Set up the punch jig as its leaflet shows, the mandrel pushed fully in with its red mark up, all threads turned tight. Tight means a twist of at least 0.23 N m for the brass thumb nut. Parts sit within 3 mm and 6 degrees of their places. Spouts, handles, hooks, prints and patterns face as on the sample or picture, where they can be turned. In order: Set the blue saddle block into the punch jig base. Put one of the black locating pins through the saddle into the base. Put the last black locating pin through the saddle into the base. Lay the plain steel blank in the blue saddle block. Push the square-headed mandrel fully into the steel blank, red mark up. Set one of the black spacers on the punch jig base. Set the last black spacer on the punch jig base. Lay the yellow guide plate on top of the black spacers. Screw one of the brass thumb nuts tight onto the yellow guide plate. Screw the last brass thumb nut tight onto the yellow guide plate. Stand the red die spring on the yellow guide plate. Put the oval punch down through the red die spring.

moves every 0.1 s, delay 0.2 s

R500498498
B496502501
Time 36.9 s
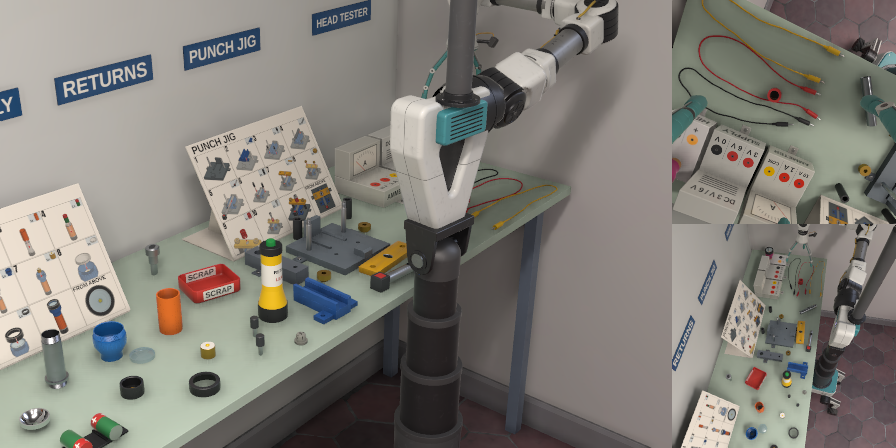C524 R582682853500600500429500430175t500404700i583548700m417548700e652614799

B487506503
R500498497 B474512507
B462517510
B452522512
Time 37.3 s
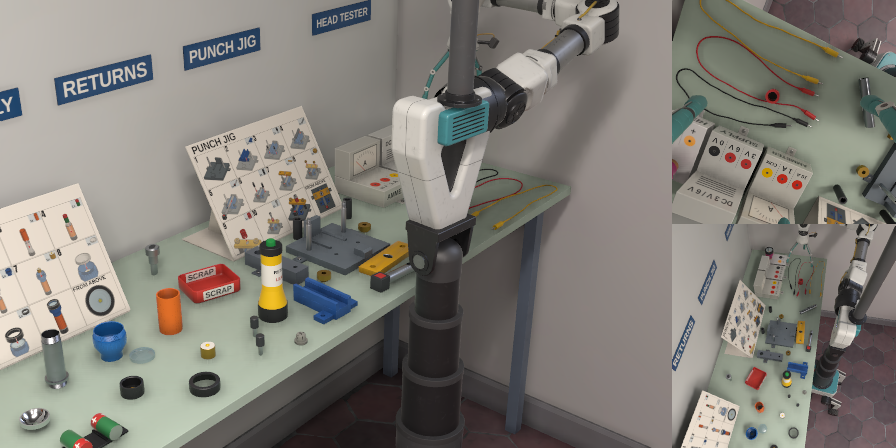C524 R582683851500600499429500429175t500404700i583548700m417548700e653614797

B445525513
B442526514
B443525515
B447523514
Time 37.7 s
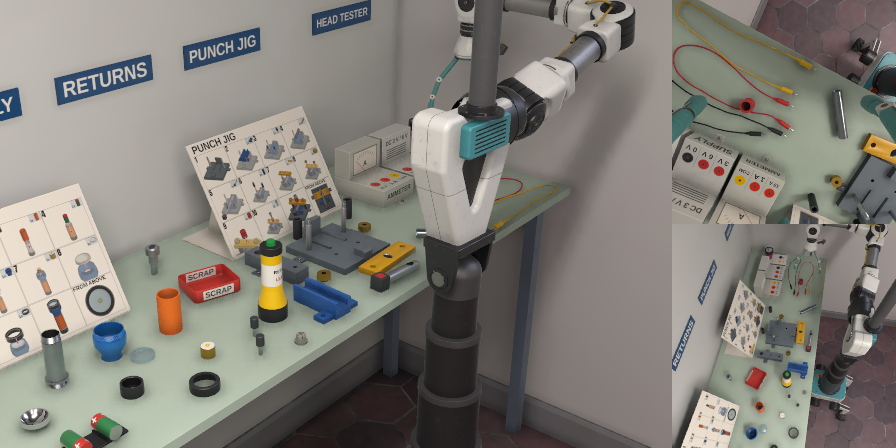C524 R585682830500600500432500427175t500404700i583548700m417548700e657614781

B454519512
B464515509
B476510506
B489505502
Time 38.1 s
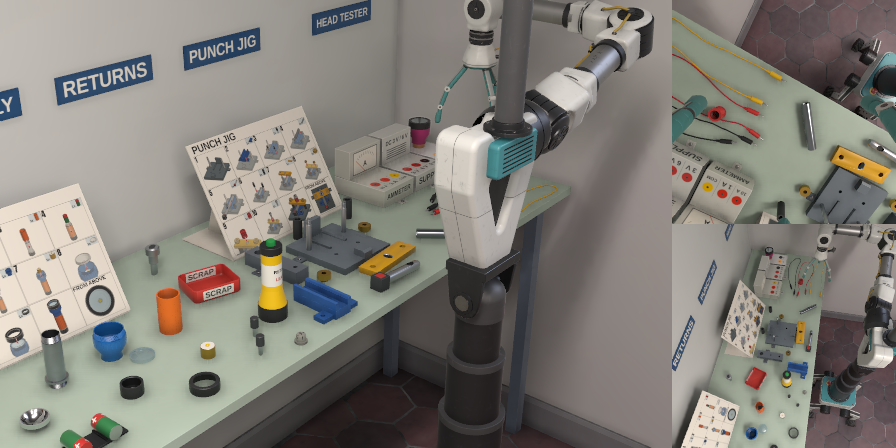C524 R588682809500600500435500424175t500404700i583548700m417548700e662614763

hold
hold
hold
hold
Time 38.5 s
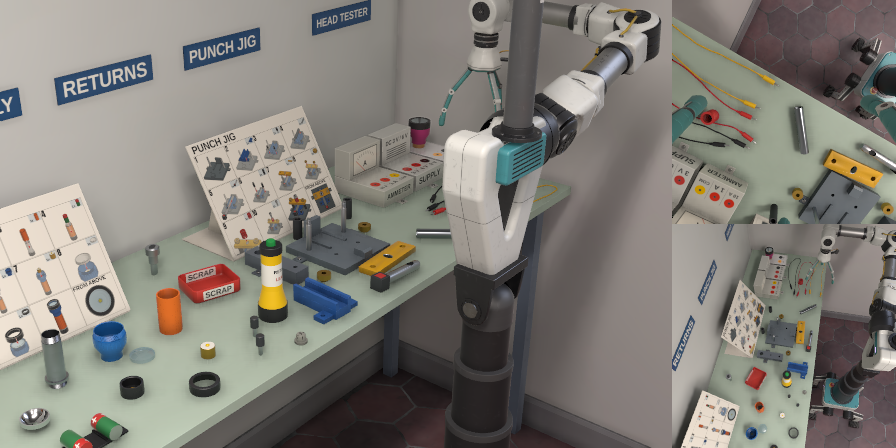C524 R589682805500600500435500424175t500404700i583548700m417548700e664615757

hold
hold
hold
hold
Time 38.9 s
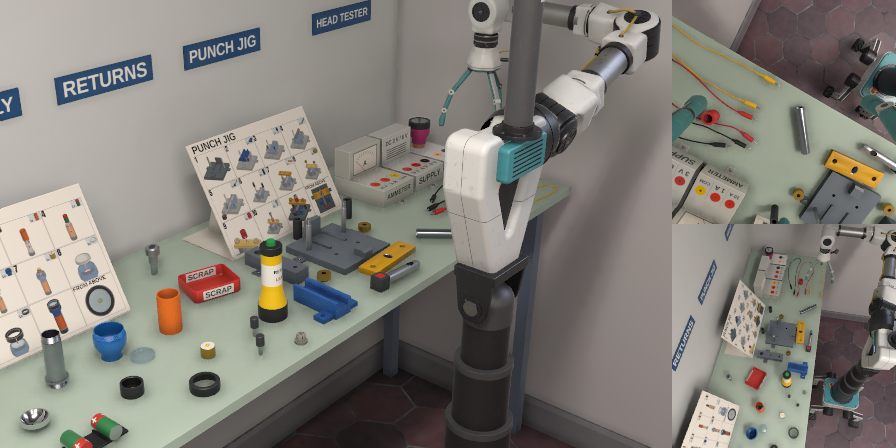C524 R589683806500600500435500424175t500404700i583548700m417548700e664614757

hold
hold
Re502508502
Re503521506
Re502532510
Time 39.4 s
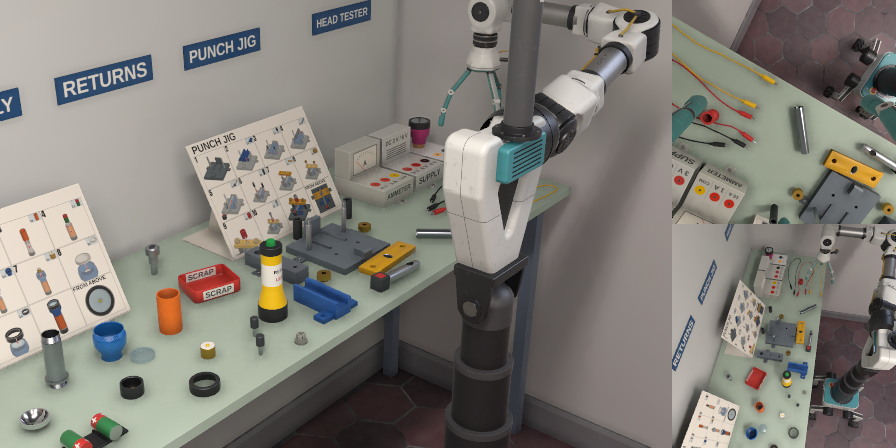C524 R589682805500600500435500424175t500404700i583548700m417548700e664614757

Re501540512
Re500539511
Re498534510
Re498529508
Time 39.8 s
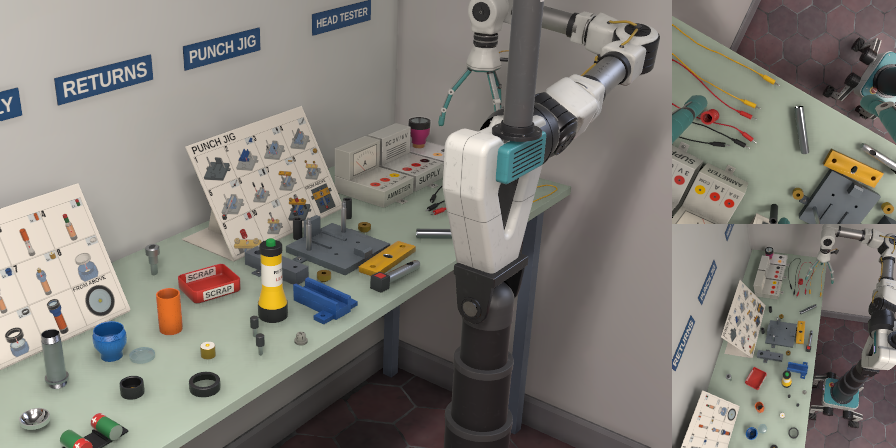C524 R589682805500600500435500424175t500404700i583548700m417548700e665622760

Re497524507
hold
Re499512503
Re500510502
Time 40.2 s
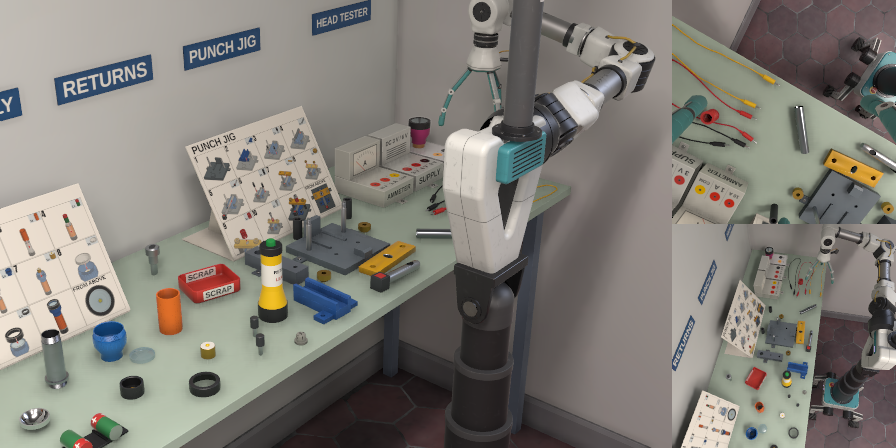C524 R589682806500600500435500424175t500404700i583548700m417548700e664633763

hold
Re500508502
hold
hold
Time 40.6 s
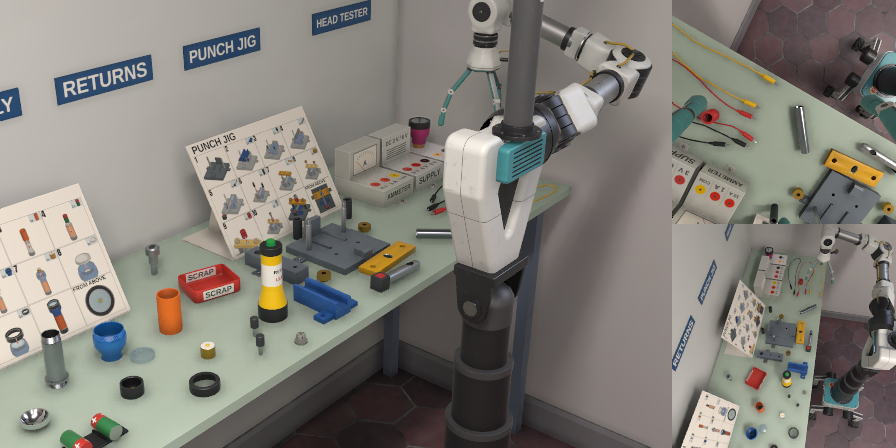C524 R589682806500600500435500424175t500404700i583548700m417548700e663637764

hold
Re501504501
hold
hold
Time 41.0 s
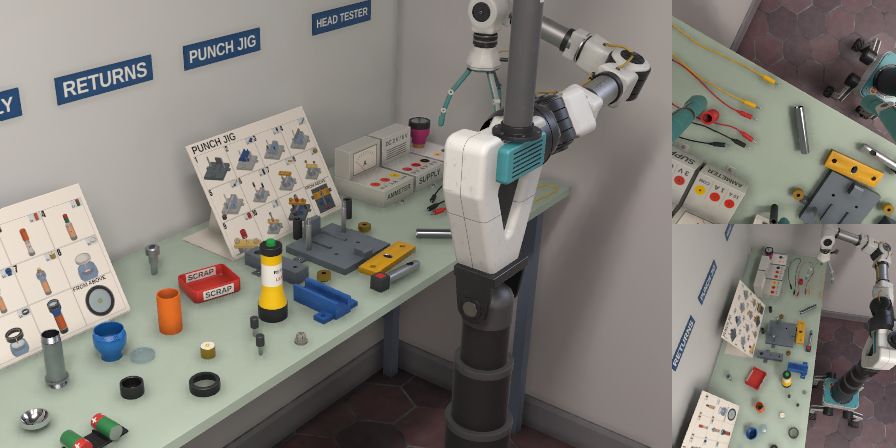C524 R589682806500600500435500424175t500404700i583548700m417548700e662639765

hold
Re502501500
Re502502500
hold
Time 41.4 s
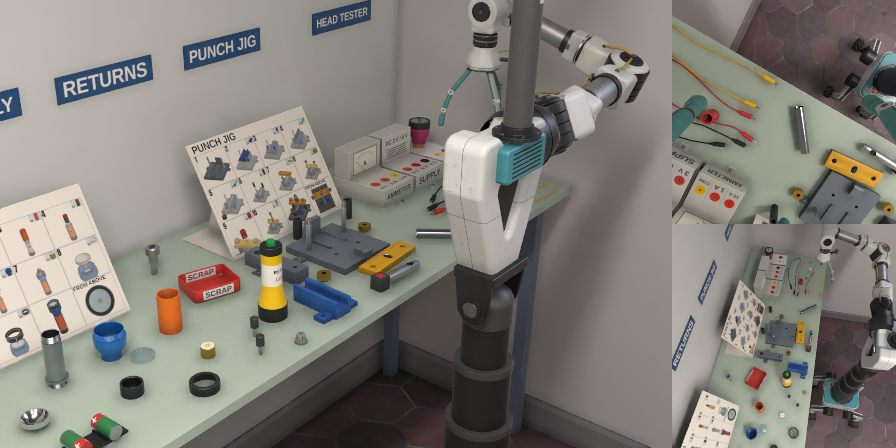C524 R589682806500600500435500424175t500404700i583548700m417548700e662640765

Re502501500
Re502501500
Re502502500
Re502502500
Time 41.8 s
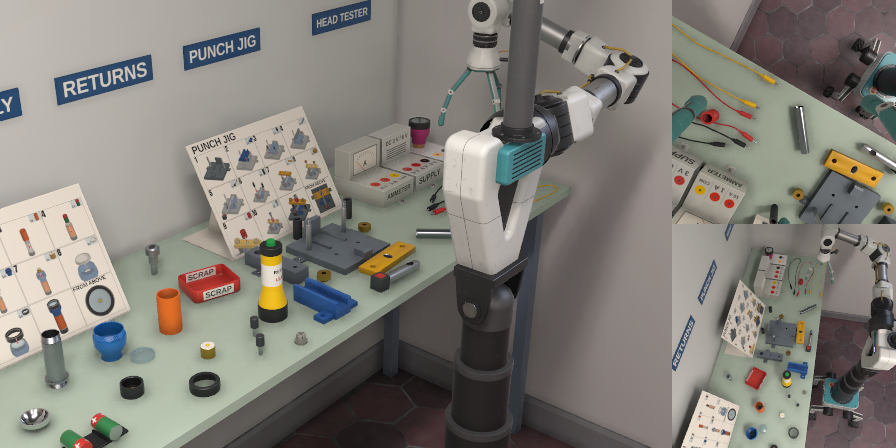C524 R589682806500600500435500424175t500404700i583548700m417548700e662641765

R497499494500498500500t500506500i495497500m505497500e501502501
R492498489500496500500t500512500i490494500m510494500e499501502
R481498478500490500500t500512500i490494500m510494500e495502505
R468498467500483500500t500511500i491495500m509495500e489500509
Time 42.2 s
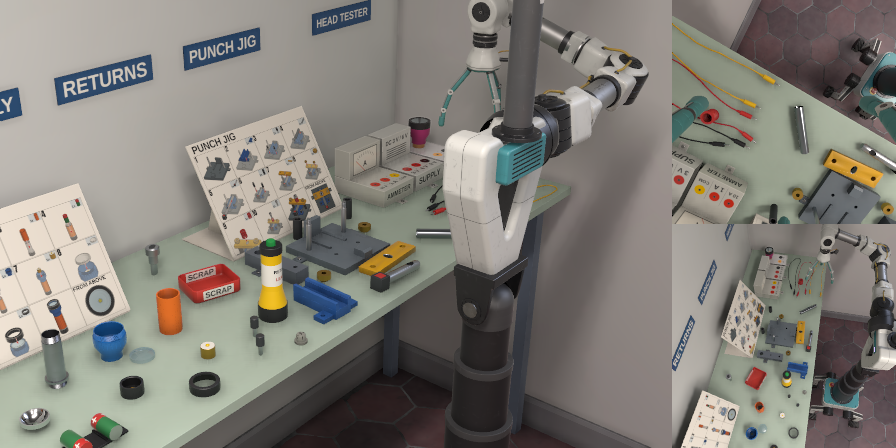C524 R588682805500600500436500423172t500408700i580546700m420546700e662641765

R457499456500476500500t500511500i490495500m510495500e481499514
R450499448500470500500t500511500i490495500m510495500
R447499444500465500500t500511500i491495500m509495500
R446500443500461500500t500511500i491494500m509494500
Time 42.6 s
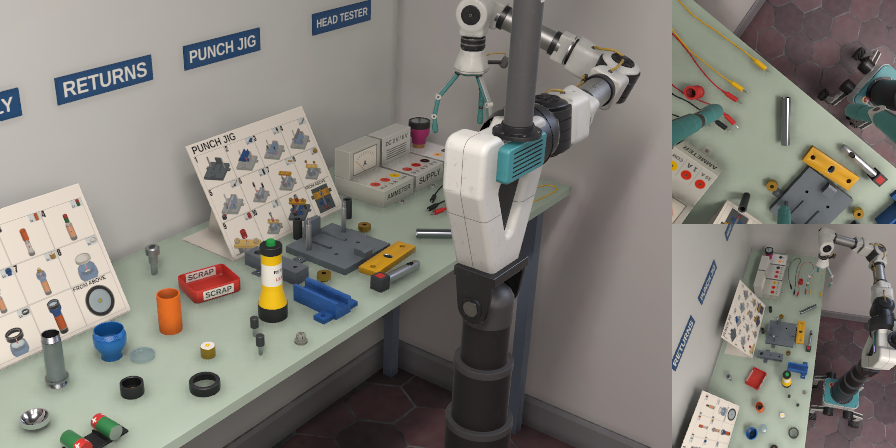C524 R578682795500600500452500412140t500424700i566538700m434539700e658642769

R446500443500459500500t500511500i491494500m509494500
R447502444499458500500t500511500i490494500m510494500
R447503444499456500500t500511500i490495500m510494500
R448504445499455500500t500505500i493496500m507496500
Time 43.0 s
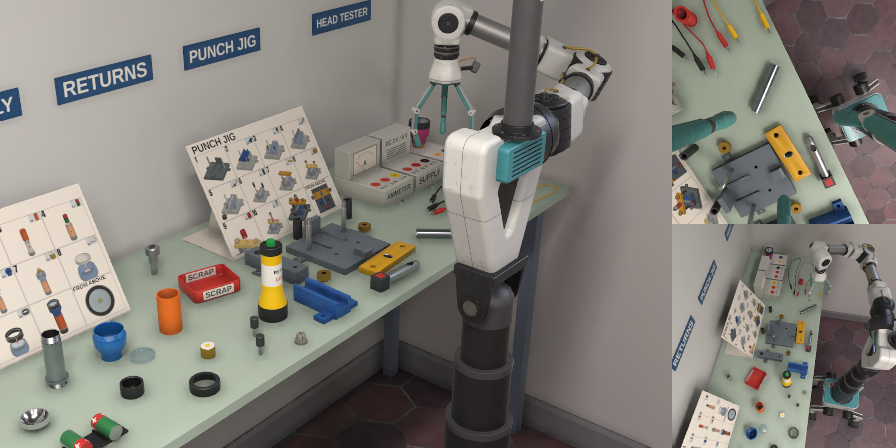C524 R560683777500600501494501400113t500438700i555531700m445531700e644643777

R448506445499454501500t500520498i475485497m525486497
R449508446499454501500t500501500i498499500m502499500
R450511446500453501500
R450513446500453500500
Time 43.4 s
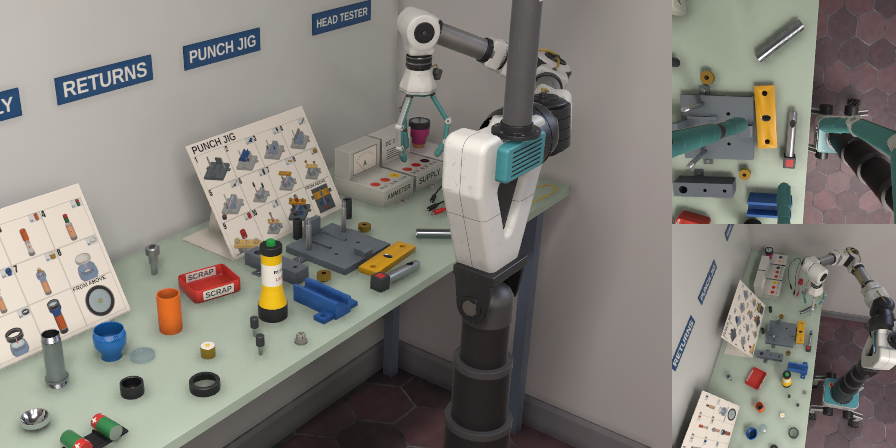C524 R543685760500600500544500410072t500455699i536520699m464521699e622645784

R450516447500452500500
R450518447499453500500
R451522449499453501500
R453526449499453501500
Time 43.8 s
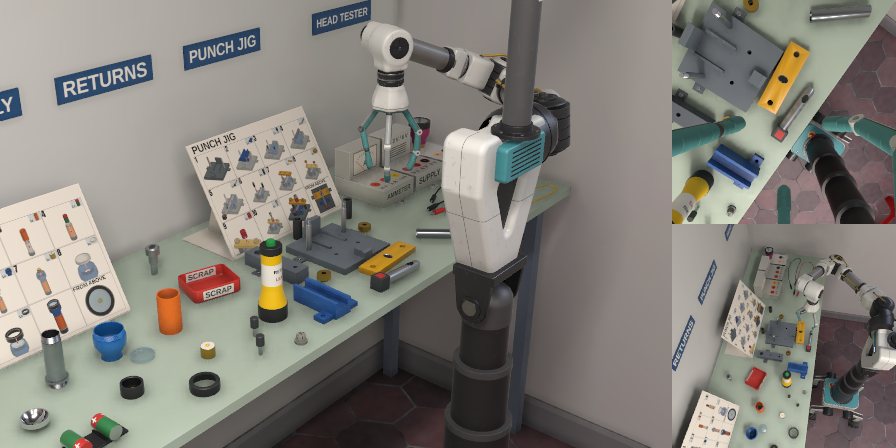C524 R526689743501600501584500446092t500447700i545526700m455526700e597648786

R455532451500454501500
R456537452500455501500e457464489
R459544456500456501500
R462549460500458501500
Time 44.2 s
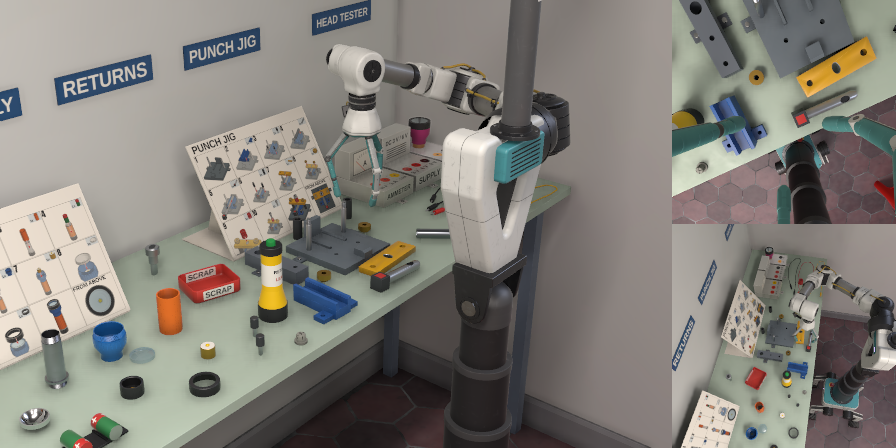C524 R510699726501600500600499496092t500447700i545526700m455526700e575654782

R467558464499459501500e464483485
R471564470499461501500
R478566478500465501500
R486567483500469501500
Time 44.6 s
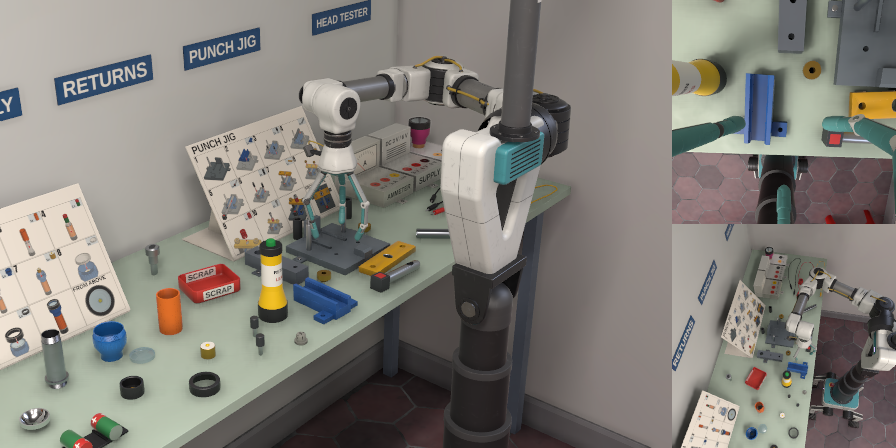C524 R498716713501600500590499543092t500447700i545526700m455526700e560646777

R492557490500476501500
R496543494499484501500
R499526497
R500512498500496501500
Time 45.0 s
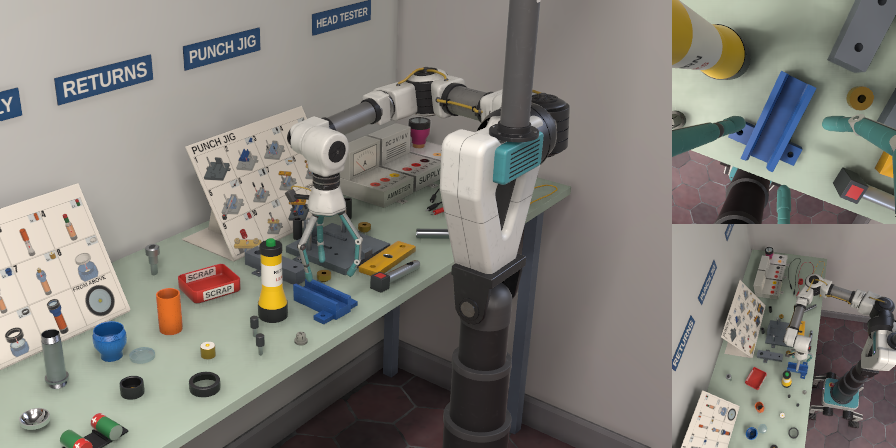C524 R492737709501600500571499571092t500447700i545526700m455526700e552651773

hold
hold
hold
hold
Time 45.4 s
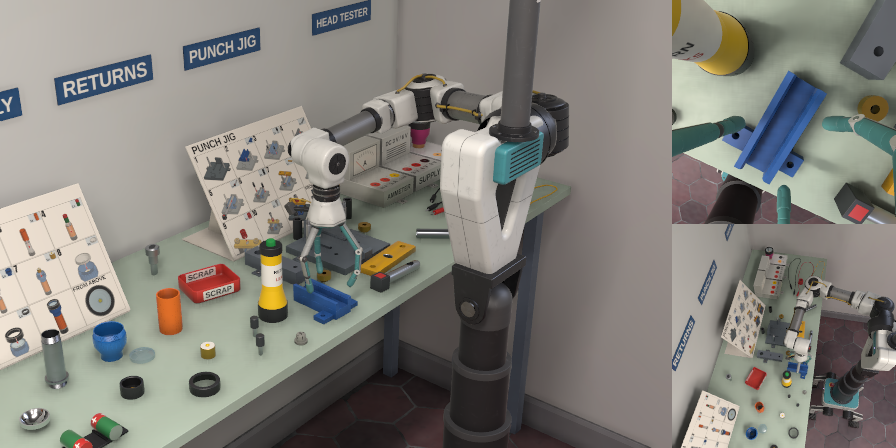C524 R492742708500600500567500574092t500447700i545526700m455526700e552655772

hold
R500499497
R500498497
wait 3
R500500499
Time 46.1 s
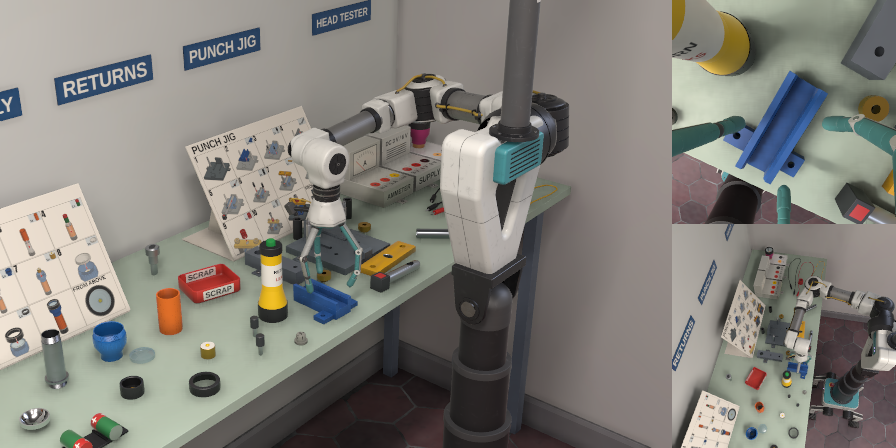C524 R492741708500600500567500574092t500447700i545526700m455526700e552655772

R501507500
R502515501t500502500i498499500m501499500
R502519501t500504500i495497500m505497500
R502519500t500502500i498499500m502499500
R501515499t500505500i496498500m504498500
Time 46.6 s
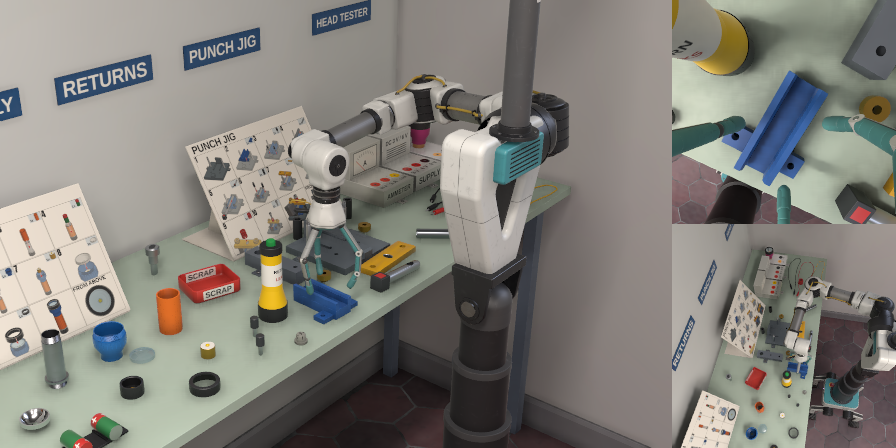C524 R492743708500600500567500574092t500447700i545526700m455526700e552656772

R500510499i496497499m504498499
R500505499t500508499i490494499m510494499
Rt500501500i499499500m501499500
Rm498501501
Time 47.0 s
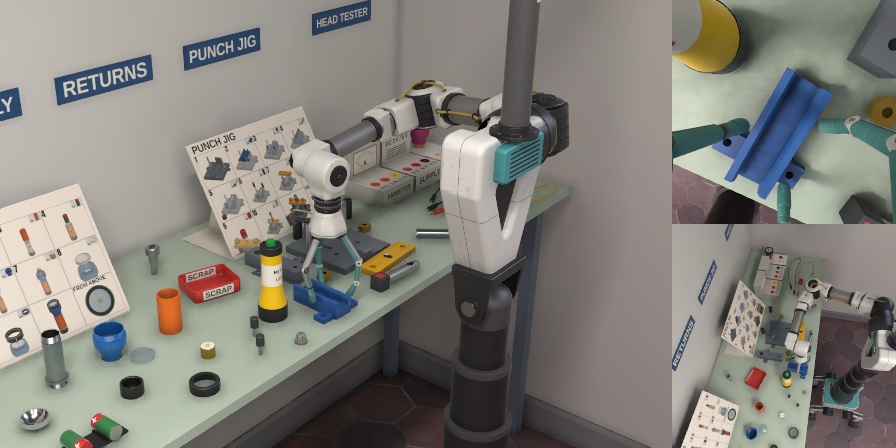C524 R493749709500600500567500574081t500453700i540523700m460523700e552659772

Rt500502500i498499500m502499500
Rt500505500
hold
Rt500499500i496498500m504498500
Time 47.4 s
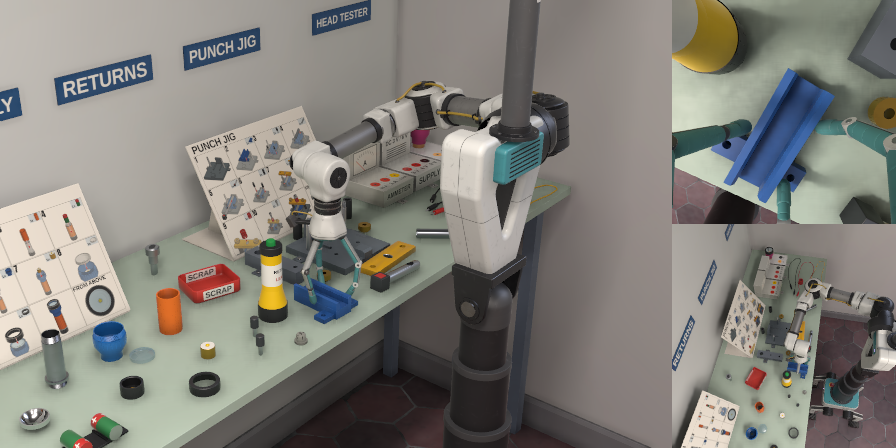C524 R493750709500600500567500574076t500455700i538522699m462522700e553659772

Rt500499500m504498500
Ri496497500m500500501
Ri496497500m498501500
hold
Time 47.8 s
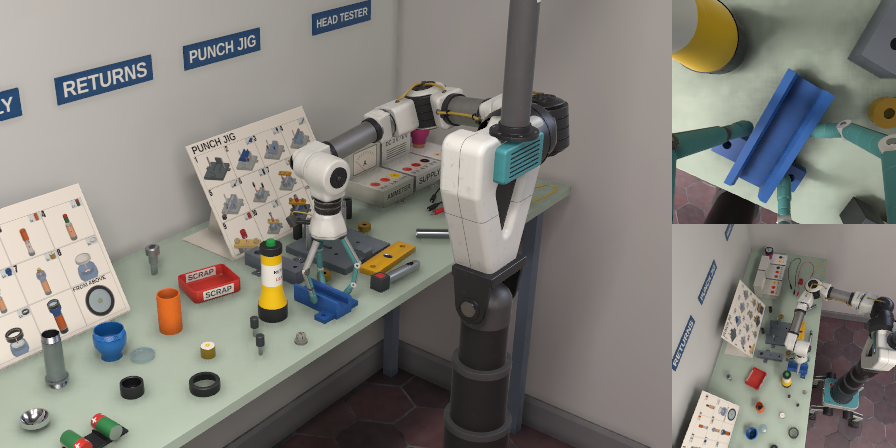C524 R493750709500600500567500574066t500457700i531518699m467519700e553659772

Ri496497500
Ri496497500
R500499498500500499500i496497500
Ri496497500
Ri495497500
hold
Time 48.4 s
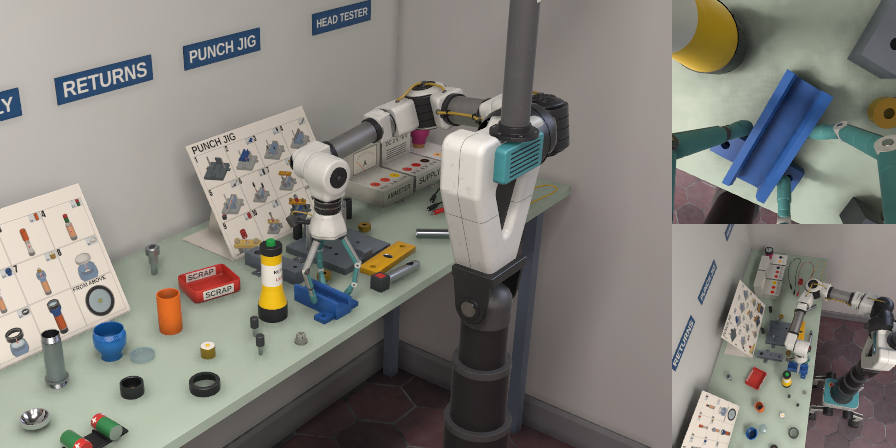C524 R493750709500600500567500574066t500456700i529517700m466520699e552659772

Rt500500499i495496499
Rt500501500i495496499
Rt500501500
Rt500501500
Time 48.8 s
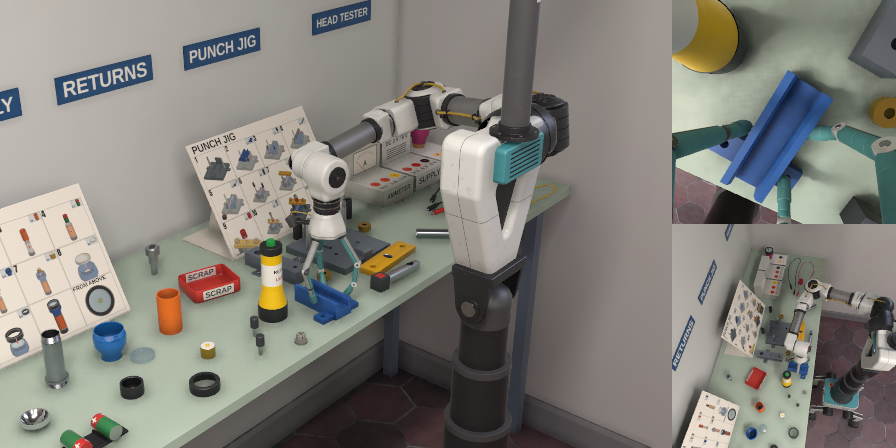C524 R493750709500600500567500574065t500455700i527517700m466520699e552659772

Ri495496500
Rt500501500
Rt500501500
Rt500501500i494495499
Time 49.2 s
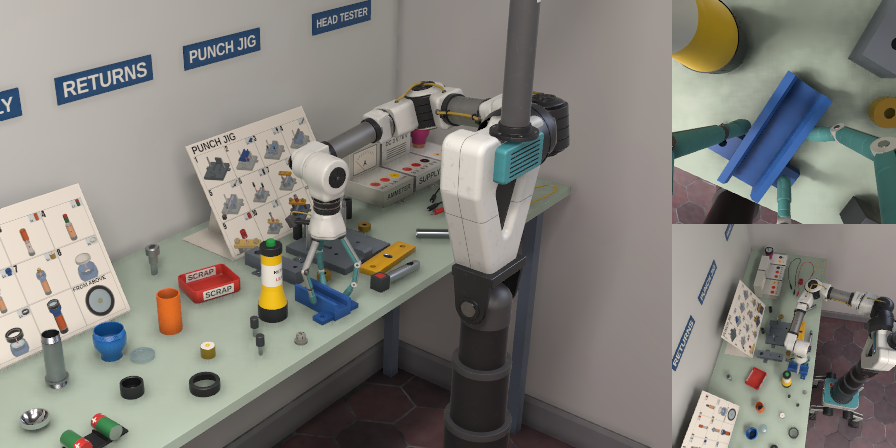C524 R493750709501600500567500574065t500454700i526516700m466520699e552659772

Rt500501500
Rt500501500i494495499
Rt500501500
Rt500501500i495495499
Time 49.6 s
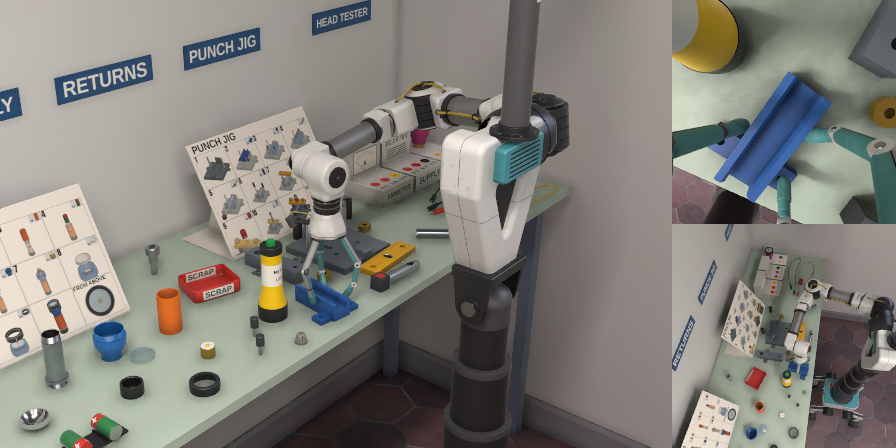C524 R493750709500600500567500574064t500452700i523515700m466520699e552659772

Rt500500499i495495499
Ri495495499
Rt500501500i495495499
Rt500501500i495495499
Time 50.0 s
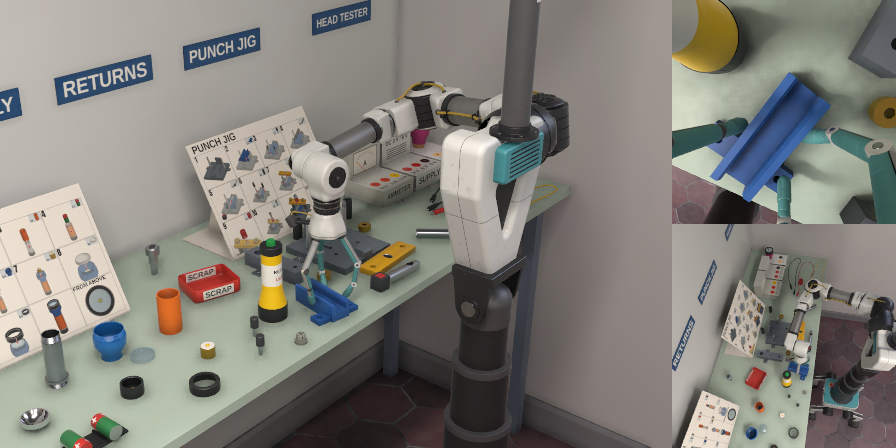C524 R493750709500600500567500574064t500450700i521514700m466520699e552659772

Rt500501500i495495499
Rt500501500i495495499
Rt500501500i495495499
Rt500501500i495495499
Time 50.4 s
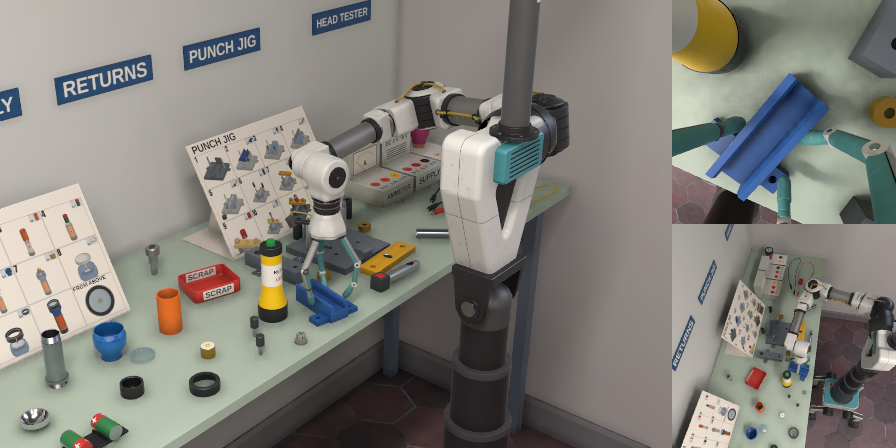C524 R493750709501600500567500574064t500448699i519513700m466520699e552659772

Rt500501500
Rt500501500i495495499
Rt500501500
Rt500501500i495495499
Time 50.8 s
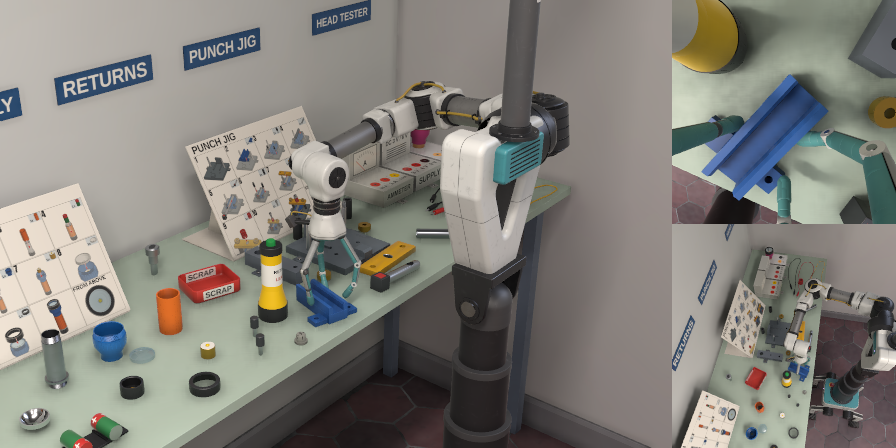C524 R493750709501600500567500574063t500446699i516511700m466520699e552659772

Rt500501500i495495499
Rt500501500
Rt500501500i495495499
Rt500501500i495495499
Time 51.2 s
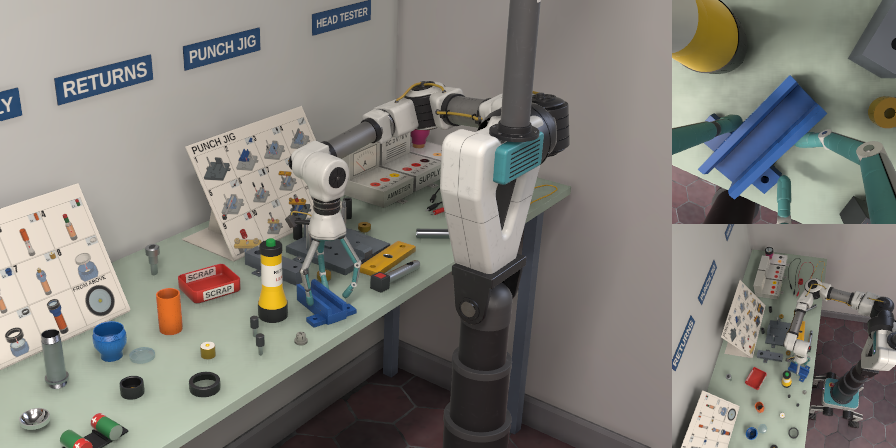C524 R493750709501600500567500574063t500444699i514510700m466520699e552659772

Rt500501500
Rt500501500i495495499
Rt500501500i495495499
Ri495495499
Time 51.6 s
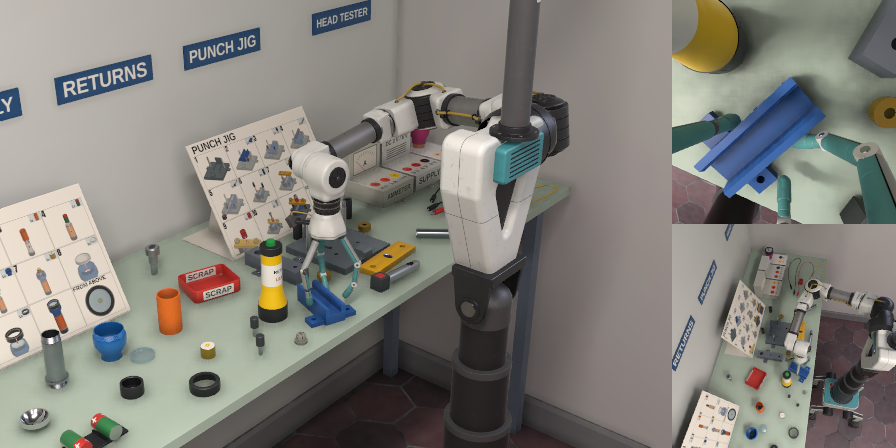C524 R493750709501600500567500574062t500442699i511509700m466520699e552659772

Rt500501500i495495499
Ri495495499
Rt500501500i495495499
Ri495495499
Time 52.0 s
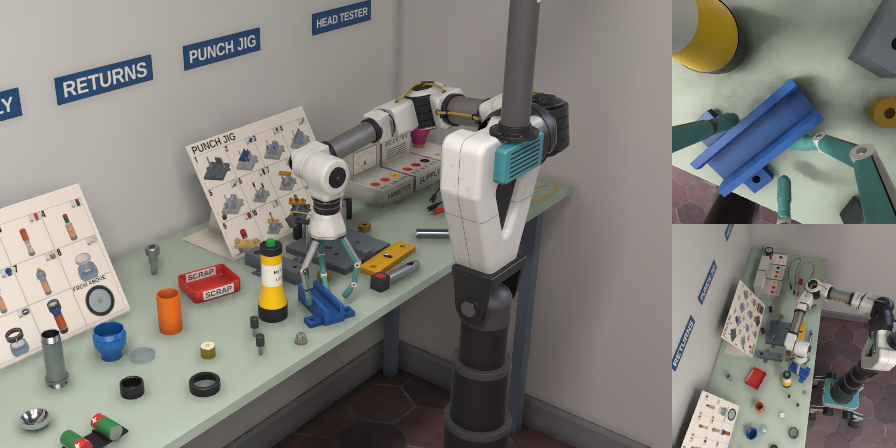C524 R493750709501600500567500574061t500440699i508507700m466520699e552659772

Rt500505500i495495497m504497499
Rt500510500i491492495m510494498
Rt500512500i490491494m511494498
Rt500512500i491491495m508495499
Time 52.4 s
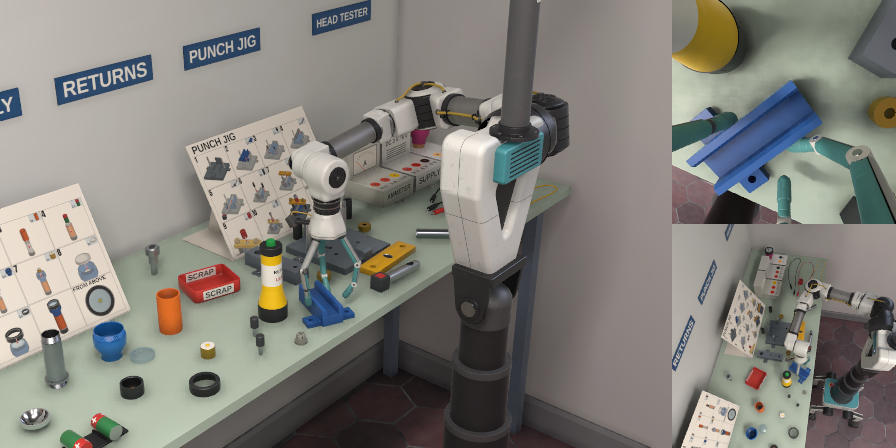C524 R493750709501600500567500574060t500438699i505506700m466519699e552659772

Rt500512500i491490496m505497500
hold
hold
Rt500510500i498493498m498501500
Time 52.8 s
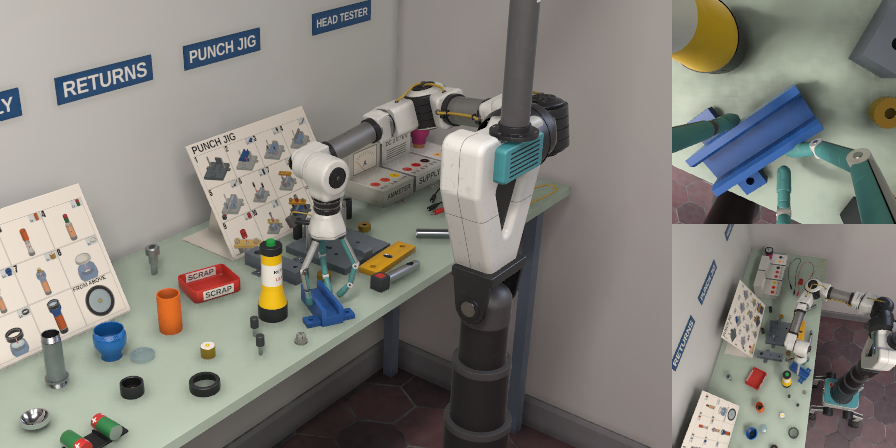C524 R493750709500600500567500574049t500442699i500508698m478513697e552659772

Rt500508500i517504501m489507501
Rt500506500i538516502m479512502
Rt500504501i543519501m478513502
Ri538515499
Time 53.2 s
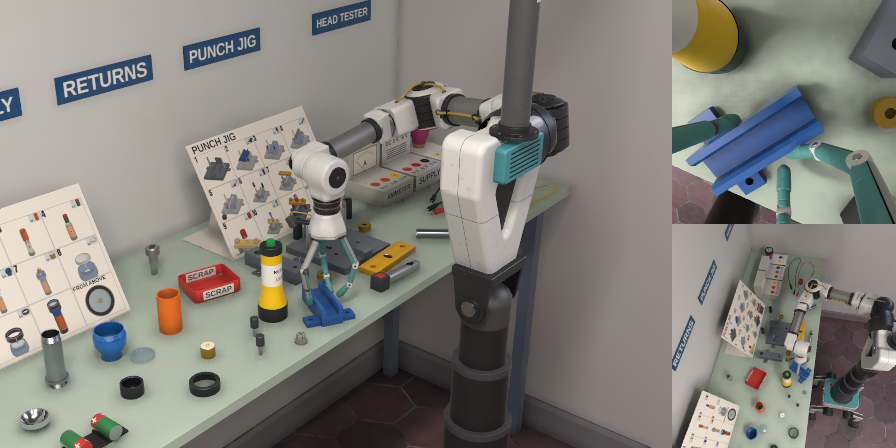C524 R493750709500600500567500574051t500443699i502510699m476514698e552659772

Ri516506499
Ri504500500
Ri498499500
R500496499i498499500
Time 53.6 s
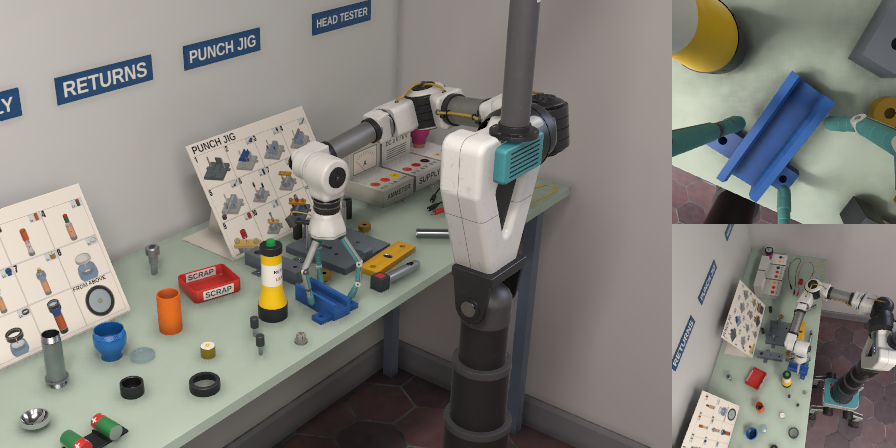C524 R493750709501600500567500574095t500447700i548528699m454526700e552659772

R500490499
R500482497500506500500
R500474494500515500500
R500474488500525500500
R501480481500533500500
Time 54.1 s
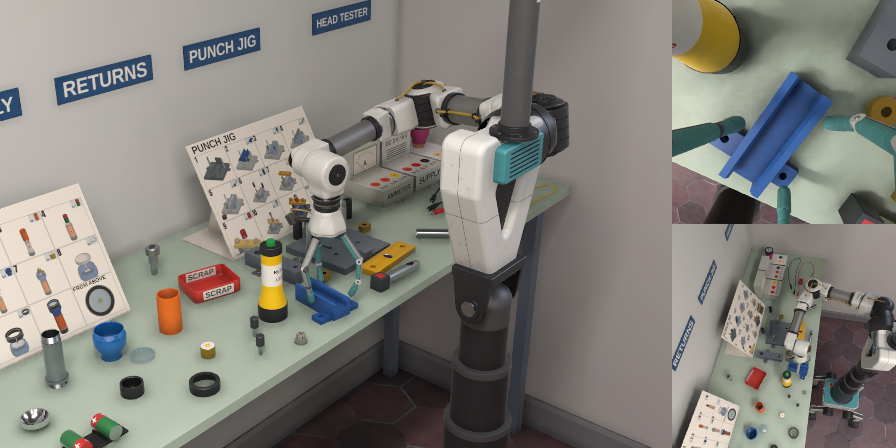C524 R493747709501600500568500574094t500447700i546527700m454527700e552658772

R502491479501532500500e490498494
R501501483501524500500
R500505489501514500500
hold
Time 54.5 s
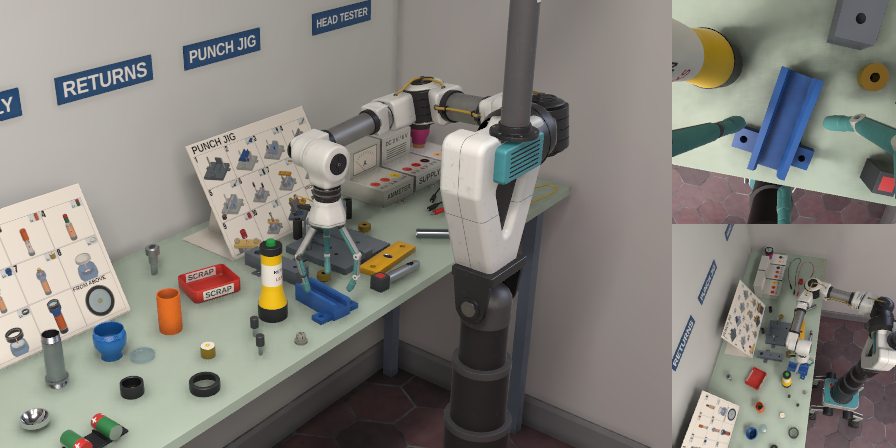C524 R493741704500600500587500549094t500447700i546527700m454527700e550656771

hold
hold
hold
R500496500500495500500
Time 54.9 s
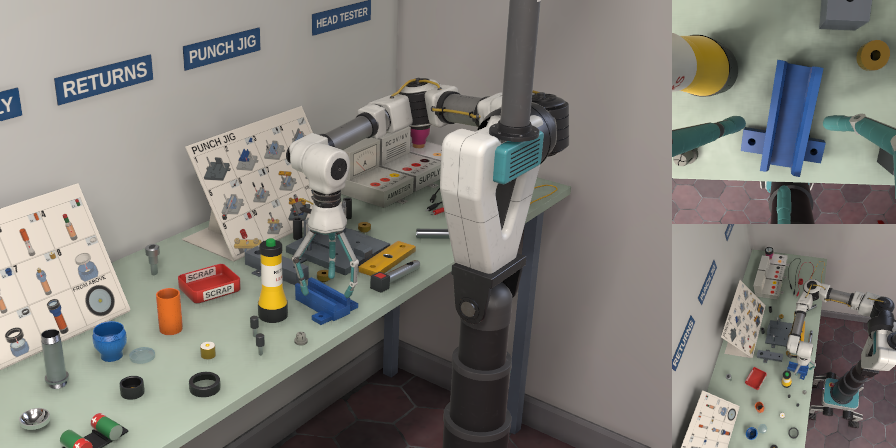C524 R493742702500600500593500538094t500447700i546527700m454527700e548657769

R500494503500490500500
R501493509500480500500
R501496514499473500500
R501501514499474500500
R500505511500481500500
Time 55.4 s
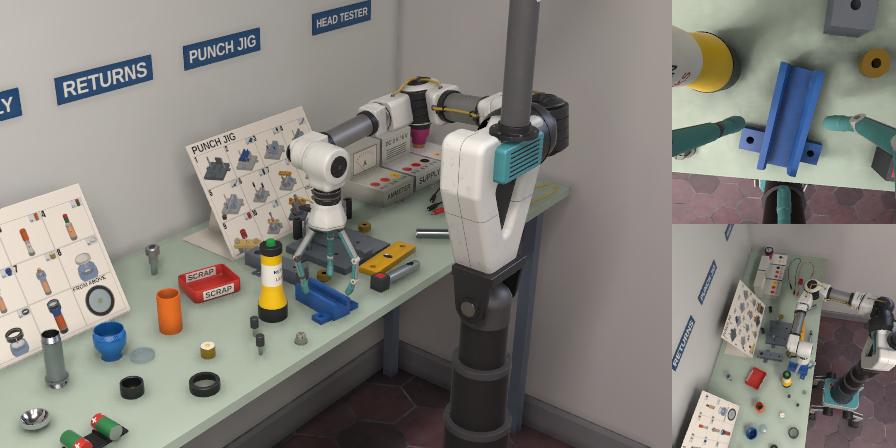C524 R493741703500600500589500546094t500447700i546527700m454527700e549656770

R500506506
hold
R500501500500499500500
hold
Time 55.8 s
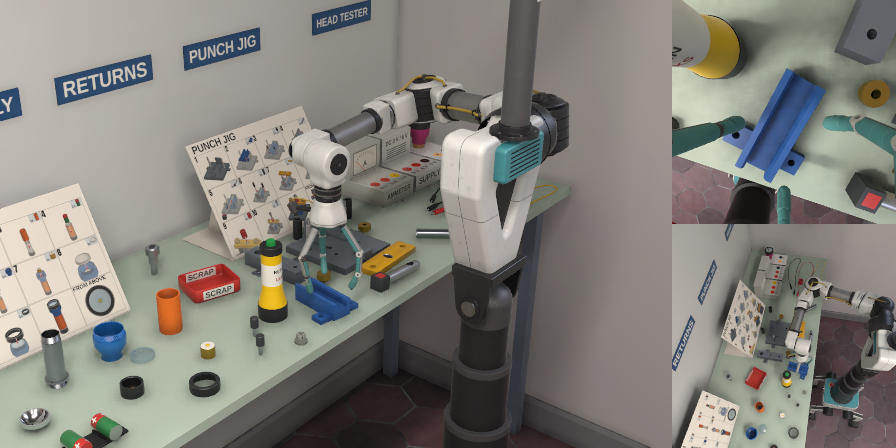C524 R493742707500600500575500566094t500447700i546527700m454527700e552656772

hold
hold
R500506498
R500513498t500502500i498499500m502499500
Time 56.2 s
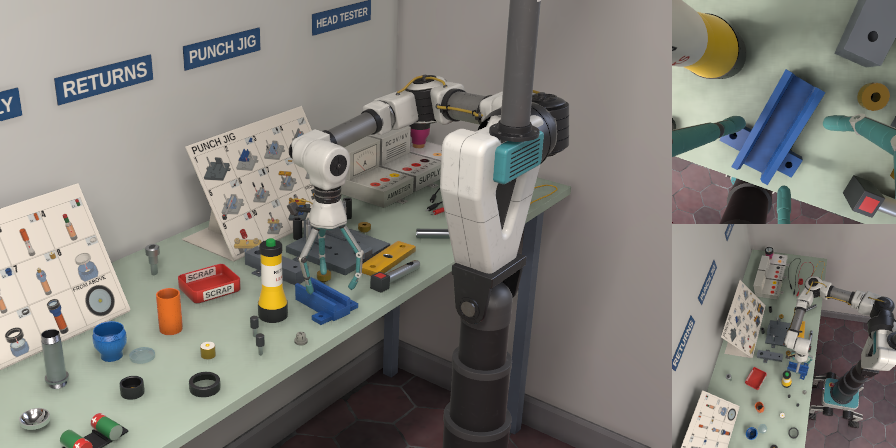C524 R493742708500600500574500567094t500447700i546527700m454527700e552656772

R501517498501499501500t500503500i495497500m504497500
R501516499t500507499i491495499m509495499
R500512499t500503500i497498500m503498500
R500508499500500500500t500502500i498499500m502499500
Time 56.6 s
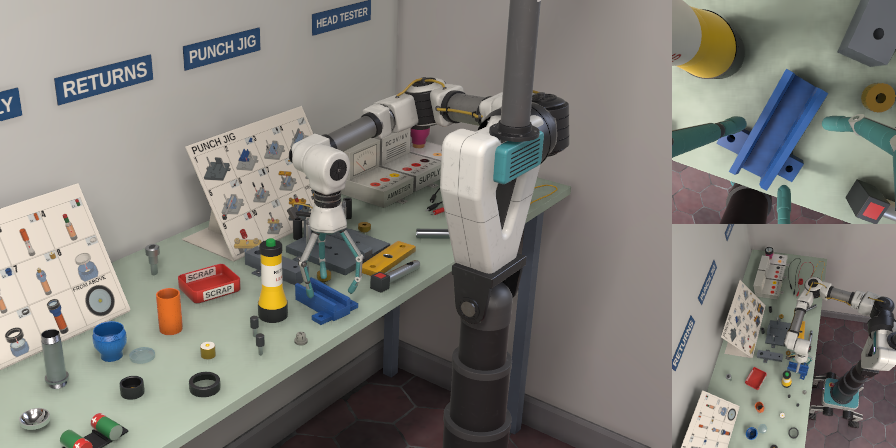C524 R493746708500600500574500567090t500449700i544526700m456526700e552658772

R500505499t500501500
hold
hold
Rt500503500i498499500m502499500
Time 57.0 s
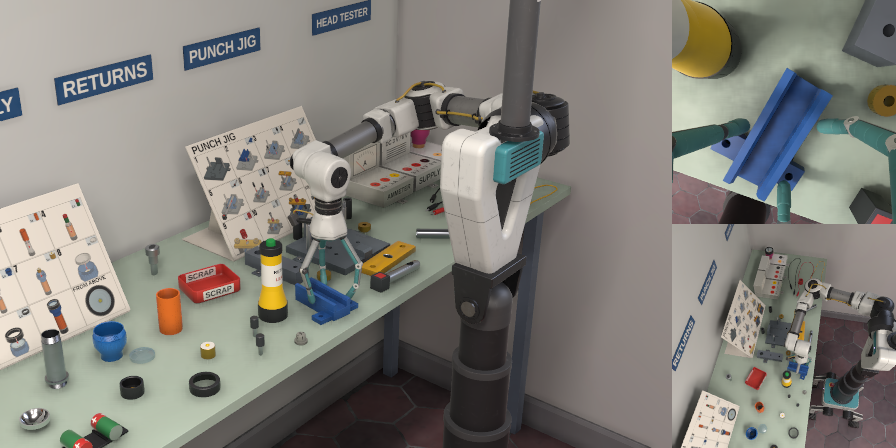C524 R493749708500600500574500568080t500453700i540523699m460523700e552659772

R500499498t500505500i496498500m504498500
Rt500505500i496497500m504498500
Rt500499500i496497500m504497500
Ri496498500m504497500
Ri496498500m504497500
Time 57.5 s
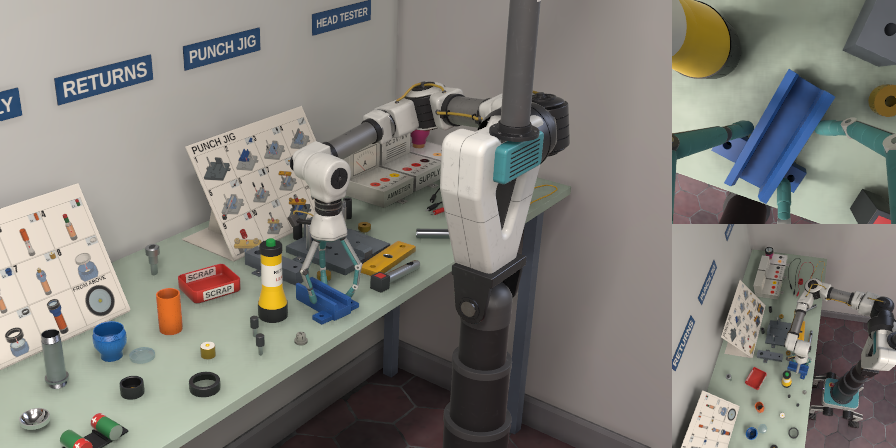C524 R493750708500600500574500568072t500458700i537521699m463521700e552660772

Ri496498500m505498500
Ri496497500m505498500
Ri496497500m505497500
Ri496497500m505497500
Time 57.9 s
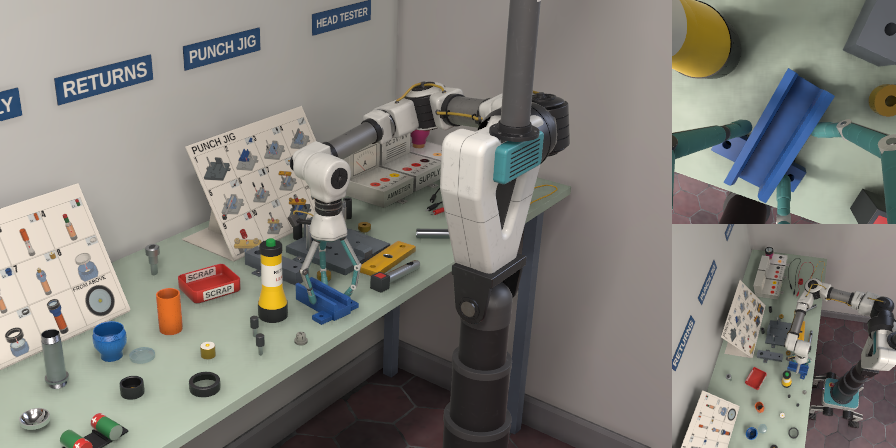C524 R493750708500600500574500568067t500455700i532519699m467519700e552660772

Ri495498500m505497500
Ri495498500m505497500
Ri495497500m501499500
Ri496497500
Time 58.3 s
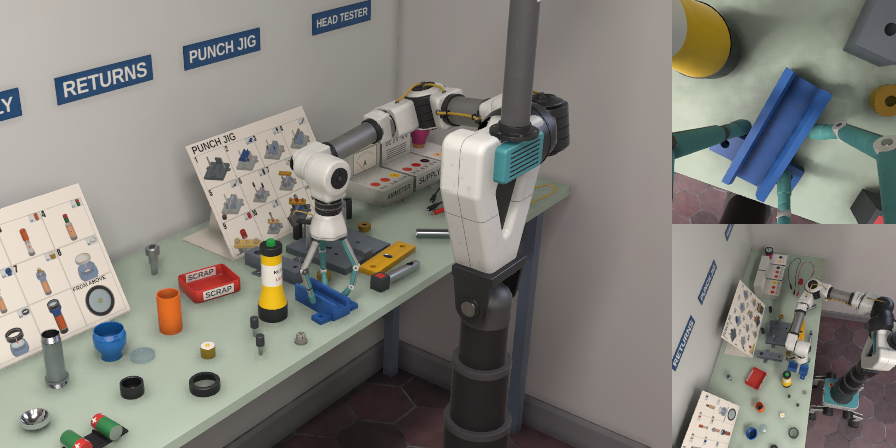C524 R493750708500600500574500568061t500454700i528516700m473516700e552660772

Ri495497500
Ri495497500
Ri495496500
Rt500501500i495496499
Ri494495499
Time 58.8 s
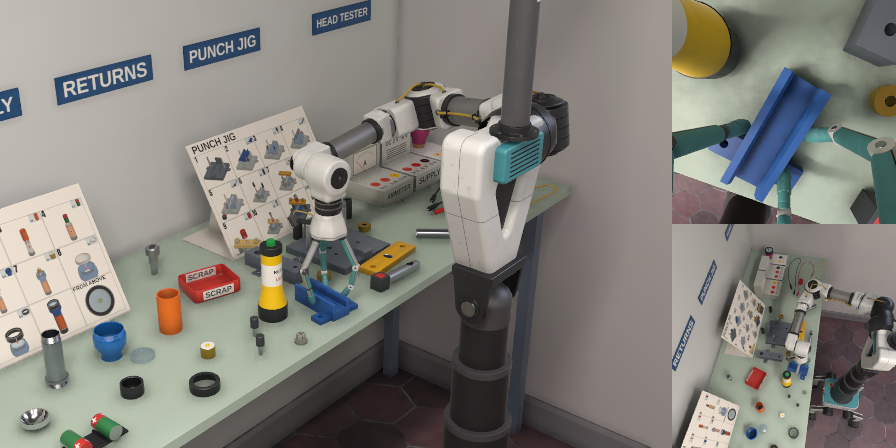C524 R493750708500600500574500568057t500454700i524515700m474515700e552660772

Rt500501500
Rt500501500
Rt500501500i495495500
Rt500501500
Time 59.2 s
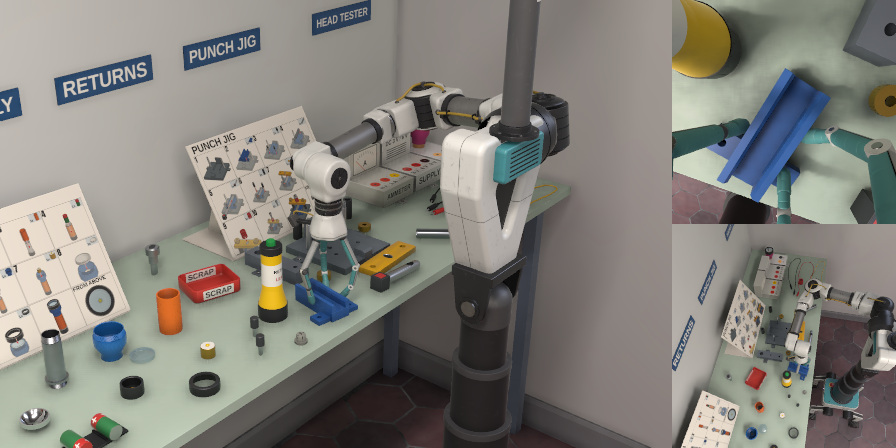C524 R493750708500600500574500568056t500452700i521513700m474515700e552660772

Rt500500499i494495499
Ri493495499
Rt500501500i493495499
Rt500501501i493495499
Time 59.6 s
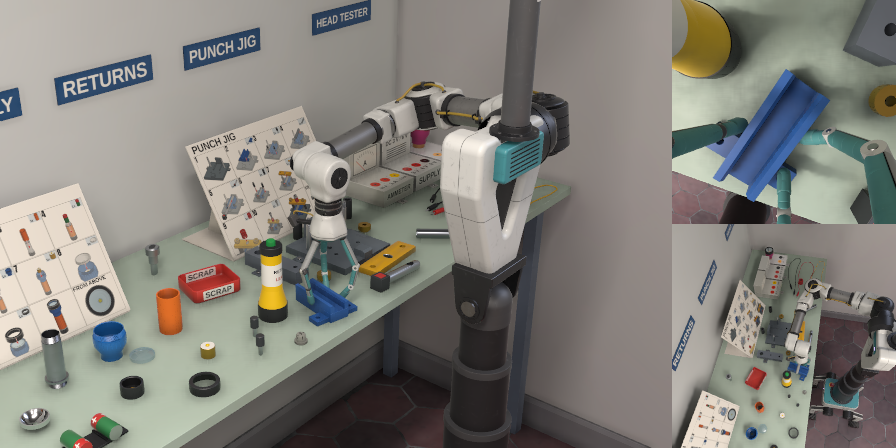C524 R493750708500600500574500568056t500450700i519512701m474515700e552660772

Rt500501501i494494499
Rt500501500i494494499
Rt500500499i494494499
Ri494494499
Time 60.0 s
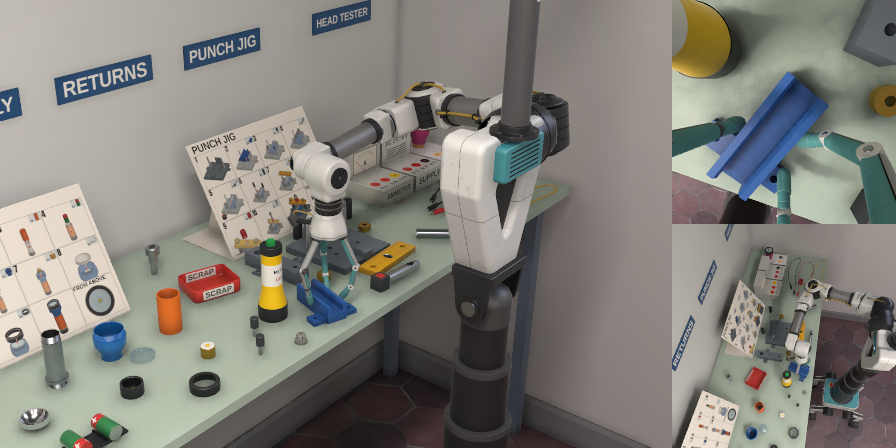C524 R493750708500600500574500568055t500447700i514511701m474515700e552660772

Rt500500499i493494499
Rt500501500i493494498
Ri493494499
Rt500501501i494494499
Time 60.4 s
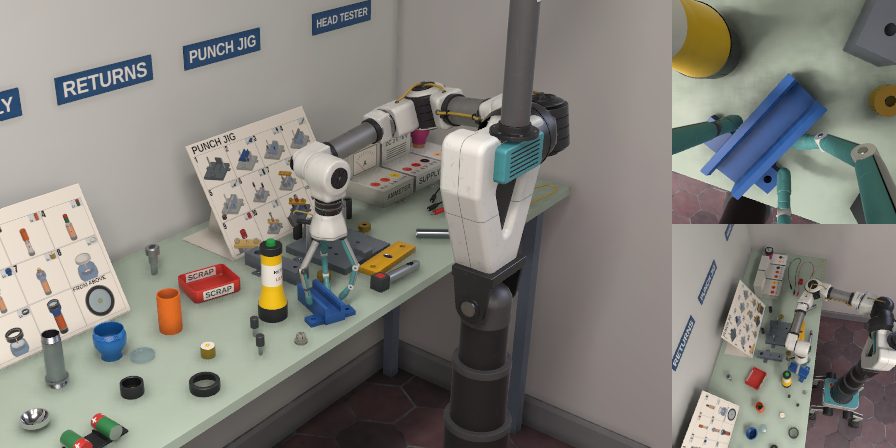C524 R493750708500600500574500568054t500444699i510508701m474515700e552660772

Rt500505500i495494497m505497498
Rt500510500i491492495m511494497
Rt500512499i490491494m511494497
hold
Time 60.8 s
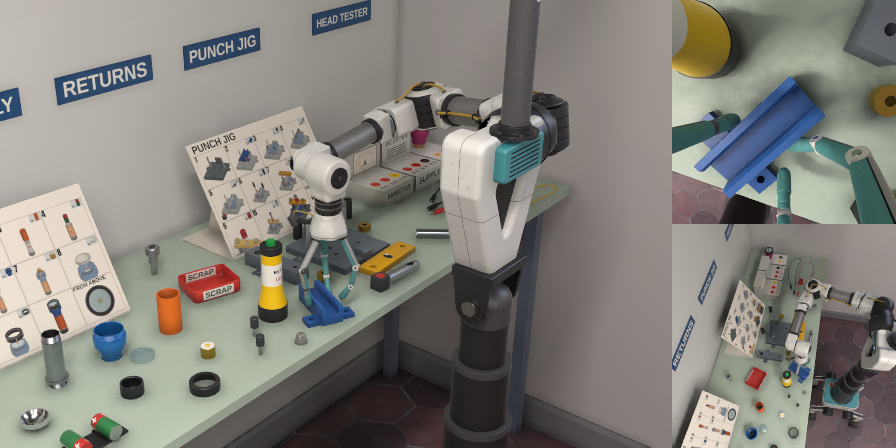C524 R493750708500600500574500568051t500442699i505506701m475515700e552660772

Rt500511500i492490496
Rm502499500
Ri494489496
hold
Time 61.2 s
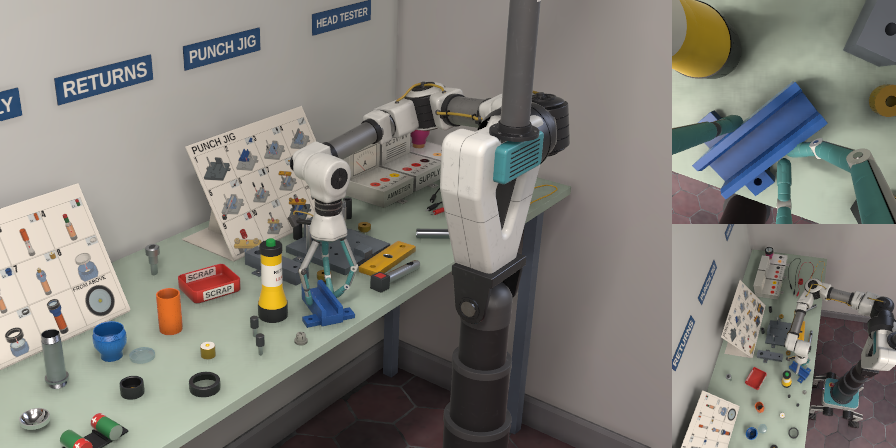C524 R493750708500600500574500568041t500445699i501508699m485509697e552660772

hold
Rt500509500i498493498m497501501
Rt500506500i517504501m485508502
Rt500503500i537515501m473515503
Rt500501500i541518500m472516502
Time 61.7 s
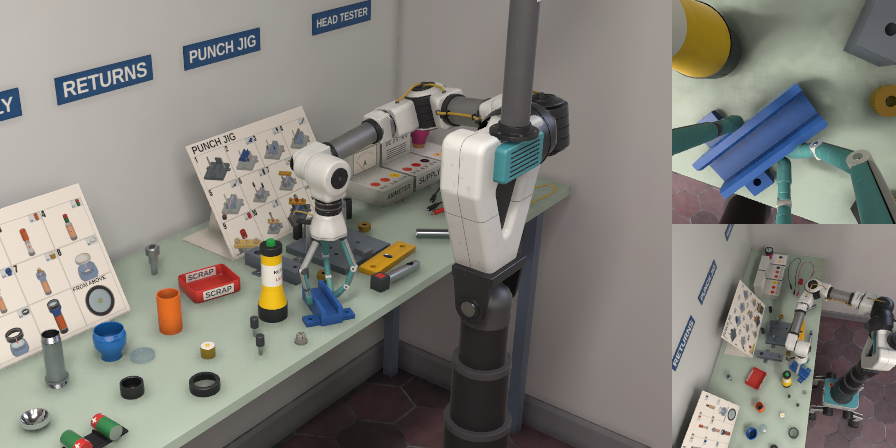C524 R493750708500600500574500568042t500446699i501509699m485509697e552660772

Ri535514498
Ri515505499
Ri504500500
hold
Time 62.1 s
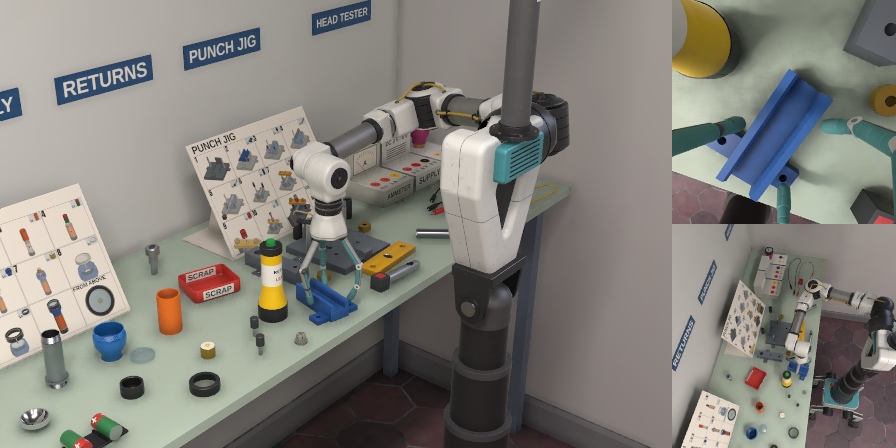C524 R493750708500600500574500568092t500448699i546527699m456525700e552660772

R500496499
R500491499
R500484498500504500500
R501478496500512500500
R501479492500521500500
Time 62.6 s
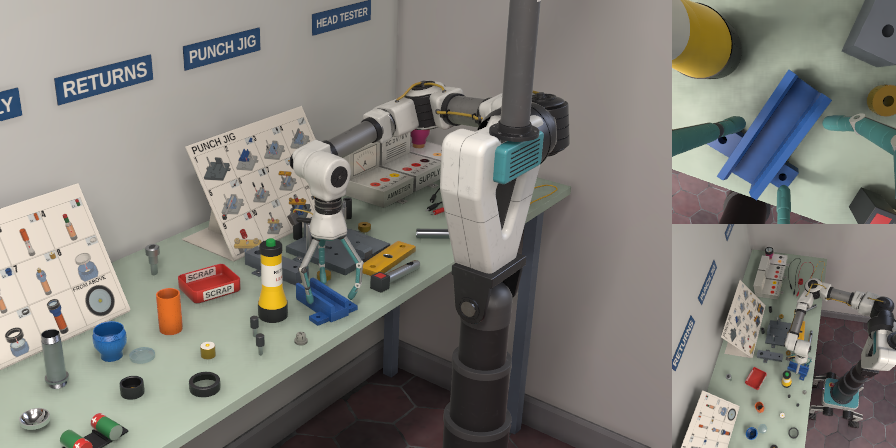C524 R493748708500600500574500568093t500448699i546526699m455526700e552659772

R500485488500528500500
R500493485500528500500
R500498485500521500500
R500499487500512500500
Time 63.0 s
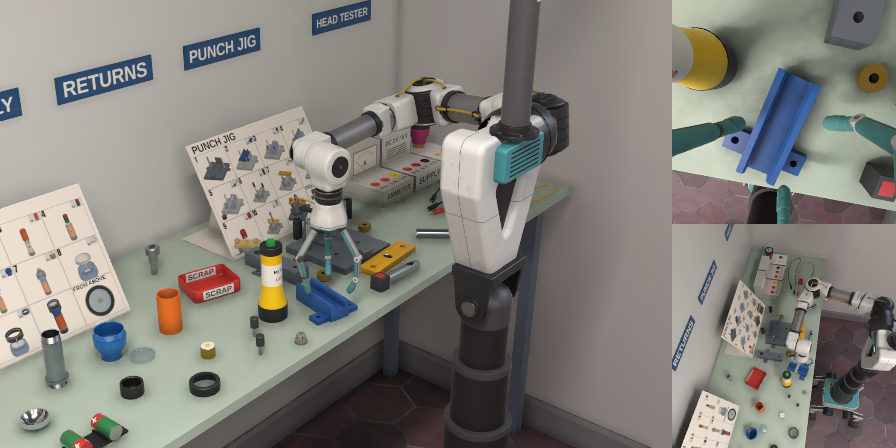C524 R493742706500600500587501549093t500447699i546526699m455526700e552657772

hold
R500499495500502500500
hold
hold
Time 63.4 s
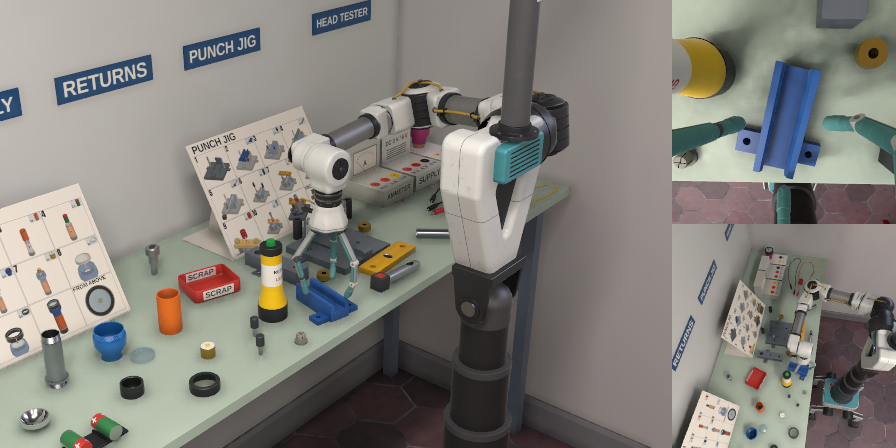C524 R493742702500600500594501535093t500447699i546526699m455526700e549658770

hold
R500500504501490500500
R500501509501480500500
R499501513501474500500
R499502512500476500500e508494506
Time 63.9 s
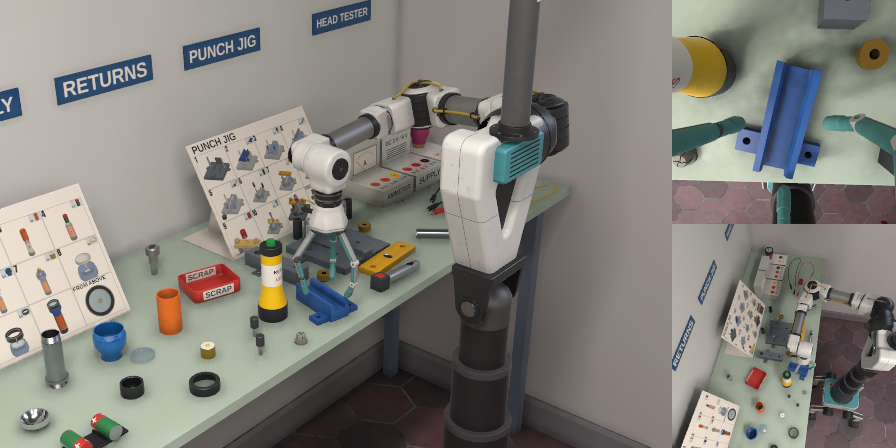C524 R493742703500600500592500539093t500447699i546526699m455526700e549658770

R499506507500484500500
R500511503t500502500i497499500m502499500
R501514500t500504500i495497500m505497500
R501514499t500502500i498499500m502499500
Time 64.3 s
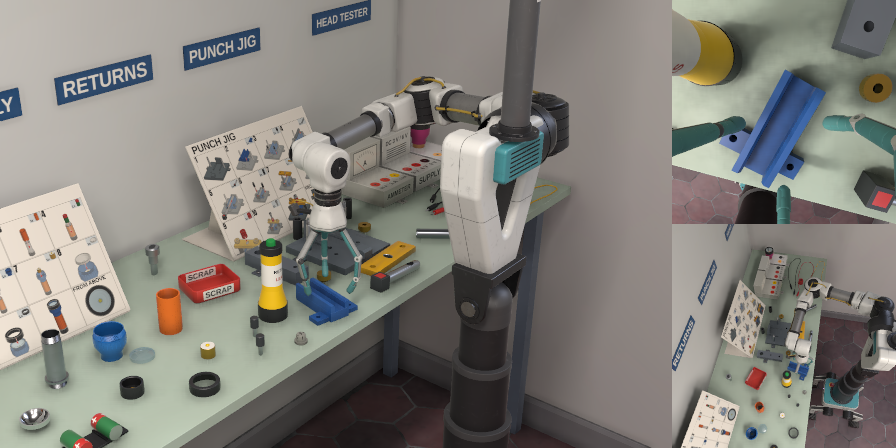C524 R493744707500600500580500561093t500448699i546526699m455526700e551656772

R500512499t500505500i496498500m504498500
R500509498t500505500i494497500m505497500
Rt500502500i498499500m502499500
R500502498t500505500i496497500m505498500
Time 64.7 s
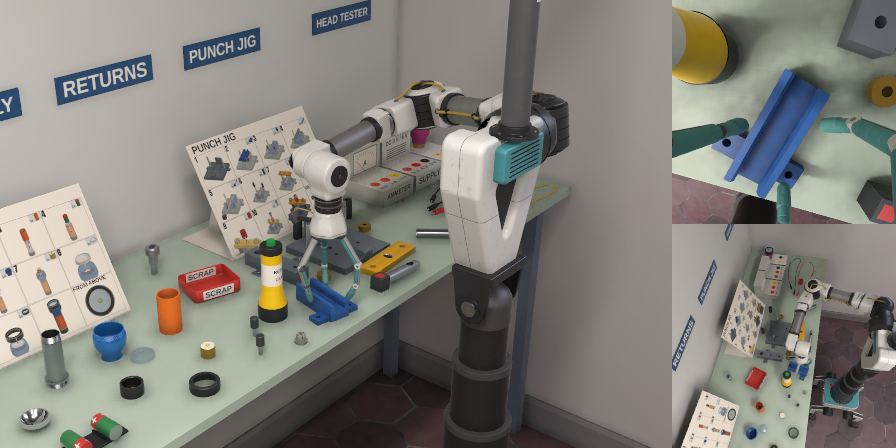C524 R493749707500600500579500562083t500452699i541524699m459524700e552659771

Rt500505500i496497500m505498500
hold
Rt500498500i496498500m504497500
Rt500497500i496498500m504497500
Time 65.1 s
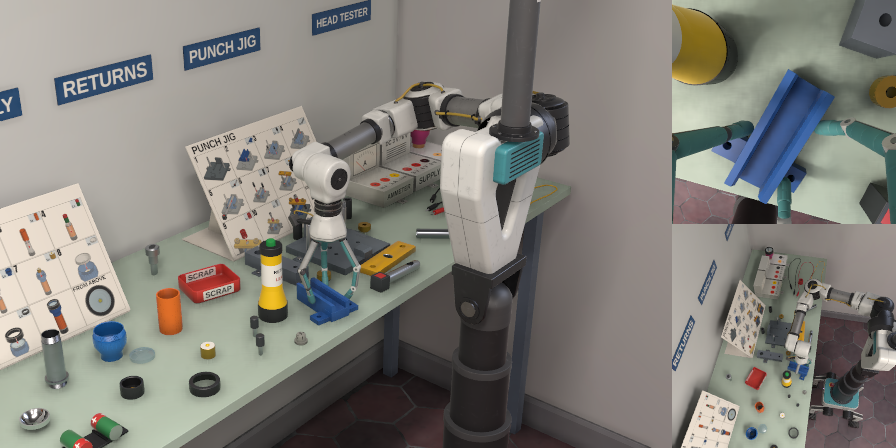C524 R493750707500600500579500561070t500458699i536521700m465521700e551660771

Ri496498500m505497500
Ri496497500m505497500
Ri496497500m505497500
Ri495497500m505497500
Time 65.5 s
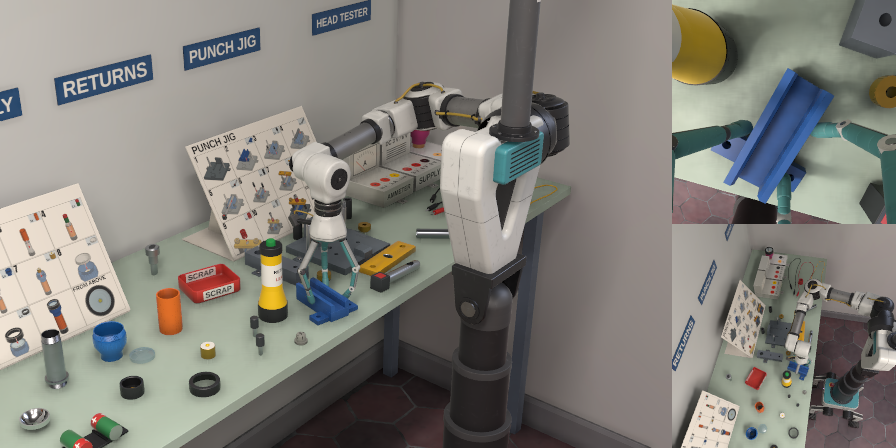C524 R493750707500600500579500561066t500456699i532519700m469518700e551660771

Ri495498500m505497500
Ri495498500m505497499
Ri495497500m506496499
Ri495497500
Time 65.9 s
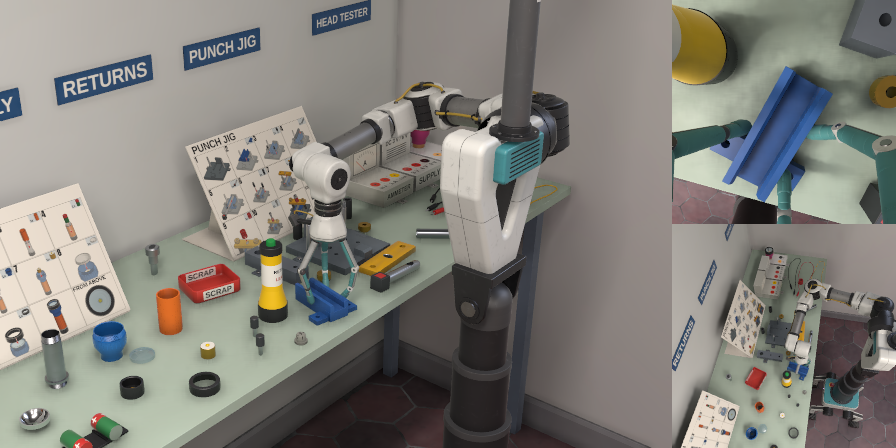C524 R493750707500600500579500561060t500455699i527516700m473516700e551660771

Rt500501500i495497500
Rt500501500i495497500m505496500
Rt500501500i500499500
Rt500501500m505496499
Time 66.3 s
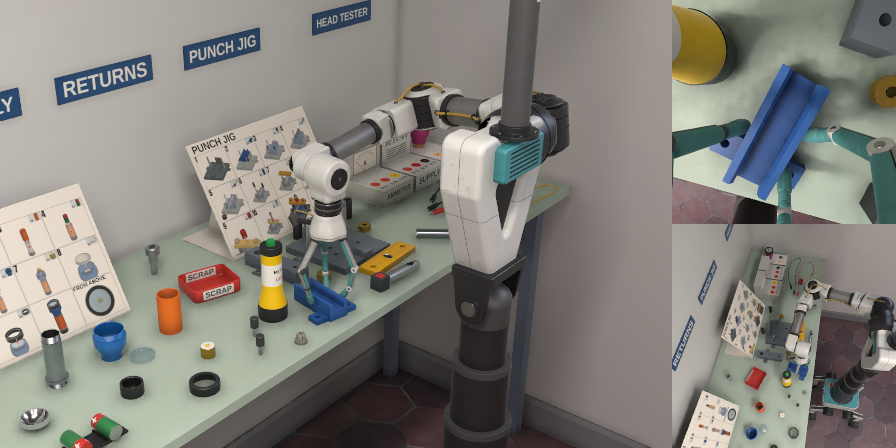C524 R493750707500600500579500561055t500453700i523514700m476515700e551660771

Rt500501500m506496499
Rt500501500
Rt500501500
Rt500501500m505495499
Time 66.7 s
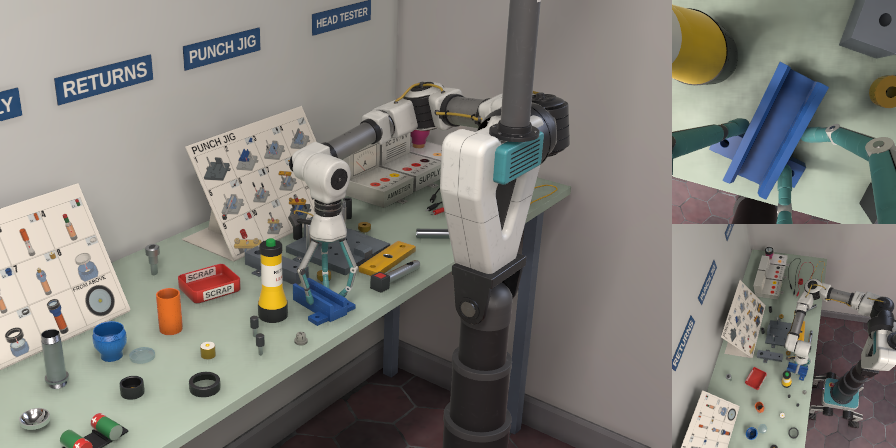C524 R493750707500600500579500561054t500452700i523513700m478514700e551660771

Rt500500499m505495499
Rm505495499
Rm505495499
Rt500501500m505495499
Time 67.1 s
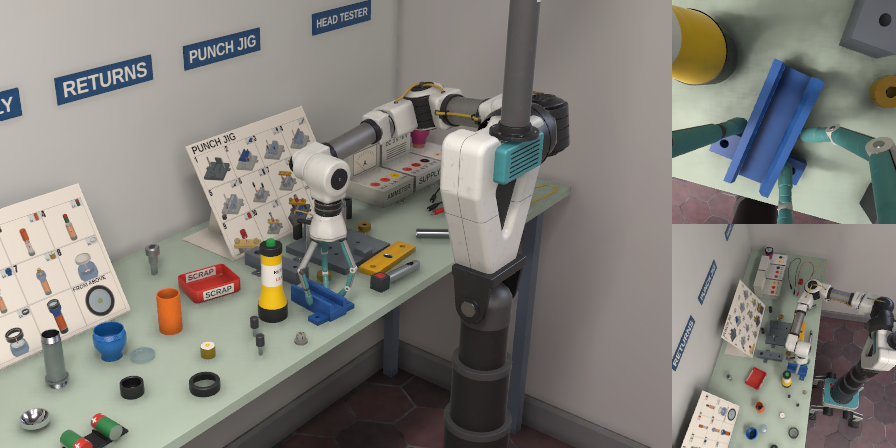C524 R493750707500600500579500561054t500450699i523513700m481513700e551660771

Rm505495499
Rt500501500m505495499
Rt500501500m505495499
Rt500501500m505495499
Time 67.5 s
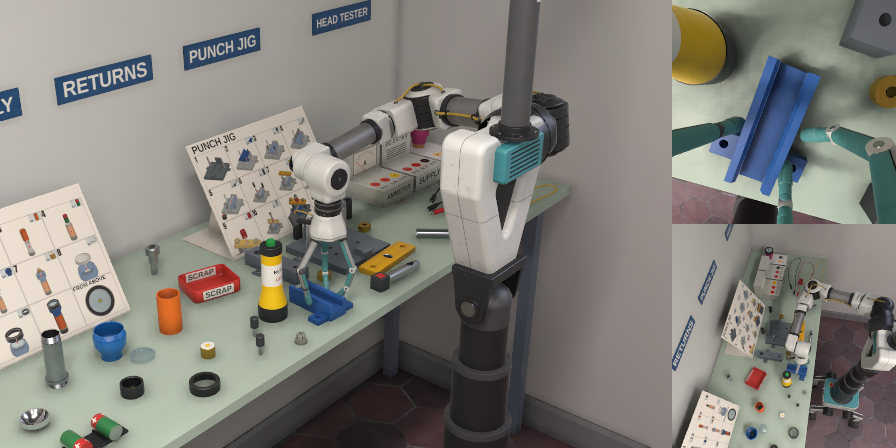C524 R493750707500600500579500561053t500448699i523513700m483511700e551660771

Rt500501500m505495499
Rt500501500m505495499
Rt500501500m505495499
Rt500501500m505495499
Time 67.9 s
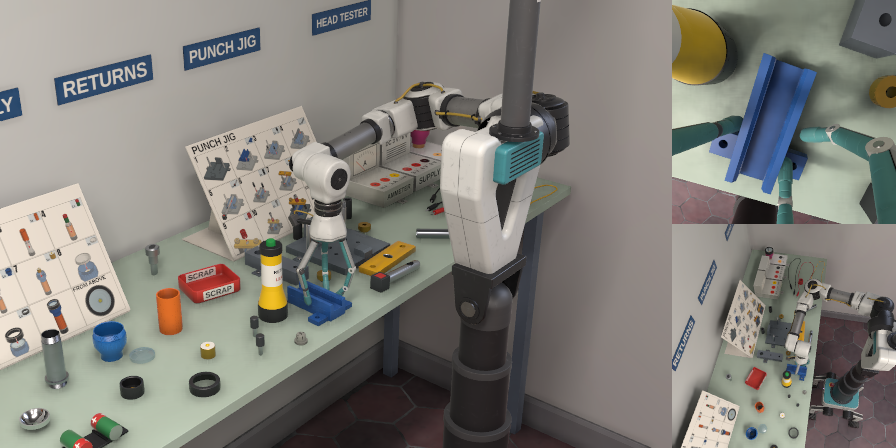C524 R493750707500600500579500561053t500446699i523513700m486510700e551660771

Rt500501500m505495499
Rt500501500m505495499
Rt500501500m506495499
Rt500501500m506495499
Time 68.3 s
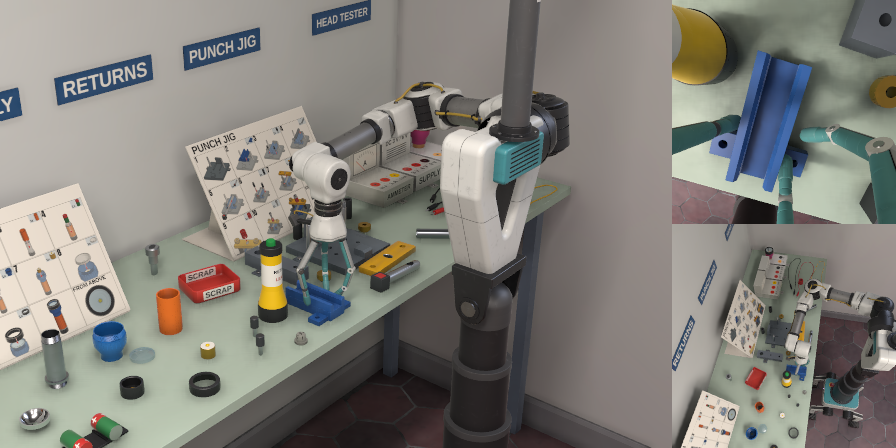C524 R493750707500600500579500561052t500444699i523513700m488509700e551660771

Rm506495499
Rt500501501m506494499
Rm506494499
Rt500503500i497498499m503495498
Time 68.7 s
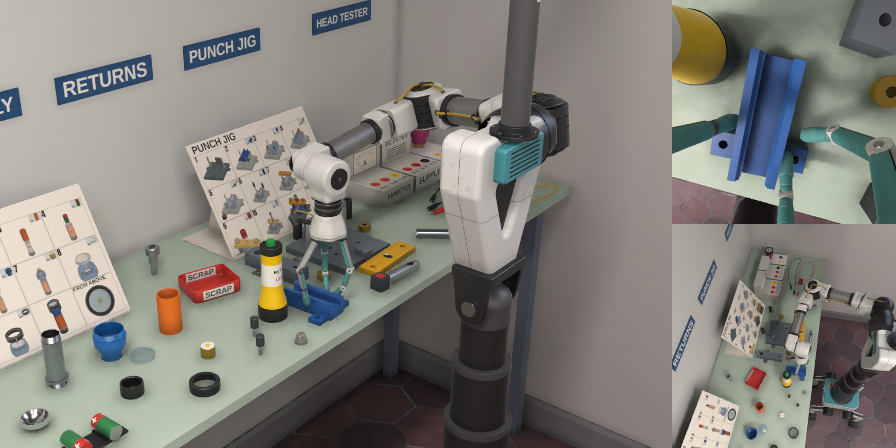C524 R493750707500600500579500561051t500442699i523513700m492507701e551660771

Rt500509500i491495498m507493496
Rt500512499i488493496m510491494
hold
Rt500511499i494497498m509490495
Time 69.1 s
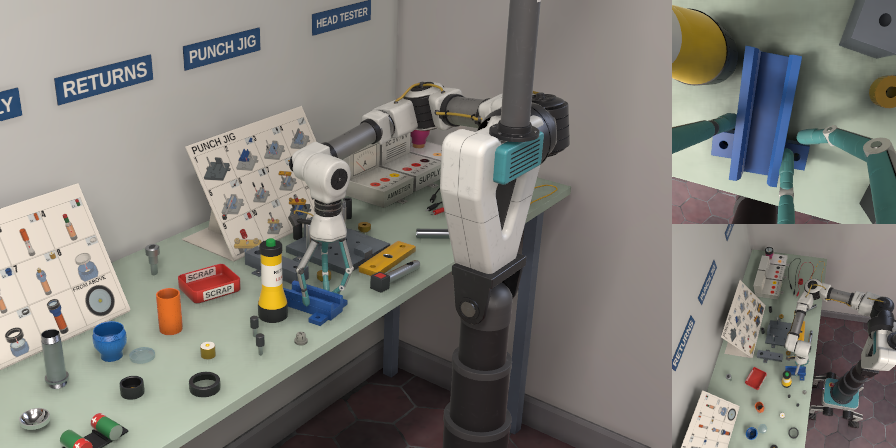C524 R493750707500600500579500561045t500442700i518510699m495507700e552660771

Rt500510500i498499500
hold
hold
Rt500509500i503502501m503492498
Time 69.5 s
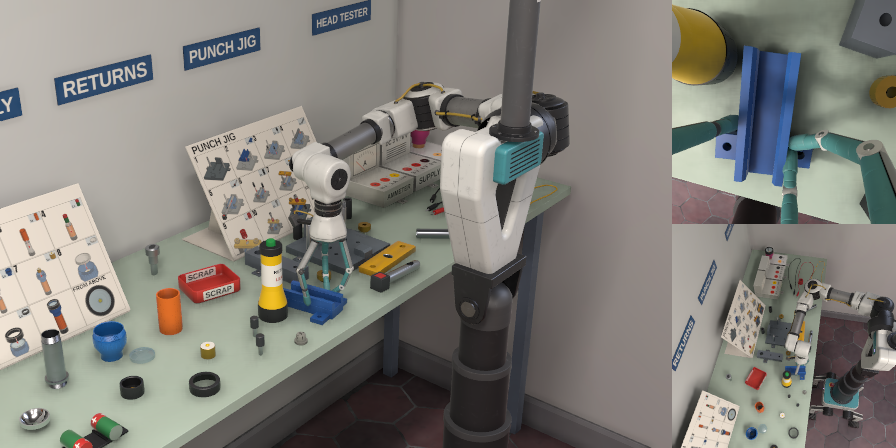C524 R493750707500600500579500561038t500444699i510506696m499508699e552660771

Rt500507500i516509503m484503501
Rt500504500i530517503m464515501
Rt500502500i531518502m459518500
Rm465515498
Rm485506499
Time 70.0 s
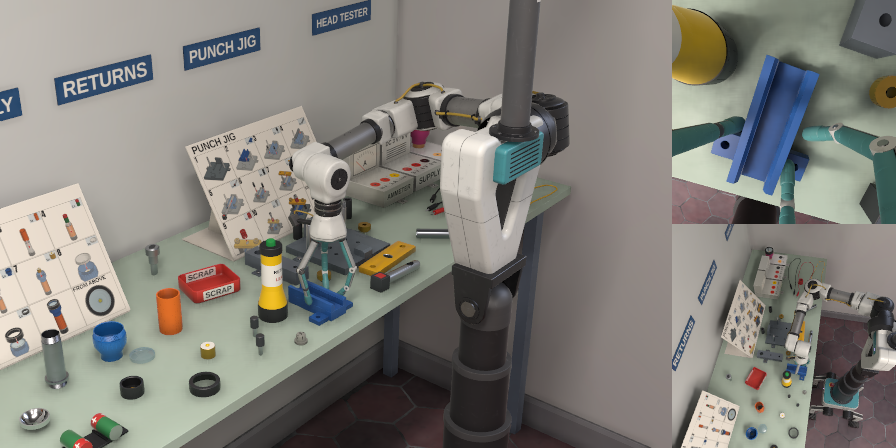C524 R493750707500600500579500561066t500448699i532518700m475517700e552660771

Rm496500500
hold
R500496499
R500491499m501500500
R499484499500495500500
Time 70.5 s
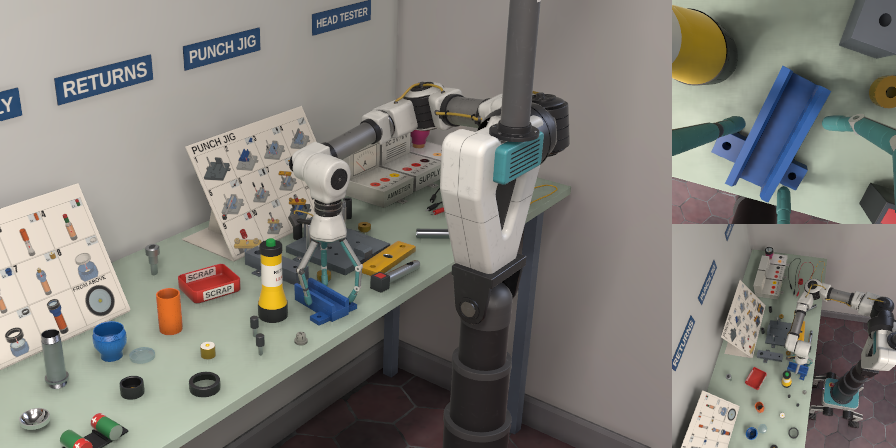C524 R493750707500600500579500561093t500447699i546526700m454526699e551660771

R498479499500488499500
R494479499500478499500
R489486500500471500500
R485493500500471500500
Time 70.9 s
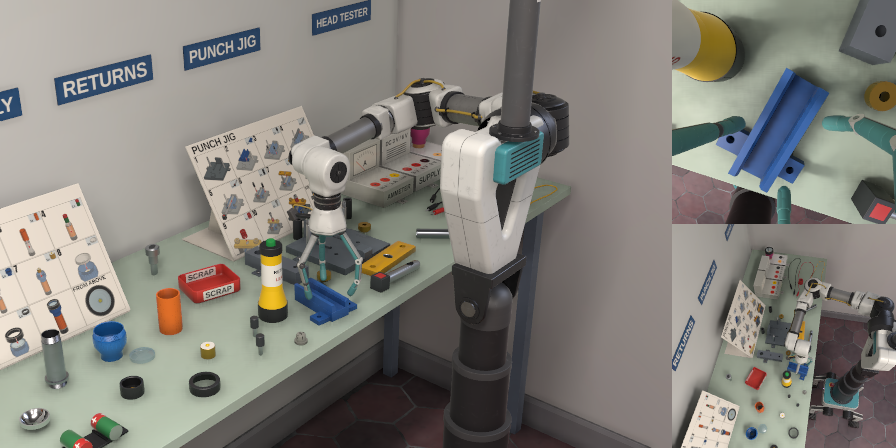C524 R493745707500600500574500567093t500447699i546526700m454527699e551657771

R485497501500478500500
R488498500500487500500
hold
hold
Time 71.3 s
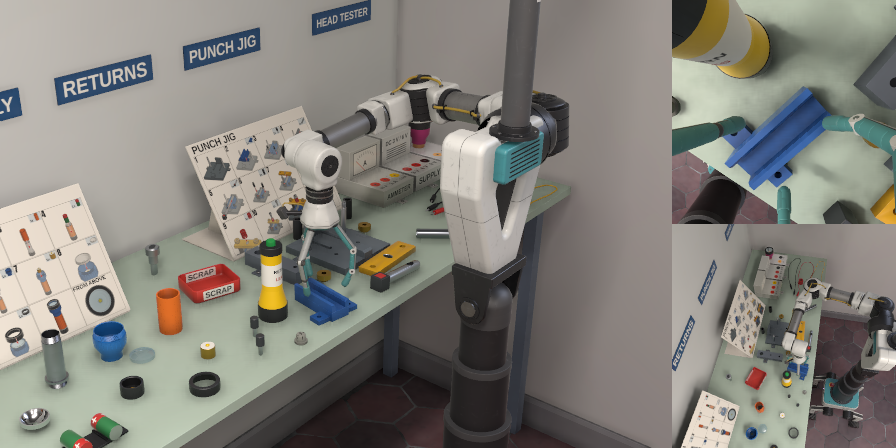C524 R488742708500600500551500586093t500447699i546526700m454527699e549655770

hold
hold
R506500498501512500500
R513501498501523500500
R517502498501529500500
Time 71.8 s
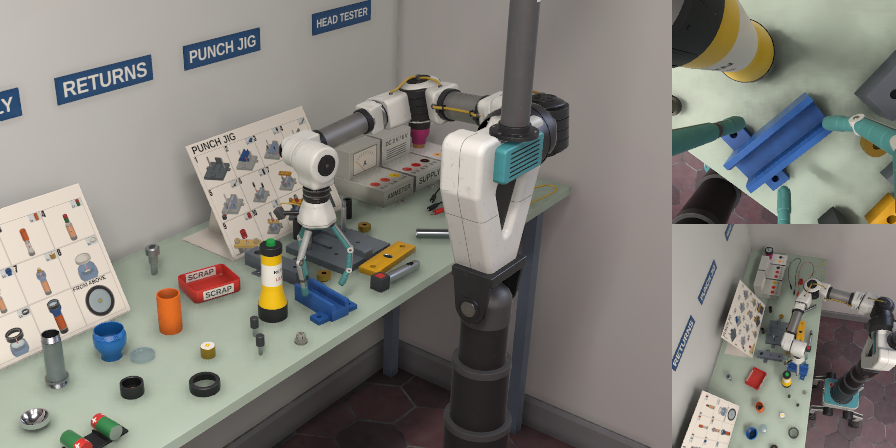C524 R487742708500600500549500587093t500447699i546526700m454527699e548655770

R516503498500527500500
R510506498500518500500
R505511498t500503500i498499500m502498500
R502514498t500505500i495497500m505497500
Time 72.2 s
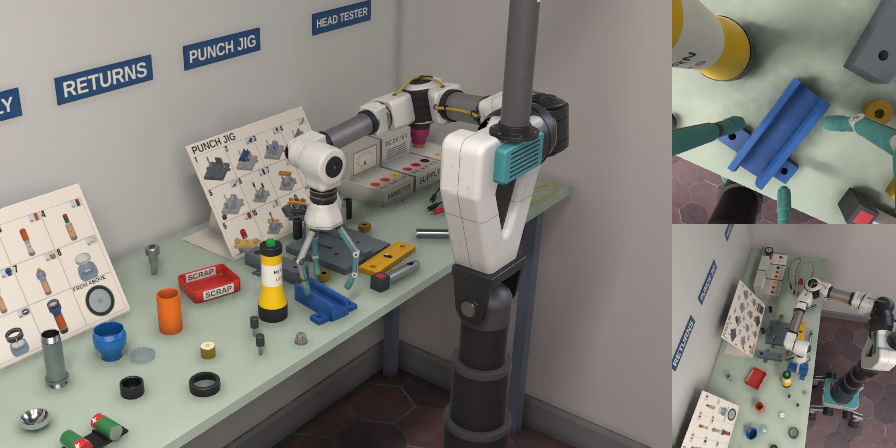C524 R491743708500600500570500571093t500447699i546526700m454527699e551656771

R500514498t500502500i498499500m502499500
R500511498t500504500i496498500m504498500
R500508499t500505500i495497500m505497500
Rt500502500i498499500m502499500
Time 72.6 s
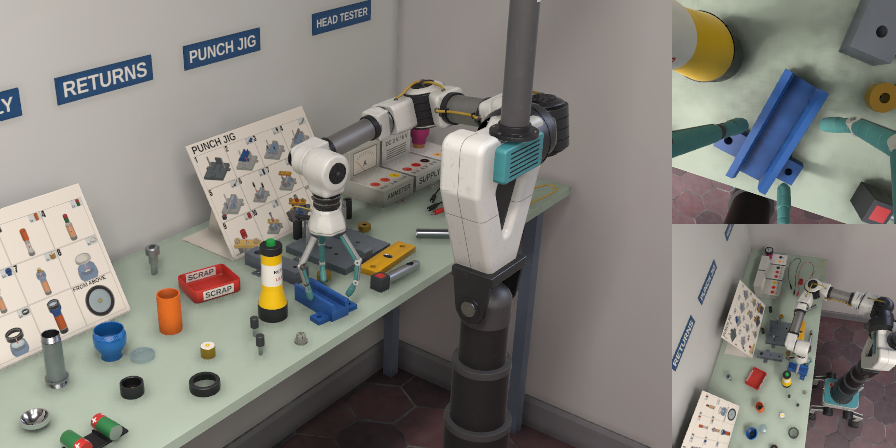C524 R493747707500600500576500565085t500451699i542524700m457524699e551659771

R500502499t500505500i496498500m504498500
Rt500505500i496498500m504498500
hold
Rt500498500i496497500m504497500
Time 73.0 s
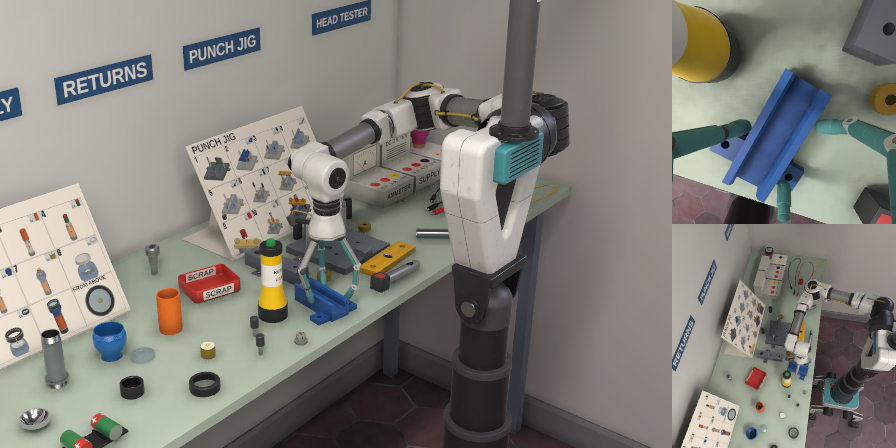C524 R493749708500600500576500565078t500455699i539522700m461523699e551660771

Ri495497500m504497500
Rm504497500
Ri495497500m504498500
Ri495497500m504498500
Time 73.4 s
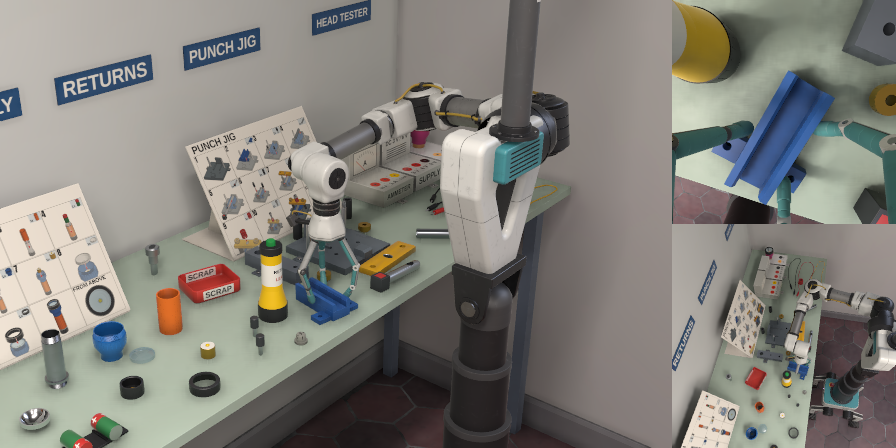C524 R492750708500600500576500566069t500456699i534520700m466519699e551660771

Ri495497500m505498500
Ri495497499m504497500
Ri495497499m504497500
Ri495497499m504497500
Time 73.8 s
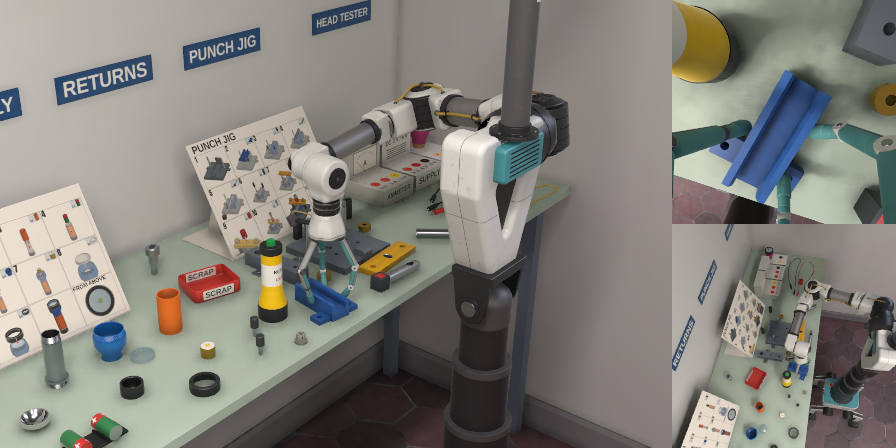C524 R492750708500600500576500566063t500455699i529517700m470517700e551660771

Rm505497500
Ri496497500m501500500
Rt500501500i496497500
Rt500501500i496497500
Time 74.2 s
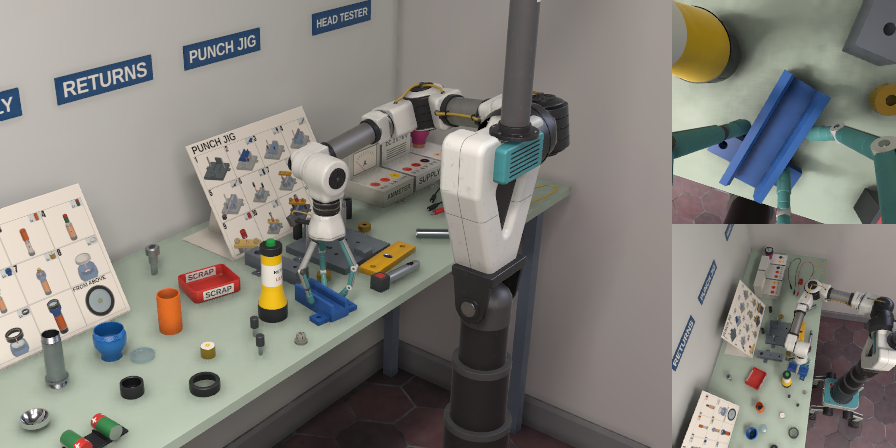C524 R492750708500600500576500566058t500454699i526515700m475515700e551660771

Ri495497499
Rt500501500i495496500
hold
Rt500501500i495496500
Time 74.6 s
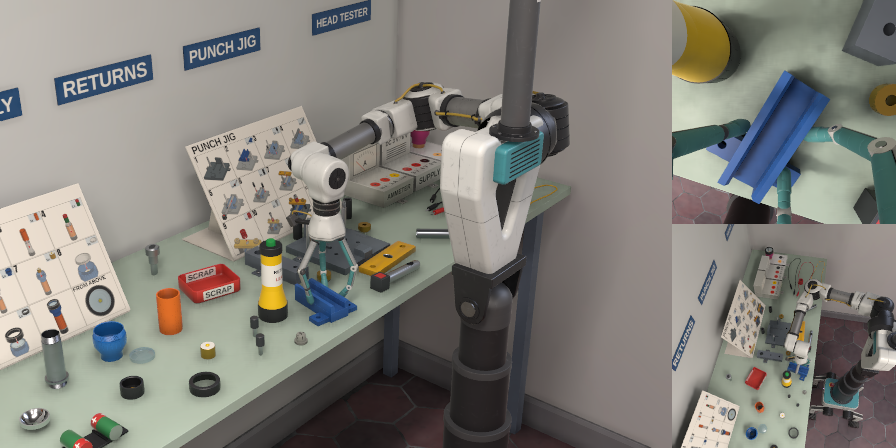C524 R492750708500600500576500566057t500453699i524515700m474515700e551660771

Rt500501500i494495499
Rt500501500i494495499
Rt500501500i494495499
Rt500501500i494495499
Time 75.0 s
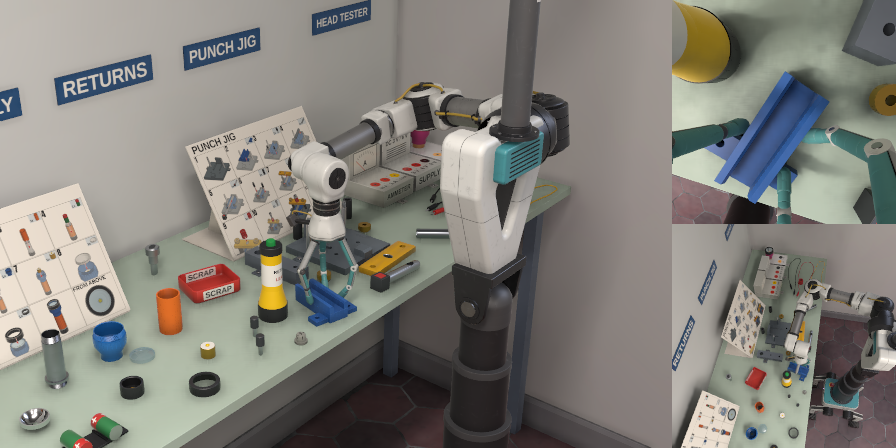C524 R492749708500600500576500566056t500452700i521514701m474515700e551660771

Rt500501500i494495499
Rt500501500i494495499
Rt500501500i494495499
Rt500500499i494495499
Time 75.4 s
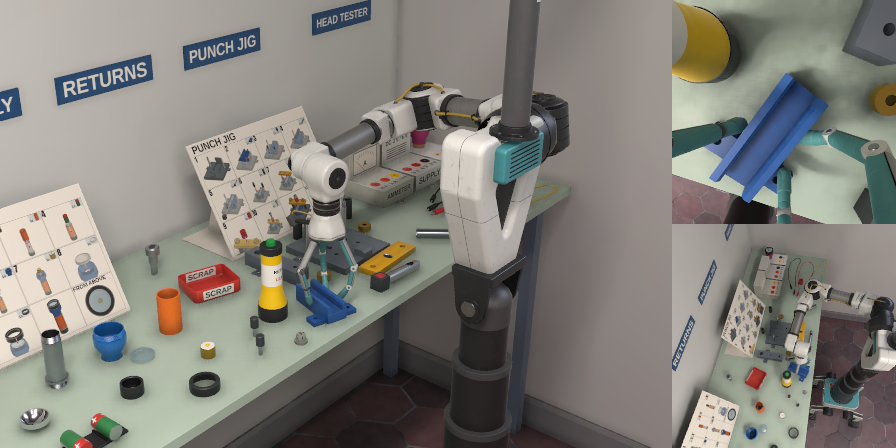C524 R492749708500600500575500566056t500450700i518513701m474515700e551660771

Ri494494499
Rt500501500i494494499
Rt500501501i494494499
Ri494494499
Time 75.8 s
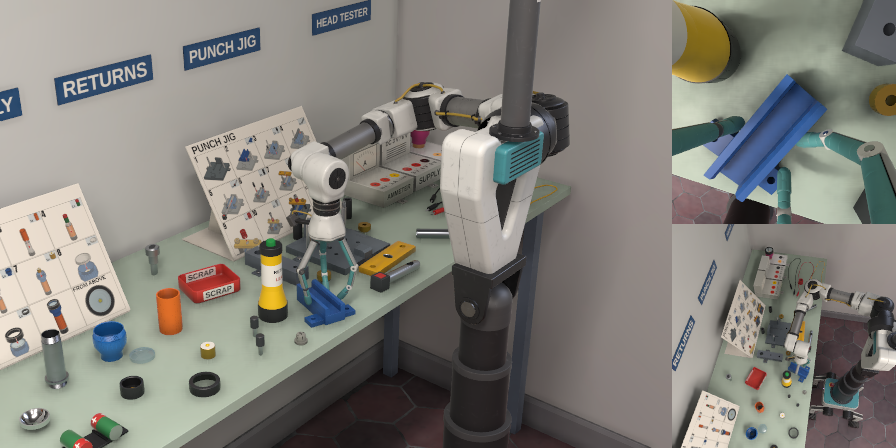C524 R492750708500600500575500566055t500447699i515511701m474515700e551660771

Rt500501500i494494499
Rt500500499i494494499
Ri494494499
Rt500501500i494494499
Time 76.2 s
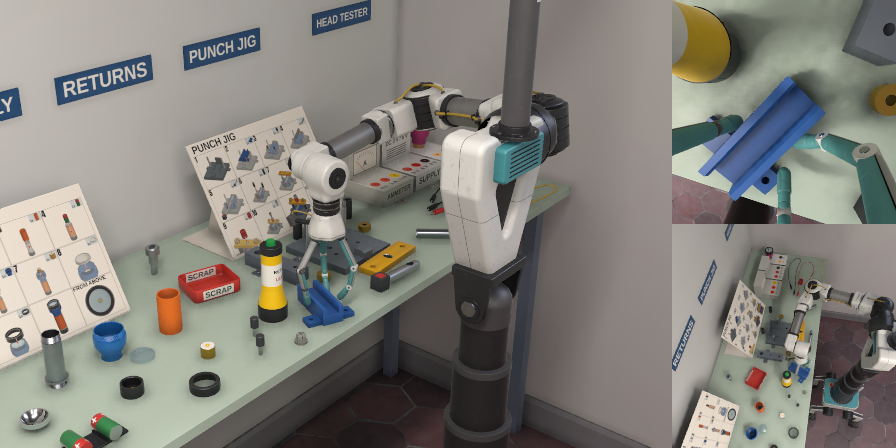C524 R492749708500600500575500566054t500444700i511509701m474515700e551660771

Rt500501501i494494499
Ri494494499
Rt500507500i494494496m506496498
Rt500512499i489491494m511493497
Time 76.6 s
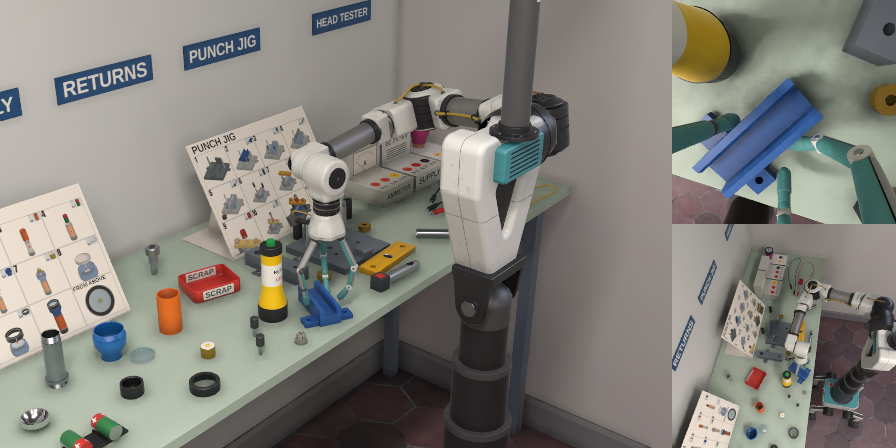C524 R492749708500600500576500566053t500441700i507506701m474515700e551660771

Rm511494497
Rt500511499m507496498
Rt500510500
Ri494489496
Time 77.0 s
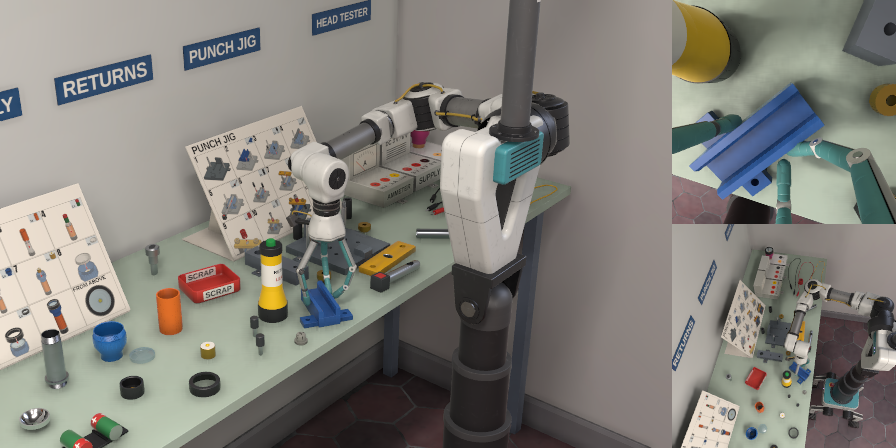C524 R492750708500600500575500566042t500444699i501508699m485509697e551660771

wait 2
Rt500509500i498493497m497502501
Rt500507500i516503501m485508503
Rt500504500i537515501m473516503
Rt500502500i541518500m472516502
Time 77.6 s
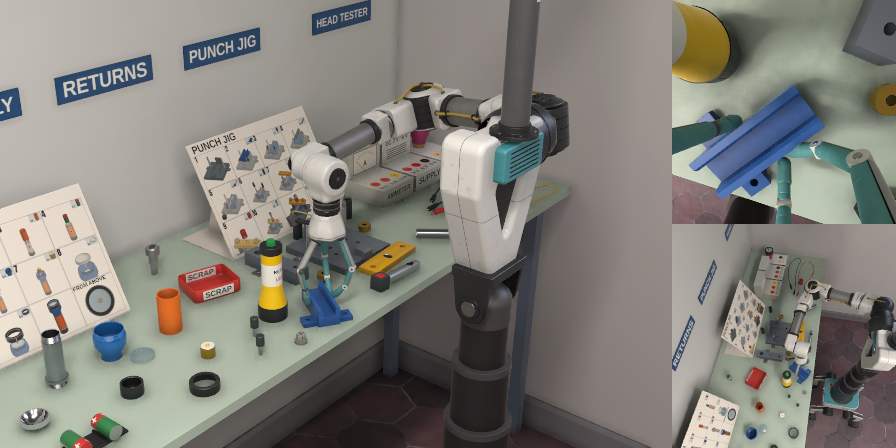C524 R492750708500600500576500566041t500444699i501508699m486508696e551660771

Ri535515499
Ri515506499
Ri503500500
hold
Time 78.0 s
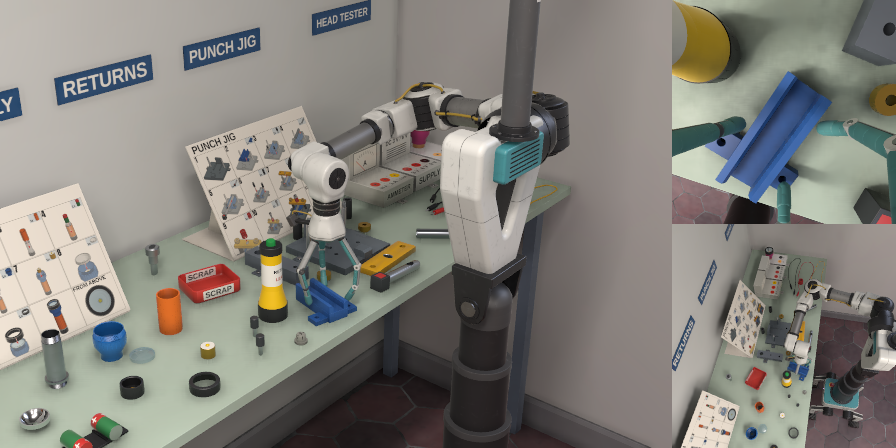C524 R492750708500600500576500566089t500448699i543526700m457525700e551660771

R500496498
R500491498
R500483497500505500500
R500475496500512500500
R500475491500522500500
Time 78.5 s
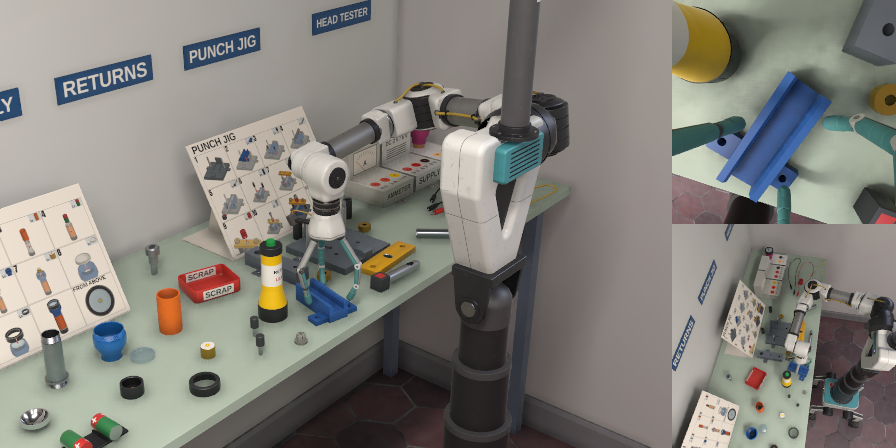C524 R492749707500600500576500566093t500448699i546526700m455526699e551659771

R500481485500529501500e493493496
R500492482500529500500e491499494
R500501483500521500500e492503494
R500505488500512500500
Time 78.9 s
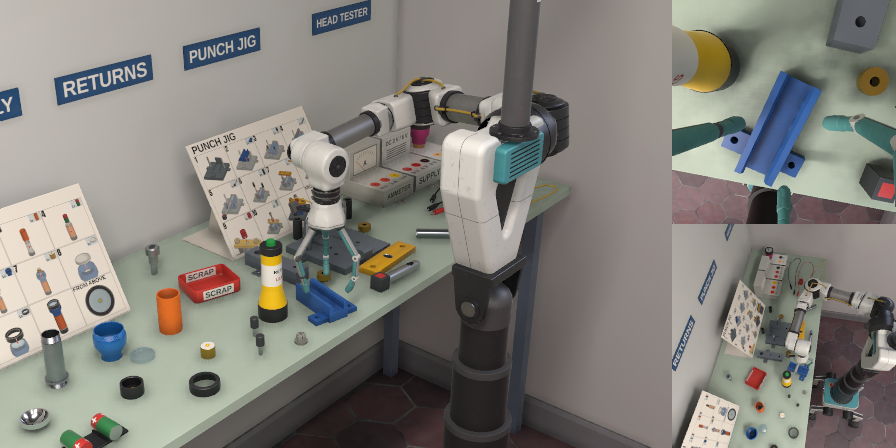C524 R492742706500600500587500549093t500448699i546526700m455526699e550657771

hold
hold
hold
hold
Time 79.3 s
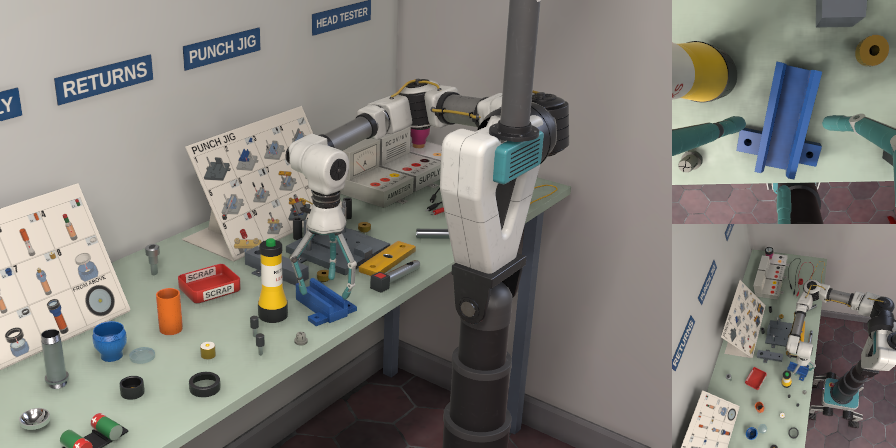C524 R492742701500600500595500532093t500448699i546526700m455526699e548657769

R500500504501490500500
R500501510501480500500
R501501513500474500500
R501502513500476499500
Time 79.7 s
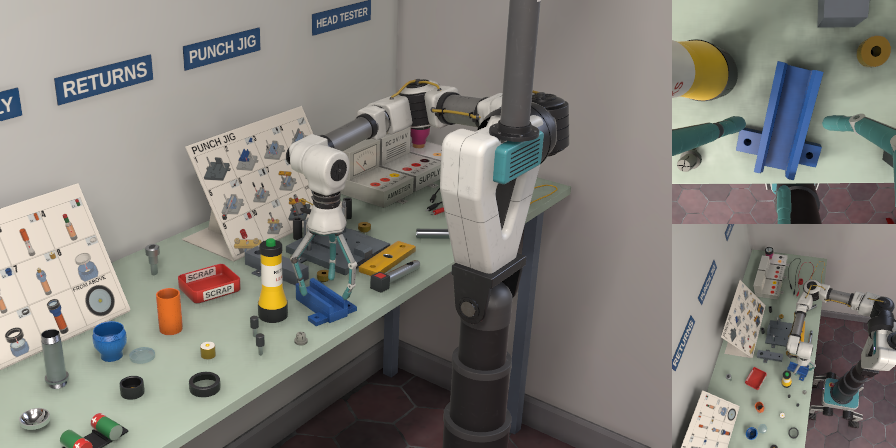C524 R492743702500600500593500536093t500448699i546526700m455526699e548657769

R501506508500483499500
R501510503t500502500i498499500m502499500
R500514499t500504500i495497500m505497500
R500514499t500502500i498499500m502499500
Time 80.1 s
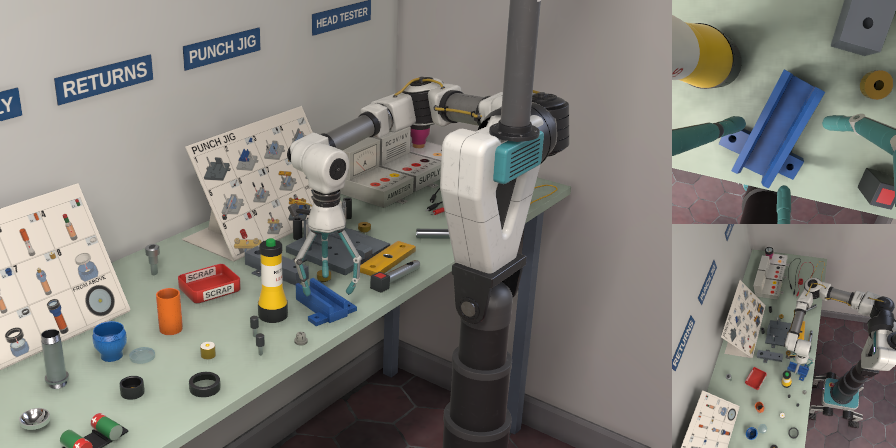C524 R493744706500600500581500558093t500448699i546526700m455526699e550657771

R500511499t500505500i496498500m504498500
R500508499t500505500i495497500m505497500
Rt500502500i498499500m502499500
R500502498t500505500i496498500m504497500
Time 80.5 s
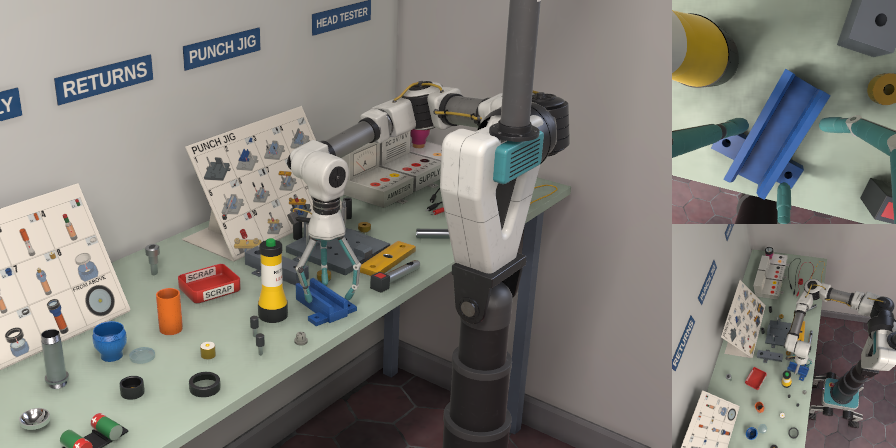C524 R493749706500600500580499559083t500452699i542524700m459524699e551659771

Rt500505500i496498500m504497500
hold
Rt500498500i496497500m504498500
Ri496497500m505498500
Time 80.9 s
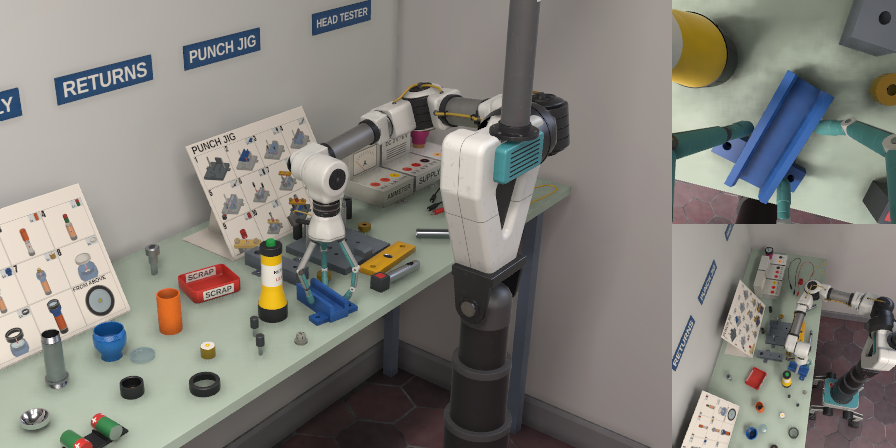C524 R493750706500600500580499559071t500458699i537521700m464521700e551660770

Ri495497500
Ri495498500m504497500
Ri495498500m504497500
Ri495497500m504497500
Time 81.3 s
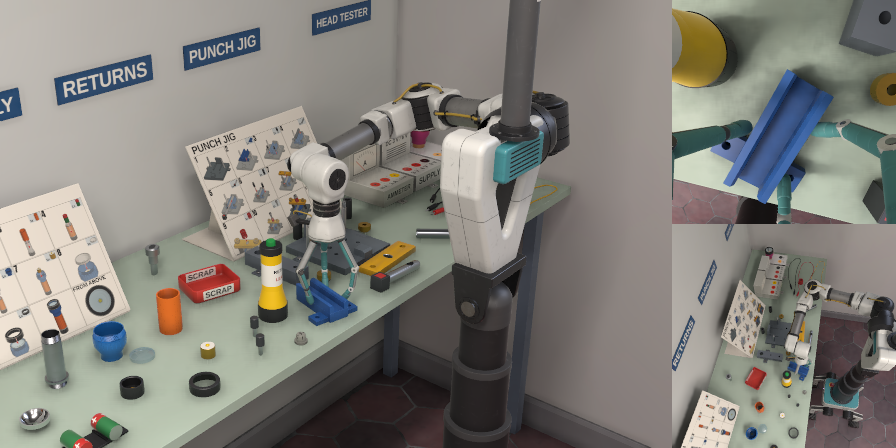C524 R493750706500600500580499559067t500455699i532518700m468519700e551660770

Ri495497500m505497500
Ri495497500m505497500
Ri495497500m505497500
Ri499499499m505497499
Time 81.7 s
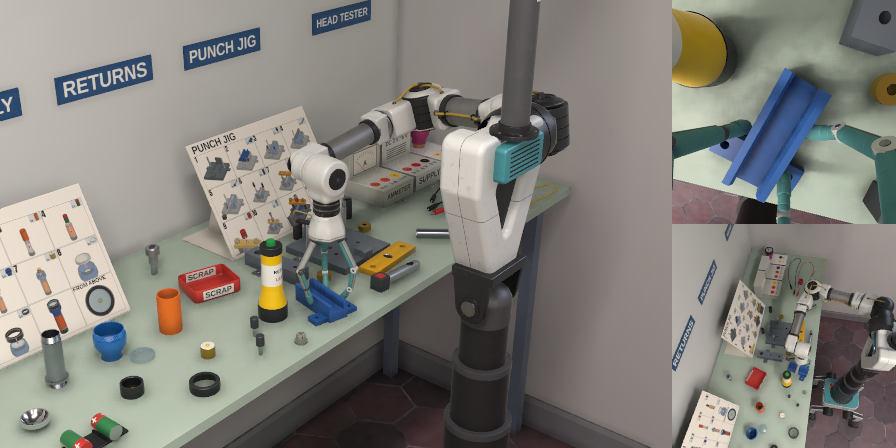C524 R493750706500600500580499559060t500454699i527516700m472516700e551660770

Rm505497499
Rt500500501m505497499
hold
Rm504497500
Rm504497500
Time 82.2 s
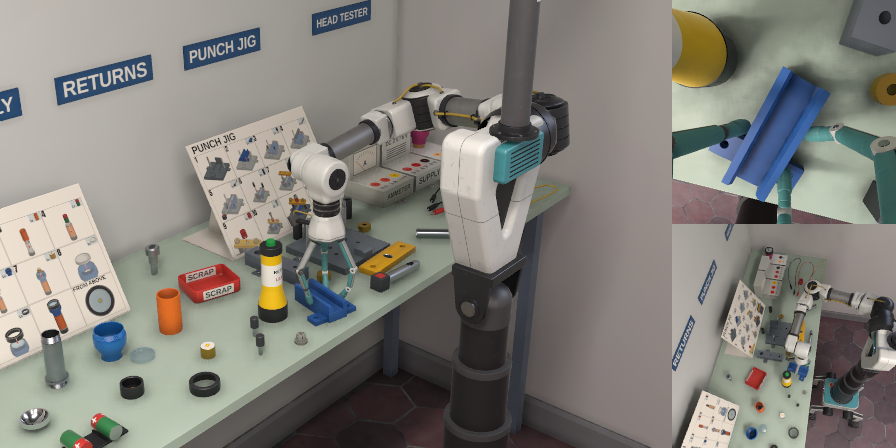C524 R493750706500600500580499559057t500453699i525515699m476515700e551660770

Rt500500499
Rm505496499
Rm505496499
Rm505496499
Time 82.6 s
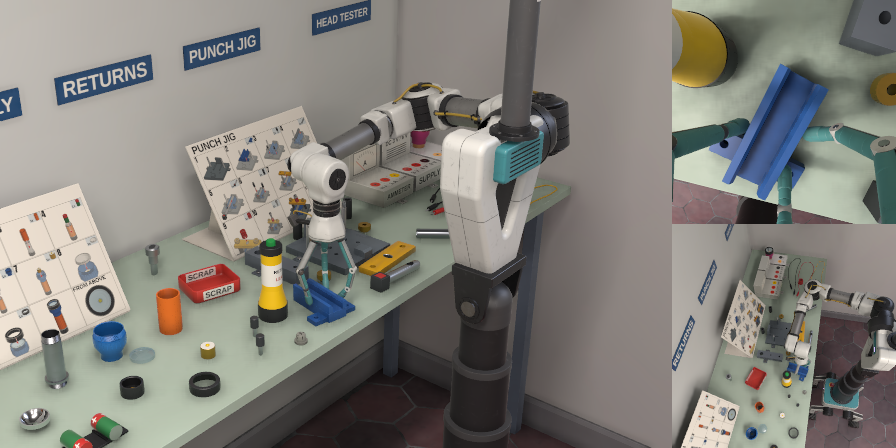C524 R493749706500600500580500559057t500452700i525515699m478514700e551660770

Rt500501500m505496499
hold
Rt500501500m505496499
Rt500501500
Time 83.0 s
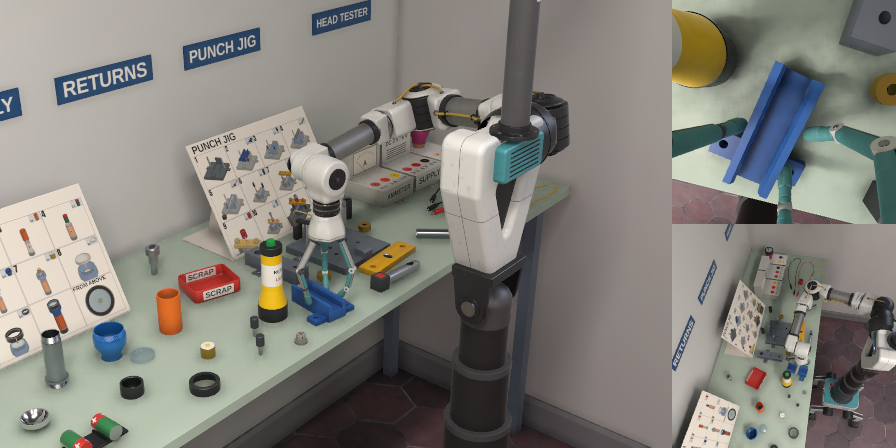C524 R493750706500600500580499559056t500450699i525515699m480513700e551660770

hold
Rt500501500m504496499
Rt500501500m504496500
hold
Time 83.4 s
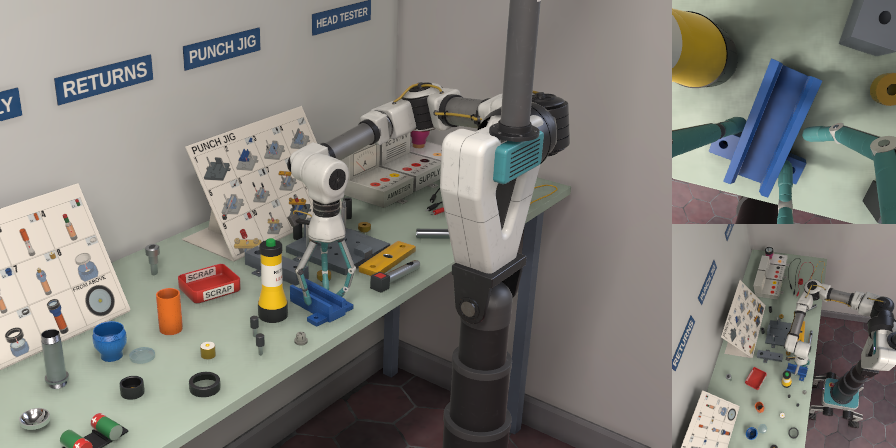C524 R493750706500600500580499559055t500449699i525515699m482512700e551660770

Rt500501500m505495499
Rt500501500m506495499
Rt500501500m506495499
Rt500501500m506495499
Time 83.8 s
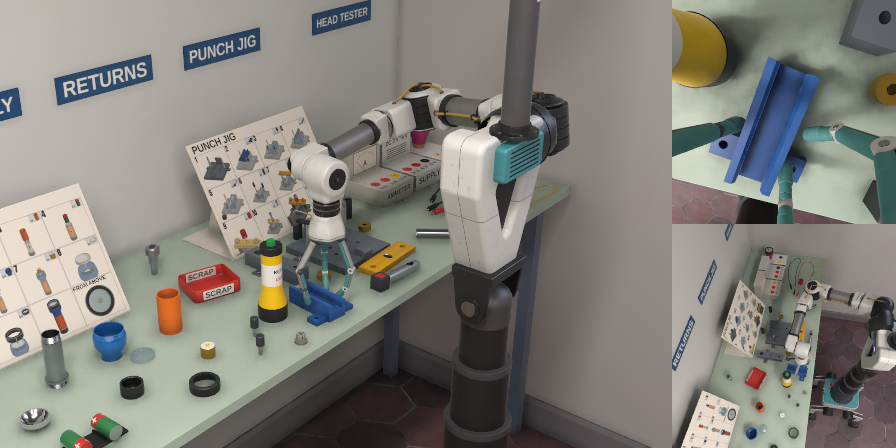C524 R493749706500600500580499559055t500448700i525515699m484511701e551660770

Rt500501500m506494499
Rt500501500
Rt500501500m506494499
Rt500501500m506494499
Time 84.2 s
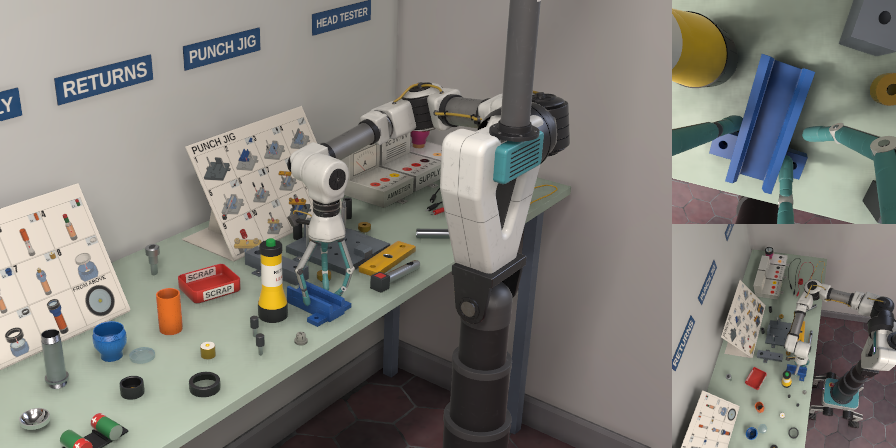C524 R493749706500600500580499559054t500446700i525515699m488510701e551660770

Rt500501500m506494499
Rt500501500m506494499
Rt500501500m506494499
Rt500502500i499499500m504495498
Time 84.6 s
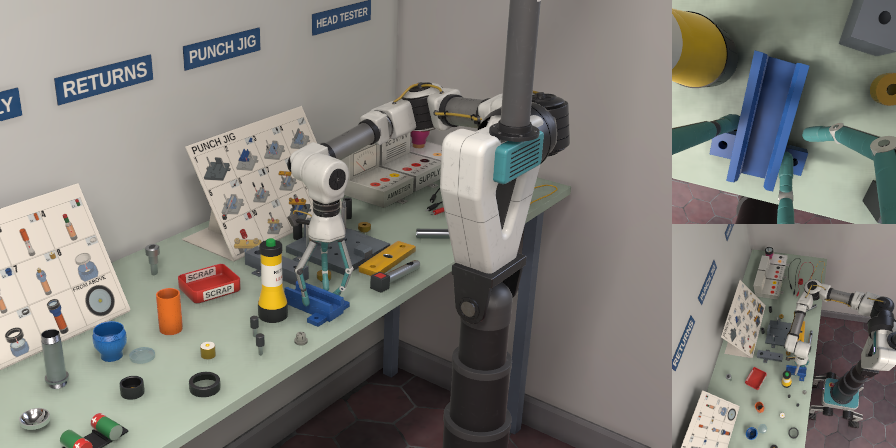C524 R493749706500600500580499559053t500443700i525515699m491508701e551660770

Rt500508500i493496499m508493496
Rt500511500i490494498m511491494
hold
Rt500511499i494497498m509490495
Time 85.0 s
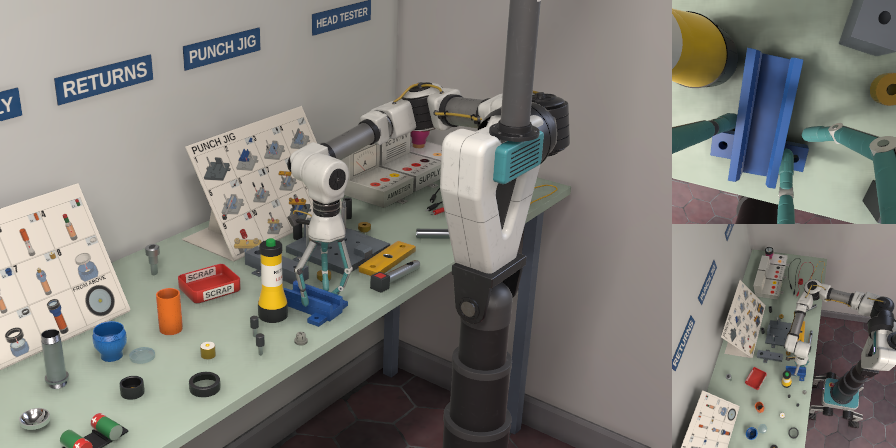C524 R493749706500600500580499559050t500441699i524514699m495506700e551660770

Rm507489496
hold
hold
Rt500510500m506490496
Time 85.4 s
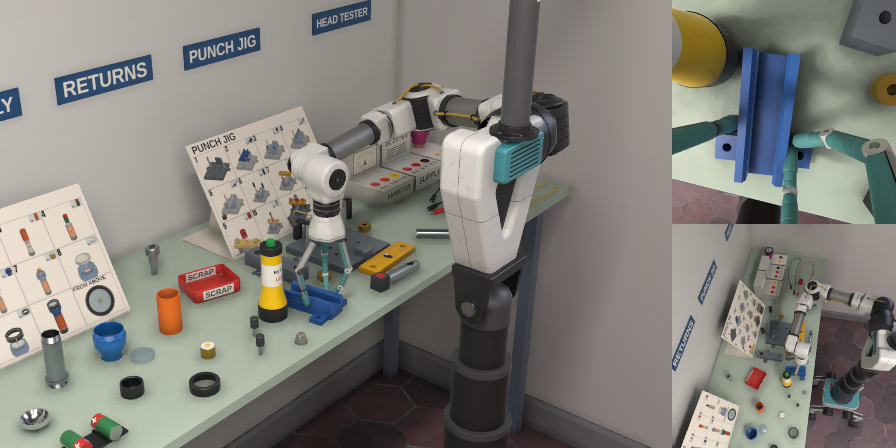C524 R493750706500600500580500559041t500444699i514509696m500508699e551660771

Rt500512500i504502501m497496498
Rt500515501i512507503m481505501
Rt500517500i518510503m470511501
Rt500515500m473509500
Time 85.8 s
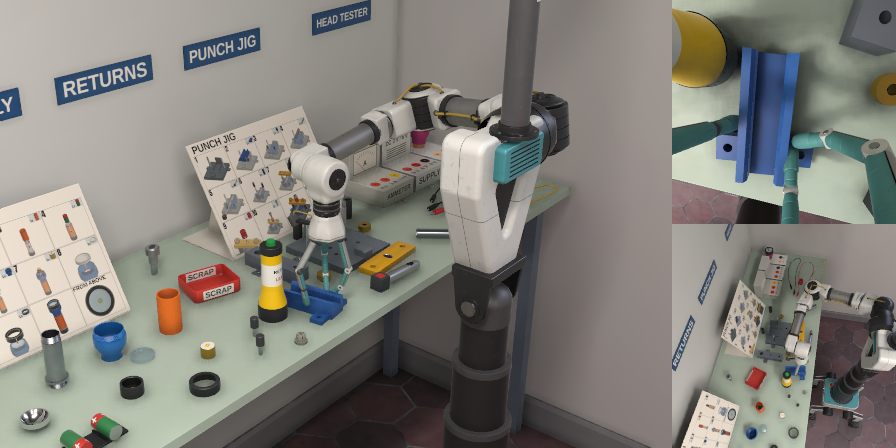C524 R493750706500600500580500559041t500445699i514509696m500509699e551660771

Rt500511500m479505499
Rt500508499i504501500m485500499
Rt500507499i504500500m489498499
Ri504499500m494496499
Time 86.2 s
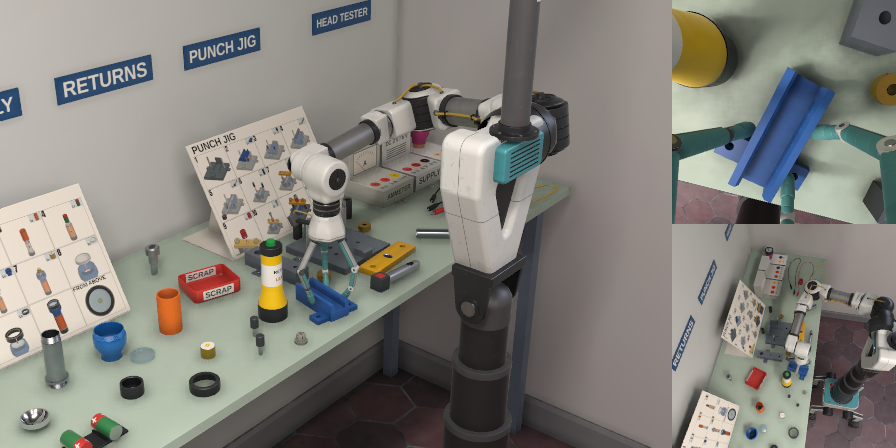C524 R493750706500600500580500559063t500460700i530519699m469522699e551660770

Rt500506499i496494499m504496500
Rt500512498i486488497m517491498
Rt500519496i478483494m526487496
Rt500521495i478483494m524486495
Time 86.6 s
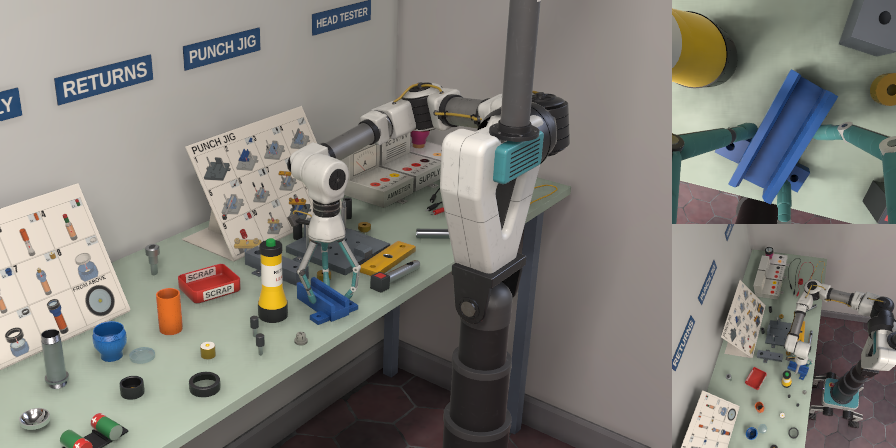C524 R493750706500600500580499559067t500462700i531521699m463522698e551660770

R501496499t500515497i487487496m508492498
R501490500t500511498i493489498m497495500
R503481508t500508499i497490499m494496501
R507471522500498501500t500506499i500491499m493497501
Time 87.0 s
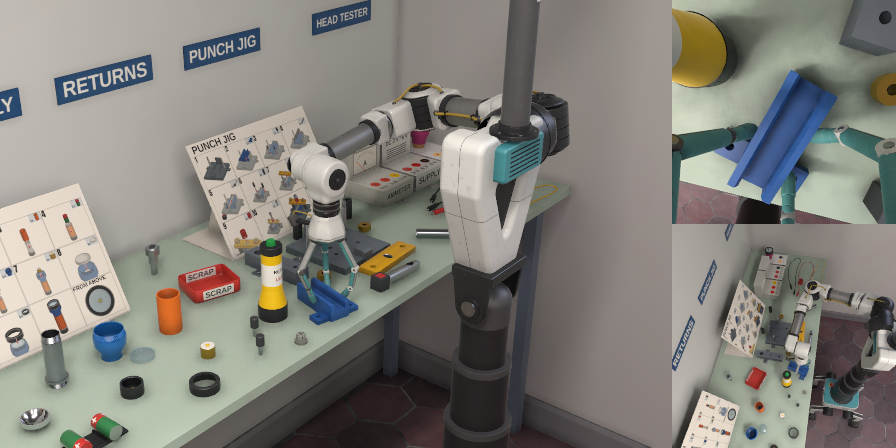C524 R493750706500600500580499559057t500462699i526520699m474520698e551660770

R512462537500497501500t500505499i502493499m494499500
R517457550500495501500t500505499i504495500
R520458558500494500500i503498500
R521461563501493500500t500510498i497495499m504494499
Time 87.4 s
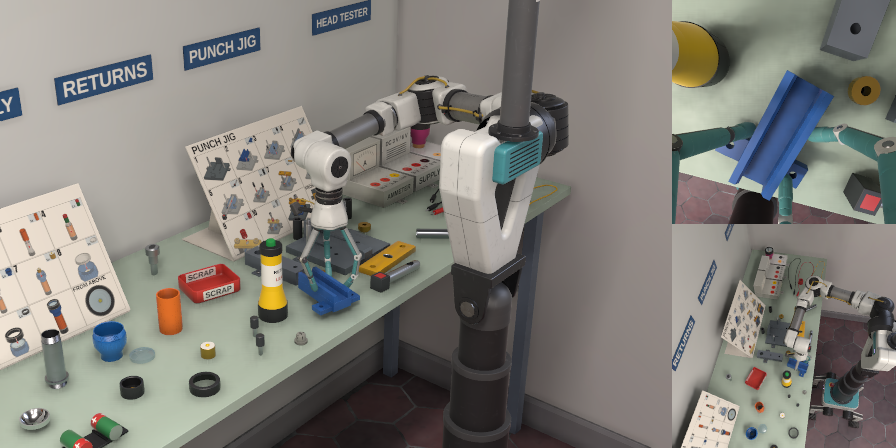C524 R494742712500600500580500561062t500460700i527518699m467521699e556655774

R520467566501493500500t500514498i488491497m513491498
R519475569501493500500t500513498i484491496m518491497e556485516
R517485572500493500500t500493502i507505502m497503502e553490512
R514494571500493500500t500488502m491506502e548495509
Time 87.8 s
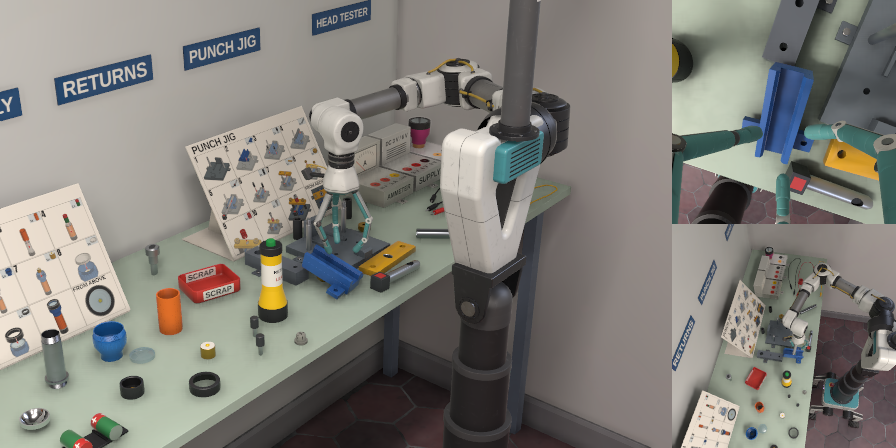C524 R501730733499600501575500566049t500470698i526513698m470516698e574648782

R510499552e532497505
Ri504503500e516499502
hold
hold
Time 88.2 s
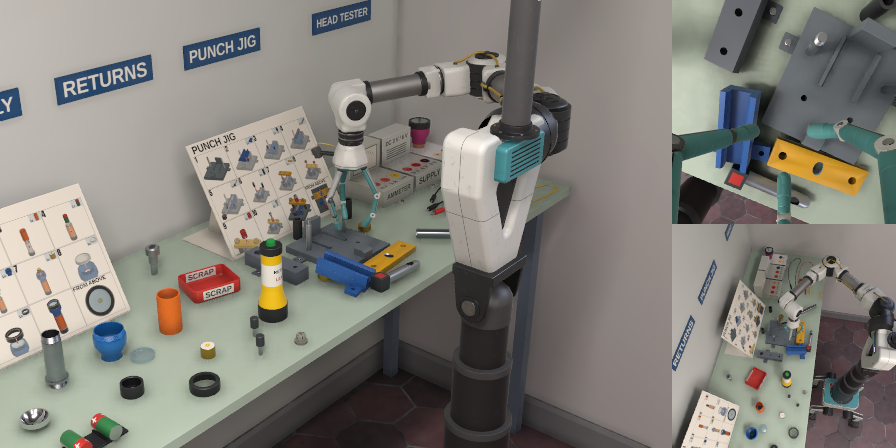C524 R506726756499600500570501572061t500463699i532518700m469518699e590645786

hold
R501499491501498501500t500496500i504502500m496502500
R501499481502496502500t500490500i509505500m491505500
R502502463504490504500t500486500i512507500m487507500
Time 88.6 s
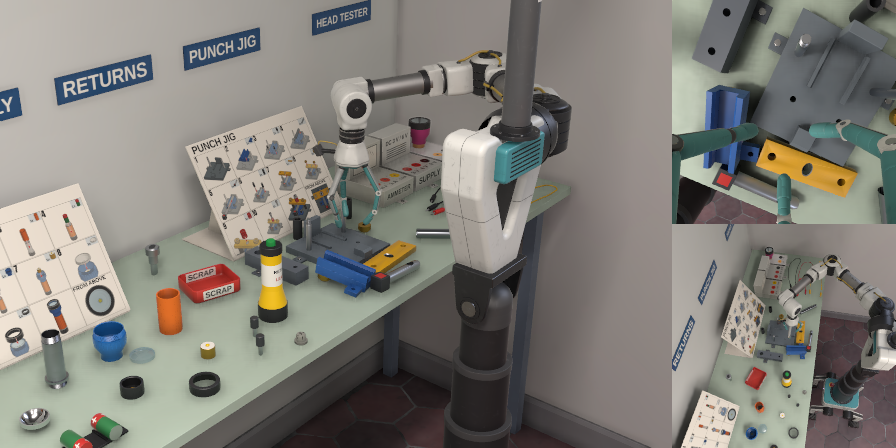C524 R506726758499600501569500572062t500462699i532519699m468519699e590645786

R503506449506484506500
R504519444507479508500i505503500m495503500
R504530448507479509500
R504533464505484507500
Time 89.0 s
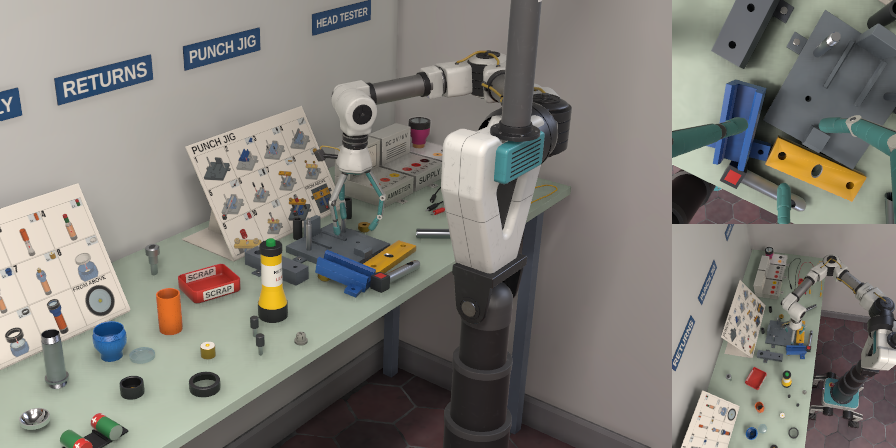C524 R507727749495600504562500578089t500449699i543525699m456525699e588645786

R502528479503490505500
R501518491501495502500
hold
hold
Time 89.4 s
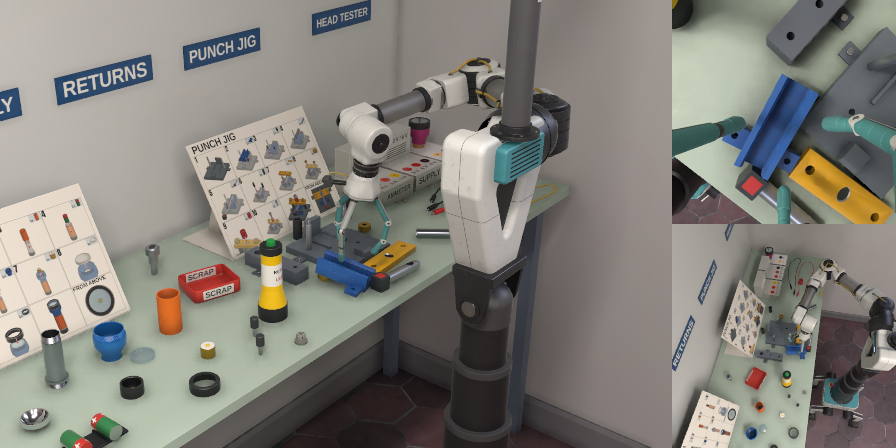C524 R507737736486599509546499589092t500448699i545526700m455526699e584649785

hold
hold
R499506500
R498513501
R497519501
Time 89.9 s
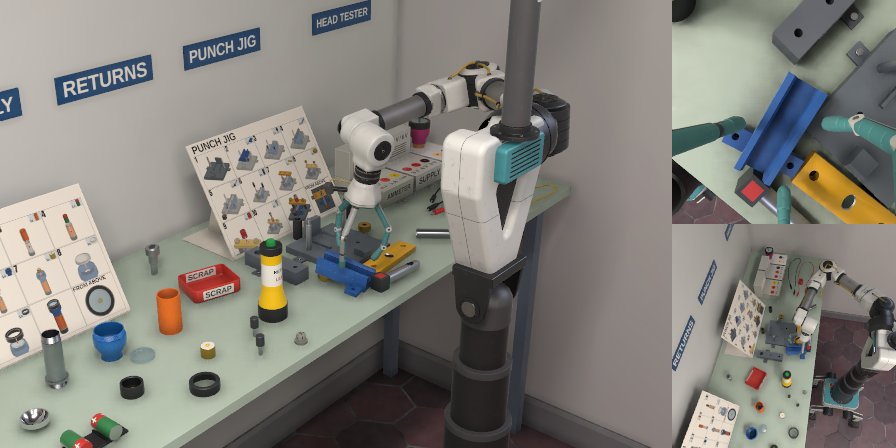C524 R507739736485598509544499590092t500448699i545526700m455526699e585651785

R497519501499501499500t500501500i499500500m501500500
R497516500t500506500i493496500m507496500e499507499
R498512500t500502500i499499500m501499500e500502500
R499507500e501501500
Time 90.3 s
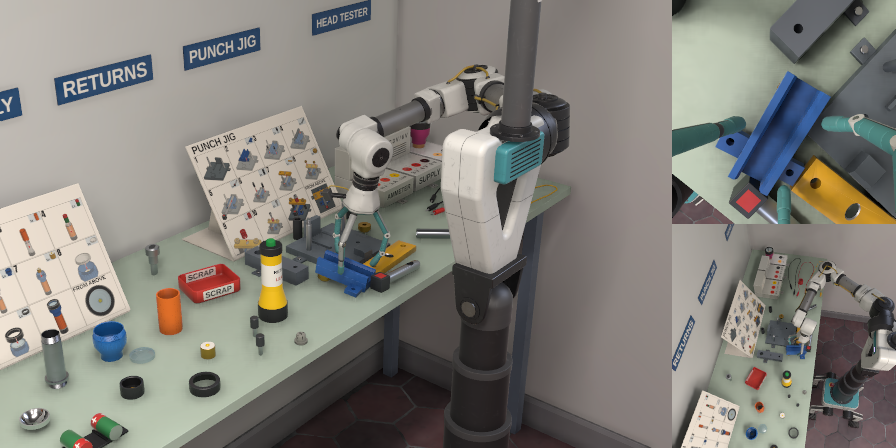C524 R506745736485599508544499590092t500448699i545526700m455526699e584653784

hold
hold
R500499498t500503500i497499500m503499500
Rt500505500i494497500m506497500
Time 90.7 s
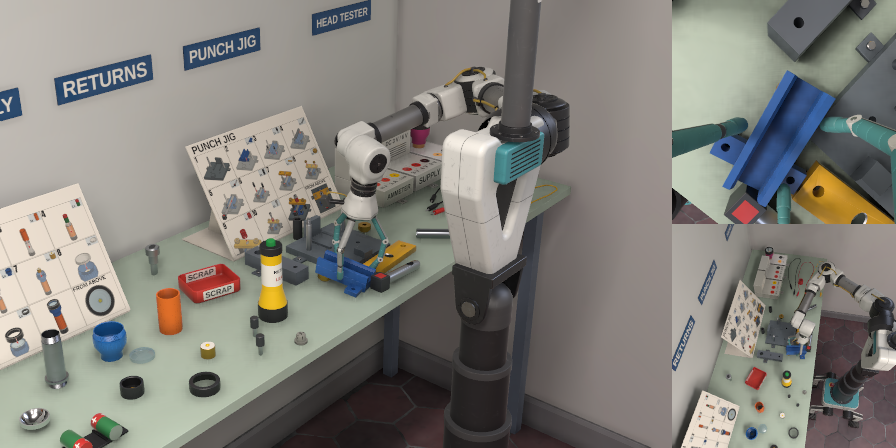C524 R506748737486599508545499589087t500450699i543525700m457525699e583654784

Rt500515499i482489498m518489498
Rt500502500i497498500m503498500
Rt500501500i501500500m499500500
Ri503501501m501499501
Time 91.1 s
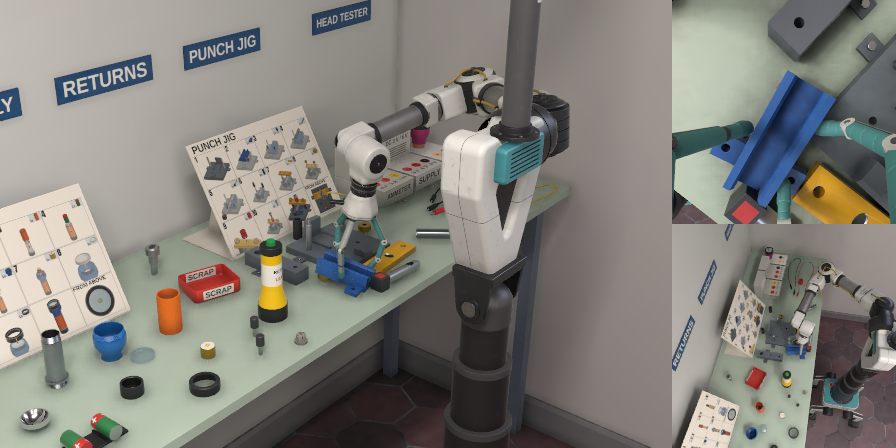C524 R506748737486599508545499589066t500459699i533519699m467519699e583654784

Rt500500501
Ri499500500
Rm504498500
Rt500512498i485492497m514492497
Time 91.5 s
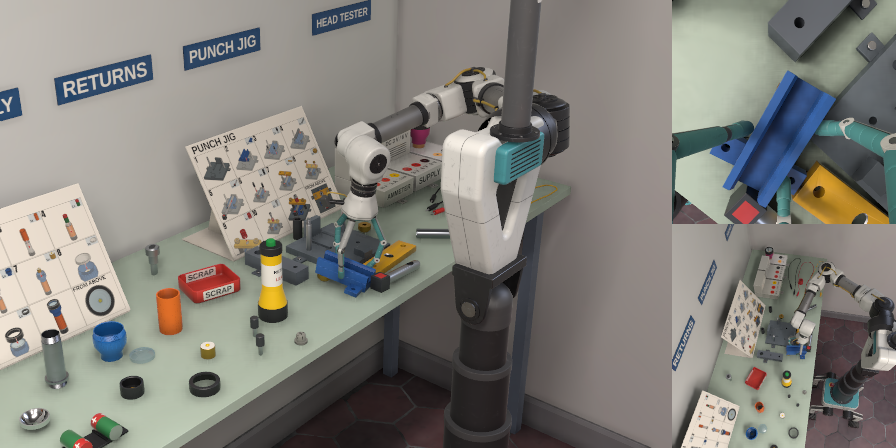C524 R506748737486599508545499589070t500457700i536520700m467519700e583654784

Rt500525494i471483492m528484492
Rt500533491i463478487m536478486
R500499499t500532491i471480489m532477487
Rt500533492i475477490m526475489
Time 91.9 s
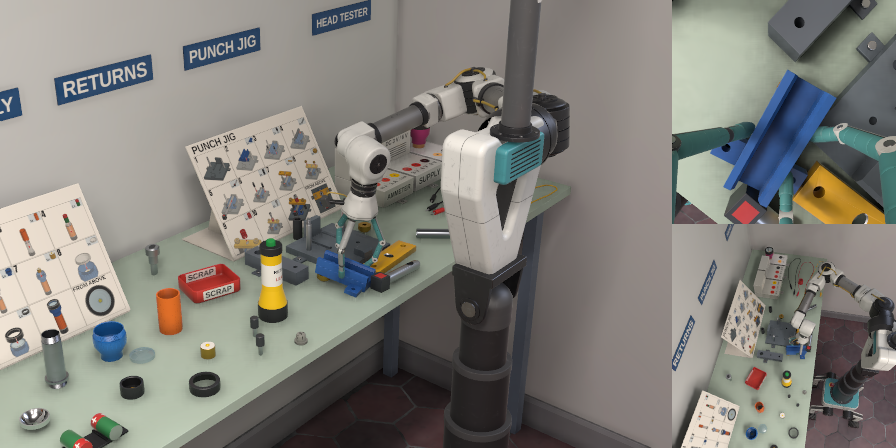C524 R506748737486599508545499589054t500460699i525518698m476518698e583654784

Rt500529494i484479494m519476492
Rt500525495i488481496m515478494
Rt500523496i492482497m511479495
Rt500521496i495484497m508481495
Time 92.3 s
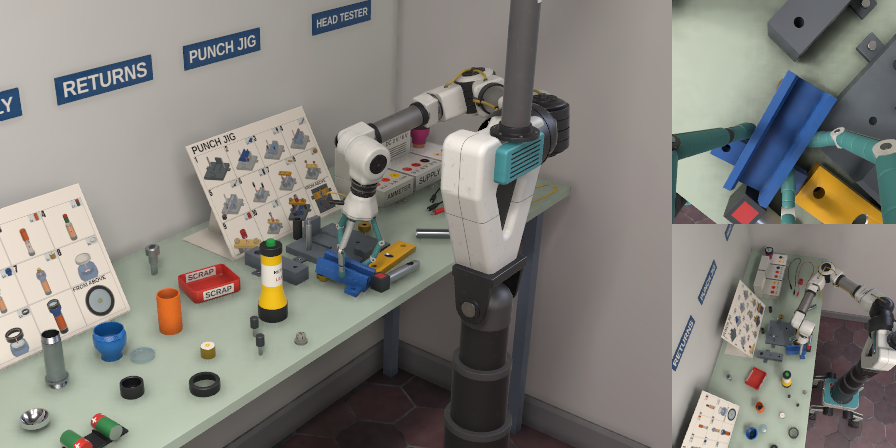C524 R506748737486599508545499589050t500461699i521518697m479518698e583654784

Rt500519497i498486498m506482497
Rt500519497i499487498m504483497
Rt500521497i488490497m513489496
Rt500522496i487489496m516489495
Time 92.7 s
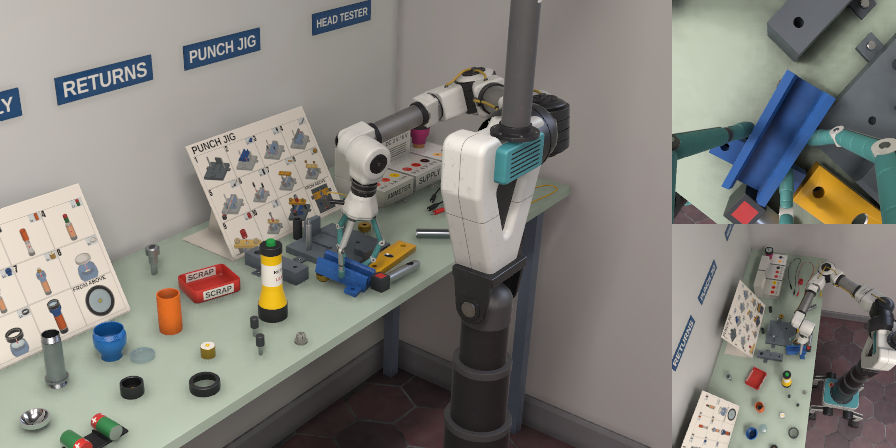C524 R506748737486599508545499589052t500459699i522516698m478516698e583654784

Rt500523496i486488496m516488495
R500496498t500520496i489488496m513487495
R499493498t500517497i493489497m509488496
R499488499t500515498i495490498m507489497
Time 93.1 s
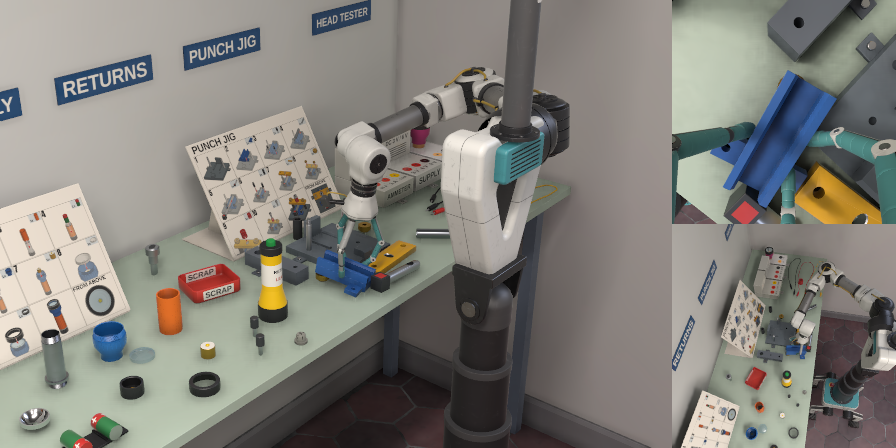C524 R506748737486599508545499589051t500460699i521518698m479518698e583654784

R499485499t500514498i496491498m506490498
R499485499m506489498
R500486499i494491498
R500490498t500515498m507489497
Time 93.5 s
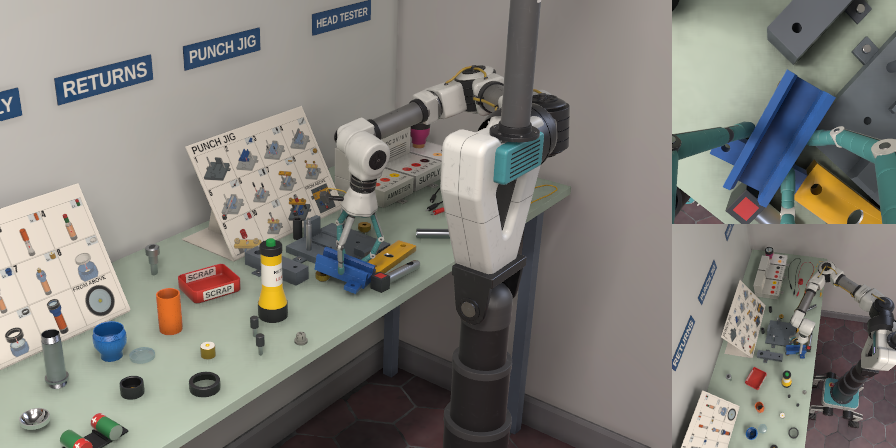C524 R505745737486599508545499589052t500459699i522517698m478518698e583653784

hold
hold
hold
R500493499
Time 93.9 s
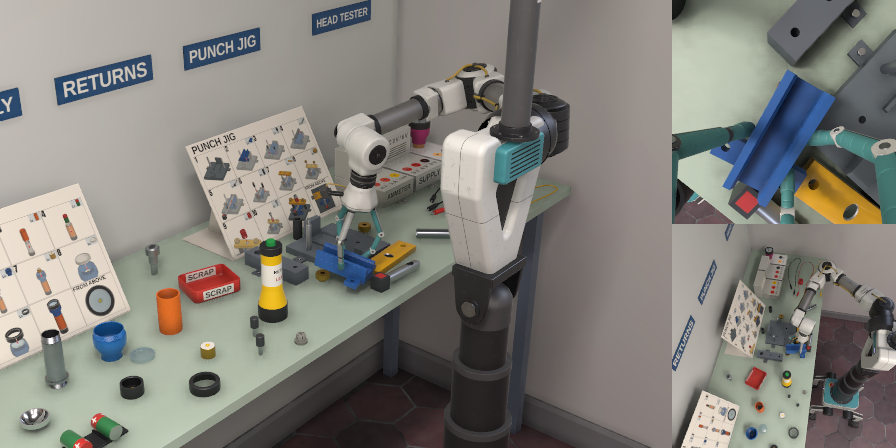C524 R505743737486599508545499589052t500459700i522517698m478518698e583652785

R500488502t500523495i485486494m516484493
R502481512500501499500t500533491i473479488m528477487
R504478523499503498500t500534491i473478488m528476487
R506477535498506497500i475479489m526477488
R507478543497508496500t500532492i478478490m524477489
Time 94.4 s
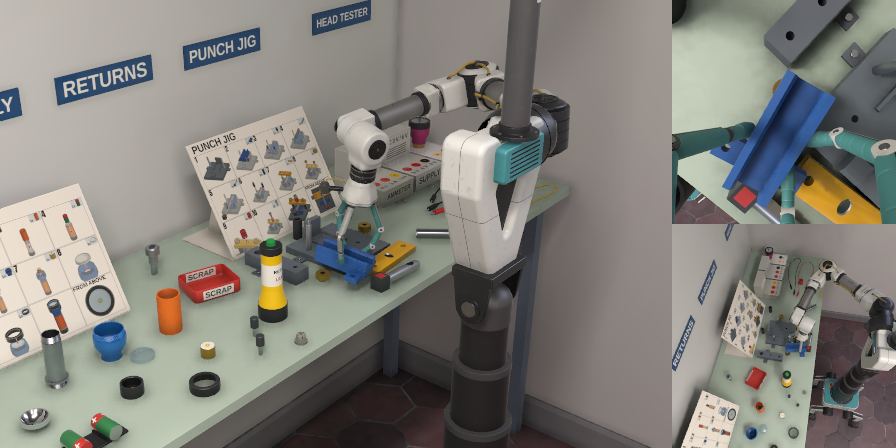C524 R505739739486599508545499589049t500460699i519517697m480517697e584650785

R504481548497510495500t500531493i479479491m523477490
R501485549497510494500t500530493i480479491m522477490
R495490550497510494500i481479492m521478491
R489493550496510494500t500529493i482480492e499498500
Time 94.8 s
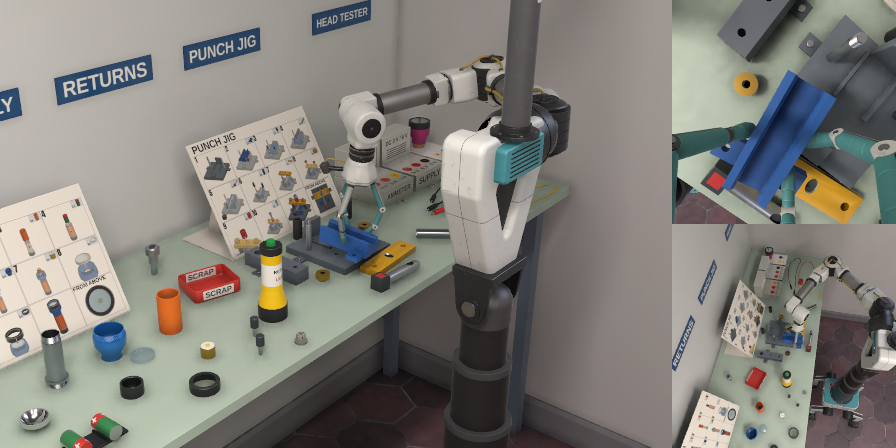C524 R508733753492600506553500585049t500460699i519517697m480517698e592647786

R484496550497509495500m520478491e490498499
R480499547497508496500
R481507539
R485515530i480482492m523481491
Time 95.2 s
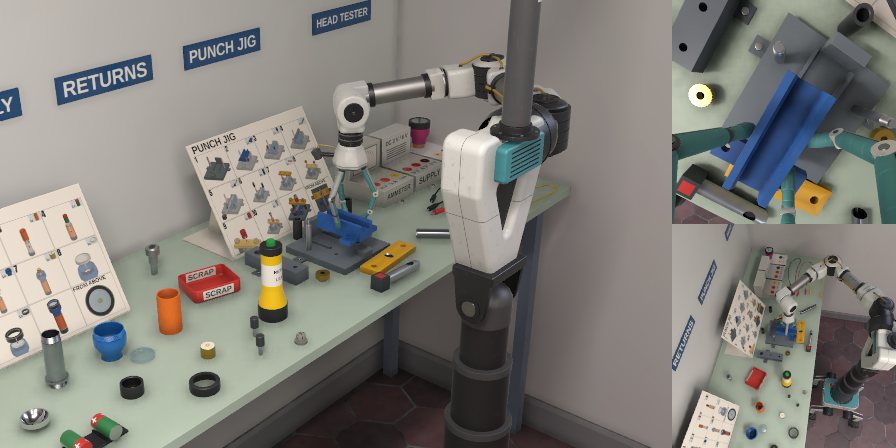C524 R505732770499600501562499578049t500460699i520517697m480517698e592646786

R492518517
R497516507
R499509501
Rt500528494m521480492
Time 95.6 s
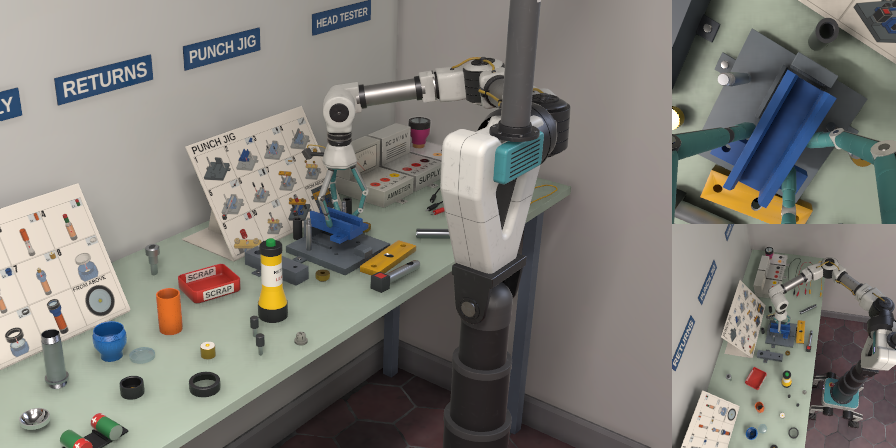C524 R500737780501600500564499576049t500461699i520518697m481518698e587649785

hold
hold
Rt500527494i481483492m520481491
Ri482483493m519481492
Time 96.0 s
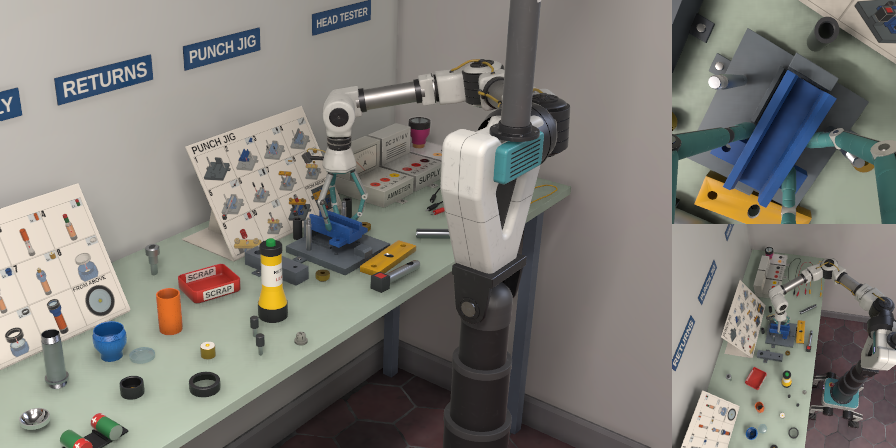C524 R500739780501600501564499576049t500460699i520518697m480518698e587650785

R500501498t500526494i483484493m518482492
R500506498
R500511498499500499500
R500512499
R499511499i482483493m519481492
R500509499
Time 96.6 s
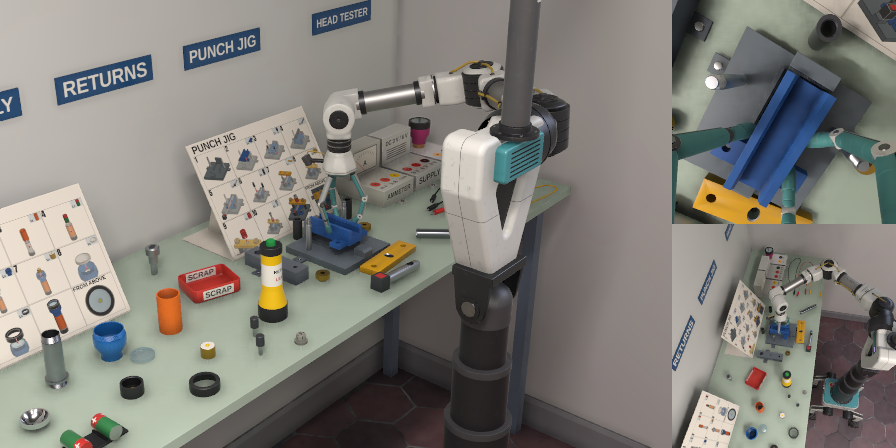C524 R500741780501600500564499576049t500460699i520518697m480518698e587651785

R500507498
R501505498
R499502499
R498500500
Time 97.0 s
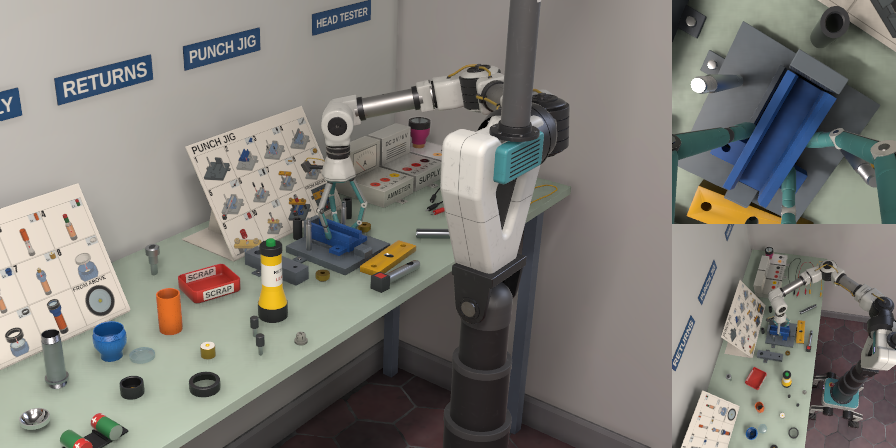C524 R500745780502600500564499576049t500460699i520517698m480518698e586653785

R497499501
R497499501
R498500501t500513498i491492497m509490497
Rt500500501i500500501m500500501
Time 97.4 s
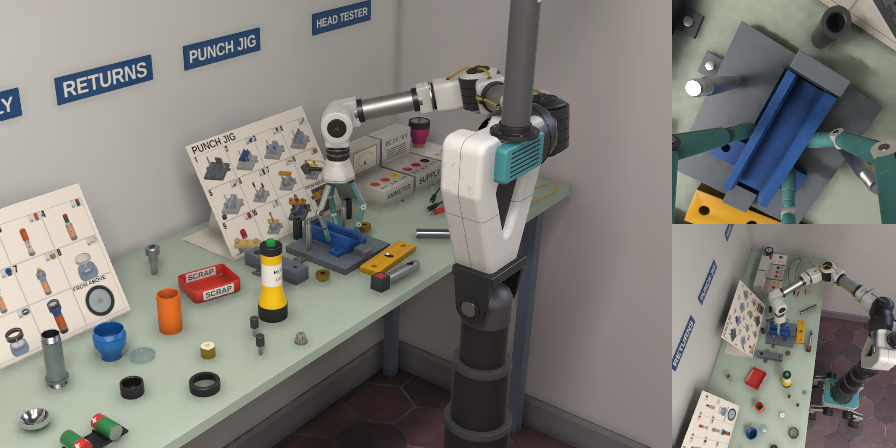C524 R499746781501600499564500576049t500460699i520518698m480518698e585653785

Rt500499500i501500500m499501500
R500499499t500499500i502500500m499501500
Rt500499499i502500499m499500499
Rt500498500i503501500m498501500
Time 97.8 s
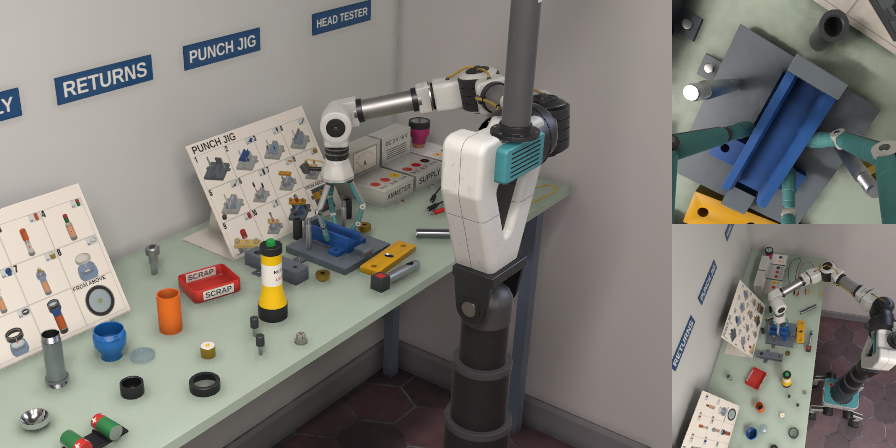C524 R499746781501600499564500577053t500458699i520519698m479519699e585654785

Rt500492500i515505501m487504501
Rt500488500i520507501m482506501
Rt500492500i516505501m484505501
Rt500498500i508502501m491502500
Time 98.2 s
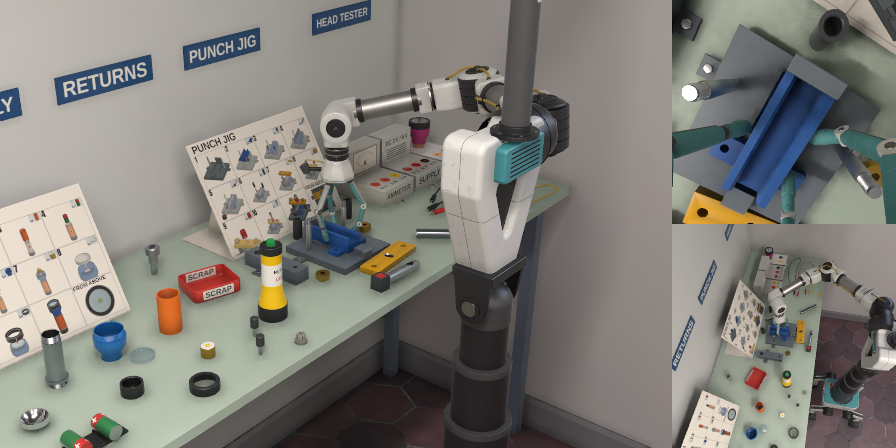C524 R499746781501600500564500576068t500452699i530522698m471521699e585654785

Rt500503500
Rt500504500i501499500
Rm499500500
hold
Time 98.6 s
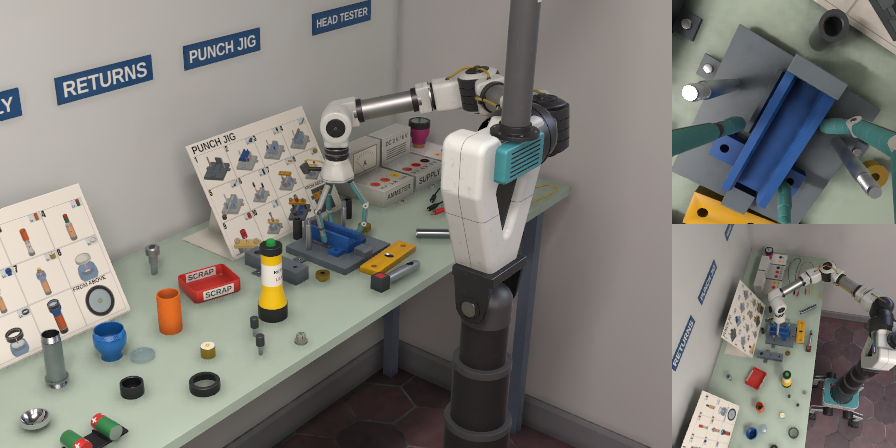C524 R499746781501600500564499576086t500448699i542525699m459525699e585654785

Rt500501500
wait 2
R500492498
R500483498
R498467494
R496453488t500503500i498498500m502498500
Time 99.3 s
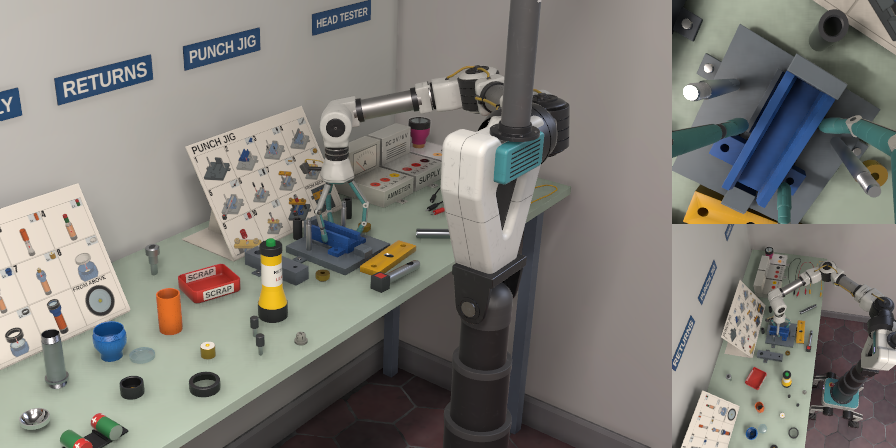C524 R499746781501600500564499576085t500451699i542524699m458525699e585653785

R491442475t500509500i493496500m507495500e494475500
R487437463t500512500i490494500m510494500e488471499
R483437453t500512500i490494500m510494500
R481440447t500512500i490494500m510494500
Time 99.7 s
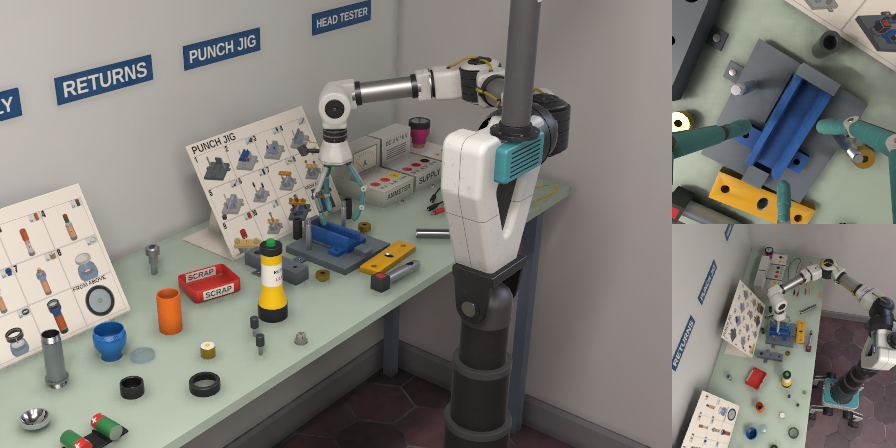C524 R497731777501600500564500576074t500457699i538522699m462522699e585648785

R479445442t500511500i490494500m510494500
R478451438500500500500t500511500i490494500m510494500
R476459433t500503499i495498499m505497499
R474467430t500513496i484491495m516491495
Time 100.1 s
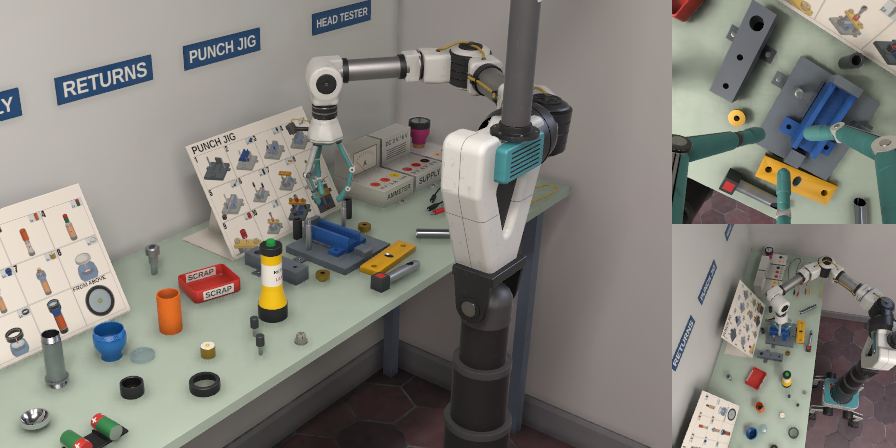C524 R491712760501600500564499576044t500473699i525514699m475514699e577639783

R472475427t500502500i498499500m502499500
R471482426t500508498i490494497m511494497
R471489424500499501500t500495503i506503503m494504503e451490472
R471494424
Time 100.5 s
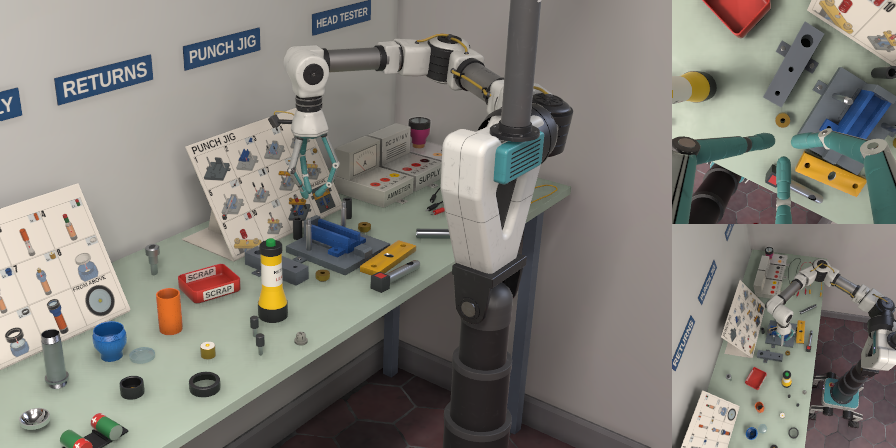C524 R482701738501600500564499577023t500481698i515509697m485508697e563633778

R471498423
R471503423
R471507423
R473511424
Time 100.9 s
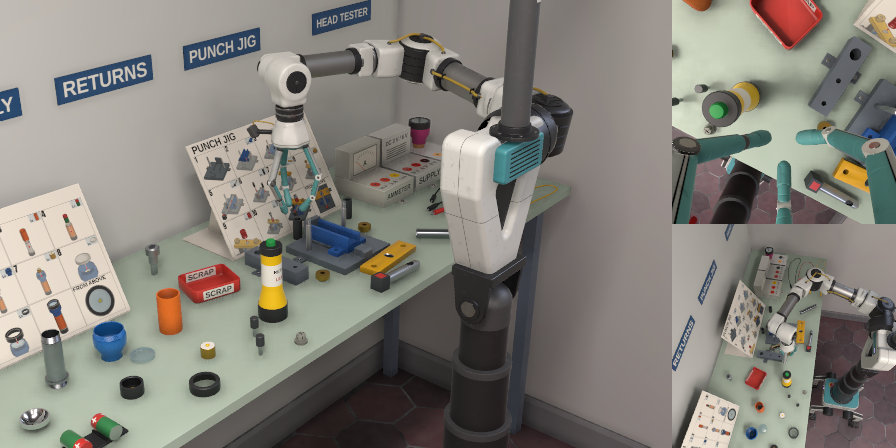C524 R472699713500600500564500577031t500478700i519511699m481511699e545630767

R475517425
R477523426
R482534430
R487544436
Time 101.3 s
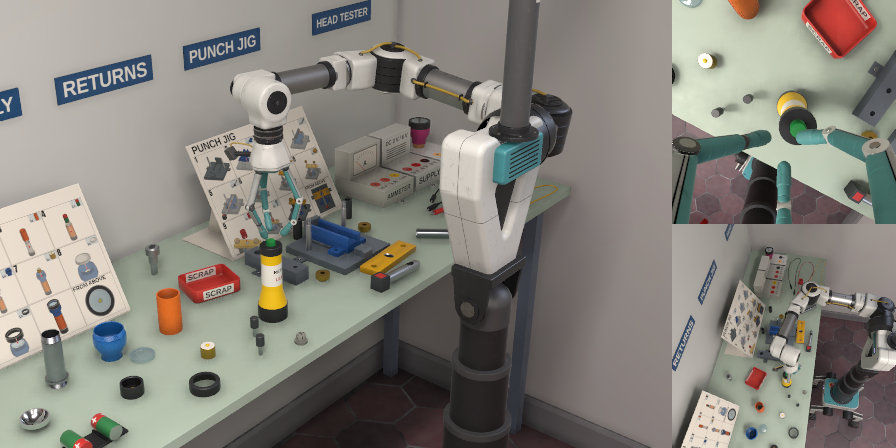C524 R463704689501600500564499577032t500478700i519511699m481511699e528631752

R493555444
R496561451
R499562459
R501558467
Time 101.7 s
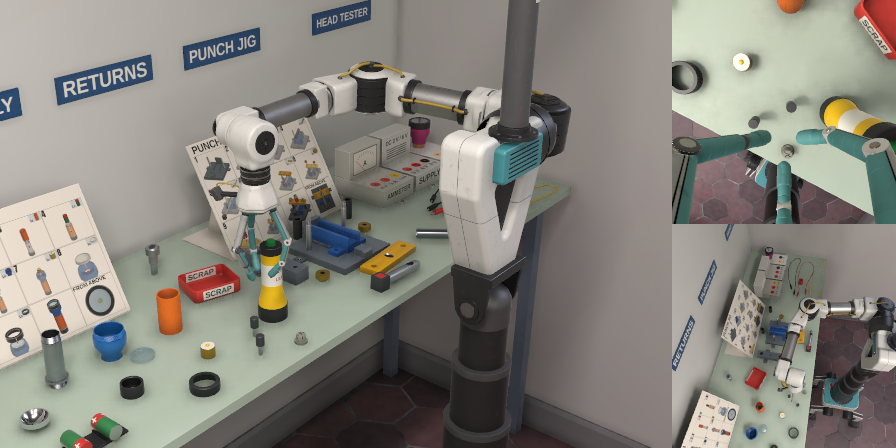C524 R458719668501600500564499577032t500478700i519511699m481511699e517638736

R502546476
R502532484
R501517491
R501507496
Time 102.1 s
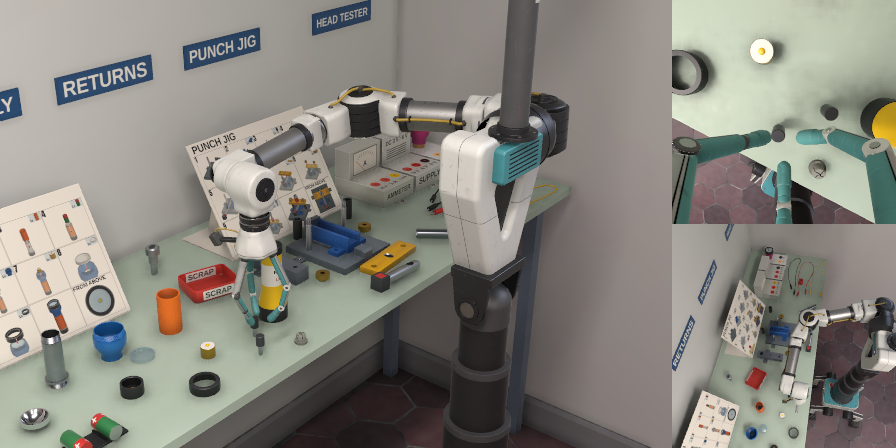C524 R458737658501600500564500577032t500478700i519511699m481511699e512649727

hold
R501500499
hold
hold
hold
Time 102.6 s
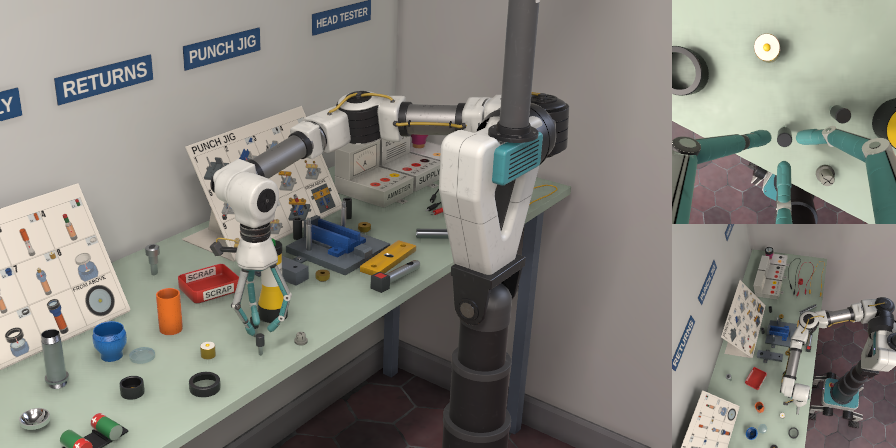C524 R458740656500600500564500577032t500478700i519511699m481511699e512652726

hold
R501499500
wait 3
R501506500
R501512500
R501516500
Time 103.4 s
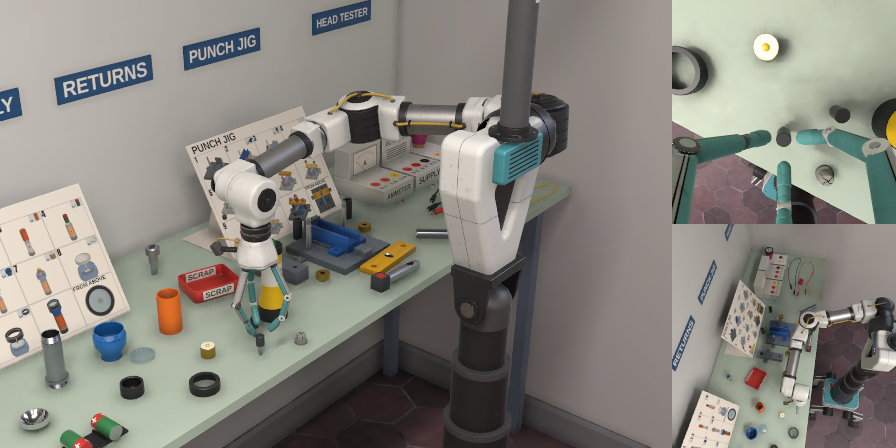C524 R458740657500600500564500577032t500478700i519511699m481511699e512652726

R500514500t500503500i498499500m502499500
R500511499t500504499i496498499m505497499
R501508499t500515495i482490494m518490494
Rt500501500i499500500m501499500
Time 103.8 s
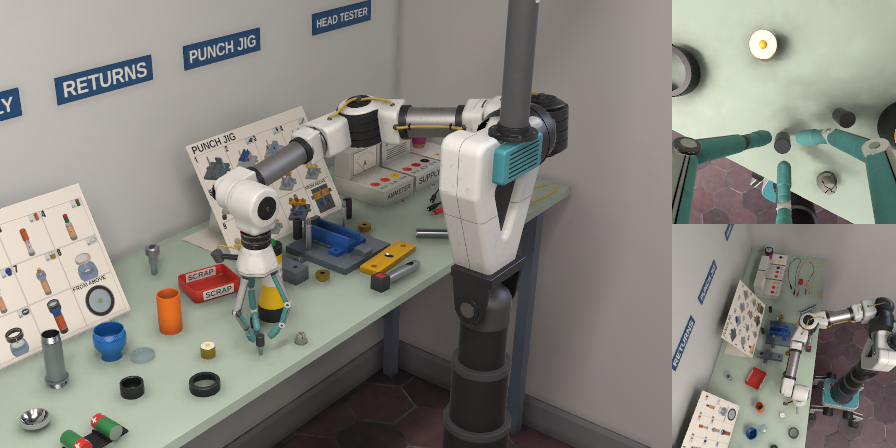C524 R458745657500600500564500577029t500479700i518510699m482511699e512654726

Rt500510497i488493496m512493496
Ri491494497m510494497
R500500499t500518494i480488491m521488491
Rt500527488i468481482m532480482
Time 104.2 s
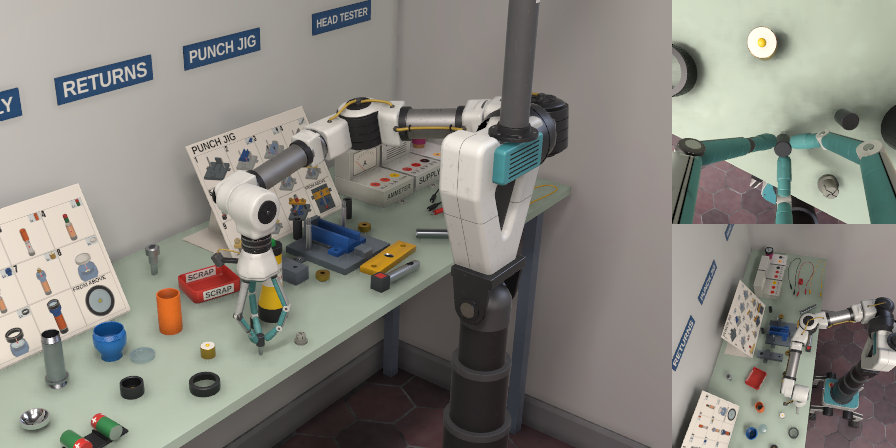C524 R458747657500600500564500577014t500485698i511507697m489507698e512655725

Rt500529487i465480480m534479480
Ri466479481m534478480
hold
Ri467478481
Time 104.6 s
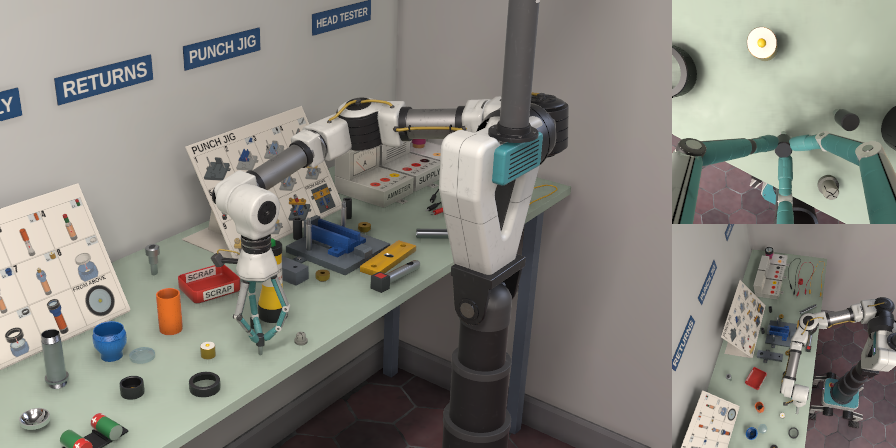C524 R458747657500600500564500577012t500487697i510507697m491507697e512655725

Rm533477480
hold
R501498499
R502493500
R505486502
R516477510
R529469519
R542463529501500500500
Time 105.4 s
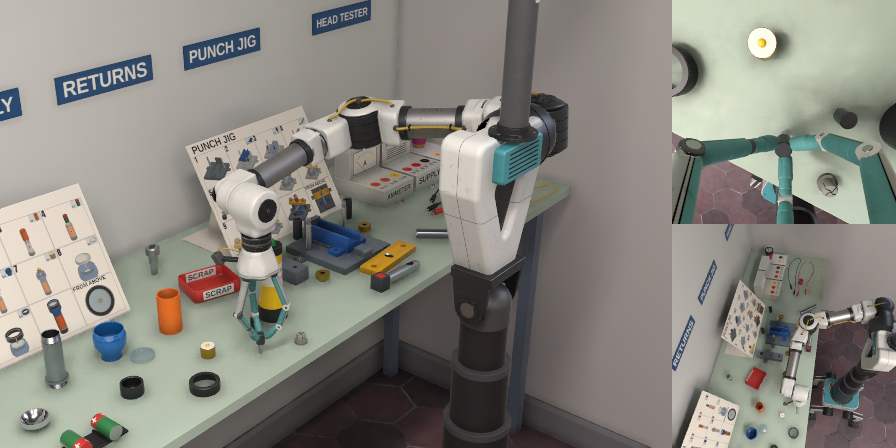C524 R459745657500600500564500577012t500487697i510507697m491507697e512654726

R550461537
R552463544
R550467551
R544473559500500498500
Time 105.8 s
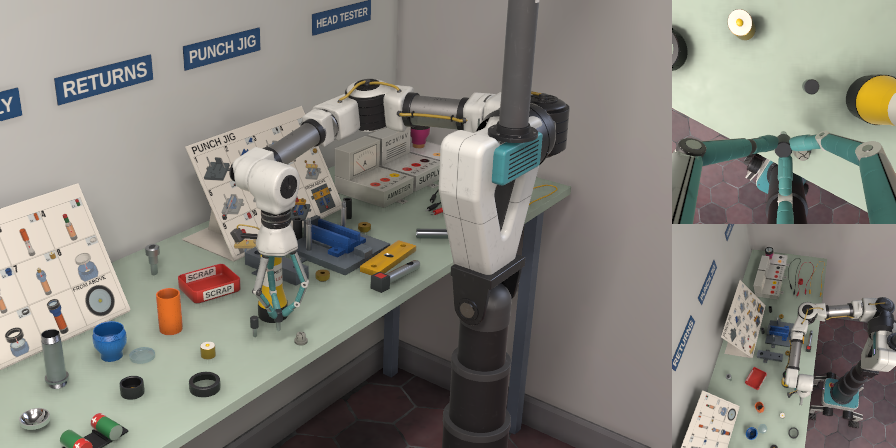C524 R470735665499600500564500577012t500487697i510507697m491507697e518647738

R538479565
R531486570e555487552
R525491573501500498500t500527488i467477481m533476480e556491547
R520496575e558495543
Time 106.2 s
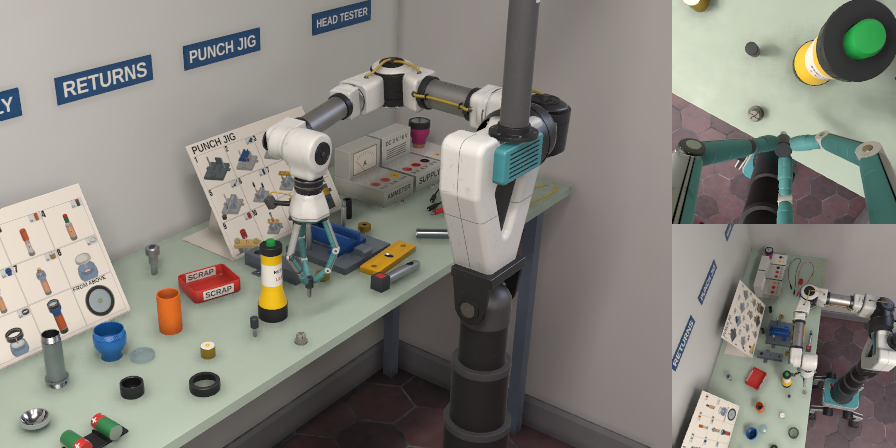C524 R485725684500600500564500577012t500487697i510507697m491507697e533640758

R517499575e557500537
R514503577e556502532
R512505577501501499500
R510507577
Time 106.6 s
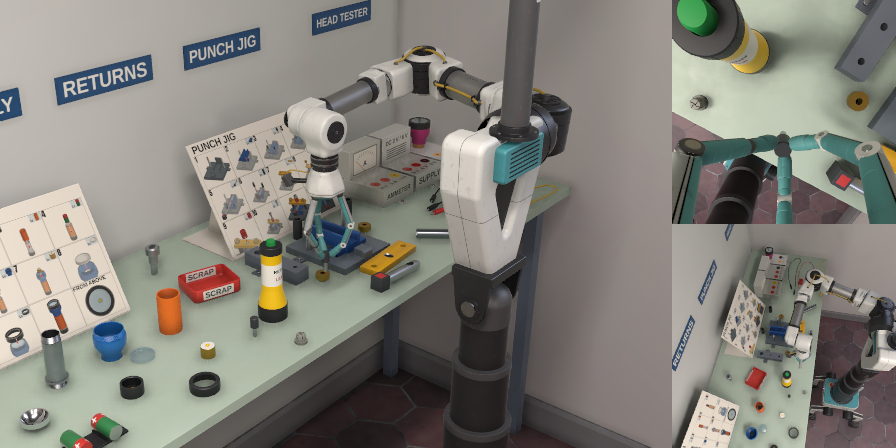C524 R492723709501600500564499577012t500487697i510506697m490506697e552638772

R508510576
R507513576501500499500
R505515575
R504517570
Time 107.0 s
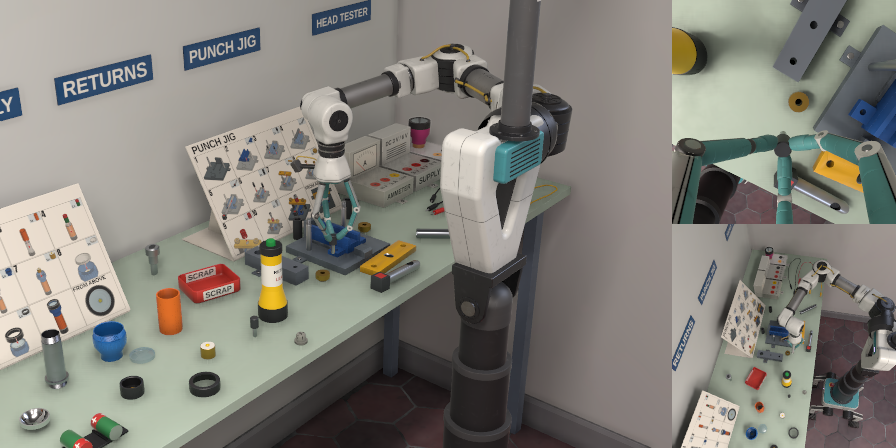C524 R496725734502600501564499577012t500487697i510506697m490506697e569639781

R503518561
R502519542
R501518523t500528488i468477481m532476480
R500513507
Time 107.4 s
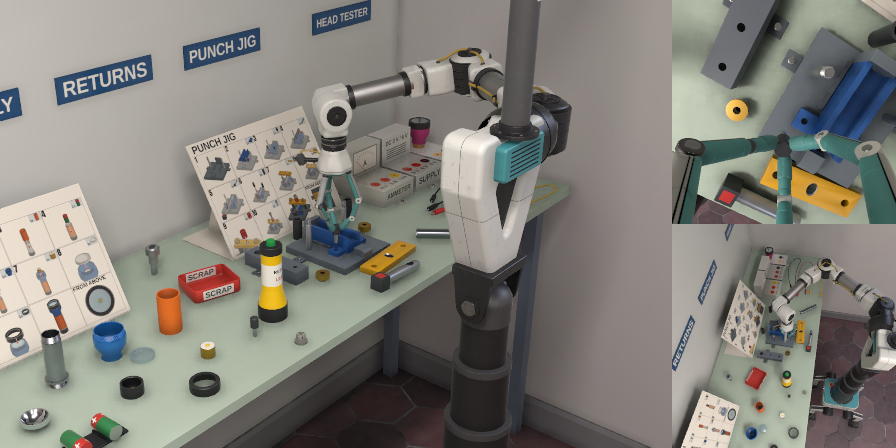C524 R498731758502600501564498577012t500487697i510506697m490506697e579643784

hold
hold
R500499498501500500500
hold
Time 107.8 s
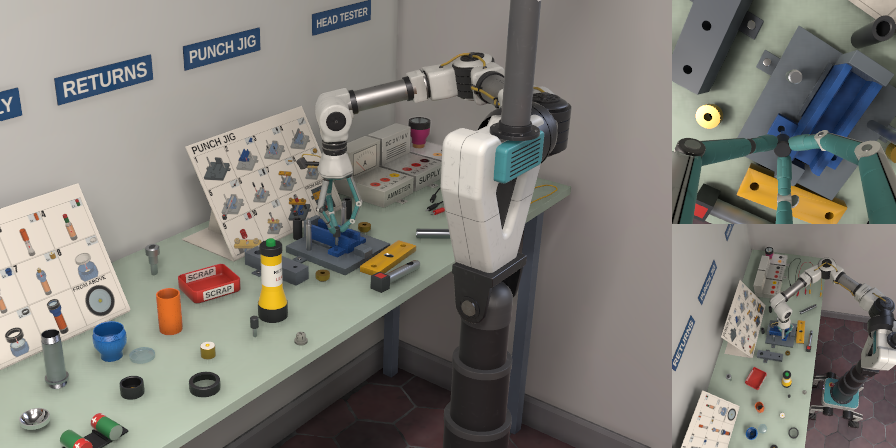C524 R498736765502600501564498577012t500487697i510506697m490506697e581645784

hold
R500500498
R500502498
R500505499
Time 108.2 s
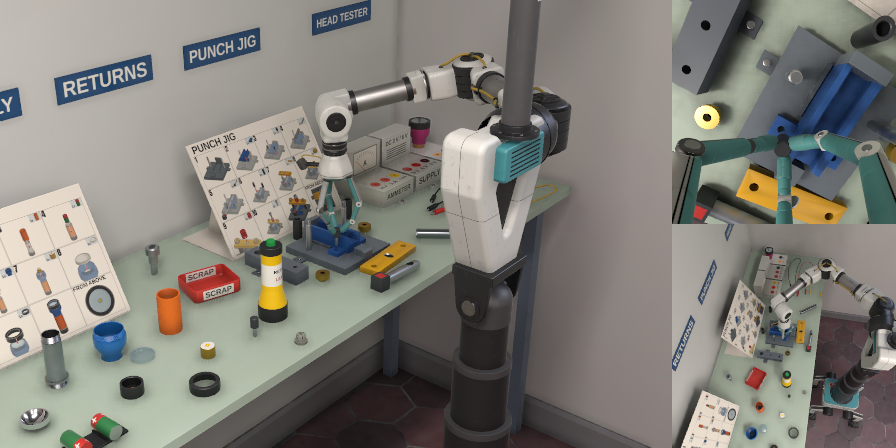C524 R498736765503600502564497577012t500487697i510506697m490506697e581645784

R500506499
R500506499
R500506498
R500506498
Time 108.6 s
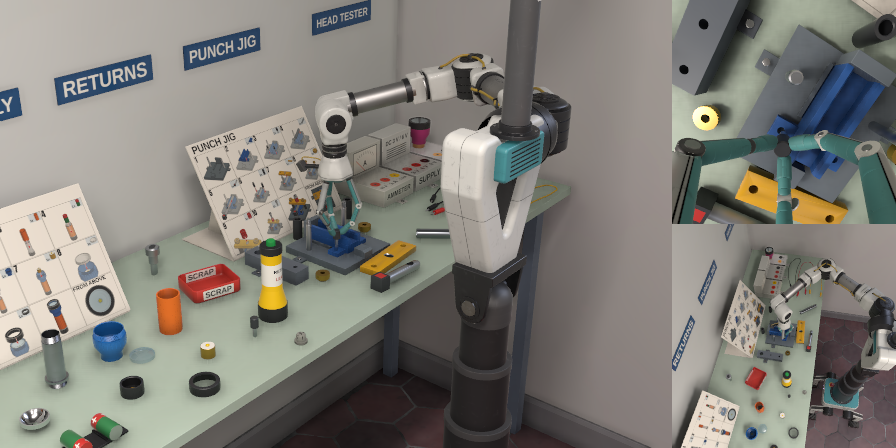C524 R498738765503600502564497577012t500487697i510506697m490506697e580646784

R500506498e500501500
R501508499
R500498499i469477482m531476481
R501498499
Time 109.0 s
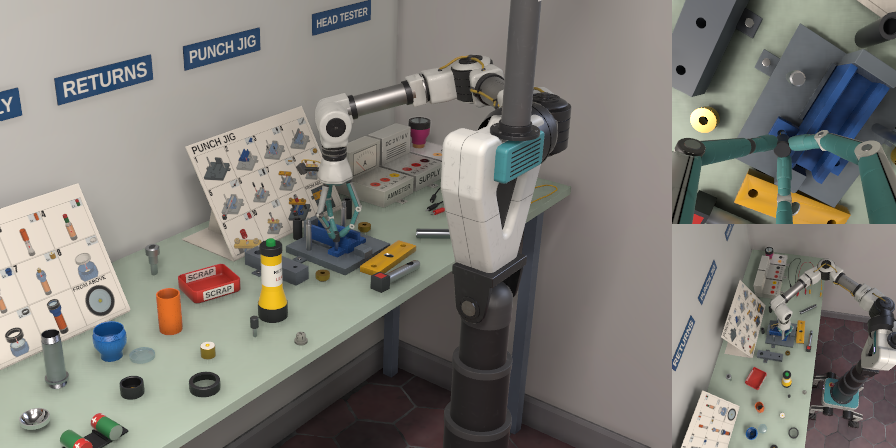C524 R498740765502600502564497577011t500486697i510506696m491506697e580647784

hold
hold
hold
hold
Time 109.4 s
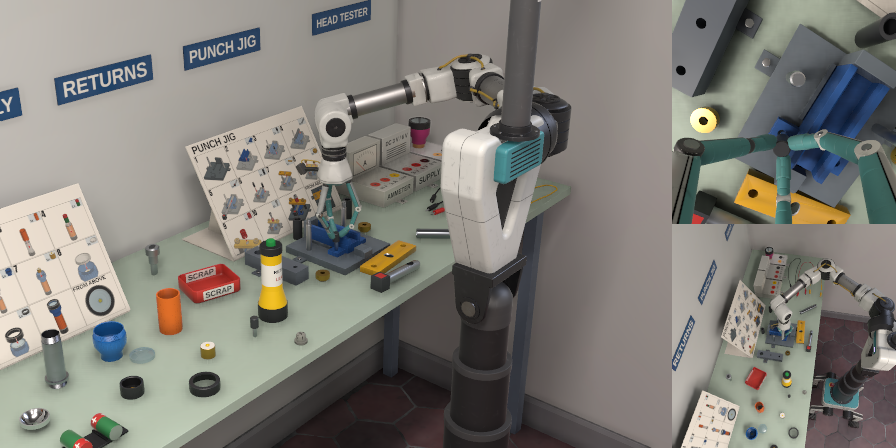C524 R498739765502600502564497577012t500485697i510505696m491505696e580646784

hold
R500500499
R500501499
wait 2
Ri470478483m530476482
hold
R501500499
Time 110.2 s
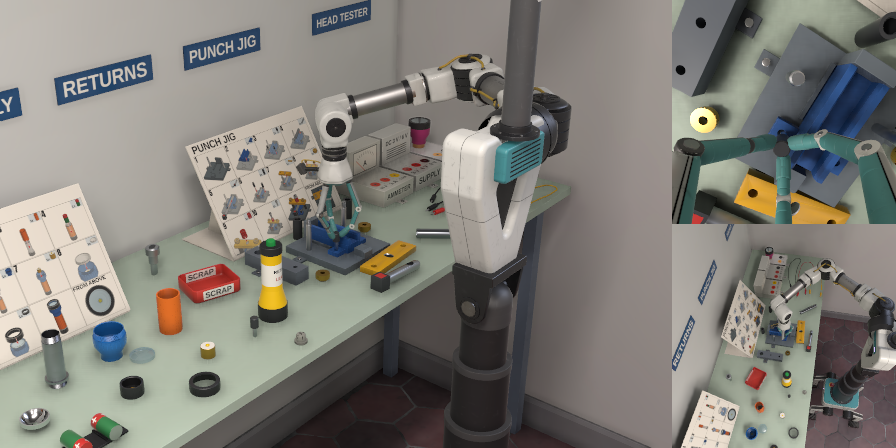C524 R498740765502600502564497577012t500485697i510505696m491505696e580646784

R500499499
hold
R501498498
R502498498
R501499498
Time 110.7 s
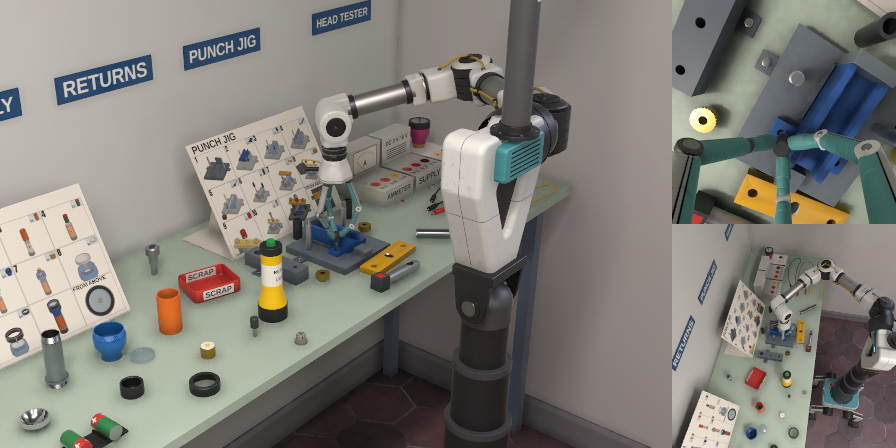C524 R498739765502600502564497577012t500485697i510505696m490505696e580646784

R500500498
R500501498
R500502498
R500502498
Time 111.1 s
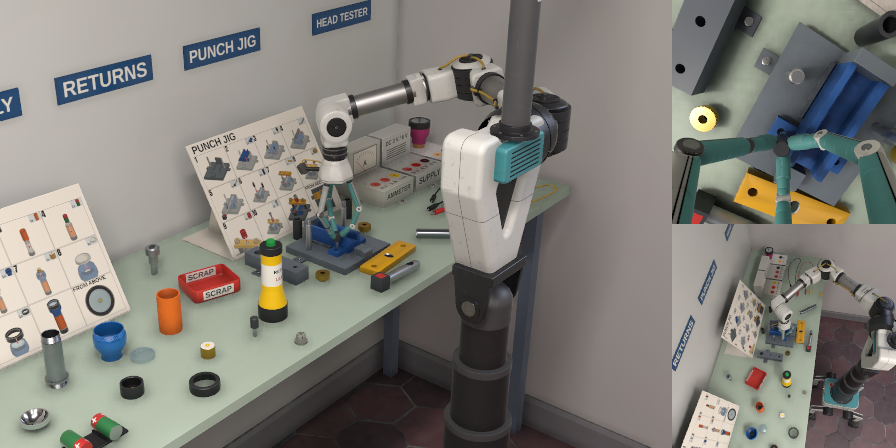C524 R498739765502600502564497577012t500485697i510505696m490505696e580646784

hold
R500501499
R499500498
hold
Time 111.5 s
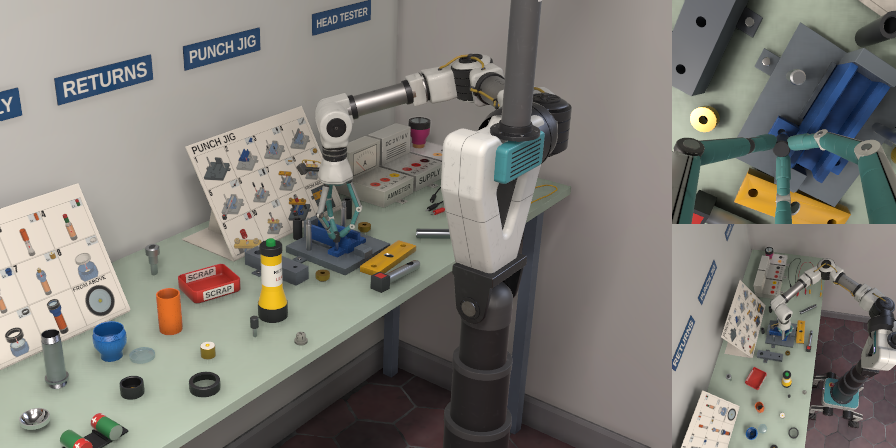C524 R498740764502600502564497577012t500485697i510505696m490505696e580646784

R499499498
R498498499
R499498500
R499497500t500530487i471477483m529477483
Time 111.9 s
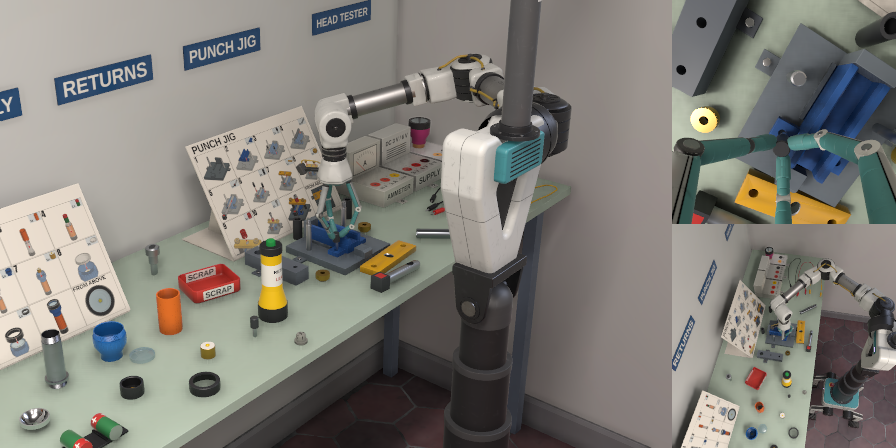C524 R498739764503600502564497577012t500485697i510505696m490505696e580646784

R501497500
R501498500
R501500499
R500502499
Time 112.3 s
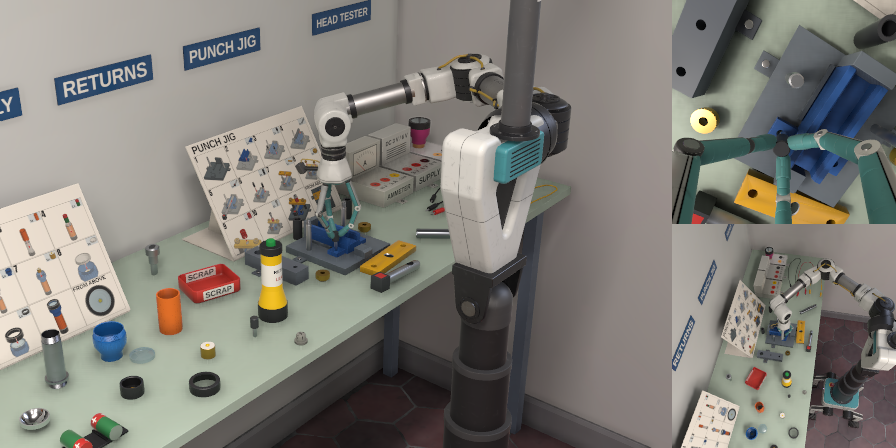C524 R498739765503600502564497577012t500485697i510504696m490505696e580646784

R500502498
R500502498
hold
hold
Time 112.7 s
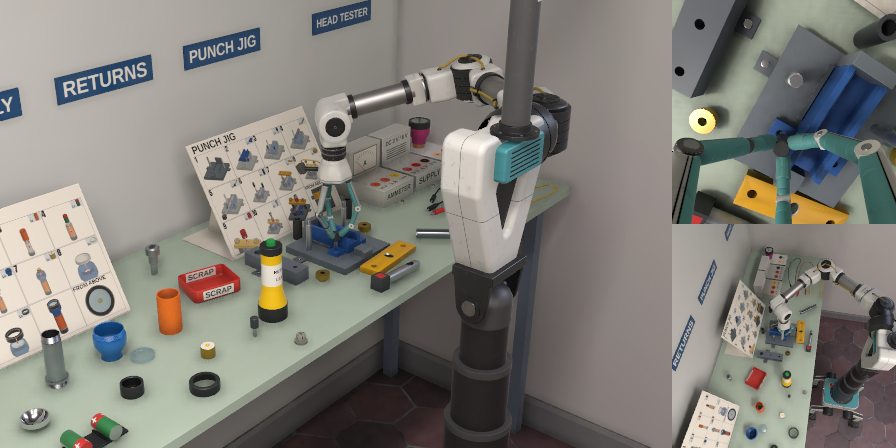C524 R498739765502600502564497577012t500485697i510504696m490505696e580646784

R501500499
R502500499
R503500499
R503499498
hold
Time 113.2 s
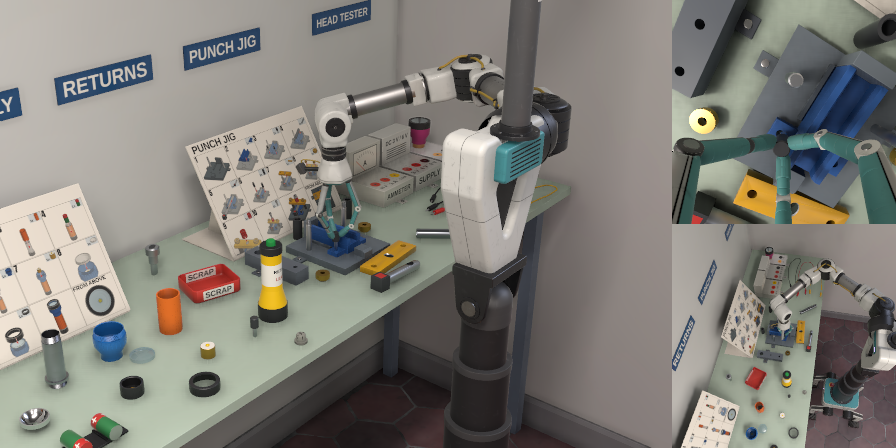C524 R498739765502600502564497577012t500485697i510504696m490505696e580646784

R502498498
R501497497
R500498497t500531487m528476483
R500499497
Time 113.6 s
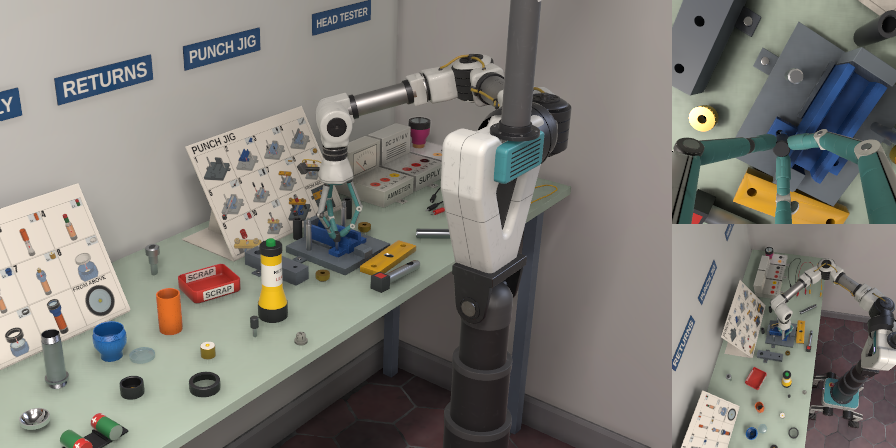C524 R498739765502600502564497577012t500485697i510504696m490505696e581646784

R500501498
R500502498
R500502498
R500503499
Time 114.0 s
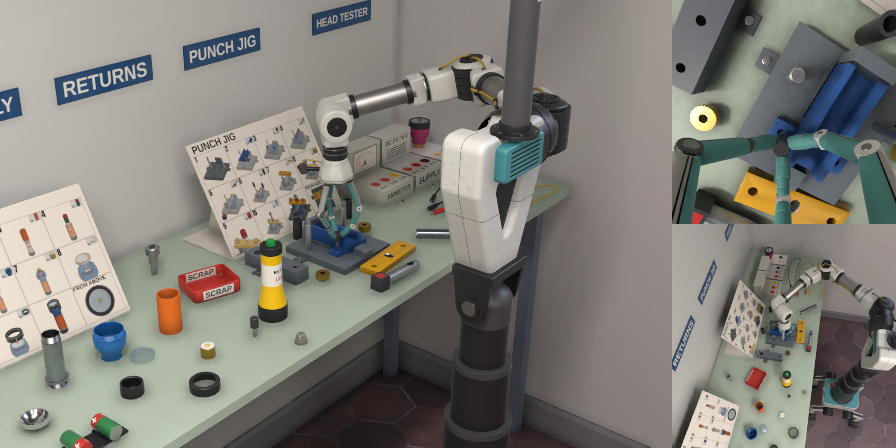C524 R499739765502600502564497577012t500485697i510504696m490505696e581646784

R500502499
R500501499
R500500498
hold
hold
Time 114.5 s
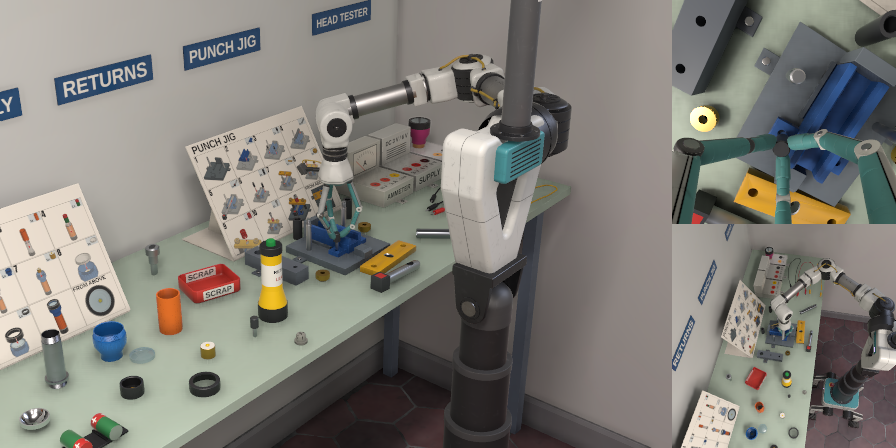C524 R498740765502600502564497577012t500485697i510504696m490505696e580646784

R501501498
Ri472478484
hold
R500500498
R499499497
hold
R498498498
R498498498
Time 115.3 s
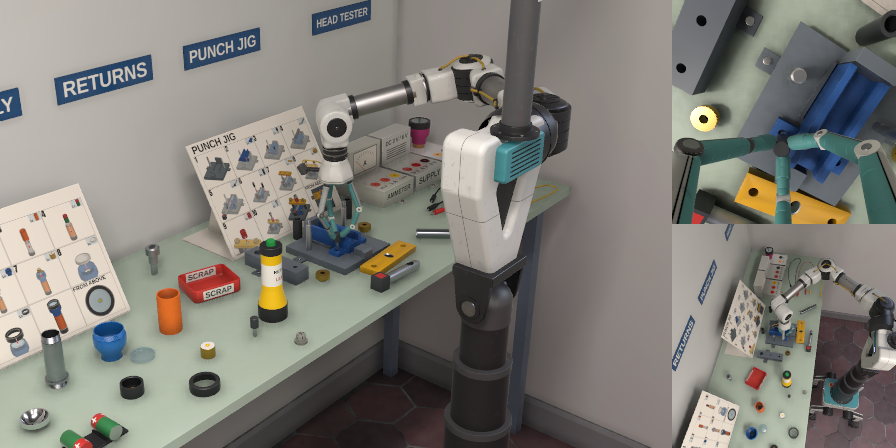C524 R498740764502600502564497577012t500485697i510504696m490505696e580646784

R498499498
R499500499
R500501499
R500502499
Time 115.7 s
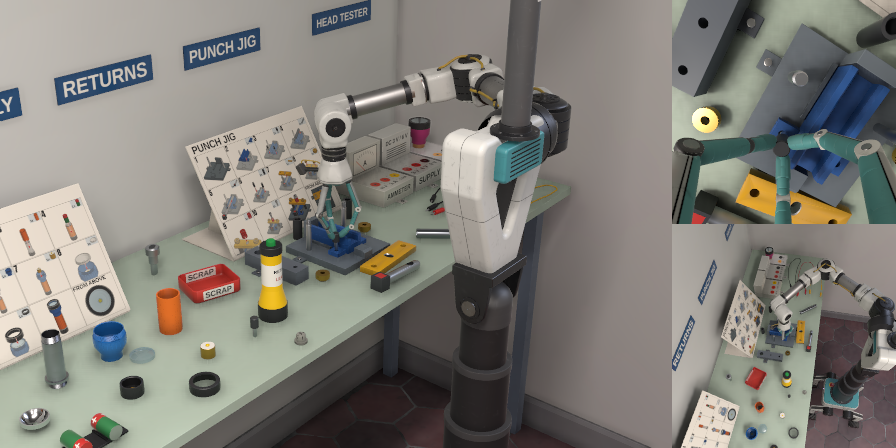C524 R498739764503600502564497577012t500485697i510504696m490505696e580646784

R501502498
R500502498
R500502498
R500502498
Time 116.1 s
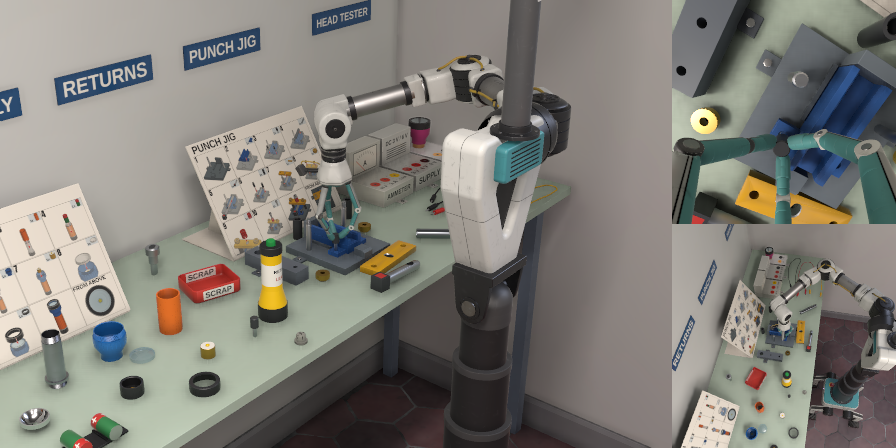C524 R498740764503600502564497577012t500485697i510504696m490505696e579647784

R500502499t500531486m527476484
R500502499
R500502499
R500502498
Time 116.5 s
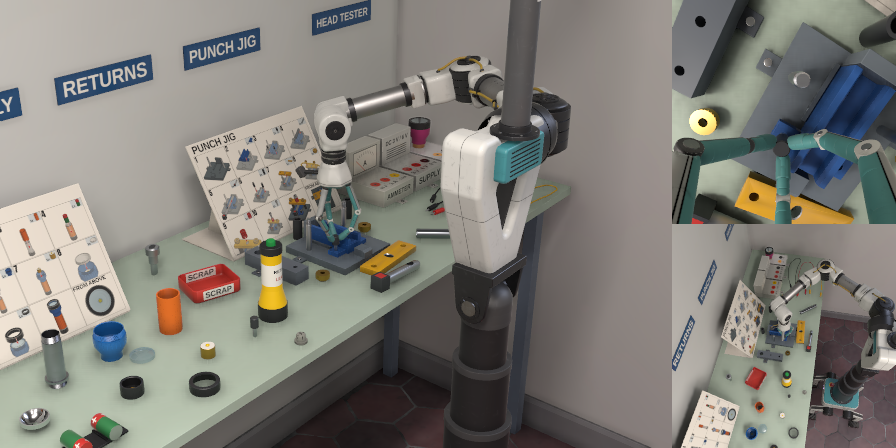C524 R498741764503600502564497577012t500485697i510504696m490505697e579647784

R500502498
R500502498
R501502498499500500500
R501502498
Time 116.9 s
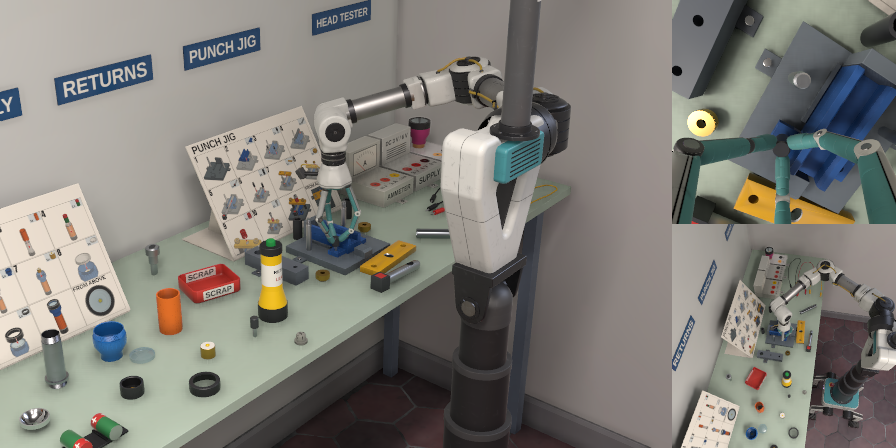C524 R498742764503600502564497577012t500485697i510504696m490504697e579648784

hold
R500502499
R500502499
R500502498501500499500
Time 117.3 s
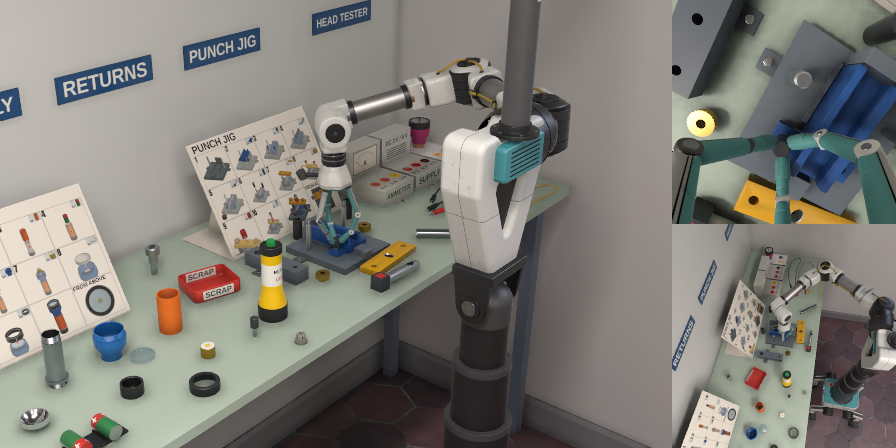C524 R498743764502600501564498577012t500486697i510504696m490504697e579648784

R500502498
R500502498m529476483
R500502499
R500502499
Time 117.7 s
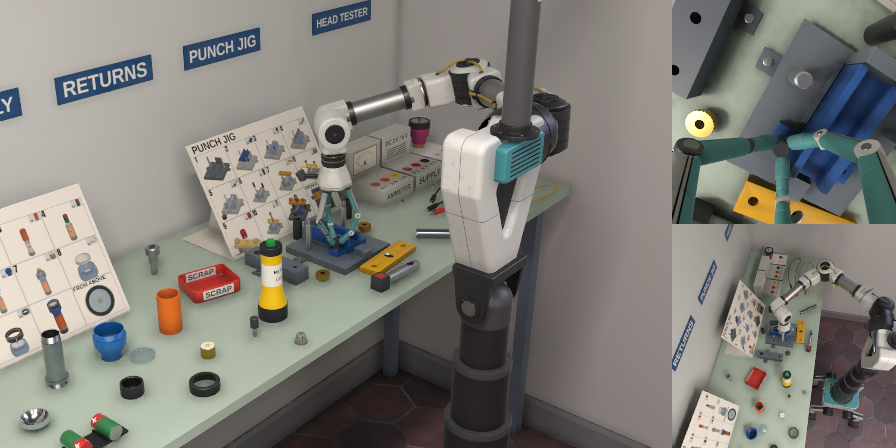C524 R498744764503600501564497577012t500486697i510504696m490504697e579649784

R500503499
R500502498
hold
hold
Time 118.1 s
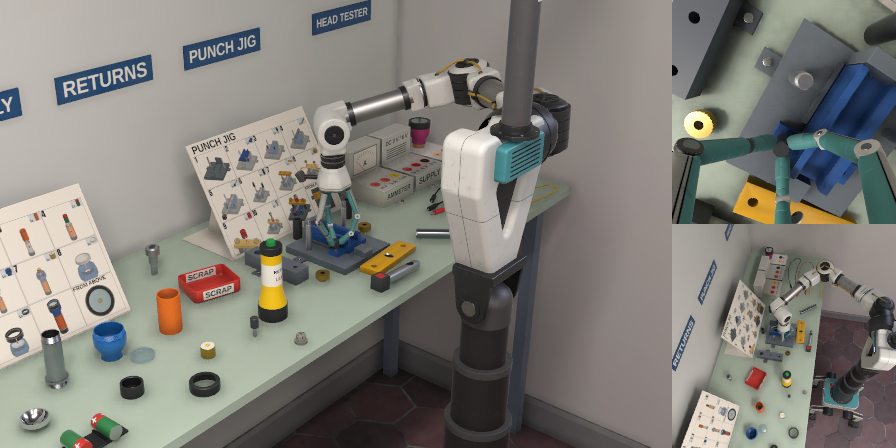C524 R498744764503600502564497577012t500486697i510504696m490504697e578649784

R500500499
R500499499
hold
hold
hold
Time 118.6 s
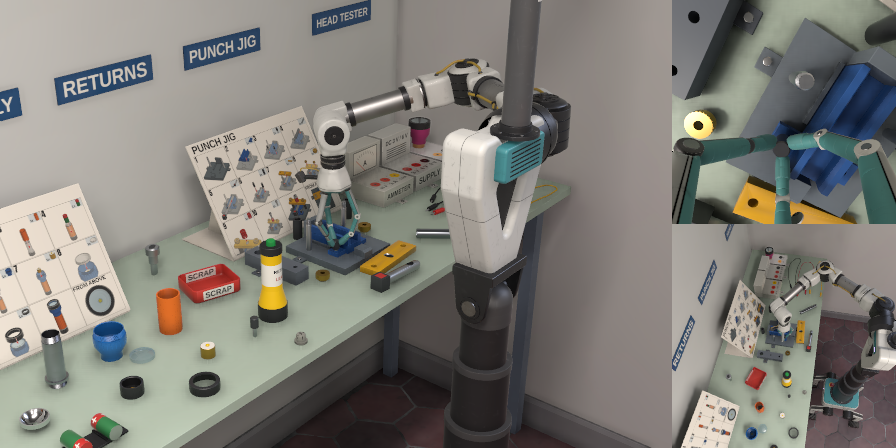C524 R498744764503600502564497577012t500486697i510504696m490504697e578649784

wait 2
R500502498
R500504498500500501500
R500506498501500500500
R500508498503500498500i472479485
R499508497507500494500
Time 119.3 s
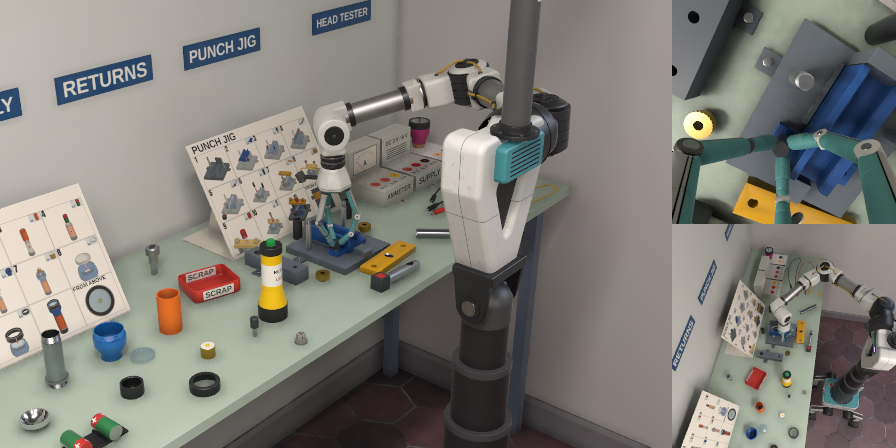C524 R498745764503600502564497577012t500486697i510504696m490504697e578649784

R498507495511500491500
R497506494513500489500
R497507494514500488500
R498506495513500489500t500529488i471477483m531475481
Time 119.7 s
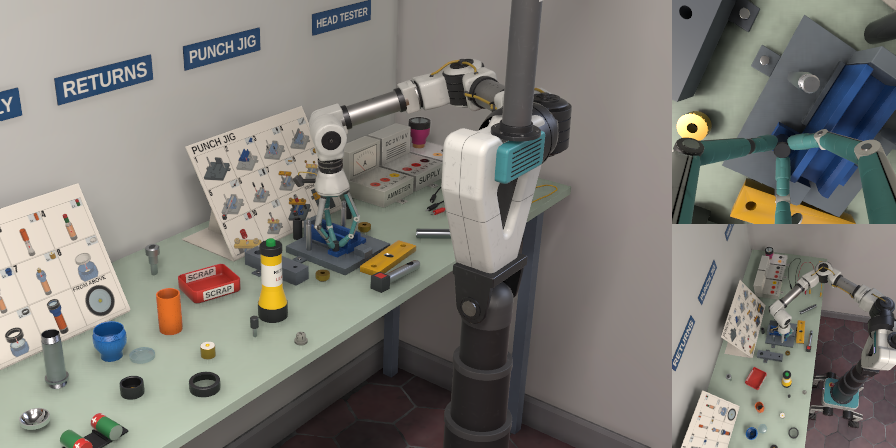C524 R498746764507599507564490576012t500487696i510505697m489505697e574649782

R498506496511500490500
hold
R501506499504500496500
Rt500527489m532475480
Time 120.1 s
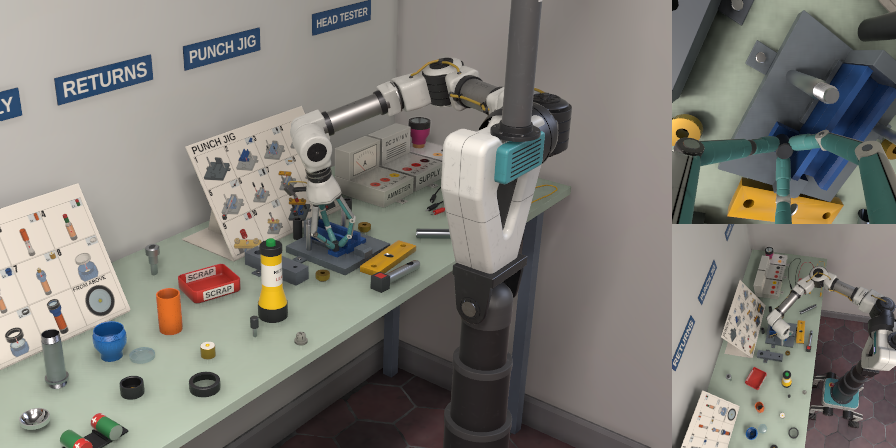C524 R497746763519596521562471573012t500489695i510507697m489506697e561647778

hold
hold
R502503500t500520493i477481488m525481487
R502501500t500507498i492493497m509493497
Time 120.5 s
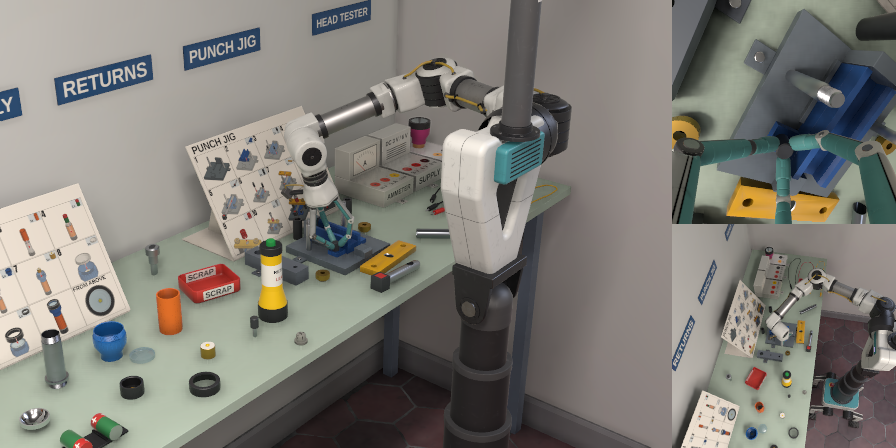C524 R497746763522595524561467572012t500489695i510507697m489506697e559647777

R502500500t500499500i501500500m499500500
R501499499t500499500i501500500m499500500
Rt500499500i501501500m499500500
R500499497i499500500m501499500
Rt500497500i502501499m498501499
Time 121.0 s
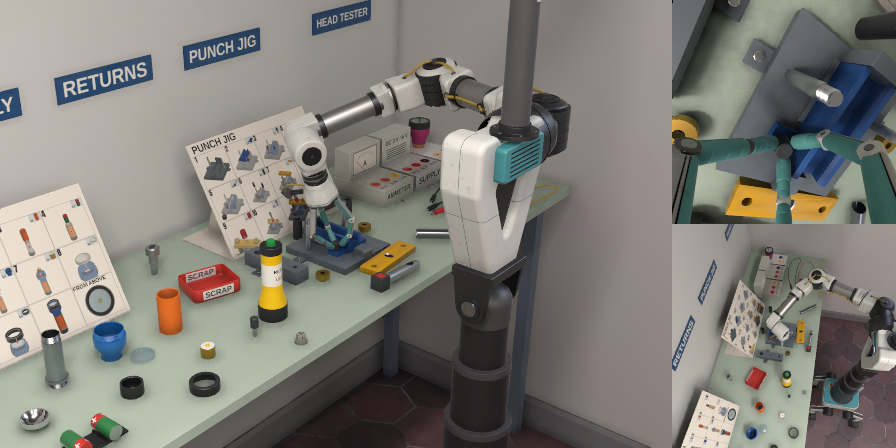C524 R497746764522594524561467572016t500486695i512508698m487507698e559647777

Rt500496500i503501499m497501499
Ri503501499
Rt500498501i505502501m496502501
Rt500497503i505502502m496503502
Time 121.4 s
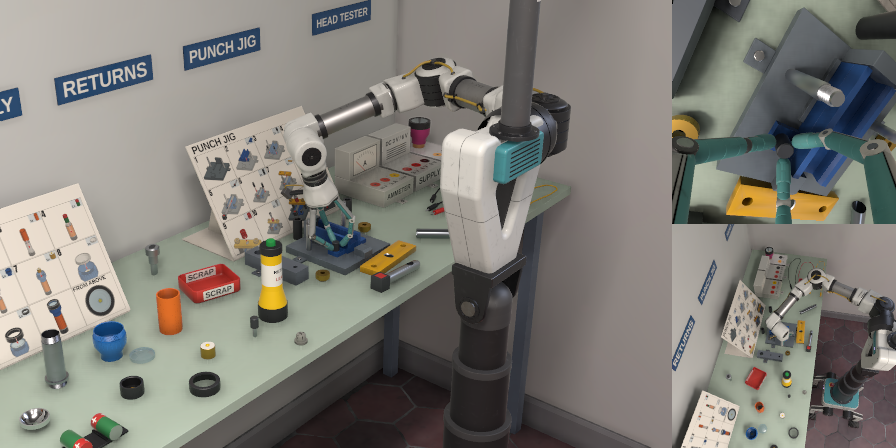C524 R497746763523594524561467572022t500483695i514509697m485508697e559647776

Rt500496503i505502502m496503502
Rt500495502
Rt500497501i502501501m498501500
Rt500498501m499501500
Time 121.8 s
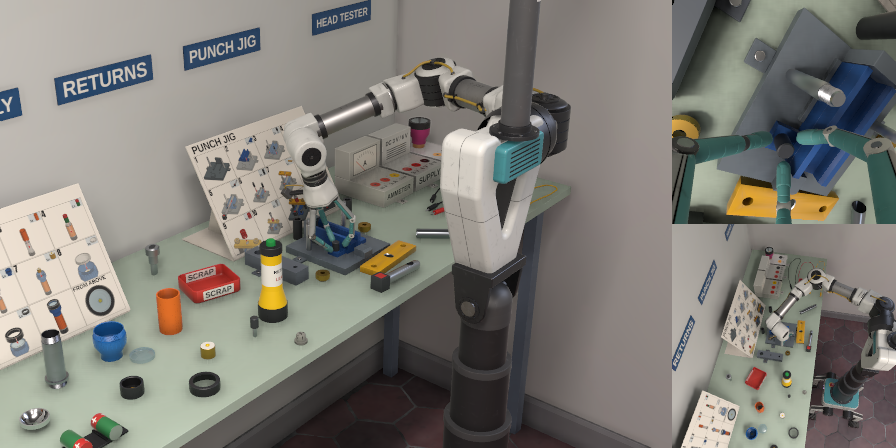C524 R497746763523594524561467572032t500479698i520511699m480511699e558647776

Rt500499501
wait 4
R500499498
hold
hold
R500492498
R498484497
R490472490
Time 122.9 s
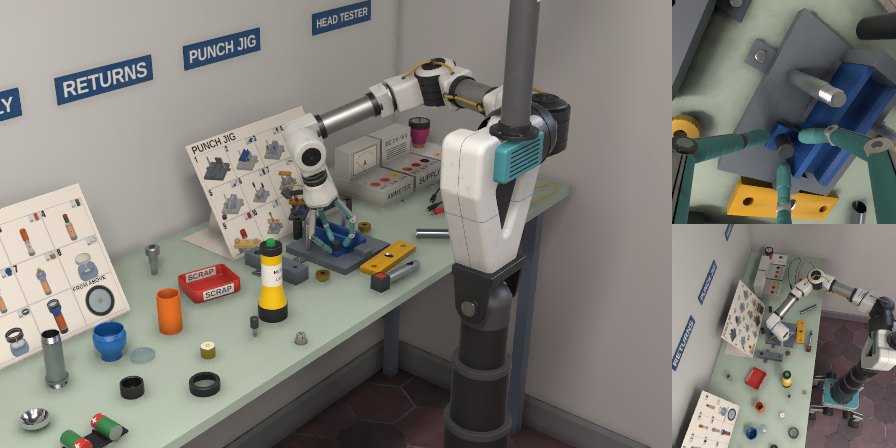C524 R497746763523594524561467572036t500476700i521512700m479512699e558647776

R479462481
R467455470
R458451462
R454451458
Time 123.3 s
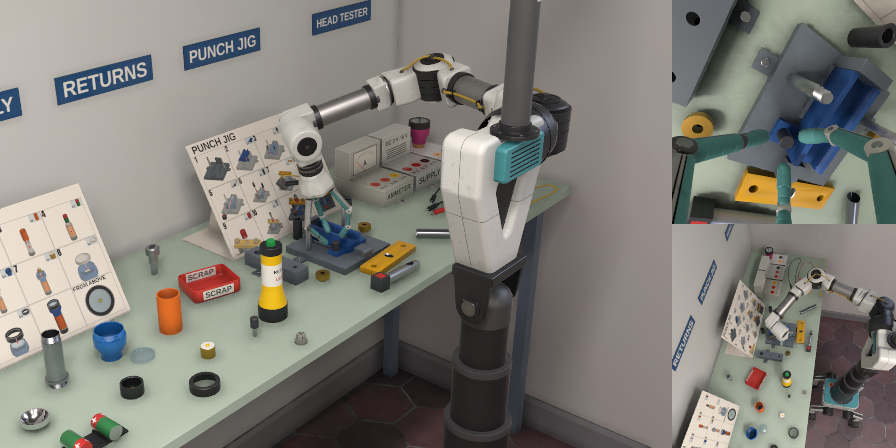C524 R493737760522594524561467572036t500476700i521512700m479512699e557644775

R452451456500500501500t500502500i498499500m502499500
R451453455499501502500t500506498i493496498m506496498
R451456453497502503500t500502500i498499500m501499500
R450461451496502504500
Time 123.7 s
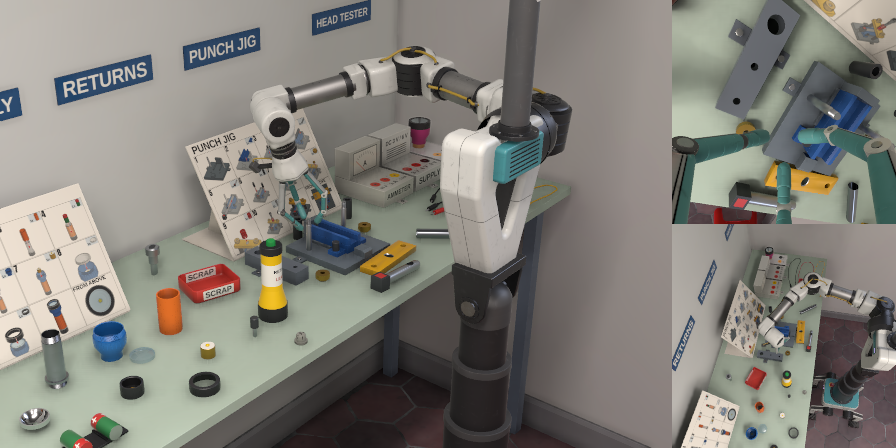C524 R478721747522594524561467572034t500477700i520512700m480512699e543637767

R449467449495503505500t500498501
R448475446495503506500
R449483443495503506500
R451493440494503506500
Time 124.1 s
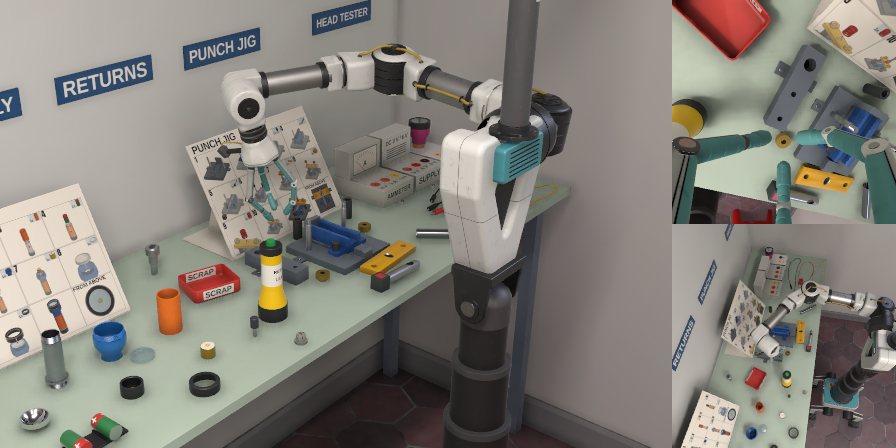C524 R461709731519596519564473572031t500478700i519511700m481511699e530633754

R456503436494503507500
R465513433494503507500
R476522431494503507500
R490531432494504507500
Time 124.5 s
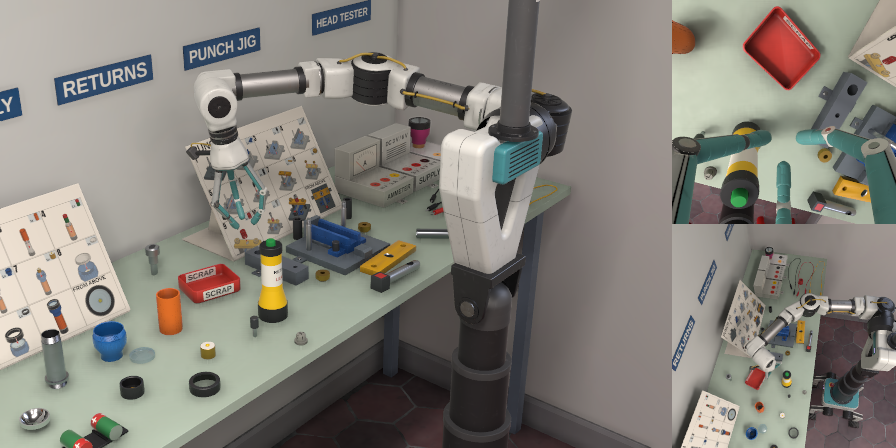C524 R445707711513598512568482571031t500478700i519511700m481511699e519634739

R503539434494504507500
R515546440495503507500
R524550447495503506500
R530551459496502505500
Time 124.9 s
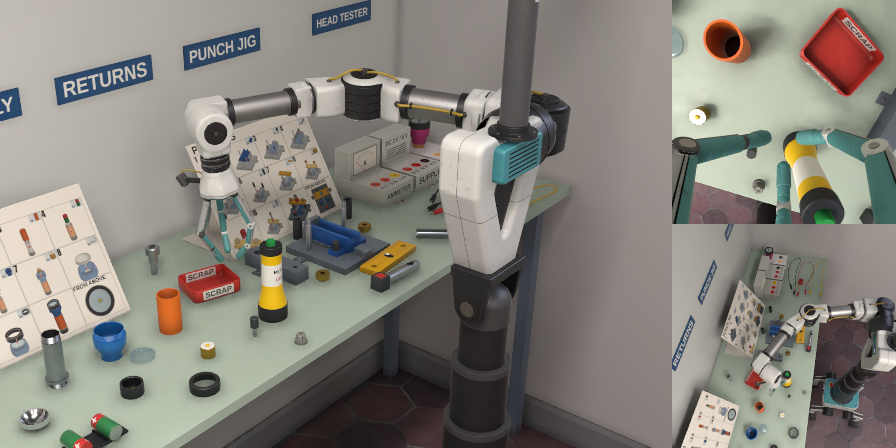C524 R440718689506600505572492569031t500478700i519511700m481511699e514640730

R533548471496502504500e508524515
R529538483
R523527491
R513514496
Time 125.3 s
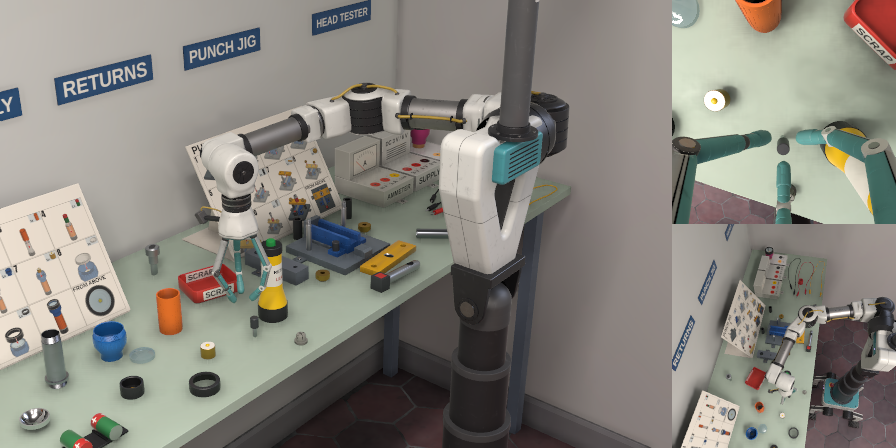C524 R449735675500600501574499567031t500478700i519511700m481511699e515649732

hold
hold
R501500499
hold
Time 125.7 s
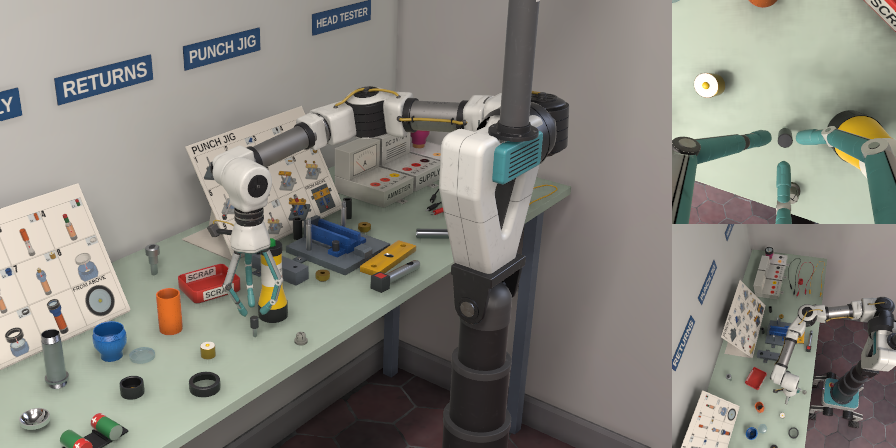C524 R453740674500600500574500567031t500478700i519511700m481511699e517652735

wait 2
R501505500
R501511500
R501515500
R500515499t500503500i497499500m502499500
R500512499t500504499i496498499m504498499
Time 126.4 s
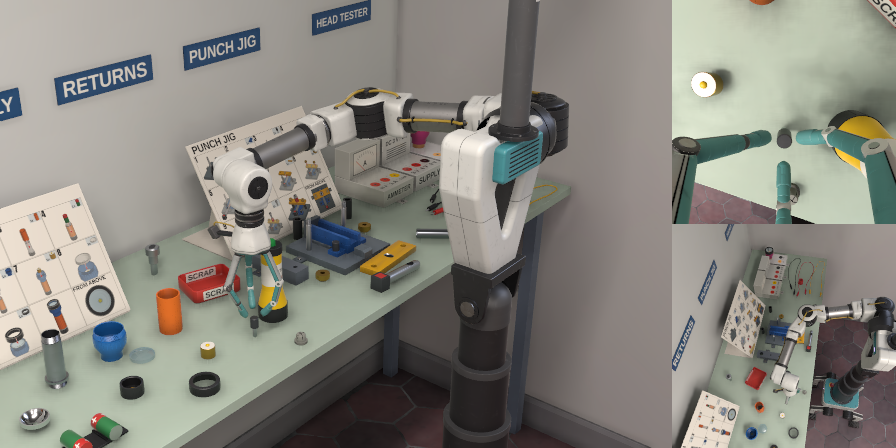C524 R454741674500600500574500567031t500478700i519511700m481511699e517653735

R501508499t500514496i483490494m517490494
R501504499t500502500i499499500m502499500
Rt500509498i489493497m510494497
Rt500507498i491495497
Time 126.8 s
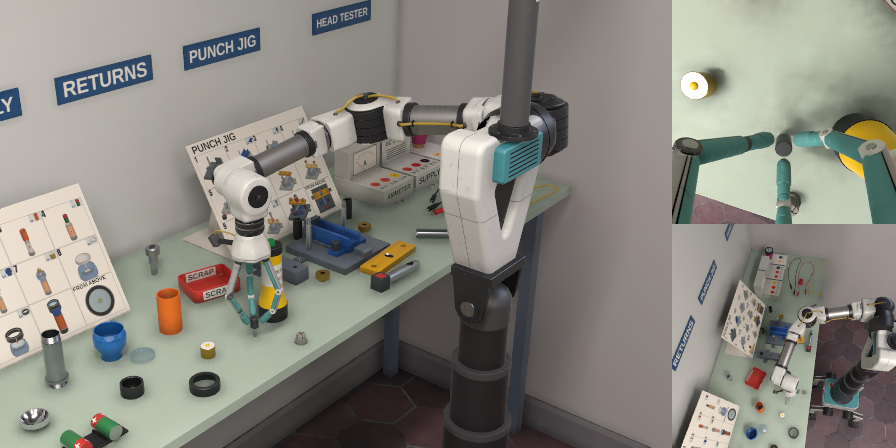C524 R454746675500600500574500567018t500484698i512507698m487507698e517655735

Rt500515494i480489491m519489492
Rt500525489i468482483m532482483
Rt500528487i465479480m536479480
Rt500527488
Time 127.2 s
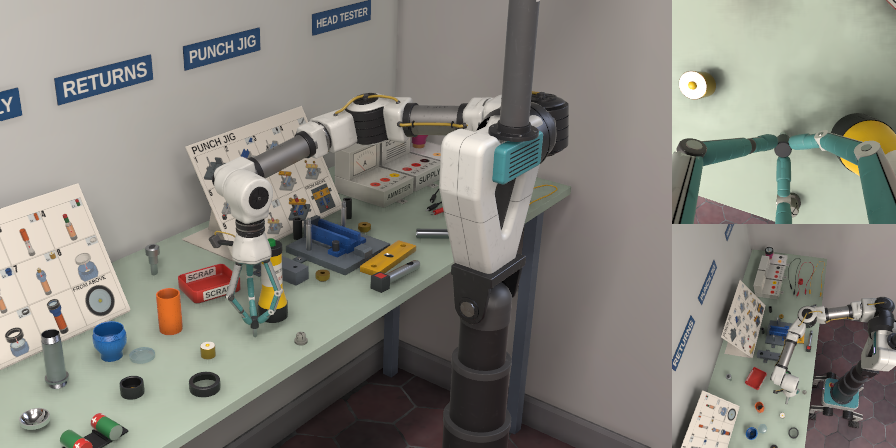C524 R454746675500600500574500567013t500487698i510506698m488507698e517655735

Rm536478480
Rt500526489
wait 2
R500493499
R499484500
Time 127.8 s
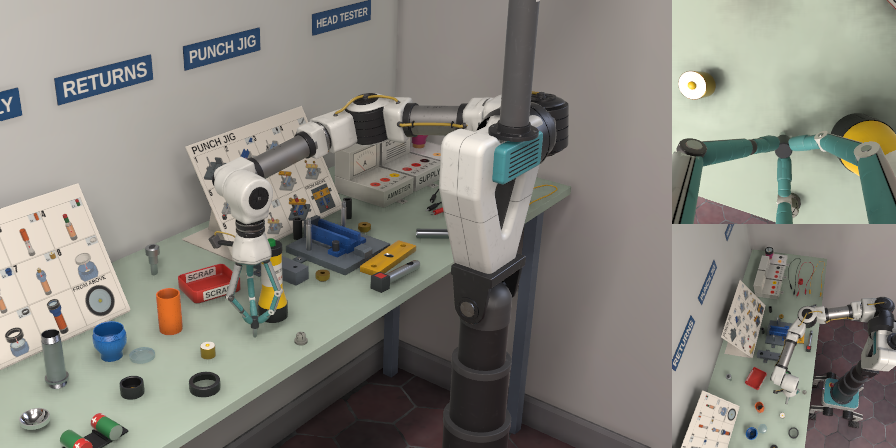C524 R454746675500600500574500567012t500488697i509507697m489507697e517656735

R494468506
R489454512500501500500
R482441520500503500500
R479434525500505500500
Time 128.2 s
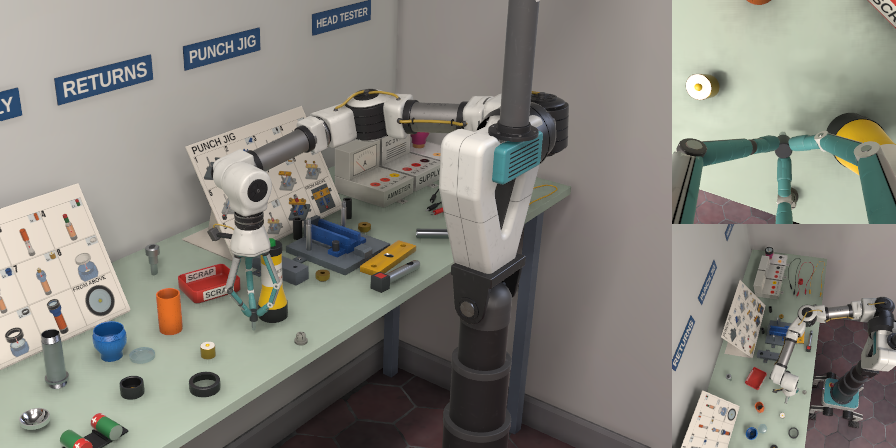C524 R453741676500600500574500567012t500488697i509507697m489507697e517653735

R480431531500508499500
R484432536500510499500
R496437544500512499500
R508444551500513500500
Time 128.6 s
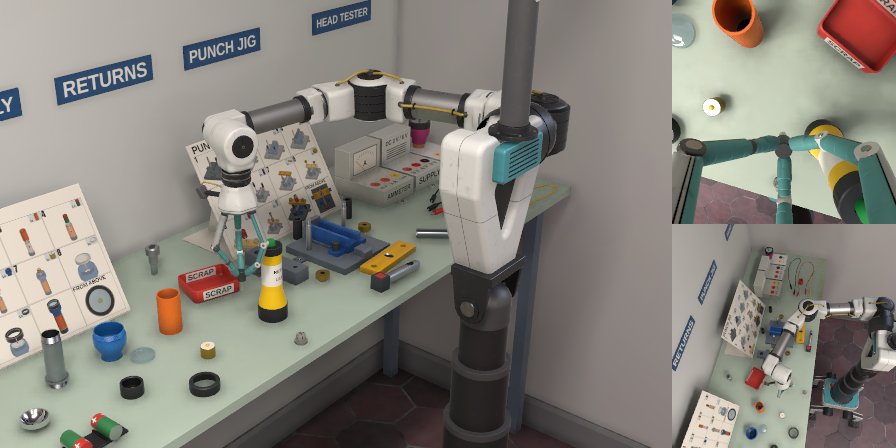C524 R446720685500600500578500562012t500488697i509507697m489507697e517643737

R521452556501514500500
R531460560501515500500
R538467560501516499500
R543473560500516499500
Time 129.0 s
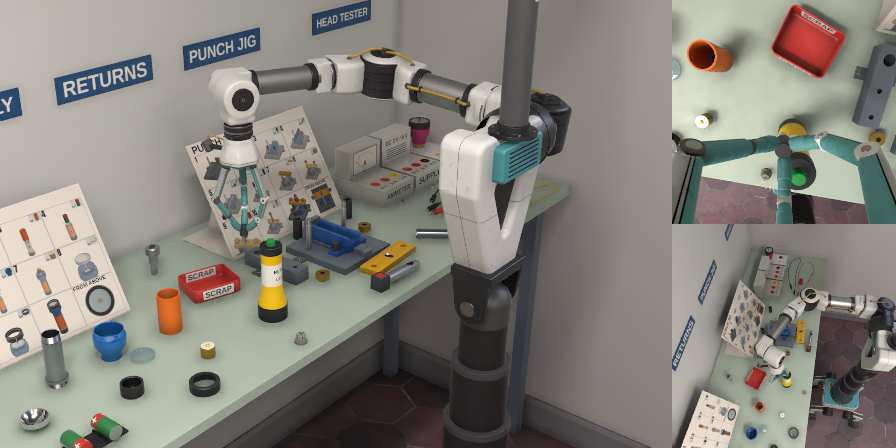C524 R449702702500600500587500550012t500488697i509507697m489507697e524633746

R546477559500516499500t500525490i465479480m536478479
R548482559500516499500
R550486558500517498500
R550489558500517498500
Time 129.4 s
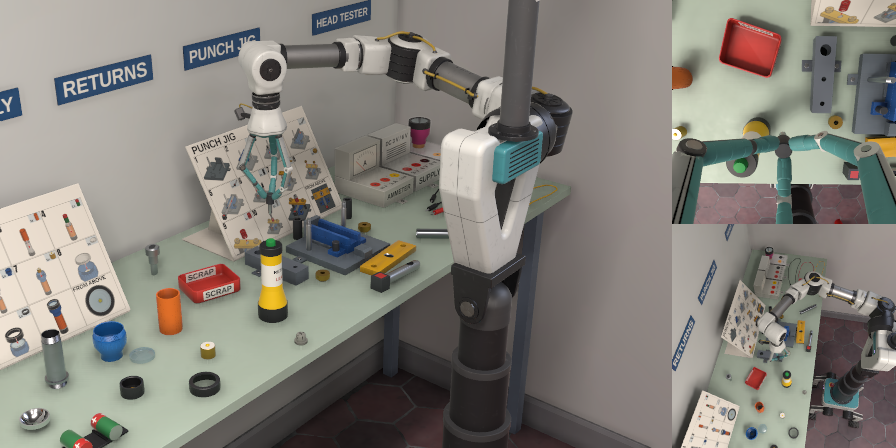C524 R463693722500600500594500533012t500488697i509507697m489507697e539628762

R550493558500517498500
R550498559500516499500
R550506559501516499500
R550514558501515499500e561509523
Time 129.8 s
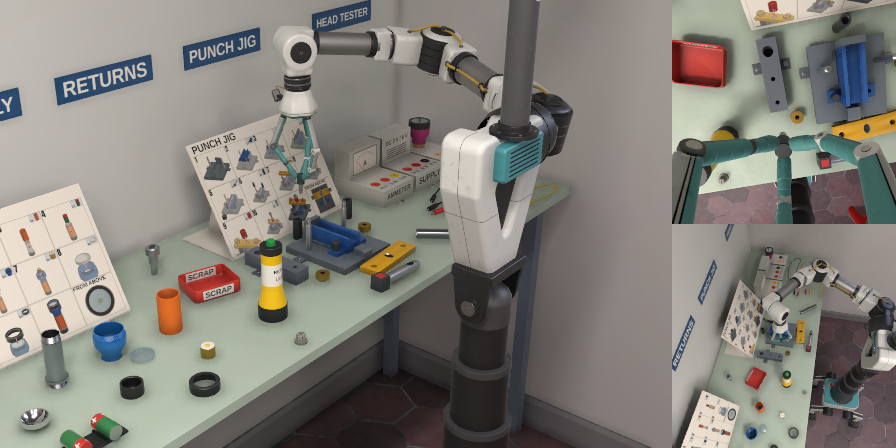C524 R479690742502600499599499514012t500488697i509506697m489507697e558627774

R547524555500514499500e558514519
R544534552500514499500e554516515
R540544547500513499500
R536553542500512499500
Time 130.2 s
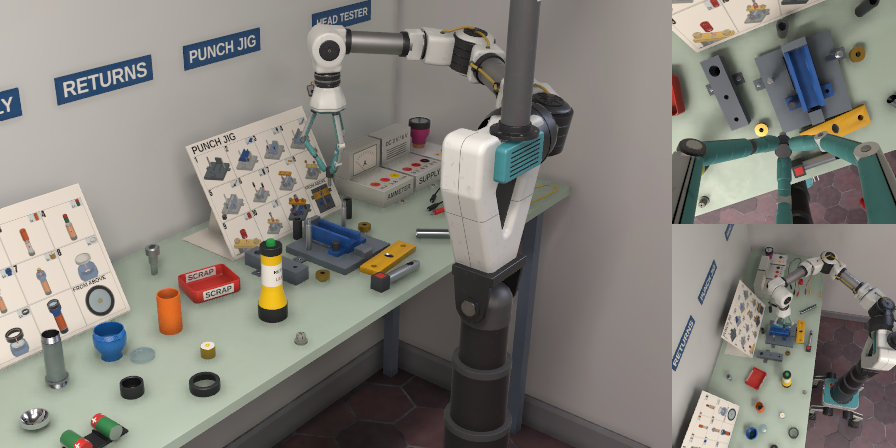C524 R496695761502600499600498497012t500488697i509506697m489507697e578630783

R532560536500509499500
R527565531501506499500
R520566522
R513562514501502500500
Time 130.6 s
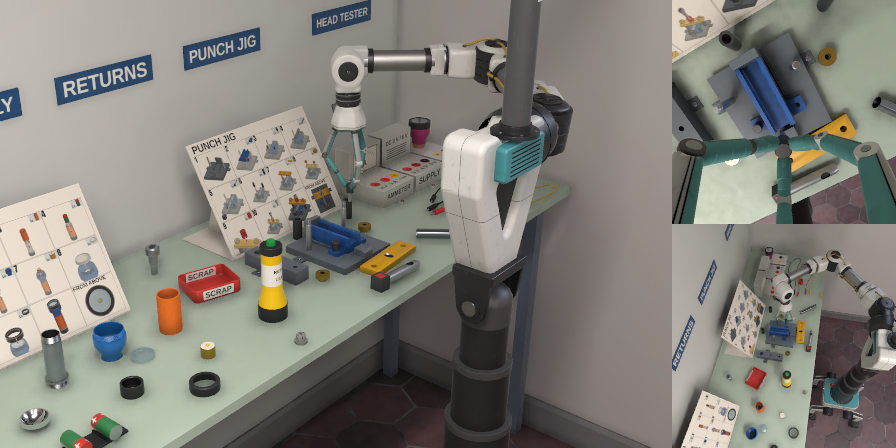C524 R508713776503600498599497485012t500488697i509506697m489507697e593638786

R507549506
R504534502
R501518500
hold
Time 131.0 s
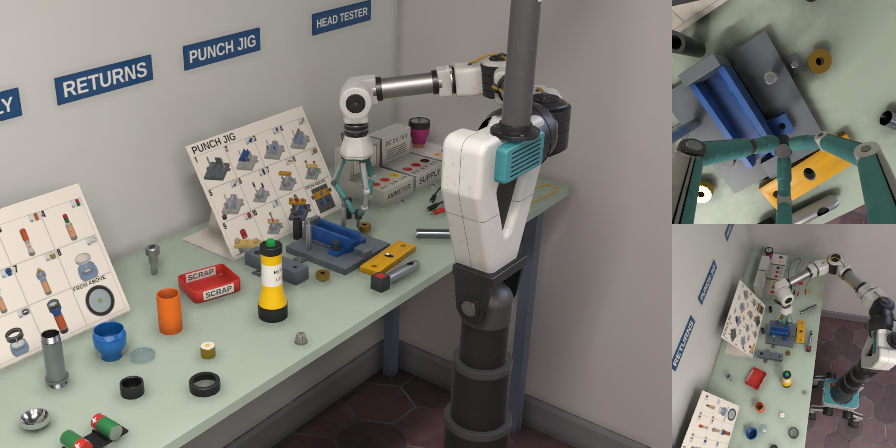C524 R512733781503600499598497482012t500488697i509506697m489507697e597646786

Rm537478478
hold
hold
R500500497
R500502497
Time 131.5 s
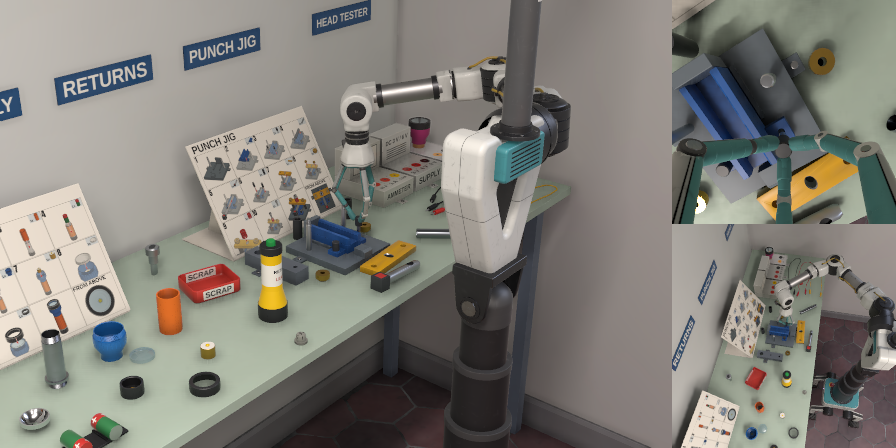C524 R512736781503600499598497482012t500488697i509506697m489507697e598648786

R499504497
R499505497
R500506498
R500506498
R500506498
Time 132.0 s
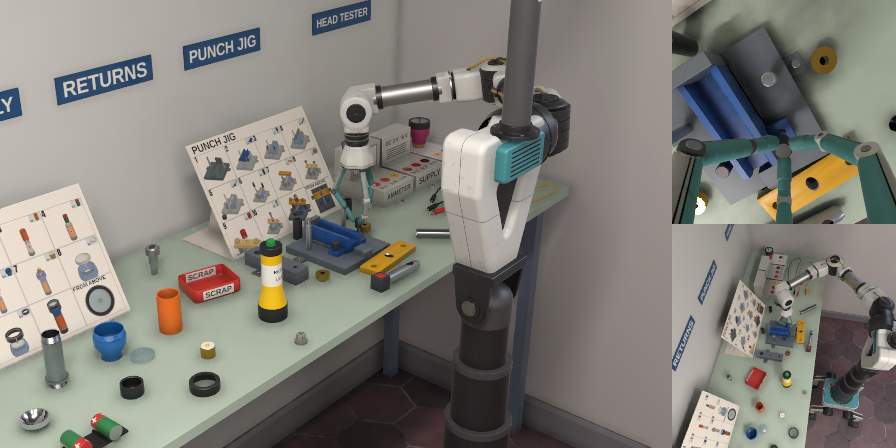C524 R512737781503600499598497482012t500488697i509506697m489507697e597649786

R500506498
R500506498
R500506499
R500506499
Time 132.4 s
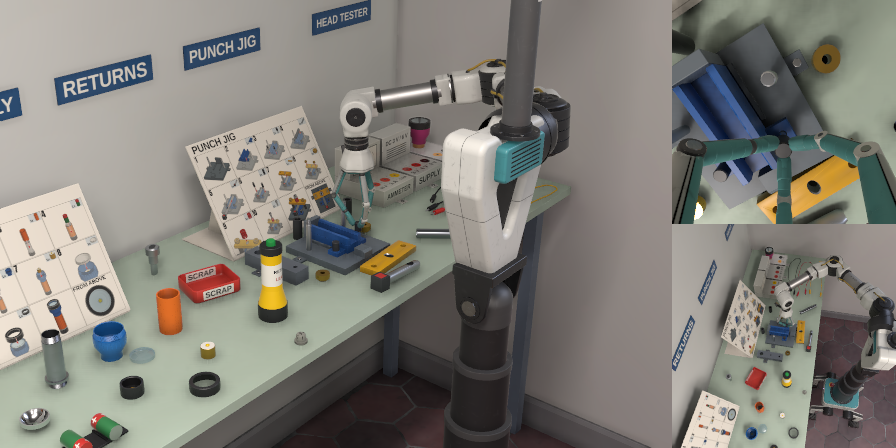C524 R512740781503600499598497482012t500488697i509506697m489507697e597650786

R501505499
hold
hold
R500499498
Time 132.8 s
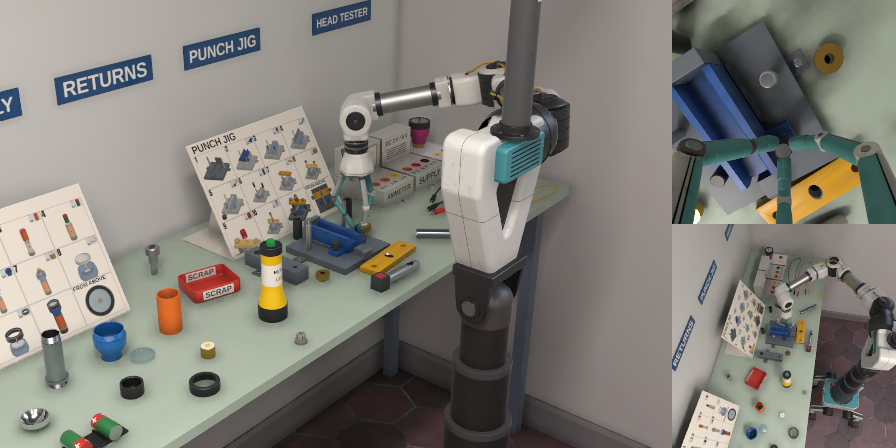C524 R512742781503600499598497482012t500488697i509506697m489507697e597651786

hold
hold
R500499498499499500500
Rt499524490i465479479
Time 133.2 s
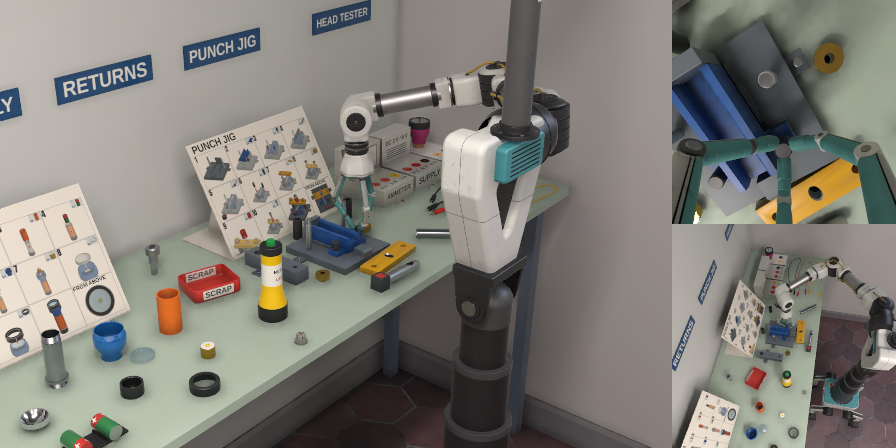C524 R512743781503600499598497482012t500488697i509506697m489507697e597651786

R500501499
R500505499
R501508499499500501500
R501510499498500502500e506503500
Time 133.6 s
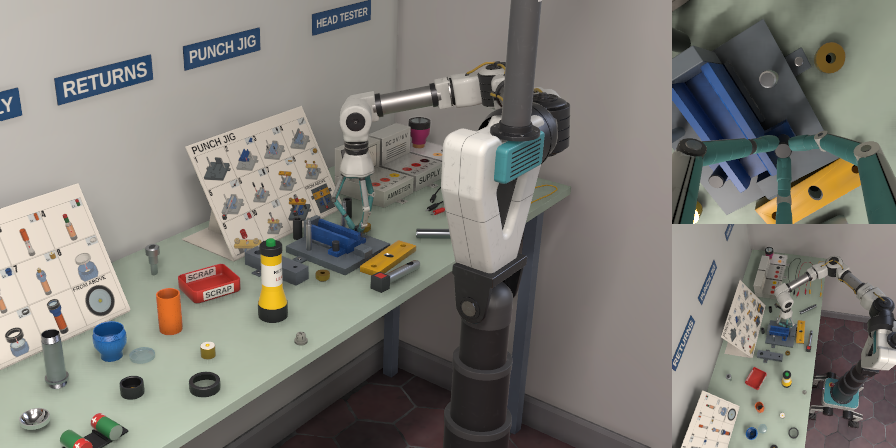C524 R512743781503600498599497483012t500488697i509506697m489506697e597651786

R502510500495500505500
R503509501491500508500
R503507501487501510500t499525490i466480481
R503506501486500512500
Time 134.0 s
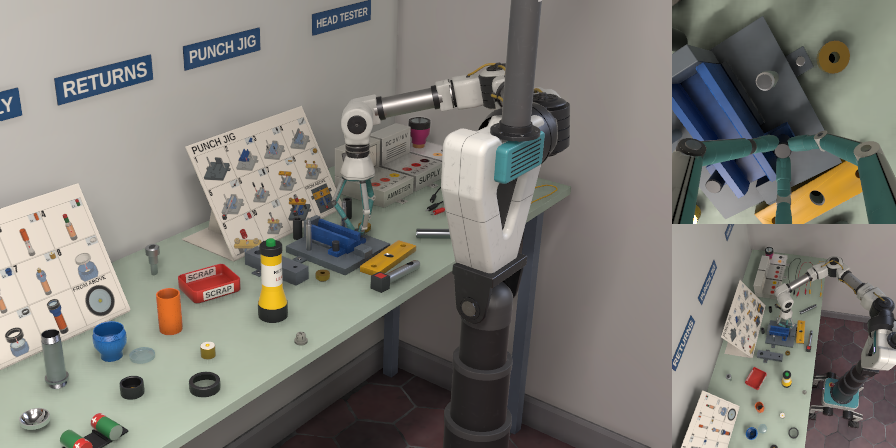C524 R512745781501600496599499483012t500487697i509506697m489506697e598652786

R503506501486500511500
R503506501488500510500
R502505500491500507500t499525490i468481483m538479478
R500505499
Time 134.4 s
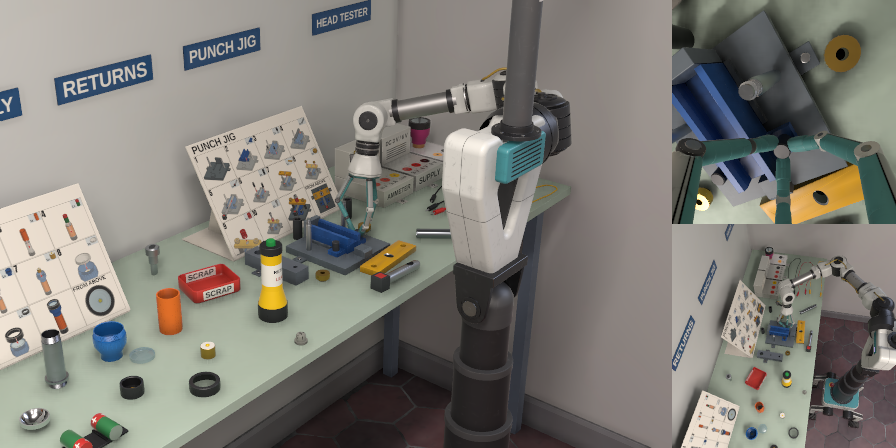C524 R512746781489598482598508482011t500487697i508505696m488506697e606655786

hold
Rt499526489i469482484
hold
hold
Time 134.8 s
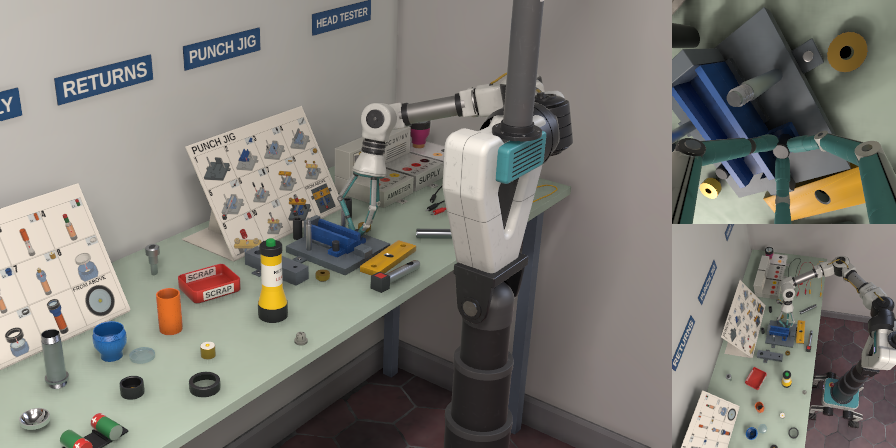C524 R512746781483595475597513482012t500487697i508505695m488505697e610657785

R500502497t499519494i478487491m528485486
R500500497t500505498i493496498m509495497
R500499498t500499500i500500501m499500500
R500498498t500499500i501501500m499501500
Rt500499500i501501501m499501500
R501498499t500501499i500499500m501500499
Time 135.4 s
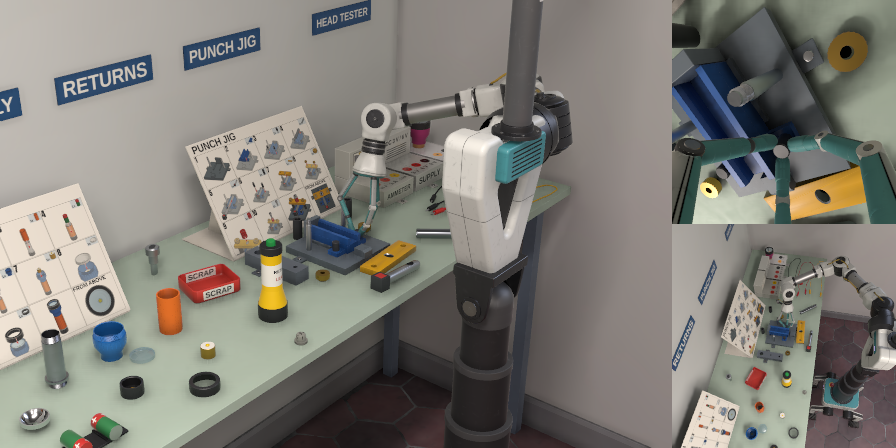C524 R512746781483595475597512482014t500485697i509506695m487506698e610657785

Rt500497499i503501500m498501499
Rt500497500
Rt500497500i503502500m498501500
Rt500497501i504502502m497502501
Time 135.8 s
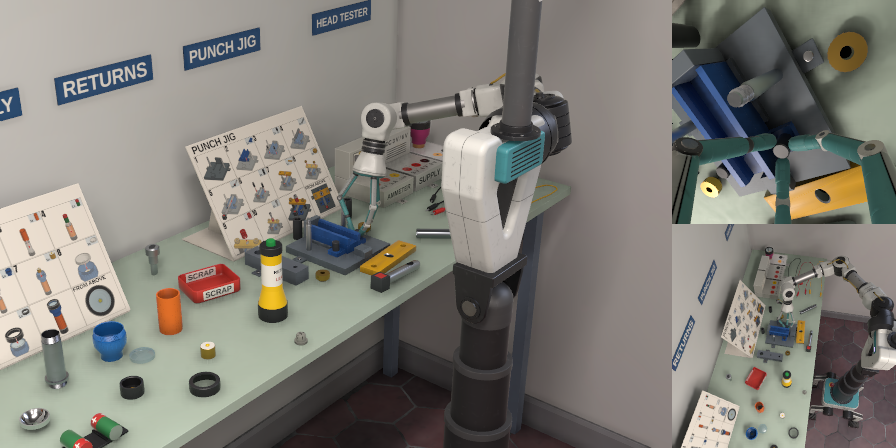C524 R512746781483595474598512482017t500484697i510506695m485507697e610657785

Rt500497502i506503503m497503502
R500499498t500496502i506503503m497503502
Ri505502502m498502501
Ri503502501
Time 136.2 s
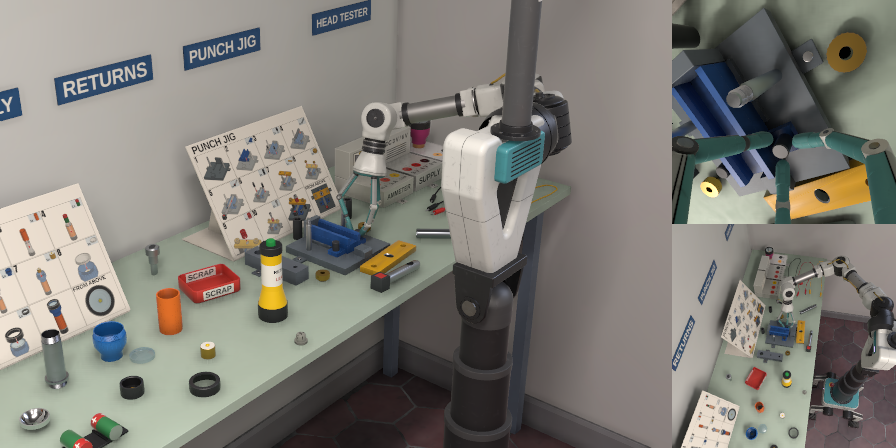C524 R512745782483595474597513482027t500479698i515509697m482509698e611657785

Rt500499500m499501500
hold
R500495498
R500487498
R508480501501494500500
R523476505503484499500
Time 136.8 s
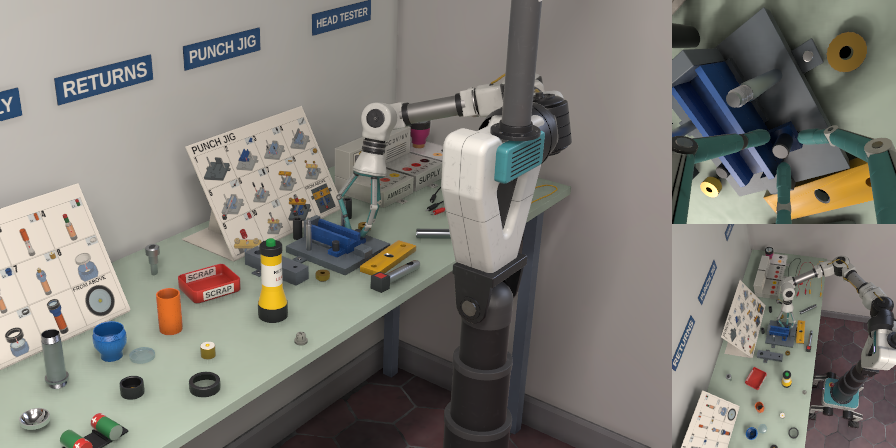C524 R512745781483595474597513482035t500476699i520512699m480512699e611657785

R539478510505471498500t500494500i506503500m494503500
R552483513508460497500t500490500i510505500m491505500
R558489513509453498500t500491500m492505500
R559493513510449498500
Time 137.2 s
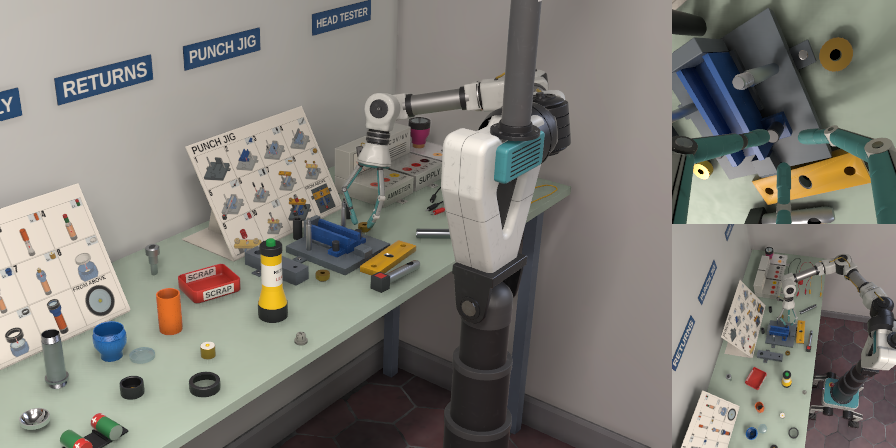C524 R518739783487596475599512496037t500475699i521513699m478512699e614654785

R558496513510447500500e535489493
R558498512510446501500e541489490
R559501512509446502500
R561504512509447504500
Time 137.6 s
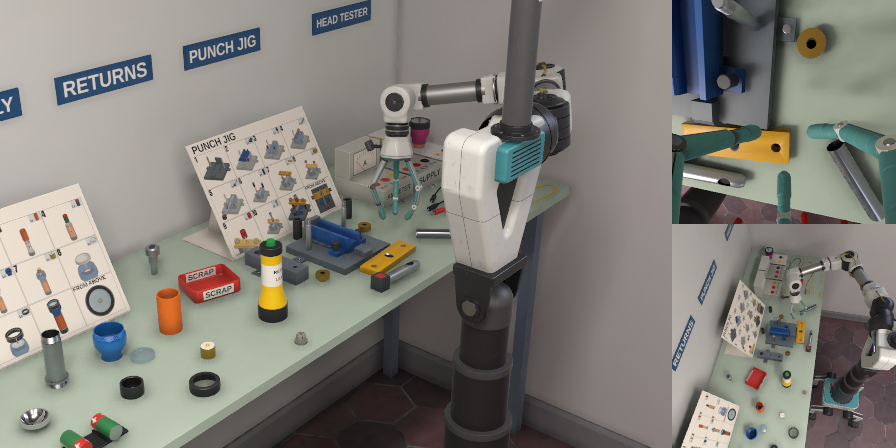C524 R538737788501598483586508550056t500466699i530517699m471517699e624651784

R561510513508450505500
R558516512506454505500
R546520509504464504500
R530521506503476503500
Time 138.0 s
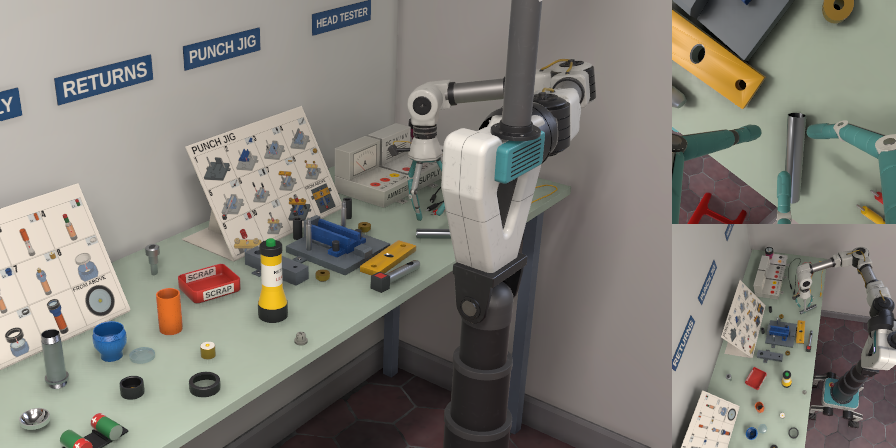C524 R558738794503600495543503590056t500466699i530517699m470517699e641648778

R515517502502487502500
R505510500501494501500
hold
hold
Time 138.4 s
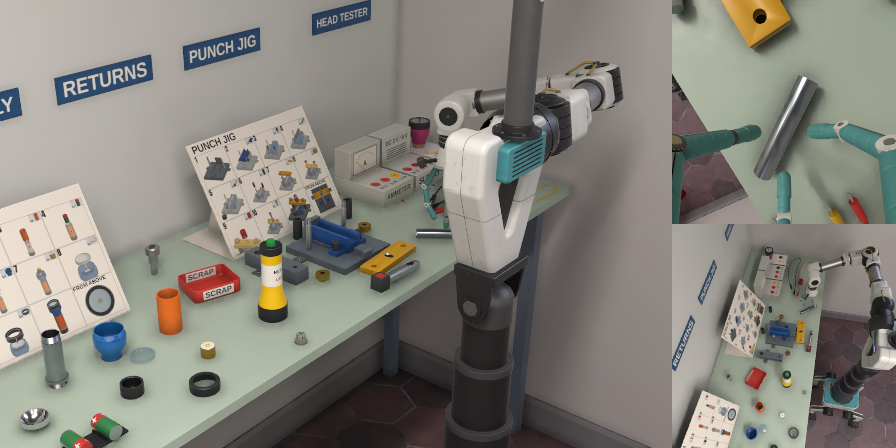C524 R570745797500600500510500599056t500466699i530517699m470517699e652648772

hold
R499500500500497500500
R499503502500495500500
R499508502500495500500
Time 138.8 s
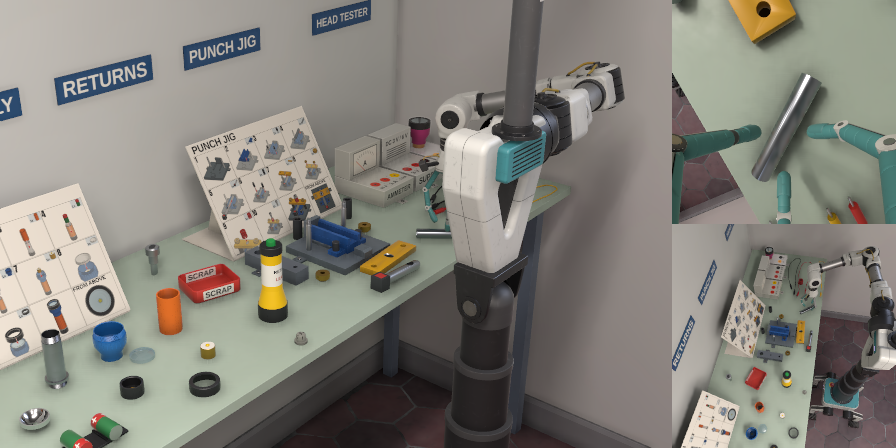C524 R571746797500600500508500600056t500466699i530517699m470517699e652648772

R499512500t500502500i498499500m502499500
R500514498t500503500i496498500m504498500
R500514498t500505499i493496499m507496499
R500512498t500503500i497499500m503498500
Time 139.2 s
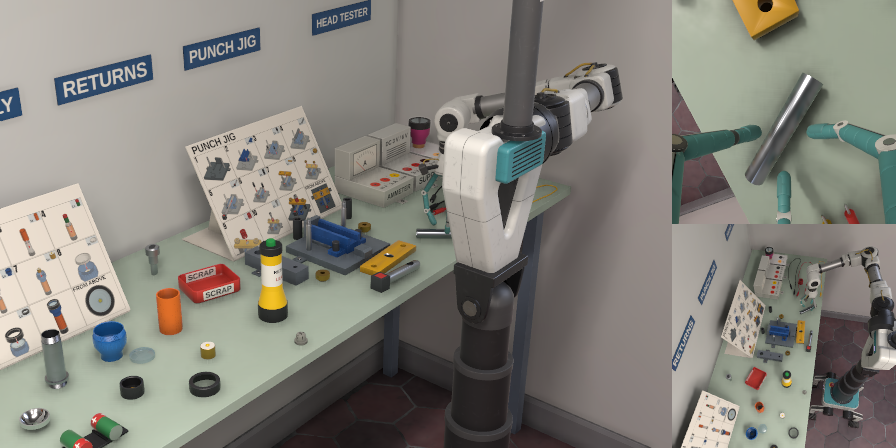C524 R570749798500600500504500600054t500467699i529517699m471517699e651648773

R500509499i498499500m502499500
Rt500505499i494497499m506496499
R500502499t500499500i501500500m499500500
Rt500504499i496497499m504497499
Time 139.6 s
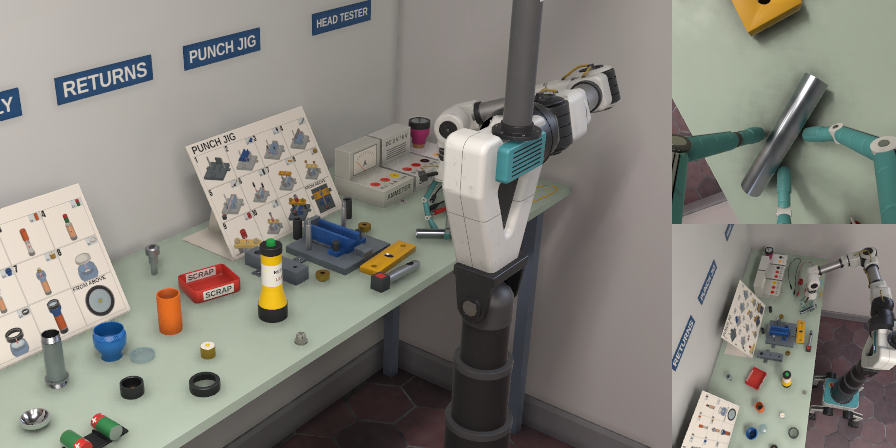C524 R570754798500600500503500600045t500471699i525514699m476514699e650649773

R500499498t500500501i500500501m500500501
Rt500503501i497499501m503499501
Rt500503501i498499501m503499501
Rt500504500i497498500
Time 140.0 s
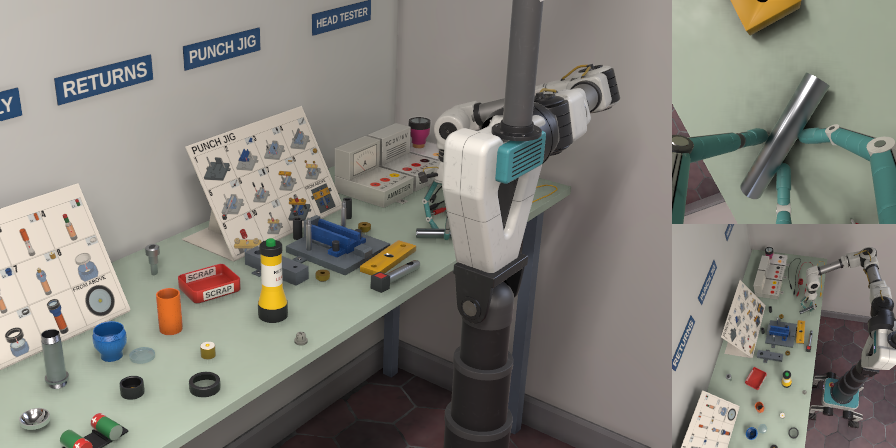C524 R570754798500600500503500600038t500473699i521512699m479512699e650649773

Rt500501500i499499500m501499500
Rt500505498i494496498m506496498
Rt500506498i493495498m508495497
Rt500507498i492495497m508494497
Ri493496498m506495498
Ri494496499
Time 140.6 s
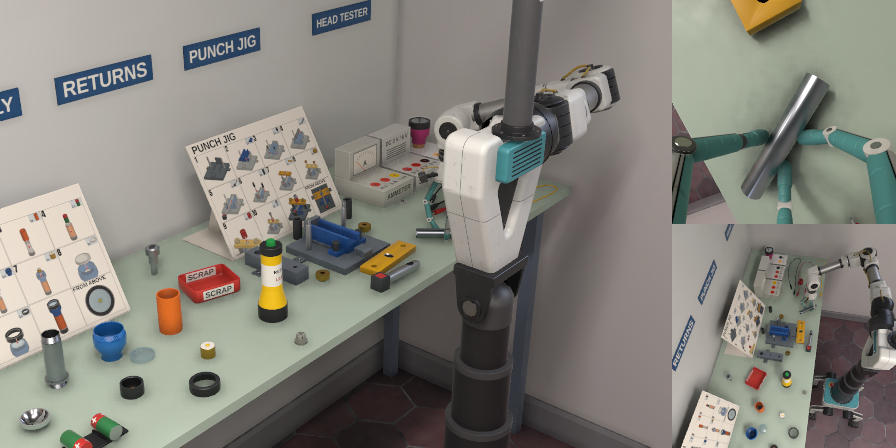C524 R570754798500600500503500600032t500476699i519511699m482511699e650649773

Ri496496499
hold
hold
R500493498i496495499m504494499
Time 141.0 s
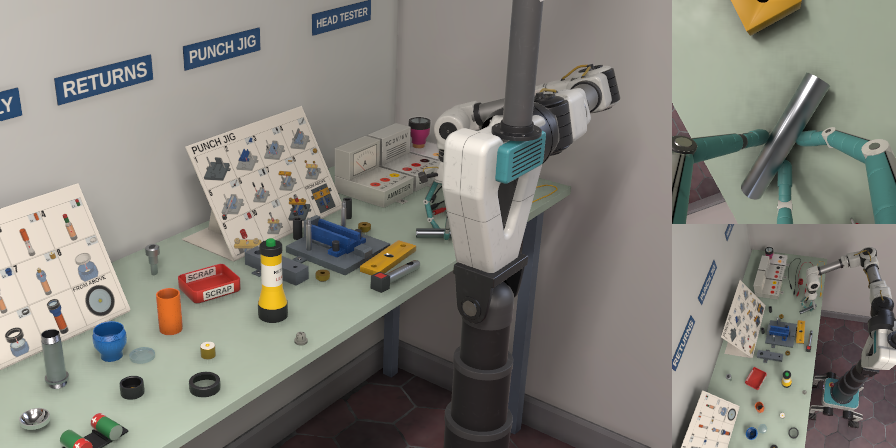C524 R570754798500600500503500600031t500476699i517511699m483511699e650649773

R498487497
R491477493
R482470488
R472463483500503499500
R465459480500507498500
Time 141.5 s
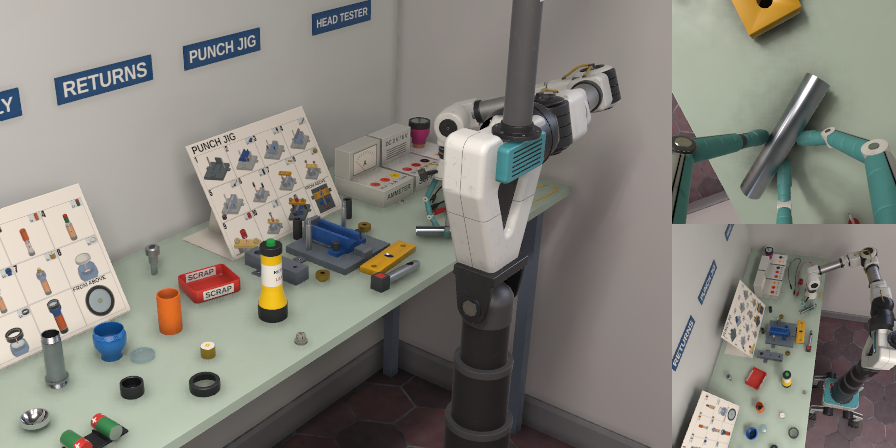C524 R570751798500600500504500600031t500476699i517511699m482511699e650649773

R461459478500512497500e471496515
R458460477500515496500i497494498e464496517
R455464478499517496500e458495518
R452468479499518496500e451495518
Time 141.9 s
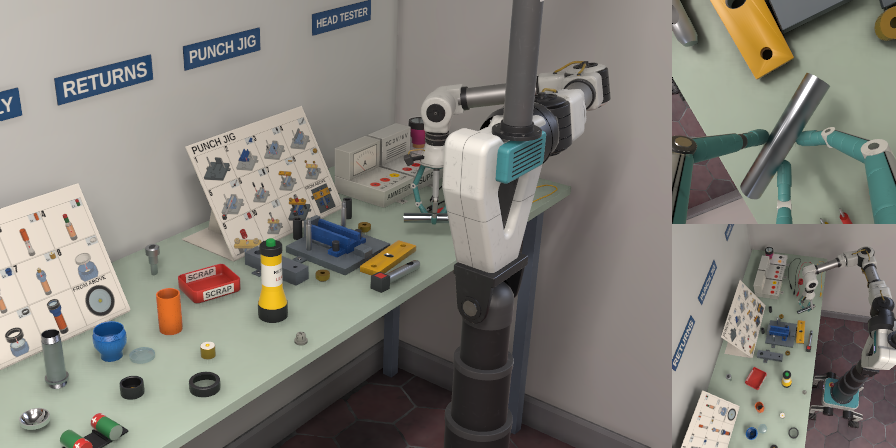C524 R560739792501600500510500600031t500476699i517511699m482511699e644648776

R449473481499518496500
R447479482499519496500
R445485484499519496500
R444490485498519496500
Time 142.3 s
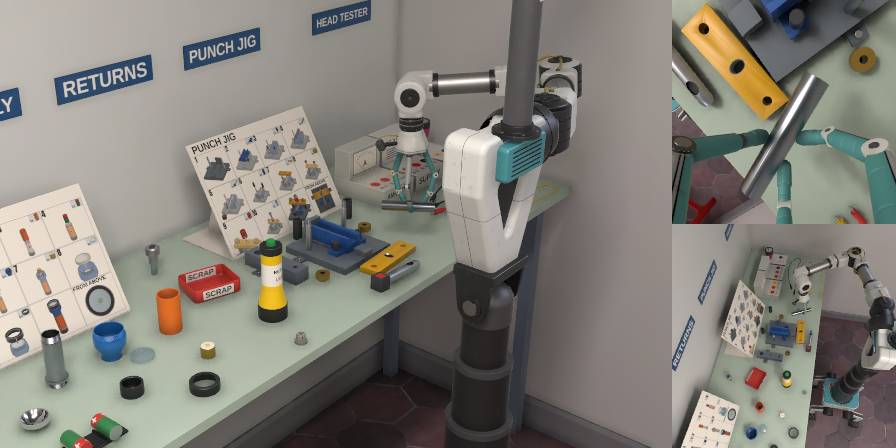C524 R545728786505600498529500596031t500475699i518510699m483511699e628647783

R443496487498518496500m503494498
R442501488498517497500
R442508490499516498500
R443513491499514498500
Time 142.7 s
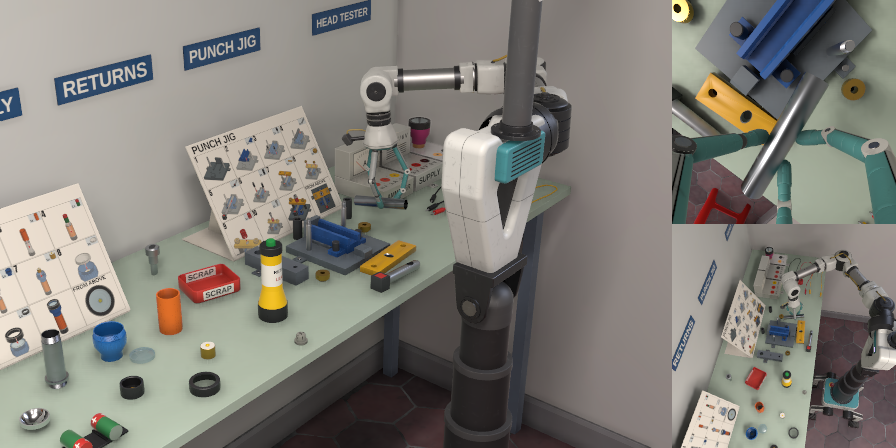C524 R526725781510599494549500587031t500475699i518510699m483511699e608647786

R450519492499510499500
R460523494
R475522496i498495499
R489518497
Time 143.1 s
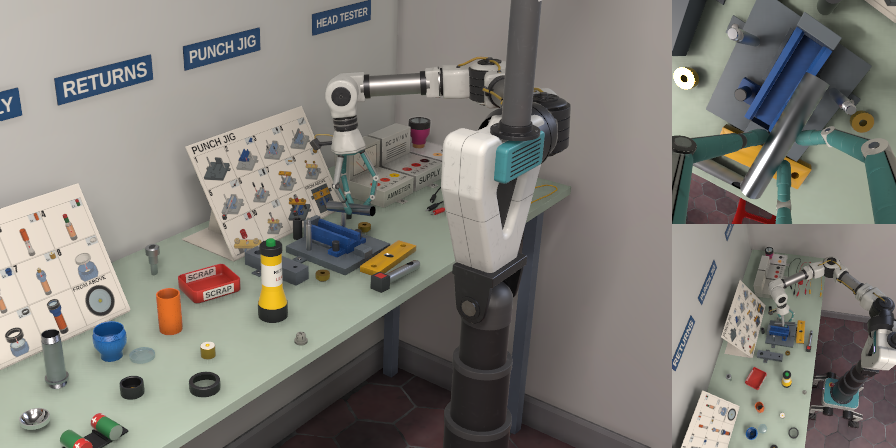C524 R508729778512599490563500578031t500475699i518510699m482510699e588650785

R497511498
hold
hold
hold
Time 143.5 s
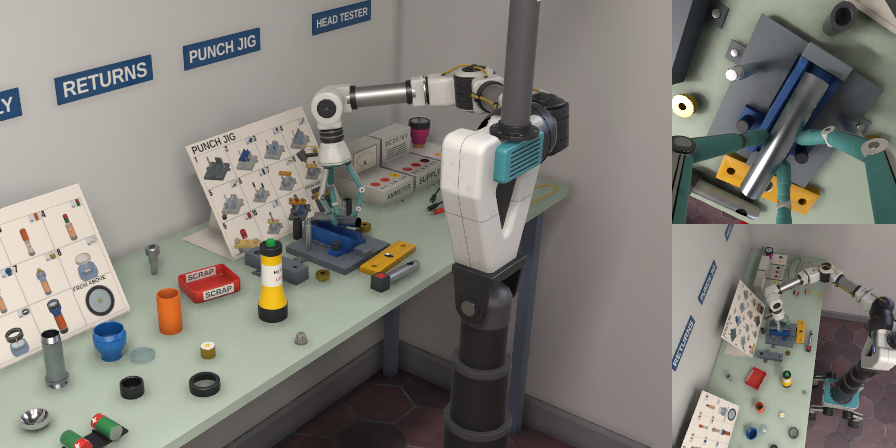C524 R501735777511599490564500577031t500475699i518510699m482510699e582653784

hold
R499503500501501500500
R497506502
R497509502501502499500
R498508501
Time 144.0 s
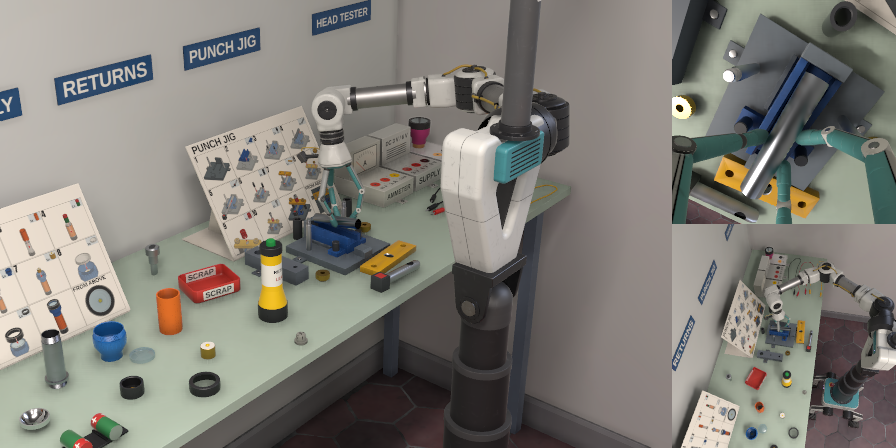C524 R501736778511599490564500576031t500475699i518510699m482510699e582653784

R499506499
R500504498500500500500t500505499i498496499m503496499
Rt500502500i499499500m501499500
R500500499t500499500i501500500m499500500
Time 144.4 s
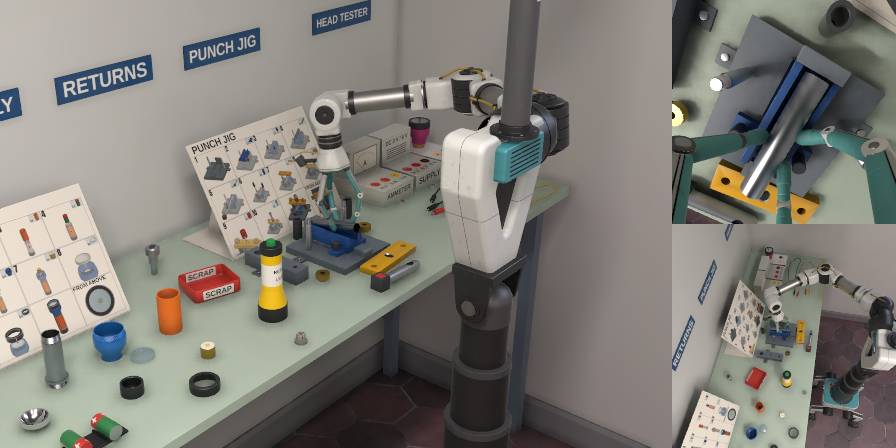C524 R500739778512599491566499576031t500475699i518510699m482510699e580654784

Rt500499500i501501500m499501500
Rt500498500i502501500m498501500
Rt500498500i503502500m498501500
Rt500497500i505502501m497502500
hold
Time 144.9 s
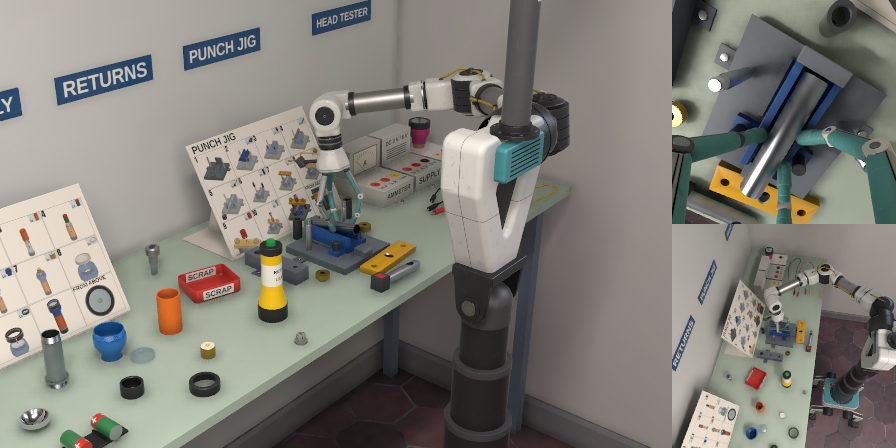C524 R500740779512599490565500576035t500473700i518511699m481511699e580655784

Rt500501500i505502501m498501500
hold
R501499498i505503501
R506498493501500501500
R514497487502500503500e521494505
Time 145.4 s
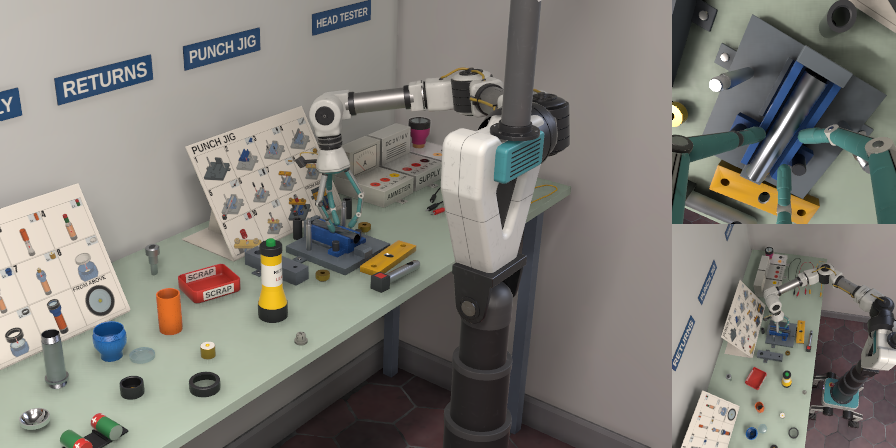C524 R500740779512599490565500576040t500471700i521512699m478513699e580655784

R524496479504499505500i503502500e534493507
R533496473505499506500
R537497472506499507500t500499500m498501500
R538498477505499507500m497501500
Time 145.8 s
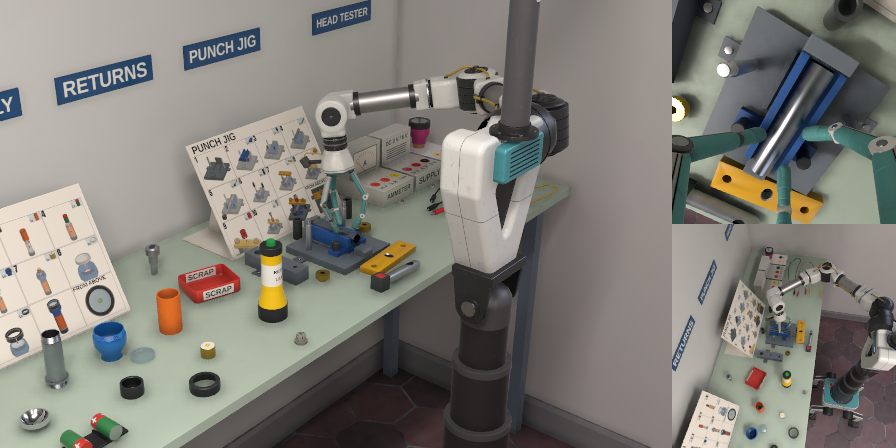C524 R504739776509599493565500576043t500472700i526514700m478513699e585653785

R533500487504500505500i499500500
R526502496502500503500
R514502503501500501500
R503501506
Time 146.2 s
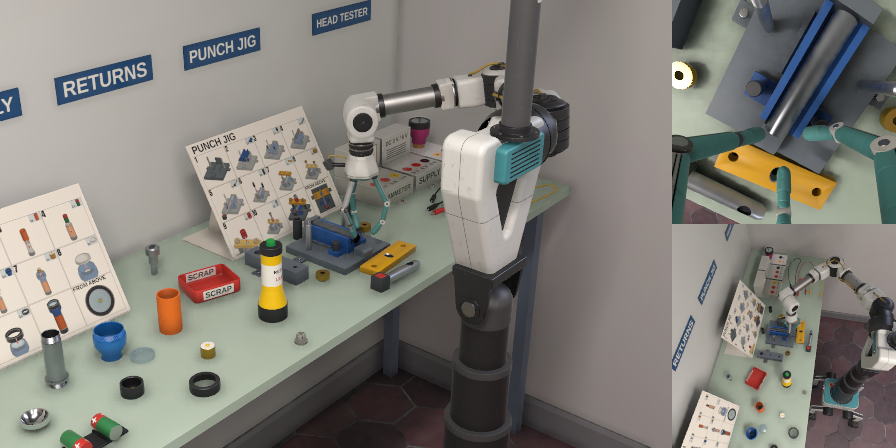C524 R515739769501600499564500577046t500471700i526514699m475514699e600652786

R495499508
R492499507
R492499505
R494499504m500501500
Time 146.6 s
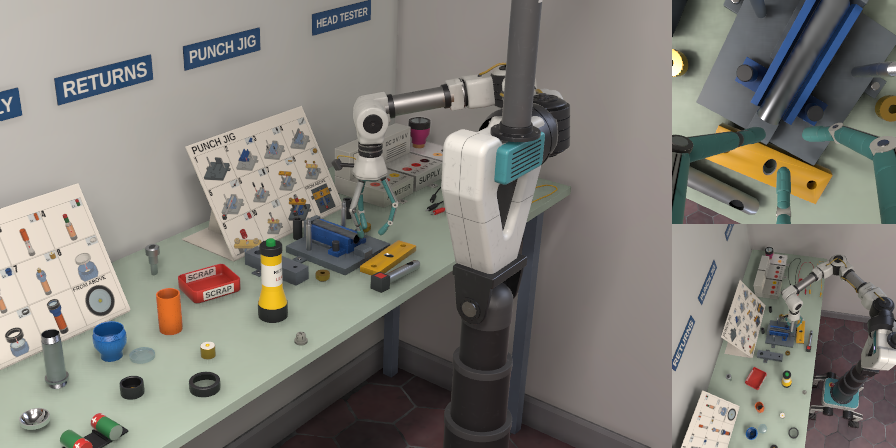C524 R518740771500600500564500577045t500471700i525514699m475514699e604652786

hold
hold
hold
hold
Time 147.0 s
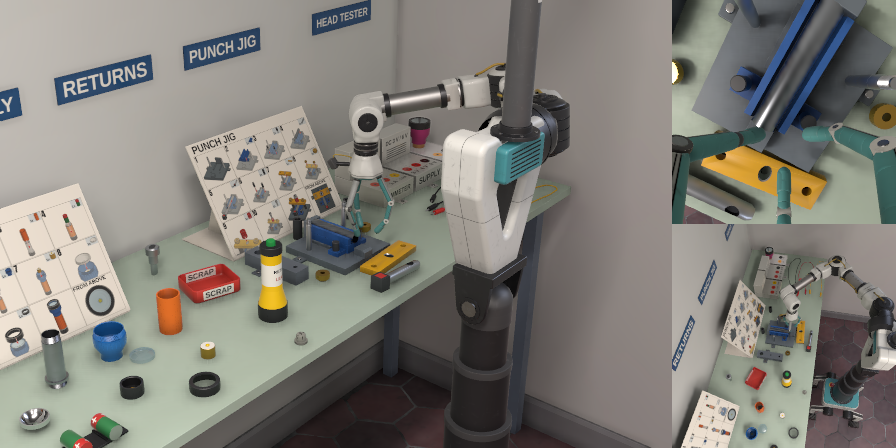C524 R516740773500600500564500577046t500471700i525514699m475515699e602652786

R501497498
R502495497t500499500
R502491495
R503487490t500497500i503502500m497501500
R506486476501500501500t500494500i506504500m494503500
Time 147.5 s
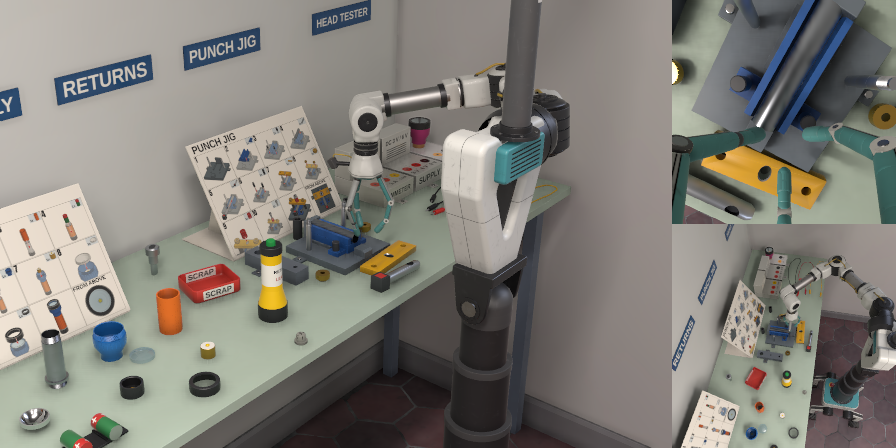C524 R516739773500600500564500577046t500471700i525514699m475515699e602652786

R510488460502501502500
R514493442503501503500
R517498431504502504500
R518503425504501505500e495502500
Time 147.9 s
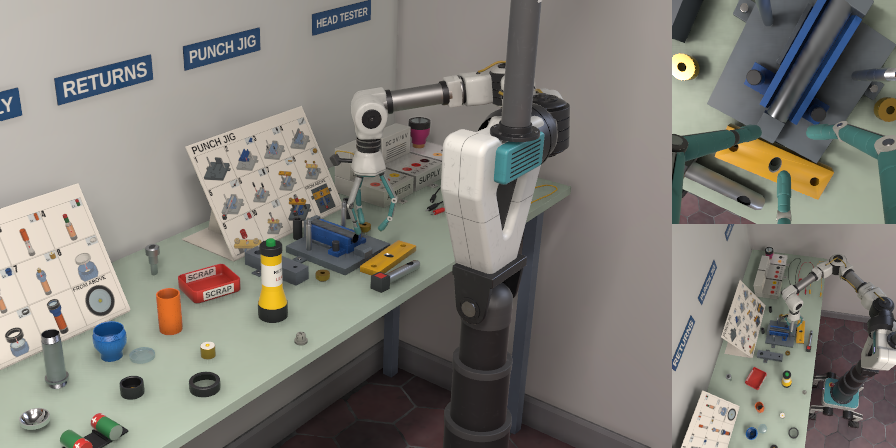C524 R517736767499600501565500576057t500465700i530518699m470517699e603651786

R518508425504502505500
R517513432503501504500
R515519441502501503500
R510520459
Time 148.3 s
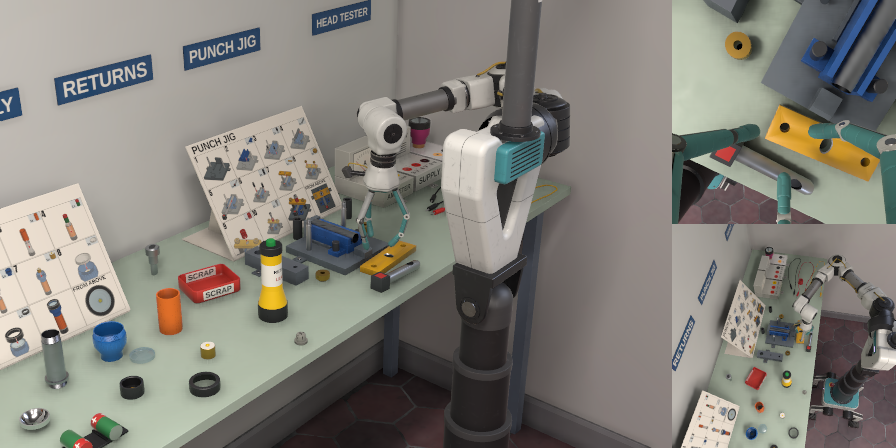C524 R522736745494600506566500575059t500464700i531518699m469518699e601652786

R506518475501501501500
R503512489
hold
R500501498
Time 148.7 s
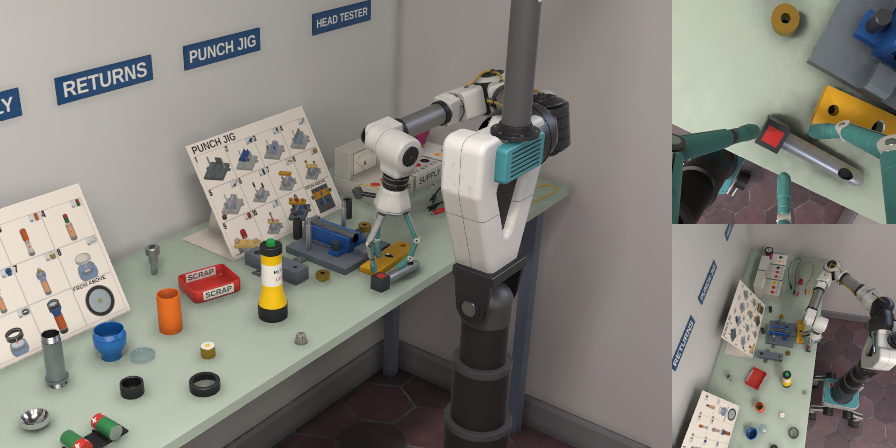C524 R526743729491599508567500575059t500464700i531518699m469518699e594657785

hold
hold
R499506499
R499512499
R498517500500499500500
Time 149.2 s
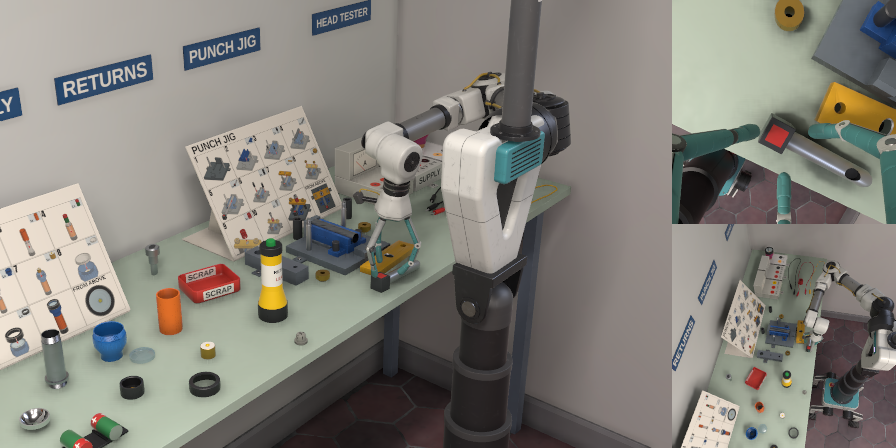C524 R526744729491599509567500574059t500464700i531518699m469518699e593658785

R498516500
R499514500
R499512499
R499509499500500500500
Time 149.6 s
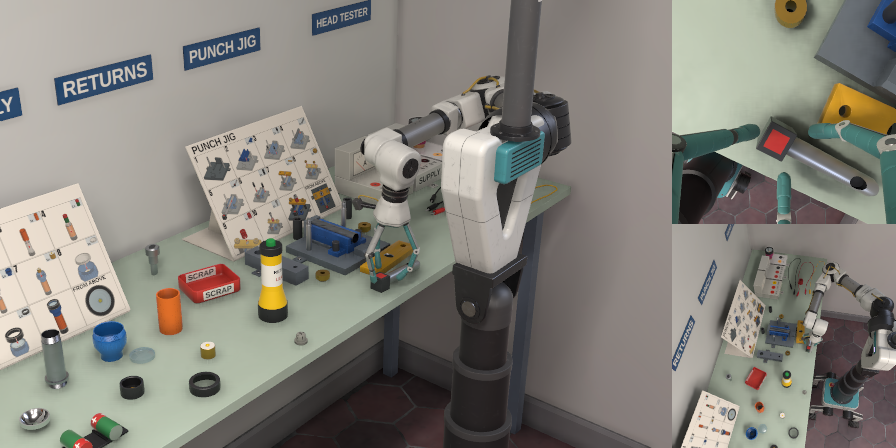C524 R526749729491599508567500575059t500464700i531518699m469518699e593660785

R499506499
R500503499
hold
hold
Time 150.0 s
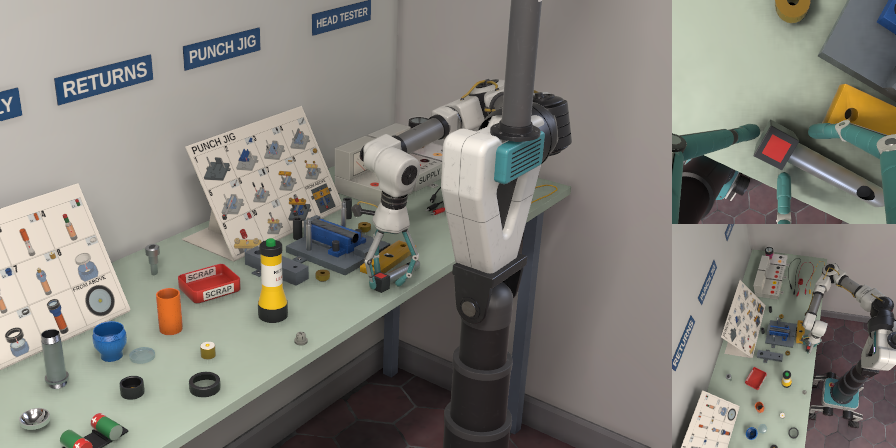C524 R525753729491599508566500575059t500464700i531518699m469518699e593662784

Rt500503500i498499500m502499500
Rt500505500i496498500m504498500
Rt500505500
Rt500505500i496498500m504498500
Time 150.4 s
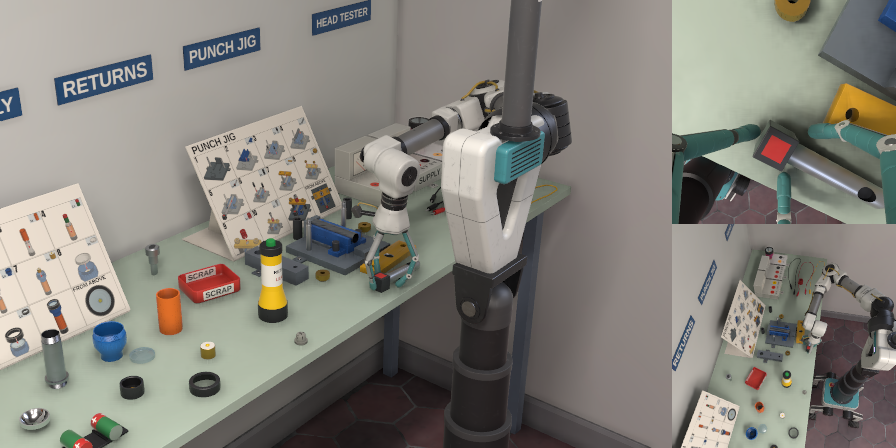C524 R526753729491599508566500575057t500466700i530518699m470518699e593662784

Rt500500499i496497500m504498500
Rt500500499m504498500
Rt500499500i496498500m504498500
Ri496498500m504497500
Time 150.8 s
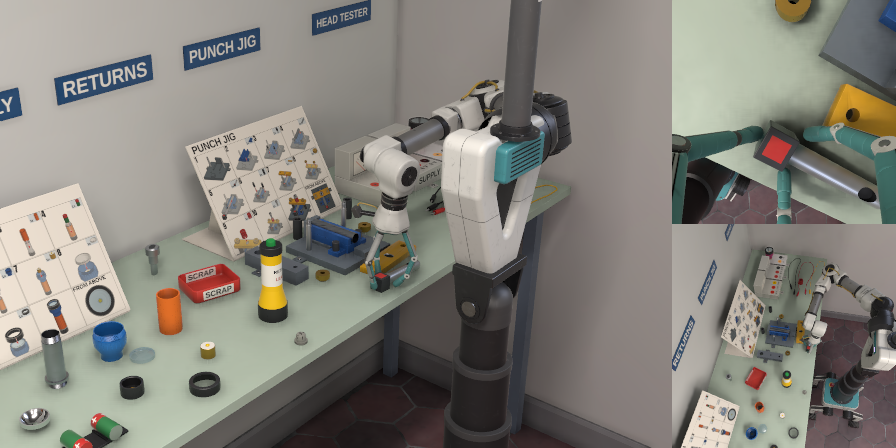C524 R525753729491599508566500575047t500468699i525515699m475515699e593662784

Rm504497500
Ri497498500m504498500
Ri497498501m504498501
Ri497498501m504498501
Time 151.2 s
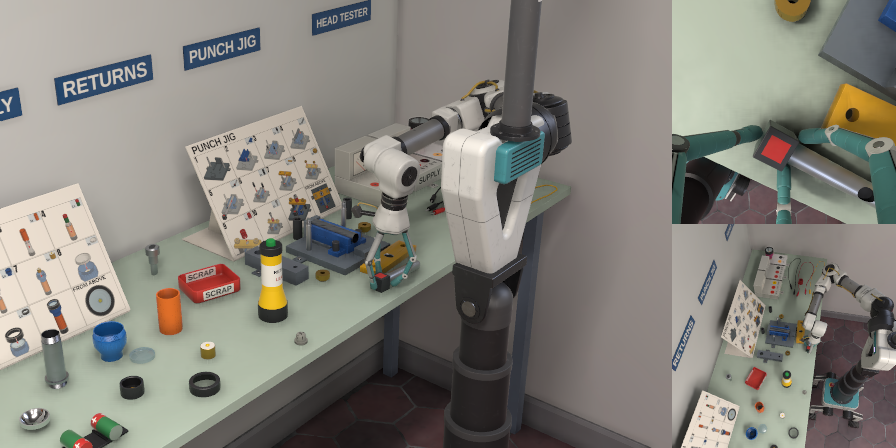C524 R526753729491599508566500575041t500467700i521512699m480512699e593662784

Ri496498500m504497500
Ri495497500m501499500
Rt500502500i497498499m503498499
Rt500518496i480488492m522487491
Rt500533489i462477480m540476479
Rt500543483i450471469m552470468
Rm550470468
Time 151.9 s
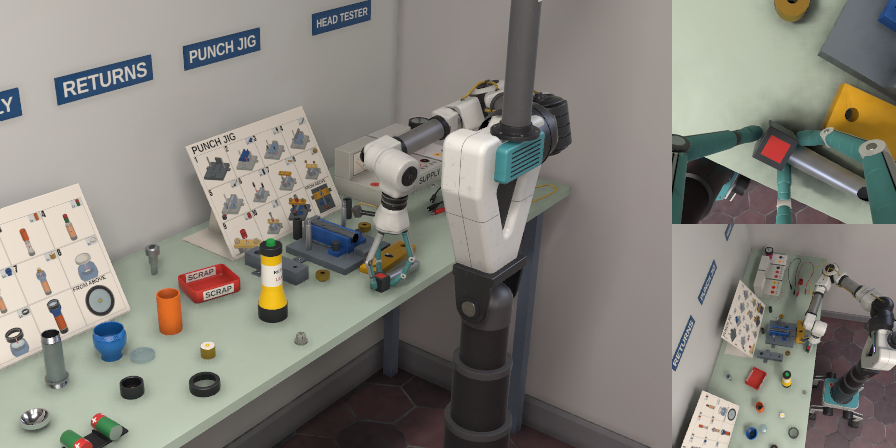C524 R526753729491599508566500575034t500469700i517510700m484510700e593662784

Ri452470470
Rt500539485
Rm550469468
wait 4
R500497498
hold
hold
R499494498501500499500
R499491498502500498500
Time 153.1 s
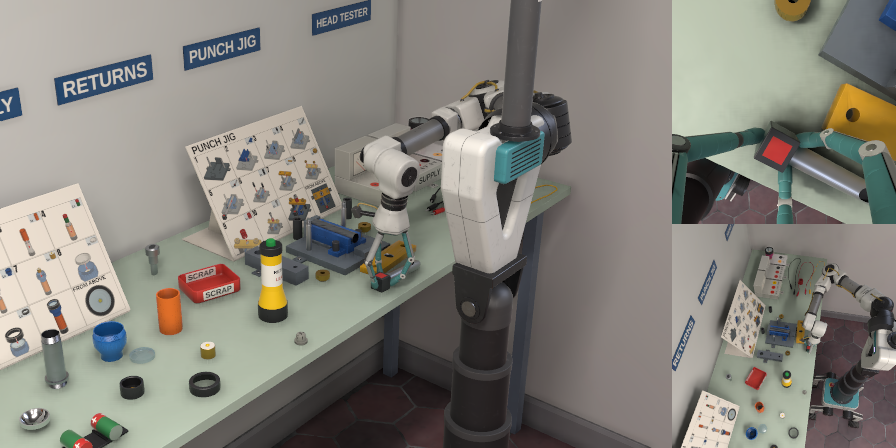C524 R525753729491599508566500575030t500472698i515510699m485510699e593662784

R499487498504500496500
R499484497505500495500e482491499
R499483497506500495500e480490499
R499482497506500496500e482489499
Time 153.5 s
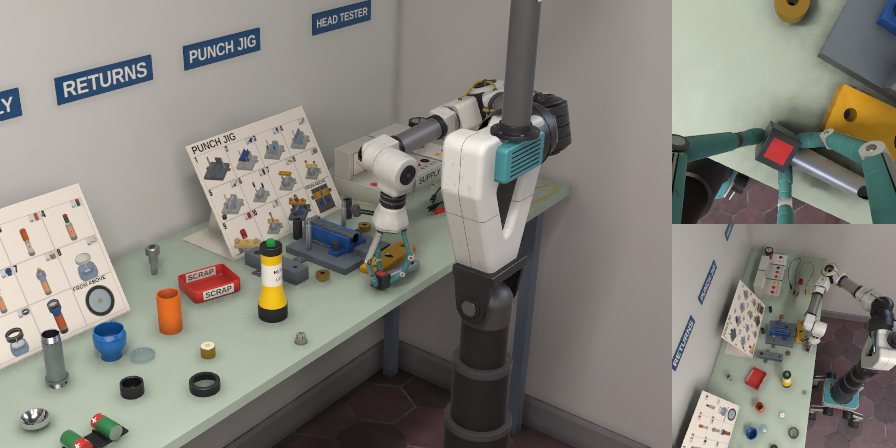C524 R525752729493599510566498575030t500472698i515511699m485510700e591662784

R500485498505500496500
R500488498
hold
hold
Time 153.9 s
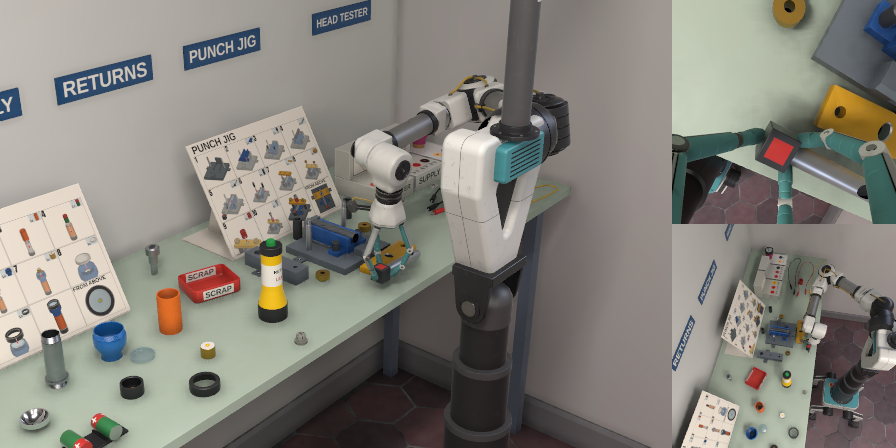C524 R525747729497599515566490574030t500472698i515511699m485510699e584659784

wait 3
Rt500538486i452469469
R501498498
hold
hold
R500495499501497499500
R501492499501492499500
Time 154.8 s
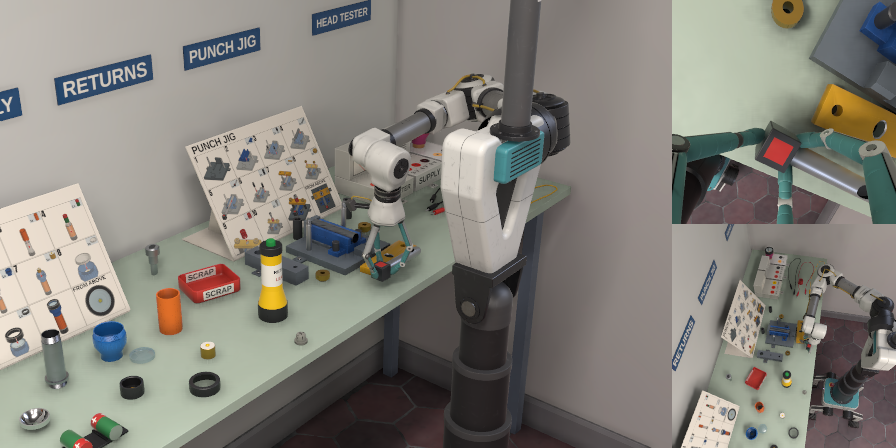C524 R525746729499599516566489574030t500472698i515511699m485510700e583658784

R503487501501484499500
R505483503501475499500
R508482506501468499500
R510483509500462499500
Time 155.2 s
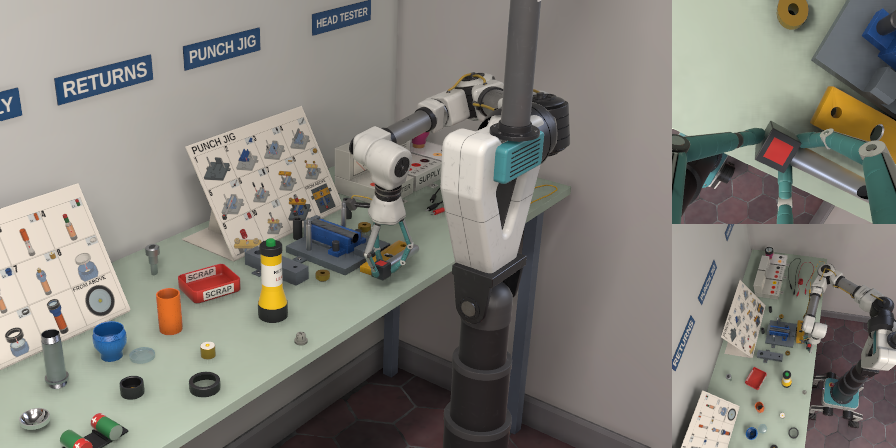C524 R526745730498599516560489579030t500472698i515511699m485510700e583657784

R512486510500460499500
R513489512500458499500e546484505
R513491512500458499500
R513493513501458500500
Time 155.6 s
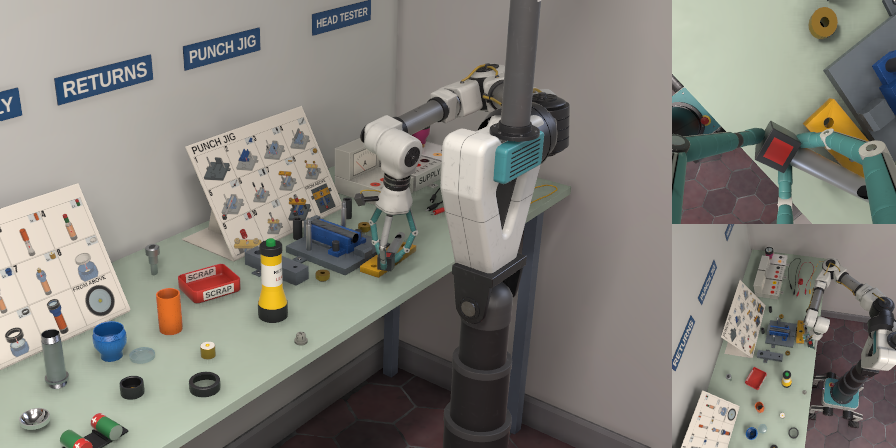C524 R528740732492599514525489596030t500472698i515511699m485510699e593652786

R513494513501458500500
R513495513501458500500
R513495514501458500500
R513497515501459500500e546493494
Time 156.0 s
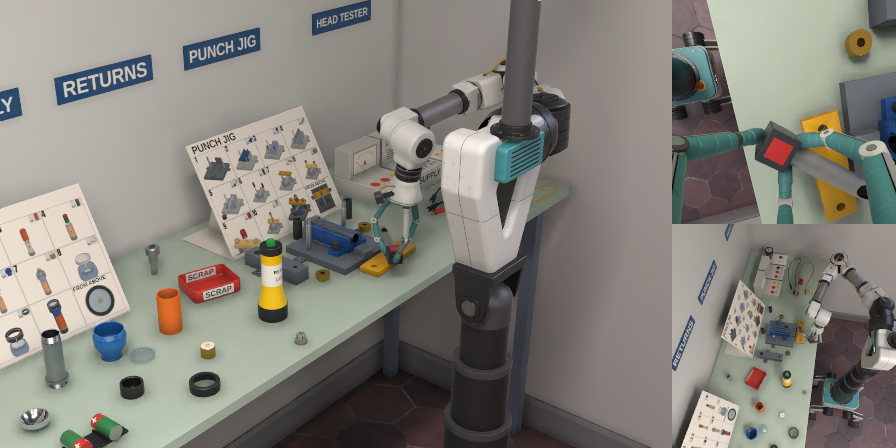C524 R532739737487599508478489597030t500472698i515511699m485510699e607648786

R514502515501462500500e540495492
R513507513501468500500
R509511508501479500500t500537487i452468468m550469467
R504512503501489500500
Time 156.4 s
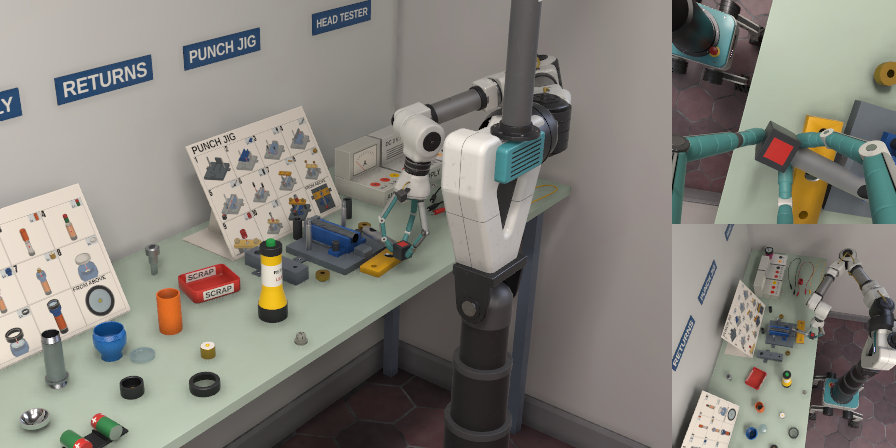C524 R537739742485599502437489577030t500472698i515511699m485510700e621646785

R502509500
hold
hold
hold
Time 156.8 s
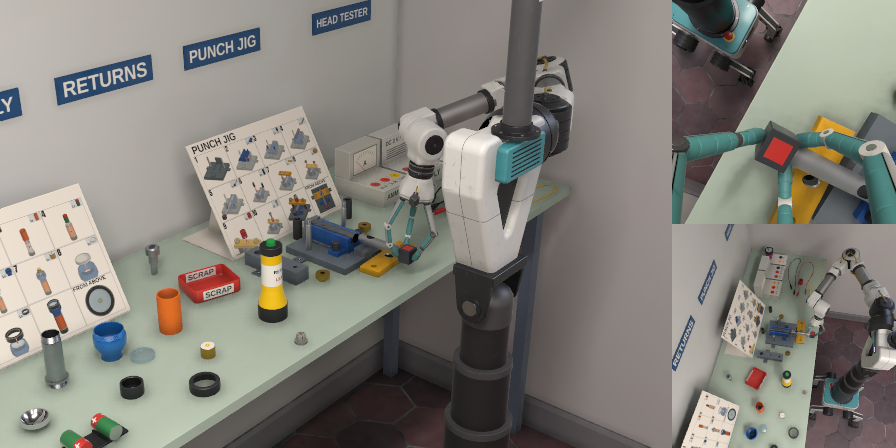C524 R539743744486599499424489564030t500472698i515510699m485510699e625647784

R500497498
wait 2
R500497498500500501500
R499497498
hold
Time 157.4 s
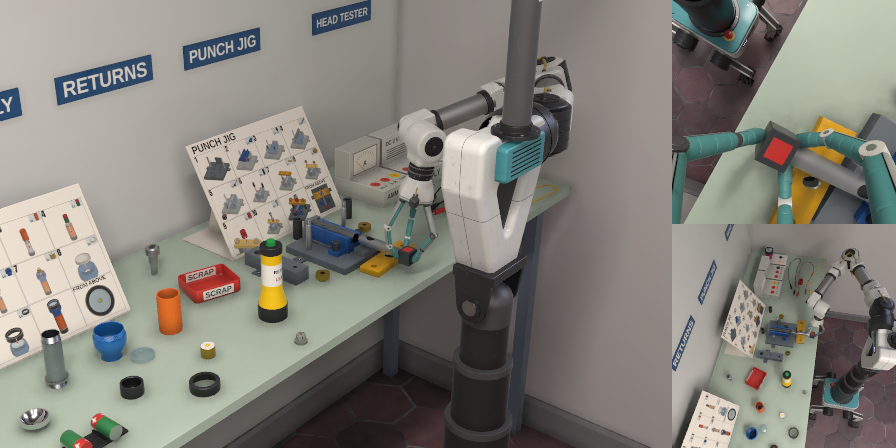C524 R539744744486599499424489564030t500472698i515510699m485510699e624648784

hold
hold
R499498499
R498498501
R496498503
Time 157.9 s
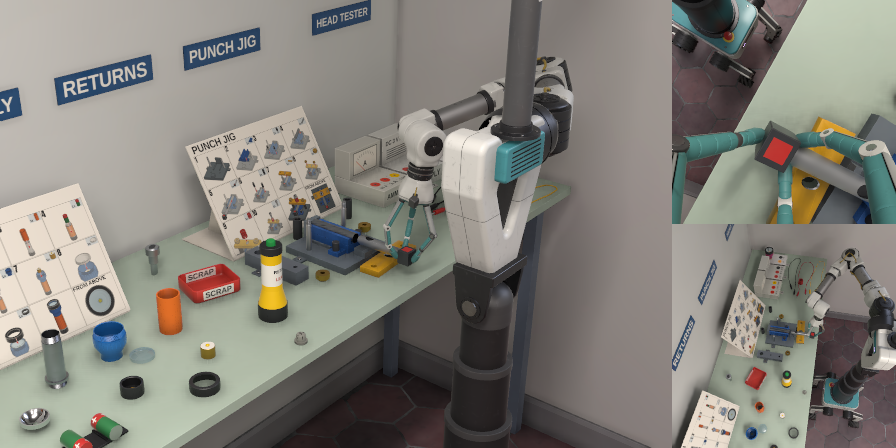C524 R538744744485599499424490564030t500472698i515510699m485510699e625648784

R493498504
R491498505
R490497506
R490497507
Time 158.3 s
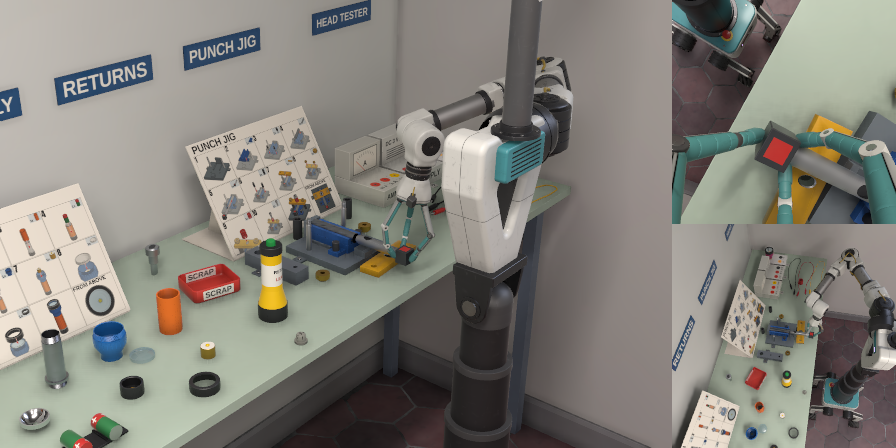C524 R537744745485599499424490564030t500472698i515510699m485510699e624648784

R490497507
R489497507m551470466
R489496508i452472469m551473467
R490496507t500542487i452474470m550474468
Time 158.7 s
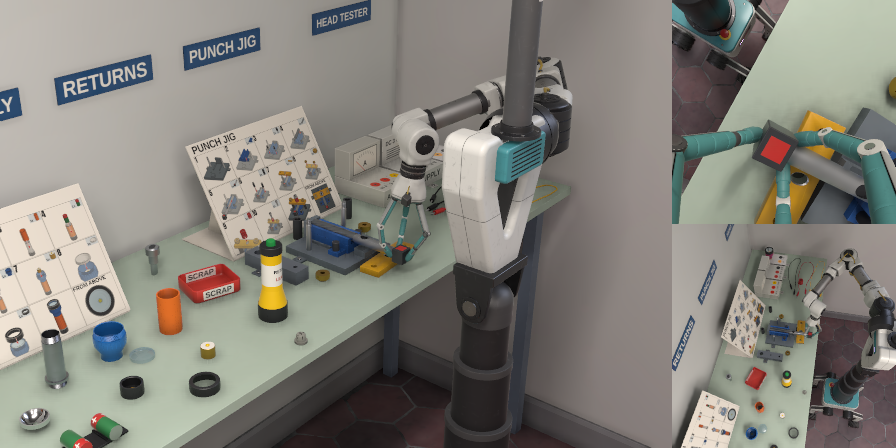C524 R535744747486599498424490564030t500469698i515507699m485507699e622648784

hold
Ri453476471m550477469
hold
hold
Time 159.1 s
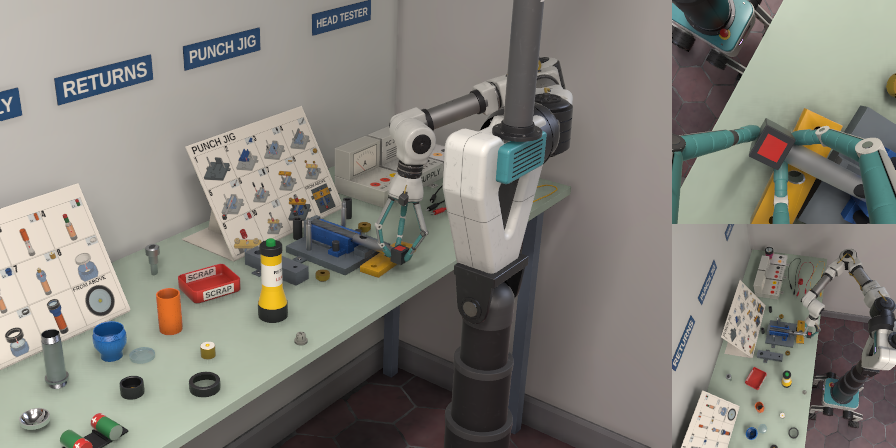C524 R533744748487599498424491564031t500466699i515505699m485505699e620648785

R491496506t500546484i452476471m549475470
R488496509
R483496513
R479495517
R474495520
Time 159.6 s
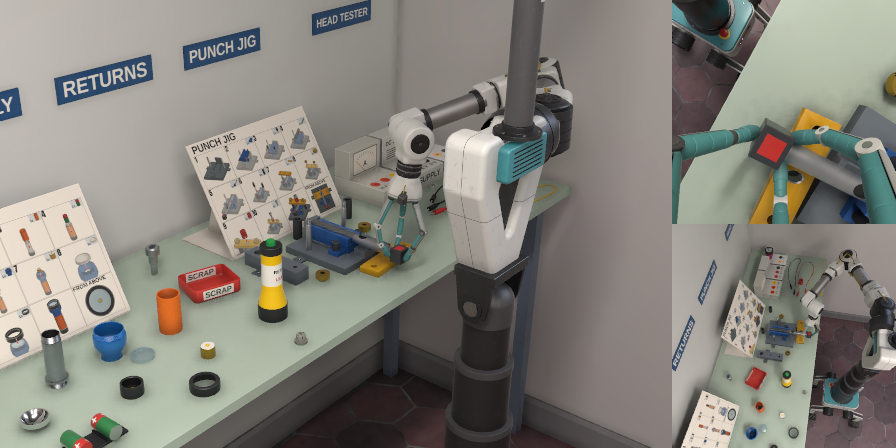C524 R533744749487599498424491564031t500466698i515504699m485504699e620648785

R471495523
R469495524e487496502
R468495526
R467495527
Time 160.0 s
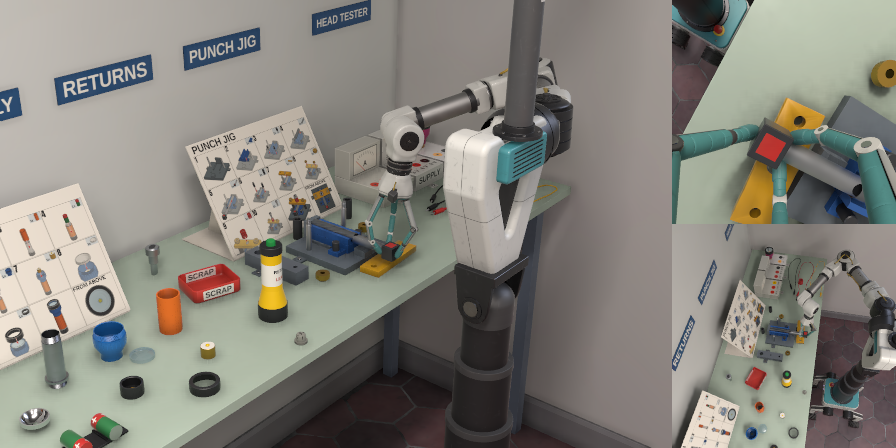C524 R527744754487599497423492564031t500464698i515503698m485503699e616648785

R467495527
R468495525
R471495523
R475495519
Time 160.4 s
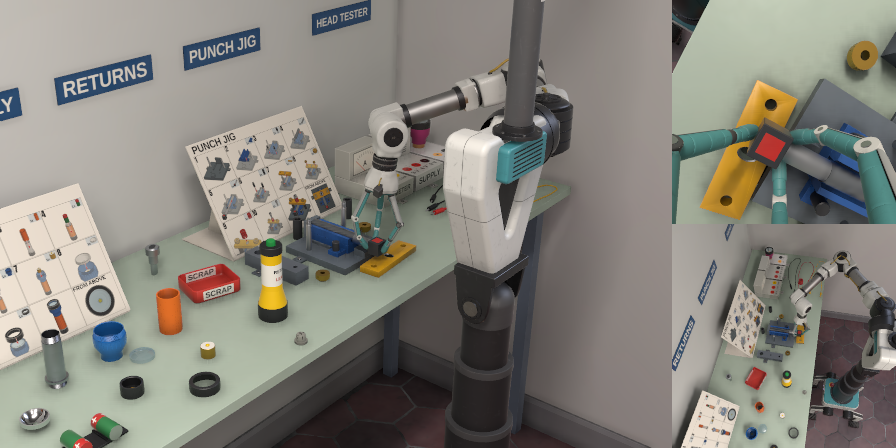C524 R519744761487599497423492564032t500464698i515503698m485503699e610648786

R480495516
R485495511
hold
hold
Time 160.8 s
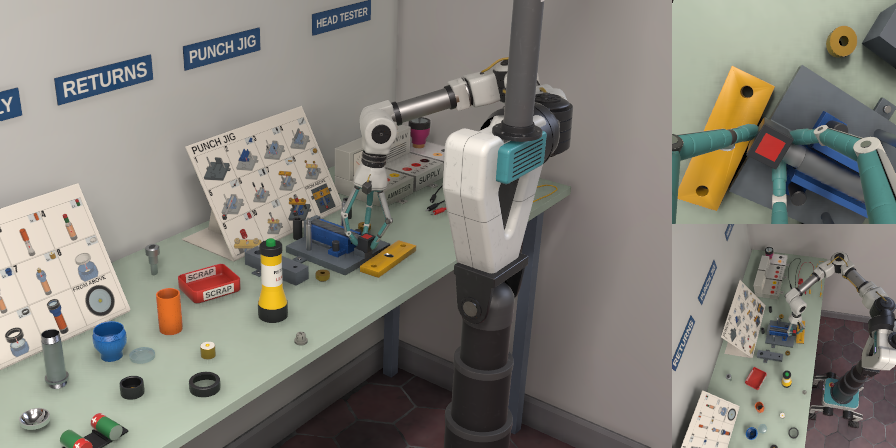C524 R513744765487599497423492564032t500464698i515503698m485503699e605648786

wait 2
R498496501
R502496497
R504496496
R505497495t500535490i462481480m539481479
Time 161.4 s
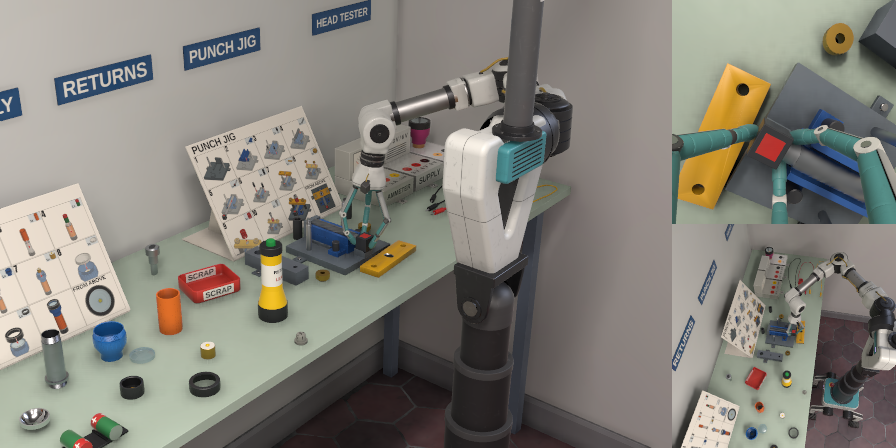C524 R512744766487599498423491564031t500465698i515503698m485503699e605648786

Rt500510498i487491495m514491494
R503497496t500496501i500497500m500497500
R502497497500500500500t500496500i501497499m499498499
R501498497t500497500i501499499m499499499
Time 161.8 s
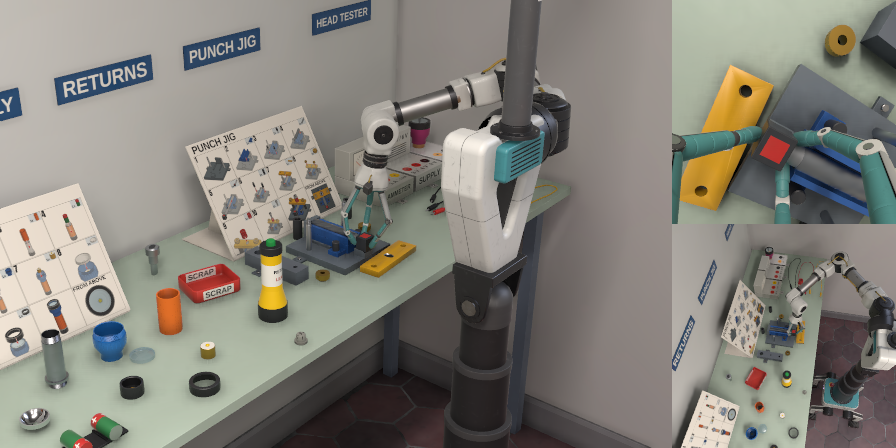C524 R513744765485599499424489564031t500468698i515507699m484507700e607648786

Rt500498500i502500499m499500499
Rt500494501i506503500m495503500
Rt500489501i515510500m486511500
Rt500492501i516512500m483514500
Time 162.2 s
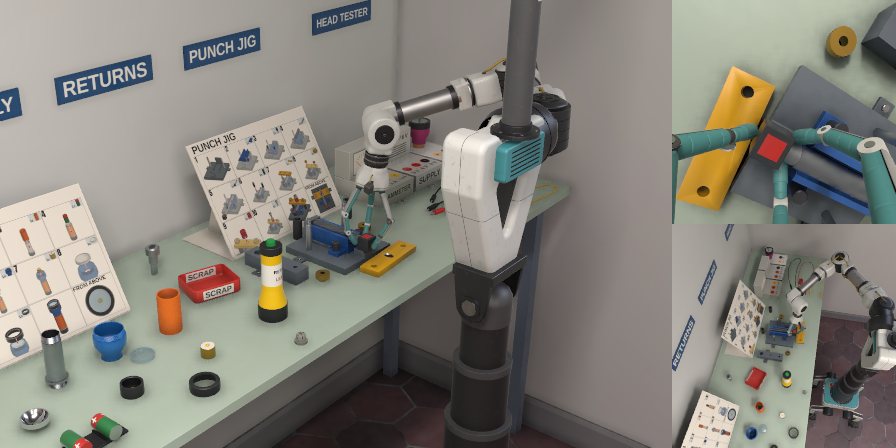C524 R514744765485599499424490564037t500462698i517506699m482506699e607648786

Rt500498500i510509500m490509500
R500499499501500501500t500503500i503504500
R501496498506501504500t500504500m501500500
R502493496512502508500t500504500
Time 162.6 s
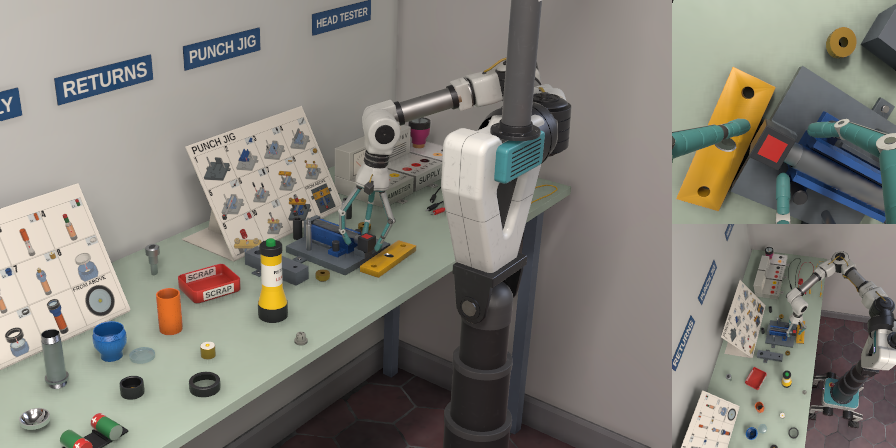C524 R514744765485599499424490564069t500453699i533518699m467519699e607648786

R502490495516502510500t500504500e512490500
R502489494518502511500t500504500e510492500
R501489495518501512500t500504500
R499491496517501512500t500503500
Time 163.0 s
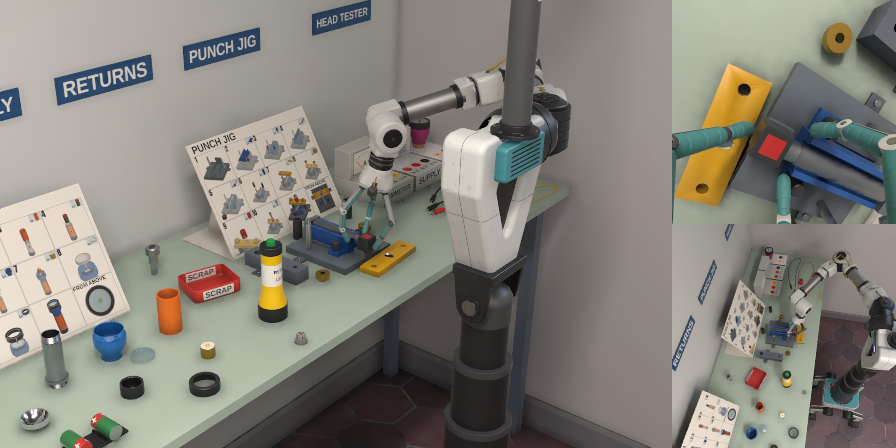C524 R514742765479597509426478563066t500458699i533519699m467519699e610647786

R494492501512501509500t500503500
R489495506t500503500
R485497510t500504500
R484498512
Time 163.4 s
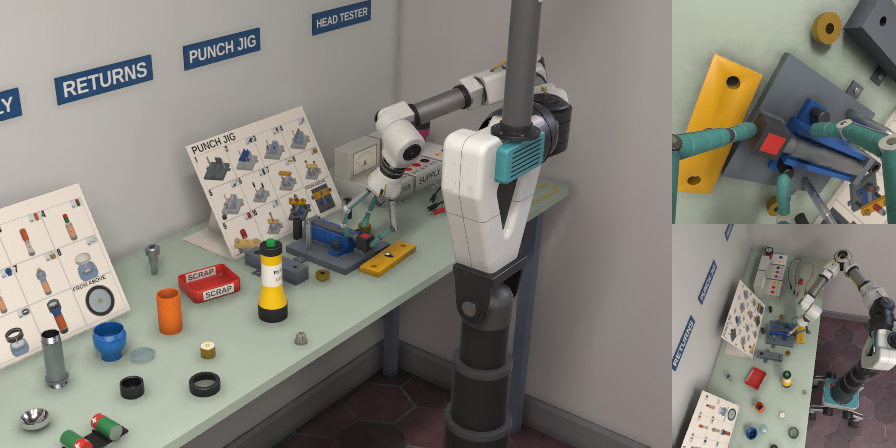C524 R513739765467590527431457558064t500460699i533519699m467519699e611646786

R483499513t500512499
R483500513502500501500t500518499
R484501512t500523499
R485501512t500528499
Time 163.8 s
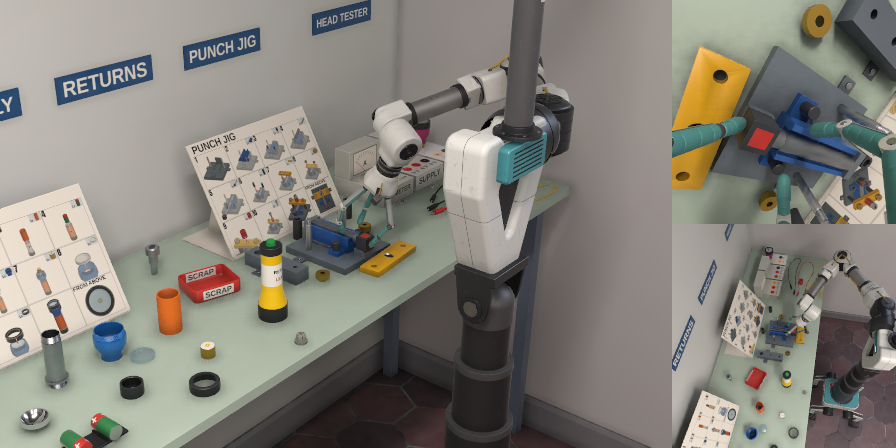C524 R511738767467590528431457558073t500448700i533519699m467519699e609646786

Rt500532498
Rt500533497
Rt500531497
Rt500530496
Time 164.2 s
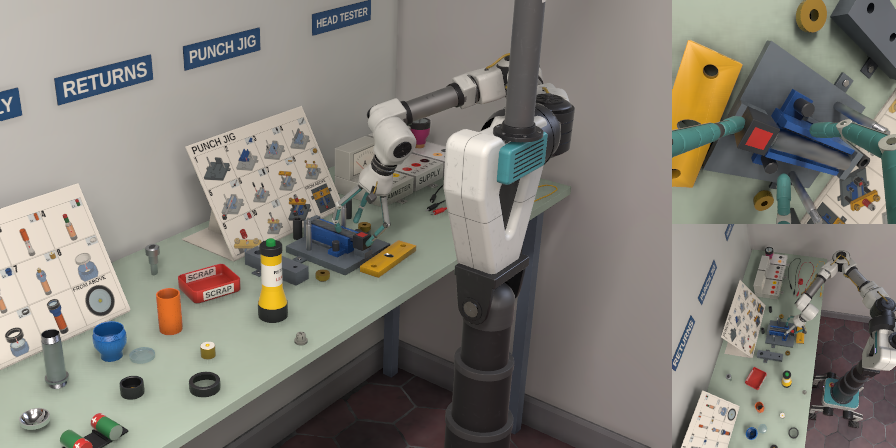C524 R508738769468591527430458558072t500449700i533519699m467519699e607646786

Rt500531496
Rt500531495
Rt500531495
hold
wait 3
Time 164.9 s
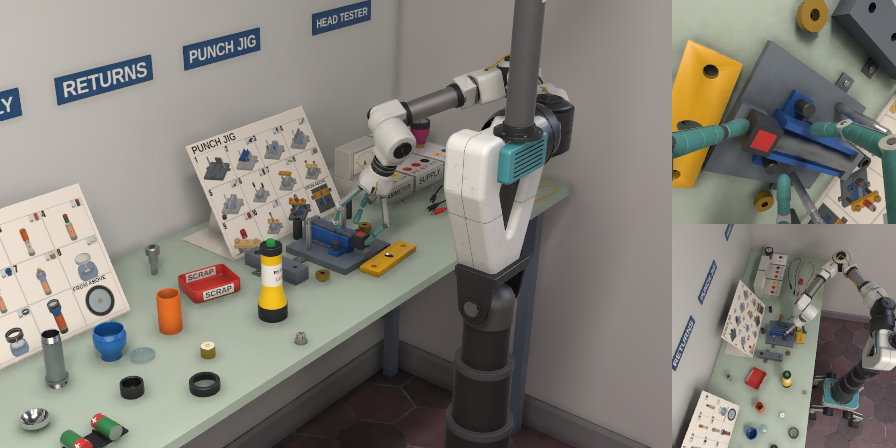C524 R509739769468591528430458558069t500453700i533519699m467519699e606646786

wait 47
R495499504
R500499500
R504499496
R507498493501500502500
R508497492497500497500
R509496491493500492500
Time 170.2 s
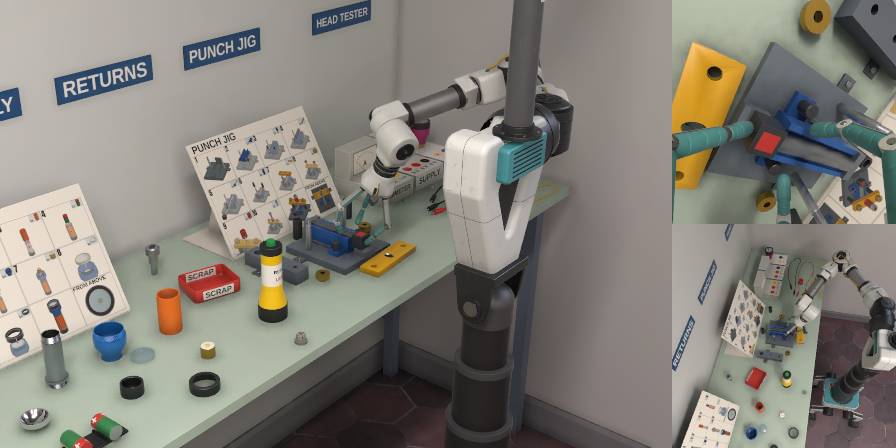C524 R510739768467590528431457558065t500459699i533519699m467519699e608646786

R506490493493500492500t500514497e501490500
R504483497495501494500t500508498e503488500
R504473508497507496500t500501500
R506464520497514496500t500499502i498499500m502499500
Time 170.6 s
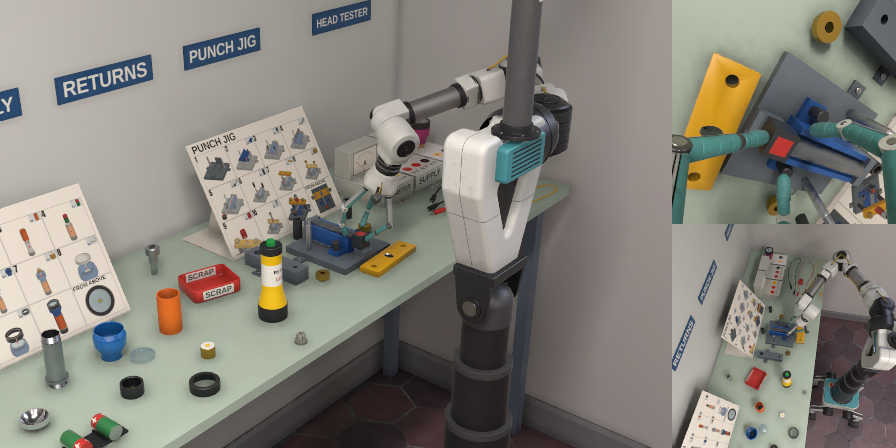C524 R513739765472593523429464560053t500478697i533519699m467519699e608645786

R507459534495524495500t500493503i493496500m507496500
R507458544493532494500t500498502i496498500m505497499
R504465552491538494500t500512497i480488495m521488494
R500473558489541495500t500498501i498499500m502499500
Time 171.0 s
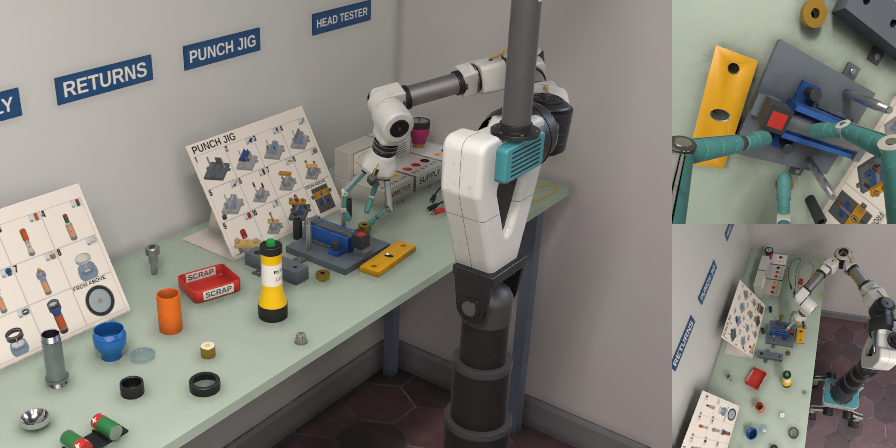C524 R515729771480595523435470570049t500478698i531518699m469517700e610640786

R497486562489543496500t500497501i498499500m501500501
R494496565488543497500t500490503i505503503m494504503
R491506565489542498500t500496501i501501501
R488513564489540500500e471511501
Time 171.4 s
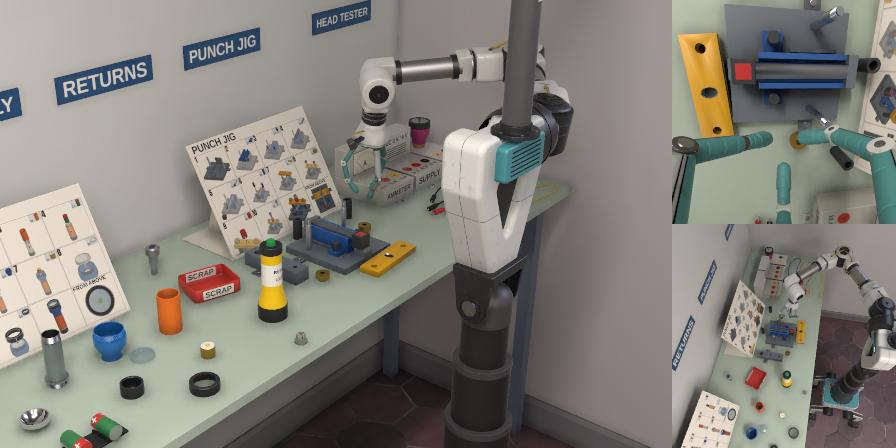C524 R517720789495598517471483594037t500477699i522513698m478513698e608638786

R484523562491535501500e467514500
R481531558494528502500
R479536551497518501500
R479537543
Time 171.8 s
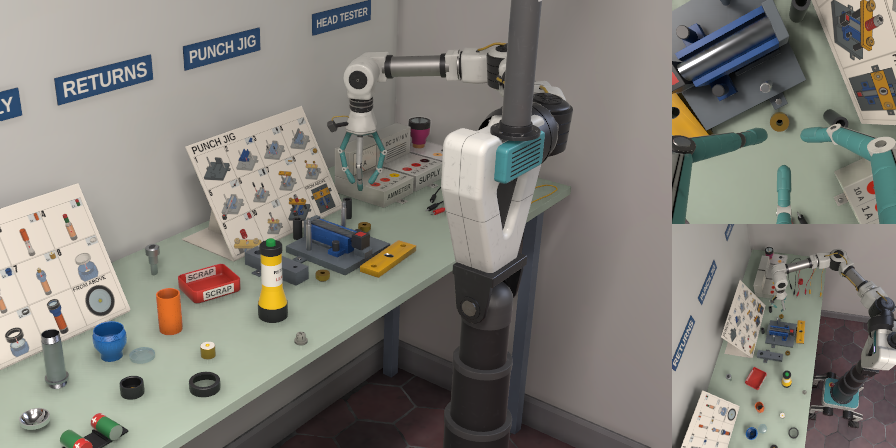C524 R514724810501600503517497599041t500473700i523514699m477514699e599641786

R483530531
R488521520
R494510510
hold
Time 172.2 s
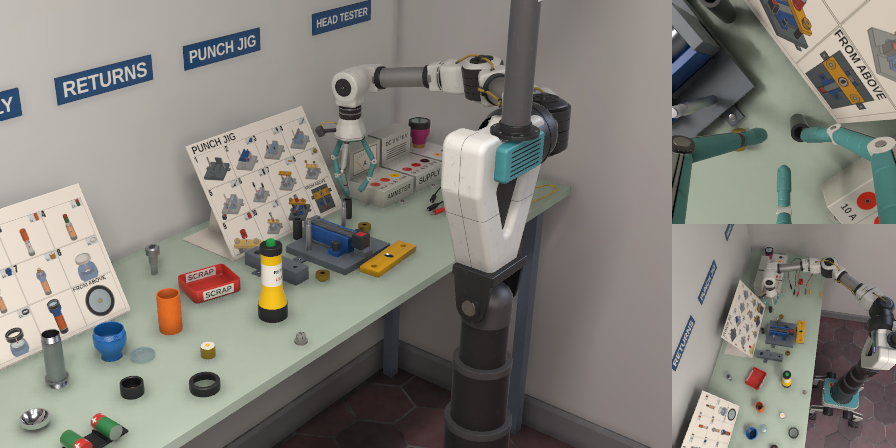C524 R507736825501600499532501595041t500473700i523514699m477514699e585648785

R500500500501500501500
hold
hold
hold
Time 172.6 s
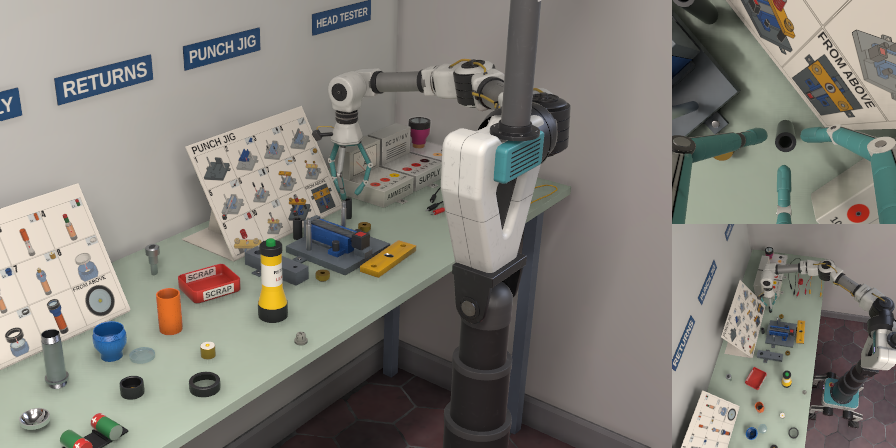C524 R505739828501600500532500595041t500473700i523514699m477514699e582650784

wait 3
R501498498
hold
hold
R501505499
R501511500
R501516500
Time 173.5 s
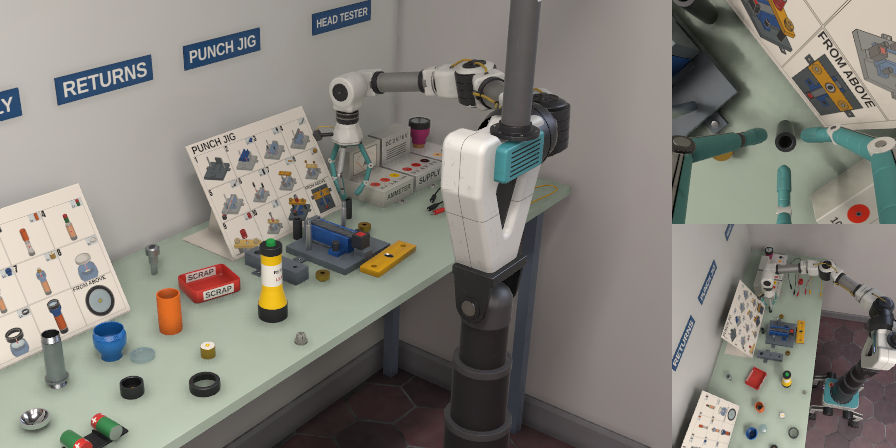C524 R505739828500600500532500595041t500473700i523514699m477514699e583650784

R501515499t500503500i498499500m502499500
R501511498t500503499
R501507498t500508498i491494498m509495498
Rt500502500i498498500m502498500
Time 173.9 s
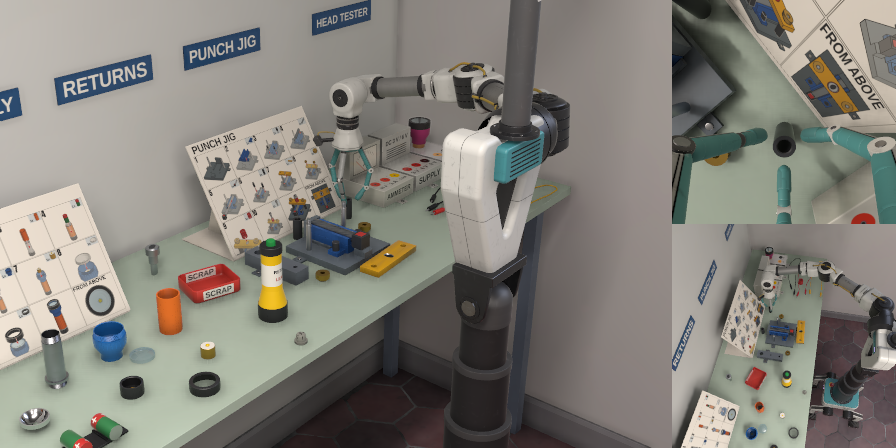C524 R506743829500600500532500595041t500474700i523513699m477513699e582652784

Rt500505499i494496498m506496498
Rt500498501i502502501m498501501
R500499498t500503501i497499501m502499501
Rt500502501
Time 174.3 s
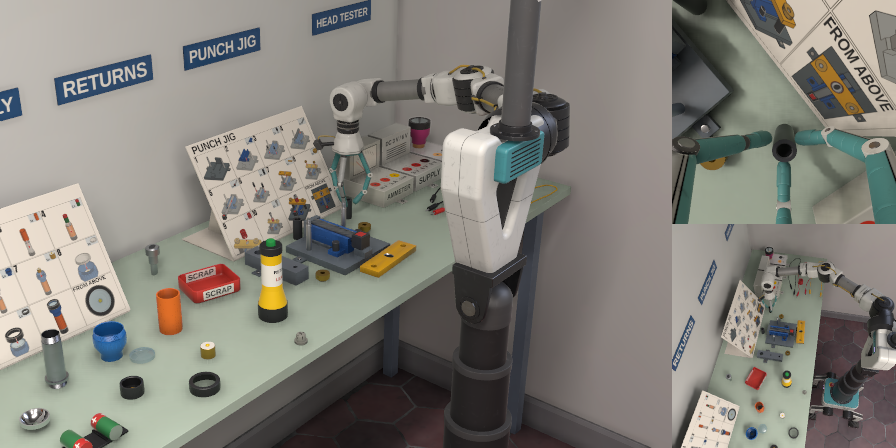C524 R506746829500600500532500595028t500479699i518510699m482510698e582653784

Rt500504500m503499500
Rt500505500i500499500m504498500
Rt500501500
Rt500505498i492495497m506496498
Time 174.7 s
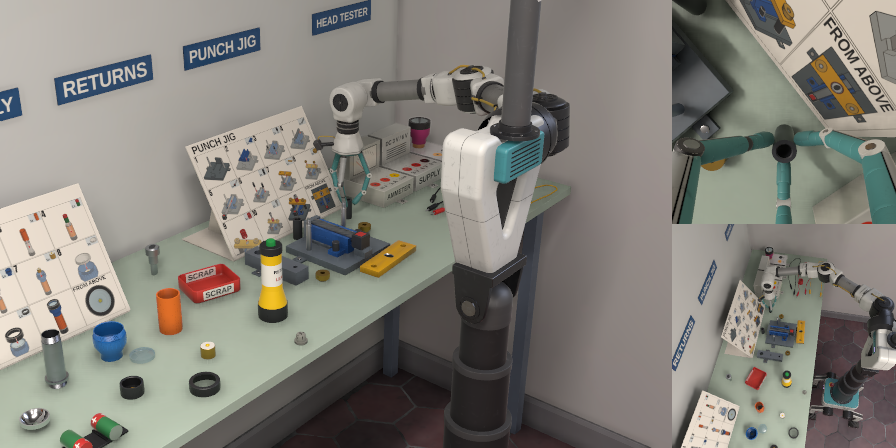C524 R506746829500600500532500595025t500482700i516509700m484509699e581653784

Rt500511496i483491494m513491495
Rt500517494i477488491m519488492
hold
Ri480488492m520489492
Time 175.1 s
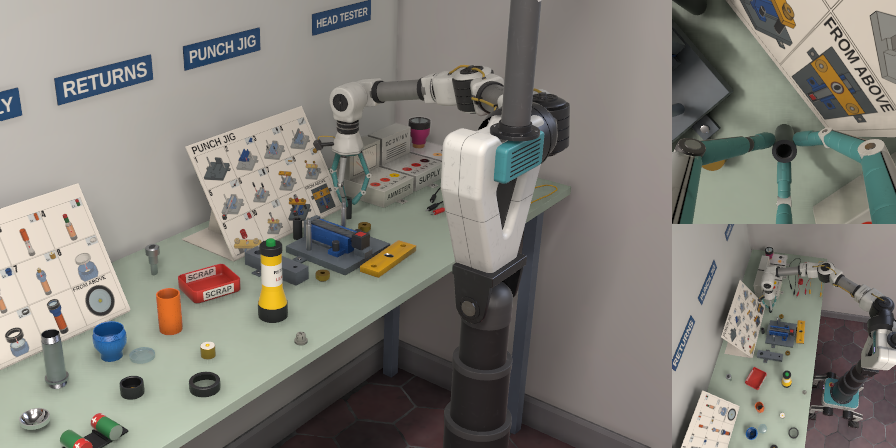C524 R506746829500600500532500595021t500483699i515508699m485508699e581653784

Rt500515495
hold
hold
R501491498
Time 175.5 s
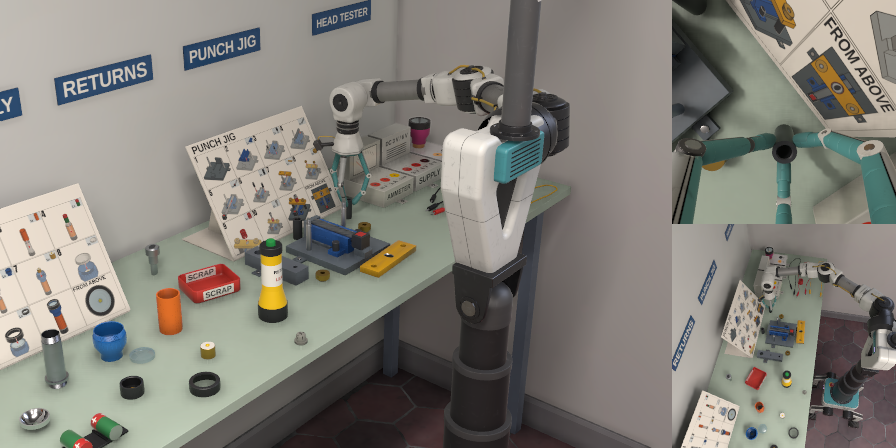C524 R506746829500600500532500595020t500484699i514509699m486508699e581653784

R501483498
R500466496
R499452491
R498439481
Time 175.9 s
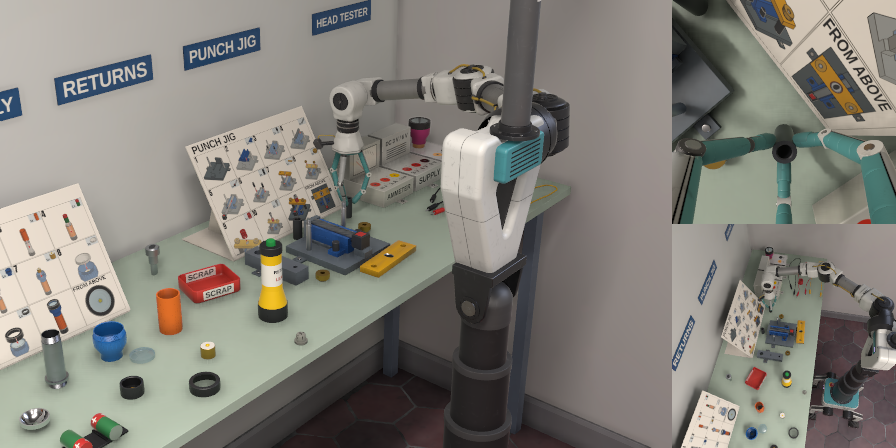C524 R506744829500600500532500595020t500484699i514509699m486508699e582652784

R497435468501500499500
R497442452
R495455439501500498500e513477501
R495472433e509485501
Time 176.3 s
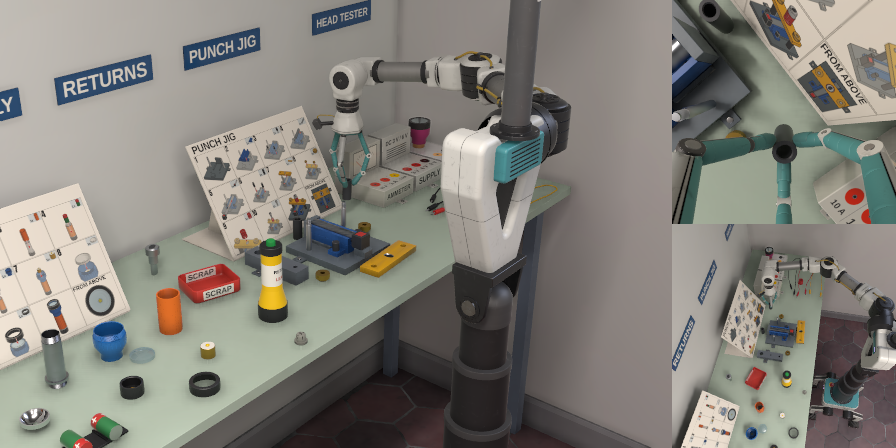C524 R505727824500600501532499595020t500484699i514509699m486508699e586644785

R495486436e506489500
R496497450e503496500
R498504466e502501500
R499504482e501503500
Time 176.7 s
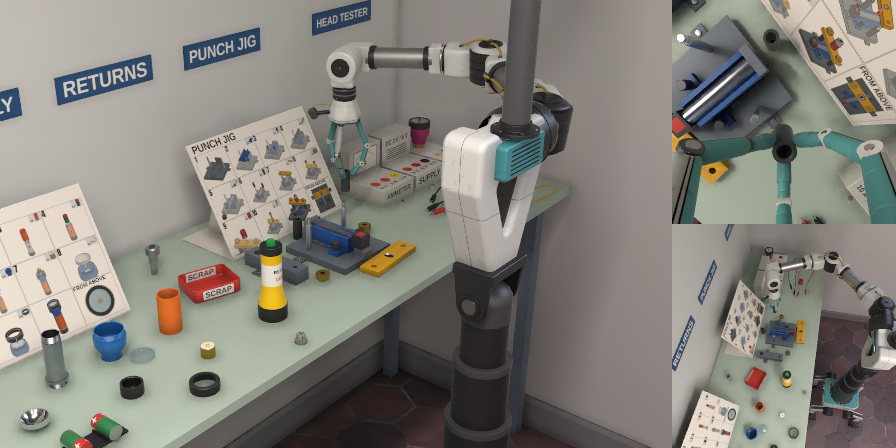C524 R503716805501600502532498595020t500484699i514509699m486508699e590637786

Re500503500
Rt500514495m520489491
hold
hold
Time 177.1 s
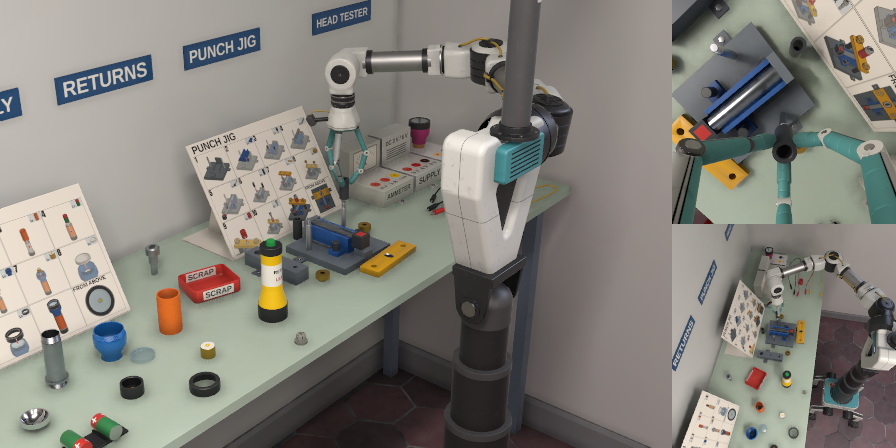C524 R503717796502600502532498595020t500484699i514509699m486508699e590637786

R500501498
R500505498501500500500
R500512498
R500519498i479489492
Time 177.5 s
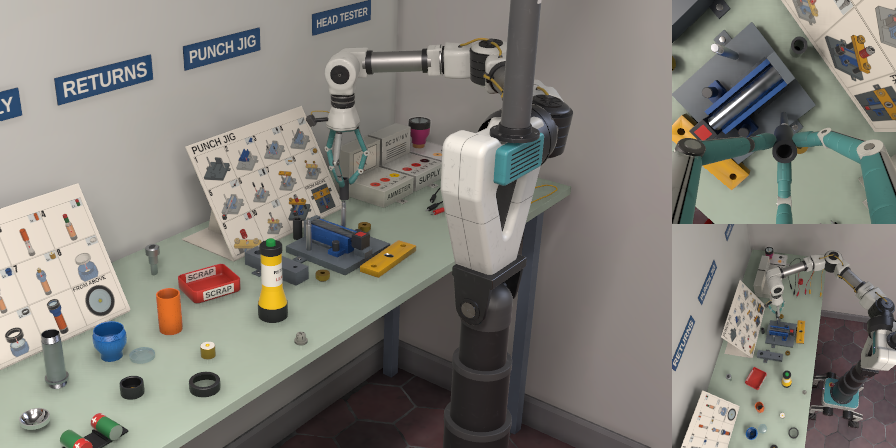C524 R503717796502600501532498595020t500484699i515508699m486508699e590637786

R500528498
R500535498
R500540498
R500539498
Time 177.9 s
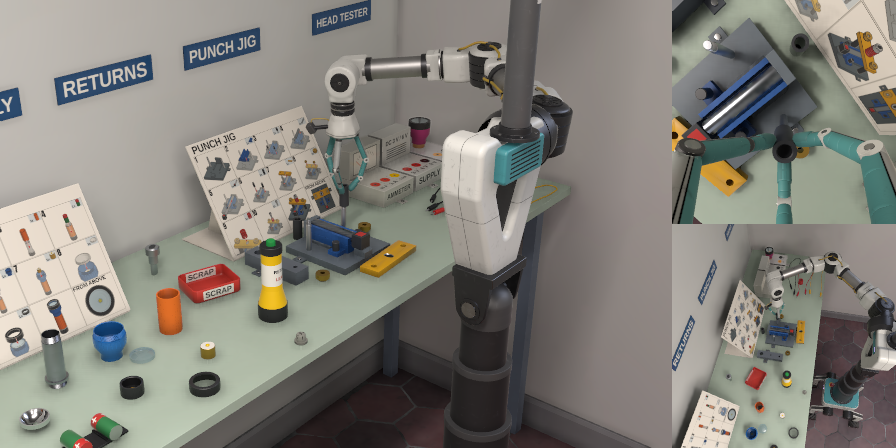C524 R503723796502600502532497595020t500484699i515508699m486509699e590640786

R500533498
R501525498
R501517499
R501510499t500510497i484492494m515491494
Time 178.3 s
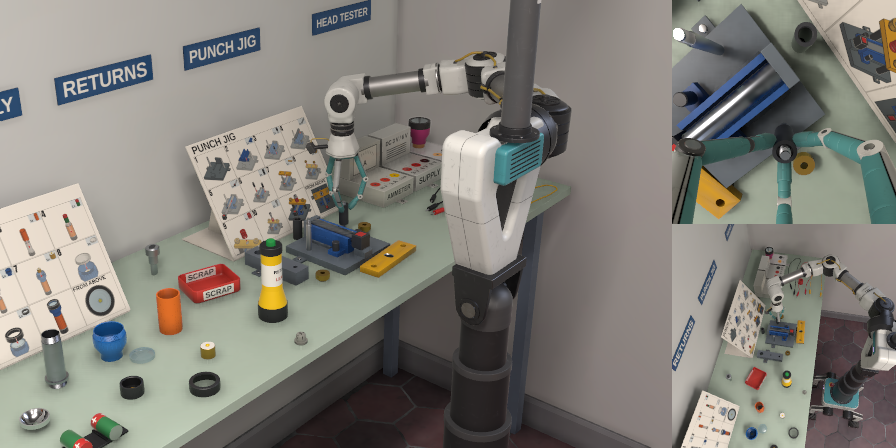C524 R503736796502600502532497595020t500484698i514509699m486509699e588646786

R500505499t500504499i494497498m505497498
Rt500499500i501500500m499500500
R500499498t500499500i501501500m499501500
Rt500498500i502501500m499501500
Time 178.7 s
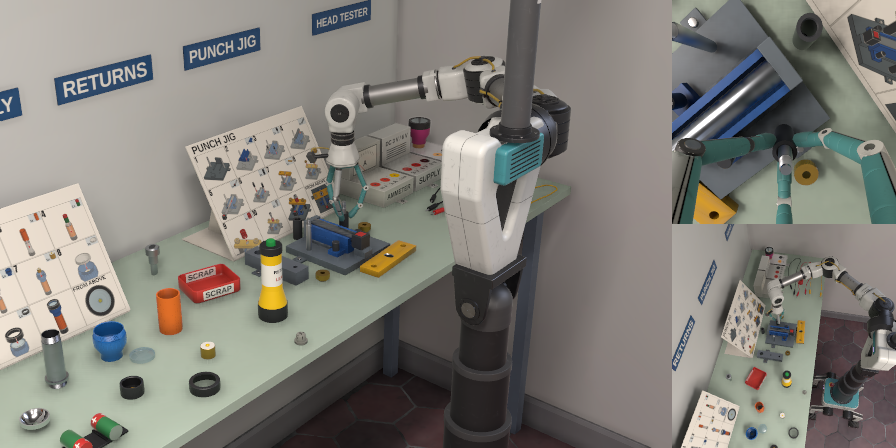C524 R503741796502600502532497595021t500484699i515509699m485509699e588648786

Rt500498500i502501500m499501500
Rt500494500i505503500m495503500
Rt500494500i505502500
Ri504502500m496502500
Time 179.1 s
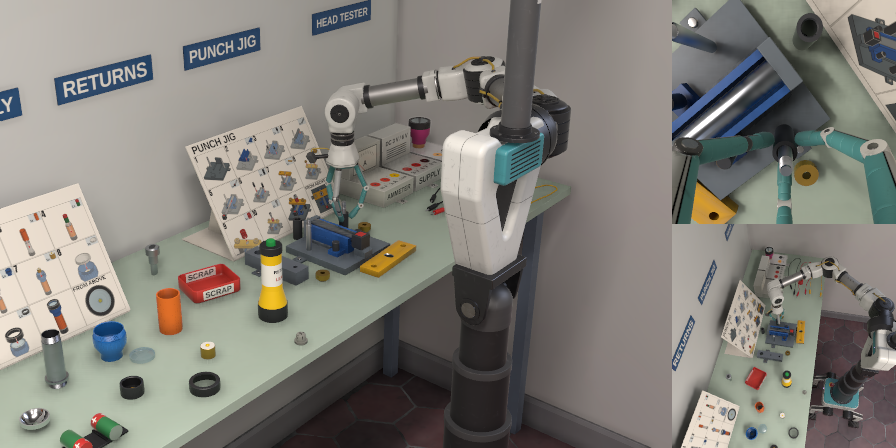C524 R503741796502600502532497595027t500481699i517511699m483510699e588648786

Rt500498500
Rt500499501m499500500
Rt500499501
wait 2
R500493499
R500485499
R500469498
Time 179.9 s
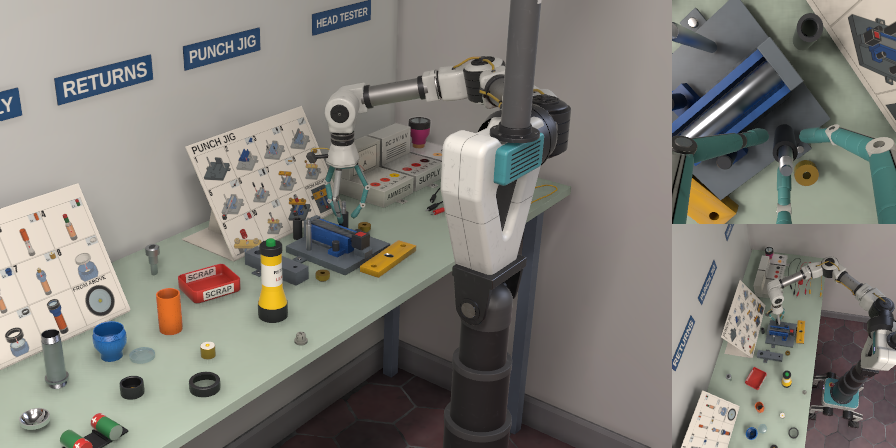C524 R503741796502600502532497595038t500475700i522513699m478513699e588648786

R499457498500499500500
R493453499500498500500
R484458501500495500500t500498500i501501500m498501500
R466474500499491500500
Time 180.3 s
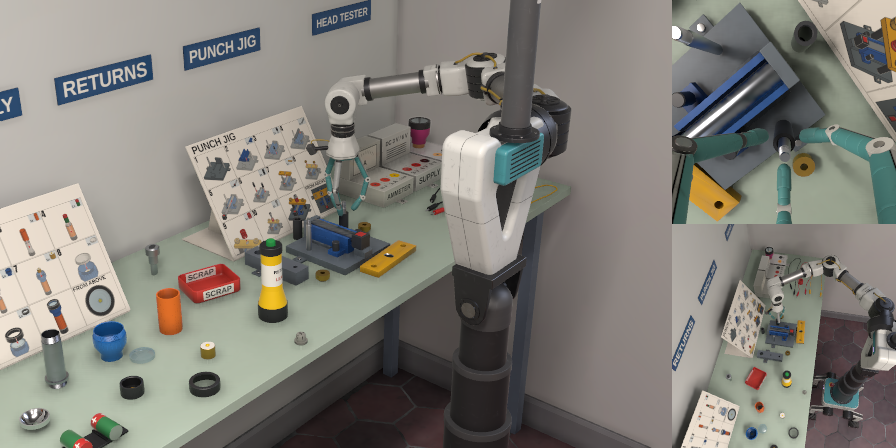C524 R503734796501600502532497595038t500475700i522513699m478513699e589645786

R449489500499487500500t500499500
R442507498499484500500
R445521497499483501500
R454532495500485501500
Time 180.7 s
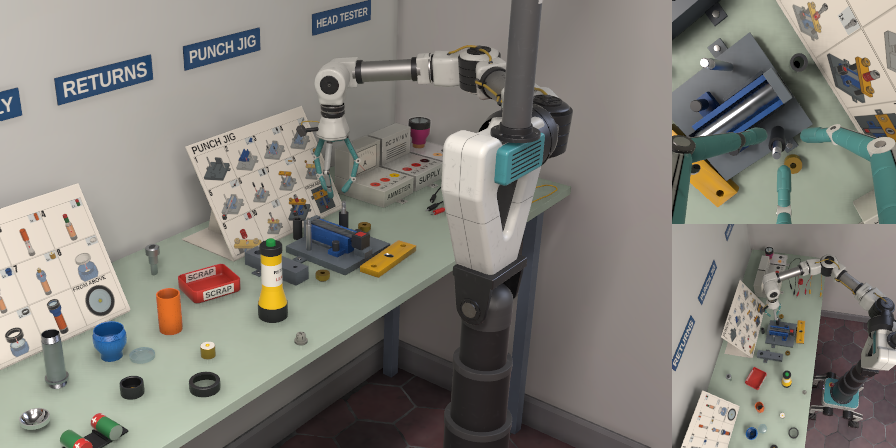C524 R494724797501600501524498597042t500473700i523514699m477514699e581642784

R464538495500487501500
R473533495
R482524496500495501500
R490512497
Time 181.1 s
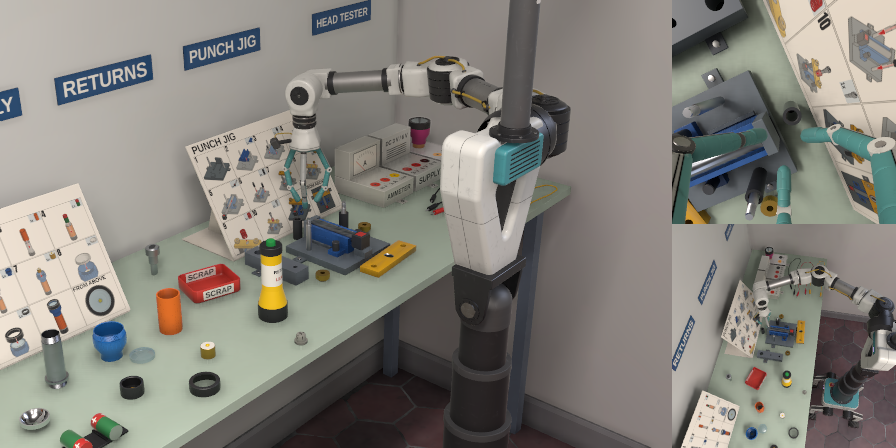C524 R477733796501600500506500600042t500473700i523514699m476514699e564647779

hold
hold
hold
R500505500
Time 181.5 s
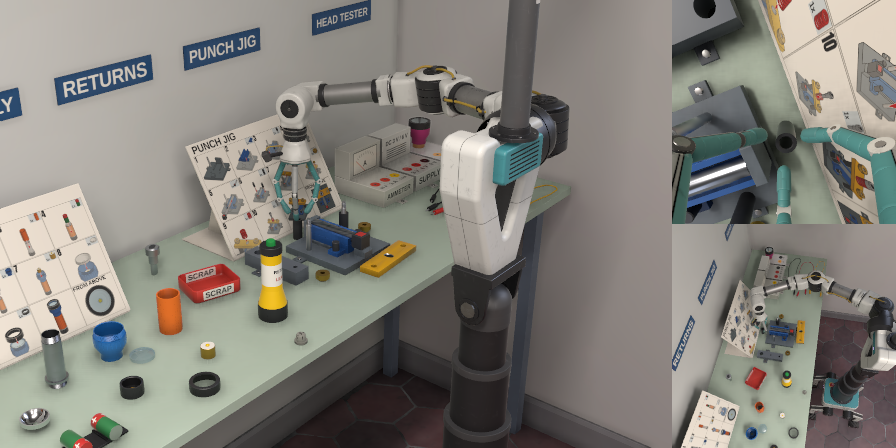C524 R472739796500600500502500600042t500473700i523514699m476514699e558651776

R501511501e496504497
R501515501e496506497
R501514500t500503500i498498500m502499500
R501511499t500504500i496497500m504498500
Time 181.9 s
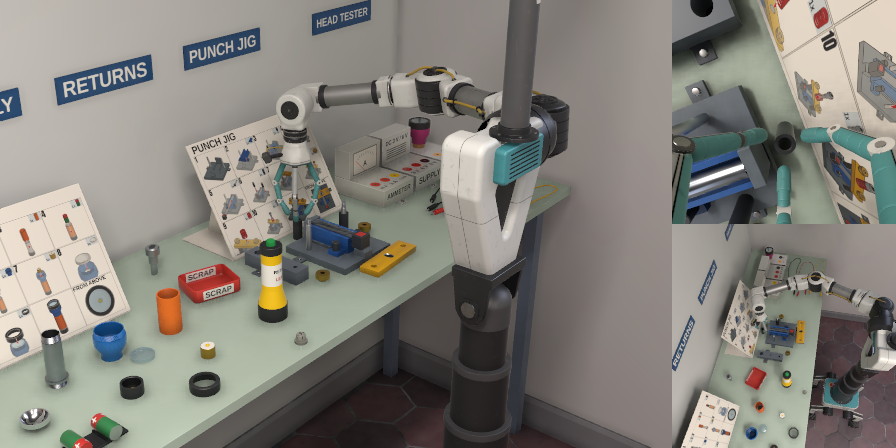C524 R472741796500600500502500600042t500473700i523514699m476514699e558652776

R500507498t500504500i497498500
Rt500505499i494497499m505497499
Rt500501500i499500500m501499500
hold
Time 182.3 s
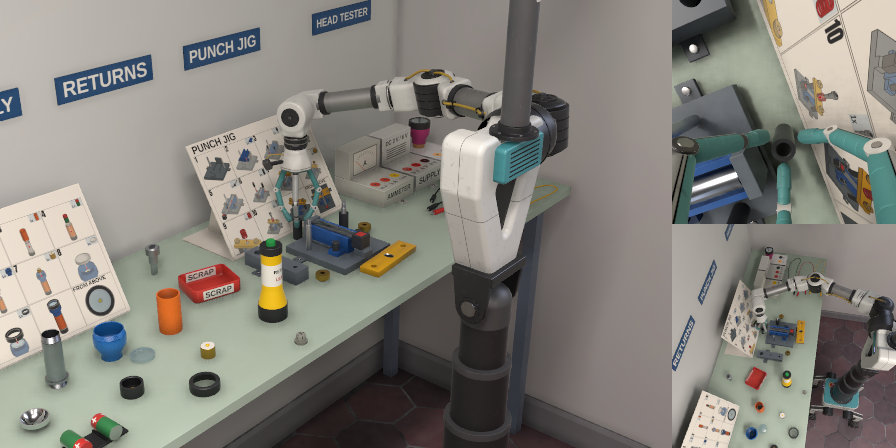C524 R472745797500600500502500600034t500477700i520511699m480512699e558653776

Rt500504501i497498501m503498501
Rt500505500
Rt500506500i496497500m504498500
Rt500502500i495497500m505497500
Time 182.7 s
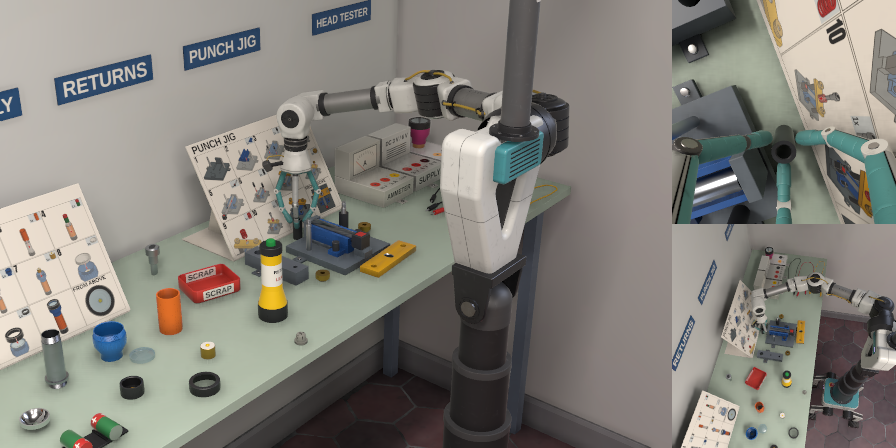C524 R472746796500600500502500600027t500481700i517510700m483510700e557654775

Rt500505498i494496498m506496498
Rt500511496i486492495m513492495
Rt500518493i479488490m520488491
Ri478488490m521488491
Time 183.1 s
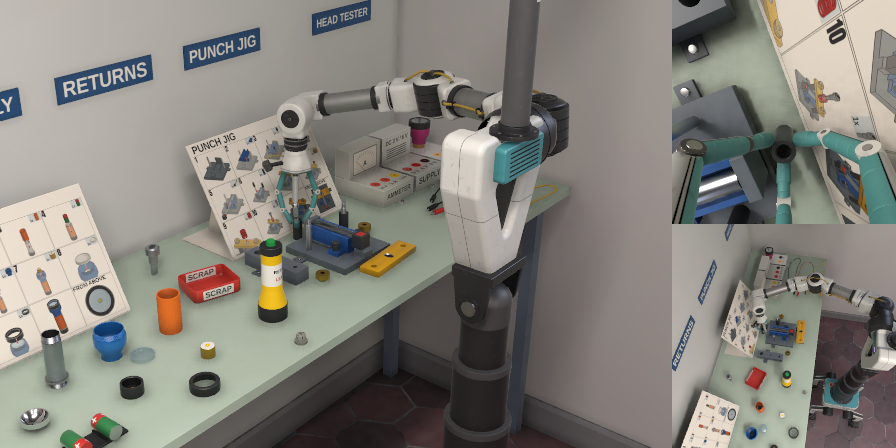C524 R472746796500600500502500600022t500483700i515508700m485509700e557654775

hold
hold
R500492499
R500484498i480487491
R501468497501500500500
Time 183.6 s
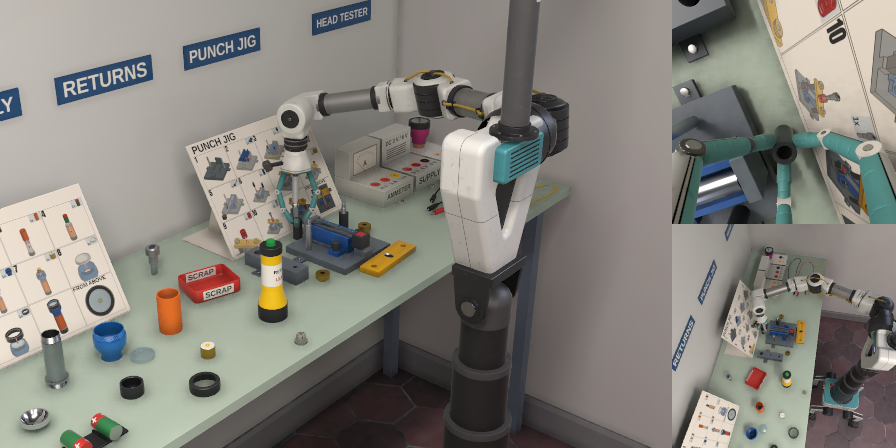C524 R472746796500600500502500600020t500485699i514509699m485509699e557654775

R501453495
R503439489
R506433481501500499500
R511440465
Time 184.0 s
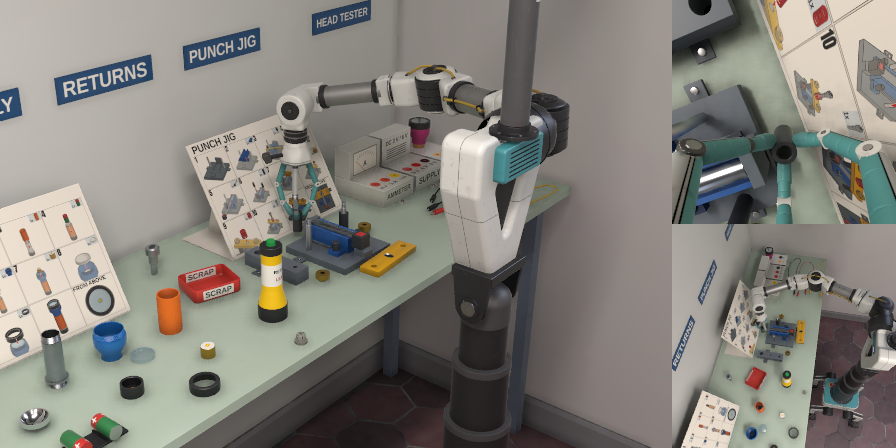C524 R472738796500600501502499600020t500485699i514508699m485509699e559649776

R515453451502500499500
R518473442
R518488443
R515499454500501499500t500515495i479488491m521487491
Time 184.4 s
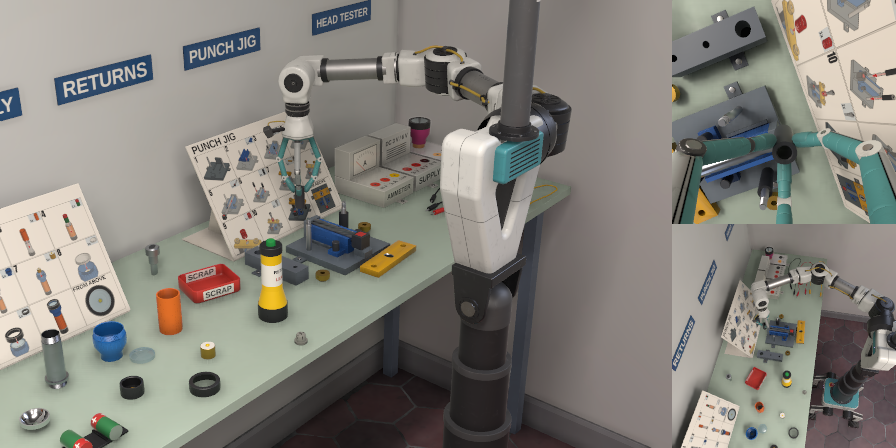C524 R475719787500600502502498600020t500485699i514508699m485509699e564639779

R510504468
R505504483
hold
R501500496
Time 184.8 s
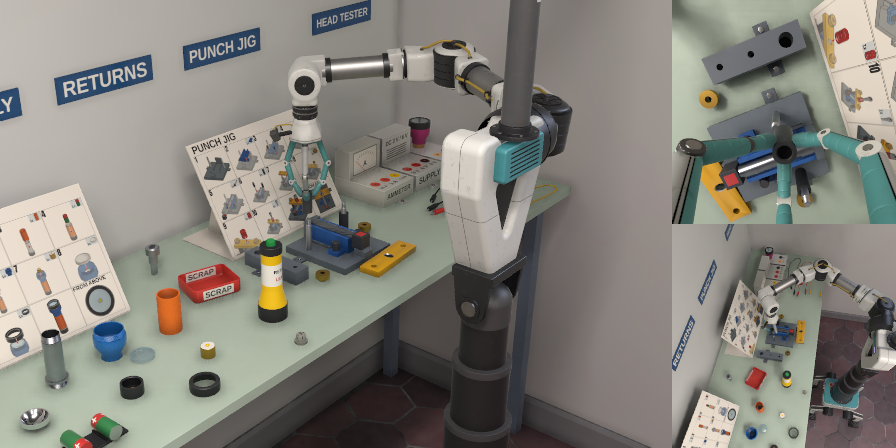C524 R480717772501600503502497600020t500485699i514508699m485509699e568637780

hold
hold
hold
R500501499
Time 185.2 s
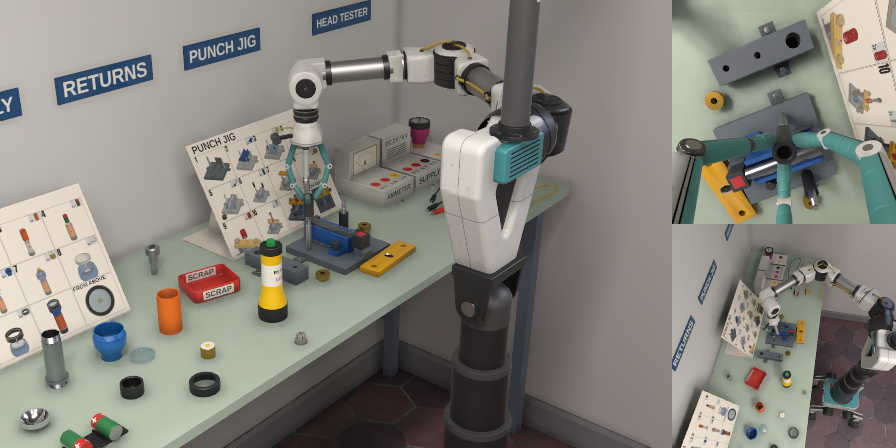C524 R481717770501600503503497600020t500485699i514508699m485509699e568637780

R500505499
R500512499
R500520498
R500529498
R500536499
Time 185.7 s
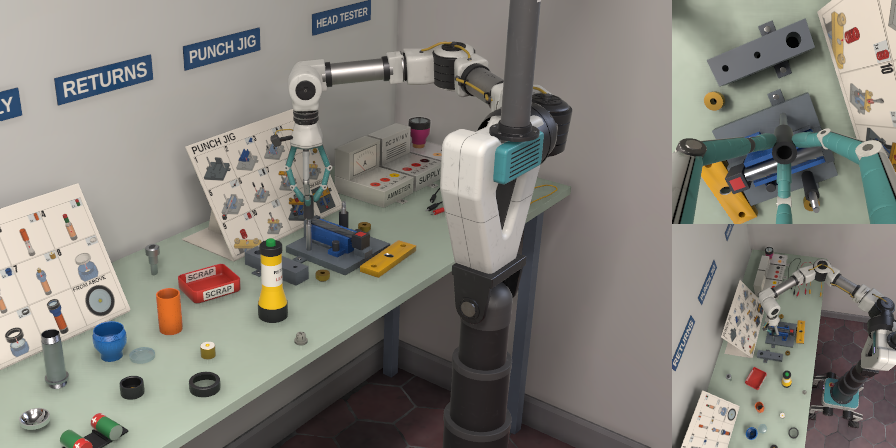C524 R481719770501600503503497600020t500485699i514508699m485509699e568638780

R500540499
R500539499
R500533498
R500525498
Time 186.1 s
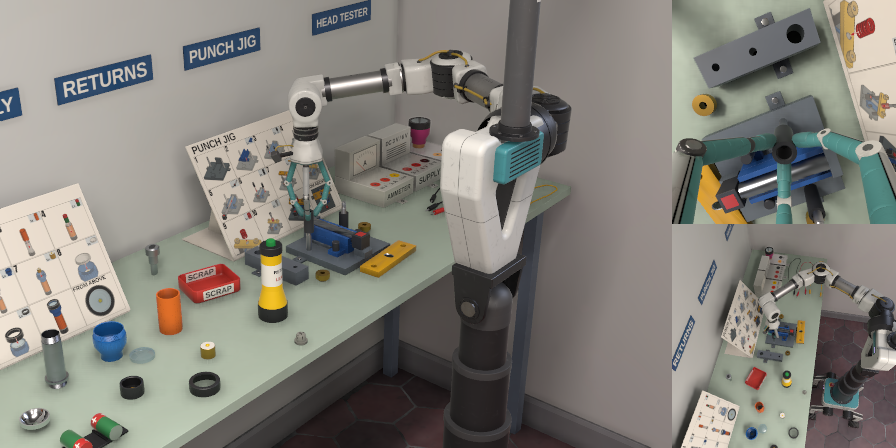C524 R480730770501600503503497600020t500485699i514508699m485509699e567644780

R500516498
R501510498t500511497i484491493m516490493e500503500
Rt500504499i494497498m506497498
Rt500499500i501500500m499500500
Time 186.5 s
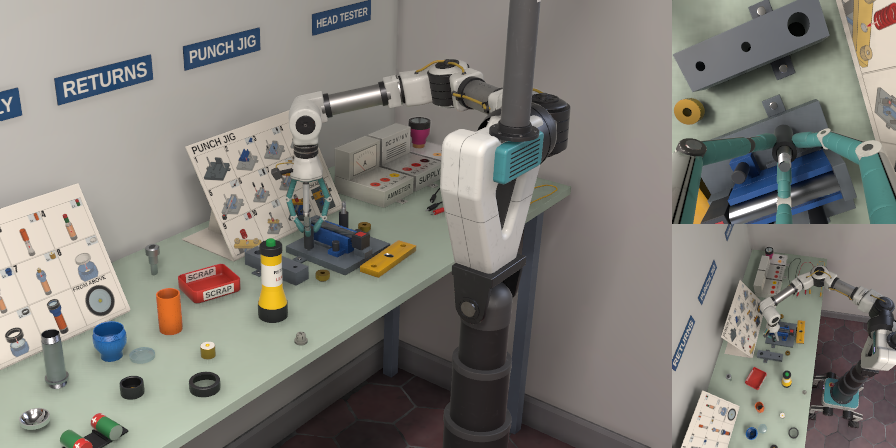C524 R480740770501600503503497600020t500485699i514508699m485509699e566649780

Rt500499500i501500500m499501500
Rt500498500i501500500m499501500
Rt500498500i502501500m498501500
Rt500494500i506503500m495502500
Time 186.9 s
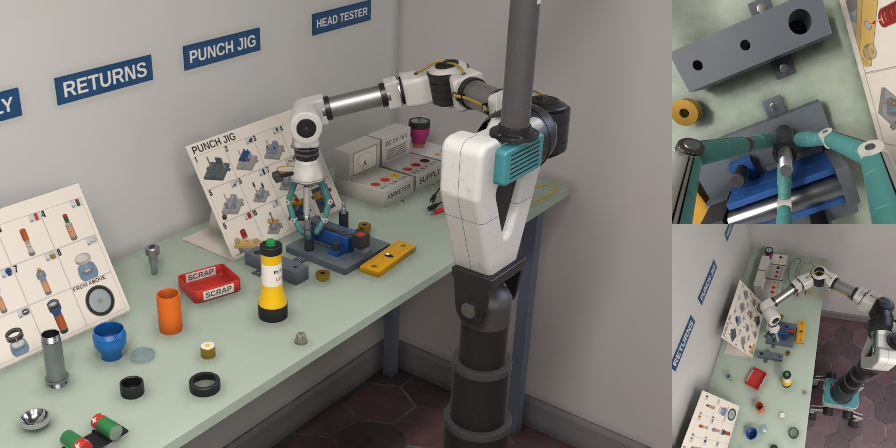C524 R481741770501600503503497600024t500483699i516510700m483510700e566648780

Rt500493500i507504500m495502500
Ri505502500
hold
hold
hold
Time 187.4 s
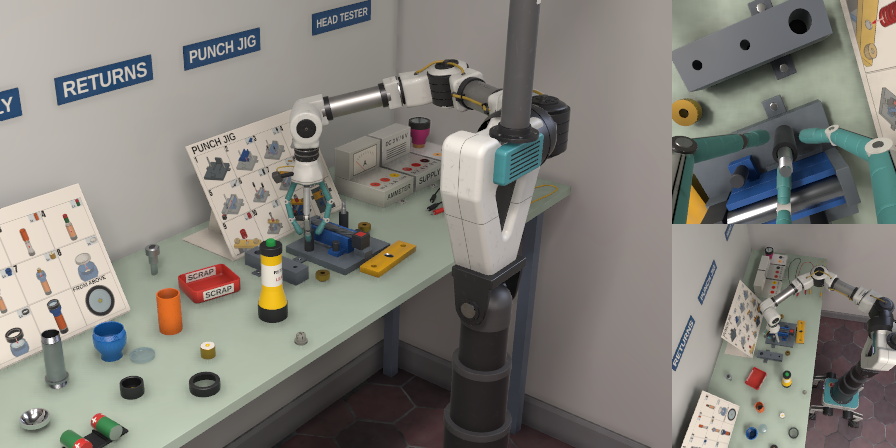C524 R481742770501600503503497600038t500475699i523513700m478513700e566648780

R500492499
R500483499
R500467498500503500500
R502454498500509500500t500497501i502502500m497502500
R510444496500520500500t500491501i507504500m492504500
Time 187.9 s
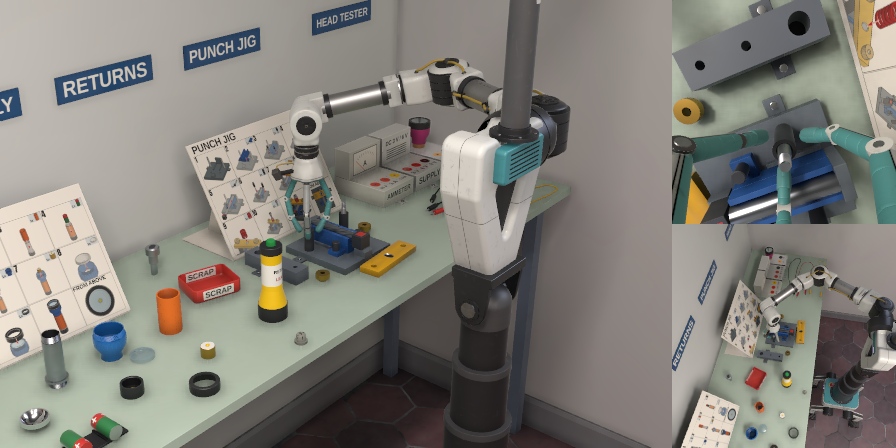C524 R480739770501600503503497600038t500475699i523513700m478513700e566647780

R520441495500531500500t500486500i511507500m488507500
R535449493500540500500t500483500i514508500m486508500
R546460491500545500500t500483500i515509500m485509500
R554476488500548500500t500485500i514508500m486508500e549487511
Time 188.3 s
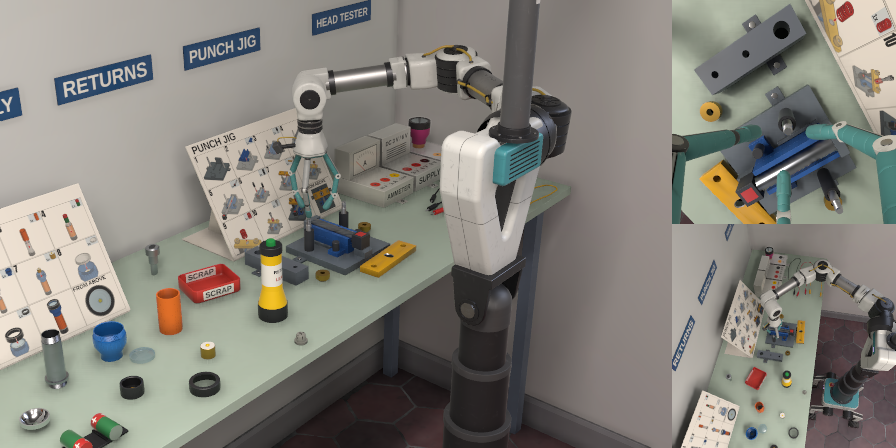C524 R484722769501600503526497597060t500463700i531518700m469518700e570640781

R557490485500549500500e552493510
R557504483499550500500e551498508
R554513481499551500500e547505506
R551521481499551500500
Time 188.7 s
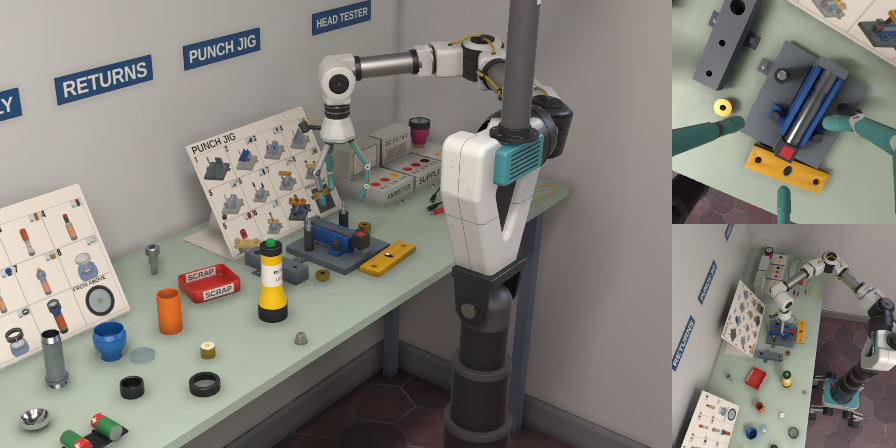C524 R501714766501600502572498570095t500446700i546527700m453527700e585635784

R549526480500551500500
R548531482500550500500
R548535483500550500500
R546540486500549501500
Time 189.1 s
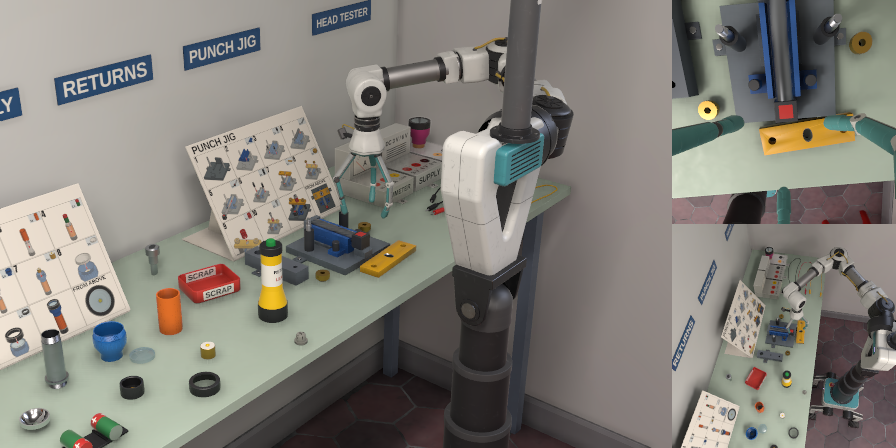C524 R518721760501600501598499519096t500446700i547527700m453527700e600637786

R544544489500547501500e540518497
R539547492500541500500e535518496
R533546494500534500500e528515496
R523538496500523500500e521513497
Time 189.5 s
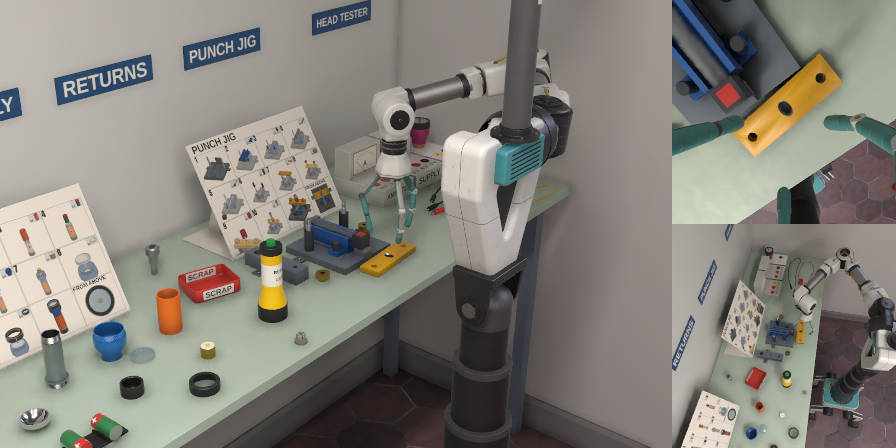C524 R533735756500600500594500465096t500446700i547527700m453527700e613643786

R515527498
R508515499
hold
hold
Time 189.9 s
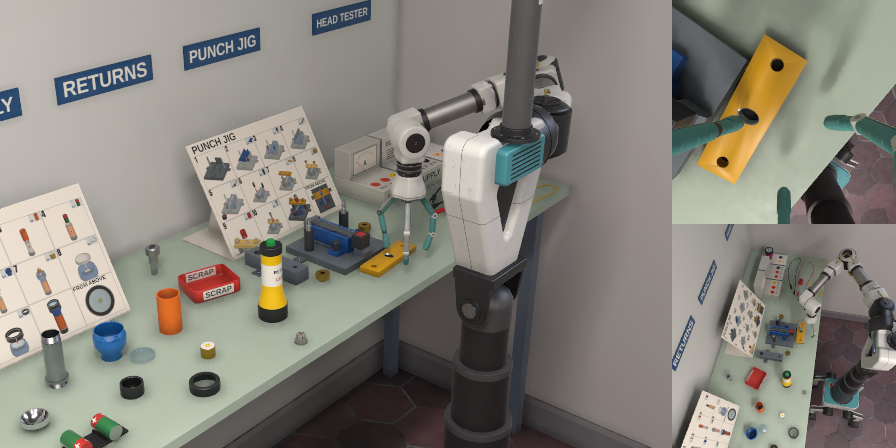C524 R541747755500600500582500442096t500446700i547527700m453527700e620647785

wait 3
R500504498
R500509498
R500513497
R501514497
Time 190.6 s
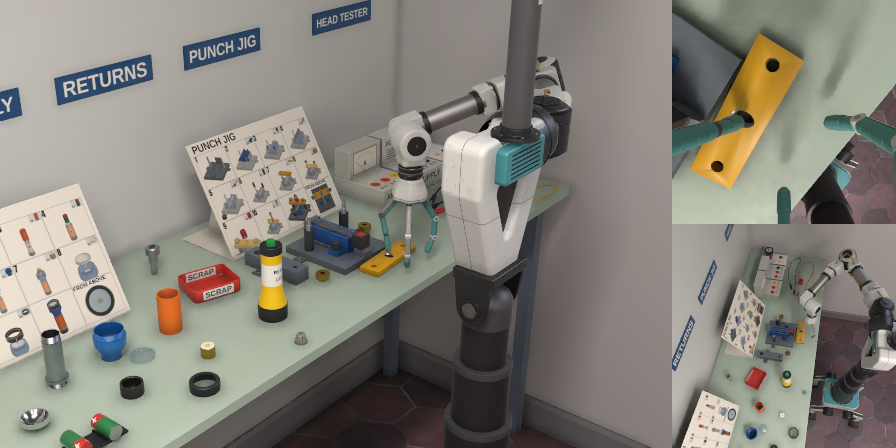C524 R542749755500600500582500442096t500446700i547527700m453527700e620648785

R502510496
R504506496
R507502493
R511500491
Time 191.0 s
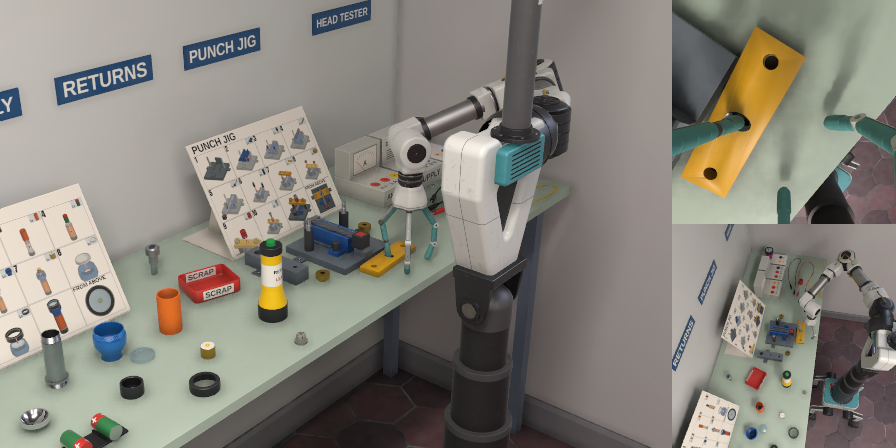C524 R542753755500600500582500442096t500446700i547527700m453527700e619650785

R513499489
R514499489
R513499489
R510499491t500502500
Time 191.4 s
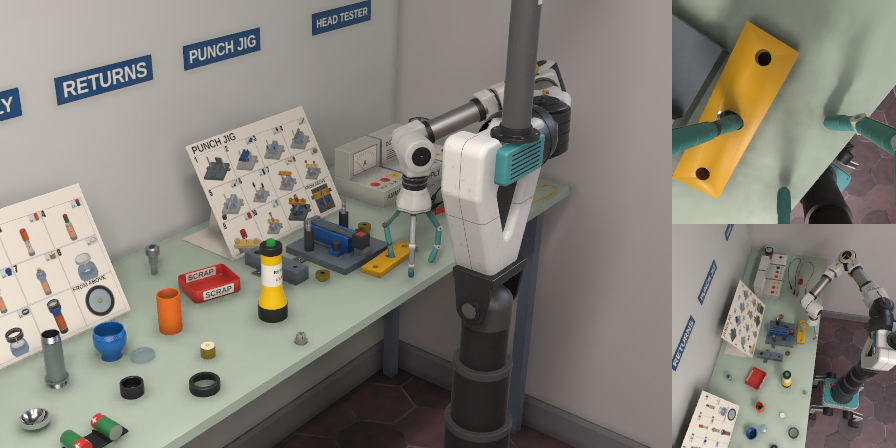C524 R545754753500600500582500442097t500444700i547527700m453527700e621650784

R505497494
R501495498
R497490501
R495487503
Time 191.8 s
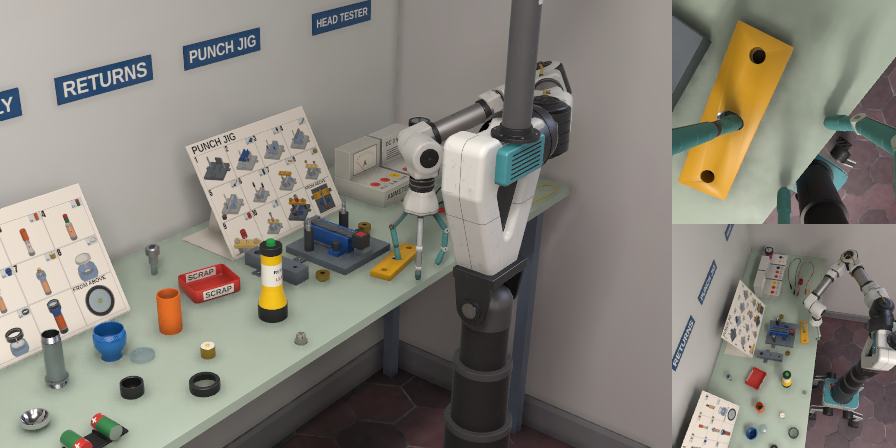C524 R548754750500600500582500442097t500445700i547527700m453527700e624650784

R490486506
R485489510t500499500
R479493513
R477497514
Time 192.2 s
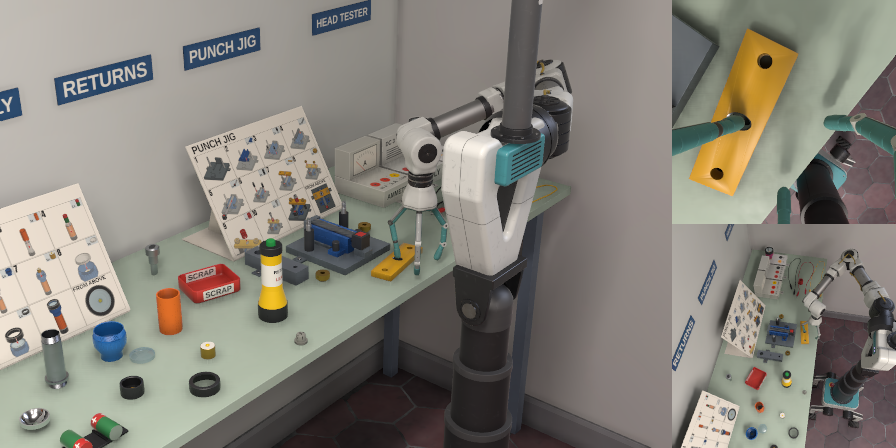C524 R547751751500600500582500442096t500446700i547527700m453527700e624649784

R480499512e487496503
R486500509e489497501
R492499504501500500500e495497501
R496499501
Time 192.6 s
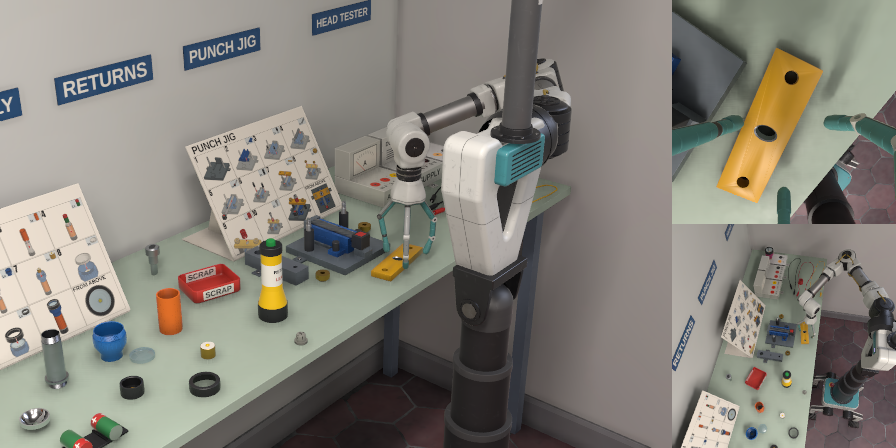C524 R540749756500600500582500442096t500445700i547527700m453527700e619649785

hold
hold
hold
hold
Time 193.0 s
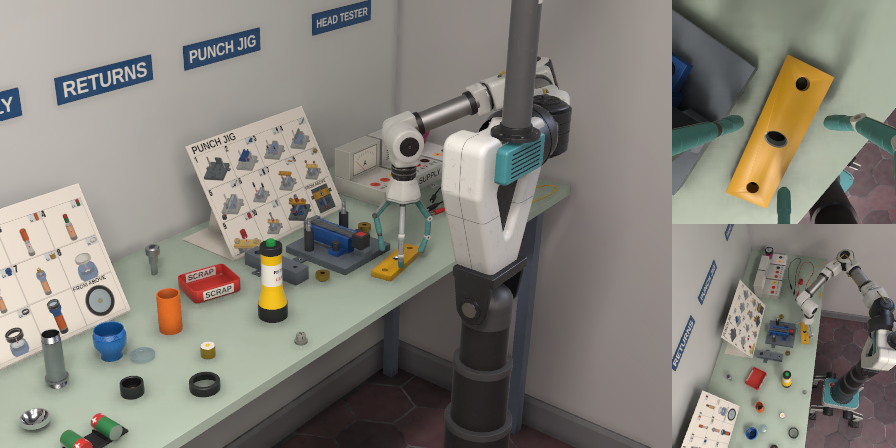C524 R538750758500600500582500442096t500445700i547527700m453527700e617648785

R501500498500495500500
R501502498500491500500
R501506498
R501508498500495500500t500503500i498499500m502499500
R501510498t500508499i491495499m509495499
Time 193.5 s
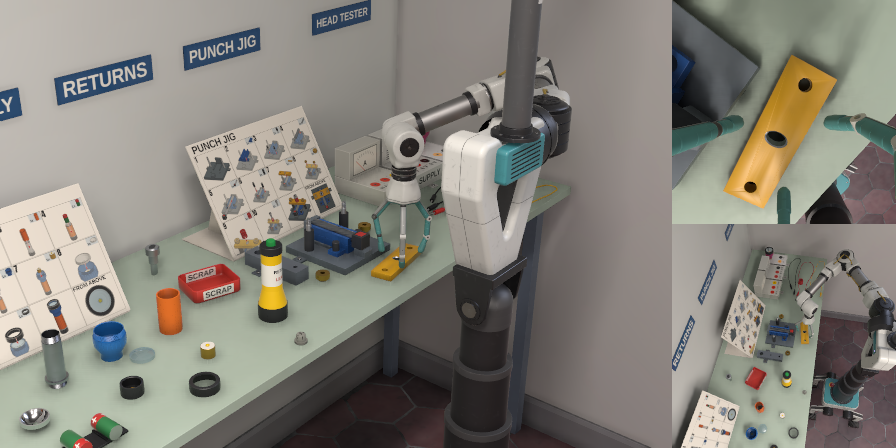C524 R538750758500600500585500447096t500445700i547527700m453527700e617648785

R501510498t500502500i499499500m502499500
R500509498t500504500i497498500m503498500
R500507498
Rm502499500
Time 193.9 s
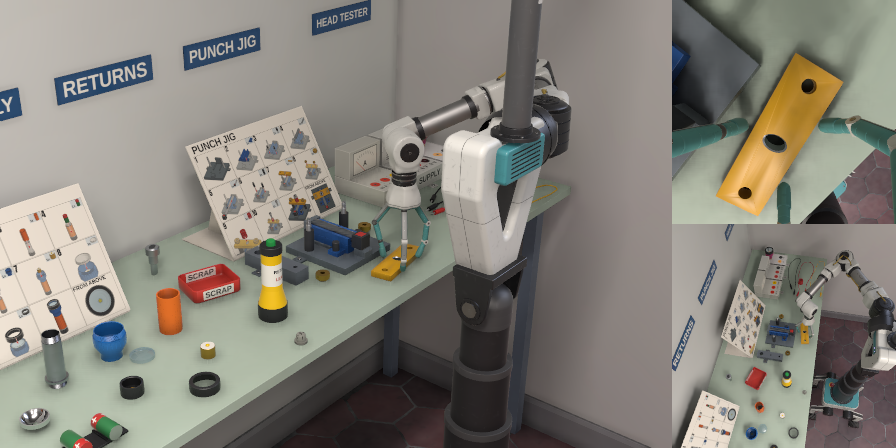C524 R538754758500600500586500449086t500450699i543525700m457524699e616649785

hold
hold
Rt500503500i498499500m502499500
Rt500508500i493496500m507496500
Rt500501500i499499500m501499500
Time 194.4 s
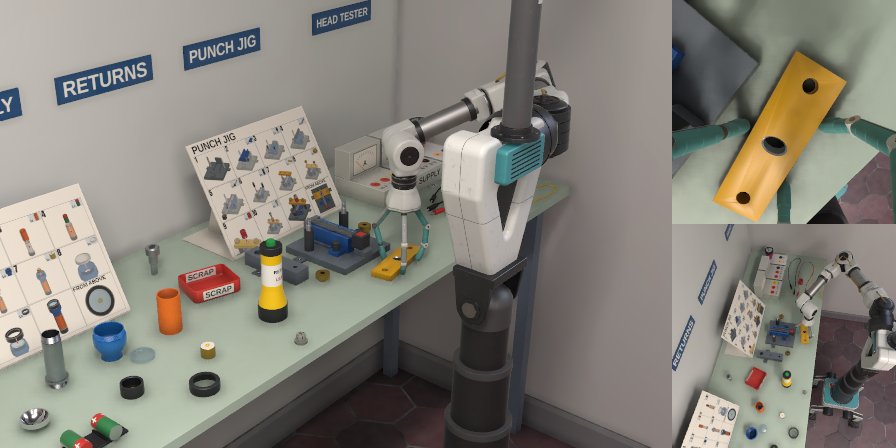C524 R538755757500600500586500449083t500453699i542524700m459524700e615650785

Rt500508499i489494498m511494498
Rt500520496i476486494m524486494
Rt500531493i462478489m538478489
Rt500532492i468478490m532478490
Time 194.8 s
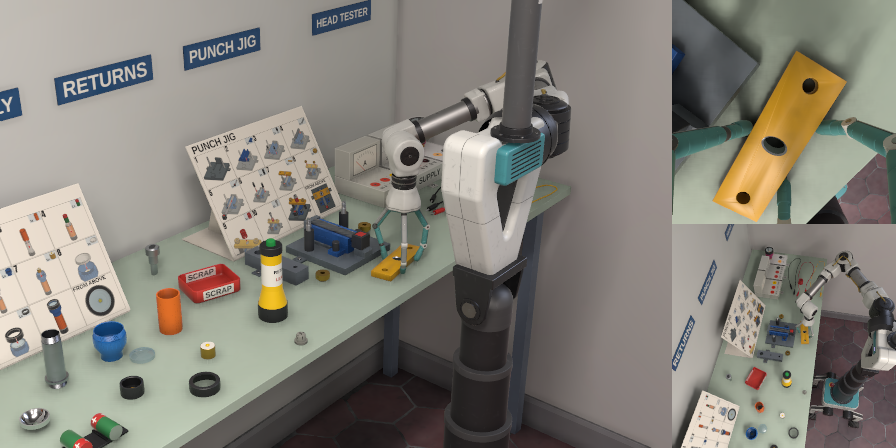C524 R538755757500600500586500449071t500457699i535521699m465521699e616650785

Rt500536491i467476488m533476488
Rt500535492i472476489m527477489
Rt500534492i474476490m526477490
Rt500533493i476477491m524477491
Rt500532493i477477491m523477491
Rt500531493i478477491m522477491
R500495499i479477492m521478492
R500489499t500530494
R498477499500501500500
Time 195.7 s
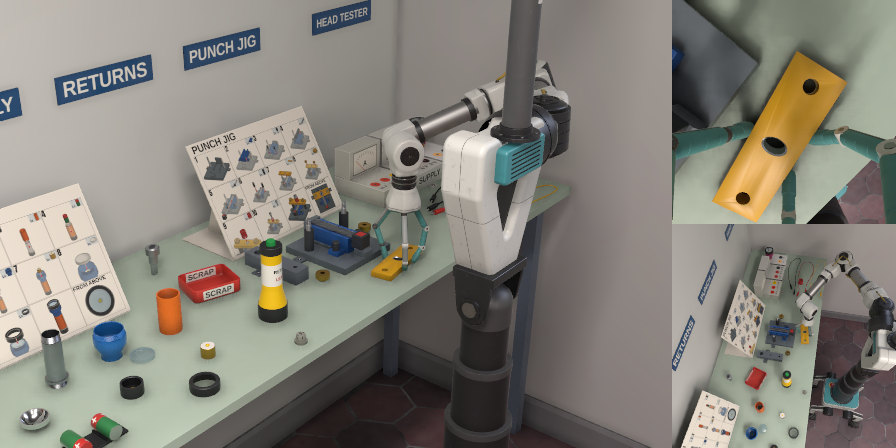C524 R538755757500600500586500449057t500459699i524520698m476520698e616650785

R496463500500502500500i479477492m520477492
R489451503500503500500
R480444509500504500500
R469445515500504500500
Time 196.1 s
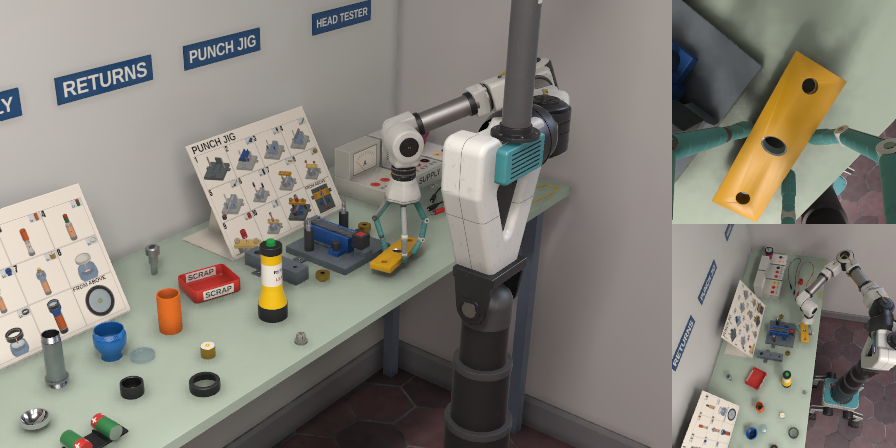C524 R538748758500600500586500448057t500458699i525520698m476520698e617649785

R459452520500505500500t500532493i479476492m520476492
R452462524500505499500e465484503
R447471526500506499500e458485502
R443479528500506500500
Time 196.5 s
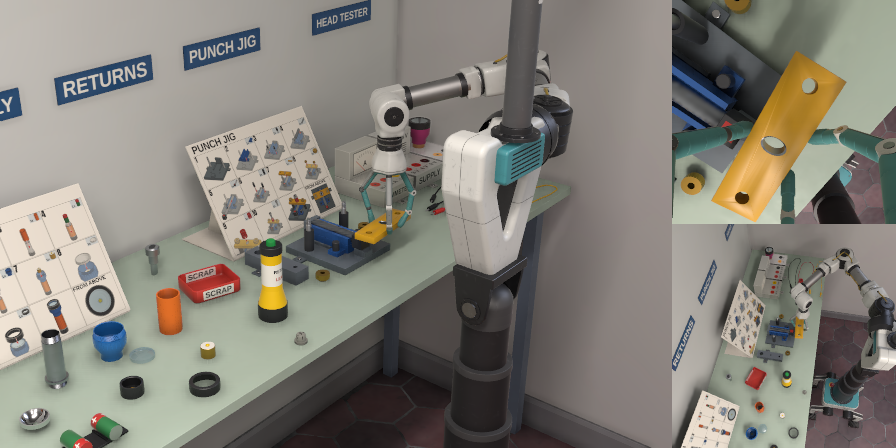C524 R528731763500600500583500444057t500458699i525519698m476519698e613643786

R442486529501506500500i481476491m519476492
R443492529501505500500
R446496528501504500500
R455500522
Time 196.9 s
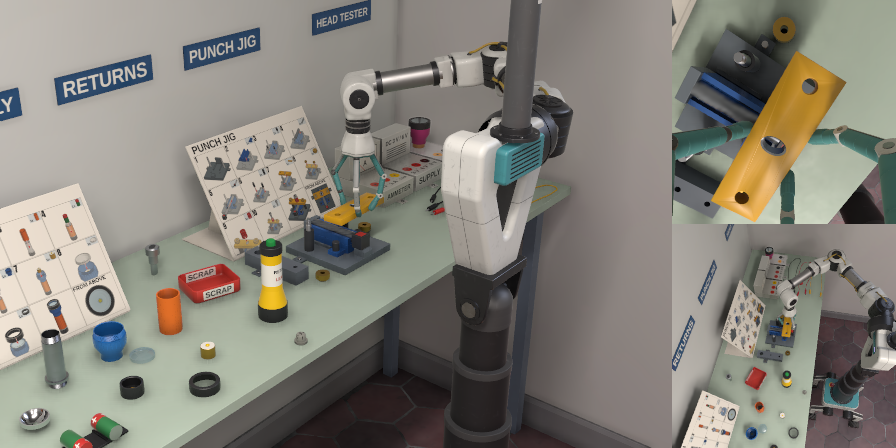C524 R509725773502600499579498439057t500458699i525519698m475519698e597639786

R468503516501502501500
R482504508i481475492
R492502503
hold
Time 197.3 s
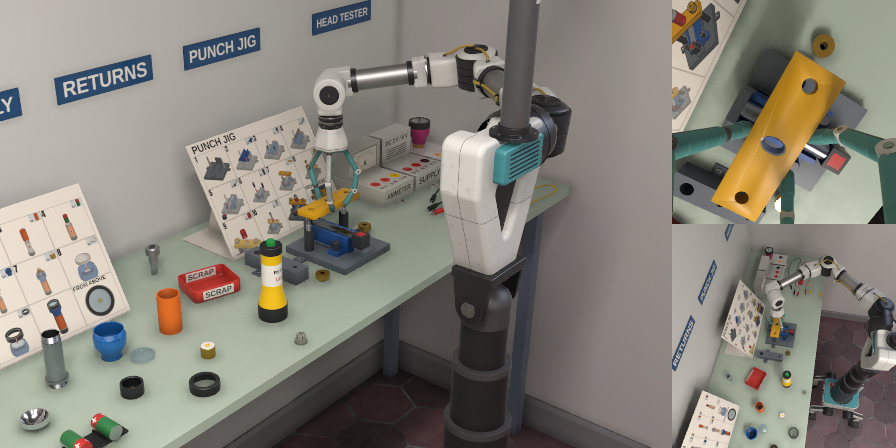C524 R495726781502600499577498436057t500458699i525519698m475519698e582640785

hold
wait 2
R501500498i482474492m518476492
R501503498
R501508498
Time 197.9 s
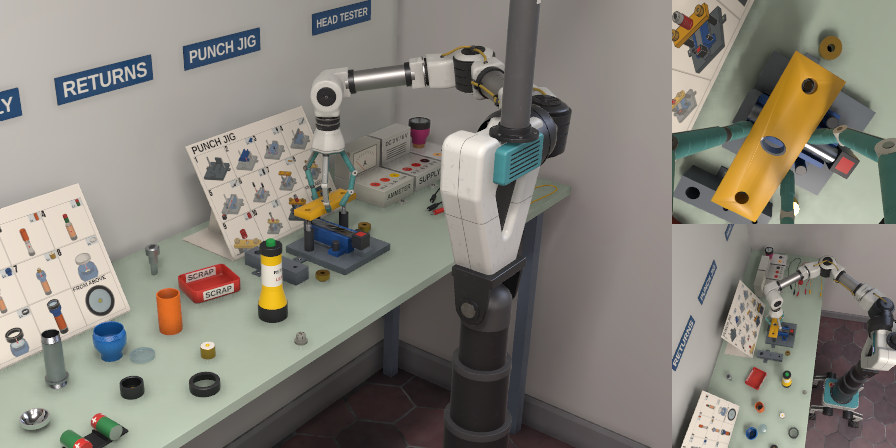C524 R494727782501600500577499436057t500457699i525519698m475519698e581641784

R501512498
R501515498t500534492i481474491m519475492
R500516498
R500515498
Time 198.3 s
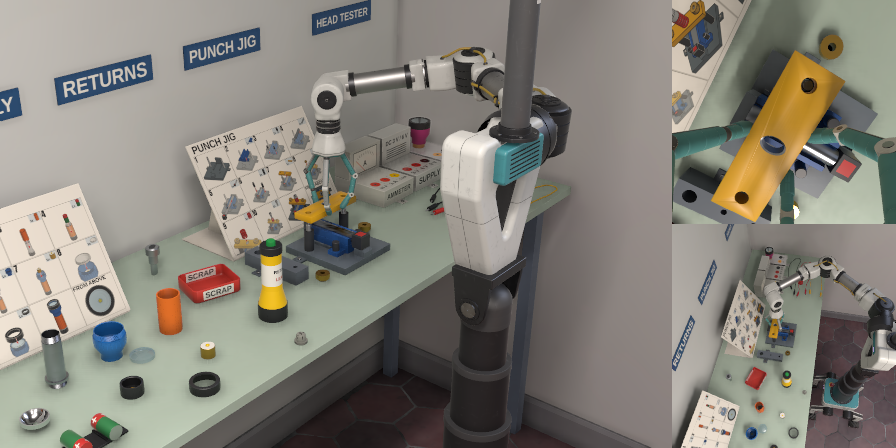C524 R494730782501600500577499436057t500457699i525518698m475518698e581642784

R500512498
R500509499
R500506499t500527495i485480494m514481494e499501500
Rt500509499i495493499m505493499
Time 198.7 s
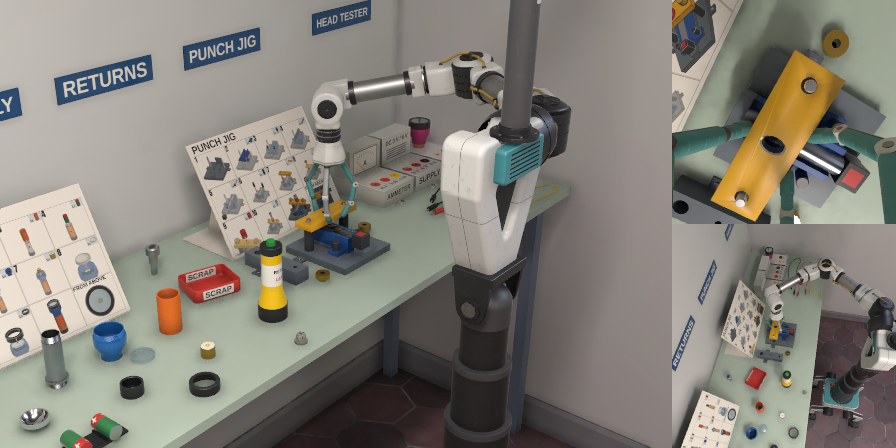C524 R494735782502600500577499436057t500457699i525518698m476518698e580645784

Rt500499500i501500500m499500500
Rt500499500i501500500m499500500
Rt500498500i501500500m499500500
Rt500498500i502500500m498500500
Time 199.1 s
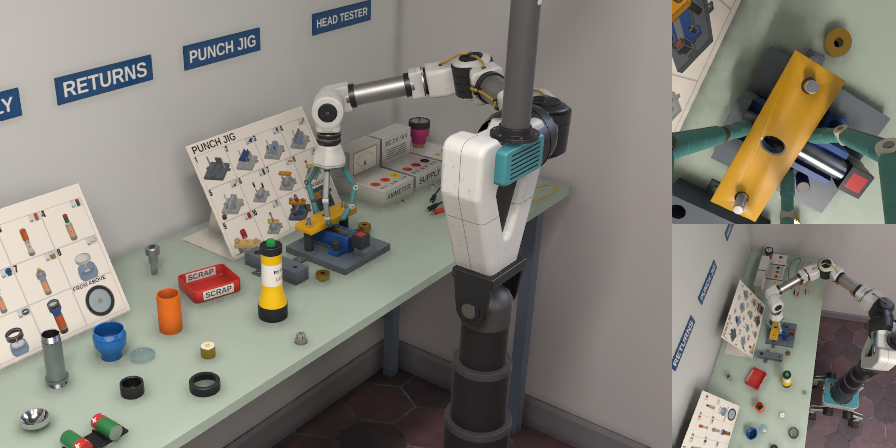C524 R494737782501600500577499436060t500456699i526519699m475519698e580645784

R500499498t500494500i507502500m493502500
Rt500490500i519507500m481507500
Ri520507501m480507501
Rt500497501i511504501m488504501
Rt500502501i502500501m497500501
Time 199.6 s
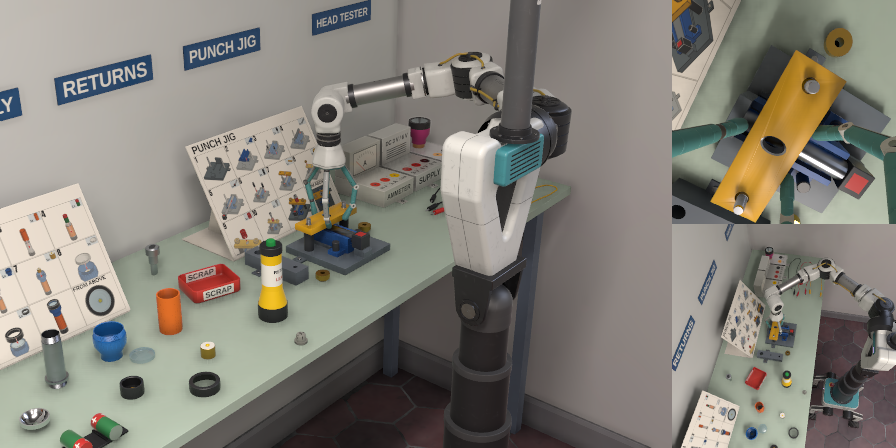C524 R494737782501600500577499436076t500449699i534523699m466523698e580645784

Rt500504500m501499500
Rt500503500i499499500
hold
hold
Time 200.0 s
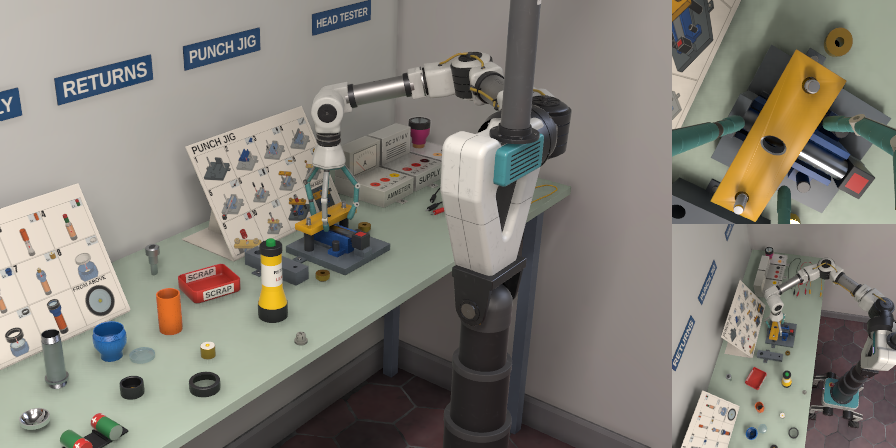C524 R494737782501600500577499436092t500448699i545526700m455526699e580645784

hold
R500493499
R500485498500499500500
R500470494500494500500
R500461487500487500500t500503500i498498500m502498500
R498465469500477500500t500508500i493496500m507496500
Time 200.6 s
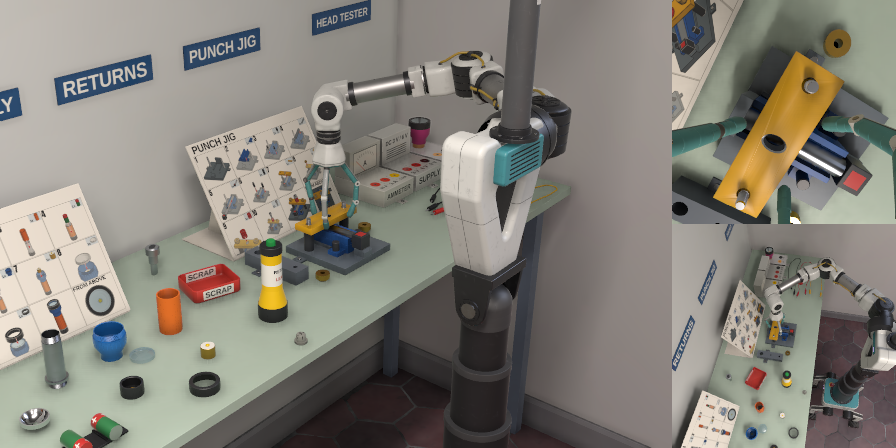C524 R494735782501600500577499436091t500448700i545526700m455526699e580644784

R496478452500468500500t500512500i490494500m510494500
R495490439500460500500t500512500i490494500m510494500
R494497435500456500500t500512500i490494500m510494500
R495503435500454500500t500502500i498499500m502499500
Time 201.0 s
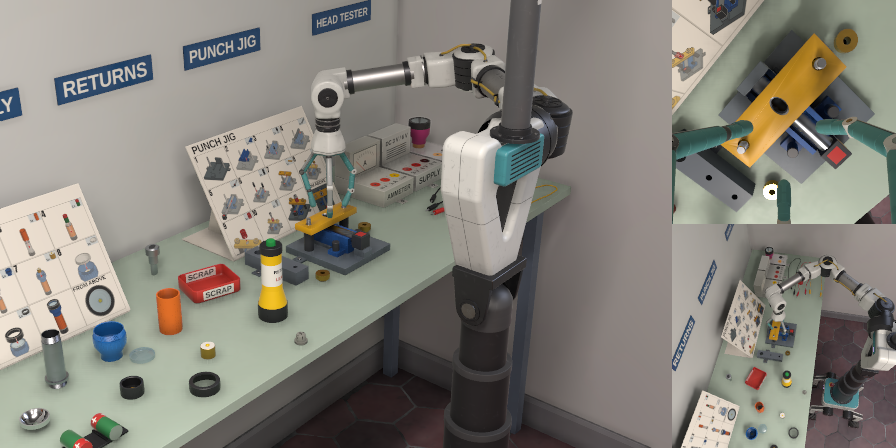C524 R493725772501600500591499459072t500458700i537521700m463521699e580640784

R496511436500454500500t500509498i488493498m511494498e478505494
R496524442499454500500t500503500i498499500m502499500e477509493
R496536450499456501500i496498500m504498500
R498545463499461501500t500509499i489494498m511494498
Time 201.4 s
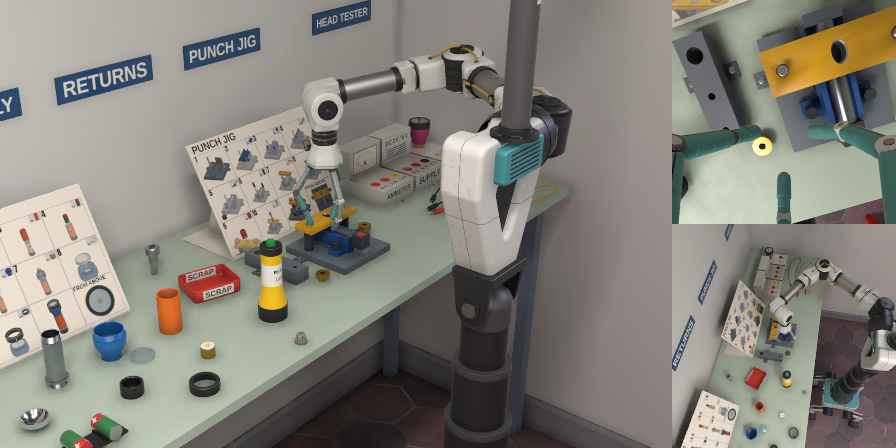C524 R491727751501600501600499510050t500469699i527515699m473516698e573640782

R499547476499468501500t500501500i499500500m501500500
R500540487500478500500t500498500m498501501
R500529494500487500500
R500516497i503501501
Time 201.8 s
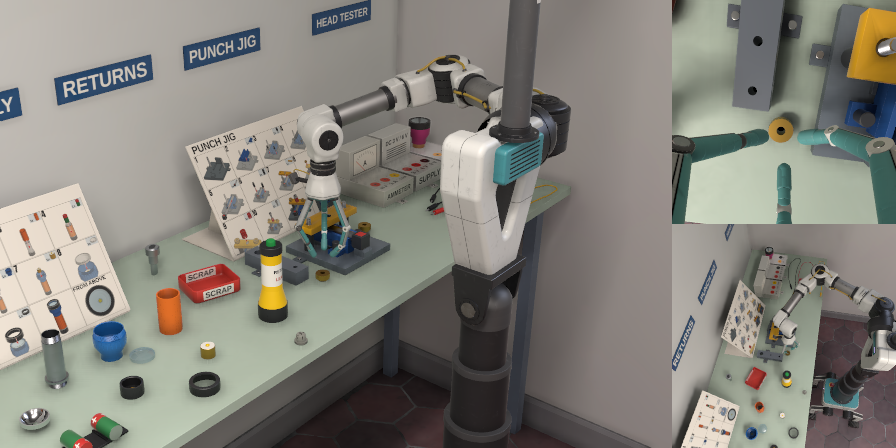C524 R490741739500600500586500551039t500473699i522513699m478513698e566646780

hold
Ri501500500
hold
hold
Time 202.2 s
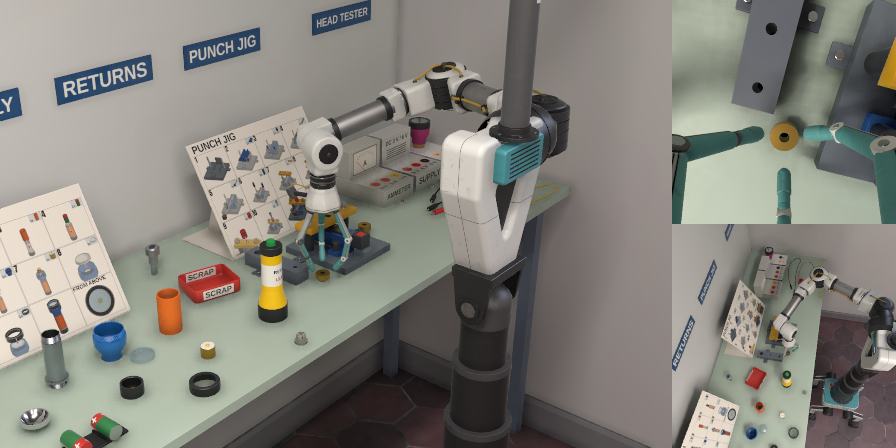C524 R490747739500600500582500558049t500469699i527515700m474515700e565650779

R499505498
R498511499
R498515499
R498514500t500502500i498499500m502499500
R499511499i497498500m503498500
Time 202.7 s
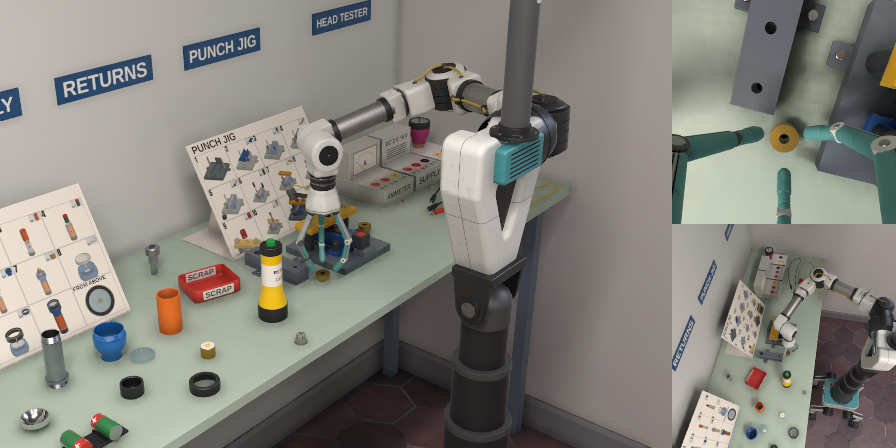C524 R490749739500600500582500557049t500469699i527515699m474515700e565651779

R500508498t500508498i489494497m511493497
R500504498t500503500i497499500m502499500
Rt500507499i492495498m508495498
Rt500498502i503502502m497502502
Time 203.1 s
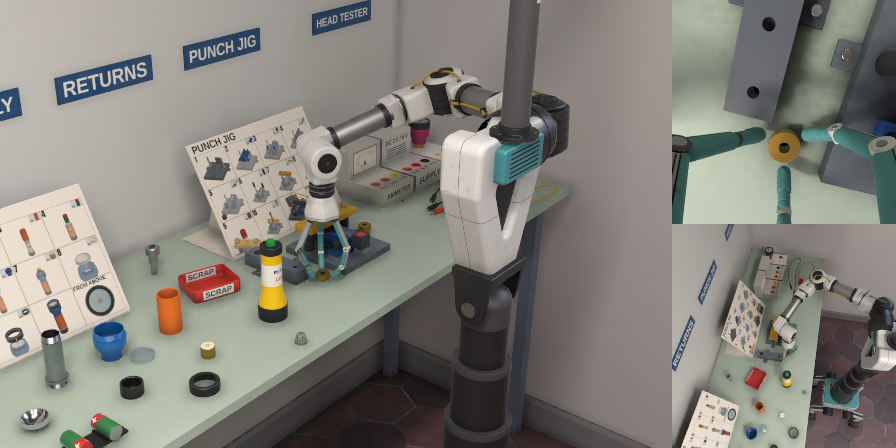C524 R489753739500600500582500557040t500473699i523513699m478513699e564653779

Rt500502501i498499501m502499501
Rt500502500i496498500m504498500
Rt500513496i484491495m516491495
Rt500520493i476486490m525486490
Rt500520493i474485489m526485489
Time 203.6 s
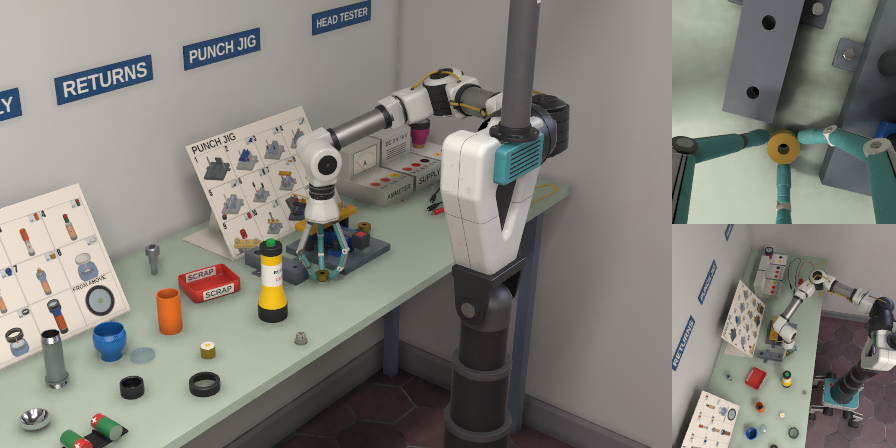C524 R489754739500600500582500557033t500476700i519511700m481511700e564653778

hold
Rt500518495
hold
hold
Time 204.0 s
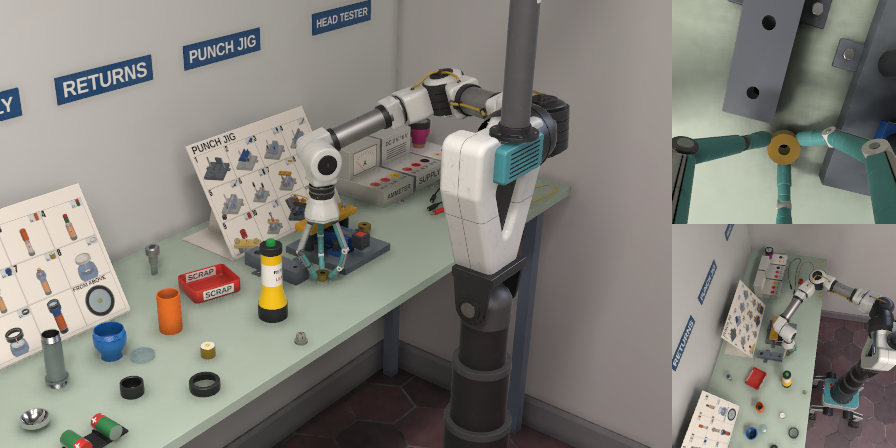C524 R489754739500600500582500557029t500479698i518511699m482510699e564653778

R500492499
R500483499500499500500
R499466501500495500500
R498452505500491499500
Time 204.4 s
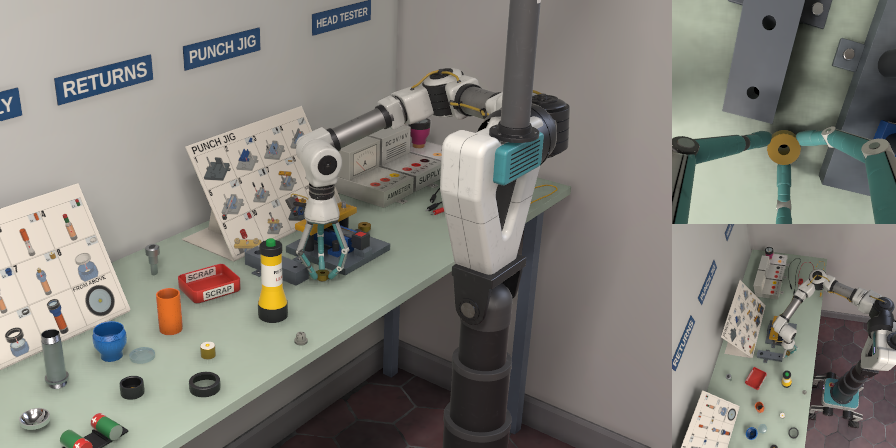C524 R489753739500600500582500557029t500479698i518511699m482510699e564653778

R495441515500486499500
R492437527501483499500
R487445543501481499500e509472503
R484456554501480498500
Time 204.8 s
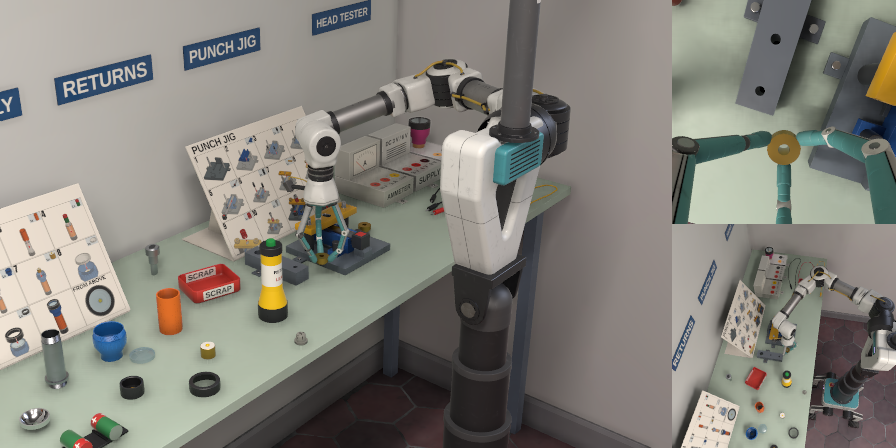C524 R489740741500600500577500564029t500479698i518511699m482510699e565647780

R482473560501482498500
R483486558501485499500
R487497545501490500500
R492504530501494500500
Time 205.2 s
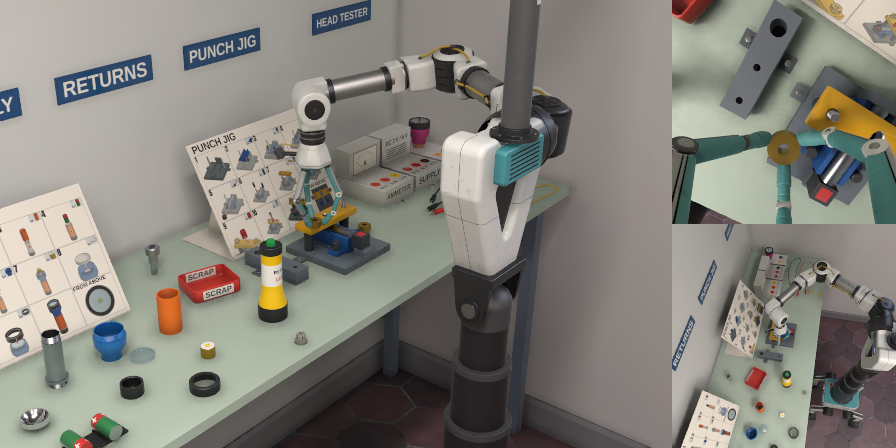C524 R484725757502600501561498579029t500479698i518511699m482510699e567639780

R496504514
R498502505
R499500500
hold
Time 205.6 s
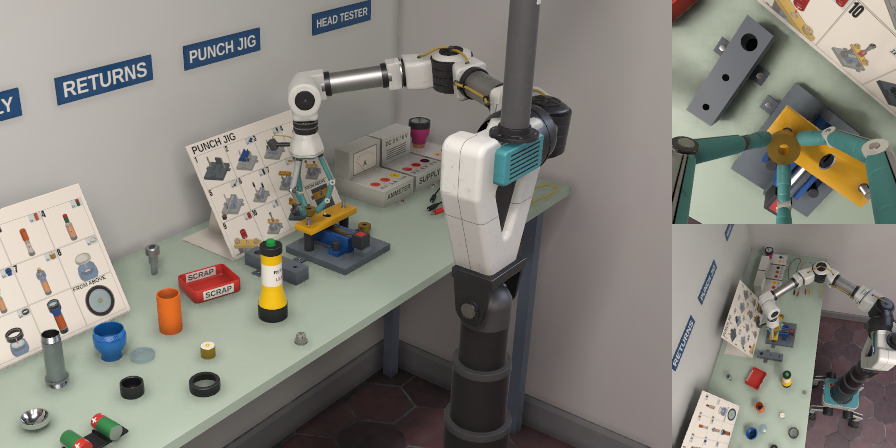C524 R481725770502600501554498584029t500479698i518511699m482510699e567640780

Rt500517495m526486489
hold
R500500498
R500502498
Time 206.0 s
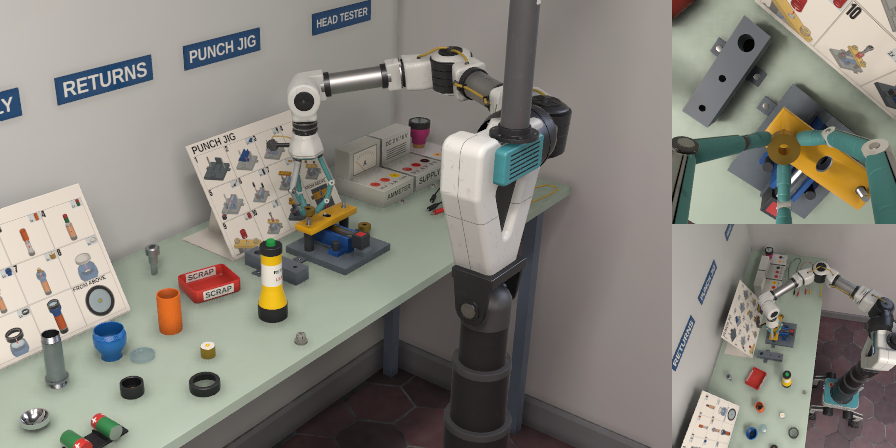C524 R480726770502600502554497584029t500479698i518511699m482510699e566640780

R500504498
R500507498
R500507498500499501500
R501506498499499502500
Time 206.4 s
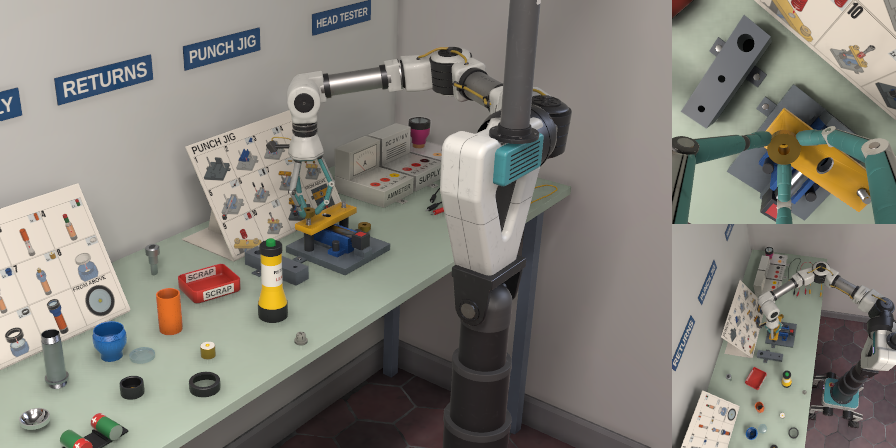C524 R480727770502600502554497584029t500479698i518510699m483511699e566641780

R501504499498500502500
hold
R500501499499500501500
hold
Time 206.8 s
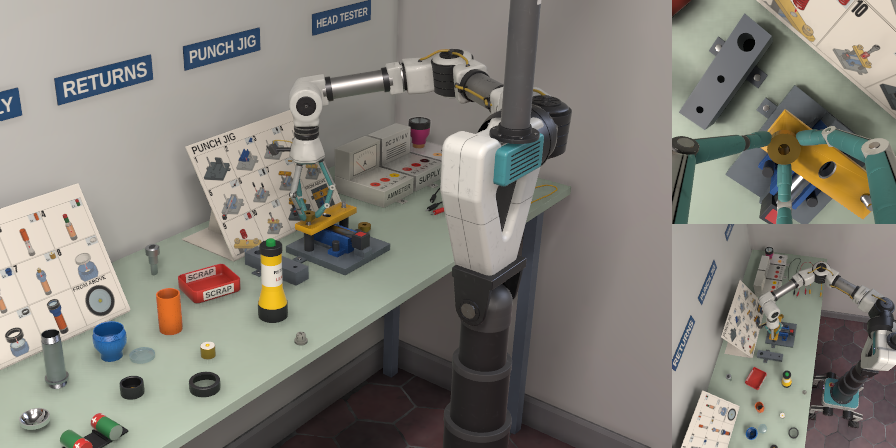C524 R481729770501600501553499585029t500479698i518510699m483511699e567642780

hold
hold
R499499498500503500500
R500499498500519500500
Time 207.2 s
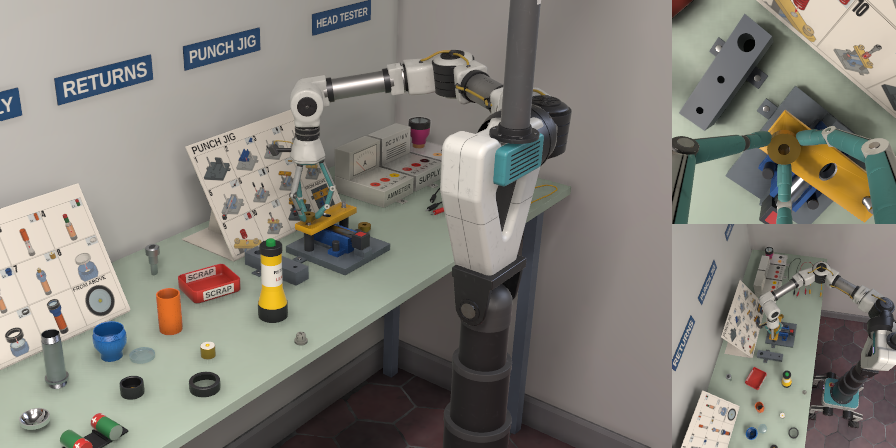C524 R480729770500600500553500585029t500479698i518510699m483511699e568643781

R500500498500538500500
R500501498500552500500
R500502498500559500500
R499501498500560500500
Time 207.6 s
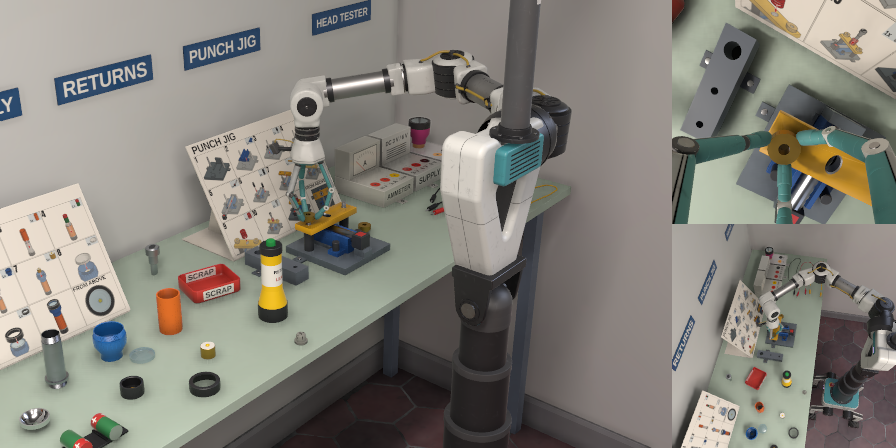C524 R480729770500600500572500569029t500479698i518511699m483511699e568643780

R499501498500561500500i473486489m525484490
R499501498500561500500
R499501498500561500500
R499501498500561500500
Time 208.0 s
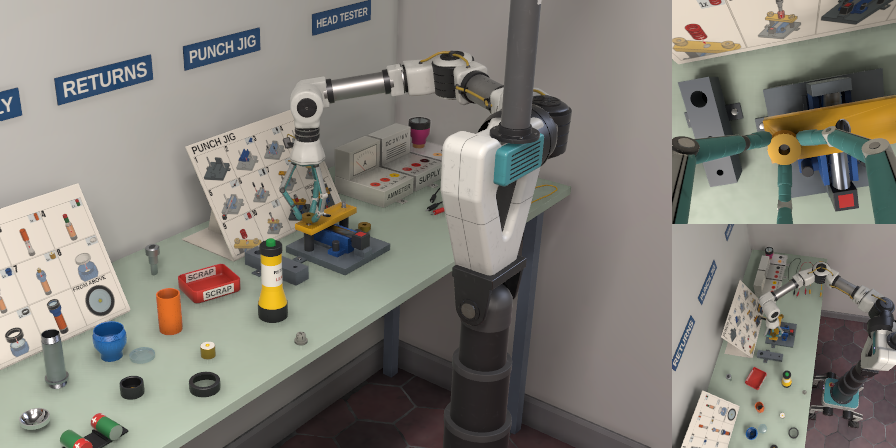C524 R481730770500600500600500508029t500479698i518511699m483511699e568643780

R499500498500561500500
R499500498501561500500
R500501498501561500500
R500501498501561500500
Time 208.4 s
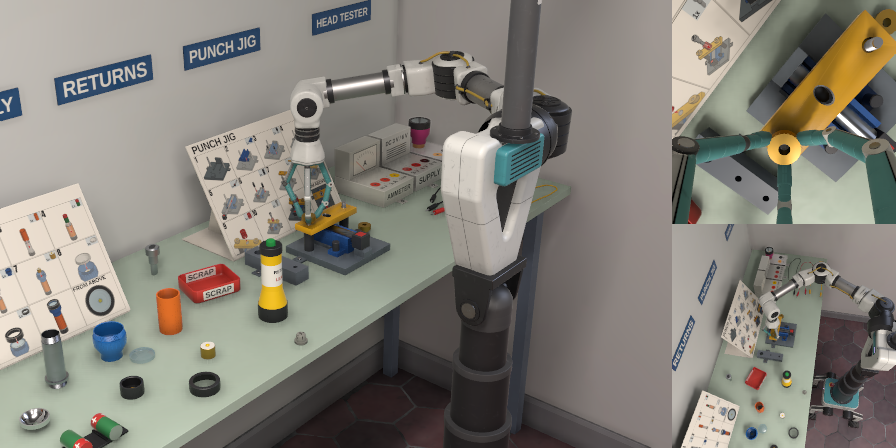C524 R480730770500600500582500443029t500479698i518511699m483511699e568644780

R500500498500561500500
R500500498500561500500
R499500498500561500500
R500501498500561500500
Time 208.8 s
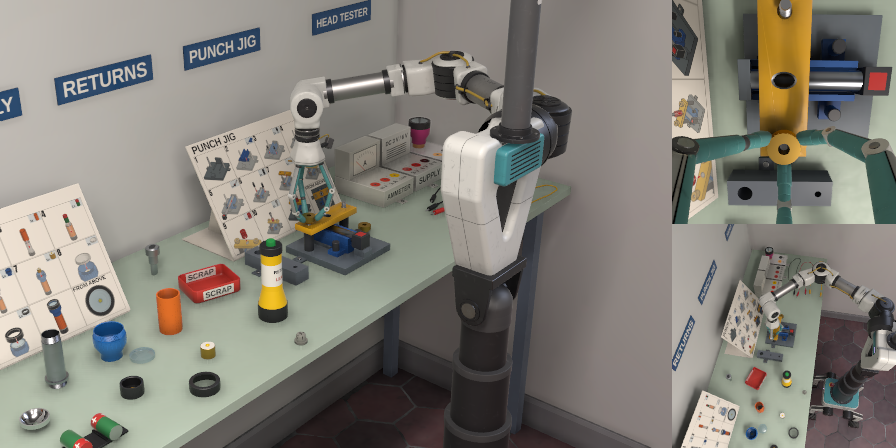C524 R480730770500600500527500404029t500479698i518510699m483510699e568643780

R500501498500561500500
R500501498500559500500
R500500498500545500500
R500500498500527500500
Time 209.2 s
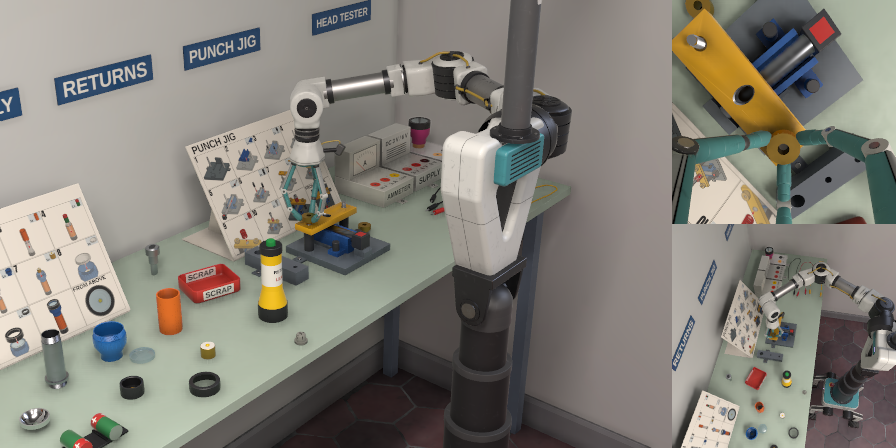C524 R480730770500600500459500409029t500479698i518510699m483510699e568644780

hold
hold
hold
hold
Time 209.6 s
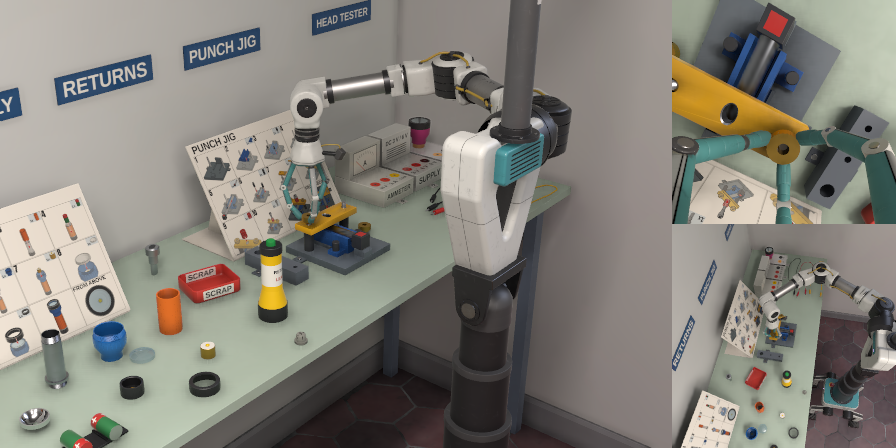C524 R480730770500600500433500426029t500478699i518510699m483510699e568644780

Rt500511497i484492494m515492494
Rt500502499i497499499m503499499
Rt500499500i501500500m499500500
Rt500499500i501501500m499501500
Rt500499500i501501500m499501500
R500500499t500498500i502501500m498501500
Rt500492500i507504500m492505500
Rt500490500i508505500
Rt500494501m494504501
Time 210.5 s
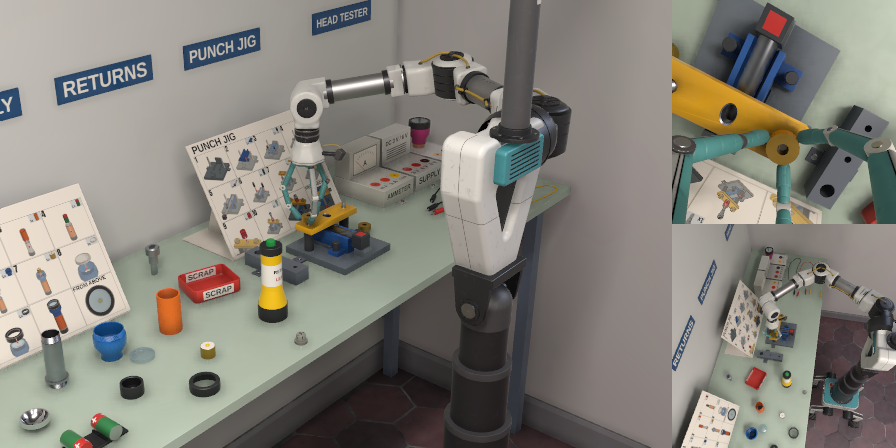C524 R480730770500600500433500426035t500475699i520511699m480511699e568644780

Ri503502501
R501499495
R500499488
R500499480501497500500
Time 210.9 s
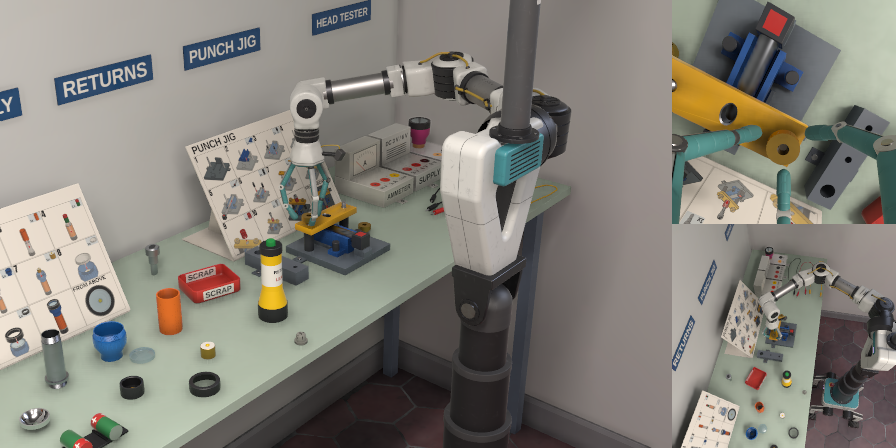C524 R480731770500600500433500426053t500467700i528516699m472516700e568644780

R500499474501489500500
R500499472500482500500m500501500
R497499473500477500500
R492499477500475500500t500504499
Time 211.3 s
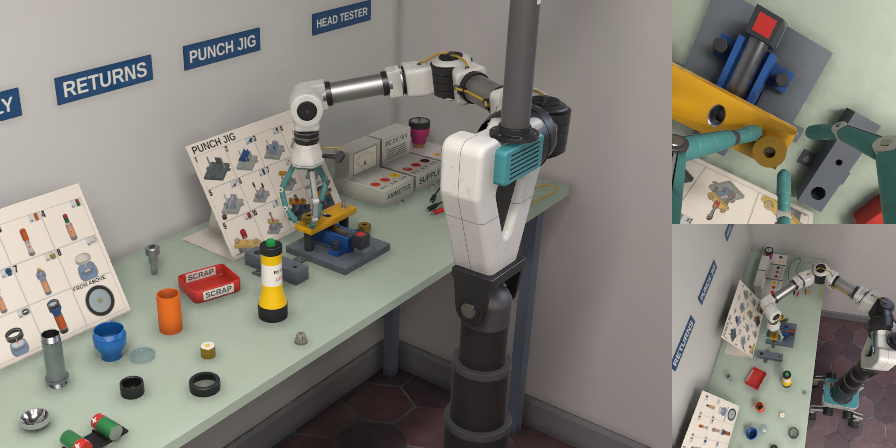C524 R480731766500600500435500424054t500466700i528516700m472516700e567644780

R486499483500474500500t500506499
R481499492500474500500t500506499
R479498504500473501500t500504500
R485499513500473500500t500497501
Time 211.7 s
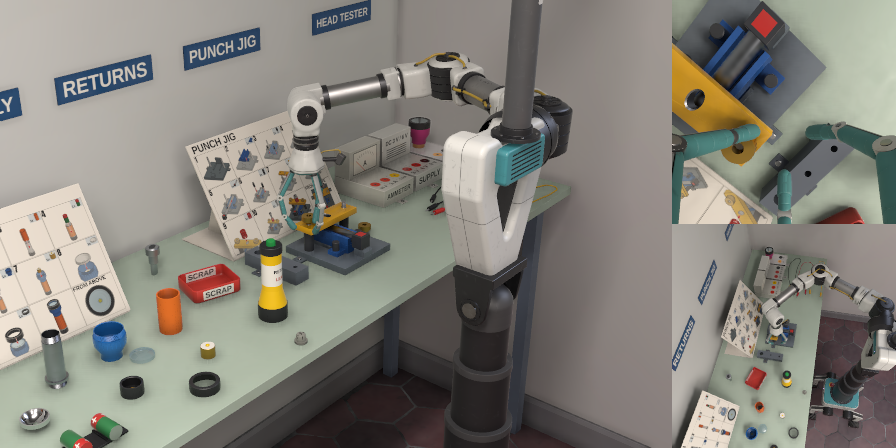C524 R480731758501600500457501410054t500466699i528516700m472517700e564644779

R497499518500474501500t500495501
R506498520500474501500t500493501e511498505
R514499521500474501500t500493501
R521499519501475500500t500493501
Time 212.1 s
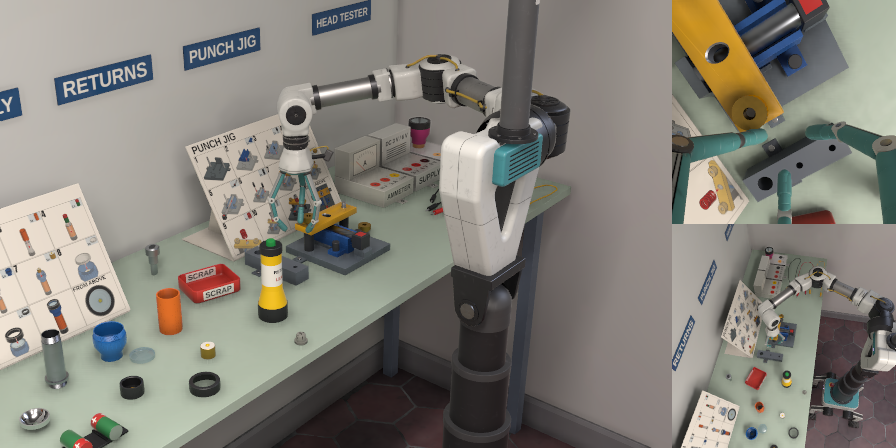C524 R474731760500600500486500401049t500473699i528516700m472517700e561645777

R527499513501475500500t500495500
R530499506500475500500
R528499498500475499500
R525499491500475499500t500502500
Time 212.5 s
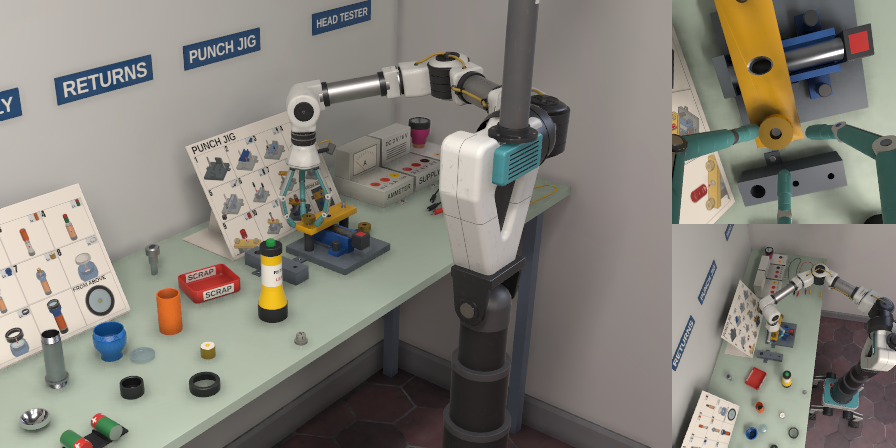C524 R479731766500600500515500401055t500464700i528516700m472517700e567644780

R520499485500475499500t500503500
R514499481500475500500t500504500
R506499478500474500500t500505500
R496499480500474500500t500505500
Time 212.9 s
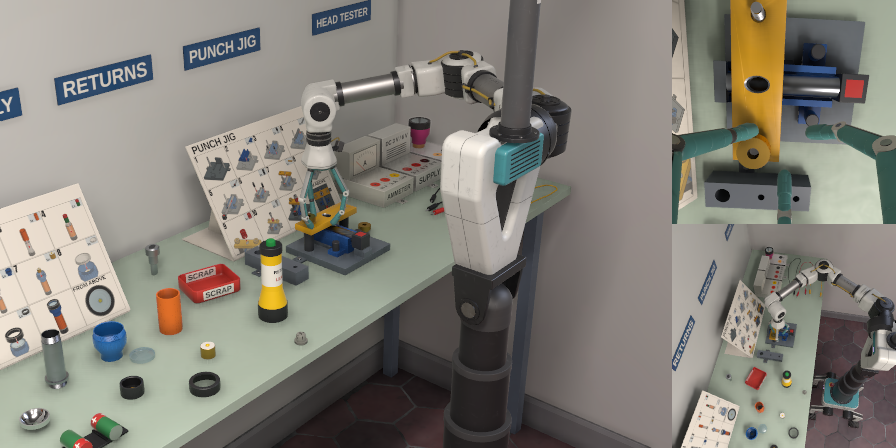C524 R488731766500600500542500409056t500462700i528516700m472517700e574644783

R485499484500473500500t500504500
R478499493500474500500t500498500
R479499504500474500500t500495500
R483499514500475500500t500492501
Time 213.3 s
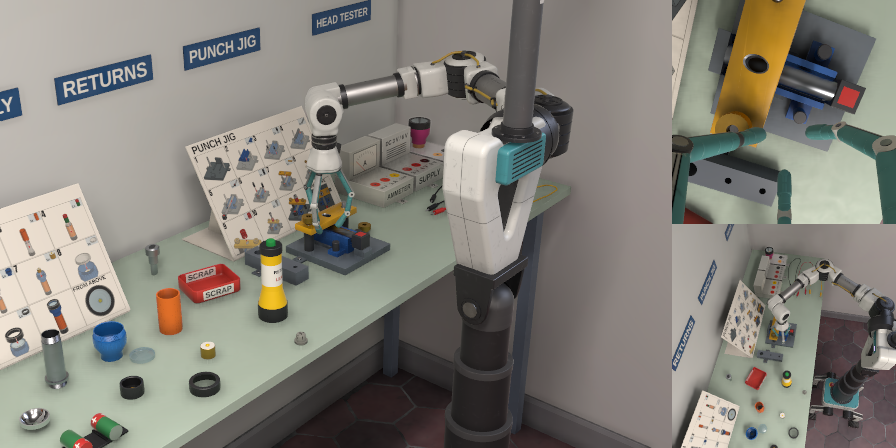C524 R490731760500600500566500425049t500473699i528516700m472517700e573644782

R489498522500475500500t500492501
R496499526500475500500t500494501
R503499529500475500500t500495500
R504500524500475501500t500499500
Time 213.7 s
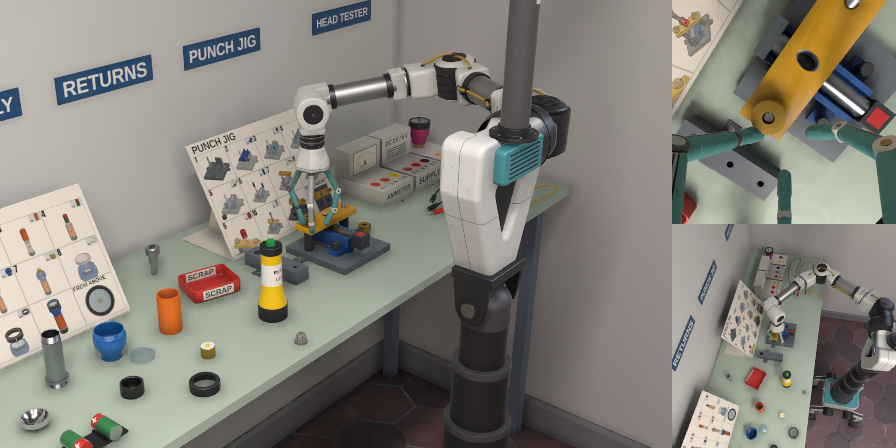C524 R483731762500600500585500447052t500468699i528516700m472517700e569645781

R496501512500475501500
R488503501500478501500t500502500
R486502495501485500500t500503500
hold
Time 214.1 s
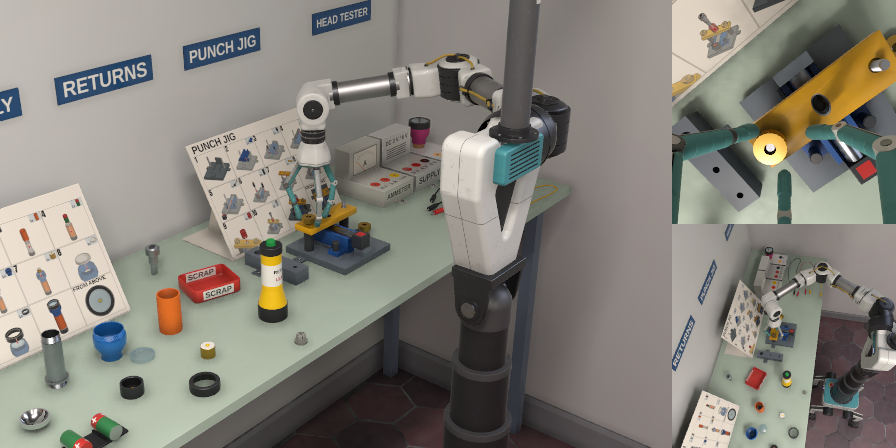C524 R484731771500600500596500474055t500464700i528516700m472517700e571646782

hold
hold
R501499499500500500500
hold
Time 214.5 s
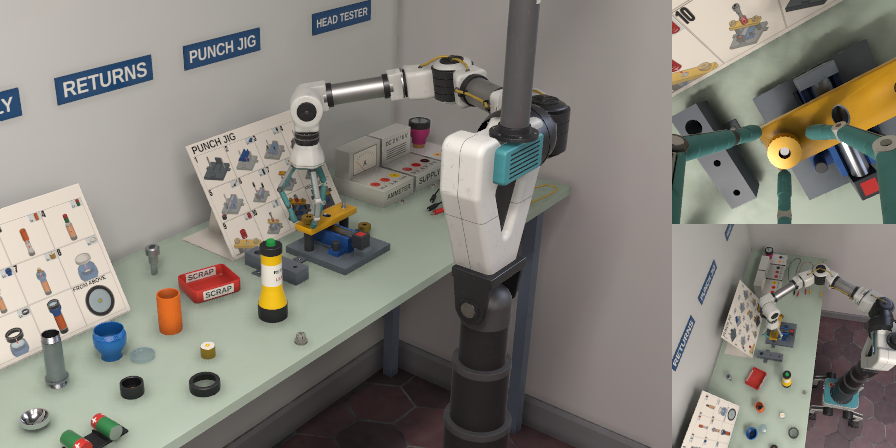C524 R480732770500600500599500487053t500467700i528516700m472517700e568646780

hold
R508496503
R516494507500499500500
R522494512500492500500
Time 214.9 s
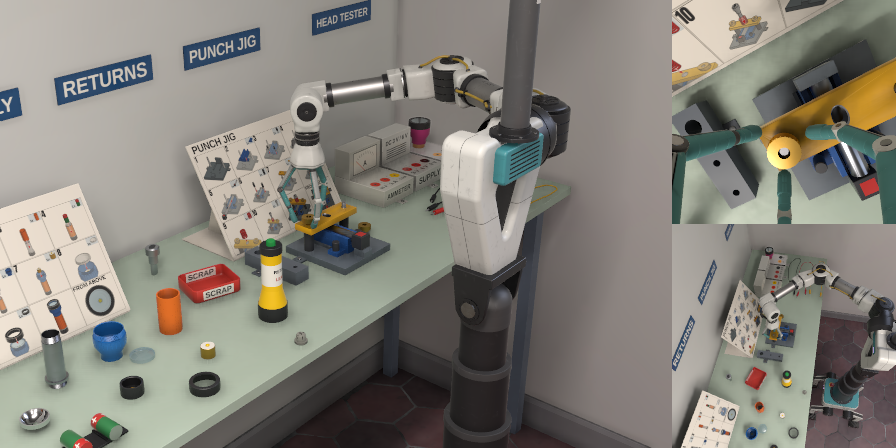C524 R480732770500600500599500487053t500467700i528516700m472517700e568646781

R523496513500484500500
R523498511500478500500e524496507
R523499506500475500500
R521499498500475500500t500505499
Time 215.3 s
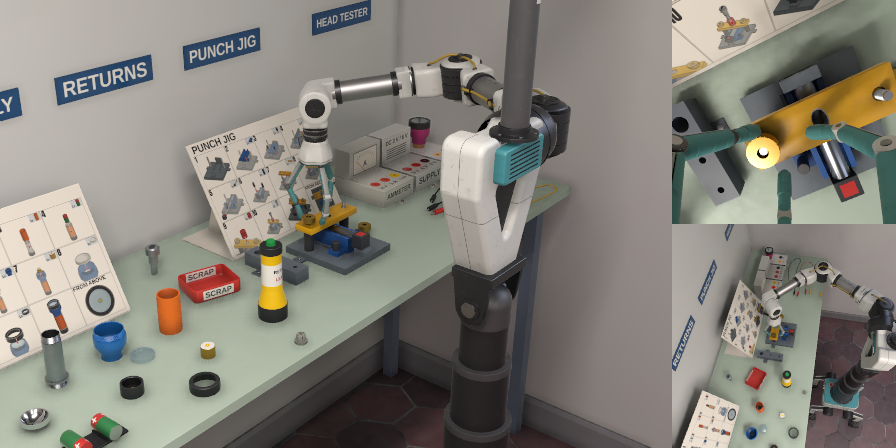C524 R486731774500600500600500494055t500464700i528516700m472517700e574645783

R517498489500474500500
R508498481499474499500t500504499
R498498479500473499500t500499500
R488499482500474499500t500498501
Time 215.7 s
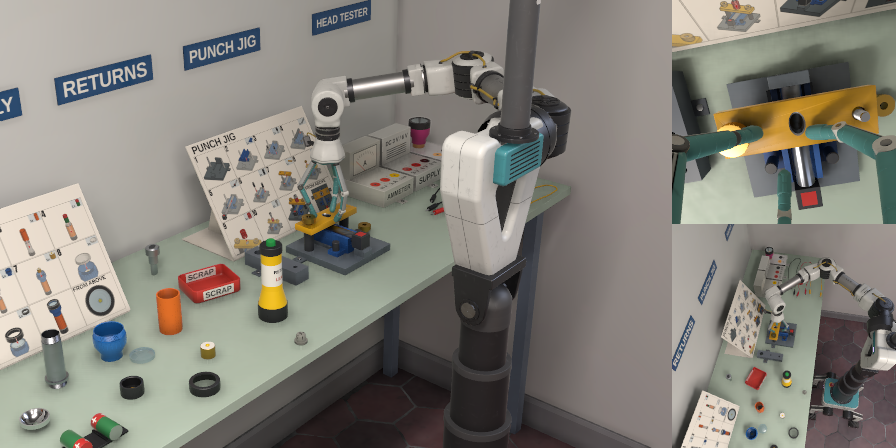C524 R493731776499600500598500521051t500470699i528516700m472517700e581644784

R480499487500474500500t500495501
R475499495500474500500t500492502
R473500502500475500500t500491501
R473499511500475501500t500492501
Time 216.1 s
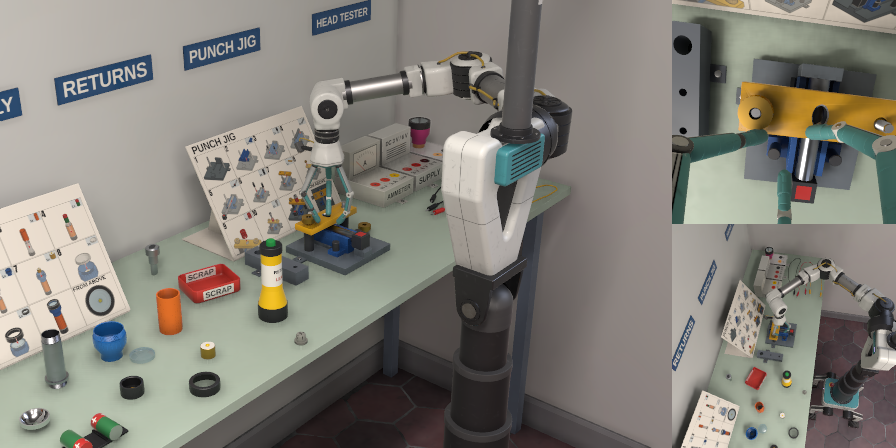C524 R492731770500600500587500549049t500473699i528516700m472517700e578645784

R477500517500475501500
R484499522500475501500
R491499523500475500500t500501500
R498499523501475500500t500502500
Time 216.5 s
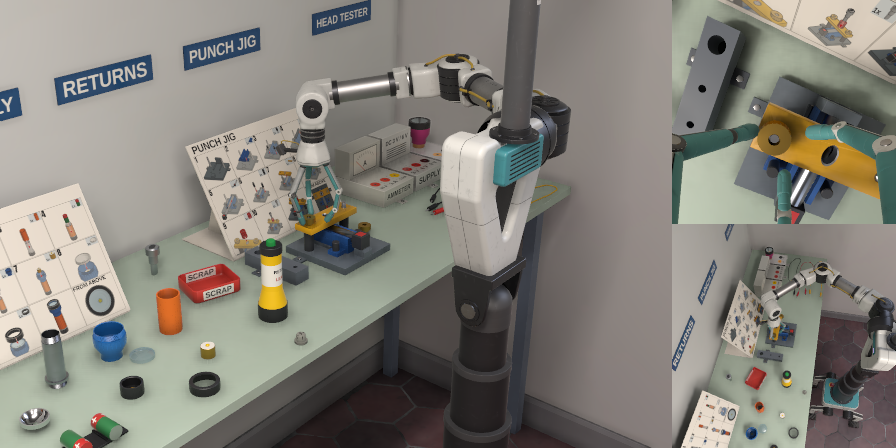C524 R483731773500600500570500572056t500463700i528516700m472517700e571646781

R504499522501475500500t500504500
R511499516501475500500t500507499
R518500509500474500500t500508499
R521500497500474499500t500507499
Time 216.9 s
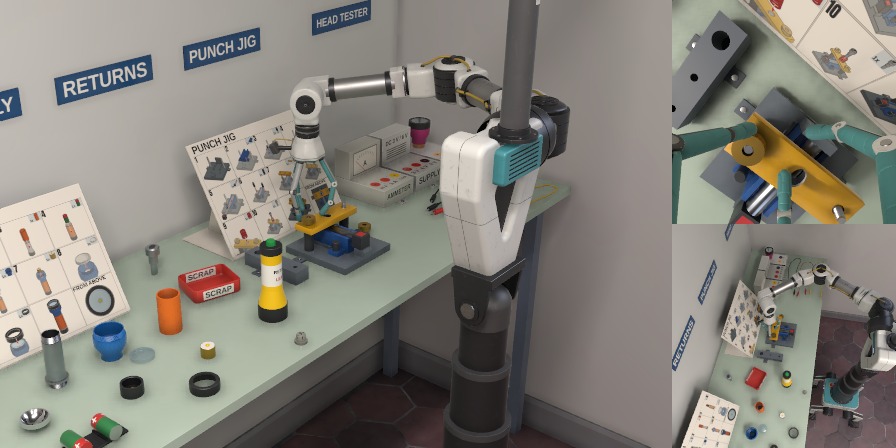C524 R480731781500600500546500589057t500460700i528516700m472517700e569646781

R518499486500473500500
R508499480500474500500t500498500
R498499476500474500500t500496500e496498499
R491499472500474499500t500494501
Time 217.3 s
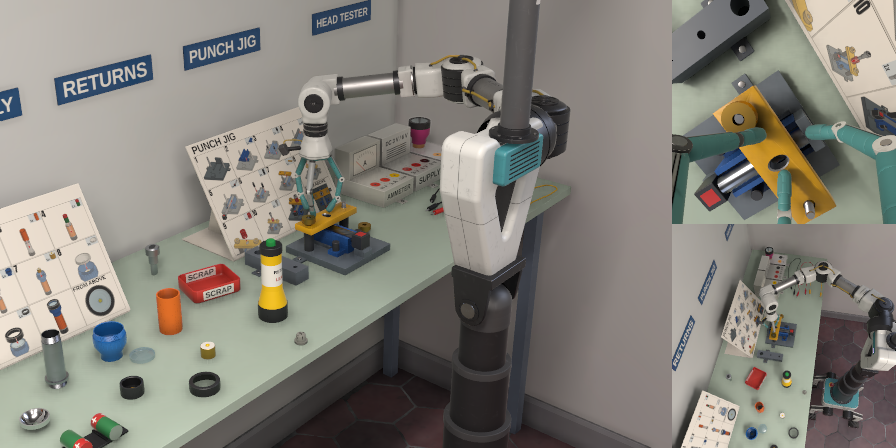C524 R486731783500600500520500598050t500472699i528516700m472517700e574646783

R487498471500474500500t500494501
R485500473500474500500t500491501
R483500476499476500500t500486502
R486500482500483500500t500487502
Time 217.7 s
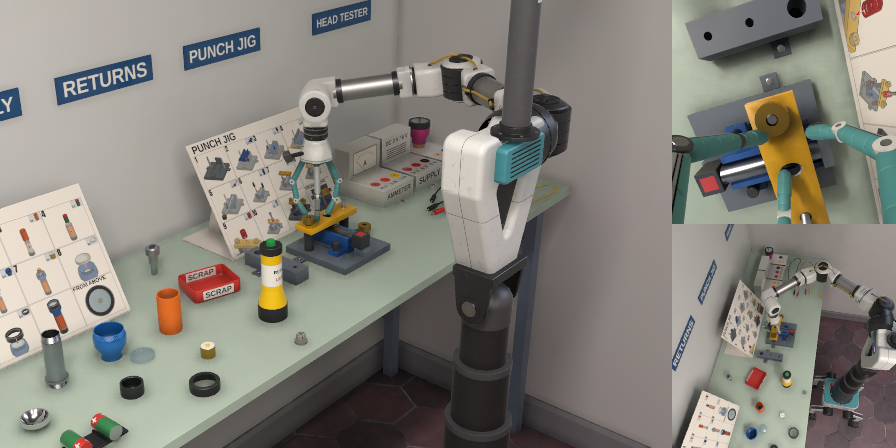C524 R485732776500600501490499600046t500477698i528516700m472517700e572646782

Rt500500501
Rt500503500
Rt500504500
hold
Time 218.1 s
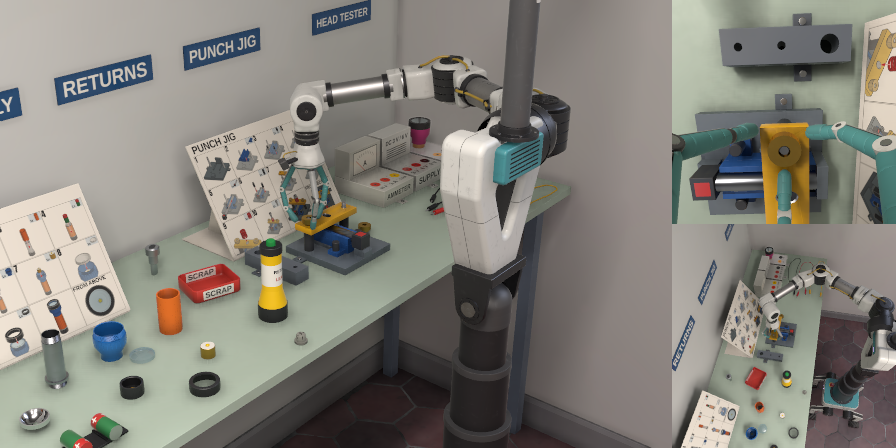C524 R480732770500600500468500595056t500463700i528516700m472517700e568646780

hold
hold
R499499499
Rt500504500i497498500m503498500
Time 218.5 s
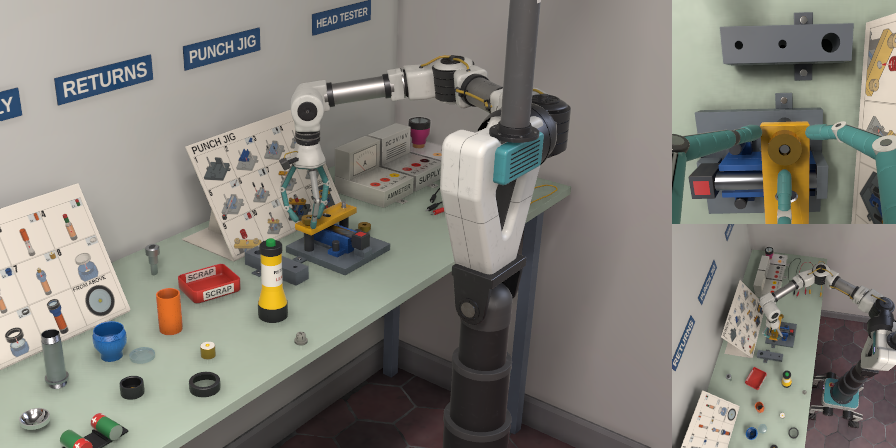C524 R481732770500600500468500595053t500467700i528516700m472517700e568646781

Rt500506500i495497500m505497500
Rt500506500
Rt500506500i495497500m505497500
Rt500506500i495497500m505497500
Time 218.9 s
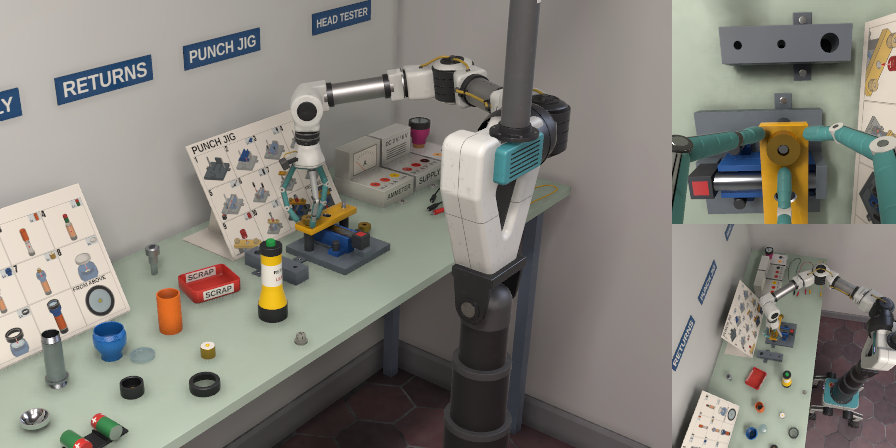C524 R481732771500600500468500595045t500471700i525514700m475515700e568646781

Rt500506500i495497500m505497500
Rt500506500i495497500m505497500
Rt500501500i499499500m505497500
Rt500504499i496498499m504497499
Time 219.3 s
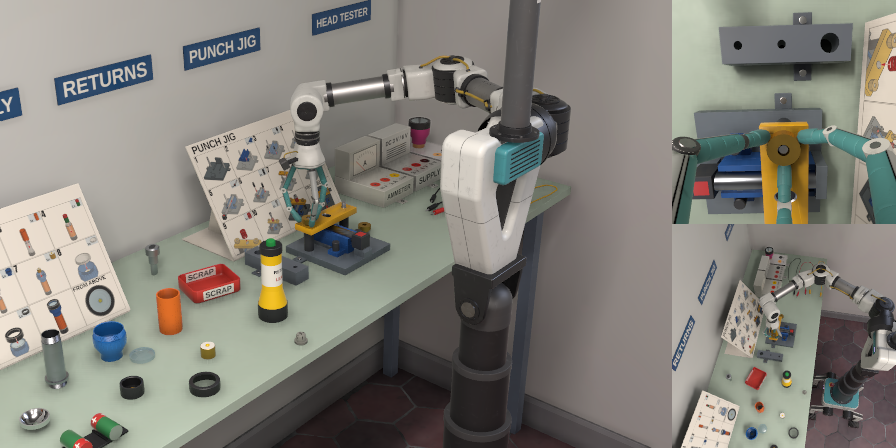C524 R481732770500600500468500595033t500477700i520511700m481512700e568646781

Rt500509497i491495497m508494497
R499499498500503500500t500509497m507495497
R499499498500521500500
R500498499500541500500m507495497
R500498499500557500500m508495497
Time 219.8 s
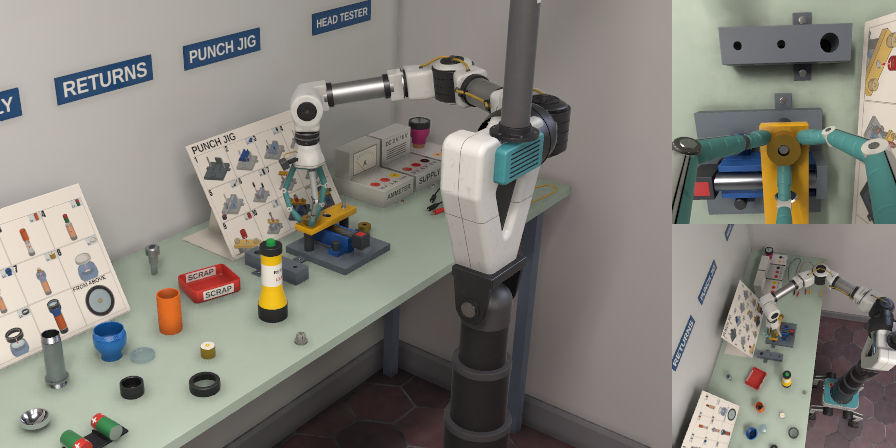C524 R481732770500600500470500595030t500478700i519511700m482511700e568646781

R500498499500563500500i491495497m509494497
R499498499500565500500m508493497e500497500
R499498499501566500500i489497497m506492497
R499498499501567500500i487499497m504490498
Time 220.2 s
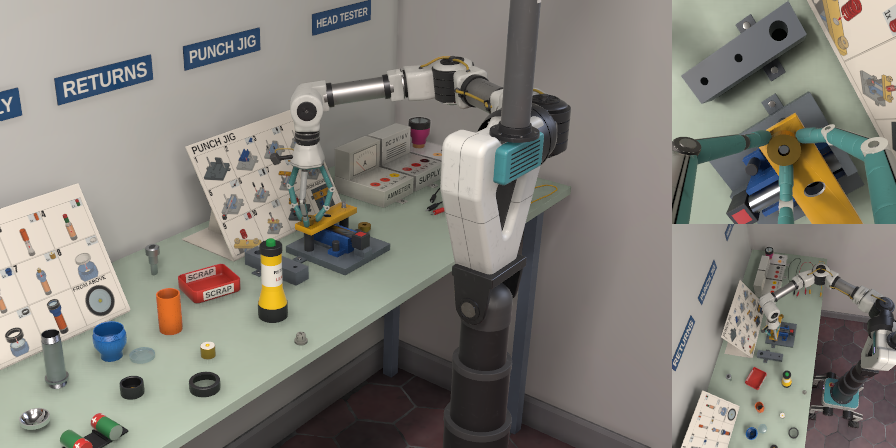C524 R481732770500600500530500596031t500478700i520509700m484513699e568647780

R500499499501567500500t500509498i487503497m504487497
R501498498500567500500
R500498499501567500500
R501498498500567500500i489506498m502483497
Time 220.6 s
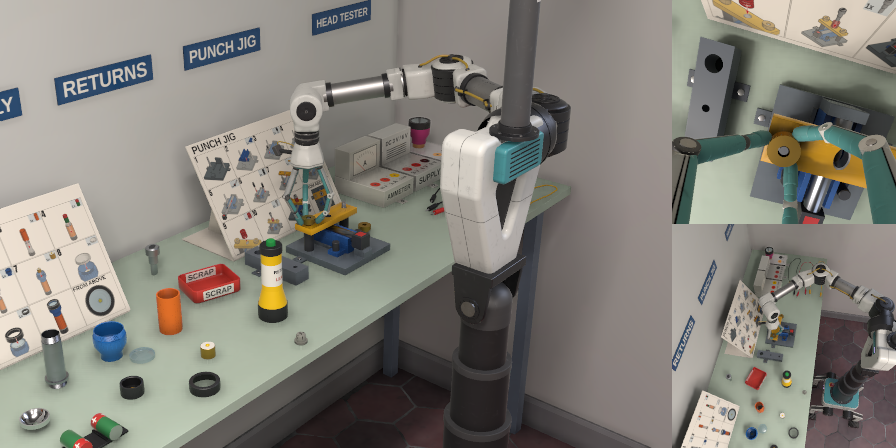C524 R480732770500600500586500550030t500479700i520505699m486517699e568646780

R501498497500567500500
R501498497500567500500
R500498495500563500500e500497500
R498498495500546500500e497496500
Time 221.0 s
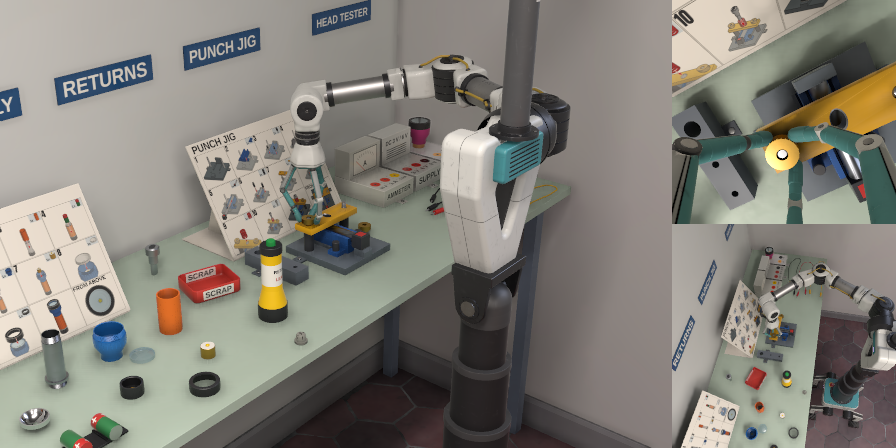C524 R481732771500600500598500478028t500479700i517504698m492520698e568646781

R497497495500526500500e498497499
Ri495504500m490482501
hold
hold
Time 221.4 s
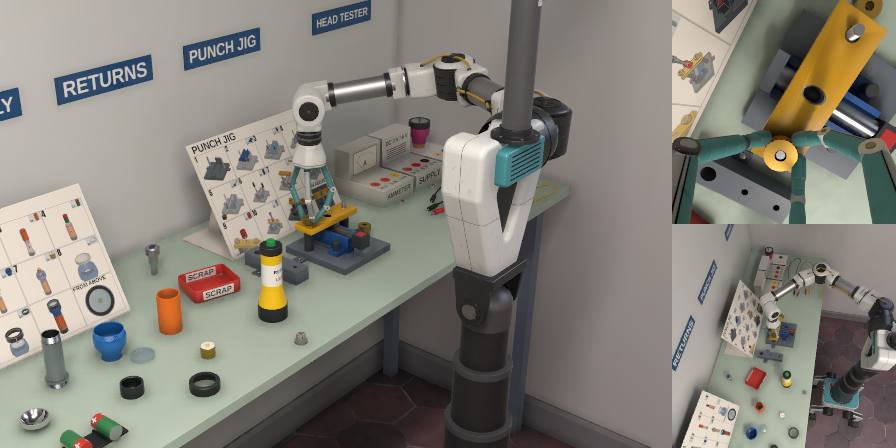C524 R482733771500600500576500435026t500479700i515507698m498519696e568645781

hold
R496495496t500504499i497502500m497496500
R496493496t500501500i499500500m499500500
R496490495t500499500i501500500m498500500
R498486495i499500499m498498500
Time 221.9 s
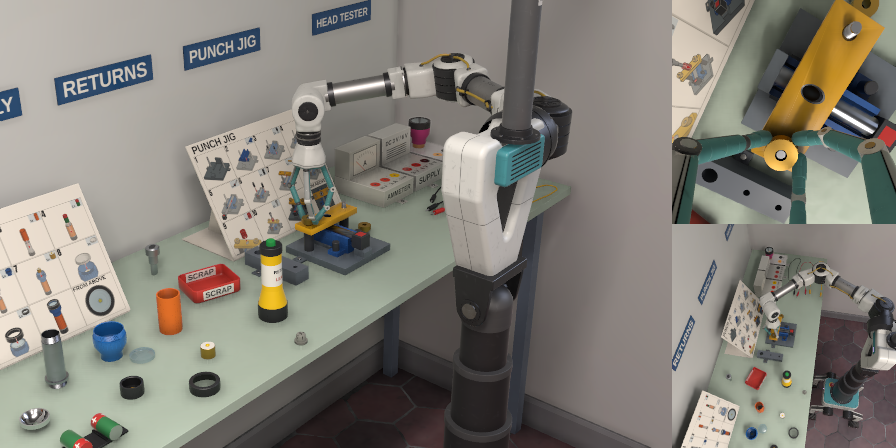C524 R481732771500600500575500434027t500479700i516507699m499520697e568645780

R498483496t500499500i498501499m497498500
R499482497t500499500i498501499m497498500
R500485498t500493500i503504499m489501501
R501490499t500492499i508506500m482499502
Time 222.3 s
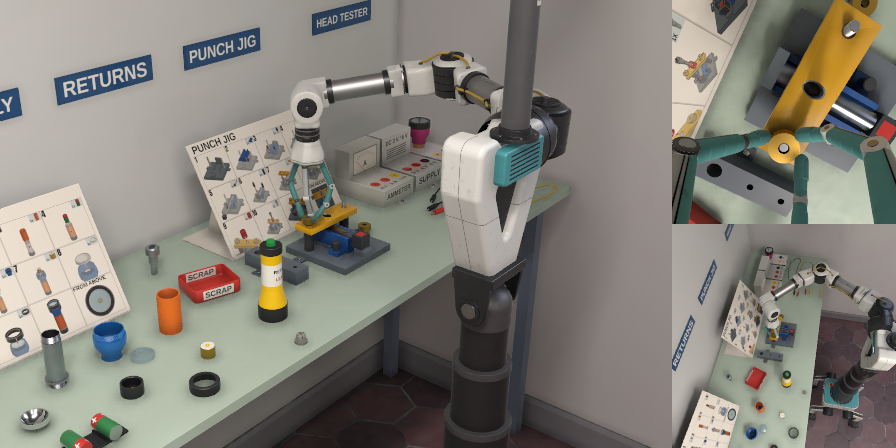C524 R481730770500600500575500434031t500477700i520508700m498521697e568643780

Rt500495500i507505501m482497502
R501497499t500499500m488495502
Rm494496501
Ri500501500m497498500
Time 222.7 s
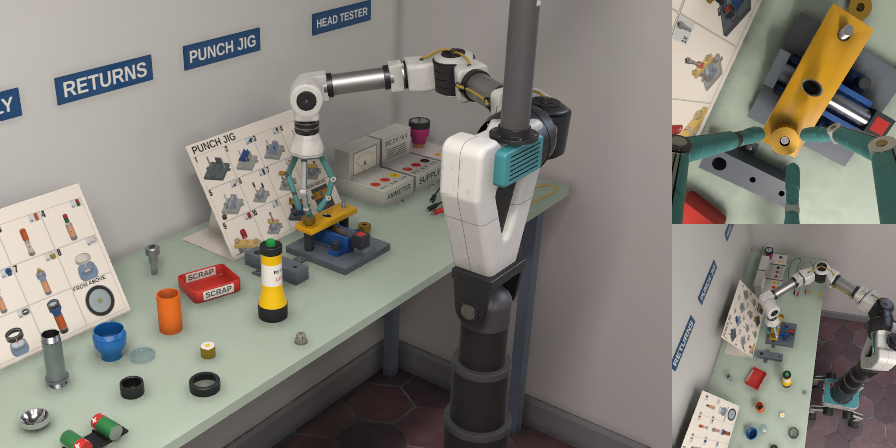C524 R480726770500600500575500434044t500470699i524513699m481519699e568642781

Rm498499500
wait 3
R500500498
R500505499
R500511499
R500515499
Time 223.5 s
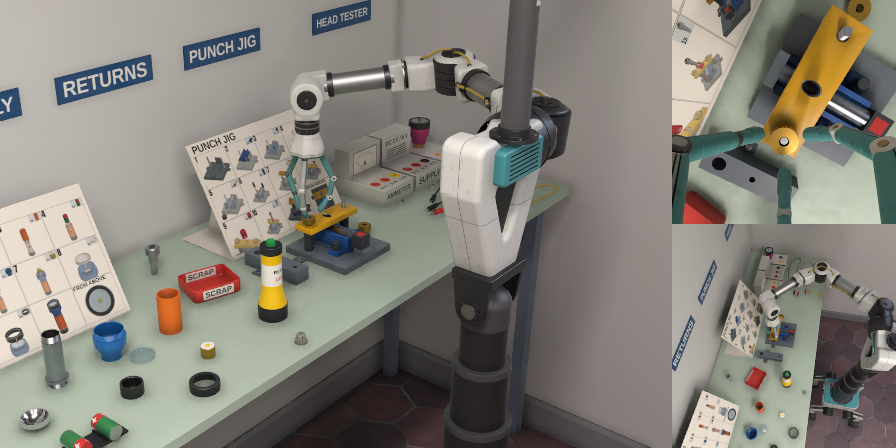C524 R481726770500600500575500434047t500470700i525515699m474515700e568642781

R500515498
R500511498
R500507498
hold
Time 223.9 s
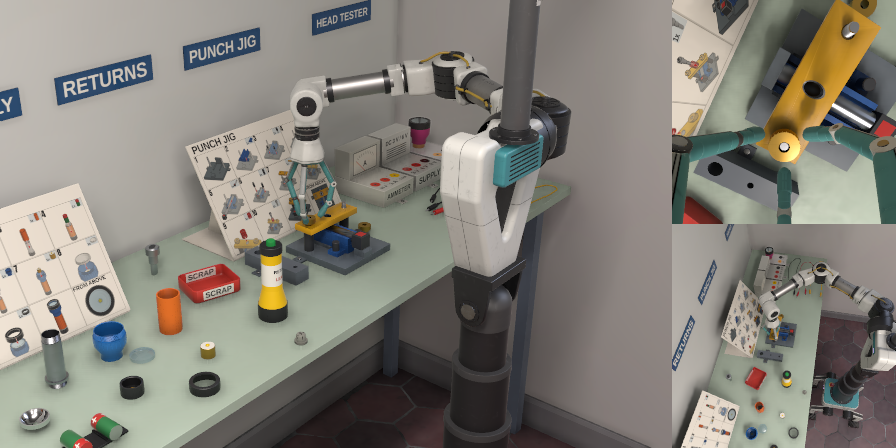C524 R480730771500600500575500434047t500470700i525515699m474515700e568644781

hold
hold
hold
Rt500506500i496497500m504497500
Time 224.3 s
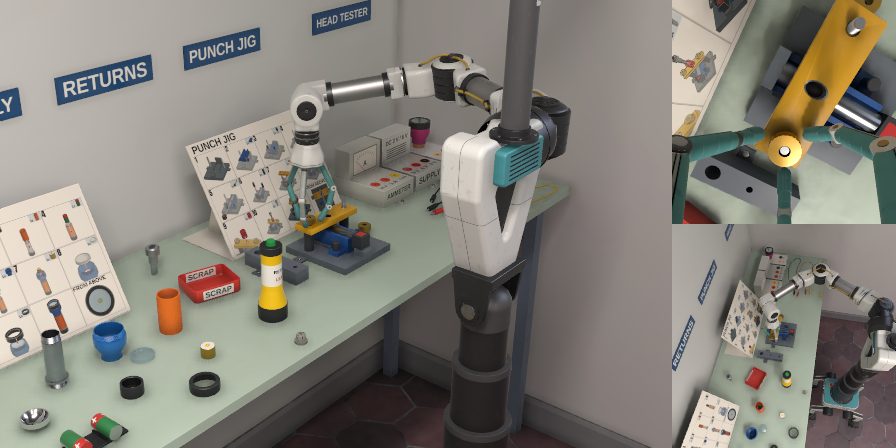C524 R480732770500600500575500434047t500470700i525515699m474515700e568645780

hold
Rt500506500i496497500m504497500
Rt500506500i496498500m504497500
Rt500506500i496498500m504498500
Rt500501500i496498500m504498500
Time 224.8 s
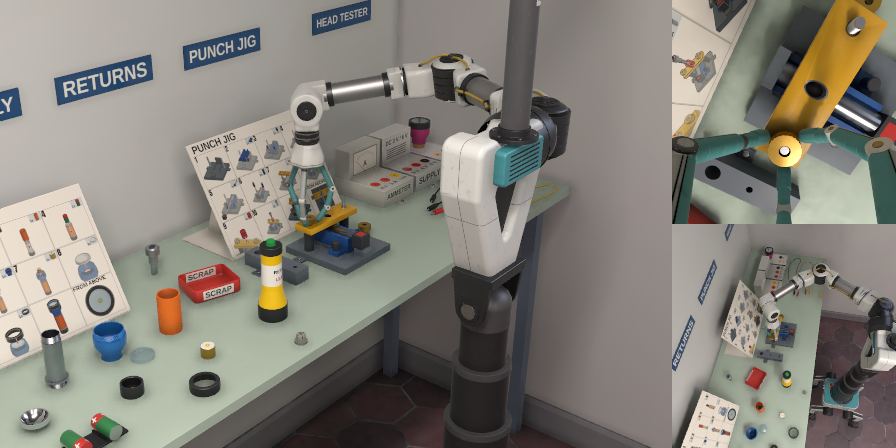C524 R480732770500600500575500434035t500477700i521512699m479512699e568645780

Rt500506498i494496498m507497498
Rt500516494i481489493m519489493
Rt500525491i470483487m530483487
Rt500527490i468481485m533481485
R501498498501505500500
R501498498501512500500
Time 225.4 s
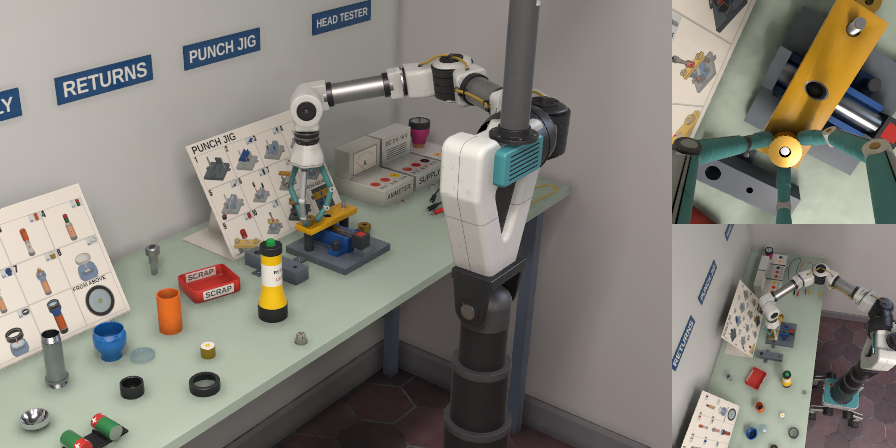C524 R480732771500600500575500434029t500481699i518511699m481511699e568645780

R501498498501519500500
R501498498500523500500
R501498499500520500500
R501498499500513500500i466485486m528478486
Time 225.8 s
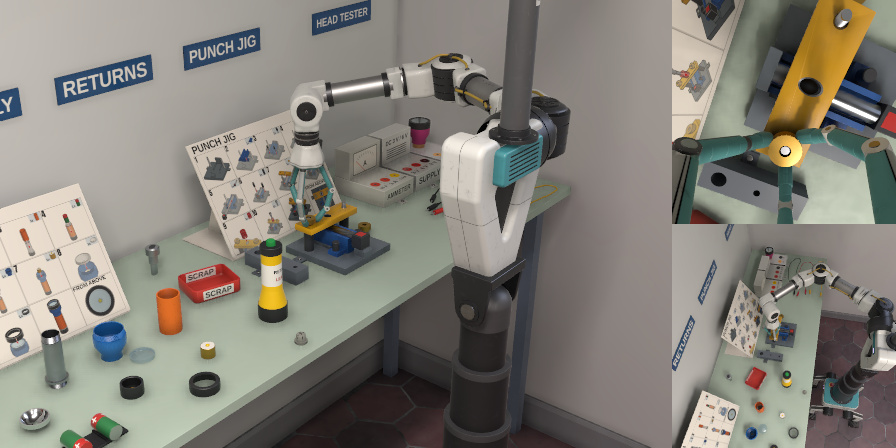C524 R480732770500600500565500424029t500481699i520509699m483512699e568645780

Ri464488486m526476487
hold
Ri463490485m524474486
hold
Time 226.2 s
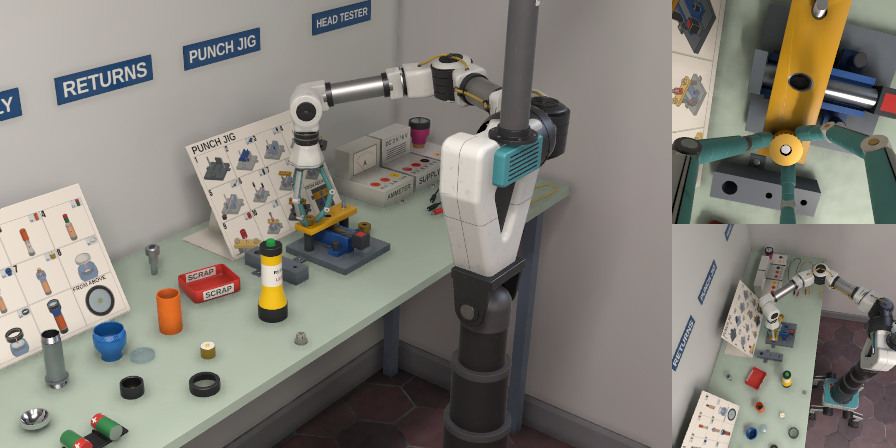C524 R480732770500600500554500416028t500481699i521507699m486514699e568645780

R502498499500502500500i462491485m523473486
R502498499500507500500
R502498499500511500500i461492485m523472486
R502498499500511500500
Ri460494485m522470486
hold
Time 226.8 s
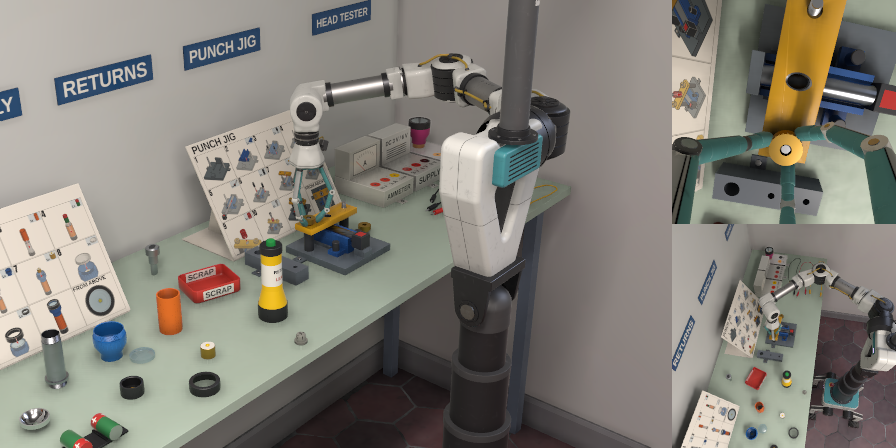C524 R480732770500600500550500414028t500481699i521507699m486513699e568645781

Rt501525491i459495485m521469486
hold
Rt501525491i459496485m520468486
R501498498500500500500
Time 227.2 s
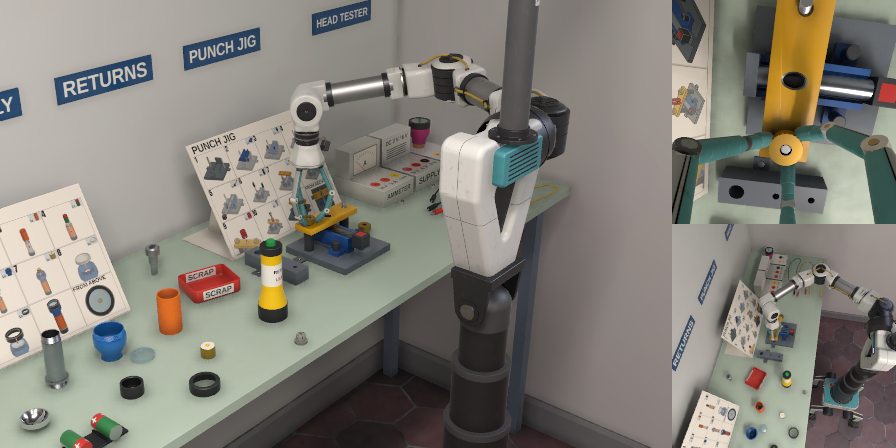C524 R480732770500600500546500411028t500481699i521507699m485513699e568645781

Rt501525491i458497485m519467486
hold
Rt501525491i458498485m519466486
R500499498500500500500
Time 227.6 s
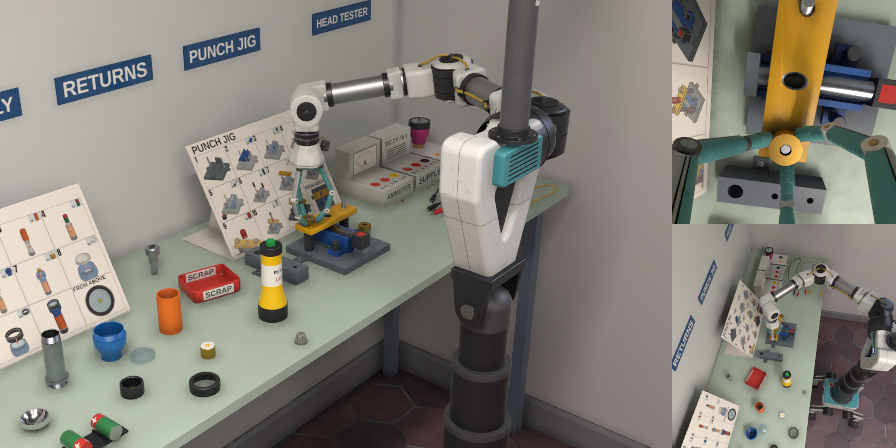C524 R480732770500600500547500412028t500481699i521508699m485512699e568645781

Rt501525490i458498484m520466485
Rt501525490
Rt501525491m519466485
Rt501518495i469497490m515476491
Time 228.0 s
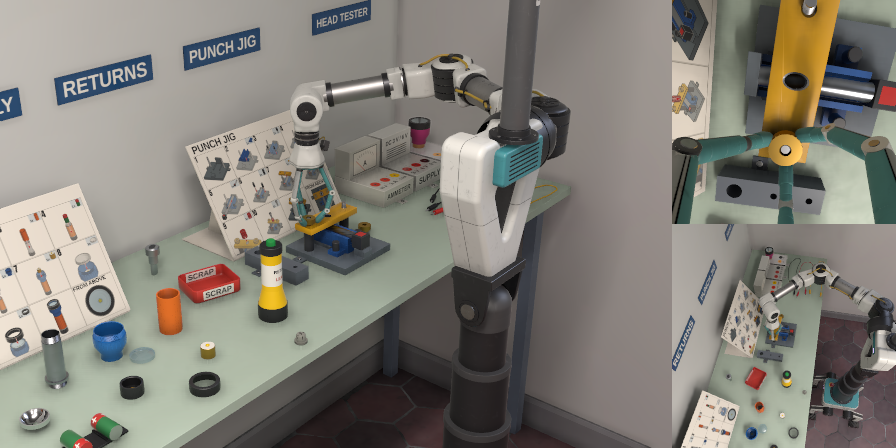C524 R480732770500600500549500413028t500481699i520508699m484512699e568645781

Rt500505499i491500498m504493498
Rt500499500i500501500m499500500
Rt500499500i501501500m498500500
Rt500499500i500502500m497500500
Rt500498500i500503500
Rt500494500i504505500m494503500
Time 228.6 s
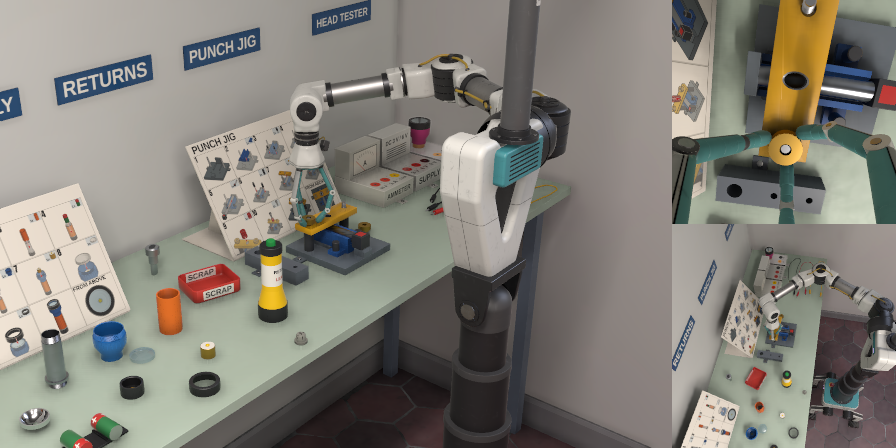C524 R480732770500600500548500412033t500478699i523508699m483513699e568645780

Rt500490500i506507500m492503500
Rt500493500i504505500
Rm496501500
hold
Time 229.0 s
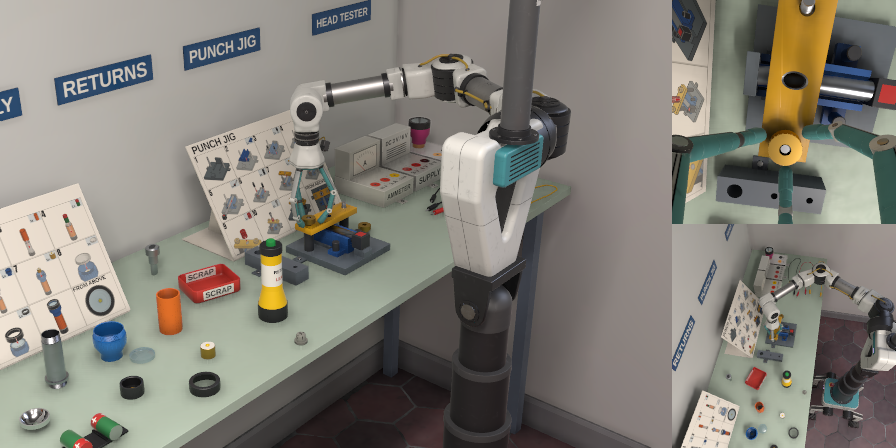C524 R480732770500600500547500412048t500470699i528514699m476516699e568645780

hold
R501491499501503500500
R503483500
R510470503500501500500
R520462506500497500500t500499500
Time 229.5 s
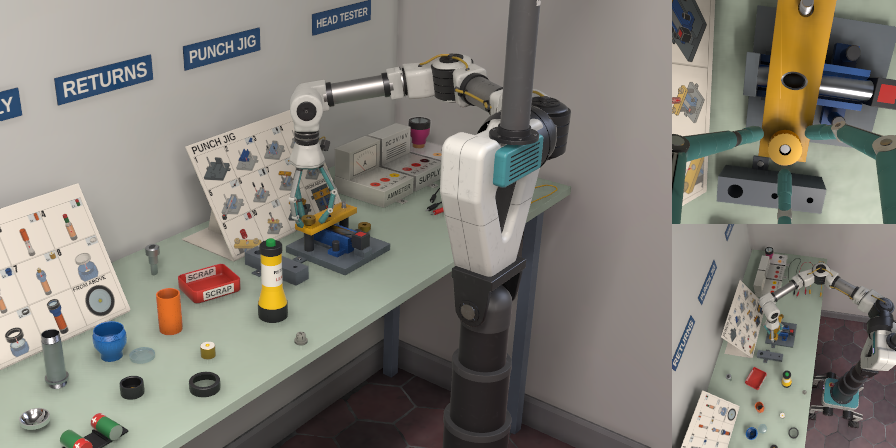C524 R480731770500600500546500411051t500469699i528516699m473516699e568645780

R536463515500493500500t500504499i493497499m505496499
R551472524500489500500t500501500i499500500m500499500
R560488533500486500500t500506499i492496498m507495498
R562503538500484499500t500498501i502501501m498501501
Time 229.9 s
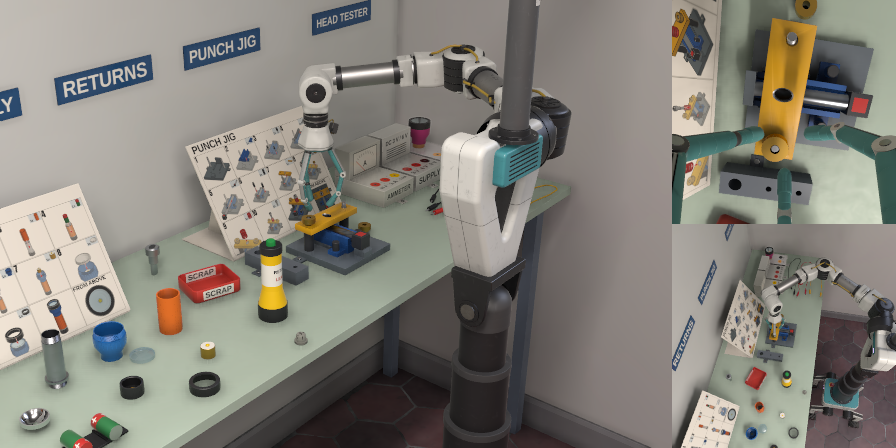C524 R487721774499600500549501413045t500470699i525514699m475514699e574640782

R559516542500484499500t500498501
R554527542500484499500e552512504
R546538542500485499500i502501500e542515502
R537546542501486500500e530518500
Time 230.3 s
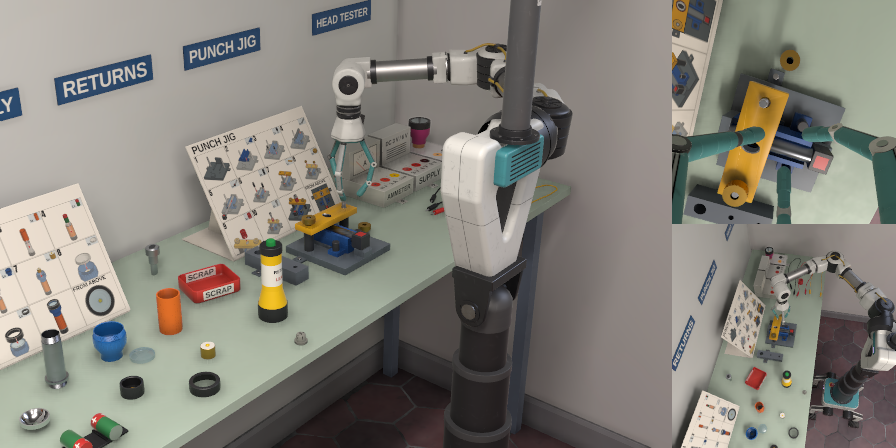C524 R507722787500600500564500423047t500470699i525515700m475514699e594641786

R523551538501489500500e513521500
R510549533501492500500e499521500
R501540524e491516500
R497527515
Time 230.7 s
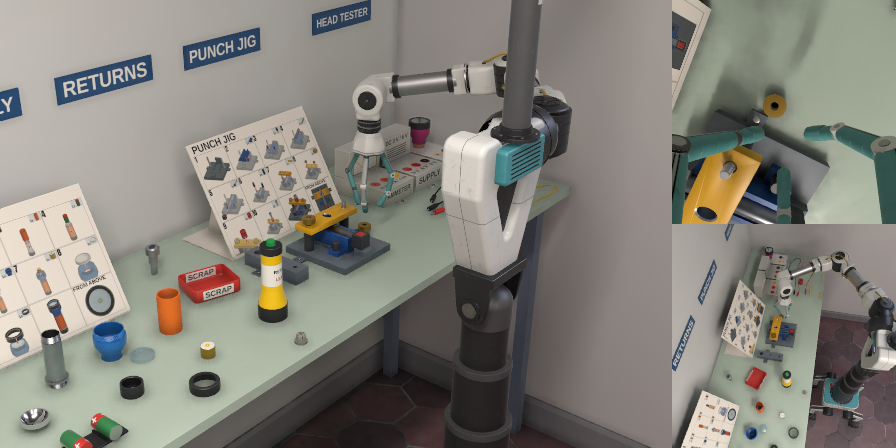C524 R519737800500600500575500433048t500469700i527515700m474515699e605646786

R497514507501499500500
hold
hold
hold
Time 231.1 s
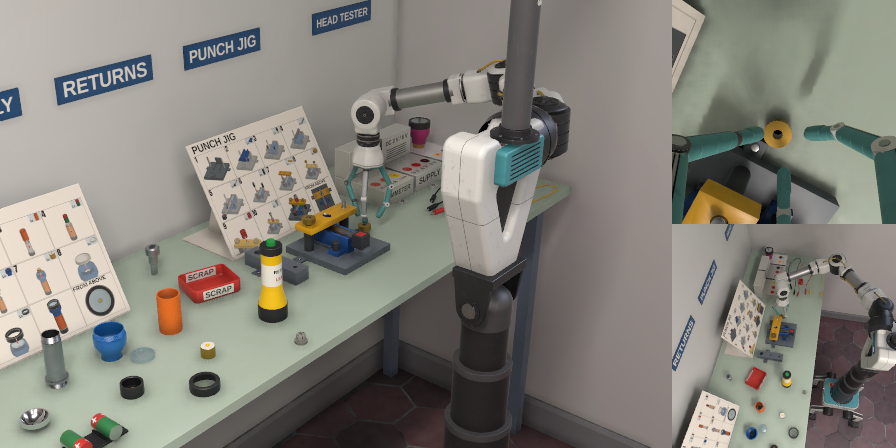C524 R518746806500600500576500436048t500469700i527515700m474515699e603650786

hold
R496500501500498500500
R493502504499497501500
R493506503
R496510502500498500500
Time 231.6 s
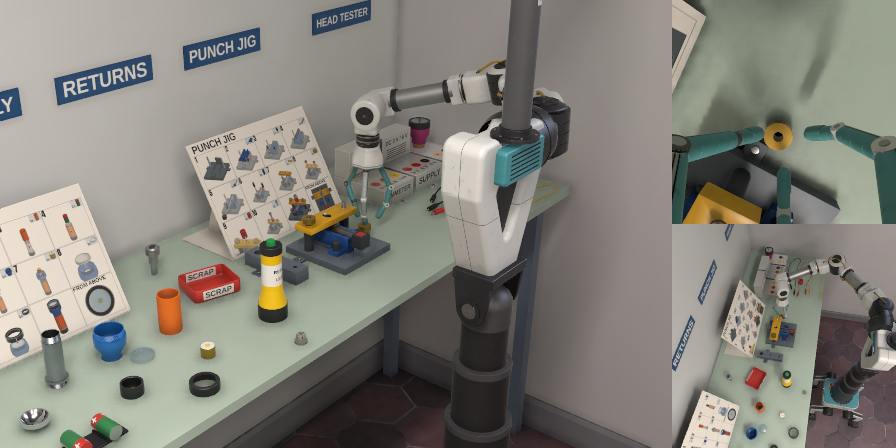C524 R518747807500600501577500436048t500469700i527515700m474515699e602650786

R499512499500499500500
R500513499t500503500i498498500m502499500
R500510498t500503499i496498499m504498499
R500507498t500510498i488493497m512493497
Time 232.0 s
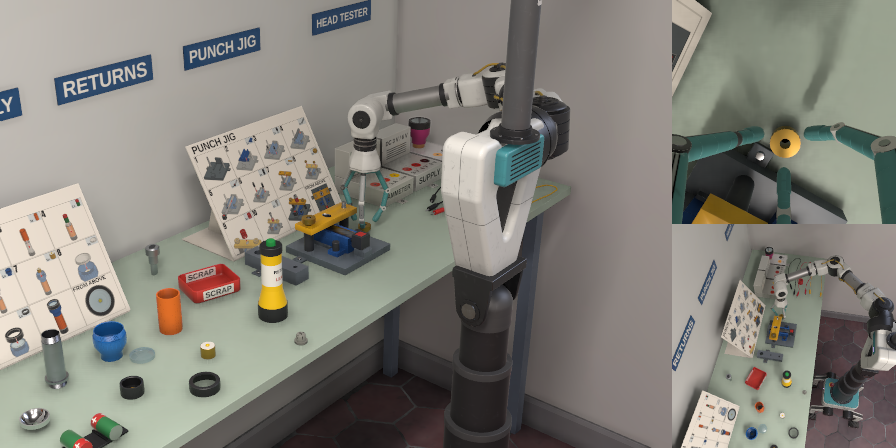C524 R516750808500600500579500438048t500469700i527515700m474515699e600652786

R500504498t500501500i499500500m501500500
Rt500507499i492495498m508495498
Rt500497501i503502502m496503502
Rt500501501i500500501m500500501
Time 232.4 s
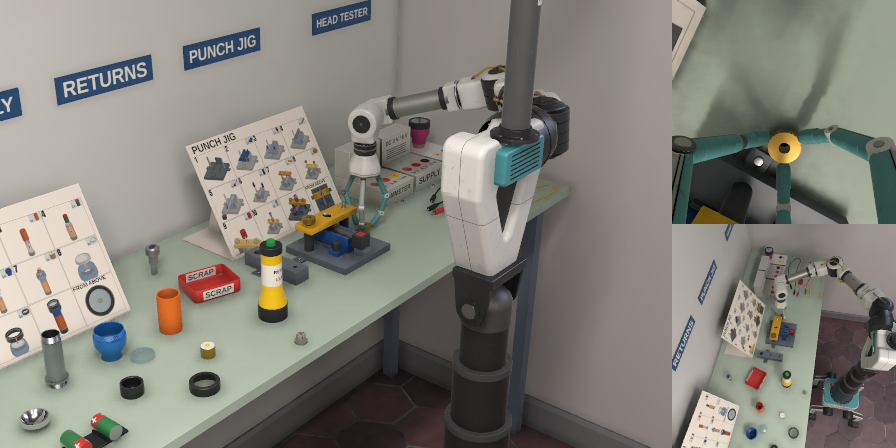C524 R516753808500600500579500438035t500475699i521512698m480511698e599653786

Rt500502500i497498500m503498500
Rt500512497i485492495m515491495
Rt500520494i476486491m524486491
Rt500520493i475486490m525486490
hold
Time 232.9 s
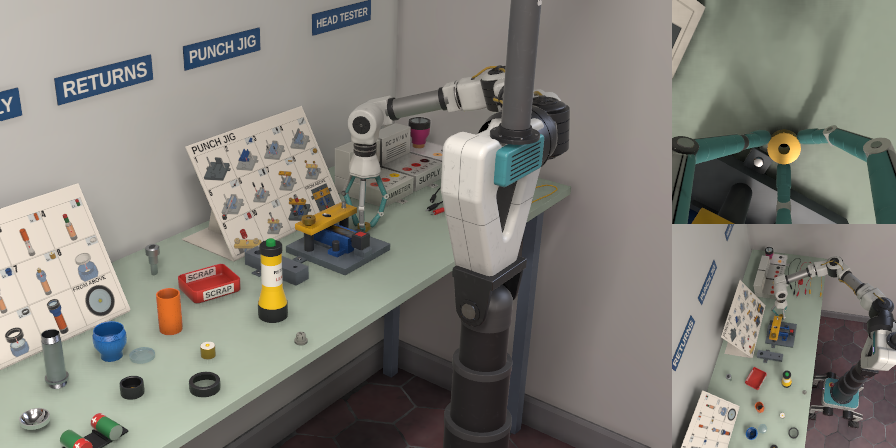C524 R516754808500600500579500438031t500478699i519511699m481510699e599654786

Rt500518494
Ri476485490
Rm525485490
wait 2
R501492498500498500500
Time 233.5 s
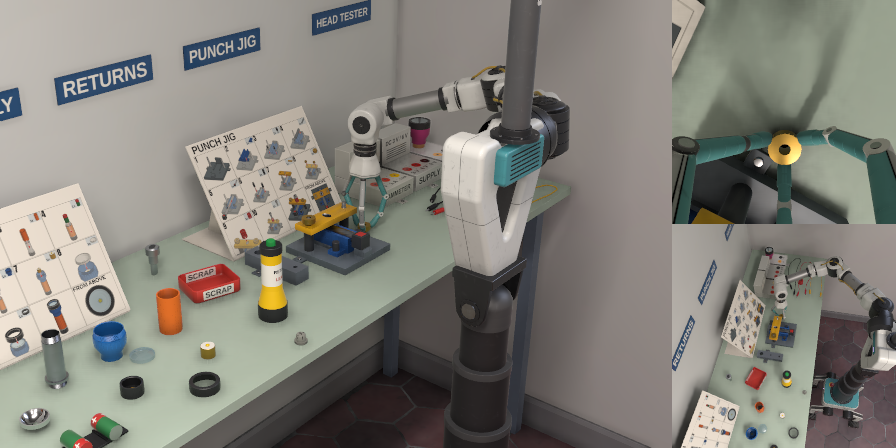C524 R516754808500600500579500438029t500480698i518511698m482510699e599654786

R501485498500495500500
R500473498500485500500
R499464498500473500500
R497457497500461499500
R495455495500453499500
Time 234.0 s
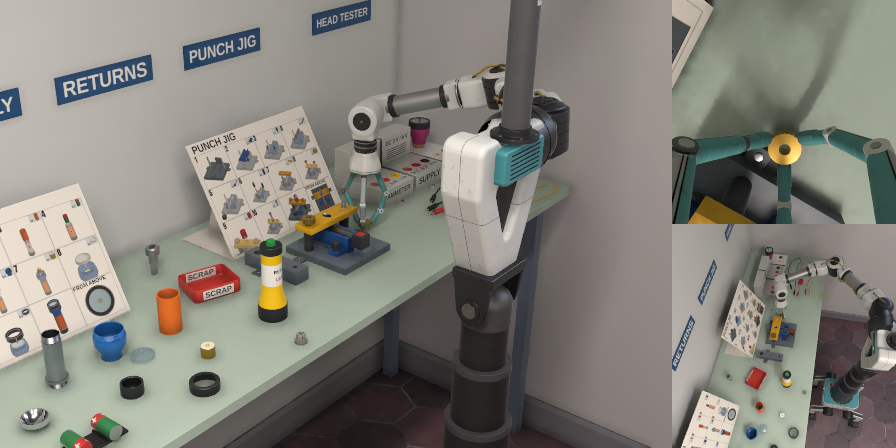C524 R517750807500600500582500443029t500480698i518511698m482510699e600652786

R492455492500449499500
R489458490500447499500
R484461486500446499500
R480466482500447499500
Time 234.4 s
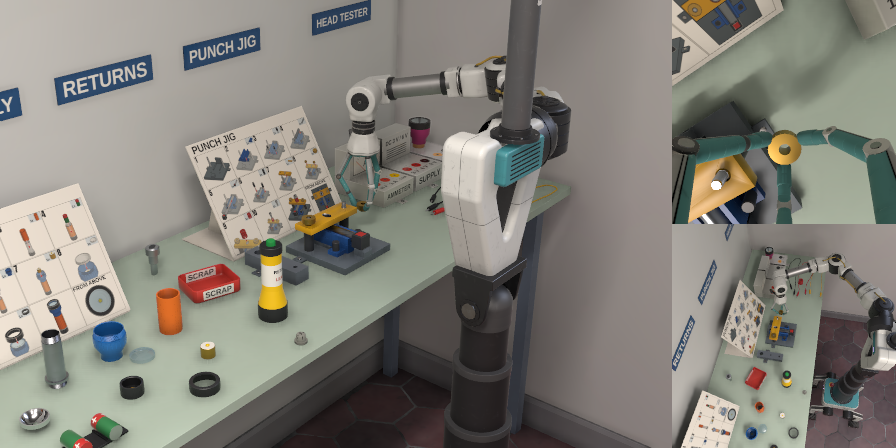C524 R515737807501600500599499487029t500480698i518511698m482510699e600647787

R475475478500451499500e477488498
R472484476500457499500
R476495479500469499500
R483502484500480499500
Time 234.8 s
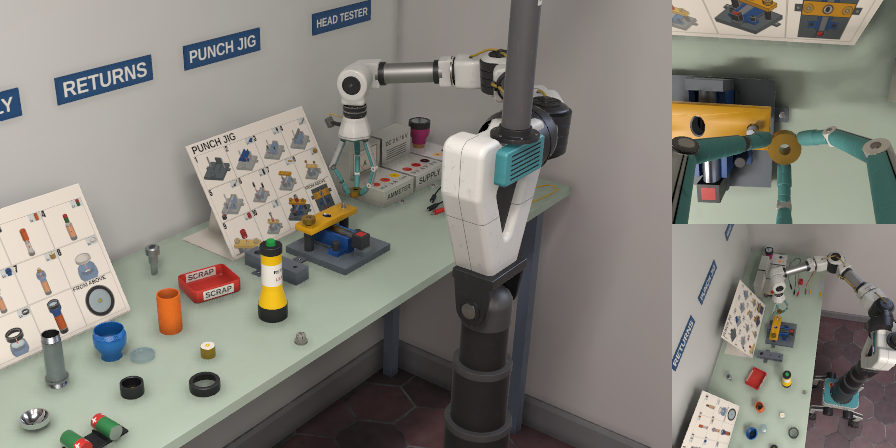C524 R509725802502600500589498545029t500480698i518511698m482510699e596643786

R491504491
hold
hold
hold
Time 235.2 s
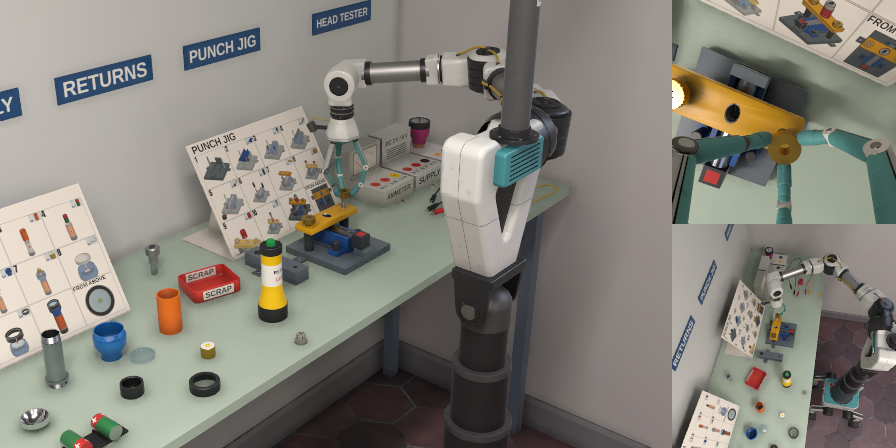C524 R503725797503600501572497569029t500480698i518511698m482510699e589642786

hold
R500501498
R501503498
R501506498
R501508498
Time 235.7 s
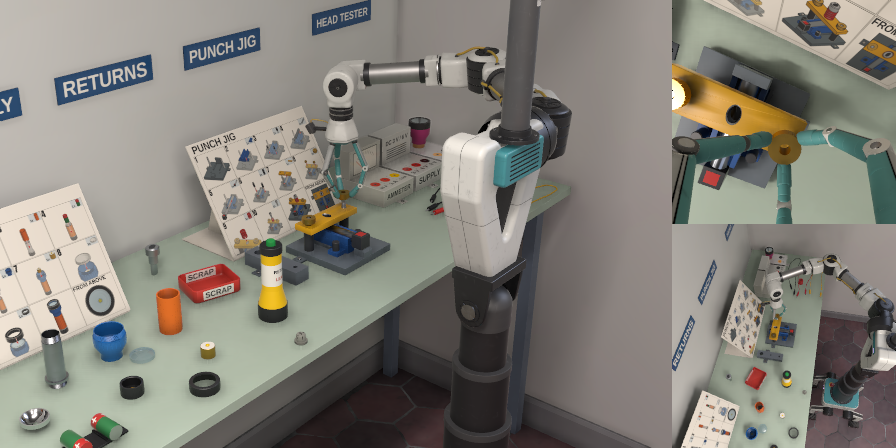C524 R502726796502600501572498569029t500480698i518511698m482510699e589642786

R501507498500500502500
R501505499499500503500t500516495i475486490m525486490
R501502499
hold
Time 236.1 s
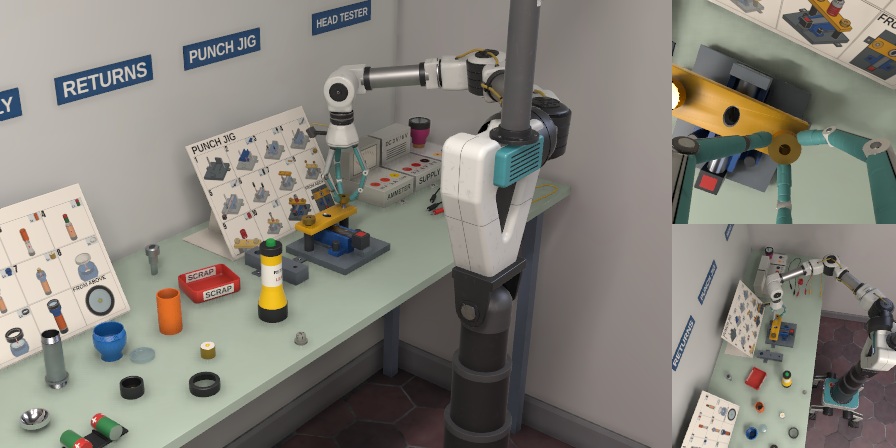C524 R503729796502600501572498569029t500480698i518511698m482510699e589644786

hold
hold
R500499498500503500500
R500499498500519500500
R500500498500537500500
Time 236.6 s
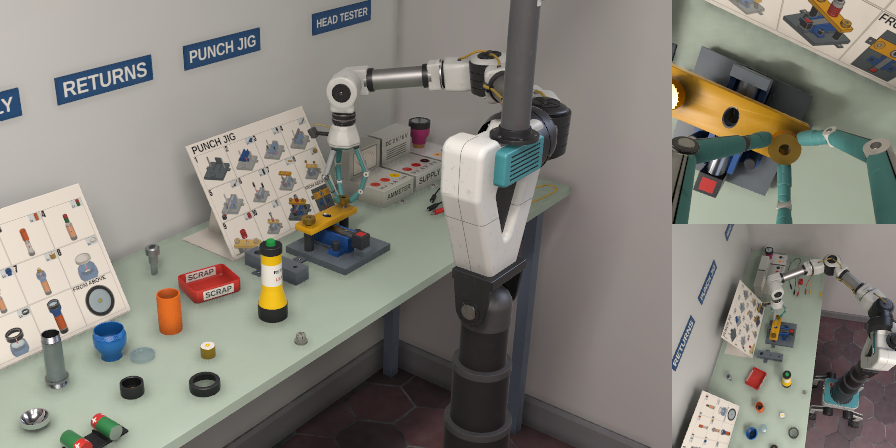C524 R503729796500600500572500569029t500480698i518511699m482511699e591645786

R500500498500552500500
R500501498500558500500
R500501498500560500500
R500501498500561500500
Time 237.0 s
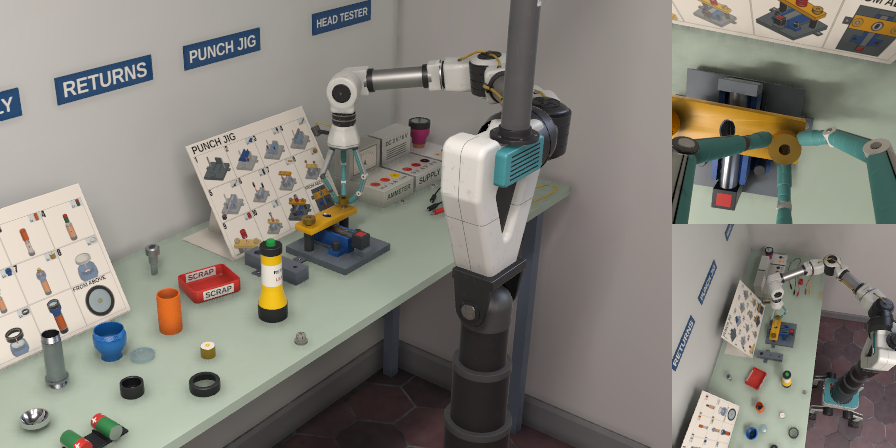C524 R503730796500600500590500543029t500480698i518511698m482511699e590645786

R500501498500561500500
R500501498500561500500
R500500498500561500500
R500500498500561500500
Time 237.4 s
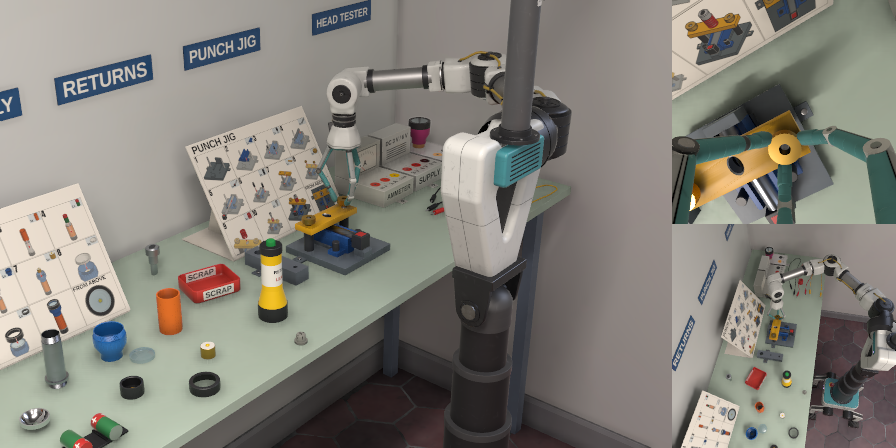C524 R502730796500600500597500476029t500480698i519511698m483511698e591645786

R500500498500561500500
R500500498500561500500
R500500498500561500500
R500500498500561500500
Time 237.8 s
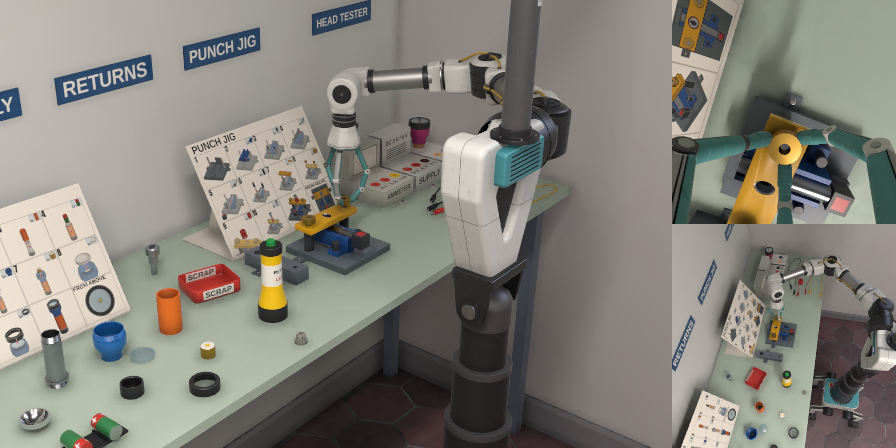C524 R502730796499600500560500420029t500480698i519510698m483511698e591646786

R500500498500561500500
R500500498500561500500
R500500498500561500500
R500500498500561500500
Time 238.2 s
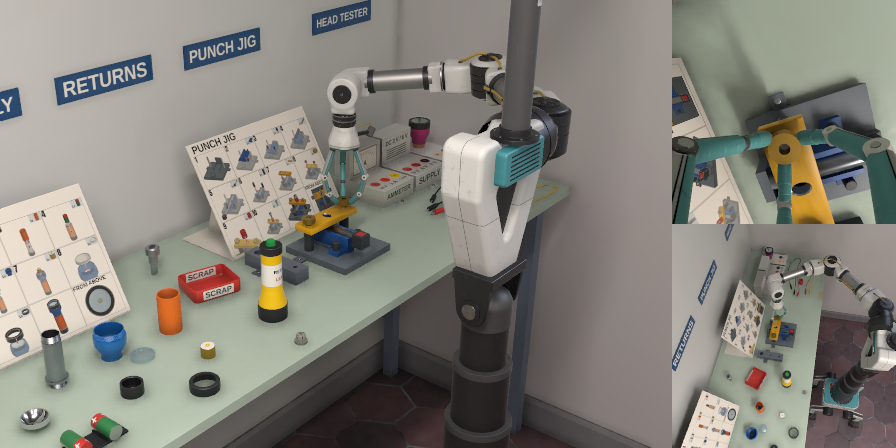C524 R502730797499600500495500400029t500479698i519510698m483511698e591646786

R500500498500559500500
R500500497500545500500
R500500497500527500500
hold
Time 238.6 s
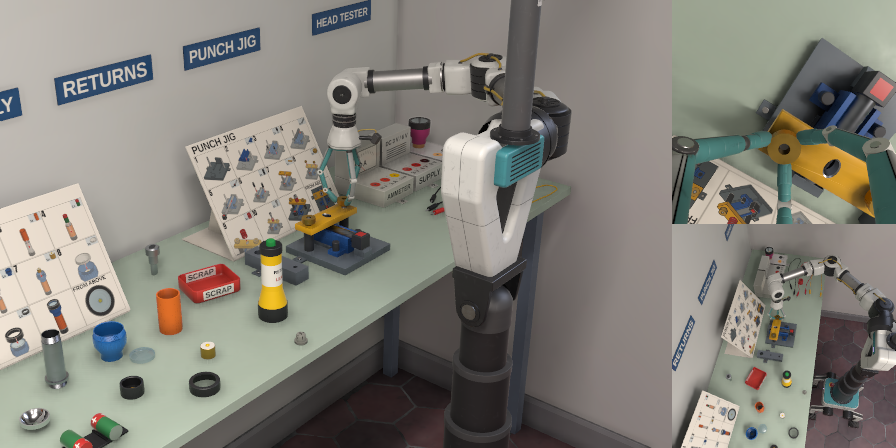C524 R503730797499600500432500426029t500479698i519510698m483510698e591647786

hold
hold
hold
R500498498500500500500
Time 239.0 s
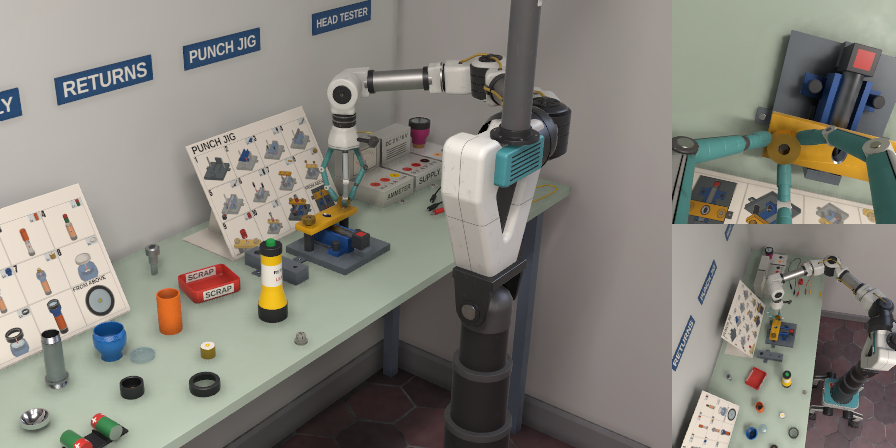C524 R503730797499600500417500444029t500479698i518510698m483510698e591647786

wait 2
Ri474488490m524485489
R500499498t500512497i482491494m517489494
Rt500503499i495497498m505497498
Rt500499500i501500500m500501500
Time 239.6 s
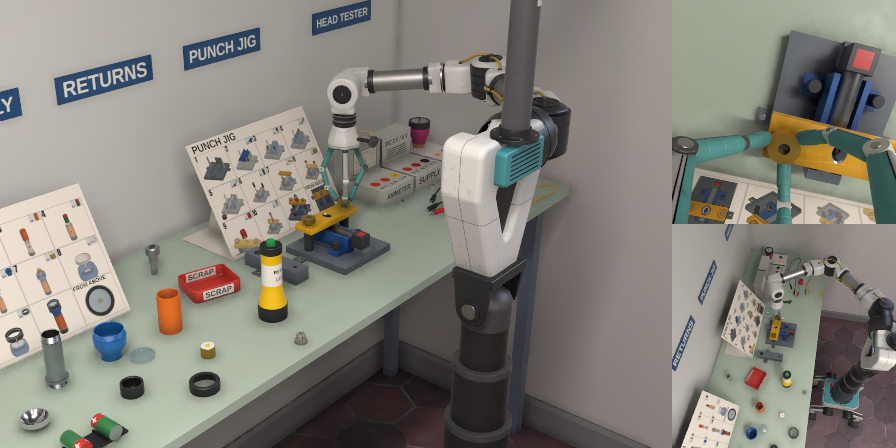C524 R503730797499600500417500445029t500479698i518511698m482510698e591647786

Rt500499500i501500500m499501500
Rt500499500i502501500m499501500
Rt500498500i502501500m499502500
Rt500493500i506503500m494505500
Rt500491501i507504501m492505501
Ri506504501
hold
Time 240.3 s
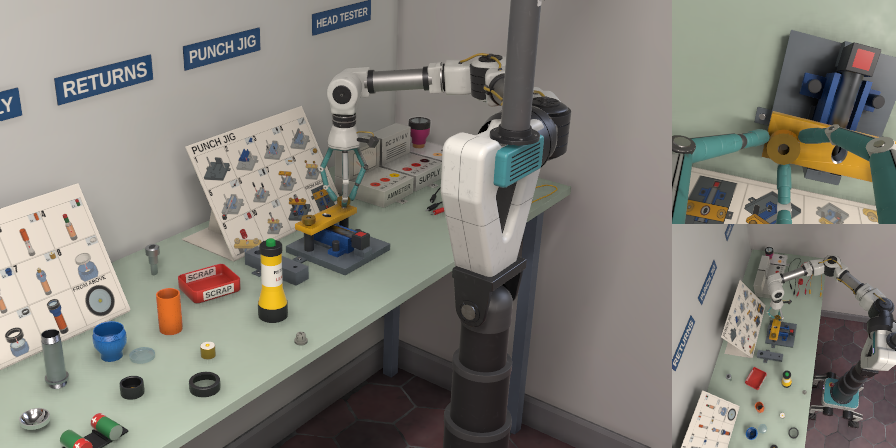C524 R502730797499600500417500445038t500474698i522512699m479513699e591647786

R500499497m498501500
R498499489500499499500
R495500481499497499500
R494500474499490499500
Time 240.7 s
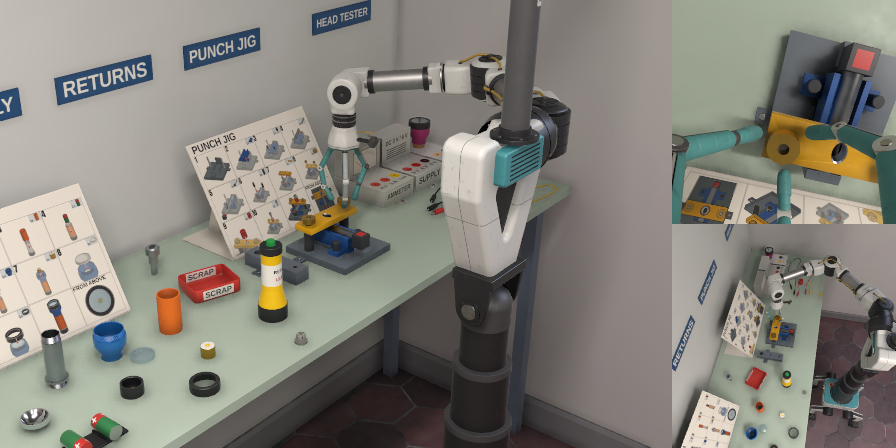C524 R502730796499600500417500445052t500467699i528516700m472516700e591647786

R493500472499483500500
R491499474500478500500
R488499477500475500500
R483499485500475500500t500504499
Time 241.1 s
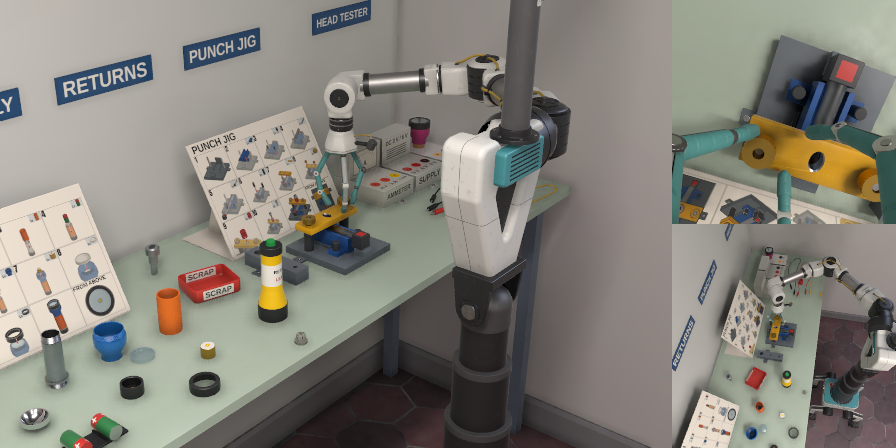C524 R501731789500600499424500435055t500464700i528516700m471517700e589647786

R481499494500474501500t500505499
R482498507500474501500t500503500
R489499515500473500500
R500499518500474500500t500497501
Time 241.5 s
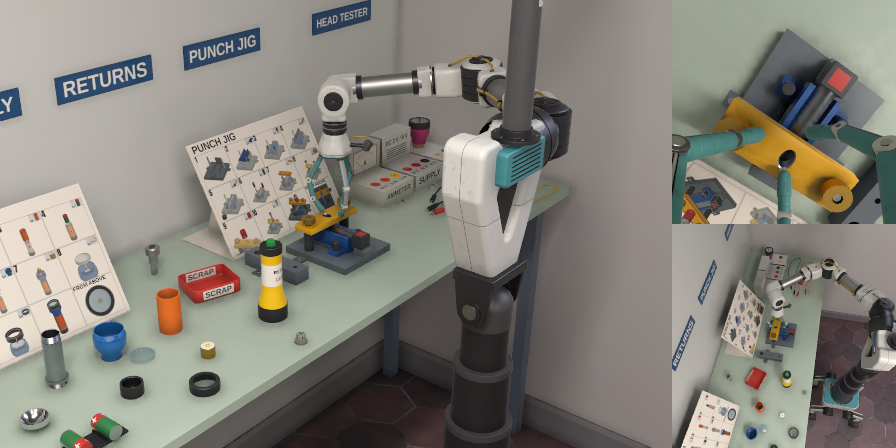C524 R496731784500600499445500417051t500471699i528516700m471517700e585648785

R509499518500474501500t500495501
R518499517500475501500t500493501
R524499514500475500500t500493501
R529499507501475500500t500494501
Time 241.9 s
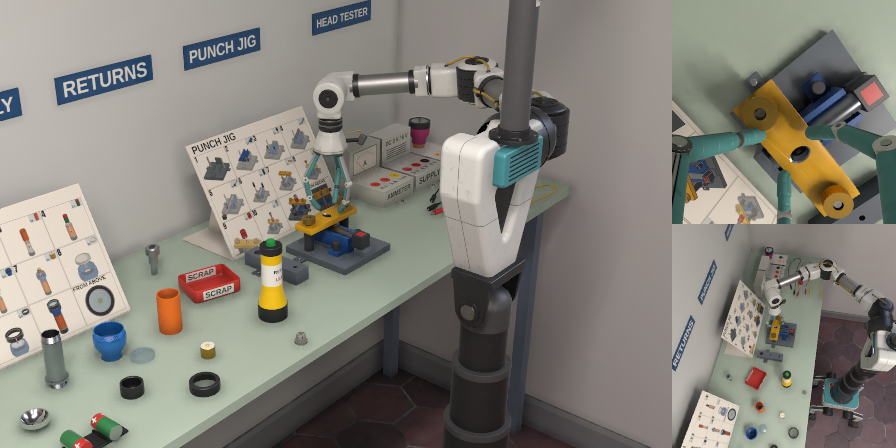C524 R495731790500600499472499404050t500471699i528516700m471517700e583648785

R531499500501475500500
R529499492500475500500
R524499486500475500500t500502500
R517499481500475500500t500503499e517498501
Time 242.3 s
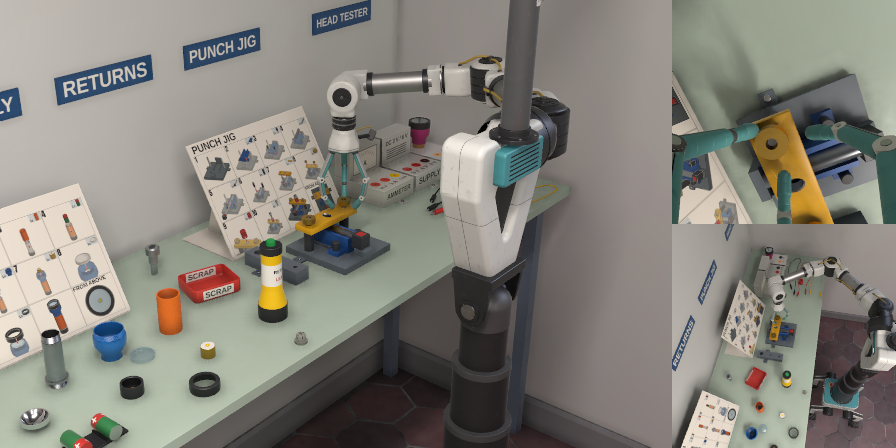C524 R504731793500600500500500400056t500463700i528516700m471517700e591648786

R511498478500475500500t500504499e510496501
R502498478500474500500t500506499
R493498480499474500500t500507499
R483497486499473500500
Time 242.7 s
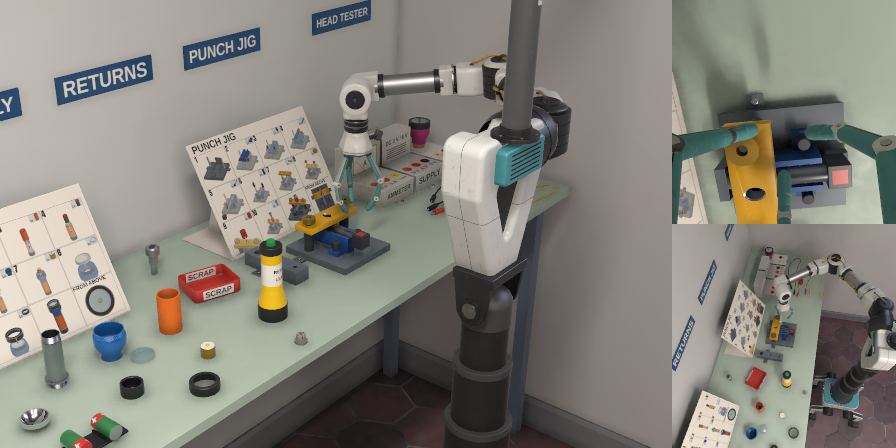C524 R511731788500600500528500404056t500463700i528516700m471517700e598647787

R478497496500474500500
R482498507500474500500t500497501
R487499516500474501500t500494501
R494499523500475501500t500494501
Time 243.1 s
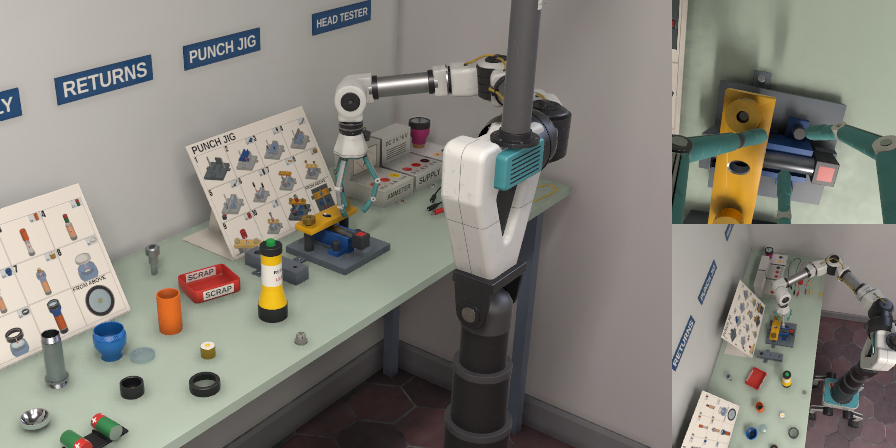C524 R506731784501600499555499416049t500473698i528516700m471517700e595647786

R500500525500475501500t500494501
R508500526500475500500t500495501
R515500524500475500500t500498500
R521499519500475500500
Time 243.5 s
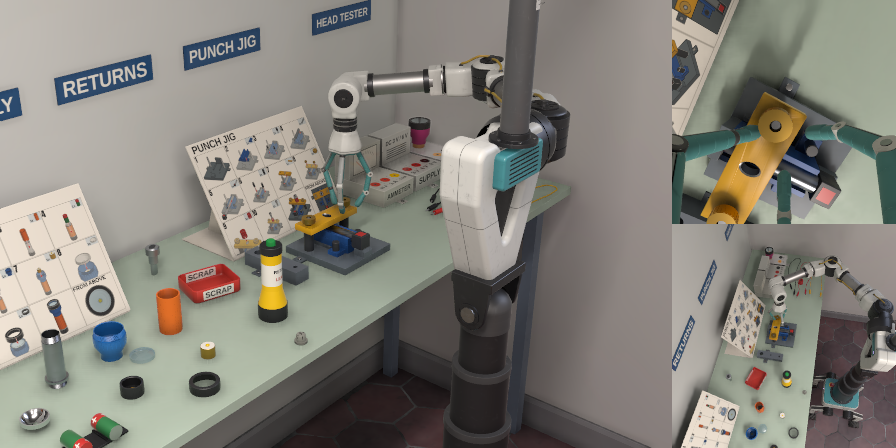C524 R504731791500600499577499436054t500466700i528516700m471517700e592648786

R524499512501475500500t500501500
R524499504501475500500t500503500
R523499497500475500500t500505499
R518499489500475500500t500507499e517498500
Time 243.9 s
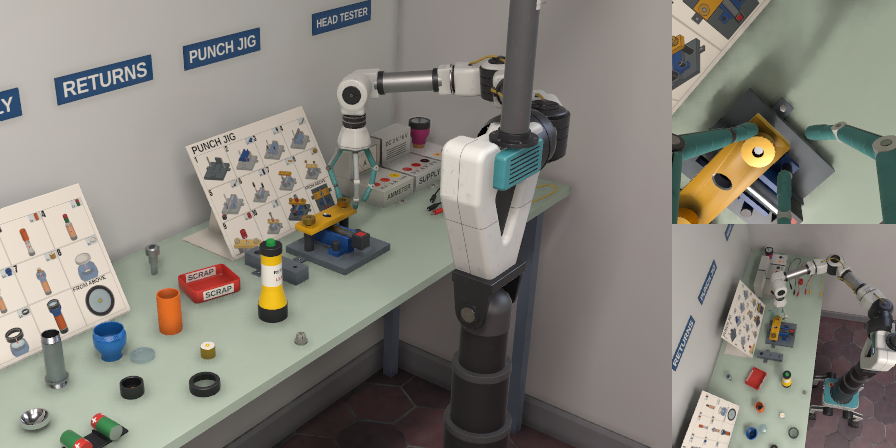C524 R510731798500600499592499460057t500461700i528516700m471517700e597648787

R511498483500474500500t500507499
R499498478500473500500t500504500
R489498480500473500500
R481499488500474500500t500498500
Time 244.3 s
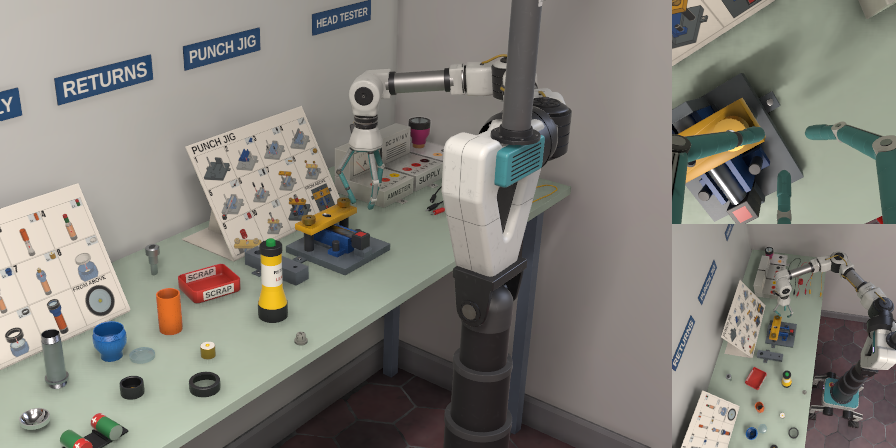C524 R517731797500600500599500487051t500471699i528516700m471517700e604647787

R477499496499474500500t500494501
R476498505500475500500t500492501
R477498512500475501500t500492501
R481499520500475501500t500494501
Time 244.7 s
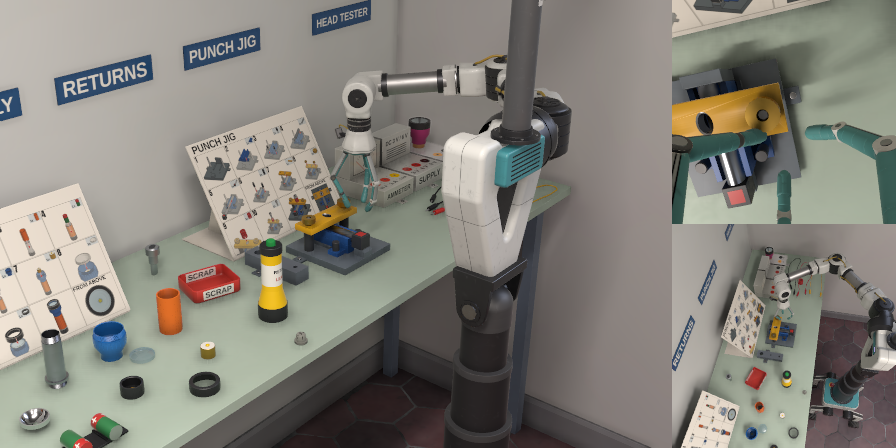C524 R511731793501600499598499517050t500472699i528516700m471517700e600648786

R486499524500475501500
R494499526500475500500
R501499525500475500500t500501500
R508499522500475500500t500503499
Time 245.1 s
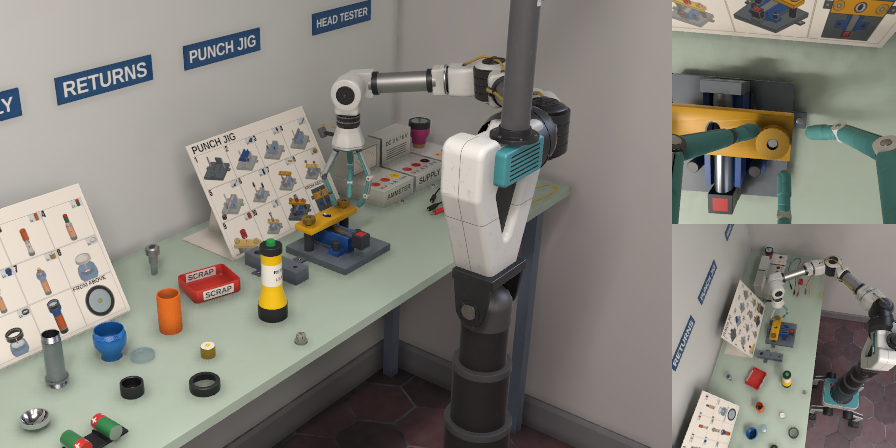C524 R505731799500600499589500545056t500463700i528516700m471517700e593648786

R513499517501475501500
R517499510501475500500t500506499
R520499500500474500500t500507499
R518499488500473499500t500506499
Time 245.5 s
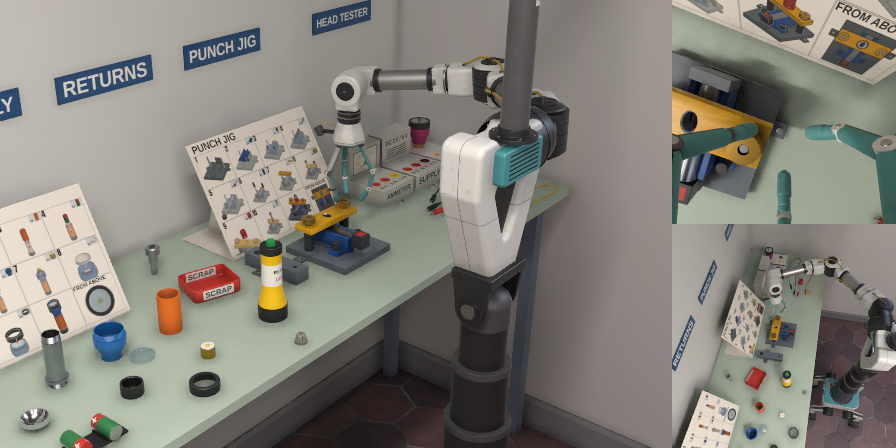C524 R507732807500600500574500568057t500462700i528516700m471517700e593649786

R511498479500473500500e510497501
R501498475500474500500t500497501
R492499474500474500500t500495501
R483498476500474500500t500494501
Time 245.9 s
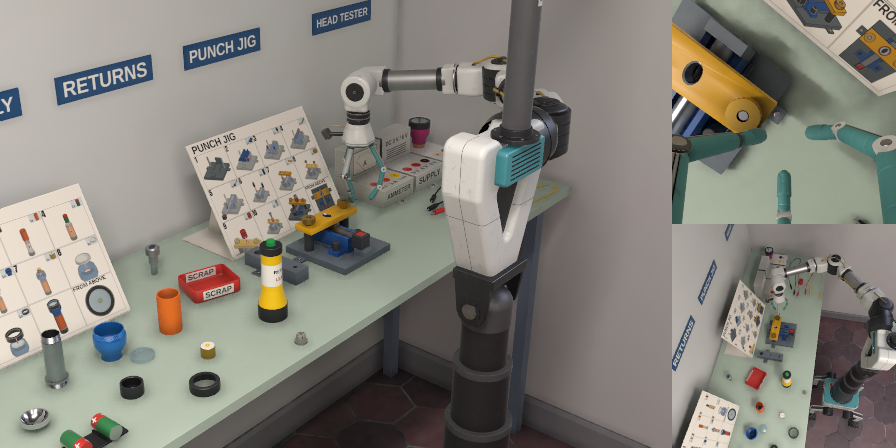C524 R512732805500600500551500586049t500473698i528516700m471517700e598648787

R476499479500474500500t500493501
R475500484499475500500t500497501
R480501489499477500500t500499500
R488501493500484500500t500501500
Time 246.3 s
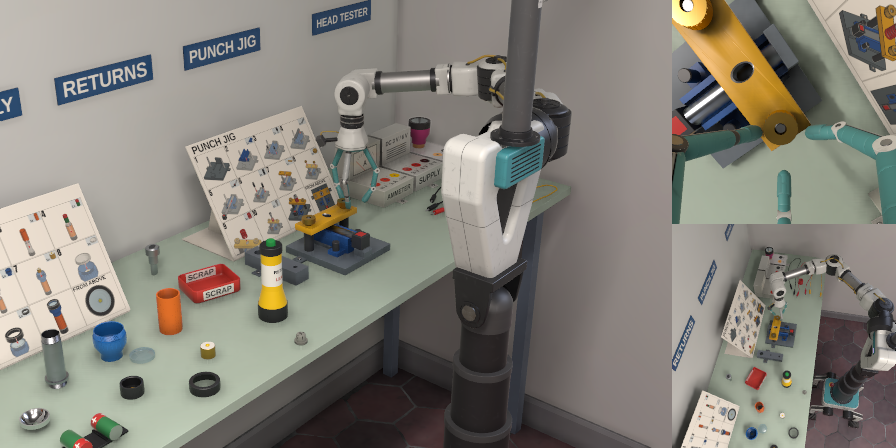C524 R507732798501600500524500597054t500466699i528516700m471517700e595648786

hold
hold
hold
hold
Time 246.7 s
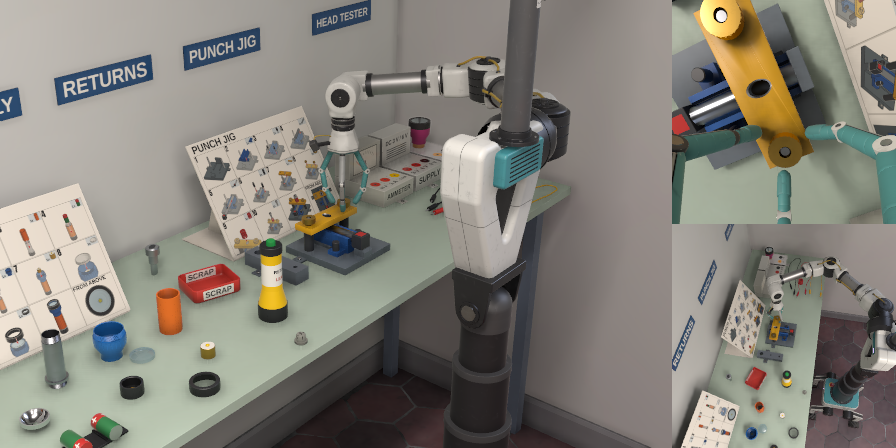C524 R503732796501600500506500600053t500467700i528516700m471517700e590648786

R501498500
R501497500500500501500t500503500i498499500m502498500
Rt500505500i496497500m504497500
Rt500505500
R500498499t500505500i496498500m504498500
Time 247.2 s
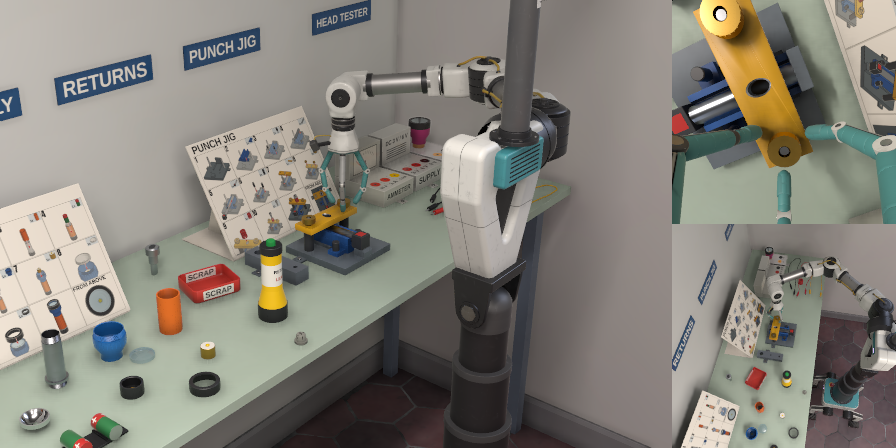C524 R503732797501600500506500600053t500467700i528516700m472517700e590648786

Rt500505500i495498500m504498500
Rt500505500i496498500m504498500
Rt500505500i496497500m504498500
Rt500505500i496497500m504498500
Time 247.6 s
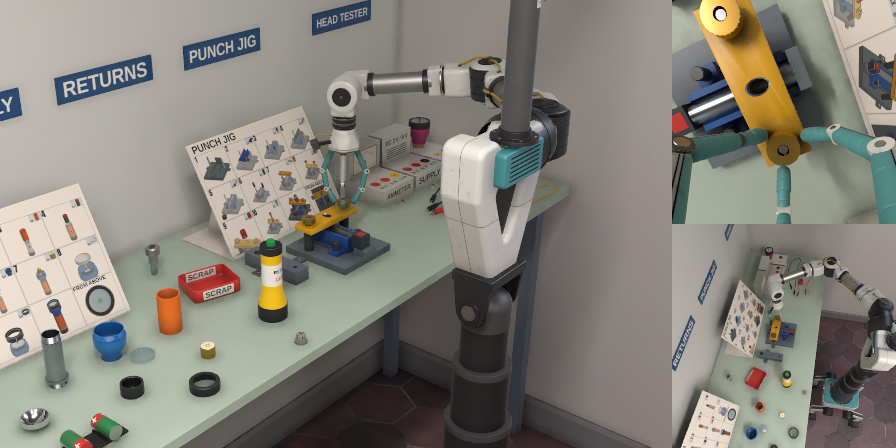C524 R503732797500600500506500600040t500474700i522513699m477513699e591648786

Rt500500499i496498500m504498500
Rt500499500i499500500m504498500
Rt500506498i495497498m505497498
Rt500511498i491495497m508495497
Rt500508498i494496498m505497498
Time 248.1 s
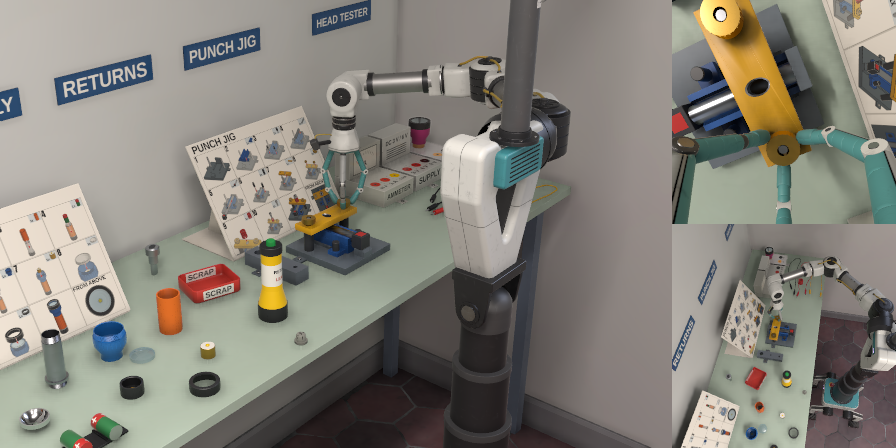C524 R503732797500600500506500600033t500476700i519511700m481511700e591648786

R500499499500504500500
R500499499500508500500t500506499i494496498
R500499499500511500500
R500499498500498500500
hold
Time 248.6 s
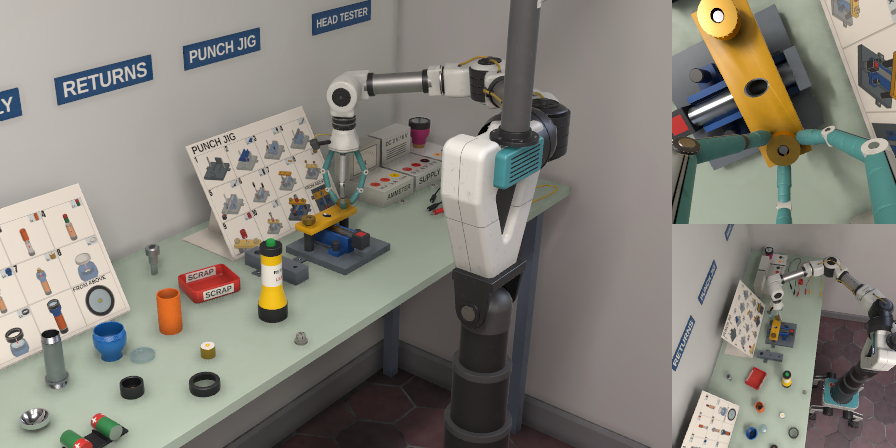C524 R503732797500600500509500600031t500478699i519510699m481511699e591648786

hold
hold
hold
R500499499500519500500
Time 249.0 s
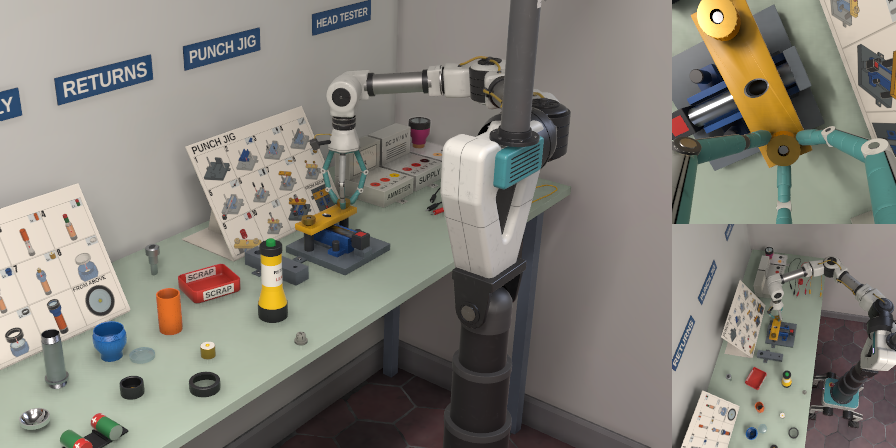C524 R503732797500600499508501600031t500478700i518511699m481511699e591649786

R500499499501539500500m506495498
R500499499501555500500
R500499499501560500500t500506498i493496498
R500499499500561500500t500507498i492497498m505494498
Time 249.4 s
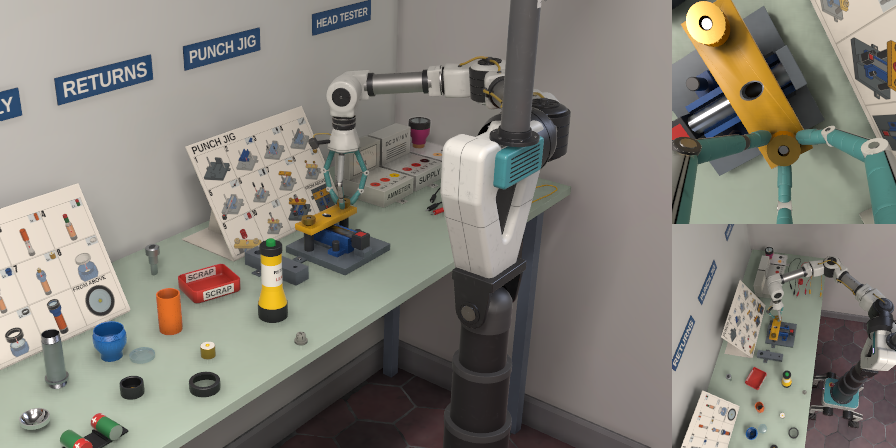C524 R503732797500600499524501597031t500478700i519510699m481512699e591649786

R500499499500558501500i490498497m505492498e502499500
R500499499500543500500t500508498i488500497m504490498
Rt500508498i488504498m503486498
Ri488506498
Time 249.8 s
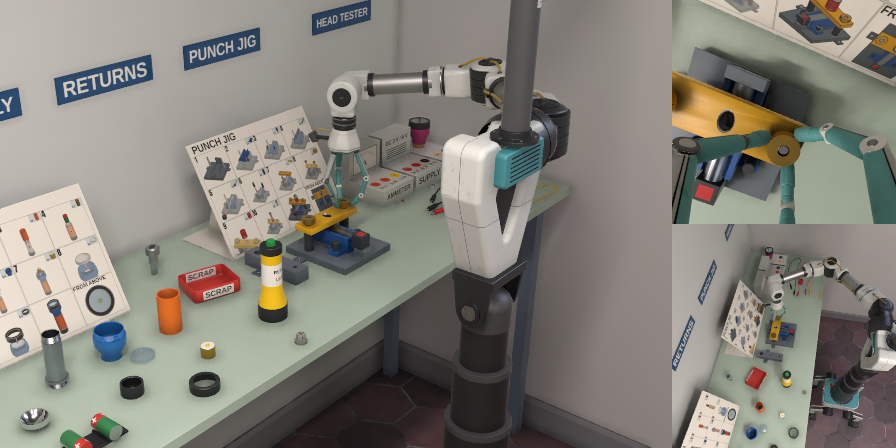C524 R503732797500600500579500561031t500478699i520506699m484515699e591649786

R500498498
hold
hold
hold
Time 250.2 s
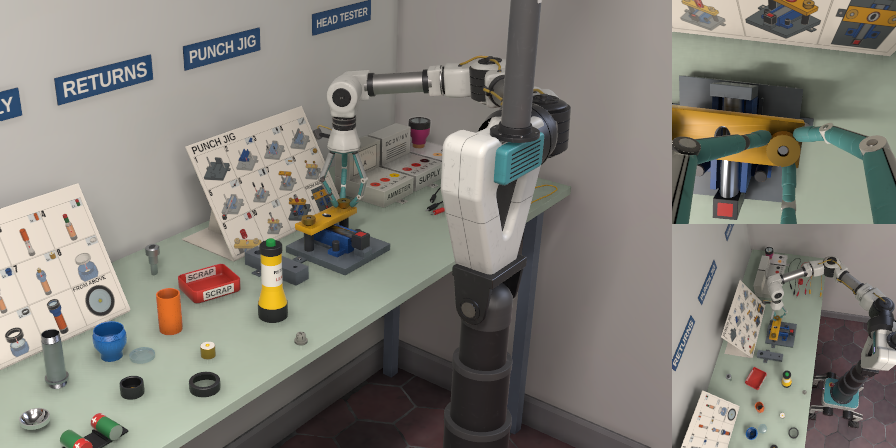C524 R503732797500600500590500544031t500478699i520507699m484516699e591648786

Rt500510497i484503496m505483496
R500498498501502500500t500517494i475499492m512475492
R500498498501509501500t501523492i468494488m519470488
R500498498501515501500i468494488m519470488
R501498498500515500500i468495489m519470488
Rt501522493m519469488
Rt501522493i467496489m518468488
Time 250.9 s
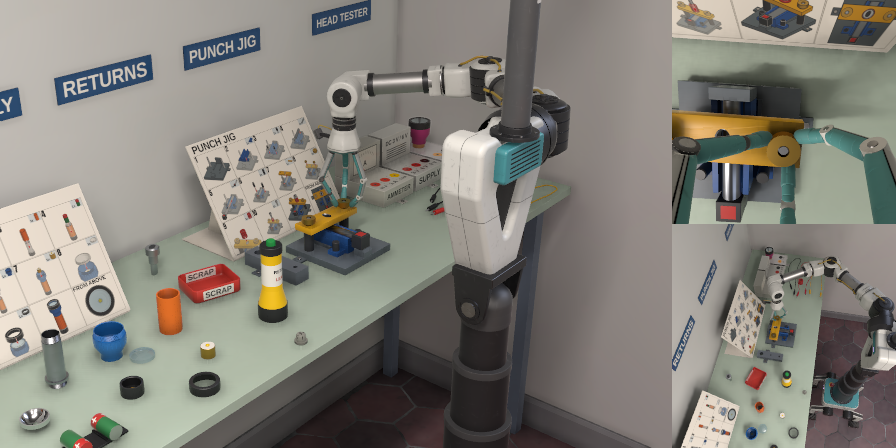C524 R503732797499600501592500538029t500479699i518508699m484515699e591648786

hold
Rt501522493i466497489m517467488
R500498498
Rt500511497i484497495m512487495
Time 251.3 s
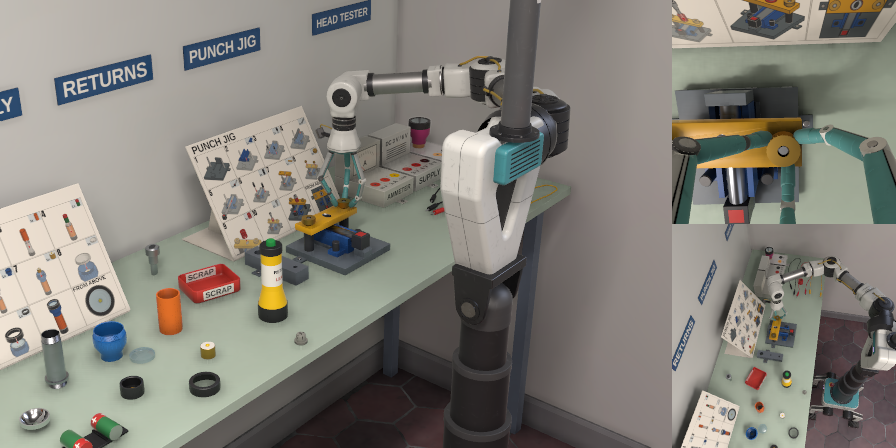C524 R503732797500600500595500531029t500479699i518508699m484514699e591648786

Rt500501500i500499500m501500500
Rt500499500i501500500m499500500
Rt500498500i501501500m498499500
Rt500498500i500502500m497499500
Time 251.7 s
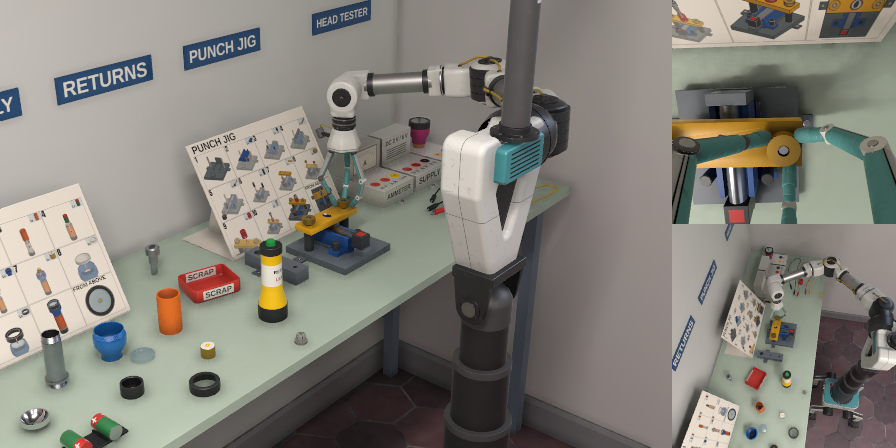C524 R503732797500600500595500531032t500478699i520507699m485517699e591648786

Rt500498500i501502500m497500500
Rt500492500i506506500m491502500
Rt500493500i506506500m492501500
Ri505505500m494500500
Ri502503500
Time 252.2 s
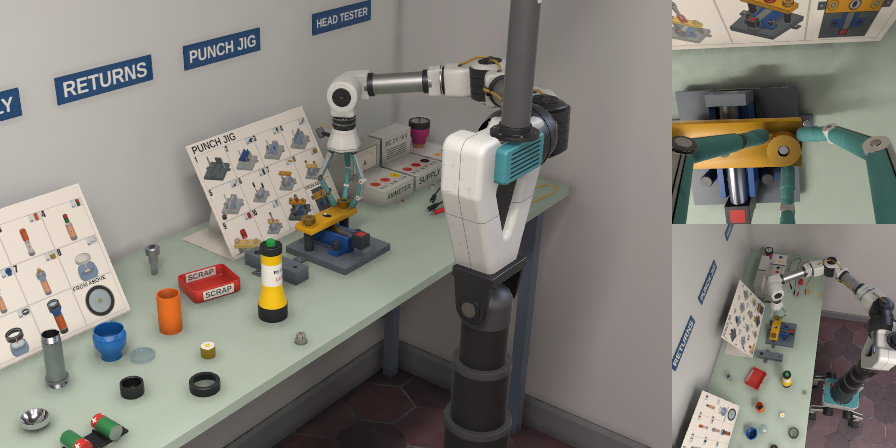C524 R503732797500600500595500530039t500474699i523510699m479516699e591648786

Rm499499500
Ri500501500
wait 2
R500491499t500499500
R502481499
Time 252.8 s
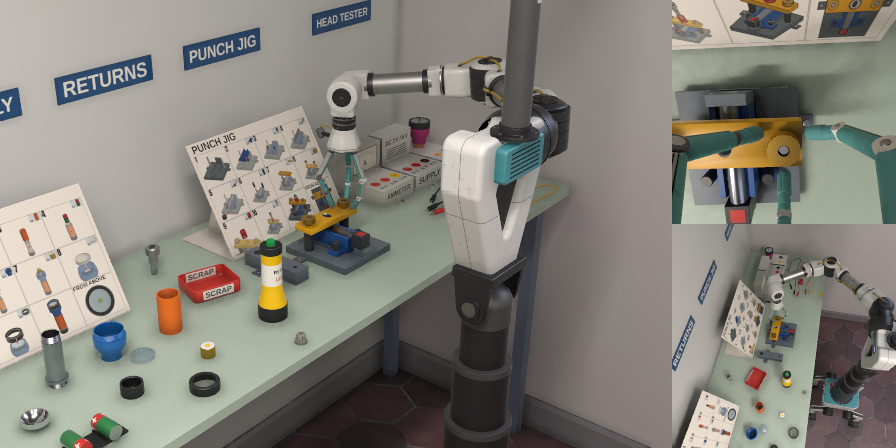C524 R503732797500600500595500530050t500469699i528516700m473516699e591648786

R508464504
R518453510
R535455522
R551465533
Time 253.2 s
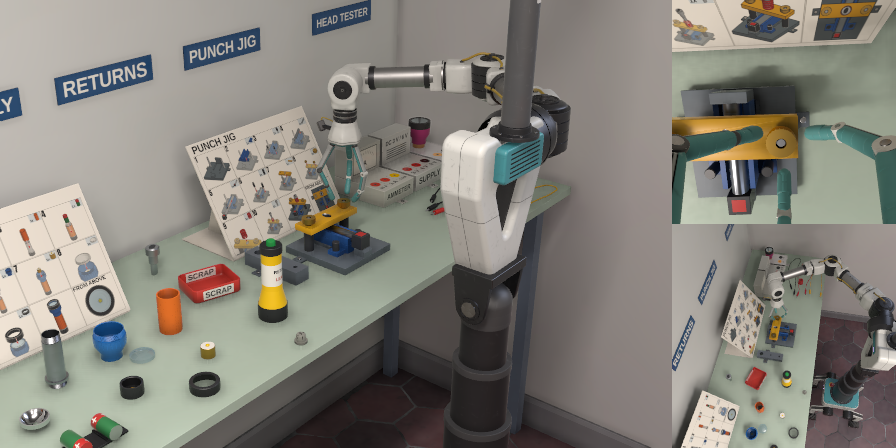C524 R504725798500600500595500530051t500468699i527516699m473516699e592647786

R563479542
R569490546
R570497547
R570501548500499500500e548501493
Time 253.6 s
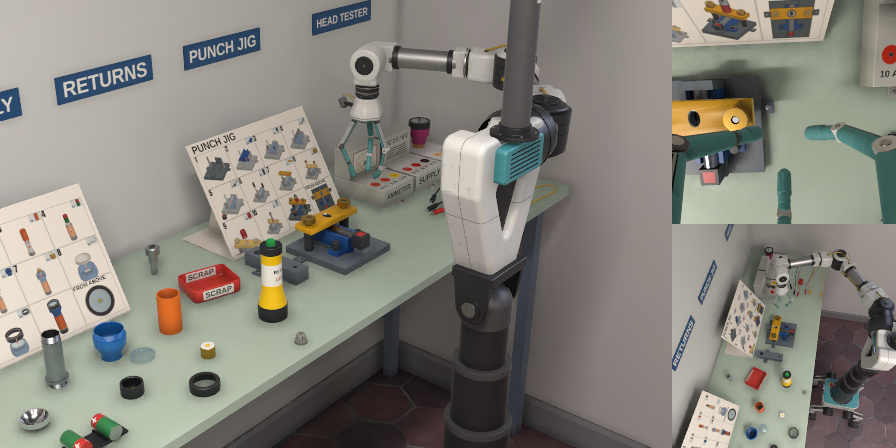C524 R520715809499600500595501530051t500468699i528516699m473516699e605642786

R570503548e545501491
R570505547e540501491
R570508546
R569511546
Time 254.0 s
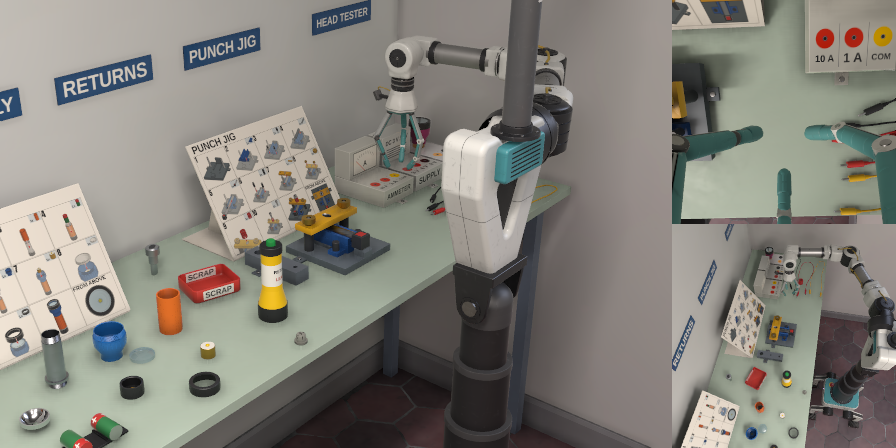C524 R543715825499600500595501531051t500468699i528516699m473516699e622643784

R569515546
R568520546
R565527544
R561535541501499499500
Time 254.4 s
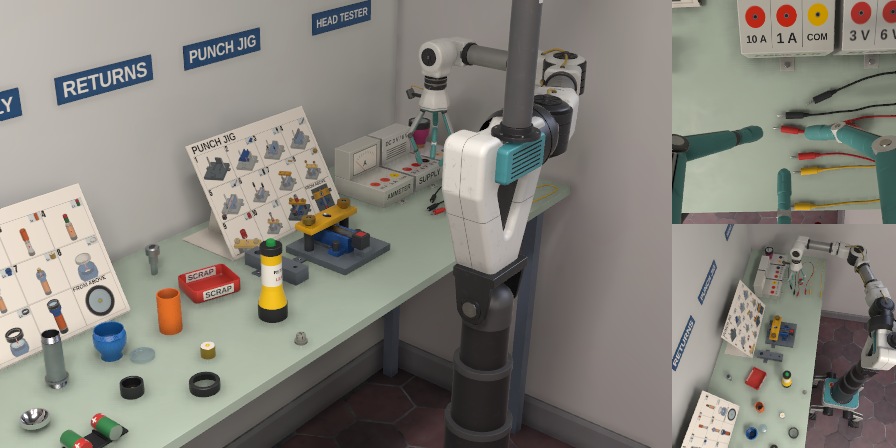C524 R566720841499600500595501531051t500468699i528516700m473516699e633644781

R551545534
R540550526
R525545515
R513533507
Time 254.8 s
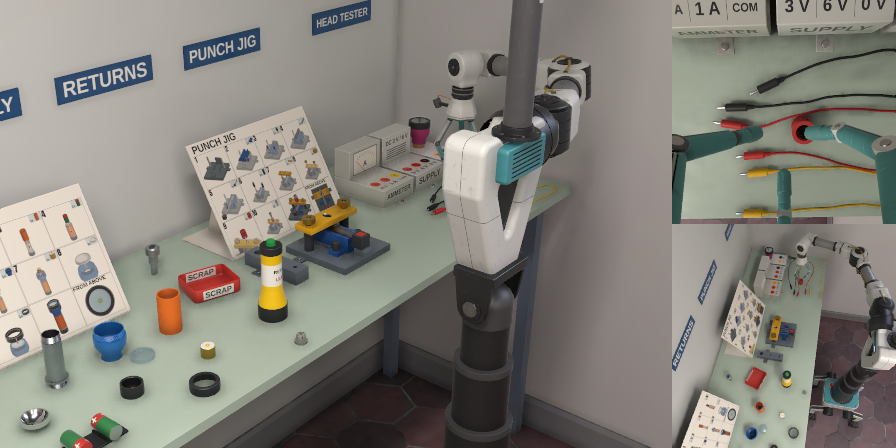C524 R585732854500600499595501532051t500468699i527516700m473516699e636647780

R504518501
R501508498
hold
R500499497
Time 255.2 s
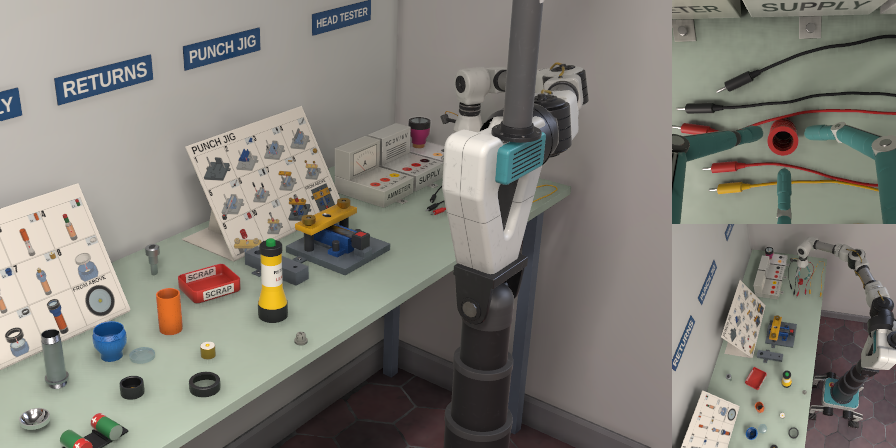C524 R590743858500600500595500532051t500468699i527516699m473516699e634651781

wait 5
R499498498
hold
hold
R500504497
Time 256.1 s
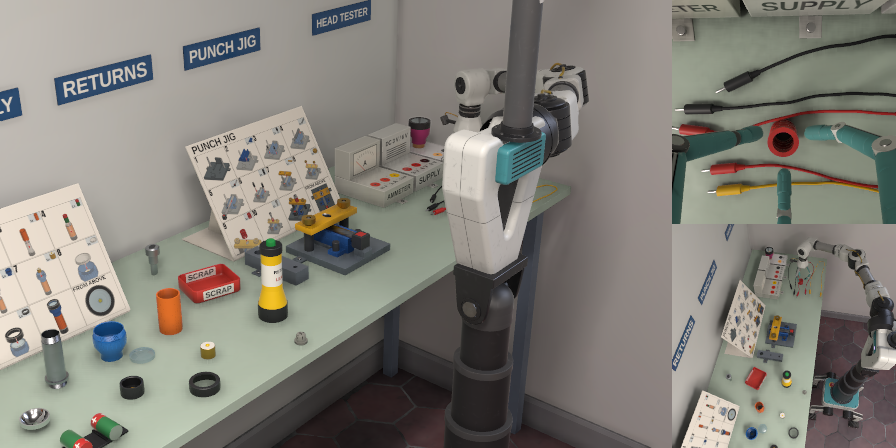C524 R590744858500600500595500532051t500468699i527516699m473516699e634652781

R500510496
R500514496
R500513497t500502500i498499500m502498500
R500510498i497498500
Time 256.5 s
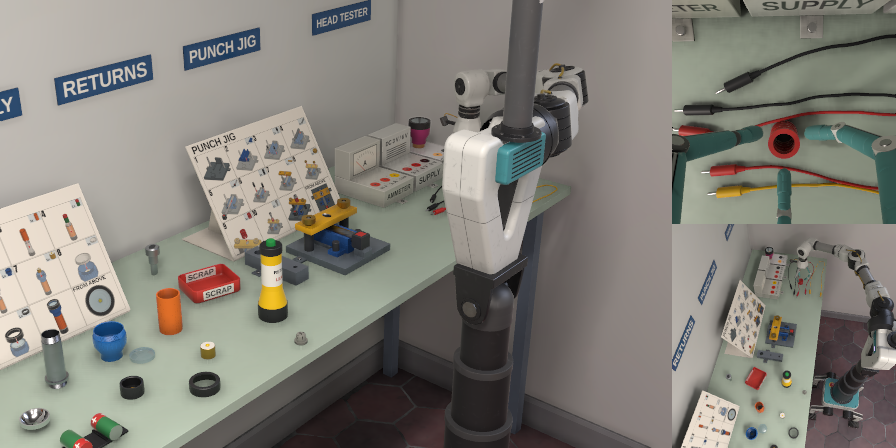C524 R590745857500600500595500532051t500468699i527516700m473516699e634652781

R500507498t500507499i491495498m508495498
Rt500503500i498499500m502499500
Rt500505499i494497499m506497499
Rt500499501i502501501m498501501
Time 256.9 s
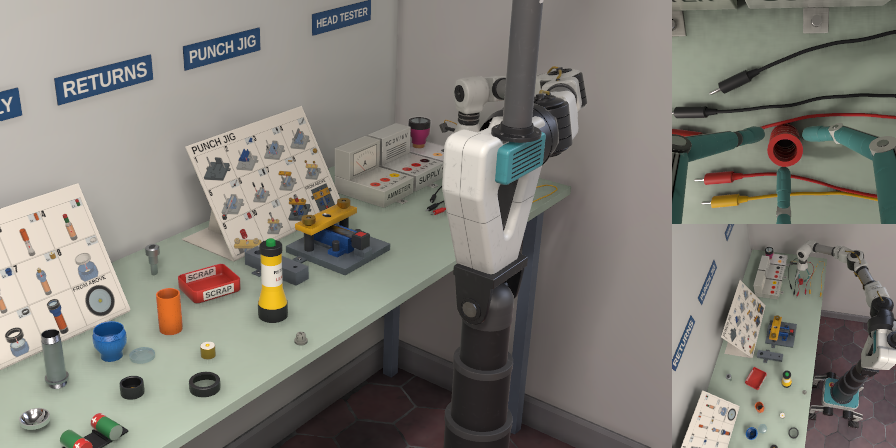C524 R590750857500600500595500532043t500471699i524514699m476513699e633654781

Rt500501501i499499501m501500501
Rt500503501i501501501m499501501
Rt500505500
Rt500506500
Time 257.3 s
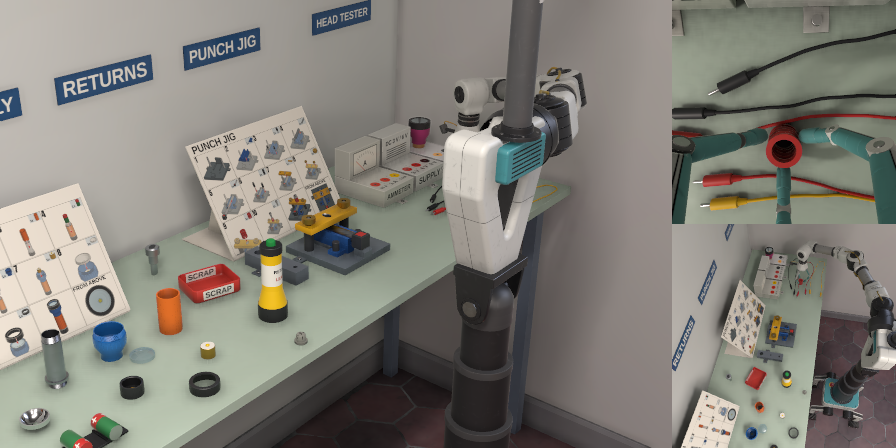C524 R590750857500600500595500532039t500473700i522513699m478513699e633654781

Rt500506500
Rt500502499i497498499m503498499
Rt500504498i492495497m510494497
Rt500504498i491494497m511493497
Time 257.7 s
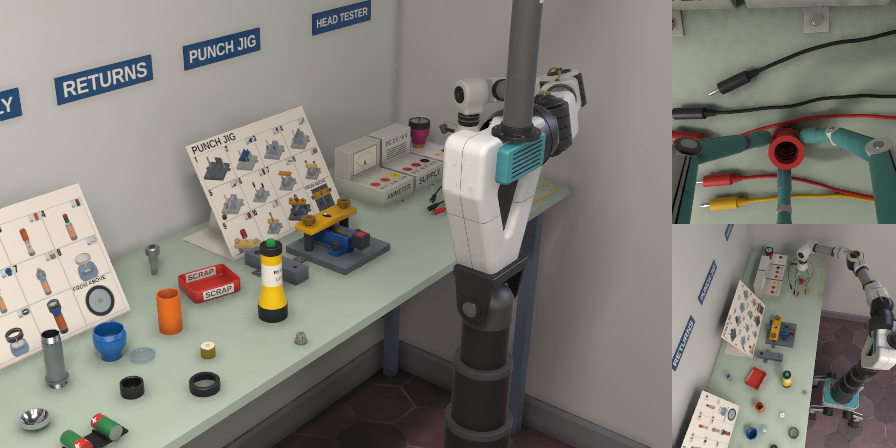C524 R590750857500600500595500532036t500480700i522513700m477514700e633654781

Rt500507498i490495498m511493497
Rt500508497i489495497m512493496
Rt500509497i488495497m513493496
hold
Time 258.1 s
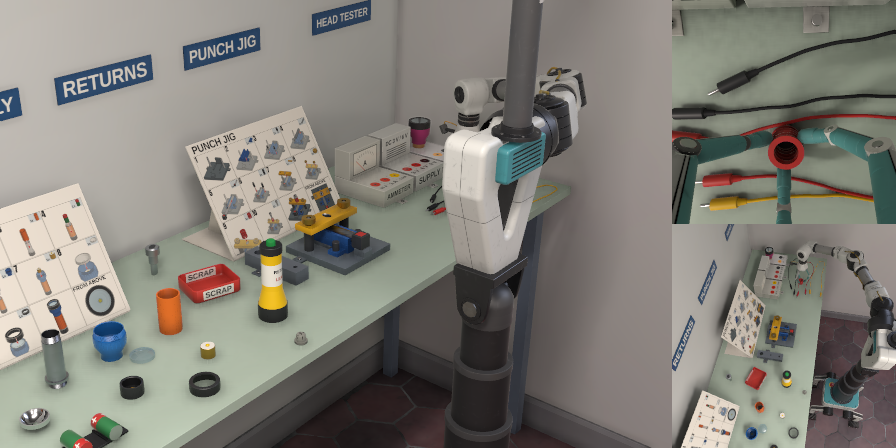C524 R590750857500600500595500532033t500480699i521511699m479512699e633654781

Rt500508498
Rm513492496
hold
R500494498
R500486498
R497472495
R491455491
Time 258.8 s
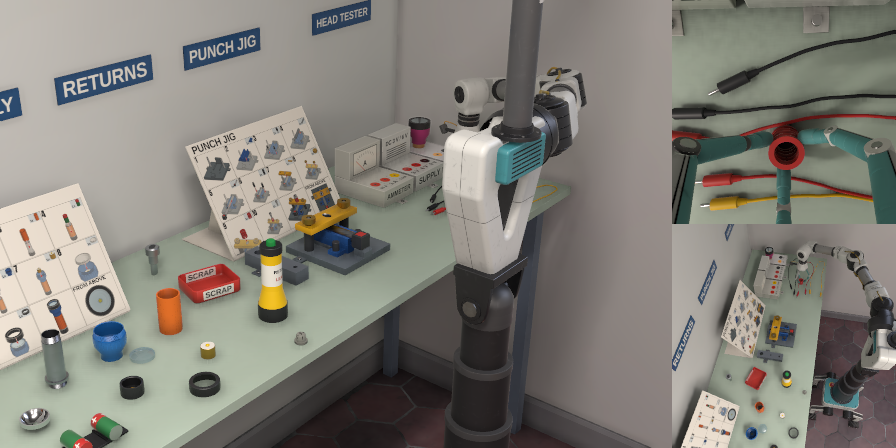C524 R590750857500600500595500532032t500480699i520512699m479512699e633654781

R480443482i487494496m514492495e506480500
R465440472t500510498i485493496m516491495
R453445462t500511497i484492495m518490494
R444455455500500499500t500512496i483491494m519490493
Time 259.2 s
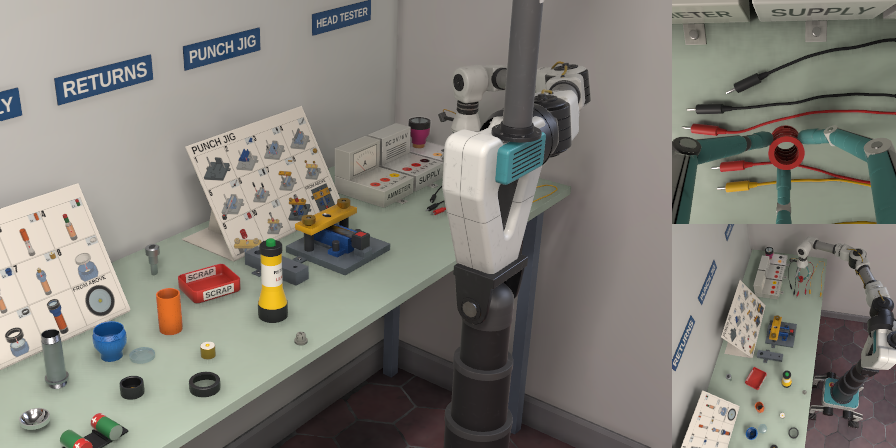C524 R587739856500600501595500532032t500480699i520512699m479512699e636650780

R439464451
R435472448t500511497
R434478447m518490494
R433481447500500500500
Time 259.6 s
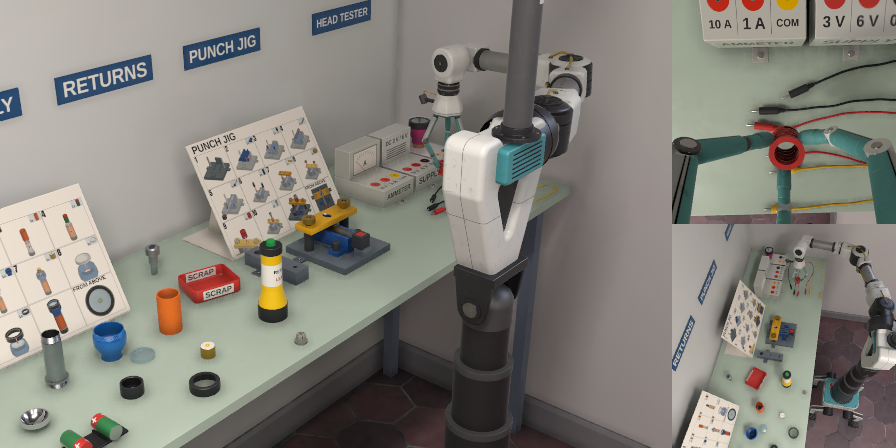C524 R570723843500600501595499532032t500481698i520512699m479512699e635645780

R432485447
R432488446e462496509
R432491446500500500500e456495509
R432493446501500500500e451494508
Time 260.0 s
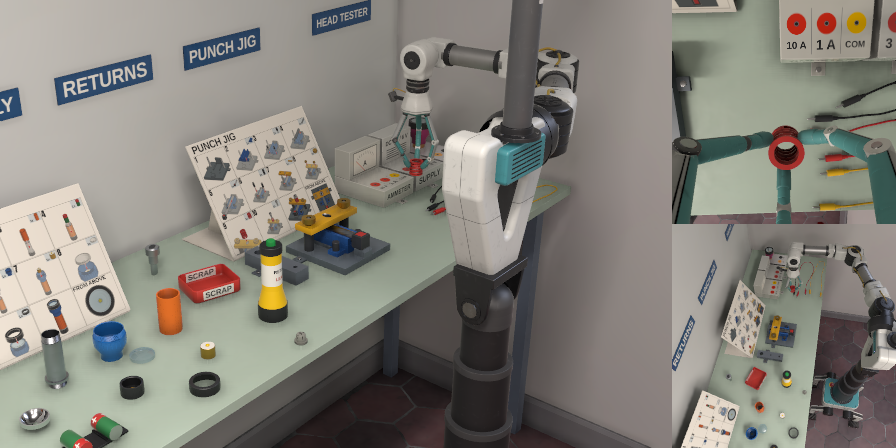C524 R548717826501600502595499532032t500481699i520512699m479512699e627643783

R432494446
R432496446
R432498446
R432501446500500500500
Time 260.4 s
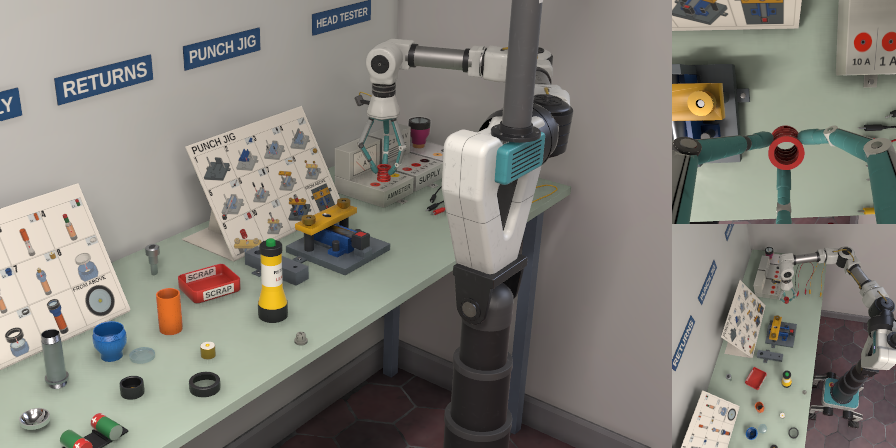C524 R526715809501600502595498532032t500481699i520512699m479512699e611641786

R435507449
R441516453
R455522463
R472524476
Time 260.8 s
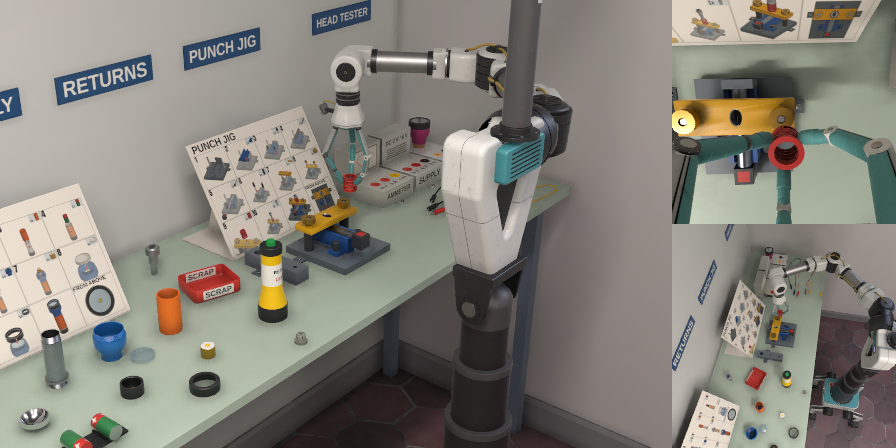C524 R503715792502600502595498532032t500481699i520512699m479512699e591642786

R487519488
R496511495
hold
hold
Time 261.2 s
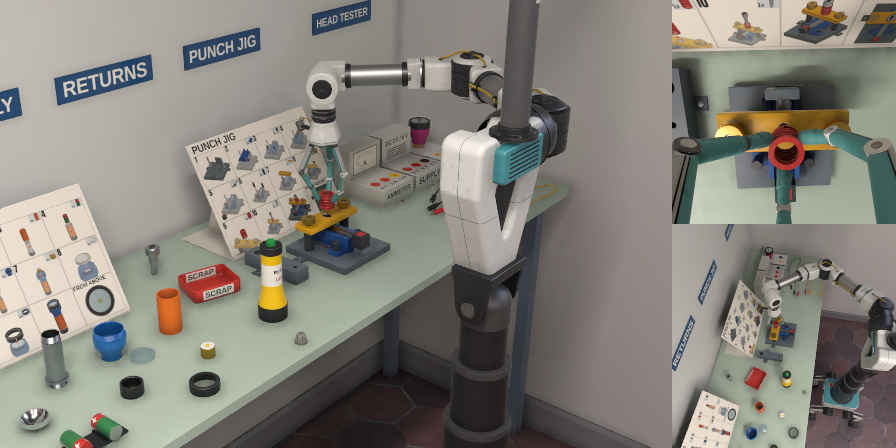C524 R491723783502600502595498532032t500481699i520512699m479512699e579645784

hold
hold
Ri482492494m519490493
hold
R501498499
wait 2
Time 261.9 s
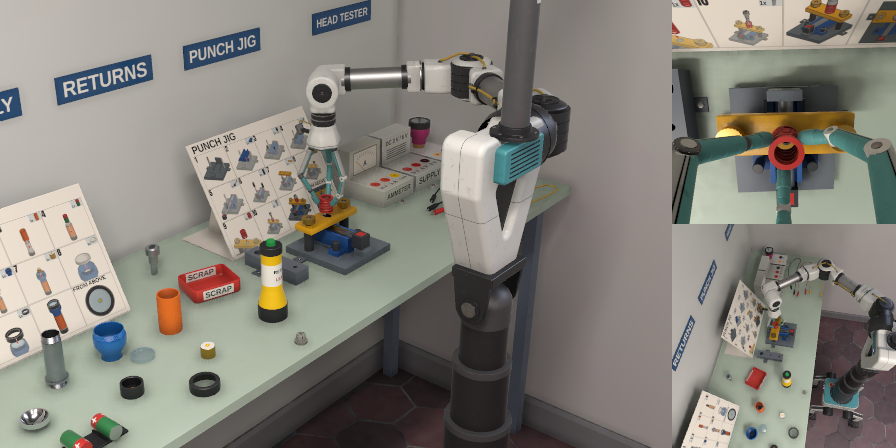C524 R491724783501600502595498532032t500481699i520512699m479512699e579646784

R500499499
hold
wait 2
R500502498501500500500
R500505498
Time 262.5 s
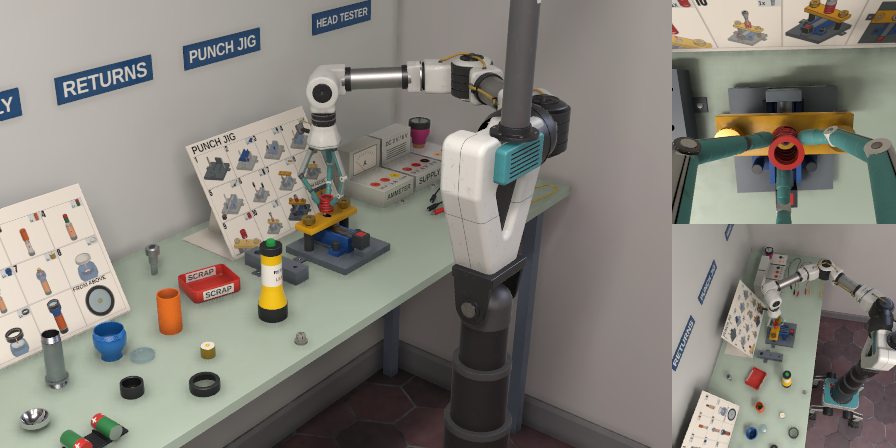C524 R491724783501600502595498532032t500481699i520512699m479512699e579646784

R501507498e500502500
R500507498501500501500e500502500
R500505499e501501501
R501504498t499508498i487494496m514493496
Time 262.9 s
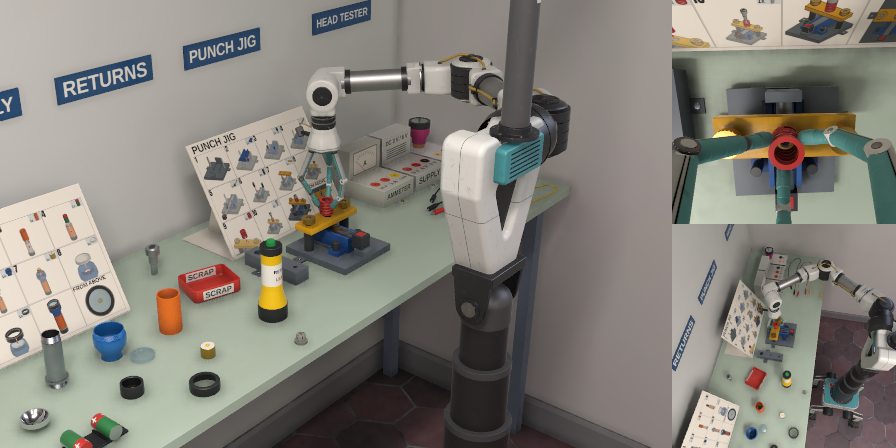C524 R491726783501600503595498532032t500481699i520512699m479512699e579646784

R501502499t500503499i496498499m505498499
Rt500499500i501500500m499500500
Rt500499500i501501500m499500500
Rt500498500i501501500m499501500
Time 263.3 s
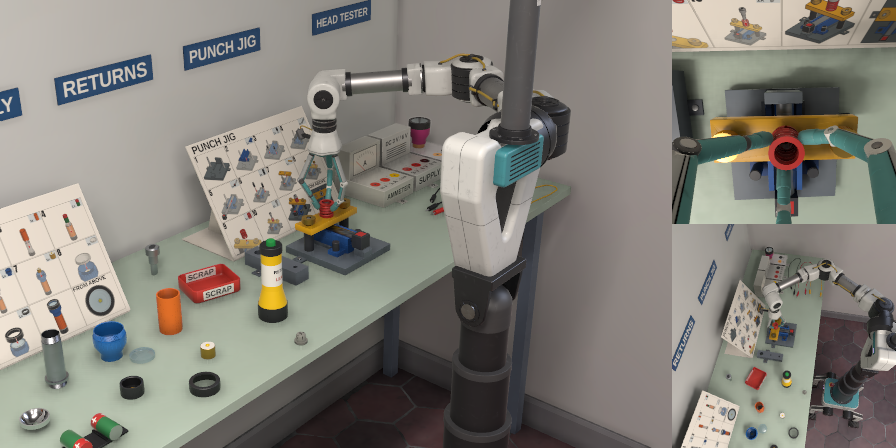C524 R491728783500600504595498532033t500480699i520512699m478512699e579646784

Rt500498500i502501500m498501500
Rt500493500i504503500m495503500
Rt500491500i505503500m495503500
Ri504502500m497502500
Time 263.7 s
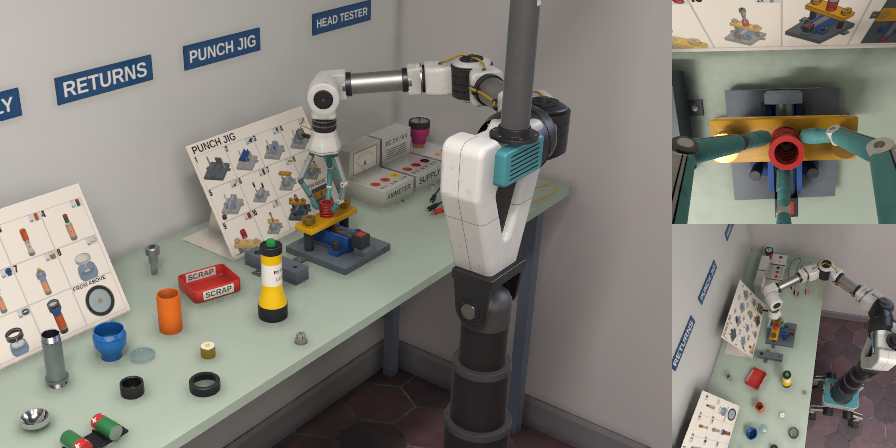C524 R491728783500600504595498532038t500477699i522514699m476514699e579646784

Rt500496501
hold
hold
R500490498
R497481497
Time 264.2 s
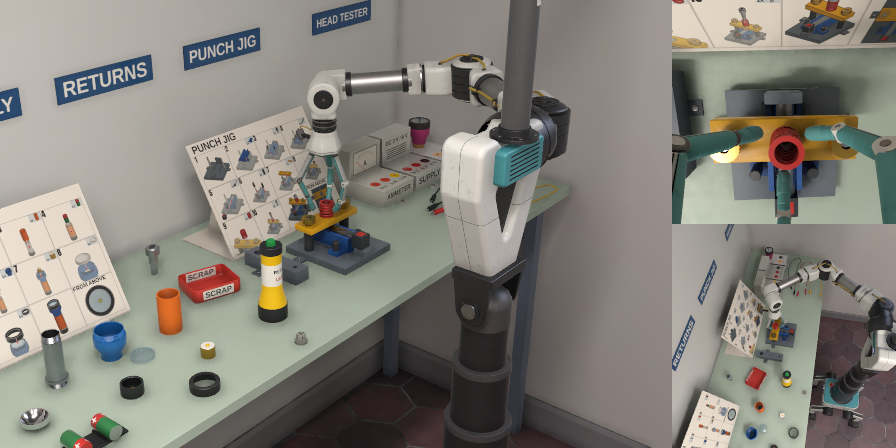C524 R491728783500600504595498532051t500468700i527516699m472516700e579646784

R483474490
R469475484
R462482481
R466491483
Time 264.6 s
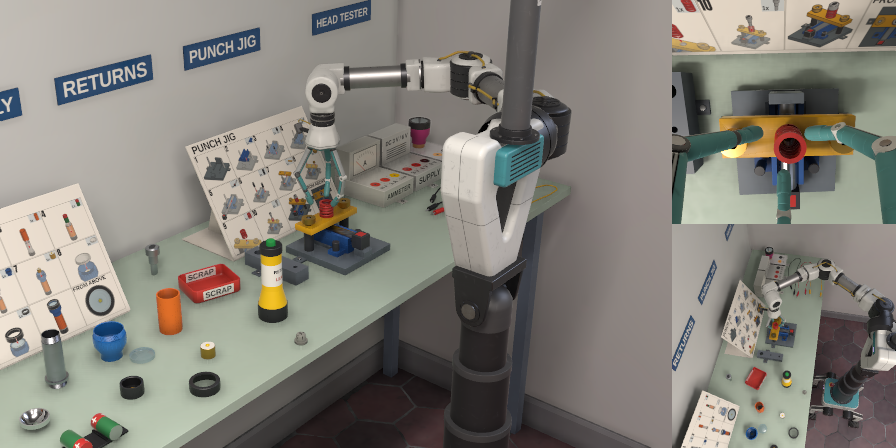C524 R489723782500600504595499532051t500468700i527516699m472516700e578645784

R479496488
hold
hold
R500499499500500500500
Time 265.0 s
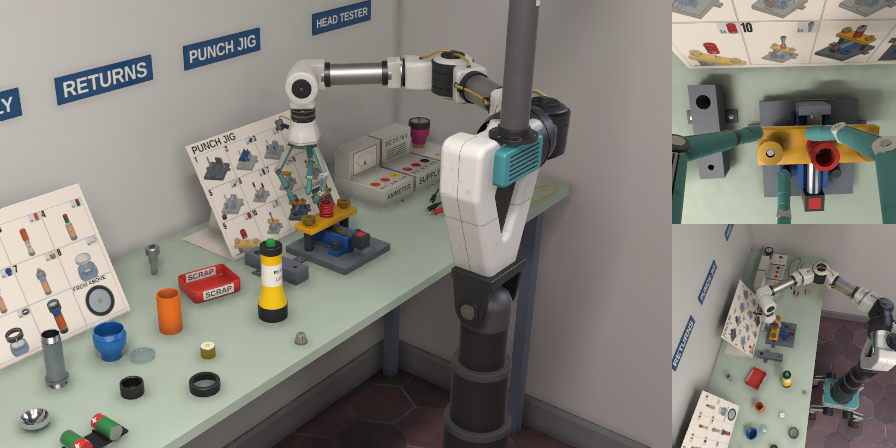C524 R478720777501600504595498532051t500468700i527516699m472516700e567643780

hold
hold
hold
B502503503
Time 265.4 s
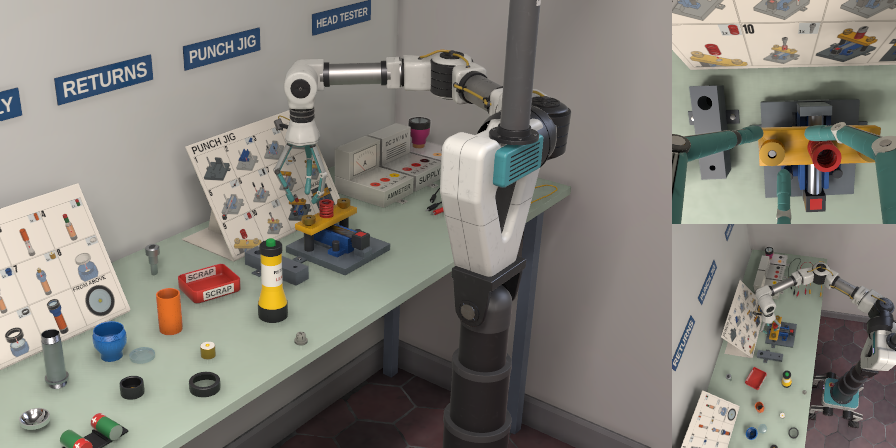C524 R478720778501600503595498532051t500468700i527516699m472516700e566643780

B509511512
B519523524
B528535536
B534544545
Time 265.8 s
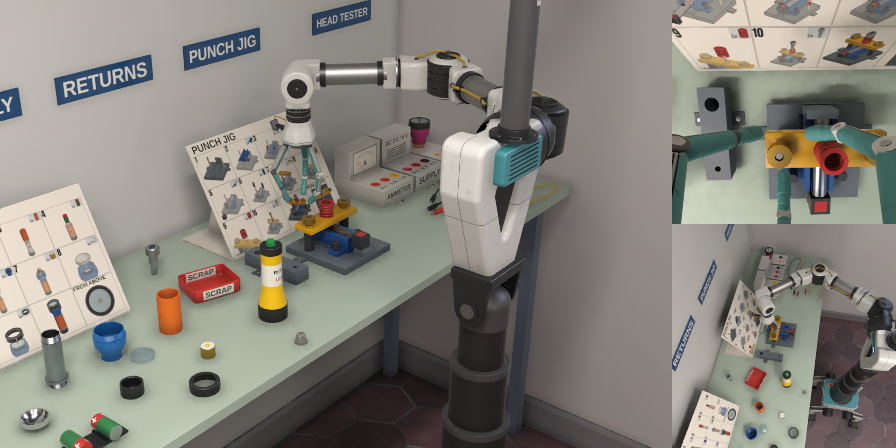C524 R473719776500600503594499534051t500468700i527516699m472516700e562643779

B537548550
B537548550
B535543546
B529535539
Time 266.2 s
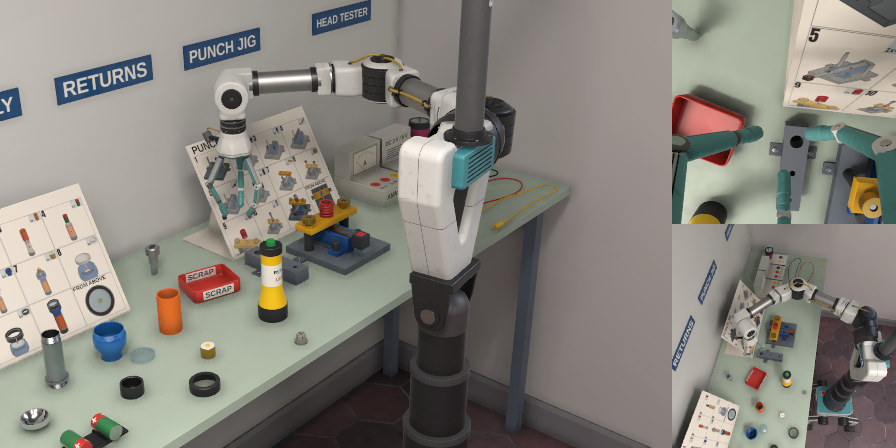C524 R433720755500600504589498546051t500468700i527516699m472516700e524643771

B521524528
B511512515
hold
hold
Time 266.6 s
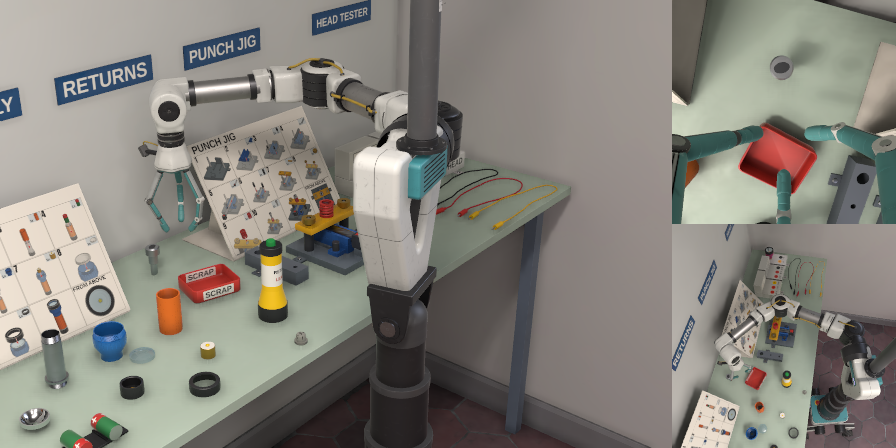C524 R405720736501600504584497555051t500468700i527516699m472516700e493643762

hold
hold
hold
hold
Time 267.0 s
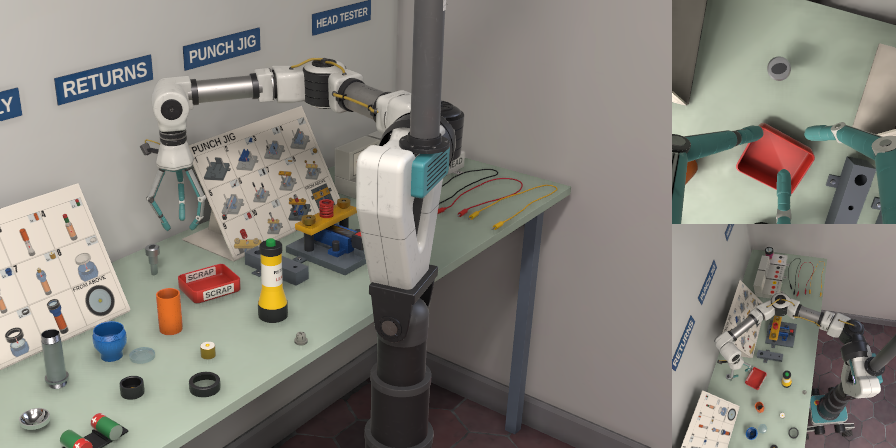C524 R407720738500600503584498555051t500468700i527516699m472516700e492643763

hold
hold
hold
hold
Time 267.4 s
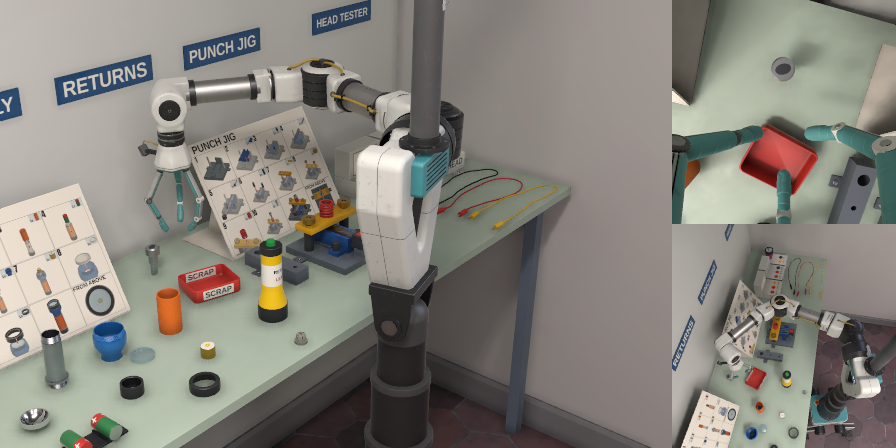C524 R406720736500600504584498555051t500468700i527516699m472516700e491643761

R494499502t500502500i499499500m501499500
R485499506t500506499i494496499m507496499
R469502513499499500500t500501500i499499500m501499500
R456508520498499500500
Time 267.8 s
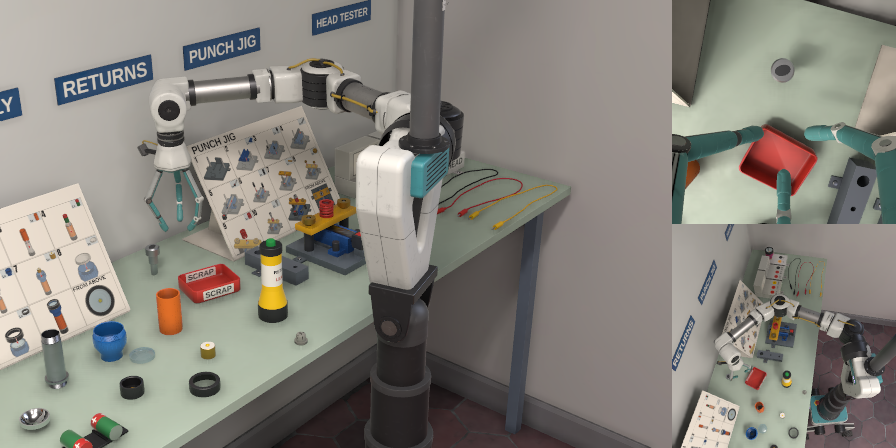C524 R405720737500600504584498555050t500469700i527516699m473516700e490643761

R453523522498498500500
R459535519498498500500m499501500
R473537512
R486530506
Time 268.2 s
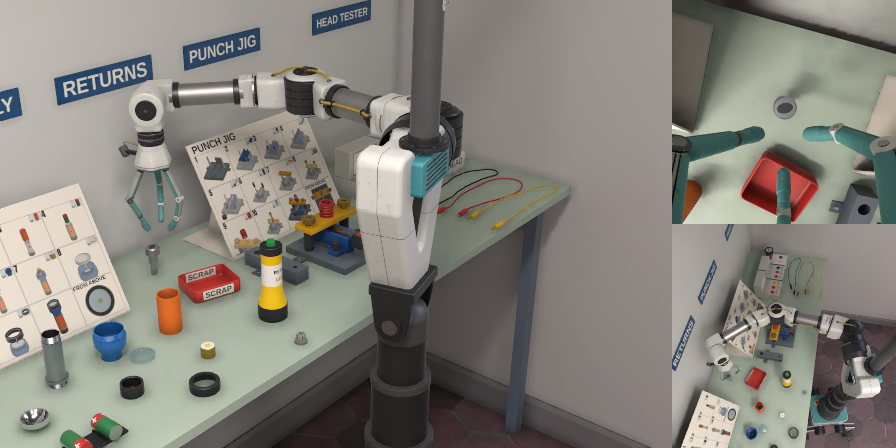C524 R391724744501600501583499556048t500470700i526515699m474515699e481646754

R496518502
hold
hold
R501499499500500501500
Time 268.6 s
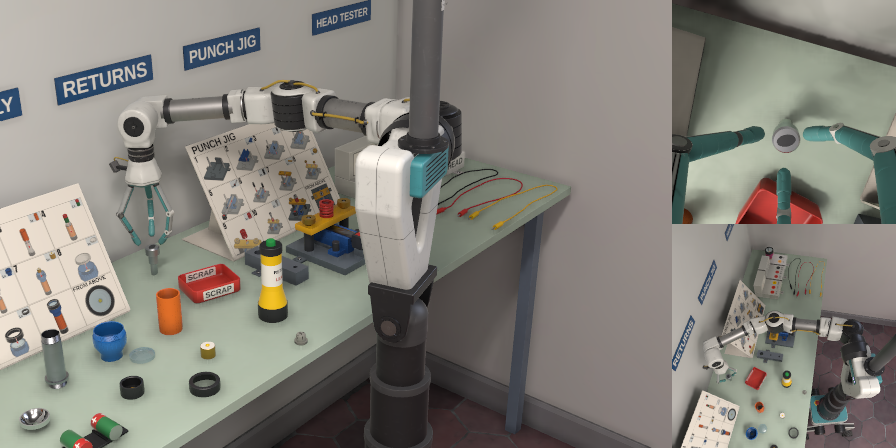C524 R386734746501600500582499557048t500470700i526515699m474515699e475652747

hold
hold
R502505499
R502511499
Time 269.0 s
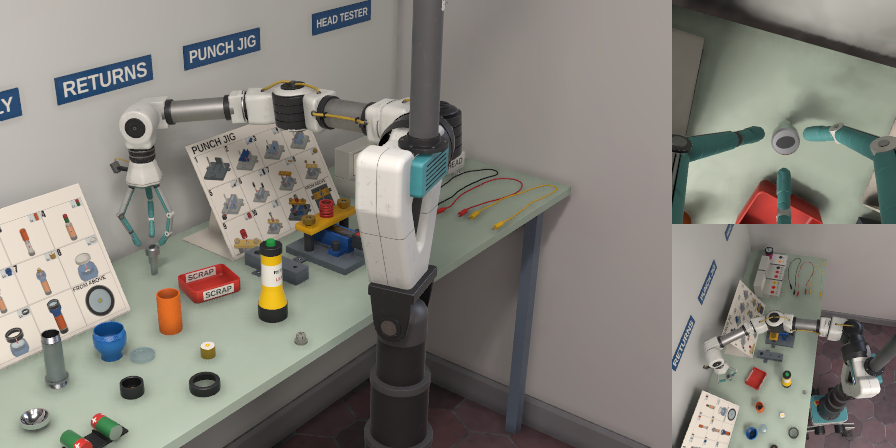C524 R386734746500600500582500557048t500470700i526515699m474515699e476652748

R502515499
R501514499t500503500i498499500m502499500
R501510498t500503499i497498499m503498499
R501507498t500510497i489493497m511493497
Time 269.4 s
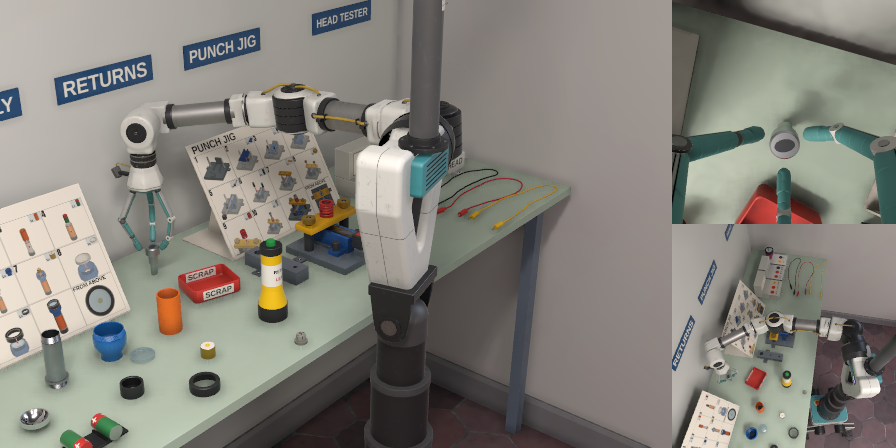C524 R387738747500600500582500557048t500470700i526515699m474515699e476654748

Rt500502500i498499500m502499500
Rt500506499i493496499m507496499
Rt500497502i503502502m497502502
Rt500503501
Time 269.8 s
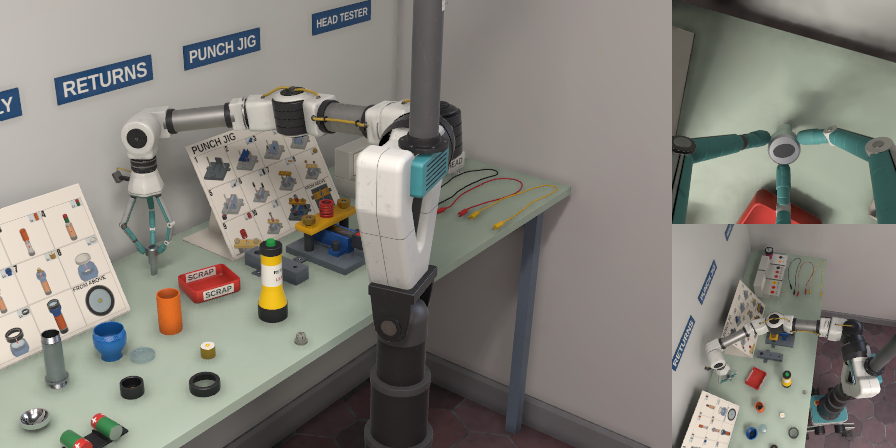C524 R387740747500600500582500557035t500476699i520511698m479511698e476655747

R501499498t500502500i497498500m503498500
Rt500511496i484491495m516491495
Rt500518494i474485491m526485491
Rt500520494i474486490m526486490
hold
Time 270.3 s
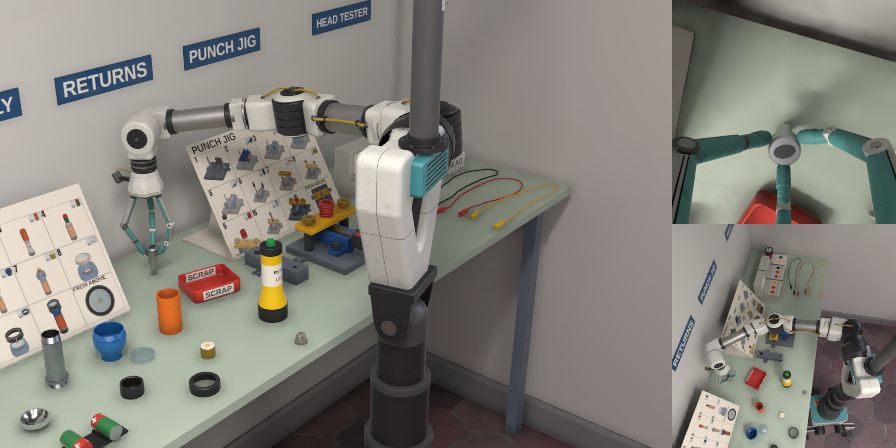C524 R387741746500600500582500557030t500479699i519510699m481511699e476656747

Rt500518494
Ri475486490
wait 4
R501498498
hold
hold
R501491498
R502483499500499500500
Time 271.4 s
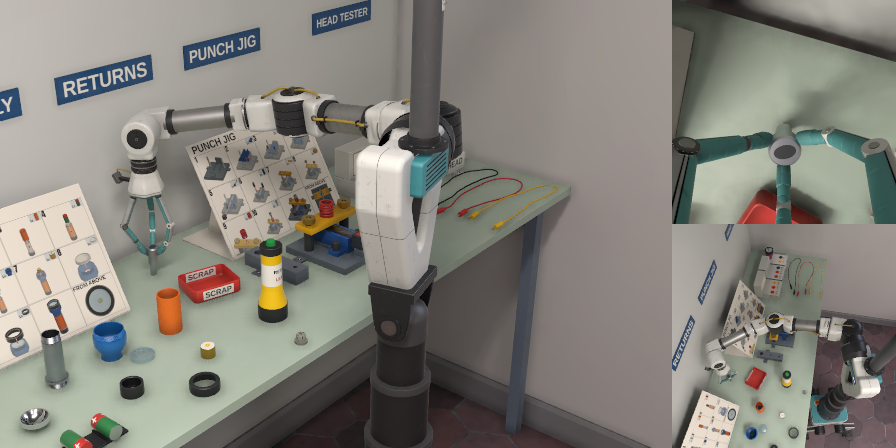C524 R387741746500600500582500557028t500481698i518510699m481510699e476656747

R506466500500496500500
R512453502500492500500
R524441506500488500500
R536439511500484500500
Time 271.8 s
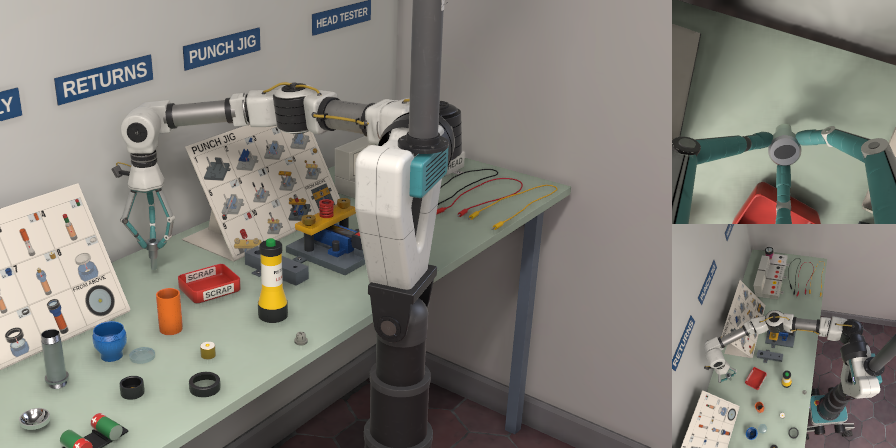C524 R387735747500600500581500559028t500481698i518510699m481510699e476654748

R549444516500482500500
R558453519501480499500
R565462521501479499500
R568469522500478499500
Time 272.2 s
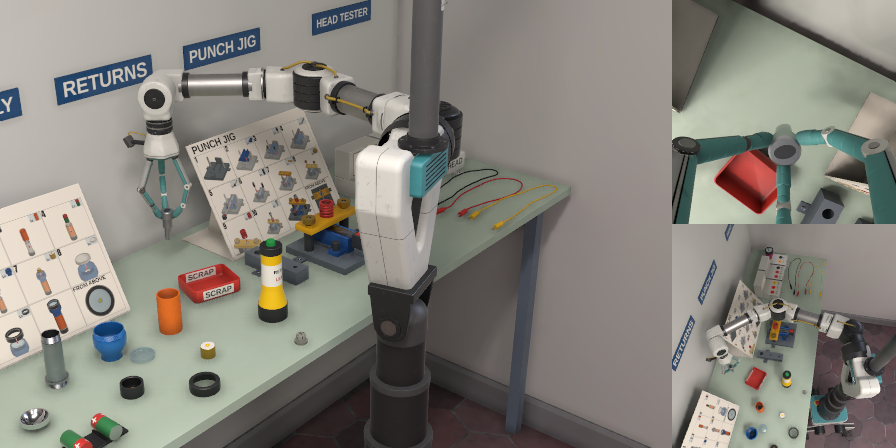C524 R399716751499600500569500572028t500481698i518510699m481510699e486644758

R570475522500478499500
R571479523500477499500
R572483523500477499500t500516495m526485490
R573487523500477498500
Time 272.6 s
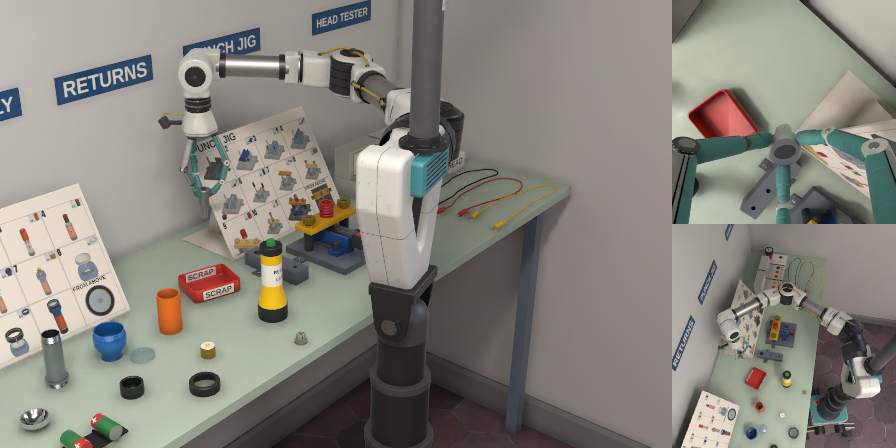C524 R421707759499600501549499587028t500481698i518510699m481510699e507640771

R573490523500477498500e572500516
R573491523501478499500e571500511
R573493524501478499500
R573495523501479499500
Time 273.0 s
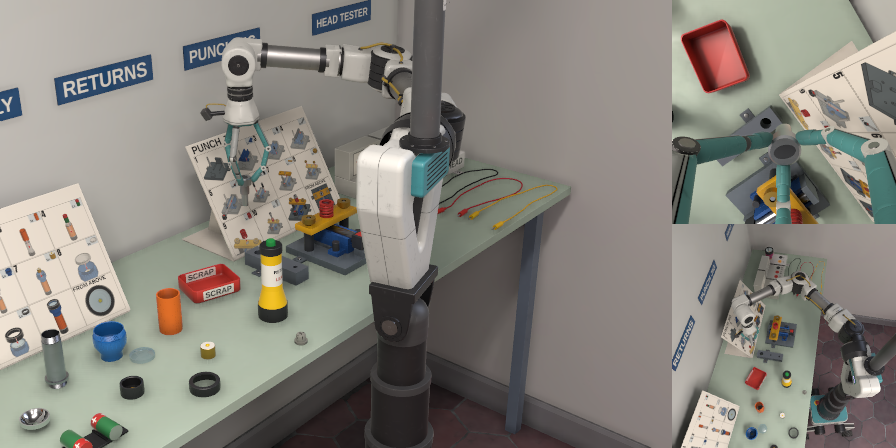C524 R445703767500600502525499597028t500481698i518510699m481510699e530639778

R573496524500480499500
R573498524500482499500
R569500523500484499500
R563502520500487500500
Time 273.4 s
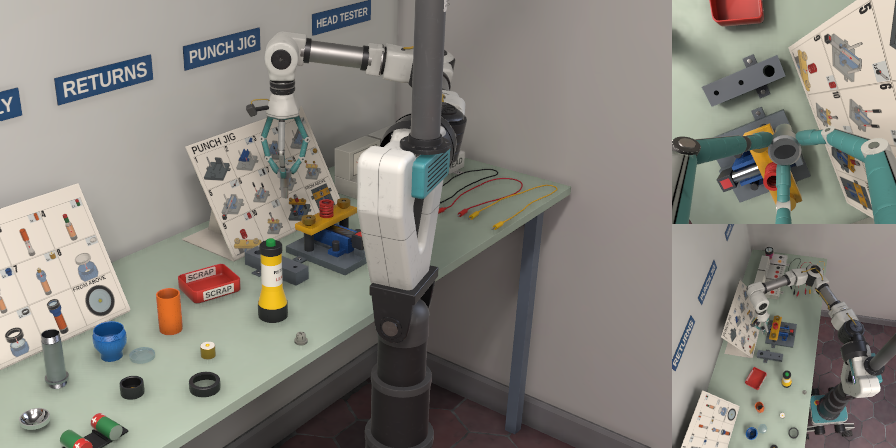C524 R469702776499600502501498600028t500481698i518510699m481510699e554641780

R548503514500491499500
R532504509500494499500
R516502503
hold
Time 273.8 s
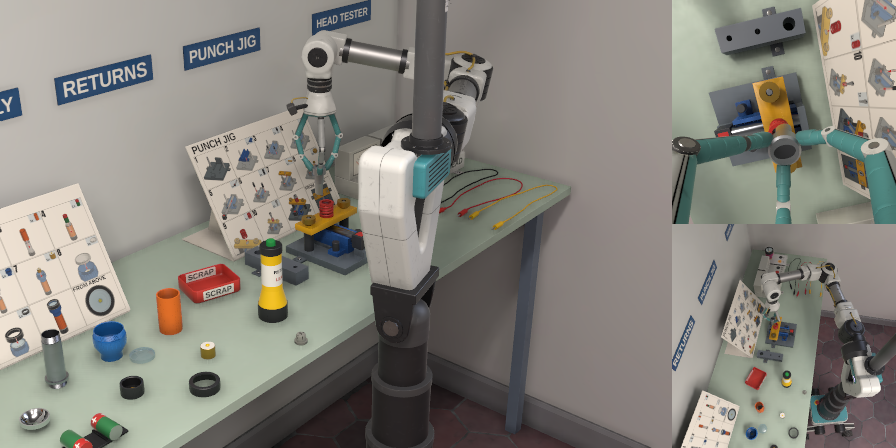C524 R489703782499600502487498599028t500481698i518510699m481510699e576644776

R502499499
hold
hold
hold
hold
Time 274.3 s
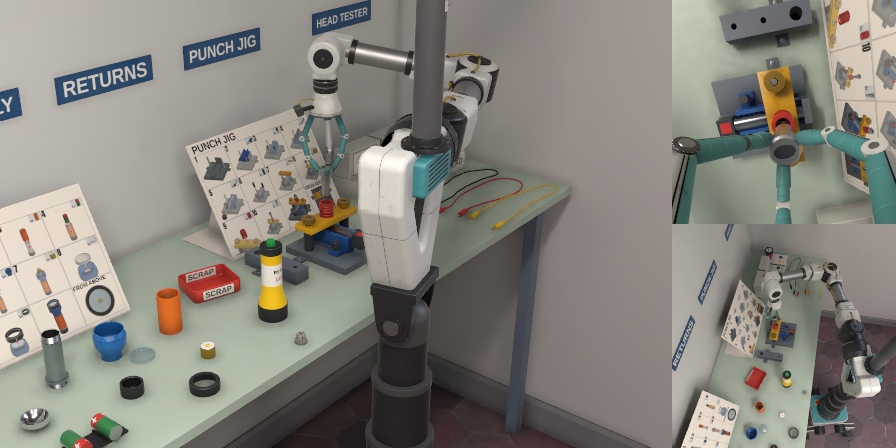C524 R491704783500600502485498599028t500481698i518510699m481510699e579645775

hold
R500498498
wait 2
R500505498
R501511498501501501500
R501511498
hold
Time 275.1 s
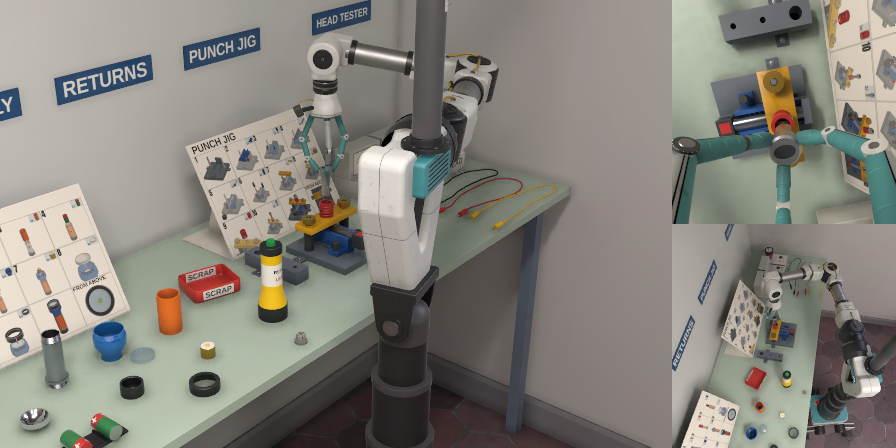C524 R491705783500600502485498599028t500481698i518510699m481510699e579645775

R501500498500501500500i474485489m526486489
hold
hold
hold
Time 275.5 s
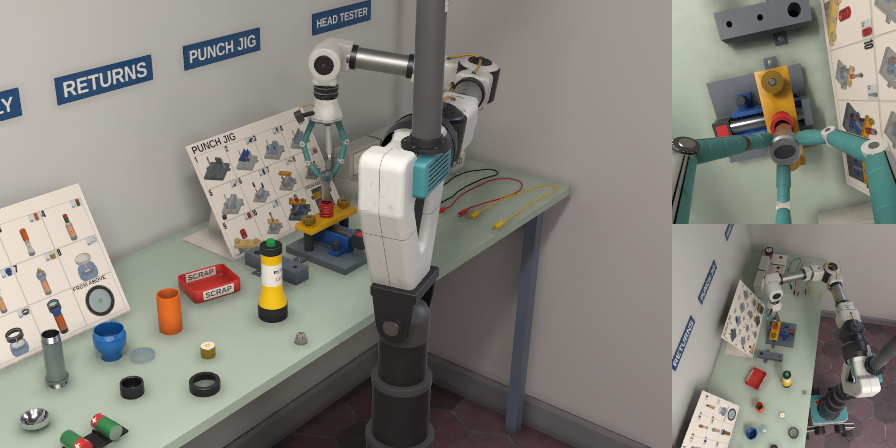C524 R491708783499600503486497599028t500481698i518510699m481510699e580645775

R501499498
R501500498
R502502498
R501504499
R501505498
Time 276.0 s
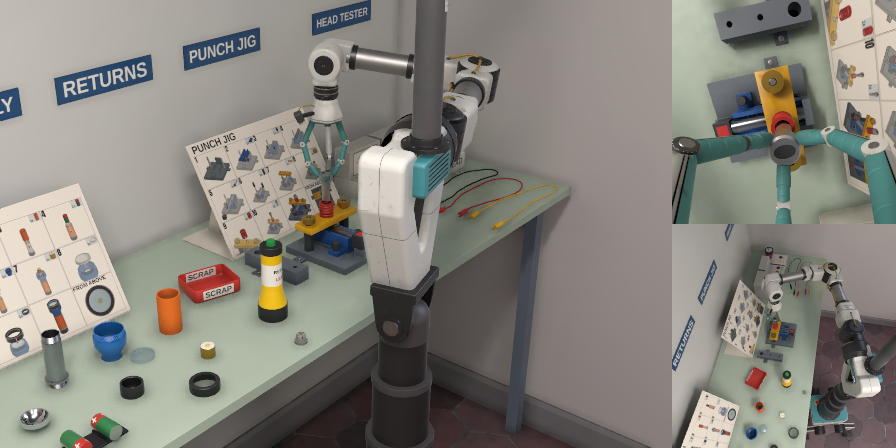C524 R491708783499600503487497599028t500481698i518510699m481510699e580645775

R500505498
R501505498
R501505498
R501505498
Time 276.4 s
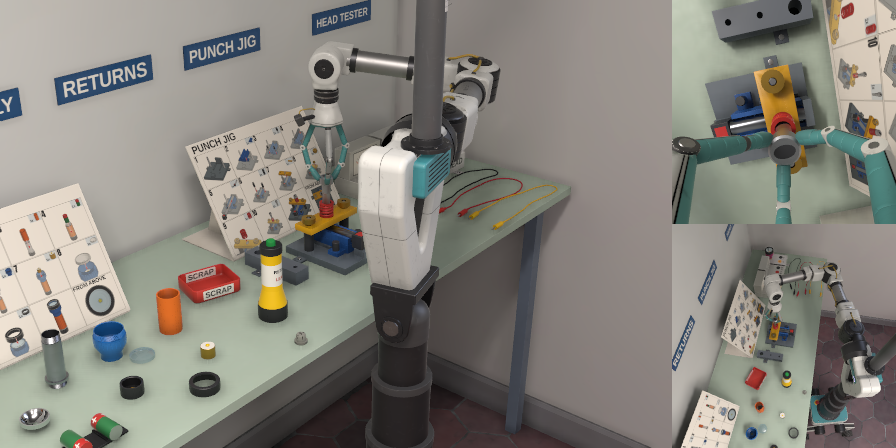C524 R491710783499600503487497599028t500481698i518510699m481510699e580645775

R500506498
R500506498
R500506498
R501505498
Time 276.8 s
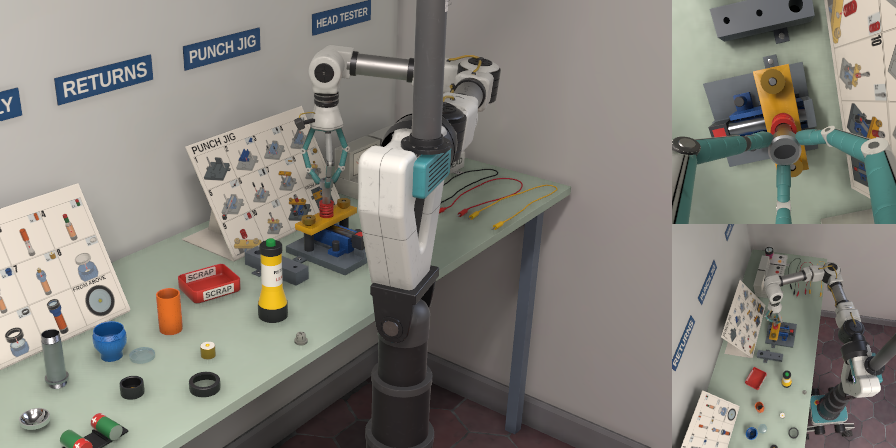C524 R492713783499600503487497599028t500481698i518510699m481510699e581646774

R501505498
R501505498
R501505498
R501506499
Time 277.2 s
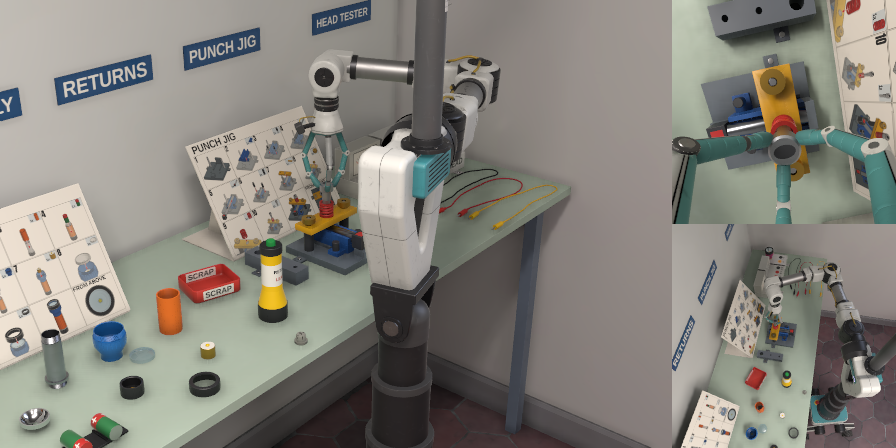C524 R492715783499600503487497599028t500481698i518510699m481510699e581646774

R501506499
R500506498
R500505498
R500505498t500515496i474486489m526485489
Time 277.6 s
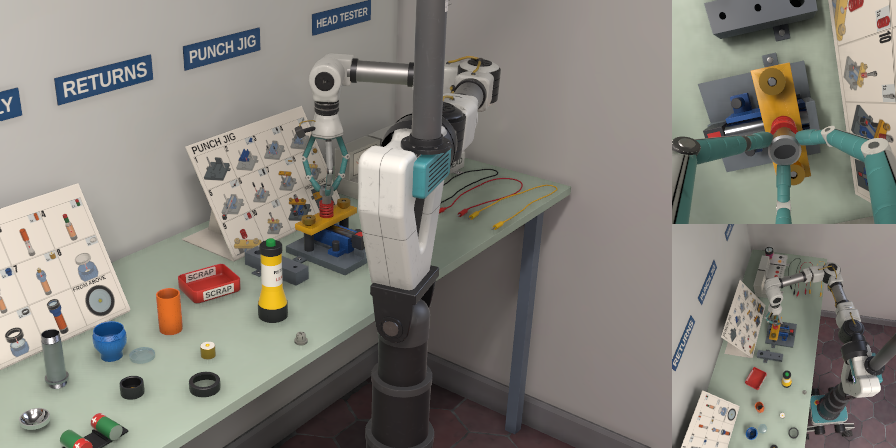C524 R492718783499600503486497599028t500481698i518510699m481510699e581646774

R500505498
R501506498
R501506498
R501506498
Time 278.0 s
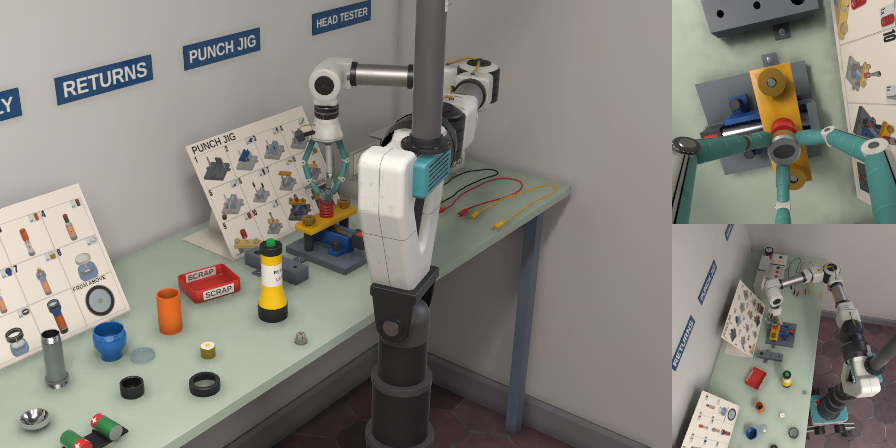C524 R492720783499600503487497599028t500480698i518509699m481510699e581646774

R500506498t500512497i480490493m520489493
Rt500504499i493496498m507496498
Rt500499500i501500500m499500500
Rt500499500i501501500m499501500
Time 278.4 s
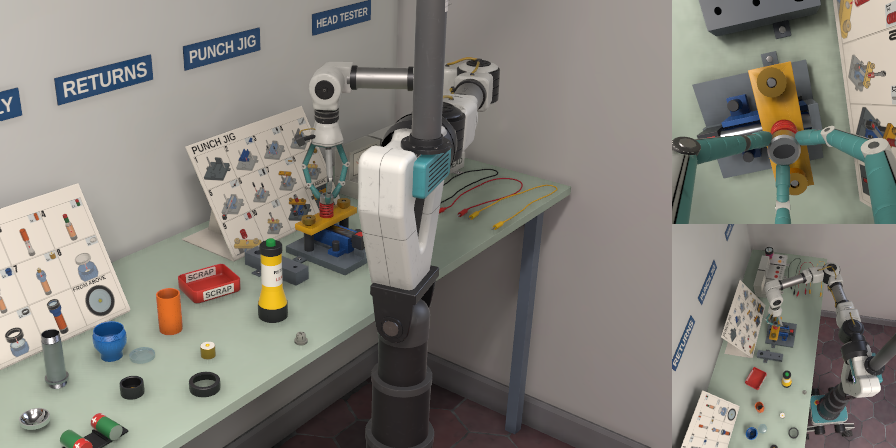C524 R492723783499600503487497599029t500480699i518510699m481509699e581647774

Rt500498500i501501500m499501500
Rt500498500i501501500m499501500
Rt500494500i505503500m495503500
Rt500494500i506504500m495504500
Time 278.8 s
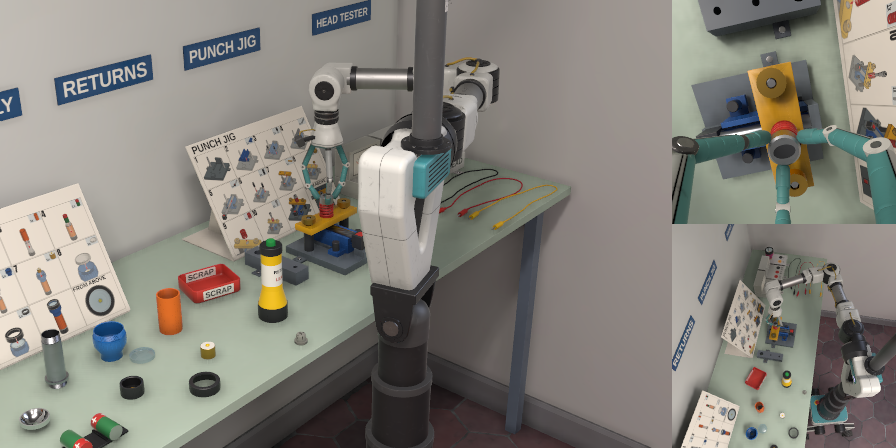C524 R492723783499600503487497599033t500477699i520511699m479511699e581647774

Rt500495500
hold
hold
Rt500499500
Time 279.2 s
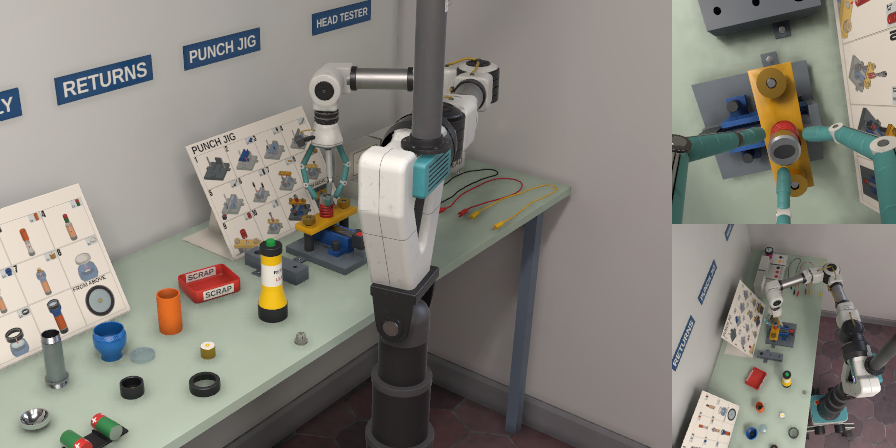C524 R492723783499600503486497599047t500471699i526515699m474515699e581647774

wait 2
R501492499
R501484498
R502467498499500500500
R504454495
R511447490498500499500
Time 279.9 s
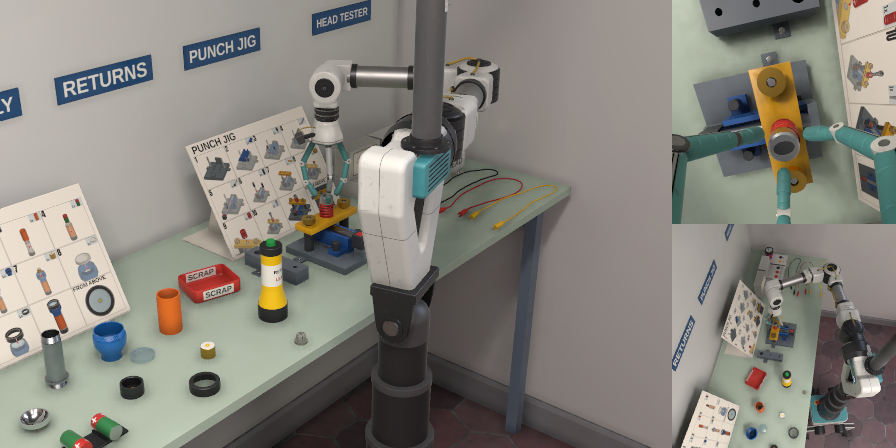C524 R492720783499600503487497599048t500470699i526515699m474515699e581647774

R518450484498500499500
R521465481
R519480483
R513493488
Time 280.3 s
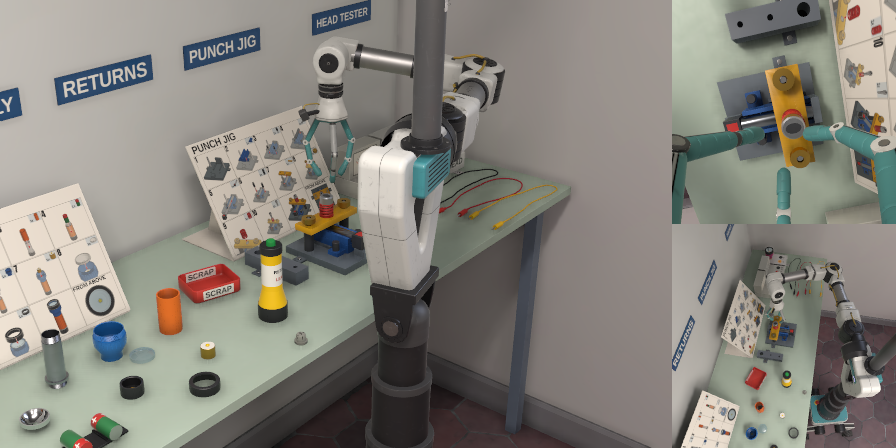C524 R495705780499600501487499599048t500470699i526515699m474515699e583645774

hold
hold
hold
hold
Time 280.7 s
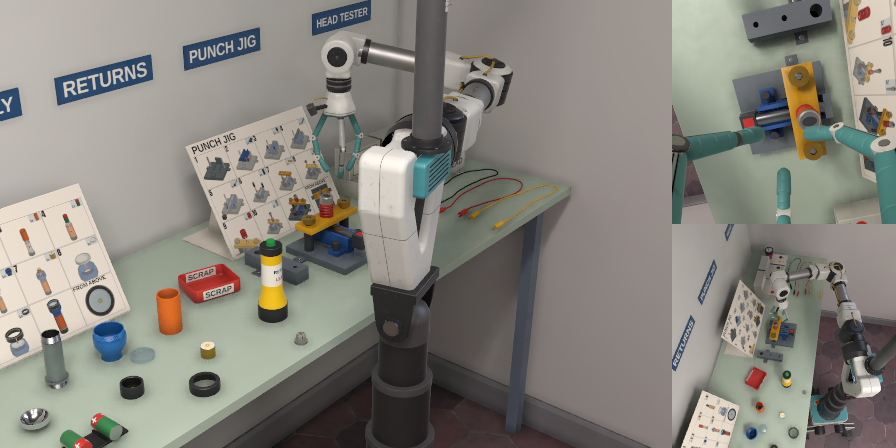C524 R499702777500600500486500599048t500470699i526515699m474515699e586645772

hold
R500498498
hold
hold
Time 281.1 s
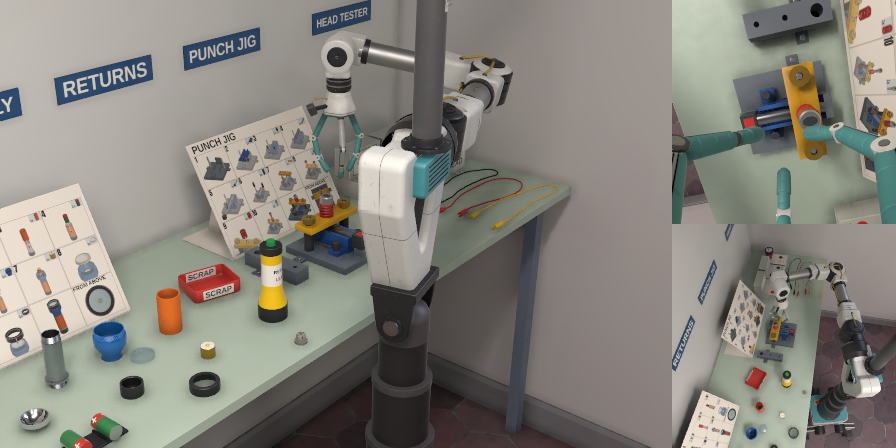C524 R499702777500600500486500599048t500470699i526515699m474515699e586645772

hold
hold
hold
hold
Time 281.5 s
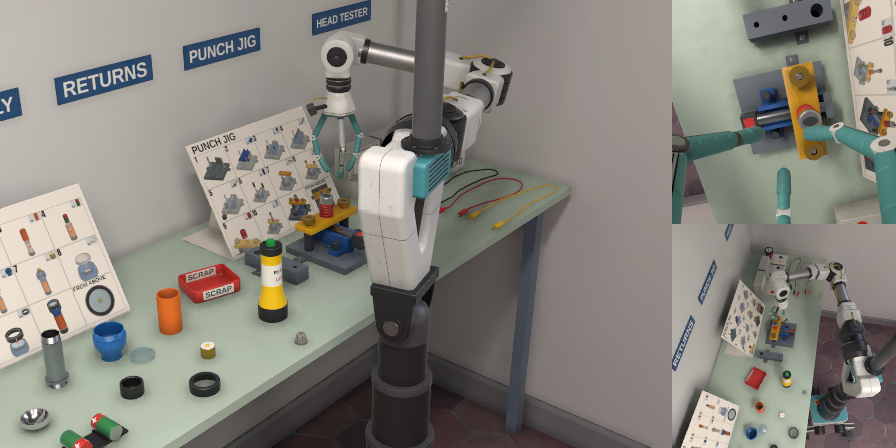C524 R499702777500600500486500599048t500470699i526515699m474515699e586645772

done
